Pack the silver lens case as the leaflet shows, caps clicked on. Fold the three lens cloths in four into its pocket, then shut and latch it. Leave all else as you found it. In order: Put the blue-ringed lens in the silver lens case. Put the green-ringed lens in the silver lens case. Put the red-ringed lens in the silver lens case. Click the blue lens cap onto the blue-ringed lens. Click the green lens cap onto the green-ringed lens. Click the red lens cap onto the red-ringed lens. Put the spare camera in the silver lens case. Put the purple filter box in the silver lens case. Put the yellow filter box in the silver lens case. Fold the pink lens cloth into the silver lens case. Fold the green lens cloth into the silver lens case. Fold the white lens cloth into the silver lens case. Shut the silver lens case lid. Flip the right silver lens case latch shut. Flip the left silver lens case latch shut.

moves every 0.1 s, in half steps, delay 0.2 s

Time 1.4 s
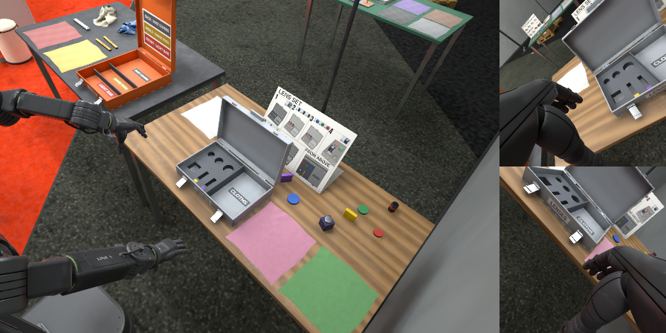C550 R450729348499600500560500580081t513490603i518589604m503589605r489590602l476588586e405630291 L413688429500600500440500420081t513510603i518411604m503410605r489410602l476412586e324652425

R498498499 L496498499
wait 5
Re505508489
Re507516477
Re512532449
Re517558417
R492500498e523580400
Re522592402
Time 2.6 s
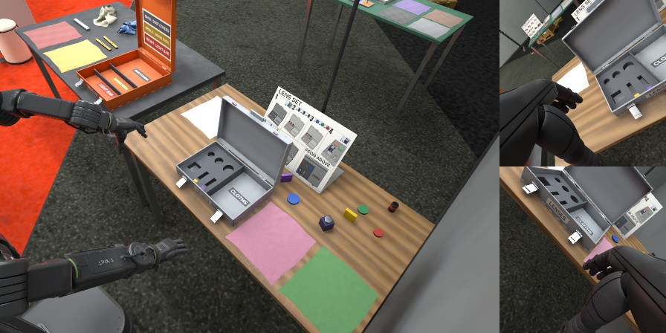C550 R450729348500600501561499579081t513490603i518589604m503589605r489590602l476588586e406634284 L413688429500600500440500420081t513510603i518411604m503410605r489410602l476412586e324652425

Re522600410
Re520604422
Re518606434
Re518602449
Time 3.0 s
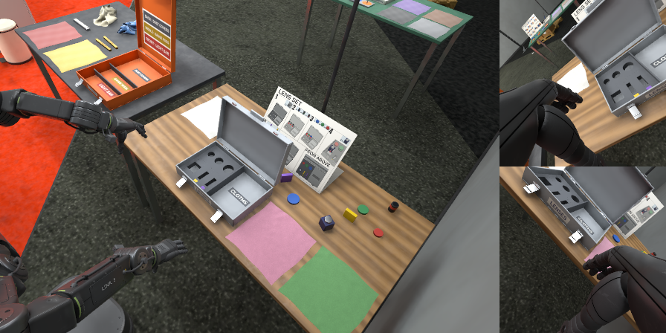C550 R450729348499600501560500580081t513490603i518589604m503590605r489590602l476588586e409650269 L413688429500600500440500420081t513510603i518411604m503410605r489410602l476412586e324652425

R498486499501504498500e509572465 L484498505501502498500
R501468498501508496500e498534479 L467496513503504497500e464478516
R502442494502516494500 L439492527506510494500e430456524
R504416493504524493500 L417488539507514492500e400438525
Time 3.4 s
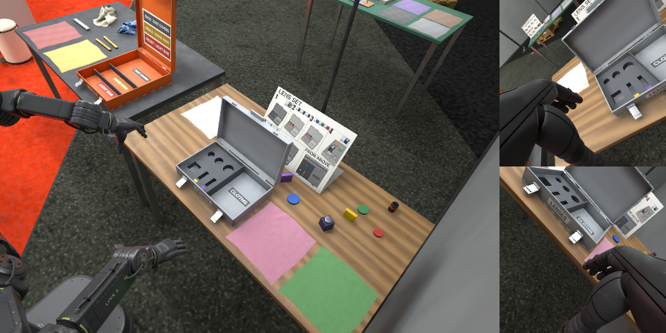C550 R450729348499600501561500579081t513490603i518589604m503590605r489590602l476588586e410663261 L412688429500600500440500420081t513510603i518411604m503410605r489410602l476412586e322651427

R505400489507530492500 L398486544507516490500e383446533
R508394488507532492500 L393486546507516490500e377466539
R510394488507530492500 L393486546507516490500e376488543
R512394489505530491500 L395486549507516492500
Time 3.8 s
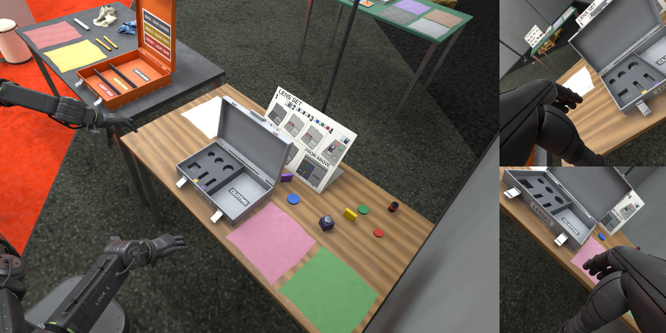C550 R451715347504600503571495570081t513490603i518589604m503590605r489590602l476588586e405659259 L399686436506600505434507425081t513510603i518411604m503410605r489410602l476412586e303642432

R511394491505530491500 L395488549507516492500
R509394490505532489500 L393488548509516492500
R507400490507530490500 L393488548509518490500
R507408490507526492500 L393486548509518490500
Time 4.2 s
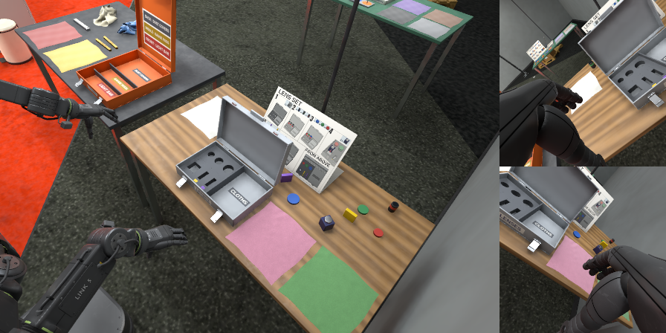C550 R454697345509599505582489556081t513490603i518589604m503590605r489590602l476588586e402654259 L382684444512599508428515432081t513510603i518411604m503410605r489410602l476412586e281644439

R505424491504522493500 L393486548509516490500
R504442495504516495500 L393486548509516490500
R501462496501510496500 L394488551509516492500
L394488551509516492500
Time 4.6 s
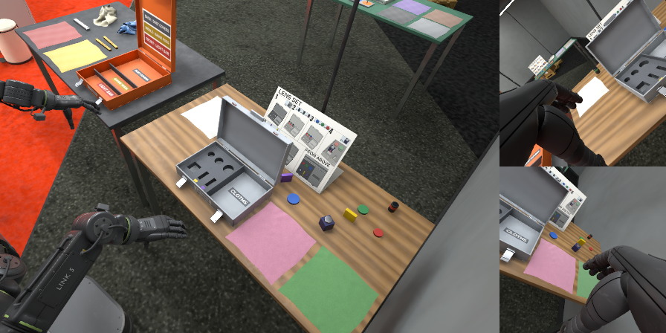C550 R455682343515599507589484542081t513490603i518589604m503590605r489590602l476588586e399650260 L364682452520597512423523441081t513510603i518411604m503410605r489410602l476412586e260652442

L400488546507516492500
L408490540507514492500
L425490533506512494500
L442494526506508495500
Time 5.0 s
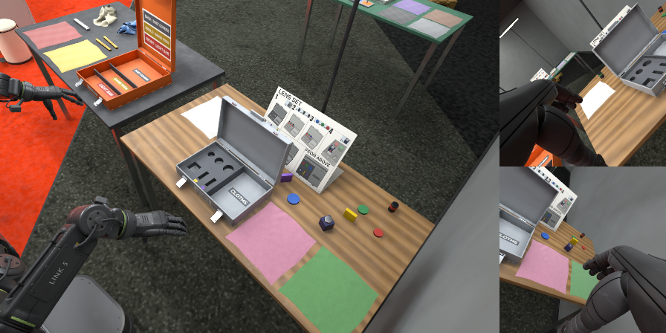C550 R456679343516598507590483540081t513490603i518589604m503590605r489590602l476588586e399649261 L347680461526595515419530450081t513510603i518411604m503410605r489410602l476412586e241663440

L464496516503506497500
L481498509
hold
hold
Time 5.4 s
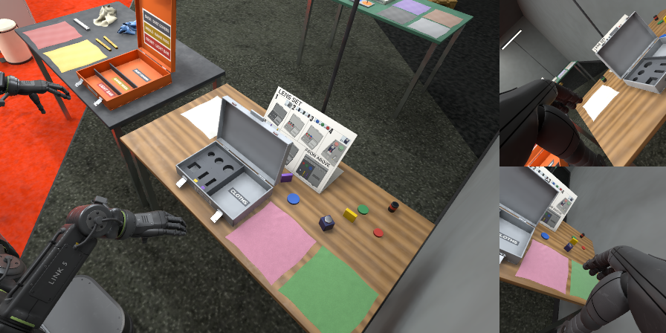C550 R456679343516598507590483540081t513490603i518589604m503590605r489590602l476588586e399649261 L338679465530594516417534455081t513510603i518411604m503410605r489410602l476412586e234669438

L499498497
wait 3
R499498497 L497498497
R497498497
hold
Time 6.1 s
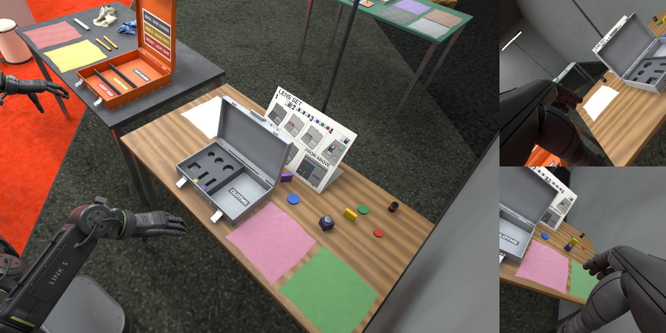C550 R456679343516598507590483540081t513490603i518589604m503590605r489590602l476588586e399649261 L338679465530594516417534455081t513510603i518411604m503410605r489410602l476412586e234669438

R497498497
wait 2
B501500500
B506499498
B515498496
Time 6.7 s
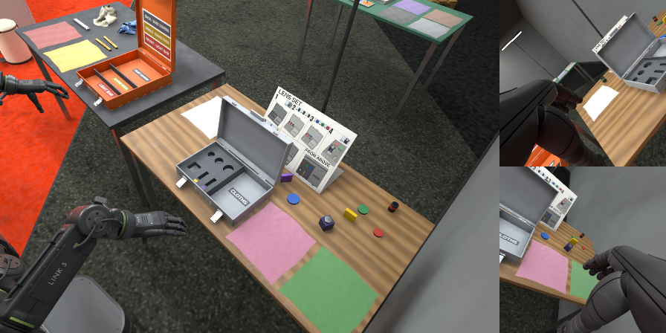C550 R456679343516598507590483540081t513490603i518589604m503590605r489590602l476588586e399649261 L338679465530594516417534455081t513510603i518411604m503410605r489410602l476412586e234669438

B526496494
B536494491
B544493489
B551492487
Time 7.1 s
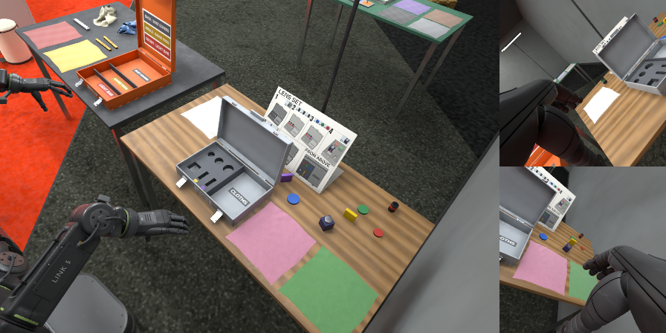C550 R460678346517598507591482538081t513490603i518589604m503590605r489590602l476588586e405649266 L344678469531594516417535456081t513510603i518411604m503410605r489410602l476412586e243669446

B557491486
B561490484
B564490484
B565489484
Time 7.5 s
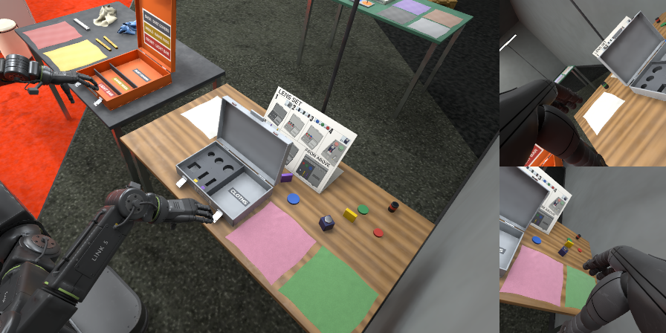C550 R474679354517598506592482536081t513490603i518589604m503590605r489590602l476588586e414649275 L362679481531594515415534459081t513510603i518411604m503410605r489410602l476412586e258669459

B565489484
B562490484
B558491485
B552492487
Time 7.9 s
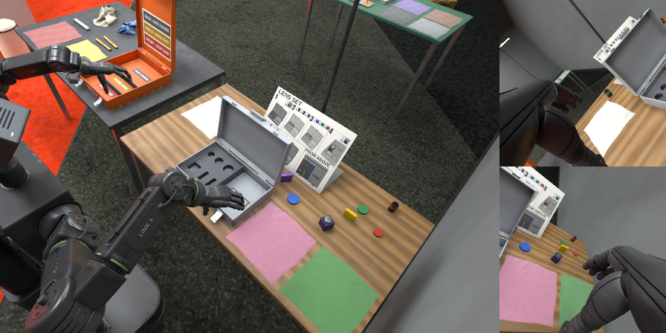C550 R498679366517598505594483531081t513490603i518589604m503590605r489590602l476588586e435649291 L392679499531594513413534464081t513510603i518411604m503410605r489410602l476412586e289669485

B545493489
B537494490
B528496493
B518497495
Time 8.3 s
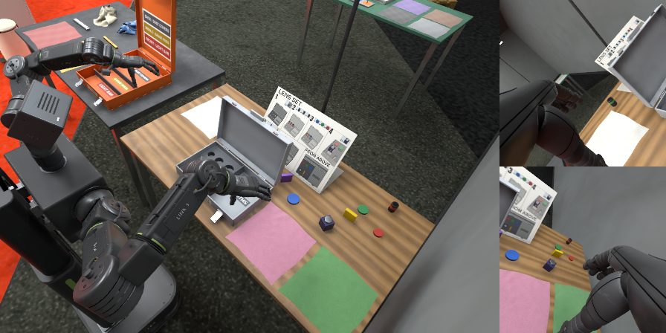C550 R514679374517598504595483527081t513490603i518589604m503590605r489590602l476588586e447649300 L413679511532594512412534467081t513510603i518411604m503410605r489410602l476412586e308669498

hold
hold
hold
hold
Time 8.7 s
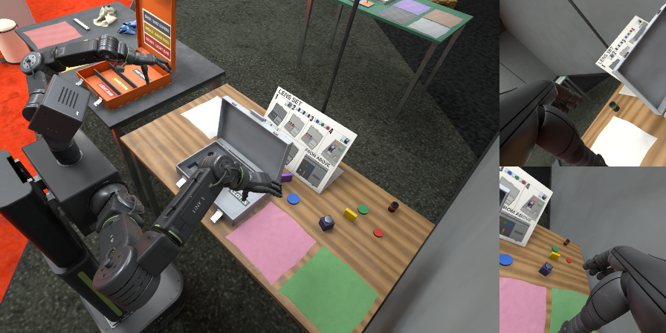C550 R519679376517598504595483526081t513490603i518589604m503590605r489590602l476588586e450649302 L420679514532594511412534468081t513510603i518411604m503410605r489410602l476412586e313669502

hold
hold
hold
hold
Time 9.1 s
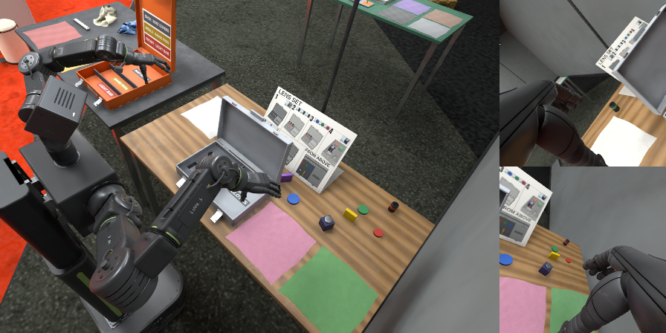C550 R518679376517598504595483526081t513490603i518589604m503590605r489590602l476588586e450649302 L419679514532594511412534468081t513510603i518411604m503410605r489410602l476412586e313669502

hold
hold
hold
hold
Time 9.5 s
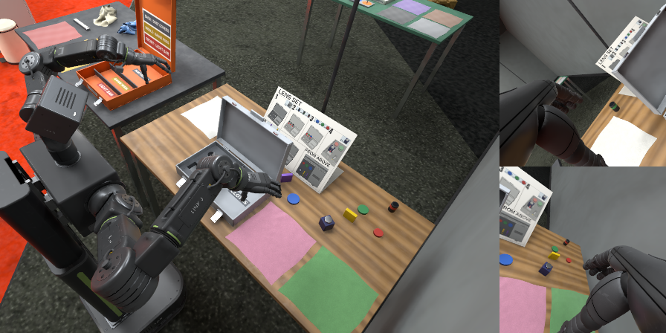C550 R518679376517598504595482526081t513490603i518589604m503590605r489590602l476588586e450649302 L419679513532594512412534468081t513510603i518411604m503410605r489410602l476412586e313669502

B506500500
B516500500
B529500500
B540500500
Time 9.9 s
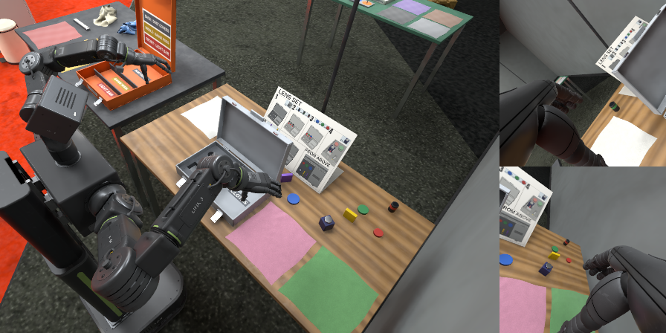C550 R519678376517598505595482526081t513490603i518589604m503590605r489590602l476588586e452649304 L419678514532594512412534468081t513510603i518411604m503410605r489410602l476412586e315669504

B549499499
B555499499
B560499500
B562500500
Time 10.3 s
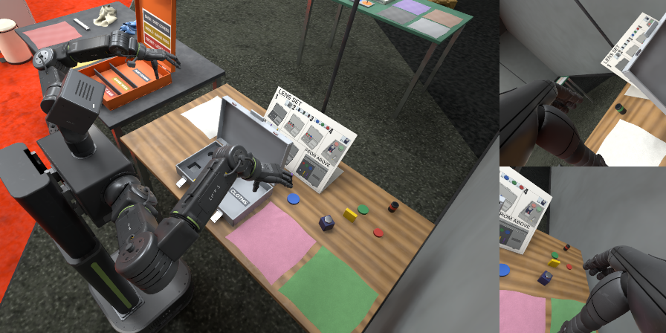C550 R531679388517598504595482526081t513490603i518589604m503590605r489590602l476588586e465649317 L432679526532594511412534468081t513510603i518411604m503410605r489410602l476412586e328669517

B561499499
B557499499
B551499500
B543500500
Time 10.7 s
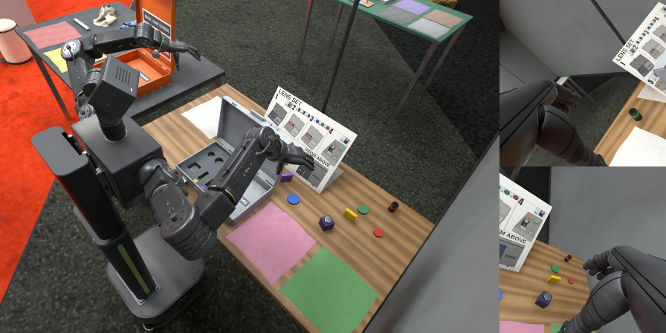C550 R549679406517598504595483526081t513490603i518589604m503590605r489590602l476588586e483649334 L451679544532594511412534468081t513510603i518411604m503410605r489410602l476412586e346669534

B533500500
B522500500
hold
hold
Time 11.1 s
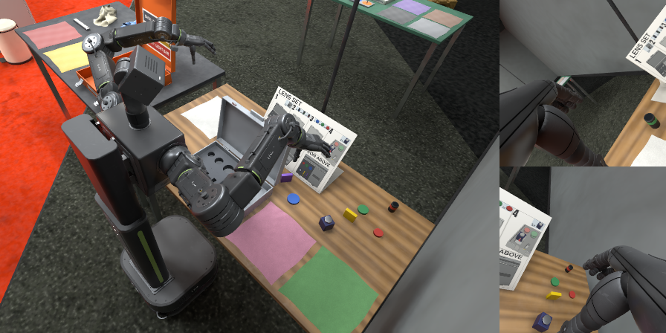C550 R561679417517598504595483526081t513490603i518589604m503590605r489590602l476588586e493649344 L462679555532594511412534468081t513510603i518411604m503410605r489410602l476412586e356669544

hold
hold
hold
hold
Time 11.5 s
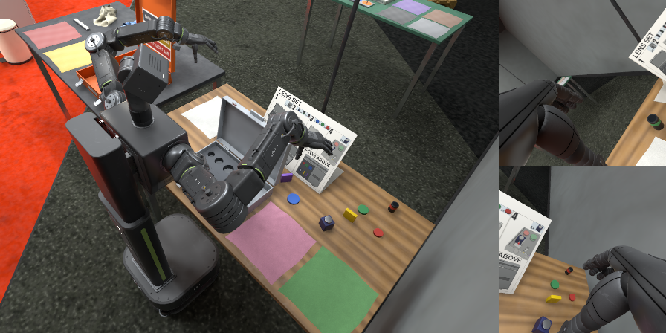C550 R561678417517598504595482526081t513490603i518589604m503590605r489590602l476588586e493649344 L462678555532594512412534468081t513510603i518411604m503410605r489410602l476412586e357669544

hold
hold
hold
hold
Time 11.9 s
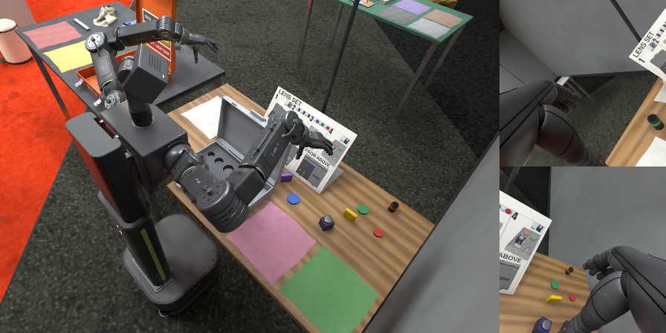C550 R562679418517598504595483526081t513490603i518589604m503590605r489590602l476588586e493649344 L463679556532594511412534468081t513510603i518411604m503410605r489410602l476412586e357669544

hold
hold
L499498496496500499500
L507498485487500496500
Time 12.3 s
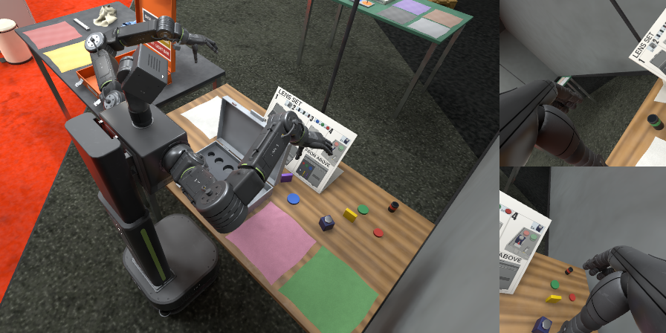C550 R562679418517598504595483526081t513490603i518589604m503590605r489590602l476588586e493649345 L463679556532594511412534468081t513510603i518411604m503410605r489410602l476412586e357669544

L515496473472500489500
L526494458453500483500
L536486444431498479500
L544476432412496474500
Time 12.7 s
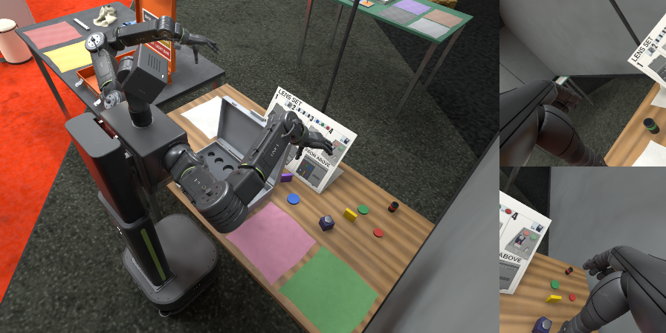C550 R562679418517598504595482526081t513490603i518589604m503590605r489590602l476588586e493649344 L465679553535594502413534465081t513510603i518411604m503410605r489410602l476412586e358669545

L549460425391494472500
L552444426371490470500
L554426435352486471500e527506513
L556408455332484475500e531506514
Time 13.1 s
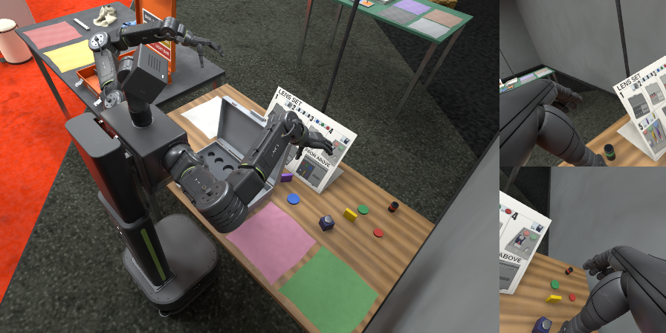C550 R562679418517598504595483526081t513490603i518589604m503590605r489590602l476588586e493649344 L473674540548577458418523447081t513510603i518411604m503410605r489410602l476412586e361670547

L555396484314482479500e535510515
L555394524297480485500e539516516
L552402562285478489500e539520516
L542418593283480491500e533522515
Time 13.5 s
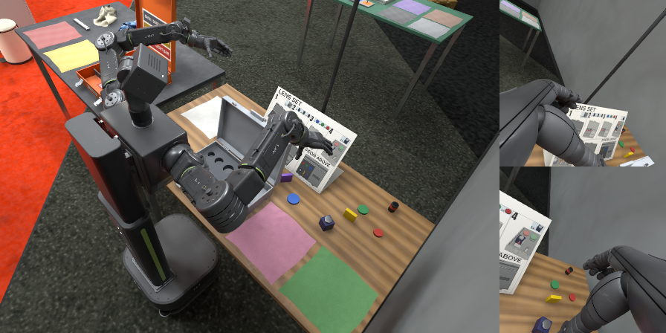C550 R562679418517598504595483526081t513490603i518589604m503590605r489590602l476588586e493649344 L483656532561504421424474440081t513510603i518411604m503410605r489410602l476412586e367671549

L527438609289482493500
L514466615294484494500
L508500616298484497500
L506538609300484503500e513506504
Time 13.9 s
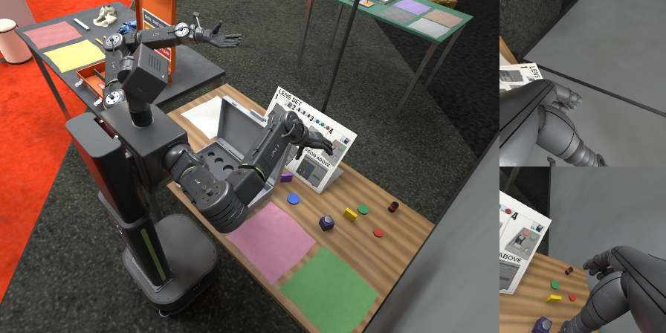C550 R562679418517598504595483526081t513490603i518589604m503590605r489590602l476588586e493649344 L491640549566428478426433497081t513510603i518411604m503410605r489410602l476412586e372674551

L505574592303484508500e513506504
L503606564307484515500e513508504
L500628534314482519500
L500644508324480527500
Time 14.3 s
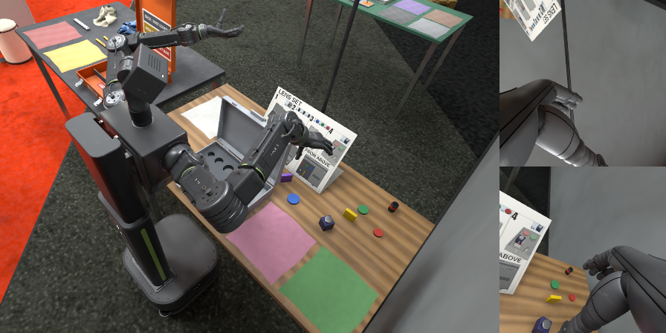C550 R562679418517598504595482526081t513490603i518589604m503590605r489590602l476588586e493649344 L492647570565455561424466555081t513510603i518411604m503410605r489410602l476412586e374675552

L497658495338476535500
L493662483354476545500
L489654469369478549500
L482634457383482547500
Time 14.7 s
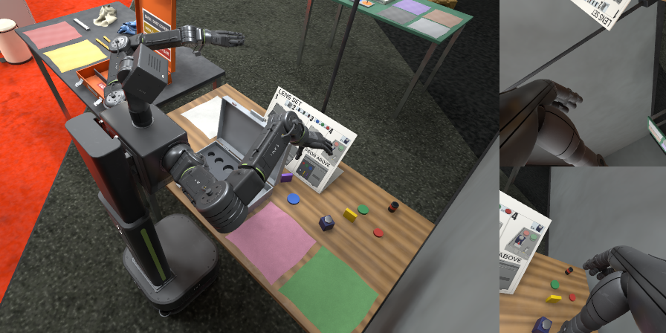C550 R562679418517598504595482526081t513490603i518589604m503590605r489590602l476588586e493649344 L492675573555540573418515555081t513510603i518411604m503410605r489410602l476412586e377676553

L480614450398484546500e528508505
L480598456413488544500e532504504
L482586465431490541500e532506504
L485572474445494535500e530510503
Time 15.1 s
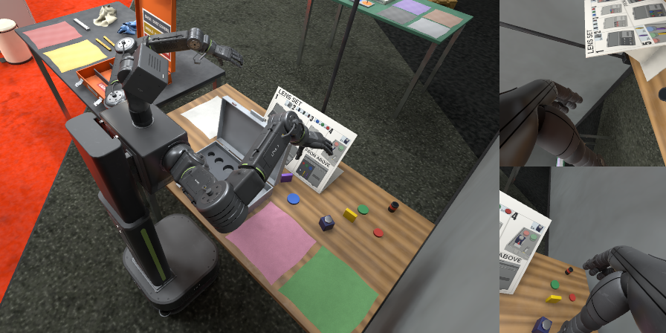C550 R562679418517598504595483526081t513490603i518589604m503590605r489590602l476588586e493649344 L489700565531590532407520532081t513510603i518411604m503410605r489410602l476412586e382678554

L489556482461494525500e522512503
L491536489474496517500e518506502
L494520494484498510500e508504500
hold
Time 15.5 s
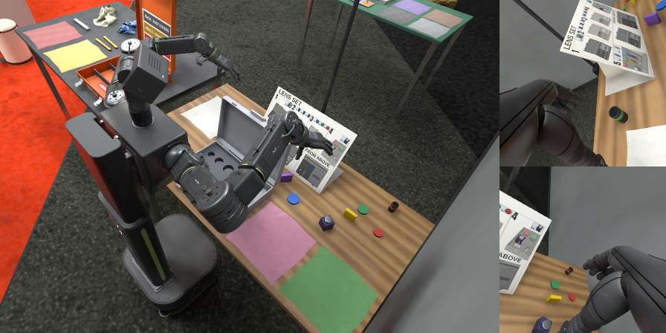C550 R562679418517598504595483526081t513490603i518589604m503590605r489590602l476588586e493649344 L486712559511599502403510523081t513510603i518411604m503410605r489410602l476412586e386680554

hold
hold
hold
Lr500502500
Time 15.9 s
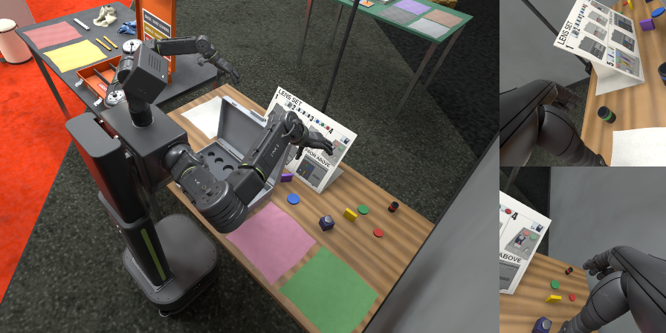C550 R562679418517598504595483526081t513490603i518589604m503590605r489590602l476588586e493649344 L485714559508600498403509522081t513510603i518411604m503410605r489410602l476412586e387680554

Li501500500m501500500r500521501l501508504
Li502500500r501546487l503534504
Lm502500500r502550465l506552486
Lr502533455l505544465
Ll503521463
Ll500503479
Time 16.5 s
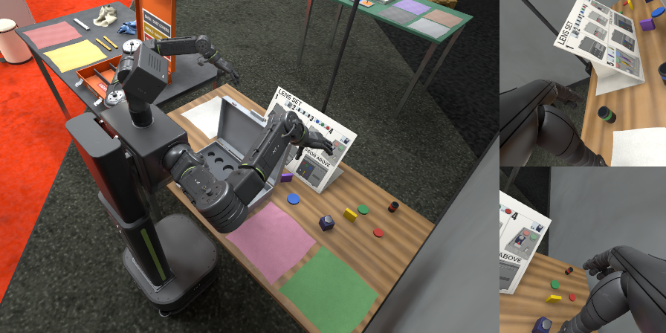C550 R562679418517598504595483526081t513490603i518589604m503590605r489590602l476588586e493649344 L485714559508600498403509522081t513510603i519411604m505410605r491462579l480457583e387680554

Lr500500496l500500493
L499500497500502500500r500500498
L501506490498508499500t500499500l501500498
L504516480496516501500i500502501l500499497
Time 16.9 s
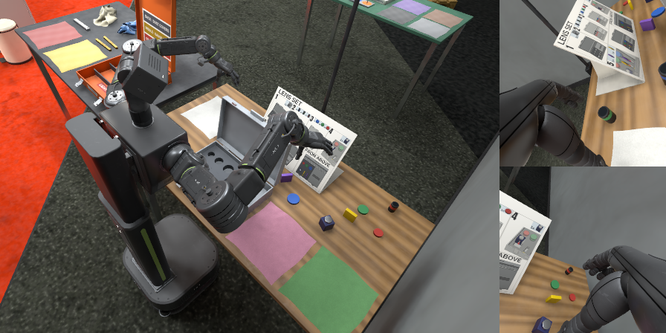C550 R562679418517598504595483526081t513490603i518589604m503590605r489590602l476588586e493649344 L485714559508600498403509522081t513511603i520411604m505410605r492466557l482468553e387680554

L510530469493526502500t500495501i500504501m500503500r500500499
L513540460491534501500t500498501i500503501l500500499
L515546452489540503500i500501500
L516546450487542502500t500499500i500501500m500502500
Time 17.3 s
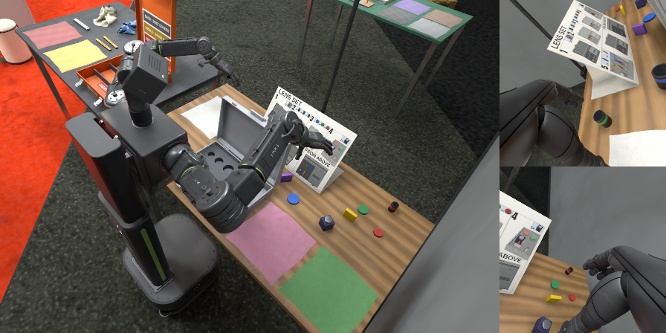C550 R562679418517598504595483526081t513490603i518589604m503590605r489590602l476588586e493649344 L486717555507600494406509532081t513508604i520414605m505412605r492466555l482467550e390683554

L516548450487542502500m500502500r500500501
L516546450489542503500t500498500i500502500m500503500
L516546448489542503500t500495501i500503500r500499500e559528493
L517544447489542503500t500498500m500503500r500499500e562528490
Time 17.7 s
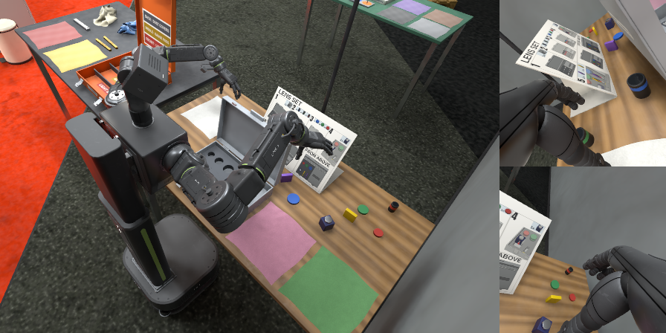C550 R562679418517598504595483526081t513490603i518589604m503590605r489590602l476588586e493649344 L489725547503599486416510553079t513506604i520415605m505415605r492466555l482467550e398689554

L519544439489540503500t500495501r500500499e560524487
L523544427491536501500t500490501i500504501m500505500r500500498l500500498
L525544414495532503500t500497500i500502500m500502500r500501500l501500500
L525542405497530503500t500491500i500505500m500505500r500500499l500500499
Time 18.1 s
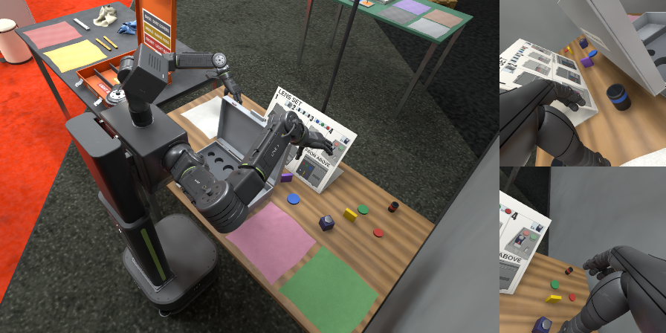C550 R562679418517598504595483526081t513490603i518589604m503590605r489590602l476588586e493649344 L493733537497598479431513571071t513502605i519418605m505418605r492466555l482467550e408693552

L525538407497526503500t500504499i500500499m500501500r500500501l500500501
L522532415497524503500t500497500i500501500m500504500
L517526432499518502500t500505499i501499500m500499500
L512518449500514500500m500499500
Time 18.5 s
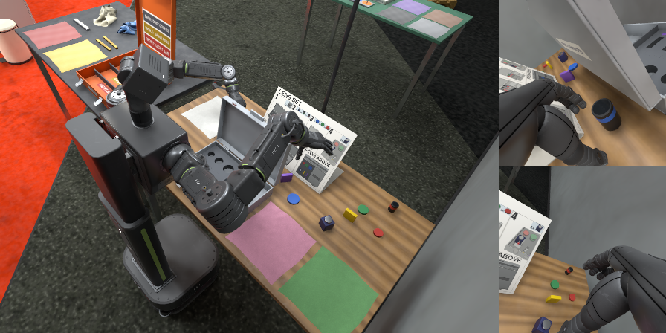C550 R562679418517598504595483526081t513490603i518589604m503590605r489590602l476588586e493649344 L497740522491597478444514582062t513497605i519422605m505422605r492466555l482467550e417697549

L505510472
hold
L497500497
hold
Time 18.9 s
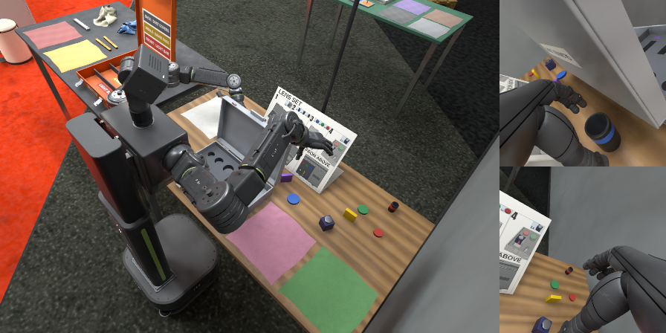C550 R562679417517598504595483526081t513490603i518589604m503590605r489590602l476588586e493649344 L499743514489597478450514586066t513500604i520422605m505421605r492466555l482467550e421699547

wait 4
L497498501
Le504494499
hold
hold
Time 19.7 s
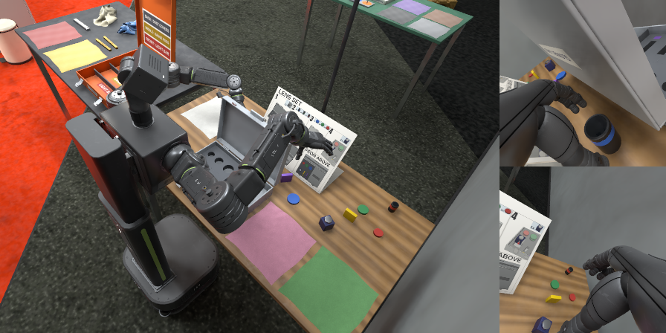C550 R562679418517598504595483526081t513490603i518589604m503590605r489590602l476588586e493649344 L499743514489597478450514586066t513500604i520422605m505421605r492466555l482467550e421699547

hold
L496500499
L500504494
L504512487t500499500m500501500
L510520476
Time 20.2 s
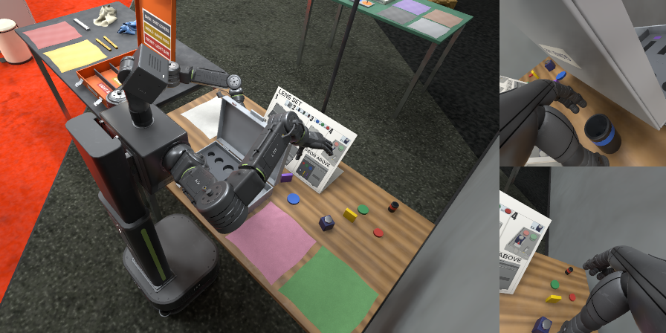C550 R562679418517598504595483526081t513490603i518589604m503590605r489590602l476588586e493649344 L499744514489597478450514586066t513500604i520422605m505421605r492466555l482467550e421699547

L513528466i500501500
L513536464
L511540470
L506542481500500500500
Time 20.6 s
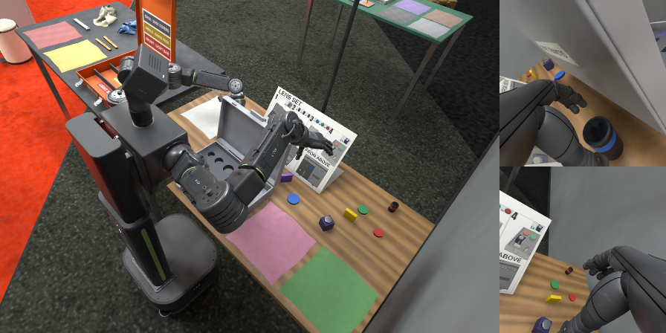C550 R562679417517598504595483526081t513490603i518589604m503590605r489590602l476588586e493649344 L502748509489597478450514586065t513499604i520422605m505422605r492466555l482467550e424701546

L500540492
L499536497e506514494
L498526499
L498516499
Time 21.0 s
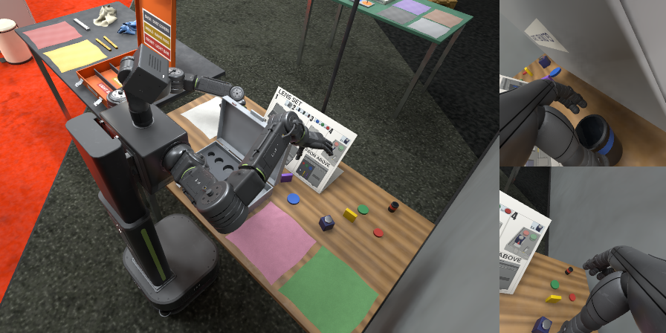C550 R562679418517598504595483526081t513490603i518589604m503590605r489590602l476588586e493649344 L503755506489597478450514586064t513499604i520423605m505422605r492466555l482467550e426705544

hold
hold
hold
Lt500495500i500502500m500503500
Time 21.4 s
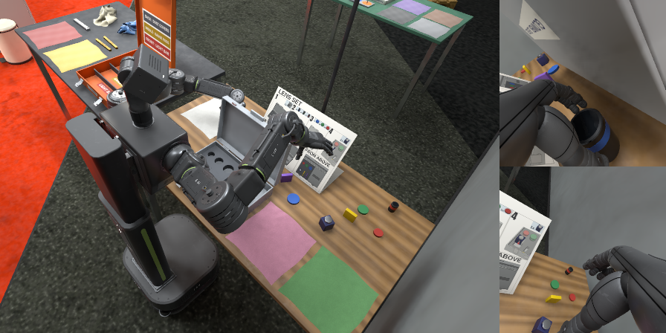C550 R562679418517598504595483526081t513490603i518589604m503590605r489590602l476588586e493649344 L503757506489597478450514586064t513499604i520423605m505422605r492466555l482467550e426705544

Lt500493500i500504500m500505500
Li500504500m500505500
Lt500494500i500504500m500505500
Lt500494500i500505500m500505500
Lt500499500i500505500m500505500
Lt500501500i500505500m500505500
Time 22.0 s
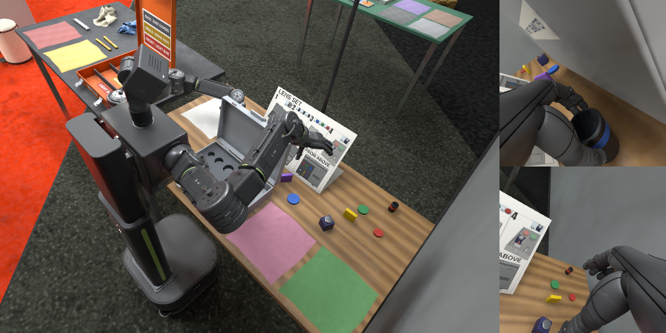C550 R562679418517598504595483526081t513490603i518589604m503590605r489590602l476588586e493649344 L503757506489597478450514586052t513492604i520428605m505428605r492466555l482467550e426705544

Li500505500m500505500
Li500505500m500505500
Li500505500m500505500
Li499500500m500505500
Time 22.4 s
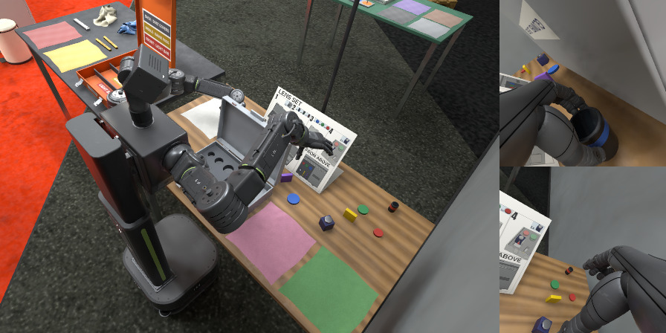C550 R562679417517598504595483526081t513490603i518589604m503590605r489590602l476588586e493649344 L503757506489597478450514586045t513492604i520434605m505435605r492466555l482467550e426705544

Lm500502500
Lt500490500i499504499m500503499l500500499
Lt501481499i500509499m500506498r500500498l501500498
Lt501476496i499512498m500510497
Lr500500497l501500498
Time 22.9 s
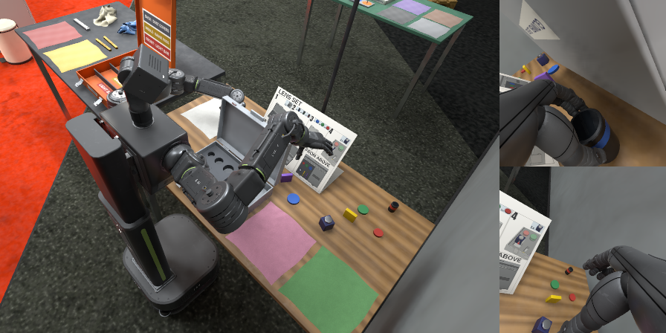C550 R562679418517598504595483526081t513490603i518589604m503590605r489590602l476588586e493649344 L503757506489597478450514586042t513491604i519436605m505438605r492466555l482467550e426705544

Lt501477496i499512498m500511497l501500498
Lr500500498
Lr500500498l500500498
hold
Lr500500498l500500498
L498496499
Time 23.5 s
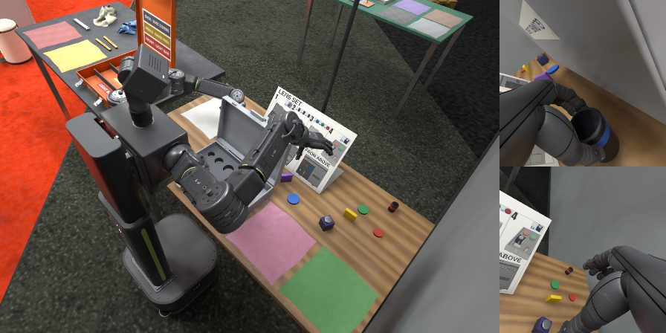C550 R562679418517598504595483526081t513490603i518589604m503590605r489590602l476588586e493649344 L503757506489597478450513586040t513490605i520437606m506438605r492466551l482467546e426705544

L498488499r500500498l500499498
L495478503
L493468510
L488464517t503477495r499499499l500499499
L488464524
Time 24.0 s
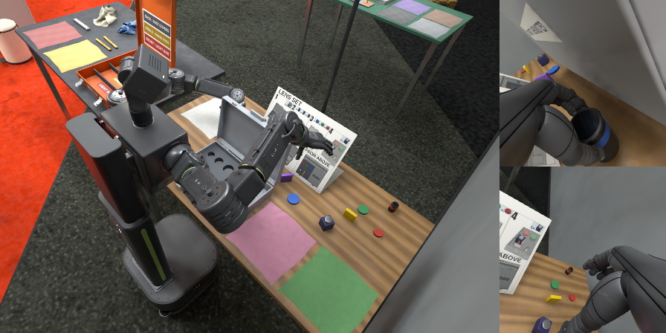C550 R562679418517598504595483526081t513490603i518589604m503590605r489590602l476588586e493649344 L503755507489597478450513586040t512490605i520437606m506438605r492466549l482466544e425704544

L485468527
L485472527
L487478523r500499499l500499500
L490482520
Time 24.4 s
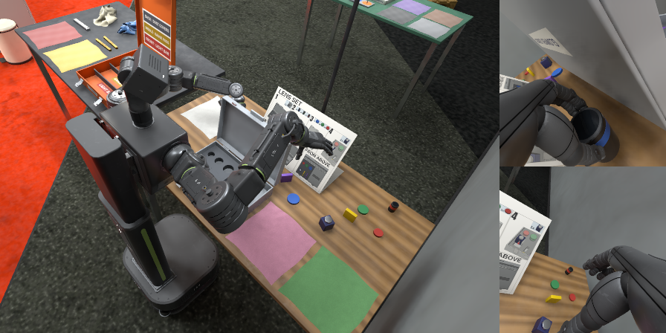C550 R562679418517598504595483526081t513490603i518589604m503590605r489590602l476588586e493649344 L501750511489597478450514586040t513490604i520437606m506438605r491465548l482466543e423702546

L493488515
L496492507
hold
hold
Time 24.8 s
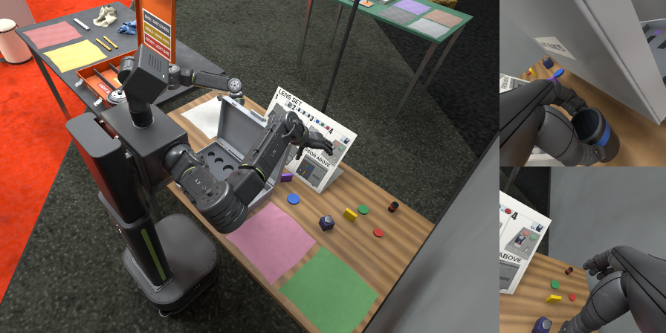C550 R562679418517598504595483526081t513490603i518589604m503590605r489590602l476588586e493649344 L500747514489597478450514586040t514490604i520437606m506438605r491465547l482465543e422701547

hold
L485492514500498500500
L471484531500494500500e468486515
L454474555500490500500e449482524
L438468571500486500500e430478529
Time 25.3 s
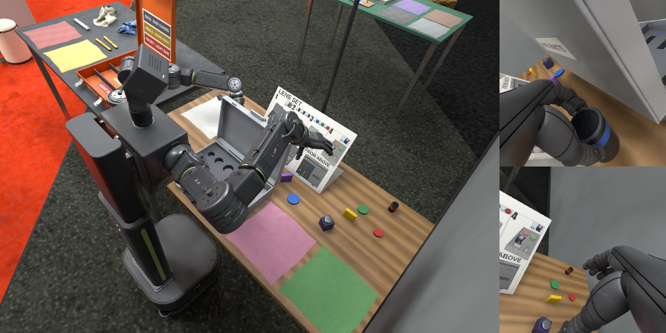C550 R562679417517598504595483526081t513490603i518589604m503590605r489590602l476588586e493649344 L499747515489597478450513585040t514490604i520437606m506438605r491465547l482465543e420700548

L429464579500484500500e420482527
L426464575500484500500e415482524
L423466560500482500500e410482520
L421468538498482499500e409484516
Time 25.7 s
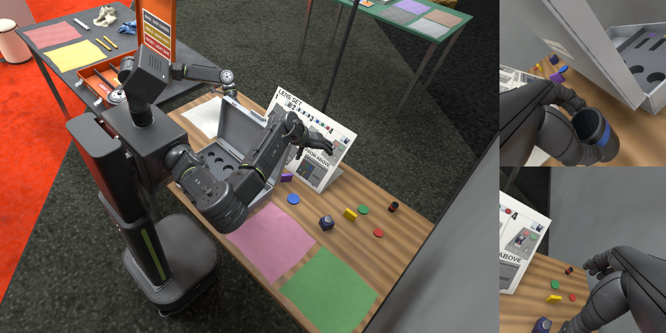C550 R562679418517598504595483526081t513490603i518589604m503590605r489590602l476588586e493649344 L489742526491597478443514581040t514490604i520437606m506438605r491465547l482465543e407697552

L419472512497482501500e407482511
L419474490499482502500
L418480466499482502500
L416484448500482500500
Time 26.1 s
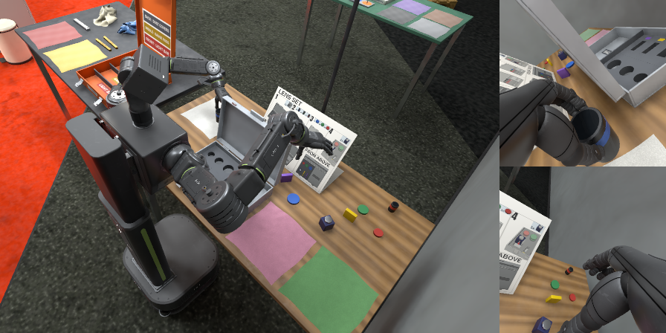C550 R562679418517598504595483526081t513490603i518589604m503590605r489590602l476588586e493649344 L476737532494597476435514575040t514489604i520437606m506438605r491465547l482465543e390694555

L413486435498482499500
L414486427498482499500
L420486421497482501500
L431488420499482502500
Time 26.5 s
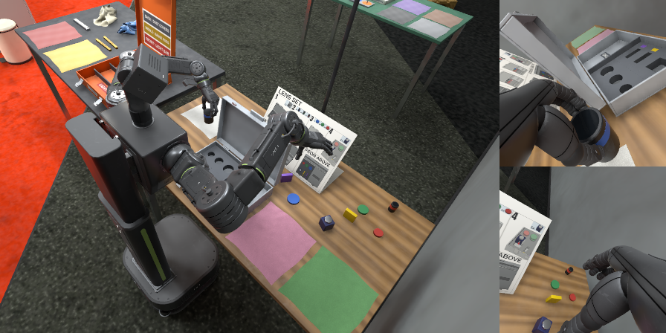C550 R562679418517598504595483526081t513490603i518589604m503590605r489590602l476588586e493649344 L463734524497597476427514567040t514489604i520437606m506438605r491465547l482465543e373692553

L452492418499484502500
L473496418498484499500e473488492
L497498417498486499500e506490502
L517500417498488499500
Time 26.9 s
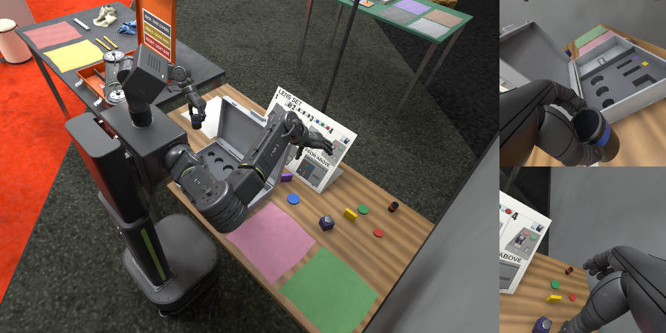C550 R561679418517598504595483526081t513490603i518589604m503590605r489590602l476588586e493649344 L452733511499597476420513559040t514489604i520437606m506438605r491465547l482465543e362691550

L541502416498490499500
L558506415498490499500
L569508415500490500500
L572508416500490500500
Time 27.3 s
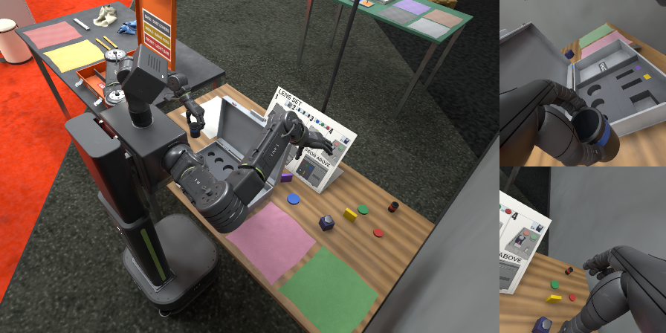C550 R562679418517598504595483526081t513490603i518589604m503590605r489590602l476588586e494649345 L456733497501597476416514553039t514489604i520437606m506438605r491465547l482465543e372690553

L573508420501488498500
L573508427499488497500
L582514425e634514487
L590518421
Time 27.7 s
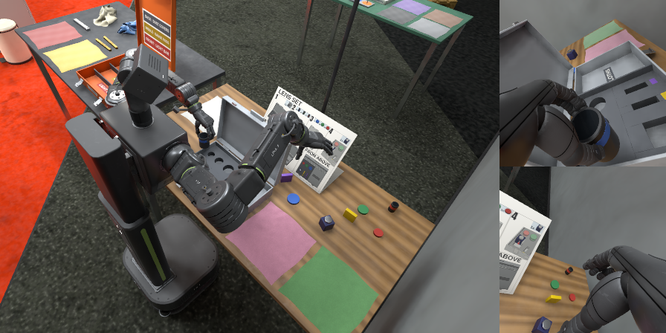C550 R562679418517598504595483526081t513490603i518589604m503590605r489590602l476588586e493649344 L468735484502597476413513547039t514489604i520437606m506438605r491465547l482465543e394691555

L590520427t500478496i498513497r500499500
L580518439
L562516455
L546512468
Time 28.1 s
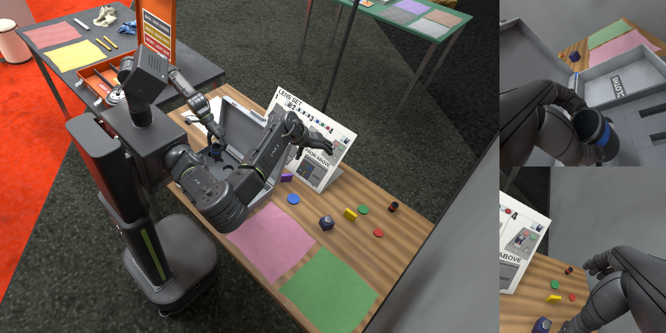C550 R562679418517598504595483526081t513490603i518589604m503590605r489590602l476588586e493649344 L483738471502597475412514545039t513489604i520437606m506438605r491464547l482465543e416694550

L526506483
hold
hold
L498498499
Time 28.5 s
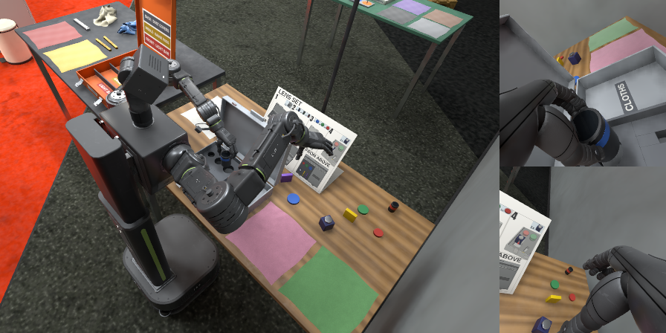C550 R562679418517598504595483526081t513490603i518589604m503590605r489590602l476588586e493649344 L490740466503597475412514545039t513490604i520437605m506438605r491464547l482465543e423697547

hold
Lt502477496
L498502499
L499508502
L501518503
L501526503
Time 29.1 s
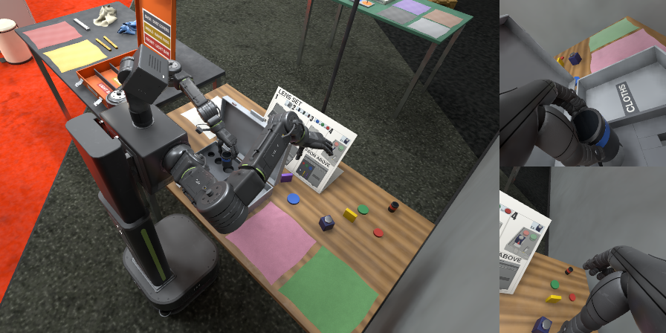C550 R562679417517598504595483526081t513490603i518589604m503590605r489590602l476588586e493649344 L491741466503597475412514545039t513490604i520438605m506438605r491464547l482465543e423697547

L501530503
L501530503
L501526504
L501520503
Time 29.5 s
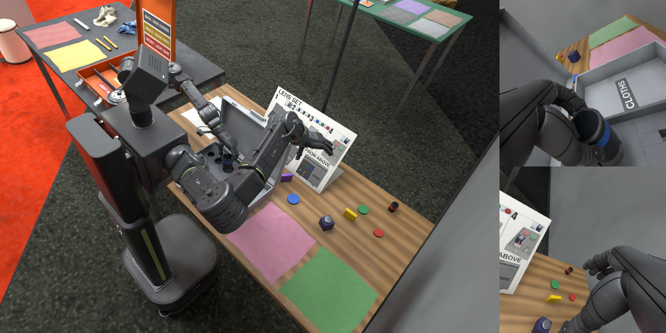C550 R562679418517598504595483526081t513490603i518589604m503590605r489590602l476588586e493649344 L491745466503597475412514545039t513490604i520438605m506438605r491464547l482465543e423701546

L499514502
hold
hold
hold
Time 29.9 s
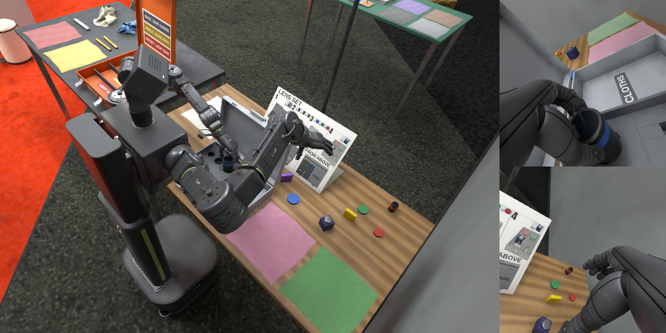C550 R562679418517598504595483526081t513490603i518589604m503590605r489590602l476588586e493649344 L492749467503597475412514545039t513490604i520438605m506438605r491464547l482465543e423703546

hold
L498500499503500503500
L499502497505500504500
L499506497
L499508497t503477496
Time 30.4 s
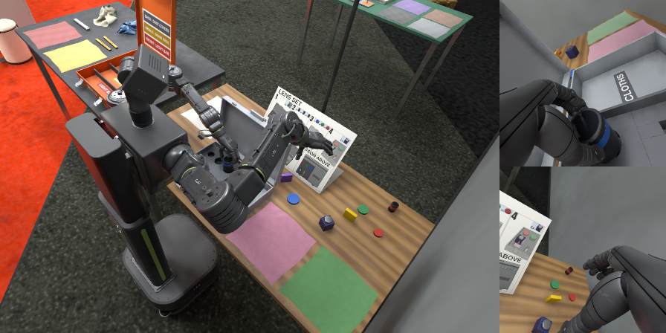C550 R562679418517598504595483526081t513490603i518589604m503590605r489590602l476588586e493649344 L492749467502597477412513545039t513490604i520438605m506438605r491464547l482465543e424702546

L498510499
L498512499
L498512499e503500499
L496512499e503502497
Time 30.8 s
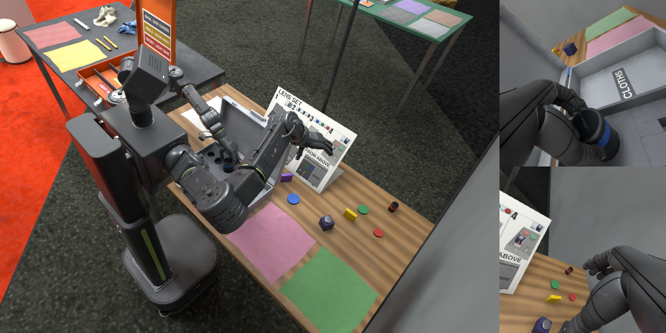C550 R562679418517598504595483526081t513490603i518589604m503590605r489590602l476588586e493649344 L492751466501597478412512545039t514490604i520438605m506439605r491464547l482465543e424703545

L496512499
L496512501
L497512501
L497510501
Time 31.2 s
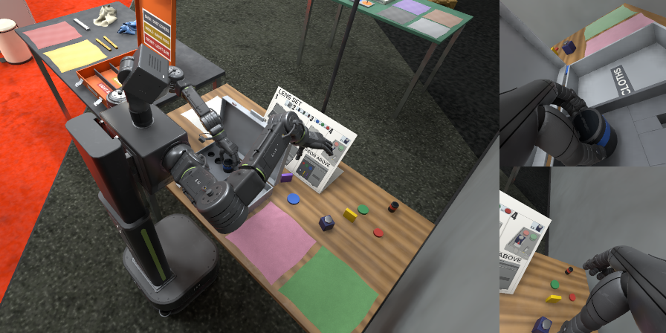C550 R562679417517598504595483526081t513490603i518589604m503590605r489590602l476588586e493649344 L492754466501597478412512545039t514490604i520438605m506439605r491464547l482465543e424704545

L498508499
L498504499
L498502499
hold
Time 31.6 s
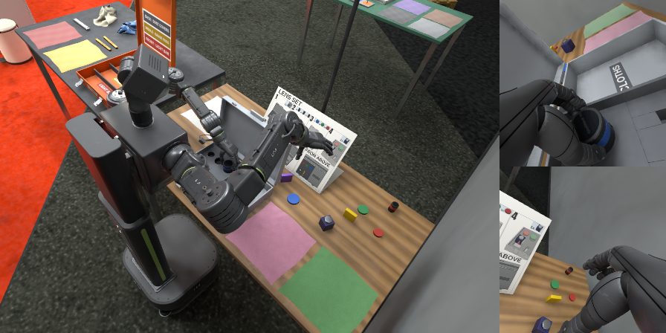C550 R562679418517598504595483526081t513490603i518589604m503590605r489590602l476588586e493649344 L492756466501597478412512545039t514490604i520438605m506439605r491464547l482465543e424705545

Lt500476496i498512498
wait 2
Lt500488499i499506499m500505499
Lt501500500i501500500m500501500
Lt500501500i500499500m500499500
Lt500501500i500498500m500498500
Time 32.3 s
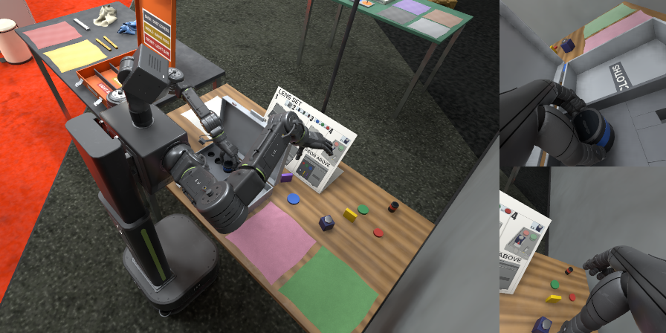C550 R562679417517598504595483526081t513490603i518589604m503590605r489590602l476588586e493649344 L492756466501597478412512545041t514491605i520437606m505438606r491464547l482465543e424705545

Lt500501500i500498500m500498500
Lt500502500i500498500m500497500
Lt499505500i500493500m500492500r500502502l500502502
Lt499503500r500502503l500501502
Lt499500500r500502506l500502505
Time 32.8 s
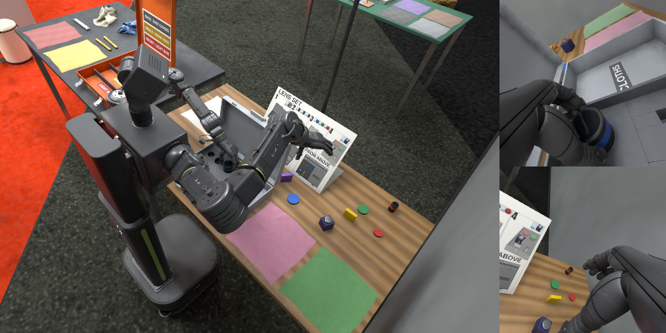C550 R562679418517598504595483526081t513490603i518589604m503590605r489590602l476588586e493649344 L492756466501597478412512545047t514493605i520434606m505435606r491464547l482465543e424705545

Ll500500503
Ll500500502
Lt499499500r500500502l501500501
Lr500500502l500500501
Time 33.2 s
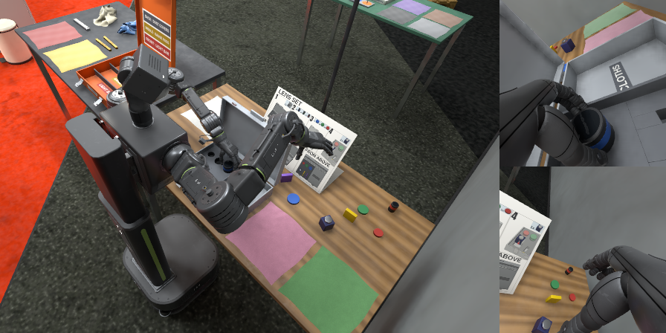C550 R562679418517598504595483526081t513490603i518589604m503590605r489590602l476588586e493649344 L492756466501597478412512545054t513494605i520428606m505428606r492466553l481466547e424705545

Ll500500501
Ll500500501
hold
L496496501
L496482501l501500501
L493462502
L478446516504502501500
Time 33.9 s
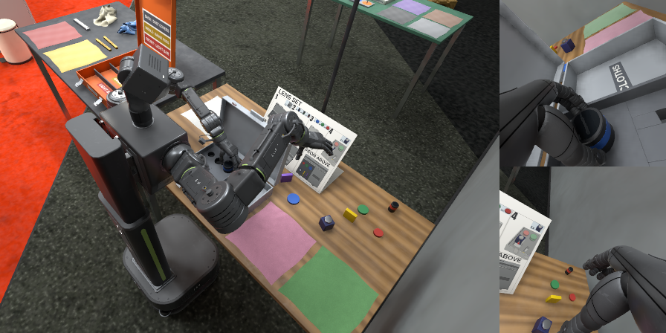C550 R562679418517598504595483526081t513490603i518589604m503590605r489590602l476588586e493649344 L492755466501597478412512545053t513494605i520428606m505428606r492466555l482467549e424705545

L460442534508506502500l500501501
L441446549510510501500
L429452560513512500500
L422460568515512500500e412440533
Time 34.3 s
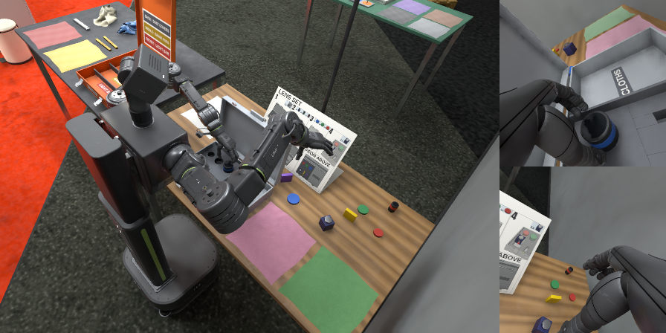C550 R562679417517598504595483526081t513490603i518589604m503590605r489590602l476588586e493649344 L487746471500598481413510548053t513494605i520428606m505428606r492466555l482467550e419697548

L420466576514512502500i500499500
L424474577510510503500t500495500i500501500m500503499r500500499l500500499
L427482578507508504500t500500499i500500499m500499500r500500501
L431488581505508506500t500501500r500500501
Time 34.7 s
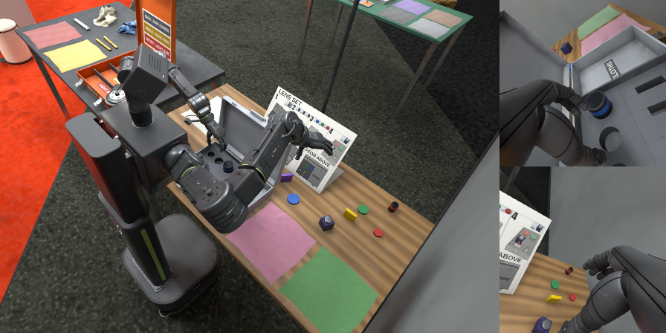C550 R562679418517598504595483526081t513490603i518589604m503590605r489590602l476588586e493649344 L474740483499599488416506554052t513493605i520428606m505429606r492466555l482467550e403688554

L431492585503508505500i500499500
L433494588503508505500l500500501
L439496588503506505500
L452496588503504505500r500500499
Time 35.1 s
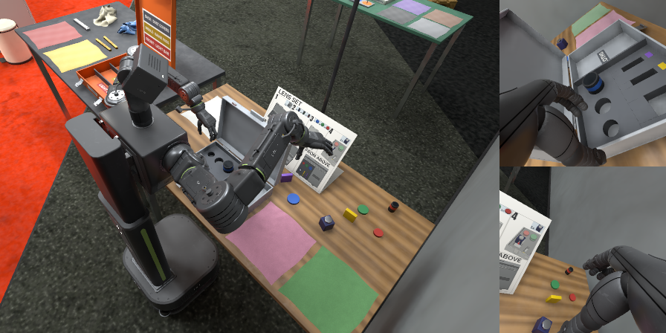C550 R562679418517598504595483526081t513490603i518589604m503590605r489590602l476588586e493649344 L463739497497599490418503557054t512494605i520427605m505427606r492466556l482467550e383687554

L471498587503502505500
L492498587503494503500
L512500588506484500500t500501500i500499500m500499500e485494495
L533500588507476498500e506492500
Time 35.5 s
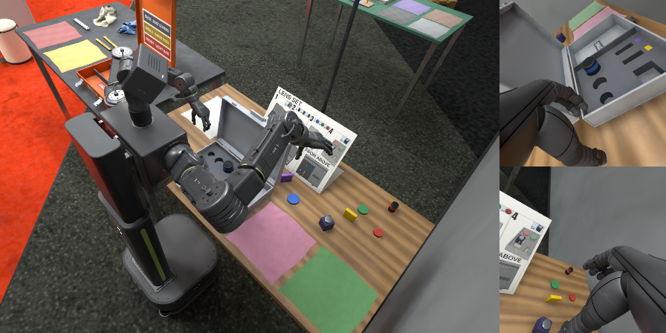C550 R562679418517598504595483526081t513490603i518589604m503590605r489590602l476588586e493649344 L457738512495599491419501558054t512494605i520427606m505427606r492466555l482467550e371688552

L550502587507474498500e524490505
L561502586507474498500
L566502585508472496500
L568500584508472496500
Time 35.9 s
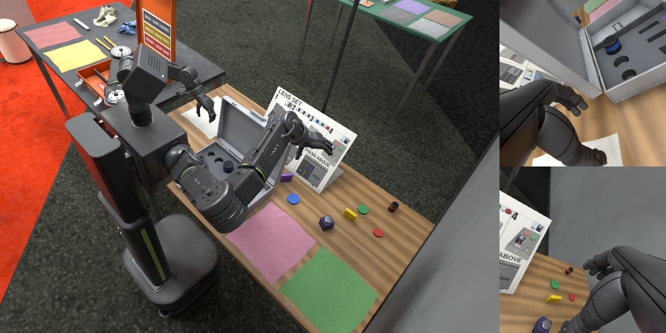C550 R562679418517598504595482526081t513490603i518589604m503590605r489590602l476588586e493649344 L464738527496600494411500546056t512495605i520426606m505427606r492467555l482467550e374687553

L571502583508472496500m500499500
L574504578508472496500
L579506571508472496500e563498505
L584510560508474496500e577498503
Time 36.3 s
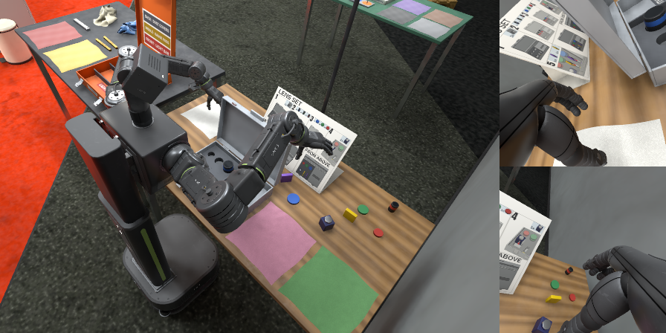C550 R562679418517598504595482526081t513490603i518589604m503590605r489590602l476588586e493649344 L476739541498600497405499532056t512495605i520426606m506426606r492467555l482467550e382687554

L588512548505476497500e580496500
L596516536505478497500
L600518527503480499500
L605520518503480499500
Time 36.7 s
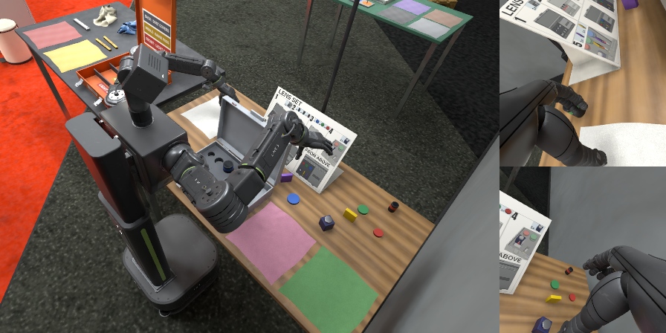C550 R562679418517598504595483526081t513490603i518589604m503590605r489590602l476588586e493649344 L491741551500600499402500518056t512495605i520426606m506426606r492467555l482467550e395687554

L605522514503480499500
L600520510503482497500
L589518509503484497500
L572514506501486498500
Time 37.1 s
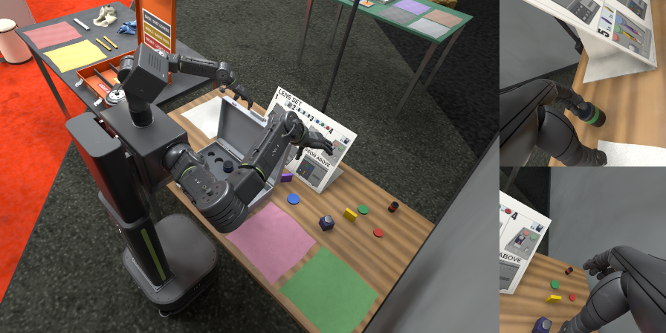C550 R562679418517598504595483526081t513490603i518589604m503590605r489590602l476588586e493649344 L509744554499600500400499507056t512495605i520426606m506426606r492467555l482467550e413689551

L553512504501488498500
L531506501
hold
hold
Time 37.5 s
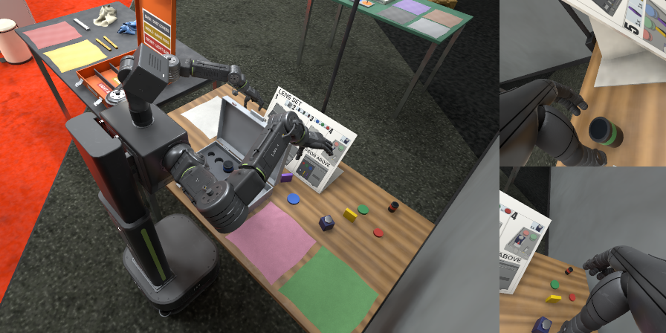C550 R562679418517598504595483526081t513490603i518589604m503590605r489590602l476588586e493649344 L519747555500600500400500500056t512495605i520426606m506426606r492467555l482467550e423692547

hold
L500508500t500501500e509496497
L502518501t500496500i500502500m500503499l501500499e510504495
L506530502t500499500m500502500l501500500
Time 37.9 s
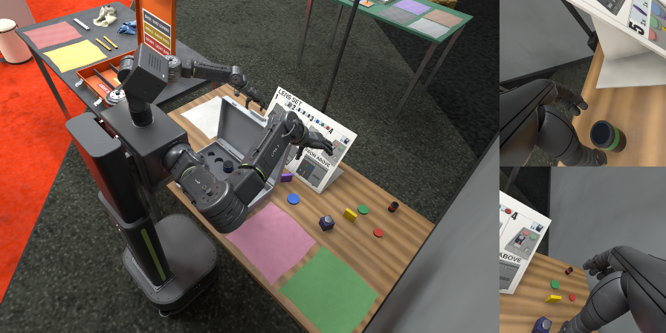C550 R562679418517598504595483526081t513490603i518589604m503590605r489590602l476588586e493649344 L520747555500600500400500500056t512495605i520426606m506426606r492467555l482467550e424691547

L508538502t500496500m500502500l500500499
L506542500t501488499i499506500m500506499r500499498l500500498
L502540501t500501500i500500499m500500499r500500501l500499500
L500534500t500503500i500499500m500499500r500500501l500500501
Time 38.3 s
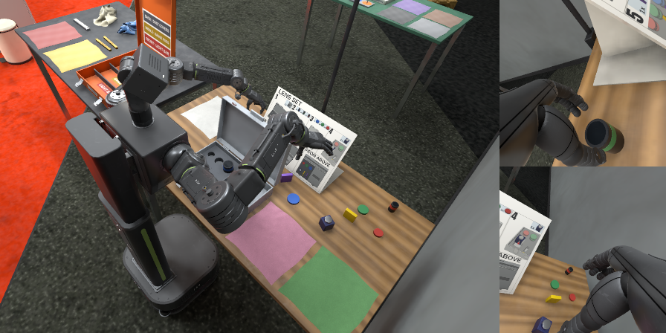C550 R562679418517598504595483526081t513490603i518589604m503590605r489590602l476588586e493649344 L522753555500600500400500500048t513490605i520429606m505429605r492466555l482467549e426694545

L498524499t500507500
L498514499t500503500
hold
hold
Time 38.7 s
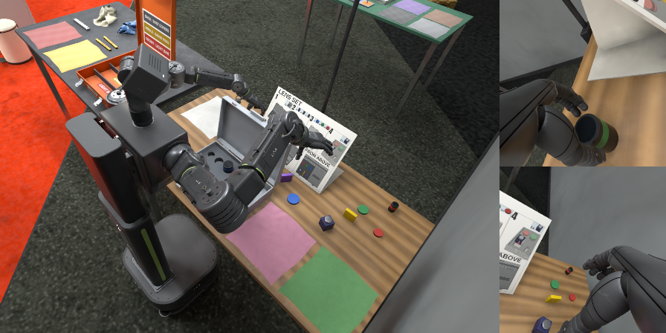C550 R562679418517598504595483526081t513490603i518589604m503590605r489590602l476588586e493649344 L522758555500600500400500500053t513493605i520428605m506428605r492466556l482467550e427697545

hold
Lt500498500i500502500m500503500
Lt500496500i500504500m500505500
Li500504500m500505500
Lt500496500i500505500m500505500
Lt500496500i500505500m500505500
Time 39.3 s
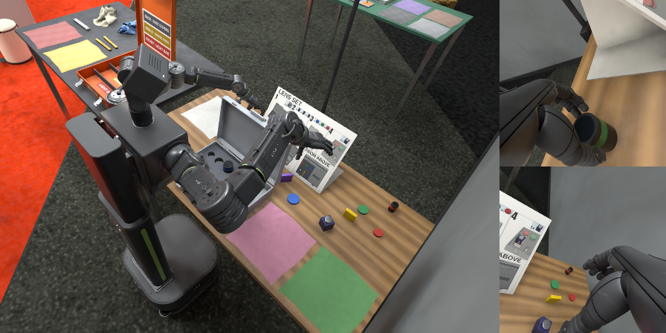C550 R562679418517598504595483526081t513490603i518589604m503590605r489590602l476588586e493649344 L522758555500600500400500500047t513491605i520432606m505432605r492466556l482467550e427698544

Lt500496500i500505500m500505500
Lt500496500i500506500m500505500
Lt500496500i500506500m500505500
Lt500495500i500506500m500505500
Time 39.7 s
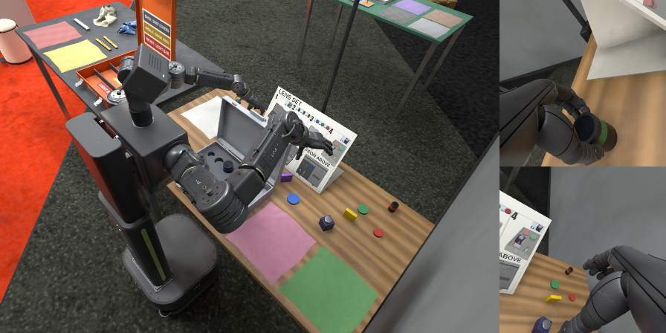C550 R562679418517598504595483526081t513490603i518589604m503590605r489590602l476588586e493649344 L522758555500600500400500500037t513487605i520438606m505438605r492466556l482467550e427698544

Lt500496499i500502499m500501499
Lt501488498i499505499m500504499r500500498l501500498
Lt501480495i499509497m499508497
Lt502478495i499511498m499510497r500500497
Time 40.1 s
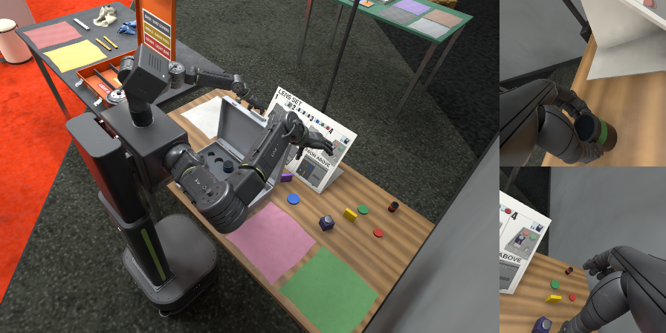C550 R562679418517598504595483526081t513490603i518589604m503590605r489590602l476588586e493649344 L522758555500600500400500500033t513486605i520440605m505440605r492466555l482467550e427698544

Lt502478494i499512497m500511496l501500498
Lt502478495r500500498
Lr500500498l501500498
Lr500500498l500500498
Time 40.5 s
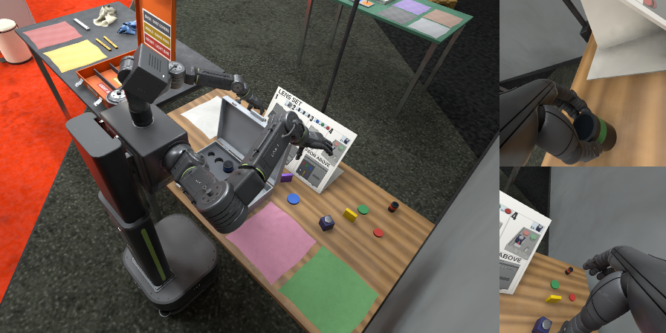C550 R562679418517598504595483526081t513490603i518589604m503590605r489590602l476588586e493649344 L522758555500600500400500500031t513484604i521440605m506441605r492466552l483467547e427698544

hold
Lr500500498l500500498
L496492499
L496478499
L488464498r500499498l500499499
L476452497
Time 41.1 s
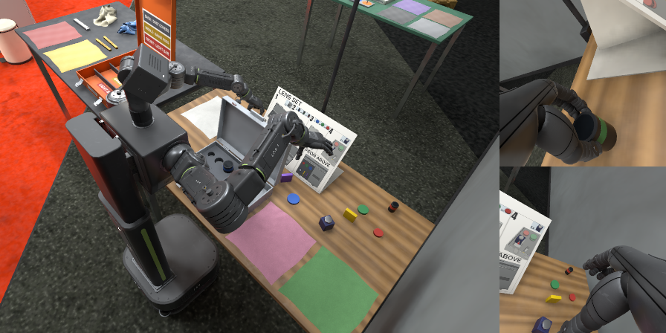C550 R562679418517598504595483526081t513490603i518589604m503590605r489590602l476588586e493649344 L522758555500600500400500500031t512485604i521441605m506441605r492467549l482467544e427697545

L461450496
L453452496
L455462496e458468520
L461470496t503478494i498512497r499499499l500499499
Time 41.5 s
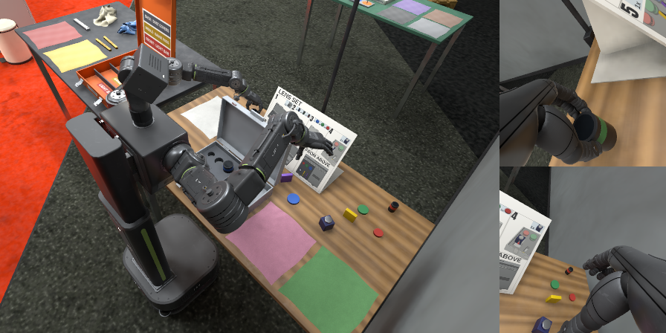C550 R562679418517598504595483526081t513490603i518589604m503590605r489590602l476588586e493649344 L518751555500600500400500500031t512484604i521441605m506441605r492466548l482466544e421692548

L473480498
L484488497
hold
hold
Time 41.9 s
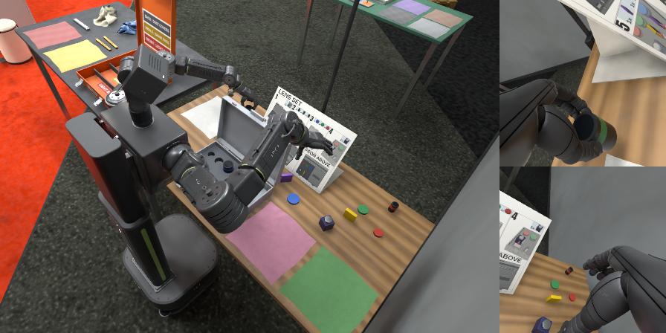C550 R562679418517598504595483526081t513490603i518589604m503590605r489590602l476588586e493649344 L512746554501600500400501500031t513484604i521441605m506441605r491465547l482465543e416688550

hold
L480494498500506500500
L458488493500510500500
L428482490500518500500
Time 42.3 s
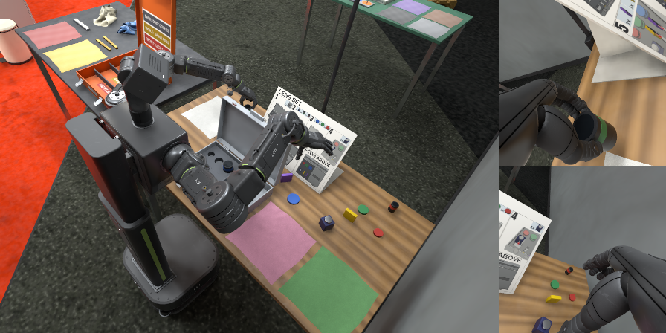C550 R562679418517598504595483526081t513490603i518589604m503590605r489590602l476588586e493649344 L512746554500600500400500500031t513484604i520441605m506441605r491465547l482465543e415688550

L404476487500524500500
L390474482500528500500
L388474477500530500500
L393478467497530501500e408494507
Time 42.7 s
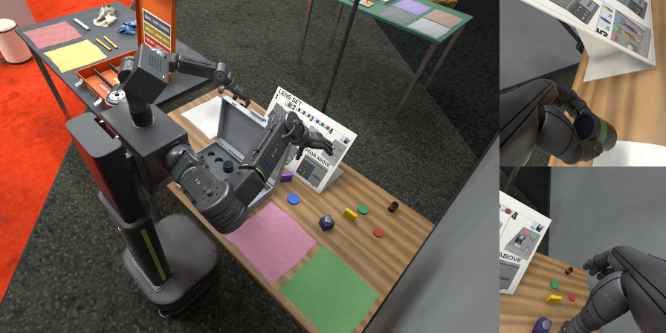C550 R562679418517598504595483526081t513490603i518589604m503590605r489590602l476588586e493649344 L498742552501600501401501512031t513484604i520441605m506441605r491465547l482465543e401688554

L400480456497530503500e411494502
L407486442495528503500e425492498
L413490431494528505500
L418492422494528505500
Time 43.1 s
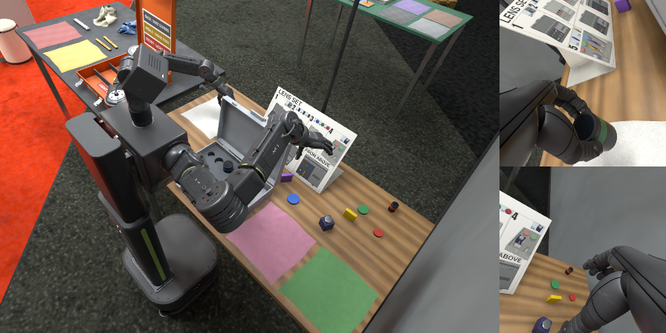C550 R562679418517598504595483526081t513490603i518589604m503590605r489590602l476588586e493649344 L481739546500600500404500529031t513484604i520441605m506441605r491465547l482465543e386687555

L421494417492528504500
L422496413492528504500
L425496412492526504500
L429496411494526505500
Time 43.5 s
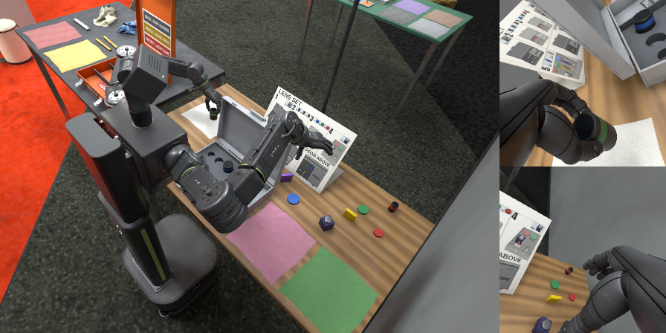C550 R562679418517598504595483526081t513490603i518589604m503590605r489590602l476588586e493649344 L468738532499600497410500544031t513484604i520441605m506441605r491465547l482465543e375687553

L438496411494526505500e471496493
L455498408495520503500
L475498406497512501500
L501498402501502498500
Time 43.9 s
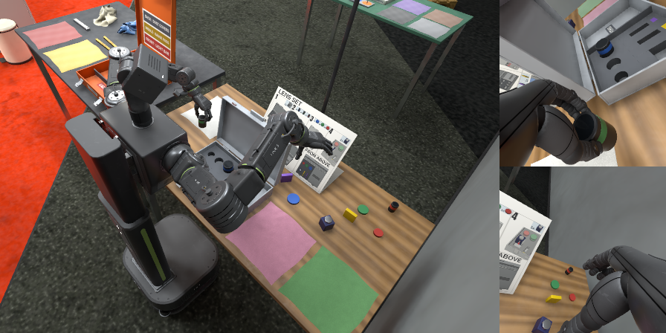C550 R562679418517598504595483526081t513490603i518589604m503590605r489590602l476588586e493649344 L457738517496600495417500556031t513484604i520441605m506441605r491465547l482465543e369687552

L523498400506494495500
L542498400508488494500
L551500405508484494500
L555502412506478495500
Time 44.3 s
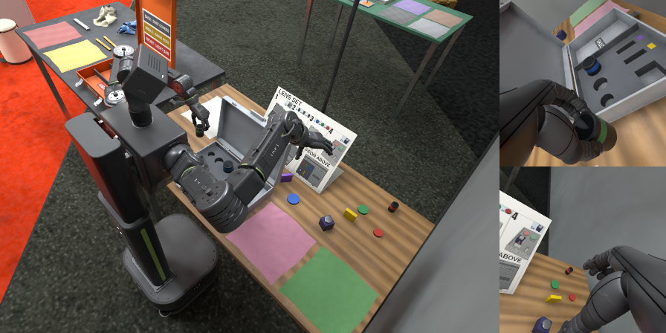C550 R562679418517598504595483526081t513490603i518589604m503590605r489590602l476588586e493649345 L460738501498600498416499555031t513484604i520441605m506441605r491465547l482465543e379686554

L555504423503470497500
L554506433501464496500e621506488
L554506441499458496500
L552510449499456497500
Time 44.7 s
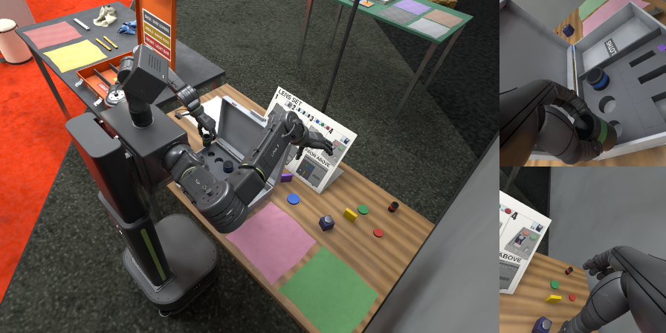C550 R562679418517598504595483526081t513490603i518589604m503590605r489590602l476588586e493649344 L469739488499600501409499541031t513484604i520441605m506441605r491465547l482465543e400686554

L547512456501456498500
L541524463501464498500
L532534470501474498500
L519542481
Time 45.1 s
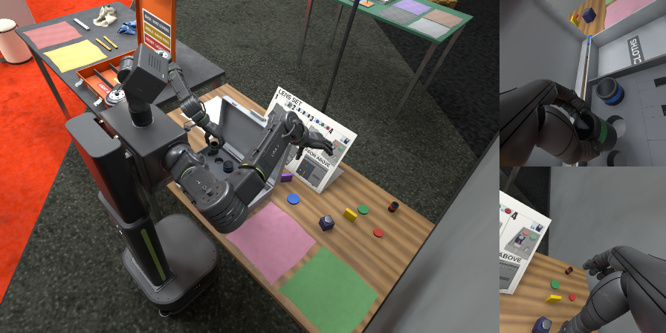C550 R562679417517598504595483526081t513490603i518589604m503590605r489590602l476588586e493649344 L478741480499600500402499518031t513484604i520441605m506441605r491465547l482465543e417690550

L507540492
L501528498
hold
hold
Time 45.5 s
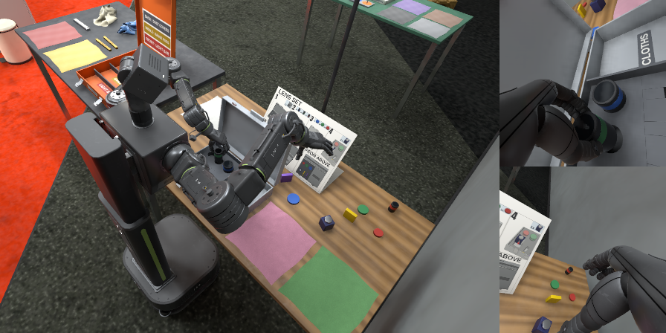C550 R562679418517598504595483526081t513490603i518589604m503590605r489590602l476588586e493649344 L481748477500600500401500512031t513484604i520441605m506441605r491465547l482465543e422696547

hold
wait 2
L496502501
L497504501
L498510499
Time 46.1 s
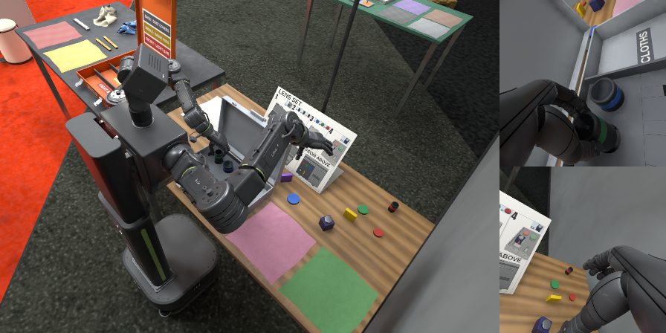C550 R562679418517598504595483526081t513490603i518589604m503590605r489590602l476588586e493649344 L481749477500600500401500512031t513484604i520441605m506441605r491465547l482465543e422696547

L498512499
L498516499
L497516501
L497516501
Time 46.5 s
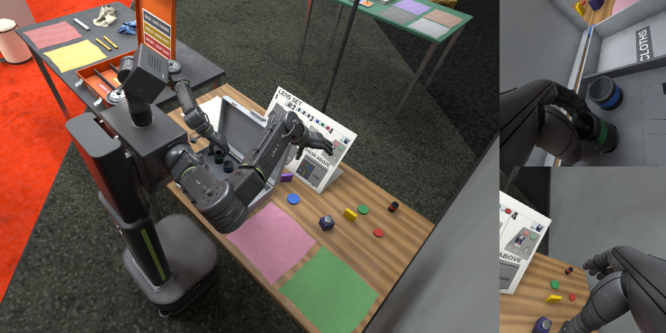C550 R562679418517598504595483526081t513490603i518589604m503590605r489590602l476588586e493649344 L481751477500600500401500512031t513484604i520441605m506441605r491465547l482465543e422698547

L496514501
L496514499
L496516499e503504499
L498514499
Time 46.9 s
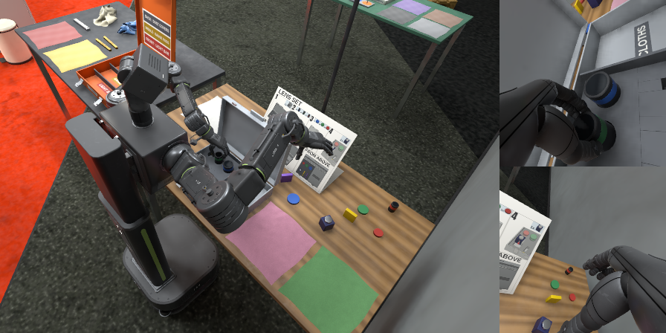C550 R562679418517598504595483526081t513490603i518589604m503590605r489590602l476588586e493649344 L481753477500600500401500512031t513484604i520441605m506441605r491465547l482465543e422700547

L498512499
L498508499t501478495r500499500
L497508501
L497504501
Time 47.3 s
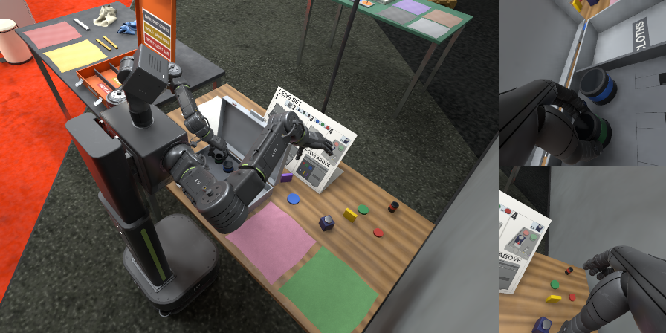C550 R562679418517598504595483526081t513490603i518589604m503590605r489590602l476588586e493649344 L481756477500600500401500512031t513484604i520441605m506441605r491465547l482465543e422701547

hold
hold
Lt501483497i498509498m499508498
Lt500494499i499503499m500503499
Lt500501500i500499500m500499500
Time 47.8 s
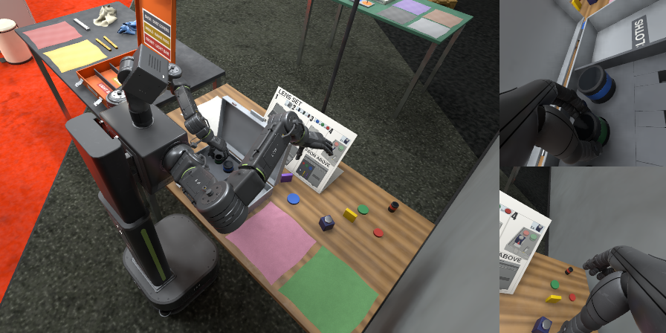C550 R562679418517598504595483526081t513490603i518589604m503590605r489590602l476588586e493649344 L481757477500600500401500512031t513485605i520441605m506441605r491464547l482465543e422701547

Lt500501500i501499500
Lt500501500i500498500m500498500
Lt500502500i500498500m500498500
Lt500505500i500494500m500494500r500501501l500500501
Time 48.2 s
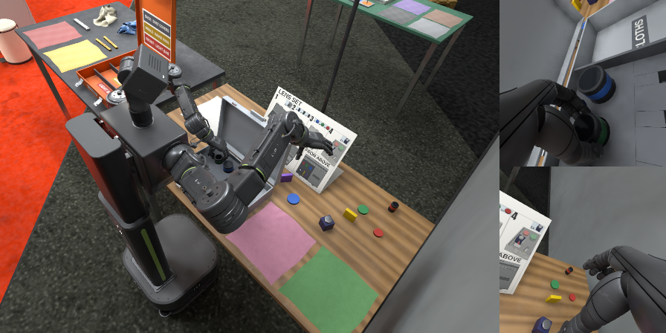C550 R562679418517598504595483526081t513490603i518589604m503590605r489590602l476588586e493649344 L481757477500600500401500512035t513487605i521439605m506439605r491464547l482465543e422701547

Li500493500m500493500r500501504l501502502
Lt500502500r500501503l500501504
Lr500501506l500501503
Lt500499500
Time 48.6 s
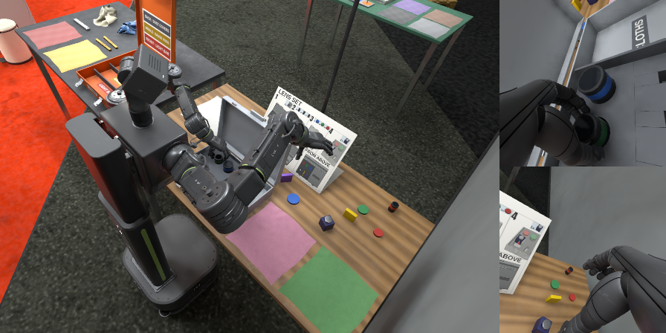C550 R562679417517598504595483526081t513490603i518589604m503590605r489590602l476588586e493649344 L481757477500600500401500512046t513491605i520433605m506433605r492465549l482467544e422701547

Ll500500503
Lr500500502
hold
hold
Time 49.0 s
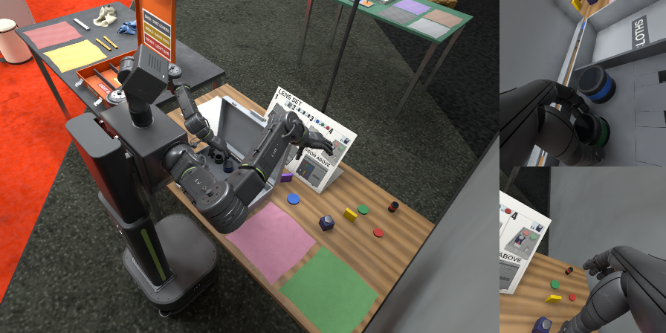C550 R562679418517598504595483526081t513490603i518589604m503590605r489590602l476588586e493649344 L481757477500600500401500512047t512490605i520431605m506432605r492466554l482467548e422701547

L498482499l501500501
L495464503m500499500
L485450514498510499500
L475450526497520501500t500501500i500498500m500498500
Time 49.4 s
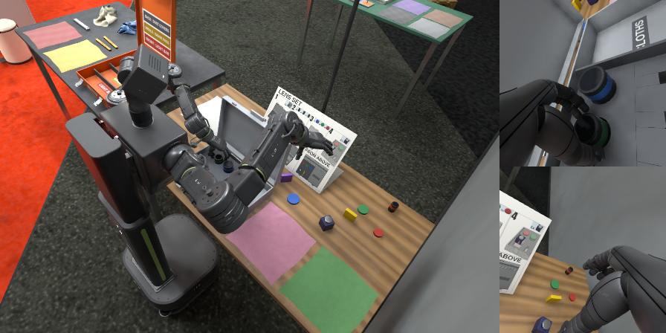C550 R562679418517598504595483526081t513490603i518589604m503590605r489590602l476588586e493649344 L481755477500600500401500512046t512490605i520431605m506431605r492466555l482467550e422700547

L466460535496532501500
L462470541495538503500t500502500m500498500
L459476544493540502500
L458478548493540502500t500502500i500498500m500498500
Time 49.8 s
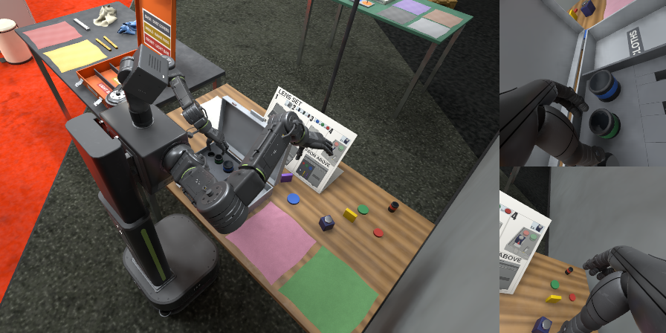C550 R562679418517598504595483526081t513490603i518589604m503590605r489590602l476588586e493649344 L476748482499600499404500527049t512491605i520430605m506429605r492466555l482467550e412692551

L456480553493540502500
L452480558493538502500t500503500i500497500m500498500e410458507
L448480566496528501500
L444480573497518501500t500503500i500498500m500498500
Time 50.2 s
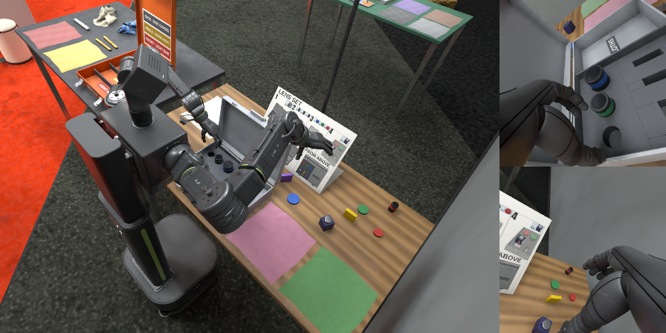C550 R562679418517598504595483526081t513490603i518589604m503590605r489590602l476588586e493649344 L469744491497600495413500549053t512493605i520428605m506428605r492466555l482467550e396686554

L439482581
L435484587499506502500t500503500i500497500m500497500
L434484590
L433484592t500503500i499497500m500497500
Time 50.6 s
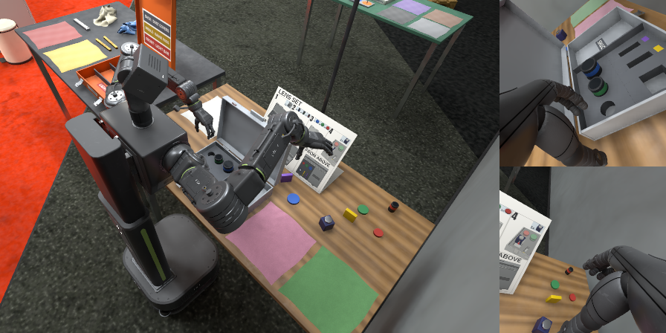C550 R562679418517598504595483526081t513490603i518589604m503590605r489590602l476588586e493649344 L459741504497600494417501556058t512496605i520425605m506425605r492466555l482467550e377684553

L437484594502492501500
L439482594504480501500t500502500i500498500m500498500
L441480595506468500500
L441478595506462500500t500502500i500498500m500498500
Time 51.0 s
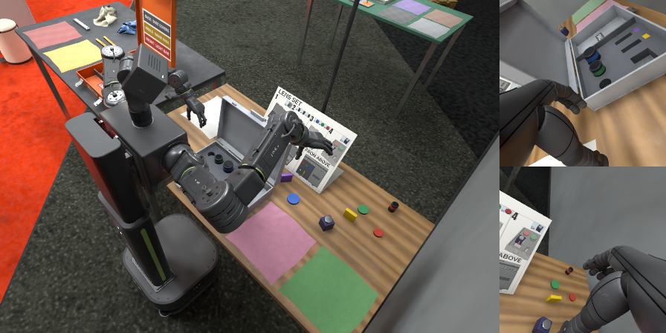C550 R562679418517598504595483526081t513490603i518589604m503590605r489590602l476588586e493649344 L449738520498600495415501553064t512499605i520422605m506423605r492466555l482467550e359686548

L441478595506460500500
L442476593506460500500t500502500i500498500m500497500
L438476585506460500500
L432476577506458500500
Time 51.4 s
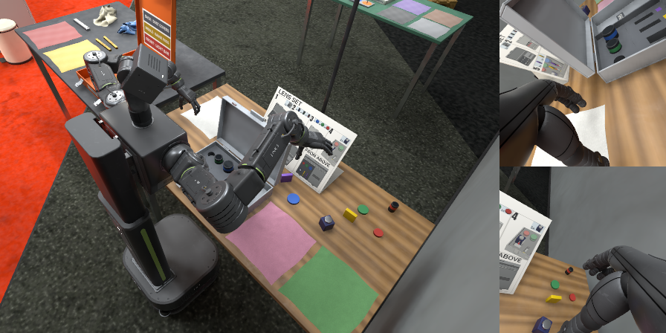C550 R562679418517598504595483526081t513490603i518589604m503590605r489590602l476588586e494649344 L440734535500600497406501533068t512501605i520420605m506420605r492466555l482467550e345688540

L427476565505458497500
L424476556503458497500e440524437
L421476546503458497500e443528434
L419478539501458496500e446532431
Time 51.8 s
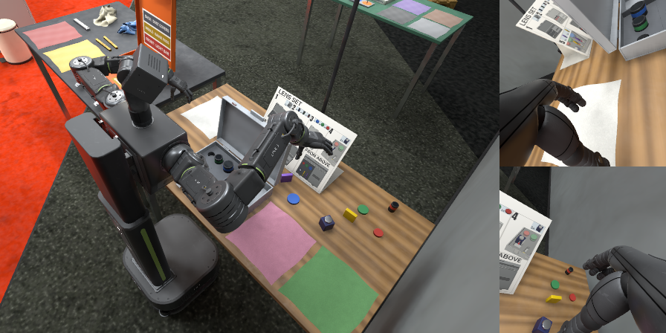C550 R562679418517598504595483526081t513490603i518589604m503590605r489590602l476588586e494649345 L428730548502600500400502509070t512502605i520420605m506419605r492466555l482467550e334691531

L416478534501458496500e449530428
L415478532501456496500e456530427
L413476531501456496500
L413476531501458496500
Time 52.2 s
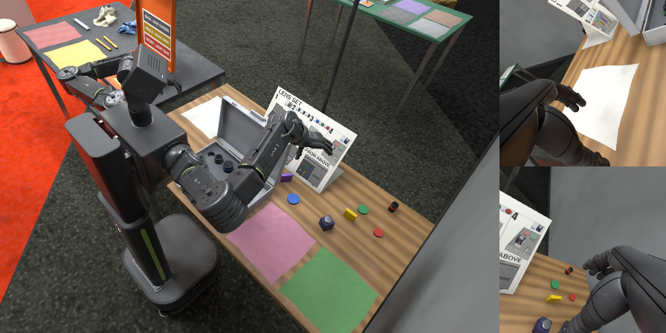C550 R561679418517598504595483526081t513490603i518589604m503590605r489590602l476588586e494649345 L414726554505600501401505485070t512502605i520420605m506419605r492466555l482467550e325696518

L413476531501458498500
L413478531501458498500
L420478529501460498500e479516445
L429482526501466496500e485516453
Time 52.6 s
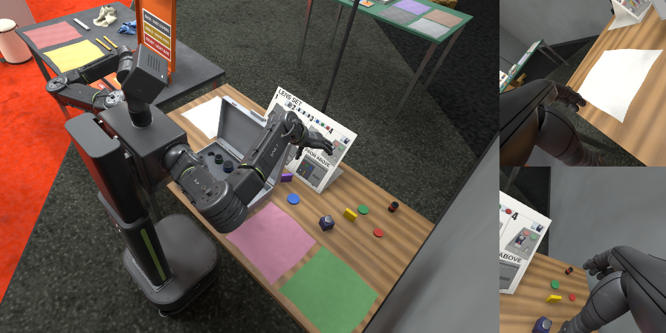C550 R561679418517598504595483526081t513490603i518589604m503590605r489590602l476588586e494649345 L400722560506600503408507461070t512502605i520420605m506419605r492466555l482467550e319700507

L443484520501472498500e491514468
L457488516501480498500
L474492509500488500500
hold
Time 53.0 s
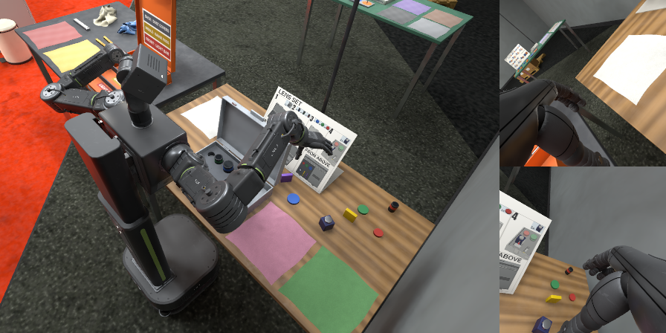C550 R561679418517598504595482526081t513490603i518589604m503590605r489590602l476588586e494649345 L389720564508600505417509445070t512502605i520420605m506419605r492466555l482467550e317702500

hold
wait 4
L503500499
hold
hold
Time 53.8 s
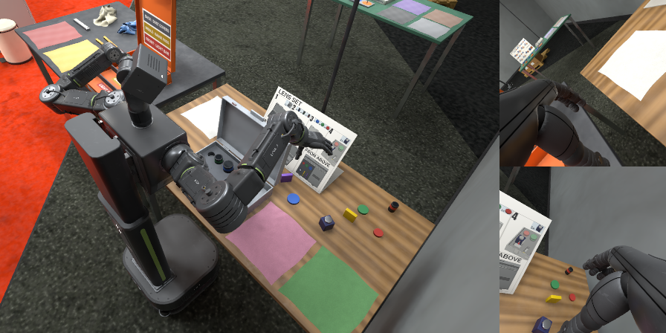C550 R561679418517598504595482526081t513490603i518589604m503590605r489590602l476588586e494649345 L388719564507600505418509443070t512502605i520420605m506419605r492466555l482467550e317702500

hold
L500500500
B500494500
B500484500
B501471500
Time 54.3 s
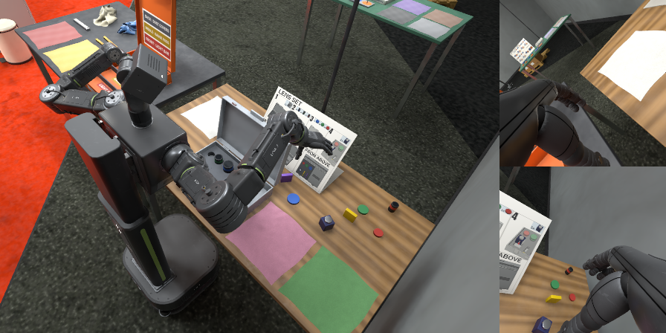C550 R561679418517598504595482526081t513490603i518589604m503590605r489590602l476588586e494649344 L388719564507600505418509443070t512502605i520420605m506419605r492466555l482467550e317702499

B501460500
B502449501
B502441501
B502435501
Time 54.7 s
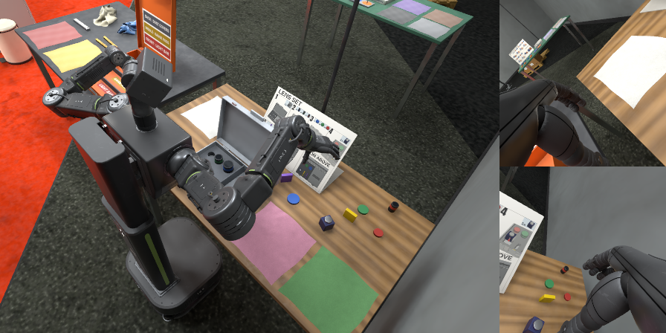C550 R570679409517598504595482526081t513490603i518589604m503590605r489590602l476588586e505649334 L397719556507600505418509443070t512502605i520420605m506419605r492466555l482467550e328702489

B502432500
B502431501
B502432501
B501435501
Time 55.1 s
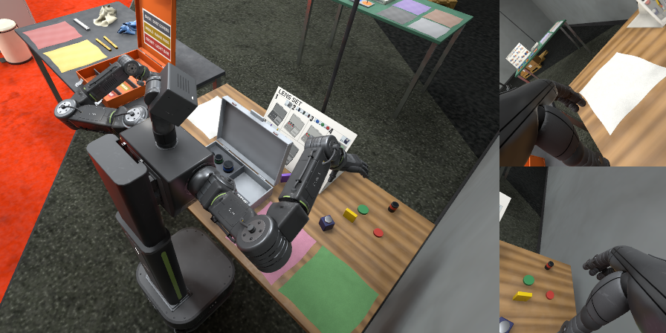C550 R590679391517598504595482526081t513490603i518589604m503590605r489590602l476588586e525649315 L416719537507600505418509443070t512502605i520420605m506419605r492466555l482467550e348702470

B501440500
B501448500
B502458500
B501469500
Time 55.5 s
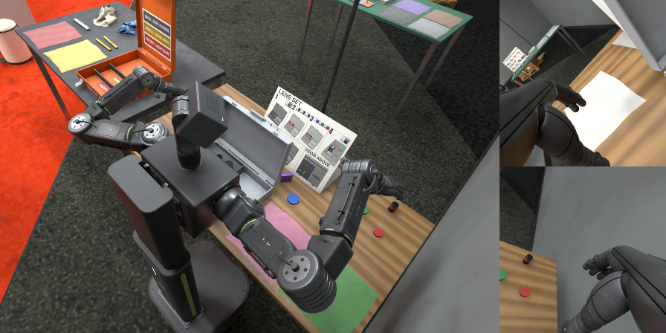C550 R609679373517598505595483526081t513490603i518589604m503590605r489590602l476588586e543649298 L435719519507600505419509443070t512502605i520420605m506419605r492466555l482467550e366702453

B501481500
hold
hold
hold
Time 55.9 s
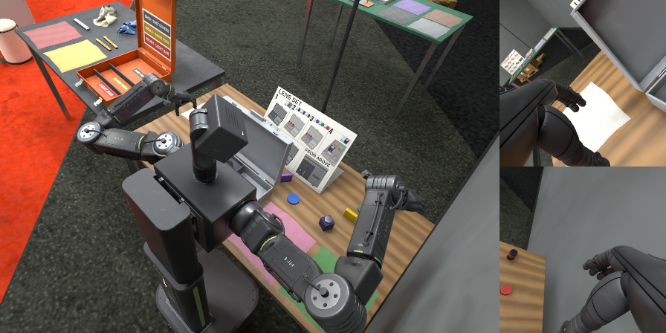C550 R618679365517598505595483526081t513490603i518589604m503590605r489590602l476588586e550649292 L444719511507600505419509443070t512502605i520420605m506419605r492466555l482467550e372702447

hold
hold
hold
hold
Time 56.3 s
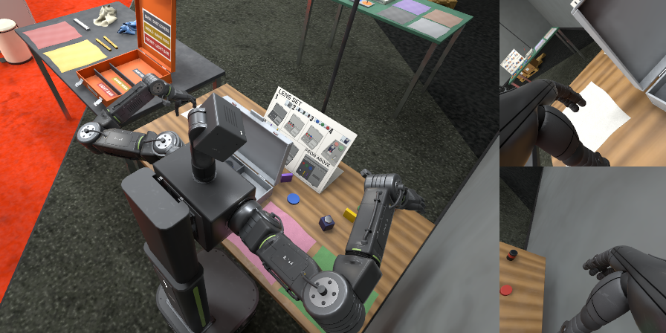C550 R617679366517598504595482526081t513490603i518589604m503590605r489590602l476588586e549649292 L443719512507600505419509443070t512502605i520420605m506419605r492466555l482467550e372702447

Ri501500500r500489501l500497502
Rm501500500r500467495l501480506
Ri502500500m502500500r501449473l505453495
Rr502457459l506449471
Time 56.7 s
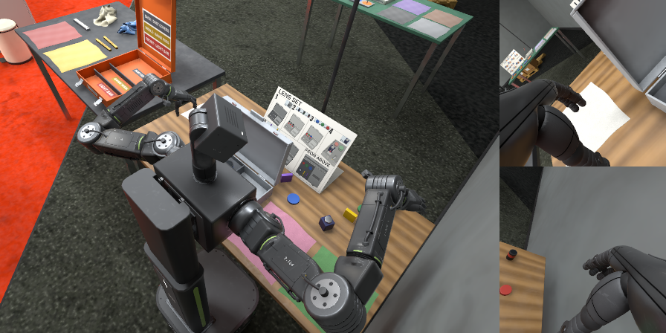C550 R617679366517598504595482526081t513490603i518589604m503590605r489583603l476586587e549649292 L443719512507600505419509443070t512502605i520420605m506419605r492466555l482467550e372702447

Rr502479460l504468461
Rr501495481l501491472
Rl500500487
Rr500500498
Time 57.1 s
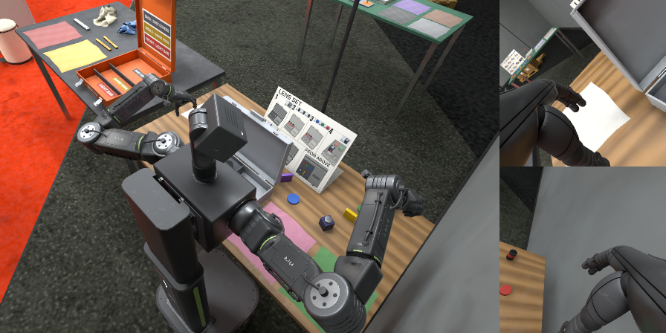C550 R617679366517598504595482526081t513490603i520589604m505589605r491534560l482532558e549649292 L443719512507600505419509443070t512502605i520420605m506419605r492466555l482467550e372702447

R503500497502500501500r500500497l500501497
R515504492506502502500r500500498
R536510486513502504500r500500498e522534490
R563524480520504508500r500500499e542560486
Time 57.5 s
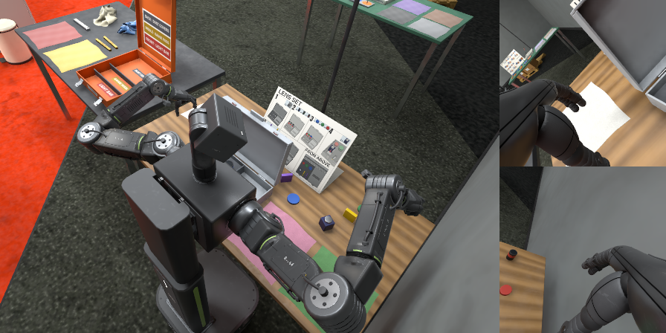C550 R617679366517598505595482526081t513489603i520589604m505589605r492534557l482533550e550649292 L443719512507600505419509443070t512502605i520420605m506419605r492466555l482467550e372702447

R590542474526504512500e560588487
R612570476529504515500e576608497
R625600489530502518500e587624510
R630632513525500520500e599632533
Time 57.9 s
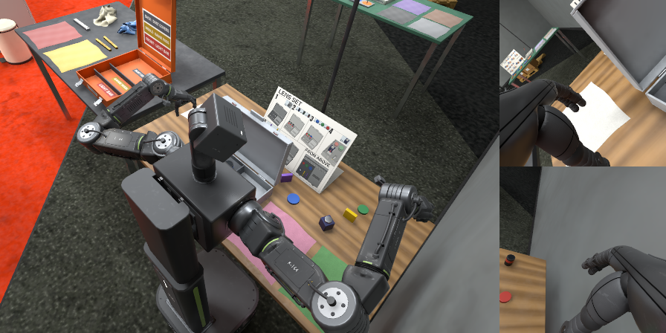C550 R628683363512598516596485522081t513489603i520589604m505589605r492534556l482533550e558662290 L443719512507600505419509443070t512502605i520420605m506419605r492466555l482467550e372702447

R627660548519496521500e609634561
R615678588509490519500e611630593
R597684627499482516500e609616622
R575674655488476511500e597594646
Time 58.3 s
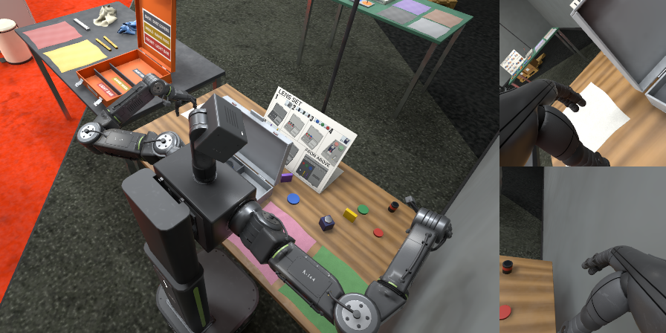C550 R649705366499595531597494522081t513489603i520589604m505589605r492534556l482533550e576685299 L443719511507600505419509443070t512502605i520420605m506419605r492466555l482467550e372702447

R553648674480472502500e584562660
R534614678473470492500e566536663
R521580668471470485500e549516658
R512550648471470480500e532502644
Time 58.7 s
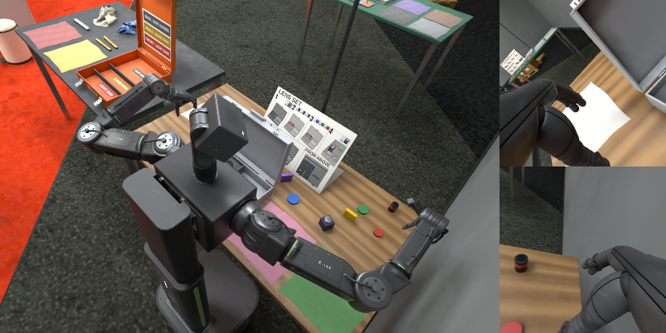C550 R662734391487596524593503536081t513489603i520589604m505589605r492534556l482533550e591698325 L444719512507600505419509443070t512502605i520420605m506419605r492466555l482467550e372702447

R508526622473474479500e521490626
R504508594477480480500e513482600
R503498564482486484500
R501496536
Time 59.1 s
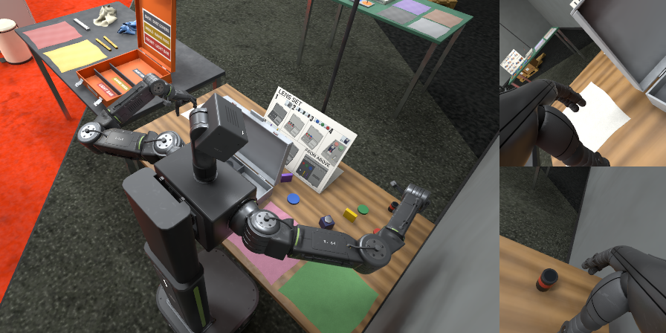C550 R665743415494600506586502551081t513489603i520589604m505589605r492534556l482533550e596697347 L443719512507600505419509443070t512502605i520420605m506419605r492466555l482467550e372702447

hold
hold
R501498498501500498500
R499498497
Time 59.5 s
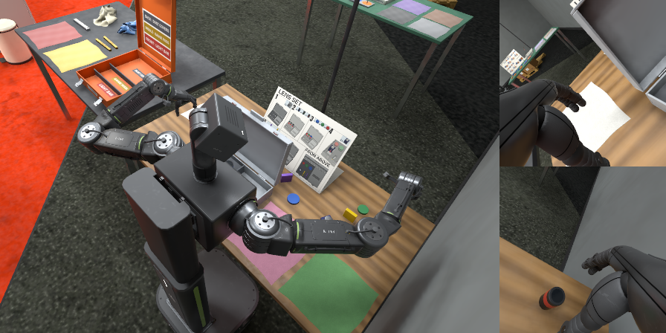C550 R665743421499600500584501554081t513489603i520589604m505589605r492534556l482533550e596696352 L443719512507600505419509443070t512502605i520420605m506419605r492466555l482467550e372702447

hold
R499500497t500502501i500496501m500497500
R502508501t500504501m500498500
R503518503t500513503i500492502m500494501r500500498l501500498
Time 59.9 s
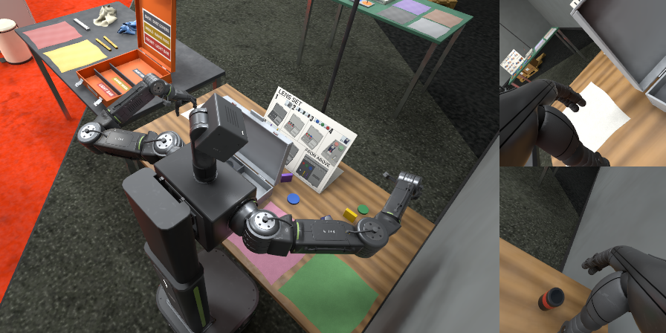C550 R665743421500600500584500554081t513489603i520589604m505589605r492534556l482533550e596696352 L443719512507600505419509443070t512502605i520420605m506419605r492466555l482467550e372702447

R508532509t500503501i500495500m500496500r500501500l501500500
R509544511t500505500i500493500m500491500r500500501
R511550512t500507499i500491499m500489499r500500501
R512552510t500509499i500489500m500488500
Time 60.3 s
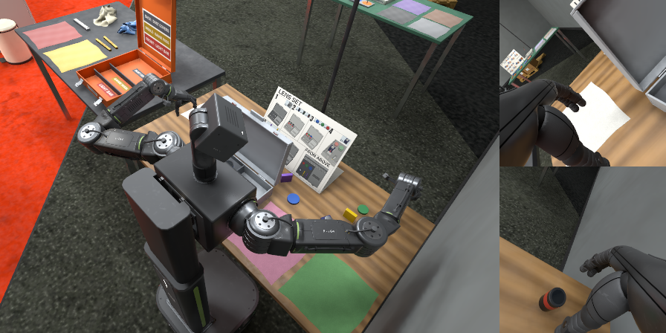C550 R666746422500600500584500554072t513497605i520580606m505584606r492534555l482533549e596698355 L443719512507600505419509443070t512502605i520420605m506419605r492466555l482467550e372702447

R508550507t500509499i500496500m500490500
R503546505t500504500i500495500m500495500
R500538500501500498500t500505500m500496500
R498526499t500507500m500497500r500500499
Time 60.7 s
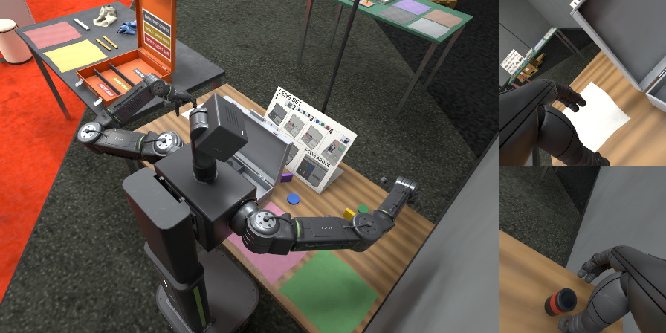C550 R668755424500600500584500554051t513507604i520571606m505570605r492534556l482533550e595702360 L443719512507600505419509443070t512502605i520420605m506419605r492466555l482467550e372702447

R499516497t501517498i500492499m500492498r500500498l500500498
Rt500501500i500499500m500499500r500500499l500499500
Rm500502500r500500501l500500501
Rm500504501r500500501l500500501
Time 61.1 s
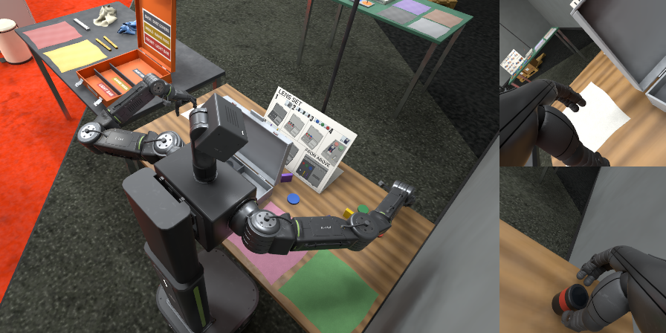C550 R668760424500600500584500555034t513518604i520565605m505564604r492534555l482533549e594704361 L443719512507600505419509443070t512502605i520420605m506419605r492466555l482467550e372702447

hold
hold
Rt500506500i500495500m500495500
hold
Rt500506500i500495500m500495500
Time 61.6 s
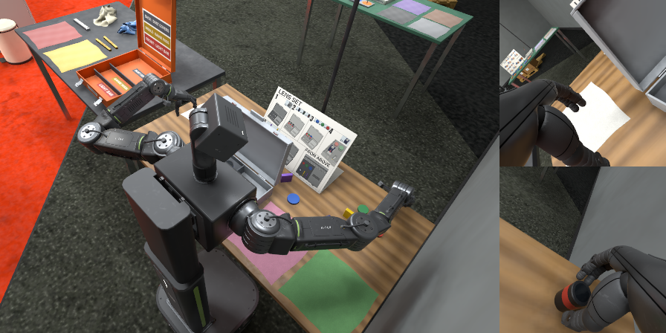C550 R668760425500600500584500555043t513512605i520567605m505568605r492534555l482533550e594704361 L443719512507600505419509443070t512502605i520420605m506419605r492466555l482467550e372702447

Rt500505500i500495500m500495500
Rt500504500i500495500m500495500
Rt500504500i500495500m500495500
Rt500504500i500495500m500495500
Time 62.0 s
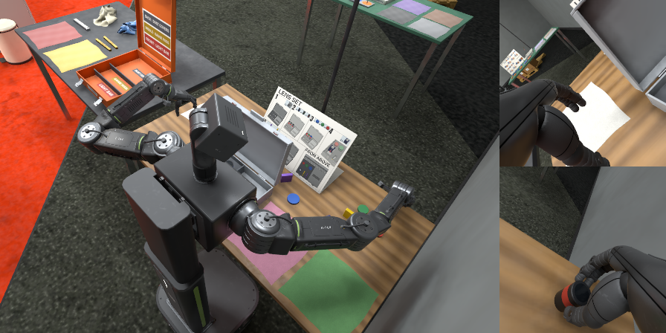C550 R668760425500600500584500555029t513519605i520560605m505561605r492534555l482533550e594704361 L443719512507600505419509443070t512502605i520420605m506419605r492466555l482467550e372702447

Rt500501500i500499500m500499500
Rt500508498i500497499m500498499r500500499
Rt501515496i499494498m500495498r500500497l500500498
Rt502519494i499491497m500492497
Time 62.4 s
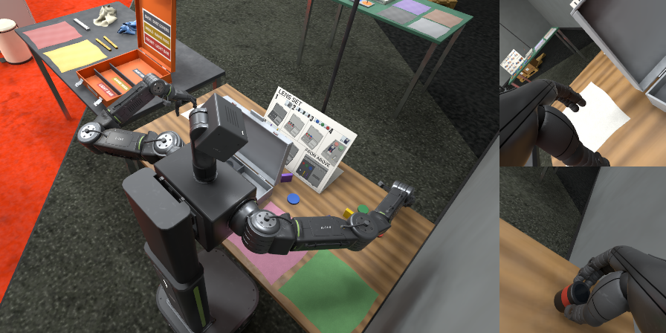C550 R668760425500600500584500555026t513520605i520558606m505558605r492534555l482533550e594704361 L443719512507600505419509443070t512502605i520420605m506419605r492466555l482467550e372702447

Rl501500498
Ri499489498m500491497r500500498l501500498
Rr500500498
Ri498489497r500500498l500500498
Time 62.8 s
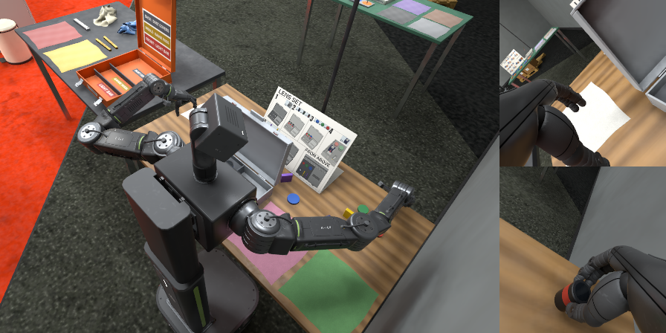C550 R668760425500600500584500555023t513522604i520558605m505558605r492534552l483533548e594704361 L443719512507600505419509443070t512502605i520420605m506419605r492466555l482467550e372702447

hold
Rt502518495i498490497r500500498l500500498
hold
R499494497
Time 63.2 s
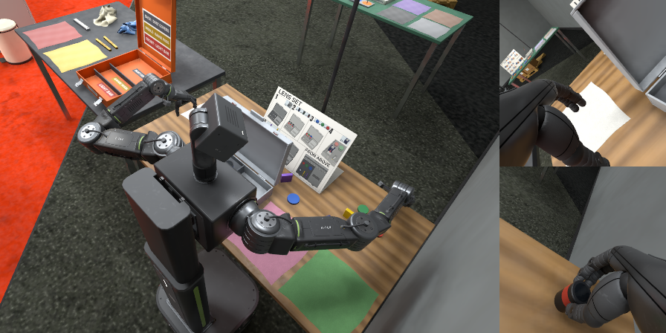C550 R668760425500600500584500555023t513521604i520557605m506557605r492533550l482533545e594704361 L443719512507600505419509443070t512502605i520420605m506419605r492466555l482467550e372702447

R499480497r500501498l500501499
R493462496
R475448486500496500500
R452442472500494500500
R431442460500492500500e507466397
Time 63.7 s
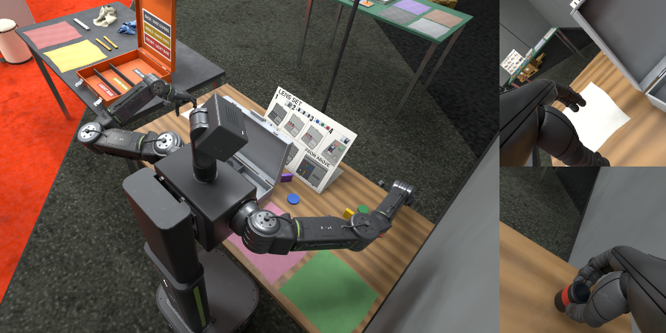C550 R668757424500600500584500554023t513521604i520557605m506557605r492534548l482534544e595702358 L443719512507600505419509443070t512502605i520420605m506419605r492466555l482467550e372702447

R418446453501490503500r499501499l500501499
R413450450501490503500
R411452451499490502500
R411452451499490502500
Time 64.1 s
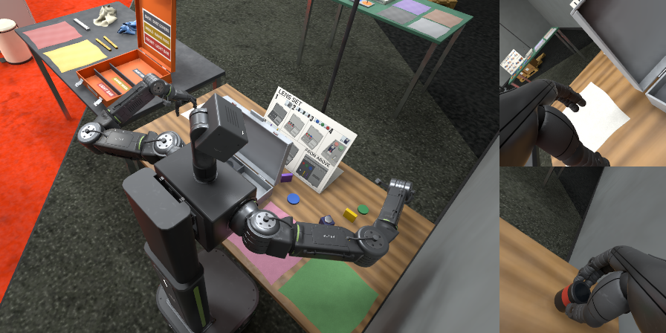C550 R657747418501600500581499558023t513521604i520557605m506557605r492535547l482535543e595697339 L443719512507600505419509443070t512502605i520420605m506419605r492466555l482467550e372702447

R411454451499490502500
R411458451499488504500
R408460452499486504500
R406466454499484504500
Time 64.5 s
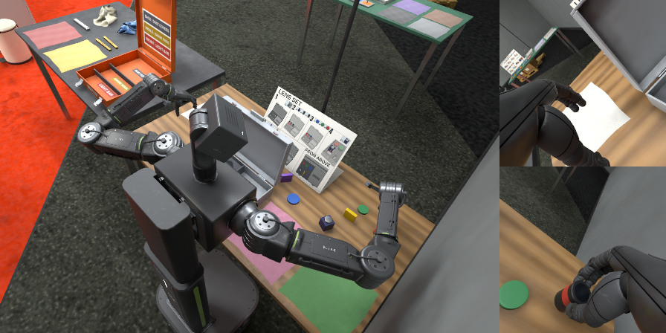C550 R642739410502600500578499563023t513521604i520557605m506557605r491535547l482535543e592694324 L443719512507600505419509443070t512502605i520420605m506419605r492466555l482467550e372702447

R402470453499482502500
R401474454499480502500
R401474454499480502500
R401474454499480502500
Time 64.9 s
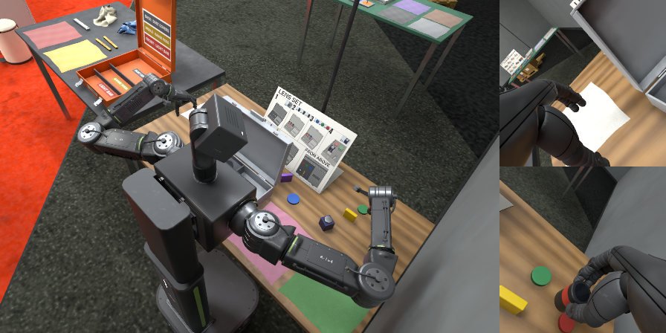C550 R626734402501600500572499570023t513521604i520557605m506557605r491535547l482535543e586691312 L443719512507600505419509443070t512502605i520420605m506419605r492466555l482467550e372702447

R401474454499480502500
R409476457499482502500
R418480462499484504500
R434484469499486504500
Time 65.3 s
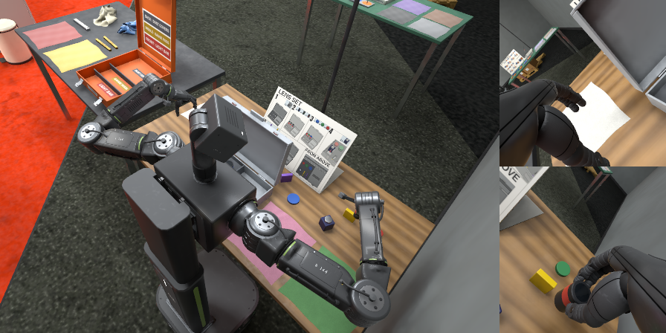C550 R610729395502600500564499577023t513521604i520557605m506557605r491535547l482535543e579689301 L443719512507600505419509443070t512502605i520420605m506419605r492466555l482467550e372702447

R450488478499490502500
R471492487
R485496493
R495498496499498502500
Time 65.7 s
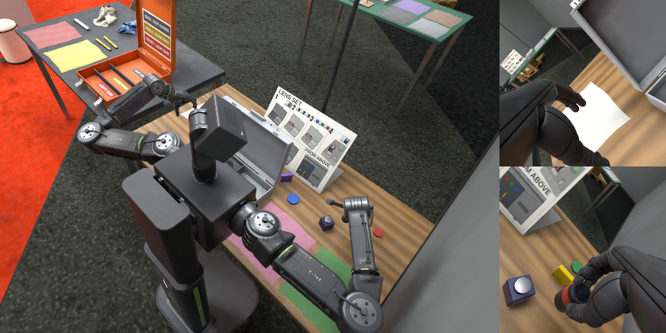C550 R599727390501600500558499582023t513521604i520557605m506557605r491535547l482535543e574688296 L443719512507600505419509443070t512502605i520420605m506419605r492466555l482467550e372702447

hold
hold
hold
B499502500
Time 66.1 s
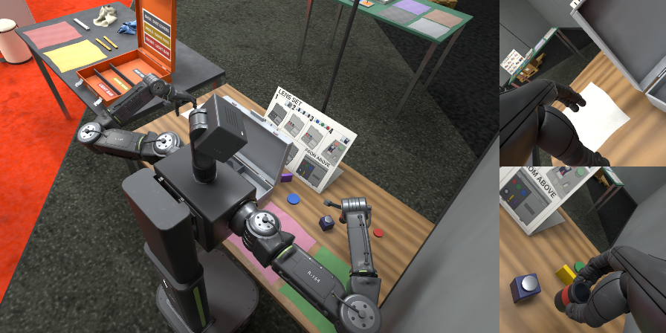C550 R598727389500600500557500582023t513521604i520557605m506557605r491535547l482535543e573687296 L443719512507600505419509443070t512502605i520420605m506419605r492466555l482467550e372702447

B494509500
B487520500
B480531501
B474540501
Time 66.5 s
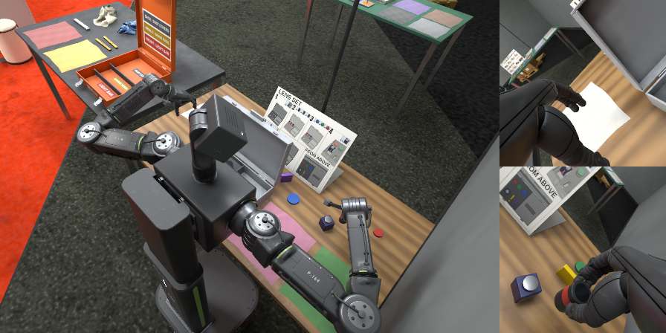C550 R597727390500600500557500582023t513521604i520557605m506557605r491535547l482535543e569687297 L442719512507600505419508443070t512502605i520420605m506419605r492466555l482467550e368702448

B469547501
R497498501 B466553500
B464556501
B463558501
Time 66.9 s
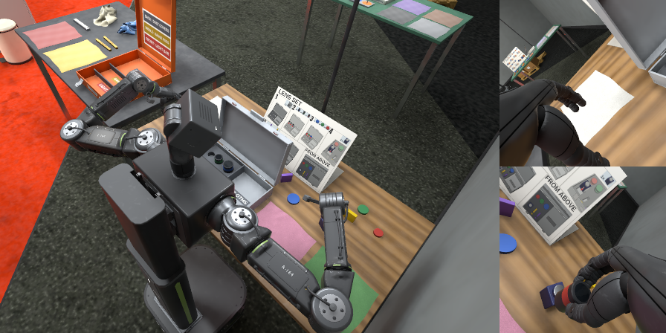C550 R576727394500600500557500582023t513521604i520557605m506557605r491535547l482535543e548687301 L420719516507600505419509442070t512502605i520420605m506419605r492466555l482467550e347702452

B463557501
Rt503518495m499491497r500501500 B465554500
B468549501
B473542501
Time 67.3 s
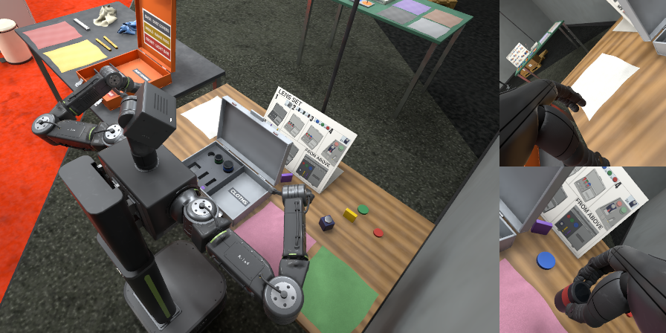C550 R549726401500600500557500582023t513521604i520557605m506557605r491535547l482535543e521687307 L393719522507600505419509442070t512502605i520420605m506419605r492466555l482467550e320702458

B479533501
B485523500
B492512500
hold
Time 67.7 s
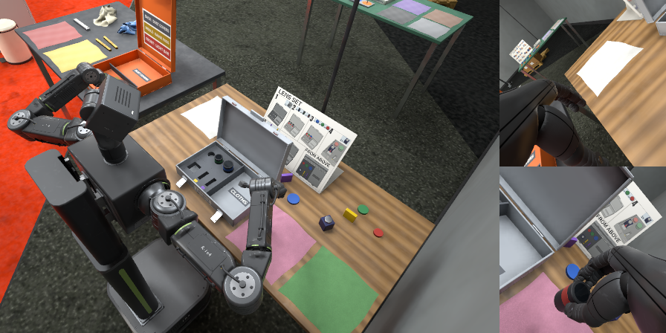C550 R529726405501600500556500583023t514521604i520557605m505556605r491536547l482535543e505687311 L373719526508600505419509442070t512502605i520420605m506419605r492466555l482467550e303702461

hold
hold
hold
hold
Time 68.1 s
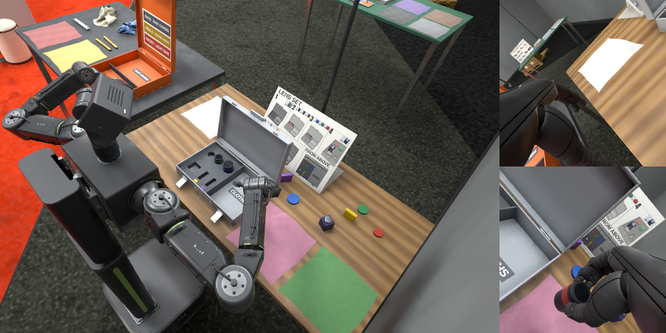C550 R528727405500600500557500582023t514521604i520557605m505556605r491536547l482535543e504687311 L372719526507600505419509442070t512502605i520420605m506419605r492466555l482467550e302702461

Rt500519495m500493497
hold
hold
R488502513500498500500
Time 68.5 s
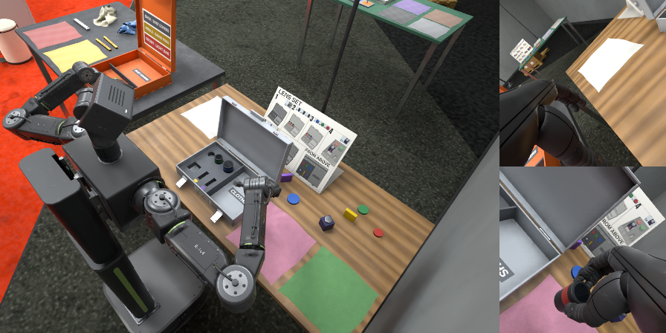C550 R528727405500600500556500583023t514521604i520557605m505556605r491536547l482535543e504687311 L372719526507600505419509442070t512502605i520420605m506419605r492466555l482467550e302702461

R474502530500496500500
R456506553500494500500
R443508568500492500500
R435510580500490500500
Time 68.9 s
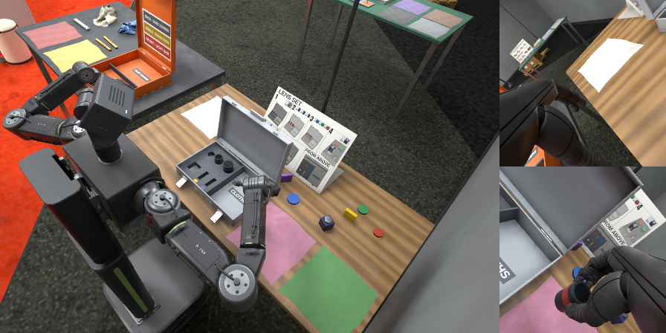C550 R526727408500600500555500583023t513521605i520557605m505557605r491536547l482535543e507688315 L372719526507600505419509442070t512502605i520420605m506419605r492466555l482467550e302702461

R433512582502488501500
R430512583502488501500
R430512583502488501500
R430510583500488500500e547520611
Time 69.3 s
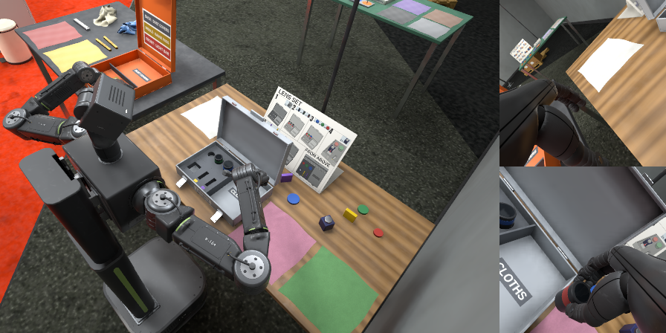C550 R515729421500600500550500586023t513521605i520557605m505557605r491536547l482535543e517691328 L372719526507600505419509442070t512502605i520420605m506419605r492466555l482467550e302702461

R430510583500488500500e541506618
R430510583502490501500e532492619
R430510583502490501500e526482619
R433510582502490501500e517470619
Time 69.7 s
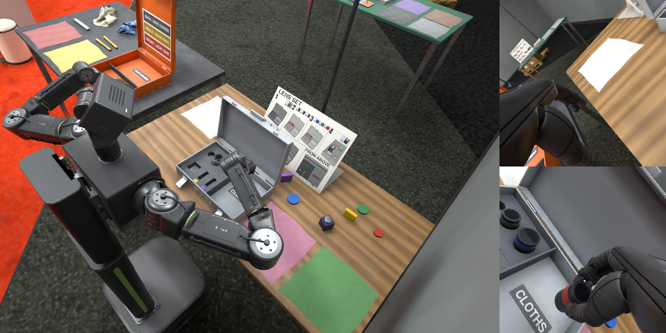C550 R503731436500600499544501590023t513521605i520557605m505557605r491536547l482535543e524693348 L372719526507600505419509442070t512502605i520420605m506419605r492466555l482467550e302702461

R436512578500488500500e508460614
R438510579500490500500e503454612
R439510581502492501500e491450617
R440512586e478448625
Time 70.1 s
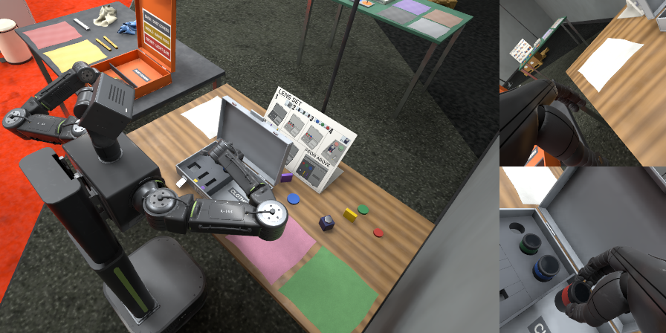C550 R492733450500600499539501592023t513521605i520557605m505557605r491536547l482535543e526687368 L372719526507600505419509442070t512502605i520420605m506419605r492466555l482467550e302702461

R440516590502500501500e468458628
R442516593502504501500e461464626
R446518592502506501500e455476618
R450518585502508501500e455490603
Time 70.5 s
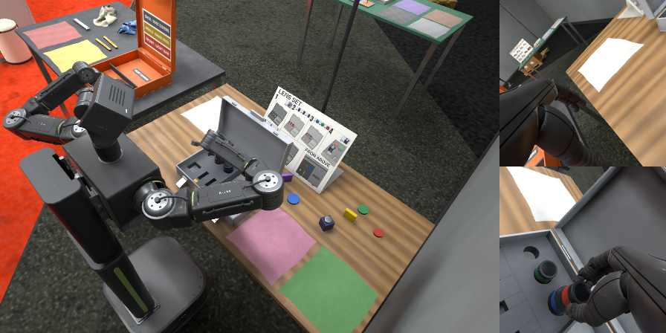C550 R482736465500600499537501593023t513521605i520557605m505557605r491536547l482535543e522680389 L372719526507600505419509442070t512502605i520420605m506419605r492466555l482467550e302702461

R457520577502508501500
R463526566
R468536557502504501500
R480542536
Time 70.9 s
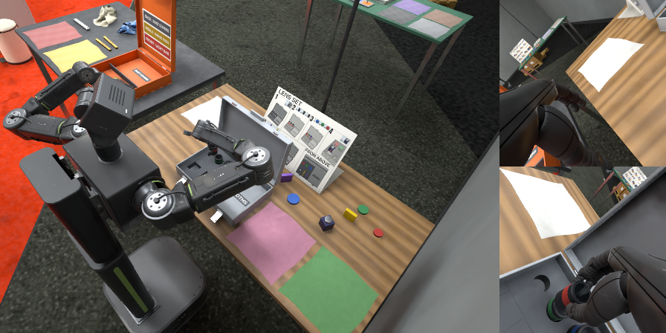C550 R474739480500600499541501591023t513521605i520557605m505557605r491536547l482535543e515679405 L372719527507600505419509442070t512502605i520420605m506419605r492466555l482467550e302702461

R490540518
R497528501
hold
hold
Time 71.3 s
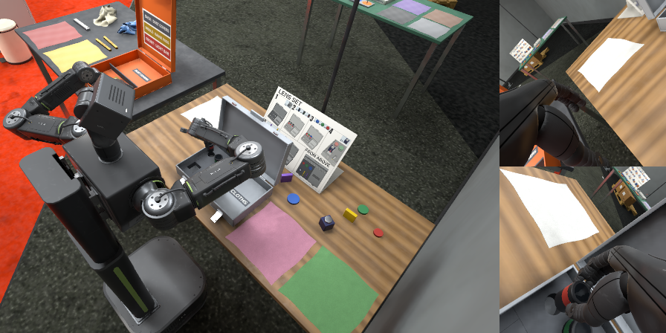C550 R470746486500600499542501591023t513521605i520557605m505557605r491536547l482535543e512684411 L372720527507600505419509442070t512502605i520420605m506419605r492466555l482467550e302702461

R501498498
hold
hold
hold
hold
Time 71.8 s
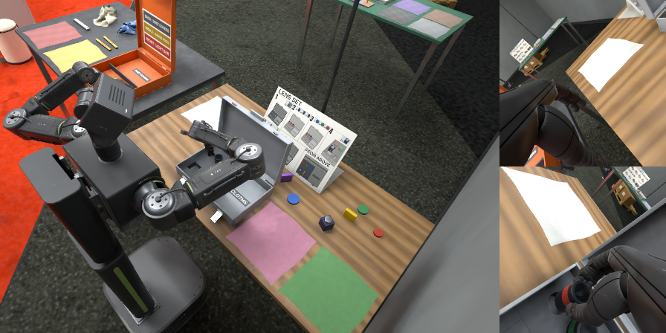C550 R470747486500600500542500591023t513521605i520557605m505557605r491536547l482535543e512685411 L372719527507600505419509442070t512502605i520420605m506419605r492466555l482467550e302702461

R503498497
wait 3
R499502497
R499508497
R499516497
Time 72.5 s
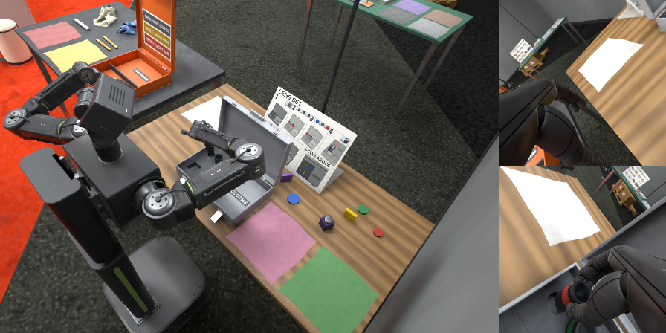C550 R471747486500600500542500591023t513521605i520557605m505557605r491536547l482535543e512685411 L372719527507600505419509442070t512502605i520420605m506419605r492466555l482467550e302702461

R501518498e496504505
R500518500
R500512500
R499506497
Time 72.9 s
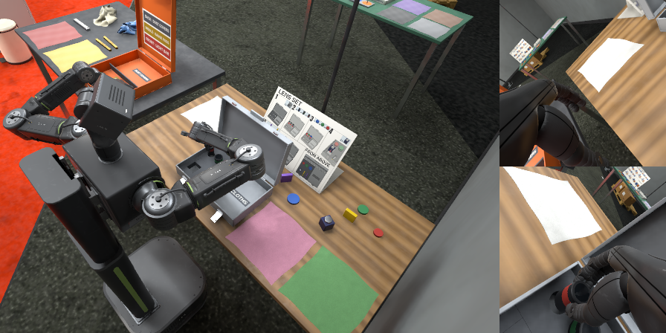C550 R471750486500600500542500591023t513521605i520557605m505556605r491536547l482535543e512686411 L372719527507600505419509442070t512502605i520420605m506419605r492466555l482467550e302703461

R499502497
hold
hold
hold
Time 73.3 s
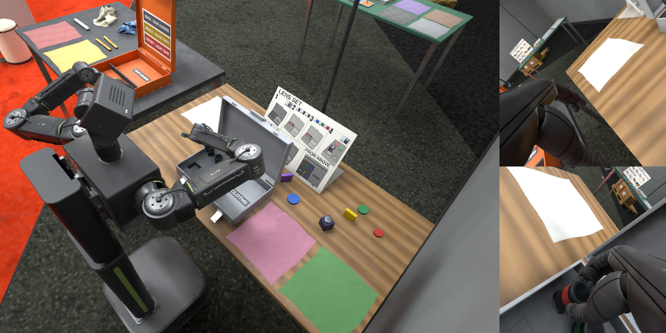C550 R471751486500600500542500591023t513521605i520557605m505556605r491536547l482535543e512686411 L372719527507600505419509442070t512502605i520420605m506419605r492466555l482467550e302703461

R499502497
R499504496
R501510496
R501514496
R501516498
R499516497
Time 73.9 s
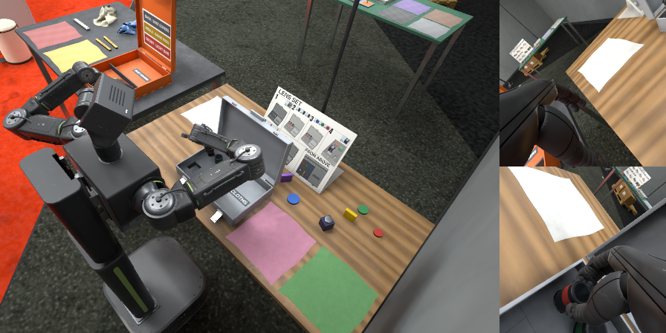C550 R471753486500600500542500591023t513521605i520557605m505556605r491536547l482535543e512688412 L372719527507600505419509442070t512502605i520420605m506419605r492466555l482467550e302703461

R499516497
R501516498
R501516498
R501514498
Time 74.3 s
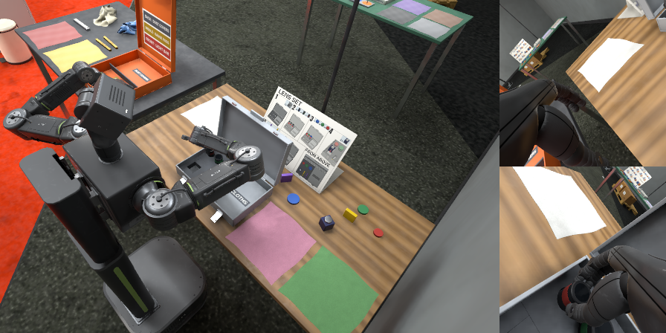C550 R470756486500600500542500591023t513521605i520557605m505556605r491536547l482535543e511690412 L372719527507600505419509442070t512502605i520420605m506419605r492466555l482467550e302703461

R501510496
R501506496
hold
hold
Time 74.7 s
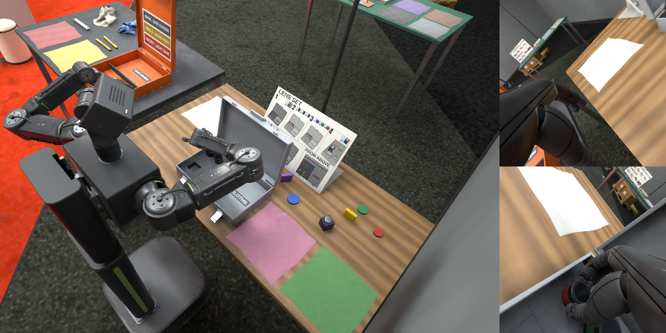C550 R471758486500600500542500591023t513521605i520557605m505556605r491536547l482535543e511691412 L372719527507600505419509442070t512502605i520420605m506419605r492466555l482467550e302703461

R499500497
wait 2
R501498498
Rt502514496i499492498m501494498
Rt501505499i499497499m500498499
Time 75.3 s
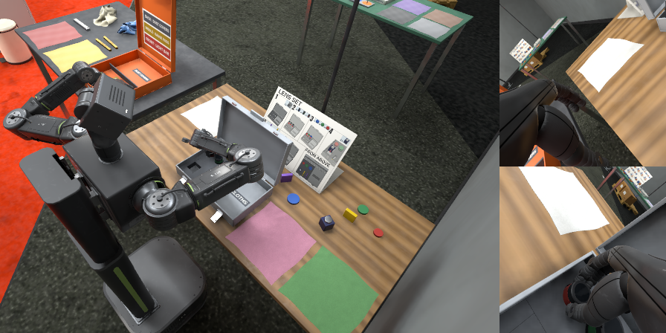C550 R470759486500600500542500591023t512521605i520557605m505557605r491536547l482535543e511691412 L372719527507600505419509442070t512502605i520420605m506419605r492466555l482467550e302703461

Rt500499500i500501500m500501500
Rt500499500i500501500m499501500
Rt500499500i500502500m500502500
Rt500498500i500502500m500502500
Rt500494500i500505500m500506500r500499501l500499501
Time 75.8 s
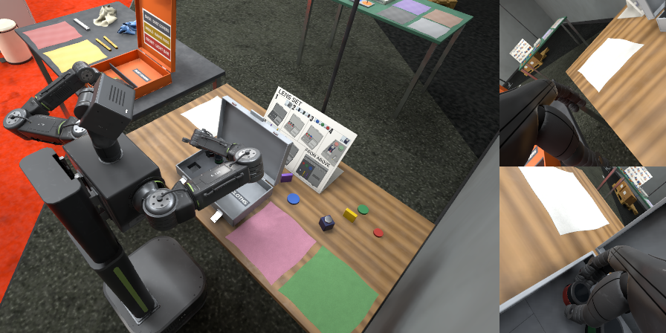C550 R471759486500600500542500591027t513519605i520559605m504558605r491536547l482535543e511691412 L372719527507600505419509442070t512502605i520420605m506419605r492466555l482467550e302703461

Rt500494500i500506500m500506500r500498503l500500502
Rr500499505l500499503
Rm501502500l501498503
Rr500500502l501499504
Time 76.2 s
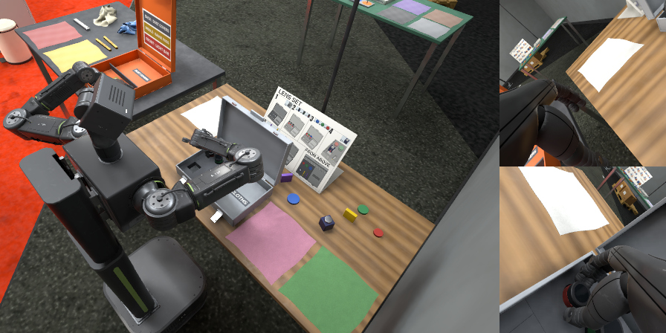C550 R471759486500600500542500591038t513514605i520564605m504564605r491534549l481535544e511691412 L372719527507600505419509442070t512502605i520420605m506419605r492466555l482467550e302703461

Rr500500502l500500503
hold
Rr500500502l500500501
Rr500500502
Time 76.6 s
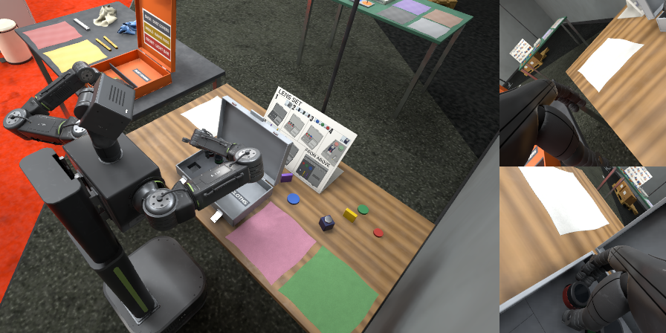C550 R471759486500600500542500591040t513513605i520566605m505565605r491534553l482534549e511691412 L372719527507600505419509442070t512502605i520420605m506419605r492466555l482467550e302703461

hold
Rl501500501
Rt500501500
hold
R499488497
R499470497
R506450487t500499500i500501500m500502500
R518434468500498500500e520456469
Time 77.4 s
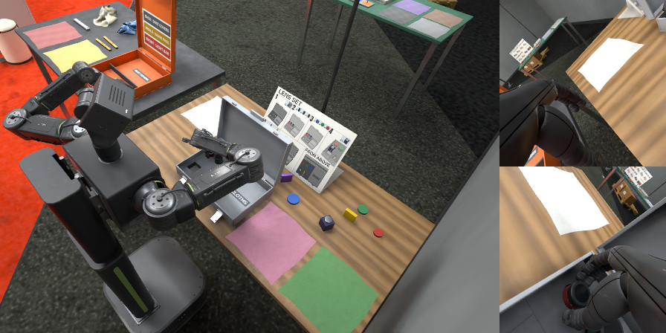C550 R470758486500600500542500591039t513513605i520566605m505565605r491534555l482533550e511691412 L372719527507600505419509442070t512502605i520420605m506419605r492466555l482467550e302703461

R532432445500496500500t500496500i500503500m500504500e535446442
R543436430500494500500i500503500
R548448419500492500500t500495500i500505500m500504500
R555454412500492500500
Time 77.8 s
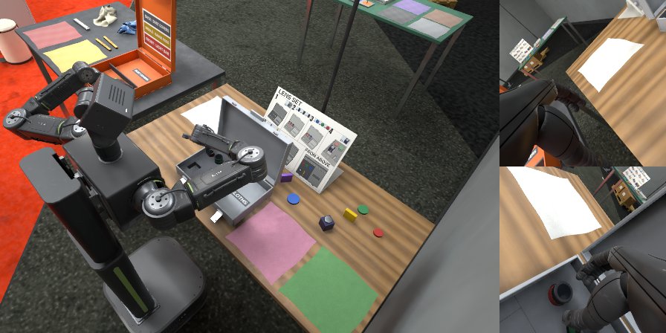C550 R474748481500600500541500591044t513511605i520567605m505568605r491534555l482533550e516683404 L372719527507600505419509442070t512502605i520420605m506419605r492466555l482467550e302703461

R560464410498492499500t500496500i500504500m500504500
R564472409498494499500e532480384
R569482413t500497500i500503500m500503500
R573492414
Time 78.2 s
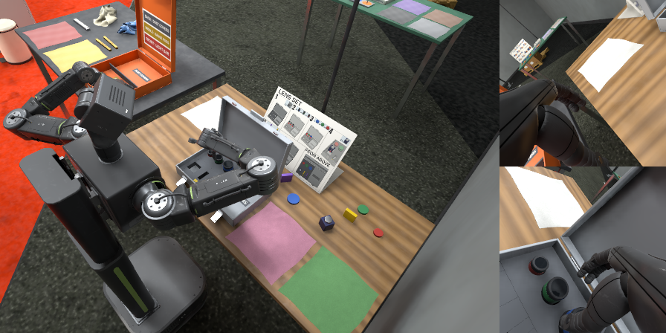C550 R483740467500600501537499593053t512507605i520572605m505572605r491534555l482533550e523679385 L372719526507600505419509442070t512502605i520420605m506419605r492466555l482467550e302703461

R575500414t500497500i500503500m500503500
R577504415
R579506416t500497500i500503500m500503500e495512375
R579506416e487512374
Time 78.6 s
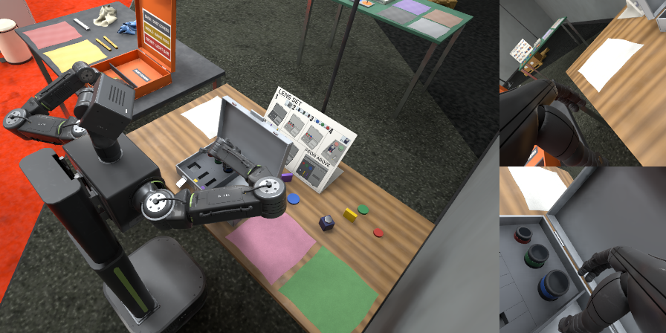C550 R495739453500600501536499593059t512504605i520575605m506575605r491534555l482533550e526680364 L372719526507600505419509442070t512502605i520420605m506419605r492466555l482467550e302703461

R579506414t500497500i500502500m500503500e477514378
R579506416e472520382
R579508420t500497500i500503500m500503500e468522396
R582510425
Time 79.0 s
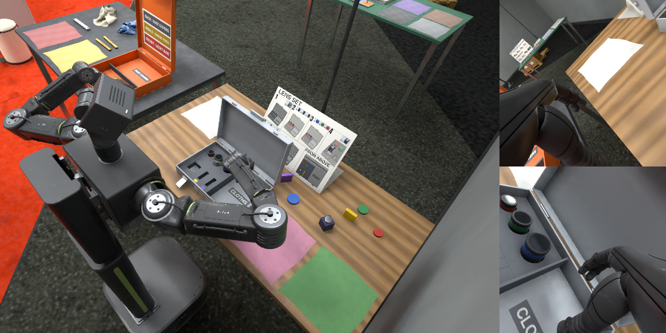C550 R509740439500600500536500593065t512501605i520578606m506578605r491534555l482533550e523682343 L372719526507600505419509442070t512502605i520420605m506419605r492466555l482467550e302703461

R585512434t500498500
R590512446500502500500
R595516463500506500500
R600518477498508499500
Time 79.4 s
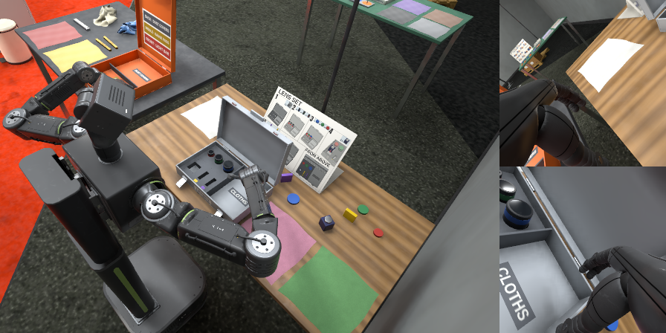C550 R523742427500600500536500593070t512498605i520580606m506580605r491534555l482533550e517686329 L372719526507600505419509442070t512502605i520420605m506419605r492466555l482467550e302702461

R604520490498510499500
R604522501499510497500
R602524509501512498500
R596526513501510498500e521494546
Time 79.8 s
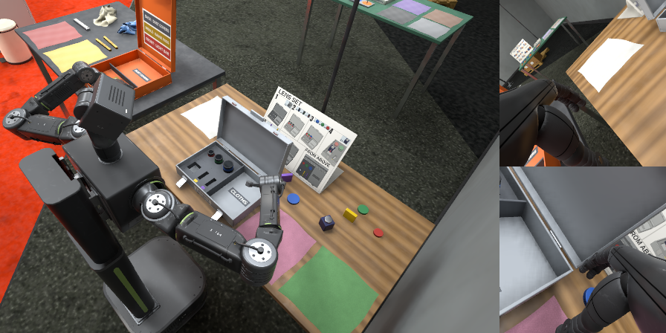C550 R540745423499600500540501592070t512498605i520580606m506580605r491534555l482533550e518687330 L372719526507600505419509442070t512502605i520420605m506419605r492466555l482467550e302702461

R585532522501508498500e523494553
R573540535e528498572
R556544543
R537538541501502498500
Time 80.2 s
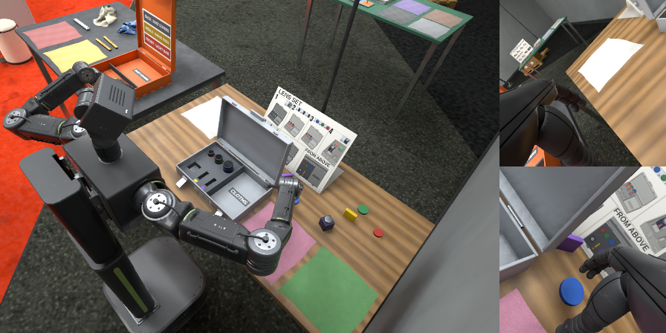C550 R556750426499600500544500590070t512498605i520580606m506580605r491534555l482533550e522686339 L372719526507600505419509442070t512502605i520420605m506419605r492466555l482467550e302702461

R520526529
R507512517
hold
hold
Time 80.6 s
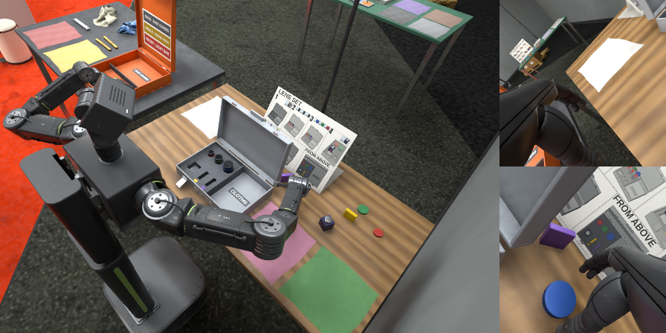C550 R563756432499600500545500589070t512498605i520580606m506580605r491534555l482533550e524687347 L372719526507600505419509442070t512502605i520420605m506419605r492466555l482467550e302703461

hold
hold
hold
hold
R498500499
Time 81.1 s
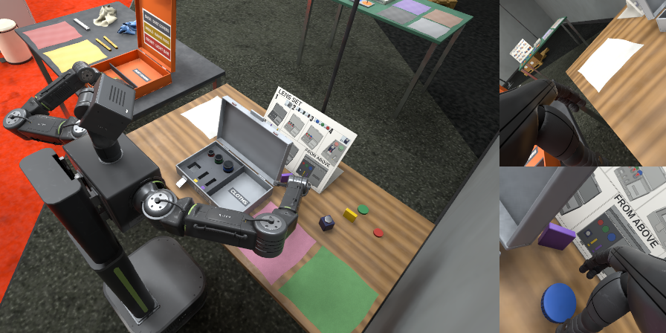C550 R563757433500600500545500589070t512498605i520580606m506580605r491534555l482533550e524687347 L372719526507600505419509442070t512502605i520420605m506419605r492466555l482467550e302703461

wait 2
R498504499t500502500i500499500m500499500
R498510499t500507501i499497500m500496500r500500499l500500499
R500518500t500501500i499500500m500499500r500499500l500499500
R500526500t500505500i500497500m500496500r500500499l500500499
R500530500t500498499i500499500m500501500r500500501l500500501
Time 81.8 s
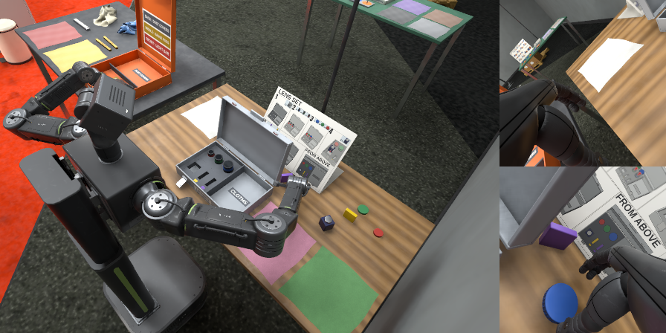C550 R563758433500600500545500589064t512502605i520579606m506578605r492534555l482533549e524688348 L372719526507600505419509442070t512502605i520420605m506419605r492466555l482467550e302703461

R500530500t500501500m500497500
R500528500t500498500m500501500
R500524500m500499500
R500520500m500501500
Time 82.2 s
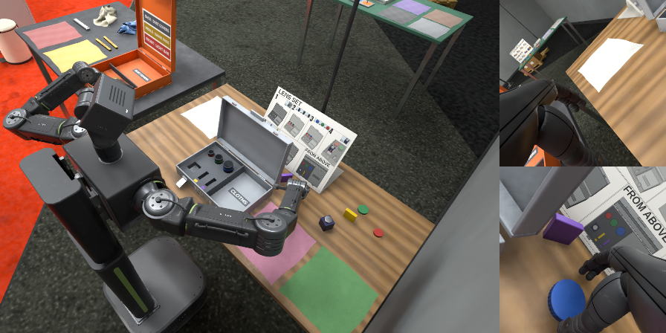C550 R563764433500600500545500589063t512502605i520578606m506577605r492534556l482533550e525690350 L372719526507600505419509442070t512502605i520420605m506419605r492466555l482467550e302703461

R501516498
Rt500501500
hold
hold
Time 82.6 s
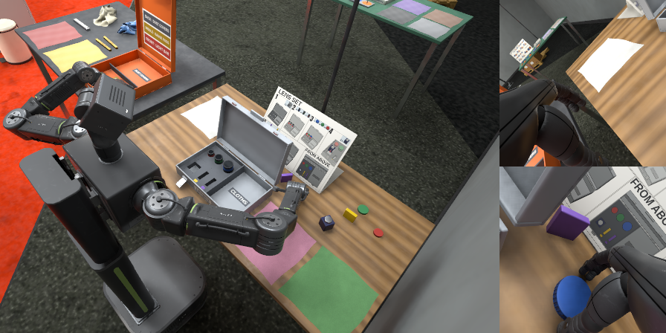C550 R563767433500600500545500589064t512501605i520578606m506577605r492534556l482533550e525691351 L372719526507600505419509442070t512502605i520420605m506419605r492466555l482467550e302703461

Rt500503500i500496500m500495501
hold
Ri500496500m500495500
Rt500502500i500496500m500495500
Rt500503500i500496500m500495500
Ri500496500m500495500
Ri500496500m500495500
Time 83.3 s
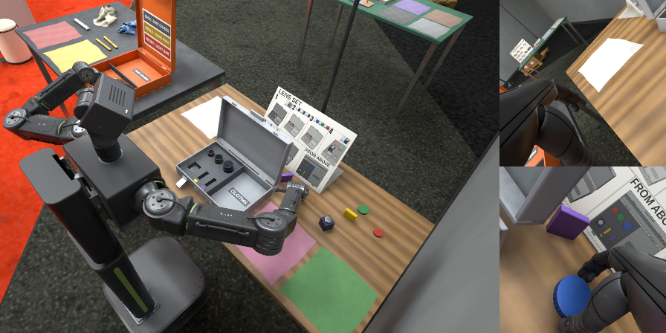C550 R563767433500600500545500589055t512505605i520571606m506573605r492534556l482533550e525691351 L372719526507600505419509442070t512502605i520420605m506419605r492466555l482467550e302702461

Rt500503500i500496500m500495500
R498500499i500496500m500495500
R498490499t500498500i501500500m500495500
R497478497t500499500m500499500
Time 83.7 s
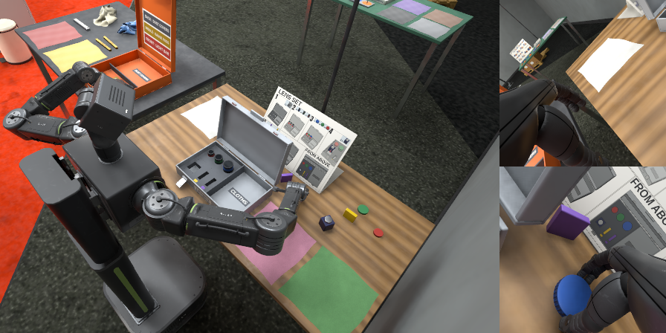C550 R563766433500600500545500589050t512506605i520568606m506568605r492534556l482533550e525691351 L372719526507600505419509442070t512502605i520420605m506419605r492466555l482467550e302703461

R494460492t501507500i500497500m500498500r500500499l500500499
R490448484t501517499i499493499m500496499r500500497l500500498
R484444476t501520498i499491499m499492498l501500498e489478461
R480448469l501500498e488480458
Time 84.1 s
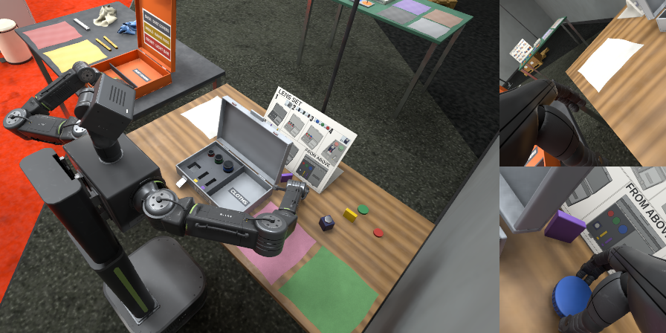C550 R562761432500600500545500589048t513507605i520568606m506567606r492534555l482533549e524690348 L372719526507600505419509442070t512502605i520420605m506419605r492466555l482467550e302703461

R479456466t501518498i499489499m500490498r500500498l501500498
R480462469r500500498
R483468474r500500498l500500498
R488474479r500500498l500500498
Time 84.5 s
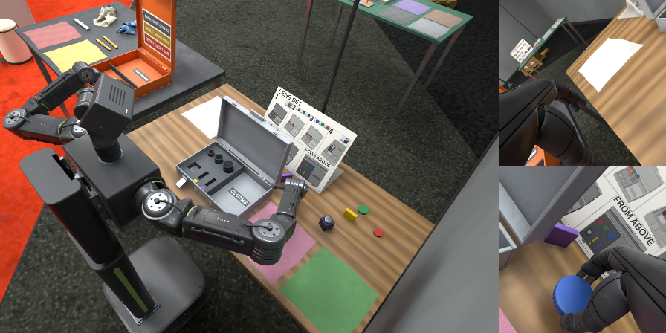C550 R559754427500600500545500589046t512508605i520567606m505566605r492534552l483533547e522687340 L372719526507600505419509442070t512502605i520420605m506419605r492466555l482467550e302702461

R492486487
Rt501519497i499489498r500500498l500500498
hold
R499498497
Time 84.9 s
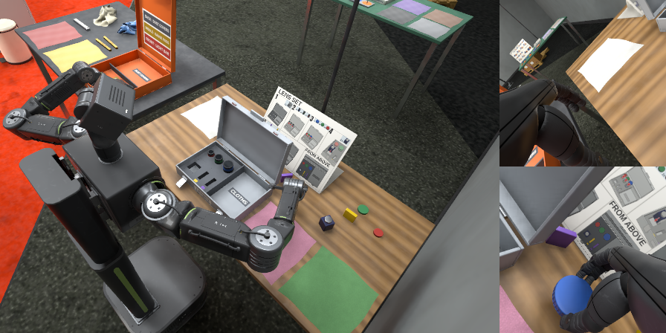C550 R558750425500600500545500589046t512508605i520567606m505566605r492534550l482533545e521686337 L372719526507600505419509442070t512502605i520420605m506419605r492466555l482467550e302702461

Rr500501499l500501499
hold
hold
R483494495 L507502498501504498500t500501500
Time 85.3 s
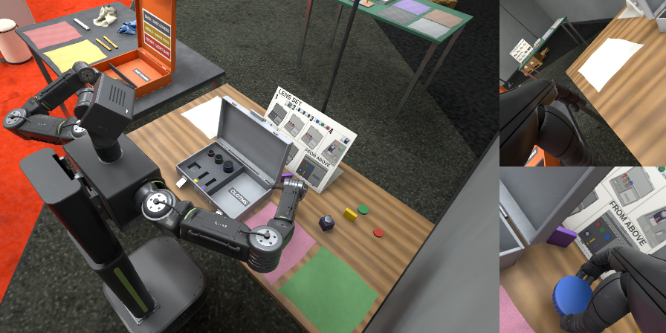C550 R558750425500600500545500589046t512508604i521566605m505565605r492535548l482534543e521686337 L372719526507600505419509442070t512502605i520420605m506419605r492466555l482467550e302702461

R464488489i498490499r500501499l500501499 L517506499501510496500t500496500i500502500m500503500
R436478482 L530512497502516494500t500499500m500502500
R415470478 L540518498502522492500t500497500
R403468482 L547520498503526490500t500491501i500505501m500506500r500500498l500500499
R397468493 L551520499501526490500t500499500i500499500m500501500r500500501l500501500
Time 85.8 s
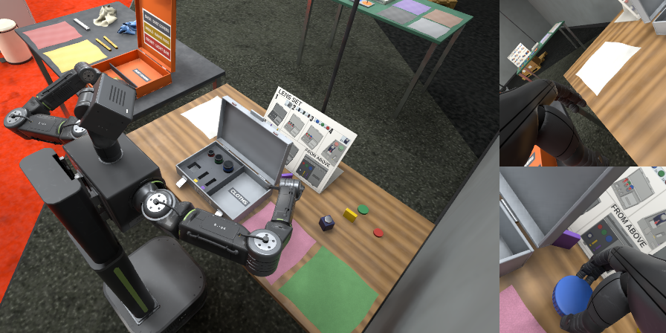C550 R551748423500600500545500589046t512508604i520567605m505566605r492536547l482535543e518687331 L376721526510599505416511447067t512500605i520421605m506421605r492466555l482467550e302702463

R402476511503498505500 L551520499501526490500t500496500i500503500m500503500r500500499
R409482528505498506500 L551522499501526490500t500504499i500499499r500500501l500500501
R417486545508498509500 L551522499503526490500t500501500m500502500
R419490558508498509500e523480547 L551520499503526490500t500493500i500503500m500506500r500500499l500499499
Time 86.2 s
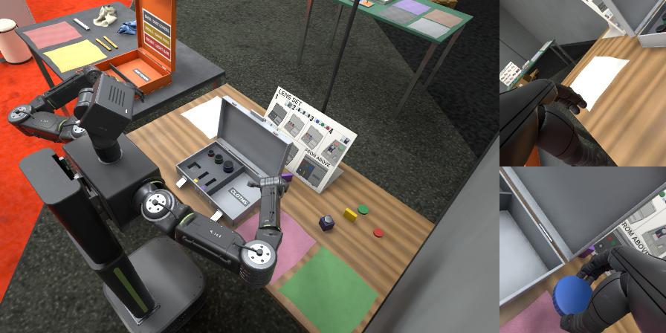C550 R535743422500600501545499589046t512508604i520567605m505566605r492536547l482535542e516687328 L384724526516599504409516461060t512496605i520424606m506424605r492466555l482468550e304702468

R418492567510496509500 L551520499504526489500t500500499i500501500m499500500r500500501l501500500
R419492571510496509500 L549520497502526488500t500496500i500504501m500502500r500500499l500500499
R421494572510496509500 L549522498501526490500t500502500i500502500m500499500r500500501l500500501
R424494570510498509500 L549520497503526490500t500497500m500503500
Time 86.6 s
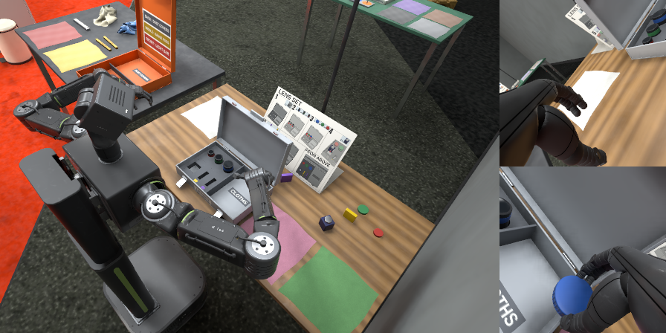C550 R521742433495600505544497590046t512508604i520567605m505566605r492536547l482535542e521684337 L394728526522598502405521476056t512494605i520425605m505427605r492466555l482467550e307701475

R426498569508498509500 L551520499503526490500t501490499i500504499m500506499r500500499l500500499
R430504570508498509500 L551520497503526490500t500498500i500503500m500502500r500499500l501500500
R432512577e518502602 L551520499503526490500t500497500i500504500m500503500r500500499
R434520584e512504615 L551520497503526490500t500502500i500501500m500500501r500500501l500500501e534490546
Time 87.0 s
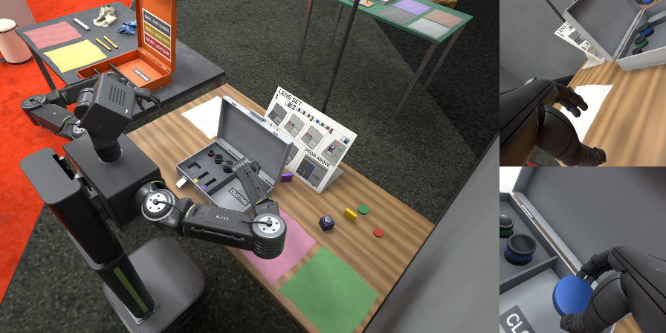C550 R508741445490599510543495590046t512508604i520567606m505566605r492536547l482535542e525684350 L402732526527596499404527491046t513489604i520429605m505431605r492466555l482467549e311699482

R441524582e505510617 L551520499503526490500
R451526575e500514601 L549520498501526490500t500500499i500501500m500501500e539484548
R463522558e496514579 L547518498501526490500t499500500m500501500e539470548
R474516542 L543514497503522490500t500499500i500501500e538464545
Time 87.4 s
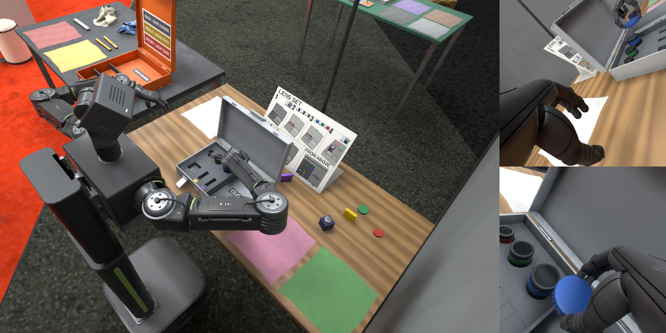C550 R497745459488599511543495590046t512508604i520567606m505566605r492536547l482535542e526685369 L411736526532595496405532506046t513490604i520431605m505431606r492466556l482467550e317698490

R485512522 L535514496502518492500i500501500e533472535
L524510497502512494500
L514504496
hold
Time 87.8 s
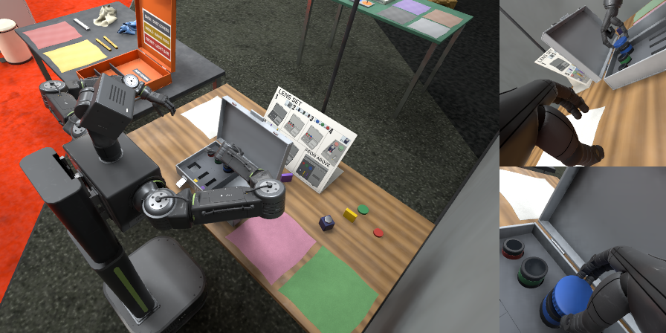C550 R493748467488599511543495590046t512508604i520567606m505566605r492536547l482535542e526686377 L418739526536593492409537519044t513489604i520432605m505432606r492466556l482467550e322692496

hold
L501498498
hold
hold
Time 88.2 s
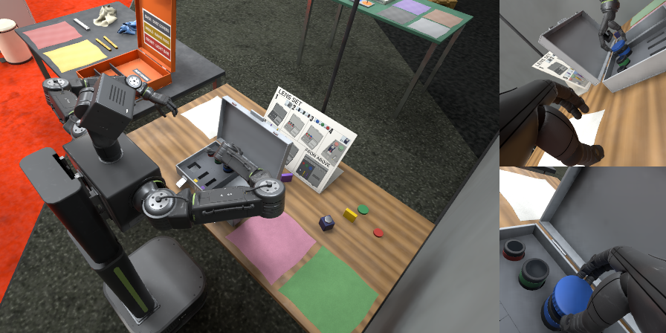C550 R493748467488599512543494590046t512508604i520567606m505566605r492536547l482535542e526686377 L420739526537593492410538520044t513489604i520432605m505432606r492466556l482467550e323692497

hold
L499498496
R501498496 L500498494
L500498494500502500500
L499498496
hold
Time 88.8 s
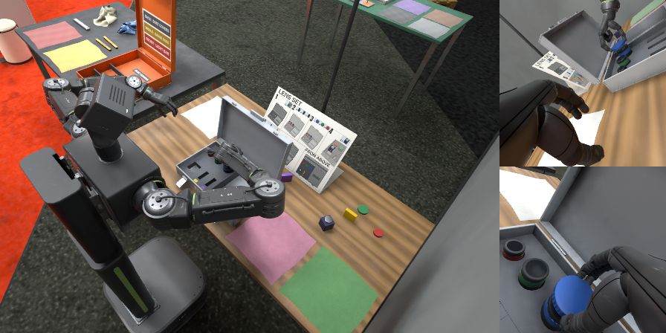C550 R493748467488599512543494590046t512508604i520567606m505566605r492536547l482535542e526686377 L420739526537593492410538520044t513489604i520432605m505432606r492466556l482467550e323692497

hold
R499500496
R499504496501500503500
R497506495501500504500
R497508495
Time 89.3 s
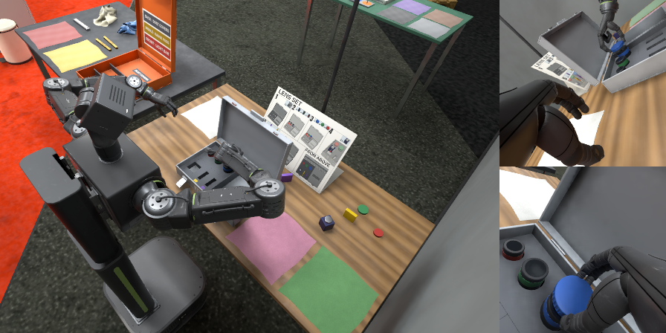C550 R493748466488599512543494590046t512508604i520567606m505566605r492536547l482535542e526686376 L420739526537593491410538521044t513489604i520432605m505432606r492466556l482467550e323692497

R497506495499500504500
R497506495499500504500
hold
hold
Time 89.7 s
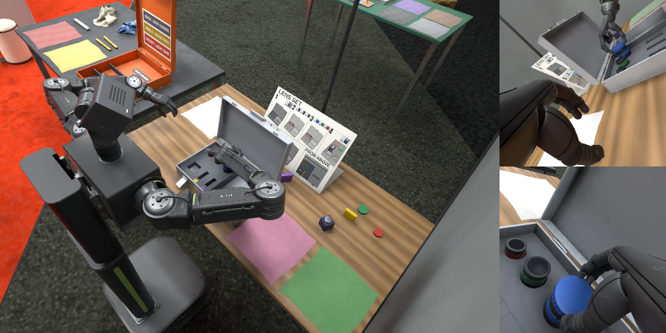C550 R493749466486598512543496590046t512508604i520567606m505566605r492536547l482535542e526687376 L420739526537593491410538521044t513489604i520432605m505432606r492466556l482467550e323692497

hold
R501500498
R501502498
R499504497
R499508497
R499508497
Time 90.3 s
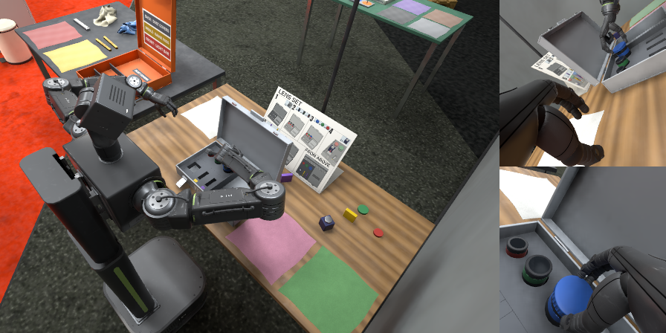C550 R492750466485598511543496590046t512508604i520567606m505566605r492536547l482535542e526688376 L420739526537593491410538521044t513489604i520432605m505432606r492466556l482467550e323692497

R501510498
R501508498
R499508497
R499508497
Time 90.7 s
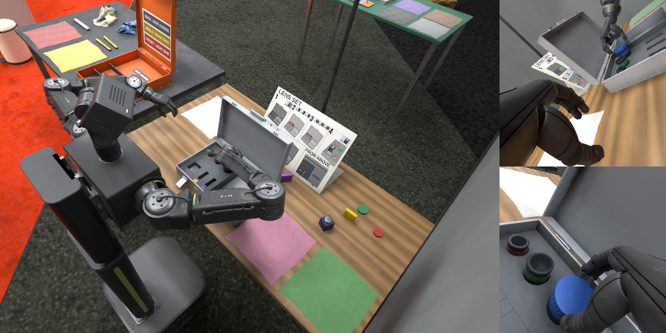C550 R492751466485598511543496590046t512508604i520567606m505566605r492536547l482535542e526689376 L420739526537593491410538521044t513489604i520432605m505432606r492466556l482467550e323692497

R499508497
Rt500519498i500490499
R501508498
hold
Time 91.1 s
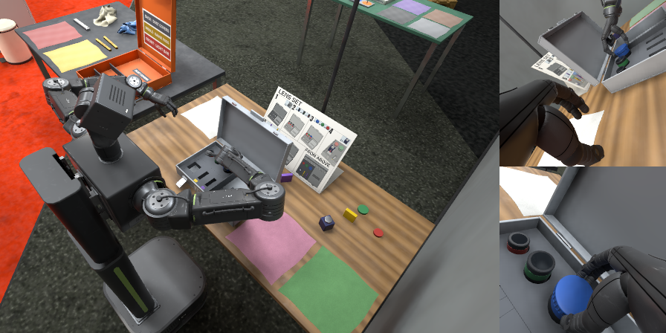C550 R492752466485598511543496590046t512508604i520567606m505566605r492536547l482535542e526689376 L420739526537593492410538521044t513489604i520432605m505432606r492466556l482467550e323692497

hold
hold
R499508497t501528495i498486497m499487496
R499510497t502533492i498483496m499485495
Rt503535491i498481496m499483495
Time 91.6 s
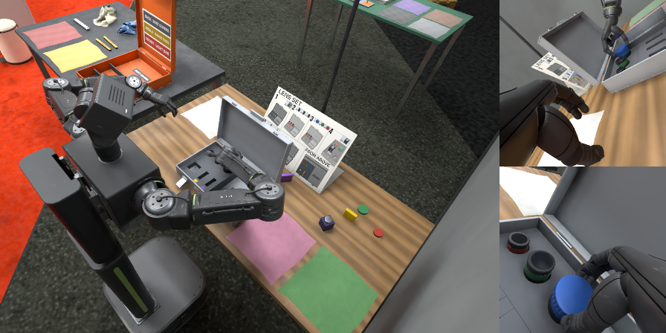C550 R492753466485598511543496590045t512508604i521567606m506565605r492536547l482535542e526690376 L420739526537593492410538521044t513489604i520432605m505432606r492466556l482467550e323692497

R501512496
hold
R501512498
R499512497
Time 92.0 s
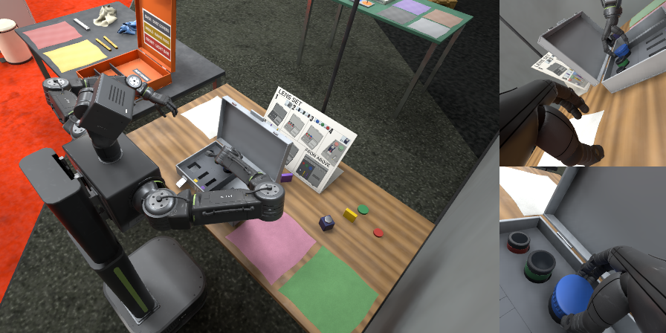C550 R492753466485598512543496590044t512508604i521566605m505564604r492536547l482535542e526690376 L420739526537593492410538521044t513489604i520432605m505432606r492466556l482467550e323692497

hold
hold
R501508498
R501504498
R501502498
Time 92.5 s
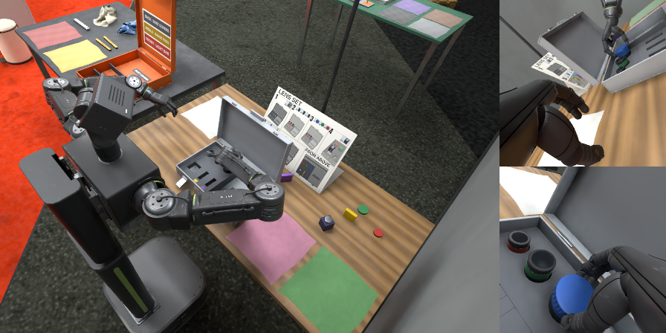C550 R492753466485598511543496590044t512508604i521566605m505564604r492536547l482535542e526690376 L420739526537593492410538521044t513489604i520432605m505432606r492466556l482467550e323692497

R499498497
R499496497
R499494497
R501490498
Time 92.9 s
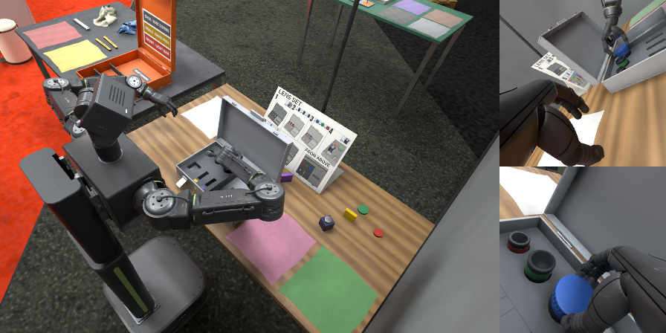C550 R492753466485598511543497590044t512508604i521566605m505564605r492536547l482535542e526690376 L420739526537593491410538521044t513489604i520432605m505432606r492466556l482467550e323692497

R501488496t503527495i497485497m500488497r499501499
Rt503526496i497486498m500489497
hold
Rt503526496
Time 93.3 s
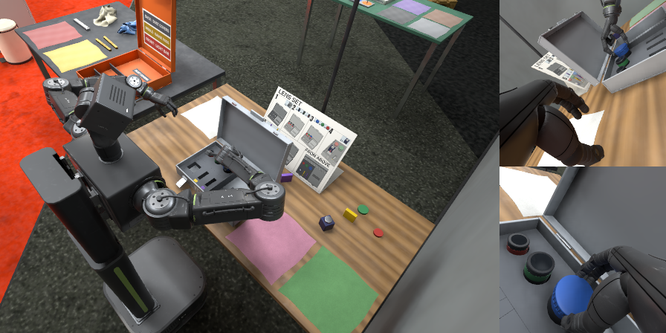C550 R492751466485598511543496590045t512508604i520566605m505565605r491536547l482535542e526689376 L420739526537593491410538521044t513489604i520432605m505432606r492466556l482467550e323692497

hold
Rt503528495m500488497
R499498497t503531493i498483496m500486496
Rt504536491i498481496m500484495
R499502497
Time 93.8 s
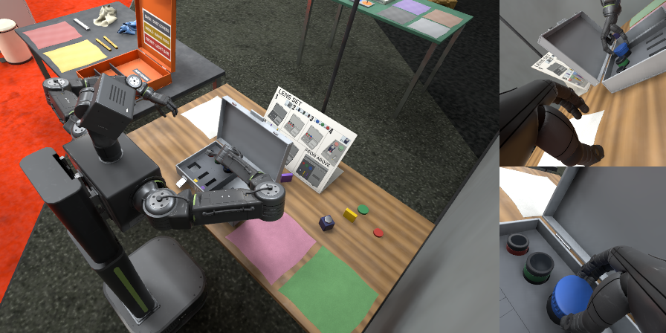C550 R492751466485598511543496590045t512508604i520566606m505565605r491536547l481535542e526689376 L420739526537593491410538521044t513489604i520432605m505432606r492466556l482467550e323692497

R499504497
R501506498
R501504498t503532493i498483496m500486496
R501504498t502526495i499486497m501489497
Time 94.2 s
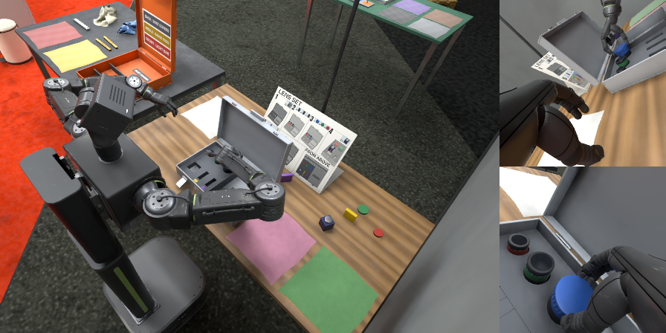C550 R492752466485598511543496590044t512508604i520566606m505564605r491536547l481535542e526690376 L420739526537593491410538521044t513489604i520432605m505432606r492466556l482467550e323692497

R499504497
hold
hold
Rt502529494i498484497m499487496
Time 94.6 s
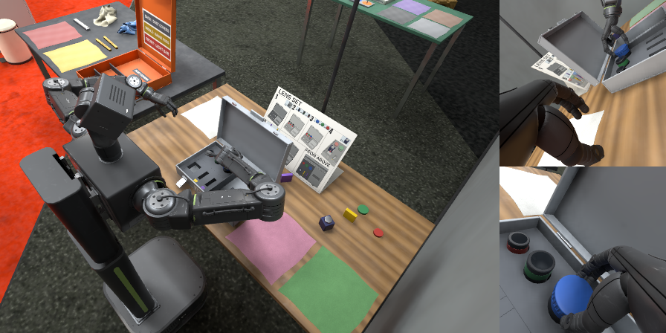C550 R492753466485598511543496590045t512508604i520566605m506565605r491536547l481535542e526690376 L420739526537593492410538521044t513489604i520432605m505432606r492466556l482467550e323692497

Rt503533493i498483497m499485496
Rt503536491i498481496m499484495
Rt502527495i498486497m500488497
Rt500509499i499495499m500496499
Rt500499500i500501500m500501500
Rt500499500i500501500m500501500
Rt500498500i500502500m500501500
Rt500498500i500502500m500502500
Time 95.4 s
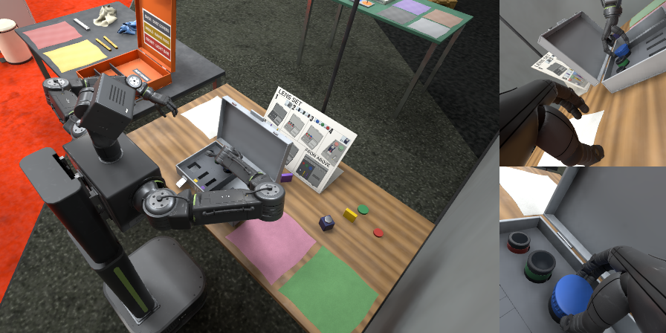C550 R492753466485598511543496590049t512506604i521568605m505567605r491536547l481535542e526690376 L420739526537593491410538521044t513489604i520432605m505432606r492466556l482467550e323692497

Rt500495500i500505500m500506500r500499501l500500501
Rt500494500i500509500m500511500r501497503l501498502
Rt500496500i499507500m500509500r500498505l500499503
Rt500499500m500505500r500499503l501498505
Rr500501504
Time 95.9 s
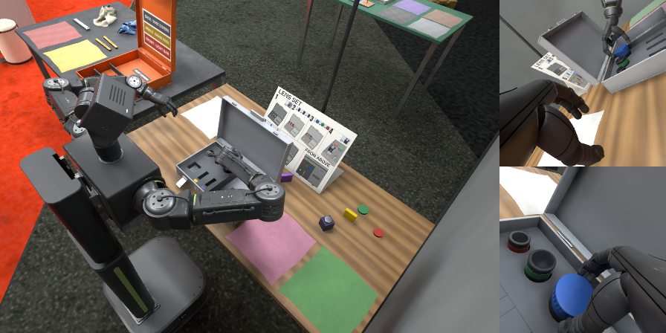C550 R492753466485598511543496590063t512500604i521576605m505576605r492534549l482534544e526690376 L420739526537593491410538521044t513489604i520432605m505432606r492466556l482467550e323692497

Rr500500504l500500503
Rl500500502
hold
Rr500500501
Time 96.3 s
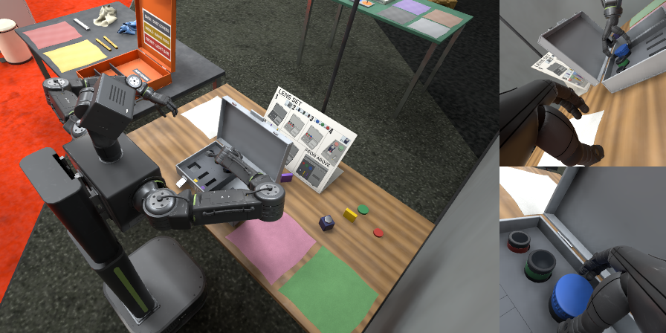C550 R492753466485598511543496590064t512501604i520577605m505577605r491534554l482533549e526690376 L420739526537593491410538521044t513489604i520432605m505432606r492466556l482467550e323692497

Rr500500501l501500501
hold
R501488498e502488501
R501472496t500501500e501476498 Le503496503
R509456484499500497500
R524452463497500495500
R539458441494500492500
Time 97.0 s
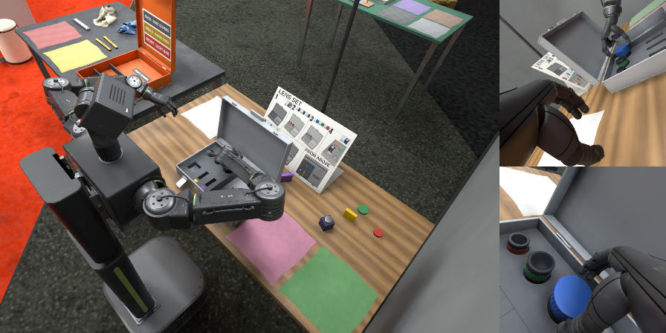C550 R492751466485598511543496590064t512501604i520577605m505577605r492534555l482533550e526687375 L420739526537593491410538521044t513489604i520432605m505432606r492466556l482467550e323692497

R550468426491500489500
R557476417489498488500i500499500m500499500
R560482414490498486500e492482412
R563484413490500486500t500501500
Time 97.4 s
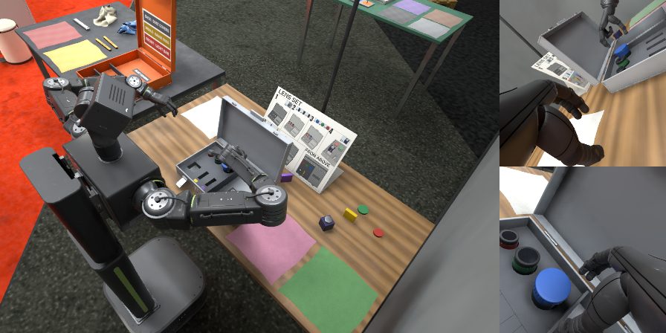C550 R499744456490599508543497590063t512501604i520577605m505577605r492534555l482533550e526683363 L420739526537593491410538521044t513489604i520432605m505432606r492466556l482467550e323692497

R567486414488500486500
R572488418489502488500
R579490422492506493500
R583494428497512497500
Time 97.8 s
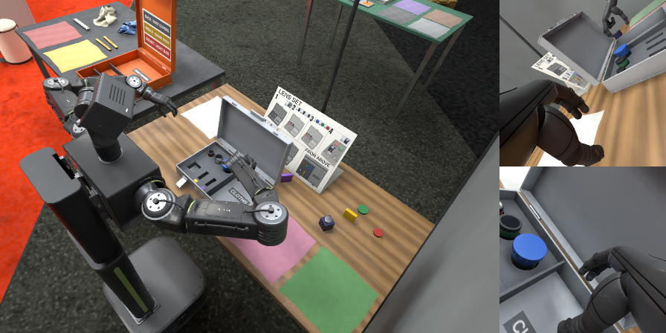C550 R510741442498600502542499591062t512502604i520576605m505577605r492534555l482533550e524682347 L420739526537593491410538521044t513489604i520432605m505432606r492466556l482467550e323692497

R589494431498514499500
R592496434500514500500 L499498497
R593496437500514500500
R593496437501514498500
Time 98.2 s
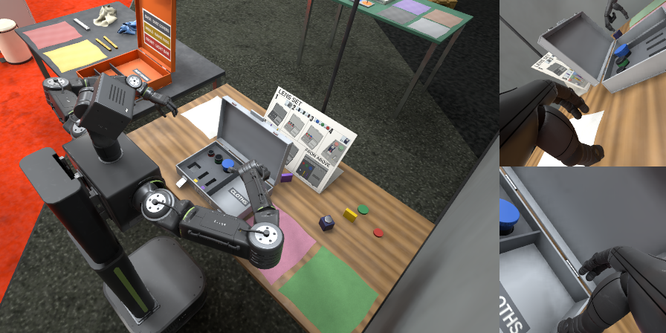C550 R525740430500600500547500588062t512502604i520576605m505577605r492534555l482533550e519684333 L420739526537593491410538521044t513489604i520432605m505432606r492466556l482467550e323692497

R591496436499514497500
R588496440499514497500
R580496445498512499500
R569498454500510500500
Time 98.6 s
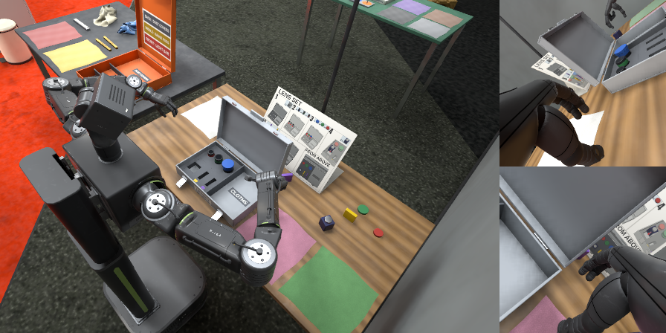C550 R540739420500600500554500584062t512502604i520576605m505577605r492534555l482533550e515687325 L420739526537593492410538521044t513489604i520432605m505432606r492466556l482467550e323692497

R553498464500508500500
R536498473501506498500
hold
R506498494
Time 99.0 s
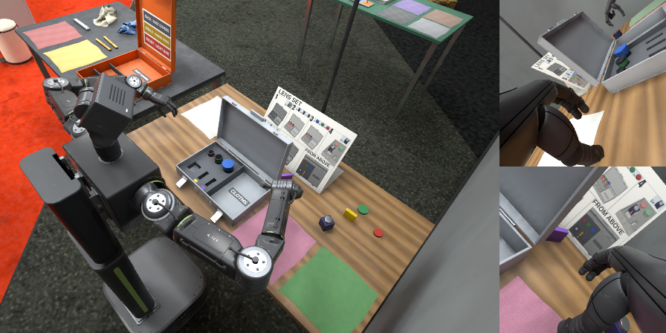C550 R552739412499600500559500581062t512502604i520576605m505577605r492534555l482533550e513688323 L420739526537593492410538521044t513489604i520432605m505432606r492466556l482467550e323692497

hold
hold
hold
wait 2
R496498499
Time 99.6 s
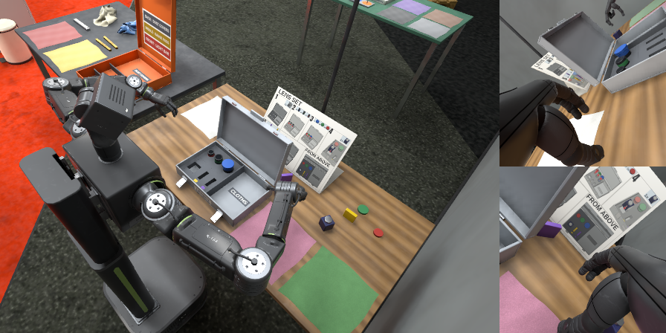C550 R554739411500600500560500580062t512502604i520576605m505577605r492534555l482533550e513688322 L420739526537593492410538521044t513489604i520432605m505432606r492466556l482467550e323692497

hold
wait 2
B501499500
B505493500
R500500500 B513482499
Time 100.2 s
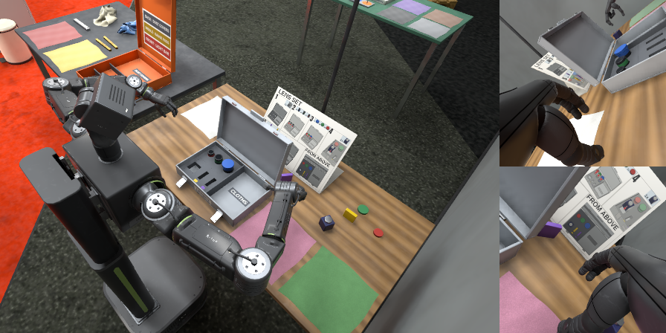C550 R553739411500600500560500580062t512502604i520576605m505577605r492534555l482533550e513688322 L420739526537593492410538521044t513489604i520432605m505432606r492466556l482467550e323692497

B522469499
B529459499
B533453498
B534452498
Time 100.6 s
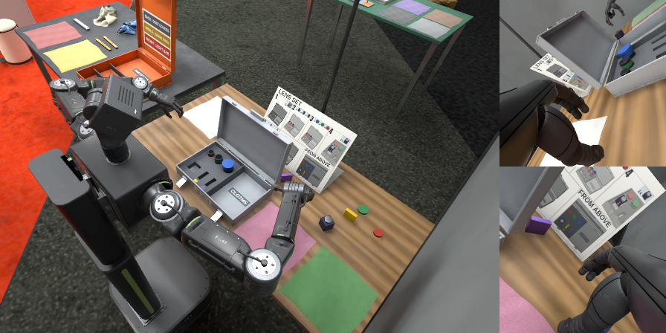C550 R566739409500600500560500580062t512502604i520576605m505577605r492534555l482533550e526688320 L433739524537593491410538521044t513489604i520432605m505432606r492466556l482467550e337691495

B532456498
B526464499
B517476499
hold
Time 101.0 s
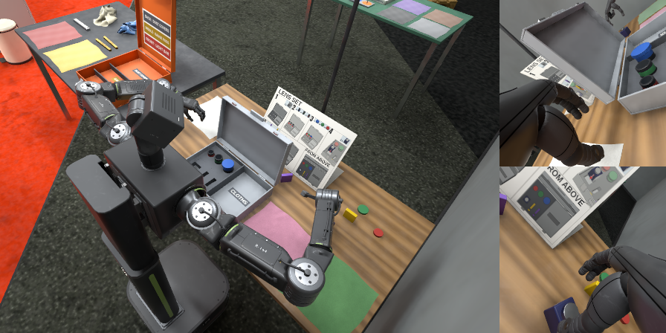C550 R589740404500600500560500580062t512502604i520576605m505577605r492534555l482533550e547688316 L457739520536593491410537522044t513489604i520432605m505432606r492466556l482467550e359692492

hold
hold
hold
hold
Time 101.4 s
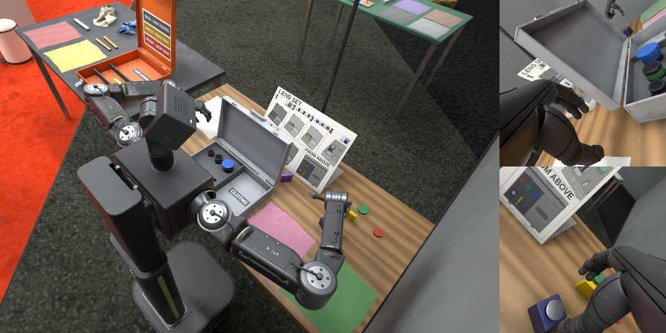C550 R591738404501600500560500580062t512502604i520576605m505577605r492534555l482533550e550688315 L458739519537593491410538522044t513489604i520432605m505432606r492466556l482467550e362692491

hold
hold
hold
hold
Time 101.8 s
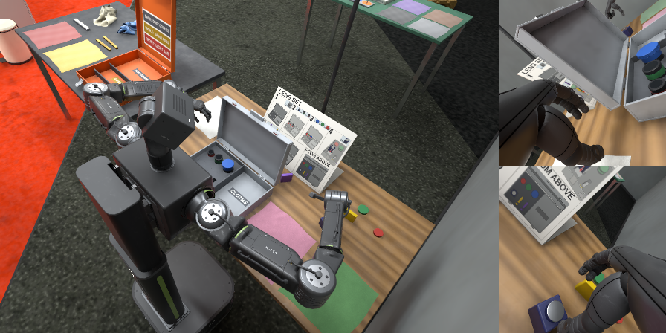C550 R592739404500600500561500580062t512502604i520576605m505577605r492534555l482533550e551688315 L459739519536593491410537522044t513489604i520432605m505432606r492466556l482467550e362692491

hold
hold
R515502505500504500500
R532504512500506500500
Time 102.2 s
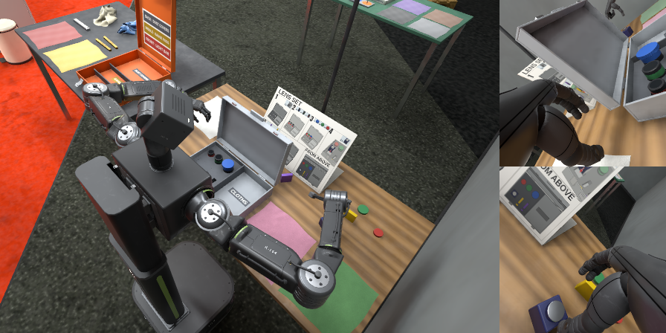C550 R592739404500600500561500580062t512502604i520576605m505577605r492534555l482533550e551688315 L459739519536593491410538522044t513489604i520432605m505432606r492466556l482467550e362692491

R555506524500512500500
R574510531500516500500
R587512536500520500500
R591512537501520498500
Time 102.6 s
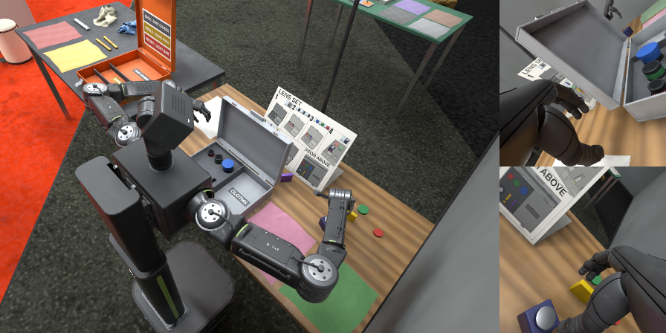C550 R599740407499600500565500576062t512502604i520576605m505577605r492534555l482533550e554687321 L459739519537593491410538522044t513489604i520432605m505432606r492466556l482467550e362692491

R593512537501520498500
R591510537501520498500
R593512537501520498500e530496593
R591514537501520498500t500502500
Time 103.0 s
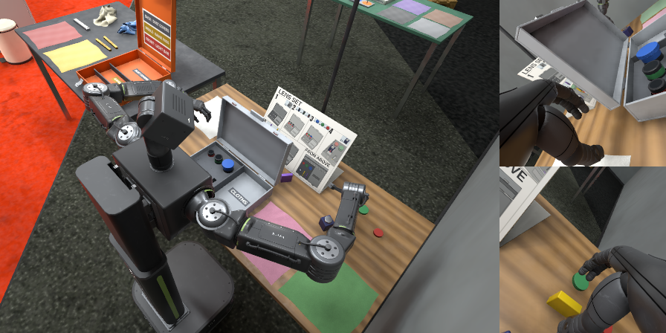C550 R615743414499600500573501568062t512502604i520576605m505577605r492534555l482533550e560686334 L459739519536593491410537522044t513489604i520432605m505432606r492466556l482467550e362692491

R585518535501518496500t500501500i500499500m500499500
R576528532501516496500
R559542527501512496500
R542554519
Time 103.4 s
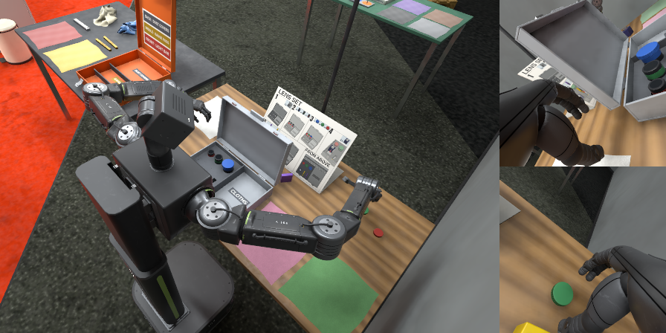C550 R630746420499600500580501560060t512503604i520576605m505576605r492534555l482533550e564687350 L459739519536593491410537522044t513489604i520432605m505432606r492466556l482467550e362691491

R526554512
R515546507
R508528502
hold
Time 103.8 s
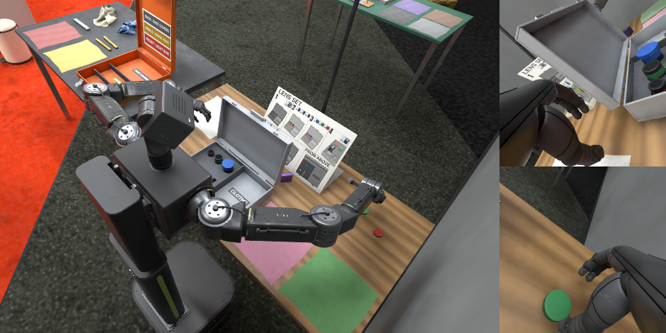C550 R636755423499600501582500558060t512503604i520576605m505576605r492534555l482533550e564692359 L459739519536593491410537522044t513489604i520432605m505432606r492466556l482467550e362691491

hold
hold
R497504497
R497510497t500501500
R497518495t500506500i500497500m500497500
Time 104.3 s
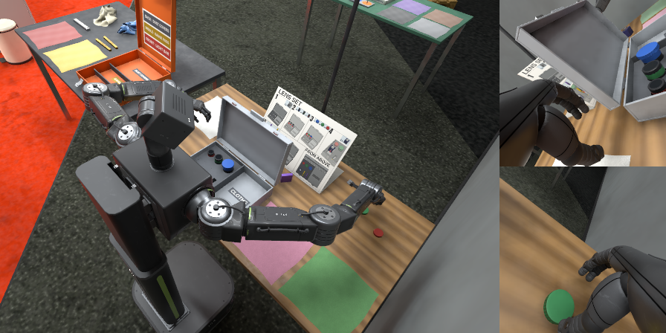C550 R636756423500600501582500558060t512503604i520576605m505576605r492534555l482533550e564694360 L459739519537593491410538522044t513489604i520432605m505432606r492466556l482467550e362691491

R497524495t500502500i500498500m500498500
R497530495t500507500i500497500m500497500
R499530496t500499500i500499500m500499500
R499528496t500499500
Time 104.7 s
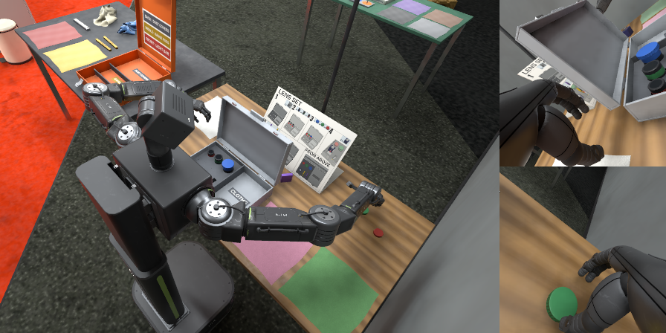C550 R636760423500600500582500558055t512506604i520573605m505574605r492534555l482533550e564696360 L459739519537593491410538522044t513489604i520432605m505432606r492466556l482467550e362691491

R499524497
R498518499
R498514499
R498508499
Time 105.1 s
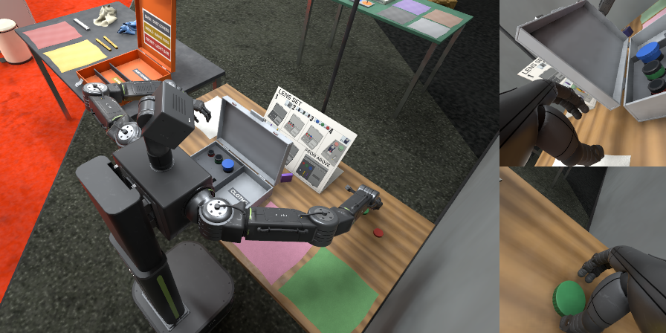C550 R636765422500600500582500558054t512506604i520573605m505573605r492534555l482533550e564698361 L459739519536593491410538522044t513489604i520432605m505432606r492466556l482467550e362691491

hold
hold
hold
Rt500503500i500497500m500497500
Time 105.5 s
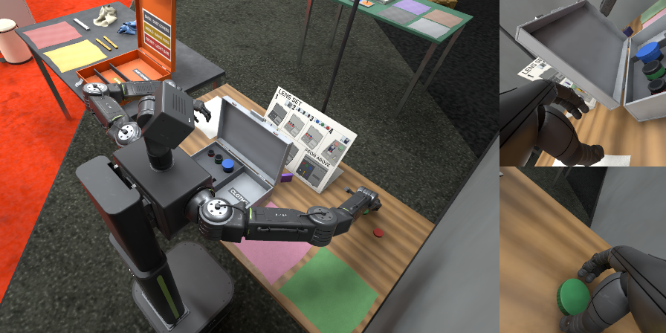C550 R636766423500600501582500558054t512506604i520573605m505573605r492534555l482533550e564699362 L459739519537593491410538522044t513489604i520432605m505432606r492466556l482467550e362691491

Rt500505500i500495500m500495500
Rt500505500i500495500m500495500
Rt500505500i500495500m500495500
Rt500504500i500495500m500495500
Rt500504500i500495500m500495500
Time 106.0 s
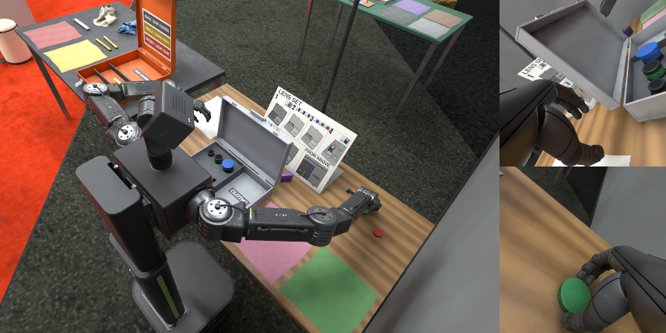C550 R636766423500600501582500558044t512511604i520567605m505567605r492534555l482533550e564699362 L459739519537593491410538522044t513489604i520432605m505432606r492466556l482467550e362691491

Rt500499500i500501500m500495500
Rt501506500i500498500m500498500
Rt501514498i500495499m500496498r500500498l500500498
Rt501521496i499491498m500493497
Rt501518497r500500497
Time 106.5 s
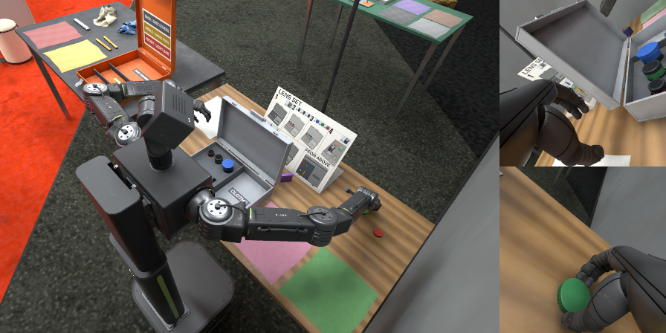C550 R636766423500600501582500558041t513511605i520565605m505564606r492534555l482533550e564699362 L459739519537593491410538522044t513489604i520432605m505432606r492466556l482467550e362691491

Rt501519497i499490499m500490498l501500498
Rr500500498
R497488497m500491498r500500498l501500498
R497470497e504480495
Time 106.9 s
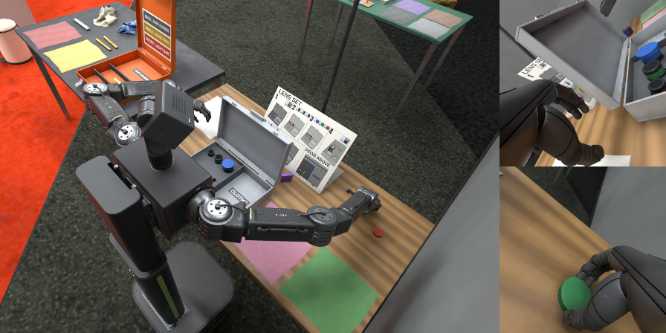C550 R636766423500600501582500558038t512514605i520565605m505564605r492534552l483533547e564699362 L459739519537593491410538522044t513489604i520432605m505432606r492466556l482467550e362691491

R497442497r500500498l500500498e504462487
R492416498
R478408495500496500500t502519496r500500498l500500498
R459420491499490502500
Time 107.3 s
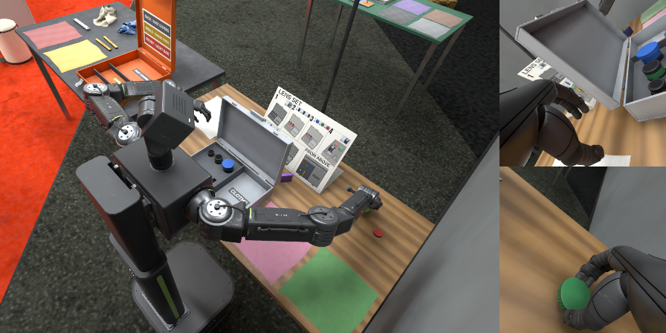C550 R636761422500600501582499558038t512513605i520565606m505564605r492534550l483533545e564694359 L459739519536593491410538522044t513489604i520432605m505432606r492466556l482467550e362692491

R435442486499480502500
R416462482499472502500r500501499l500501499
R400476479500466500500
R390486476500464500500
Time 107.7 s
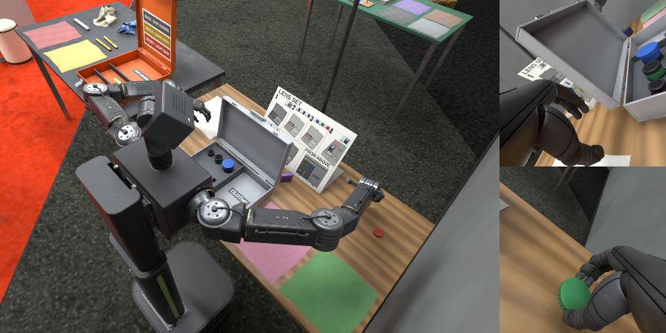C550 R629748421500600500578500563038t513514605i520565606m505564605r492534549l482533544e563687348 L459739519537593491410538522044t513489604i520432605m505432606r492466556l482467550e362692491

R384490476499462502500
R382490476499462502500r500501499l500501500
R382490476499462502500
R382492476499464502500
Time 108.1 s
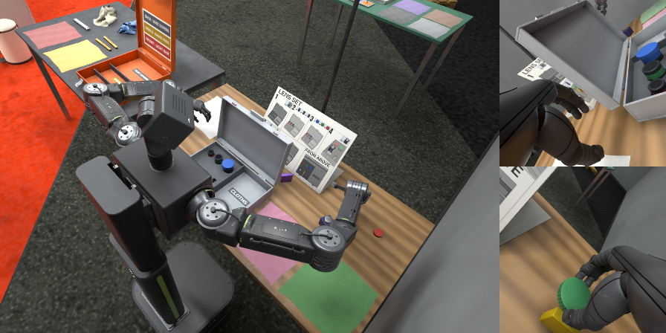C550 R611746417501600500563499577038t513514605i520565606m505564605r492535548l482534543e560687333 L459739519537593491410538522044t513489604i520432605m505432606r492466556l482467550e362692491

R382492476499464502500
R383492478499462502500
R385492481499462502500
R383494486499462504500
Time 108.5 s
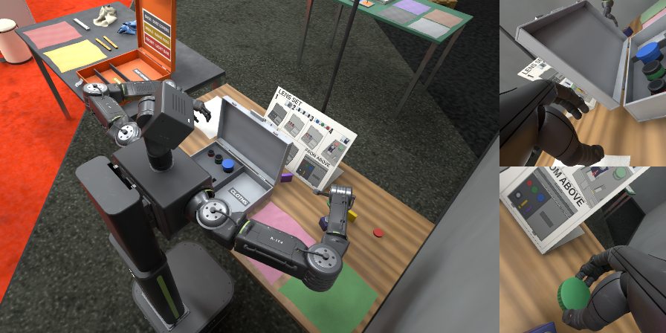C550 R592744414501600500546499589038t513514605i520565606m505564605r492535547l482535543e555688322 L459739519537593491410538522044t513489604i520432605m505432606r492466556l482467550e362692491

R384498495499462504500
R384500503501460503500
R385502514501460503500
R386504523499460502500e508494513
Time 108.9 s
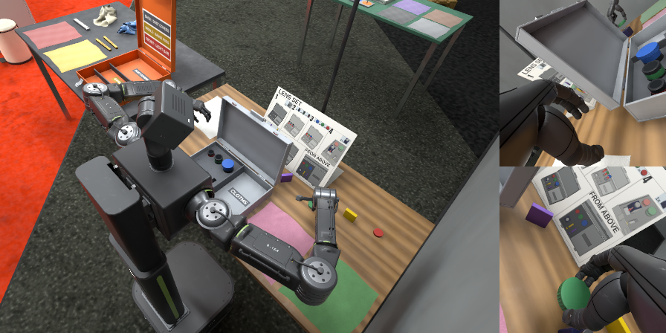C550 R575743412501600500528500596038t513514605i520565606m505564605r492535547l482535543e552689317 L459739519537593491410538522044t513489604i520432605m505432606r492466556l482467550e362692491

R386506529499460502500e518490529 Le500500500
R387508534499458502500
R389508539499460502500
R392506544499466502500
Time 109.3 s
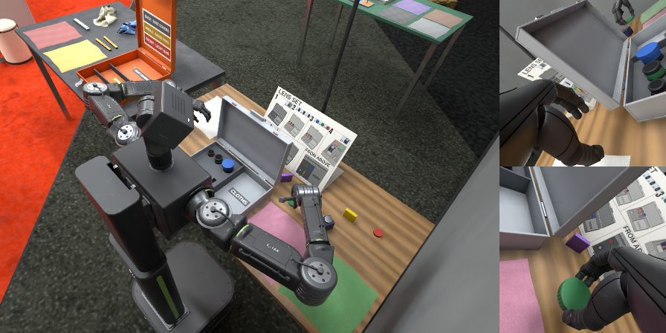C550 R553744416501600500503500600038t513514605i520565606m505564605r492535547l482535543e553688320 L459739519536593491410538522044t513489604i520432605m505432606r492466556l482467550e362691491

R398504552502474501500
R403502562
R409500570
R412500575e532492625
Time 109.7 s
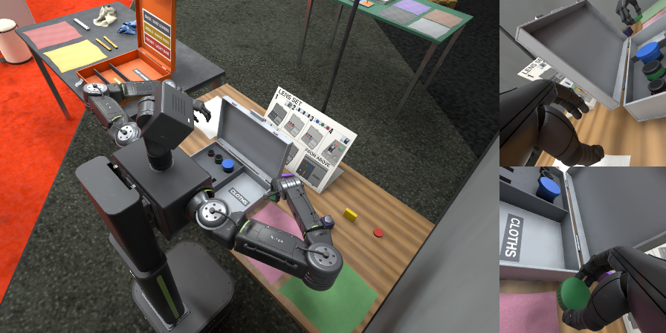C550 R536745424501600500484500599038t513514605i520565606m505564605r492535547l482535543e559687332 L459739519536593491410538522044t513489604i520432605m505432606r492466556l482467550e362692491

R413498578
R414498580500504500500
R414496580499510502500
R415496578502516501500
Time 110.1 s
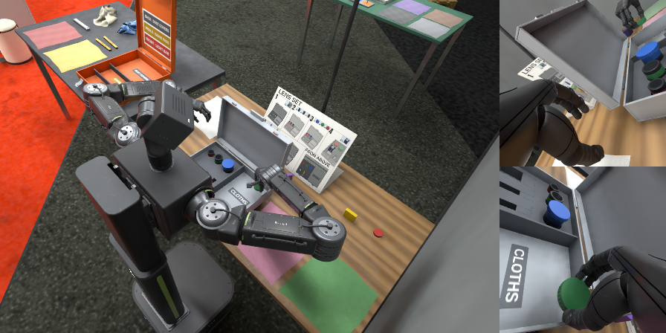C550 R521745437501600500482500598038t513514605i520565606m505564605r492535547l482535543e564686354 L459739519536593491410537522044t513489604i520432605m505432606r492466556l482467550e362692491

R415496578502522501500
R415494578502526501500e469512645
R415496576502528501500e457510644
R418496575502528501500e448508634
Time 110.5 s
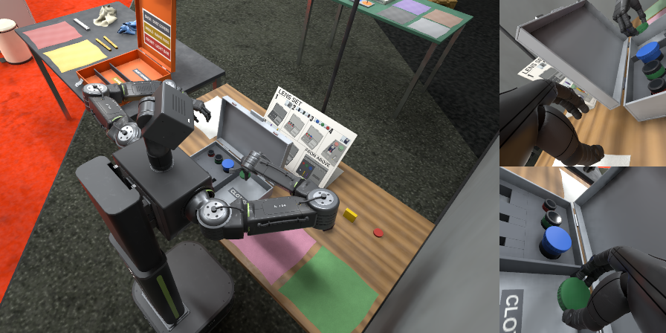C550 R506745450500600499492501600038t513514605i520565606m505564605r492535547l482535543e562688379 L459739519536593491410537522044t513489604i520432605m505432606r492466556l482467550e362692491

R417498577502528501500e436496631
R418500581502526501500e422486629
R425504579503526499500e417474617
R437508573503524499500e422474595
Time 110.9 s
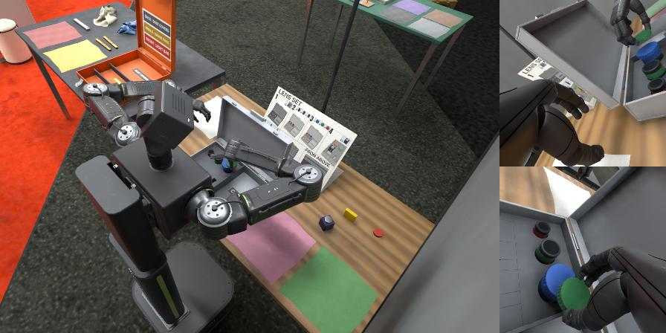C550 R492745464500600499508501600038t513514605i520565606m505564605r492535547l482535543e552687402 L459739520536593491410538522044t513489604i520432605m505432606r492466556l482467550e362692491

R455516555503518499500e437484568
R472524537503512499500i498489498r499501499
R485524521
hold
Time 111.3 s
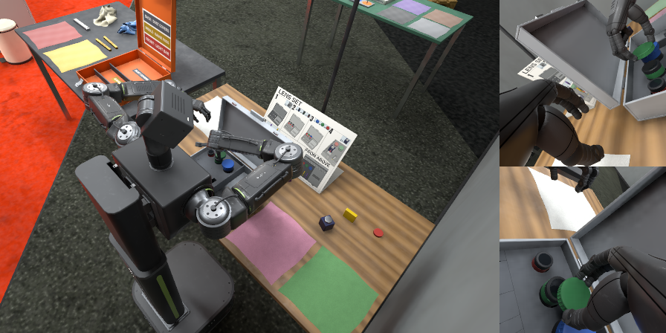C550 R482747476500600500521500598038t513514605i520565606m505564605r492535547l482535543e540685415 L459739520537593491410538522044t513489604i520432605m505432606r492466556l482467550e362692491

hold
hold
hold
hold
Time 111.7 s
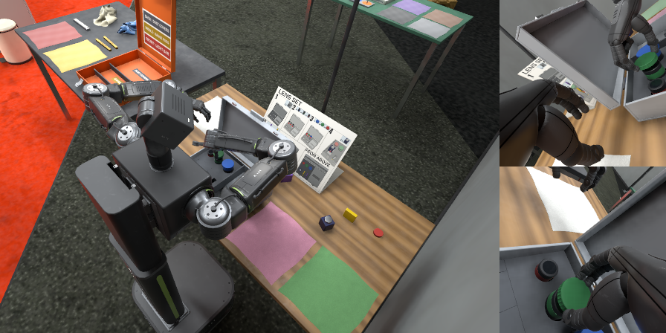C550 R480749478500600500522500598038t513514605i520565605m505564605r491536547l482535543e539686417 L459739519537593491410538522044t513489604i520432605m505432606r492466556l482467550e362692491

hold
R503500497
hold
hold
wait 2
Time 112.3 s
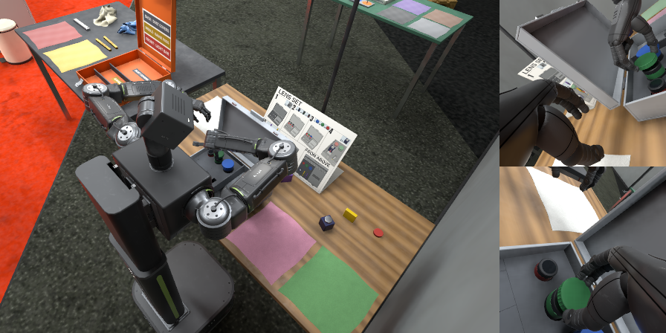C550 R481749478500600500522500598038t513514605i520565605m505564605r491536547l482535543e539686416 L459739519537593491410538522044t513489604i520432605m505432606r492466556l482467550e362692491

R499500496499500502500
R499502496
R497506495
R497510495499500502500
R497512495
R499512496
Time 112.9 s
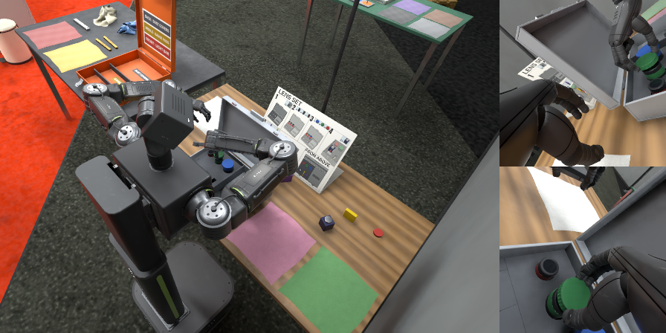C550 R480750477500600500522500598038t513514605i520565605m505564605r491536547l482535543e539687416 L459739519537593491410538522044t513489604i520432605m505432606r492466556l482467550e362692491

R499512496
R499512497
R499510497
R501510498t500519496m501492498
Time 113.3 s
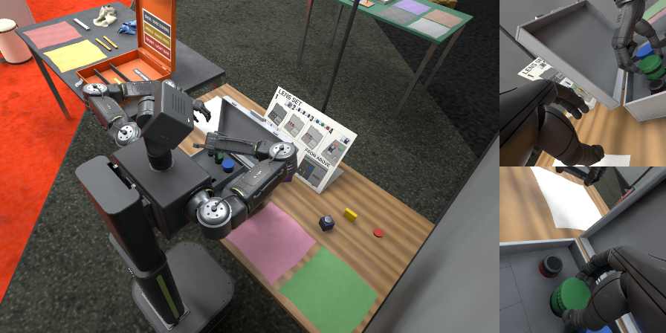C550 R480752477499600500522501597038t513514605i520565605m505564605r491536547l482535543e539689416 L459739520537593491410538522044t513489604i520432605m505432606r492466556l482467550e362692491

R501508496
R501506496
hold
R501504498
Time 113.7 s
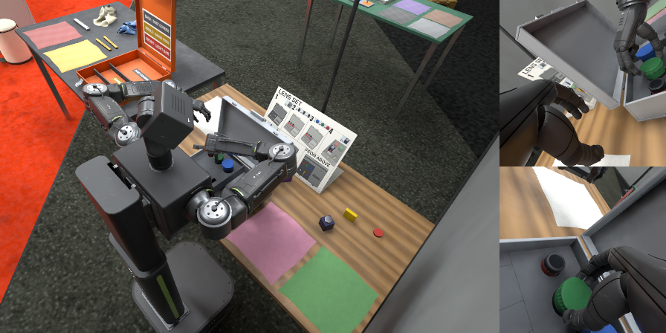C550 R480754477499600500522501598038t512514605i520564605m506564605r491536547l482535543e539689416 L459739519537593491410538522044t513489604i520432605m505432606r492466556l482467550e362692491

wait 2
R501504496t503522495i499488498m499490498
R501506496t504531490i498484496m499485496
R501508496t504533489i498483496
Rt505534489i498482496m500484496
R501508498
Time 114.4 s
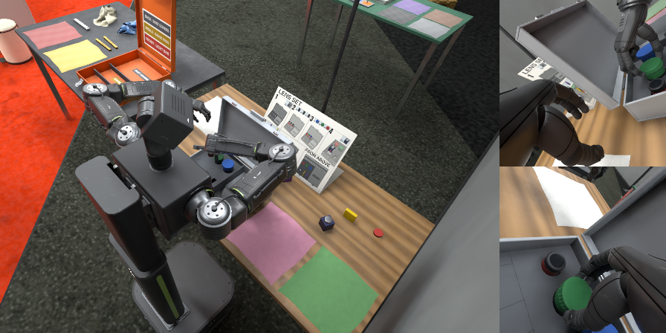C550 R480754477499600500522500598037t511514604i520564605m505564605r491536547l482535543e539690416 L459739519537593491410538522044t513489604i520432605m505432606r492466556l482467550e362692491

R501510498
R499512497
R499512496
hold
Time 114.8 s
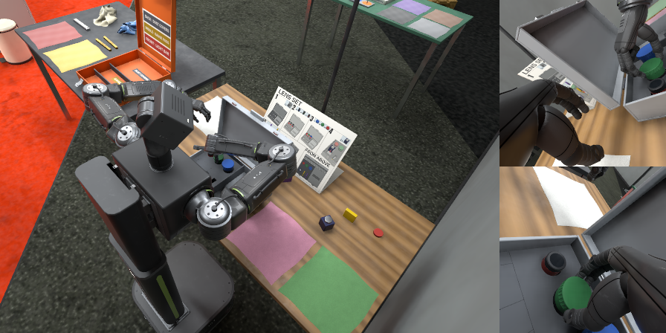C550 R480755477499600500522500598037t512514604i520564605m506564605r491536547l482535543e539690416 L459739519537593491410538522044t513489604i520432605m505432606r492466556l482467550e362692491

hold
R499508496
R499504496
R499502496
R499498497
R499496496
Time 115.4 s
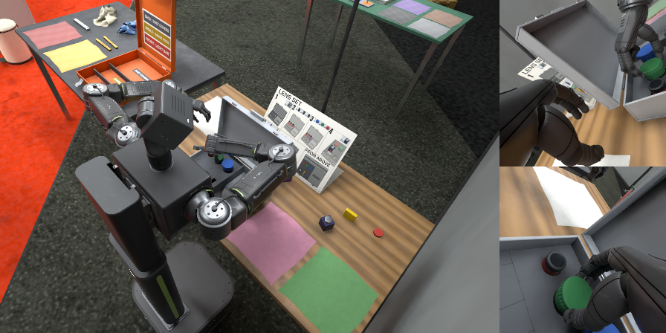C550 R480755477499600500522500597037t512514604i520564605m506564605r491536547l482535543e539690416 L459739519537593491410538522044t513489604i520432605m505432606r492466556l482467550e362692491

R499492496
R501490496
R501488498
hold
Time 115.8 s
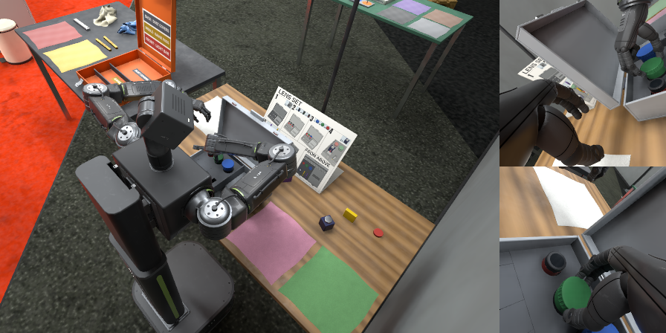C550 R480754477499600500522501598037t513514605i520564605m506564606r491536547l482535543e539690416 L459739520537593491410538522044t513489604i520432605m505432606r492466556l482467550e362692491

Rt505534488i497481495m499483494
hold
hold
hold
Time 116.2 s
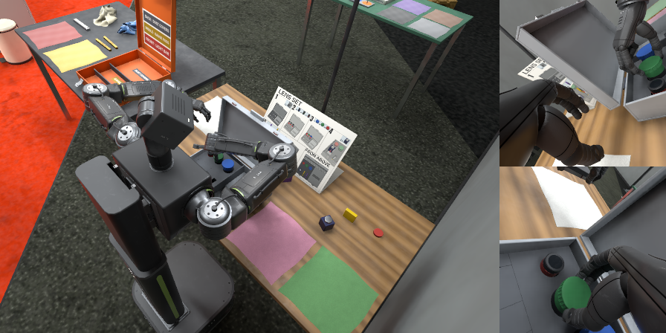C550 R480753477499600500522501598037t514514605i519564605m505563605r491536547l482535543e539689416 L459739520537593491410538522044t513489604i520432605m505432606r492466556l482467550e362692491

hold
R499500497
R499502497
R499504497t501534488m500484495
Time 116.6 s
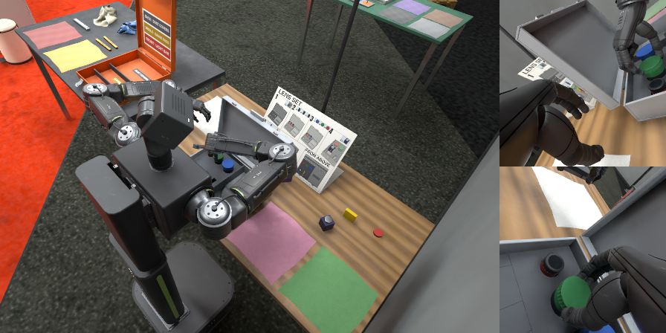C550 R480753477499600500522501598037t515514605i519564605m505563605r491536547l482535543e539689416 L459739520537593491410538522044t513489604i520432605m505432606r492466556l482467550e362692491

R501506496
R501506496
R501506496
hold
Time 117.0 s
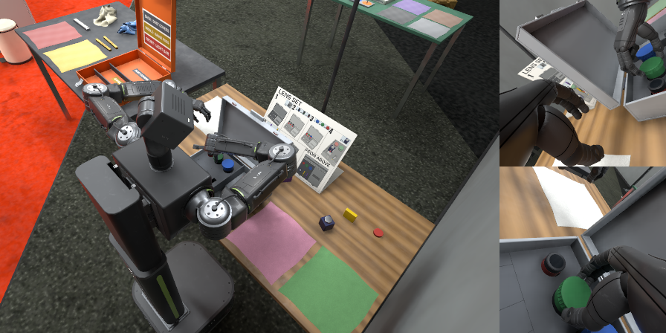C550 R480754477499600500522501598037t514514605i519564605m505563605r491536547l482535543e539690416 L459739520537593491410538522044t513489604i520432605m505432606r492466556l482467550e362692491

hold
Rt501526493i499486497m500488496
Rt500509498i500495499m500496499
Rt500499500i500501500m500501500
Rt500499500
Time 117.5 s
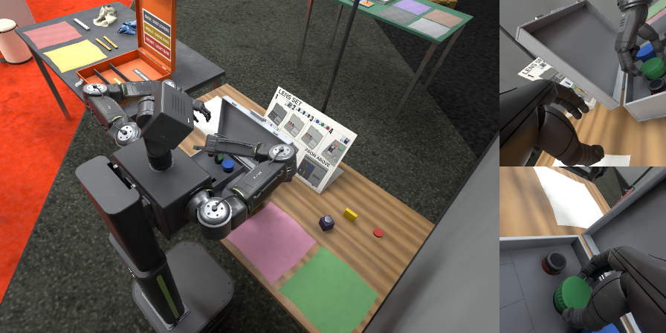C550 R480754477499600500522500598037t514514605i519564605m505563605r491536547l482535543e539690416 L459739519537593491410538522044t513489604i520432605m505432606r492466556l482467550e362692491

Rt500499500i499502500m500502500
Rt500499500i500502500m500502500
Rt500495500i500506500m500506500r500499501l500500501
Rt500492500i500507500m500507500l500499503
Rt499495500i500505500m500505500r500498505
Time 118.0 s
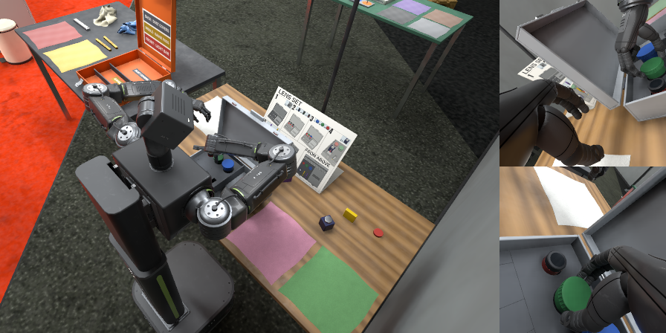C550 R480755477499600500522501598043t514511604i519567605m505566605r491536547l482535543e539690416 L459739520537593491410538522044t513489604i520432605m505432606r492466556l482467550e362692491

Rt499499500i501501500r500499504l501498503
Rl501499503
Rr500500502
Rl501499502
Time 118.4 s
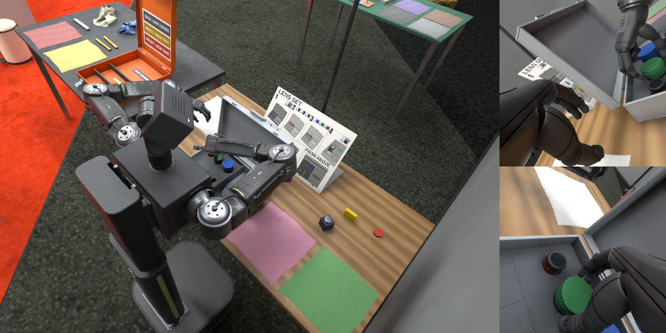C550 R480755477499600500522501598054t513506604i520572605m505572605r491534551l482533547e539690416 L459739519537593491410538522044t513489604i520432605m505432606r492466556l482467550e362692491

Rr500500502l500500501
Rl500500501
Rr500500502l500500501
hold
R501488498
R499470497r500500501e500476500
R507454490500498500500
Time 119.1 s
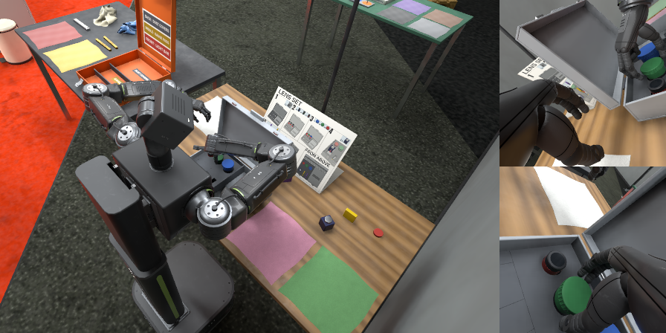C550 R480754477499600500522501598053t513506605i520572605m505572605r491534555l482532550e539690416 L459739520537593491410538522044t513489604i520432605m505432606r492466556l482467550e362692491

R521446473500492500500
R541454450501484498500
R563466427501478498500
R574482416501474498500e578474397
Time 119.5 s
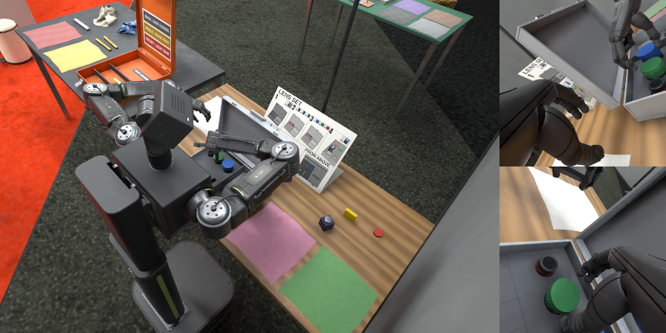C550 R483747474499600500518500598053t513506605i520572605m505572605r491534555l482532550e543684412 L459739520537593491410538522044t513489604i520432605m505432606r492466556l482467550e362692491

R576492417500474500500e569480392
R575498421500474500500e563484386
R576500423498476499500e557488379
R581502421498476499500e546490374
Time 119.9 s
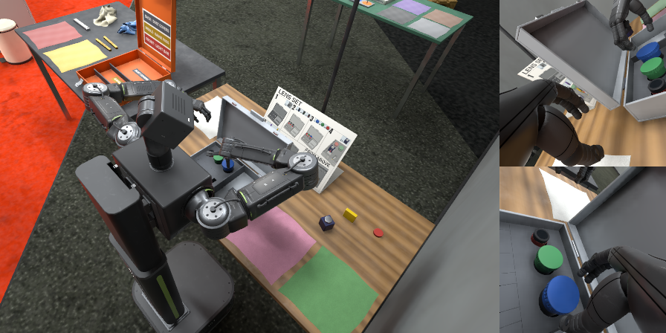C550 R495744461500600501504499600053t513506605i520572605m505572605r491534555l482532550e555681395 L459739519537593491410538522044t513489604i520432605m505432606r492466556l482467550e362692491

R584504419498476499500e537488367
R582504419500476500500e528488362
R582504419500478500500
R579502420500484500500
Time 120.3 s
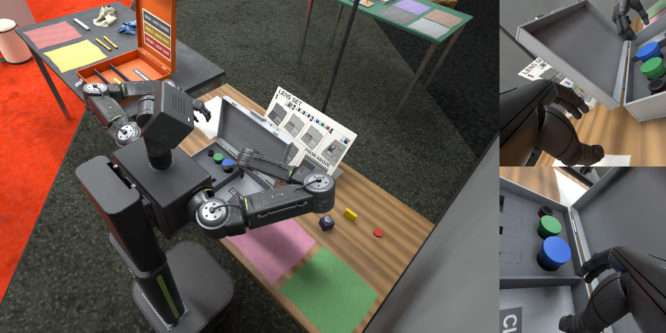C550 R509745448500600500489500599053t513506605i520572605m505572605r491534555l482532550e563679372 L459739519537593491410538522044t513489604i520432605m505432606r492466556l482467550e362692491

R581500421
R582500419
R582500419
R581500421
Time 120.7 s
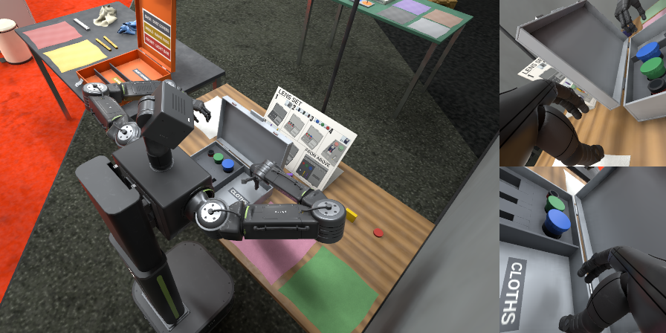C550 R523745434500600501482499598053t513506605i520572605m505572605r491534555l482532550e563679349 L459739519537593491410538522044t513489604i520432605m505432606r492466556l482467550e362691491

R584498426498504499500
R589498431498512499500
R593498437498524499500
R598496442498534499500
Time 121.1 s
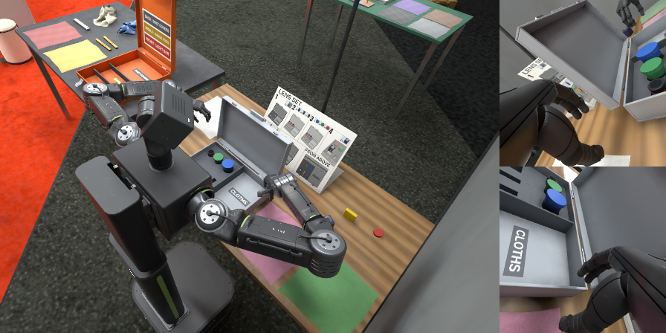C550 R537745422500600501484499599053t513506605i520572605m505572605r491534555l482532550e557682328 L459739519537593491410538522044t513489604i520432605m505432606r492466556l482467550e362691491

R600496448498540499500
R603494451498542499500
R605494451498542499500
R605494451498542499500
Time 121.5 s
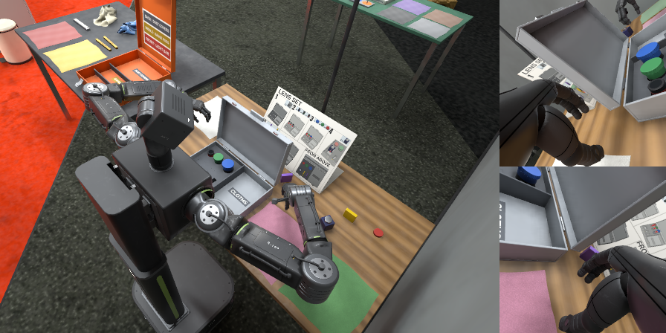C550 R554744413500600501505499600053t513506605i520572605m505572605r491534555l482532550e551687316 L459739519537593491410538522044t513489604i520432605m505432606r492466556l482467550e362691491

R605494453498542499500
R606494456498542499500
R607496460498542499500
R607498464498542499500
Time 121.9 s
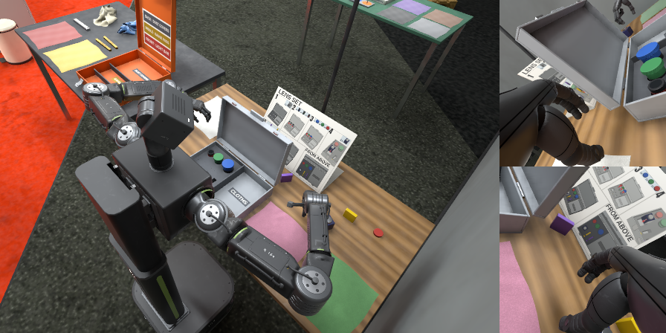C550 R571743405499600501528500596053t513506605i520572605m505572605r491534555l482532550e547689311 L459739519537593491410538522044t513489604i520432605m505432606r492466556l482467550e362691491

R610500469499542497500
R610502476499542497500t500501500
R613504481501542498500
R612506485501540498500
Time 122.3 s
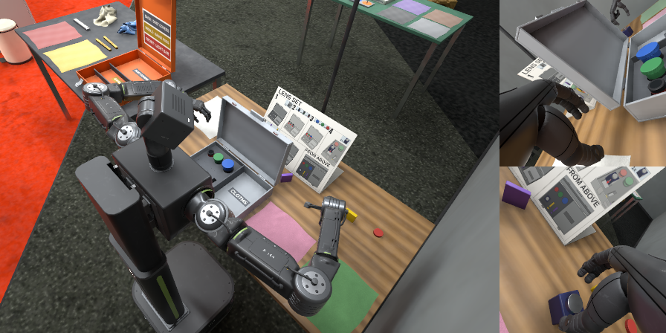C550 R590743400499600500550500586053t513506605i520572605m505572605r491534555l482532550e548689312 L459739519537593491410538522044t513489604i520432605m505432606r492466556l482467550e362691491

R613506487501540498500
R613506487499540497500i500499500m500499500e531480554
R613506487499542497500e534480559
R613504487499542497500e534480565
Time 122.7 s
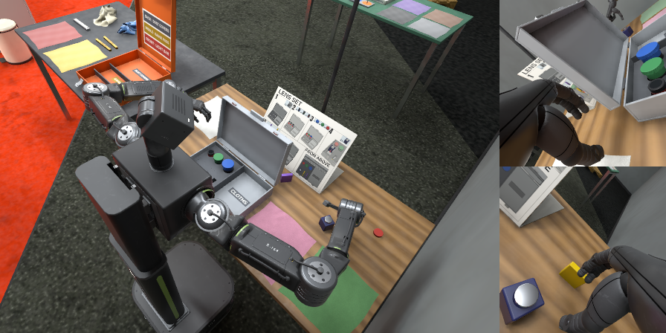C550 R609745398499600501569500573053t513507605i520572605m505572605r491534555l482532550e553687319 L459739519536593491410538522044t513489604i520432605m505432606r492466556l482467550e362691491

R611504487499542497500e534482571
R608508490499540497500
R601512492499538497500
R592524495499530497500
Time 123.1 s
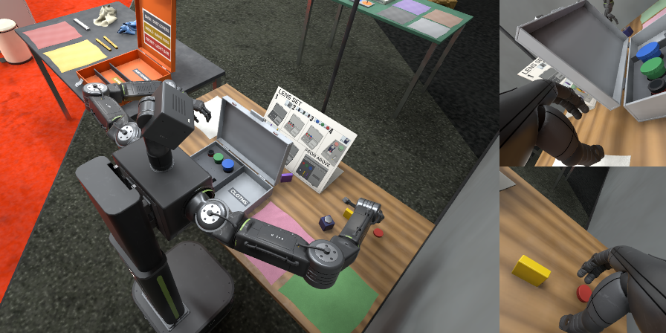C550 R628746396499600500584501554052t513507605i520571605m505571605r491534555l482532550e558684330 L459739519537593491410538522044t513489604i520432605m505432606r492466556l482467550e362692491

R582540500
R566548504
R546548506501504498500
R528534505
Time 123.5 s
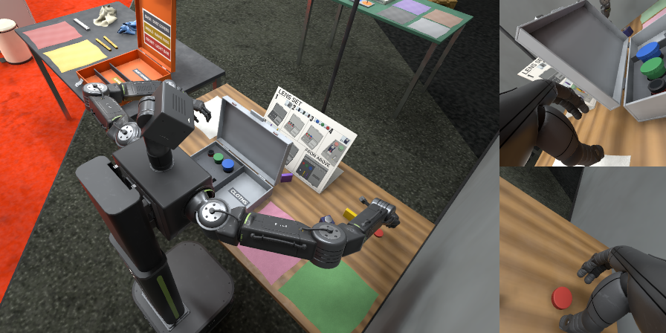C550 R642752395499600500590501543052t513507605i520571605m505571605r491534555l482532550e563687343 L459739519536593491410537522044t513489604i520432605m505432606r492466556l482467550e362692491

hold
R504506501
hold
hold
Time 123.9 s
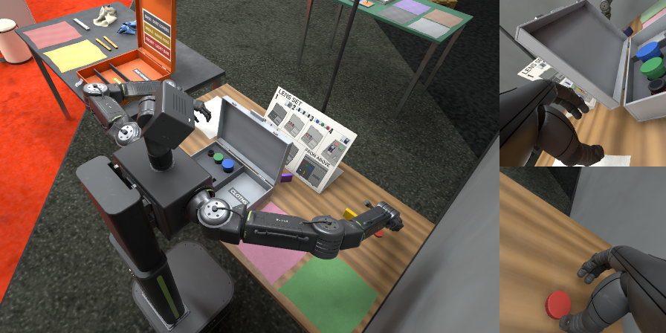C550 R646756396499600500591500542052t513507605i520571605m505571605r491534555l482532550e564690349 L459739519536593491410538522044t513489604i520432605m505432606r492466556l482467550e362692491

hold
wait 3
R496498501
hold
hold
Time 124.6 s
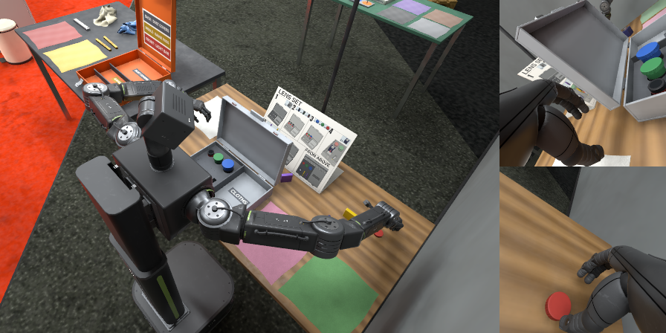C550 R646756396500600500591500542052t513507605i520571605m505571605r491534555l482532550e564690349 L459739519536593491410538522044t513489604i520432605m505432606r492466556l482467550e362692491

hold
R498502499t500501500
R497508497t500502500i500499500m500499500
R497518497t500505500i500497500m500497500
R495526496t500502500i500498500m500498500
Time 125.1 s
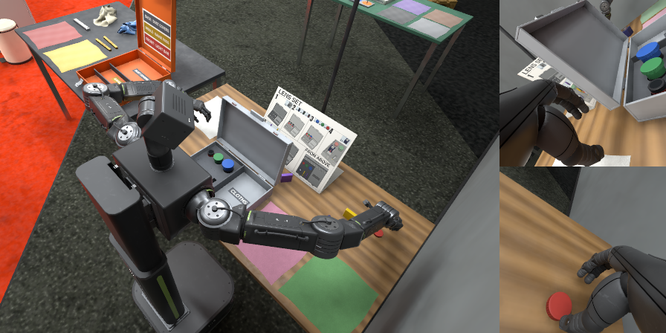C550 R646757396500600500591500542051t513508605i520571605m505571605r491534555l482532550e564691349 L459739519536593491410538522044t513489604i520432605m505432606r492466556l482467550e362692491

R495530496t500506500i499497500m500497500
R495528496t500501500i500499500m500499500
R497528497t500499500
R497524497
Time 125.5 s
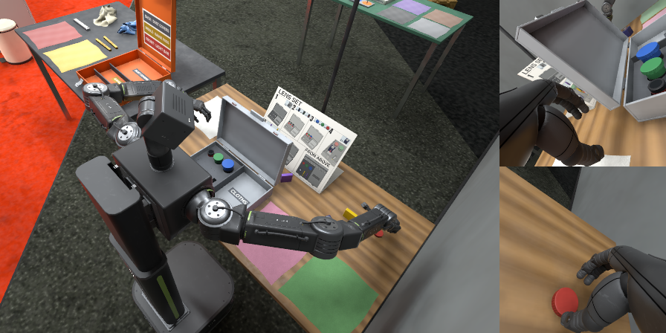C550 R645762396500600500591500542043t513512605i520568605m505568605r491534555l482532550e564693349 L459739519536593491410538522044t513489604i520432605m505432606r492466556l482467550e362692491

R499520497
R499514497
hold
hold
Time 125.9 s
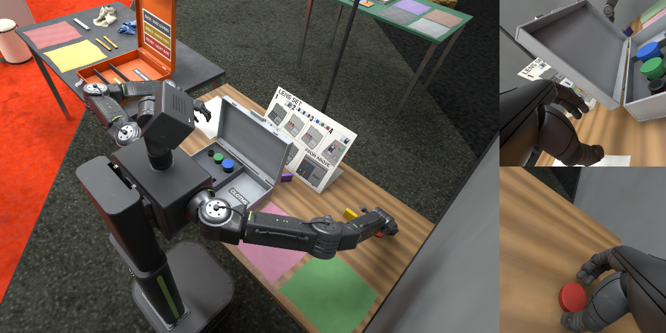C550 R645766396500600500591500542046t513510605i520568605m505568605r491534555l482532550e564695351 L459739519536593491410538522044t513489604i520433605m505432606r492466556l482467550e362692491

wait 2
Rt500505500i500495500m500495500
hold
Rt500505500i500495500m500495500
Rt500504500i500495500m500495500
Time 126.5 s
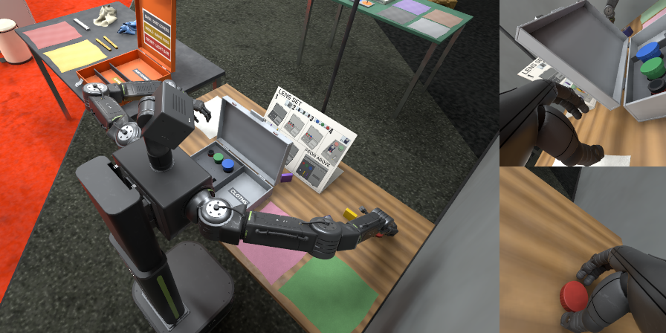C550 R645766396500600500591500542041t513512605i520566605m505566605r491534555l482532550e564695351 L459739519537593491410538522044t513489604i520432605m505432606r492466556l482467550e362692491

Rt500504500i500495500m500495500
Rt500504500i500495500m500494500
Rt500503499i500498499m500498499
Rt501511498i499496499m500496498r500500498l500501499
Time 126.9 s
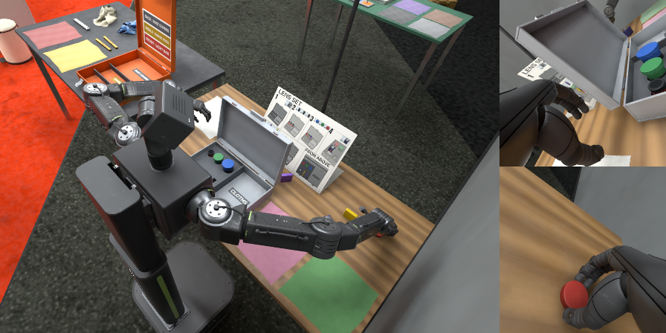C550 R645766396500600500591500542033t513515605i520561606m505560606r491534555l482532550e564695351 L459739519536593491410538522044t513489604i520432605m505432606r492466556l482467550e362692491

Rt501518496i499493498m500494497l501500498
Rt501519495i499492498m500492497r500500497
Ri499490498m500491497l501500498
Rt501518496r500500498l501500498
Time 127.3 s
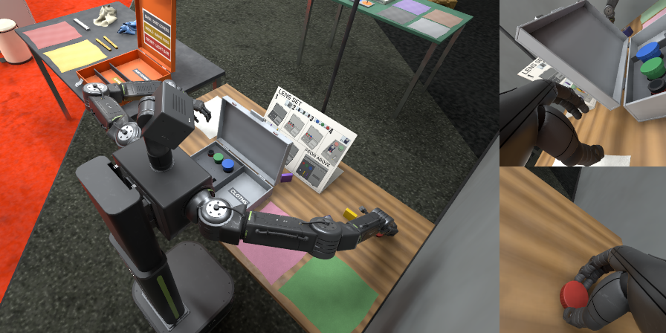C550 R645766396500600500591500542031t513517604i520560605m505560605r491534554l482533548e564695351 L459739519536593491410538522044t513489604i520432605m505432606r492466556l482467550e362692491

R498496499r500500498
R498480499r500500498l500500498
R496460499
R494430498t502518496r500500498l500500498e500458479
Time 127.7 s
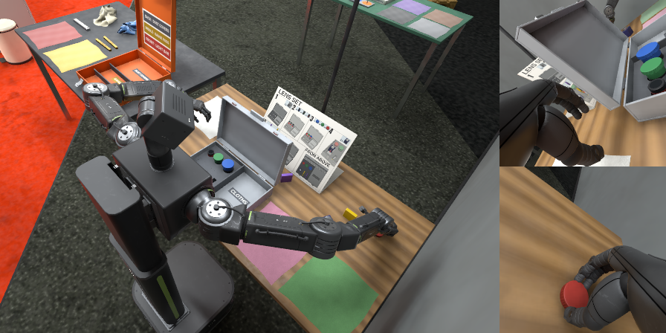C550 R645766396500600500591500542030t512517604i520560605m506560605r492534551l483533546e564695351 L459739519536593491410538522044t513489604i520432605m505432606r492466556l482467550e362692491

R488412498500498500500
R470412501500492500500
R449428503500486500500r500501498l500501499
R425452504500478500500
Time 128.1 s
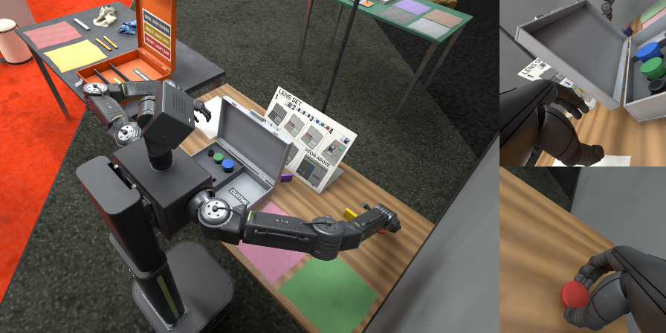C550 R644755396500600500590500543030t513517604i520560605m506560605r492534549l482533544e563688345 L459739519536593491410538522044t513489604i520432605m505432606r492466556l482467550e362691491

R410470505500470500500
R395482507499466502500
R388488509499464502500
R384490510499464502500
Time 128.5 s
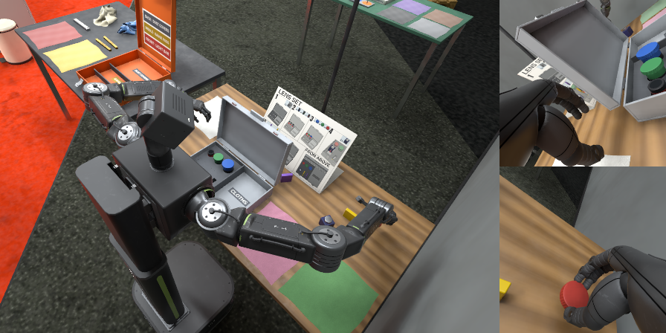C550 R633747397501600500584499554030t513517604i520560605m506559605r492534548l482534543e559684332 L459739519537593491410538522044t513489604i520432605m505432606r492466556l482467550e362691491

R384492510501462503500
R384492510501462503500
R384492510501462503500
R384492510499464502500
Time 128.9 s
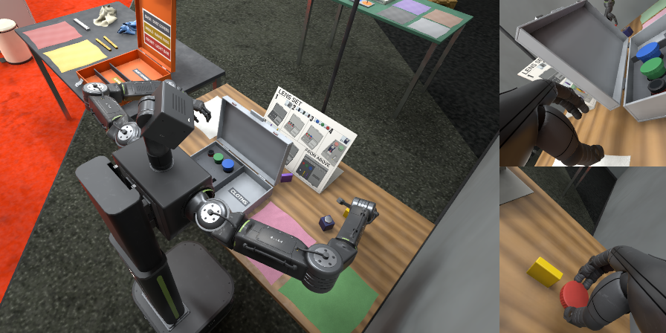C550 R614745398501600500571499570030t513517604i521560605m506559605r492534548l482534543e554686320 L459739519537593491410538522044t513489604i520432605m505432606r492466556l482467550e362691491

R384492508499464502500
R385492512499464502500
R385494514501462503500
R386498523501460503500
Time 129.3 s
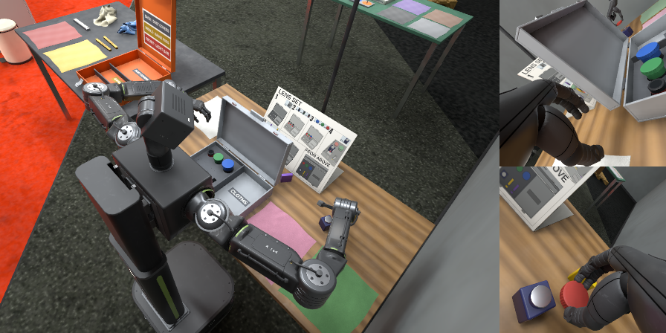C550 R595744400501600500555499584030t513517604i521560605m506559605r492534548l482534543e549689313 L459739519536593491410538522044t513489604i520432605m505432606r492466556l482467550e362691491

R389500528501460503500
R391502535499458502500t503519496r500501499l500501500
R391504539499458502500
R392504544499456502500
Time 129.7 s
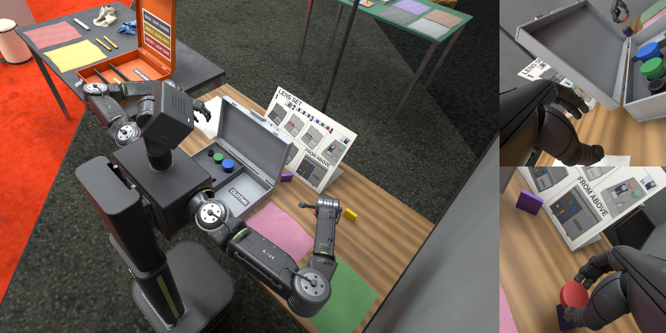C550 R576743404501600500535499594030t513517604i521560605m506559605r492534548l482534543e547689311 L459739519536593491410538522044t513489604i520432605m505432606r492466556l482467550e362691491

R392506544499458502500
R394506544499458502500e529480542 Le500502500
R393506546499458502500
R397504547502458501500
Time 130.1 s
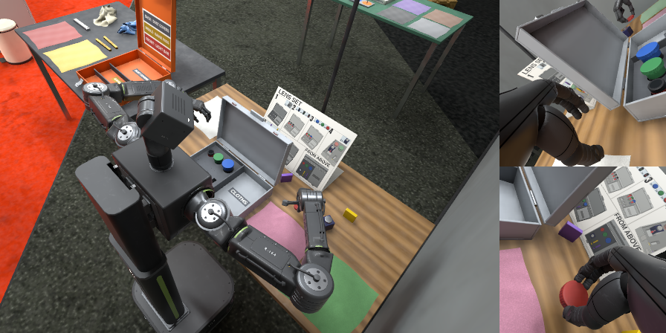C550 R558744411501600500511500599030t514517605i521560605m506559605r492535547l482535543e551688316 L459739519536593491410537522044t513489604i520432605m505432606r492466556l482467550e362691491

R398504552502460501500
R400504557501470503500
R405502563499482502500e541472603
R409502570e539472617
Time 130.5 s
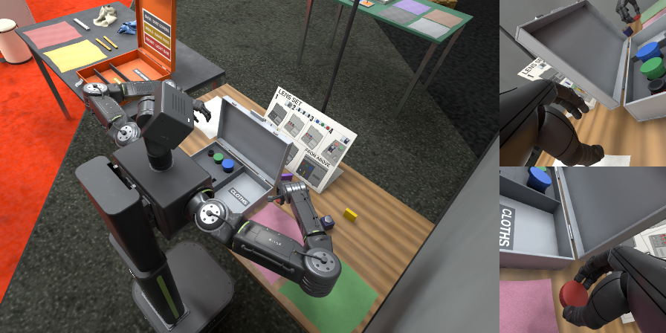C550 R541745420501600500488500599030t514517605i521560605m506559605r492535547l482535543e557684327 L459739519536593491410538522044t513489604i520432605m505432606r492466556l482467550e362692491

R413500576e535478624
R415500578t500518496m499492498r499501500l500501499e523488633
R417498579e515494634
R415500576502506501500e506500636
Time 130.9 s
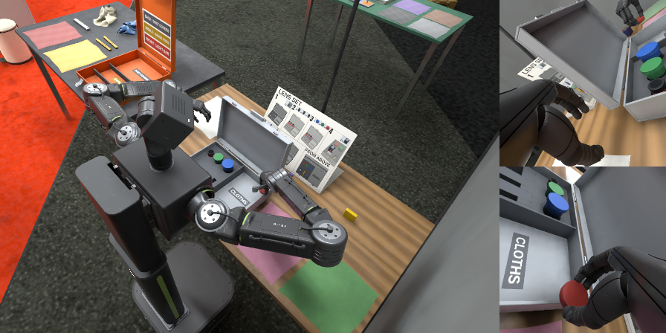C550 R526745432501600499483501598030t514517605i521560605m506559605r492535547l482535543e563680348 L459739519536593491410538522044t513489604i520432605m505432606r492466556l482467550e362691491

R415496576502512501500
R415496578504520501500
R417496579504522501500
R415496578502524501500
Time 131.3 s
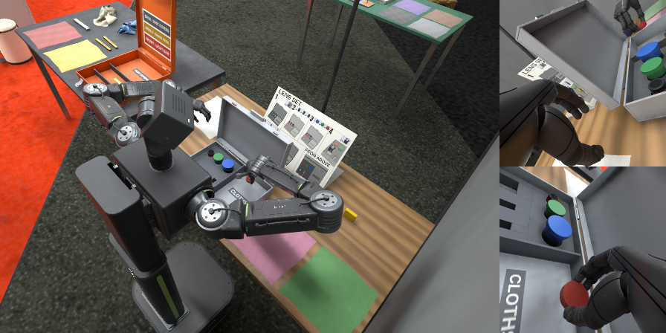C550 R512745445501600499486501599030t513517605i521560605m505560605r491536547l481536542e563680371 L459739519536593491410538522044t513489604i520432605m505432606r492466556l482467550e362692491

R415496576502524501500e451512636
R415496576502524501500e440510632
R416496574502526501500e435510622
R418498575502526501500e426514615
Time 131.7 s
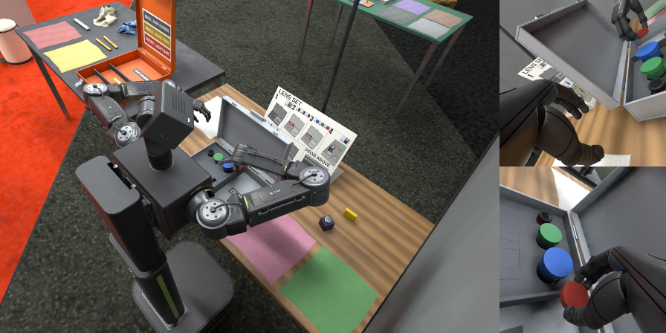C550 R498745459501600499500501600030t513517605i521560605m505560605r491536547l481536542e556682394 L459739520536593491410537522044t513489604i520432605m505432606r492466556l482467550e362692491

R420502574502528501500e421508605
R421508578502532501500e410506602
R422512581502536501500e403522595 Le502502501
R433514573502536501500e408530580
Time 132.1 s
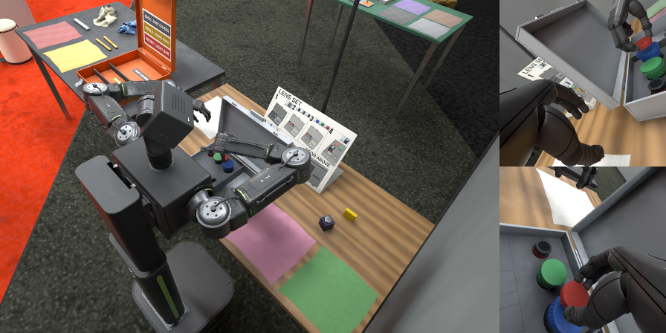C550 R484745472500600499515501599030t513517605i521560605m505560605r491536547l481536542e543683413 L459739519536593491410538522044t513489604i520432605m505432606r492466556l482467550e362692491

R446516559502534501500e420534563
R462524541502524501500e439536542
R475528528502514501500e456540528
R485524514e474534515
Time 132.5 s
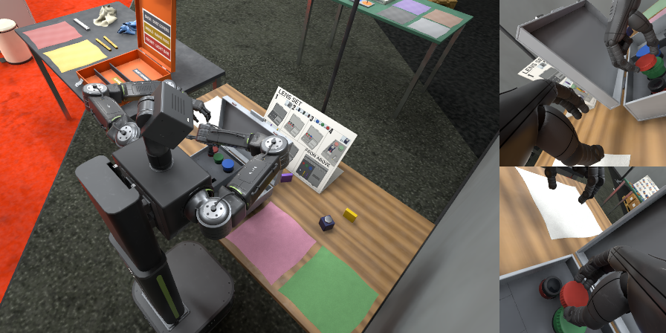C550 R473747484500600499535501594030t513517605i521560605m505560605r491536547l481536542e529688424 L459739520537593491410538522044t513489604i520432605m505432606r492466556l482467550e362692491

Re490520505
R498502499
hold
hold
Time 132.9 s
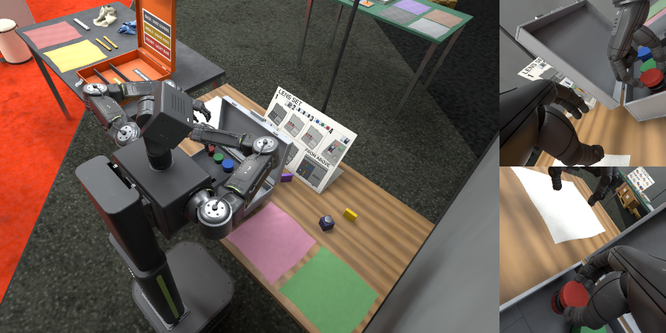C550 R470751487500600500539500592030t513517605i521560605m505560605r491536547l481536542e526692426 L459739520537593491410538522044t513489604i520432605m505432606r492466556l482467550e362692491

hold
hold
hold
R501500496
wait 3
R501500496502500501500
R501502496504500501500
R502506494505500504500
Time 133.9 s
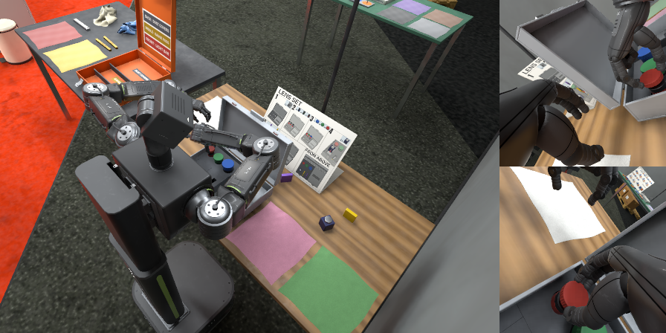C550 R471751487500600500539500592030t513517605i521560605m505560605r491536547l481536542e526692426 L459739520537593491410538522044t513489604i520432605m505432606r492466556l482467550e362692491

R500510494507500504500e509530492
R500512494e509538490
R501514496e504538493
R501512496502500501500
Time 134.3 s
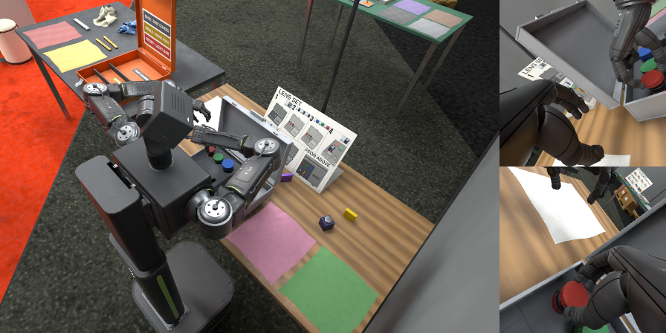C550 R471752486498600503539498592030t513517605i521560605m505560605r491536547l481536542e528696425 L459739520537593491410538522044t513489604i520432605m505432606r492466556l482467550e362692491

R501514498
R499512497
R501510498e499520497
R499508496e499522497
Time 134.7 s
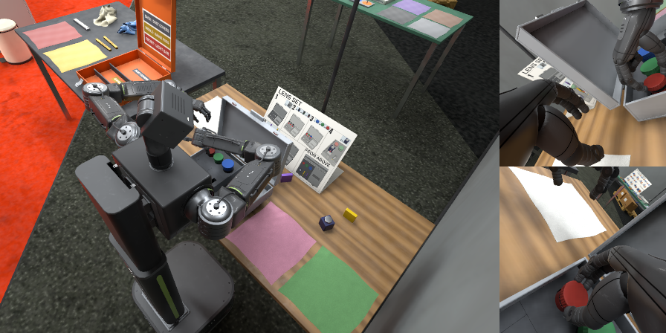C550 R471755486497600504539497592030t513517605i521560605m505560605r491536547l481536542e528699424 L459739520537593491410538522044t513489604i520432605m505432606r492466556l482467550e362692491

R501506496
hold
R501506498
hold
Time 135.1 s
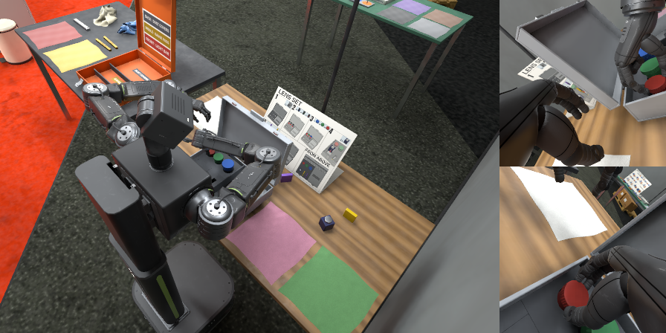C550 R471756486497600504539497592030t513517605i521560605m505560605r491536547l481536542e528701424 L459739519537593491410538522044t513489604i520432605m505432606r492466556l482467550e362692491

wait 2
Rt501526491i497486496m500488496l500499501
R499506496t502531489i497483495m500485495
R499508496t503533488i497482495m500484495
Rm500484494l501500500
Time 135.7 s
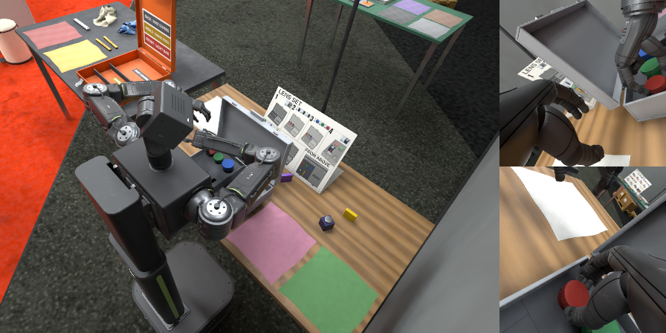C550 R471756486497600504539497592029t513518604i520560605m505559605r491536547l481535543e528702424 L459739519537593491410538522044t513489604i520432605m505432606r492466556l482467550e362692491

R501510498
hold
R501512498
hold
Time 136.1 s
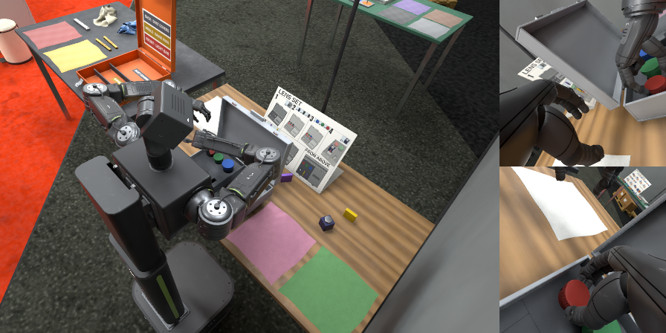C550 R471757486497600504539497592029t512518604i519560605m505559605r491536547l482535543e528702423 L459739519537593491410538522044t513489604i520432605m505432606r492466556l482467550e362692491

R501512496
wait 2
R499506496
R499504496
R499500497
R501496498
R501494496
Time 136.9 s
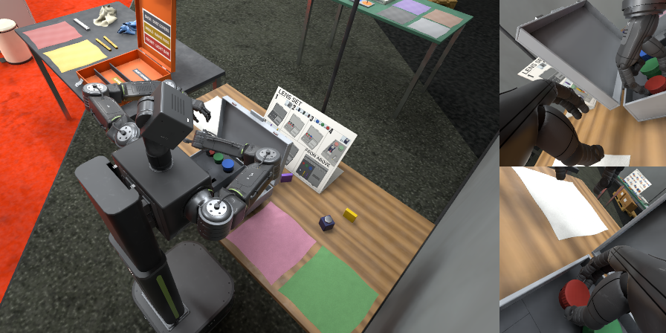C550 R471757486497600504539497592029t512518604i519560605m506559605r491536547l482535543e528702423 L459739519537593491410538522044t513489604i520432605m505432606r492466556l482467550e362692491

R501490496
R499488496
R499488497e499484504
Re499490502
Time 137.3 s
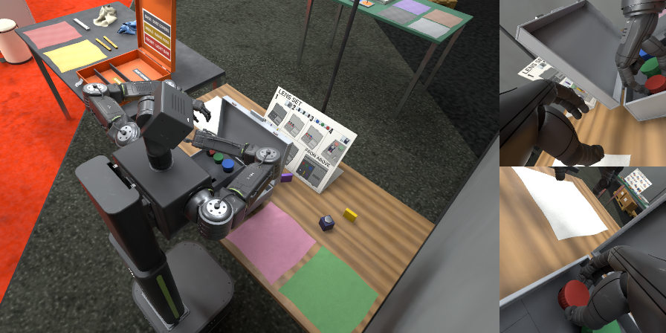C550 R471756486497600504539497592029t512518604i519560605m506559605r491536547l482535543e528702423 L459739520537593491410538522044t513489604i520432605m505432606r492466556l482467550e362692491

R501494498
hold
hold
hold
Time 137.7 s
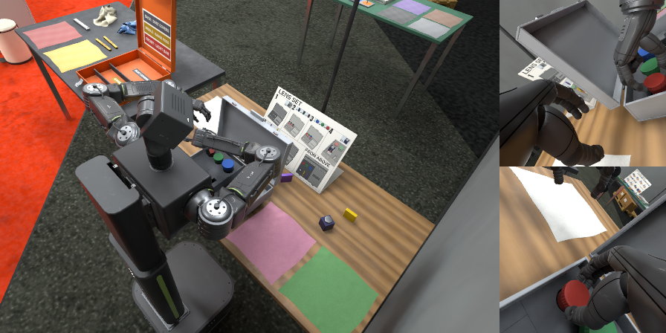C550 R471755486497600504539497592029t512518604i519560605m506559605r491536547l482535543e528700424 L459739520537593491410538522044t513489604i520432605m505432606r492466556l482467550e362692491

R499502497
R499504497
R499506497
R501506498
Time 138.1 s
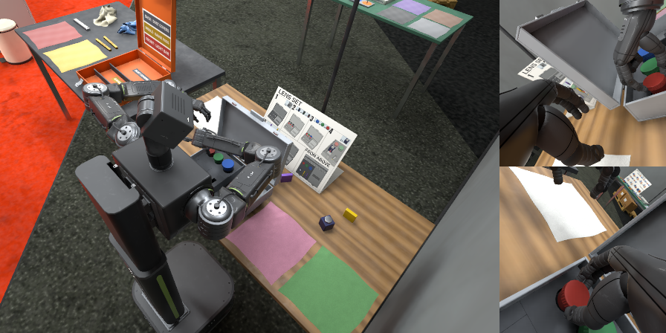C550 R471755486497600504539497592029t512518604i519560605m506559605r491536547l482535543e528701424 L459739520537593491410538522044t513489604i520432605m505432606r492466556l482467550e362692491

R501506498
R501506498
hold
hold
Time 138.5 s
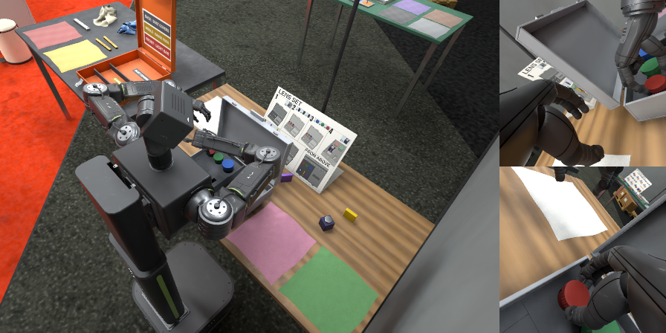C550 R471756486497600504539497592029t512518604i519560605m506559605r491536547l482535543e528701424 L459739520537593491410538522044t513489604i520432605m505432606r492466556l482467550e362692491

R499500496
hold
hold
hold
Rt501517496i500491498m500492498
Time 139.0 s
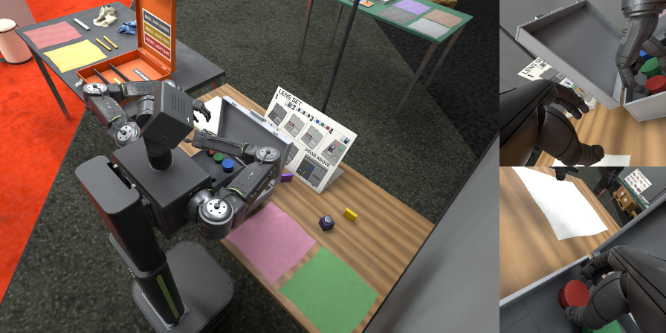C550 R471756486497600504539497592029t512518604i519560605m506559605r491536547l482535543e528701424 L459739520537593491410538522044t513489604i520432605m505432606r492466556l482467550e362692491

Rt500499500i500499500m500499500
Ri500501500m500501500
Rt500499500i499502500m500501500
Rt500499500i499502500m500502500
Rt500498500i500502500m500502500
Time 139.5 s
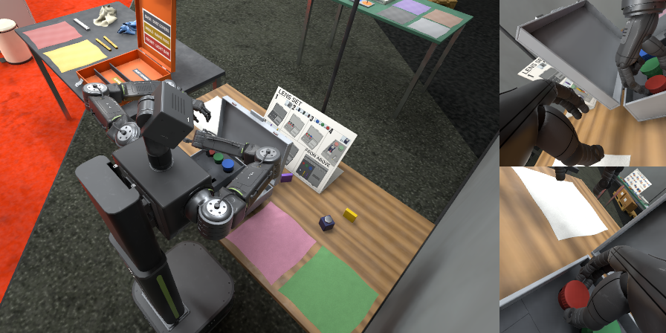C550 R471756486497600504539497592034t512515605i519562605m506561606r491536547l482535543e528701424 L459739520537593491410538522044t513489604i520432605m505432606r492466556l482467550e362692491

Rt500494500i500506500m500507500r500498502l500500501
Rt500496500i501506500r500499502l500498505
Ri501503500m500504500r501498505l500499503
Rt501500500i501500500r500500504
Rt501501500m500499500r500500503l501499502
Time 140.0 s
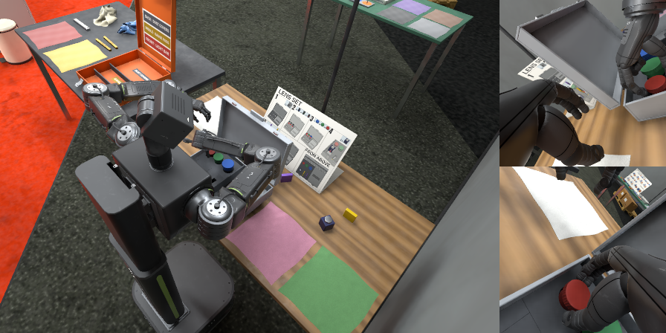C550 R471757486497600504539497592044t512511605i519568605m506567606r491535549l482534546e528701424 L459739520537593491410538522044t513489604i520432605m505432606r492466556l482467550e362692491

Rr500500502l501499503
Rt500501500r500500502
hold
Rr500500502l500500501
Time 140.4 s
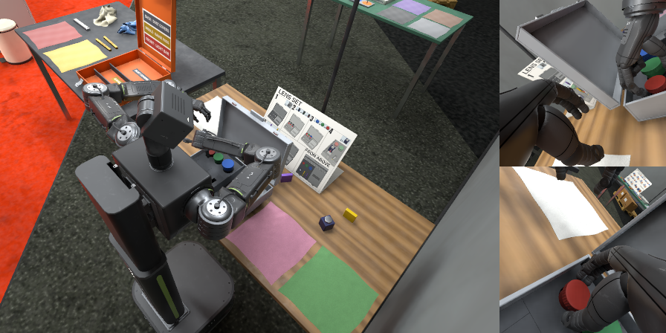C550 R471756486497600504539497592043t513512605i520567606m506567606r492534554l482533549e528701424 L459739520537593491410538522044t513489604i520432605m505432606r492466556l482467550e362692491

hold
R501496498
R501480498e501482503
R502462494t500499500i500501500m500501500e503468503
R514444481500496500500e521456492
R528438465498490499500t500497500i500502500m500503500e543448476
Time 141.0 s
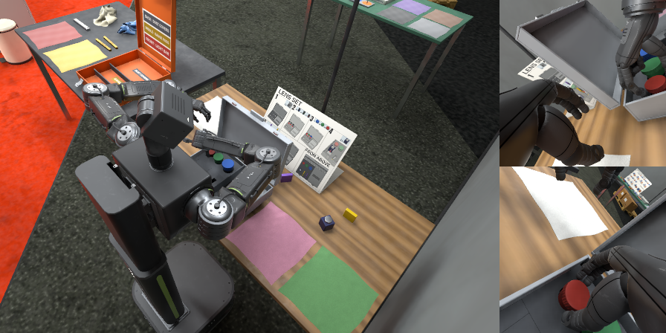C550 R471755486497600504539497592043t513512605i520567606m506567606r492534556l482532550e528699424 L459739520537593491410538522044t513489604i520432605m505432606r492466556l482467550e362692491

R546448447497480497500i500502500e561432460 Le503496503
R559462432495472496500e567414448
R571478421495468496500t500497500i500503500m500503500e577414428
R576484417495466496500e579434414
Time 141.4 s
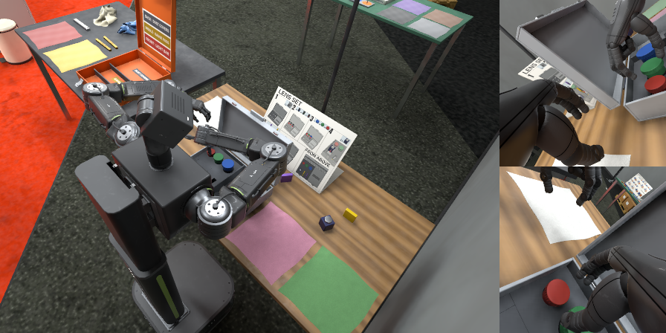C550 R476746481498600503532497595047t513509605i520569606m506569606r492534556l482532550e537689418 L459739520537593491410538522044t513489604i520432605m505432606r492466556l482467550e362691491

R579490416495468496500e579460403
R580494418496470499500e575476394
R580500418498472499500
R582504419498472499500
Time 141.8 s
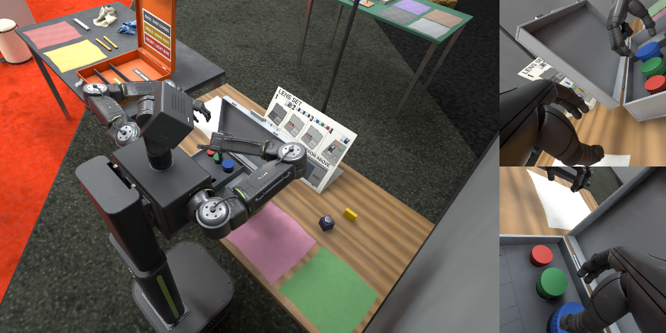C550 R489743467500600501514499599052t512507605i520572606m506572606r492534556l482532550e550680403 L459739519537593491410538522044t513489604i520432605m505432606r492466556l482467550e362692491

R584506417498472499500
R584506419498472499500
R584506419500474500500e532488363
R582506419500474500500
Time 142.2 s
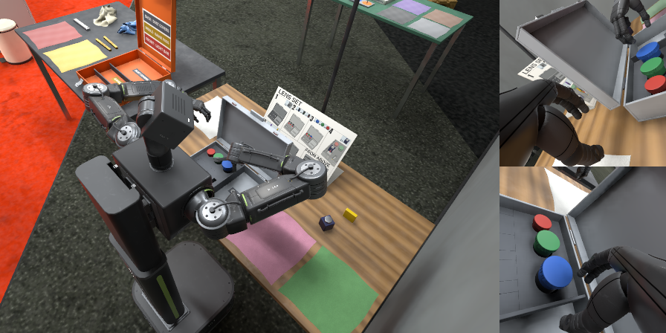C550 R502744454500600500497500600052t512507605i520572606m506572606r492534556l482532550e561679381 L459739519537593491410538522044t513489604i520432605m505432606r492466556l482467550e362692491

R584504419
R582502419
R584502419497502501500
R583502421498506499500
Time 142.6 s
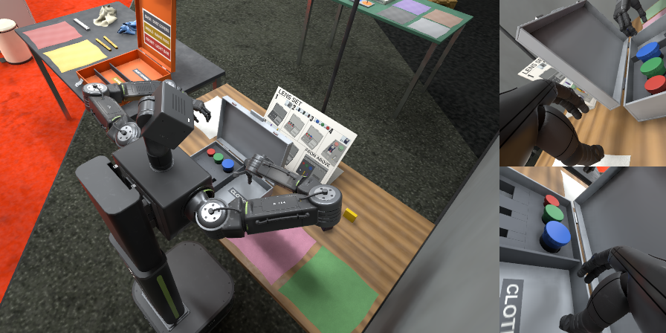C550 R517745441500600501484499599052t512507605i520572606m506572606r492534556l482532550e563678357 L459739519537593491410538522044t513489604i520432605m505432606r492466556l482467550e362692491

R583500421498508499500
R585500424498510499500e469536379
R583498428498512499500
R584500434498516499500t500499500i500501500m500501500
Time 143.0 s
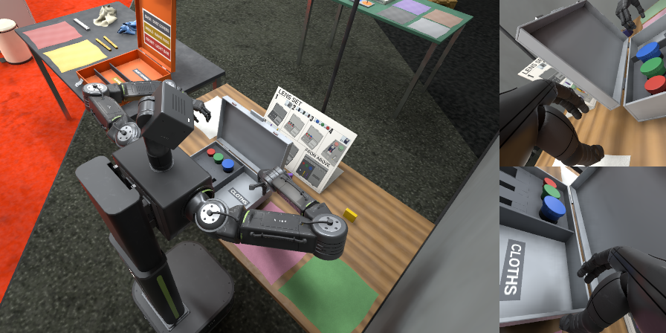C550 R529745429500600501486499599052t512507605i520572606m506572606r492534556l482532550e561679340 L459739519537593491410538522044t513489604i520432605m505432606r492466556l482467550e362692491

R576498446500524500500
R567498460501534498500t500499500
R560496469501540498500t500499500
R557496472503542499500t500499500i500501500m500501500
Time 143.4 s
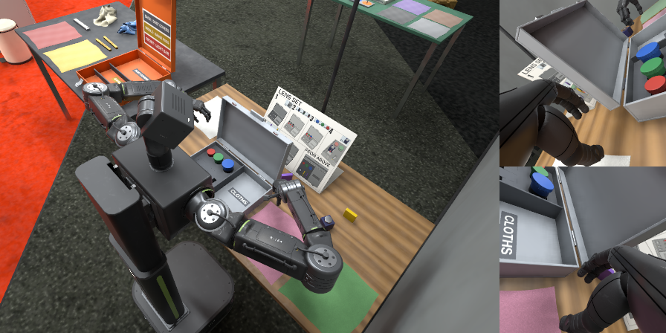C550 R544745417500600501497499600054t512506605i520572606m506572606r492534556l482532550e554686320 L459739519537593491410538522044t513489604i520432605m505432606r492466556l482467550e362691491

R558496474503542499500
R558496474503544499500t500499500i500501500m500501500
R560496477503544497500t500499500
R560496477503544497500t500498500i500501500m500501500
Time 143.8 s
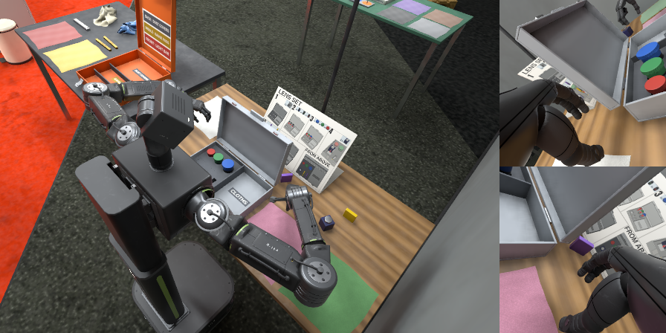C550 R554744413500600502522498598055t512506605i520573606m506573606r492534556l482532550e550688315 L459739519537593491410538522044t513489604i520432605m505432606r492466556l482467550e362691491

R560496477503542497500t500499500
R558496476501542498500t500499500i500502500m500502500
R560496477503542499500t500499500
R560496477503544499500
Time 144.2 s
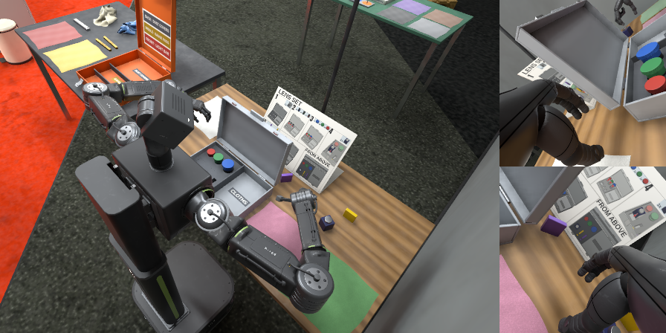C550 R565744409502600503546496589057t512504605i520574606m506574606r492534556l482532550e548689312 L459739519537593491410538522044t513489604i520432605m505432606r492466556l482467550e362691491

R557496478503544497500t500499500
R555496477501544496500t500499500i500501500m500501500
R552498481501542498500t500499500
R550498482503542499500
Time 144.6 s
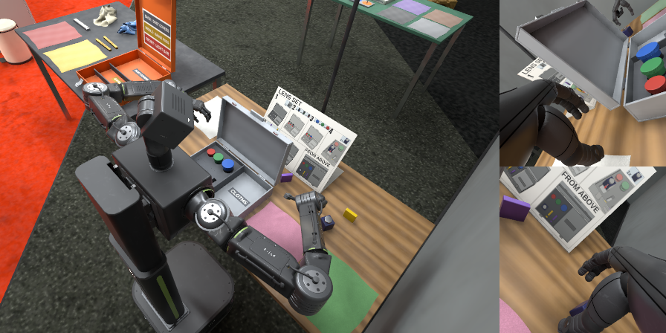C550 R575744406504600504567494574059t512503605i520575606m506575606r492534556l482532550e548689312 L459739519537593491410538522044t513489604i520432605m505432606r492466556l482467550e362691491

R555502486503542497500
R559506487504542495500
R555512492502540494500
R546516500502534494500
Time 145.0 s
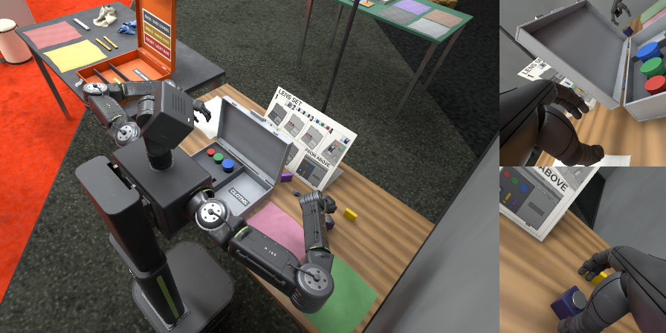C550 R584744403506600504583493555061t512503605i520576606m506576606r492534556l482532550e550689314 L459739519537593491410538522044t513489604i520432605m505432606r492466556l482467550e362691491

R535516503501528496500
R524512503501520496500
R513506500501512498500e511492518 Le502502501
R504502499501506498500
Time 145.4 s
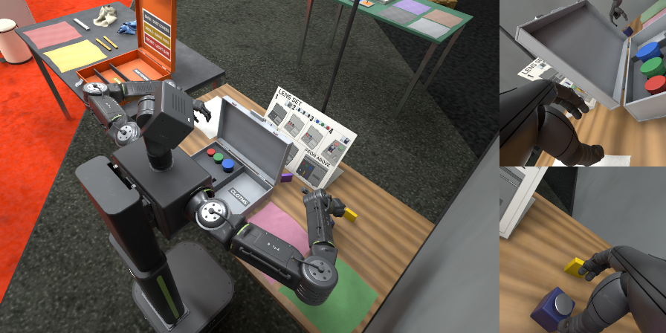C550 R592746403509600504592490538061t512503605i520576606m506576606r492534556l482532550e553688319 L459739519536593491410538522044t513489604i520432605m505432606r492466556l482467550e362691491

hold
hold
hold
hold
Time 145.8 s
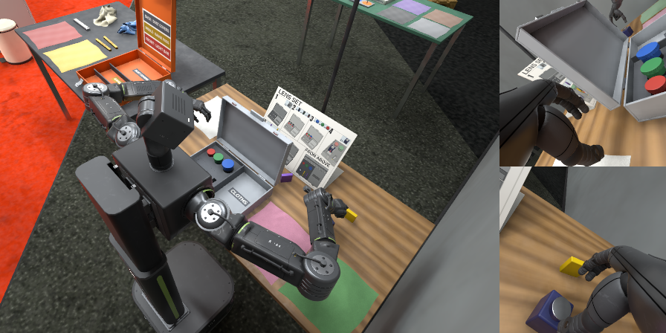C550 R594747403510599504593490534061t512503605i520576606m506576606r492534556l482532550e554687320 L459739519537593491410538522044t513489604i520432605m505432606r492466556l482467550e362692491

hold
R497504497
R497512497t500501500i500499500m500499500
R495524494t500505500i499498500m500497499
R494532494t500501500i500499500m500498500
R494536494t500504500i500498500m500497500
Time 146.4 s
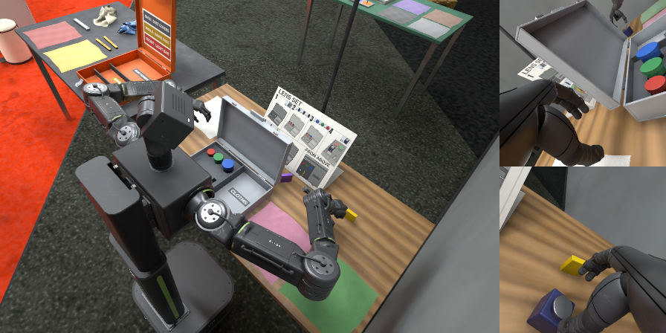C550 R593749403510599504593490534059t512504605i520575606m506575605r492534556l482532550e554687320 L459739519537593491410538522044t513489604i520432605m505432606r492466556l482467550e362692491

R494538494500502500500t501511500i500494500m500494500r500500497l501501498
R495534496t500501500i500501500m500499500r500499500l501500500
R497532497t500497500i500500499l500500501
R498524499i500501500
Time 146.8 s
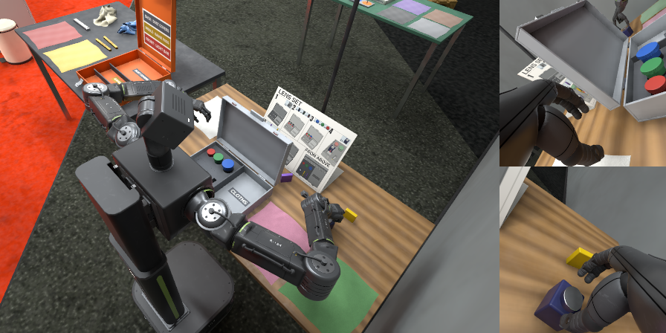C550 R593755402510599504594490534047t513511605i520572606m506570605r492534554l482533549e554689321 L459739519537593491410538522044t513489604i520432605m505432606r492466556l482467550e362692491

R498520499
hold
hold
hold
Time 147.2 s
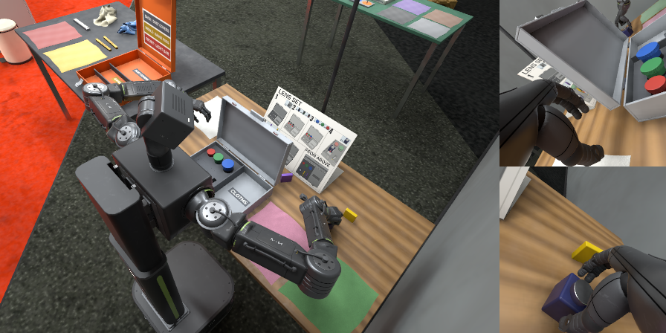C550 R592759402510599504594490534054t513506605i520573606m506573605r492533555l482533550e555689323 L459739519536593491410538522044t513489604i520432605m505432606r492466556l482467550e362692491

hold
Rt500503500i500496500m500495500
hold
Rt500503500i500496500m500495500
Rt500503500i500496500m500495500
Rt500503500i500495500m500495500
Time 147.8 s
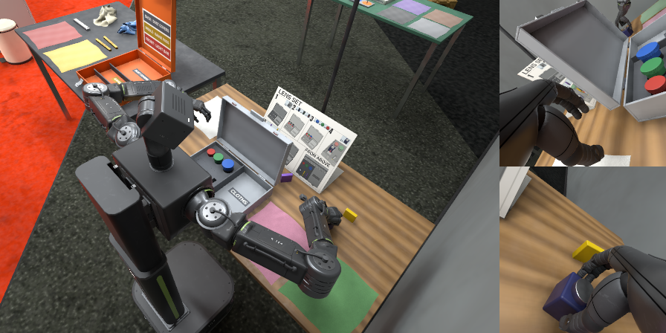C550 R592759402510599504594490534048t513508605i520569606m506568605r492533555l482533550e555689323 L459739519537593491410538522044t513489604i520433605m505432606r492466556l482467550e362692491

Rt500504500i500495500m500495500
Rt500504500i500495500m500501500
Rt500499500i500494500
Rt500507499i500496499m499495499r500501499l500500499
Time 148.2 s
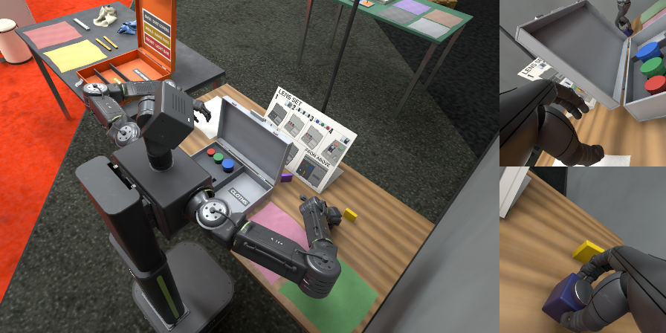C550 R592759402510599504594490534041t513510605i520564606m506564606r492533555l482533550e555689323 L459739519536593491410538522044t513489604i520432605m505432606r492466556l482467550e362692491

Rt501516498i499493499m499491498r500500498l501500498
Rt502523496i499491498m499488497r500500497
Ri499490498m500490497l501500498
Rt502523495i499488497m500489497r500500498l501500498
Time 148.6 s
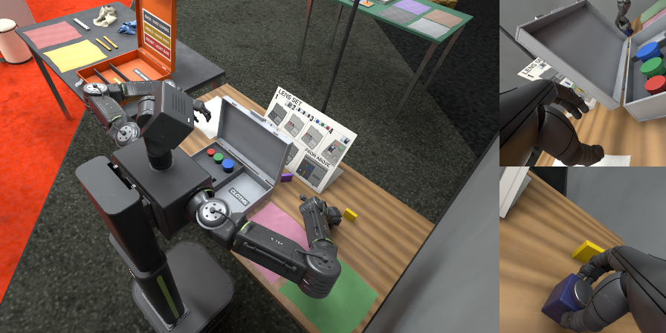C550 R592759402510599504594490534039t513511605i520563606m505563605r492534554l482533549e555689323 L459739519537593491410538522044t513489604i520432605m505432606r492466556l482467550e362692491

Rr500500498
Rr500500498l500500498
hold
Rm500489497r500500498l500500498
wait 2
R498480499r500501498l500501499
R496460499
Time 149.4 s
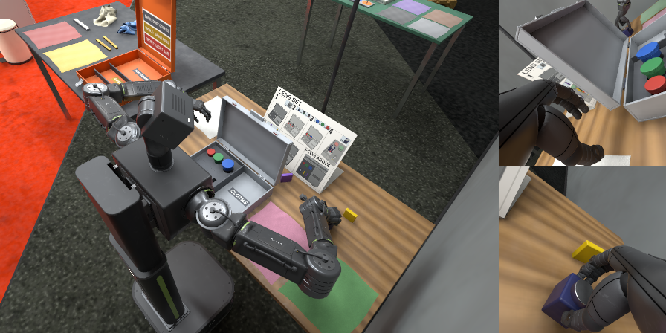C550 R592759402510599504594490534038t513512605i520562605m505562605r492533550l482533545e555689323 L459739519537593491410538522044t513489604i520432605m505432606r492466556l482467550e362692491

R486436498500496500500
R473428498500492500500
R465440497500480500500
R463460497501470498500r500501499l500501499
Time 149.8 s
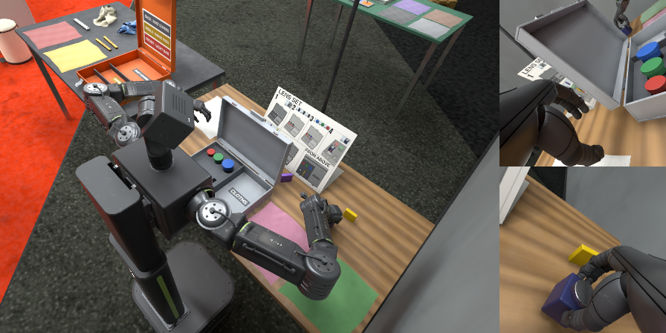C550 R591753402510599504593490534038t513512605i520562605m506562605r492534548l482534544e553688319 L459739519536593491410538522044t513489604i520432605m505432606r492466556l482467550e362692491

R461476496500462500500
R458484495500458500500
R453488496500456500500
R449490497502456501500r499501500
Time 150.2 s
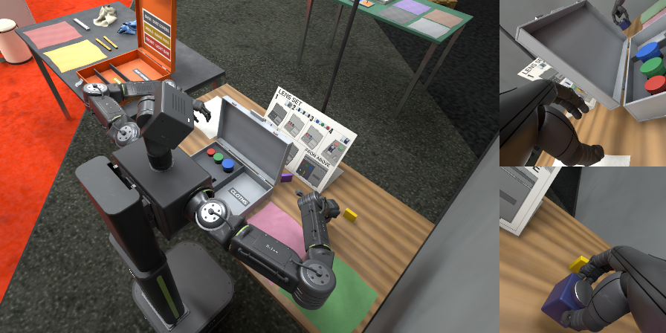C550 R585746402509599505586489550038t513512605i520562605m506562605r492535547l482535543e549689313 L459739519537593491410538522044t513489604i520432605m505432606r492466556l482467550e362692491

R448490498502456501500
R446490498502458501500
R448492500500458500500
R447492502500458500500
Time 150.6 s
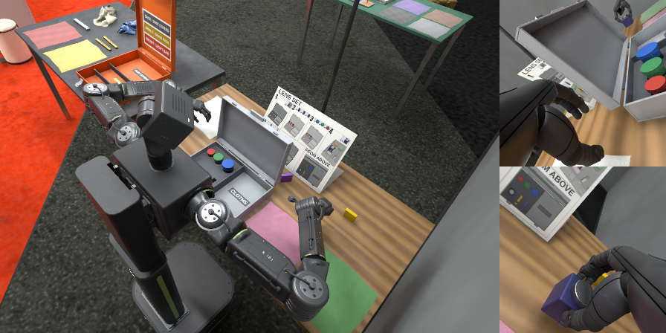C550 R577744402508599508570489570038t513512605i520562605m506562605r491536547l482535543e544691307 L459739519537593491410538522044t513489604i520432605m505432606r492466556l482467550e362692491

R445492508500456500500
R443492509499456502500e488508490
R441492513499458502500
R440492517500458500500
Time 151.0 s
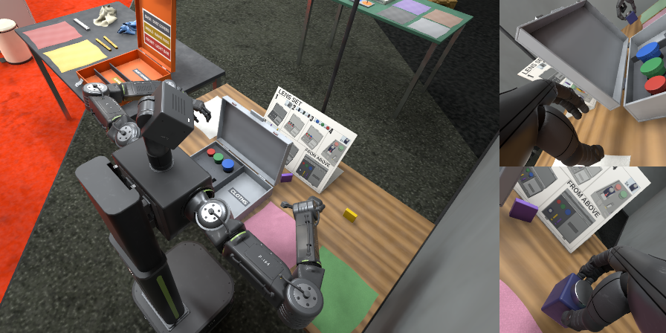C550 R568743402506599509551489585038t513512605i520562605m506562605r491536547l482535543e541692304 L459739519536593491410538522044t513489604i520432605m505432606r492466556l482467550e362692491

R439494521500458500500
R438494525502456501500
R437494526501456503500
R437494526499458502500
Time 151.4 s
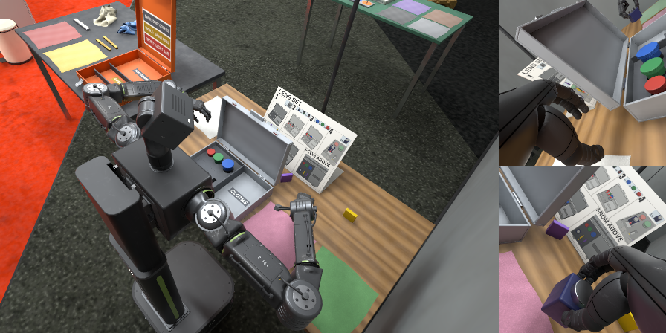C550 R558742405504599510528490595038t513512605i520562605m506562605r491536547l482535543e542692305 L459739519536593491410538522044t513489604i520432605m505432606r492466556l482467550e362692491

R439494527500458500500
R439494527500458500500
R439494527500456500500
R439494529499456502500
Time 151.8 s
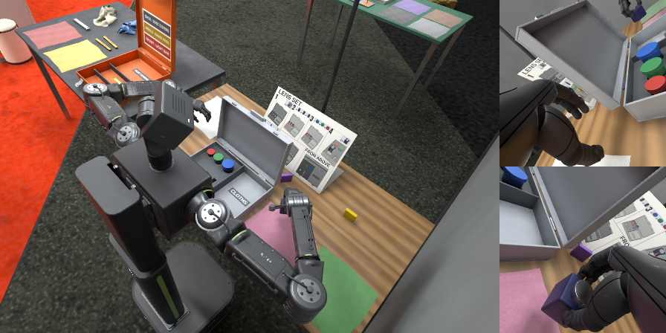C550 R547741410501599510503490599038t513512605i520562605m506562605r491536547l482535543e546691309 L459739519536593491410538522044t513489604i520432605m505432606r492466556l482467550e362692491

R436494530502458501500
R433494534502460501500
R423496539502464501500e539476569
R412496546500466500500e547470586
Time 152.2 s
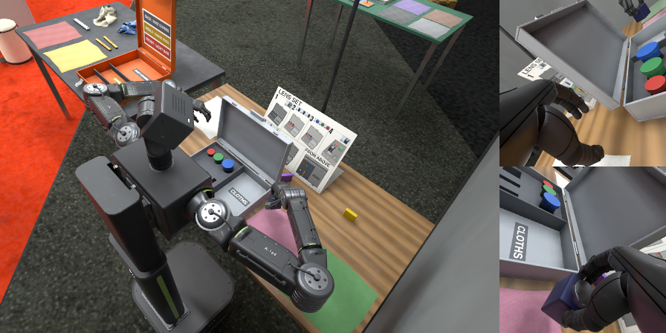C550 R537741416498599510478490597038t513512605i520562605m506562605r491536547l482535543e551688317 L459739519536593491410537522044t513489604i520432605m505432606r492466556l482467550e362692491

R406496552499470502500
R403498556500470500500
R400498557499472502500
R400498557502472501500
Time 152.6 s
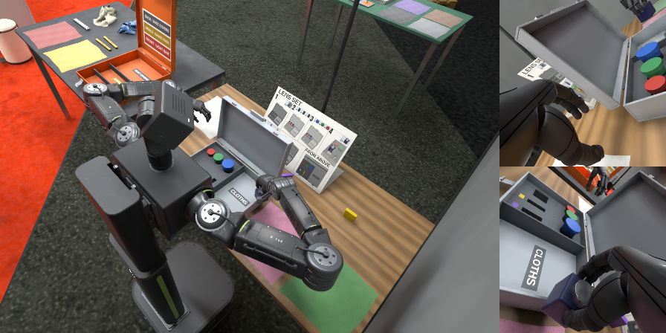C550 R522740424496599509460490591038t513512605i520562605m506562605r491536547l482535543e559684333 L459739519536593491410537522044t513489604i520432605m505432606r492466556l482467550e362692491

R400498557502472501500e523480633
R400498557502472501500
R400498557502472501500
R400498557501472503500
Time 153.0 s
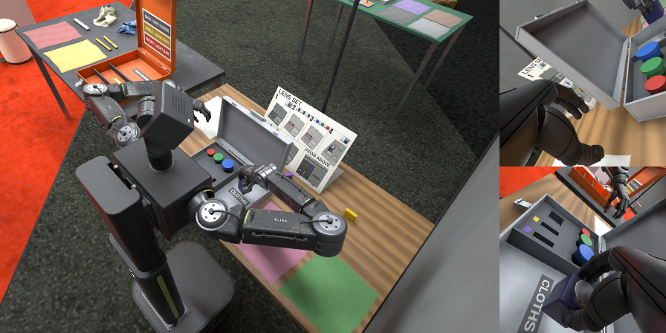C550 R506740434495600508445490583038t513512605i520562605m506562605r491536547l482535543e564680355 L459739519536593491410537522044t513489604i520432605m505432606r492466556l482467550e362692491

R402498558502478501500
R404498558502486501500
R404498558502492501500e463510627
R404498560e456514620
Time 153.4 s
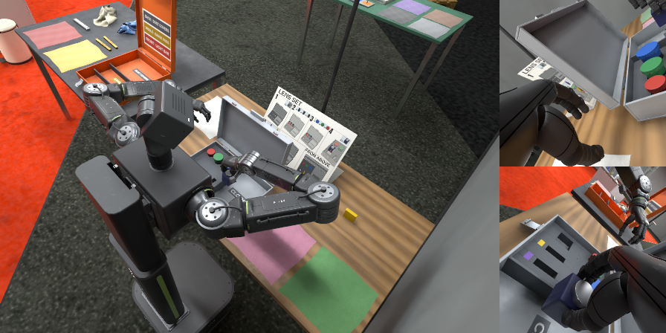C550 R489740443493600507433490573038t513512605i520562605m506562605r491536547l482535543e561680378 L459739520536593491410537522044t513489604i520432605m505432606r492466556l482467550e362692491

R405498563502498501500e447514617
R406500561502498501500e443516608
R408498559
R413500557501498503500
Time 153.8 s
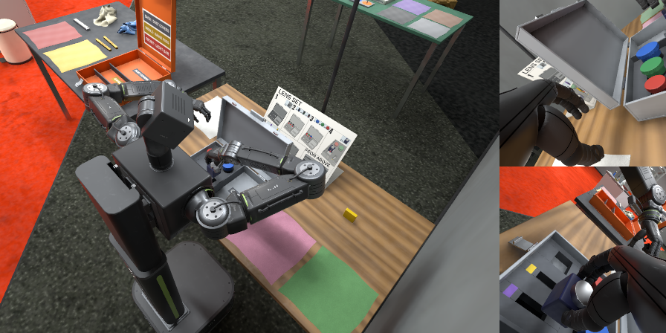C550 R473741454493600507431490571038t513512605i520562605m506562605r491536547l482535543e553682399 L459739520536593491410538522044t513489604i520432605m505432606r492466556l482467550e362692491

R421504553
R434510544
R455520530502500501500
R476528516
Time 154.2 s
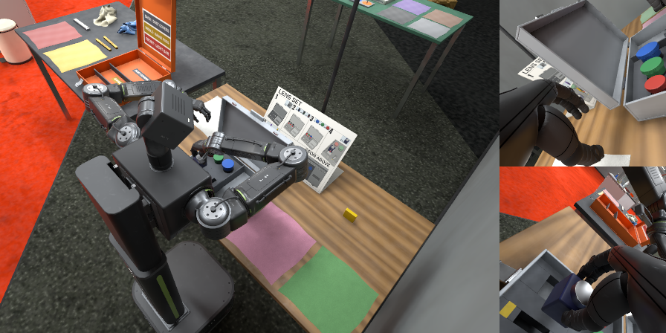C550 R458741464493600506429490570038t513512605i520562605m506562605r491536547l482535543e543685413 L459739520536593491410538522044t513489604i520432605m505432606r492466556l482467550e362692491

R492524504
hold
hold
hold
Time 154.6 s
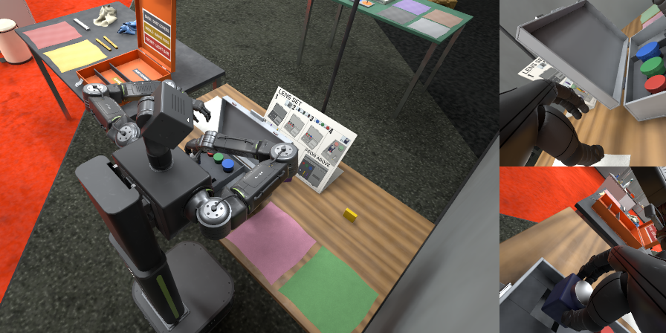C550 R454746467493600507429490570038t513512605i520562605m506562605r491536547l482535543e540689415 L459739520537593491410538522044t513489604i520432605m505432606r492466556l482467550e362692491

hold
R499500497
R498504499
R498510499
R498516499
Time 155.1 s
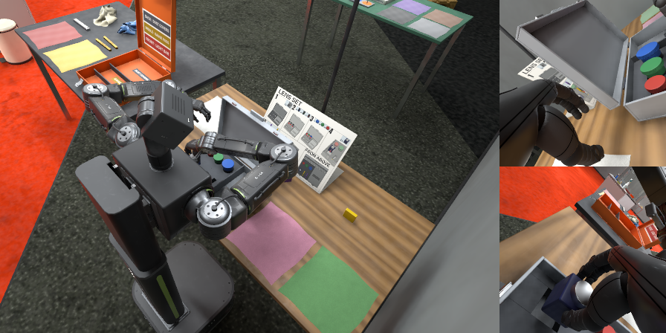C550 R454746467493599507429490570038t513512605i520562605m506562605r491536547l482535543e540689416 L459739520537593491410538522044t513489604i520432605m505432606r492466556l482467550e362692491

R498518499
R498520499502502501500
R499518497
R499518497
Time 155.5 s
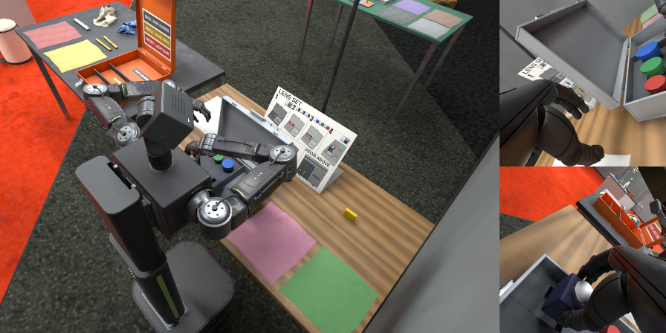C550 R453749467493599507430490570038t513512605i520562605m506562605r491536547l482535543e539692416 L459739520537593491410538522044t513489604i520432605m505432606r492466556l482467550e362692491

R499518496500500500500
R499520497
R501520498e495508503
R501524498i499490498e495510503
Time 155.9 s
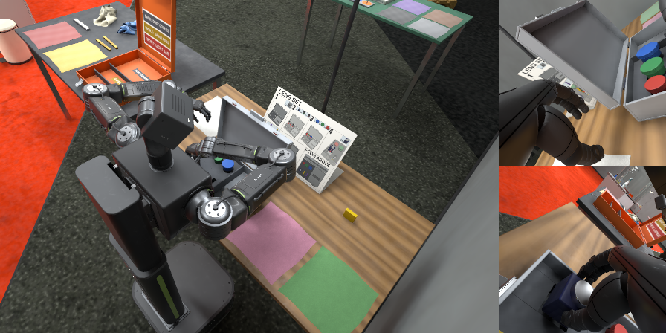C550 R453752467492599508430489571038t513511605i520561605m506562605r491536547l482535543e539695416 L459739519537593491410538522044t513489604i520432605m505432606r492466556l482467550e362692491

R501522498
R501522498
R500518500i499492499m500492498
R498518499
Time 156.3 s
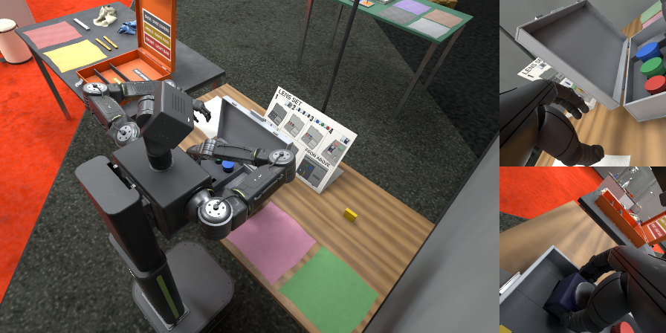C550 R453755467492599508430489570038t513510605i520561605m506560604r491536547l482535543e539696416 L459739519537593491410538522044t513489604i520432605m505432606r492466556l482467550e362692491

hold
hold
hold
R500506500
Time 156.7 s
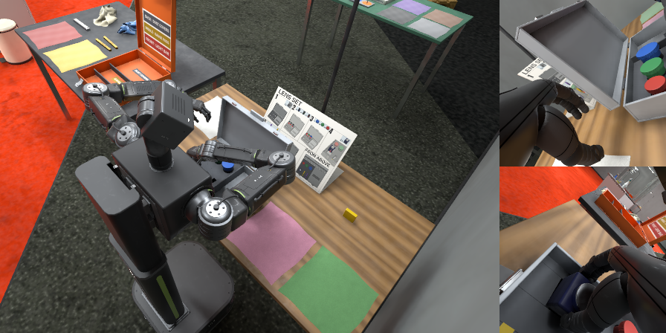C550 R453756467492599508430489570039t513509604i520561605m506561604r491536547l482535543e539697416 L459739519537593491410538522044t513489604i520432605m505432606r492466556l482467550e362692491

R500502500
R498496499
R498492499499500497500
R498492499495500494500
R499492497492500491500
R499492497490500491500
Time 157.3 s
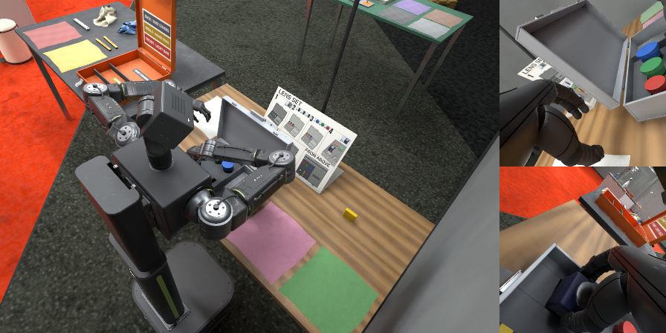C550 R453755467493599507430490571039t513510604i520562605m506561605r491536547l482535543e539696416 L459739520537593491410538522044t513489604i520433605m505432606r492466556l482467550e362692491

R499492497489500488500
R500492500489500488500i499489498m499489497
R498494499487500488500e477480520
R498494499489500488500e481494515
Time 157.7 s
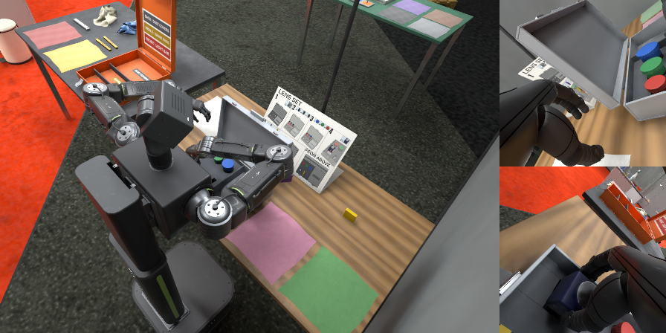C550 R453755467499600502430498571039t513511604i520562606m506562605r491536547l482535543e536691419 L459739520537593491410538522044t513489604i520432605m505432606r492466556l482467550e362692491

R498494499489500488500e484508512
R498494499492500491500
R499496497494500494500e492512506
hold
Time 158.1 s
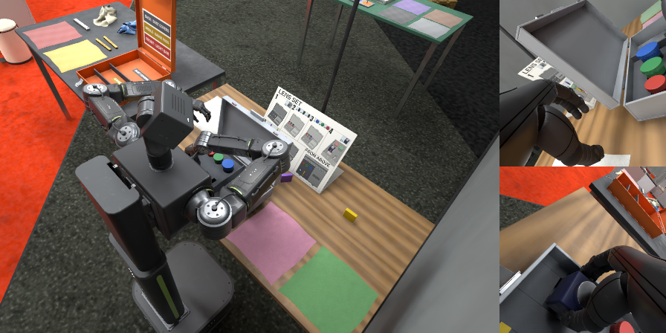C550 R453754467506600495430508571039t513511604i520563606m506562605r491536547l482535543e533691421 L459739520537593491410538522044t513489604i520432605m505432606r492466556l482467550e362691491

hold
hold
hold
hold
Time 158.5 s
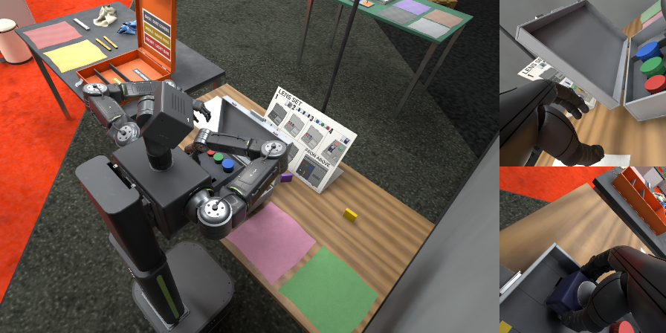C550 R453754467507599493430510571039t513511604i520563606m506562605r491536547l482535543e533692422 L459739519537593491410538522044t513489604i520432605m505432606r492466556l482467550e362692491

hold
hold
R501500496
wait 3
Re500508500
R501498496e503518499 Le501496503
R501500496e504528495
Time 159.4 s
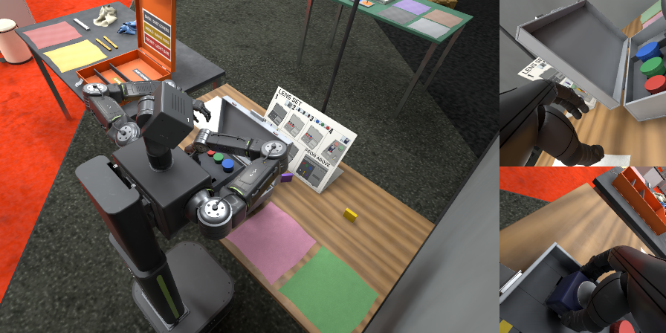C550 R453754467507599493430510571039t513511604i520563606m506562605r491536547l482535543e533692421 L459739520537593491410538522044t513489604i520432605m505432606r492466556l482467550e362692491

R501502496e501526496
Re501526496
R501504496e499526497
R501504498e499530496
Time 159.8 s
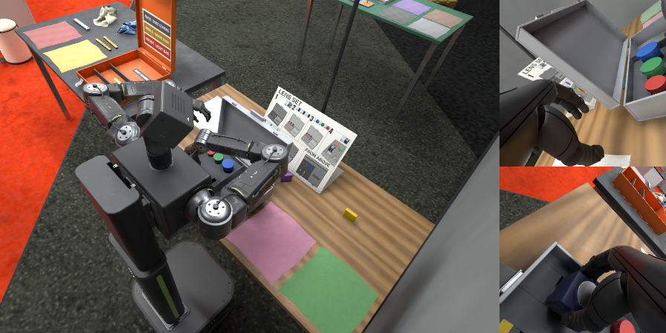C550 R453754467507599493430510571039t513511604i520563606m506562605r491536547l482535543e533696421 L459739519537593491410538522044t513489604i520432605m505432606r492466556l482467550e362692491

R499504497e499530496
R499504497e499528496
Re497526497
hold
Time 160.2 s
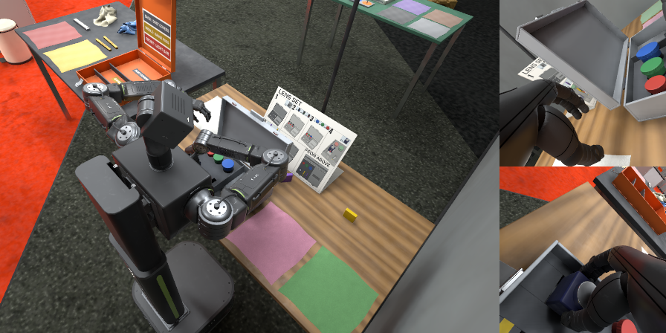C550 R454755467507599493430510571038t513511604i520562606m506562605r491536547l482535543e534701420 L459739519537593491410538522044t513489604i520432605m505432606r492466556l482467550e362692491

hold
hold
Re498510499
R499500497
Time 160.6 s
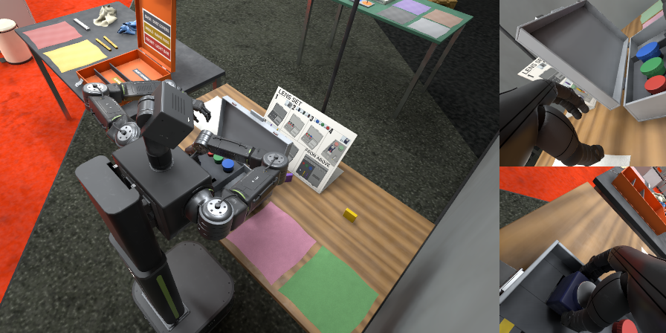C550 R454755467507600493430510571038t513511604i520562606m506562605r491536547l482535543e534703419 L459739519537593491410538522044t513489604i520432605m505432606r492466556l482467550e362692491

R499498497e497522497
R498496499e494522498
R498498499e492526498
R498502499e492526498
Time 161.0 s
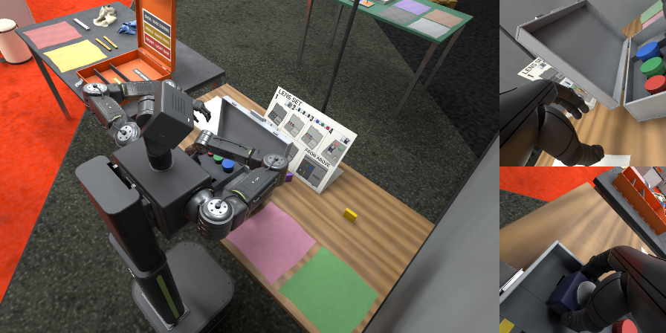C550 R453755467507600493430510571038t513511604i520562606m506562605r491536547l482535543e533706419 L459739520537593491410538522044t513489604i520432605m505432606r492466556l482467550e362692491

R498504499e492526498
R498506499e492526498
R498508499e492522498
R498510499e494514498
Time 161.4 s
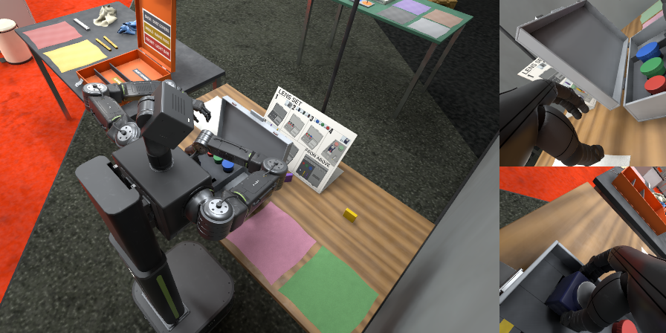C550 R453755467507600493430510571038t513511605i520562606m506561605r491536547l482535543e533710418 L459739519537593491410538522044t513489604i520432605m505432606r492466556l482467550e362692491

R498510499
R498510499
hold
hold
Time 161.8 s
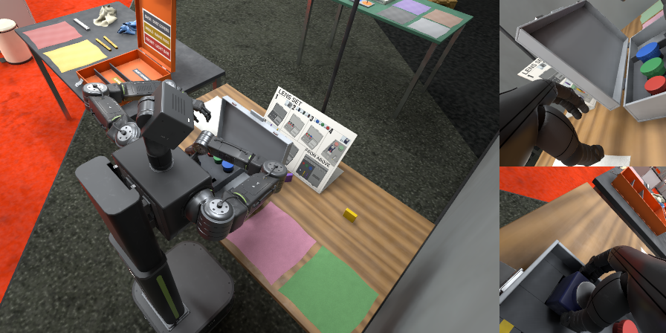C550 R453755467506600494430509571038t513510605i520561606m506560605r491536547l482535543e533712417 L459739519537593491410538522044t513489604i520432605m505432606r492466556l482467550e362692491

R498504499 L494502494500506500500
R498500499 L487504488501514503500
L480510477503526503500
L474512471503534505500
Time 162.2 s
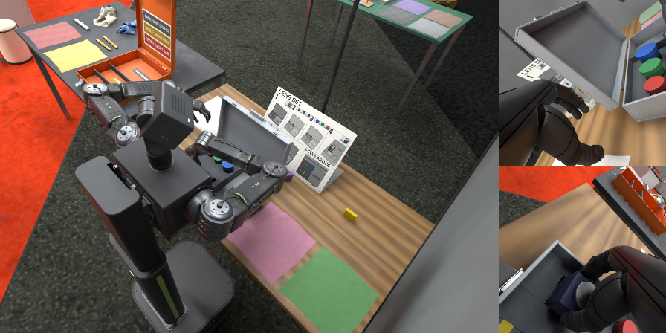C550 R453755467506600494430509571038t513510605i520561606m506560605r491536547l482535543e533712417 L458739519536593490410537524044t513489604i520433605m505432606r492466556l482467550e362692491

L471514466503540505500
L469514465502540507500
L471514466502538507500
L474512469502534507500
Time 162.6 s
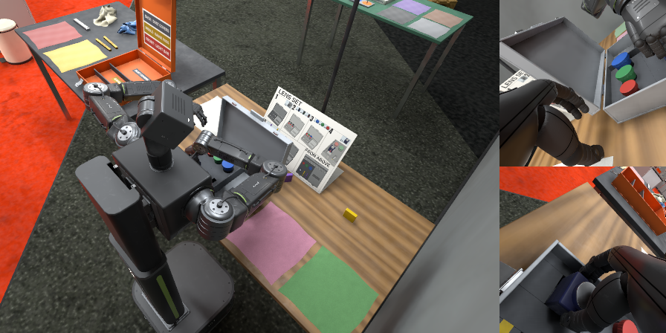C550 R453755467507600494430509571038t513510605i520561606m506560605r491536547l482535543e532712417 L453742513531594485417534543044t513489604i520433605m505432606r492466556l482467550e363691492

L479510474501528504500
L485508481501522503500
hold
L496502492
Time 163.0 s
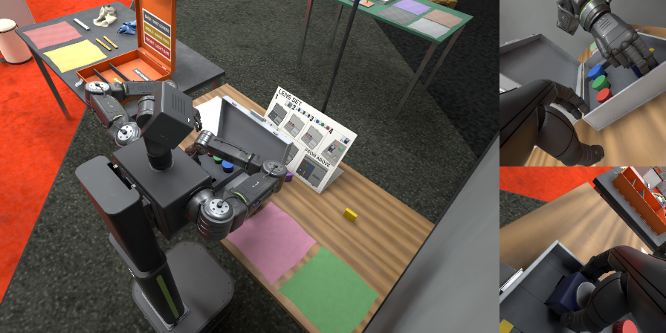C550 R453755467507600493430509571038t513510605i520561606m506560605r491536547l482535543e532712417 L449744509525595481425532558044t513489604i520433605m505432606r492466556l482467550e364691493

L499500497499502502500
hold
hold
L499498497
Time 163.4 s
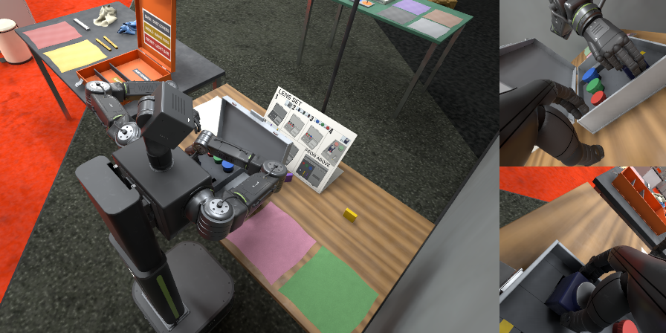C550 R453755467507600493430509571038t513510605i520561606m506560605r491536547l482535543e532712417 L449744508524595481426531560044t513489604i520433605m505432606r492466556l482467550e364690493

Rt500513499i499495499m500496499
R499500497t499500500i500499500m500501500
Rt500499500i500501500
R501500496t500499500i500502500m500503500
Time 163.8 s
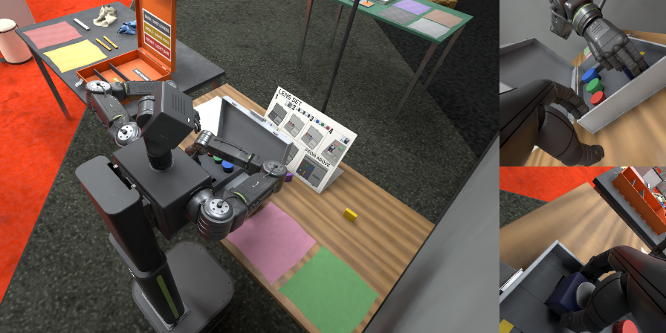C550 R453755467507600493430509571040t513509605i520561606m506560605r491536547l482535543e532712417 L449744508524595480426531560044t513489604i520433605m505432606r492466556l482467550e364690493

Rt500499500i500503500m500504500
Rt500499500i500503500m500505500
Rt500497500i500504500m500507500
Rm500507500
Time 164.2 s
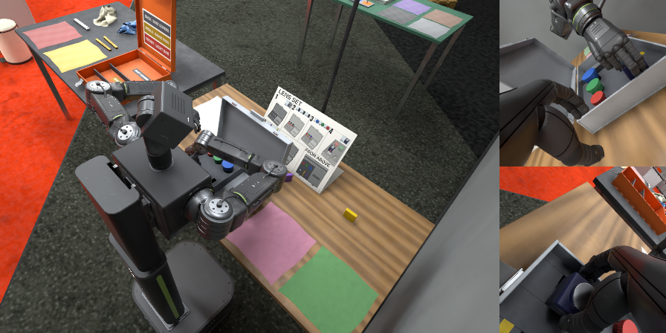C550 R454755467507600493430510571044t513506605i520564606m506561605r491536547l482535543e533712417 L449744508524595480426531560044t513489604i520433605m505432606r492466556l482467550e364691493

Rt500498499m500508500
Rt500500499m500508501
Rt500502500m500509501
Rt500503500m500509501
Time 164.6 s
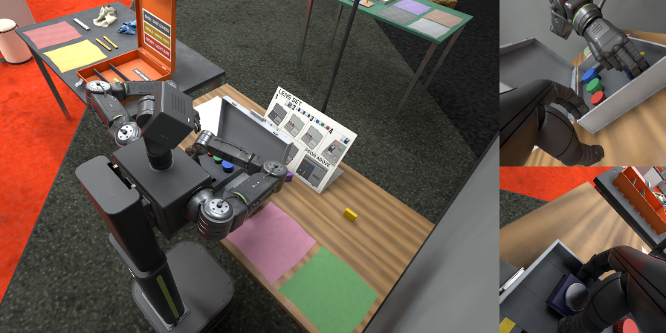C550 R454755467507599493430510571049t513504604i520567606m506563604r491536547l482535543e533712417 L449744508524595480426531560044t513489604i520433605m505432606r492466556l482467550e364690493

Rm500510501
hold
R498496499m500511501
R498480499
R501462496
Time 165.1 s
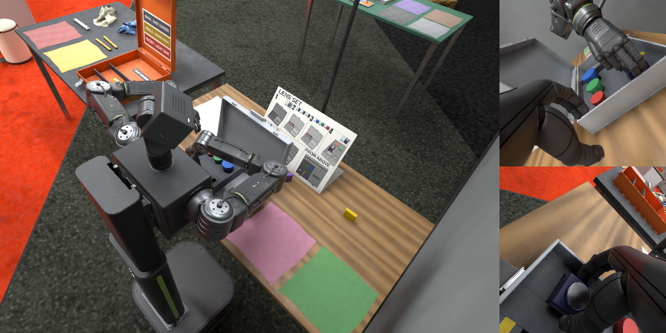C550 R454755467507599493430510571046t513507604i520567606m506563605r491536547l482535543e533712417 L449744508524595480426531560044t513489604i520433605m505432606r492466556l482467550e364691493

R522450484502502501500m500509500
R547450469t499504500m500499499r500498508l501498507
R574460452503504503500t500507500i500497499m499497499
R588472446505506506500t500504501i500499500m500498500
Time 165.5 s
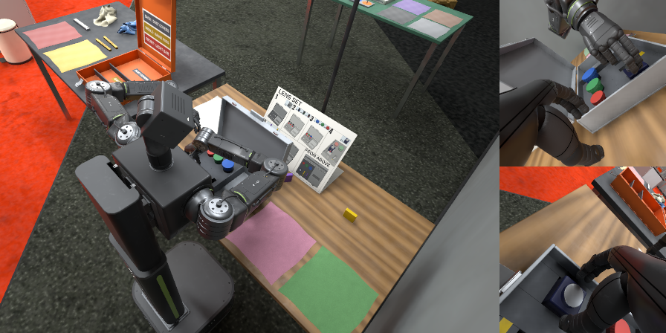C550 R455750466507600493430510571051t513507604i520567606m506574606r491536548l482535543e536708416 L448744509524595480426531560044t513489604i520433605m505432606r492466556l482467550e364691493

R596484440505506506500t500502500m500495500l500500502
R599488439505506506500t500505500i500498500m500497500
R601490437505506504500t500501500i500499500m500498500
R601490437505506506500t500501500i500498500m500499500e565488378
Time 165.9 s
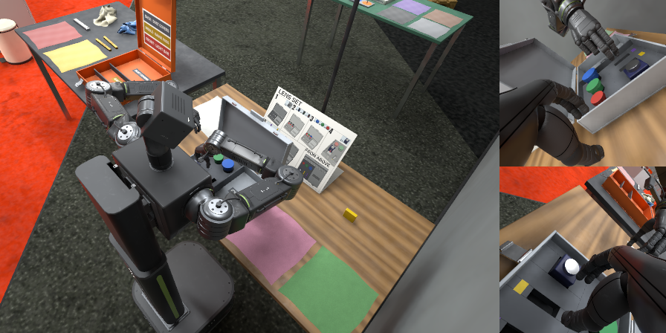C550 R470745457504600496432505573043t513512605i520566606m506569605r491534555l482533550e549708401 L449744508524595480426531560044t513489604i520433605m505432606r492466556l482467550e364691493

R602492435505508506500i500501500m500497500
R602494435503508505500i500500499
R602496435501512504500i500501500
R603498438499516504500i500499500m500498500
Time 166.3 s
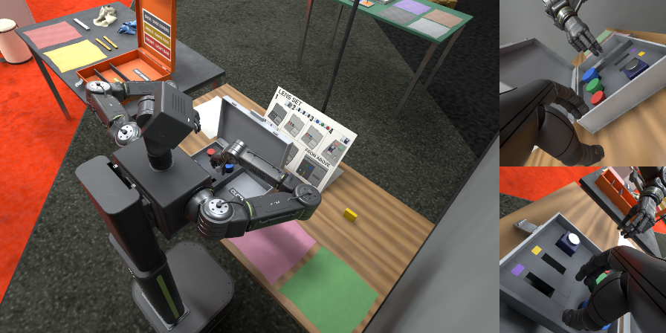C550 R487743447501600500435501576040t513514604i520565605m505567605r491534555l482533550e560706379 L449744508524595480426531560044t513489604i520433605m505432606r492466556l482467550e364691493

R603500438497520503500t500504500i500498500
R602502435497520503500t500501500i500499500
R602502435497520503500
R602502435497520503500
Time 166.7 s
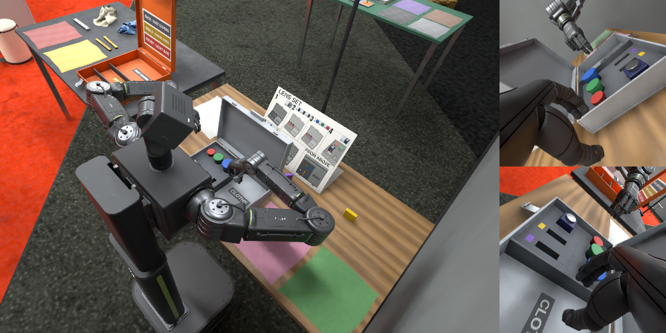C550 R504743437498600500443499582036t513515604i520564605m505564605r491534555l482533550e563703356 L449744508524595480426531560044t513489604i520433605m505432606r492466556l482467550e364691493

R601502437497520503500
R603502440497520503500
R601502444497520503500i500499500m500499500
R601502452497520503500
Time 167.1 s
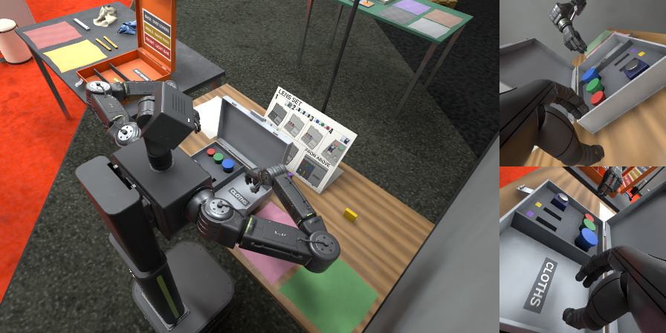C550 R521744427496600499453499588037t513515604i520564605m505564605r491534555l482533550e560699335 L449744508524595480426531560044t513489604i520433605m505432606r492466556l482467550e364691493

R602504469498520506500
R602504490498520508500
R602504515499522510500e505496510
R601504534500522513500
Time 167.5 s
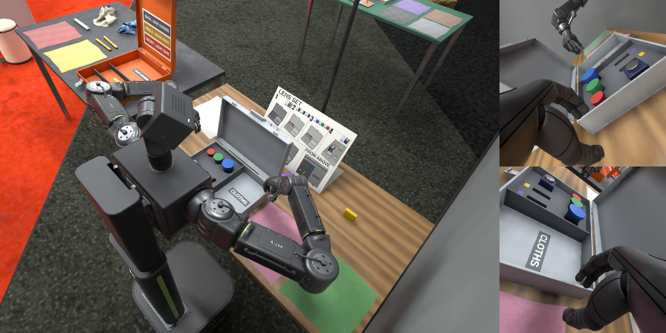C550 R539744420492600498463499593036t513515604i520563605m505563605r491534555l482533550e556697325 L449744508524595480426531560044t513489604i520432605m505432606r492466556l482467550e364691493

R598504549502522513500
R591504558502522513500
R575504568503520511500
R554508576501518509500
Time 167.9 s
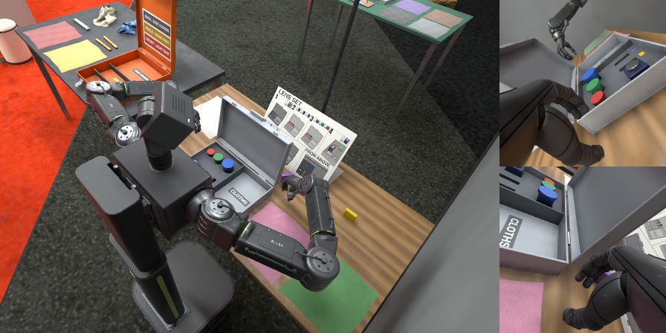C550 R555745425484599500475496597036t513515604i520563605m505563605r491534555l482533550e559698332 L449744508524595480426531560044t513489604i520433605m505432606r492466556l482467550e364691493

R524510589
R499510598
R482510597e513512592
R474510590e509508586
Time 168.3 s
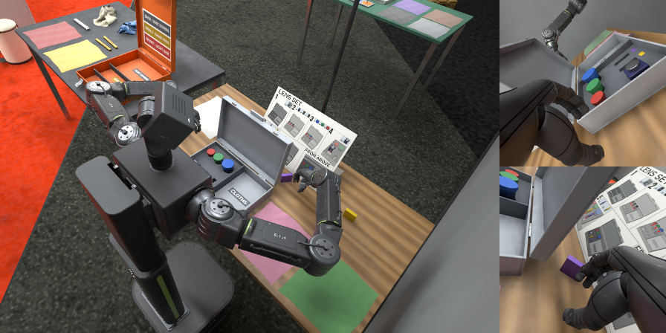C550 R564746439478598502484495599036t513515604i520563605m505563605r491534555l482533550e562702345 L449744508524595481426531560044t513489604i520433605m505432606r492466556l482467550e364691493

R475508574
R478506556
R485502533
hold
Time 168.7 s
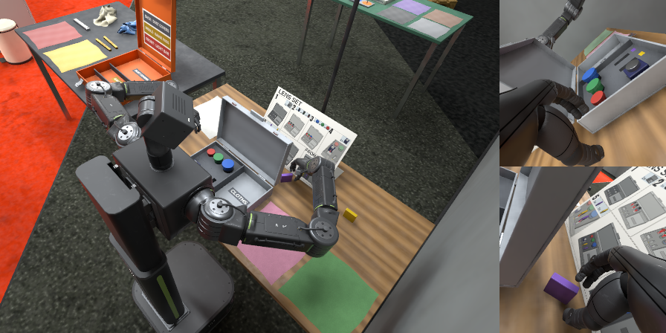C550 R561748453479598502485495599036t513515604i520563605m505563605r491534555l482533550e563703358 L449744508524595480426531560044t513489604i520433605m505432606r492466556l482467550e364691493

hold
hold
hold
R496504499t500503500i500499500m500499500
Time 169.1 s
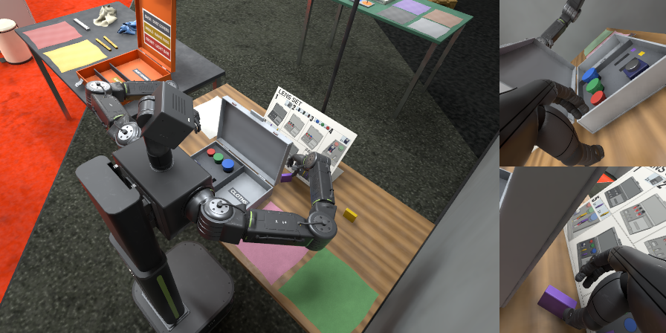C550 R559748457479598502485495599036t513515604i520563605m505563605r491534555l482533550e563703360 L449744508524595480426531560044t513489604i520432605m505432606r492466556l482467550e364691493

R494510500t500507499i500496499m500497499r500500499l500500499
R487518502t500503500i500499500m500499500r501500500l501500500
R484524505t500508499i499496500m500496500r500500499l500500499
R484528505t500501500i500500501m500500501r500500501l500500501
R486530504t500506499i500497499m500497499r500500499l500500499
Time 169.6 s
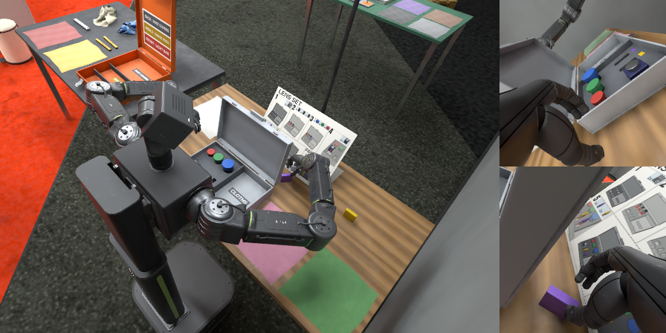C550 R558751457479598502485495599029t513519604i520561605m505561605r492534555l482533550e563704360 L449744508524595480426531560044t513489604i520433605m505432606r492466556l482467550e364691493

R491530501t500496501i501500500m500501500r500500501l500500501
R496528499t500497501m500499500
R499522497i500501501m500500501
R499516497
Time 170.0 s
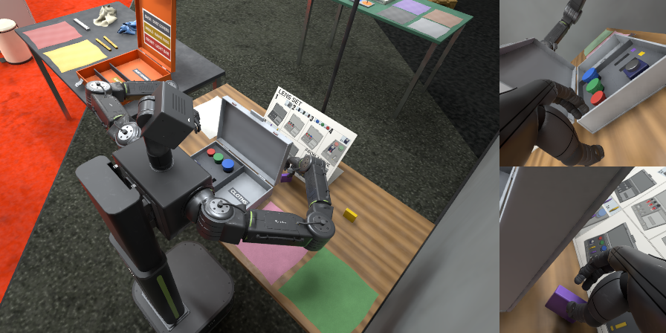C550 R556756458479598502485495599025t513522604i520559605m505560605r492534555l482533550e562707361 L449744508524595480426531560044t513489604i520433605m505432606r492466556l482467550e364691493

R499510497
hold
R501500498
hold
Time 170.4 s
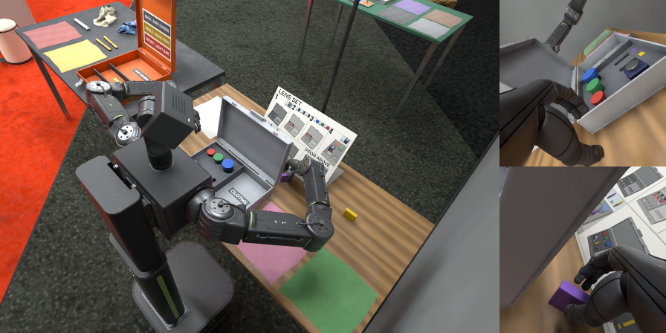C550 R556759458479598502485495599028t513520605i520560606m505559606r492534556l482533550e562708361 L449744508524595480426531560044t513489604i520432605m505432606r492466556l482467550e364691493

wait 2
Rt500504500i500496500m500497500
Rt500506500i500494500m500494500
Rt500506500i500493500
Rt500505500i500493500m500494500
Rt500505500i500493500m500494500
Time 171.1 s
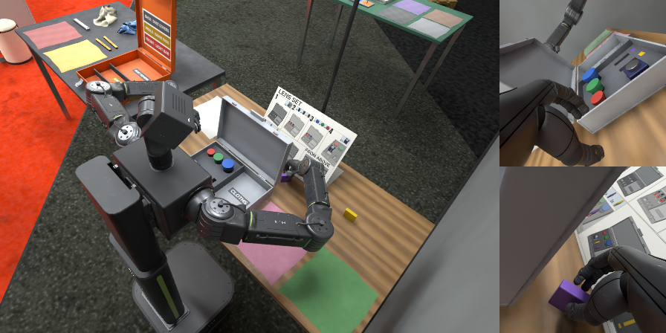C550 R556759458479598502485495599019t513524605i520555606m505556606r492534556l482533550e562708361 L449744508524595480426531560044t513489604i520433605m505432606r492466556l482467550e364691493

Rt500505500i500493500m500494500
Rt500500499i500498499m500494499
Rt500508497i499496498m500497498r500500499l500500499
Rt501516495i498493497m499495497r500500498l501500498
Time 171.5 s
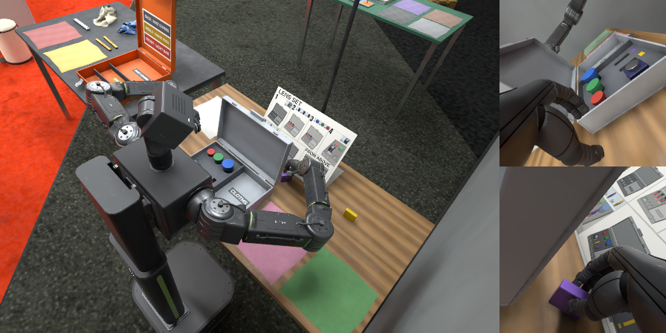C550 R556759458479598502485495599011t513526605i520550606m505550606r492534556l482533550e562708361 L449744508524595480426531560044t513489604i520433605m505432606r492466556l482467550e364691493

Rt502522492i498491497m499494496r500500497
Rt502520493m499493496l501500498
Ri498490496m500492496r500500498l501500498
Rr500500498l501500498
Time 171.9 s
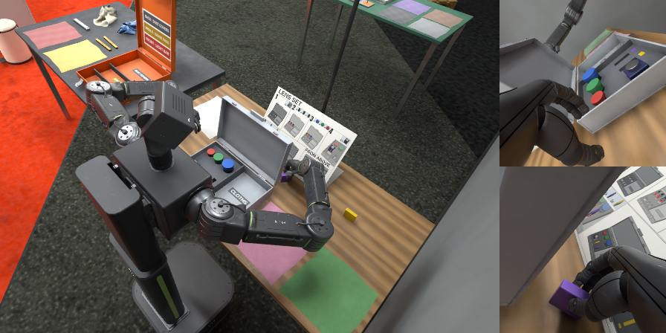C550 R556759458479598502485495599009t513528604i520549606m505550605r492534553l482533549e562708361 L449744508524595480426531560044t513489604i520433605m505432606r492466556l482467550e364691493

R501488496r500500498l500500498
R505470491
R514456475r500500498l500500498
R524452451
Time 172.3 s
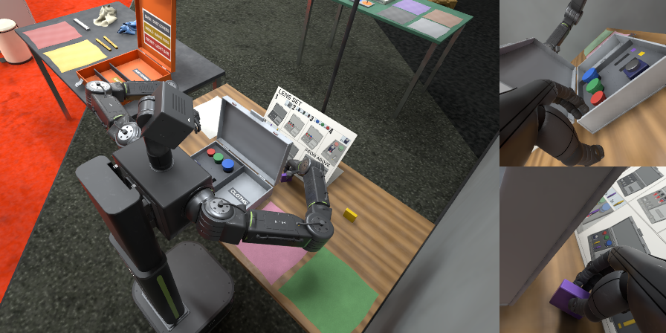C550 R556758458479598502485495599009t512528604i520549605m506550605r492534551l483533546e562707361 L449744508524595480426531560044t513489604i520433605m505432606r492466556l482467550e364691493

R531456426e503472436
R537462407r500501498l500501499
R534466399499498502500
R521472398
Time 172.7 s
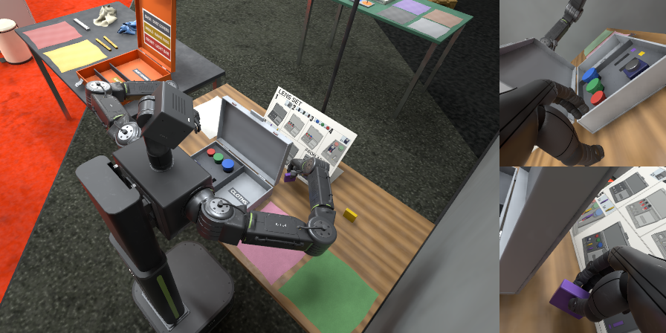C550 R560750450479598502485495599009t512528604i520549605m506550605r492533549l482533545e563703351 L449744508524595480426531560044t513489604i520433605m505432606r492466556l482467550e364691493

R499474403499492502500
R471478411499486502500
R443480419499478502500r500501499l500501499
R422482427499474502500
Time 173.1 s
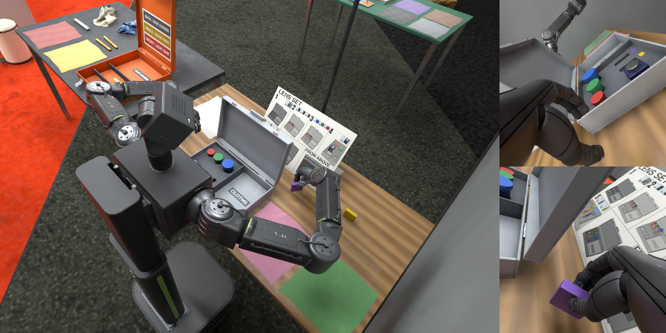C550 R563746433479598502483494598009t512528604i520549605m506550605r492534548l482534544e560700336 L449744508524595480426531560044t513489604i520433605m505432606r492466556l482467550e364691493

R410484434497472501500
R404486445498472499500
R401488463500472500500
R397492487499474502500e501494503
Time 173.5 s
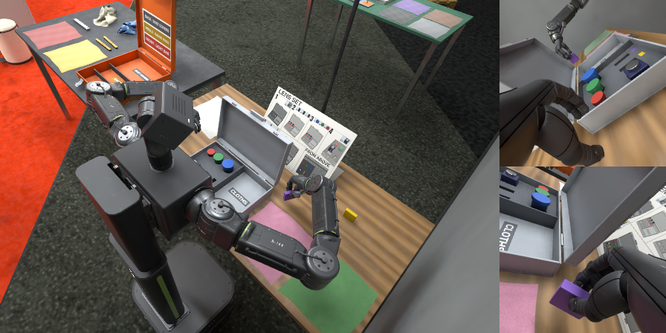C550 R551743421479598499469495595009t512528604i520549605m506550605r492535547l482535543e557697326 L449744508524595480426531560044t513489604i520433605m505432606r492466556l482467550e364691493

R395494509499476502500
R392496529499476502500
R391498539499476502500
R390500545499476502500
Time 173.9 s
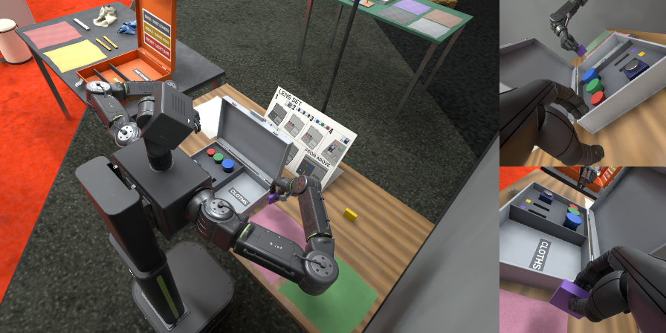C550 R534741419480598496456495589009t512528604i520549605m506550605r492535547l482535543e557697329 L449744508524595480426531560044t513489604i520433605m505432606r492466556l482467550e364691493

R391500546499478502500
R391498546502478501500
R391498546502480501500
R391498546502480501500e512514610
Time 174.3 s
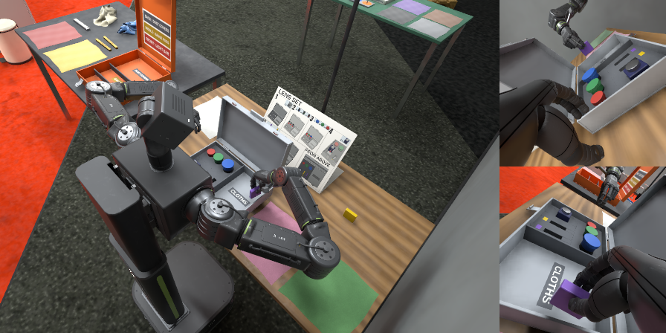C550 R516741427480598492444495583009t512528604i520549605m506550605r492535547l482535543e562701344 L449744508524595480426531560044t513489604i520433605m505432606r492466556l482467550e364691493

R391500546502482501500
R393502546500486500500
R395504549502490501500
R397506549501492503500
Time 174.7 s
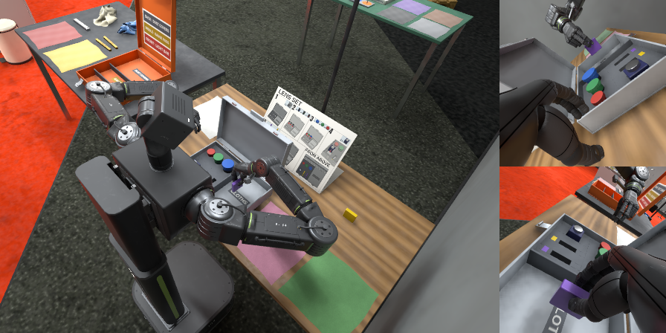C550 R498741435481598490435495575009t512528604i519549605m506550605r492535547l482535543e563704363 L449744508524595480426531560044t513489604i520432605m505432606r492466556l482467550e364691493

R406510546501492503500
R417514539502494501500
R438522531502496501500
R461532519
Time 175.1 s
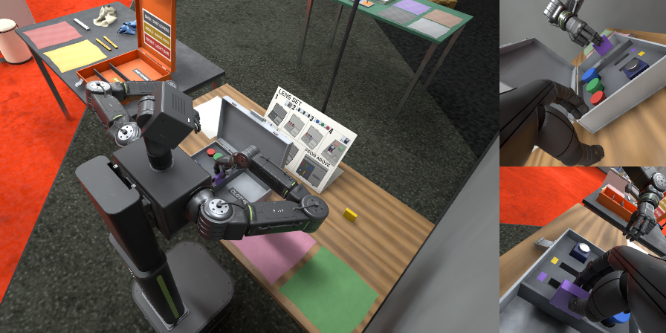C550 R481743443482598489431495572009t512528604i519549605m506550605r492535547l482535543e558707383 L449744508524595480426531560044t513489604i520433605m505432606r492466556l482467550e364691493

R482530509
R493520502t504519493r499501499
hold
hold
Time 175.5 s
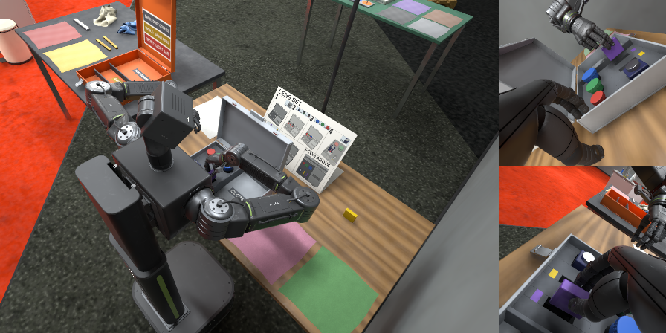C550 R474747447482598489430495571009t512528604i519549605m506550605r492535547l482535543e555711387 L449744508524595480426531560044t513489604i520432605m505432606r492466556l482467550e364691493

hold
R501504498
R501508496
R501512496
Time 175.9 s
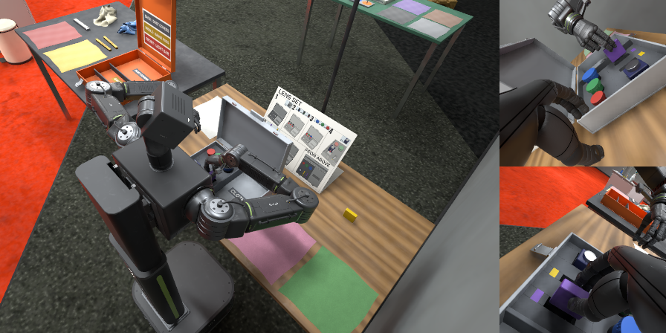C550 R474748447481598489430494571009t513528604i520549606m506550605r491536547l482535543e555711388 L449744508524595480426531560044t513489604i520433605m505432606r492466556l482467550e364691493

R499512496
hold
hold
hold
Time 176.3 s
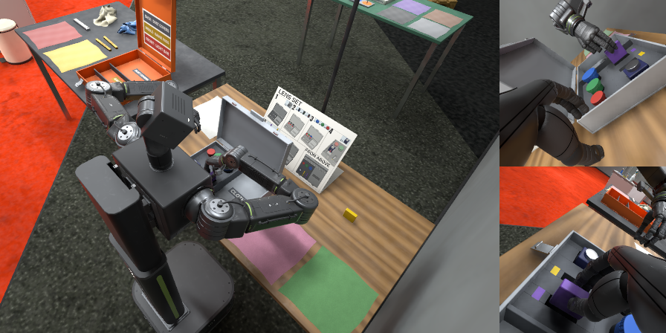C550 R474750447481598489430494571009t513528604i520549606m506550605r491536547l482535543e555713387 L449744508524595480426531560044t513489604i520433605m505432606r492466556l482467550e364691493

hold
R499502497
R499504496t502519493i499490497
R499506496
R499508496
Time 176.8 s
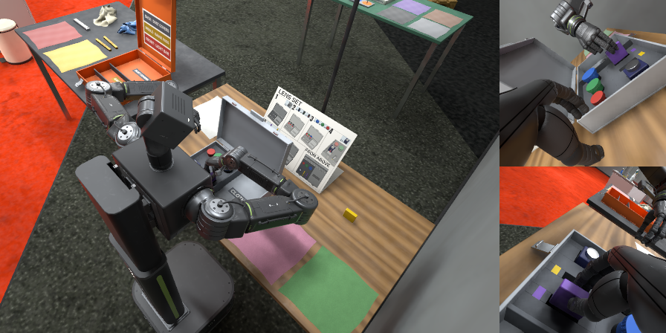C550 R473751447481598489430494571009t513528604i520549606m506550605r491536547l482535543e555713387 L449744508524595480426531560044t513489604i520433605m505432606r492466556l482467550e364691493

R501512498
R501516498
R501520498
R501522498
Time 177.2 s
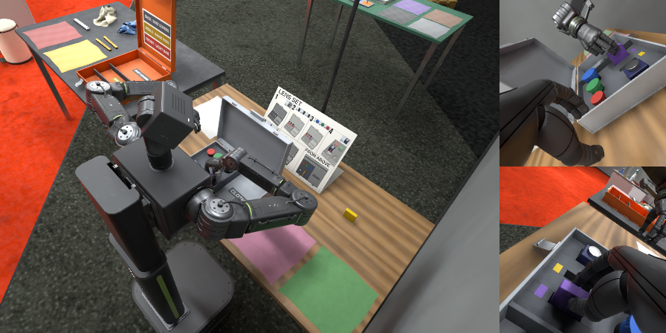C550 R473753447481598489430494571009t513528604i521549606m506550605r491536547l482535543e555714387 L449744508524595480426531560044t513489604i520432605m505432606r492466556l482467550e364691493

R501520498
R501516498
hold
R499504497
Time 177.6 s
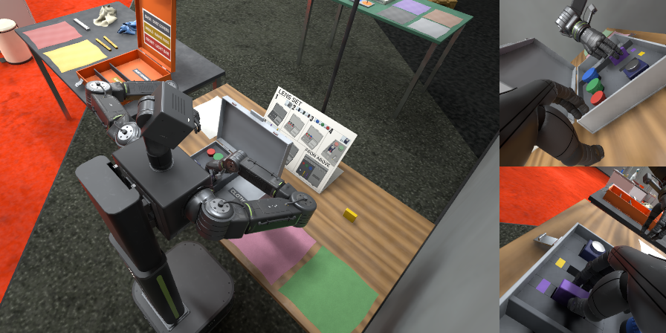C550 R474756447481598489430494571009t513528604i521549606m506550605r491536547l482535543e554716386 L449744508524595480426531560044t513489604i520433605m505432606r492466556l482467550e364691493

hold
hold
hold
hold
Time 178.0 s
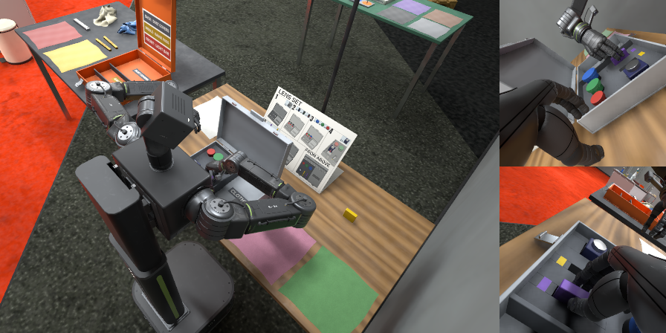C550 R473757447481598489430494571009t513528604i521549606m506550605r491536547l482535543e554716386 L449744508524595480426531560044t513489604i520433605m505432606r492466556l482467550e364691493

R501500498
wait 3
Rt502514495i498493497m499494498
Rt500505499i499497499m500498499
Rt500499500i500501500m500501500
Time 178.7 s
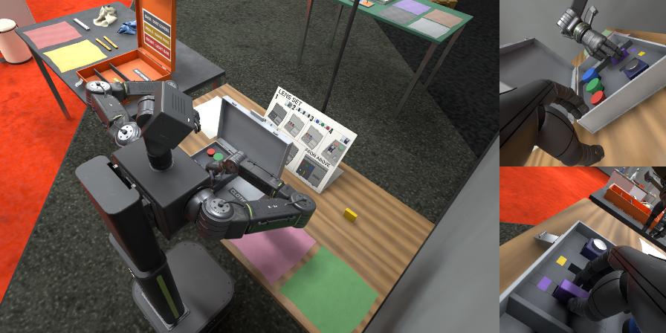C550 R474757447481598489430494571009t513528604i521549606m506550605r491536547l482535543e554716386 L449744508524595480426531560044t513489604i520433605m505432606r492466556l482467550e364691493

Rt500499500i500501500m500501500
Rt500499500i500502500m500502500
Rt500498500i500502500m500502500
Rt500495500i500507500m500505500r500499501l500500501
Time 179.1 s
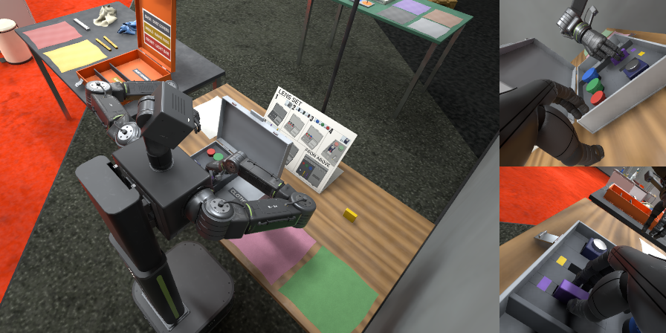C550 R474757447481598489430494571013t513526605i520551606m505551605r491536547l482535543e554716386 L449744508524595480426531560044t513489604i520433605m505432606r492466556l482467550e364691493

Rt500493500i500508500m500507500l501498502
Rt500496500r500500504l500499504
Rr500499503l500499503
Rr500499506
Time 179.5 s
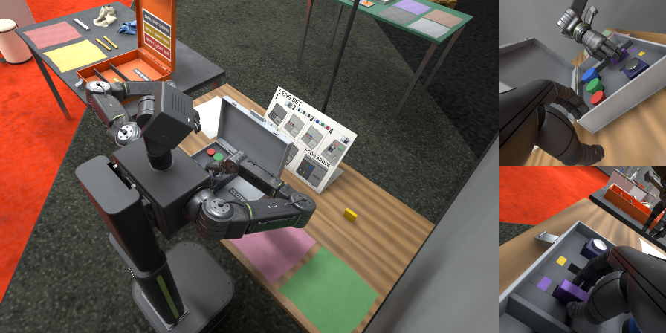C550 R474757447481598489430494571024t513520605i520558606m506557605r491535548l482534544e554716386 L449744508524595480426531560044t513489604i520433605m505432606r492466556l482467550e364691493

Rl500500501
Ri500499500r500500504l501500501
Rl501500501
Rl501500501
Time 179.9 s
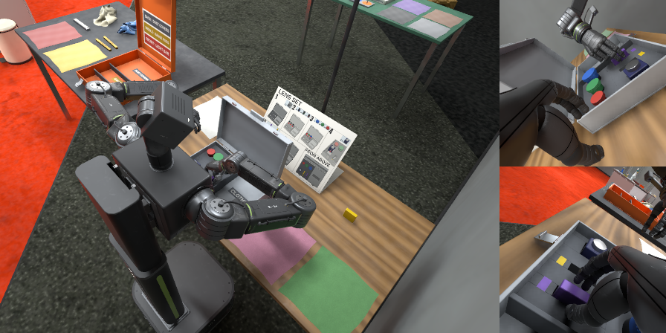C550 R474757447481598489430494571027t513520605i520560606m506559605r491534554l481533547e554716386 L449744508524595480426531560044t513489604i520433605m505432606r492466556l482467550e364691493

Rl500500501
Rl500500501
Rl500500501
Rl500500501
R499488496
R499468496e506476508
R506444494t500499500i500501500m500501500l501500501
R518424491501504498500
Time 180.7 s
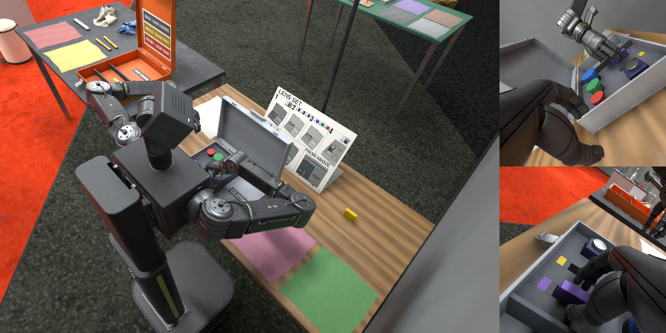C550 R473757447481598489430494571026t513520605i520559606m506559605r491534555l482533549e554716386 L449744508524595480426531560044t513489604i520433605m505432606r492466556l482467550e364691493

R539426481501510498500i500502500
R569446467501518496500t500499500
R593470456502524494500t500499500m500501500
R610486450504528495500
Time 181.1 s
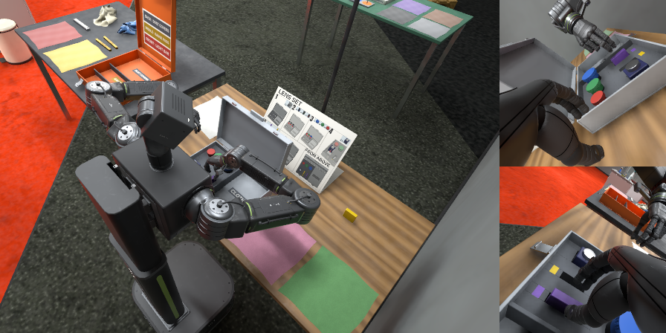C550 R477745445482598490432495573028t513519605i520560606m506560605r491534555l482533550e559708382 L449744508524595480426531560044t513489604i520432605m505432606r492466556l482467550e364691493

R615492448504530493500t500499500i499501500m500501500
R617494447502530492500t500499500
R617494447502530492500t500498500m500501500
R619496447502528492500
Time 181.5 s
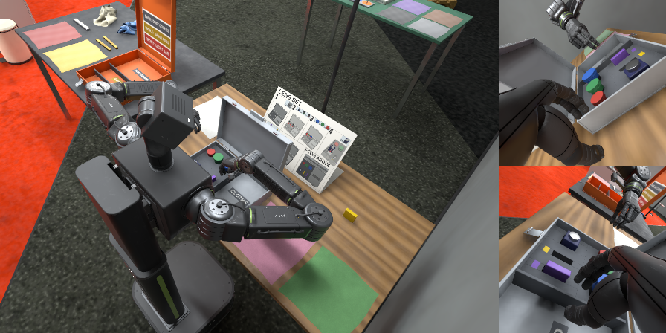C550 R496742438484599496445495583030t512518605i520561606m506561605r491534555l482533550e563704360 L449744508524595480426531560044t513489604i520433605m505432606r492466556l482467550e364691493

R617496447502530494500i500501500m500501500
R619496447502530492500
R619496447502530492500t500499500m500501500
R619494449502530492500
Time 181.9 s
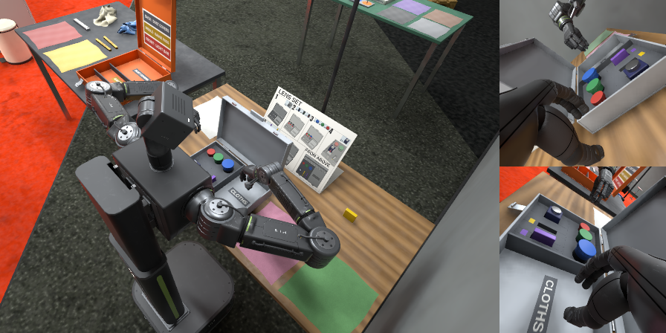C550 R516741429487599500460495591033t512517605i519562606m506562606r491534555l482533550e561699338 L449744508524595480426531560044t513489604i520433605m505432606r492466556l482467550e364691493

R619496453502532492500t500499500i500501500m500501500
R619498462500536494500
R620502471499540496500t500499500m500501500
R620502477497544497500
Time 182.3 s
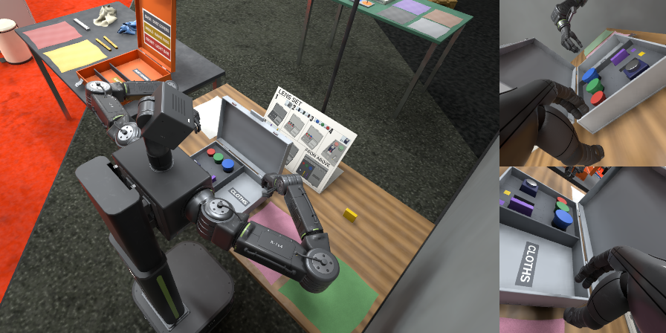C550 R536740421491600503477495597034t512516605i520563606m506563606r491534555l482533550e555695323 L449744508524595480426531560044t513489604i520433605m505432606r492466556l482467550e364691493

R623504482497546497500i500501500
R623504482495546496500
R623504482495546494500t500499500m500501500
R623504482495546494500
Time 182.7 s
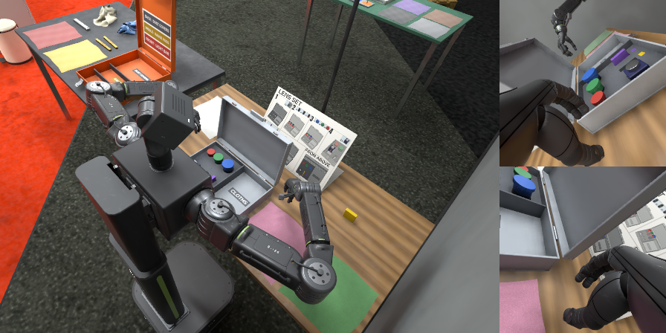C550 R557741418493600504502496600036t512515605i520564606m506564606r491534555l482533550e553693319 L449744508524595480426531560044t513489604i520433605m505432606r492466556l482467550e364691493

R622504484497546495500e508494509
R622504484497546495500
R622502484497546495500t500499500i500501500
R622502484495546494500
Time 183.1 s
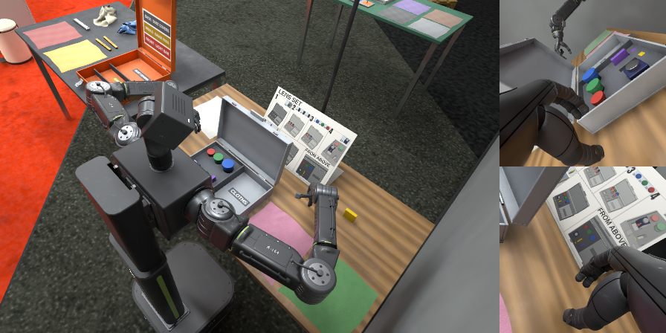C550 R578742415496600503528498596037t512514605i520564606m506565606r491534555l482533550e553693320 L449744508524595480426531560044t513489604i520433605m505432606r492466556l482467550e364691493

R620504485495546494500m500501500
R617508488495546494500
R609518492497542497500
R596532501499536497500
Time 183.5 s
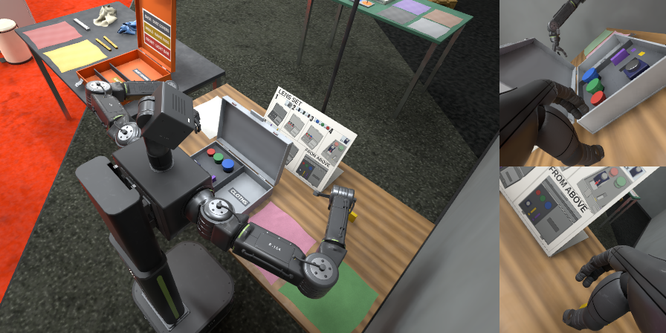C550 R599743412498600501552500585039t512514605i520565606m506565606r491534555l482533550e556694325 L449744508524595480426531560044t513489604i520433605m505432606r492466556l482467550e364691493

R578542505499528497500
R558542510499520496500
R536532507499512497500
R517518505
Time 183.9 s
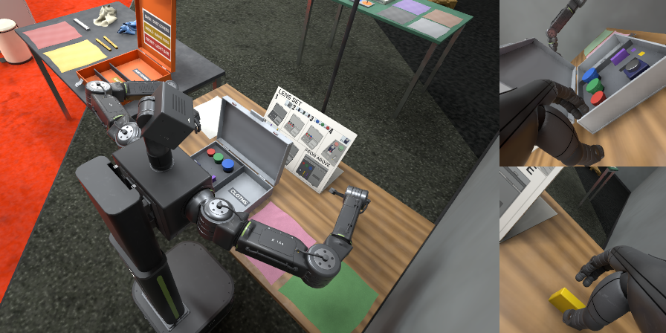C550 R615748412499600500568501573039t512514605i520565606m506565606r491534555l482533550e559697333 L449744508524595480426531560044t513489604i520433605m505432606r492466556l482467550e364691493

R506506502501502498500
hold
hold
hold
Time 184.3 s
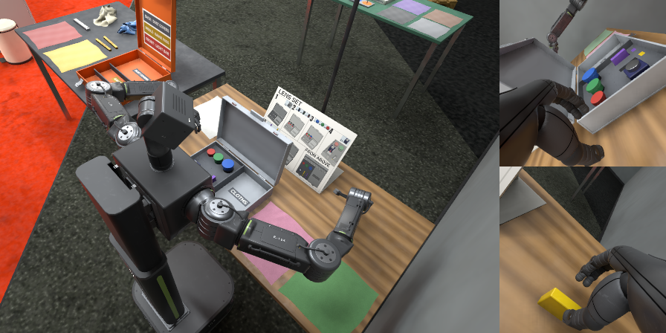C550 R619751413500600500571500570039t512514605i520565606m506565606r491534555l482533550e560698335 L449744508524595480426531560044t513489604i520433605m505432606r492466556l482467550e364691493

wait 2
R497498501
hold
R497498501
hold
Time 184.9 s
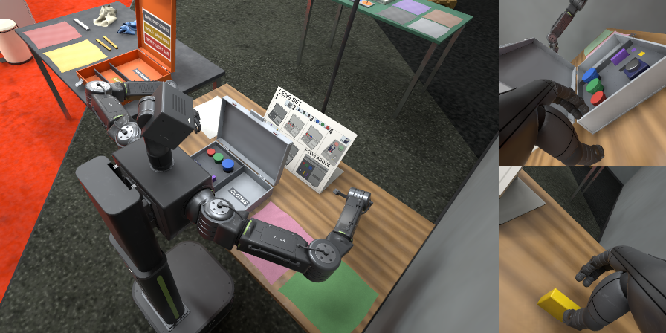C550 R618751413500600500571500570039t512514605i520565606m506565606r491534555l482533550e560698335 L449744508524595480426531560044t513489604i520433605m505432606r492466556l482467550e364691493

hold
R497508497t501501500i500499500m500498500
R497518495t501504500i500496500m500496500
R498528493i500496499m500498499
R498534493t500509499i500494499m499496499r500500499l500500499
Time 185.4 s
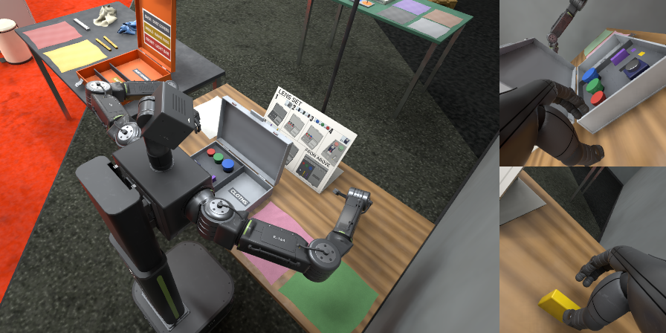C550 R618752413500600500571500570036t513515605i520564606m506564606r491534555l482533550e560698335 L449744508524595480426531560044t513489604i520433605m505432606r492466556l482467550e364691493

R500532494t500503500i500497500m500496500r500499500l500499500
R499526496t500505499i500496500m500497500
Rt500499500i501500500l500500501
R498506499
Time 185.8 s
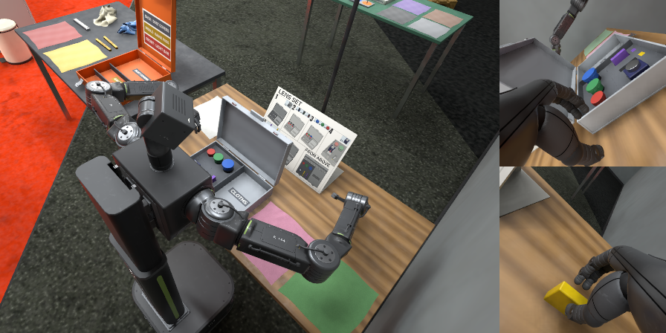C550 R618758412500600500571500570026t513521604i520558606m505559605r491533555l482532550e560700335 L449744508524595480426531560044t513489604i520432605m505432606r492466556l482467550e364691493

R498500499i500501500
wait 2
Rt500505500i500495500m500496500
hold
Ri500494500m500496500
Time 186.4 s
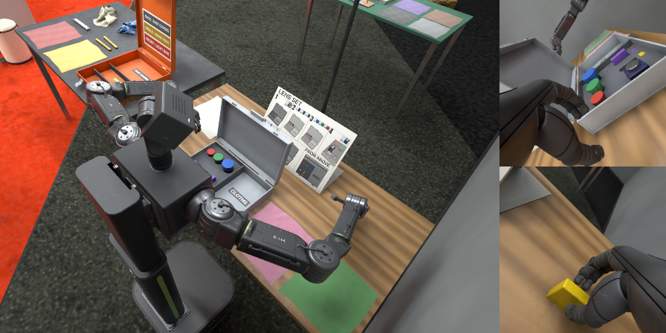C550 R618759412500600500571500570026t513520604i520558605m505559605r491533555l482533550e560700335 L449744508524595480426531560044t513489604i520433605m505432606r492466556l482467550e364691493

Rt500504500i500494500m500496500
Rt500503500i500494500m500496500
Rt500504500i500494500m500496500
Rt500499500i500499499m500495500
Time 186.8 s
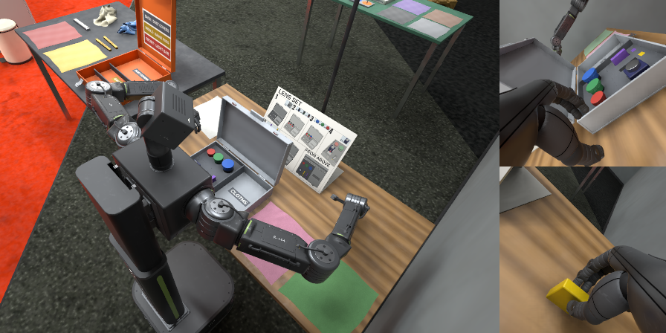C550 R618759412500600500571500570014t513525604i520551606m505554605r491533555l482533550e560700335 L449744508524595480426531560044t513489604i520433605m505432606r492466556l482467550e364691493

Ri500500499m500495500
Rt500503499i499497499m499500500
Rt501511497i499494499m500499499r500501499l500500499
Rt501518495i498491498m500496498r500500498l501500498
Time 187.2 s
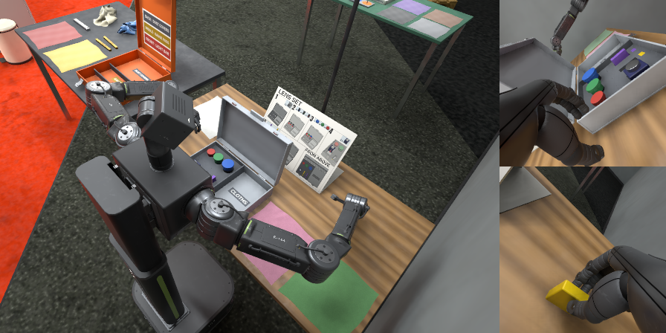C550 R618759412500600500571500570013t513524605i520549605m506549605r491533555l482533550e560700335 L449744508524595480426531560044t513489604i520433605m505432606r492466556l482467550e364691493

Rt502520493i498489496m500493496r500500497
Rt502518494m499492496l501500498
Ri498488496r500500498l501500498
R498496499i498489496r500500498l500500498
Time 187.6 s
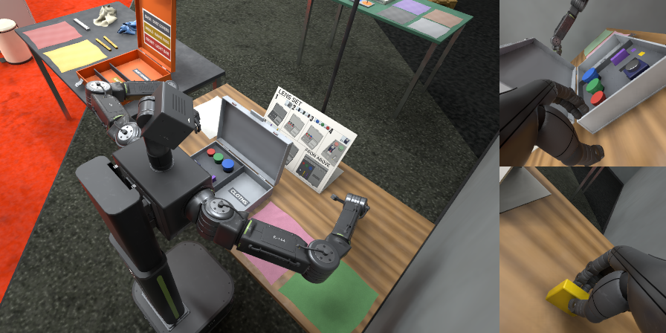C550 R618759412500600500571500570009t512528604i520548606m506550605r491533553l482533549e560700335 L449744508524595480426531560044t513489604i520433605m505432606r492466556l482467550e364691493

R498478499r500500498l500500498
R494458498500498500500
R475442500500490500500r500500498l500500498
R449440503500482500500
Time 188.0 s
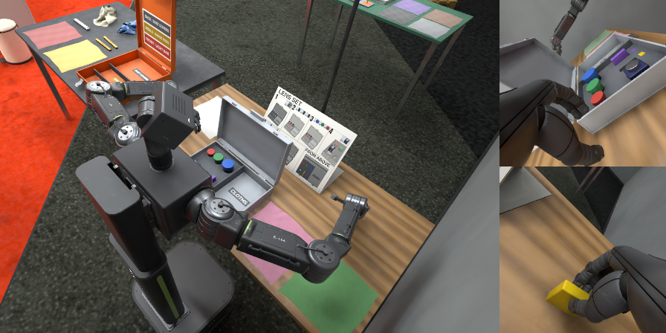C550 R618757412500600500571500570009t512527604i521548606m505550605r492533551l482533546e559699335 L449744508524595480426531560044t513489604i520433605m505432606r492466556l482467550e364691493

R417452505500470500500
R395466507500462500500t503518494r500501498l500501499
R382478509499456502500
R376484509499454502500
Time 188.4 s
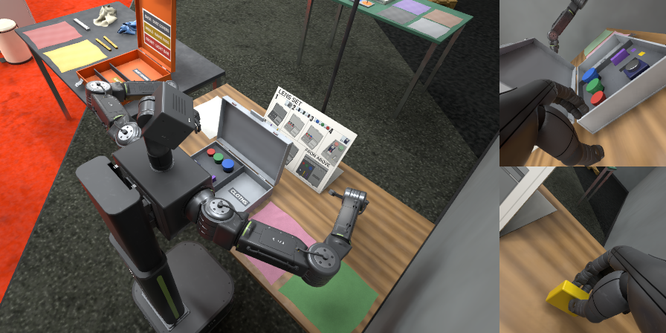C550 R609748413501600500563499578009t512527604i521548606m505550605r492533549l482533545e557696328 L449744508524595480426531560044t513489604i520433605m505432606r492466556l482467550e364691493

R376484509499452502500
R374484509499452502500m500493497r500501499l500501499
R374484509499452502500
R373486511501452503500
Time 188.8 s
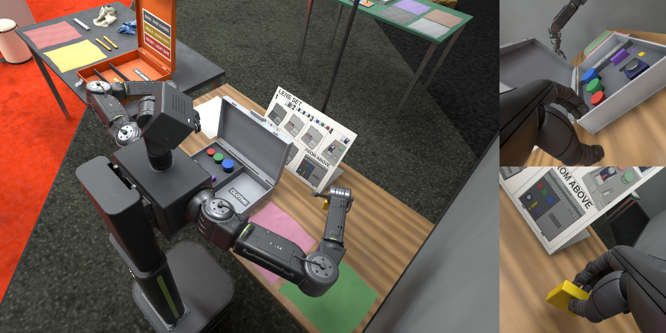C550 R589745415501600500540500592009t512527604i521548606m505550605r492534548l482534544e555695322 L449744508524595480426531560044t513489604i520433605m505432606r492466556l482467550e364691493

R373486511501452503500t504518494i497488495r500501500
R374486509499454502500
R374486509499454502500e503492503
R373486511499454502500
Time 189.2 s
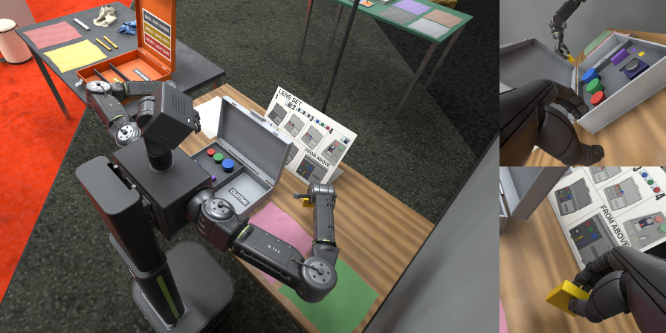C550 R568742417501600500514499599009t512527604i521547606m505550605r492535547l481535543e553694320 L449744508524595480426531560044t513489604i520433605m505432606r492466556l482467550e364691493

R374486515499454502500
R376488522499458502500
R379492533499464502500
R380496542499470502500
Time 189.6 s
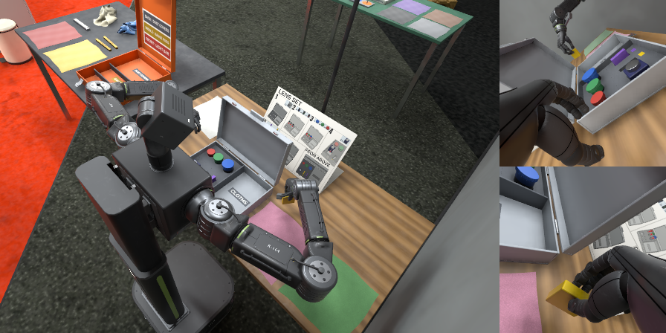C550 R547740419501600500488500599009t512527604i520547606m505550605r492536547l481535543e555693322 L449744508524595480426531560044t513489604i520433605m505432606r492466556l482467550e364691493

R379500550501472503500
R381500553501474503500
R381500553501474503500
R381500551499476502500e523520627
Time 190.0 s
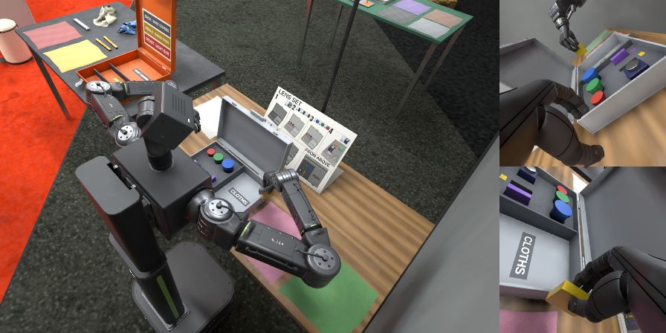C550 R527740426501600500470500595009t512527605i520547606m505550605r492536547l481535543e560697336 L449744508524595480426531560044t513489604i520433605m505432606r492466556l482467550e364691493

R381500551500476500500
R383498553502476501500
R383500553502474501500
R383498553502474501500
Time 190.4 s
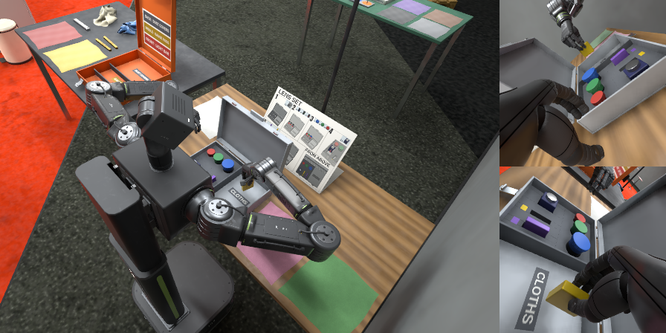C550 R507740435500600499456501590009t512527605i520547606m505550605r492536547l481535543e563701359 L449744508524595480426531560044t513489604i520433605m505432606r492466556l482467550e364691493

R383500552502476501500
R383500552502476501500
R386500550501476503500e449506629
R391502548502476501500
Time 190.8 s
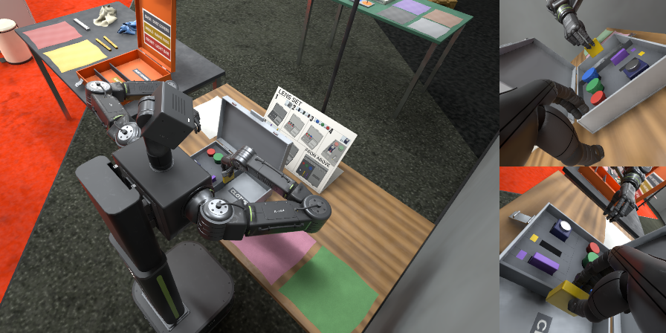C550 R487740445501600500444501583009t512527605i520547606m505550605r492536547l481535543e559704383 L449744508524595480426531560044t513489604i520432605m505432606r492466556l482467550e364691493

R404514545502480501500
R419528539502484501500
R448540526
R476542511
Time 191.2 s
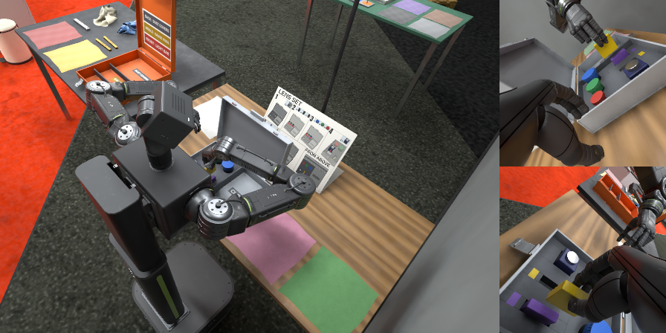C550 R469741453501600500433501574009t512527605i520547606m505550605r492536547l481535543e549706402 L449744508524595480426531560044t513489604i520433605m505432606r492466556l482467550e364690493

R493532502
L501498496
R501504498500500500500t504518494i497487495m500494498
hold
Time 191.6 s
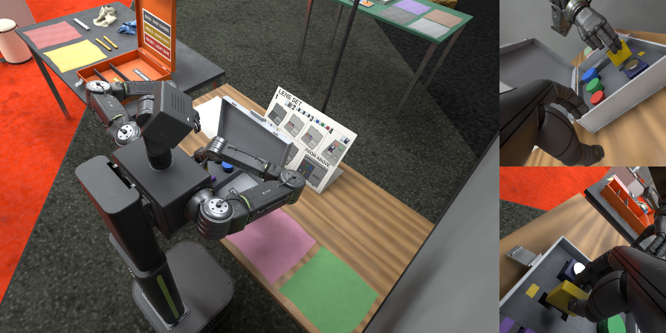C550 R464748456500600500431500572009t512527605i520547606m505550605r492536547l481535543e547710404 L449744508524595480426531560044t513489604i520433605m505432606r492466556l482467550e364690493

hold
hold
hold
hold
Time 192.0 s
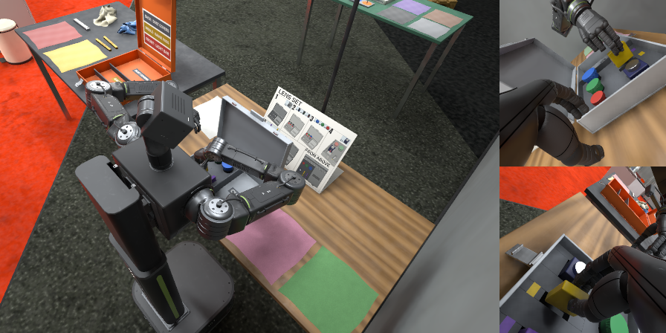C550 R464748456500600500431500572009t513527605i521547606m506549605r492536547l481535543e547710404 L449744508524595480426531560044t513489604i520433605m505432606r492466556l482467550e364690493

R503500497
hold
hold
R501498496
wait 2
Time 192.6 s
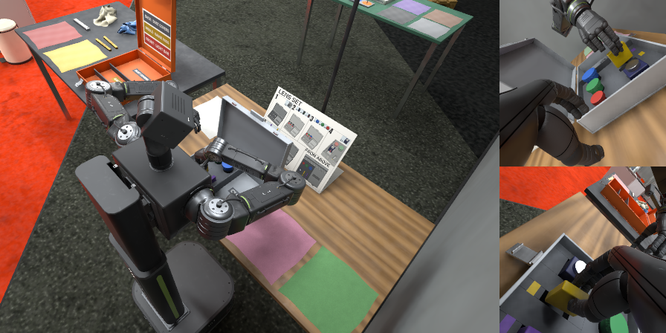C550 R465748456500600500431500572009t513527605i521547606m506549605r492536547l481535543e547710404 L449744508524595480426531560044t513489604i520433605m505432606r492466556l482467550e364690493

R499500496501502503500
R499502496501504503500
R499504496503508505500
R501506496504510508500t505519494i496487494
R501506496504510508500
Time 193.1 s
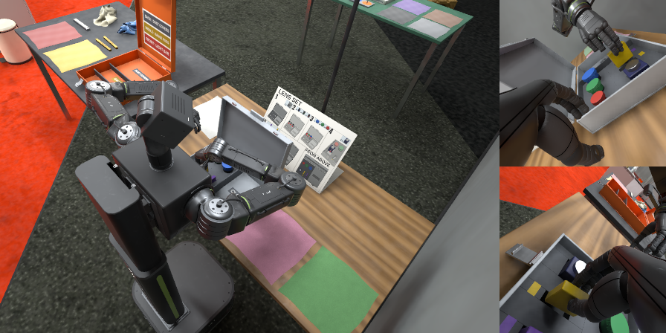C550 R464748456499600500432499574009t513527605i521547606m506549605r492536547l481535543e547711403 L449744508524595480426531560044t513489604i520433605m505432606r492466556l482467550e364690493

R500506494504510508500
R499506496503508505500
R501504496503506503500
R501502498501504503500t503519493m499496498
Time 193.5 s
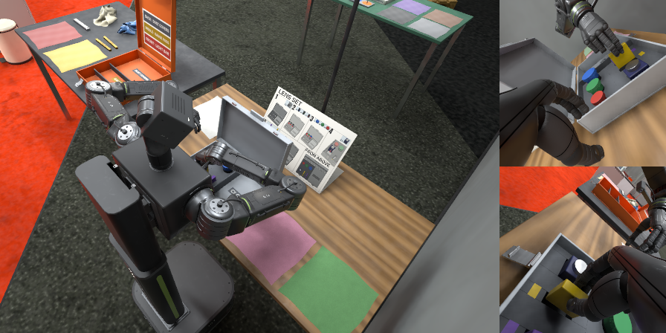C550 R464750455495600503437494578009t514526605i519548606m506548605r492536547l481535543e548714400 L449744508524595480426531560044t513489604i520432605m505432606r492466556l482467550e364690493

hold
hold
Rt502518493
hold
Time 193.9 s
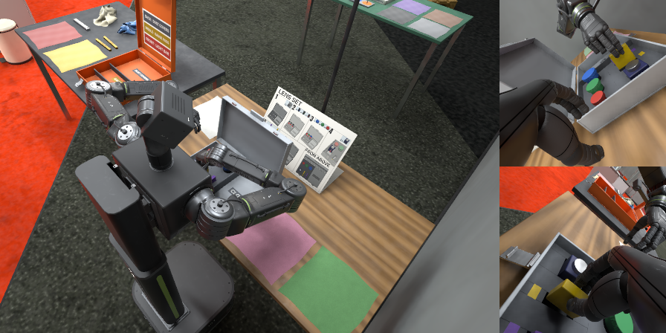C550 R465750455494600503439493579009t514527605i519548606m505549605r492536547l481535543e548715400 L449744508524595480426531560044t513489604i520433605m505432606r492466556l482467550e364690493

hold
R501500496500496500500
R501500496499494502500
R501500496501490503500
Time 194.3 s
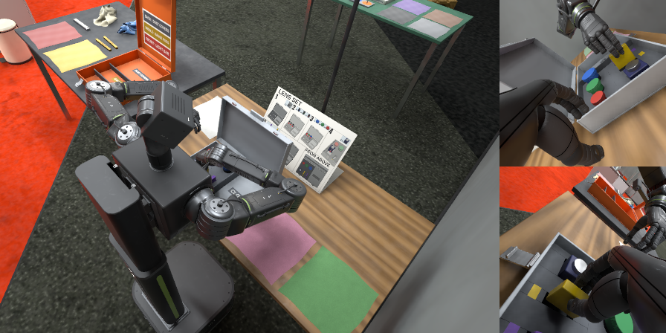C550 R464750455494600503438493578009t513527605i519548606m505549605r492536547l481535543e548715400 L449744508524595480426531560044t513489604i520433605m505432606r492466556l482467550e364690493

R501500498501488504500
R501500496501486503500
R501500496501488503500
R501500496t502518494m500496498
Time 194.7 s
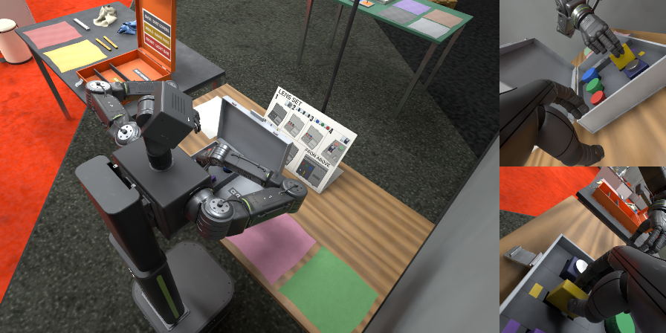C550 R465750455492600503433492574009t513527604i519548606m505549605r492536547l481535543e549714399 L449744508524595480426531560044t513489604i520433605m505432606r492466556l482467550e364690493

hold
hold
hold
R501500498500502500500
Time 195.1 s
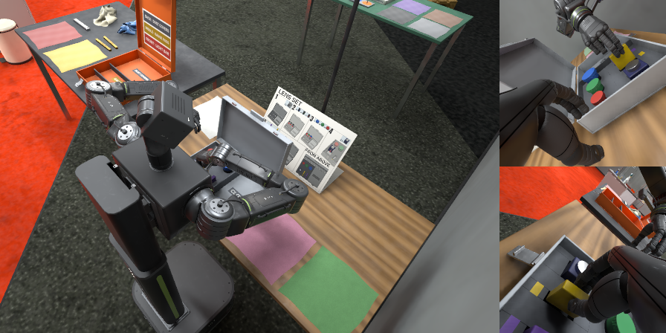C550 R465750455491600503431491572009t512527605i519547606m505549605r492536547l481535543e549714398 L449744508524595480426531560044t513489604i520433605m505432606r492466556l482467550e364690493

R499504497
R499506496
R499510496500502500500
hold
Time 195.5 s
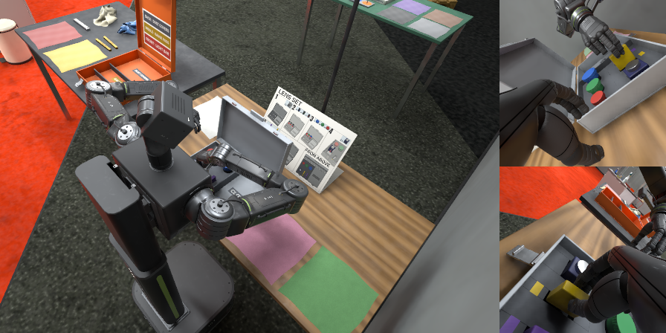C550 R465751455491600503432492573009t512526605i519547606m505549605r492536547l481535543e549714398 L449744508524595480426531560044t513489604i520433605m505432606r492466556l482467550e364690493

hold
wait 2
R498504499499500497500
R498510499497500497500
R498518499497500497500
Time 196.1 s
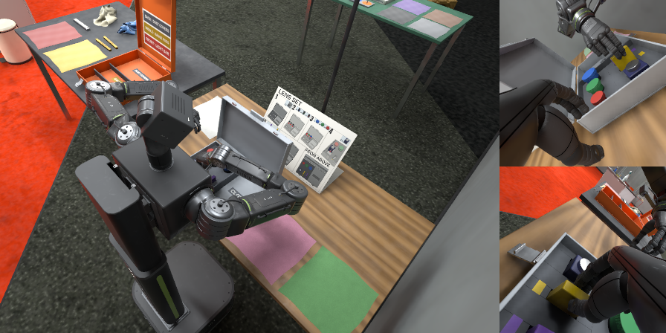C550 R465752455491600503432492573009t512526605i519547606m505549605r492536547l481535543e549715398 L449744508524595480426531560044t513489604i520433605m505432606r492466556l482467550e364690493

R500520500
R501520498t502518494
R499516497
R499512497
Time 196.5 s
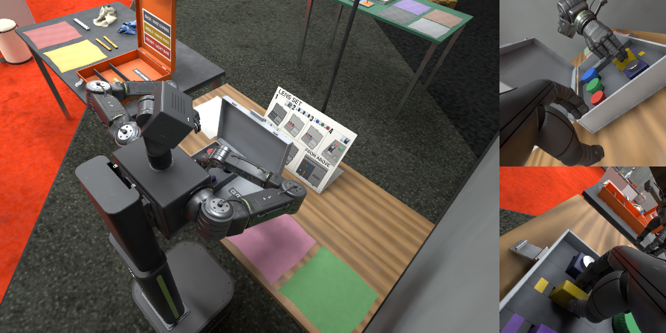C550 R465755455493600501432494573009t512526605i519547606m505549605r492536547l481535543e548716398 L449744508524595480426531560044t513489604i520433605m505432606r492466556l482467550e364690493

hold
hold
hold
Rt501514496i499490496m500497499
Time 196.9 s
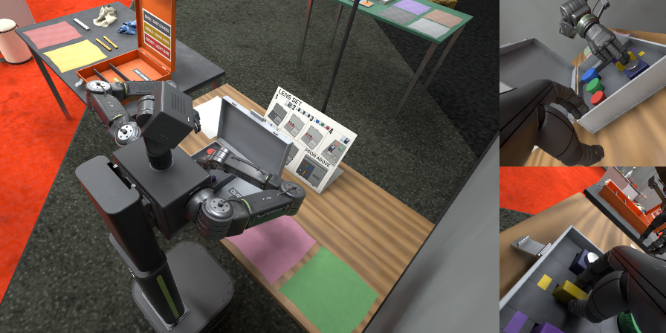C550 R464757455492600501432494573009t512526605i519547606m505549605r492536547l481535543e547717398 L449744508524595480426531560044t513489604i520432605m505432606r492466556l482467550e364690493

Rt500505499i500497499m500499500
Rt500499500i500501500m500501500
Rt500499500i499501500m500501500
Rt500498500i499502500m500502500
Rt500498500i499502500m500503500
Rt500495500i500507500m500506500r500500501l500500501
Rt501496500i501508500m500506500r500499504l500499503
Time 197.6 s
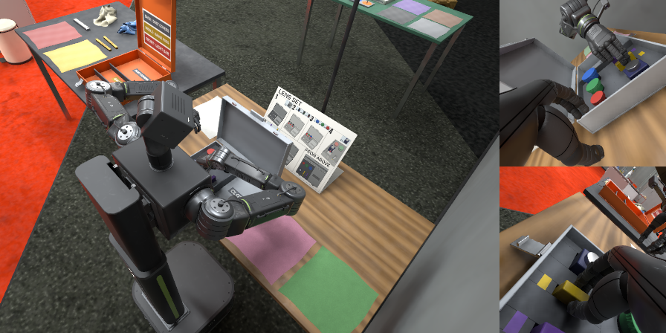C550 R464757455493600501432494573015t511524605i518550606m505552605r492536547l481535543e547717398 L449744508524595480426531560044t513489604i520433605m505432606r492466556l482467550e364690493

Rt501498500r500499503l500499502
Rr500499506l501499504
Ri501501500m500501500r500499504
Rr500499504
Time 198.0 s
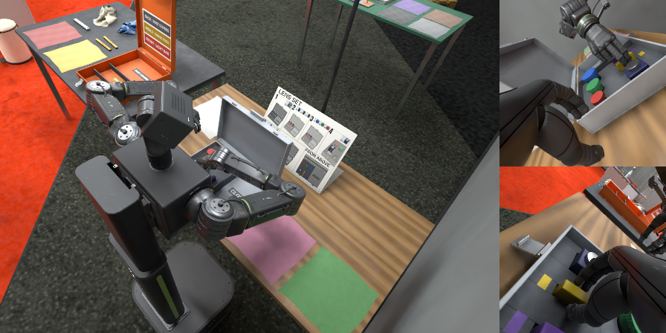C550 R464757455493600501432494573025t512520605i519558606m505557605r492534551l482534546e547717398 L449744508524595480426531560044t513489604i520433605m505432606r492466556l482467550e364690493

Rr500500502l500500501
Rl500500501
Rl500500501
Rl500500501
hold
Rl500499501
hold
R501492496
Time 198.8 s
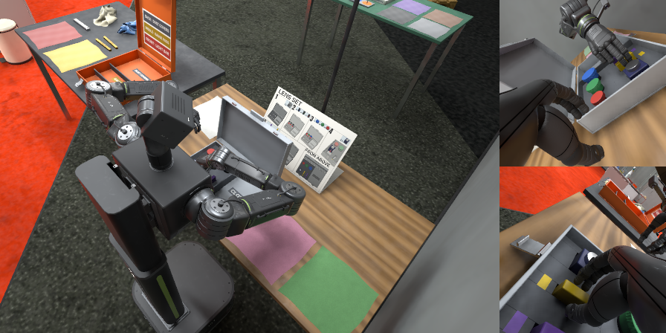C550 R464757455493600501432494573025t512520605i520558606m505558605r492534555l482533550e547717398 L449744508524595480426531560044t513489604i520433605m505432606r492466556l482467550e364690493

R501482496
R501466496
R499450497
R499440497m500501500
R499438497e505458516
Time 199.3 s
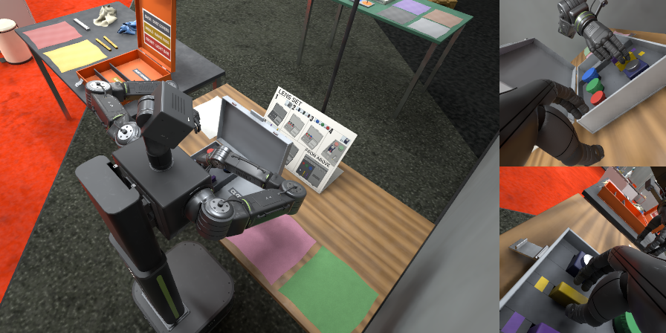C550 R465753455492600501432494573025t512520605i520558606m505558605r492534555l482533550e548715399 L449744508524595480426531560044t513489604i520433605m505432606r492466556l482467550e364690493

R499448497
R499458497
R499472497
hold
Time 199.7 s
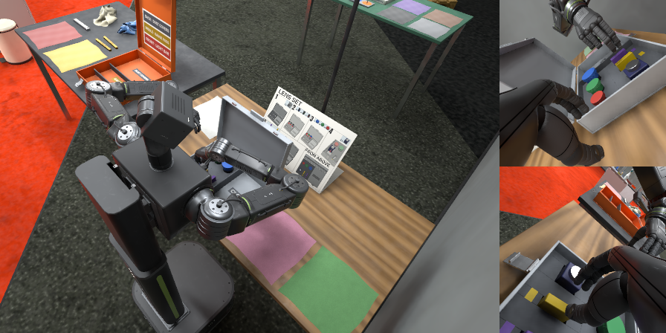C550 R464743455493600501432494573025t512520605i520558606m505559605r492534555l482533550e549709401 L449744508524595480426531560044t513489604i520433605m505432606r492466556l482467550e364691493

hold
hold
hold
B499498500
B494491500
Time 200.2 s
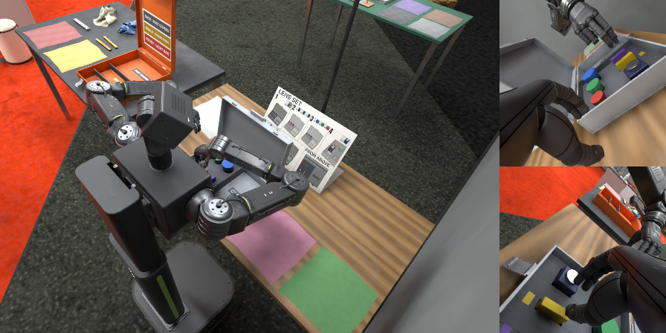C550 R464742455493600501432494573025t512520605i520558606m505559605r492534555l482533550e549708402 L449744508524595480426531560044t513489604i520433605m505432606r492466556l482467550e364691493

R501498496 B487480500
B480469500
B474459500
B470452500
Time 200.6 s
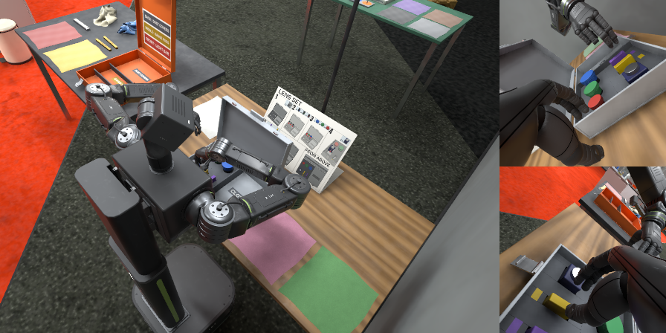C550 R466742448493600501432494573025t512520605i520558606m505559605r492534555l482533550e551708393 L450745501524595480426531559044t513489604i520433605m505432606r492466556l482467550e366691485

B466446500
B464443500
B463442500
B464444500
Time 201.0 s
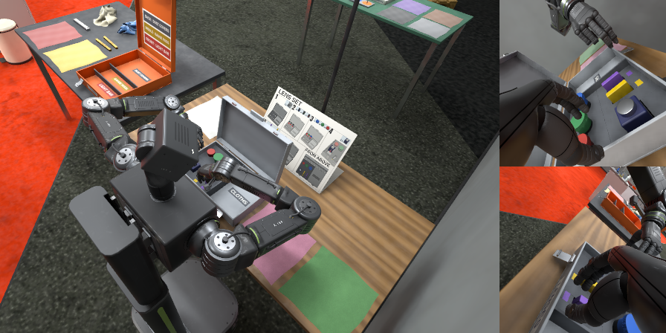C550 R472742423492600501432494573025t512520605i520558606m505559605r492534555l482533550e556708369 L456744476524595480426531560044t513489604i520433605m505432606r492466556l482467550e371691460

B466447500
B470452500
B475460500
R500500500 B480469500
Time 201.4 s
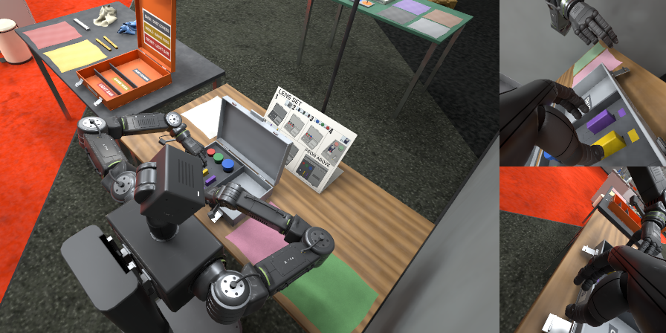C550 R477741397493600501432494573025t512520605i520558606m505559605r492534555l482533550e562708344 L462744450524595481426531560044t513489604i520433605m505432606r492466556l482467550e377691435

B487480500
B494491500
hold
hold
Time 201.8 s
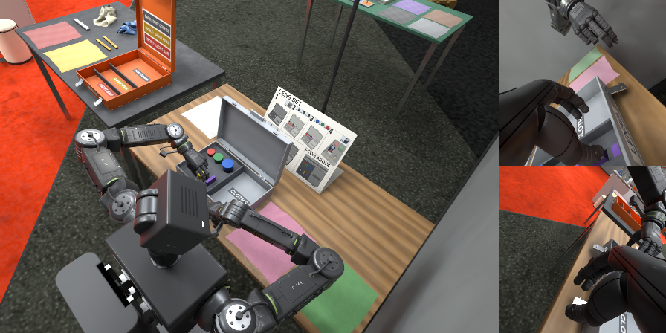C550 R480741386492600502432494573025t512520605i520558606m505559605r492534555l482533550e564708333 L464744439524595481426531560044t513489604i520433605m505432606r492466556l482467550e380690425

hold
hold
hold
hold
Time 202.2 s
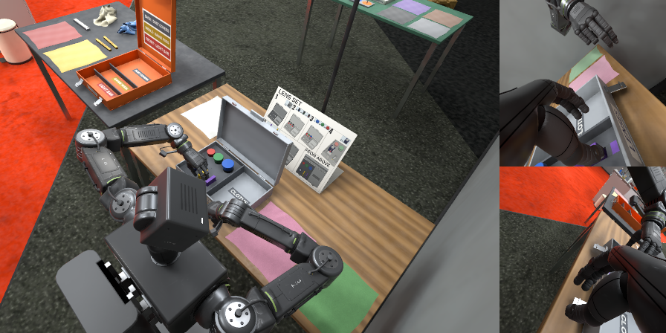C550 R480742387493600501432494573025t512520605i520558606m505559605r492534555l482533550e564708333 L464744440524595480426531560044t513489604i520433605m505432606r492466556l482467550e379691425

hold
R517500499t500499500i500501500 L512498483501500503500
R538500499501500498500t500498500i500502500m500501500 L528498465503500503500
R569500501501502498500m500502500 L548496440506500506500
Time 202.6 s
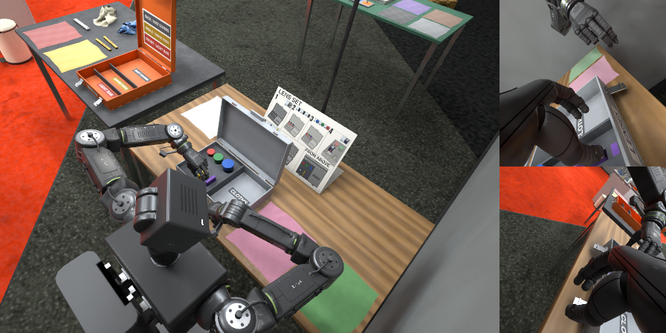C550 R480742387493600501432494573026t512520605i520558606m505559605r492534555l482533550e564708333 L464744440524595480426531560044t513489604i520433605m505432606r492466556l482467550e379691425

R589500503499502496500m500501500 L564496424508500509500
R603502505499502496500t500498500i500502500m500502500 L571496413509500511500
R605500506499502496500m500501500 L575498408509500511500
R607502506499502496500t500497500i500503500m500502500 L575498406510500509500e556484536
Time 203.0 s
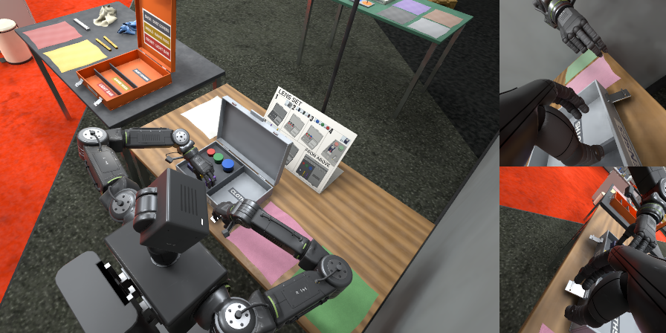C550 R493742388494600501433495574029t512518605i520560606m505560605r492534555l482533550e570706324 L474744429519597484424524561044t513489604i520433605m505432606r492466556l482467550e383689427

R607502506499502496500t501499500i500501500m500501500 L575496406510500509500
R607502506499502496500t501497500i500502500m500503500 L574496404508500509500
R607500506500502494500t500499500m500501500e517482451 L572498403508500509500t500501500i500499500
R605502508500502494500t500497500i500503500m500503500 L570500403508500509500e607464540
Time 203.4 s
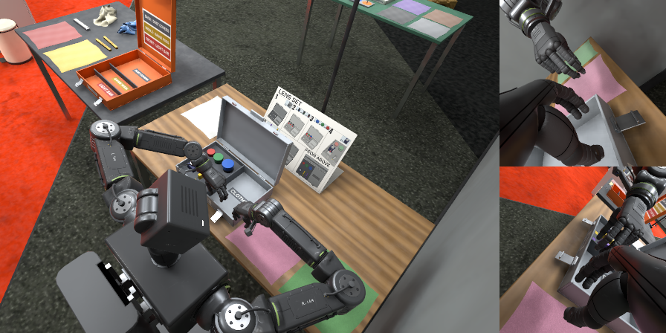C550 R512742389496600501433497574034t513516605i520563606m505563605r492534555l482533550e575704314 L486744414512599490423516562044t513489604i520433605m505432606r492466556l482467550e393685434

R603504511500502494500t500499500i500501500m500501500 L568500402508502507500m500499500e617460534
R601508519499502496500t500497500i500503500m500503500 L567500399506502506500t500501500i500499500
R600510529499502497500t500498500i500501500m500501500 L567502399506502506500t500501500i500499500e634468519
R597514539t500496500i500503500m500503500 L565502399506502508500m500499500e642474509
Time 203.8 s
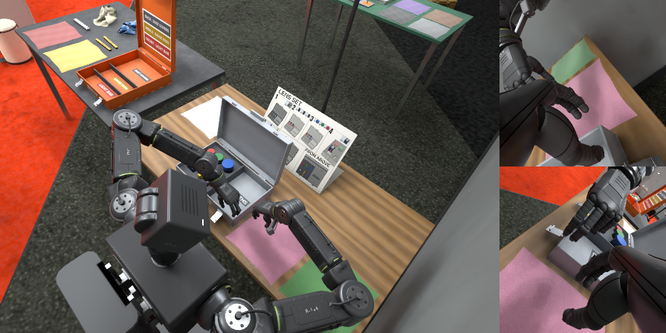C550 R529743392499600501434499575038t513514605i520565606m505565605r492534555l482533550e577702307 L498744398507600495423509563046t513490604i520432605m505432606r492466556l482467550e413678440

R593516546501502498500t500498500m500501500 L565504401506502508500t500501500i500499500
R584518547501504498500t500497500i500503500m500503500 L563510405506500506500t500501500
R577522543 L559522412505500504500
R563534534t500498500m500503500 L550540426503500503500
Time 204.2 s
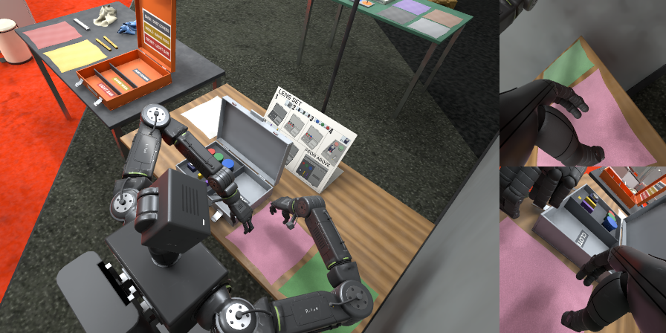C550 R546746399499600500435500576044t512511605i520568606m505567605r492534555l482533550e576703310 L509745382501600498423502564047t512490604i520431605m505431606r492466556l482467550e437674440

R546546527 L541552442502500501500
R527550515m500501500 L531552460
R512544508i500501500 L522544471
R504528501 L512526483
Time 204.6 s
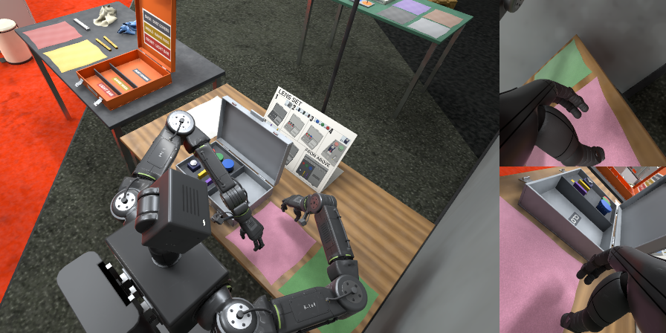C550 R555753404499600500435500576048t512509605i520569606m505570605r492534555l482533550e574707314 L517753371499600500423499564048t512491604i520430605m505431606r492466556l482467550e454679437

hold
hold
hold
L500500500
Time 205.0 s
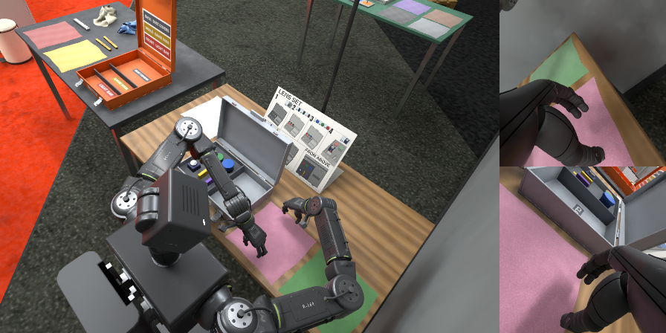C550 R556756404500600500435500576048t512509605i520570606m505570605r492534555l482533550e573709314 L518756369500600500423500564048t512491604i520430605m505431606r492466556l482467550e456683437

hold
R496500499
R496498501
hold
hold
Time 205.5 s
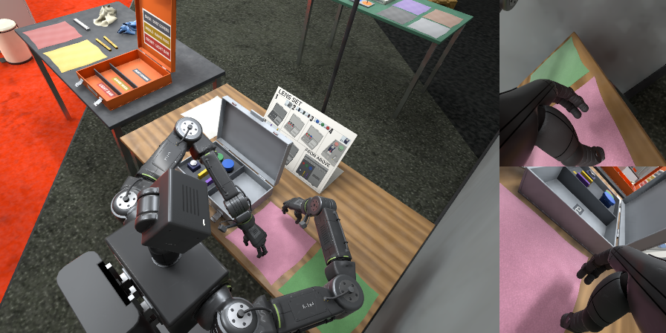C550 R556757405500600500436500576048t512509605i520570606m505570605r492534555l482533550e573709314 L518756369500600500423500564048t512491604i520430605m505431606r492466556l482467550e456683437

hold
R499506497 L497506497500502500500
R501514496502498501500 L497514497499506497500
R504526495501496503500 L497528497499510497500
R504534495503496503500 L497534495499512497500
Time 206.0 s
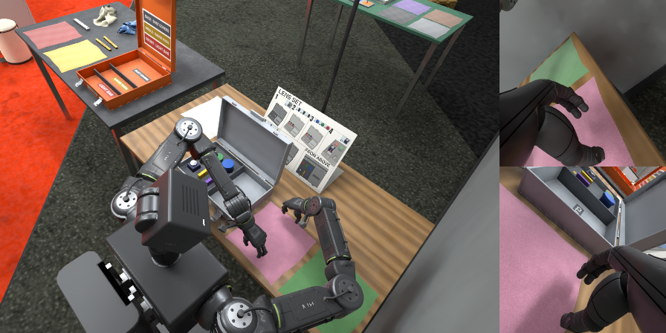C550 R556757405500600500435500576048t512509605i520570606m505570605r492534555l482533550e573709314 L518757369500600500424500565048t512491604i520430605m505431606r492466556l482467550e457684437

R504536495501496503500 L497538495499510497500
R502534494502496501500 L497534495499510497500
R501526496 L497528497e509508497
R499520497 L497520497e507506498
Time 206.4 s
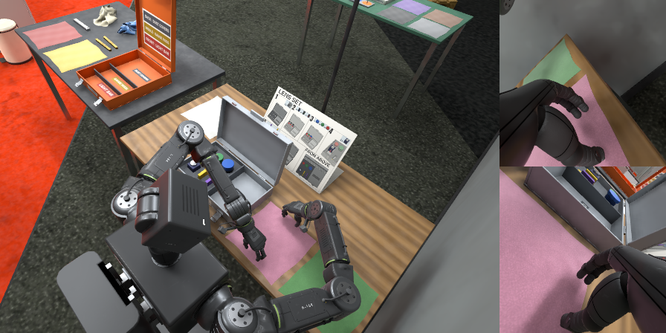C550 R557763404498600501433498575048t512509605i520570606m505570605r492534555l482533550e572713314 L518763369502600499428502570048t512491604i520430605m505431606r492466556l482467550e458688436

Re499500504 L499512497
hold
hold
hold
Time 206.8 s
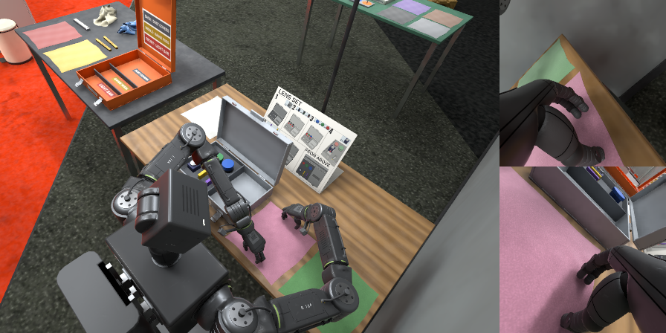C550 R557766404498600502433498574048t512509605i520570606m505570605r492534555l482533550e572713314 L518766368502600499429502571048t512491604i520430605m505431606r492466556l482467550e459689436

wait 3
L497500501
hold
hold
R498500499
hold
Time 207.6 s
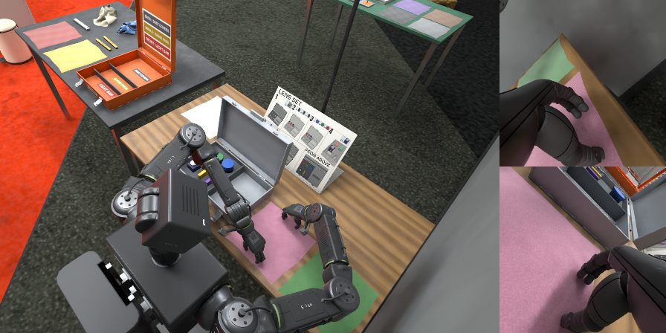C550 R557766404499600502433498574048t512509605i520570606m505570605r492534555l482533550e572713314 L518766369502600499429502571048t512491604i520430605m505431606r492466556l482467550e458689436

Lt500501500
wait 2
R499502497 L496502499
L496504499
hold
R500504500
Rt501499499i500500499 Lt501501501
Lt502502501
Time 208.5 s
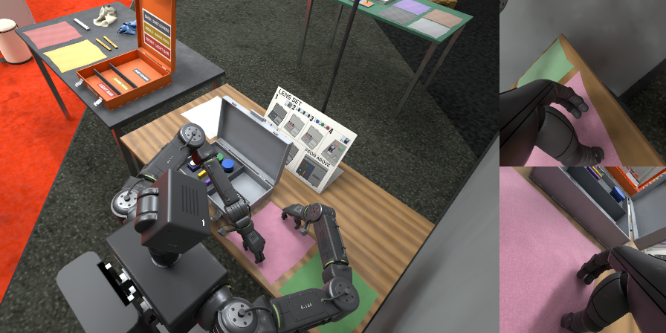C550 R557766404499600502433498574048t512509605i520570606m505570605r492534555l482533550e572713314 L518766369502600499429502571048t512491604i520430605m505431606r492466556l482467550e458689436

hold
Rt500502500i500498500m500497500 Lt501499500i500502500m500502500
Rt500509500i500496500m500496499 L498504499t501495499i500503500m500503499r500500499
Rt501518499i499492500m500492499r500500497l501500498 Lt501499500i500502500m500502500r500500499
Rt501524496i499489499m500489498 Lt501495500i500503500m500503500
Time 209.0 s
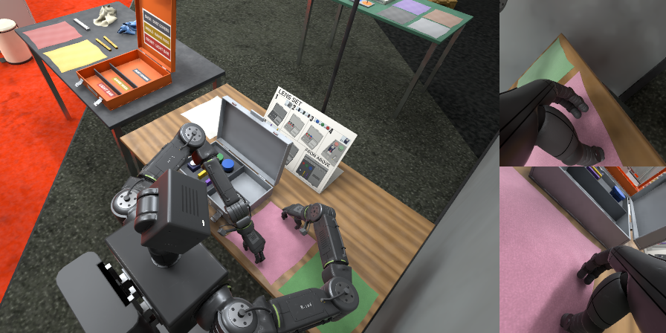C550 R557766404499600502433498574047t513509604i520569605m505569605r492534555l482533550e572713314 L518766369502600499429502571046t512490605i520431605m505432606r492466556l482467550e459689436

Rt501520496i499489499m500490498 Lt501488499i500506500m500506499r500500498l500500498
Rt501510498i500492499m500493499r500500498l501500498 Lt501499500i500501500m500501500r500500501l501500500
R499500497t500500501r500500498 Lt501491499i500504499m500504499r499500500l500500499
Rt499496502m500499501r500500498l500500498 Lt501501500i500499500m500499500r500500501l500500501
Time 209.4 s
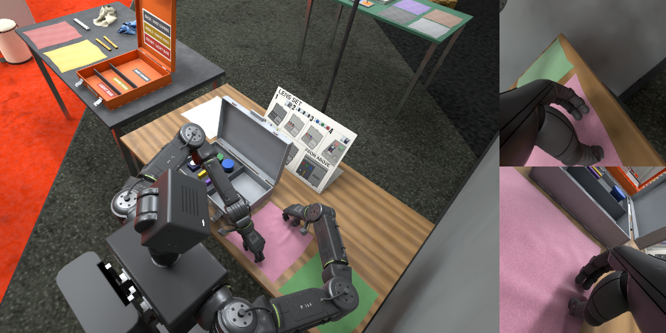C550 R557767404499600502433498574013t514532601i519557604m505557603r492534553l483533548e572714314 L518766369502600499429502571036t512485604i520436605m505437605r492466554l482467549e458689436

Rt499495502i500500501 Lt501499500i500502500m500502500
Rt499494502i500502501m500501501 Lt501498500
Rt499491502i501505501m500504501r500500502l500500502 Lt501490499i500505499m500505499r500500499l501500499
Rt500489502i501507501m500506501l500500503 Lt500498500i500501500m500501500r500500501l501500500
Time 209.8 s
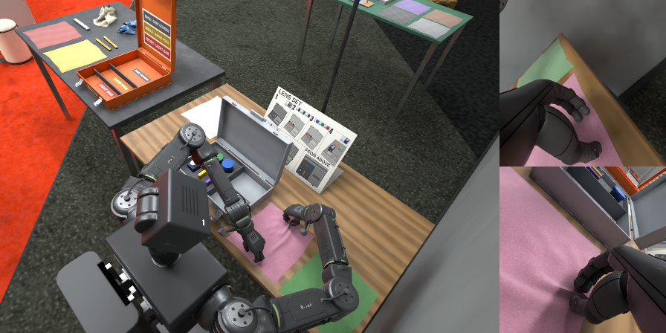C550 R557767404498600502433498574013t513529603i519554604m505556604r492534551l482533546e572714314 L518766369502600499429502571035t512484604i520437605m505437605r492466555l482467550e458689436

Rt500489501i501506501 Lt501491499i500504500m500504500r500500499l500500499
Rt500490501r500500502 Lt500504501i500498501m500498501r500500501l500500501
Rt500491501l500500501 Lt500505501
Rt500492501r500500502l500500501 Lt500507501
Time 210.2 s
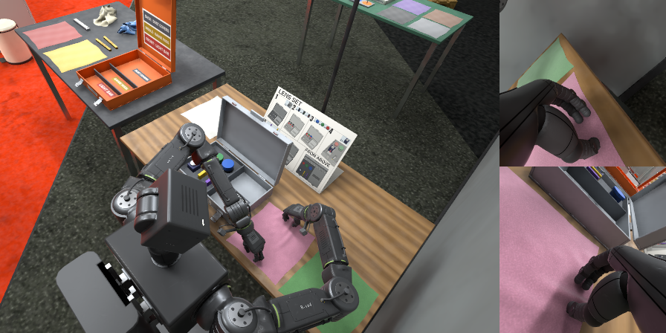C550 R557766404499600502433498574028t513521604i520561606m505561605r492534553l482533548e572713314 L518767369502600499429502571025t513478603i520440605m505441605r492466555l482467549e458689436

Rt500498500i500498499m500498500l500500501 Lt500503501i500501500m500500501
Rt501507499i499496499 Lt500494499i500505499m500504499r500500499l500500499
Rt501516497i499492498m500494498r499500498l500501498 Lt501485497i499509498m500508498r500500497l500500498
Rt502523494i499490498m499491497l501500498 Lt502479494i499510497m500510496
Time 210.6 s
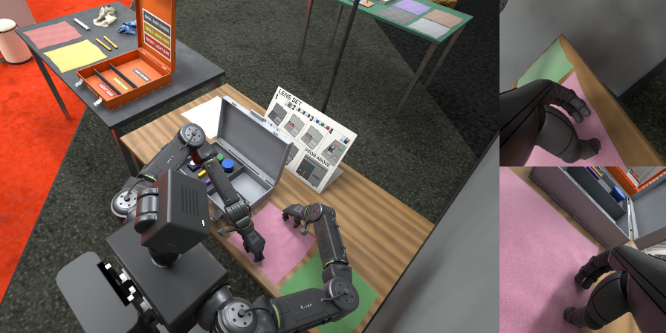C550 R557766404499600502433498574031t512517604i520560605m505561605r492534555l482533550e572713314 L518766369502600499429502571029t513481604i520439605m505439606r492466556l482467550e458689436

Rt502520494i499491498m499491497r500500497l501500498 Lt502483495i499508498m500508497l501500498
R498498499t501513495i499493498m500493498r500500498l501500498 Lt501489497i500506499m500506499r500500498l501500498
Rt500504499i500496499m500496500r500500498 Lt500498500r500500498
Rt500505499i500495499m500496500r500500498l500500498 Lt500496499i500505500m499505500r500500498l500500498
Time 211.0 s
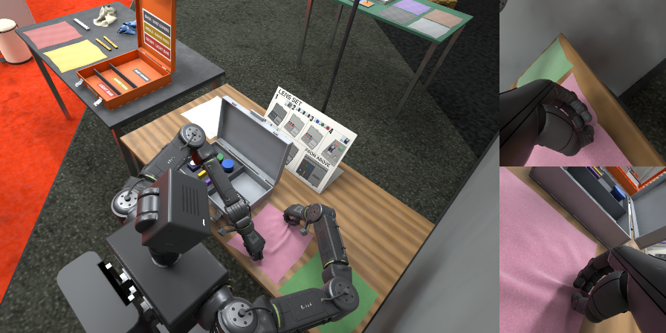C550 R557767404499600501433498574000t514538599i519550603m505551602r492534552l483533548e572714314 L518767369502600499429502571000t514461599i519450603m505449602r492466553l482467548e458689436

Rt500506498i500493499m500496499r500500498l500500498 Lt500497500i500504500r500500498l500500498
Rt500508497i499492498m500495498r500500498 Lt500493498i499505499m500505499r500500498
Rt500509497i499491498m500494498r500501498l500501498 Li499505499m500505499r500500498l500500498
Lt501491496i499506498m500507498r500499498
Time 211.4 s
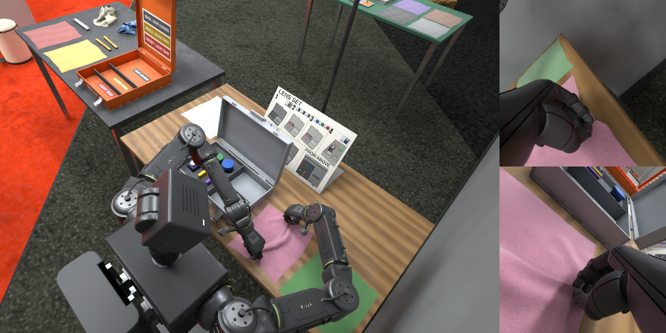C550 R557767404499600502433498574000t515538600i520550604m505549603r492533550l482533545e572714314 L518767369502600499429502571000t514460600i519453603m505452603r492466550l482467546e458689436

Rt500510496i498490497 Li499506498l500499498
Rt500511495i498489496m499493497r500501499l500501499 Lt501491496i499507498
Lt502491496m500504498r499499499
Lm500505498l500499499
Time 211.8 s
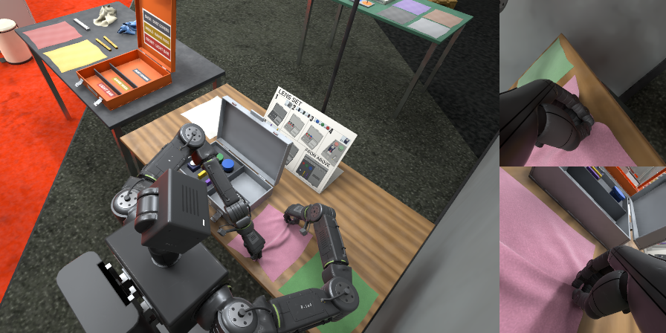C550 R557767404499600502433498574000t514538601i519550605m505548603r492535548l482534543e572713314 L518767369502600499429502571000t513458600i519454604m505456603r492466548l482466543e458689436

Rr499501499 Lt499507504i501501501m500500502r500501508l500501507
Lt499506504i501502501
Lt499505504i500503501m500501502
Lt499501502i500504500m500503501
Lt500498501i500505499m500504501
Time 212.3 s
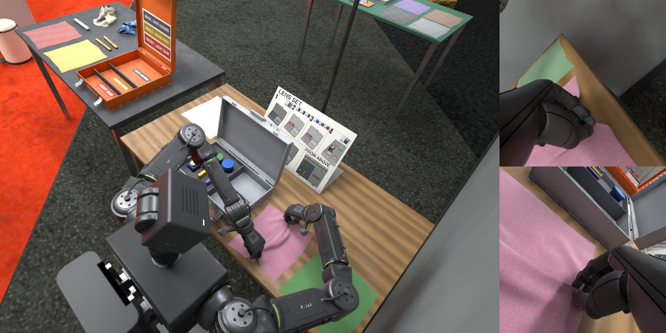C550 R557767404498600502433498574000t514538601i520550605m504548603r491536547l482535543e572713314 L518766369502600498429502571000t513463604i520456605m505457605r492467555l482467550e458689436

Lt500496500i500505498m500505500
Lt500494498i498504498m500502498r500500499
Lt502486494i497508497m500506496r500500498l501500498
Lt503478490i496511496m499509494r500500497
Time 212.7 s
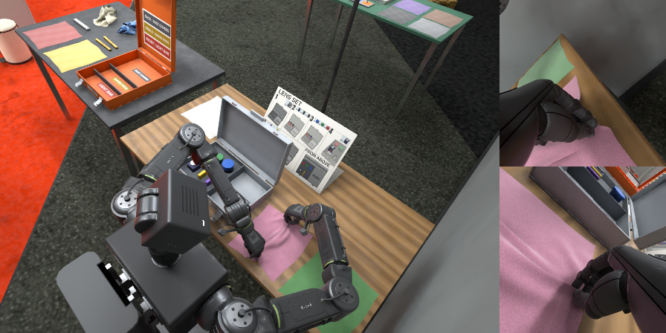C550 R557767404498600502433498574000t514538601i520550605m504548603r491536547l482535543e572714314 L518766369502600499429502571000t512463605i521459605m505460605r492466556l482467550e458689436

Lt503479489i496511495
Lt502479490m498510495r500500498l500500498
Lr500500498l500500498
R498498499 L498500499r500500498
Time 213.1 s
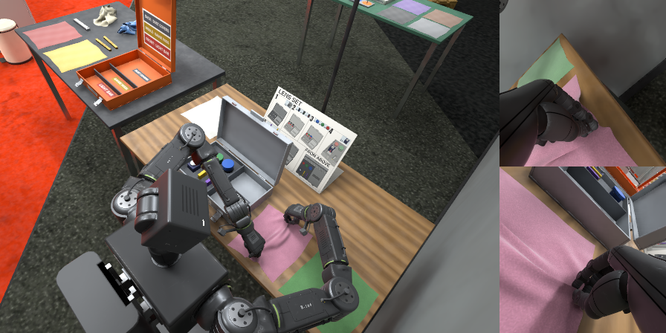C550 R557767404498600502433498574000t514538601i520550605m504548603r491536547l482535543e572714314 L518766369502600499429502571000t513458603i521462604m505460605r492467553l482467547e458689436

R498492499 L498494499t502481491m499510494r500500498l500500498
R498484499 L498486499r500500498
R499478497 L499480497m499510494r500500498l500499498
R499476497 L499478497r500499498
R499476497 L499478497l500499498
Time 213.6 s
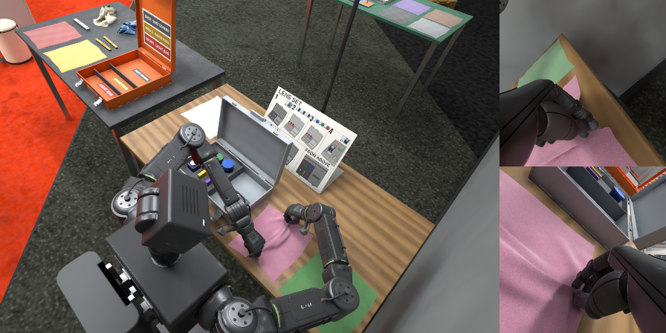C550 R557765404499600502433498574000t513538601i520550605m504547603r491536547l482535543e572713314 L518765369502600499429502571000t513456603i521461604m504463603r492467550l482467545e458688436

R498478499t502511495 L498480499i495509496m500504498r500499499
L498486499r499499499l500499499
Lt499508502i499497501m501492504r499499500l500500501
Lr500500503l500501503
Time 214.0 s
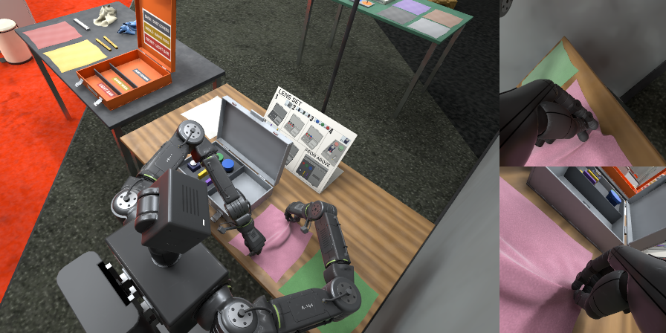C550 R557762404499600502433498574000t513539601i520548604m504547603r491536547l482535543e573711314 L518762369502600499429502571000t513454602i522461605m504466602r492466548l482466543e458685436

Lr500501505l501502504
Lt500501500i498503499m501496502l501501504
Lt500499499i498505498r500500502
Ll500499500
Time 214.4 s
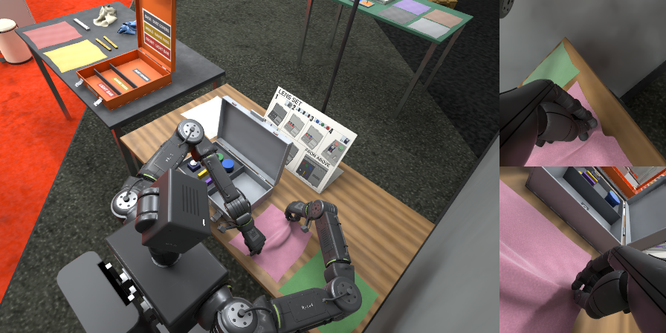C550 R557761404499600502433498574000t513539601i520548604m504547603r491536547l482535543e573711314 L518761369502600499429502571000t514456602i521458606m504465602r492466552l482467547e458685436

Lt500498499m500497502r500500499l500500499
Lt500493497i497506497m500498501r500500498
Lt501492496i497507497m500499500l500500498
Lt501491496i497507497m500499500r500499498
Lt502490495i497508497m500500501r500499498
Lt502490495m500500501l500499498
Lt502492496i498507497m500499501r500500499l500500499
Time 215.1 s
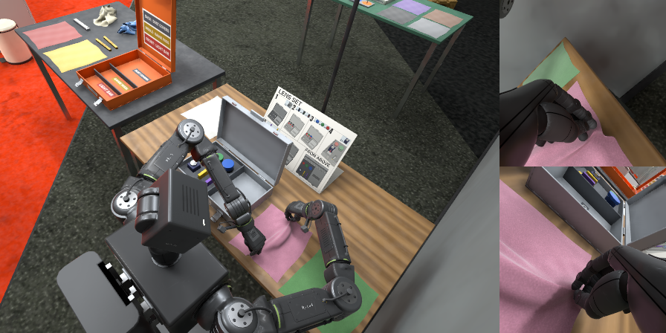C550 R557761404499600502433498574000t513539601i520548604m504547603r491536547l482535543e573711314 L518761369502600499429502571000t513455602i520459605m504466600r492465551l482466546e458685436

Lt501507502i501494501m501486505r500500501l500500501
Lt500531504i502475502m501469506r500500503l500501503
Lt499545503i502466501m501460505r500501503
Lt499543503i500473500r500500502
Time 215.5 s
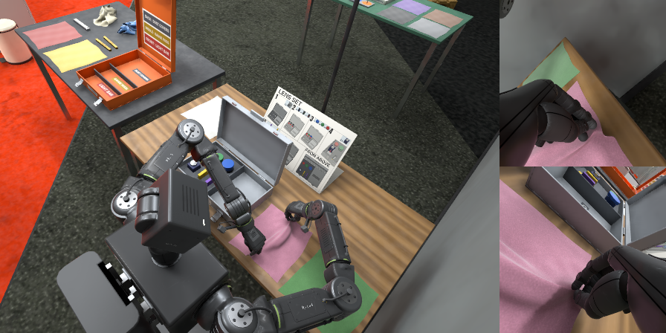C550 R557761404499600502433498574000t513539601i520548604m504547603r491536547l482535543e573711314 L518761369502600499429502571000t513455601i520457606m504464600r492465550l482466545e458685436

Li498483498m500480499r500500502l500500501
Lr500500502l500500501
Lt500503500m500495500l500500501
Lr500500502l501500501
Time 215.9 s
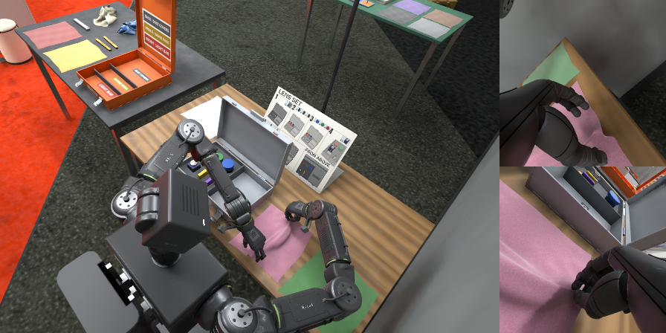C550 R557761404499600502433498574000t513539601i520548604m504547603r491536547l482535543e573711314 L518761369502600499429502571061t513498605i521424606m505424605r492466553l482467548e458685436

Ll501500501
Lr500500501
Ll500500501
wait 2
L503500499
L507502498499498502500
L513506498501496503500
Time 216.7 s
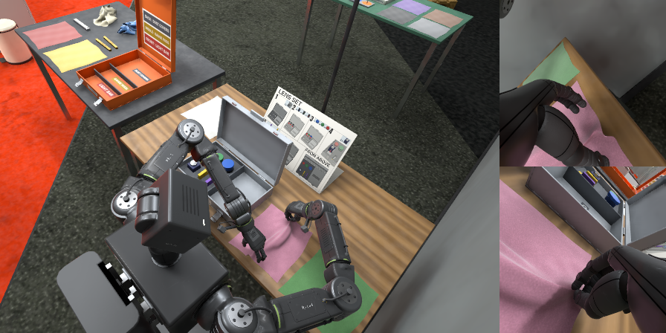C550 R557761404499600502433498574000t513539601i520548604m504547603r491536547l482535543e573711314 L518761369502600499429502571066t513500605i520422605m505421605r492466555l482467550e458685436

L518510497
L520512498504496501500
L518514497502496501500
L513514498502496501500
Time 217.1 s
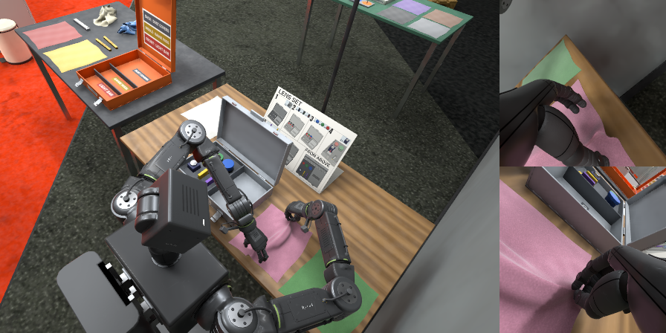C550 R557761404499600502433498574000t513539601i520548604m504547603r491536547l482535543e573711314 L520763369501600499428501569066t513500605i520422605m505421605r492466555l482467550e461686435

L507516498
L501514498
L498512499
hold
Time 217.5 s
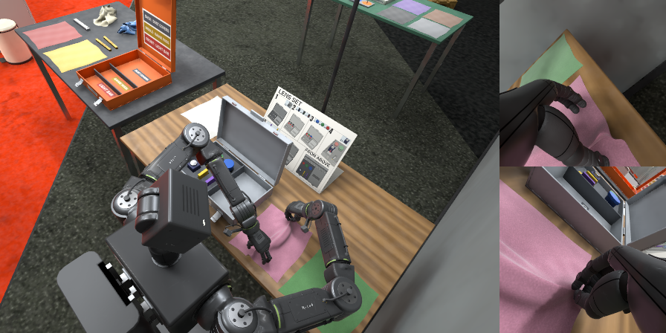C550 R557761404499600502433498574000t513539601i520548604m504547603r491536547l482535543e573711314 L523765368500600500427500568066t513500605i520422605m505421605r492466555l482467550e462688434

hold
hold
L499502497t500499500
Lt500495500i500503500m500503500
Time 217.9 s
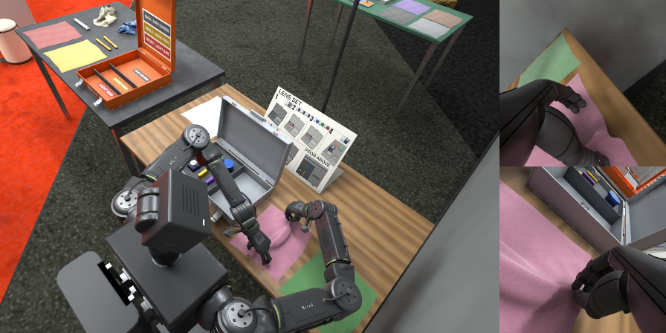C550 R557761404499600502433498574000t513539601i520548604m504547603r491536547l482535543e573711314 L523766368500600500427500568066t513500605i520422605m505421605r492466555l482467550e462689434

Lt500499500i500502500m500502500
L498502499t500497500m500502500
Lt500488500i500506500m500508500r500500498l500500499
Lt501479499i499510500m500512499l500500498
Lt501477498i499512500m500513499r500500497l501500498
Lt501480496i499512499m500512498l501500498
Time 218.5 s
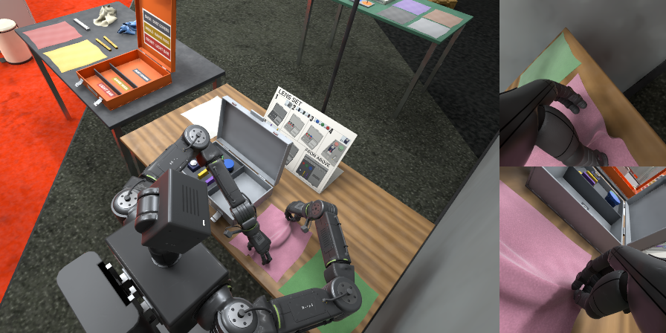C550 R557761404499600502433498574000t513539601i520548604m504547603r491536547l482535543e573711314 L523766368500600500427500568054t513493605i520426605m505426605r492466555l482467549e462689434

Lt501489497i500510499m500508499
Lt500500499i500505499m500503500
Lt499512502i501497500m500496501r500500502l500500501
Lt499518503i501492501m500492502
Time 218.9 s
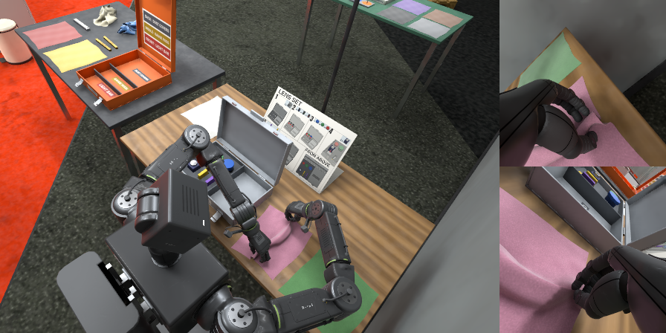C550 R557761404498600502433498574000t513539601i520548604m504547603r491536547l482535543e573711314 L523767368500600500427500568019t514471602i519439605m505440603r492466552l483467547e462689434

Lt499515502i501492501m500493501
Li501492501r500500502l500500501
Lt500505500i501494500m500497500l500500501
Lt500504500l500500502
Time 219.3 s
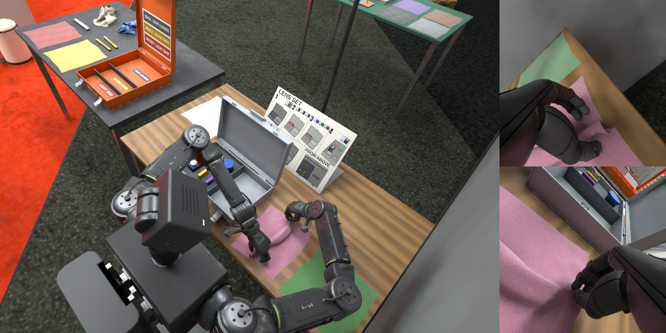C550 R557761404499600502433498574000t513539601i520548604m504547603r491536547l482535543e573711314 L523766368500600500427500568042t513487604i520434605m505433605r492466554l482467548e462689434

Lt500498500i500501500m500503500
Lt500493500i500503500m500502500
Lt501483498i499508500m500506499r500500498l500500498
Lt502477495i499511499m499509498
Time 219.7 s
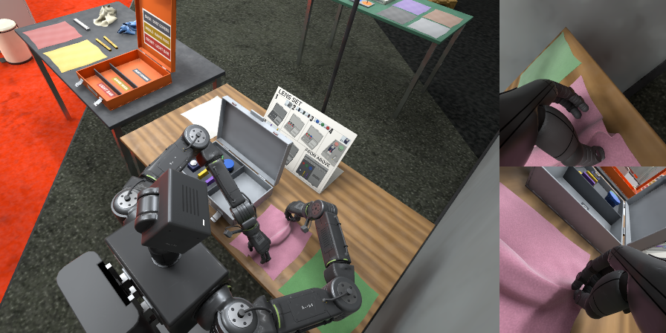C550 R557761404499600502433498574000t513539601i520548604m504547603r491536547l482535543e573711314 L523766368500600500427500568044t513489604i520431605m506433605r492466556l482467550e462689434

Lt502479495i499512499m499510498r500500497
Lt500491498l501500498
Lt499501501m500503500r500500498
Lt499505502i500501500m501501501r500500498l501500498
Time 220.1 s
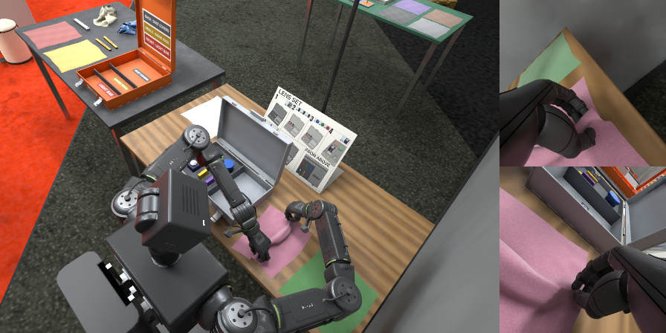C550 R557761404499600502433498574000t513539601i520548604m504547603r491536547l482535543e573711314 L523767368500600500427500568010t514466600i519443604m505443603r492466553l482467548e462689434

Lt499506503m501500502r500500498l500500498
Lt499505502i501499501r500500498
Lr499499499l500499499
Lr499499500l500499501
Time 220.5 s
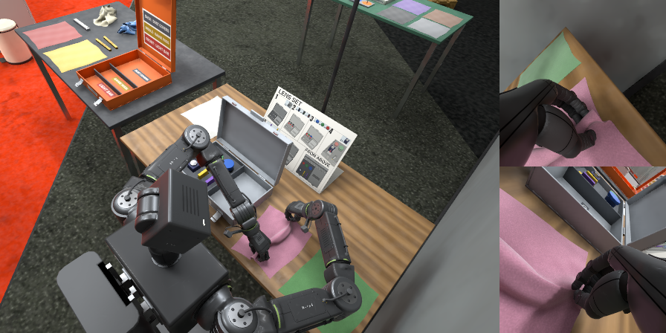C550 R557761404499600502433498574000t513539601i520548604m504547603r491536547l482535543e573711314 L523767368500600500427500568017t513473603i520444605m506444605r492466550l482467545e462689434

Lr500500502l500500502
Lt500501500l500500501
Lt500503501i500498500m500499500l500500501
Lt500506501i500496500m500497500r500500502l500501502
Lt500508501i500494501m500495501r500500503l500501503
Lt500508501r500500502
Lt500508500i500496500r500500502
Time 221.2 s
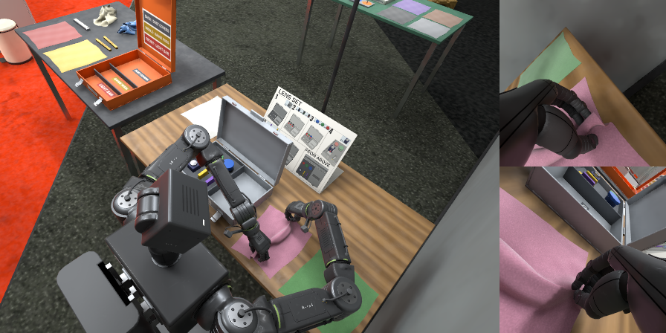C550 R557761404499600502433498574000t513539601i520548604m504547603r491536547l482535543e573711314 L523766368500600500427500568023t512477604i520442605m506441605r492466553l482467548e462689434

Lt500506500i501496500m500498500l500500501
Lm500498500
Lt500499500i500500501m500501500
Lt501495500i500501500
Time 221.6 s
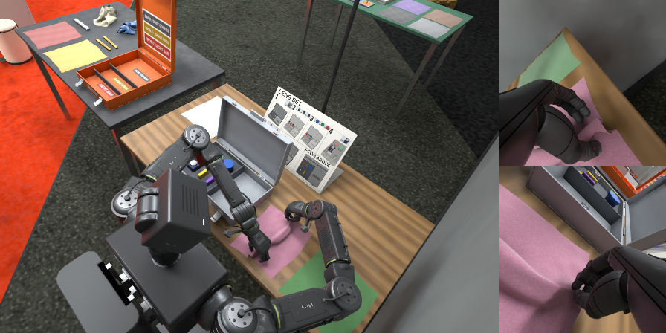C550 R557761404499600502433498574000t513539601i520548604m504547603r491536547l482535543e573711314 L523766368500600500427500568033t512484604i520438605m506439605r492466555l482467550e462689434

Lt501486498i499505500m499506499r500500498l501500499
Lt502479495i499509498m499509497l501500498
Lt502479493i499511497m499510496r500500497
Lt501485495i499510498m500509498l501500498
Lm500506499r500500498l500500498
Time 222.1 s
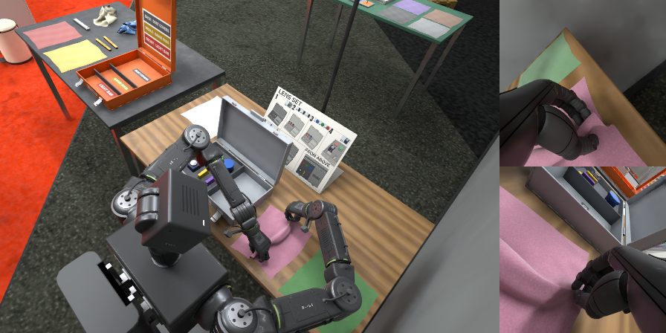C550 R557761404499600502433498574000t513539601i520548604m504547603r491536547l482535543e573711314 L523767368500600500427500568010t514468602i519445604m505447603r492466554l482467549e462689434

Li500505499r500500498
Lt500497499i500505499m500504499r500500498l500500498
Lt499501501i500502500m500502500r500500498
Lt499503502i500501500m500501501r500500498l500499498
Lt499504503i500500501m500500501r500500498
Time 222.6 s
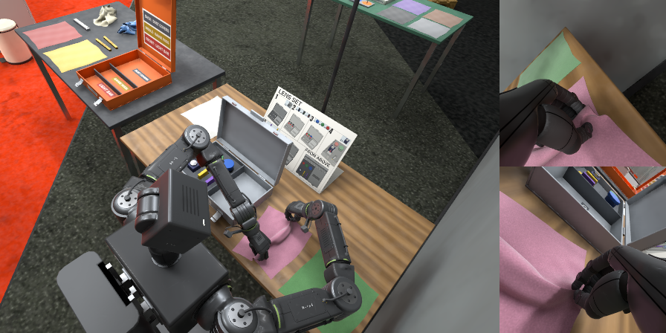C550 R557761404499600502433498574000t513539601i520548604m504547603r491536547l482535543e573711314 L523767368500600500427500568000t514463600i519450604m505452603r492466550l482467545e462689434

Lt499505502m500499501r499499499
Lt499504502i501499501l500499500
Lr500499501l500500501
Lt500502501r500500502l500500502
Lr500500503
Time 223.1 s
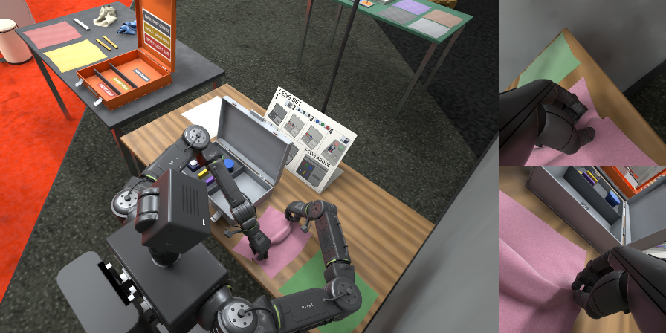C550 R557761404499600502433498574000t513539601i520548604m504547603r491536547l482535543e573711314 L523767368500600500427500568004t513468603i519451604m505451604r491465549l482466544e462689434

Ll500501502
Lt500497499i500501500m500502500
Lt500495499i500502500m500503500r500500499l500500499
Lt501489496i499505499m500505498
Lt502483493i499508497m500508496r500500498l501499498
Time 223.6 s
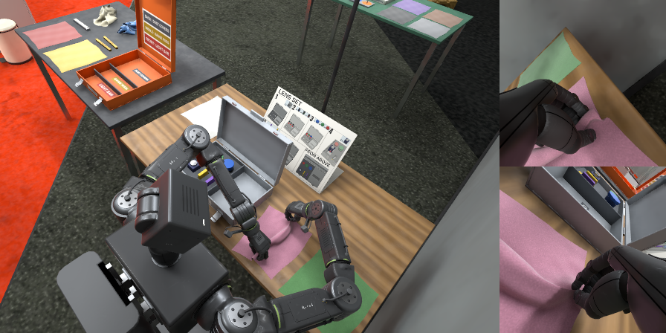C550 R557761404499600502433498574000t513539601i520548604m504547603r491536547l482535543e573711314 L523767368500600500427500568003t513468603i520451604m505452604r492465552l482467547e462689434

Lt502483493i499508497m500508496r500500498l501499498
hold
Li498508497m499509496r500499498l500499498
Lt502484493i498509497
Lr500499498
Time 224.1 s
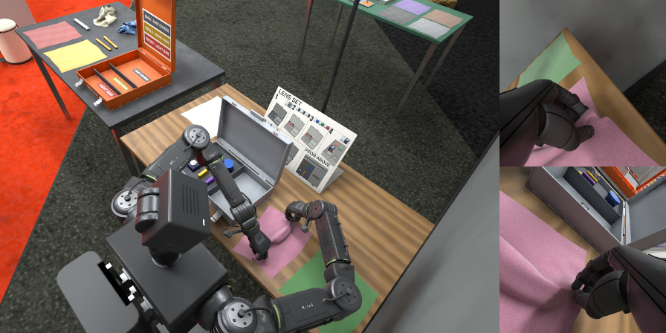C550 R557761404499600502433498574000t513539601i520548604m504547603r491536547l482535543e573711314 L523767368500600500427500568000t513464603i519453605m505454604r492465548l482465543e462689434

hold
R498496499 L498500499t502483492m500510495
R498492499 L496494499
R498484499 L496486499
R498478499 L496478499i498509496
R498472499 L498472499
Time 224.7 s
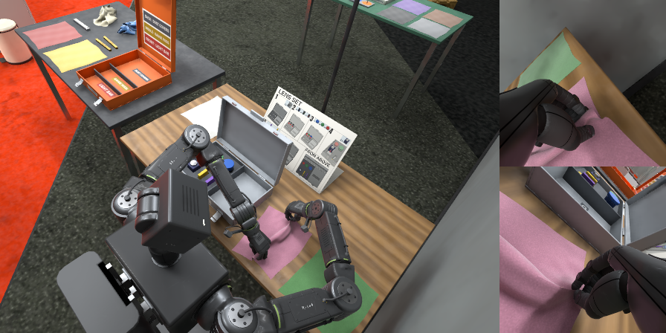C550 R557760404499600502433498574000t513539601i520548604m504547603r491536547l482535543e573711314 L523766368500600500427500568000t514464603i520453605m507454604r492464547l482465543e462688434

R499468497 L498466499
R499464497 L496462499
R498458499 L497456497e496460499
R498456499 L497454497e497458497
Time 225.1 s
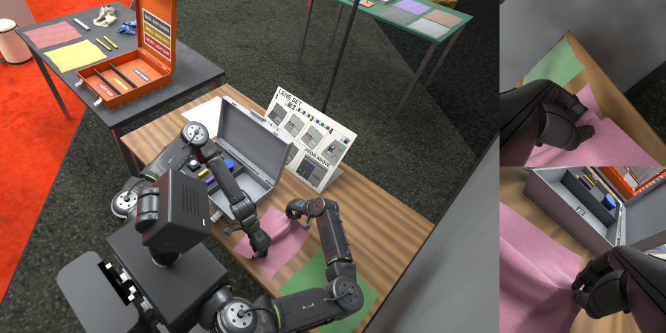C550 R557755404499600502433498574000t513539601i520548604m504547603r491536547l482535543e573709313 L523761369500600500427500568000t514464603i519453605m507454604r492464547l482465543e461684435

R498454499 L496452499
R498452499 L496450499
R498452499e505472506 L496450499
R498452499 L496450499
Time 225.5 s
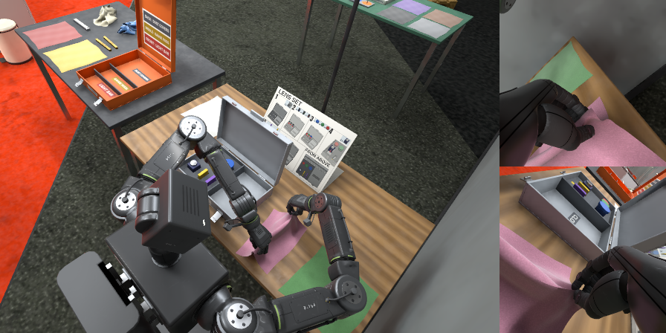C550 R557748404499600502433498574000t513539601i520548604m504547603r491536547l482535543e574706313 L522753368500600500427500568000t514464603i519453605m507454604r492464547l482465543e460677434

R498452499 L494452498
R498454499 L494452498
R498458499 L497456497
R498462499 L497458497
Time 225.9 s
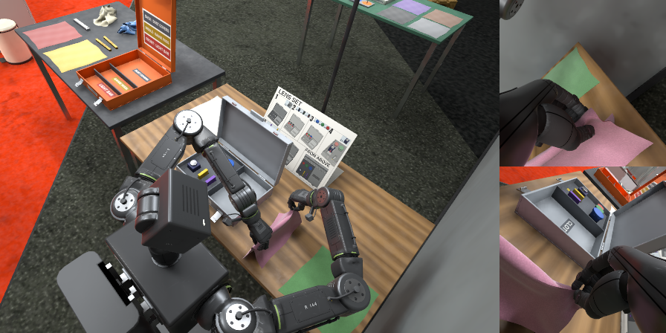C550 R557740404499600502433498574000t513539601i520548604m504547603r491536547l482535543e575701314 L522744368500600500427500568000t514464603i519453605m507454604r492464547l482465543e458672434

R498464499 L497464497
R498468499 L496468499e490478497
R498472499 L496474499
R498480499 L496478499
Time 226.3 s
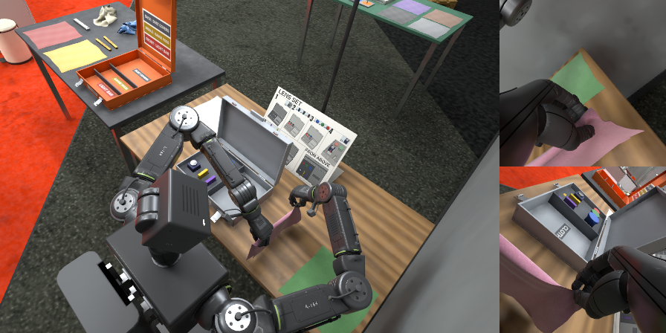C550 R557734404499600502433498574000t513539601i520548604m504547603r491536547l482535543e575699314 L522738368500600500427500568000t514464603i519453605m507454604r492464547l482465543e456668434

R499488497
hold
hold
hold
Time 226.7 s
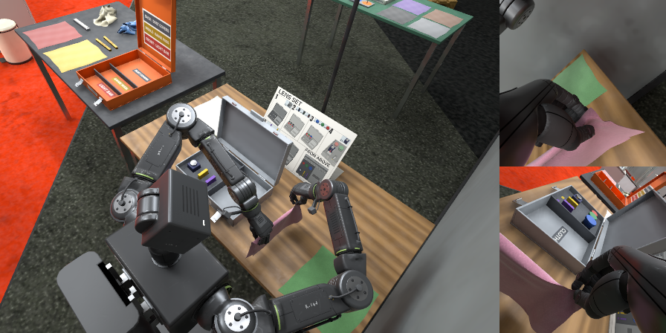C550 R557732404499600502433498574000t513539601i520548604m504547603r491536547l482535543e576698314 L521735368500600500427500568000t514464603i519453605m507454604r492464547l482465543e455666434

hold
hold
R496498501 L497500501
R486498510 L489500509
R474498521 L477500520
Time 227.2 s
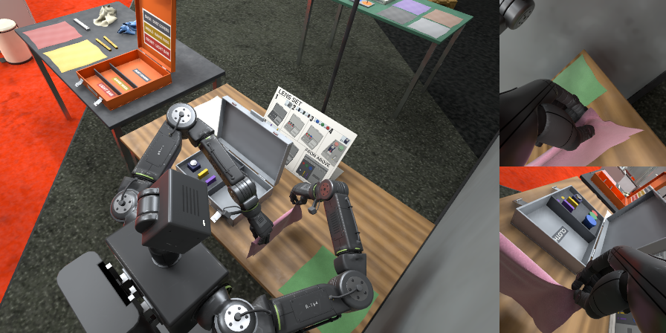C550 R557732404499600502433498574000t513539601i520548604m504547603r491536547l482535543e576698314 L521735368500600500427500568000t514464603i519453605m507454604r492464547l482465543e455666434

R465498531 L466498529
R461498536 L461498536
R459498537 L460498536
R460498536e484494539 L460500536
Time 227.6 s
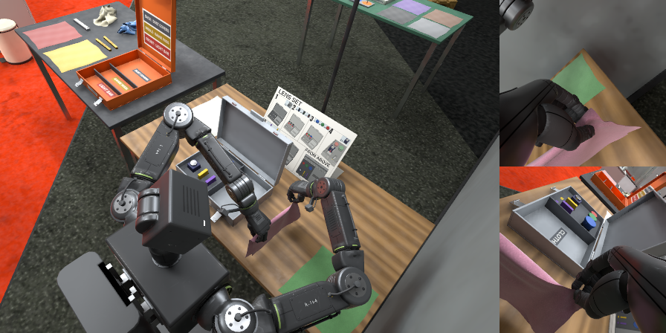C550 R553732407498600501433498574000t513539601i520548604m504547603r491536547l482535543e574698319 L518735372500600500427500568000t514464603i519453605m507454604r492464547l482465543e449667436

R461498536e483490541 L460500534
R464498535 L462500534e446508510
R465500531 L465500531
R468498528 L468500530
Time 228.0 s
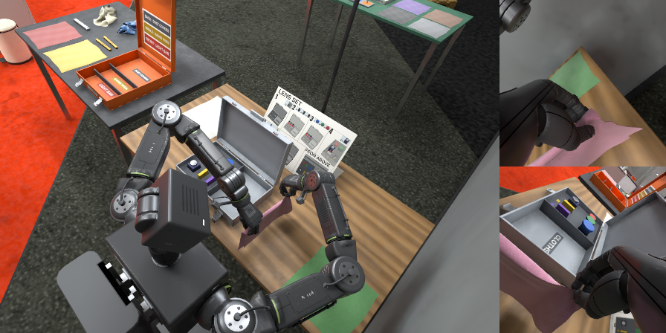C550 R547731414499600501433498574000t513539601i520548604m504547603r491536547l482535543e571696325 L511735378500600500427500568000t514464603i519453605m507454604r492464547l482465543e438669439

R472498523 L471500525
R477498520502500501500 L477500520
R485498514 L484500512
R492500506 L492500506
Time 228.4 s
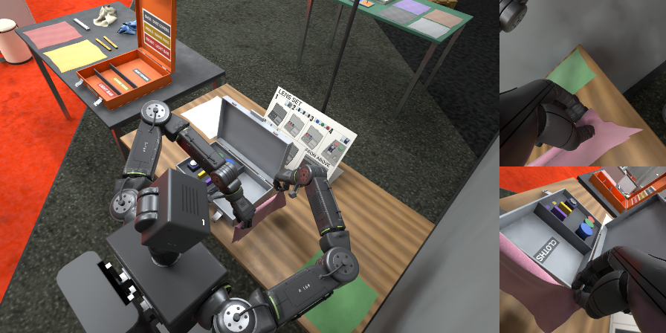C550 R542731419499600501433498574000t513539601i520548604m504547603r491536547l482535543e569696330 L506735384500600500427500568000t514464603i519453605m507454604r492464547l482465543e430670440

R499506496502500501500 L501504498501500503500
R508512488504500501500 L507512490503500503500
R517520480505500504500 L514520481505500506500
R525526474 L520528477
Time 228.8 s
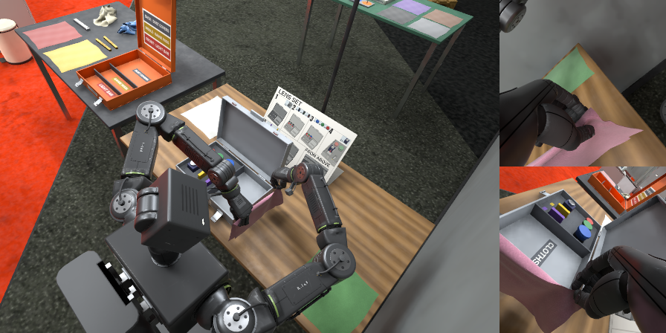C550 R540732420498600502433497574000t513539601i520548604m504547603r491536547l482535543e568697330 L505736385500600500427500568000t514464603i519453605m507454604r492464547l482465543e430671440

R529532469503500503500 L523532474505500504500
R529534467503500503500 L525534472505500504500
R529536469505500506500 L525534472505500506500e567498487
R527536469506500506500 L526534470506500506500e567500487
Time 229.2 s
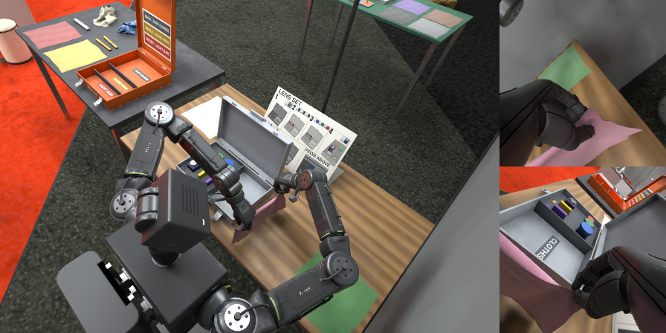C550 R544737416496600504433494574000t513539601i520548604m504547603r491536547l482535543e571701324 L508741382497600503427496568000t514464603i519453605m507454604r492464547l482465543e440671439

R526536470506500506500 L526534470506500506500e568502484
R527538469506500506500 L527536469506500506500
R528538471506500506500 L527536469506500506500
R528540471508500507500 L529536469506500506500
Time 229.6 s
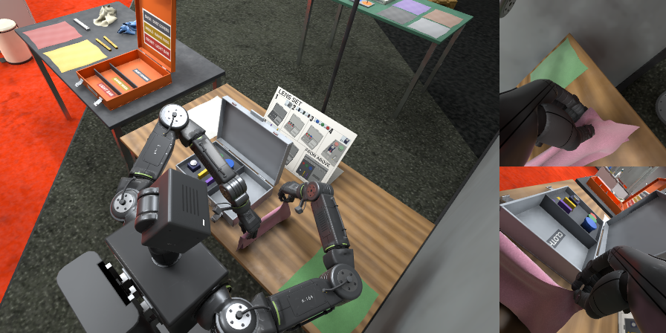C550 R549743412493599508433489574000t513539601i520548604m504547603r491536547l482535543e573706318 L513747377493600506427491568000t514464603i519453605m507454604r492464547l482465543e451671437

R528538471506500506500 L529534469506500506500
R526538470506500506500 L526532470506500506500
R526534470506500506500 L524528472507500504500
R524532472506500506500 L520524475507500504500
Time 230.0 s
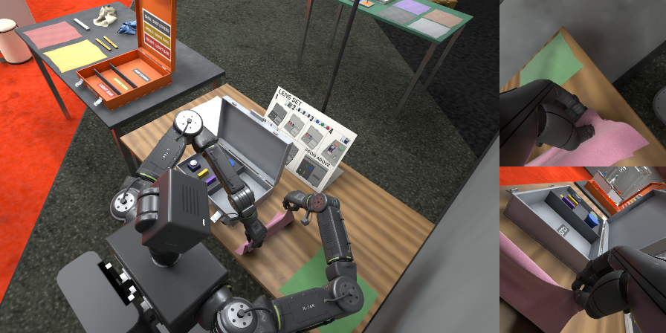C550 R554750407489599512434483573000t513539601i520548604m504547603r491536547l482535543e573711312 L518753372489599510428485568000t514464603i519453605m507454604r492464547l482465543e462674433

R524530472506500506500 L520522477505500504500
R523528474506500506500 L519520479505500504500
R522526476507500504500 L517520478503500503500
R520524477507500504500 L517518480503500503500
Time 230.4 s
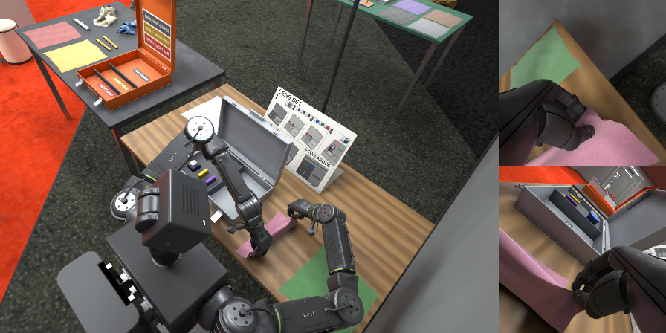C550 R558755402485598516435478572000t513539601i520548604m504547603r491536547l482535543e573715306 L522757368485598513428480567000t514464603i519453605m507454604r492464547l482465543e470676429

R519522479505500504500 L514516483503500503500
R519520479505500504500 L513514485503500503500
R517518480505500504500 L511512485503500503500e518524491
R514516481505500504500 L510510487504500501500e515528492
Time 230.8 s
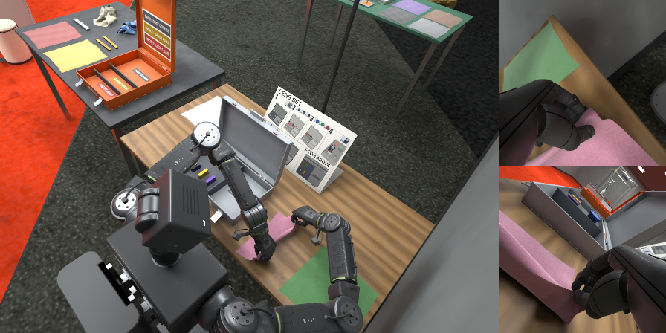C550 R562760399482596520435474572000t513539601i520548604m504547603r491536547l482535543e573718302 L525761365483597515429477566000t514464603i519453605m507454604r492464547l482465543e475678425

R514516483503500503500 L510510487504500501500
R513512485503500503500 L507508490
R507508490 L504506493
R502504494
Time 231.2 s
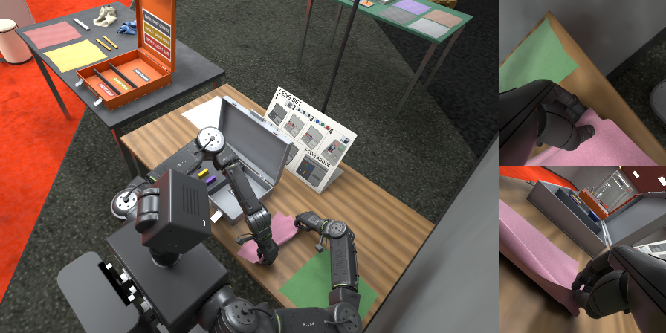C550 R565763396480595522436470571000t513539601i520548604m504547603r491536547l482535543e572720300 L527763363482597517429475566000t514464603i519453605m507454604r492464547l482465543e478682424

L499500497500500500500
hold
hold
hold
hold
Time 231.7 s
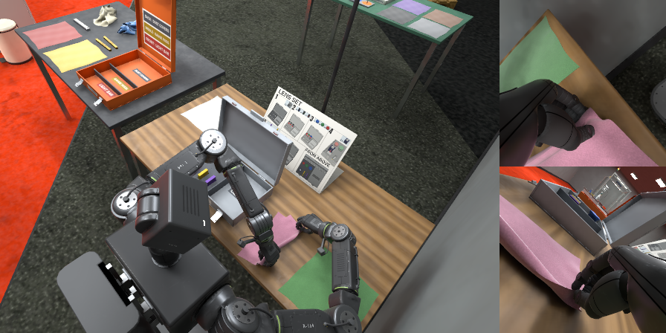C550 R566764395480595523436469571000t513539601i520548604m504547603r491536547l482535543e572721299 L528763362481597518429474566000t514464603i519453605m507454604r492464547l482465543e479682423

hold
hold
R497498501
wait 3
Rt502508497i499493498m501496499 Lt501486493i499507497m497507496
Rt501495501i500503500m501505501r500500501l500500501 Lt500500499i500497500m498498499r500501502l501501502
Rt500480503i500514501m501515502r500499504l501498505 Lt499517502i501486501m500485501r500501505l500501504
R496498499t499475504i500517501m500518502r501498508l500499504 Lt499523502i500483501m500483501r500502507l500501504
Rt499479502l500499503 Lt499522502i500485501m500484501l500501503
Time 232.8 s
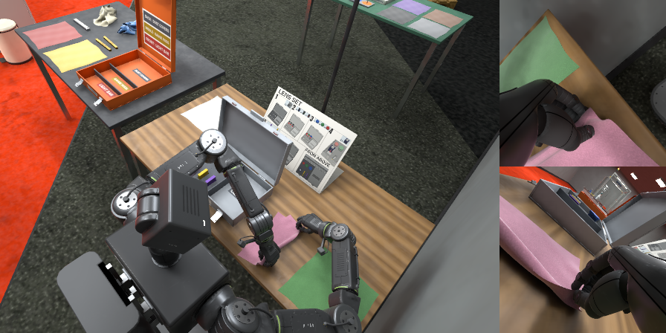C550 R566764395480595523436469571000t513537601i520549604m505549604r491536548l482535543e572721300 L528763362481597518429474566000t513465602i519451605m505452604r492465548l482466544e479682423

Rl500500501 Lt500511500m499492500r500500504
Rt500496500l500500501 Li500497500r500500502l500500501
Rl501499503 Ll500500501
Ll500500501
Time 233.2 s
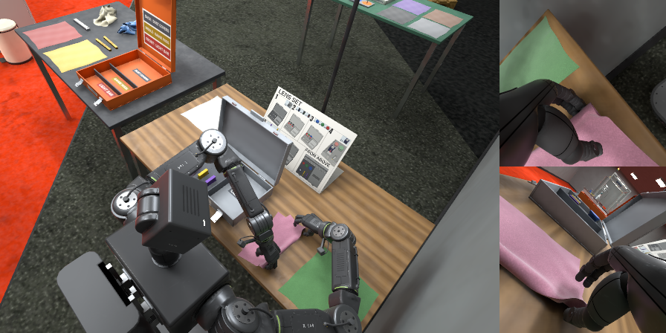C550 R566764395480595523436469571039t512514604i520565606m505565605r492534555l482533547e572721299 L528763362481597518429474566039t513487605i520435606m505435605r492466555l482467548e479682423

Ll500501502
Ll500500501
Ll500500501
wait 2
R501492498i500501500e504492501 L499494497
R504486495t500499500i500502500m500501500e505488497 L502488494t500501500i500499500m500499500
R507476492 L504480493
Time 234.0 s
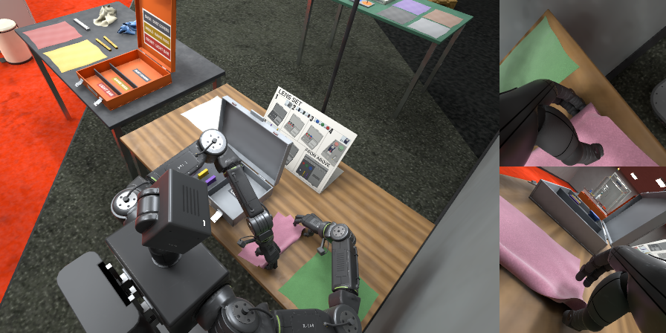C550 R566763395480595523436469571040t512513605i520565606m505566605r492534555l482532550e572721299 L528763362481597518429474566040t513487604i520434606m505434605r492467556l482467550e479682423

R505472489t500498500i500502500m500502500 L504474495t500502500i500498500m500498500
R504464493498500499500m500502500 L501466496499500497500
R501458496495500496500t500498500i500502500m500502500 L496460499495498494500t500502500i500498500m500498500
R496452499485502487500t500498500i500502500m500502500 L491454503489496488500t500503500i500498500m500498500
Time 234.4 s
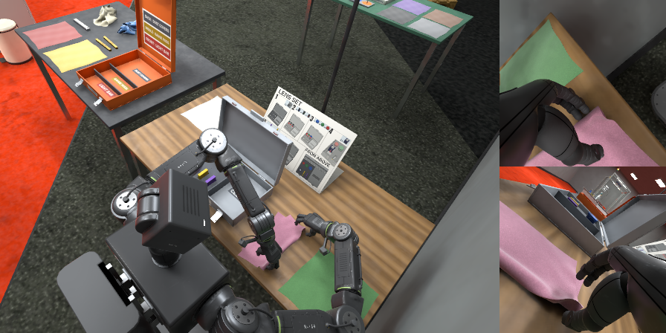C550 R567759393480595523436469571043t512511605i520567606m505567605r492534555l482532550e573718298 L529759361481597517429475566043t513489604i520433606m505433605r492467556l482467550e479680423

R490448499477502480500t500498500i500502500m500502500 L483452507484494483500i500498500m500498500
R485448500474504477500t500497500i500503500m500503500 L475450513481494479500t500503500i500497500m500497500
R485448500474504477500 L470450516482494478500
R485452500477504480500t500498500i500502500m500502500 L470454516483496480500t500502500i500498500m500498500
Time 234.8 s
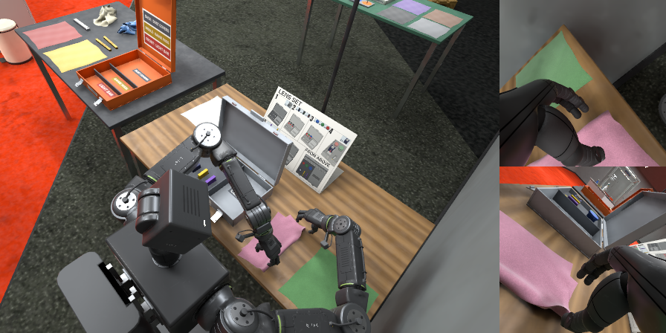C550 R567751393489599513435483574048t512509605i520570606m505570605r492534555l482532550e576711299 L527751362490599510426486565049t513491604i520430606m505430605r492467556l482467550e472678428

R485458500480504483500 L473460513486496485500
R487472500 L481474509490498491500m500499500
R492486500494500494500e502482513
Re501492504
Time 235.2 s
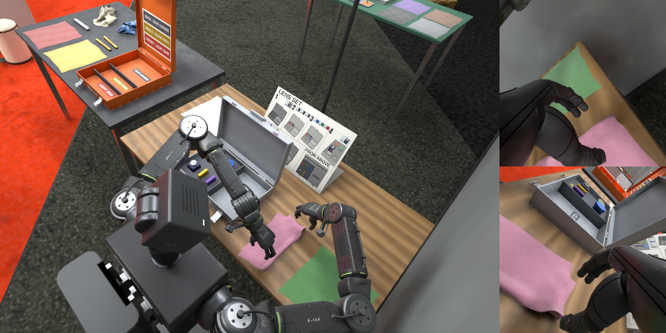C550 R565744393499600501436499577052t512507605i520572606m505572605r492534555l482532550e577704302 L523744364500600501423499564052t512493604i520428606m505428605r492467556l482467550e461677434

hold
hold
hold
R489504507501502503500t501502500m500499500
R479510519505502504500t501508500i500497500m500496500r500500499l500501499
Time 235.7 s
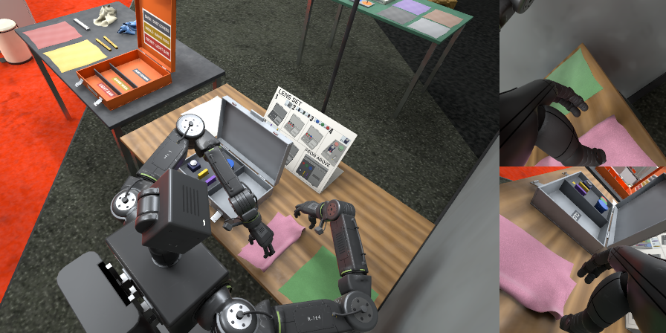C550 R565744393500600500435500576052t512507605i520572606m505572605r492534555l482532550e577703303 L523744364500600500423500564052t512493604i520428606m505428605r492467556l482467550e460678434

R466520534508504507500t500504500i500496500r499500500l500501500
R455526543510504507500t500504500i500496500m500495500
R447532548512506508500t500503500i500496500m500495500r500500501
R447532550512506508500t500504500i500495500m500495500e486526531
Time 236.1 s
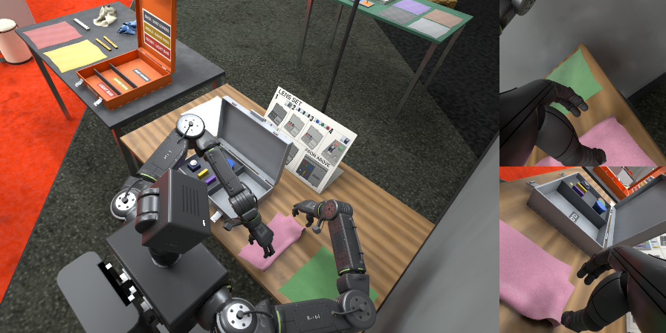C550 R562746396497600503437496577044t513512605i520569606m505568605r492534555l482533550e576706305 L523744364500600500423500564052t512493604i520428606m505428605r492467556l482467550e460678434

R444532552514508509500t500504500i500495500m500495500
R446532552514508509500t500504500i500494500m500495500
R447534550513508510500t500504500i500494500m500495500
R450536547512506510500t500504500i500494500m500496500
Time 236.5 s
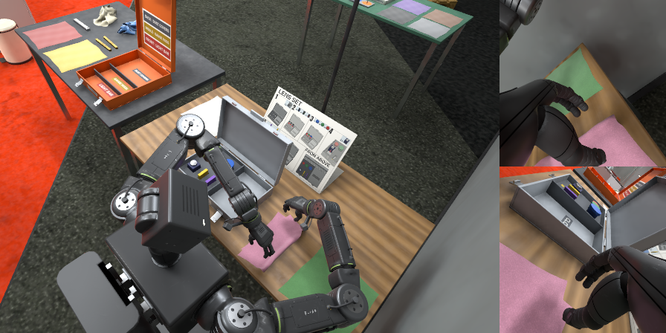C550 R553752405493599510440488579034t513516605i520563606m505562605r492534556l482533550e574711311 L523744364500600500423500564052t512493604i520428606m505428605r492467556l482467550e460678434

R458540539510504507500t500502500i500498500m500499500
R468544528t500509498i499495499m500495499r500500499l500500499
R480542517t500502499i500498499m500499499r499500500l500499500
R486534510t500501500i500500499m500499500
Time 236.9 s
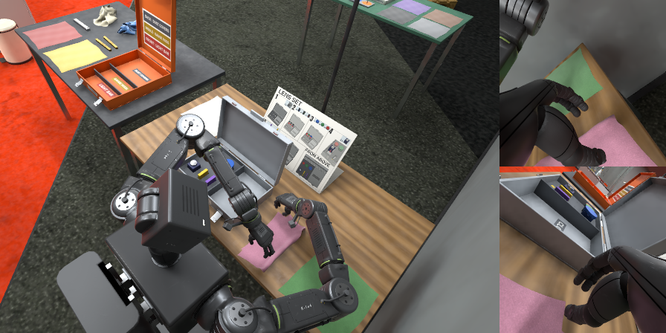C550 R545758413488598516443480580025t513520605i520557606m505558605r492534556l482533550e570717316 L523744364500600500423500564052t512493604i520428606m505428605r492467556l482467550e460678434

R492526504i500502501
R496516501i500501501m500501501
R498512499r501500500
R498508499
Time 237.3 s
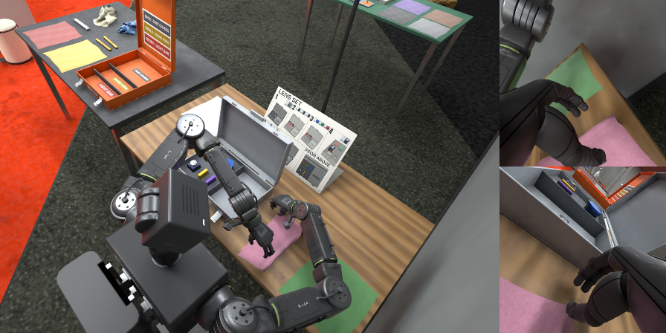C550 R543764415487598517444479580022t513522604i520557605m505556605r491534556l482532550e568720317 L523744364500600500423500564052t512493604i520428606m505428605r492467556l482467550e460678434

hold
hold
R501502498
R505502497t500499500
R511502497
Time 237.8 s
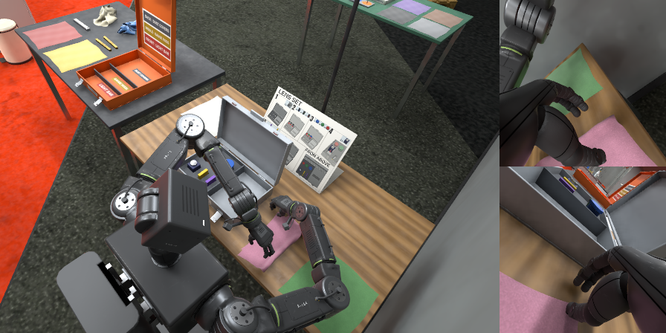C550 R543765416488598517444479580022t513522604i520556606m505557606r492534556l482532550e568720317 L523744364500600500423500564052t512493604i520428606m505428605r492467556l482467550e460678434

R515500498
R518500497
R518500497t499497501
R520500498
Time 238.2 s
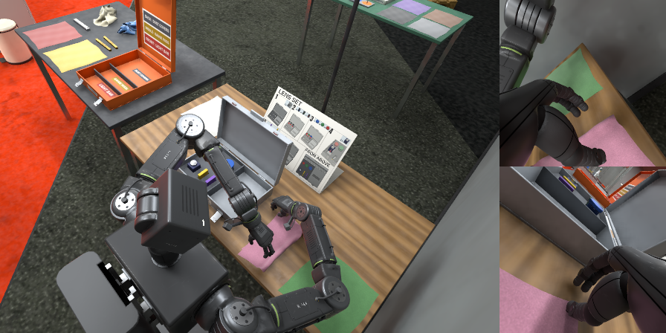C550 R544766415488598517444479580020t513524604i520556606m505557606r492534556l482532550e568720317 L523744364500600500423500564052t512493604i520428606m505428605r492467556l482467550e460678434

R518500497t499496501
R518500497t498496501
R518500497
R518500497e503492505
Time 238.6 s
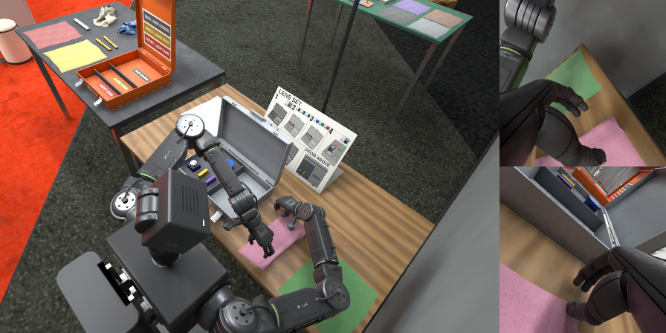C550 R548765415487598517444479580021t513523604i520556606m505557606r492534556l482532550e568720317 L523744364500600500423500564052t512493604i520428606m505428605r492467556l482467550e460678434

R515500498t499496501e501492503
R513500498e501494503
R509500499t499496500e499500502
Re499502502
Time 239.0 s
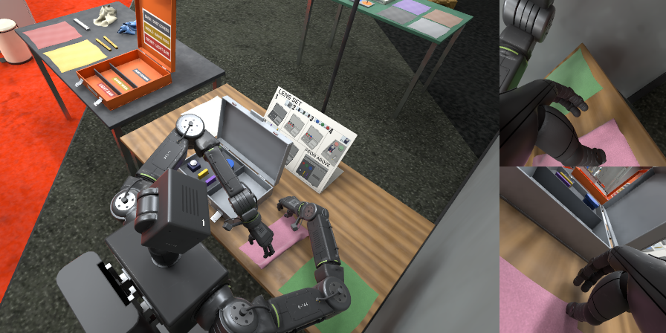C550 R551765415488598517444479580022t513522605i520556606m505557606r492534556l482532550e569719317 L523744364500600500423500564052t512493604i520428606m505428605r492467556l482467550e460677434

hold
hold
hold
R501500498
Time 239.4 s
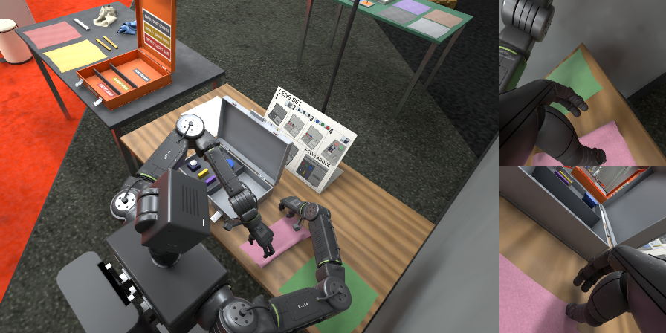C550 R552765415488598517444479580023t512521604i520556606m505557606r492534556l482532550e569719317 L523744364500600500423500564052t512493604i520428606m505428605r492467556l482467550e460678434

R505500497
R509500499
R511500499
R511500499
R511500497t500498501
R511500497
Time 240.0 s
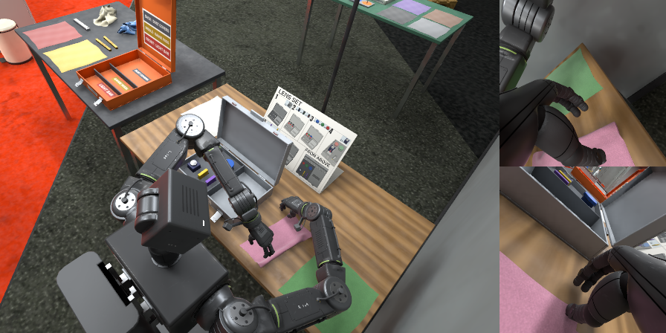C550 R553765415488598517444479580023t512521604i520556606m505557606r492534556l482532550e569719317 L523744364500600500423500564052t512493604i520428606m505428605r492467556l482467550e460678434

R511500497t500499501
R509500499t499498500
R506500500
hold
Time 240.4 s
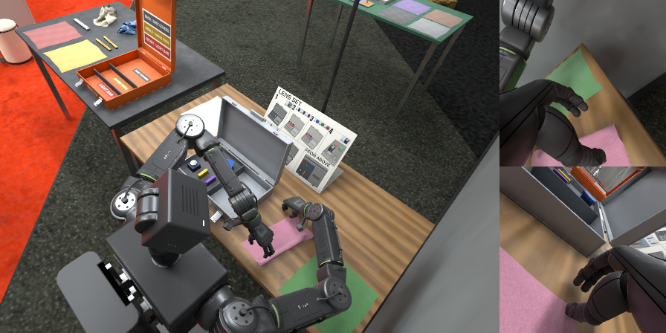C550 R555765415488598517444479580022t513522605i520556606m505557606r492534556l482532550e569719317 L523744364500600500423500564052t512493604i520428606m505428605r492467556l482467550e460678434

hold
Rt499498500
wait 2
R499484497t499497500i500502500m500501500
R499468496t499496500i500503500m500502500
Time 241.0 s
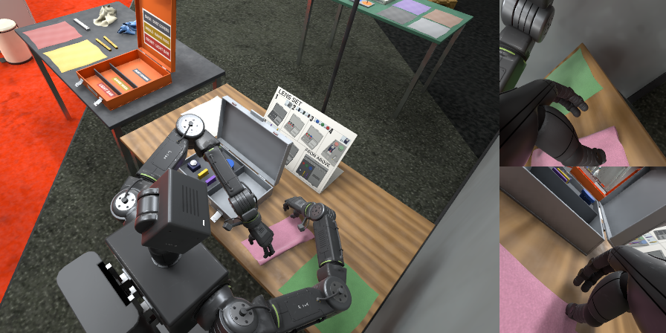C550 R556765415488598517444479580023t513521604i520556606m505557606r492534556l482532550e569719317 L523744364500600500423500564052t512493604i520428606m505428605r492467556l482467550e460678434

R503452482497506497500t500494500i500505500m500505500
R507444464493512496500t501499500i500502500m500503500
R511444445487516494500t501495500i500506500m500507500
R513446433485520493500t500499500i500502500m500502500
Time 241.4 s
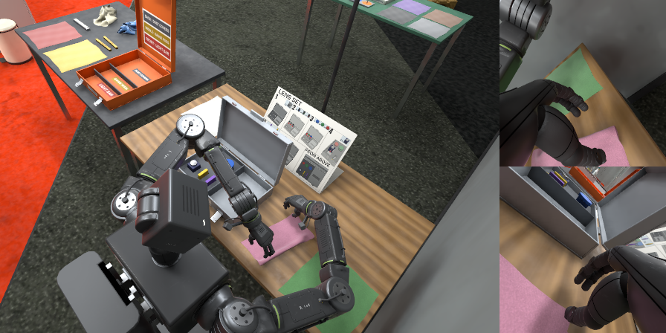C550 R557759412489598516446481582032t512516604i520561606m505561606r492534556l482532550e571715314 L523744364500600500423500564052t512493604i520428606m505428605r492467556l482467550e460678434

R514450427483522493500t500494500i500507500m500506500
R514452427483522493500t500499500i500502500m500501500
R513454431483522493500t500494500i500506500m500506500
R511460438485518493500t500499500i500501500m500501500e514458454
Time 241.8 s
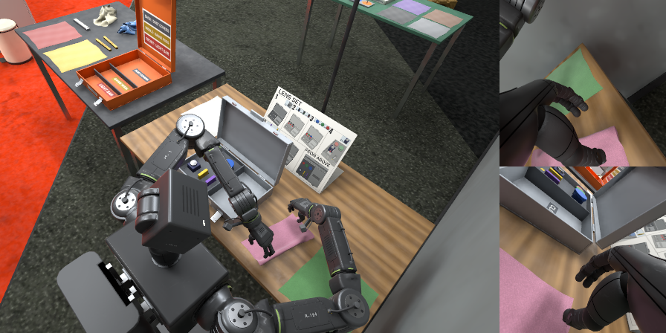C550 R560750401495600509456490589041t512513605i520566606m505566606r492534556l482532550e576708303 L523744364500600500423500564052t512493604i520428606m505428605r492467556l482467550e460678434

R509468450487516494500t500493500i500506500m500506500
R508476463490512497500t500492500i500508500m500508500
R503486478t500492500
hold
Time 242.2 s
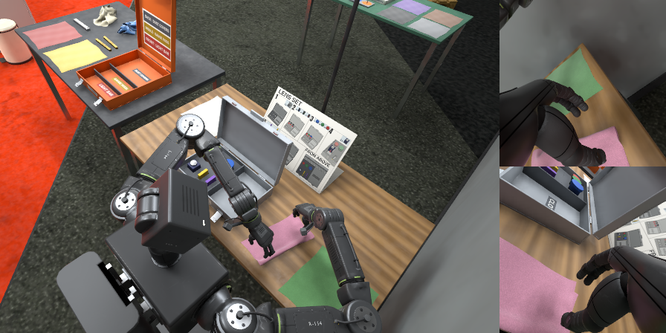C550 R562745391500600502465498594052t512507605i520572606m505572606r492534556l482532550e578702296 L523744364500600500423500564052t512493604i520428606m505428605r492467556l482467550e460677434

R499496497498500499500
R498498499
hold
hold
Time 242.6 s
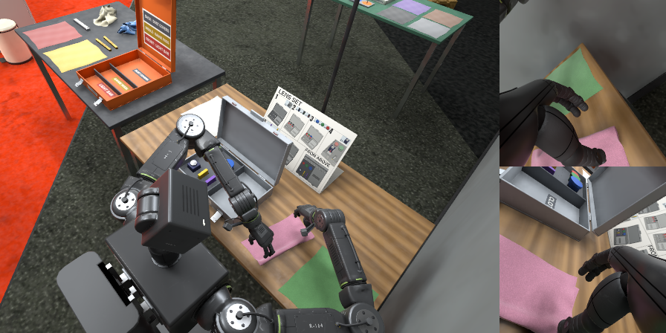C550 R562744390500600500466500594061t512502605i520576606m505576606r492534556l482532550e578701295 L523744364500600500423500564052t512493604i520428606m505428605r492467556l482467550e460677434

R509498486500498500500 L499498504500492500500i500499500
R524496472500496500500 L501498511500484500500t500501500i500498500m500499500
R543494449500494500500 L504498520500474500500e487502507
R558492434500492500500 L508498528501466498500t500502500m500498500e485506508
R568490423500492500500 L509500532501458498500e487510507
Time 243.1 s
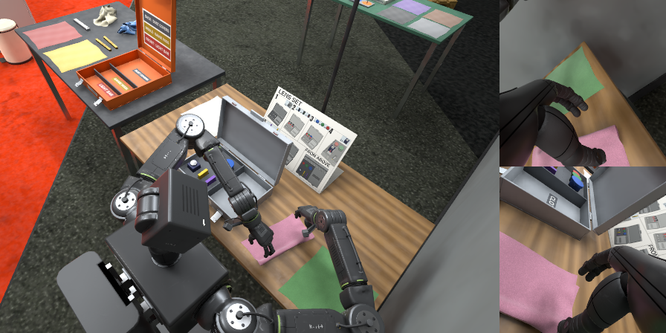C550 R565744387500600500465500594061t512502605i520576606m505576606r492534556l482532550e579701291 L523744365500600500420500560054t512493604i520427606m505428605r492467556l482467550e459678435

R573490420500492500500 L511500533500456500500t500502500i500499500m500498500
R574492423500492500500 L509500532500456500500
R576496425500492500500 L511500533500458500500t500502500i500498500m500498500
R576500430498492499500 L508500534501456498500
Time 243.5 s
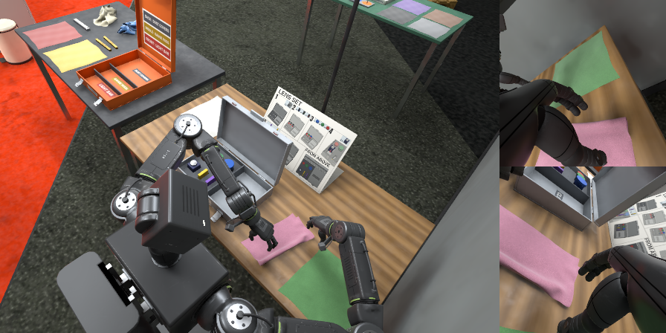C550 R576742375500600501460499592061t512502605i520576606m505576606r492534556l482532550e578700280 L525744371500600500408500540057t512495604i520426606m505426605r492467556l482467550e457680436

R580504433498494499500 L510500535501456498500t500502500i500498500
R575506440498494499500 L511500531501456498500m500499500
R569508448 L514502528500458500500t500502500i500498500m500498500
R554506460 L521506526500458500500
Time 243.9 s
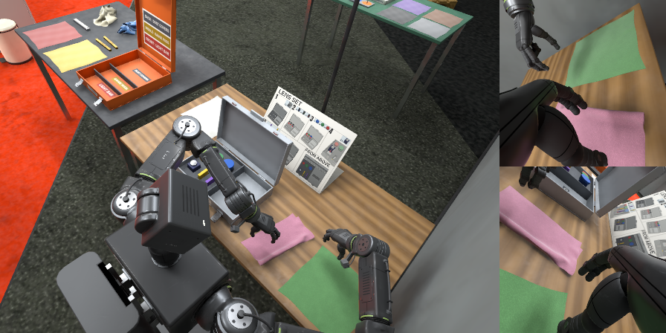C550 R590743363500600500456499590061t512502605i520576606m505576606r492534556l482532550e577700273 L527744376500600500401500515060t512497604i520424606m505424605r492467556l482467550e457683437

R541504471501498498500 L528510524500456500500t500502500i500498500m500498500e529512488
R522502482e502494501 L533514521500456500500e539512483
R509500490 L536516518503456499500t500502500i500498500m500498500
L537518516503458499500
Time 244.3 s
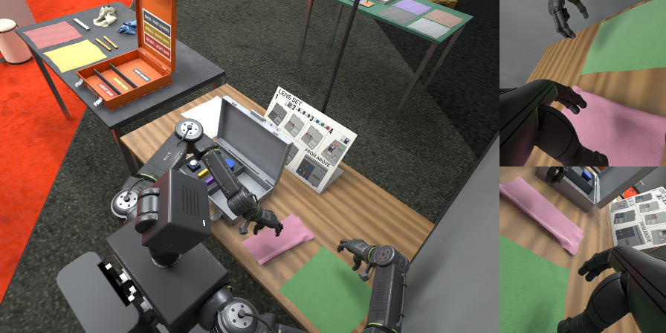C550 R599744356500600501455499589061t512502605i520576606m505576606r492534556l482532550e576700272 L531746381500600499401500490064t512499604i520422606m505422605r492467556l482467550e461685435

L538520514500458500500t500502500i500498500m500498500e548506473
L538520514500456500500e552490468
L536522513500458500500t500502500e553480464
L531528510503466499500t500501500m500499500e548482467
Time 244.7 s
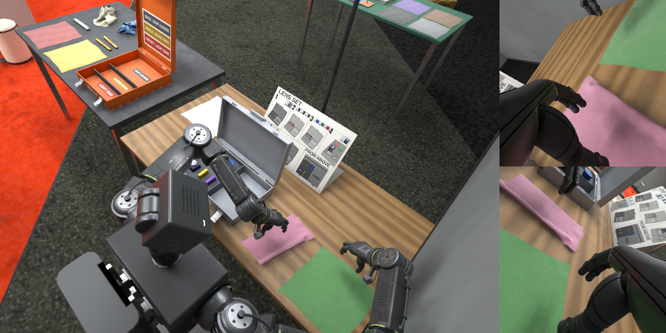C550 R600744356500600501454499589061t512502605i520576606m505576606r492534556l482532550e576699272 L538749384500600499406499465069t512501604i520420606m505420605r492467556l482467550e468686431

L522536509503476499500e541486469
L513542506501486498500e527500479
L503542503
L499528502
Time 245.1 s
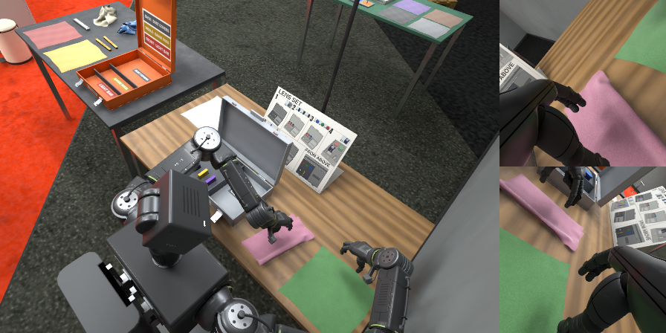C550 R601744356500600501454499589061t512502605i520576606m505576606r492534556l482532550e576699272 L543754385500600500415500448071t512502604i520420606m505419605r492467556l482467550e476683426

hold
hold
hold
hold
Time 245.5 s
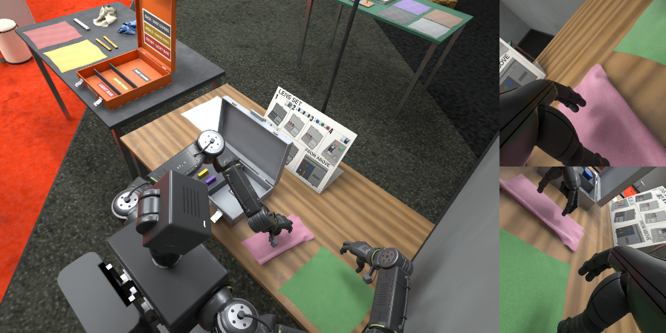C550 R600744356500600501454500589061t512502605i520576606m505576606r492534556l482532550e576699272 L544759386500600500416500446071t512502604i520420606m505419605r492467556l482467550e476685425

L498504499
L498512499
L498520499500502500500
L498526499
L499526497
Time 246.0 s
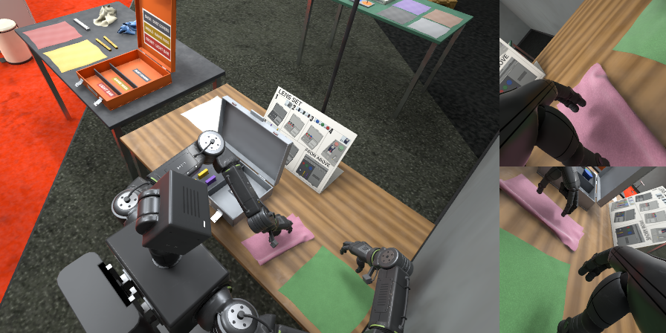C550 R600744356500600501454500589061t512502605i520576606m505576606r492534556l482532550e576700272 L544760386500600500416500446071t512502604i520420606m505419605r492467556l482467550e477687425

L499526497500502500500
L498520499
L497516501
hold
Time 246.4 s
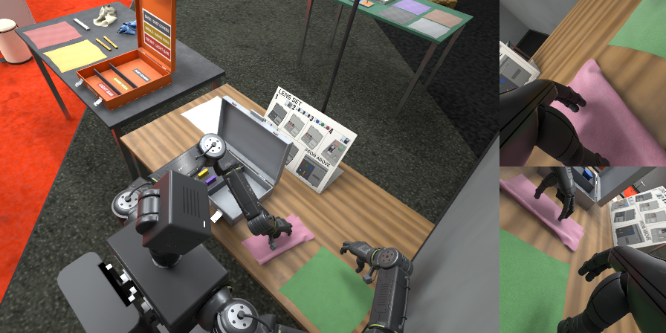C550 R600744356500600501454500589061t512502605i520576606m505576606r492534556l482532550e576700272 L544765385500600500415500447071t512502604i520420606m505419605r492467556l482467550e477690425

hold
hold
L498500499
hold
Lt500498500i500501500
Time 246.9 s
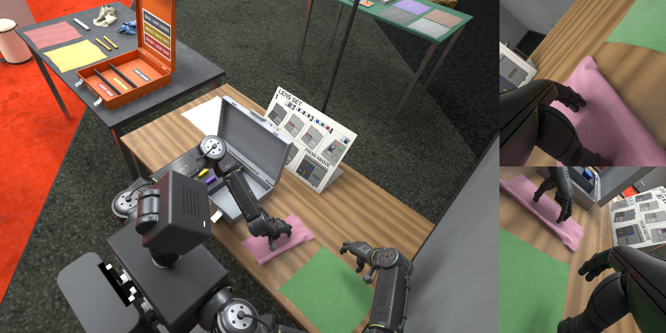C550 R600744356500600501454500589061t512502605i520576606m505576606r492534556l482532550e576700272 L544766386500600500415500447070t512502604i520420606m505419605r492467556l482467550e477691425

L498502499t500493501m500503500r500500499
Lt500498500r500499500
Lt500496500i500503500m500505500
hold
Li500503500
Lt500496500i500503500m500505501r500501500
Lt500496500i500503500m500505501
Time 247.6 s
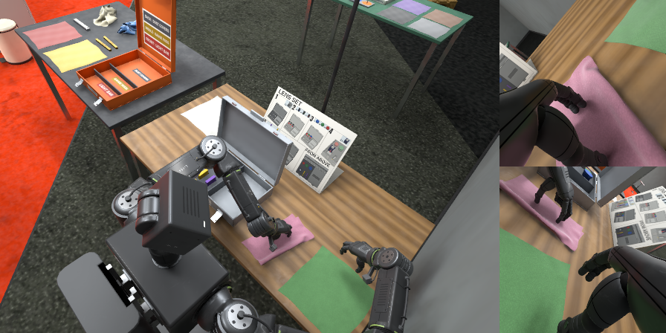C550 R600744356500600501454500589061t512502605i520576606m505576606r492534556l482532550e576700272 L545766385500600500415500448062t512497605i520423606m505423605r492466556l482467550e477691425

Lt500496500i500508500
Lt500496500i500503500m500505500
Lt500496500i500507500m500510500
Lt500496500i500504500m500505500
Lt500496500m500505500
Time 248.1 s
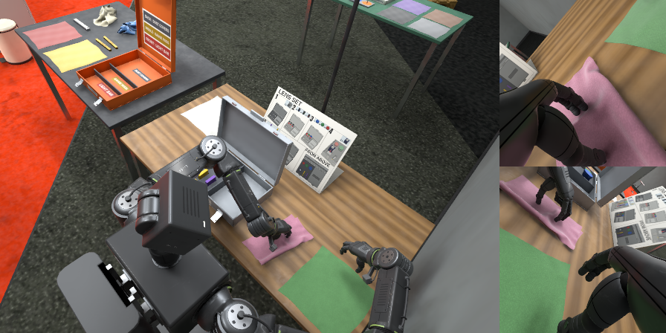C550 R600744356500600501454500589061t512502605i520576606m505576606r492534556l482532550e576700272 L545766386500600500415500448053t512493605i520428606m505427605r492467555l482467550e477691425

Lt500496500i500505500m500505500
Lt500496500
Lt500496500
Lt501491499i500504499m500504499r500500499
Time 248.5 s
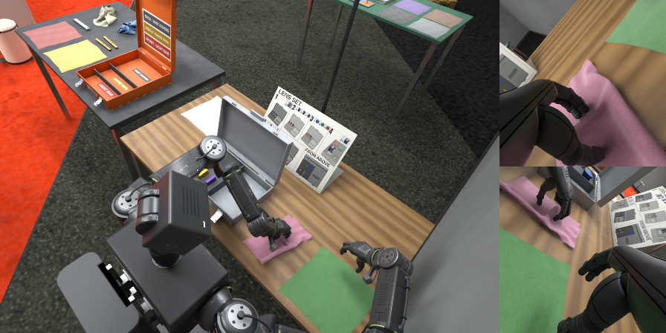C550 R600744356500600501454500589061t512502605i520576606m505576606r492534556l482532550e576700272 L545766385500600500415500448044t512489605i520433606m505433605r492467555l482467550e477691425

Lt501483497i499509498m500508498r500500498l501500498
Lt502478495i499511498m500511497r500500497
Lt501487497m500507499
Lt500496500i500505500m500504500r500500498l500500498
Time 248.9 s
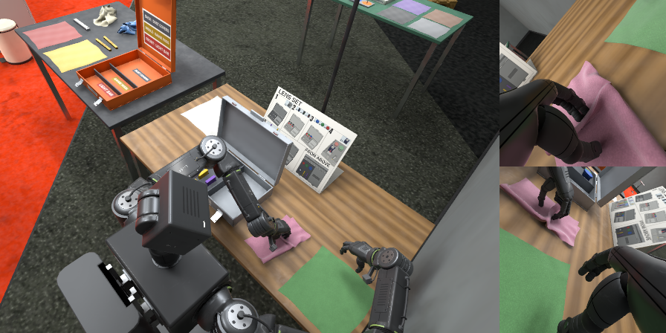C550 R600744356500600501454500589061t512502605i520576606m505576606r492534556l482532550e576700272 L544767385500600500415500448025t513477603i519440604m505440604r492467554l482467549e477691425

Lt499516504i501492502m500492503r500500502l500500502
Lt499517503i501488502m500490502r500500502l500500501
Li501486501
L497502501t500508500i501489500m500495500r500500501l500500501
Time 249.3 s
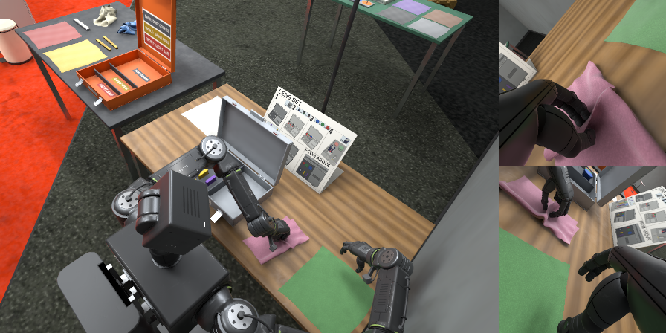C550 R600744356500600501454500589061t512502605i520576606m505576606r492534556l482532550e576699272 L544766385500600500415500448021t513476604i519443605m505442605r492467553l482467548e477691425

Lm500497500
hold
hold
Lt500501501i501499501
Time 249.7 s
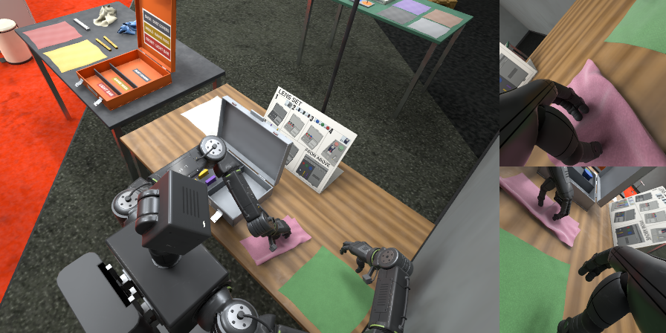C550 R600744356500600501454500589061t512502605i520576606m505576606r492534556l482532550e576700272 L544766385500600500415500448040t513486604i520432605m506435605r492467555l482467550e477691425

Li501500501m499499501
Li501501501
Li500502500m499500501
Lt499500500
Li500503500
hold
Lm500500501
Li500502499m501501500
Li500503499
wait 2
Li500499500
hold
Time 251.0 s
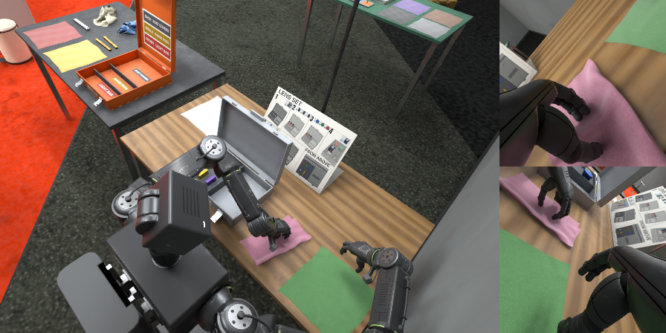C550 R600744356500600501454500589061t512502605i520576606m505576606r492534556l482532550e576700272 L544766386500600500415500447037t513486605i520436605m506436605r492467555l482467550e477691425

hold
hold
hold
Lt499500499
hold
hold
hold
Lt501500500m499500500
hold
Lt501500501
hold
Lm500500501
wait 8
Lm501500500
hold
hold
hold
hold
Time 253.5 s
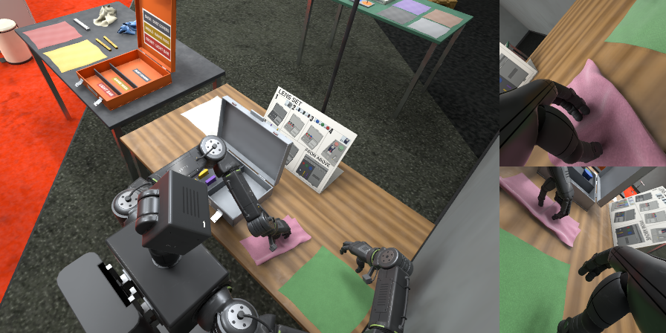C550 R600744356500600501454500589061t512502605i520576606m505576606r492534556l482532550e576700272 L544766386500600500415500448037t513485604i520436605m506436605r492467555l482467550e477691425

hold
hold
Lt500501499
hold
Lm499499501
hold
Lt500500501
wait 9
Lt500499499
hold
hold
Lm501499500
hold
hold
Lt500501501
hold
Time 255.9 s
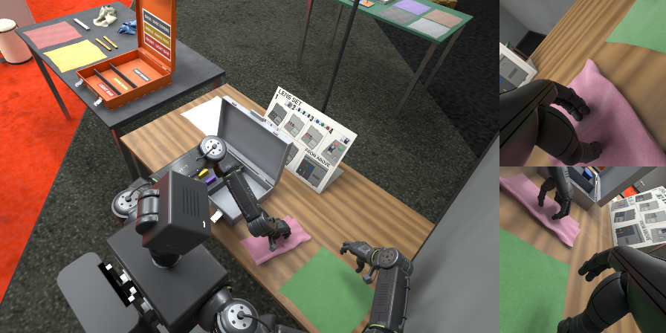C550 R600744356500600501454500589061t512502605i520576606m505576606r492534556l482532550e576700272 L544766386500600500415500448036t513485604i520436605m506436605r492467555l482467550e477691425

Lm500499501
Li499500501
hold
hold
hold
Lt500501500
hold
Li500500499m499499500
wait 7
Lm501499501
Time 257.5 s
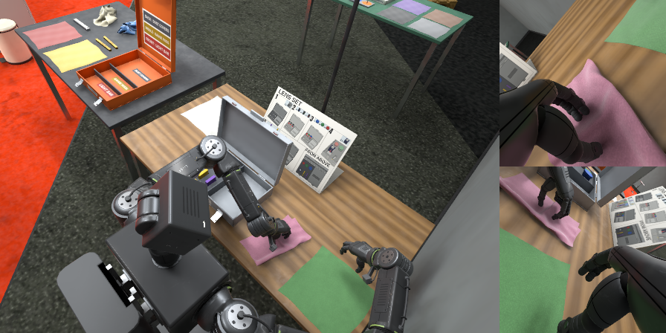C550 R600744356500600501454500589061t512502605i520576606m505576606r492534556l482532550e576700272 L544766386500600500415500447037t513486605i520436605m506436605r492467555l482467550e477691425

hold
hold
Lt500501500
hold
hold
hold
hold
Lm500499501
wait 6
Lt499501500
Lm499498500
hold
hold
hold
Lm500499501
hold
Lt500501500
Lm501499501
hold
hold
Lt500503500i500497501m500496501
Lm500495501
Lt501504500
Lt501502500
Lt500498500i500501500m500500499
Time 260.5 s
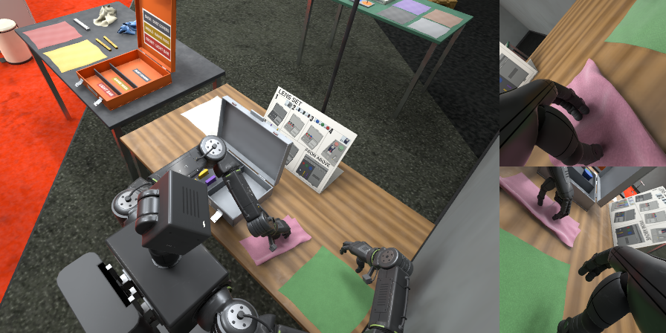C550 R600744355500600501454500589061t512502605i520576606m505576606r492534556l482532550e576700272 L544766385500600500415500448042t512488604i520434606m505434605r492467555l482467550e477691425

Lt500488499i500506499m500505499r500499499l500500499
L498500499t501479496i500510498m500510498r500500498l500500498
Lt502475494i499513497m500512497r500500497
Lt502479494i499512498m499512497l501500498
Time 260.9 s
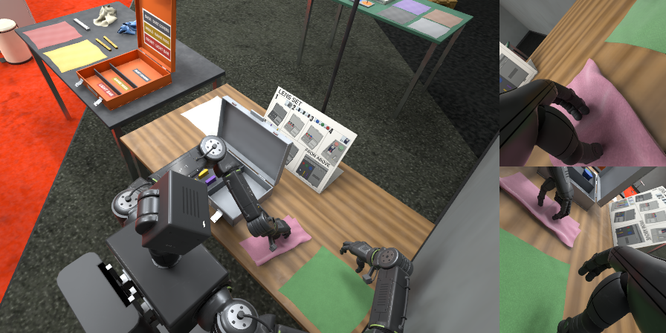C550 R600744356500600501454500589061t512502605i520576606m505576606r492534556l482532550e576700272 L544766386500600500415500448028t513479604i520439605m505438604r492466554l482467549e477691425

Lt499512503i501495502m500496502r500500502l500500501
Lt498516505i501494502m500495503r500500502
Lt498516505
L497500501t500502501i500499500r499499501l500500502
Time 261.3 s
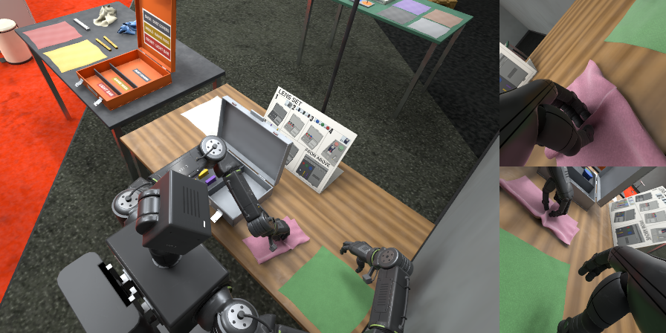C550 R600744356500600501454500589061t512502605i520576606m505576606r492534556l482532550e576699272 L544766385500600500415500448020t513475603i520443605m505442605r492467554l482467548e477691425

Lt501491498i500504499m500504499l501500500
Lt501483496i499508499m500507498r500500498l500500498
Lt501483495i499508499m500507498l501500498
Lt502483494i499509498m500508497r500500498l501500498
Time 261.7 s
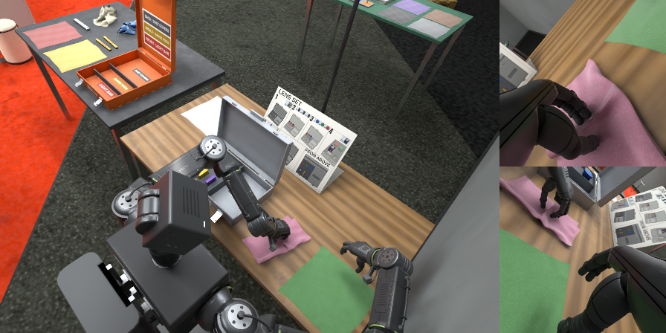C550 R600744356500600501454500589061t512502605i520576606m505576606r492534556l482532550e576700272 L544766386500600500415500448014t513471603i520445604m505445604r491466554l482467549e477691425

Lt502484493i499510497m500509497r500500498l501500498
Lt502485492i499510496m499509496r500500498
Lt502483491i499512496m499510496r500500498l500500498
Lt502482491m499510496r500500498l500500498
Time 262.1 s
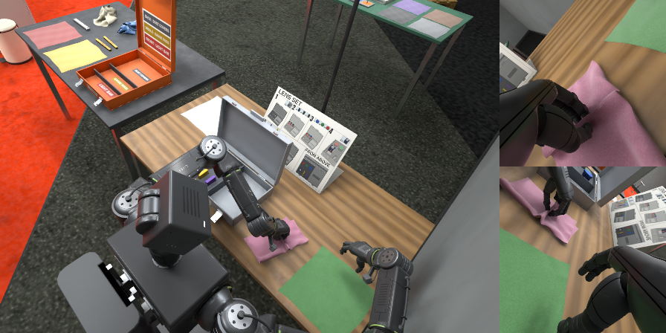C550 R600744356500600501454500589061t512502605i520576606m505576606r492534556l482532550e576700272 L544766386500600500415500448000t514461600i519449604m505450603r492467551l483467546e477691425

Lt502482490i498514495m500511496r500500498
Lt502481490m500511495r500499498l500499498
Lt502480489i498515494
Li498515494m499511494r500499499
Lr500499499l500499499
Lm499512494
hold
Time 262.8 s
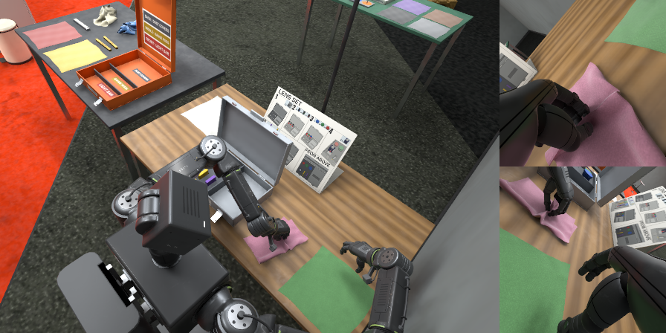C550 R600744356500600501454500589061t512502605i520576606m505576606r492534556l482532550e576700272 L544766386500600500415500448000t514461601i521450605m505452604r492466548l482466543e477691425

Lr499499499
hold
hold
L498494499
L498488499501500498500
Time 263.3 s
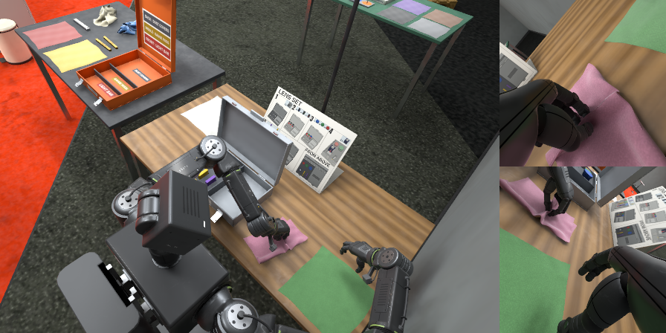C550 R600744356500600501454500589061t512502605i520576606m505576606r492534556l482532550e576700272 L544766385500600500415500448000t514461601i520449605m503453603r491464547l482465543e477691425

L498476499m501510495
L496464501503500497500t502479489i497516494e497476503
L496456501503502497500e497466501
L496452499504502495500m500510495
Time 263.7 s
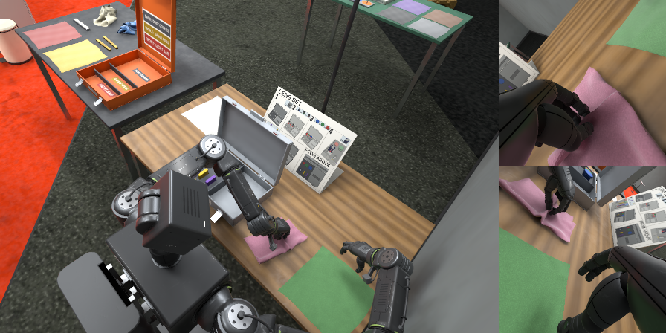C550 R600744356500600501454500589061t512502605i520576606m505576606r492534556l482532550e576699272 L544763386501600500415501448000t515460601i520450605m505454603r491464547l482465543e477689425

L496452499t501479488i497516494
L498450499501500496500
L497450501501500496500i496517493m498511494
L497452501503502497500t501478487
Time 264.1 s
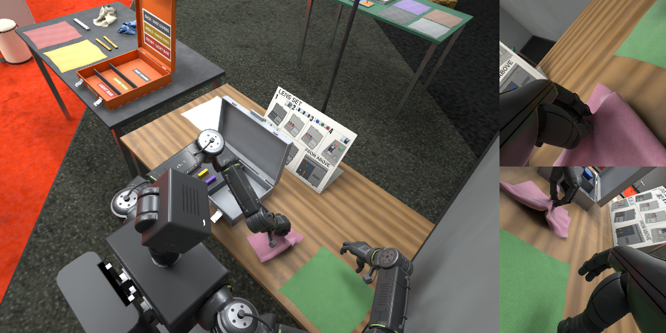C550 R600744356500600501455500589061t512502605i520576606m505576606r492534556l482532550e576699272 L544756385503600502414504448000t516460601i521450605m506454603r491464547l482465543e476685425

L497454501504504495500
L497456501504506495500e492462500
L497456501502506494500m503508496e491446495
L497454501501506496500e492442491
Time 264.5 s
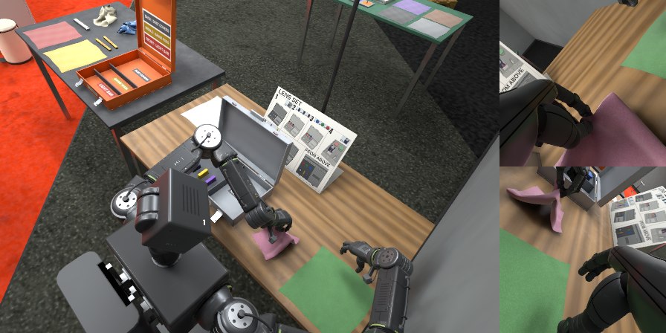C550 R600744356500600501454500589061t512502605i520576606m505576606r492534556l482532550e576699272 L544747386506600504414507450000t515459601i521451605m501457602r491464547l482465543e474679426

L496454501501506496500
L497452501503506497500i495517493m499509495
L497454501503506497500m499510494
L497452503504506495500
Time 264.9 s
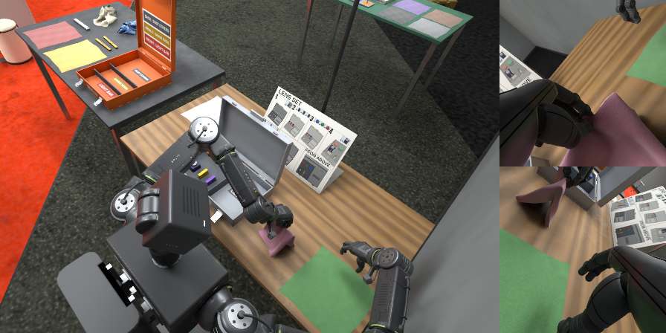C550 R600744355500600501454499589061t512502605i520576606m505576606r492534556l482532550e576699272 L544740386509600504412510453000t516459601i522450606m504457603r491464547l482465543e472670426

L495456503501506496500m503508495
L497460501501506496500
L497468501501504496500
L497474501e492482500
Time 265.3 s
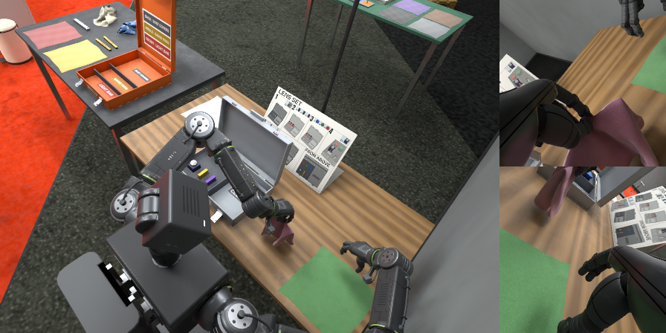C550 R600744356500600501454499589061t512502605i520576606m505576606r492534556l482532550e576699272 L544732386511599505411512457000t515459601i520450606m503458602r491464547l482465543e469666427

L497482501501502498500
hold
hold
hold
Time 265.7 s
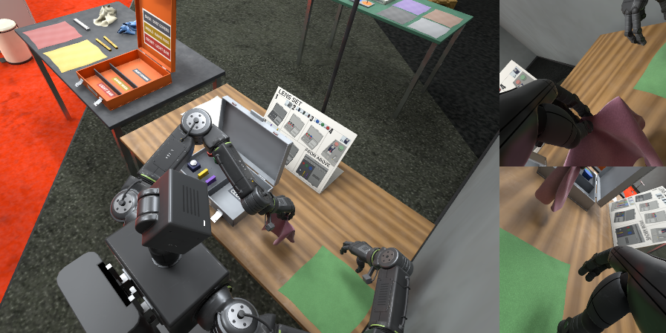C550 R600744356500600501455499589061t512502605i520576606m505576606r492534556l482532550e576699272 L544729387512599506410514458000t515459601i520450606m503458603r491464547l482465543e468664426

hold
hold
hold
hold
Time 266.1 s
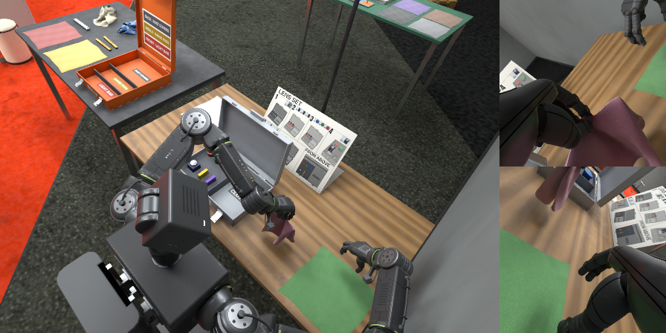C550 R600744356500600501454500589061t512502605i520576606m505576606r492534556l482532550e576699272 L545729387512599506410514458000t515459601i520450606m503458603r491464547l482465543e468664426

hold
hold
hold
L496498499
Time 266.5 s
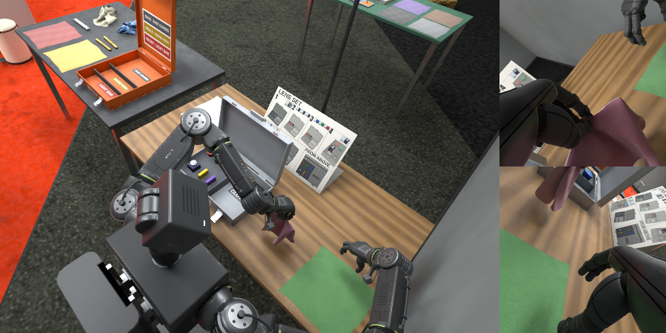C550 R600744356500600501454500589061t512502605i520576606m505576606r492534556l482532550e576699272 L545729387512599506410514458000t515459601i520450606m503458603r491464547l482465543e468664426

hold
L496498501501502498500
L497500503501508498500
L496500507500518500500
L496500513500526500500
L495500517500534500500
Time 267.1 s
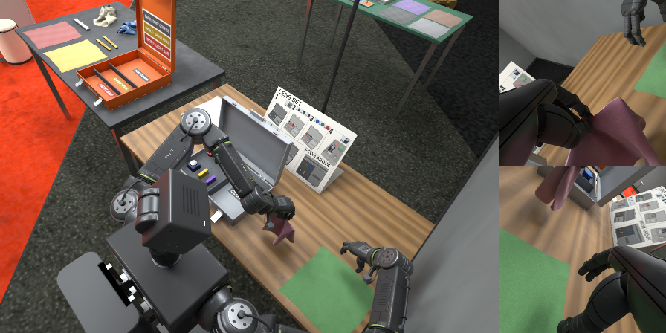C550 R600744356500600501454499589061t512502605i520576606m505576606r492534556l482532550e576699272 L544729387513599506409514460000t515459601i520450606m503458603r491464547l482465543e467664427

L495500517500536500500
L495500517500538500500
L495500517500538500500e463500518
L495500517498538499500e467494513
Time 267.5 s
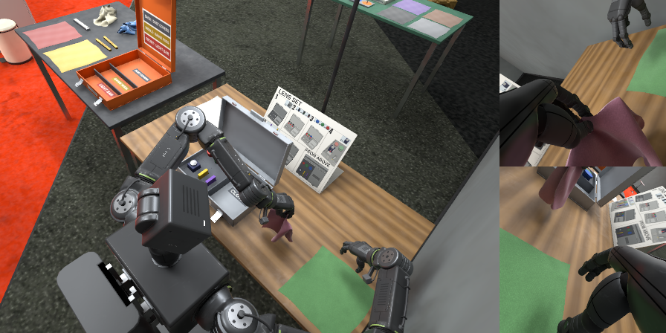C550 R600744356500600501454500589061t512502605i520576606m505576606r492534556l482532550e576699272 L544729389513599503403514478000t515459601i520450606m503458603r491464547l482465543e460665431

L495500517498538499500e470492509
L495500517498538499500
L494500519500538500500
L495500517500538500500
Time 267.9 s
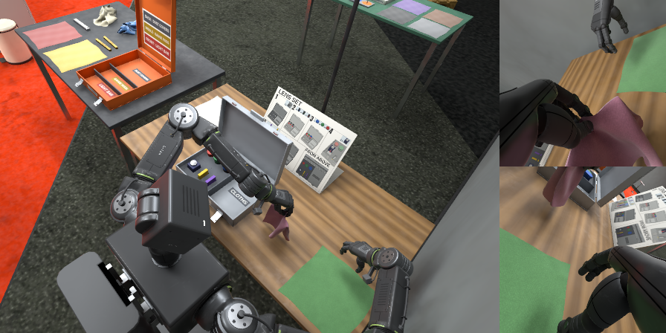C550 R600744356500600501454499589061t512502605i520576606m505576606r492534556l482532550e576699272 L544730392514599500401514500000t515459601i520450606m503458603r491464547l482465543e455664433

L495498517500538500500
L495500517500538500500
L496498520501538498500
L496500520501536498500
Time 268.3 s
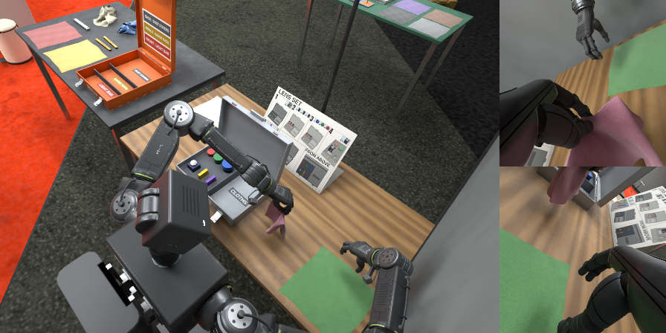C550 R600744356500600501454500589061t512502605i520576606m505576606r492534556l482532550e576699272 L543730395513599497403513523000t516459601i520450606m503458602r491464547l482465543e452662433

L495502517501538498500
L491504516500538500500
L491504516500540500500
L490502518498538499500e493558515
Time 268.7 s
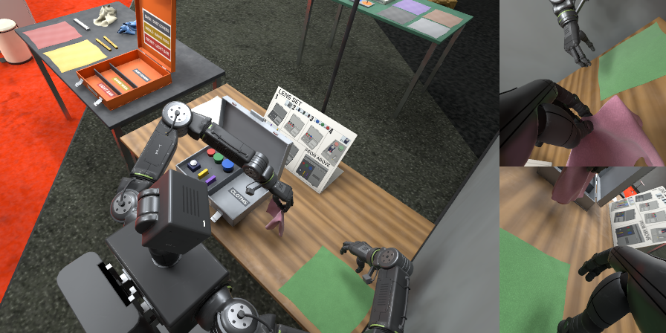C550 R600744356500600501454500589061t512502605i520576606m505576606r492534556l482532550e576699272 L543730398512599495411514543000t516459601i520450606m503458602r491464547l482465543e450670437

L491502516498538499500e499554510
L488504519499534497500e498546508
L482508526499524497500
L475512532497514497500
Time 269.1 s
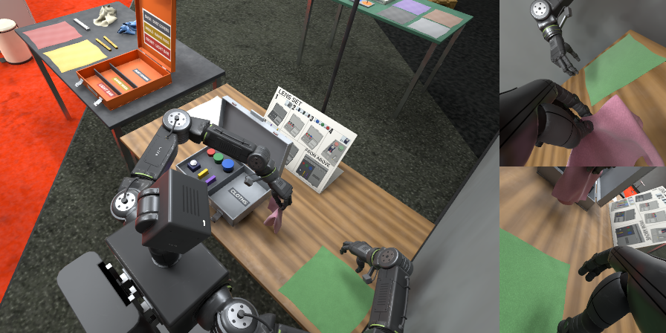C550 R600744356500600501454500589061t512502605i520576606m505576606r492534556l482532550e576699272 L542731401511599491422514561000t516459601i520450606m503458602r491464547l482465543e449679439

L469514539497506497500
L465516539497504495500
L462518541497502495500
L460518540495502494500
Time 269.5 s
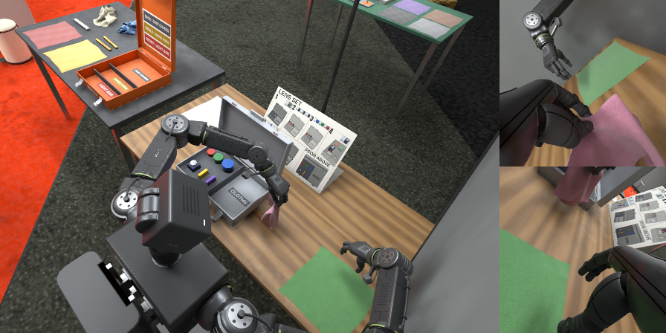C550 R600744356500600501454499589061t512502605i520576606m505576606r492534556l482532550e576699272 L538733406512599489428516568000t516459601i520450606m503458602r491464547l482465543e444685441

L460518540495502496500
L460518540495502496500e463522505
L460518540497502497500e465514504
L460520540497502497500
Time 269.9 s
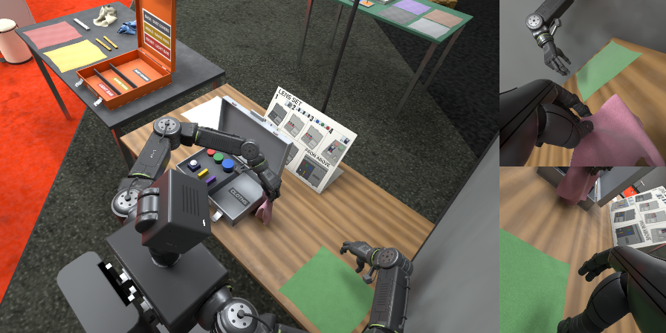C550 R600744356500600501454499589061t512502605i520576606m505576606r492534556l482532550e576699272 L532736413515598486430520568000t516459601i520450606m503458602r491464547l482465543e437689442

L458518539497502497500
L458518539495502494500
L458518539
L460518540497500497500
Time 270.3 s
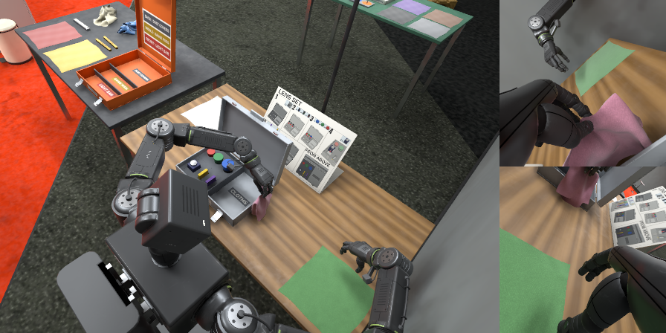C550 R600744356500600501454500589061t512502605i520576606m505576606r492534556l482532550e576699272 L525739420516597484431523568000t516459601i520450606m503458602r491464547l482465543e430692442

L458518539497500497500
L458516539497500497500
L458516539497500497500
L458514539497500497500
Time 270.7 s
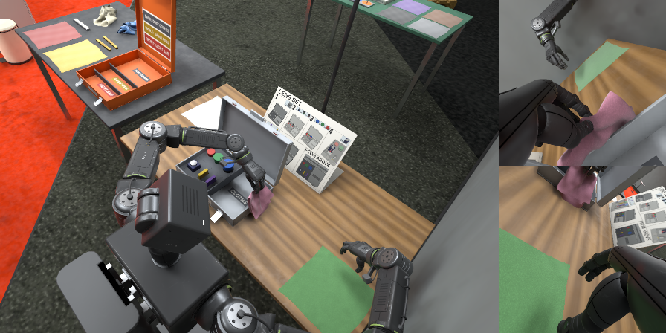C550 R600744356500600501454500589061t512502605i520576606m505576606r492534556l482532550e576699272 L520742426519597482431526568000t516459601i520450606m503458602r491464547l482465543e425695442

L459514537497500497500e478508497
L465512531497500497500e480502498
L478508518
hold
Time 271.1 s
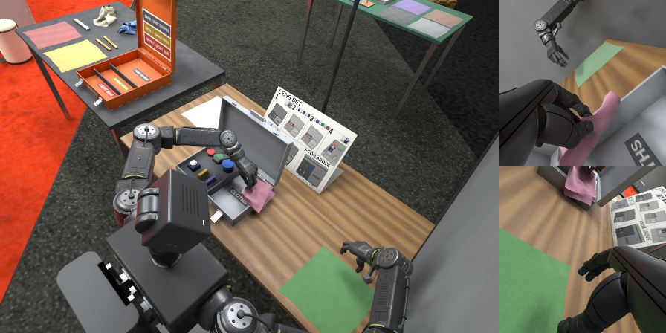C550 R600744356500600501454500589061t512502605i520576606m505576606r492534556l482532550e576699272 L512745433521596480432529567000t516459601i520450606m503458602r491464547l482465543e418697441

hold
hold
hold
hold
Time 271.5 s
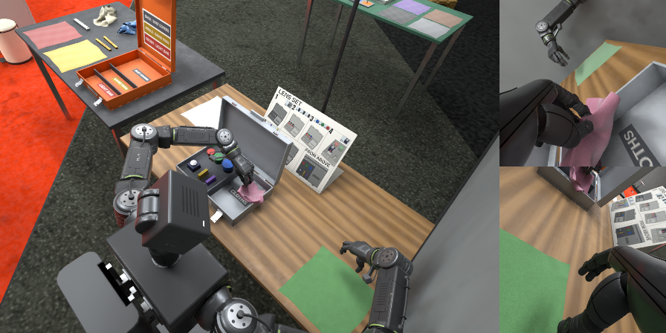C550 R600744356500600500454500589061t512502605i520576606m505576606r492534556l482532550e576700272 L510746435521595479432530567000t516459601i520450606m503458602r491464547l482465543e418697441

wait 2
L494500505
L488502511
L479506519
L474508523
L469510526
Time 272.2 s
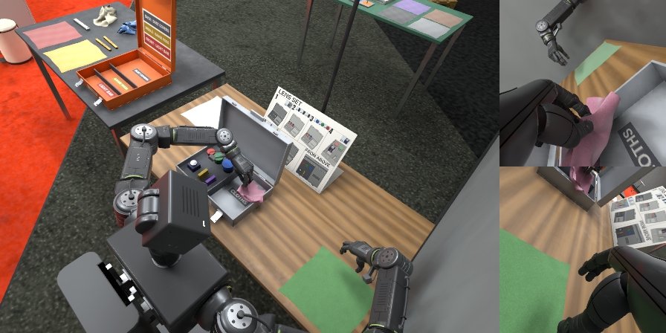C550 R600744356500600501454500589061t512502605i520576606m505576606r492534556l482532550e576700272 L509746436521595479432530567000t516459601i520450606m503458602r491464547l482465543e417697441

L468508530
L468510530
L468510528
L468510528498500499500
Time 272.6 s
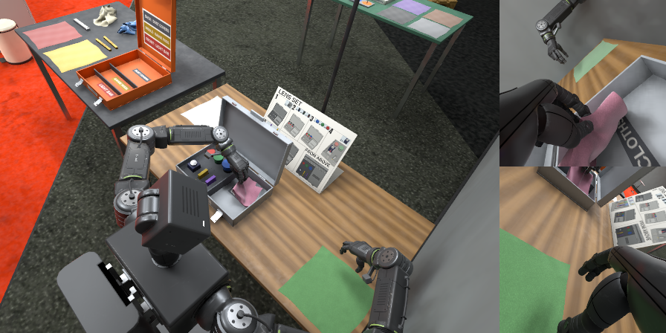C550 R600744356500600501454500589061t512502605i520576606m505576606r492534556l482532550e576700272 L504748441522595479432530567000t516459601i520450606m503458602r491464547l482465543e414698441

L470508528
L471508526
L474508523
L479506519
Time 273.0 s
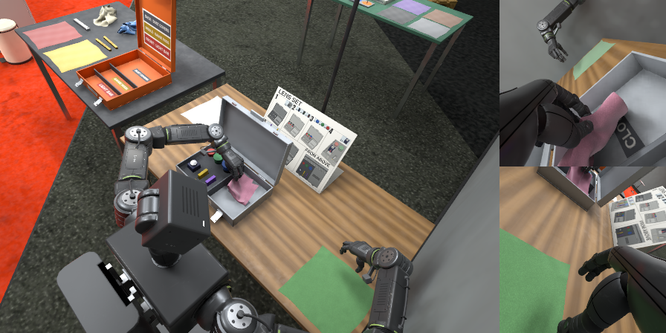C550 R600744356500600500454500589061t512502605i520576606m505576606r492534556l482532550e576700272 L499750446522595478433531567000t516459601i520450606m503458602r491464547l482465543e412699440

L483504514
hold
hold
L498500499
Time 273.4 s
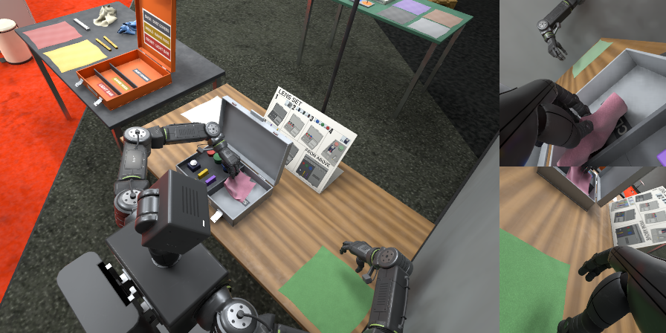C550 R600744356500600500454500589061t512502605i520576606m505576606r492534556l482532550e576700272 L496751449522595478433531567000t516459601i520450606m503458602r491464547l482465543e411700440

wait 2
L502498494499498497500
L505498489497496497500e502494501
L510496482494494494500e500496500
L513496477492494491500e500500500
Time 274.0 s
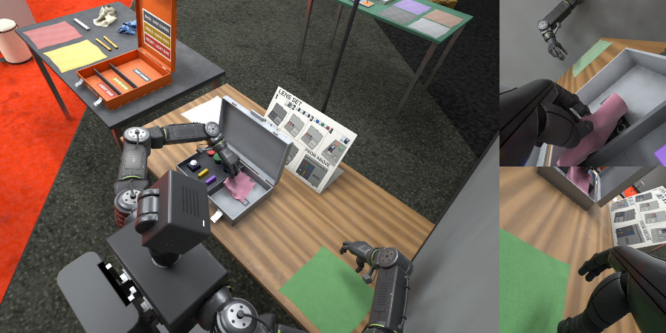C550 R600744356500600500454500589061t512502605i520576606m505576606r492534556l482532550e576700272 L497751449523595478432532566000t516459601i520450606m503458602r491464547l482465543e411700440

L517498474491492489500e493512496
L517500474493492489500e493514496
L517502474494492492500e495512496
L517508474495492494500e502506501
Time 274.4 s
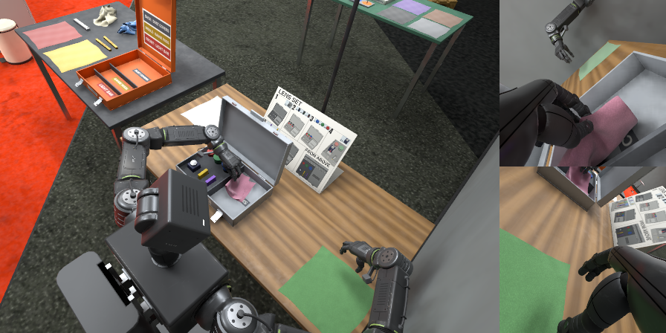C550 R600744356500600501455500589061t512502605i520576606m505576606r492534556l482532550e576699272 L499751445529592474431538562000t516459601i520450606m503458602r491464547l482465543e410700439

L516510476e506504502
L515512479498494499500e504508499
L511510485500496500500e504508499
L508508488
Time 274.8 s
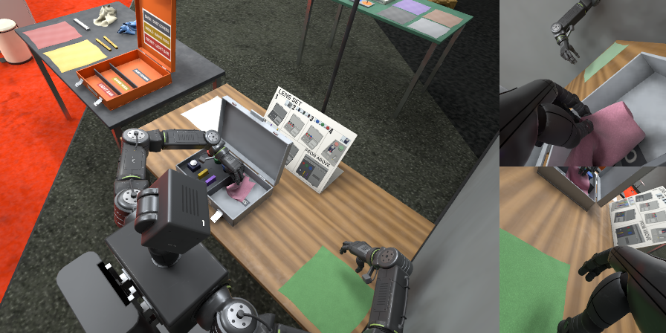C550 R600744356500600500454500589061t512502605i520576606m505576606r492534556l482532550e576699272 L503752441531591474430541558000t516459601i520450606m503458602r491464547l482465543e410701439

L505504491
hold
hold
hold
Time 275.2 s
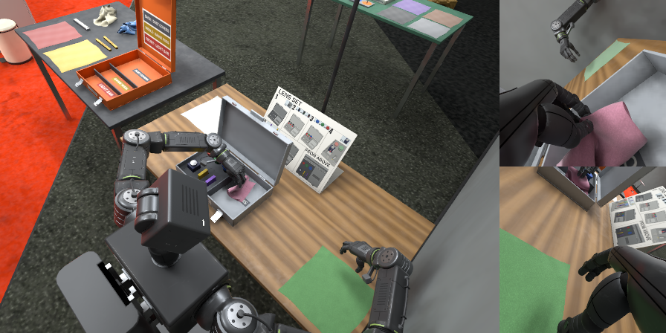C550 R600744356500600500454500589061t512502605i520576606m505576606r492534556l482532550e576699272 L504754439532591474429541558000t516459601i520450606m503458602r491464547l482465543e410702439

L499488497501500503500
L499476496505500504500
L502456492506500508500
L503444490510502509500
L505434489509502511500
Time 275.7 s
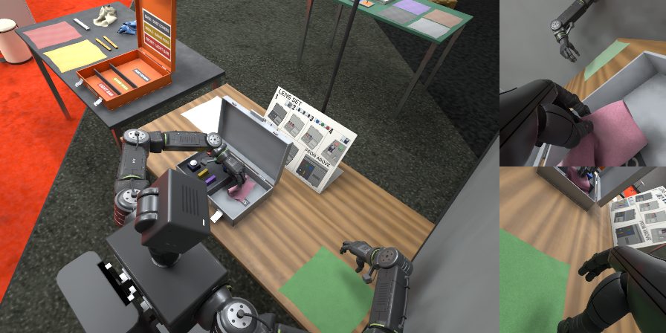C550 R600744356500600500454500589061t512502605i520576606m505576606r492534556l482532550e576699272 L504751439530592476429539558000t516459601i520450606m503458602r491464547l482465543e409700439

L509434486511502512500
L512436483509502511500e513464506
L517438478507502511500e518462508
Re501502504 L521442473507502511500
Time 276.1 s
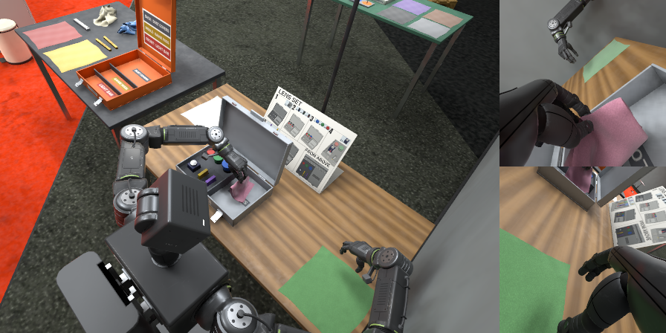C550 R600744356500600500454500589061t512502605i520576606m505576606r492534556l482532550e576699272 L505741438524595481427531561000t516459601i520450606m503458602r491464547l482465543e410695440

L525446468508500509500e527470508
L528448465508500509500
L530454463506500508500
L533456462506500506500
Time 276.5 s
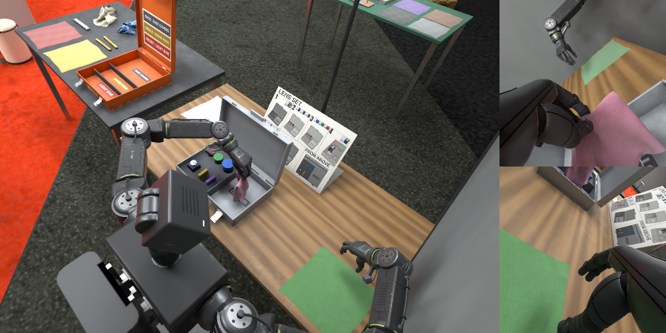C550 R600744356500600500454500589061t512502605i520576606m505576606r492534556l482532550e576699272 L509732433518597485426523562000t516459601i520450606m503458602r491464547l482465543e414689441

L535464461505500506500
L537474455503500503500
L540484454
L542492452
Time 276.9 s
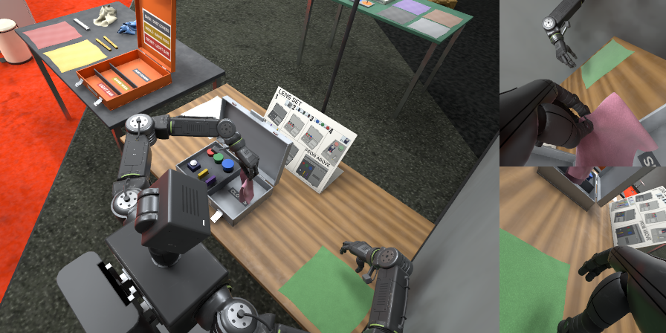C550 R600744356500600500454500589061t512502605i520576606m505576606r492534556l482532550e576700272 L515725427514598488425518563000t516459601i520450606m503458602r491464547l482465543e420685442

L542500452e546490502
L543502450
L543504450
L543506450
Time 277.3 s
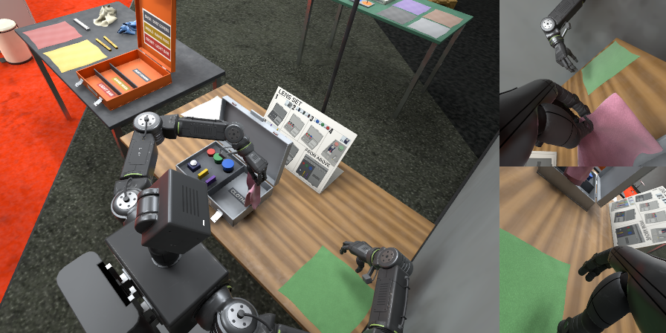C550 R600744356500600500454500589061t512502605i520576606m505576606r492534556l482532550e576699272 L522724419513598489425517563000t516459601i520450606m503458602r491464547l482465543e427683442

L540508454
L536514459
L527520467
L514534481499500496500
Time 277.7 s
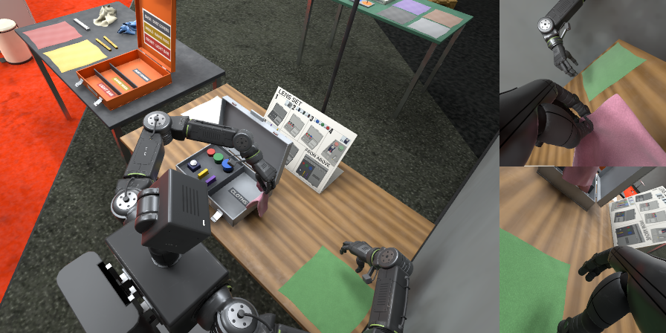C550 R600744356500600500454500589061t512502605i520576606m505576606r492534556l482532550e576699272 L530725411513598489425517563000t516459601i520450606m503458602r491464547l482465543e435683442

L499546496497500495500e502520501
L486552510495500494500e489532503
L474550521e475530505
L466544529497500497500
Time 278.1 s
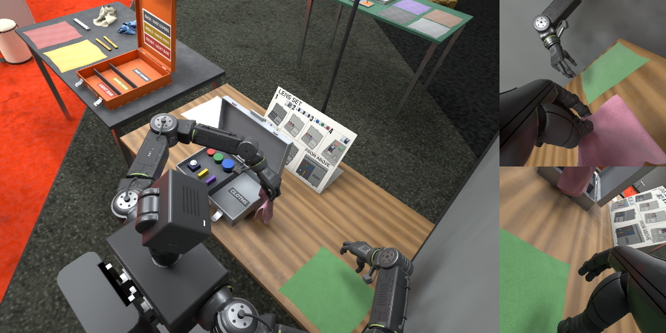C550 R600744356500600501454500589061t512502605i520576606m505576606r492534556l482532550e576700272 L532731408515598488425519563000t516459601i520450606m503458602r491464547l482465543e437686442

L462538534497500497500
L459534537
L458534541499500497500
L456534541499500497500
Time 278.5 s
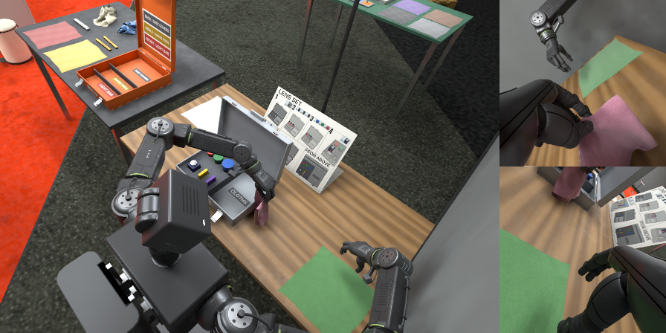C550 R600744356500600501454500589061t512502605i520576606m505576606r492534556l482532550e576699272 L527739413517598486425522563000t516459601i520450606m503458602r491464547l482465543e430691442

L456534541
L456532541
L458532541
L458532541501500503500e470506497
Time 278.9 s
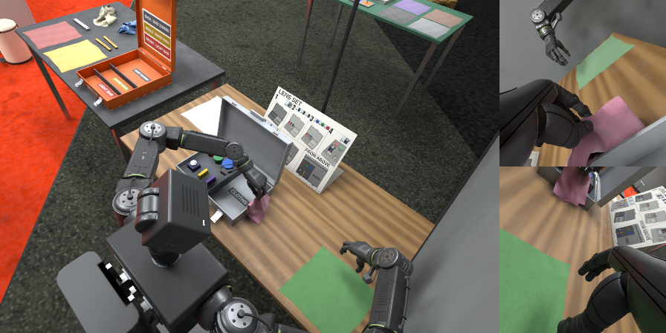C550 R600744356500600501454500589061t512502605i520576606m505576606r492534556l482532550e576699272 L520745420518597485426524563000t516459601i520450606m503458602r491464547l482465543e423696442

L458534541
L458532539503500503500
L459532537503500503500
L456530539505500506500
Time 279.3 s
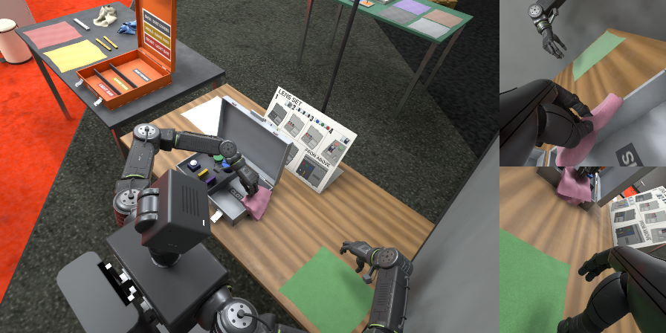C550 R600744356500600501454500589061t512502605i520576606m505576606r492534556l482532550e576700272 L513750427517597485425523562000t516459601i520450606m503458602r491464547l482465543e418697441

L456528541506500506500
L456524539506500508500
L461518536506500506500
L470512530506500506500
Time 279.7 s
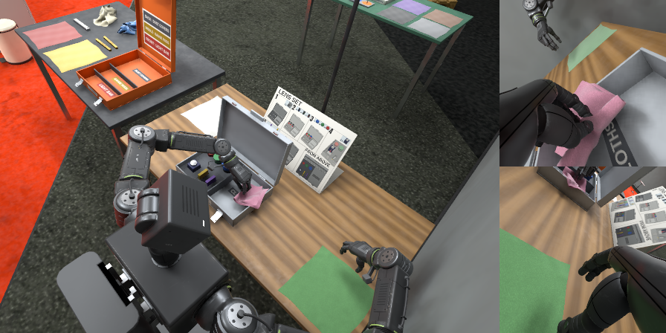C550 R600744356500600501454500589061t512502605i520576606m505576606r492534556l482532550e576700272 L506756434515598488425519563000t516459601i520450606m503458602r491464547l482465543e414699440

L477508520505500506500
L486504510
hold
L497500501
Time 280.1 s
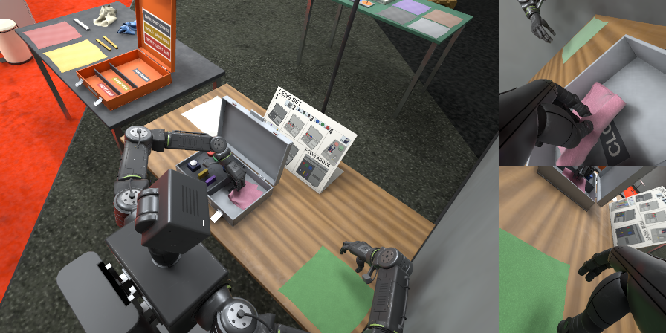C550 R600744356500600500454500589061t512502605i520576606m505576606r492534556l482532550e576700272 L501758439511599491424515564000t516459601i520450606m503458602r491464547l482465543e412699440

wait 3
L496502501502500501500
L495504503503500503500
L492508506505500504500
L491512508505500506500
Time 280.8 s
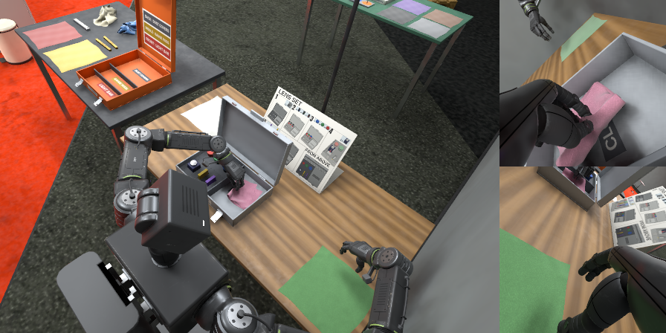C550 R600744356500600500454500589061t512502605i520576606m505576606r492534556l482532550e576700272 L501759440510599491424514564000t516459601i520450606m503458602r491464547l482465543e412699440

L489514507505500506500
L489514507505500506500
L492510506505500506500e508494502
L492506504
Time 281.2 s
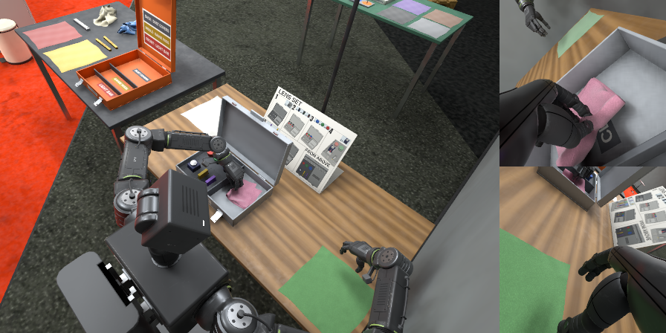C550 R600744356500600500454500589061t512502605i520576606m505576606r492534556l482532550e576700272 L499761441507600494424510564000t516459601i520450606m503458602r491464547l482465543e412699440

hold
hold
hold
hold
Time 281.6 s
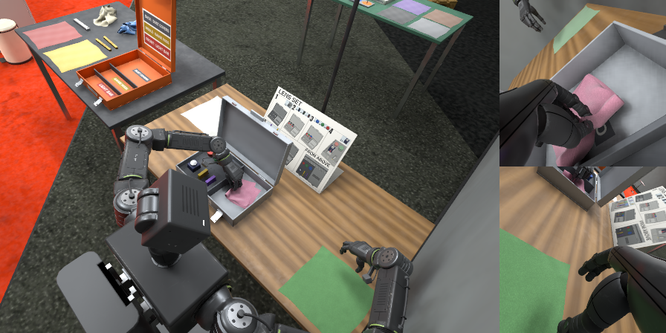C550 R600744356500600500454500589061t512502605i520576606m505576606r492534556l482532550e576700272 L498762442505600495423507564000t516459601i520450606m503458602r491464547l482465543e412698440

Lt501479488
Lt500488494i498513495m501503498r500500501l500500501
Lt498505501i499502498m502494501r500501503l501501505
Lt497518503i499495499m501487502r500502507l500501504
Lt496520503i499494499m501486502r500501504l501502506
Lt497518502i500493500m501489502
Lt499507501i500497501m501496501r500500502l500501502
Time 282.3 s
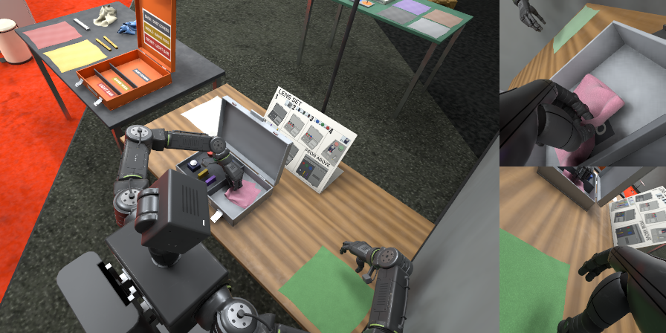C550 R600744356500600500454500589061t512502605i520576606m505576606r492534556l482532550e576700272 L498762442505600495423507564013t514472604i520446605m505447604r491466553l482467547e412698440

Lt500501500l500500501
Lm500501500
Lt500499500r500500502
Lr500500501
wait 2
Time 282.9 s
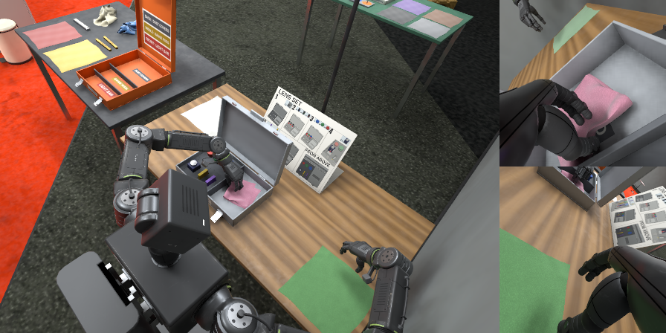C550 R600744356500600500454500589061t512502605i520576606m505576606r492534556l482532550e576700272 L498762442505600495423507564023t513478604i520443606m505443605r491466555l482467550e412698440

L498488499
L498476499t500502500i500498500m500498500
L498458499
L495444496t500502500m500498500
L493438489502498501500t500503500i500497500m500497500
L492438479503494503500t500502500m500498500
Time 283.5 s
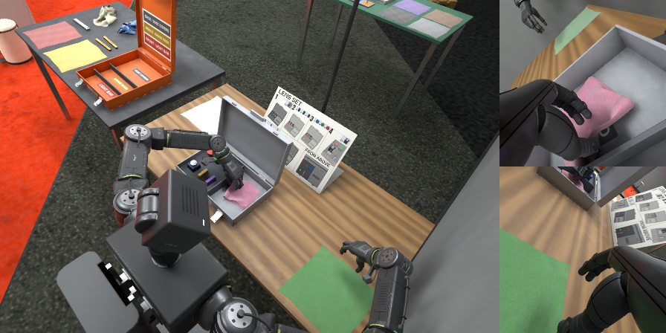C550 R600744356500600500454500589061t512502605i520576606m505576606r492534556l482532550e576700272 L498758442505600495423507564026t512480604i520442606m505441605r491466555l482467550e411696440

L491442468505492506500t500505500i500495500m500495500
L489446461505492506500t500502500i500498499m500498500
L489450461505492506500t500506500i500495499m500495500e482474497
L490456465503492505500t500502500i500498500m500499500e486476498
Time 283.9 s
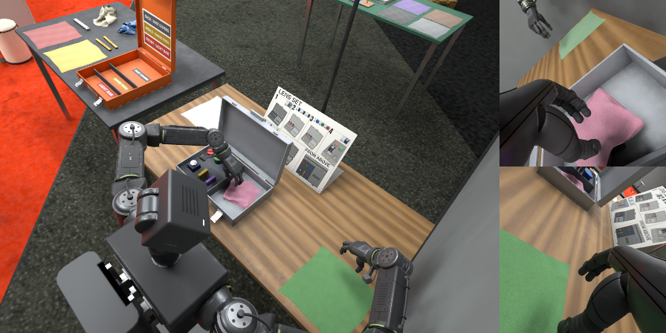C550 R600744356500600500454500589061t512502605i520576606m505576606r492534556l482532550e576700272 L497748439504600498421504561033t512483604i520438606m506438605r491466555l482467550e407692439

L492464472503492505500t500505500i500496500m500496500
L494474479
L496484486i500498500
hold
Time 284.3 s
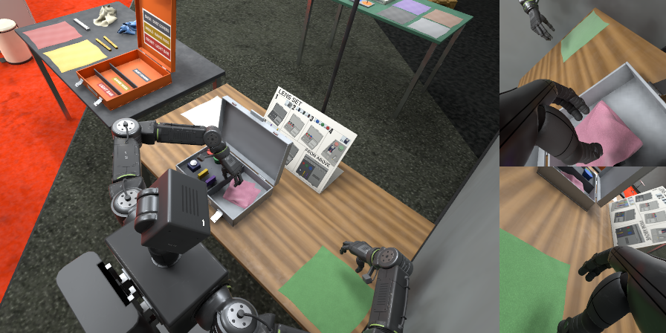C550 R600744356500600501454500589061t512502605i520576606m505576606r492534556l482532550e576699272 L495741433501600500418500558041t512487604i520434605m506434605r491466555l482467550e405688439

hold
hold
L508498482i500499500m500499500
L521500460500498500500t500502500i500497500m500497500
L540500433
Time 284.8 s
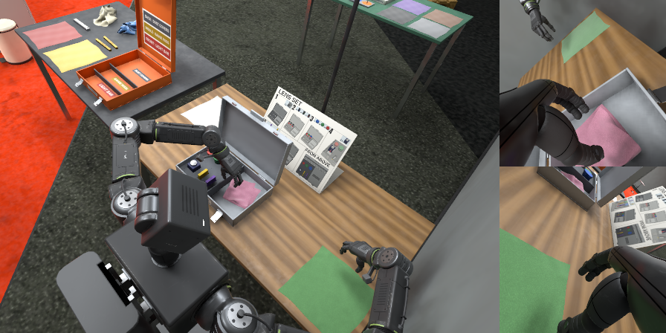C550 R600744356500600500454500589061t512502605i520576606m505576606r492534556l482532550e576699272 L495739432500600500418500557044t512489604i520433605m506433605r491466555l482467550e405688439

L554502414t500502500
L563502400500498500500t500503500i500498500m500497500e571490516
L564502394i500498500m500498500e581488515
L563500394t501504500i500497500m500497500e589484511
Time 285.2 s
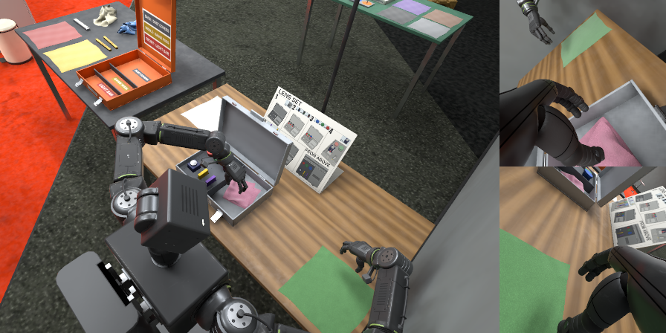C550 R600744356500600500454500589061t512502605i520576606m505576606r492534556l482532550e576699272 L502739421500600500418500557049t512491604i520430605m506430605r491466555l482467550e413688441

L563500394499498497500e594484506
L563502394t500504500i500496500m500496500e600488502
L564502394499498497500t500502500i500498500m500498500
L564504394t500503500i500497500m500497500
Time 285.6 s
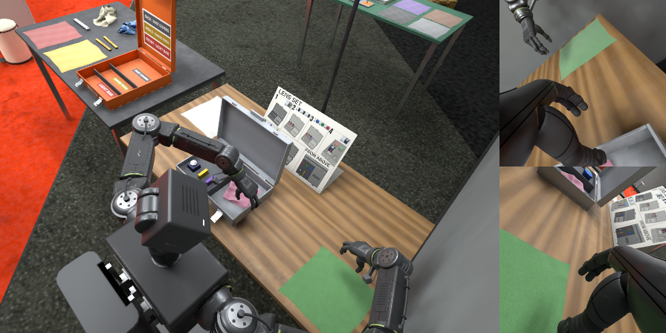C550 R600744356500600500454500589061t512502605i520576606m505576606r492534556l482532550e576700272 L513740404500600500417499556056t513495604i520427605m506427605r491466555l482467550e428685442

R498500499i500501500m500501500 L564506394500502500500i500498500
R500504500500498500500 L564508394500504500500t500502500i500498500m500498500
R502510501500494500500t500499500i500502500m500502500 L564510394499508497500t500502500i500498500m500498500e615504467
R504516499500490500500 L564512396499508497500e614506458
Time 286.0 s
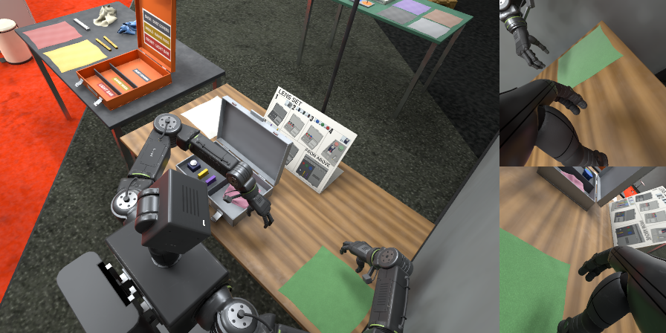C550 R600744356500600500454500589062t512502605i520576606m505576606r492534556l482532550e576699272 L525741386499600500417499556062t513498604i520424605m506424605r491466555l482467550e448684440

R504522499500488500500t500498500 L566512397499508497500t500502500i500498500m500498500e612506449
R504526499500486500500 L566512397501508498500i500499500
R507528498500486500500t500498500i500502500m500502500 L566512397501510498500i500499500
R507528498500486500500 L566512397499510497500t500501500i500499500
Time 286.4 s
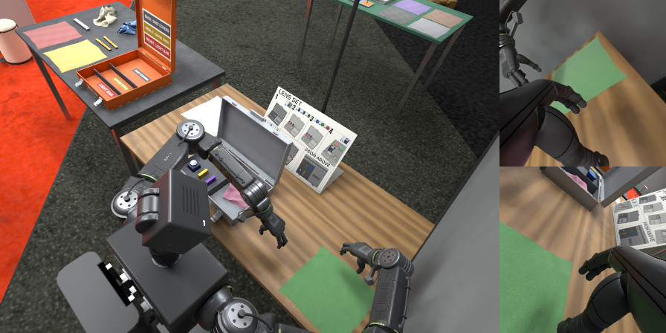C550 R602747356500600501450499586065t512501605i520578606m505578606r492534556l482532550e577701274 L536743369499600500420499559066t513500604i520421605m506421605r491466555l482467550e467685432

R506528500500486500500t500498500m500502500 L564512396499510497500t500501500m500499500
R504526499500486500500 L563512398499508497500t500501500i500499500
R504526499500486500500i500501500 L563514398499508497500t500501500i500499500m500498500
R504526499501488498500e501506523 L565516399499508497500i500499500e571560413
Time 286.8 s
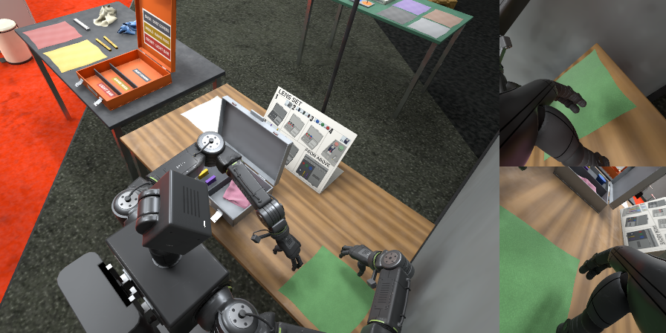C550 R603752355499600501443499582069t512498604i520580606m505580606r492534556l482532550e577704278 L547745351499600500423500564068t513501604i520421605m506421605r491466555l482467550e483688420

R504530499501492498500 L565522401501508496500e558586407
R502530501 L563536406e548606400
R500532500 L557552413501502498500e541590395
R498528499 L548560427e530572405
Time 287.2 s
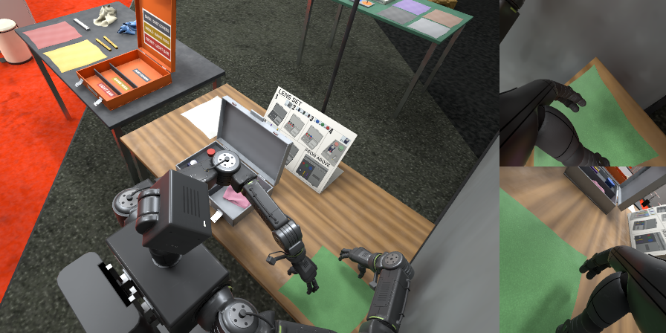C550 R604758355499600501437499578070t512498604i520581606m505580606r492534556l482532550e577705280 L559749334500600500427500568070t513502604i520419605m506419605r491466555l482467550e494700404

R498524499 L537562442e517564417
R496518499 L523558465
R497512501 L509550484
R497506501 L501534498
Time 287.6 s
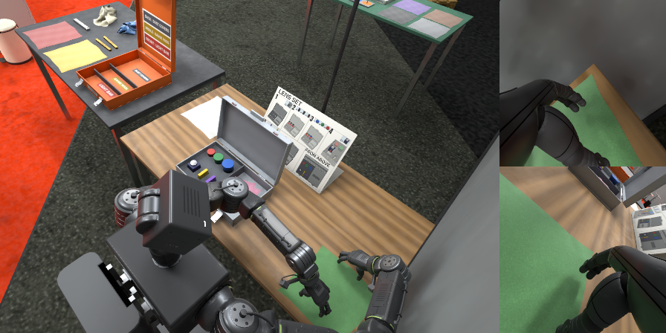C550 R605763355499600501437499578070t512498604i520581606m505580606r492534556l482532550e577707281 L567758322499600500427500568070t513502604i520419605m506419605r491466555l482467550e498711390

hold
hold
hold
hold
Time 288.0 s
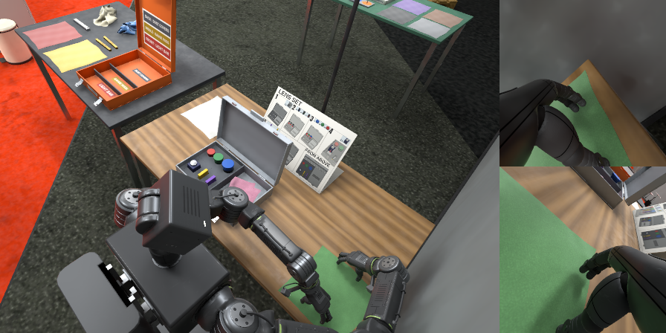C550 R605764355500600501437499578070t512498604i520581606m505580606r492534556l482532550e577707281 L568764321500600500427500568070t513502604i520419605m506419605r491466555l482467550e497714388

hold
hold
L497498501
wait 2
R495506496 L496504501
R494512492 L496512501
R494514492 L496514501
R495510494 L496512499e496518492
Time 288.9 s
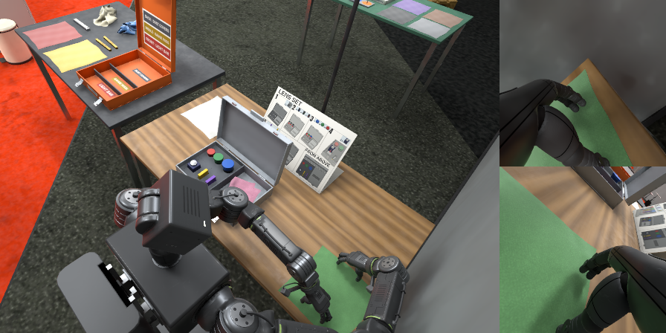C550 R605765355500600501437499578070t512498604i520581606m505580606r492534556l482532550e577708281 L568765321500600500427500568070t513502604i520419605m506419605r491466555l482467550e497715388

R496506499 Le496516492
hold
Rm500501500
hold
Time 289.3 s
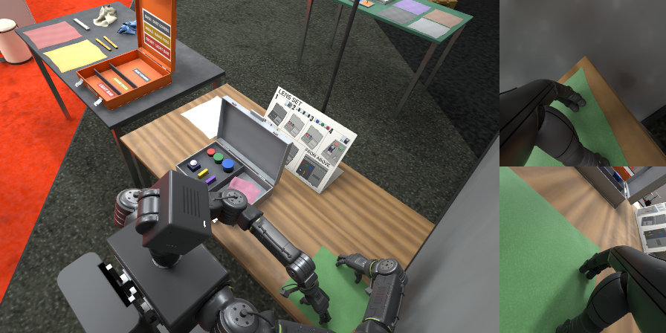C550 R604766354500600501437499578070t512498604i520581606m505580605r492534556l482532550e576708281 L568766321500600500427500568070t513502604i520419605m506419605r491466555l482467550e496717388

R498500499498498499500
Rm500501500 Lm499500500
hold
Rm500501500
R496500501500500500500t500503500i500497500m500498500 L497500501t500498500m500501500
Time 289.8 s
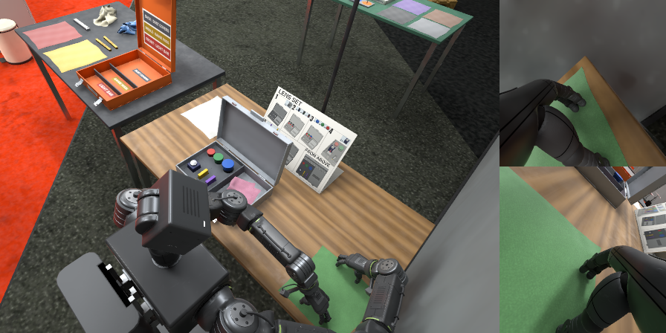C550 R604766354500600501437499578070t512498604i520581606m505581605r492534556l482532550e576708281 L568766321500600500427500568070t513502604i520419605m505419605r491466555l482467550e496717388

Rt501513501i500496501m500494500r500500499l500501499 Lt500486501i499506501m500507500r500500499l500500499
R497502501t501526500i499489501m500487500r500500497l501500498 Lt501473499i499513501m500513499r500500497l500500498
R498502499t502534496i499485500m500483498 Lt502468496i499517500m500517498l501500498
Rt502524496i499488499m500488498l501500498 Lt502478497l501499498
Rt501514496i500488498m500489498r500500498l500500498 Lt501490497i500512498m500510499r500500498l501499498
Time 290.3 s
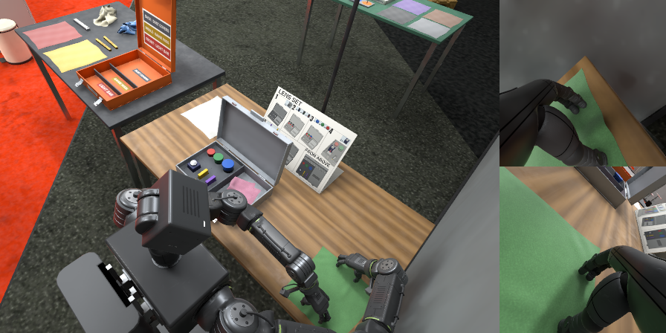C550 R604766354500600501437499578048t512512605i519573607m505572605r492534554l482533549e576708281 L568766321500600500427500568045t513486605i519428606m505428605r491466553l482467549e496717388

Rt500502499i500489498m500492500r500500498l500500498 Lt499499499i500510498m500508500r500500498
Rt499497501i500493499r500500498l500500498 Lt499503501i500506499m500506501r500500498l500500498
Rt499494502i500498500m500499501 Lt499505502i500501500m500501501l500500499
R498500499t499487503i501506501m500508502r499500501l500500501 Lt499513503i501492502m500493502r500500501l500500501
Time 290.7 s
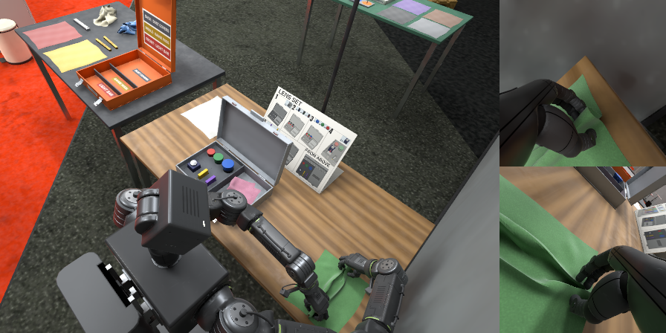C550 R604767354499600501437499578016t514531602i519560605m505558603r492533551l483533546e576709281 L568767321500600500427500568016t514470602i519442604m505441603r492466551l482466547e496717388

Rt499479502i501513501m500515502l500500503 Lt499520502i501485501m500485501r500500504l501501502
Rt499478501i501515501m500516501r499501504 Lt500521501i501484501m500484501l501502503
Rt500480500i500513500m500513500 Lt500518499i500486499r500500503l500501502
Rt500485499i500505499m500509499l500500502 Lt500513499i500491499
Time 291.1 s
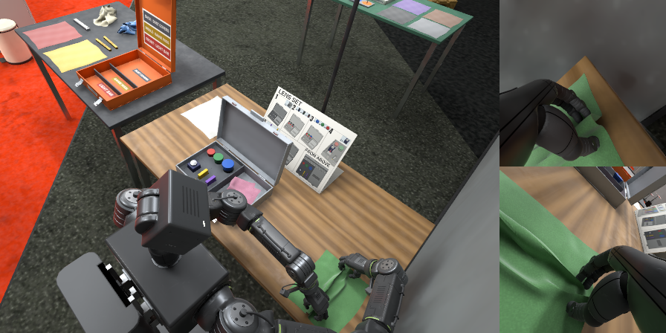C550 R604766354499600501437499578038t513517604i520568606m505567605r491533552l482533548e576708281 L568766321500600500427500568040t512485605i520433606m505432605r492466553l482467548e496717388

Rt500490499m500506500r500500501 Lr500500501
Rt500494499i500499500 Lt500500501i500501500l500499501
Rt500503500i500499500m500500501 Lt500497501m500501500
Rt501516501i499493500m500493500l500500499 Lt501487501i500507501m500505500r500500499l500499500
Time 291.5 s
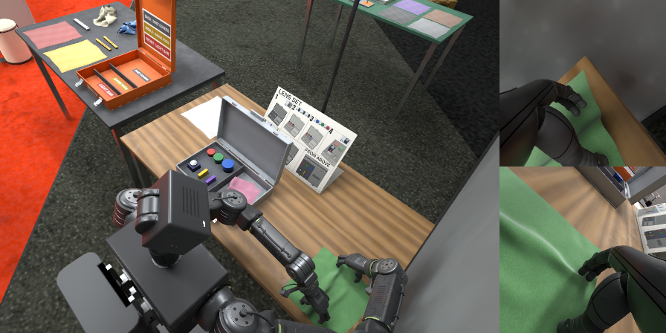C550 R604767354499600501437499578065t512499604i520575605m505577605r491534555l482533550e576708281 L568766321500600500427500568064t512500604i520422605m505426605r492466555l482468549e496717388

Rt501529499i499487500m500487499r500500498l501500498 Lt500498500i500503500m500502500r500500501
Rt502536494i499482498m500482497 Lt500497499i500503500
Rt502528494i499485498m500485497r500500498l501501498 Lt500494500i500504500m500504500r500499500
Rt501512497i500489499m500490499r500500498l501500498 Lt501481498i499511499m500511498r500500498l501500498
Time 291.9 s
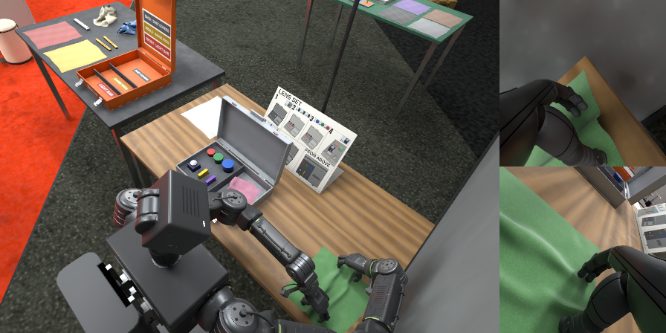C550 R604766354500600501437499578038t513516604i519566605m505568604r491534554l482533549e576708281 L568766321500600500427500568054t513494605i520427605m505429605r492466555l482467549e496717388

Rt500498501m500495501r500500498 Lt501477497i499513499m500513498
Rt499494502i501498500m500499501l500500499 Lt502477495i499513498m500513497r500500497
Rt499487503i501506501m500506502r500500501l500500501 Lt501489498i500509499m500509499l500500498
Rt499481503i501513501m500512502l500500503 Lt500499500m500505500r500500498
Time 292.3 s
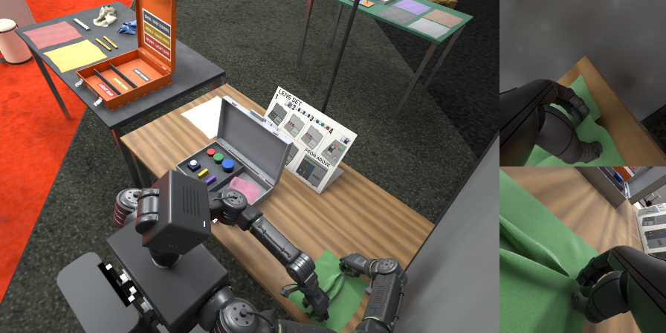C550 R604767354499600501437499578009t514533601i519553604m505555603r492534552l483533546e576709281 L568767321500600500427500568024t513476603i519439604m505440603r492466554l482467548e496717388

Rt499481503i500515502m500513502r500500502 Lt499505502i501502501m500502502r500500498l500500498
Rt499486501i500514501m500511501r500500502l500500502 Lt499505502r500500498l500500498
Rt500489500i500510500m500508500 Lt499505502r500500498
Rt500492500r500500502l500500501 Lm500501500r500499499l500499500
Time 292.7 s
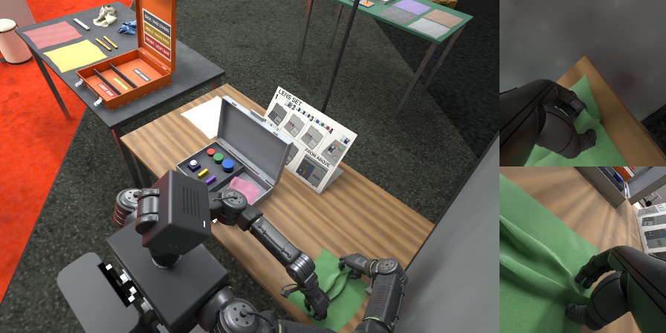C550 R604766354499600501437499578038t513515604i520566605m505566605r492534553l482533549e576708281 L568767321500600500427500568014t514472602i519445604m505447604r492466551l482467546e496717388

Rm500504500 Li500501501r500499500
Rt500503500i500496500m500497500 Lt500502501i500500501m500500501l500500501
Rt500505500i500495500 Lt500506501i500495501m500494501r500500502l500500501
Ri500495500m500495500 Lt500510500i500490500m500489501r500500503l500500501
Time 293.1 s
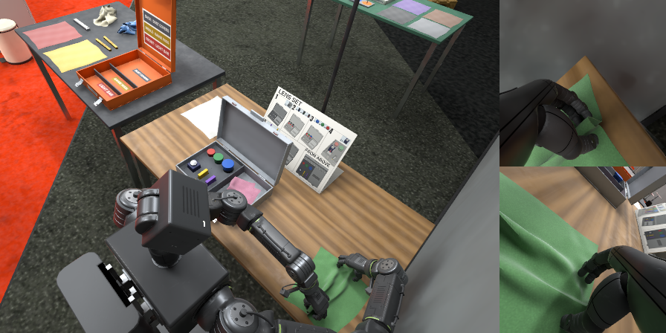C550 R604767354500600501437499578053t512507604i520573605m505572605r492534555l482533550e576708281 L568766321500600500427500568017t513476604i520446605m505447604r492466550l482466545e496717388

Rt501506500m500499500 Lt500510500i500488500m500488500r500500503l501502503
Rt501518498i499492499m500493499r500500498l500500498 Lt500509500i500490500r500500503
Rt502529493i499487498m500488497 Lt500507500i500492500m500495500
Rt503529492i499485498m500486497r500500497l501500498 Ll500500501
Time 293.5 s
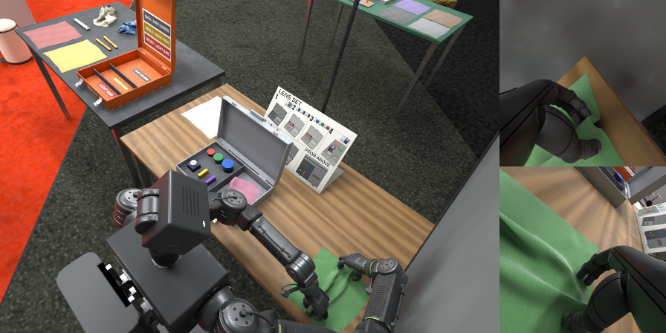C550 R604767354500600501437499578044t512511604i520568605m505568605r492534556l482533550e576708281 L568766321500600500427500568036t513485604i520437605m505436605r492466553l482467547e496717388

Rt501513497i500491499m500491499l501501498 Lm500499500r500500501
Rt500499502i500496500m500497501r500500498 Li501498500
Rt499493504i500500501l500500499 Lt500496500i500504500m500503500l500499501
Rt499488504i500505502m500504502r500500501l501500501 Lt500495500
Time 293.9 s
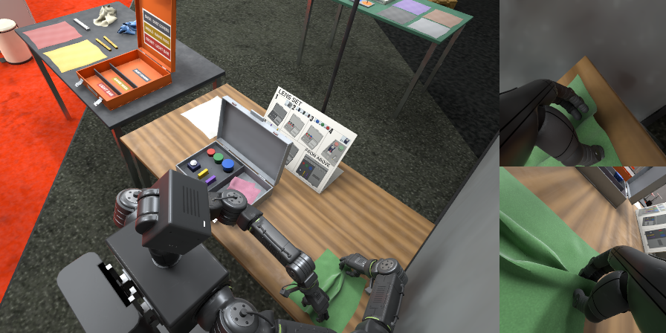C550 R604767354499600501437499578002t515538599i519553603m505554602r492534553l482533547e576709281 L568766321500600500427500568045t513490604i520431605m505434605r492466555l482468549e496717388

Rt499483504i501509502m500508502r500500503l500500501 Li500505500
Rt499484503i501510502m500508502r500501503l500500502 Lt500493500m500503500
Rt499489501i501509501m500506501r500500502 Lt501481497i499509499m500509498r500500498l500500498
Rt499492500i501507500 Lt502471491i499514497m500514495
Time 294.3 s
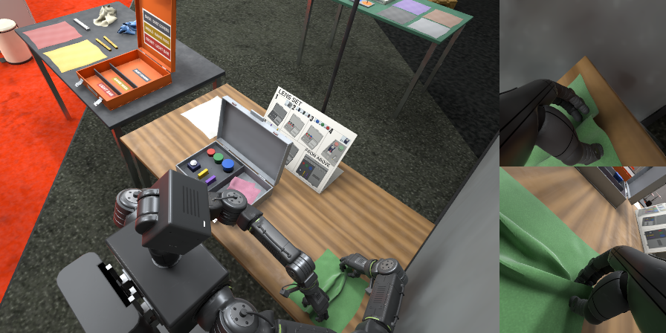C550 R604767354499600501437499578021t513524604i519557605m505559605r492534554l482534548e576708281 L568766321500600500427500568038t513486604i520435605m505437605r492466555l482467550e496717388

Rt500493500l500500501 Lt502479494i499512498m500511497r500500497
Ri500504500 Lt500494499i500506500m500505500l501500498
Rt500503500i500499500m500499500 Lt500504503i500500501m500500502
Rt501516497i499492499m500493498r500500499l500500499 Lt499510504i501496501m500496502r500500501l500500501
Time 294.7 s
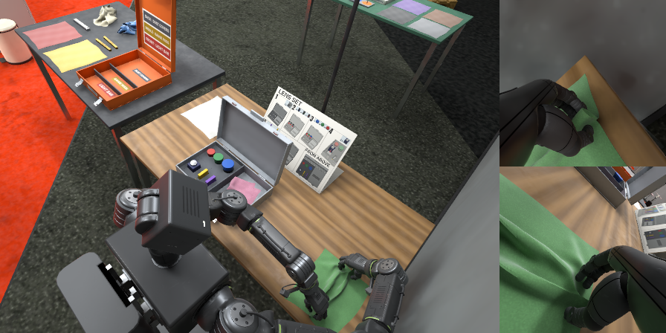C550 R604766354499600501437499578036t512515604i520565605m505563605r492534555l482533549e576708281 L568767321500600500427500568000t514461598i519448603m505449601r492466553l482467548e496717388

Rt502528492i499486497m500488496r500500497l500500498 Lt499516504i501493501m500492502l500500502
Rt503531489i498484496m500486495 Lt499516503i501493501m500491502r500501503
Rt502517494i499489498m500491498l501500498 Li501493501r499500502l500500502
Rt500501501i500497500m500498500r500500498l501501498
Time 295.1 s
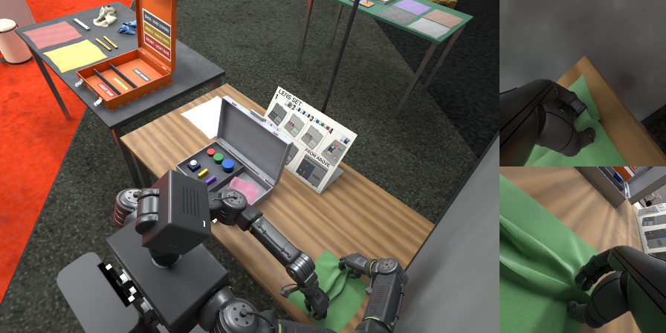C550 R604767354499600501437499578008t514534600i519555604m505554602r492534553l482533548e576709281 L568767321500600500427500568017t513474603i520444604m505444604r492466553l482467548e496717388

Rt500495504i500499501m500500502r500500498 Lt500504501i500496501r500500501
Rt499493504i500500501r500500498l500500498
Rt499494503m500501501l500500499 Lt500498500i500499500
Rt499491503i501503501m500503501r500500501l500500501 Lt501487498i499506499m500505499r500500499l500500499
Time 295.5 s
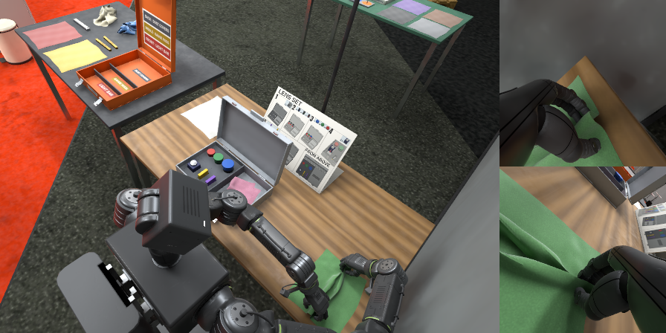C550 R604767354499600501437499578000t514538600i519551604m505550603r492534551l482534546e576708281 L568766321500600500427500568030t513481604i520439605m505440605r492466555l482467550e496717388

Rt499488503i501505502m500506502r500499502l500500503 Lt502477493i499511497m500510496r500500497l500500498
Rt499488502i501506501m500506501r500501504 Lt503473489i499514496m500513495
Rt500490501i501506501m500504501l500500502 Lt501484494i499509498m500509497l501500498
Rt500492501i501505501r500501503 Lt500499501i500502501m500502501r500500498l501499498
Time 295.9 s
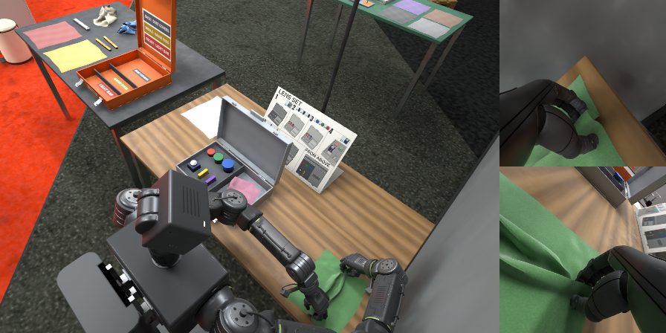C550 R604767354499600501437499578013t513528604i519553605m505554605r492533552l482534547e576708281 L568767321500600500427500568007t514466601i519446604m505447603r492466554l482467549e496717388

Rt500494501i500504501l500500501 Lt499504503i500501501m500499502r500500498
Rt500495501 Lt499505503r500500498l500500498
Rt500501500i500499500l500499501 Lt499505502i501500500
Rt501513497i499493498m500495498r500500499 Lt499507502i500498501m500498501r500500501l500501501
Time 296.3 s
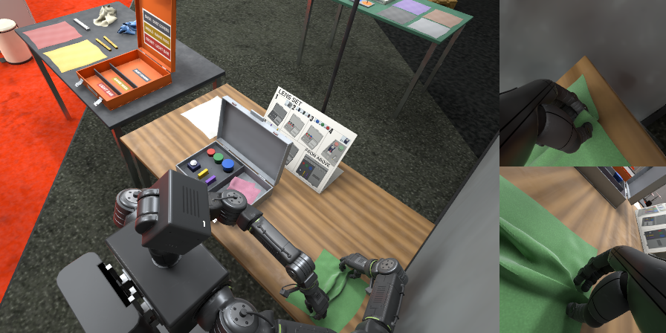C550 R604766354499600501437499578024t512521604i520557606m505557605r492534555l482534549e576708281 L568767321500600500427500568001t514463601i519449604m505449603r492466551l483466546e496717388

Rt503524492i499488496m499489496r500500497l500500498 Lt499509502i501497501m500497501l500500503
Rt504531487i498485495m499486494l501500498 Lt499509502i500497501m500497501r500500502l500500503
Ri499488496m499489495 Lt500501501i500499501m500499501r500500504l500500503
Rt502515493m500492497r500500498l501500498 Lt501491498i500503499m500504499r500500502l500500501
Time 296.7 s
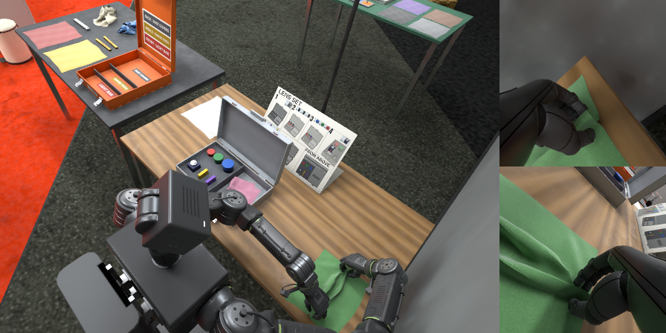C550 R604767354499600501437499578000t514537600i519549603m505550602r492534554l482533548e576709281 L568767321500600500427500568011t513471603i520448605m505447604r492466552l482467548e496717388

Rt502515492i498489496r500500498 Lt502482494i499507498m500508497r500499499l500500498
Rt502514493i498489496m500491497r500500498l500500498 Lt502479492i499509497m499510496r500500497
Rt502516492i498487496m500490496r500500498l500500498 Lt503479489i498511496m499510495
Rt502517491m500490495r499500498 Lt503479489i498512496m499510496r500500498l501499498
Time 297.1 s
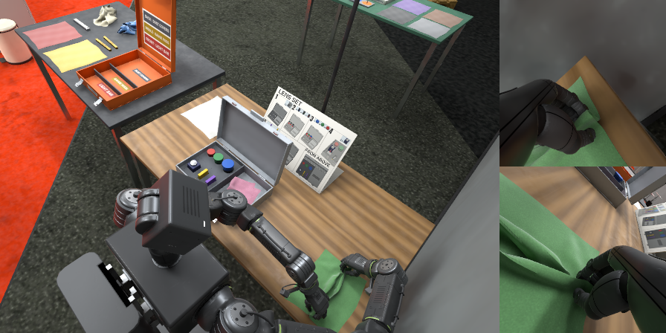C550 R604767354499600501437499578000t514540600i519549604m505548603r492534551l483533546e576708281 L568767321500600500427500568000t513463602i519451604m505451603r492466553l482467548e496717388

Rt502518490i498486495m500489495r499500498l500500498 Lt503479488i498512495m500511495r500500498
Rt502519490i497486494r500501498 Li499513495r500500498l501499498
Rl500501499 Lt504478487i499514494m500511494r500500498l500500498
Ri496486494m498488494r500501499 Lr499500498
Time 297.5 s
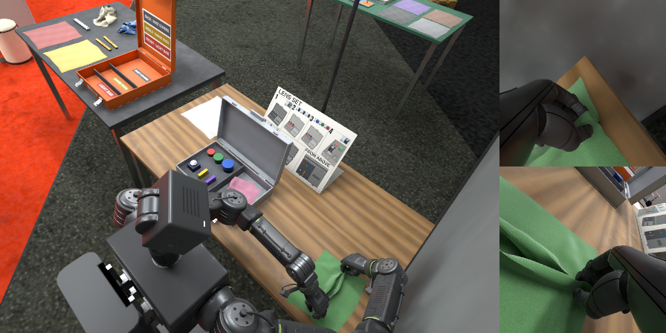C550 R604767354499600501437499578000t515539600i521548605m506547603r491534549l482534544e576708281 L568767321500600500427500568000t513462602i519451604m505453603r492466550l483466546e496717388

Rt502520489r500501499 Lt503477487r499499498l500500498
Rl500501499
R498500499i497485494 Lm498512494l500499499
Rm500488494r499501499 Lr500499499
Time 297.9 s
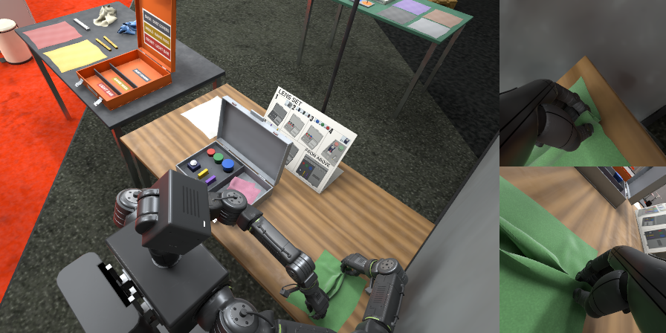C550 R604767354499600501437499578000t514540601i520548605m504547604r492535547l482535543e576708281 L568767321500600500427500568000t514462602i521452604m507452603r491466548l482466543e496717388

L498498499
R498494499t503520489 L498492499r500499499
R498488499t502521488m498487493 L498486499r500499500
R497480501i495485493 L496480499m496512494
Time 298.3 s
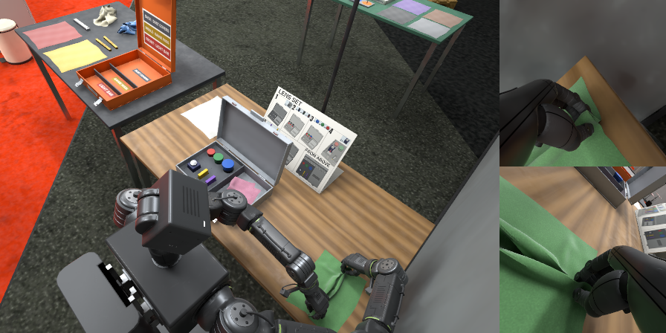C550 R604766354499600501437499578000t515540601i522547605m506547604r491536547l482535542e576708281 L568766321500600500427500568000t515462602i522452604m508453604r491465547l482465543e496717388

R495474503 L496476501r500499500
R495472503 L496474501
R495470503 L496470501
R497468503 L496468501
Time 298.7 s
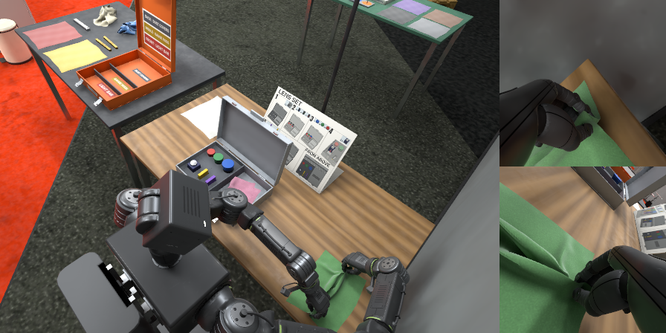C550 R604763355500600501437499578000t514540601i520547605m507547604r491536547l482535542e577707280 L568763321500600500427500568000t513461601i521452604m504453604r492464547l482465543e497715388

R497466503 L495466503
R494462505 L495464503
R494462505498500499500 L493462502
R494460506 L492460504
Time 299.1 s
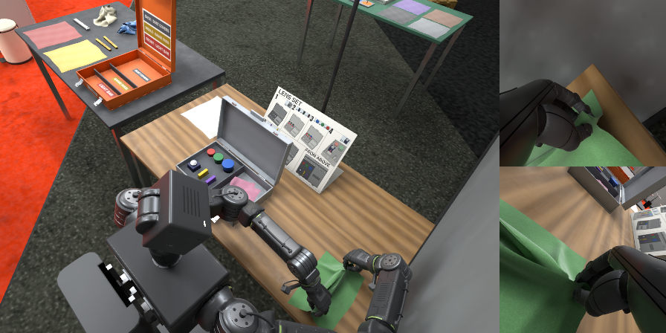C550 R604758355500600501437499577000t514540601i520547605m507547604r491536547l482535542e577705280 L567758321500600500427500568000t513461601i521452604m504453604r492464547l482465543e497713390

R491458508e505474504 L492460506
R488454513e505470504 L489456509
R482450517500498500500e506466506 L483452516e499472523
R475448526e507466511 L474448521e497454535
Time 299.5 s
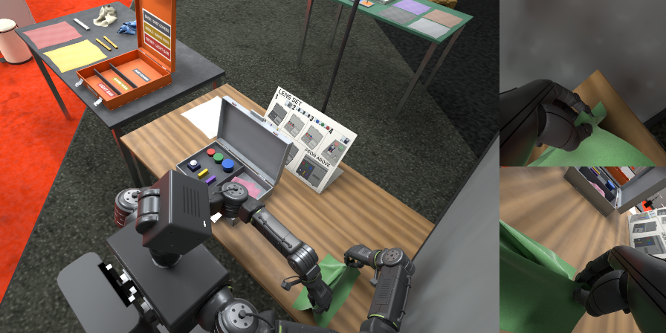C550 R603751356500600500437500578000t514540601i520547605m507547604r491536547l482535542e578702280 L567751322500600500427500568000t513461601i521452604m504453604r492464547l482465543e497710392

R467446532500496500500e506468514 L467446532e491448548
R460446540e505474518 L459446537e486454552
R455448545e504480522 L455448545e480454557
R452452548500498500500 L452454548e476452557
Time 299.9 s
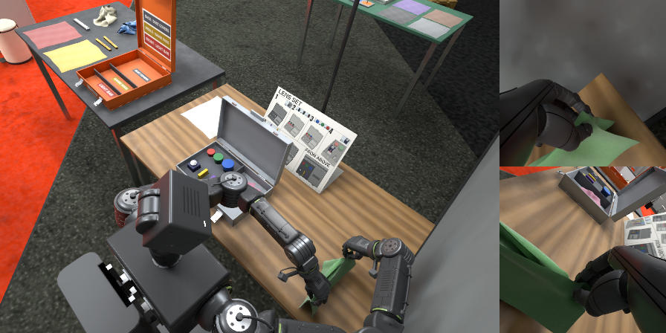C550 R599742361500600500436500576000t514540601i520547605m507547604r491536547l482535542e579696282 L562742326501600500427501568000t513461601i521452604m504453604r492464547l482465543e496702399

R451458550 L451460550e469460559
R448468551502496501500 L449470549e466472556
R448476551 L450476547
R450482552 L451484550
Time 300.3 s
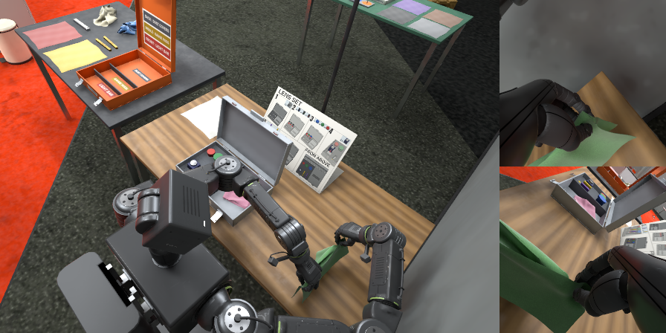C550 R591735370500600500435500576000t514540601i520547605m507547604r491536547l482535542e579693286 L554735335501600500427501568000t513461601i521452604m504453604r492464547l482465543e491695410

R450486553 L450486552
R447490555500498500500 L450490553
R447490555 L448492553
R447492555 L450494552
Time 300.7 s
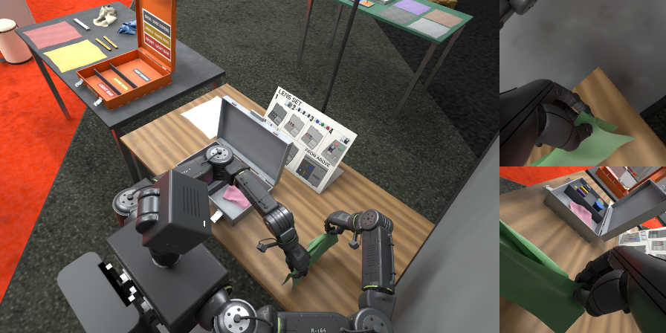C550 R583733379500600500434500575000t514540601i520547605m507547604r491536547l482535542e579693292 L546733343501600500427501568000t513461601i521452604m504453604r492464547l482465543e483694419

R448492553e496496545 L450494552
R450494552e496494547 L453494548
R453496548e495492549 L454496546
R457498545 L458498541
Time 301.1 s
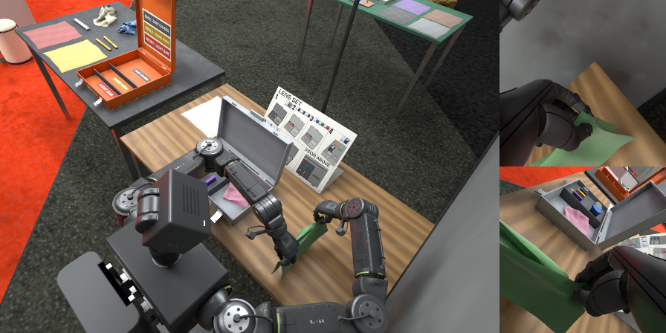C550 R574732388500600500433500575000t514540601i520547605m507547604r491536547l482535542e579692299 L538732352501600500427501568000t513461601i521452604m504453604r492464547l482465543e475694426

R462496541 L463498539
R473498527500498500500 L475498526
hold
hold
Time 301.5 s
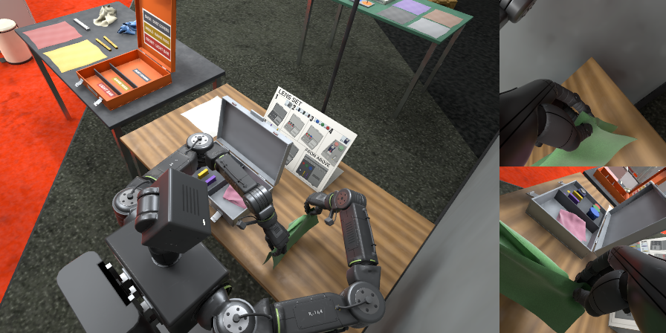C550 R568731395500600500433500574000t514540601i520547605m507547604r491536547l482535542e578692306 L532731359501600500427501568000t513461601i521452604m504453604r492464547l482465543e467695432

hold
hold
hold
L496500499
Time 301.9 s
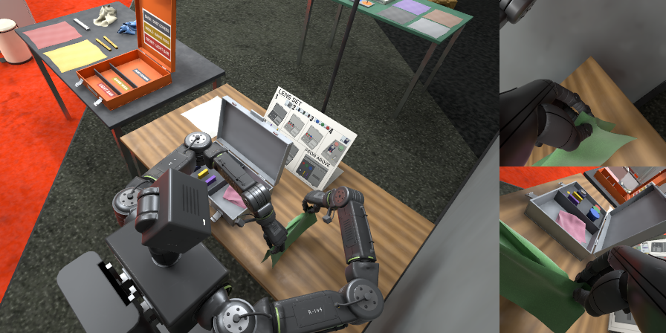C550 R568731395500600500433500574000t514540601i520547605m507547604r491536547l482535542e578692306 L532731359500600500427500568000t513461601i521452604m504453604r492464547l482465543e467695432

hold
hold
hold
hold
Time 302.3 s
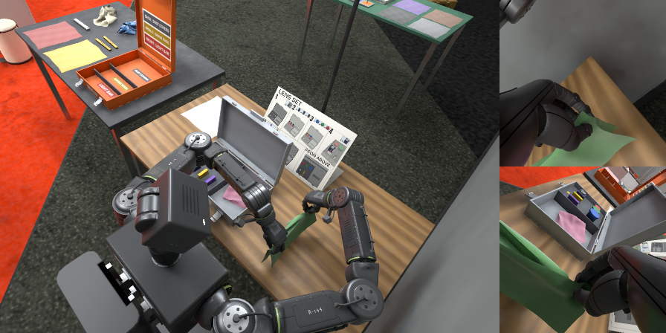C550 R568732395500600500433500574000t514540601i520547605m507547604r491536547l482535542e578692306 L532732359500600500427500568000t513461601i521452604m504453604r492464547l482465543e467695432

hold
hold
R495504503 L495504503
R492508506 L492508506
R488514511 L486514510499500497500
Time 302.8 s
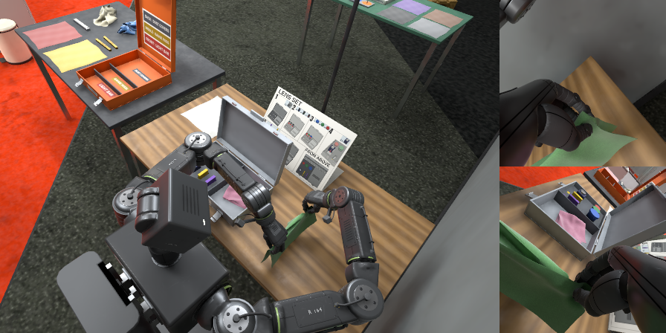C550 R567732395500600500433500574000t514540601i520547605m507547604r491536547l482535542e578692306 L532732359500600500427500568000t513461601i521452604m504453604r492464547l482465543e467695432

R486516512 L484518512497500497500
R483520514 L481520515497500497500
R481522515 L481524515497500497500
R480526517 L480526517497500497500
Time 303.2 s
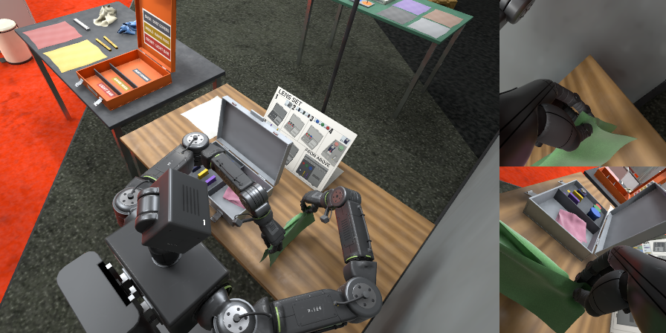C550 R566735397500600500433500574000t514540601i520547605m507547604r491536547l482535542e577693308 L530735361501600498427502568000t513461601i521452604m504453604r492464547l482465543e463697433

R478528518 L478528518497500497500
R476530522501500498500 L474530521495500494500
R474532523499500497500 L474532523495500494500
R471534525 L471536525494500494500
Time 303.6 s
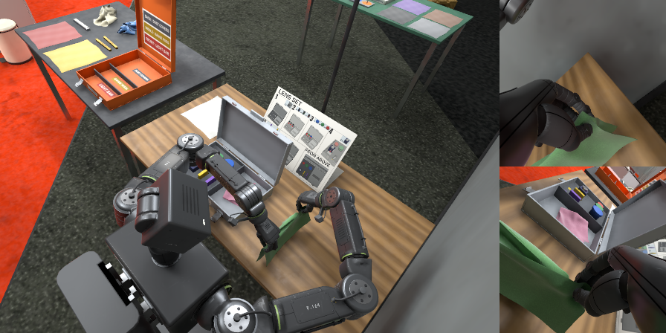C550 R562739400500600500433500574000t514540601i520547605m507547604r491536547l482535542e577696311 L527739365504600497427505568000t513461601i521452604m504453604r492464547l482465543e457701436

R471536526497500497500 L471538526494500494500
R471538526497500495500e487510536 L468540528494500494500
R470538528495500494500e485504541 L468540528494500494500
R468538528 L469540526494500492500e438518510
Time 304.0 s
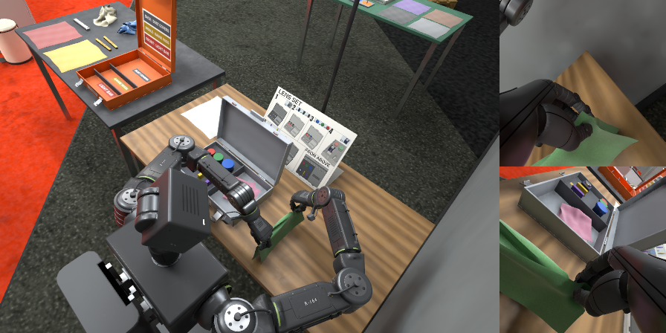C550 R558746405502600498433503574000t514540601i520547605m507547604r491536547l482535542e575698316 L522746369508599493427510568000t513461601i521452604m504453604r492464547l482465543e447706438

R471536526497500495500 L471538526494500492500
R471536525497500495500 L471536525494500492500
R474534523495500494500 L471534525494500494500
R476532522 L474532523494500494500
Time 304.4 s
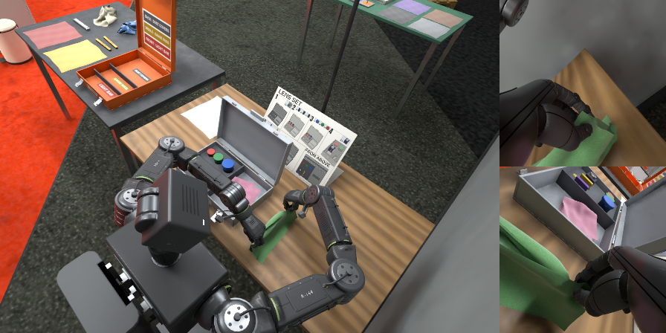C550 R553752410504600496433506574000t514540601i520547605m507547604r491536547l482535542e572699322 L518752374512599489428516567000t513461601i521452604m504453604r492464547l482465543e437709439

R476530522497500497500 L474532521494500494500
R478528518497500495500 L477530520
R480524517495500494500 L478526518495500496500
R481522515 L480522517497500497500
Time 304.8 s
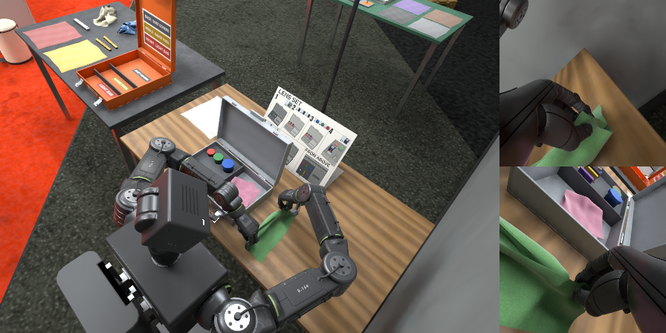C550 R549758414506600493433509574000t514540601i520547605m507547604r491536547l482535542e569701328 L513758378516598486428521566000t513461601i521452604m504453604r492464547l482465543e428711439

R483520514497500497500 L483520516495500496500
R486518512497500497500 L486518512497500495500
R489514509 L486516510
L490510505499500497500
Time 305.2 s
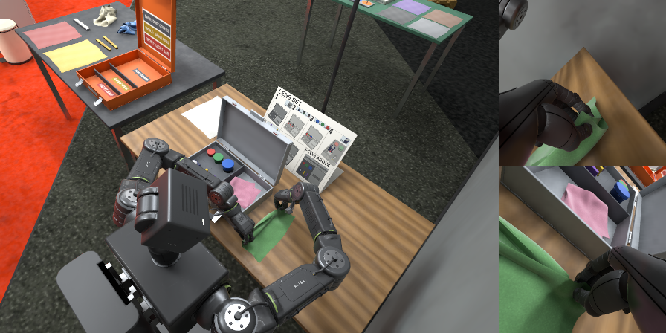C550 R547762416509599491433513573000t514540601i520547605m507547604r491536547l482535542e566703332 L511762381518597483429525566000t513461601i521452604m504453604r492464547l482465543e423712439

R496504501
hold
hold
hold
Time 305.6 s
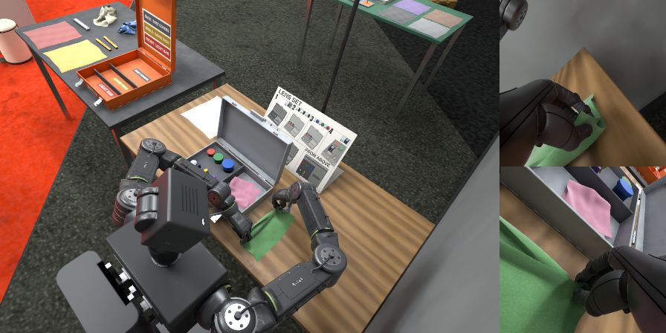C550 R546763417509599490433514573000t514540601i520547605m507547604r491536547l482535542e565703333 L509763382519597482429526566000t513461601i521452604m504453604r492464547l482465543e421712438

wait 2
R501498496 L499500496
L502500494
R501498496
hold
L499498496
hold
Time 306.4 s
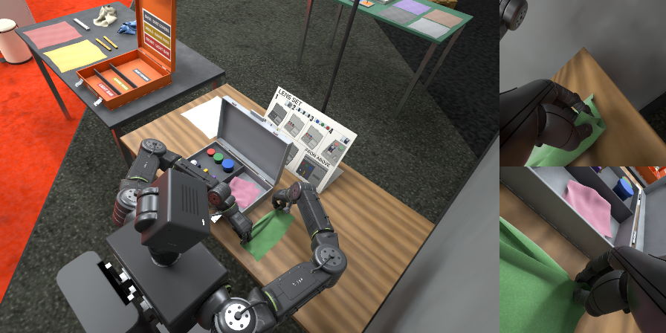C550 R546763417509599490433513573000t514540601i520547605m507547604r491536547l482535542e565703333 L510763382519597482429526566000t513461601i521452604m504453604r492464547l482465543e422712438

hold
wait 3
Rm497487493 Li496513495
Rt501513493i498490495m497492495r500500501l500500501 Lt502485492i497508496m501507496r500501501l500500501
Rt500496501i499501499m499503499r500499503l501498504 Lt501502500i498498500m501497500r500501504l500501503
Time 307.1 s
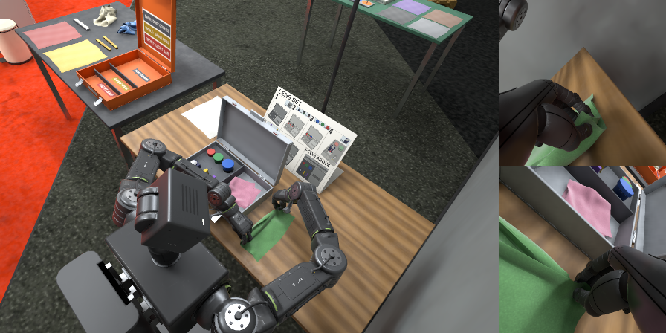C550 R546763417509599490433513573000t514540601i520547605m507547604r491536547l482535542e565703333 L510763381519597482429526566000t513461601i521452604m504453604r492464547l482465543e422712438

Rt499482503i500510500m501511500r500499505l500499505 Lt500516503i499490501m501489502r500501505l501502506
Rt499478504i500511501m501512501r500499504l501498506 Lt500519503i500489501m500488502r500501504l500501504
Rt499482503i500510501 Lt499517503i500491501
Rt500492501i500504500r500500502 Lt500508501i500497500m500497500r500500502l500500501
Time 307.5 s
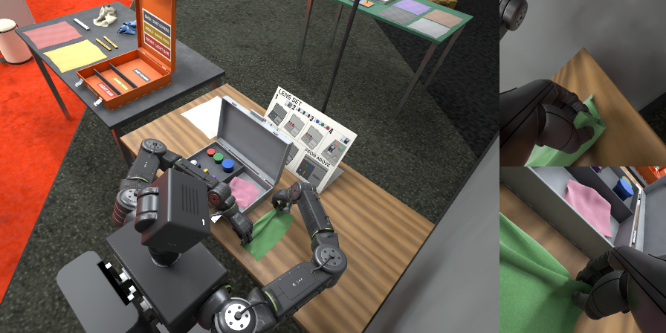C550 R546763417509599490433513573016t513527604i520555605m506555604r491535551l482534547e565703333 L510763381519597482429526566016t513473604i520444605m505444605r492465552l482467548e422712438

Rt500498500l500500501 Lt500502500r500500502l501501502
Rr500500502l500500501
Lr500500501l500500501
Lr500500501
Rr500500501
Lr500501501
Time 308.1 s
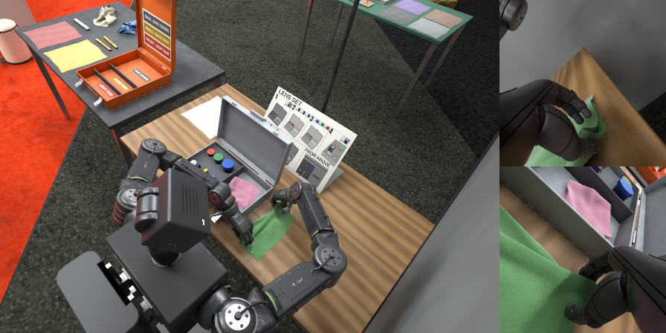C550 R546763417509599490433514573027t513519605i520559605m506559605r491534555l482533550e565703333 L510763381519597482429526566026t513480604i520441605m505441605r492466555l482467550e422712438

Rr500499501
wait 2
R498496499 L496498501
R497492501502500501500 L492498506501500503500
R495488503503500503500 L489496509503500503500
R492486504505500504500 L486494510
R490484505506500506500 L484492512505500504500
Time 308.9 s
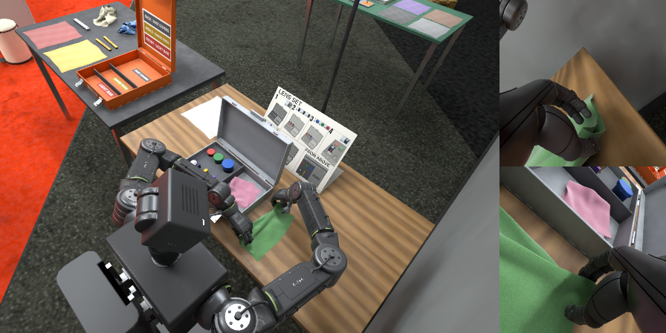C550 R546762417509599491433513573027t513519605i520559605m506559605r491534555l482533550e565703333 L509763382518597483429525566026t513480604i520441605m505441605r492466555l482467550e421712438

R490482505506500506500 L483490514505500504500
R489476507506500506500 L483486516505500506500
R489472509506500506500 L480482517506500506500
R486468510508500507500 L480474517506500508500
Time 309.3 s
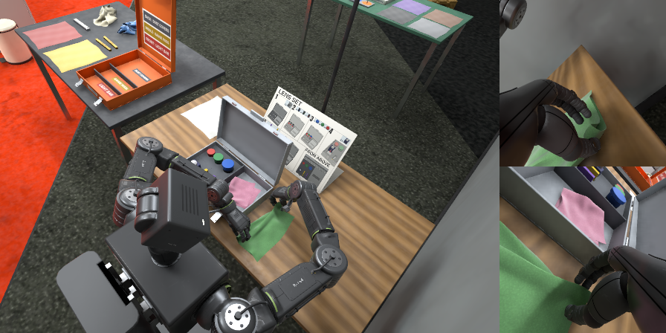C550 R544759419505600494433508574027t513519605i520559605m506559605r491534555l482533550e566703333 L506761385516598485428522566026t513480604i520441605m505441605r492466555l482467550e418710439

R482466509508500507500i500501500m500501500 L480466517508500509500t500501500i500499500m500499500
R486462504508502507500 L486462512508496509500
R492460498506504506500t500497500i500503500m500503500e509482492 L494458506509492511500t500503500i500497500m500497500
R503460484503506503500 L502458501509484511500t500503500i500497500
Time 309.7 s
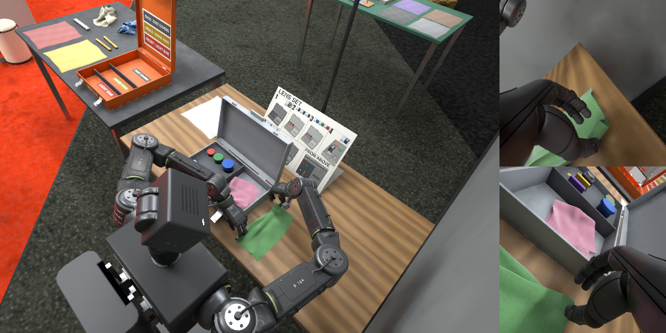C550 R541754421501600499433502574028t513519605i520560605m506560605r491534555l482533550e566702332 L503756388512599489427516567028t513481604i520441605m505440605r492466555l482467550e415706439

R511462472502508501500t500497500 L510458495510478514500
R521464460500510500500t500497500i500503500m500502500 L515460492509476511500t500503500i500497500m500497500
R524466455500510500500m500502500 L518460489509478511500
R528468452499508502500t500497500i500503500m500503500 L520464490507480511500t500503500i500497500m500497500
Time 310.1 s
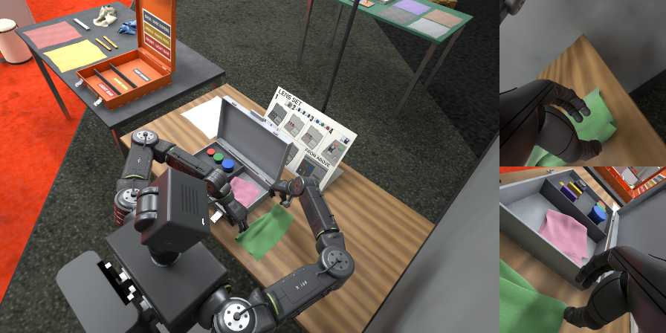C550 R543748418500600500436500577034t513516604i520563605m506563605r491534555l482533550e570698328 L503750388505600496420507559034t513484604i520437605m505438605r492466555l482467550e418702441

R524474457500506500500 L519470487506484508500
R518482470 L514480490505488506500
L506488494e518486503
Le508490502
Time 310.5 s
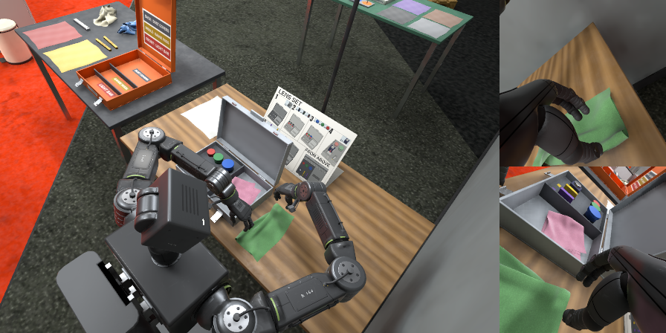C550 R547743411500600500440500580039t512513604i520565605m506565605r491534555l482533550e573696320 L507744387500600500414501550039t513486604i520435605m505435605r492466555l482467550e425700441

R499498497
hold
hold
R497500495500506500500t500499500i500501500m500501500 L488496511t500501500
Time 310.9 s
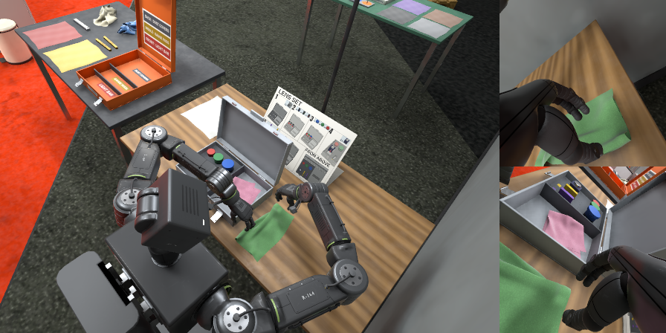C550 R547743410500600500440500580040t512513604i520565605m506566605r491534555l482533550e574696320 L507744387500600500413500550039t513486604i520435605m505435605r492466555l482467550e426699442

R494500492499514502500t500497500i500502500m500502500 L475492528i500499500m500499500
R492500487500526500500i500503500m500503500 L457488550
R489500482500536500500e510482476 L444484566t500501500m500499500
R488500479500540500500t500497500i500503500m500503500e510478474 L434480576
R488502479500542500500e508474480 L431478579t500501500i500499500m500499500
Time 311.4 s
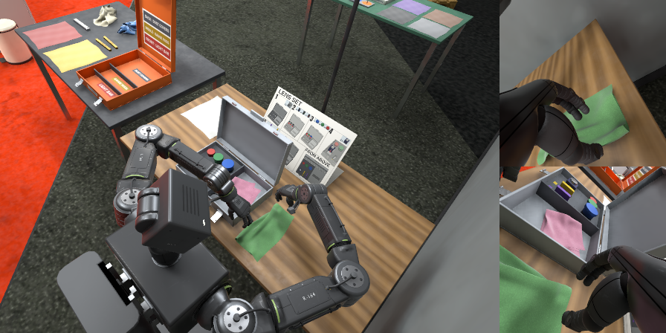C550 R547743409500600500447500585044t512511604i520568605m506568605r491534555l482533550e575694317 L502743392500600500413500550041t512487604i520434605m505434605r492466555l482467550e416697441

R488502479502542501500t500496500i500504500m500504500 L431480579t500501500
R490502480502542501500t500498500i500502500m500502500 L431480581t500501500i500499500m500499500
R487500481502542501500t500496500i500504500m500504500 L433480582t500501500
R487502481500542500500i500502500m500502500 L431484581500502500500
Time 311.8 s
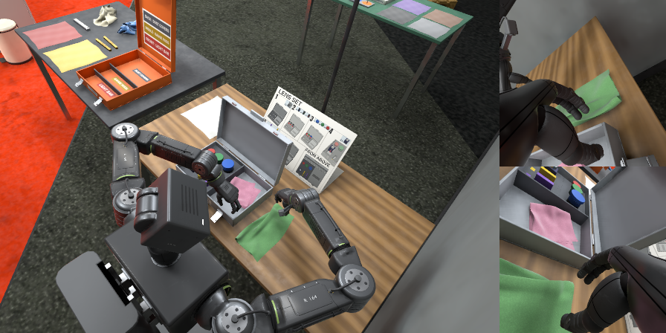C550 R545743406500600500470500595051t512508605i520571605m506571605r491534555l482533550e576691313 L491739406500600500413500550042t512488604i520433605m505433605r492466555l482467550e398693436

R485504481497542501500t500496500i500504500m500504500 L432488584499502497500
R487506481497542501500i500502500m500502500 L432492584495504494500
R484508483500542500500t500497500i500503500m499503500 L432494584496506492500
R484510483500542500500i500502500 L431496585494506492500
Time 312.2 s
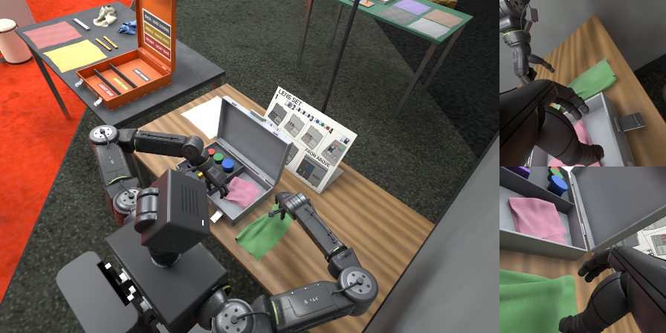C550 R543744403500600500494500600058t512504605i520575605m506575605r491534555l482533550e577690312 L479737420502600499414502550043t512489604i520433605m505433605r492466555l482467550e385691429

R482512484500542500500t500498500i500502500m500502500 L431498585494506492500
R482514484500542500500t500498500i500502500m500502500 L432500584494506492500
R479514485502542501500e490510526 L434500584494506492500
R479514485503542499500t500498500i500502500m500502500 L434500584496506492500
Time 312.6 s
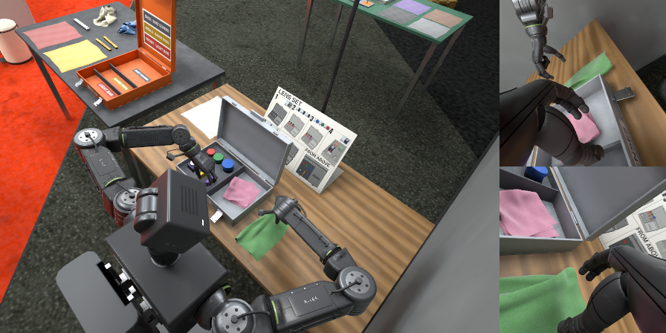C550 R540746400500600500519500598063t512502605i520577605m505577605r491534555l482533550e576693314 L468736435507600495416509553043t512489604i520433605m505433605r492466555l482467550e378689424

R479516487501542498500e490500532 L438500577496504492500
R479518487500540500500t501498500i500502500m500502500e486490539 L445500569496504492500
R481518488500540500500e481480547 L456500553497504495500
R483518488500540500500e482476545 L467498540
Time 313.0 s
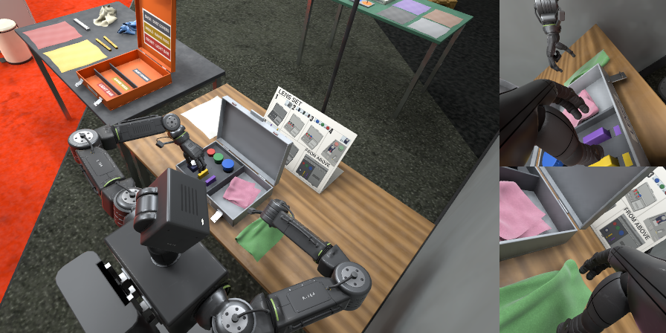C550 R537749398500600501542499591067t512499605i520579605m505579605r491534555l482533550e574693319 L457737449512599492418515555043t512489604i520433605m505433605r492466555l482467550e377689423

R485528489500534500500t500499500m500501500e480480544 L481498521500502500500
R487536490500524500500e482484538 L493498510
R490544493e485488529 L498500499500500500500
R495542494e486490525
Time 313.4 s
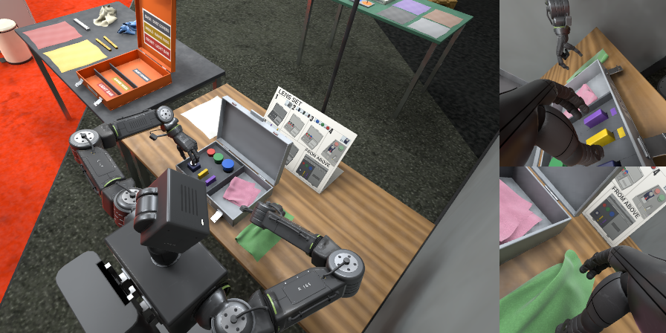C550 R534753397500600501561499579070t513498605i520580605m505581605r491534555l482533550e571690326 L452736456514598490419517556043t512489604i520433605m505433605r492466555l482467550e377689423

R499528497e491492516
hold
L501498498
hold
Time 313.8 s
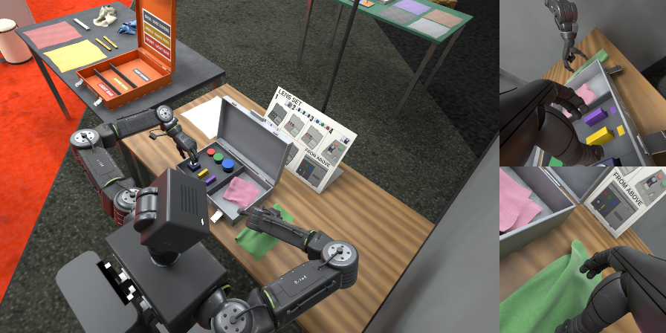C550 R533759397500600501564499577071t513497605i520580605m505581605r491534555l482533550e570688329 L452737456514598490419518556043t512489604i520433605m505433605r492466555l482467550e377689423

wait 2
R501504496e496496505
R502510494e496490507
R502516494e493494510
R502518494e493496510
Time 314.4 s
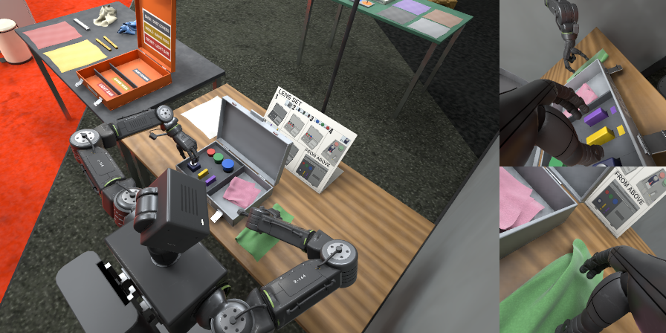C550 R533760396500600501564499577071t513497605i520580605m505581605r491534555l482533550e569688329 L452737456514598490419517556043t512489604i520433605m505433605r492466555l482467550e377689423

R502520494e496500507
R501514496
hold
hold
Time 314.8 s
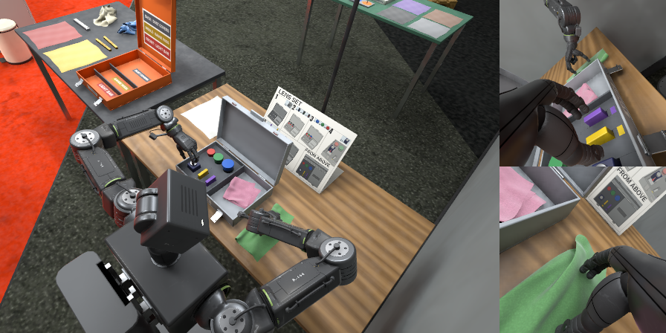C550 R533763396500600501564499577071t513497605i520580605m505581605r491534555l482533550e569687330 L452737456514598490419517556043t512489604i520433605m505433605r492466555l482467550e377689423

hold
hold
R501506498
R501514498
R499516496
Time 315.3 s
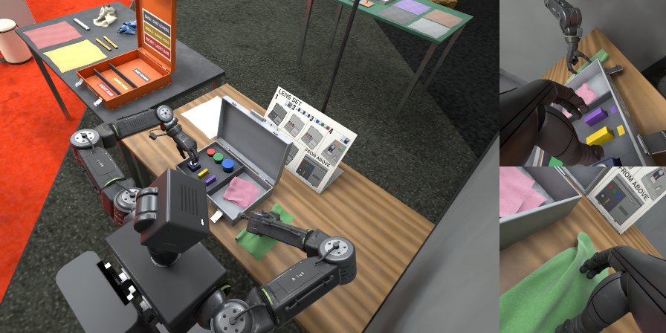C550 R533764396500600501564499577071t513497605i520580605m505581605r491534555l482533550e569687330 L452737456514598490419517556043t512489604i520433605m505433605r492466555l482467550e377689423

R499512496
hold
R501502498
hold
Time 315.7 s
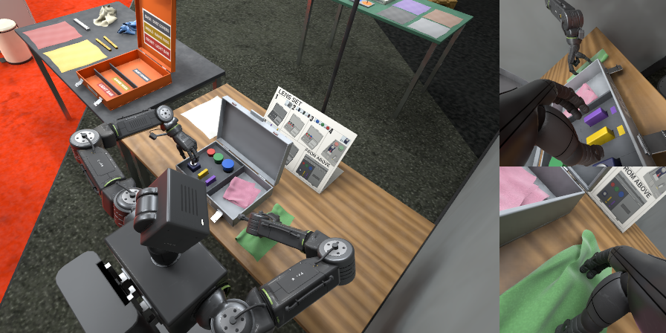C550 R533766396500600501564499577071t513497605i520581605m505581605r491534555l482533550e569689331 L452737456514598490419517556043t512489604i520433605m505433605r492466555l482467550e377689423

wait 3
Rt500501500i500499500m500499500
Rt500514501i500493501m500493500r500500499l500500499
R501502498t501528500i499486501m500486500r500500497l501500498
Rt502534496i499482500m500483498
Rt502530494i499484499m500484498l501500498
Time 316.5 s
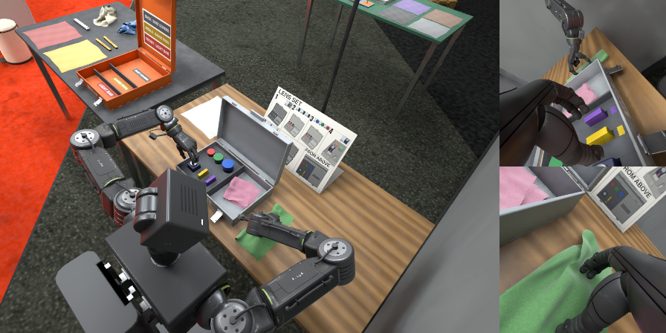C550 R533766396500600501564499577061t513504605i520577606m505578605r491534555l482533550e569689331 L452737456514598490419517556043t512489604i520433605m505433605r492466555l482467550e377689423

Rt502520493i499482497m500484497r500500498l501500498
R499502496t500505498i500487498m500489499r500500498
Rt499497501i500493499m500495500l500500499
Rt498486504i501506501m500506502r500500501l500500501
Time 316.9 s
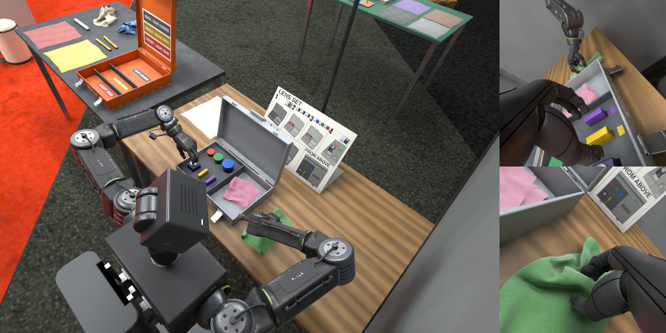C550 R533766396500600501564499577007t515537600i519557605m505557602r491534552l483533547e569689331 L452737456514598490419517556043t512489604i520433605m505433605r492466555l482467550e377689423

Rt498476504i501516501m500515502l500500503
Rt499475503i501518501m500517502r500500502
Ri501517500m500513501r500500502l500500502
Rt500491500i501512500m500509501
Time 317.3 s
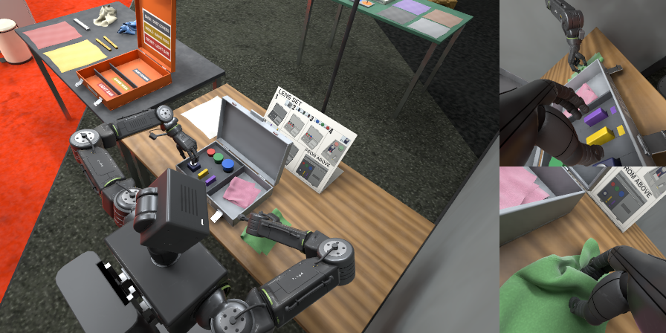C550 R533766396500600501564499577030t513520604i519562605m505563604r492534552l482533548e569689331 L452737456514598490419517556043t512489604i520433605m505433605r492466555l482467550e377689423

Rt500495500i500508500m500506501r500500502
Ri500501500m500505501
Ri500497500
Rt500501500i500496500
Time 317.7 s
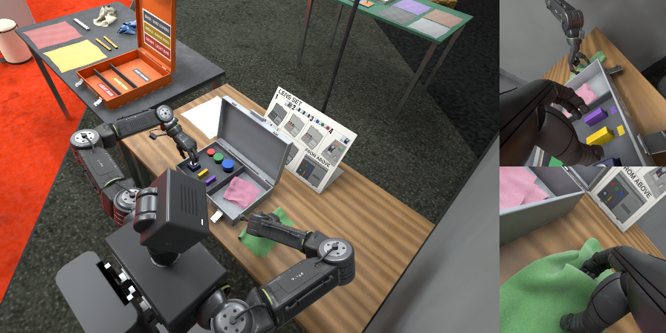C550 R533766396500600501564499577056t512506605i520577605m505573605r492533555l482533550e569689331 L452737456514598490419517556043t512489604i520433605m505433605r492466555l482467550e377689423

Rt500504500i500495500m500497500
Rt500507500
Rt501520498i499490500m500490499r500501498l500501498
Rt502531493i499484499m500484497r500500497l501500498
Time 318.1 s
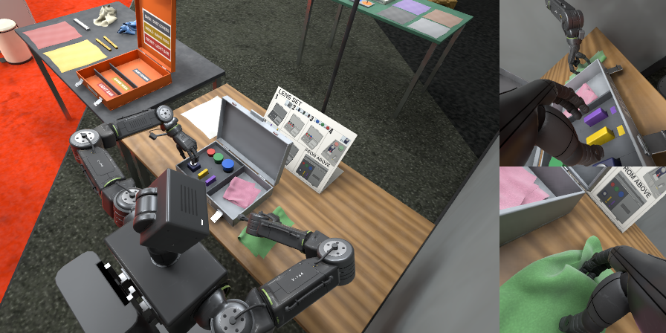C550 R533766396500600501564499577052t513507605i520572605m505573605r492534555l482533550e569689331 L452737456514598490419517556043t512489604i520433605m505433605r492466555l482467550e377689423

Rt503532490i499482497m499482496l501500498
Rt502519493i499485497m499487497r500500498l501500498
Rt501505498i500493498m500494499
Rt499491504i500502501m500502502r500500501l500500501
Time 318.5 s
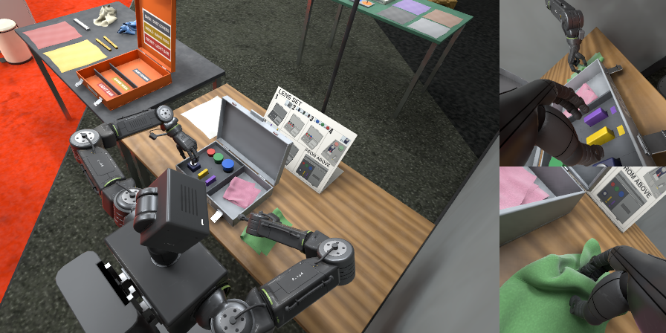C550 R533767396500600501564499577004t515538598i519555603m505555602r492534553l483533548e569689331 L452737456514598490419517556043t512489604i520433605m505433605r492466555l482467550e377689423

Rt498480506i501508502m501508503
Rt498478506i501510502m500510503r500499502
Ri501509502r500500502l500500502
Ri501508501m500505501
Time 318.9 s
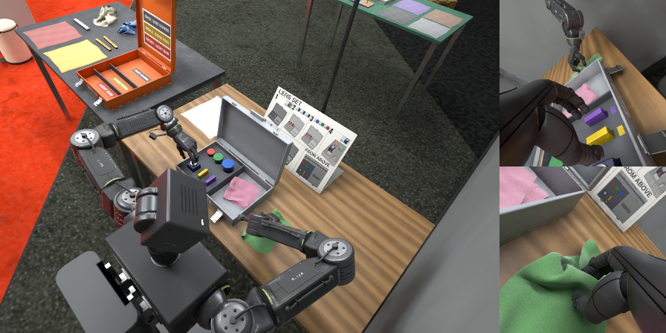C550 R533766396500600501564499577017t513528602i519557604m505558604r492534553l482533548e569689331 L452737456514598490419517556043t512489604i520433605m505433605r492466555l482467550e377689423

Rm500504501
Rm500503501r500500501
Rt500503500i500501500m500501501
Rt501512498i499494499m500496499r500500499
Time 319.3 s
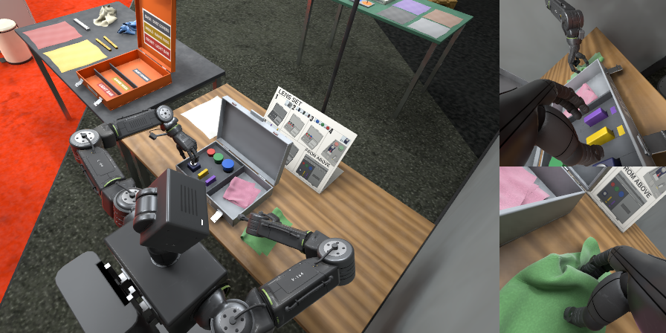C550 R533766396500600501564499577035t512516604i520565605m505564605r492534555l482533550e569689331 L452737456514598490419517556043t512489604i520433605m505433605r492466555l482467550e377689423

Rt502523494i499488498m500490498r500500498l500500498
Rt503530488i498484496m500486495r500500497
Rt503524490i499486497m500487496l501500498
Rt501513495r500500498l501500498
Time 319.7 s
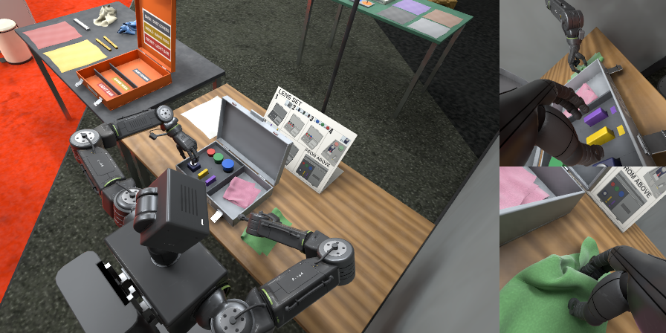C550 R533767396500600501564499577005t514537599i519554603m505555603r492533553l482533548e569689331 L452737456514598490419517556043t512489604i520433605m505433605r492466555l482467550e377689423

Rt501511496i499490498m499493499r500500498
Rt501512495i499489497m499492498r500500498l500500498
Rt501514493i499488496m499490497r500500498l500500498
R501500498t502515492i499487496m500489496r500500498
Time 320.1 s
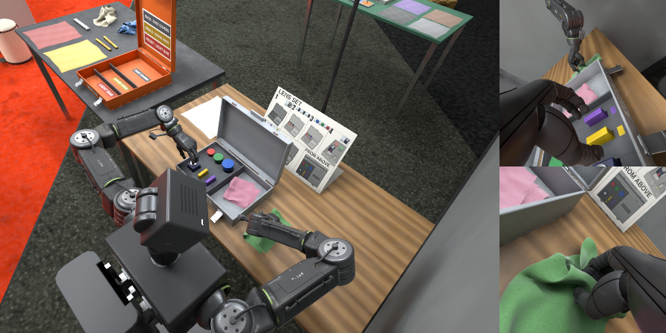C550 R533766396500600501564499577000t515540599i519553604m505551603r492533551l482533546e569689331 L452737456514598490419517556043t512489604i520433605m505433605r492466555l482467550e377689423

Rt502516491i499486495r500501498l500501498
Rt502517491m500489495
Ri498486495m499489495
Rt501518491r500501499l500501499
Ri498485495m499488495
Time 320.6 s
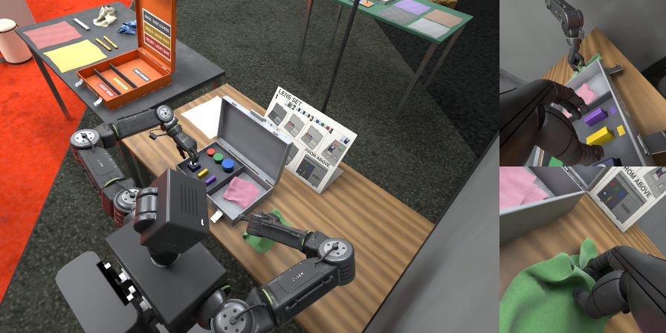C550 R533766396500600501564499577000t515540600i519553605m505551604r492535548l482534543e569689330 L452737456514598490419517556043t512489604i520433605m505433605r492466555l482467550e377689423

Rt502518490
Ri499484494m499488494r499501499
Rt502519490i498484494m499487494
hold
Rt501519489
Rt501520489r500501500
Ri498483494
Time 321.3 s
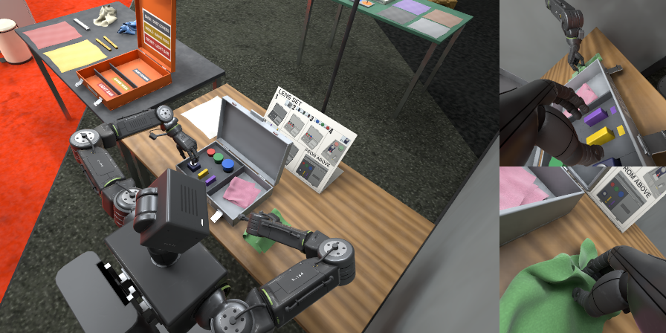C550 R533766396500600501564499577000t515540601i520552605m506550604r491536547l482535543e569689330 L452737456514598490419517556043t512489604i520433605m505433605r492466555l482467550e377689423

R501498498
R501488498m499487493
R499474497501498498500t501521488i497483493
R499460497503496497500m498486493
R499448497505494497500e502458492
R499444497505494497500e497442497
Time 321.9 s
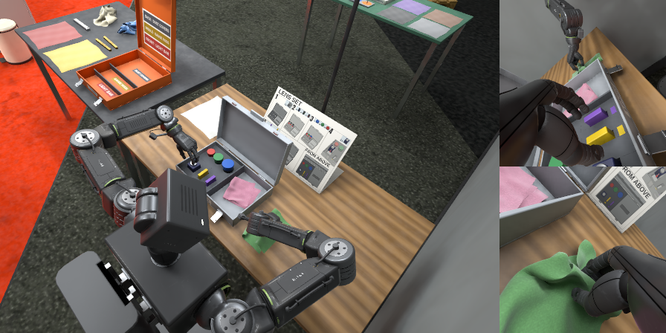C550 R533764396501600501563499577000t516540601i520552606m507550605r491536547l482535543e569687330 L452737456514598490419517556043t512489604i520433605m505433605r492466555l482467550e377689423

R501442498503494497500e494434498
R499444497503492497500e496444492
R499442497503490497500e500454485
R499444496505486497500e503460478
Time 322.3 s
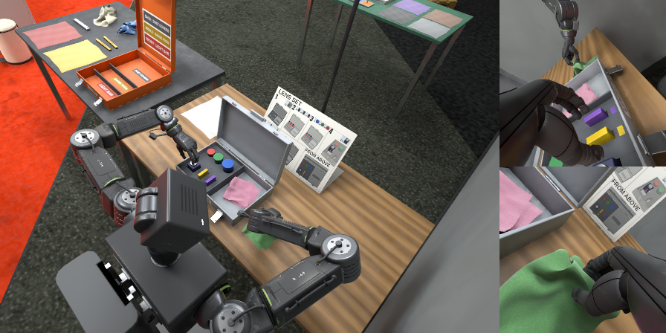C550 R533755396502600503561496579000t516540601i520552606m505549605r491536547l482535543e569677329 L452737456514598490419517556043t512489604i520433605m505433605r492466555l482467550e377689423

R501442496505484497500
R501444496505484497500
R499444497505484497500
R497448497505484497500
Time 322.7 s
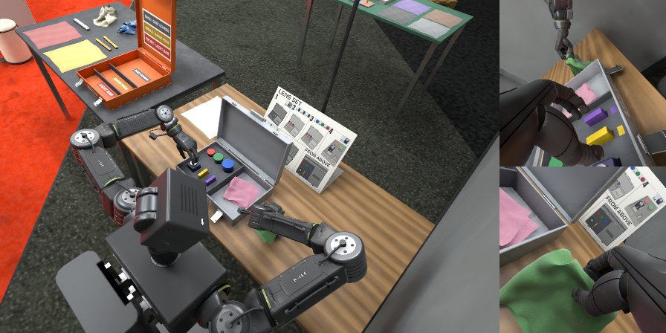C550 R533745396504600506554493584000t516540601i520552606m505549605r491536547l482535543e569671324 L452737456514598490419517556043t512489604i520433605m505433605r492466555l482467550e377689423

R497458497503480497500
R497470497501474498500e511494472
R497482495498468499500e511500472
R499490496498466499500e511500472
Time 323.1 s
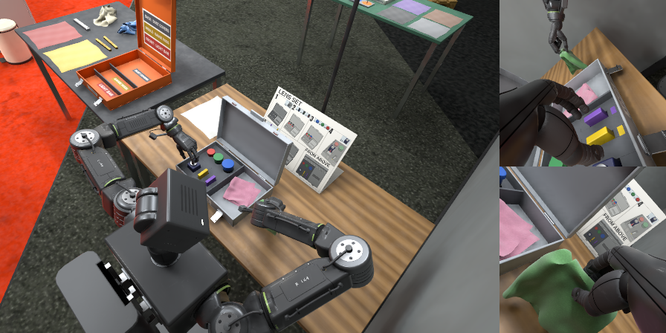C550 R533738396505599509546490588000t516540601i520552606m505549605r491536547l482535543e570667321 L452737456514598490419518556043t512489604i520433605m505433605r492466555l482467550e377689423

R499494496498464499500
R499494497498464499500
R497492497497464501500
R497494497496464501500
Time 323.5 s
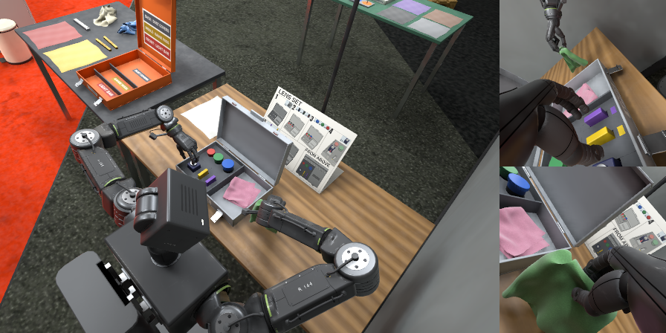C550 R532735396504600508526491596000t516540601i520552606m505549605r491536547l482535543e572667315 L452737456514598490419517556043t512489604i520433605m505433605r492466555l482467550e377689423

R497494495496464501500
R497496495498464499500
R497494495498464499500i497482493
R497496495498462499500e494478494
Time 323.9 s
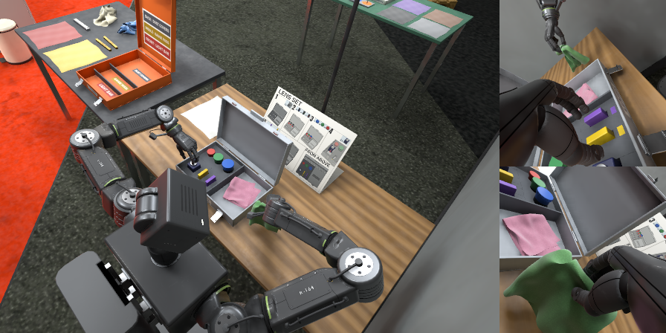C550 R532734395502600506505494600000t516540601i520552606m505549605r491536547l482535543e573665312 L452737456514598490419517556043t512489604i520433605m505433605r492466555l482467550e377689423

R497496497496462501500
R497496497496464501500
R495496496496464501500
R497496497498464499500
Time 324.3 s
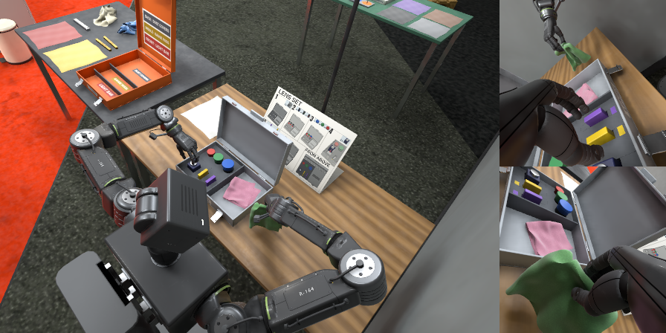C550 R531734395501600505483495598000t516540601i519552606m504548604r491536547l482535543e572661311 L452737456514598490419517556043t512489604i520433605m505433605r492466555l482467550e377689423

R497496497498464499500
R497496495498464499500
R495496494498464499500
R495496494498464499500
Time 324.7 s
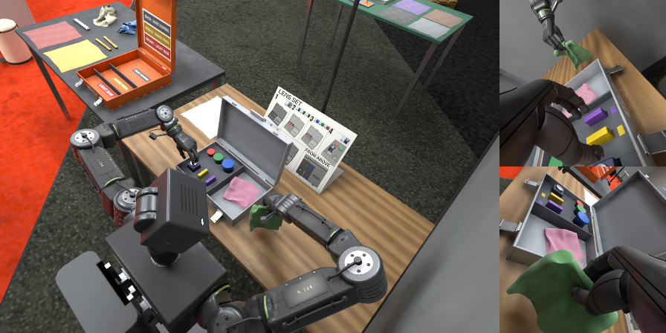C550 R531733395500600503463497593000t517540601i519552606m504548604r491536547l482535543e571661311 L452737456514598490419517556043t512489604i520433605m505433605r492466555l482467550e377689423

R497496497496464499500
R497496497496466501500
R497498497497472501500
R497498495498478499500
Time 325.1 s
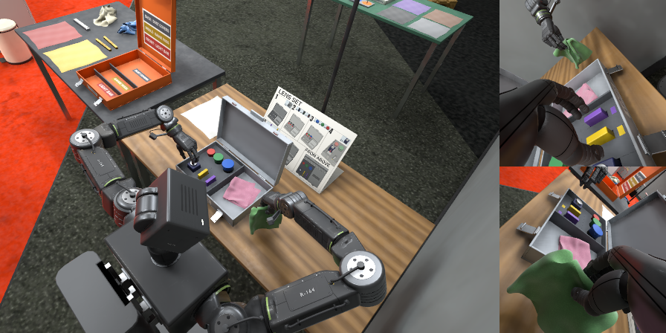C550 R530733395500600501444499583000t517540601i519552606m504548604r491536547l482535543e574667311 L452737456514598490419517556043t512489604i520433605m505433605r492466555l482467550e377689423

R499498496500486500500
R499498496
hold
hold
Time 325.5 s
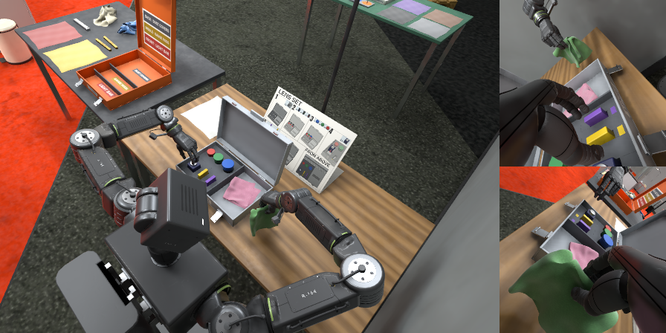C550 R530733394500600500435500576000t517540601i519552606m504548604r491536547l482535543e575671311 L452737456514598490419517556043t512489604i520433605m505433605r492466555l482467550e377689423

hold
R496504505
R491508514499498497500
R483514526497498497500e484496543
R479518535497496497500
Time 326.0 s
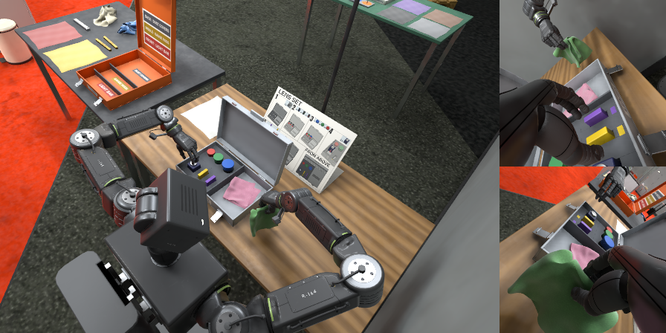C550 R529733395500600500434500575000t517540601i519552606m504548604r491536547l482535543e574671313 L452737456514598490419517556043t512489604i520433605m505433605r492466555l482467550e377689423

R475522540497496497500
R472524542497496497500
R472524542497498495500
R470524541497498495500
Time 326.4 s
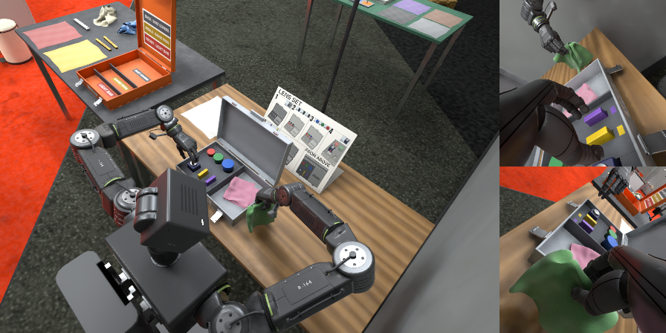C550 R525737402502600497432503574000t517540601i519552606m504548604r491536547l482535543e571672322 L452737456514598490419517556043t512489604i520433605m505433605r492466555l482467550e377689423

R469524539497498495500
R467524538497500497500
R465524537497500497500e466508554
R465524537497500497500
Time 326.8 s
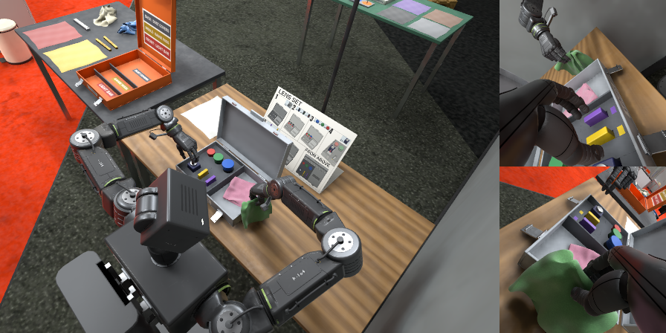C550 R520741409504600495432507573000t517540601i519552606m504548604r491536547l482535543e566674332 L452737456514598490419517556043t512489604i520433605m505433605r492466555l482467550e377689423

R464524535497500495500
R465524533497500495500
R464524535497500495500
R464524535497500495500
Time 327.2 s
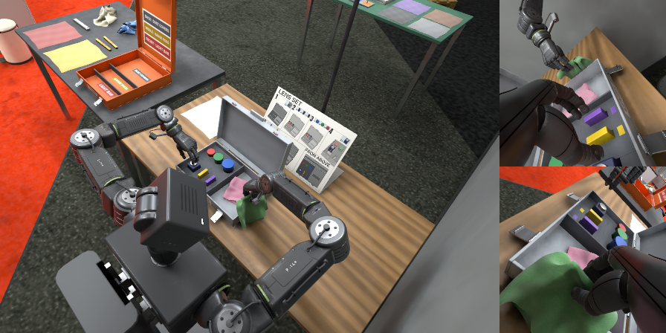C550 R514746416507599492432510573000t517540601i519552606m504548604r491536547l482535543e560675340 L452737456514598490419517556043t512489604i520433605m505433605r492466555l482467550e377689423

R464524535
R462524534497500497500
R462522534497500497500
R462522534497500495500e456534539
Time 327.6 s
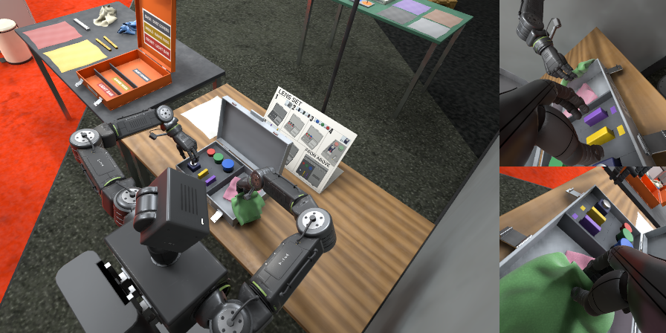C550 R508750422509599490432513572000t517540601i519552606m504548604r491536547l482535543e553679348 L452737456514598490419517556043t512489604i520433605m505433605r492466555l482467550e377689423

R462520534e456540539
R462520534499500497500e458550533
R465516533t500522488e459552529 Le501504503
R468514530501500498500e460550527
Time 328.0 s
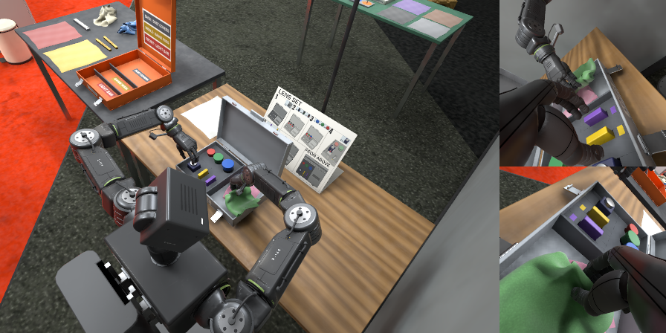C550 R502754428511599488432516572000t517540601i519552606m504548604r491536547l482535543e546685354 L452737456514598490419517556043t512489604i520433605m505433605r492466555l482467550e377689423

R474510523501500498500e467538519
R481508515t500522487m500488493e475530513
R489504507i498481492e482518511
Re492512504
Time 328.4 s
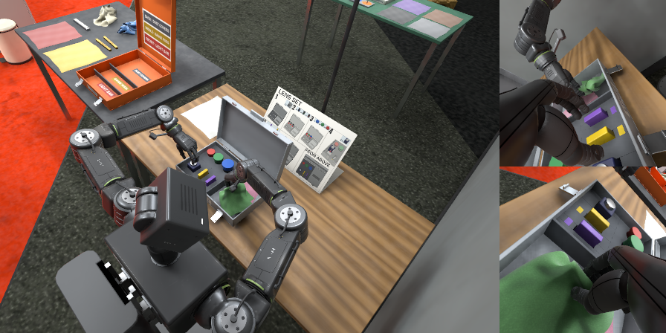C550 R497756433512598487432517572000t517540602i519553606m505548604r491536547l482535543e541692358 L452737456514598490419517556043t512489604i520433605m505433605r492466555l482467550e377689423

R498498499
Rm498487493
Rt498523487
hold
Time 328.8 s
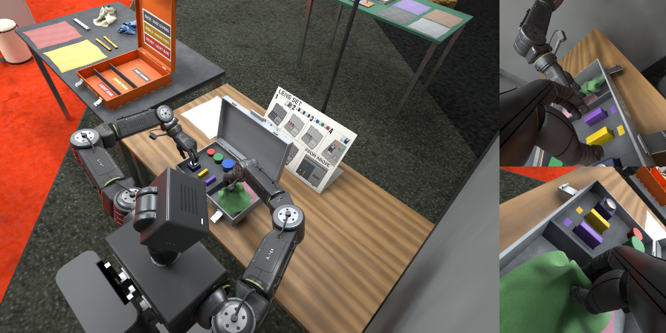C550 R496757434512599487432517572000t519540602i522552606m507548605r491536547l482535543e540693358 L452737456514598490419517556043t512489604i520433605m505433605r492466555l482467550e377689423

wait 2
R499502497t498523486i494481492
R497504501502500501500e496514499
R497508503503500503500i496480492e496524501
R496510505e494530498
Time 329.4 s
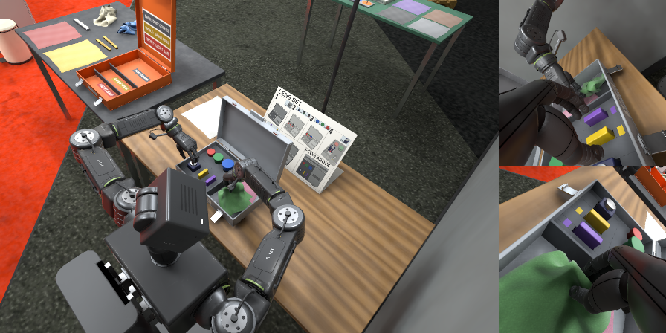C550 R496757434512599488432517572000t518540602i518553606m508547604r491536547l482535543e540694358 L452737456514598490419517556043t512489604i520433605m505433605r492466555l482467550e377689423

R497510503503500503500m497487493e497526497
R497508501e494524500
R498504499t497524486
R501500498502500501500
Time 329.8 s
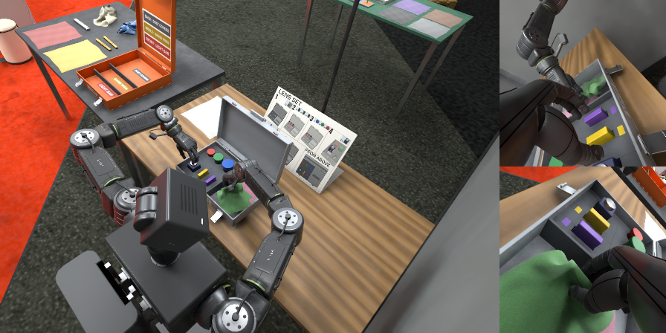C550 R496759435510599489432515572000t521540602i523552606m508547605r491536547l482535543e539698358 L452737456514598490419517556043t512489604i520433605m505433605r492466555l482467550e377689423

hold
hold
hold
Rt496521488i495483493m496488493
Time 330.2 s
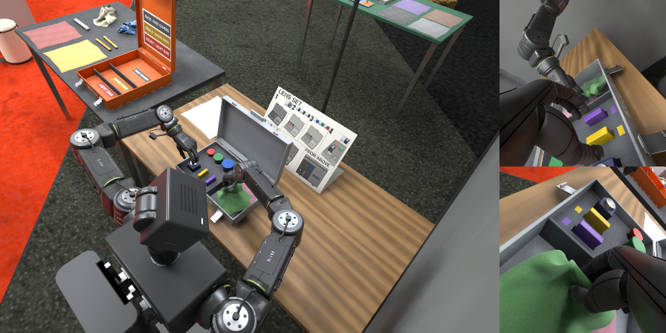C550 R496759435510599490432514572000t521540602i523552606m508547605r491536547l482535543e540699358 L452737456514598490419517556043t512489604i520433605m505433605r492466555l482467550e377689423

Rt494506497i496492497m497496497r500499503l500500501
Rt492488502i498502499m498506500r500497505l501498505
Rt493482502i498506499m500511501r500499504l501498506
Rt494481502i499507500m500512502
Rt498488501m500507501r500500502l500500503
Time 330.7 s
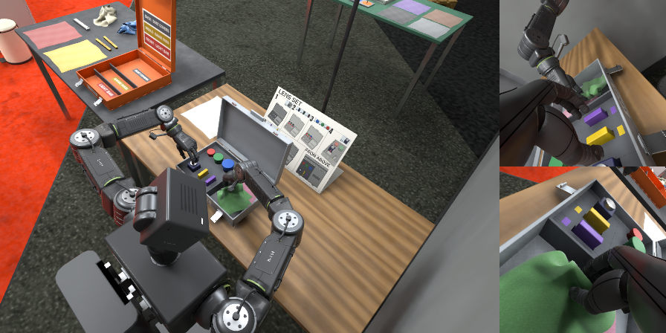C550 R496759435510599490432514572003t516535603i520551605m505549604r492534551l482533546e540699358 L452737456514598490419517556043t512489604i520433605m505433605r492466555l482467550e377689423

Rt499496500i500501500m500502500
Rr500500502
Rt500501500m500499500r500500502
hold
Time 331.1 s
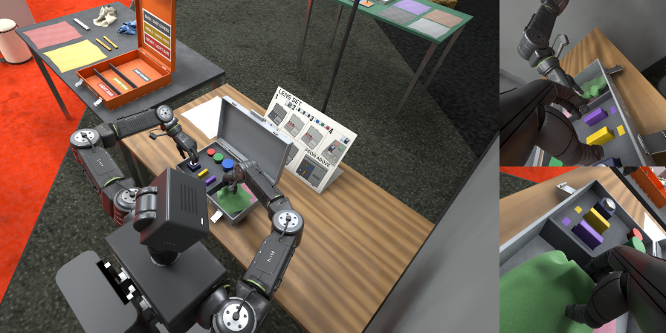C550 R496759435510599490432514572025t512520604i520557605m505558605r492534554l482533550e540699358 L452737456514598490419517556043t512489604i520433605m505433605r492466555l482467550e377689423

hold
R496488501
R493478502i500501500e492502504
R488460505503502503500e494504505
R488450505506504506500t500499500i500502500m500501500e502506501
R489442501510506509500i500501500
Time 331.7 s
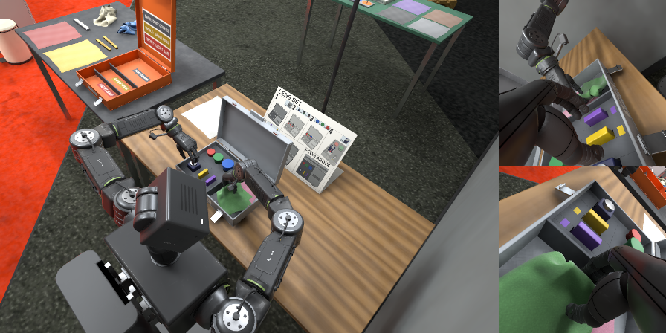C550 R495757436509599490432514572024t512521604i520558605m505558605r492534555l482533550e539699358 L452737456514598490419517556043t512489604i520433605m505433605r492466555l482467550e377689423

R496442492512508510500t500497500i500502500m500503500
R507450479510508507500
R517458466506506506500t500497500i500502500m500503500
R526466456503506503500i500502500m500502500
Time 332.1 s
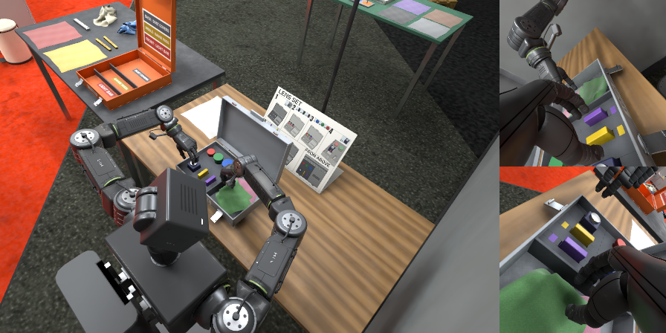C550 R493748436505600495434507575028t512519604i520560605m505559605r492534555l482533550e544697356 L452737456514598490419518556043t512489604i520433605m505433605r492466555l482467550e377689423

R530468451503506503500t500498500i500502500m500502500
R531470449501506503500t500497500i500503500m500503500
R531472447501506503500
R533472448501506503500t500497500i500503500m500503500
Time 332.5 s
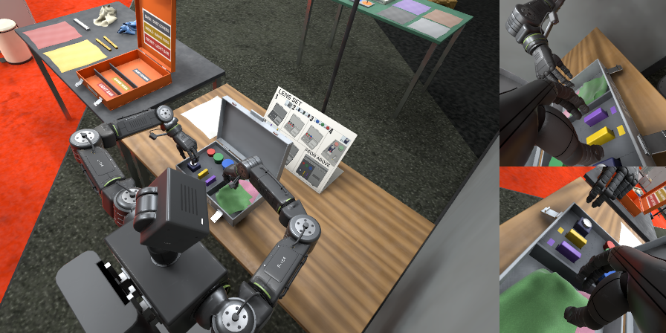C550 R497742430502600498437503578033t512517604i520562605m505562606r492534555l482533550e553695349 L452737456514598490419518556043t512489604i520433605m505433605r492466555l482467550e377689423

R533472448501506503500
R530474451501506503500t500497500i500503500m500503500e541482456
R526476456501506503500
R521480465i500502500
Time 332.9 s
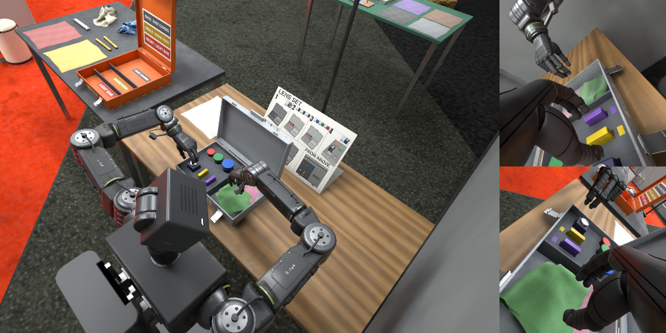C550 R503737421501600500440501580039t512514604i520565605m505566606r492534555l482533550e561693341 L452737456514598490419518556043t512489604i520433605m505433605r492466555l482467550e377689423

R515484473499504502500
R510492482t501499500
R505496491
hold
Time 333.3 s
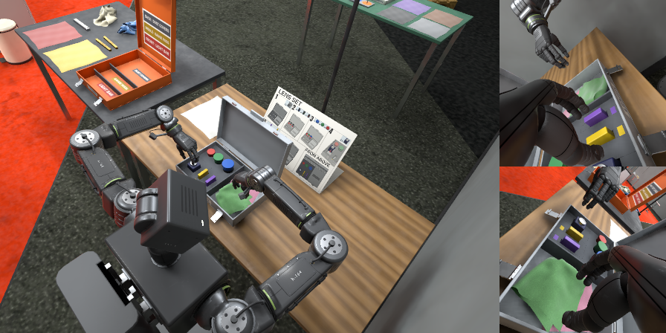C550 R506734416500600500442500582043t512512604i520567605m505567606r492534555l482533550e565691337 L452737456514598490419517556043t512489604i520433605m505433605r492466555l482467550e377690423

hold
hold
B500503500
B500509500
B501517500
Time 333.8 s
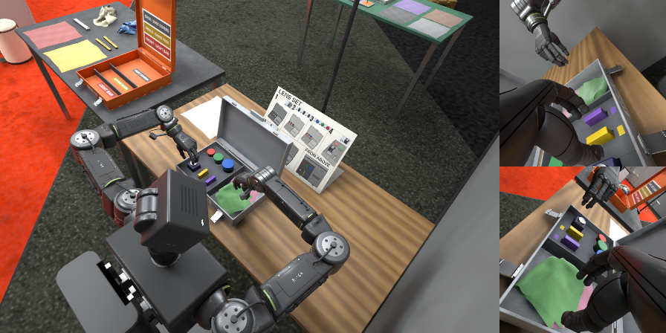C550 R507734416500600500443500582043t513511604i520567605m505567606r492534555l482533550e564691337 L452737456514598490419517556043t512489604i520433605m505433605r492466555l482467550e377690423

B501524499
B502531499
B502537499
B502543499
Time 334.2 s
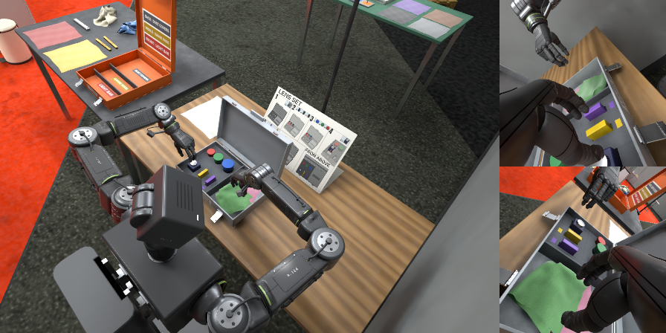C550 R502734421500600500443500582044t513511604i520567605m505567606r492534555l482533550e558691343 L447737461514598490419517556043t512489604i520433605m505433605r492466555l482467550e371690430

B502548499
B502553499
B503558499
B503561499
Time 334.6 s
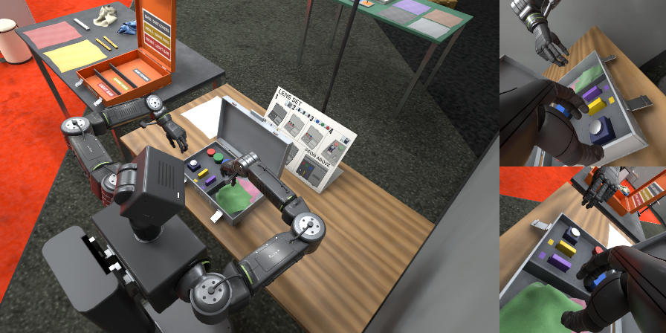C550 R490734434500600500443500582044t513511604i520567605m505567606r492534555l482533550e546691357 L435737475514598490419517557043t512489604i520433605m505433605r492466555l482467550e359690445

B503564499
B503566499
B503568498
B503568498
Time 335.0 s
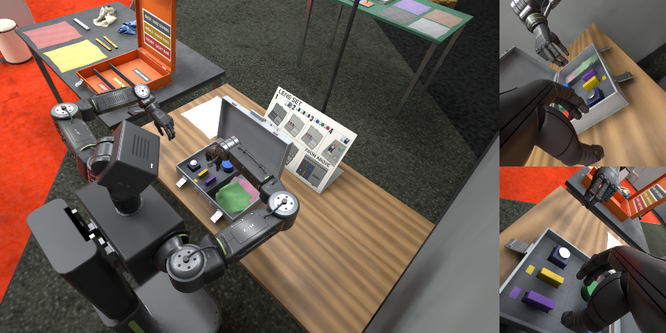C550 R473734453500600500443500582044t513511604i520567605m505567606r492534555l482533550e528691376 L419737494514598490420517557043t512489604i520433605m505433605r492466555l482467550e342690464

B503568499
B503567499
B503565499
B503562498
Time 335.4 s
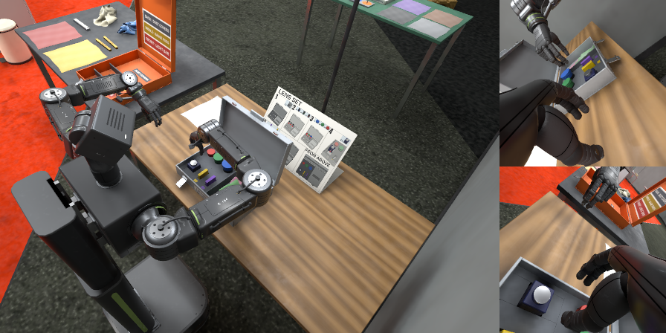C550 R455734473500600500444500583044t513511604i520567605m505567606r492534555l482533550e510691396 L400737514514598490420517557043t512489604i520433605m505433605r492466555l482467550e324690485

B503559499
B503555499
B502551499
B502545499
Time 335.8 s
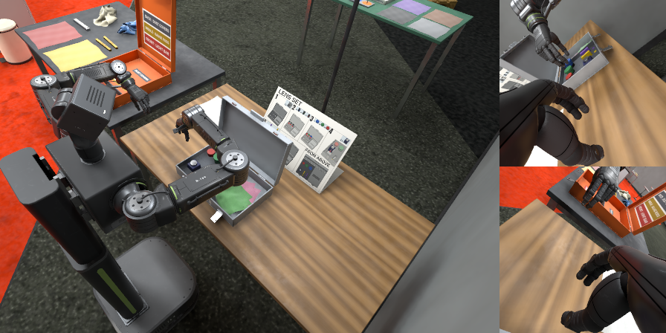C550 R439734492500600500444500583044t513511604i520567605m505567606r492534555l482533550e494691414 L384737533514598490420517557043t512489604i520433605m505433605r492466555l482467550e308690504

B502540499
B502533499
B501527499
B501520500
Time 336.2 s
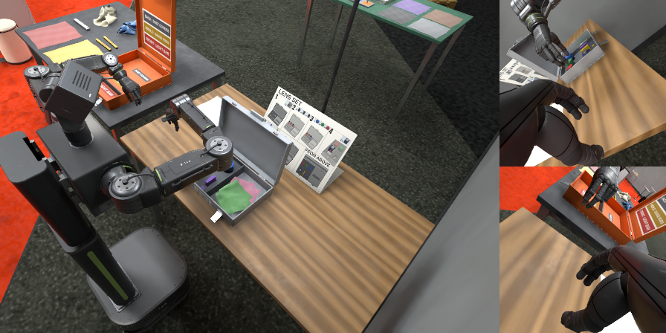C550 R427734505500600500444500583044t513511604i520567605m505567606r492534555l482533550e483691426 L373737547514598490420518558043t512489604i520433605m505433605r492466555l482467550e297690516

B501513500
B500506500
hold
hold
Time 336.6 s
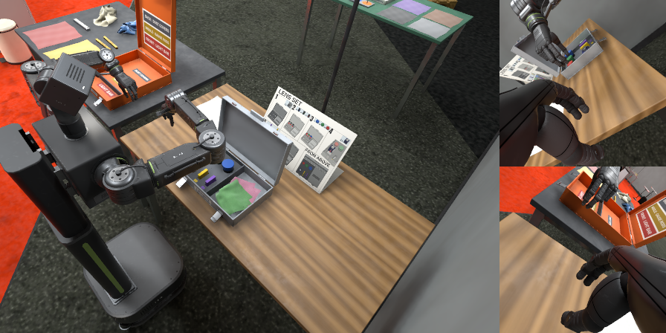C550 R422734511500600500444500583044t513511604i520567605m505567606r492534555l482533550e479691430 L368737553514598490420518558043t512489604i520433605m505433605r492466555l482467550e293690521

hold
hold
R503500484 L517502499
R509500465t500499500i500501500m500501500 L540504498501498503500
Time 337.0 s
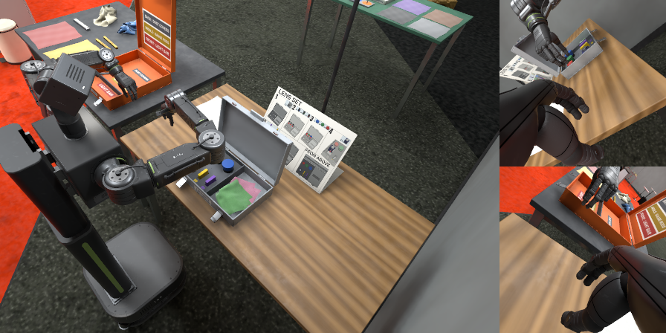C550 R422734511500600500444500583044t513511604i520567605m505567606r492534555l482533550e479691431 L368737552514598490420517558043t512489604i520433605m505433605r492466555l482467550e293690521

R517502440500498500500 L573506495503496503500
R522504423 L595510496505496506500
R525504414500496500500 L608512496505494506500
R524504411500496500500t500499500i500501500m500501500 L612514497505494506500
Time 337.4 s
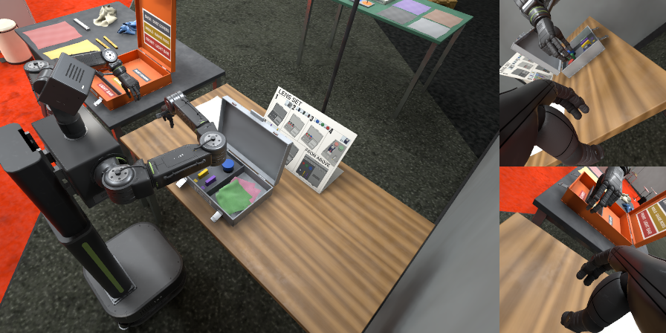C550 R424734505500600500444500583045t513511604i520568605m505568606r492534555l482533550e483691424 L375738552513599490419516557043t512489604i520433605m505433605r492466555l482467550e299692525

R524504409 L613512495505494506500
R522504408498496499500e529500421 L614512496505494506500
R525506407498496499500e526498416 L614512496507494504500
R524506409t500499500i500501500m500501500e522496415 L614514496507494504500
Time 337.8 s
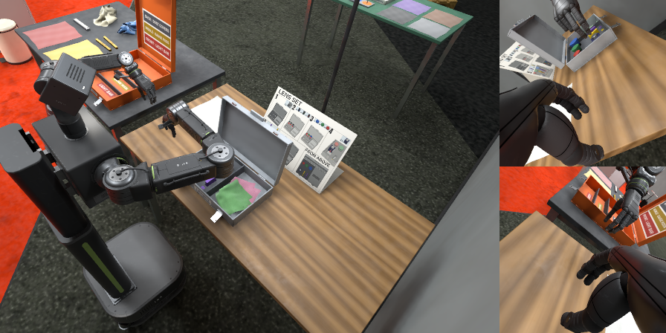C550 R428735490500600501442499582046t513510604i520569605m505569606r492534555l482533550e489692411 L394740552509599492417512555043t512489604i520433605m505433605r492466555l482467550e312695532

R522506415497496501500 L614516496507494504500
R519502424 L613516495505494506500e602510521
R515502438 L612522491505496506500e604506516
R512502454498498499500 L608530483505496504500
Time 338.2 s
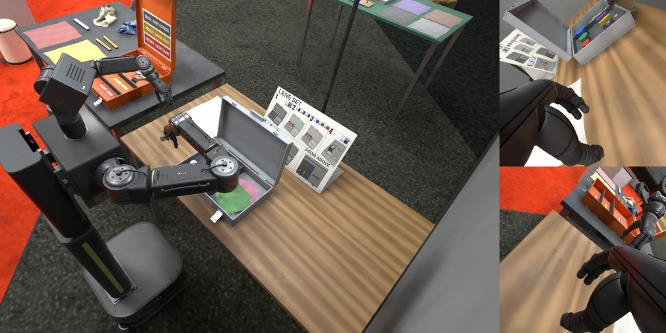C550 R432736476500600501441500581048t513509604i520570605m505570606r492534555l482533550e492692397 L413743552506600495415507553043t512489604i520433605m505433605r492466555l482467550e328697537

R507502471 L605536478505496504500
L603540473505496504500
L599544472
L595548471503498503500
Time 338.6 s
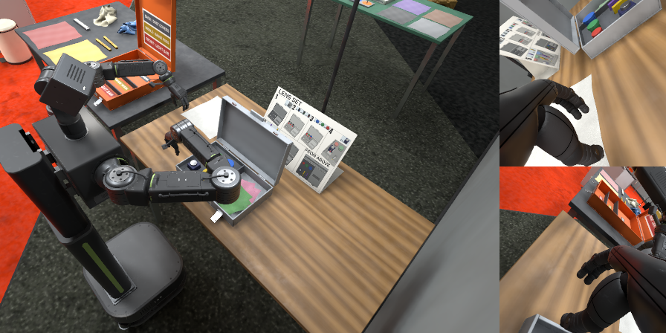C550 R434736469500600500440500580048t513509604i520570605m505570606r492534555l482533550e493692390 L432748550503600497414504551043t512489604i520433605m505433605r492466555l482467550e345699538

L579552476
L558554482504498501500
L533552489
L512546495e524516491
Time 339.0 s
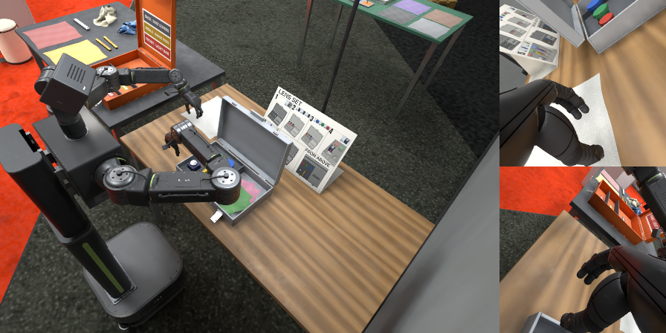C550 R434737468500600500440500580048t513509604i520570605m505570606r492534555l482533550e493692390 L447757546500600498413501550043t512489604i520433605m505433605r492466555l482467550e360704536

L503530499
hold
hold
hold
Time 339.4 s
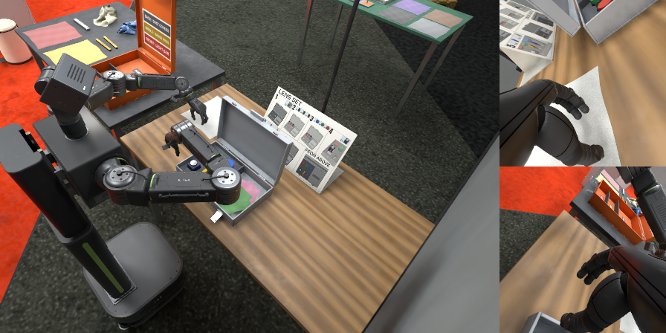C550 R434736468500600500440500580048t513509604i520570605m505570606r492534555l482533550e493692390 L450764545500600499413501550043t512489604i520433605m505433605r492466555l482467550e363706535

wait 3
L496498499
hold
L498498499
hold
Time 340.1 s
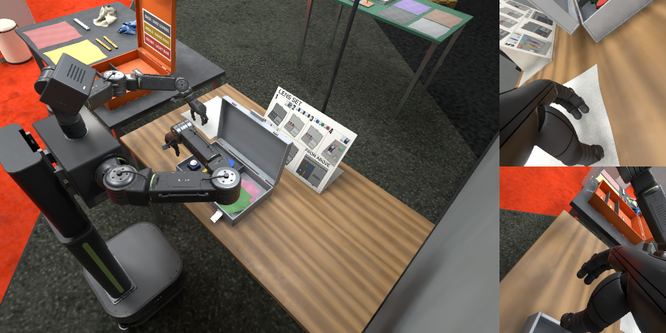C550 R434737468500600500440500580048t513509604i520570605m505570606r492534555l482533550e493692390 L450764545501600500413501550043t512489604i520433605m505433605r492466555l482467550e362706535

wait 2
L497506497
L497512497
L497514497
L499512497
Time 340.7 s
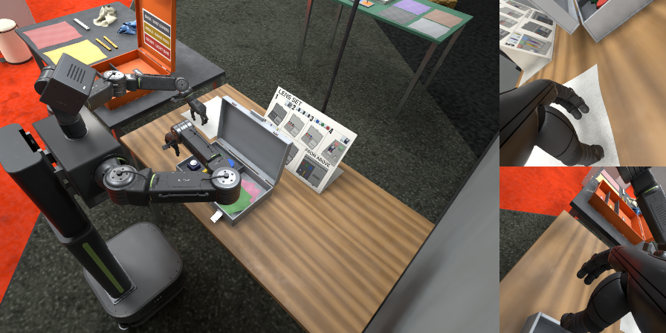C550 R434736468500600500440500580048t513509604i520570605m505570606r492534555l482533550e493692390 L450765545501600500413501550043t512489604i520433605m505433605r492466555l482467550e362706535

hold
hold
hold
L490502491
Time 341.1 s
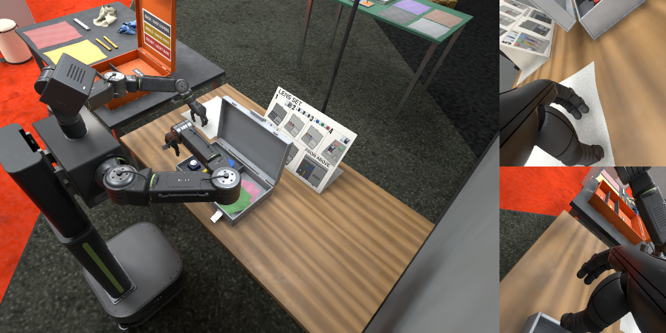C550 R434736468500600500440500580048t513509604i520570605m505570606r492534555l482533550e493692390 L450766545501600500413501550044t512489604i520433605m505433605r492466555l482467550e363707534

L483502482
L470502470t501500500
L460502460
L452502453
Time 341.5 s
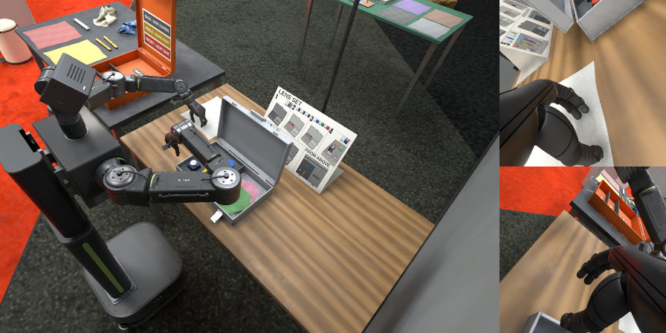C550 R434737468500600500440500580048t513509604i520570605m505570606r492534555l482533550e493692390 L448766543501600500413500550044t512489604i520433605m505433605r492466555l482467550e360707535

L450502451t502501500
L450502451
L452502452e452490506
L452502452
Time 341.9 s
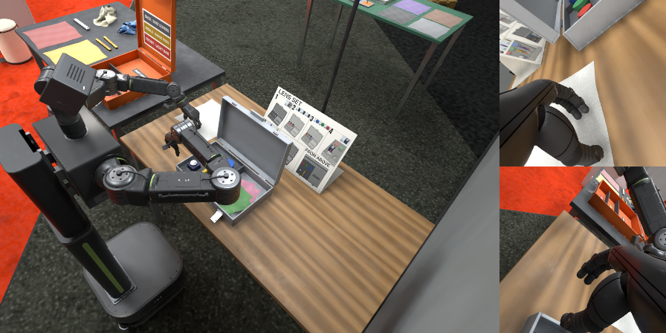C550 R434736468500600500440500580048t513509604i520570605m505570606r492534555l482533550e493692390 L440766536501600501413500550044t512489604i520433605m505433605r492466555l482467550e350706537

L452502452m500499500
L450502451
L450502451
L450500451
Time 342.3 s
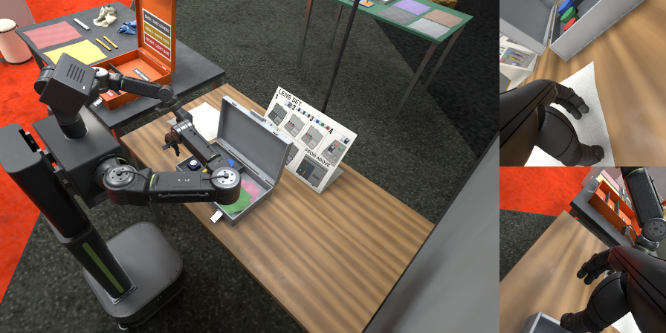C550 R434737468500600500440500580048t513509604i520570605m505570606r492534555l482533550e493692390 L433766528501600500413501549044t513489604i520433605m505432605r492466555l482467550e342704538

L453502450
L453502450t501500501i500499500
L452502452t501500501
L452502452e463490497
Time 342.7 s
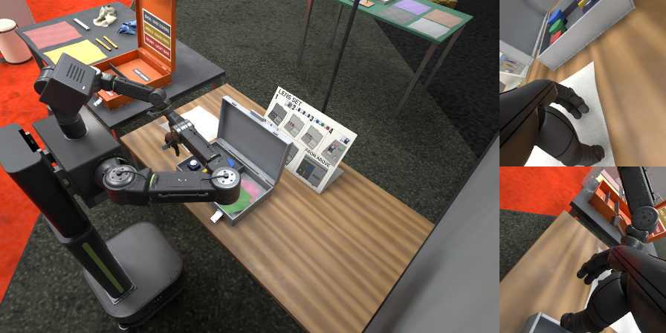C550 R434737468500600500440500580048t513509604i520570605m505570606r492534555l482533550e493692390 L425766520501600500413501549044t513489604i520433605m505432605r492466555l482467550e334703537

L452502452m500501500
L452502452
L450502451t503500500
L452502452
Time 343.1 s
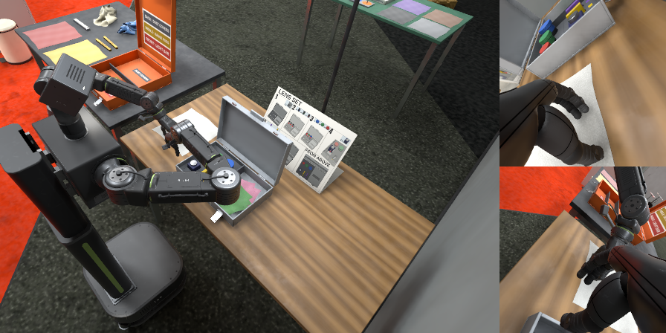C550 R434737468500600500440500580048t513509604i520570605m505570606r492534555l482533550e493692390 L417766512501600500413500550044t512489605i520432605m505432605r492466555l482467550e328702537

L453502450
L453502450
L452502452
L455502455
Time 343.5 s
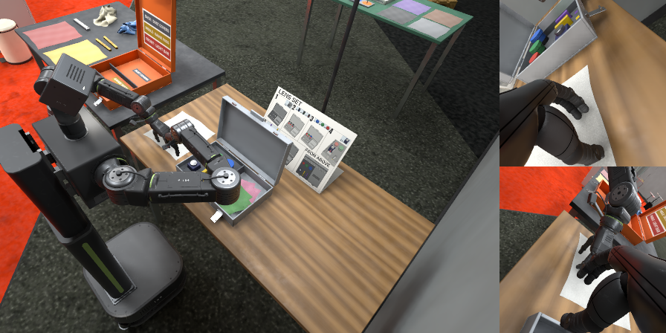C550 R434736468500600500440500580048t513509604i520570605m505570606r492534555l482533550e493692390 L409766505501600500413500550044t513489605i520432605m505433605r492466555l482467550e321701535

L460502460
L468502467
L475502473t502501499
L484502483
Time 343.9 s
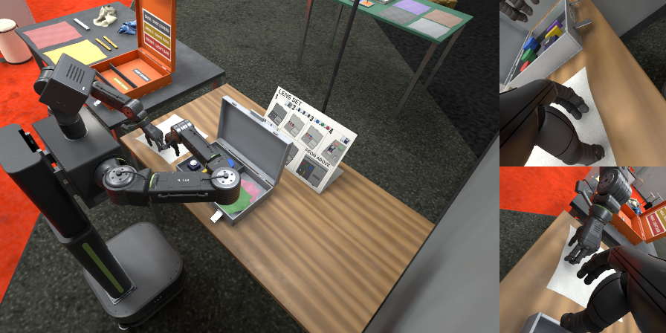C550 R434736468500600500440500580048t513509604i520570605m505570606r492534555l482533550e493692390 L403766498501600500413500550044t513489605i520432605m505433605r492466555l482467550e316701533

hold
Lt500501500i500501500
Lm500499500
hold
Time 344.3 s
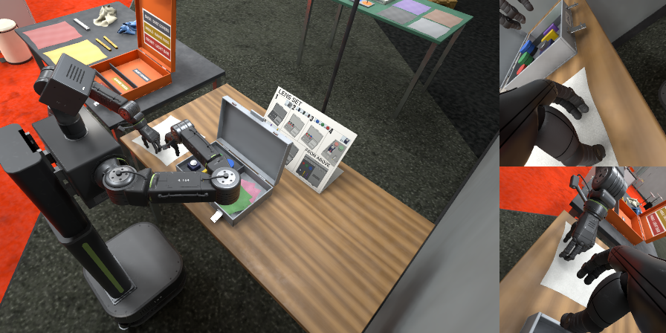C550 R434736468500600500440500580048t513509604i520570605m505570606r492534555l482533550e493692390 L401766496501600500413501550045t514489604i520432605m505432605r492466555l482467550e315701533

hold
L500484500t499500500
L503468505t499501500i500499500m500499500
L513456525500502500500
L525456548500504500500t499502500i500498500m500498500
L535460568500508500500
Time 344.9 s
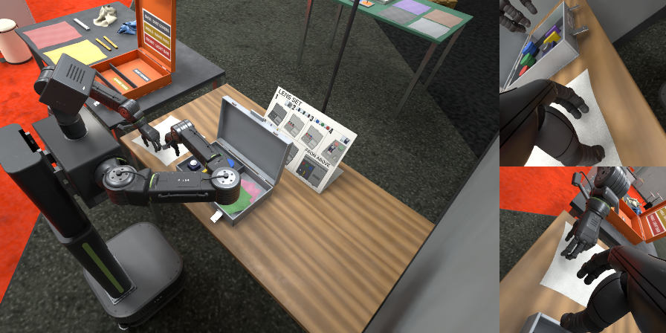C550 R434736468500600500440500580048t513509604i520570605m505570606r492534555l482533550e493692390 L401763497501600500413501550046t513490604i520432605m505432605r492466555l482467550e314700533

R498500499t500499500 L541462578500508500500t500502500i500498500m500498500e532482512
R489502509502498501500 L543464583500508500500
R475506519502496501500t500498500i500502500m500502500 L543464583502506501500t500502500i500498500m500498500
R458512535500494500500 L544466581502508501500i500498500
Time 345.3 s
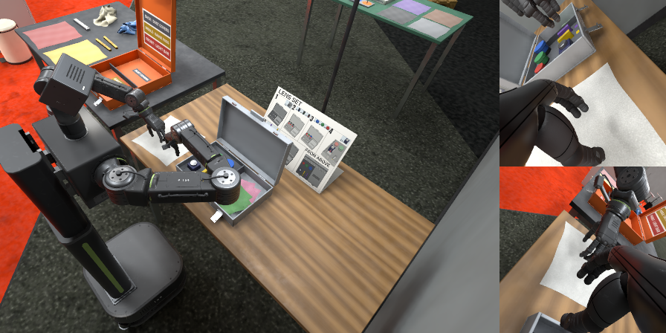C550 R434737469500600500440500580049t513509604i520570605m505570606r492534555l482533550e493692391 L408756510500600499416501553050t513492604i520430605m505430605r492466555l482467550e318697535

R443516547500492500500t500498500i500502500m500502500 L546468579502508501500t500502500i500498500m500498500
R435518555500490500500 L557482572500508500500
R432518558502490501500t500498500i500502500m500502500 L568498565501508498500t500502500i500498500m500498500
R432518558502490501500 L579510556501508498500e588508513
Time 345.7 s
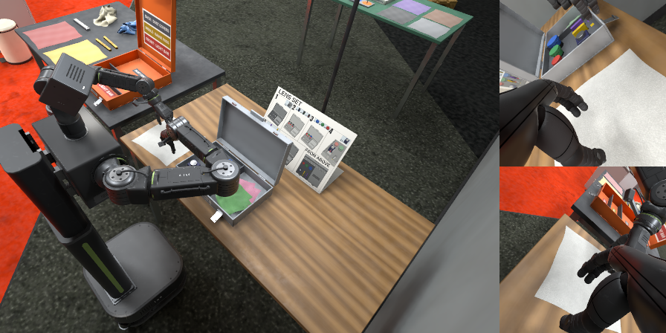C550 R426739476500600499436501577052t513507604i520572605m505572605r492534555l482533550e491694403 L416751524499600499418500557053t513494604i520428605m505428605r492466555l482467550e326696537

R432518558502490501500t500498500i500502500m500502500 L578516552503508499500e596514509
R432518556502490501500 L567524540502508501500i500499500e585514503
R435522555502490501500 L549532530
R438534552502488501500 L527540515
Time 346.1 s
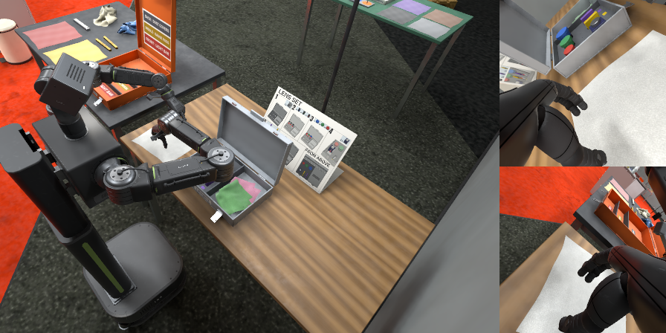C550 R414742486500600499432501573056t513505604i520574605m505574605r492534555l482533550e485696419 L429753533500600499421501562056t513495604i520426605m505426605r492466555l482467550e340699538

R441546547502488501500 L511538505503500499500
R450556541502488501500 L503526499
R458564533502490501500e464536541
R473568521502492501500
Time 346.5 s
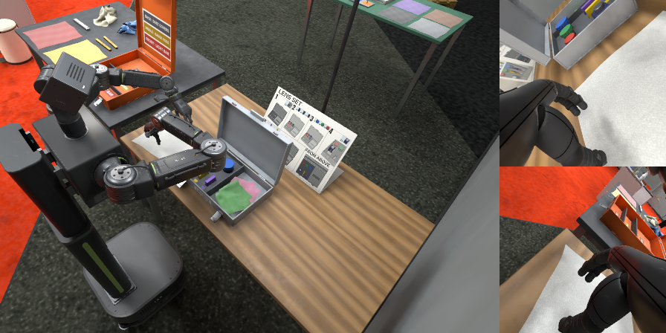C550 R404749495500600499427500568057t513505604i520574605m505574605r492534555l482533550e478701431 L432760536500600499422500563056t513495604i520426605m505426605r492466555l482467550e345702538

R484566510
R493556502
R499544497
R499526497
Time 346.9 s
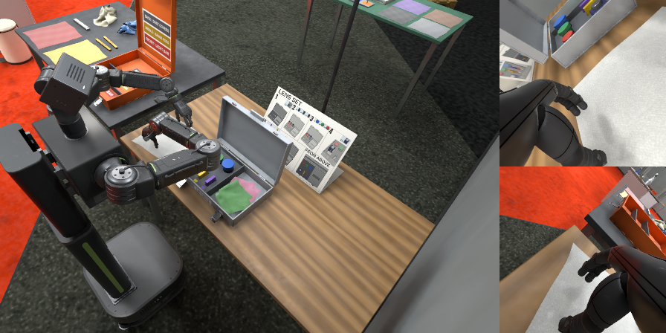C550 R401761498500600500424500565057t513505604i520574605m505574605r492534555l482533550e474707434 L433760535500600500422500563056t513495604i520426605m505426605r492466555l482467550e345702538

hold
hold
hold
hold
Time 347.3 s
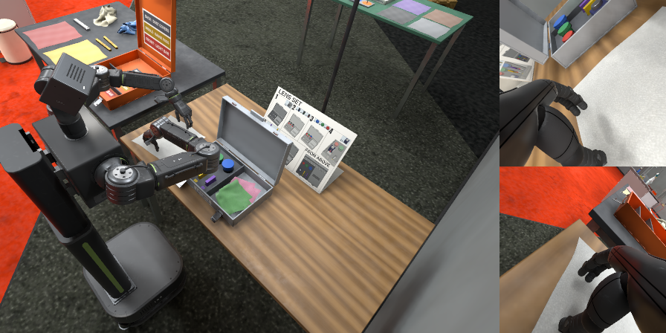C550 R401764498500600500424500565057t513505604i520574605m505574605r492534555l482533550e473709434 L433760535500600500422500563056t513495604i520426605m505426605r492466555l482467550e345702538

hold
hold
L501498496
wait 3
R502508494
R502514492
R502516492
R502512494
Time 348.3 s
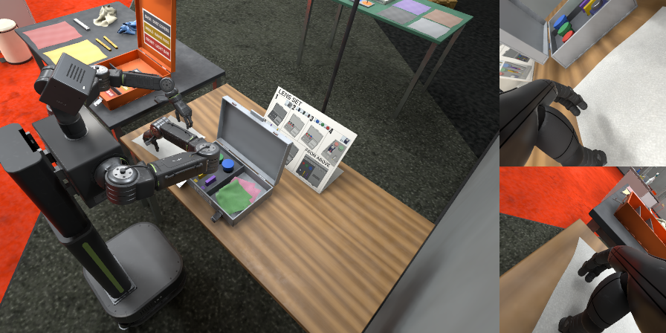C550 R401765498500600500424500565057t513505604i520574605m505574605r492534555l482533550e473709434 L433760535500600500422500563056t513495604i520426605m505426605r492466555l482467550e345702538

hold
R499502497
R499502497
hold
hold
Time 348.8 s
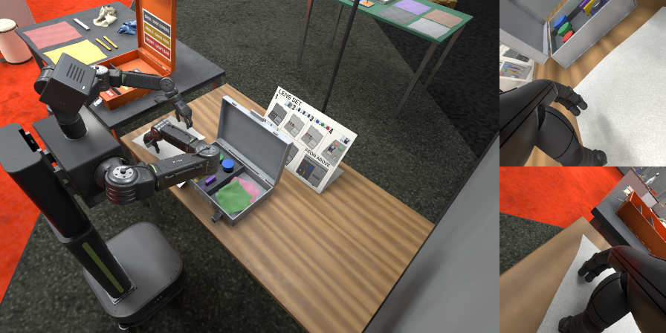C550 R401766498499600500424499565057t512504604i520574605m505574605r492534555l482533550e473711433 L433760535500600500422500563056t513495604i520426605m505426605r492466555l482467550e345702538

Rt500505500i500498500m500498500
Rt501516499i499492500m500493499r500500499l500500498
Rt502526496i499487499m500488498r500500498
Rt502525496i499487499m500487498l501500498
Rt501514497r500500498
Rt500500501i500497500m500498500r500500499
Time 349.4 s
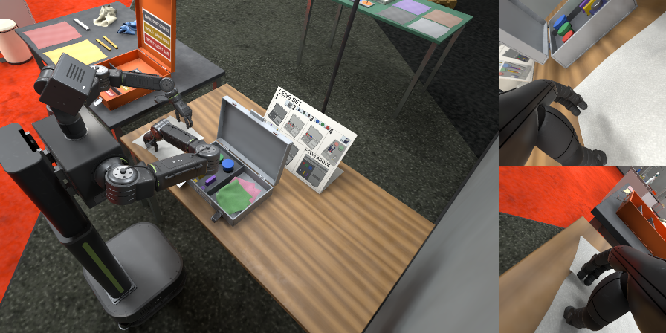C550 R401767498500600500424500565024t514526602i519563605m505563603r492534553l482533548e473711433 L433760535500600500422500563056t513495604i520426605m505426605r492466555l482467550e345702538

Rt499487503i501504501m500505502r500500501l500500501
Rt498481503i501508501m500509502
Rt499484502i501509501r500500502
Rt499489501i501508501r500500502l500500502
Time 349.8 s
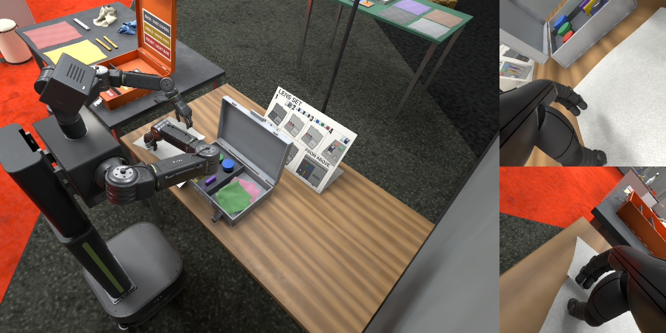C550 R401766498499600500424499565031t513520604i519562605m505565605r492534554l482533549e473711433 L433760535500600500422500563056t513495604i520426605m505426605r492466555l482467550e345702538

Rt500491500i501507500
Rt500491500i500506500l500500501
Ri500506500
Rt500495500i500505500
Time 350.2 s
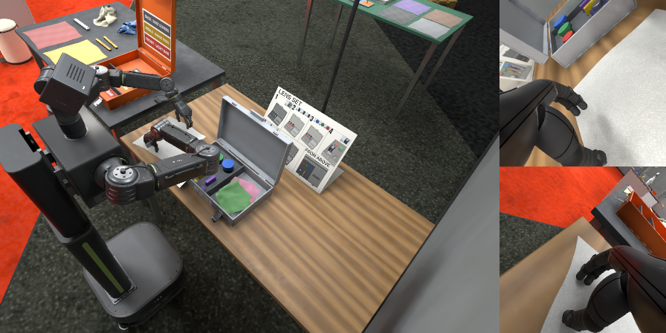C550 R401766498499600500424500565045t513510604i520568605m505568605r492534556l482533550e473711433 L433760535500600500422500563056t513495604i520426605m505426605r492466555l482467550e345702538

Rt500502500i500499500m500498500
Rt500509500i500497500m500497500
Rt501522497i499490499m500491498r500500498l500500498
Rt503532492i499484497m499486496
Rt503531490i499483497m499485496r500500497l501500498
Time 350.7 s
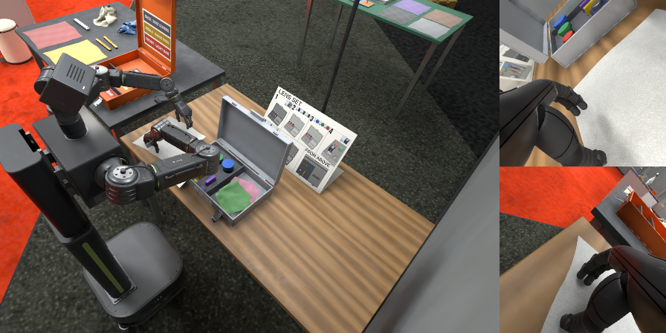C550 R401766498500600500424500565043t512511604i520567605m505566605r492534556l482533550e473711433 L433760535500600500422500563056t513495604i520426605m505426605r492466555l482467550e345702538

Rt502517494i499488498l501500498
Rt500501501i500495500m500495501r500500498
Rt499494504i500498501m501499502r500500498l500500498
Rt498493504i500499501
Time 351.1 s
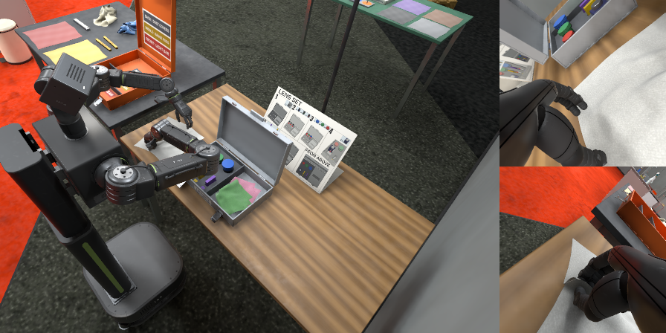C550 R401767498500600500424500565000t515541597i519552603m504552601r492534553l483533547e473711433 L433760535500600500422500563056t513495604i520426605m505426605r492466555l482467550e345702538

Rt499492504i500501501m500502502
Rt499490504i501504501m500504502r500500502l500500501
Rt499488503i501506501m500506502r500500503
Ri501507501
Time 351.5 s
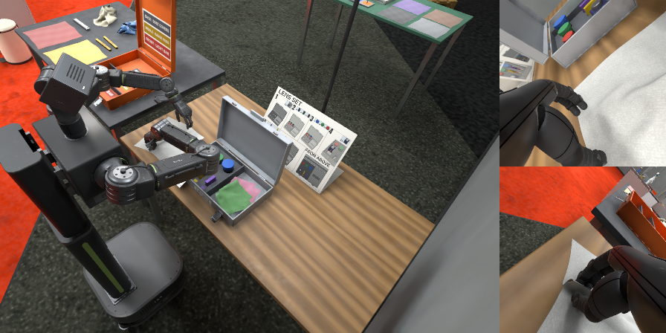C550 R401767498500600500424500565006t514532602i519551604m505552604r492534551l482533546e473711433 L433760535500600500422500563056t513495604i520426605m505426605r492466555l482467550e345702538

Rt499492501i501506501m500504501r500500502l500500501
Rt500493501r500500502l500500501
Rt500494501i501503501l500500501
Rt500500501i500499500m500498500l500500502
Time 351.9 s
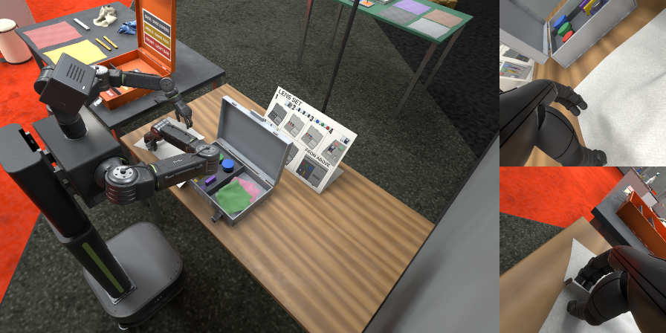C550 R401766498500600500424500565021t513523604i520557605m505557605r492534554l482533548e473710433 L433760535500600500422500563056t513495604i520426605m505426605r492466555l482467550e345702538

Rt500507499i500498500m500497499
Rt502519495i499492498m500492497r500500498l501500500
Rt503529489i498487496m499487495l501500498
Rt503526488i498486495m499488495r500500497
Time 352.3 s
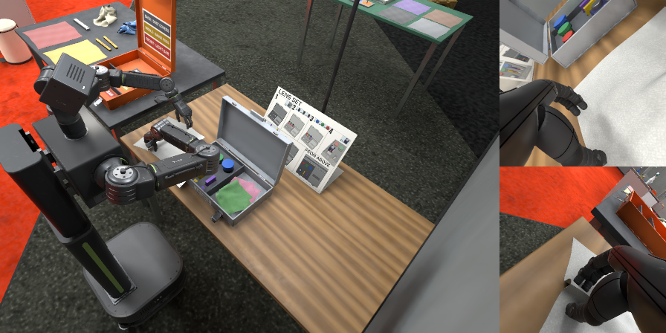C550 R401766498500600500424500565019t513524604i520556605m505555605r492534555l482533549e473710433 L433760535500600500422500563056t513495604i520426605m505426605r492466555l482467550e345702538

Rt502517491i499490496m500491496l500500498
Ri499489496m500491496r500500498l500500498
Rt502516491r500500498
Ri498488496m500492497r500500498l500501498
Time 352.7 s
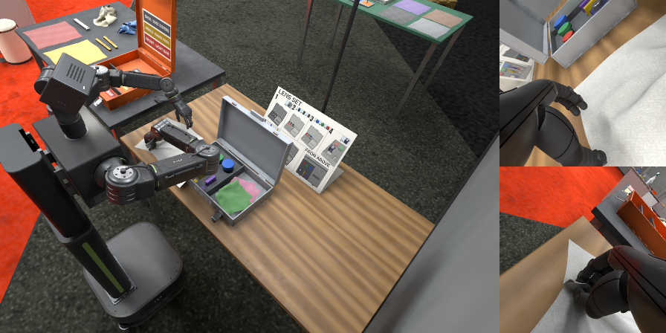C550 R401767498500600500424500565000t515540600i519550603m505546602r492534552l482533547e473711433 L433760535500600500422500563056t513495604i520426605m505426605r492466555l482467550e345702538

Rt501517491i498487496r500500498
Rm500492497r500500498l500501498
Rt501518490i497486495m499492496r500501498
Rt501519490m499491496l500501498
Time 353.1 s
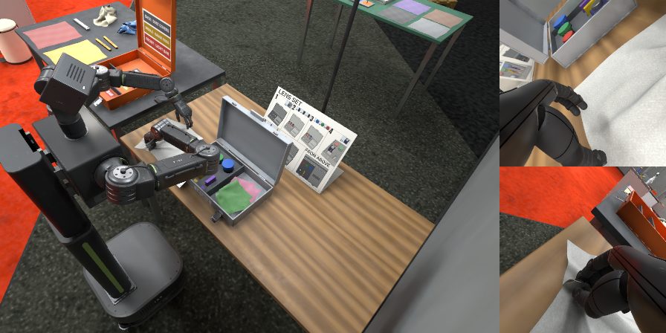C550 R401767498500600500424500565000t516540600i520550604m506545602r492534550l482534545e473711433 L433760535500600500422500563056t513495604i520426605m505426605r492466555l482467550e345702538

Rt501520489i497485494
Rr499501499
Rm498490495
Ri498484494
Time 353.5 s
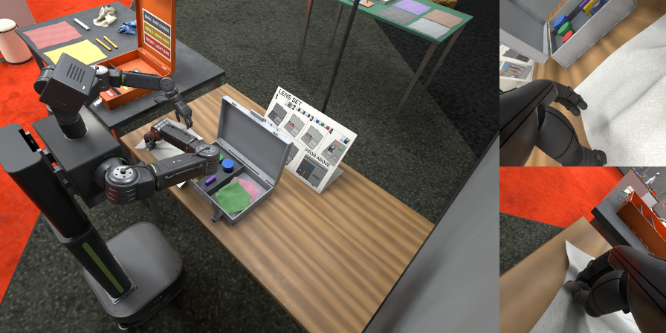C550 R401766498499600500424500565000t516540601i519550605m506544603r491535548l482535543e473711433 L433760535500600500422500563056t513495604i520426605m505426605r492466555l482467550e345702538

Rr500501499 L499502497
L497506495
Rt501521488 L495510494500498500500
L492514491500496500500
L492514493500494500500
L492514493
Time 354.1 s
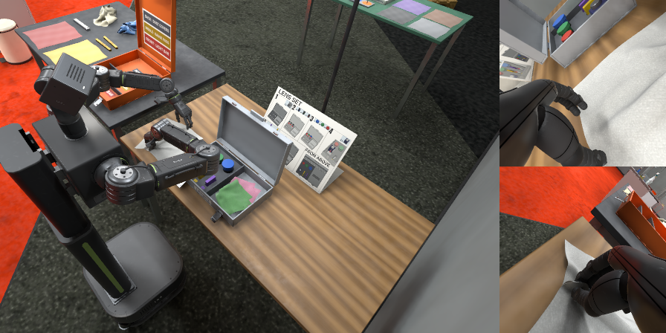C550 R401766498499600500424500565000t516540601i520549605m506543603r491536547l482535543e473711433 L432762535500600500422500562056t513495604i520426605m505426605r492466555l482467550e344703538

hold
L497504495
hold
hold
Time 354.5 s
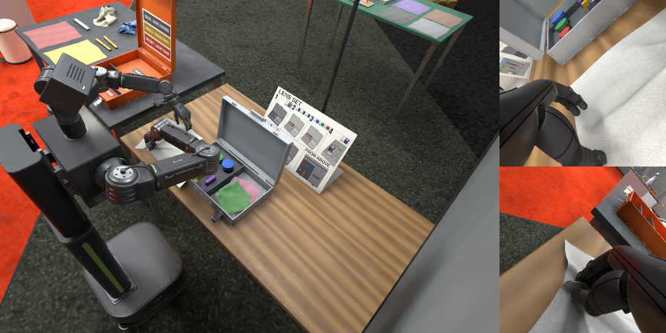C550 R401766498499600500424500565000t516540601i520549605m506543603r491536547l482535543e473711433 L431764534500600500420500560056t513495604i520426605m505426605r492466555l482467550e343704538

hold
L501506498
L501514498
L501516498
L499512497
L499506497
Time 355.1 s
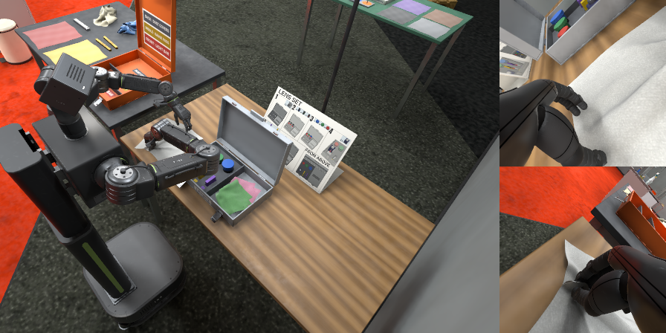C550 R401766498499600500424500565000t516540601i520549605m506543603r491536547l482535543e473711433 L431765534500600499420500560056t513495604i520426605m505426605r492466555l482467550e344705538

hold
hold
Lt500495500i500502500m500501500
Lt500489500i500505500m500504500r500500499l500500499
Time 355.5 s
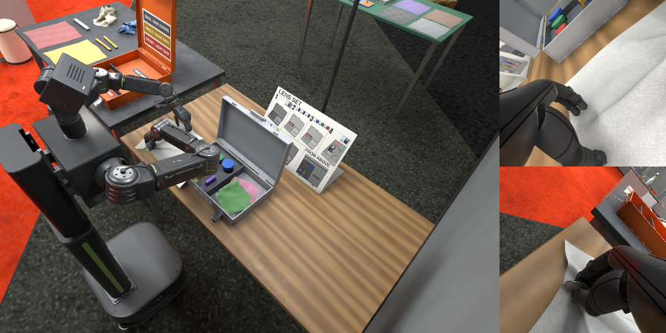C550 R401766498499600500424500565000t516540601i520549605m506543603r491536547l482535543e473711433 L431767534500600499420501560056t513495604i520426605m505426605r492466555l482467550e343705537

L499502497t501483499i500508500m500507500r500500497l501500498
Li500507500m500508500
L501502498t501482497i499510499m500511499l501500498
Lt500491498m500508499r500500498l500500498
Lt500497500i500506500r500500498
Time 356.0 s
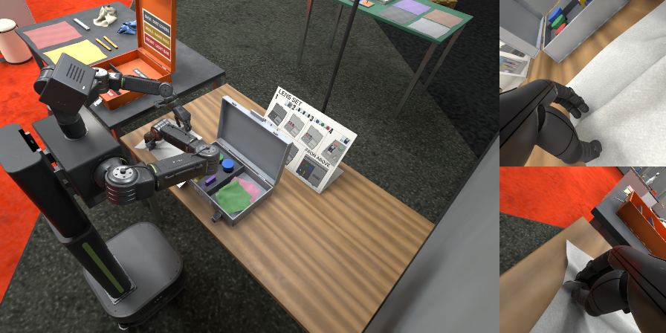C550 R401766498499600500424500565000t516540601i520549605m506543603r491536547l482535543e473711433 L431767534500600499420501560034t513479603i520433605m505433605r492466553l483467548e343705537

Li500503500m500502500r500500498l500500498
Lt500503501
Lt499507501i500499500m500498501r500500501l500500501
Lt499511502i501496501m500495501r500500502
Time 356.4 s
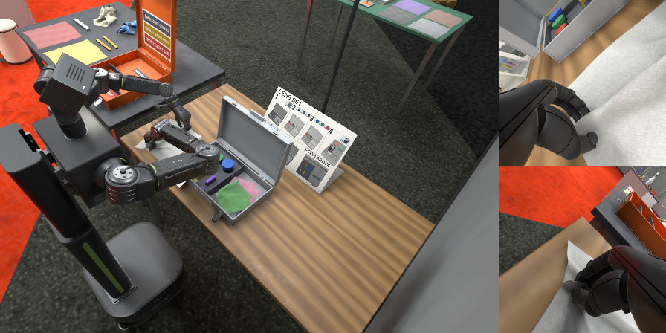C550 R401766498499600500424500565000t516540601i520549605m506543603r491536547l482535543e473711433 L431767534500600499420501560022t513474603i519439605m505440604r492467551l482467545e344705537

Lt499512502i501495501m500494501r500499504l500500504
Lt500510501i501495501m500495501
Lt500509500i500496500r500500503l500500503
Lt500508500i500497500
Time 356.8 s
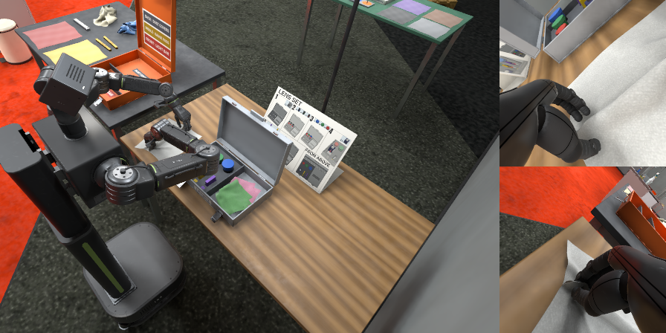C550 R401766498499600500424500565000t516540601i520549605m506543603r491536547l482535543e473711433 L431766534500600500420500560036t512483604i520435606m505435605r492466554l482467549e344705538

hold
Lt501495500i500502500m500501500
Lt501482498i499508499m500507499r500499498l500500498
Lt503470493i499514498m500512497r500500497
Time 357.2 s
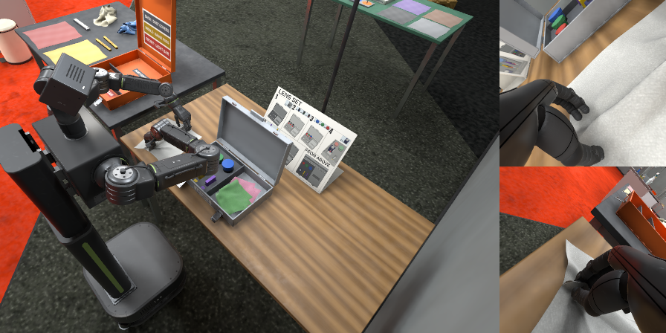C550 R401766498499600500424500565000t516540601i520549605m506543603r491536547l482535543e473711433 L431766534500600500420501560043t512489604i520434605m505435605r492467556l482467550e344705538

Lt503468489i499516496m500515495l501500498
Lt502477491i499514497m500513496r500500498l501499498
Lt500494499i500507499m500506499r500500498
Lt499504503i500502500m500501501r500500498l500500498
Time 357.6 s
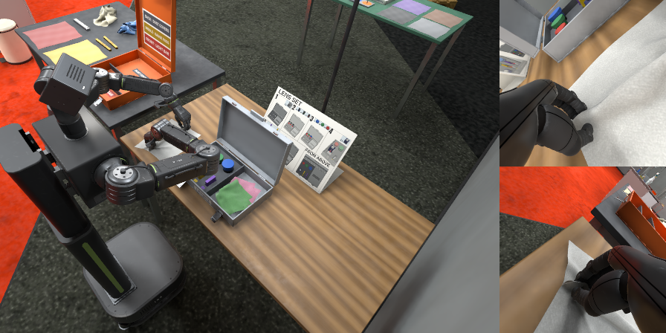C550 R401766498499600500424500565000t516540601i520549605m506543603r491536547l482535543e473711433 L431767534500600499420500560000t515458597i519449603m505449601r492466553l482467548e344705537

Lt499506504i500501501m500500502r500500498l500500498
Lt499506504r500500498
Lt499505503r500500498l500500498
Lt500501501i500501500m500501500r499499498l500499498
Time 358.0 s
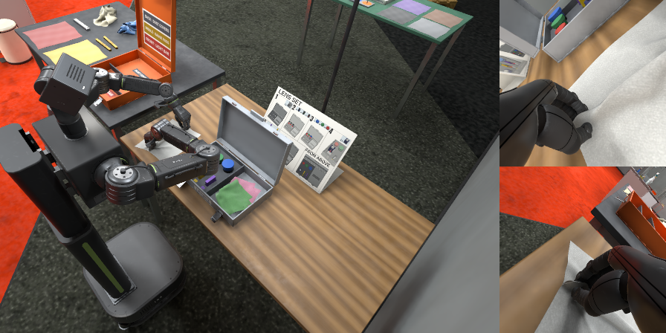C550 R401766498499600500424500565000t516540601i520549605m506543603r491536547l482535543e473711433 L431767534500600499420500560001t514464601i519450604m505450603r492466550l482466545e344705537

Lt500495498i500504499m500504499
Lt501492497i500505499m500505499
Lt502484492i499509497m499509496r500499499
Lt503479489i498511496m499511495
Lr500499499
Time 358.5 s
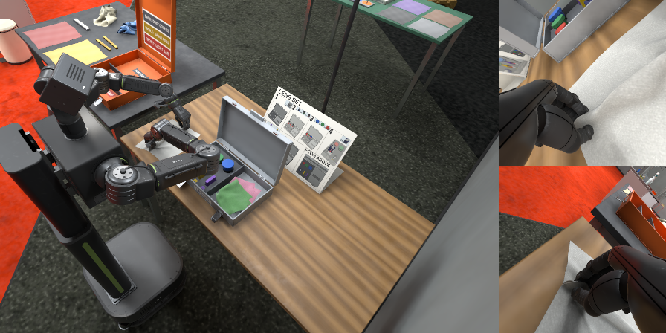C550 R401766498499600500424500565000t516540601i520549605m506543603r491536547l482535543e473711433 L431767534500600499420500560000t513463601i519453604m505453603r491465548l482465544e344705537

Lt503479488i498512495r500499499
Lt503479488i498513495m499510495
Lm499511495l500499499
Lt503478488
L499500497i498513494
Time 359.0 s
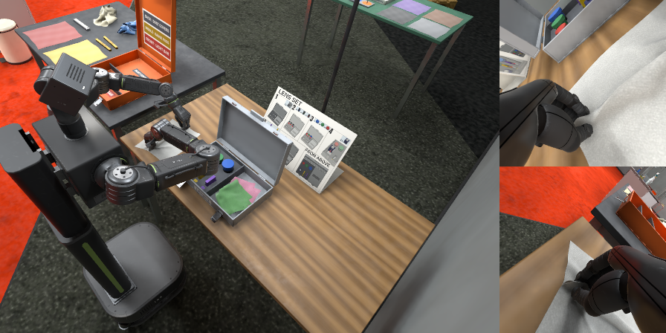C550 R401766498499600500424500565000t516540601i520549605m506543603r491536547l482535543e473711433 L431767534500600499420500560000t513462601i519453604m503455603r492464547l482465543e344705537

hold
Li498514494m502510495
hold
Lt503478487
Lt502477487m497511494
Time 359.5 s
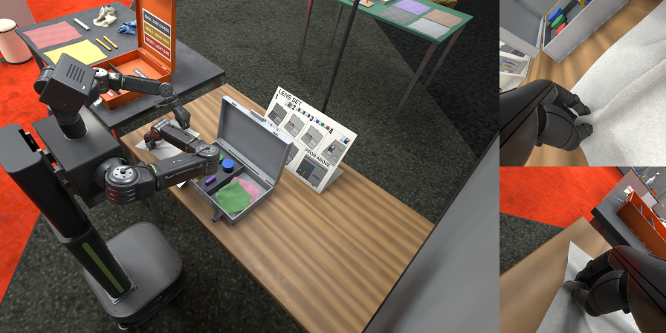C550 R401766498499600500424500565000t516540601i520549605m506543603r491536547l482535543e473711433 L431767534500600500420500560000t515461602i522454604m506456603r492464547l482464543e344705538

hold
R501498498 L501496498
R501494498 L501492498
R499488497i497484493 L501486498t501477487
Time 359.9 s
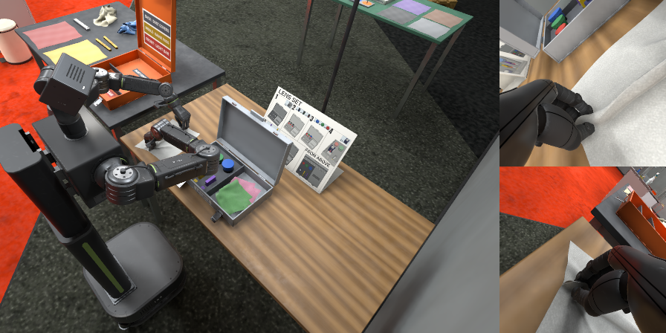C550 R401766498499600500424500565000t516540601i520549605m506543603r491536547l482535543e473711433 L431767534500600500420500560000t516461602i524454604m505456603r492464547l482464543e343705538

R499482497501502498500t500522488m498491495 L501482498
R499480497 L499480497502502501500
R498480499 L499478497t501477486m499510494e501484503
R496480499i497483493 L498478499500504500500i493514494
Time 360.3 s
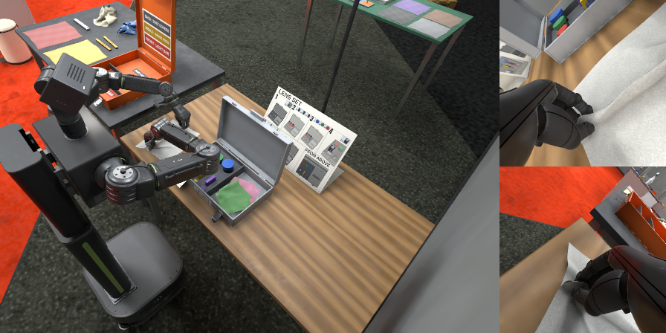C550 R401764498500600500425500566000t516541601i520550605m503540602r491536547l482535543e473709434 L431765534500600500420500560000t516461602i524454604m505457603r492464547l482464543e343704538

R496478501i497482493 L500476500
R496474501500502500500 L500476500
R495474503 L500474500500502500500
R493472502t500521487m502494497 L498472499i495515493
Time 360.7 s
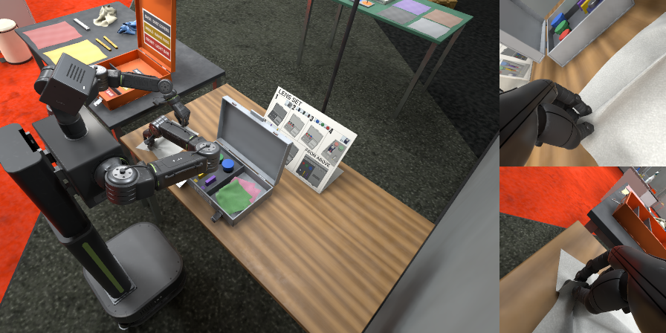C550 R400761498500600500425500566000t516542601i523550606m502539601r491536547l482535543e473707434 L431761535500600500421500562000t515461602i522453605m505458603r492464547l482464543e343702538

R493472502500502500500 L498470499500504500500
R491470503 L498470499i497516493
R491470503e497480510 L497468501
R490468505500502500500e497478510 L497468501500502500500
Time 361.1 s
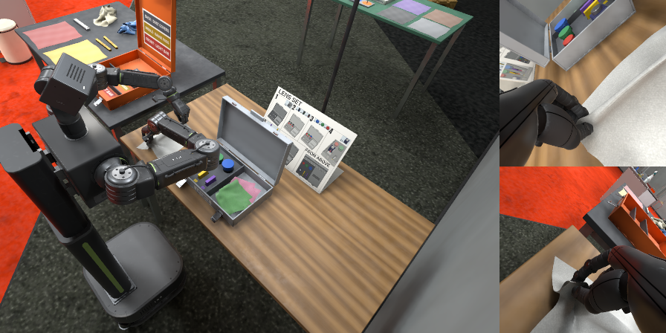C550 R399757499500600500426500567000t517541601i524549605m502539602r491536547l482535543e473705436 L431757535500600500422500563000t514461602i516452605m505458602r492464547l482464543e343700538

R492466506e497478510 L497464503500504500500
R489462507500504500500e495480511 L494462505
R487460508e491480514 L491458508502504501500
R484454512e488476517 L488454511
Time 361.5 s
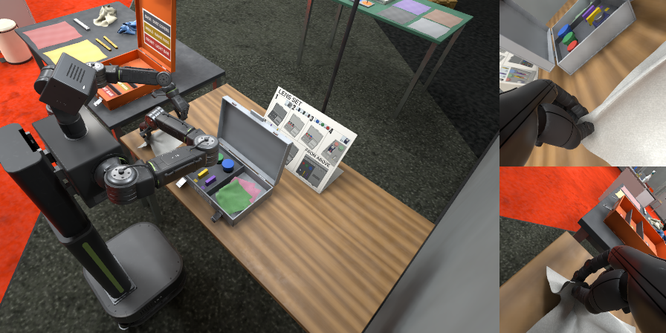C550 R398751500500600500427501568000t517542601i524549605m502539602r491536547l482535543e472701437 L430751536500600499423501564000t516461602i518452605m505458602r492464547l482464543e342698539

R481452515502502501500e488474517 L486452512500504500500
R478450516 L484450516
R478450518502502501500 L481450519500504500500
R477454520500502500500 L478454523
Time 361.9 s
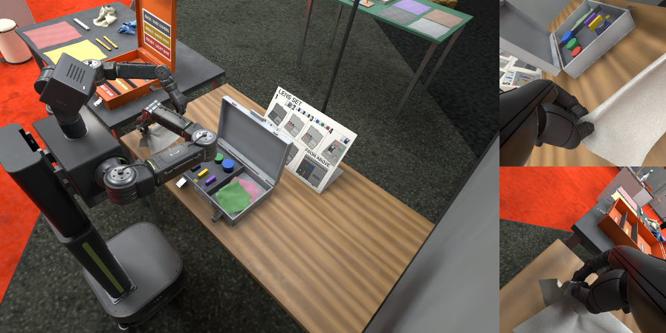C550 R395744503500600500427500569000t517541601i524549605m502539602r491536547l482535543e470697441 L428744538500600500424500566000t516461602i518452605m505459602r492464547l482464543e340695539

R474458521500504500500 L476458522499504502500
R474466521 L477466520499504502500
R473474521 L479474521
R474482523500504500500 L476482522500502500500
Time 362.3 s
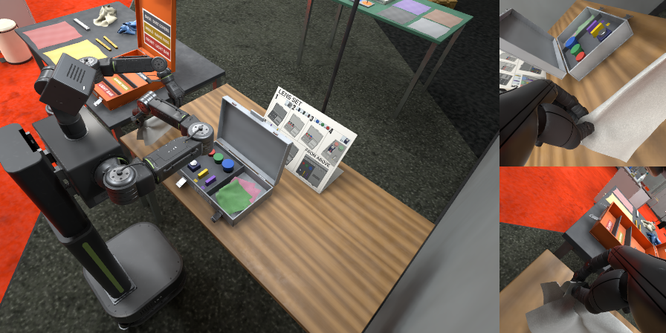C550 R391736507500600500428500570000t517541601i524549605m502539602r491536547l482535543e466693445 L425736542500600500426500567000t516461602i518452605m505459602r492464547l482464543e338693539

R471488525 L476486524
R471492525502506501500 L476490522e488494498
R475494519502506501500 L479492519e492492500
R487500508504506501500 L489500509502500501500
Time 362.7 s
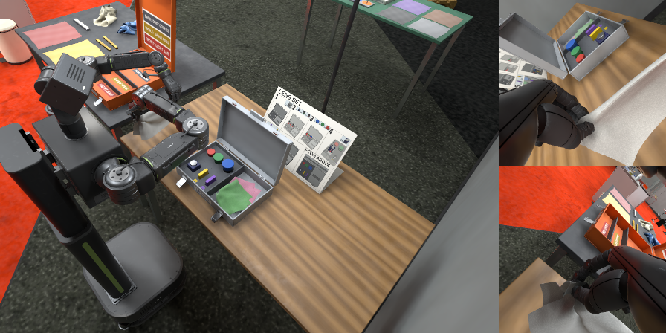C550 R387734511500600499430501571000t517541601i524549605m502539602r491536547l482535543e462692448 L421734545500600499426500568000t516461602i518452605m505459602r492464547l482464543e336692539

R499508496505502504500 L501508498503500503500
R513518485506500506500 L513518485
R522528476506500506500 L522528476503500503500
R526536470506500506500 L526534470503500503500
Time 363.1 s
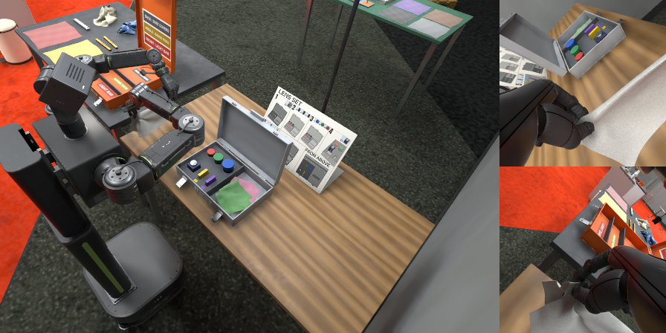C550 R385734513499600501432499573000t517541601i524549605m502539602r491536547l482535543e461693449 L419734548499600500427499568000t516461602i518452605m505459602r492464547l482464543e336692539

R525536468505500506500 L526536470503500503500
R524536470505500506500 L525534472503500503500
R524534472505500504500 L525532474503500503500
R524532472507500504500 L525532474503500503500
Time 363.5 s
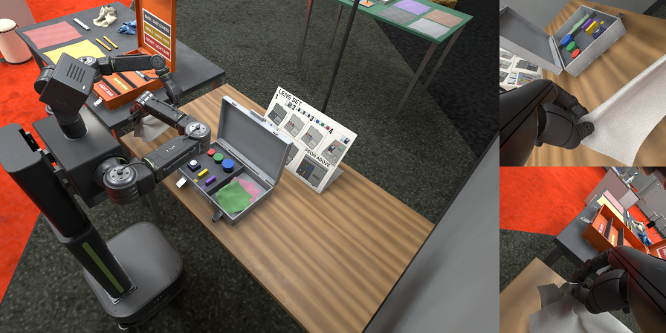C550 R389739509495600505432493573000t517541601i524549605m502539602r491536547l482535543e467698444 L423740544497600502427497568000t516461602i518452605m505459602r492464547l482464543e339694539

R524532472505500504500 L525530474503500503500
R523530474505500506500 L523530474503500503500
R523532474505500506500e525520468 L523530474505500504500
R523530474505500506500 L522530476t501477487e523502499
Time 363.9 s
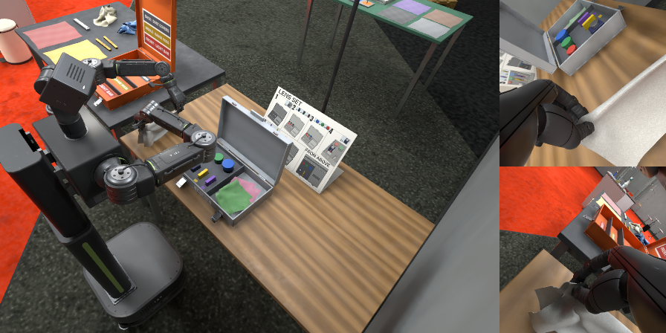C550 R393745505493599508432489572000t517541601i524549605m502539602r491536547l482535543e471703438 L427745540495600503427494568000t516461602i518452605m505459602r492464547l482464543e343695539

R521528473505500504500 L522528476504500501500e530506499
R520526475505500504500 L522524476504500501500e528506498
R520526475505500504500 L520524475503500503500e526508498
R520526477505500504500 L520524477503500503500t501477486
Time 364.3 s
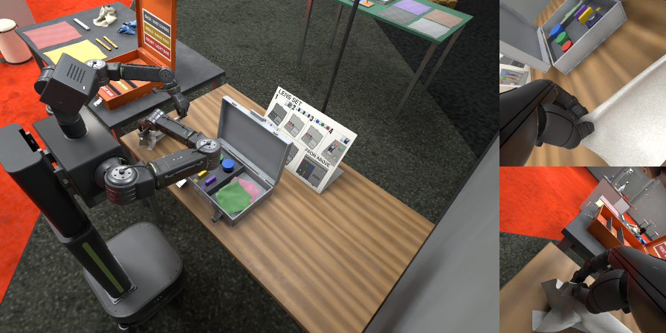C550 R397750501490599511432485572000t517541601i524549605m502539602r491536547l482535543e475706432 L431750536494600506427492568000t516460602i518452606m505458603r492464547l482464543e347696539

R520524477503500505500 L519522479
R520520477503502503500 L519520479503500503500
R518520476503502503500 L519520479
R515518478503500503500 L519518479
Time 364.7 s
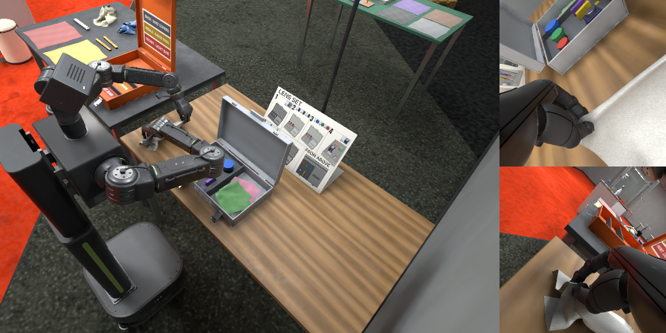C550 R400755498488598513432482571000t517541601i524549605m502539602r491536547l482535543e478709427 L434755532492599507427489568000t516460602i518452606m505458603r492464547l482464543e350698538

R517518480503500503500 L519516481502500501500
R516518482503500503500 L516516482
R516518482503500503500 L516516482504500501500
R514516481503500503500 L514514483
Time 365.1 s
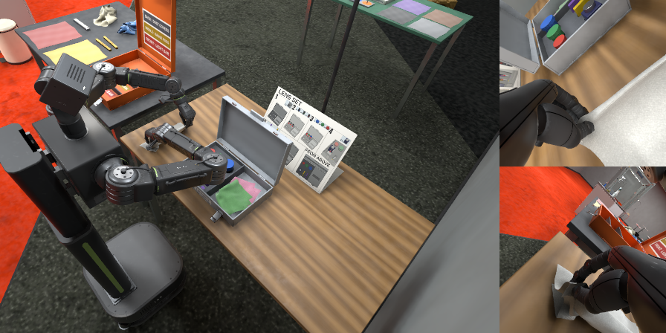C550 R403758495486598515433479571000t517541601i524549605m502539602r491536547l482535543e481712421 L437758529491599508427488567000t516460602i518452606m505458603r492464547l482464543e354699538

R514514481503500503500 L514514483503500503500
R512512483503500503500 L513512485
R511512485 L513512485
R510510487503500503500 L512510487
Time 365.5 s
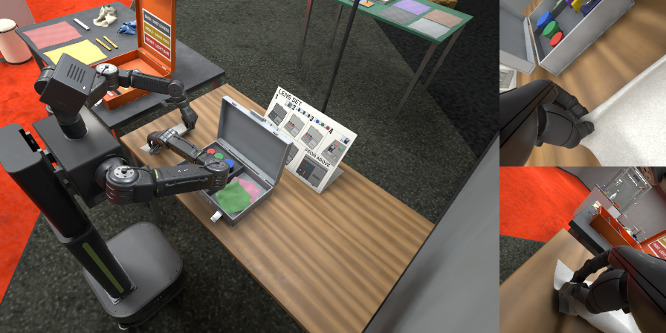C550 R405760493484597517433477571000t517541601i524549605m502539602r491536547l482535543e482713418 L440760527490599510427486567000t516460602i518452606m505458603r492464547l482464543e356700537

R510510487 L510508487502500501500
R507506490 L507506490
hold
hold
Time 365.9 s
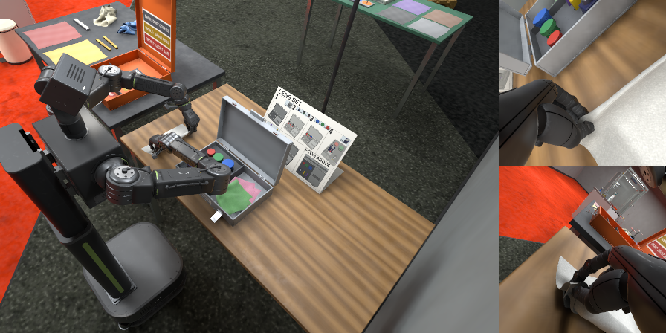C550 R408763490482597519434474570000t517541601i524549605m502539602r491536547l482535543e483715414 L442763525489599510427485567000t516460602i518452606m505458603r492464547l482464543e360701536

R499500497
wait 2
Rt500520488i493485493 Lt501478487m499508495l500501500
Rt498509495i495491496m502501499r500500501l500500501 Lt499490494i500509496m500501498r500500501l500502502
Rt497490502i498502499m503513503r500499503l501499504 Lt498508501i501496499m501490502r500501503l501503504
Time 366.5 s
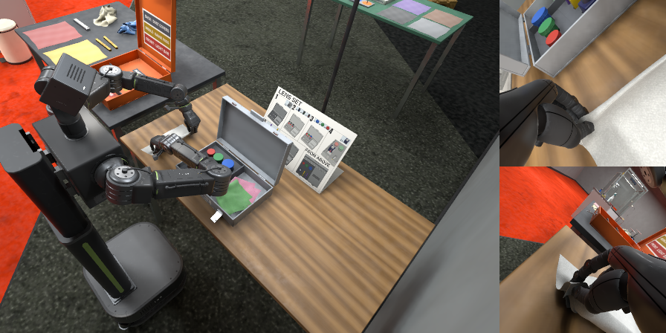C550 R408763490482597519434474570000t516542601i522549605m502539602r491536547l482535543e483715414 L442763524489599511427484567000t516460602i518452606m505458603r492464547l482465543e360701536

Rt498479503i500509500m501517503r500499505l501498506 Lt496519502i501490500m500486502r500501505l500501505
Rt497476503i499509500m502519503r500499504 Lt495522503i501490500m499483503r500501504l500501503
Rt498483502l500499503 Lt497516502m499489501l500500502
Rt499493501m501504501r500500502 Lt499506501m499496501r500500502
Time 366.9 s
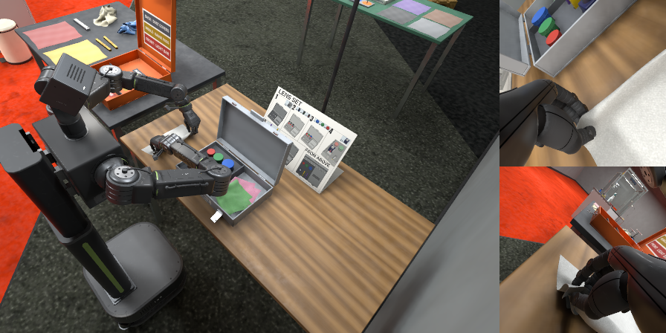C550 R408763490482597519434474570018t513526604i520556605m504555605r492535552l482533548e483715414 L442763524489599511427484567018t513475604i519444605m506445605r492465551l482467547e360701536

Rt500499500l500500502 Ll501500501
Rm500499500r500500502 Lt501499500m500501500r500500502l501500501
Rt500501500i500499500l500500501 Li500501500l500500501
Ll500500501
Rr500499501 Lr500500501l500500501
hold
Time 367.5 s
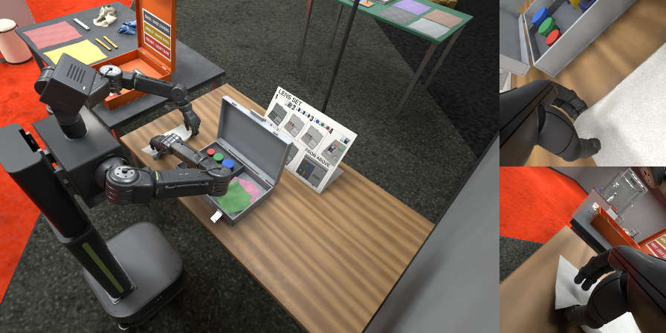C550 R408763490482597519434474571027t512519605i520558605m506559605r492534555l482533550e483715414 L442763524489599511427484567027t513480604i520442605m505441605r492465555l482467550e360701536

Lr500501501
hold
R502498494 L501498496
R505498491 L504498493498500499500
R508498488499500497500 L507496490
R510496487497500497500 L510496487497500497500
R511494485497500497500 L513492485
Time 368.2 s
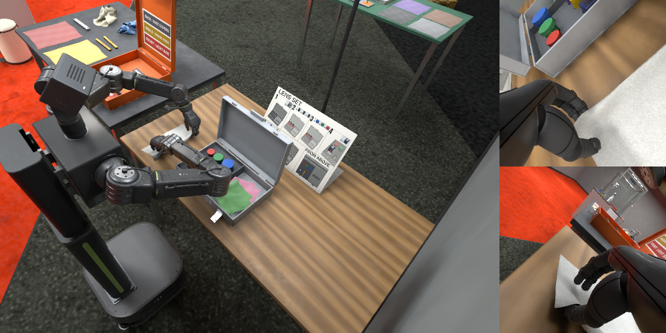C550 R409763489483597519434475571027t512519605i520558605m506559605r492534555l482533550e484714413 L443763524489599510427485567026t513480604i520442605m505441605r492466555l482467550e360701536

R514492483497500497500 L513492485497500495500
R516490482497500497500 L514488483497500495500
R517488480495500494500 L514486481495500494500
R517482478494500494500 L517480480495500494500
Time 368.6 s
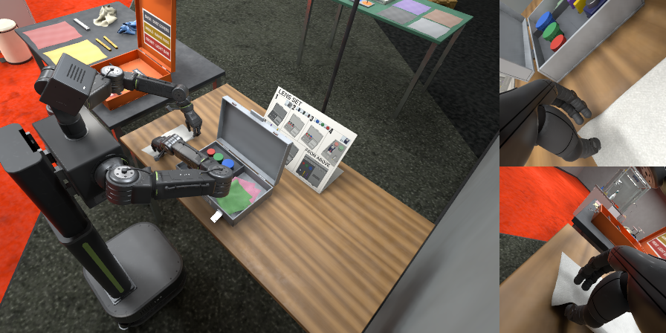C550 R411762487485597517434477571027t512520605i520558605m506559605r492534555l482533550e485712411 L445762521491599508427488567026t513480604i520442605m505441605r492466555l482467550e361701536

R520474477494500494500 L519474479494500494500e513490498
R519466479492500493500 L517464480492500491500
R516460482492500493500t500499500i500502500m500501500 L514460483492500491500t500501500i500499500m500499500
R510458488490506493500t500497500i500503500m500503500 L502458492492498491500t500502500i500497500m500498500
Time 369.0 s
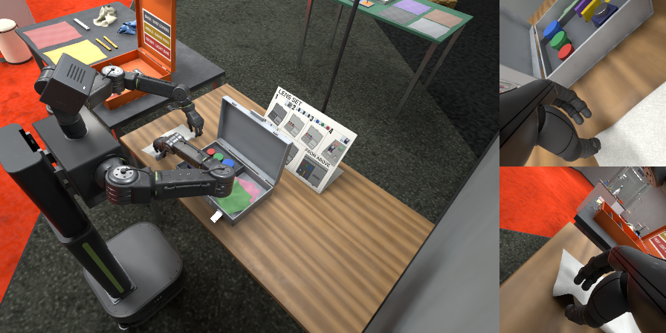C550 R415758483488598513433482572027t512520605i520558605m506559605r492534555l482533550e487707408 L449758518495600505427493568026t513480604i520442605m505441605r492466555l482467550e363700536

R503458497488514492500t500499500i500501500m500501500 L489458503494498494500t500501500i500499500m500499500
R499460504488520490500t500496500i500504500m500504500 L472460516494496494500t500503500i500497500m500497500
R498460508488522490500t500499500i500501500m500501500 L458460529494496494500t500501500i500499500m500499500
R496462511490520491500t500495500i500505500m500505500 L449462536494494494500t500504500i500496500m500496500
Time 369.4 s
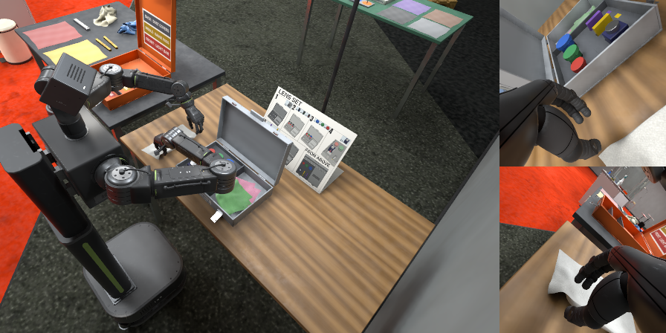C550 R417751482493599507437490577031t512517605i520561605m506561605r492534555l482533550e488702410 L448751518499600501426499567030t513482604i520439605m505440605r492466555l482467550e359698537

R496462513492520493500t500499500i500501500m499500500 L443466541495496494500t500501500i500499500m500499500
R496466513494518494500t500495500i500505500m500504500 L443470541495496494500t500504500i500497500m500496500
R496470513493514496500m500503500 L444474539
R496478511495510496500 L459480529497498497500t500502500i500498500
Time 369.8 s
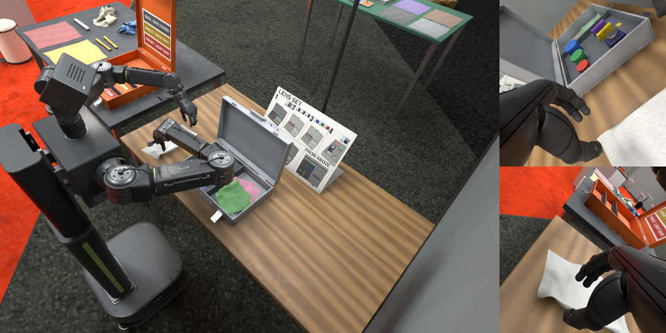C550 R416745484498600502446497584038t512514605i520565605m505564605r492534555l482533550e487698415 L439745525503600498424504565036t513485604i520437605m505437605r492466555l482467550e348697538

R496488505 L476488516
hold
hold
hold
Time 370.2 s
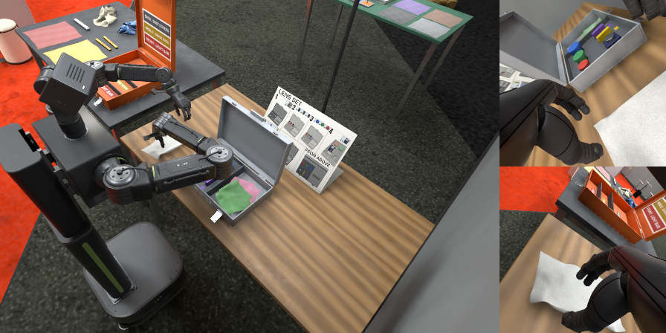C550 R416743486500600500450500587044t512511605i520568605m505567605r492534555l482533550e486695418 L434743529505600496424506564040t512487604i520435605m505434605r492466555l482467550e343697539

R501500504500506500500t501499500i500501500m500501500 L486498506e489490501
R500502513500514500500t501498500i500502500m500502500e495498511 L469496518t500501500i500499500e477492501
R502504521500526500500t500497500i500503500m500503500 L448494534499500497500
R501504530500536500500t500498500i500502500 L429492545497500497500m500499500
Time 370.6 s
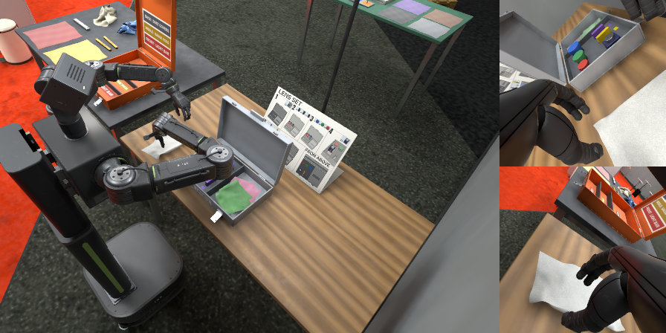C550 R416743486500600500453500588045t513510605i520568605m505568605r492534555l482533550e485696418 L432743530504600497423506564040t512487604i520435605m505434605r492466555l482467550e341696539

R502504534500542500500t500497500i500503500m500503500 L418492554497500497500
R501504536500544500500 L416490555497500497500t500501500i500499500
R504506535503544499500t500496500i500503500m500503500 L416490555497500497500
R504506535503544499500 L418492554497500497500
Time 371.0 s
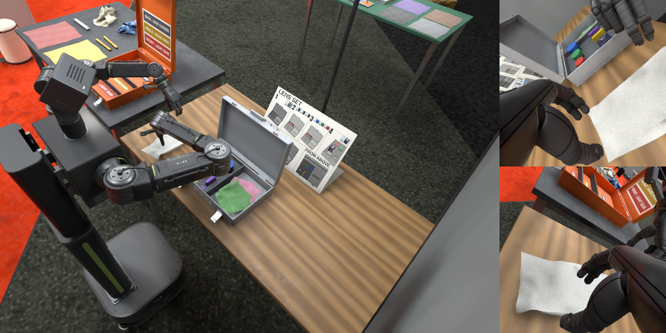C550 R416744492500600499473501596052t513507605i520572605m505572605r492534555l482533550e483697423 L420741538507600495424508564041t512487604i520434605m505433605r492466555l482467550e330696538

R502506534503542499500t500496500i500504500m500504500e475494540 L416492553497500497500
R502508534500542500500i500503500e477476541 L418492554497500497500t500501500i500499500m500499500
R503510530500542500500t500497500i500503500m500503500e474466542 L421492551497500497500e458492487
R503512524500544500500t500497500i500502500m500503500e472466542 L431492546e471490491
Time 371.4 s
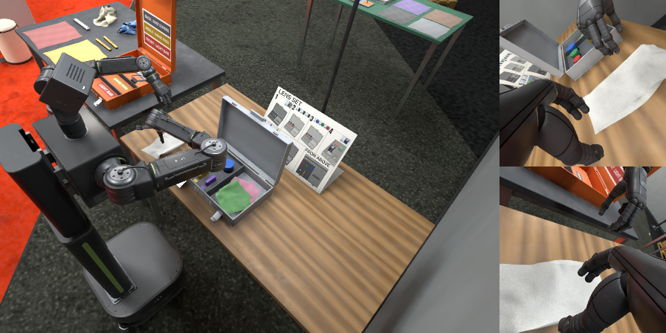C550 R417745498500600500498500600059t513503605i520575605m505575605r492534555l482533550e479697430 L406740548509599493424512564043t512488604i520433605m505433605r492466555l482467550e320696535

R504510520501544498500i500502500m500502500e468466542 L445492535498500499500
R503512518503542499500t500498500i500502500m500502500e466466542 L459494525498500499500
R503514518503542499500e467468538 L475496513
R503514518503542499500t500498500i500502500m500502500e463472539
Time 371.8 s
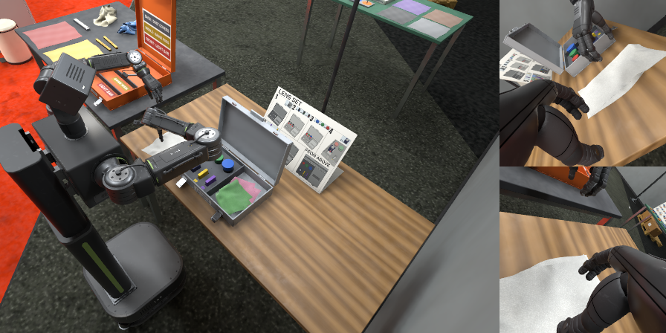C550 R417747503500600500524500597065t512501605i520578606m505578605r492534555l482533550e474691437 L396739555511599491424514563044t512489604i520433605m505432605r492466555l482467550e315695534

R502516515501544498500e458470541
R502516513500544500500t500498500i500502500m500502500e459474537 L501498498
R500514513500544500500t500499500e460482536
R501520511500540500500e458490535
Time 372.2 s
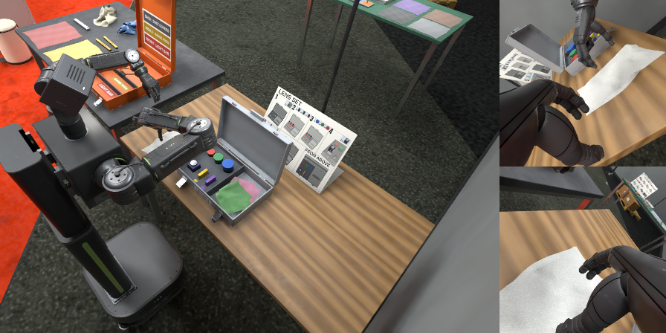C550 R418750506500600500547500588069t512498605i520580606m505580605r492534555l482533550e468686443 L394739556511599491424514563044t512489604i520433605m505432605r492466555l482467550e314695533

R503530511501532498500e466504527
R503544509501520498500e472524523
R503550505e488540513
R499544502502504501500e494542505
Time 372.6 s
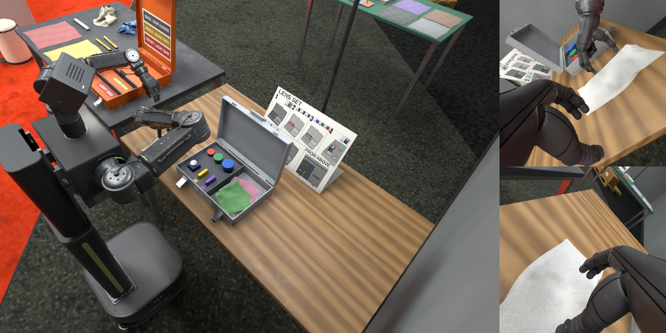C550 R418755508500600500564500577070t512498605i520581606m505581605r492534555l482533550e462686448 L394739556511599491424514563044t512489604i520433605m505432605r492466555l482467550e314695533

R499530497
hold
R501504498
hold
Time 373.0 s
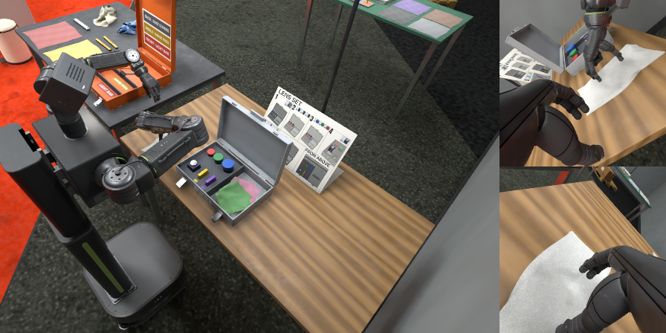C550 R418761509500600501566500576070t512498605i520581606m505581605r492534555l482533550e461691449 L394739556511599491424514563044t512489604i520433605m505432605r492466555l482467550e314694533

hold
hold
R501504496t500503500i500499500m500499500
R502508494t500509501i499496501m500496500r500500499l500500499
R504512493t500502500i500499500m500499500r500501500l501500500
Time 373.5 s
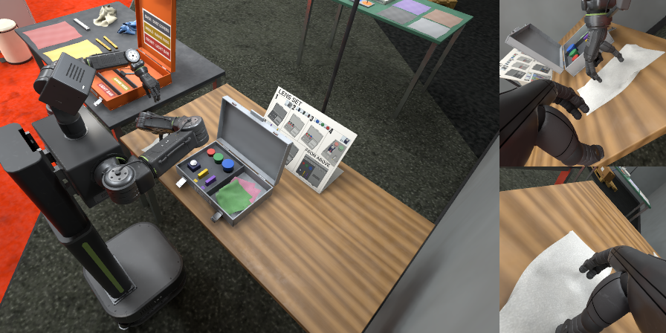C550 R418762509500600501565499576069t512498605i520580606m505581605r492534555l482533550e461692449 L394739556511599491424514563044t512489604i520433605m505432605r492466555l482467550e314694533

R504510493t500510501i500495501m500494500r500500499l500500499
R504506495t500497499i500500499m500501500r500500501l500500501
Rm500501500
R501500498t500494499
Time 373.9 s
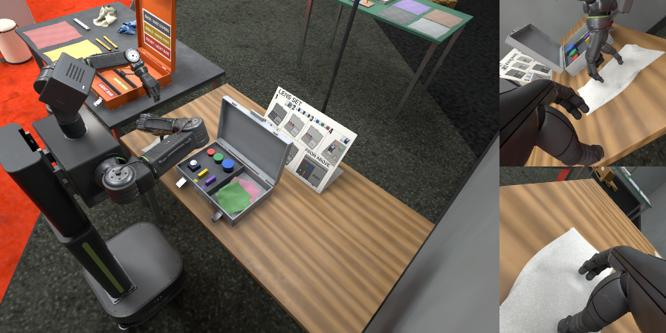C550 R419764508500600501565500576058t513506605i520576606m505576605r492534555l482533550e461693448 L394739556511599491424514563044t512489604i520433605m505432605r492466555l482467550e314694533

hold
Ri500501500
Rl500500499
R499502497e497512501
R499510497e501520498
R501514498
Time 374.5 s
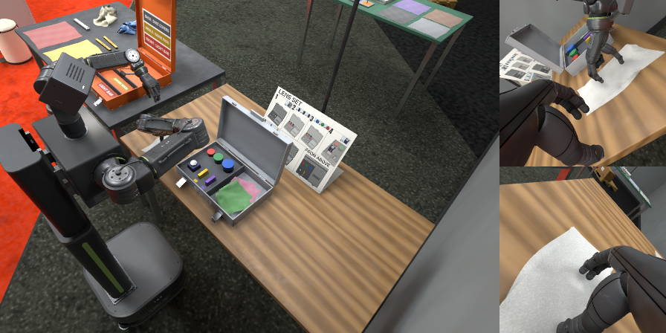C550 R419764508500600501565499576066t512500604i520579605m505579605r492534556l482533550e461693448 L394739556511599491424514563044t512489604i520433605m505432605r492466555l482467550e314695533

R501514496
hold
hold
hold
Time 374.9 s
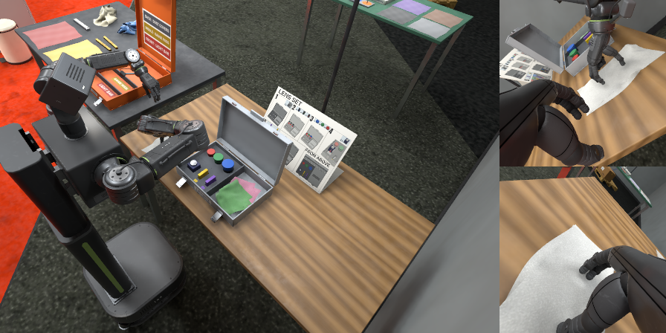C550 R419766508500600501565500576066t512500604i520579605m505579605r492534556l482533550e462696448 L394739556511599491424514563044t512489604i520433605m505432605r492466555l482467550e314695533

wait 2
R501500498t500502500i500499500m500499500
R499502497t501514501i500493501m500494500r500500499l501500499
Rt501526499i499487501m500488499r500500497l501500498
Rt502531496i499484500m499484498
R501502498t502531493i499484498m499485497l501500498
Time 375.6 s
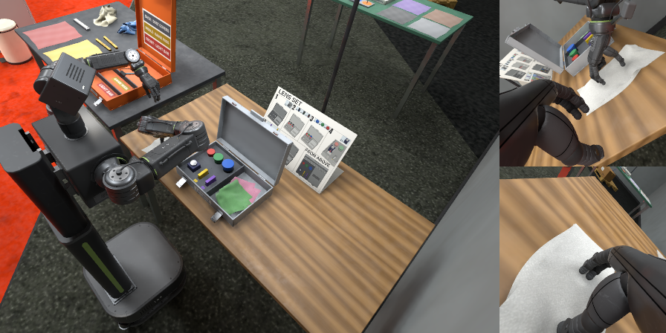C550 R419766508500600501565499576058t512505605i520575606m506576605r492534555l482533549e462696448 L394739556511599491424514563044t512489604i520433605m505432605r492466555l482467550e314695533

Rt501518494i500485497m500486498r500500498l501500498
Rt500504499r500500498
Rt499496502i500496500m500497501
Rt499487504i500505501m500505502r500500501l500500501
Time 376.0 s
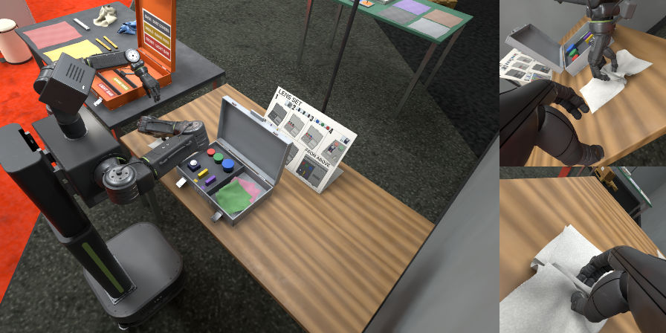C550 R419767508500600501565499576007t514537599i519556604m505557603r492534552l483533547e461696448 L394739556511599491424514563044t512489604i520433605m505432605r492466555l482467550e314695533

Rt499478504i501513502m500512502r500501503
Rt499477503i501514501m500513502
Rt500482502i501513501r500500502l500500501
Rt500487500i500509500r500500502l500500501
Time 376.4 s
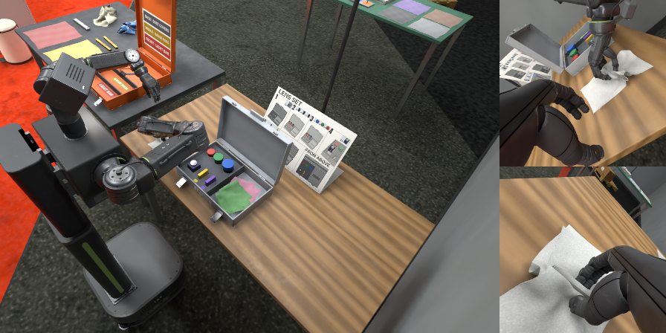C550 R419766508500600501565499576028t513521604i520562605m505563605r492534553l483533547e461696448 L394739556511599491424514563044t512489604i520433605m505432605r492466555l482467550e314695533

Rt500490500i500503500m500502500l500500502
Ri500499500m500502500
hold
Rt501500500i499500500m501500500l500500501
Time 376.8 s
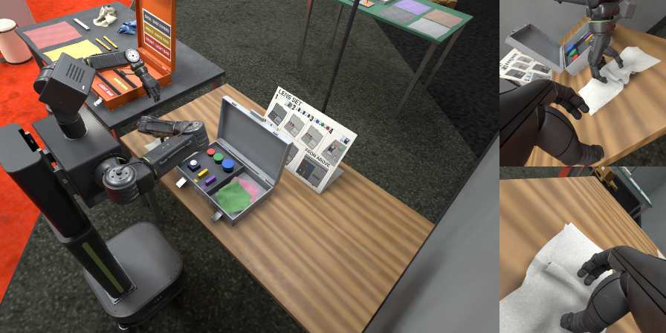C550 R419766508500600501565500576051t512506604i520572605m505569605r492534555l482533549e461696448 L394739556511599491424514563044t512489604i520433605m505432605r492466555l482467550e314695533

Rt501511500i499497500m500495500r500500499l500500499
Rt501521498i499492499m500491498r500500497l500500498
Rt502529495i499488499m499488497
Rt501521496i500490499m500490498l501500498
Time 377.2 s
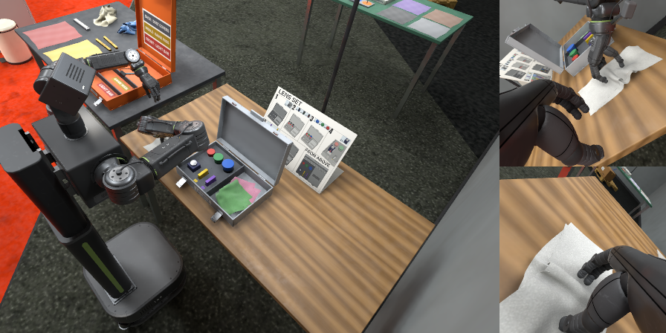C550 R419766508500600501565500576042t513512604i519568605m505565605r492534555l482533549e461696448 L394739556511599491424514563044t512489604i520433605m505432605r492466555l482467550e314695533

Rt501509498m500495500
Rt499494502i501501500m500503501r500500501l500500501
Rt499484503i501506501m500509502r500500502
Rt499482503i501507501m500510502
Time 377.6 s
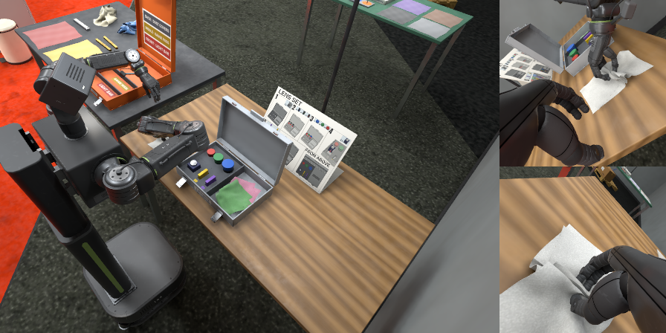C550 R419767508500600501565499576015t514530602i519559604m505557603r492534553l483533547e461696448 L394739556511599491424514563044t512489604i520433605m505432605r492466555l482467550e314695533

Rt499486502i501507501l500500502
Rt500490501i500506500r500500501
Rt500492500
Ri500501500m500501500
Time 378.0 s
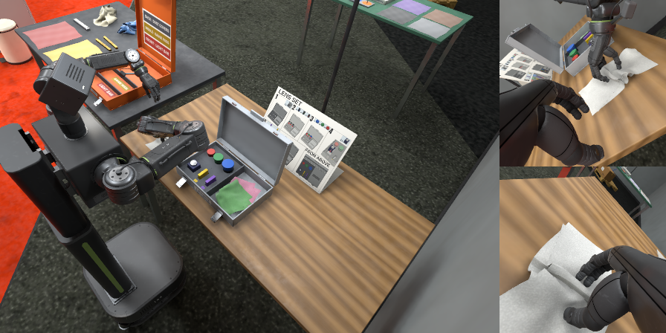C550 R419766508500600501565499576040t512514604i520567605m505566605r492534555l482533550e461696448 L394739556511599491424514563044t512489604i520433605m505432605r492466555l482467550e314695533

Rt500502500m500499500
Rt501514499i500494500m500495499r500500499l500500499
Rt502526495i499489499m500490498r500500497l500500498
Rt503534489i498484497m500485495l501500498
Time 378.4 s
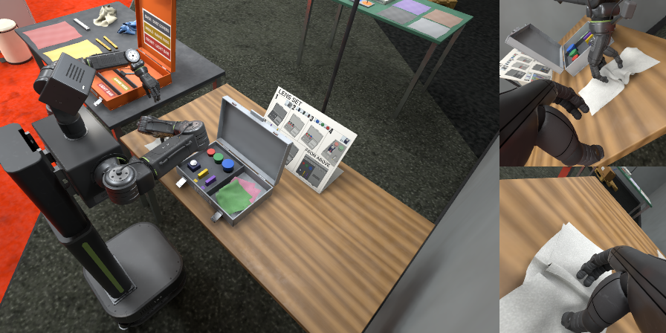C550 R419766508500600501565500576040t512513604i520567605m505565605r492534555l482533550e461696448 L394739556511599491424514563044t512489604i520433605m505432605r492466555l482467550e314695533

Rt503528489i499484496m500486495l501501498
Rt501512496i499490498m500491498r499500498l501501498
Rt500499502i500496500m500497501r499500498l500500498
Rt499497503i500498500m500498501r500500498l500500498
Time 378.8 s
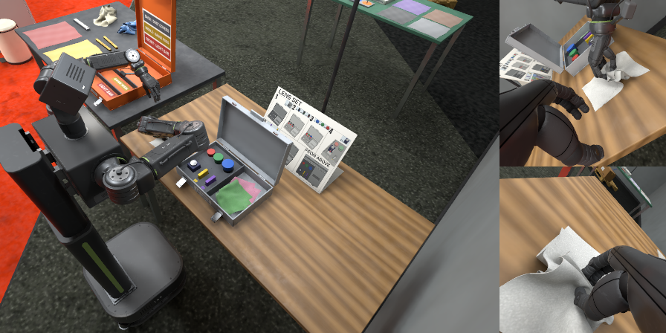C550 R419767508500600501565499576000t515541598i519554603m505553602r492534552l483533547e461696448 L394739556511599491424514563044t512489604i520433605m505432605r492466555l482467550e314695533

Rt499498502i500497500m500497500r500500498l500500498
Rr500500498
Rt500502500i500497500m500497500r500501498l500501498
Rt501510496i500493498m499493498
Rt502515493i499490497m499490497r500501499
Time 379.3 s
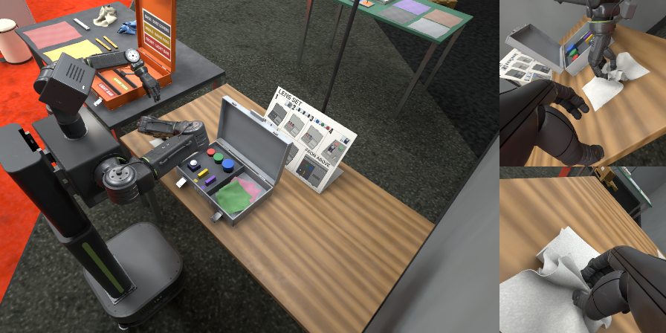C550 R419767508500600501565499576001t514538601i519552604m506551603r492534549l482534544e461696448 L394739556511599491424514563044t512489604i520433605m505432605r492466555l482467550e314695533

Rt502519490i499488496m499489495r500501499l500501499
Ri498487495m499488494
Rt502520489i498486495
Rt502521489m500487494r499501499
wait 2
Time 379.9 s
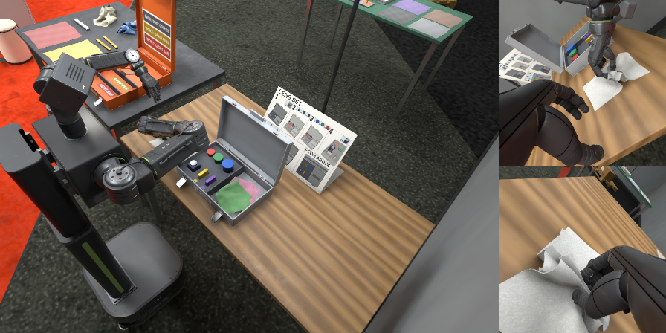C550 R419766508500600501565499576000t514538601i519552605m504550604r492536548l482535543e461696448 L394739556511599491424514563044t512489604i520433605m505432605r492466555l482467550e314695533

Ri498485494m499486493
Rt502521488
hold
hold
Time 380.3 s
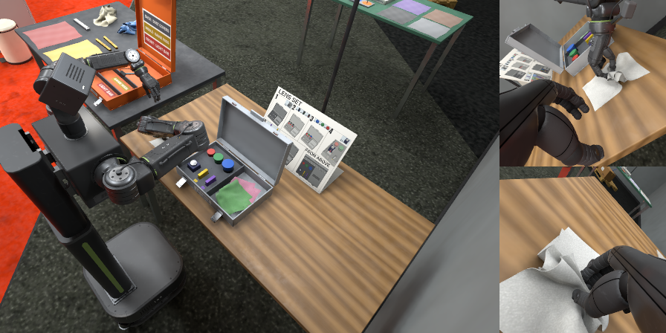C550 R419766508500600501565499576000t514538601i518552605m504550604r491536547l482535543e462696448 L394739556511599491424514563044t512489604i520433605m505432605r492466555l482467550e314695533

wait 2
R503494499501500498500
R503484499501498498500
R504472501503496497500i499484494
R503460503506494495500e502468501
R505454504508494494500e502462501
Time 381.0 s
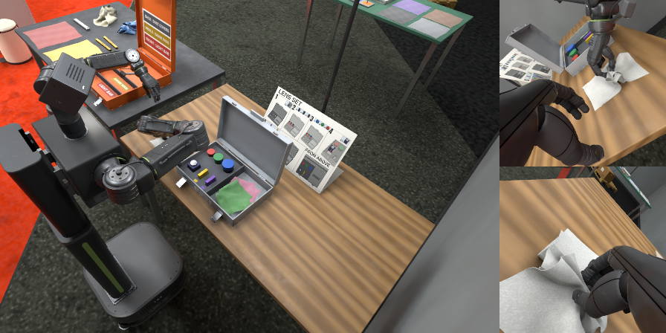C550 R419764509501600501565499576000t514538601i518552605m504549604r491536547l482535543e462695448 L394739556511599491424514563044t512489604i520433605m505432605r492466555l482467550e314695533

R505452504508494494500t503522488e500460500
R506454502508494494500e506464495
R505454504506494495500e503468497
R504454501506492495500e506468494
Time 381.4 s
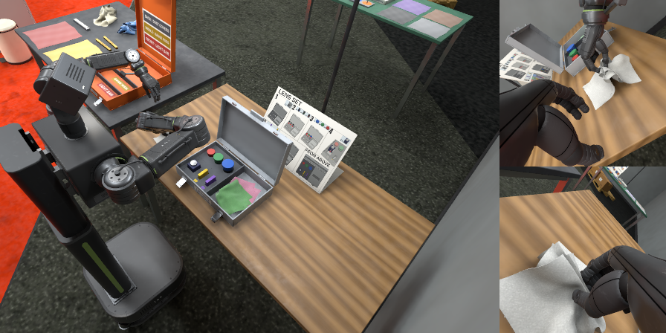C550 R420757510504600506562493578000t514538601i519552605m504549604r491536547l482535543e463688447 L394739556511599491424514563044t512489604i520433605m505432605r492466555l482467550e314695533

R504452501506490495500e509474490
R502452501506488495500e509476490
R500452500505486497500m500486493e508460488
R500452500505486497500e499442491
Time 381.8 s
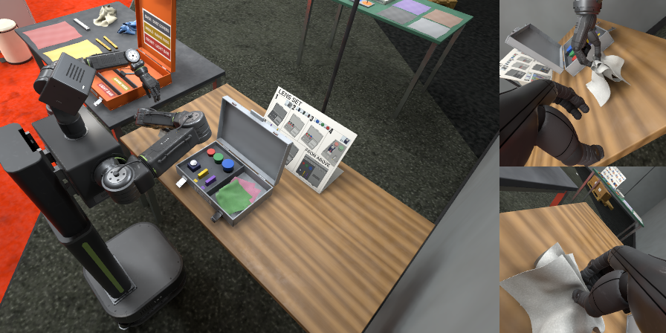C550 R421749511507599509557489581000t514539602i519552605m504549605r491536547l482535543e464683446 L394739556511599491424514563044t512489604i520433605m505432605r492466555l482467550e314695533

R498454499505486497500e495432490
R500452500505486497500e491428489
R498452499503486499500e490430486
R500456500503486499500e494444486
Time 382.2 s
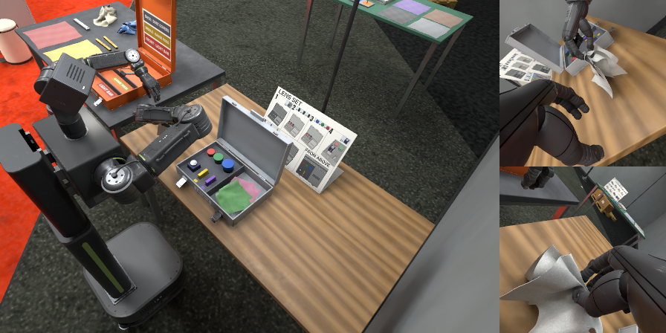C550 R421741511507599513550485585000t514538602i519553605m502548604r491536547l482535543e464673444 L394739556511599491424514563044t512489604i520433605m505432605r492466555l482467550e314695533

R500460500503488499500
R501468498503490499500
R499476497503492499500
R499486497
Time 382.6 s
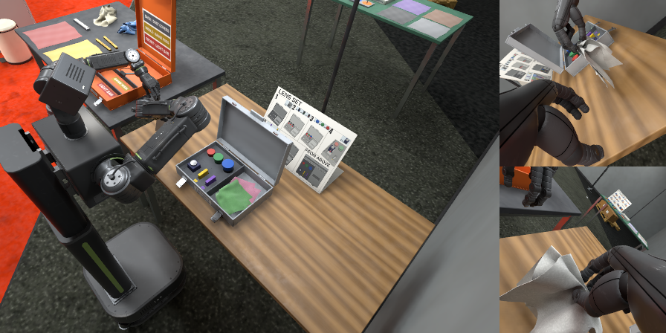C550 R421734512507599515543484589000t514538602i519553605m502548604r491536547l482535543e463665441 L394739556511599491424514563044t512489604i520433605m505432605r492466555l482467550e314695533

hold
hold
hold
hold
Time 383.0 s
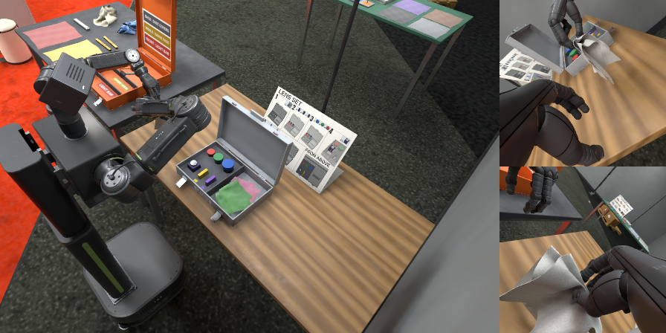C550 R421733512507599515541483589000t514539602i519553605m502548604r491536547l482535543e464664441 L394739556511599491424514563044t512489604i520433605m505432605r492466555l482467550e314695533

hold
hold
hold
hold
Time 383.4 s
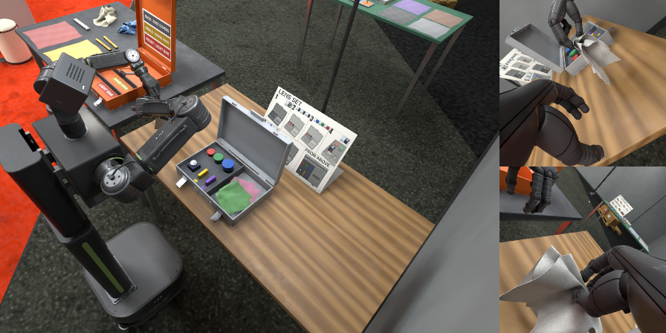C550 R421733512507599515541483589000t514539602i519553605m502548604r491536547l482535543e464664441 L394739556511599491424514563044t512489604i520433605m505432605r492466555l482467550e314695533

hold
hold
hold
hold
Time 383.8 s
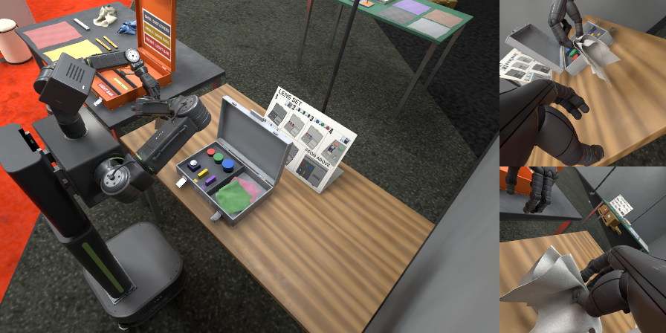C550 R421733512507599515541483589000t514539602i519553605m502548604r491536547l482535543e464664441 L394739556511599491424514563044t512489604i520433605m505432605r492466555l482467550e314695533

hold
hold
hold
hold
R501490496e500492500 L499490497e502494501
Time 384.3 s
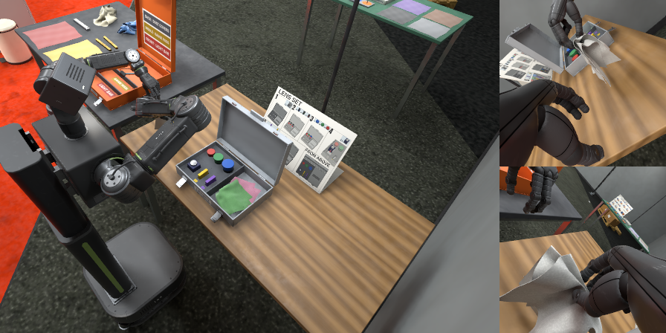C550 R421733512507599515541483589000t514539602i519553605m502548604r491536547l482535543e464664441 L394739556511599491424514563044t512489604i520433605m505432605r492466555l482467550e314695533

R501476496e500478500 L499476497e502480501
R501458498e500460500 L499458497e502462501
R499442497e500448500 L499442496e504448501
R499430497e501440498 L501430496e504440501
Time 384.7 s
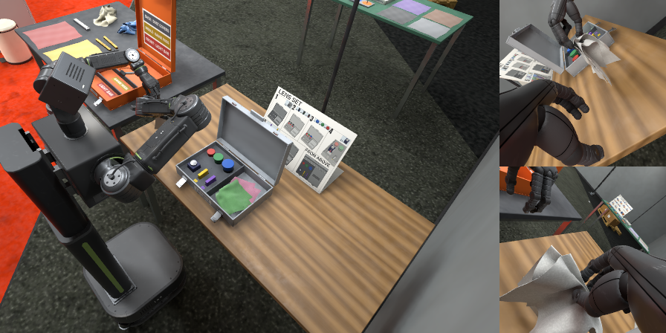C550 R421731512507599515541483589000t514539602i519553605m502548604r491536547l482535543e464661441 L394737556511599491424514563044t512489604i520433605m505432605r492466555l482467550e314692533

R499432496e501440498 L501430496e504440501
R501436496e500442500 L501436498e504444501
R501444498e499446502 L501442498e504446501
R501444498e499446502 L499444497e504446501
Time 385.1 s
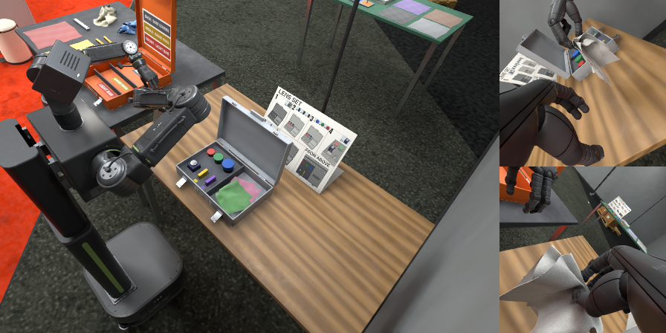C550 R421720512507599515541483589000t514539602i519553605m502548604r491536547l482535543e464651440 L394726556511599491424514563044t512489604i520433605m505432605r492466555l482467550e314682533

R499446497e499448502 L499444496e502444501
R499454496e499452504 L499452496e502448501
R499468496e499464504 L501468496e504460501
hold
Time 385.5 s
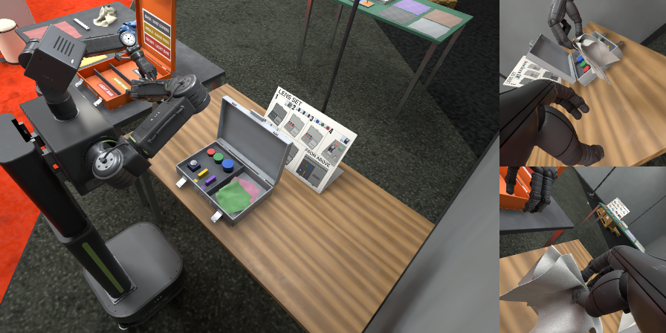C550 R421710512507599515541483589000t514539602i519553605m502548604r491536547l482535543e464641440 L394717556511599491424514563044t512489604i520433605m505432605r492466555l482467550e314672533

hold
R501498498
hold
hold
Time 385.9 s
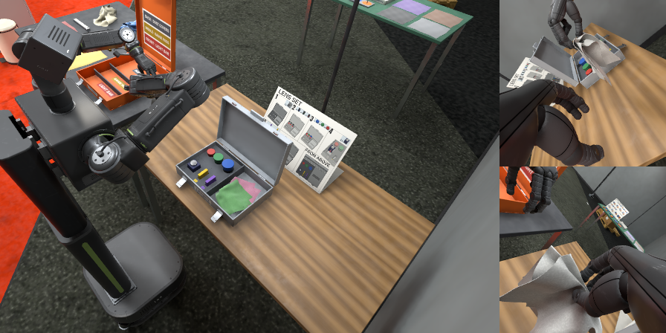C550 R421708512507599515541483589000t514539602i519553605m502548604r491536547l482535543e464639441 L394714556511599491424514563044t512489604i520433605m505432605r492466555l482467550e314670533

hold
hold
L499498497 B498498500
B492492501
B482482502
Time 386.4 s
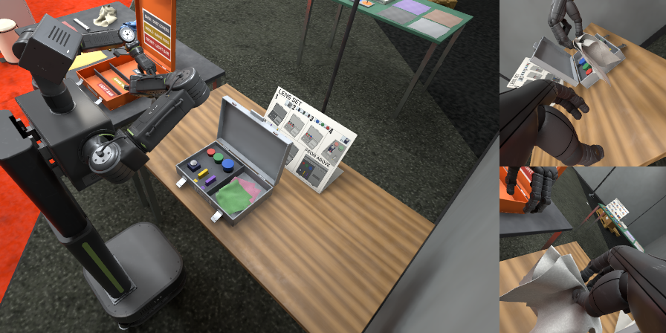C550 R421708512507599515541483589000t514539602i519553605m502548604r491536547l482535543e464639440 L394714556511599491424514563044t512489604i520433605m505432605r492466555l482467550e314669533

B472472503
B463463504
B457458504
B455455505
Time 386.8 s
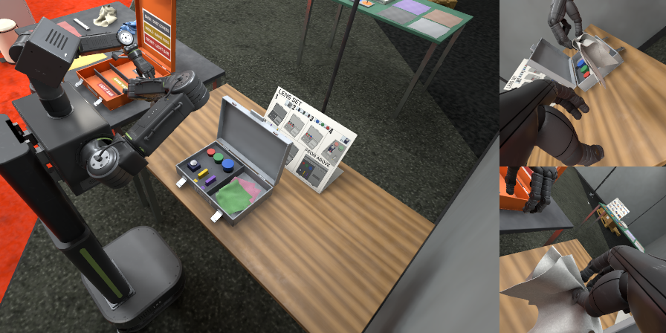C550 R420708504507599515541483590000t514539602i519553605m502548604r491536547l482535543e464639432 L393715548511599490424514563044t512489604i520433605m505432605r492466555l482467550e313669524

B457456505
B461461504
B468468503
B477477502
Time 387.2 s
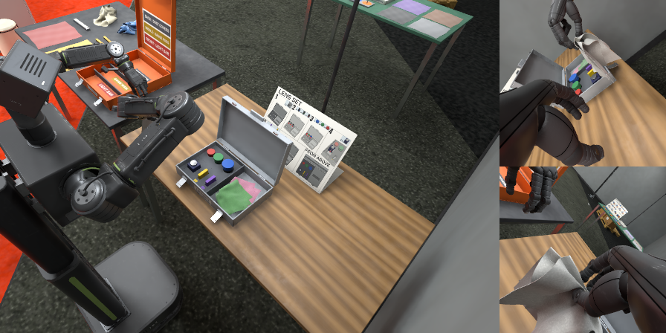C550 R418708475507599516540483590000t514539602i519553605m502548604r491536547l482535543e463639403 L391714519511599491423514562044t512489604i520433605m505432605r492466555l482467550e311670493

B488488502
hold
hold
hold
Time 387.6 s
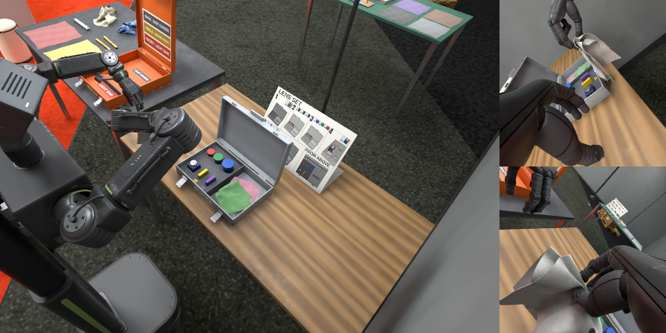C550 R418707464507598516539483590000t514539602i519553605m502548604r491536547l482535543e462639395 L390714507511599492422514562044t512489604i520433605m505432605r492466555l482467550e311670484

hold
hold
hold
hold
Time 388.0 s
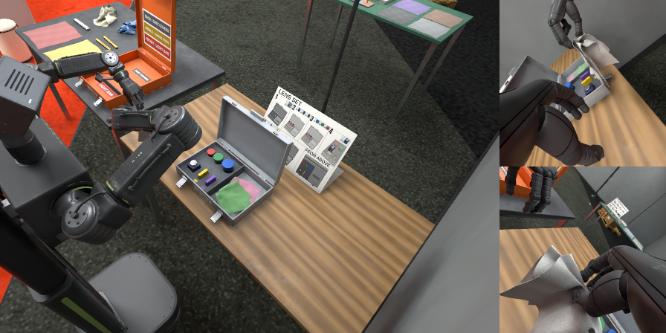C550 R418708465507599515539483590000t514539602i519553605m502548604r491536547l482535543e462639395 L390714509511599491422514562044t512489604i520433605m505432605r492466555l482467550e311669484

hold
hold
hold
hold
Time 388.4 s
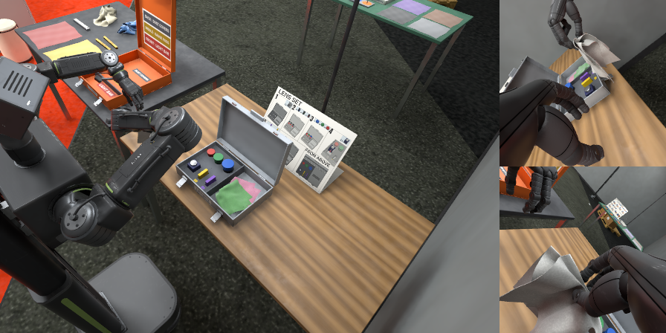C550 R418708465507599515539483590000t514539602i519553605m502548604r491536547l482535543e462639395 L390714509511599491422514561044t512489604i520433605m505432605r492466555l482467550e311670484

hold
hold
hold
hold
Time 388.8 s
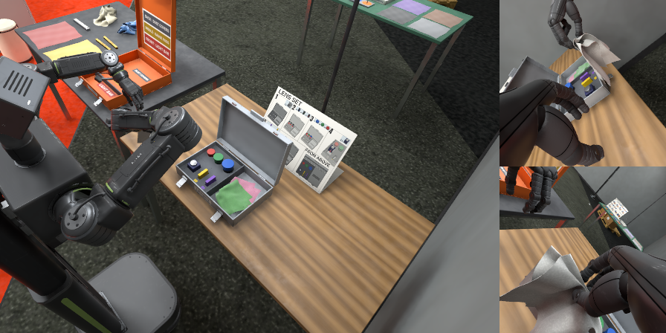C550 R418708465507599516539483590000t514539602i519553605m502548604r491536547l482535543e462639395 L390714509511599491422514562044t512489604i520433605m505432605r492466555l482467550e311669484

hold
hold
hold
hold
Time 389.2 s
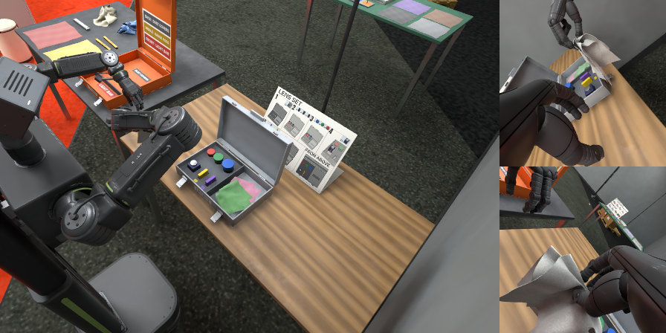C550 R418708465507599516539483590000t514539602i519553605m502548604r491536547l482535543e462639395 L390714509511599491422514562044t512489604i520433605m505432605r492466555l482467550e311669484

hold
hold
hold
R510500488500502500500
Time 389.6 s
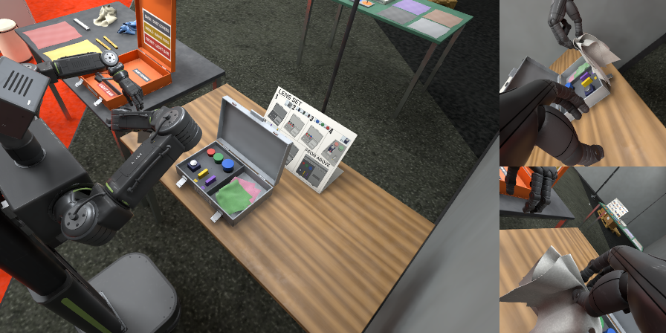C550 R418708465507599516539483590000t514539602i519553605m502548604r491536547l482535543e462639395 L390714509511599491422514561044t512489604i520433605m505432605r492466555l482467550e311669484

R523502480500504500500
R542504467500508500500
R555508458500510500500
R566508451500510500500e541498456
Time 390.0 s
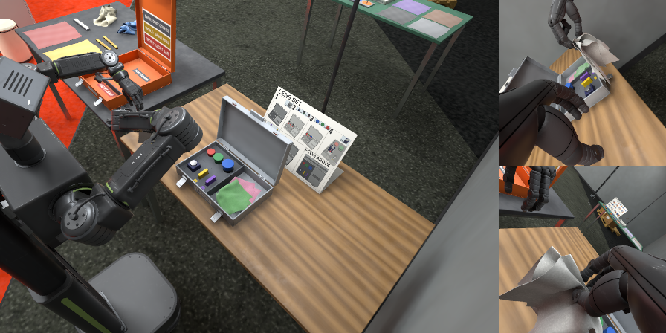C550 R420708464507599515540483590000t514539602i519553605m502548604r491536547l482535543e465639393 L390714509511599491422514561044t512489604i520433605m505432605r492466555l482467550e311669484

R568508450500510500500e542496452
R568508450500512500500e541496450
R566508451500512500500e538502451
R566510451500512500500e539504447
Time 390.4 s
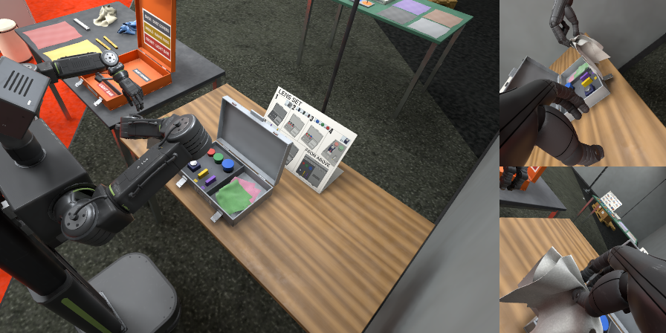C550 R431710456508599515545483587000t514539602i519553605m502548604r491536547l482535543e472638385 L390714509511599491422514562044t512489604i520433605m505432605r492466555l482467550e311669484

R566508451500512500500e538504445
R568508450500512500500e537504442
R568508450501512498500e532504443
R568508450501512498500
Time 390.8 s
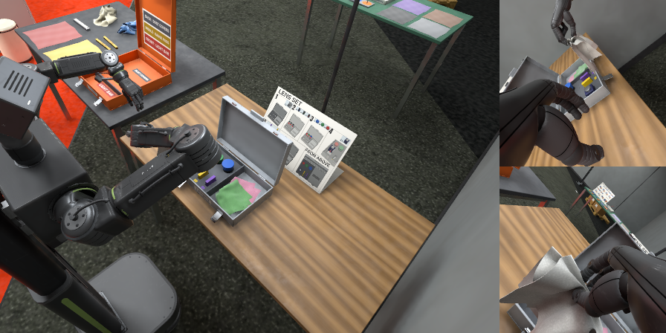C550 R442711448508599515552483584000t514539602i519553605m502548604r491536547l482535543e479639375 L390714509511599491422514561044t512489604i520433605m505432605r492466555l482467550e311670484

R566508449498512499500
R567510452498512499500
R567512452500510500500e524508436
R567516452500510500500
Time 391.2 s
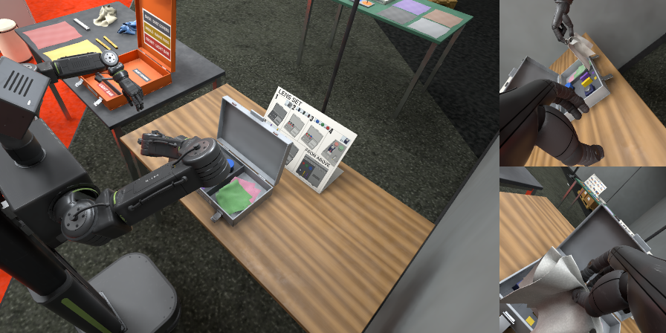C550 R453713440510598514557483580000t514538602i519553605m502548604r491536547l482535543e485640365 L390714509511599491422514561044t512489604i520433605m505432605r492466555l482467550e311669484

R565518453500510500500
R565520453500510500500
R566522456500508500500
R566524456500508500500e517536432
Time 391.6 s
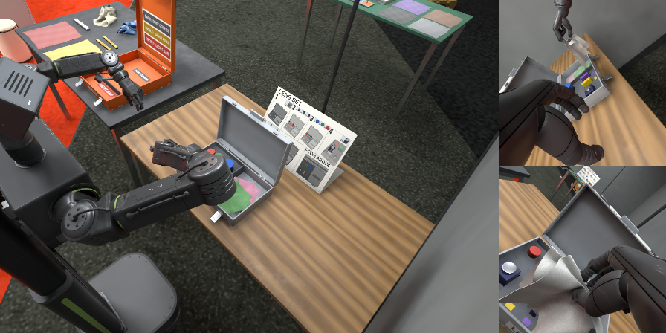C550 R465716433510598514562483577000t514538602i519553605m502548604r491536547l482535543e488643353 L390714509511599491422514561044t512489604i520433605m505432605r492466555l482467550e311670484

R566526456499508497500e518544428
R566526456501510498500e514554427
R566526456501510498500e510552428
R561522458500508500500e504550432
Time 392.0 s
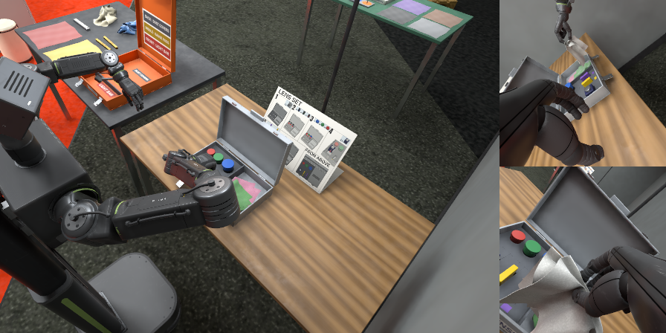C550 R476720426511598513565483574000t514538602i519553605m502548604r491536547l482535543e491650341 L390714509511599491422514561044t512489604i520433605m505432605r492466555l482467550e311670484

R554520462500506500500e501540442
R543516469500506500500e500532454
R532512477e498516472
R519508485e498508485
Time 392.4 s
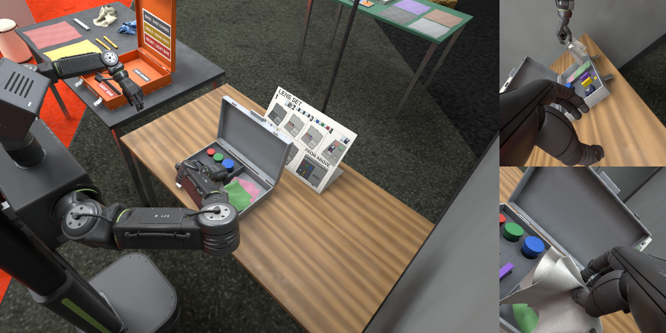C550 R486724419512598513568483571000t514538602i519553605m502548604r491536547l482535543e492657330 L390714509511599491422514561044t512489604i520433605m505432605r492466555l482467550e311669484

Re499502497
hold
hold
R499498497
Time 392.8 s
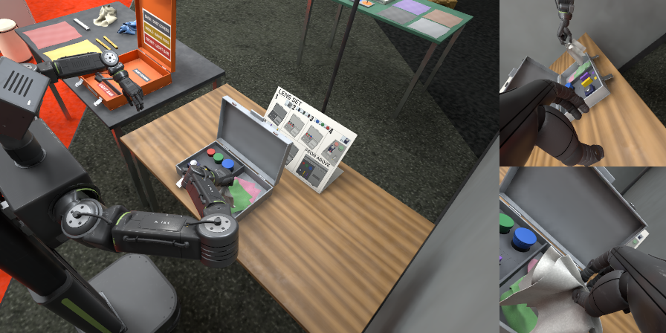C550 R490725417512598512569483570000t514538602i519553605m502548604r491536547l482535543e492658328 L390714509511599491422514561044t512489604i520433605m505432605r492466555l482467550e311669484

hold
hold
R494500492
R490500486
R480502477503500499500
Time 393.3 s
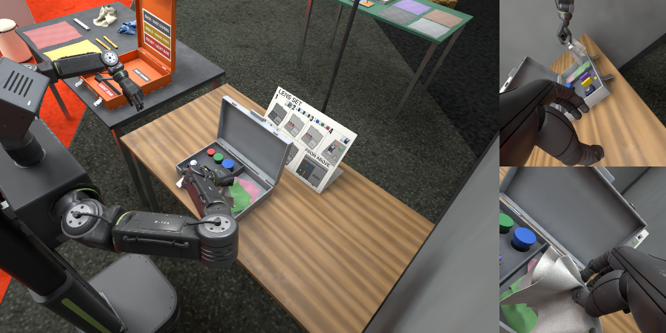C550 R490725417512598512569483570000t514538602i519553605m502548604r491536547l482535543e492658328 L390714509511599491422514562044t512489604i520433605m505432605r492466555l482467550e311669484

R474504471
R471504466503500497500
R471506464
R471506466
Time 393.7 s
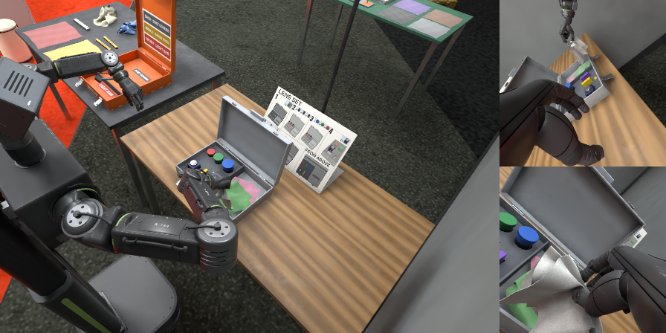C550 R486726413513598514569481570000t514539602i519553605m502548604r491536547l482535543e491660324 L390714509511599491422514562044t512489604i520433605m505432605r492466555l482467550e311669484

R474508469501500498500
R475516471
R479524474
R488526486
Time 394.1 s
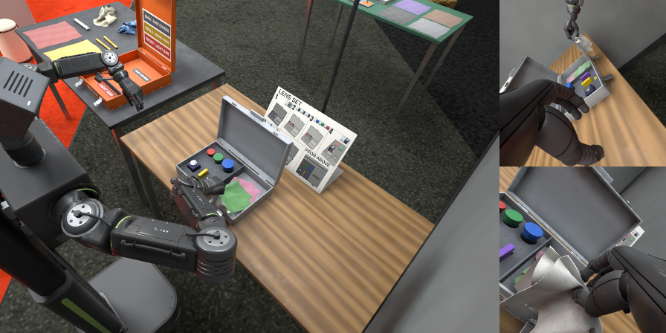C550 R482727408514598514569480570000t514539602i519553605m502548604r491536547l482535543e490662321 L390714509511599491422514561044t512489604i520433605m505432605r492466555l482467550e311669484

R499526497
R512520510e504514514
R519518519499500502500e505510516
R526514525e507506519
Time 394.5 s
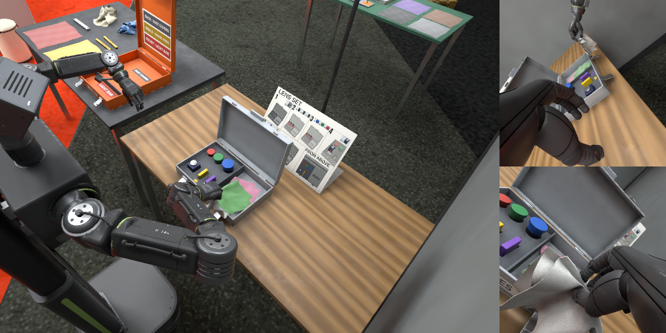C550 R481732407514598514569480570000t514539602i519553605m502548604r491536547l482535543e491664321 L390714509511599491422514561044t512489604i520433605m505432605r492466555l482467550e311670484

R527512527499500502500e507502523
R529512528
R529512528499500502500
R529512528
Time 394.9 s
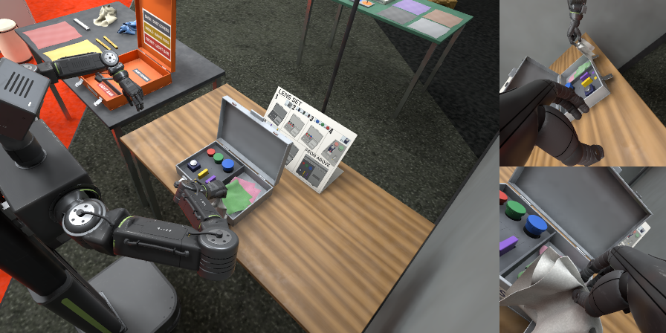C550 R485734411513598514569481570000t514539602i519553605m502548604r491536547l482535543e491665325 L390714509511599491422514562044t512489604i520433605m505432605r492466555l482467550e311670484

R529512528497500501500
R530514526497500503500
R530516526497500503500
R528518525496500505500
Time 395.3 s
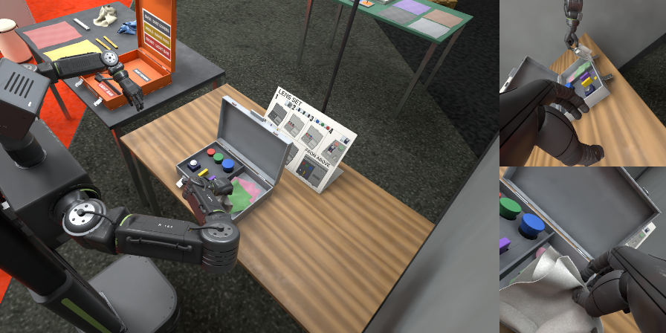C550 R490737416512599512569483570000t514538602i519553605m502548604r491536547l482535543e492666329 L390714509511599491422514562044t512489604i520433605m505432605r492466555l482467550e311670484

R527520527494500505500
R526522525494502505500
R526522525494500505500e502498540
R526522525494500505500
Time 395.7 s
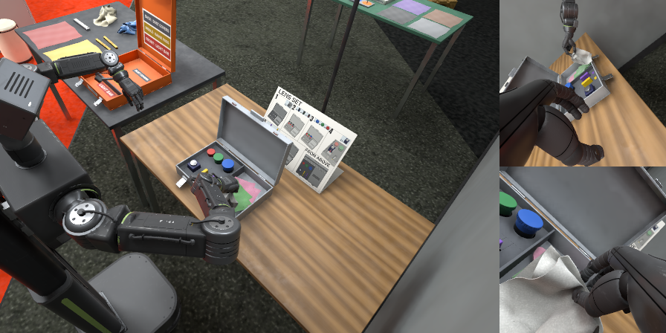C550 R495741421509599509570487571000t514538602i519553605m502548604r491536547l482535543e493666334 L390714509511599491422514562044t512489604i520433605m505432605r492466555l482467550e311670484

R526522525494500506500
R526522525494500506500
R528522525496500507500
R530520526494500506500
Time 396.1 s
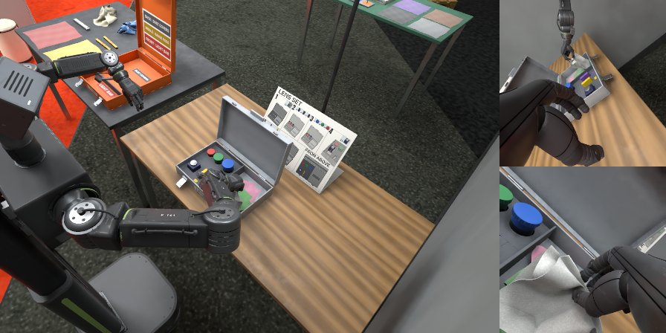C550 R499745425505600505570493571000t514538602i519553605m502548604r491536547l482535543e493666341 L390714509511599491422514561044t512489604i520433605m505432605r492466555l482467550e311669484

R527520527493500508500
R527518527491500510500
R529518528491500510500
R529518528489500509500
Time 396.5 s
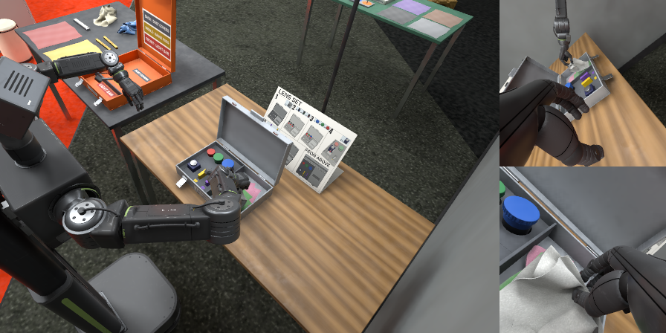C550 R504748430500600501570499571000t514538602i519553605m502548604r491536547l482535543e492667347 L390714509511599491422514562044t512489604i520433605m505432605r492466555l482467550e311669484

R529518528489500509500
R529516528489502509500e490516547
R529516528491502510500
R528514525491500510500
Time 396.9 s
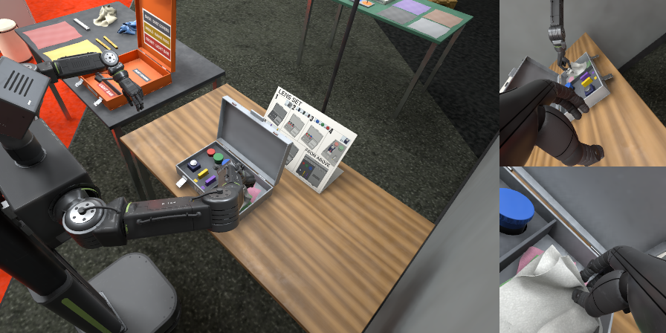C550 R509752435494600494570508571000t514538602i519553605m502548604r491536547l482535543e491667356 L390714509511599491422514562044t512489604i520433605m505432605r492466555l482467550e311669484

R524514522493500508500
R520510517494500506500
R513508512
R508502507497500501500
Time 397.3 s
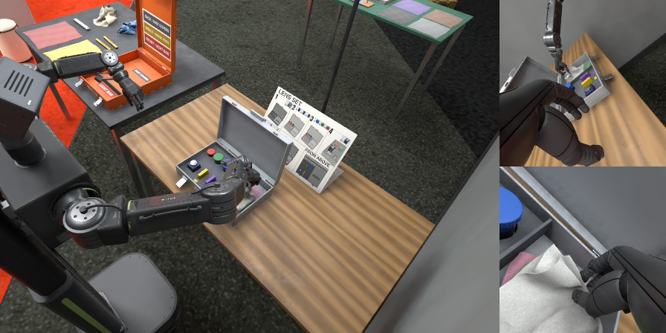C550 R513755439488599489570516570000t514538602i519553605m502548604r491536547l482535543e489671362 L390714509511599491422514562044t512489604i520433605m505432605r492466555l482467550e311669484

hold
hold
R499500496
hold
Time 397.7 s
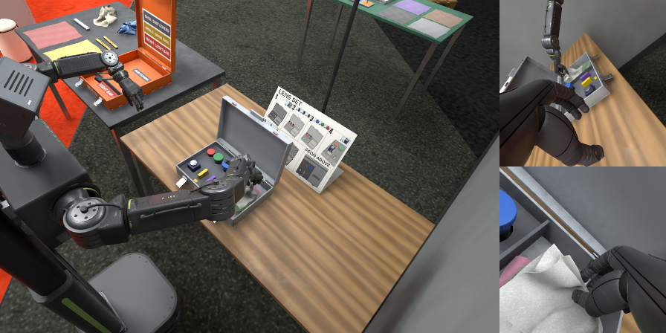C550 R514755440488598488569517570000t514538602i519553605m502548604r491536547l482535543e488672364 L390714509511599491422514561044t512489604i520433605m505432605r492466555l482467550e310669484

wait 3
R501502498
R502508501
R502510501t501513493i499489496m503492496r500500501l500500501
R502508501t499496500i500498499m503502499r500499502l500499503
Rt499483503i501505500m502510501r501498507l501497505
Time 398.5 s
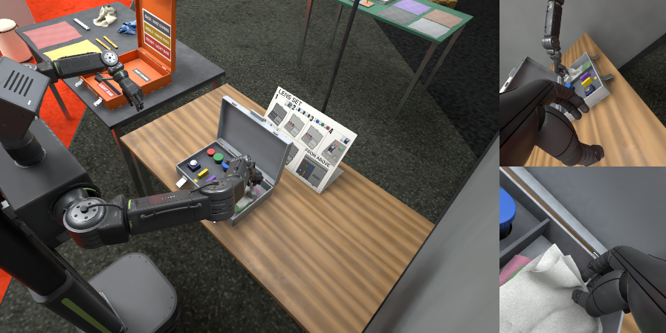C550 R515756441488598487569518570000t514538602i519553605m503548604r491536547l482535543e488673365 L390714509511599491422514562044t512489604i520433605m505432605r492466555l482467550e311669484

Rt498481503i501507500m501511501l501498505
Rt499484502m501510501
Rt499493500m501504500r500499502l500500502
R504494501503500499500t500499500m500501500r500500502
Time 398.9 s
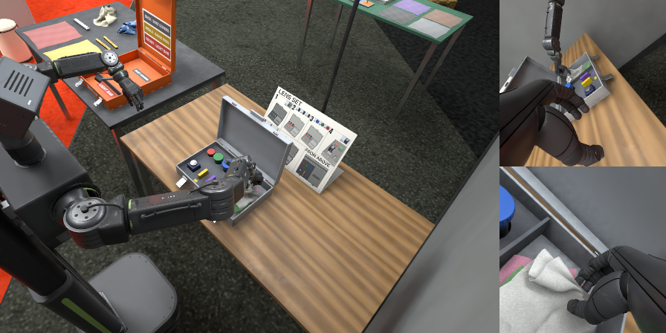C550 R515757441488598488569517570025t513521604i520558605m505558605r492534554l482533548e488673365 L390714509511599491422514562044t512489604i520433605m505432605r492466555l482467550e311669484

R506490506503500497500m500499500l500500501
R513484512506500495500
R518478516508500494500
R519474519509500492500
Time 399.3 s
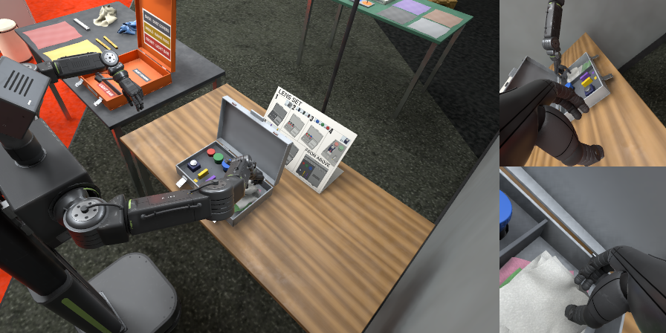C550 R516756442489599489570516570027t513520604i520559605m505559605r492534556l482533550e488673365 L390714509511599491422514561044t512489604i520433605m505432605r492466555l482467550e310669484

R518470516509500490500t500499500i500501500m500501500
R513468512510500488500
R508464507512500487500t500498500i500502500m500502500
R504460501514500488500e509478486
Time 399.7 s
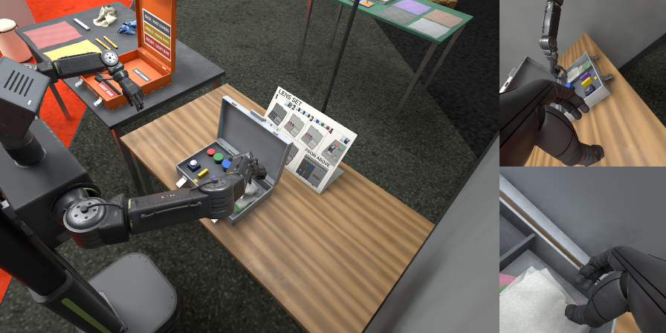C550 R519751446494600494570508571028t512519604i520560605m506559605r492534556l482533550e488672366 L390714509511599491422514562044t512489604i520433605m505432605r492466555l482467550e311669484

R498458499514500488500e508476480
R495458494513500492500t500499500m500501500e509478478
R491458495511500493500t500499500i500501500e507478477
R488460492509500497500
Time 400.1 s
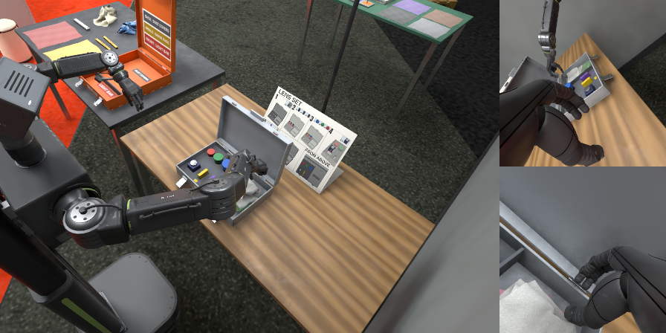C550 R520745446501600502570498571031t512518604i520561605m506561605r492534556l482533550e490668362 L390714509511599491422514562044t512489604i520433605m505432605r492466555l482467550e310669484

R485460493509500499500t500499500m500501500
R484462491509500499500
R483460493511498499500t500499500i500501500m500501500
R482460490511498499500
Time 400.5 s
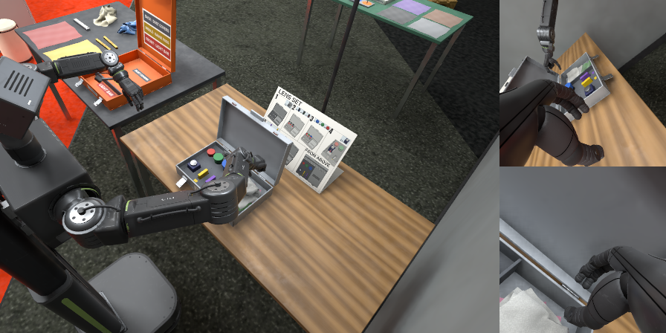C550 R518738446503600507570493571032t512517604i520562605m506562605r492534556l482533550e491664357 L390714509511599491422514561044t512489604i520433605m505432605r492466555l482467550e311669484

R482462490510498501500t500499500m500501500
R484464491508500500500
R485468493506500500500
R489474495506500500500
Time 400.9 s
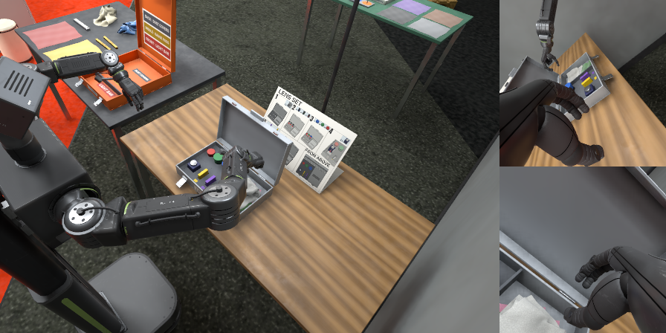C550 R515731445504599513570488571034t512516604i520563605m506563605r492534556l482533550e492662352 L390714509511599491422514562044t512489604i520433605m505432605r492466555l482467550e311669484

R491480495
hold
hold
R499498497
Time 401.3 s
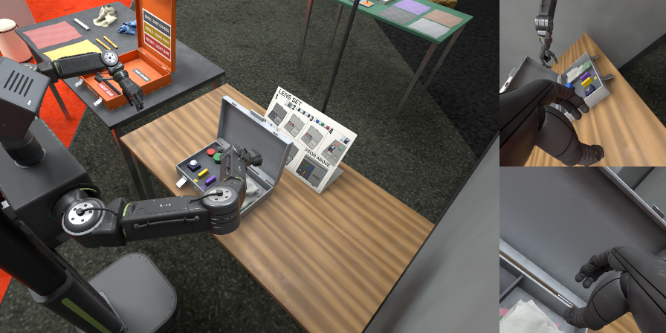C550 R514728444504599516570486570034t512516604i520563605m506563605r492534556l482533550e492661349 L390714509511599491422514562044t512489604i520433605m505432605r492466555l482467550e311669484

R499498497
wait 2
R497486503502500501500t500499500i500501500
R495472509506500502500m500501500e498484506
R492450518510498503500
R490436524511498504500t501499500i500501500
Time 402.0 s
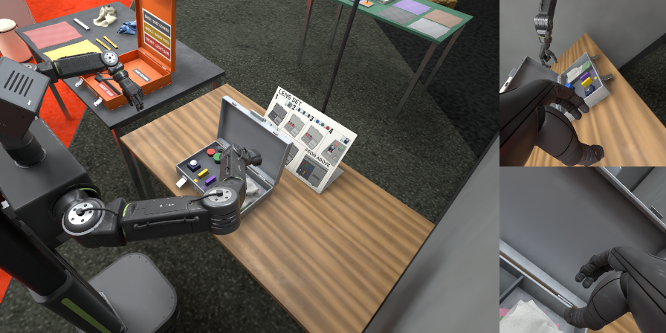C550 R513727445503599516570486570035t512516604i520563605m506563605r492534556l482533550e492660349 L390714509511599491422514562044t512489604i520433605m505432605r492466555l482467550e311669484

R489426530513498504500
R488422532513498504500t500498500i500501500m500501500
R490422532513498504500
R490422532513498506500i500501500
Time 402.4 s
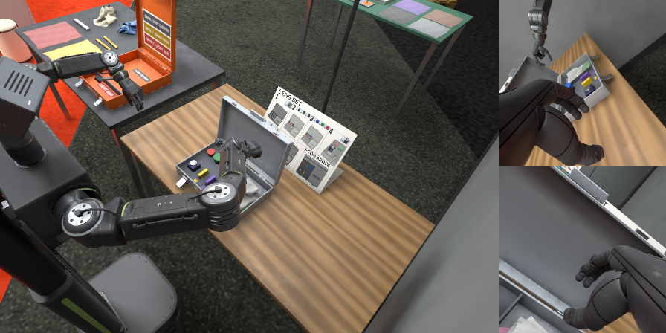C550 R512716450501597523570483570037t513515604i520564605m506564605r492534556l482533550e492656350 L390714509511599491422514562044t512489604i520433605m505432605r492466555l482467550e311669484

R491424535513498506500e493472517
R491426537513496506500e492472520
R491430543513496506500e490476531
R494434546512496508500e491484537
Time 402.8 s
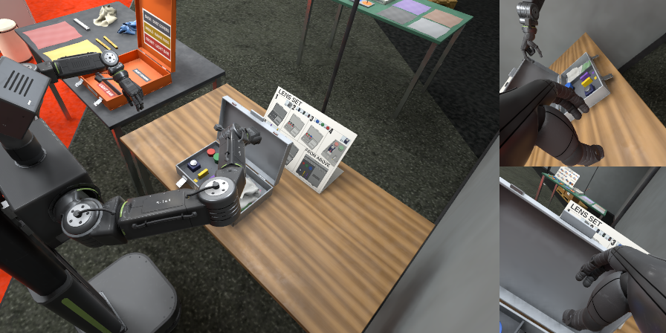C550 R510703456498595530569480569039t512513604i520565605m506565605r492534556l482533550e491652352 L390714509511599491422514562044t512489604i520433605m505432605r492466555l482467550e311669484

R498438552510498509500e488486546
R504446554510498509500
R514462557508498507500
R524478558
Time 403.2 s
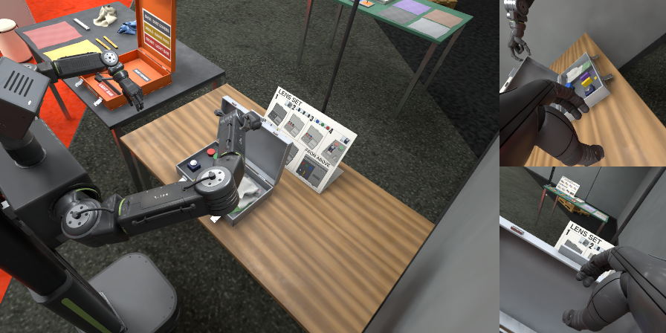C550 R509692465492593535569479569039t512513604i520565605m506565605r492534556l482533550e489649358 L390714509511599491422514562044t512489604i520433605m505432605r492466555l482467550e311669484

R533496554
R537506549
R534510538
R527508527
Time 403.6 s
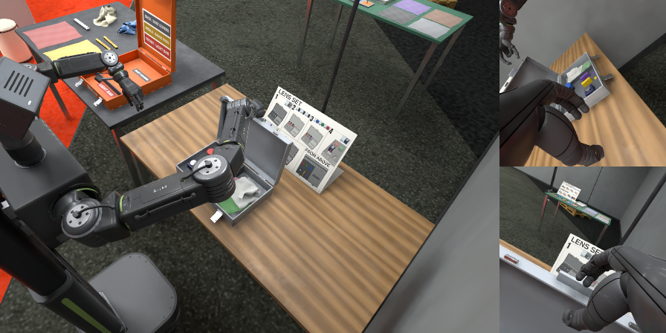C550 R513689475489592538569479570039t512513604i520565605m506565605r492534556l482533550e486651369 L390714509511599491422514562044t512489604i520433605m505432605r492466555l482467550e311669484

R517504514
hold
R503500499
hold
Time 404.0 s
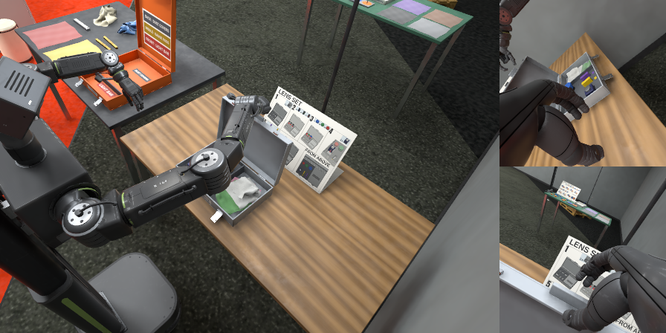C550 R518690480490592538569479570039t512513604i520565605m506565605r492534556l482533550e484654374 L390714509511599491422514561044t512489604i520433605m505432605r492466555l482467550e310669484

hold
hold
R501510498t500498500i500502500m500503500
R503518499
R503526499t500498500i500502500
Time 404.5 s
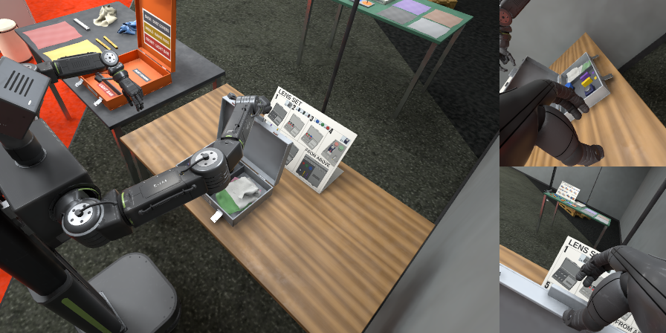C550 R518690480490592538569479569039t512513604i520565605m506565605r492534556l482533550e484654375 L390714509511599491422514561044t512489604i520433605m505432605r492466555l482467550e310669484

R501526496
R497526495
R496524492e501506504
R496520492
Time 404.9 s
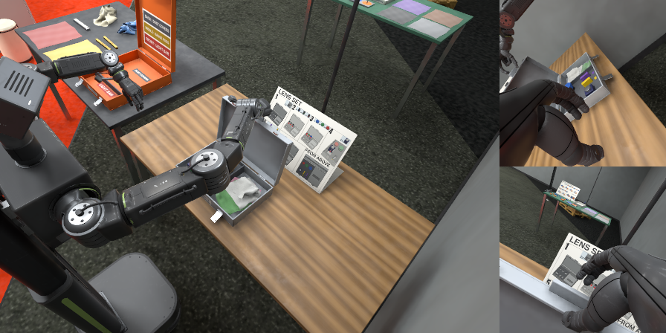C550 R518695481490592538569479569044t512511604i520567605m506568605r492534556l482533550e484657375 L390714509511599491422514561044t512489604i520433605m505432605r492466555l482467550e310669484

R498512493
R497508495
hold
hold
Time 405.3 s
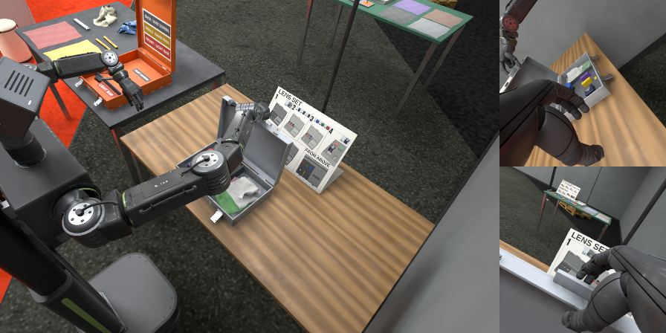C550 R518698480490592538569479569044t512511604i520567605m506568605r492534556l482533550e484657375 L390714509511599491422514562044t512489604i520433605m505432605r492466555l482467550e310669484

hold
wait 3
R498498493
hold
hold
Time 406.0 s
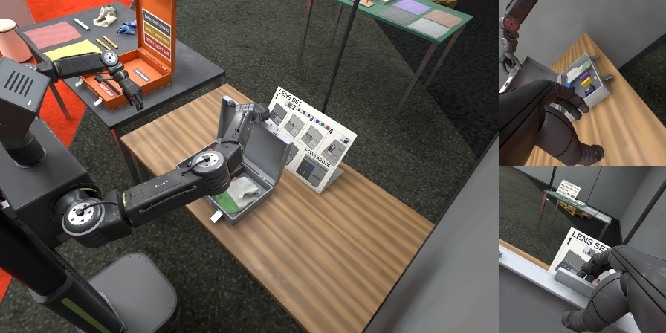C550 R518698480490592538569479569044t512511604i520567605m506568605r492534556l482533550e484657375 L390714509511599491422514562044t512489604i520433605m505432605r492466555l482467550e310669484

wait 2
R496496492
R491496489499500502500
R488494484
R486492483497500503500
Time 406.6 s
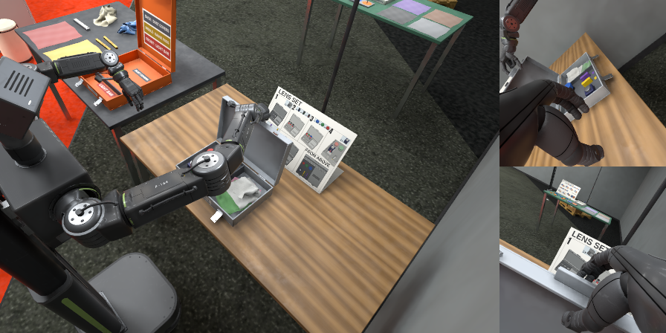C550 R517698480490592538569479569044t512511604i520567605m506568605r492534556l482533550e484657374 L390714509511599491422514561044t512489604i520433605m505432605r492466555l482467550e310669484

R485490481497500503500
R483490480496500505500
R480490477496500505500
R480490477496500505500
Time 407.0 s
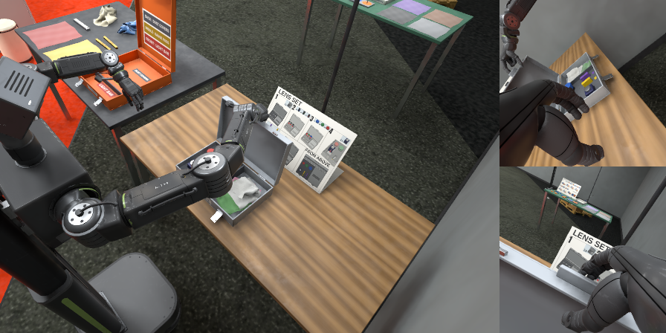C550 R515697477488592537569481570044t512511604i520569605m506568605r492534556l482533550e485655371 L390714509511599491422514562044t512489604i520433605m505432605r492466555l482467550e310669484

R476490476494500505500
R479490474i500498500
R479492474497500503500
R482492478t500503500i500499500m500497500
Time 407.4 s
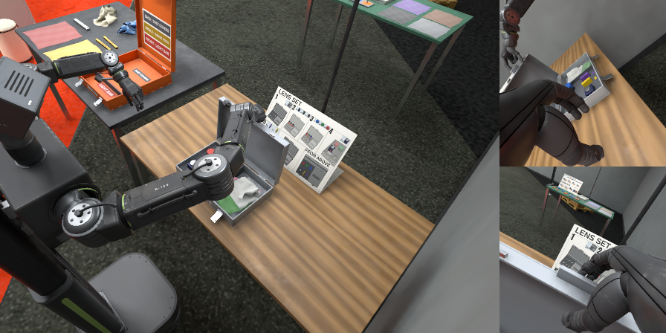C550 R512696474486593534570485570044t512511604i520569605m506568605r492534556l482533550e487653368 L390714509511599491422514561044t512489604i520433605m505432605r492466555l482467550e310669484

R484494483t500504500i500498500m500498500
R490494486499500502500t501513499i499494500m499494499r500500498l500500499
R492496491t502521496i499489499m499491498l501500498
R494496492t502521494i499489498m499490497r500500497
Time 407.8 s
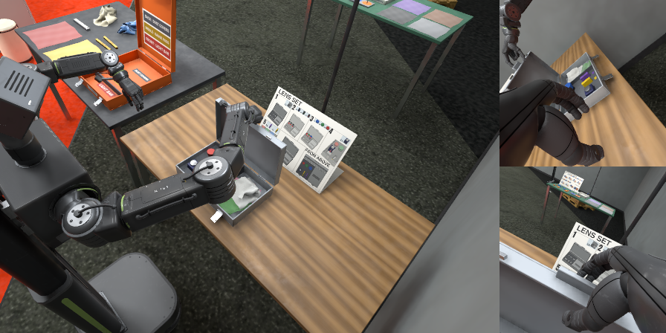C550 R509695471485593534570486570040t512514604i520567605m506567605r492534556l482533550e487651364 L390714509511599491422514561044t512489604i520433605m505432605r492466555l482467550e310669484

R494496492497498501500t502519493i499490498m500491497l501500498
R495496490t501508497i499495499m500496499r500500498l501500498e498492499
R491496489500500500500t500504499m500498500r500500498l500500498
R490496486t500504498i500496499m500497499r499500498l500500498
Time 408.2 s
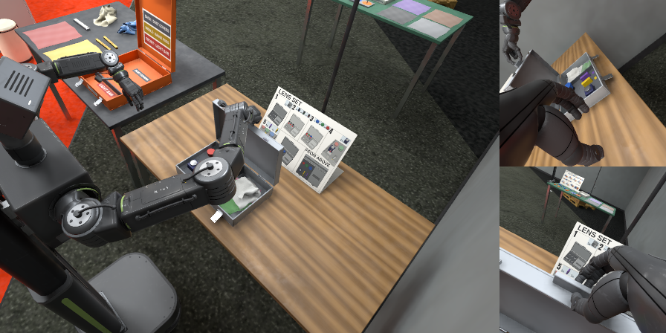C550 R508694470484593533570487570006t515537599i519556604m505556602r492534553l483533547e488651364 L390714509511599491422514562044t512489604i520433605m505432605r492466555l482467550e310669484

R486496483503500497500t501508497i500493498m500494498r499500498l500500498
R485498481503500497500t501514494i499486496m500487496r500500498
R482500478506500495500m500488497r500501498l500501498
R479500474508500496500t501512494i499489497r500501498
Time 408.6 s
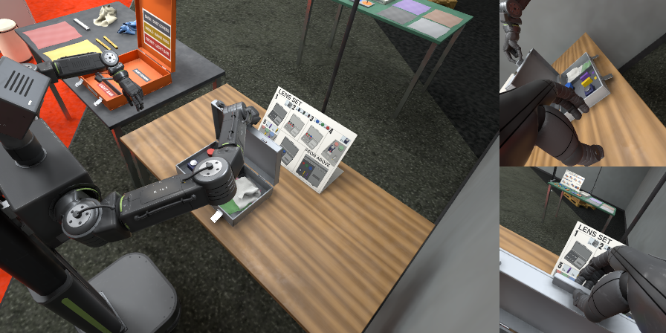C550 R506694469485593533570486570004t515538599i519555604m505554602r492534550l482533545e488649361 L390714509511599491422514562044t512489604i520433605m505432605r492466555l482467550e310669484

R477502474510500495500t501509496i500492498m499492498
R477504474510498495500t500504499i500496499m499496499r500501498l500501499
R477506474510498495500t500500501i500498500m500498500
R479506474509498497500t499498501i500499500m500499500e506506473
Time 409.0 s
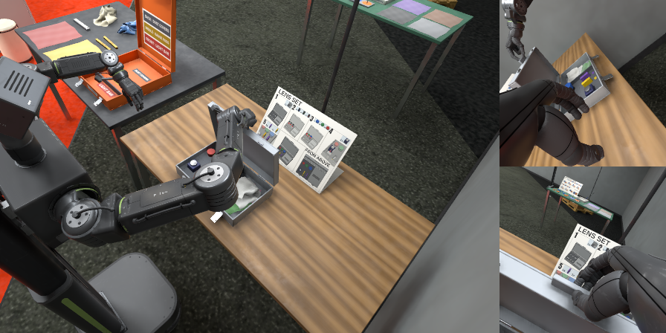C550 R503694465488592538569481569003t514537600i519552604m505552604r492535548l482534543e490650356 L390714509511599491422514561044t512489604i520433605m505432605r492466555l482467550e310669484

R485506481t499496501i500501500m500500501
Rt499498501i500500501r500500501l500500501
Rt500497501i500499500r500500502l500500502
Rt499495501i501500500m500501500r500499503l500499503
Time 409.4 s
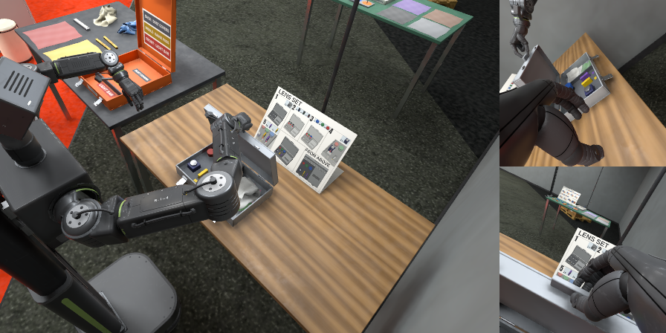C550 R500695462490590542568476569007t514533602i519553604m505553604r492535547l482535543e490650352 L390714509511599491422514562044t512489604i520433605m505432605r492466555l482467550e311670484

Rt499495501r500499503l501499503
Rt499493502i500502501m501503501r500499504l500499504
hold
Rt500497501m501504502
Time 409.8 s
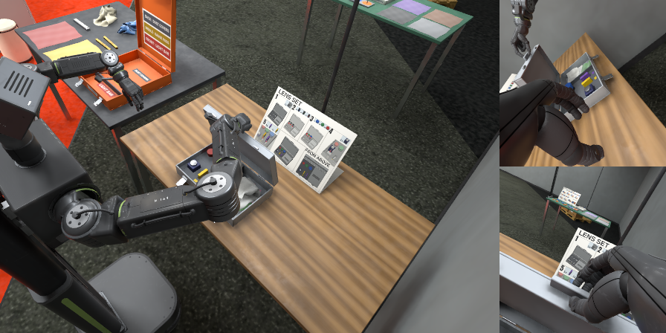C550 R500695462490590542568476569012t513528603i520553605m505552604r492534551l482534546e490650352 L390714509511599491422514562044t512489604i520433605m505432605r492466555l482467550e311670484

R500500500r500500502l500500501
R500500500m500501500l500500501
Rm499499500r500500502
Rl501500501
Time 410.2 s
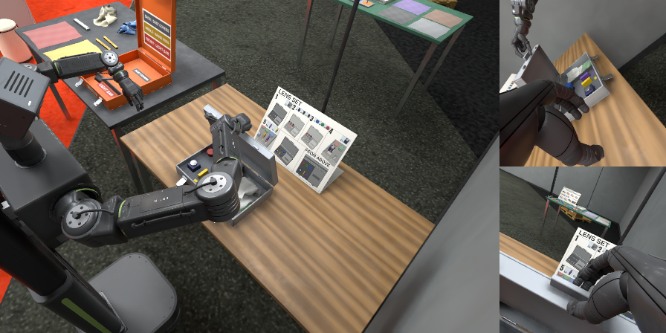C550 R500695462490590542568476569018t513524605i520554606m506556606r492534554l482533549e490650352 L390714509511599491422514562044t512489604i520433605m505432605r492466555l482467550e311670484

Rm500499500
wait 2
R496500492503500499500
R491502489505500497500
R486504483508500496500
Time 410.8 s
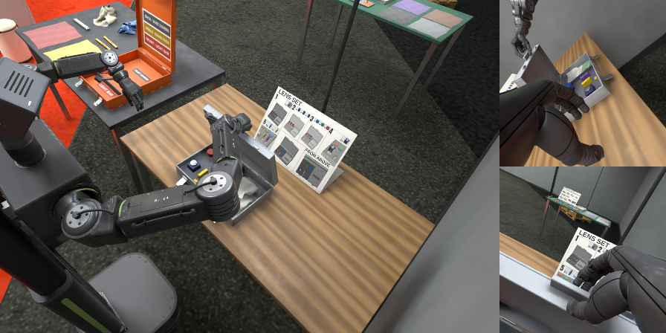C550 R500696462490590542568476569018t513524605i520554606m506555606r492534555l482533550e490650352 L390714509511599491422514561044t512489604i520433605m505432605r492466555l482467550e311670484

R483508480508500496500
R477512474510500495500
R470514468513498493500
R464518461515498492500
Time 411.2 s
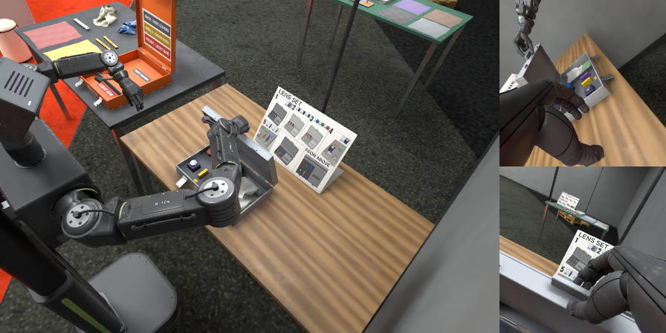C550 R497697459492589546568471568018t513524605i520554606m506555605r492534555l482533550e491653348 L390714509511599491422514561044t512489604i520433605m505432605r492466555l482467550e311670484

R461522456518498491500m499500500
R458530453520498490500
R455534450521496488500e503554451
R453540450521496488500e498556451 Le504506501
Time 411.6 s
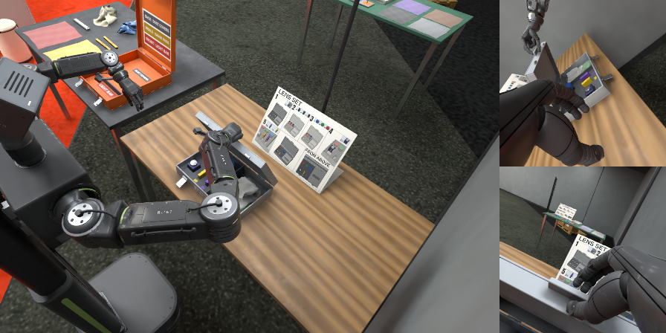C550 R491700453496584554565461565018t513524605i520554606m505555606r492534555l482533550e493661340 L390714509511599491422514562044t512489604i520433605m505432605r492466555l482467550e311670484

R454544452520496490500e497556455
R456546453522496490500m501500500e492560458 Le503496503
R457550455520496490500
R459552458518496489500
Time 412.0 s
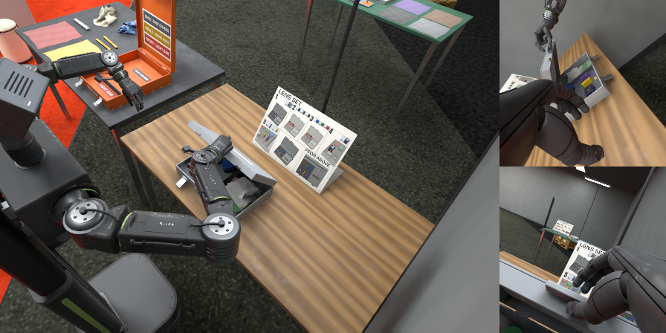C550 R484707445501577564561449561019t513523605i520554606m505555606r492534555l482533550e492670332 L390714509511599491422514562044t512489604i520433605m505432605r492466555l482467550e311671484

R461556458516498488500t499502499
R462558461517498486500
R465560464517500486500
R468562467515500486500
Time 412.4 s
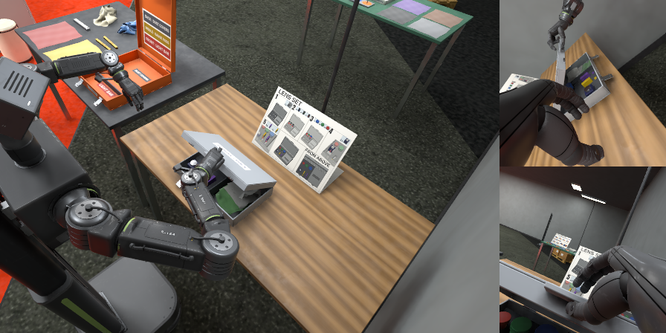C550 R477716439505570571556439556019t513523605i520554606m506555606r492534555l482533550e490680327 L390714509511599491422514561044t512489604i520433605m505432605r492466555l482467550e311669484

R470562470515500486500t499499500i500503500m500503500e485548493
R475560473515500486500
R479556479512498487500
R483554482512498489500
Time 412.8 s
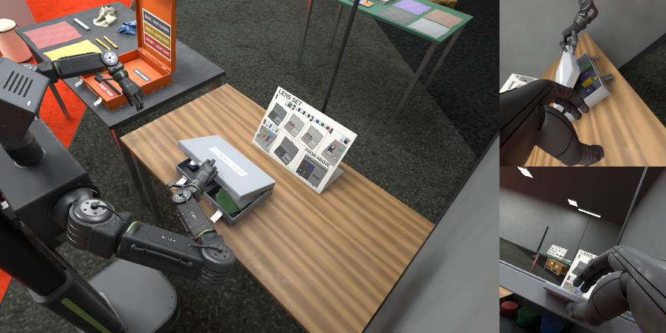C550 R472726434511563577550430550023t512521605i520556606m506557606r492534555l482533550e488689325 L390714509511599491422514561044t512489604i520433605m505432605r492466555l482467550e311669484

R484552483512500489500t500501499
R486552483512500489500
R488548486509500490500
R489544488509500490500t501502500
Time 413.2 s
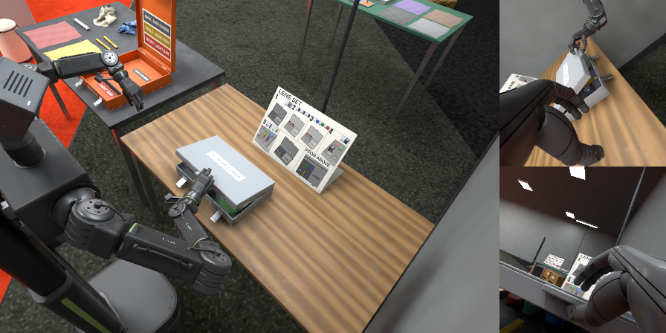C550 R470735431515556581545423545025t512520604i520557606m506558606r492534555l482533550e485696325 L390714509511599491422514562044t512489604i520433605m505432605r492466555l482467550e311669484

R490540491507500492500e491524514
R492536491506500494500t501503500e493520517
R494530494506500494500
R495526494506500495500
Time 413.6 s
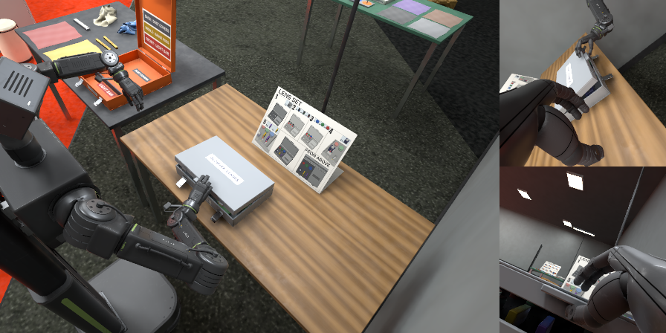C550 R468742430517552584541419541025t512520604i520557606m506558606r492534555l482533550e483701327 L390714509511599491422514562044t512489604i520433605m505432605r492466555l482467550e311670484

R497524495506500495500t501503500
R497520495
R497516497503500497500
R499512497503500497500
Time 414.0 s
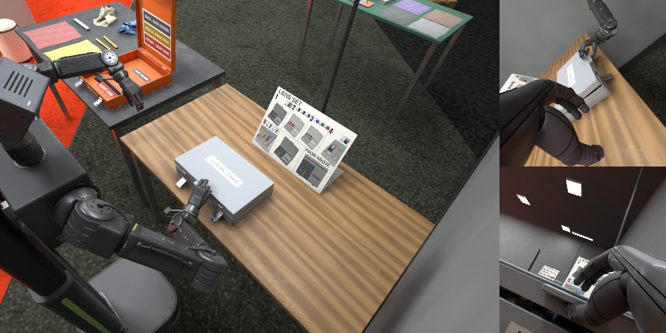C550 R468746429519548586539416539024t513521605i520557606m506558606r492534555l482533550e482703329 L390714509511599491422514562044t512489604i520433605m505432605r492466555l482467550e311669484

R499508497
hold
R499502497
hold
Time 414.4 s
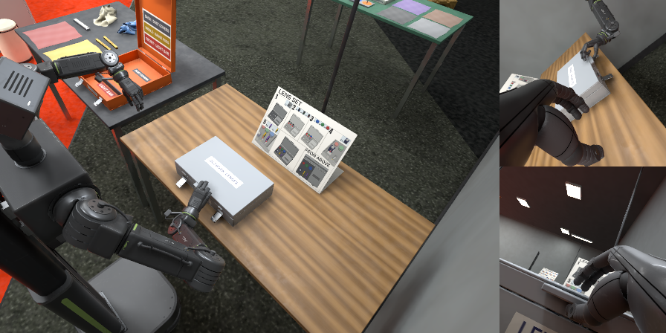C550 R468748429519547586538415538024t513521605i520557606m506558606r492534555l482533550e481705329 L390714509511599491422514561044t512489604i520433605m505432605r492466555l482467550e311669484

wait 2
R495500488501502498500t501500500i500502500m500502500
R493500477501502496500
R489502461502504494500t501494500i500506500m500506500e487510467
R491502449502506492500t500497500i500501500m500501500e481514454
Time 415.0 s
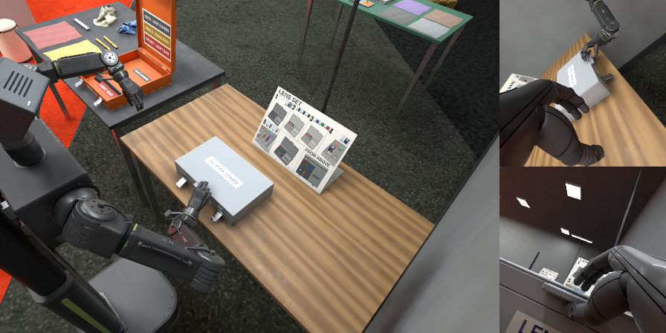C550 R467749429520547586537415537024t513522605i520558606m506559606r492534555l482533550e481705329 L390714509511599491422514561044t512489604i520433605m505432605r492466555l482467550e311669484

R501502444503508490500t499492500i500506500m500505500e477514447
R513500443504510489500t499498500i500501500m500501500e480508450
R526500445504512489500t499493500i500506500m500506500e481504452
R533500448504512489500t500499500i500501500m500501500e483500453
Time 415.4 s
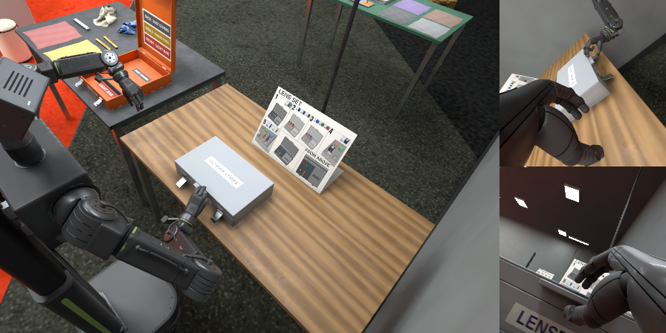C550 R467749421525545586535413535034t513516605i520563606m506563606r492534555l482533550e477707320 L390714509511599491422514562044t512489604i520433605m505432605r492466555l482467550e311669484

R535502448504512489500t500494500i500506500m499506500e483498455
R535502448504512489500t500499500i500501500m499501500e482498459
R535506448503510490500t500493500i500506500m500506500e483498461
R534510450502508492500t500489500i500510500m500510500e484498466
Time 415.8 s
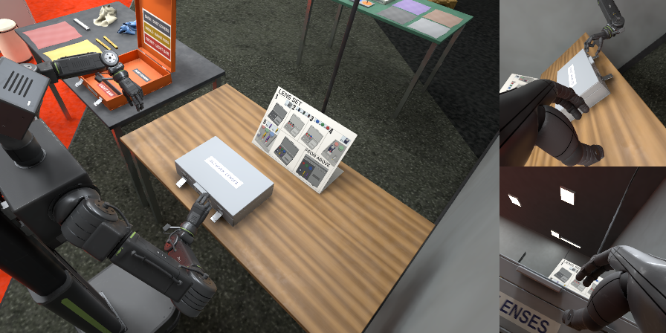C550 R472749412534542585531410532043t513512605i520567606m505568606r492534555l482533550e474706312 L390714509511599491422514561044t512489604i520433605m505432605r492466555l482467550e311669484

R533516456t500484500i500515500m500515500e484500470
R531520461t500483498i500514499m500517499e484502476
R524520470i500509499m500512499
R517516478i500507498
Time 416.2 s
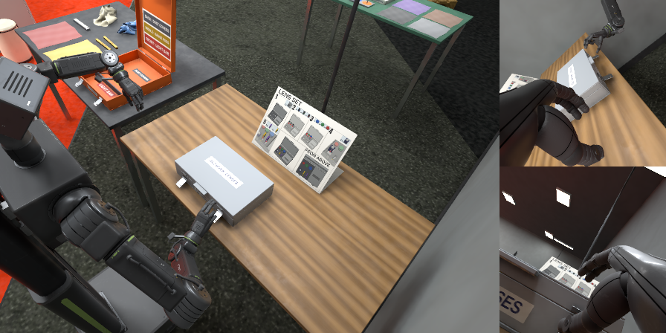C550 R478751404539539583529409529070t512498605i520580606m505580606r492534555l482533550e472706307 L390714509511599491422514561044t512489604i520433605m505432605r492466555l482467550e311669484

R510508487i500504499
Rm500501500
hold
hold
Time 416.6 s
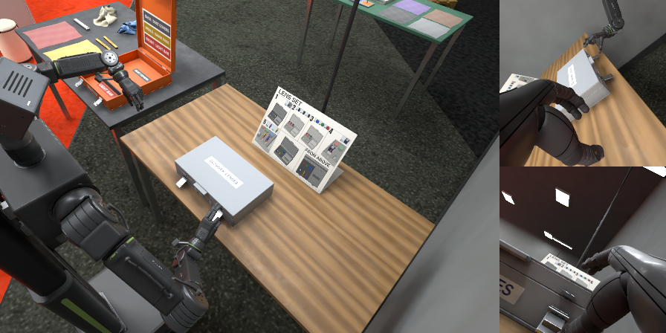C550 R481753400539539583529409529081t512490603i520589604m505589605r492534555l482533550e471706305 L390714509511599491422514561044t512489604i520433605m505432605r492466555l482467550e311669484

hold
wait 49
R496508499503500497500t500504501i500499500m500498500
R492516498506500494500t500509501i500494501m500493500e486524506
R492524500509500492500t500510501i500488501m500487500e480534510
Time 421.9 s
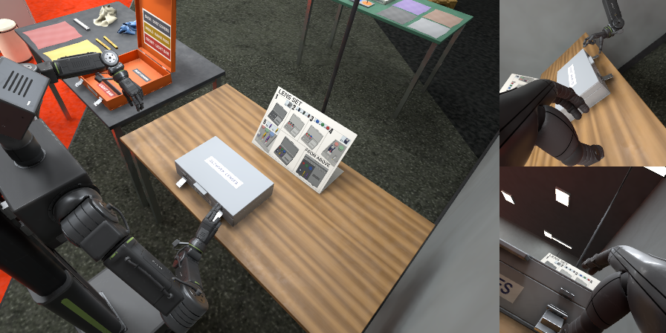C550 R482754400539539583528409529081t512490603i520589604m505589605r492534555l482533550e471706305 L390714509511599491422514562044t512489604i520433605m505432605r492466555l482467550e311669484

R492524500509500492500t500508501i500493501m500494501e478536510
R495518503t500505500i500495500m500495500e481528509
R498512506503500497500t500505501i500499500e485520508
R503506509t501514500i500495500m500493499r500500499l500500499e491512508
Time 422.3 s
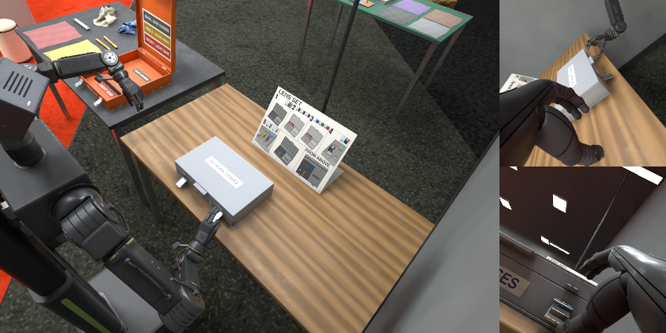C550 R480758401541533585524406525066t513501604i520579606m505580606r492534555l482533550e468712307 L390714509511599491422514562044t512489604i520433605m505432605r492466555l482467550e311670484

R503502511t500501500i500501500m500499500r500500501l500500501
R505500510t500497500i500499500m500499500
R505498510r500500501
hold
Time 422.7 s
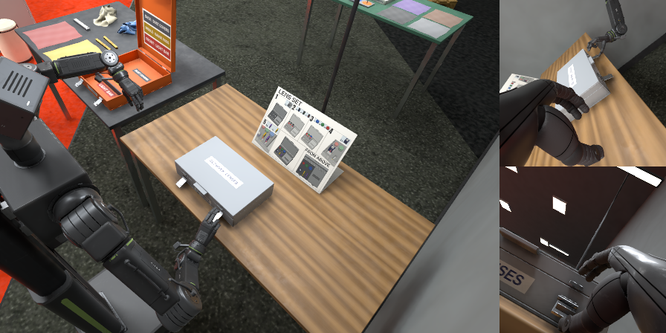C550 R481758402541533585524406524062t513502604i520577606m505576605r492534556l482533550e467713308 L390714508511599491422514562044t512489604i520433605m505432605r492466555l482467550e311669484

R501498503m500501500
hold
hold
hold
Rt500501500
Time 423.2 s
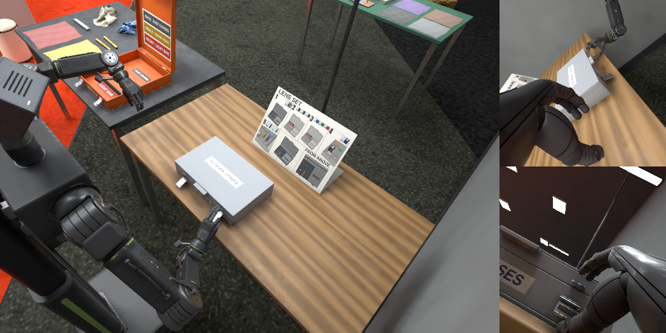C550 R481758403541533585524406524063t513501605i520576606m505577605r492534556l482533550e467713309 L390714509511599491422514561044t512489604i520433605m505432605r492466555l482467550e311669484

Rt500502500
R498498499
Rt500502499
hold
R500500500
Rt500501500
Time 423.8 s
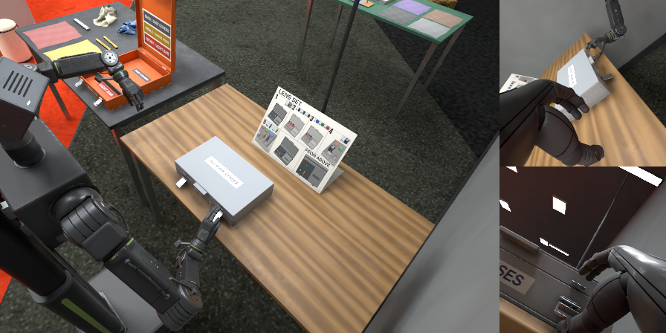C550 R481758403541533585524406524062t513502604i520576606m505577605r492534556l482533550e467713309 L390714509511599491422514562044t512489604i520433605m505432605r492466555l482467550e311669484

hold
Rt500500501
R502498501
R504494501
R502490501
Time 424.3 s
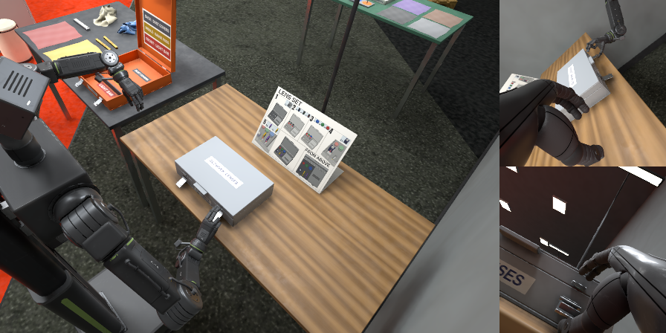C550 R481758404541533585524406524061t513503604i520576606m505577605r492534556l482533550e467714309 L390714509511599491422514562044t512489604i520433605m505432605r492466555l482467550e311669484

R500488500
R499486497
R497484497
R497480497
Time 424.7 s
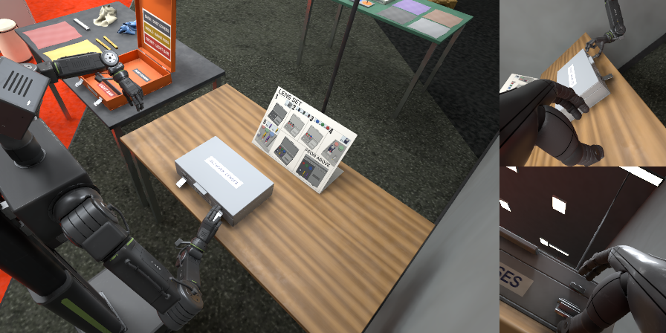C550 R482757404541533585524406524062t513502605i520576606m505577605r492534556l482533550e467713308 L390714509511599491422514562044t512489604i520433605m505432605r492466555l482467550e311669484

R499480497
R501478498
R502478501
R502476501
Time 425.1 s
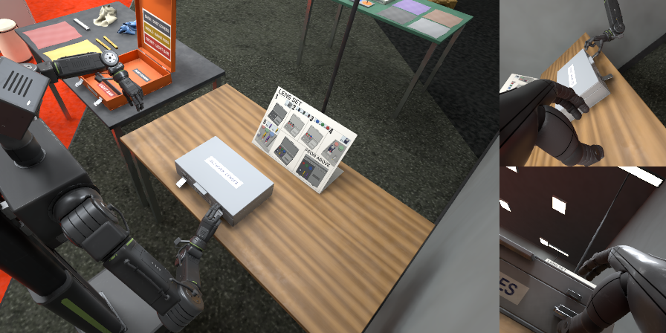C550 R482754404541533585524406525062t513502605i520576606m505577605r492534556l482533550e468711307 L390714509511599491422514562044t512489604i520433605m505432605r492466555l482467550e311669484

R503476503
R503476503
R506476506
R506478506
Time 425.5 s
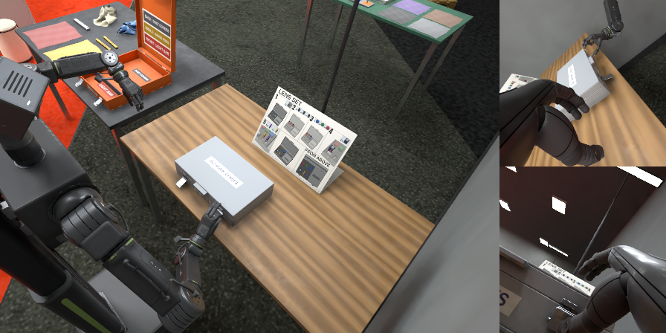C550 R482750404541533585524406524062t513502605i520576606m505577605r492534556l482533550e469709306 L390714509511599491422514562044t512489604i520433605m505432605r492466555l482467550e311669484

R508480507
R508484507
R508486507
R508490507
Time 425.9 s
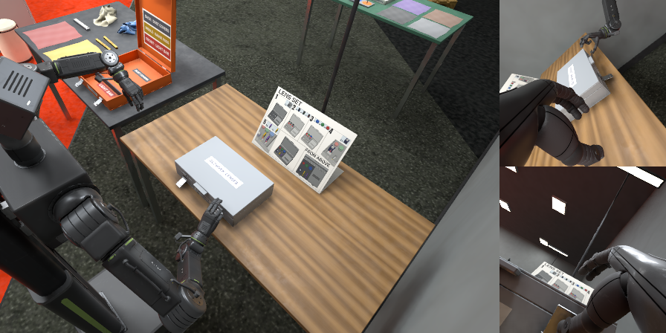C550 R483747406541533585524406524062t513502605i520576606m505577605r492534556l482533550e470707305 L390714509511599491422514562044t512489604i520433605m505432605r492466555l482467550e311669484

R506490506t500501499
R507492504
R505494504
hold
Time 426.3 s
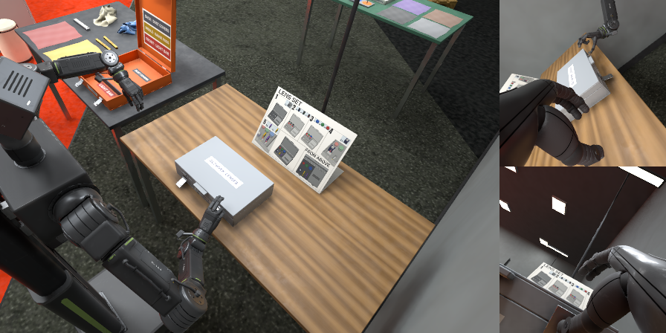C550 R485745407541533585524406524062t513502604i520576606m505577605r492534556l482533550e470707306 L390714509511599491422514562044t512489604i520433605m505432605r492466555l482467550e311669484

Rt500500501
Rt500499501
hold
hold
R500498500
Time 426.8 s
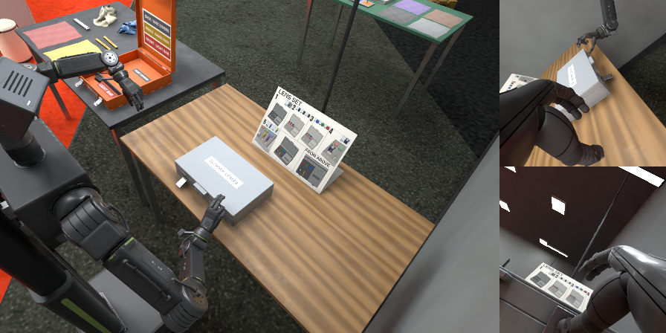C550 R485745408541533585524406524062t513502605i520576606m505577605r492534556l482533550e471707306 L390714509511599491422514562044t512489604i520433605m505432605r492466555l482467550e311669484

R502496501
R505494504
R505494504
R505496504
R503496503
R503498503t499502500
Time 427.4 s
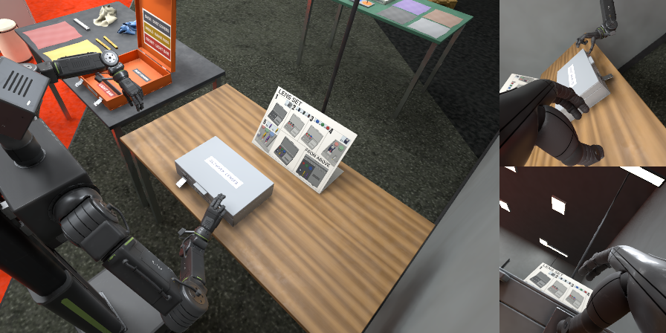C550 R486744408541533585524406524063t513501605i520576606m505577605r492534556l482533550e471707306 L390714509511599491422514562044t512489604i520433605m505432605r492466555l482467550e311669484

Rt499503500
hold
Rt499504500
Rt499505500
hold
Rt499506501
R503498503
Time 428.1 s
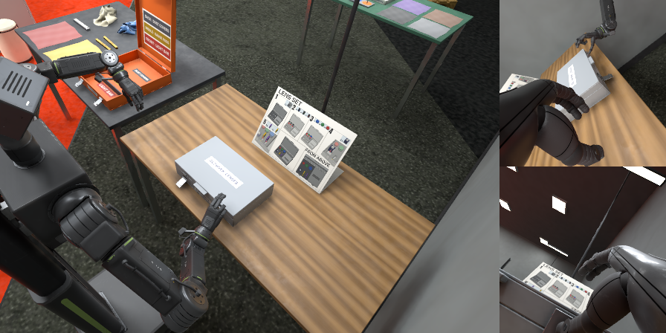C550 R486744408541533585525406525064t513500604i520576606m505577605r492534556l482533550e471707306 L390714508511599491422514562044t512489604i520433605m505432605r492466555l482467550e311669484

R505498504t499506501
Rt499507501
hold
Rt498508500
Rt498509500
hold
R501500503t498510500
R493500496
R482502492t497510501
R465504497t498510501
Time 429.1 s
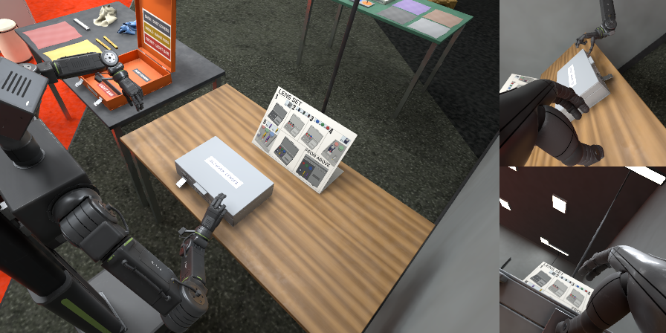C550 R486744408541534585525406525064t513500604i520576606m505577605r492534556l482533550e471707306 L390714508511599491422514562044t512489604i520433605m505432605r492466555l482467550e311669484

R451506510
R440506525t501496500
R438506537t501493500
R438508545t501493500
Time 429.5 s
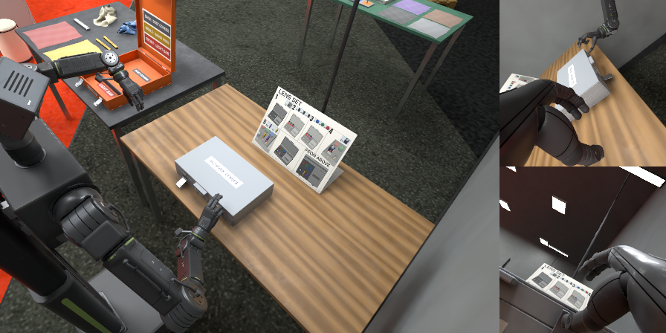C550 R481745409541533585524406525054t511510605i520576606m505577605r492534556l482533550e469710307 L390714509511599491422514562044t512489604i520433605m505432605r492466555l482467550e311669484

R440508546
R443508543
R449506536
R458504529
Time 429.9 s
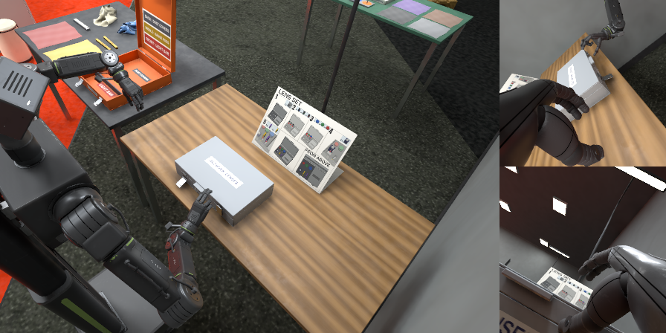C550 R472746416541532585524406524061t512503605i520576606m505577605r492534556l482533550e466715311 L390714509511599491422514561044t512489604i520433605m505432605r492466555l482467550e311669484

R468504521
R481502513
Re503504511
hold
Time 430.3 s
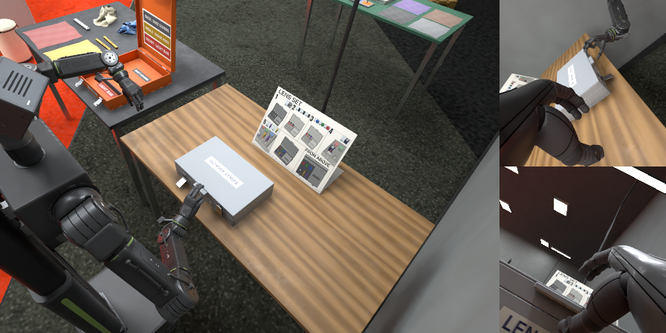C550 R463747422541532585524406524061t512503605i520576606m505577605r492534556l482533550e462721316 L390714509511599491422514562044t512489604i520433605m505432605r492466555l482467550e311669484

hold
hold
hold
R489504503
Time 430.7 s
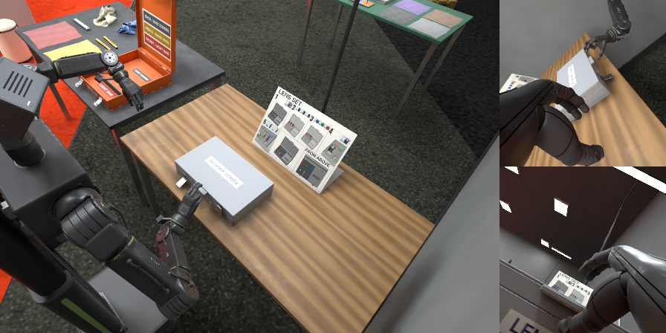C550 R463747423541533585524406524061t512503605i520576606m505577605r492534556l482533550e463721317 L390714509511599491422514562044t512489604i520433605m505432605r492466555l482467550e311670484

R477508512
R459514523
R447518529
R437522535
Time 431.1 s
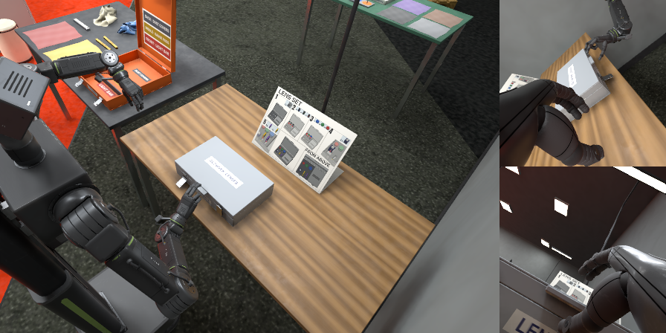C550 R460748424541532585524406524061t512503605i520576606m505577605r492534556l482533550e461723318 L390714509511599491422514561044t512489604i520433605m505432605r492466555l482467550e311670484

R434524536
R436524539
R439524540
R445522542
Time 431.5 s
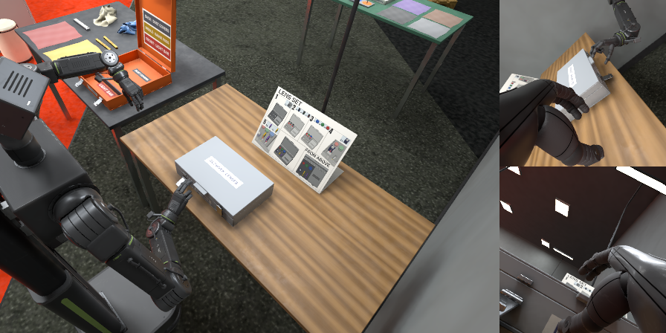C550 R449753431541532585524406524061t512503605i520576606m505577605r492534556l482533550e455730325 L390714509511599491422514562044t512489604i520433605m505432605r492466555l482467550e311670484

R454520540
R465516533
R473512525
R484508518
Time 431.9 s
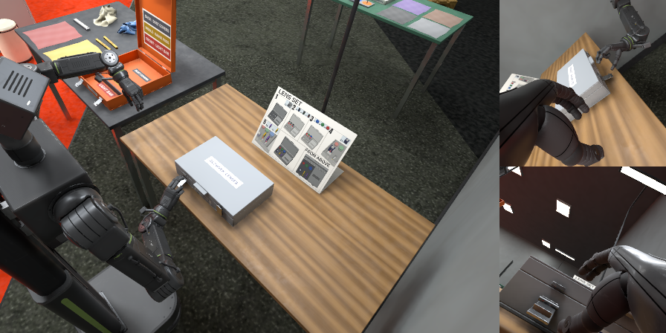C550 R441756438541532585524406524061t512503605i520576606m505577605r492534556l482533550e448734333 L390714509511599491422514561044t512489604i520433605m505432605r492466555l482467550e311670484

R493506517
R502506515
R504504514
R507502513
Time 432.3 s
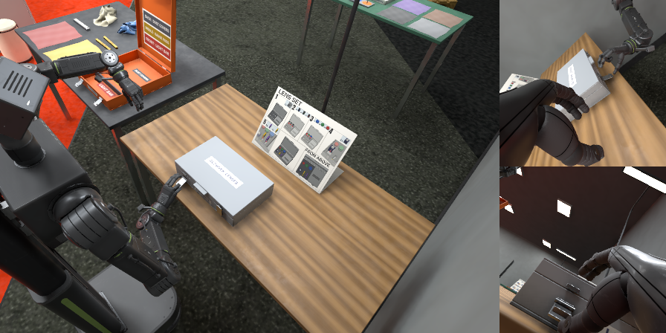C550 R439758441541532585524406524061t512503605i520576606m505577605r492534556l482533550e446736336 L390714509511599491422514562044t512489604i520433605m505432605r492466555l482467550e311670484

R505500512
R506500508
R505500506t501500499
hold
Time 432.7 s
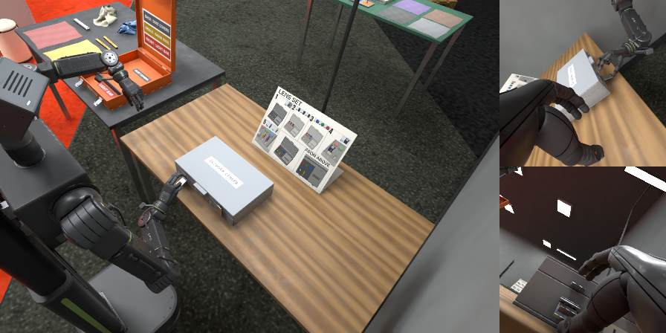C550 R440758444541533585524406524063t512501605i520576606m505577605r492534556l482533550e446736338 L390714509511599491422514562044t512489604i520433605m505432605r492466555l482467550e311670484

Rt501501500
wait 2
R503498499t500502500
R504496501
R504492501
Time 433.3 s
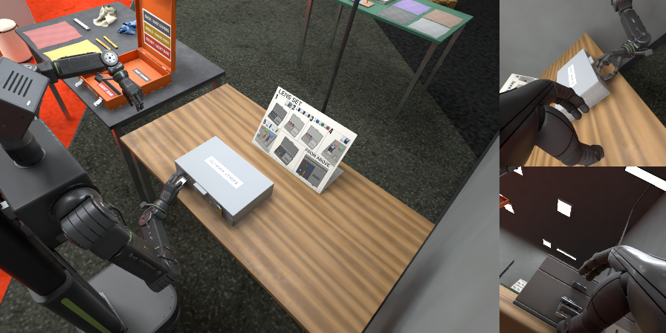C550 R440758444541533585524406524063t513501604i520576606m505577605r492534556l482533550e446736339 L390714509511599491422514562044t512489604i520433605m505432605r492466555l482467550e311670484

R502490501
R501486498
R499484496
R499480496
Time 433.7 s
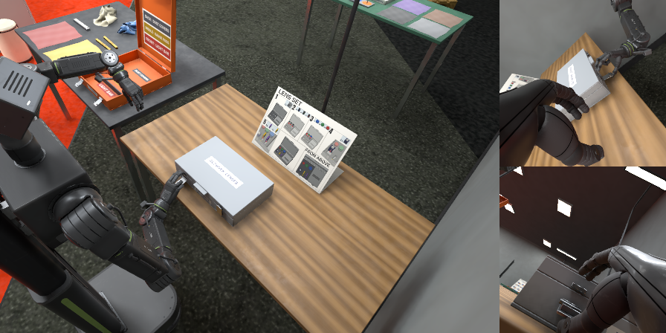C550 R441757445541533585524406525062t513502604i520576606m505577605r492534556l482533550e446735338 L390714509511599491422514561044t512489604i520433605m505432605r492466555l482467550e311670484

R499480496
R501478498t499501500
R501478498
R502476501
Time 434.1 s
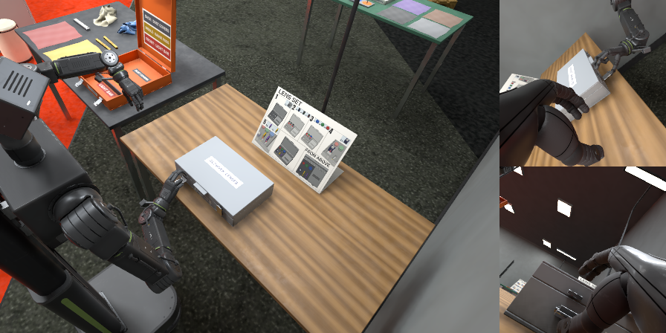C550 R441754445541533585524406525061t513503604i520576606m505577605r492534556l482533550e447735337 L390714509511599491422514561044t512489604i520433605m505432605r492466555l482467550e311670484

R502476501
R504476501
R505476504
R507478504
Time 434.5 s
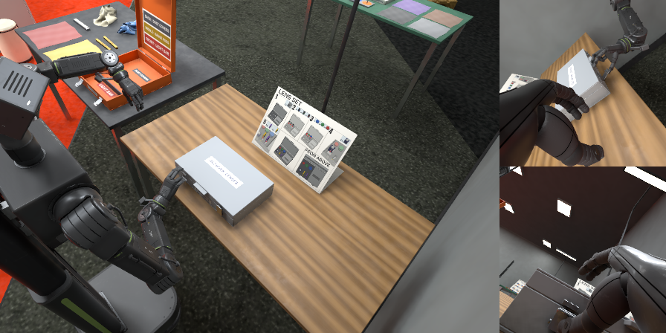C550 R441750445541533585524406525061t512503604i520576606m505577605r492534556l482533550e448735337 L390714509511599491422514561044t512489604i520433605m505432605r492466555l482467550e311670484

R508480507t500500501
R511482505
R510484507
R508488507
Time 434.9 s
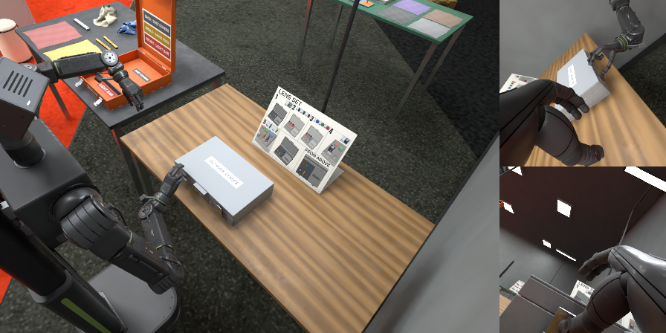C550 R442747446541533585524406525062t512502605i520576606m505577605r492534556l482533550e449734337 L390714509511599491422514562044t512489604i520433605m505432605r492466555l482467550e311670484

R508490507t500501500e509496511
R507492504
R507492504t501501499
R505494504
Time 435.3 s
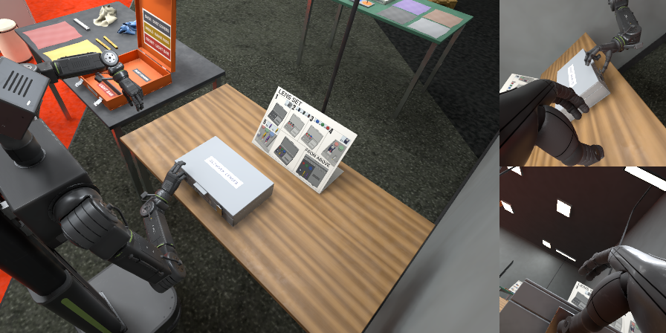C550 R444745448541533585524406524062t512502605i520576606m505577605r492534556l482533550e450734337 L390714509511599491422514561044t512489604i520433605m505432605r492466555l482467550e311670484

R505494504
R506494502t500499500
R506494502
R506496502
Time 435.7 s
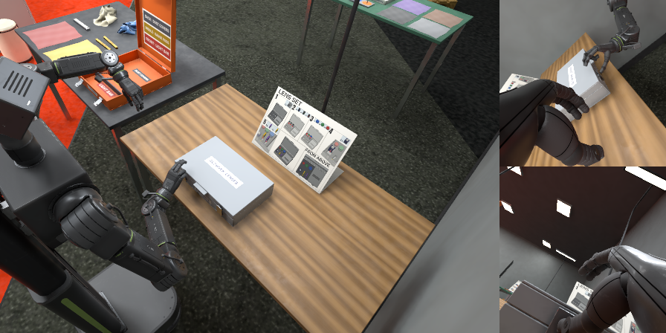C550 R445744449541533585524406524061t513503604i520576606m505577605r492534556l482533550e451733339 L390714509511599491422514562044t512489604i520433605m505432605r492466555l482467550e311670484

R504498501
R504498501
R504498501
Rt499501500
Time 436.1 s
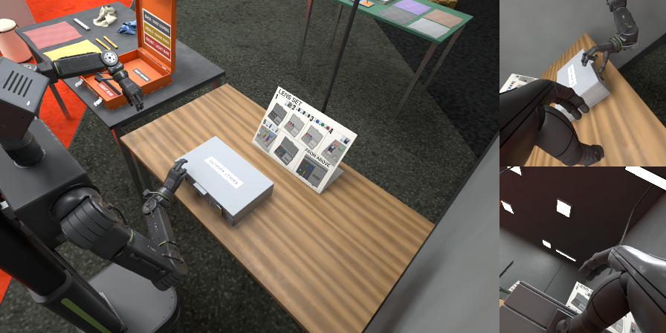C550 R445744449541533585524406525063t513501604i520576606m505577605r492534556l482533550e451733339 L390714509511599491422514562044t512489604i520433605m505432605r492466555l482467550e311670484

Rt499502500
hold
Rt499503500
hold
Rt499504501
R497500495t499501501i500503500m500503500 L497498495t500503500i500497500m500497500
R490498484 L491498489
R482494469t498497500i500505500m500505500 L486498483t500505500i500495500m500495500
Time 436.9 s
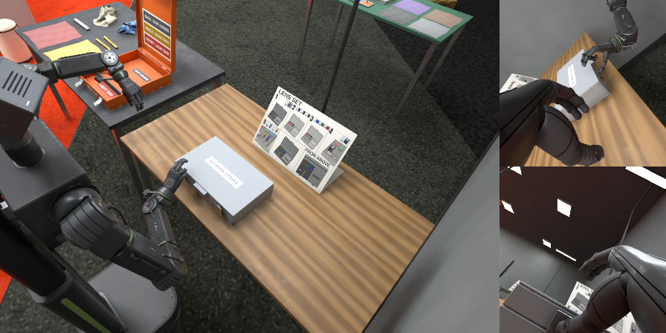C550 R445744449541533585524406525064t513501605i520577606m505577605r492534556l482533550e451733339 L390714509511599491422514562045t512489604i520432605m505432605r492466555l482467550e311670484

R476486450t499494500i500505500m500505500 L483498480t500505500i500496500m500496500
R478478437t500493500i500505500m500505500 L482498478i500496500m500496500
R489472429500500500500 L482498478t500505500i500495500m500495500
R499468429499500502500t501497499i500503499m500503500 L482498478t500504500
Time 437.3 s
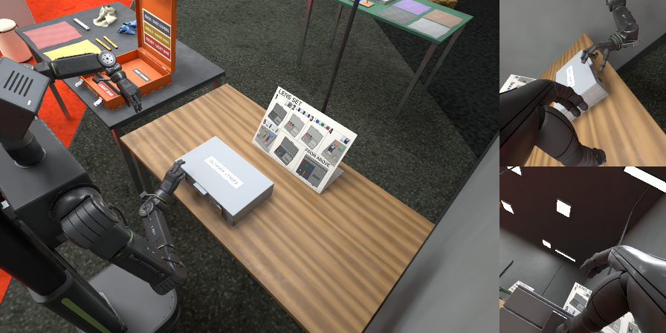C550 R442742443541533585524406525075t512496605i520584606m505583605r492534556l482533550e451733333 L387714506511599491422514562055t512495604i520427605m505427605r492466555l482467550e307669482

R505464430 L484498478t500506500i500495500m500494500
R506464428499500502500t501497499i500503499m500503500 L481500479i500496500m500496500
R506464428i500502500 L481500479t500506500i500494500m500494500
R505466430499500502500t500497500i500502500m500503500 L481498479
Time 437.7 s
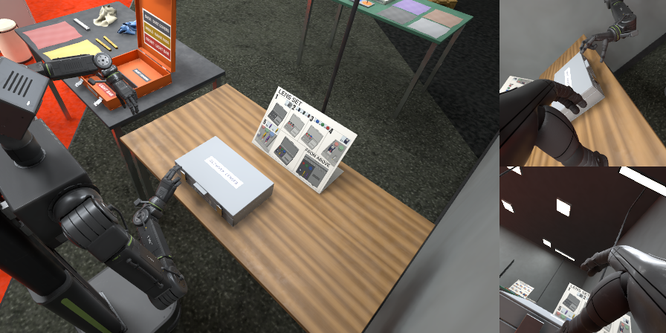C550 R442736431540534585525407526081t513493604i520587605m505586605r492534556l482533550e454729322 L384714503511599491422514561068t512501605i520421605m505420605r492466555l482467550e304669481

R505468437 L483498480t501506500i500495500m500494500
R504472447 L483498480i500496500
R502478459500502500500e515476471 L483498480t500505499i500495499m500494500
R503486471 L484498483t500503499
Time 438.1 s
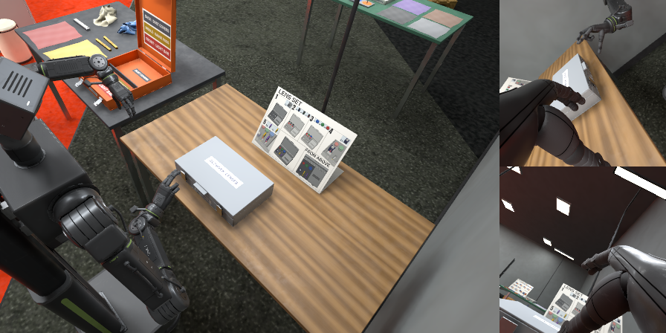C550 R443731420540535585526407526081t513490603i520589604m505589605r492534556l482533550e457724312 L381714500511599491422514561081t513507604i520414605m505414605r492466555l482467550e300668478

R501492484
hold
hold
hold
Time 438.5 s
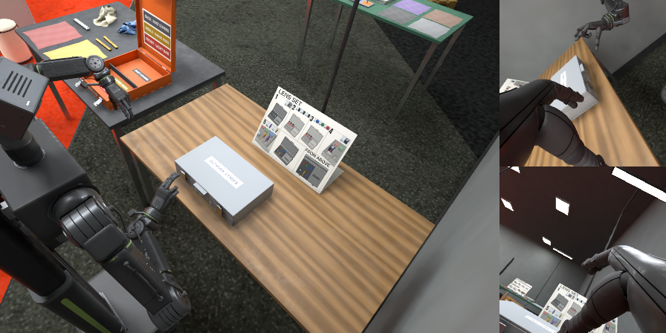C550 R443729417541536584526407527081t513490603i520589604m505589605r492534556l482533550e459722310 L379714498511599491422514562081t513510603i520411604m505410605r492466555l482467550e298667477

hold
hold
hold
hold
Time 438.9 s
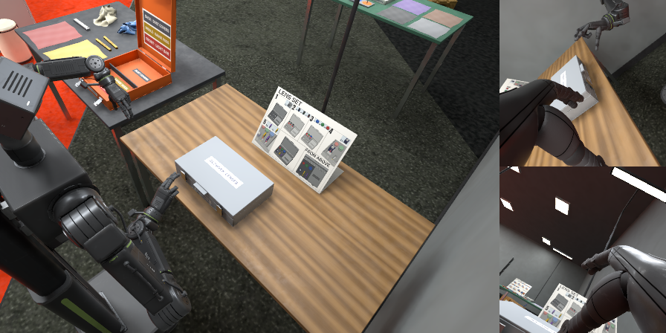C550 R443729417541535584526407526081t513490603i520589604m505589605r492534556l482533550e459722310 L379714498511599491422514562081t513510603i520411604m505410605r492466555l482467550e298667477

hold
hold
hold
hold
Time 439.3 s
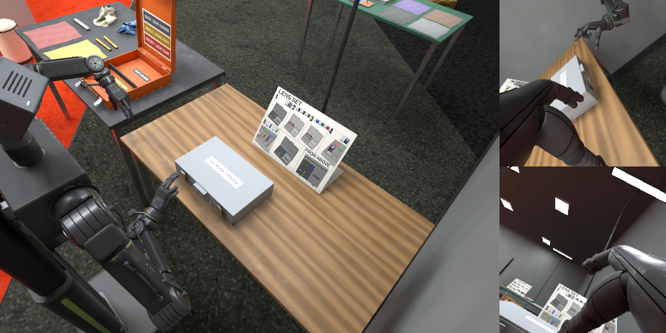C550 R443729417541535584526407526081t513490603i520589604m505589605r492534556l482533550e459722310 L379714498511599491422514561081t513510603i520411604m505410605r492466555l482467550e298667477

done
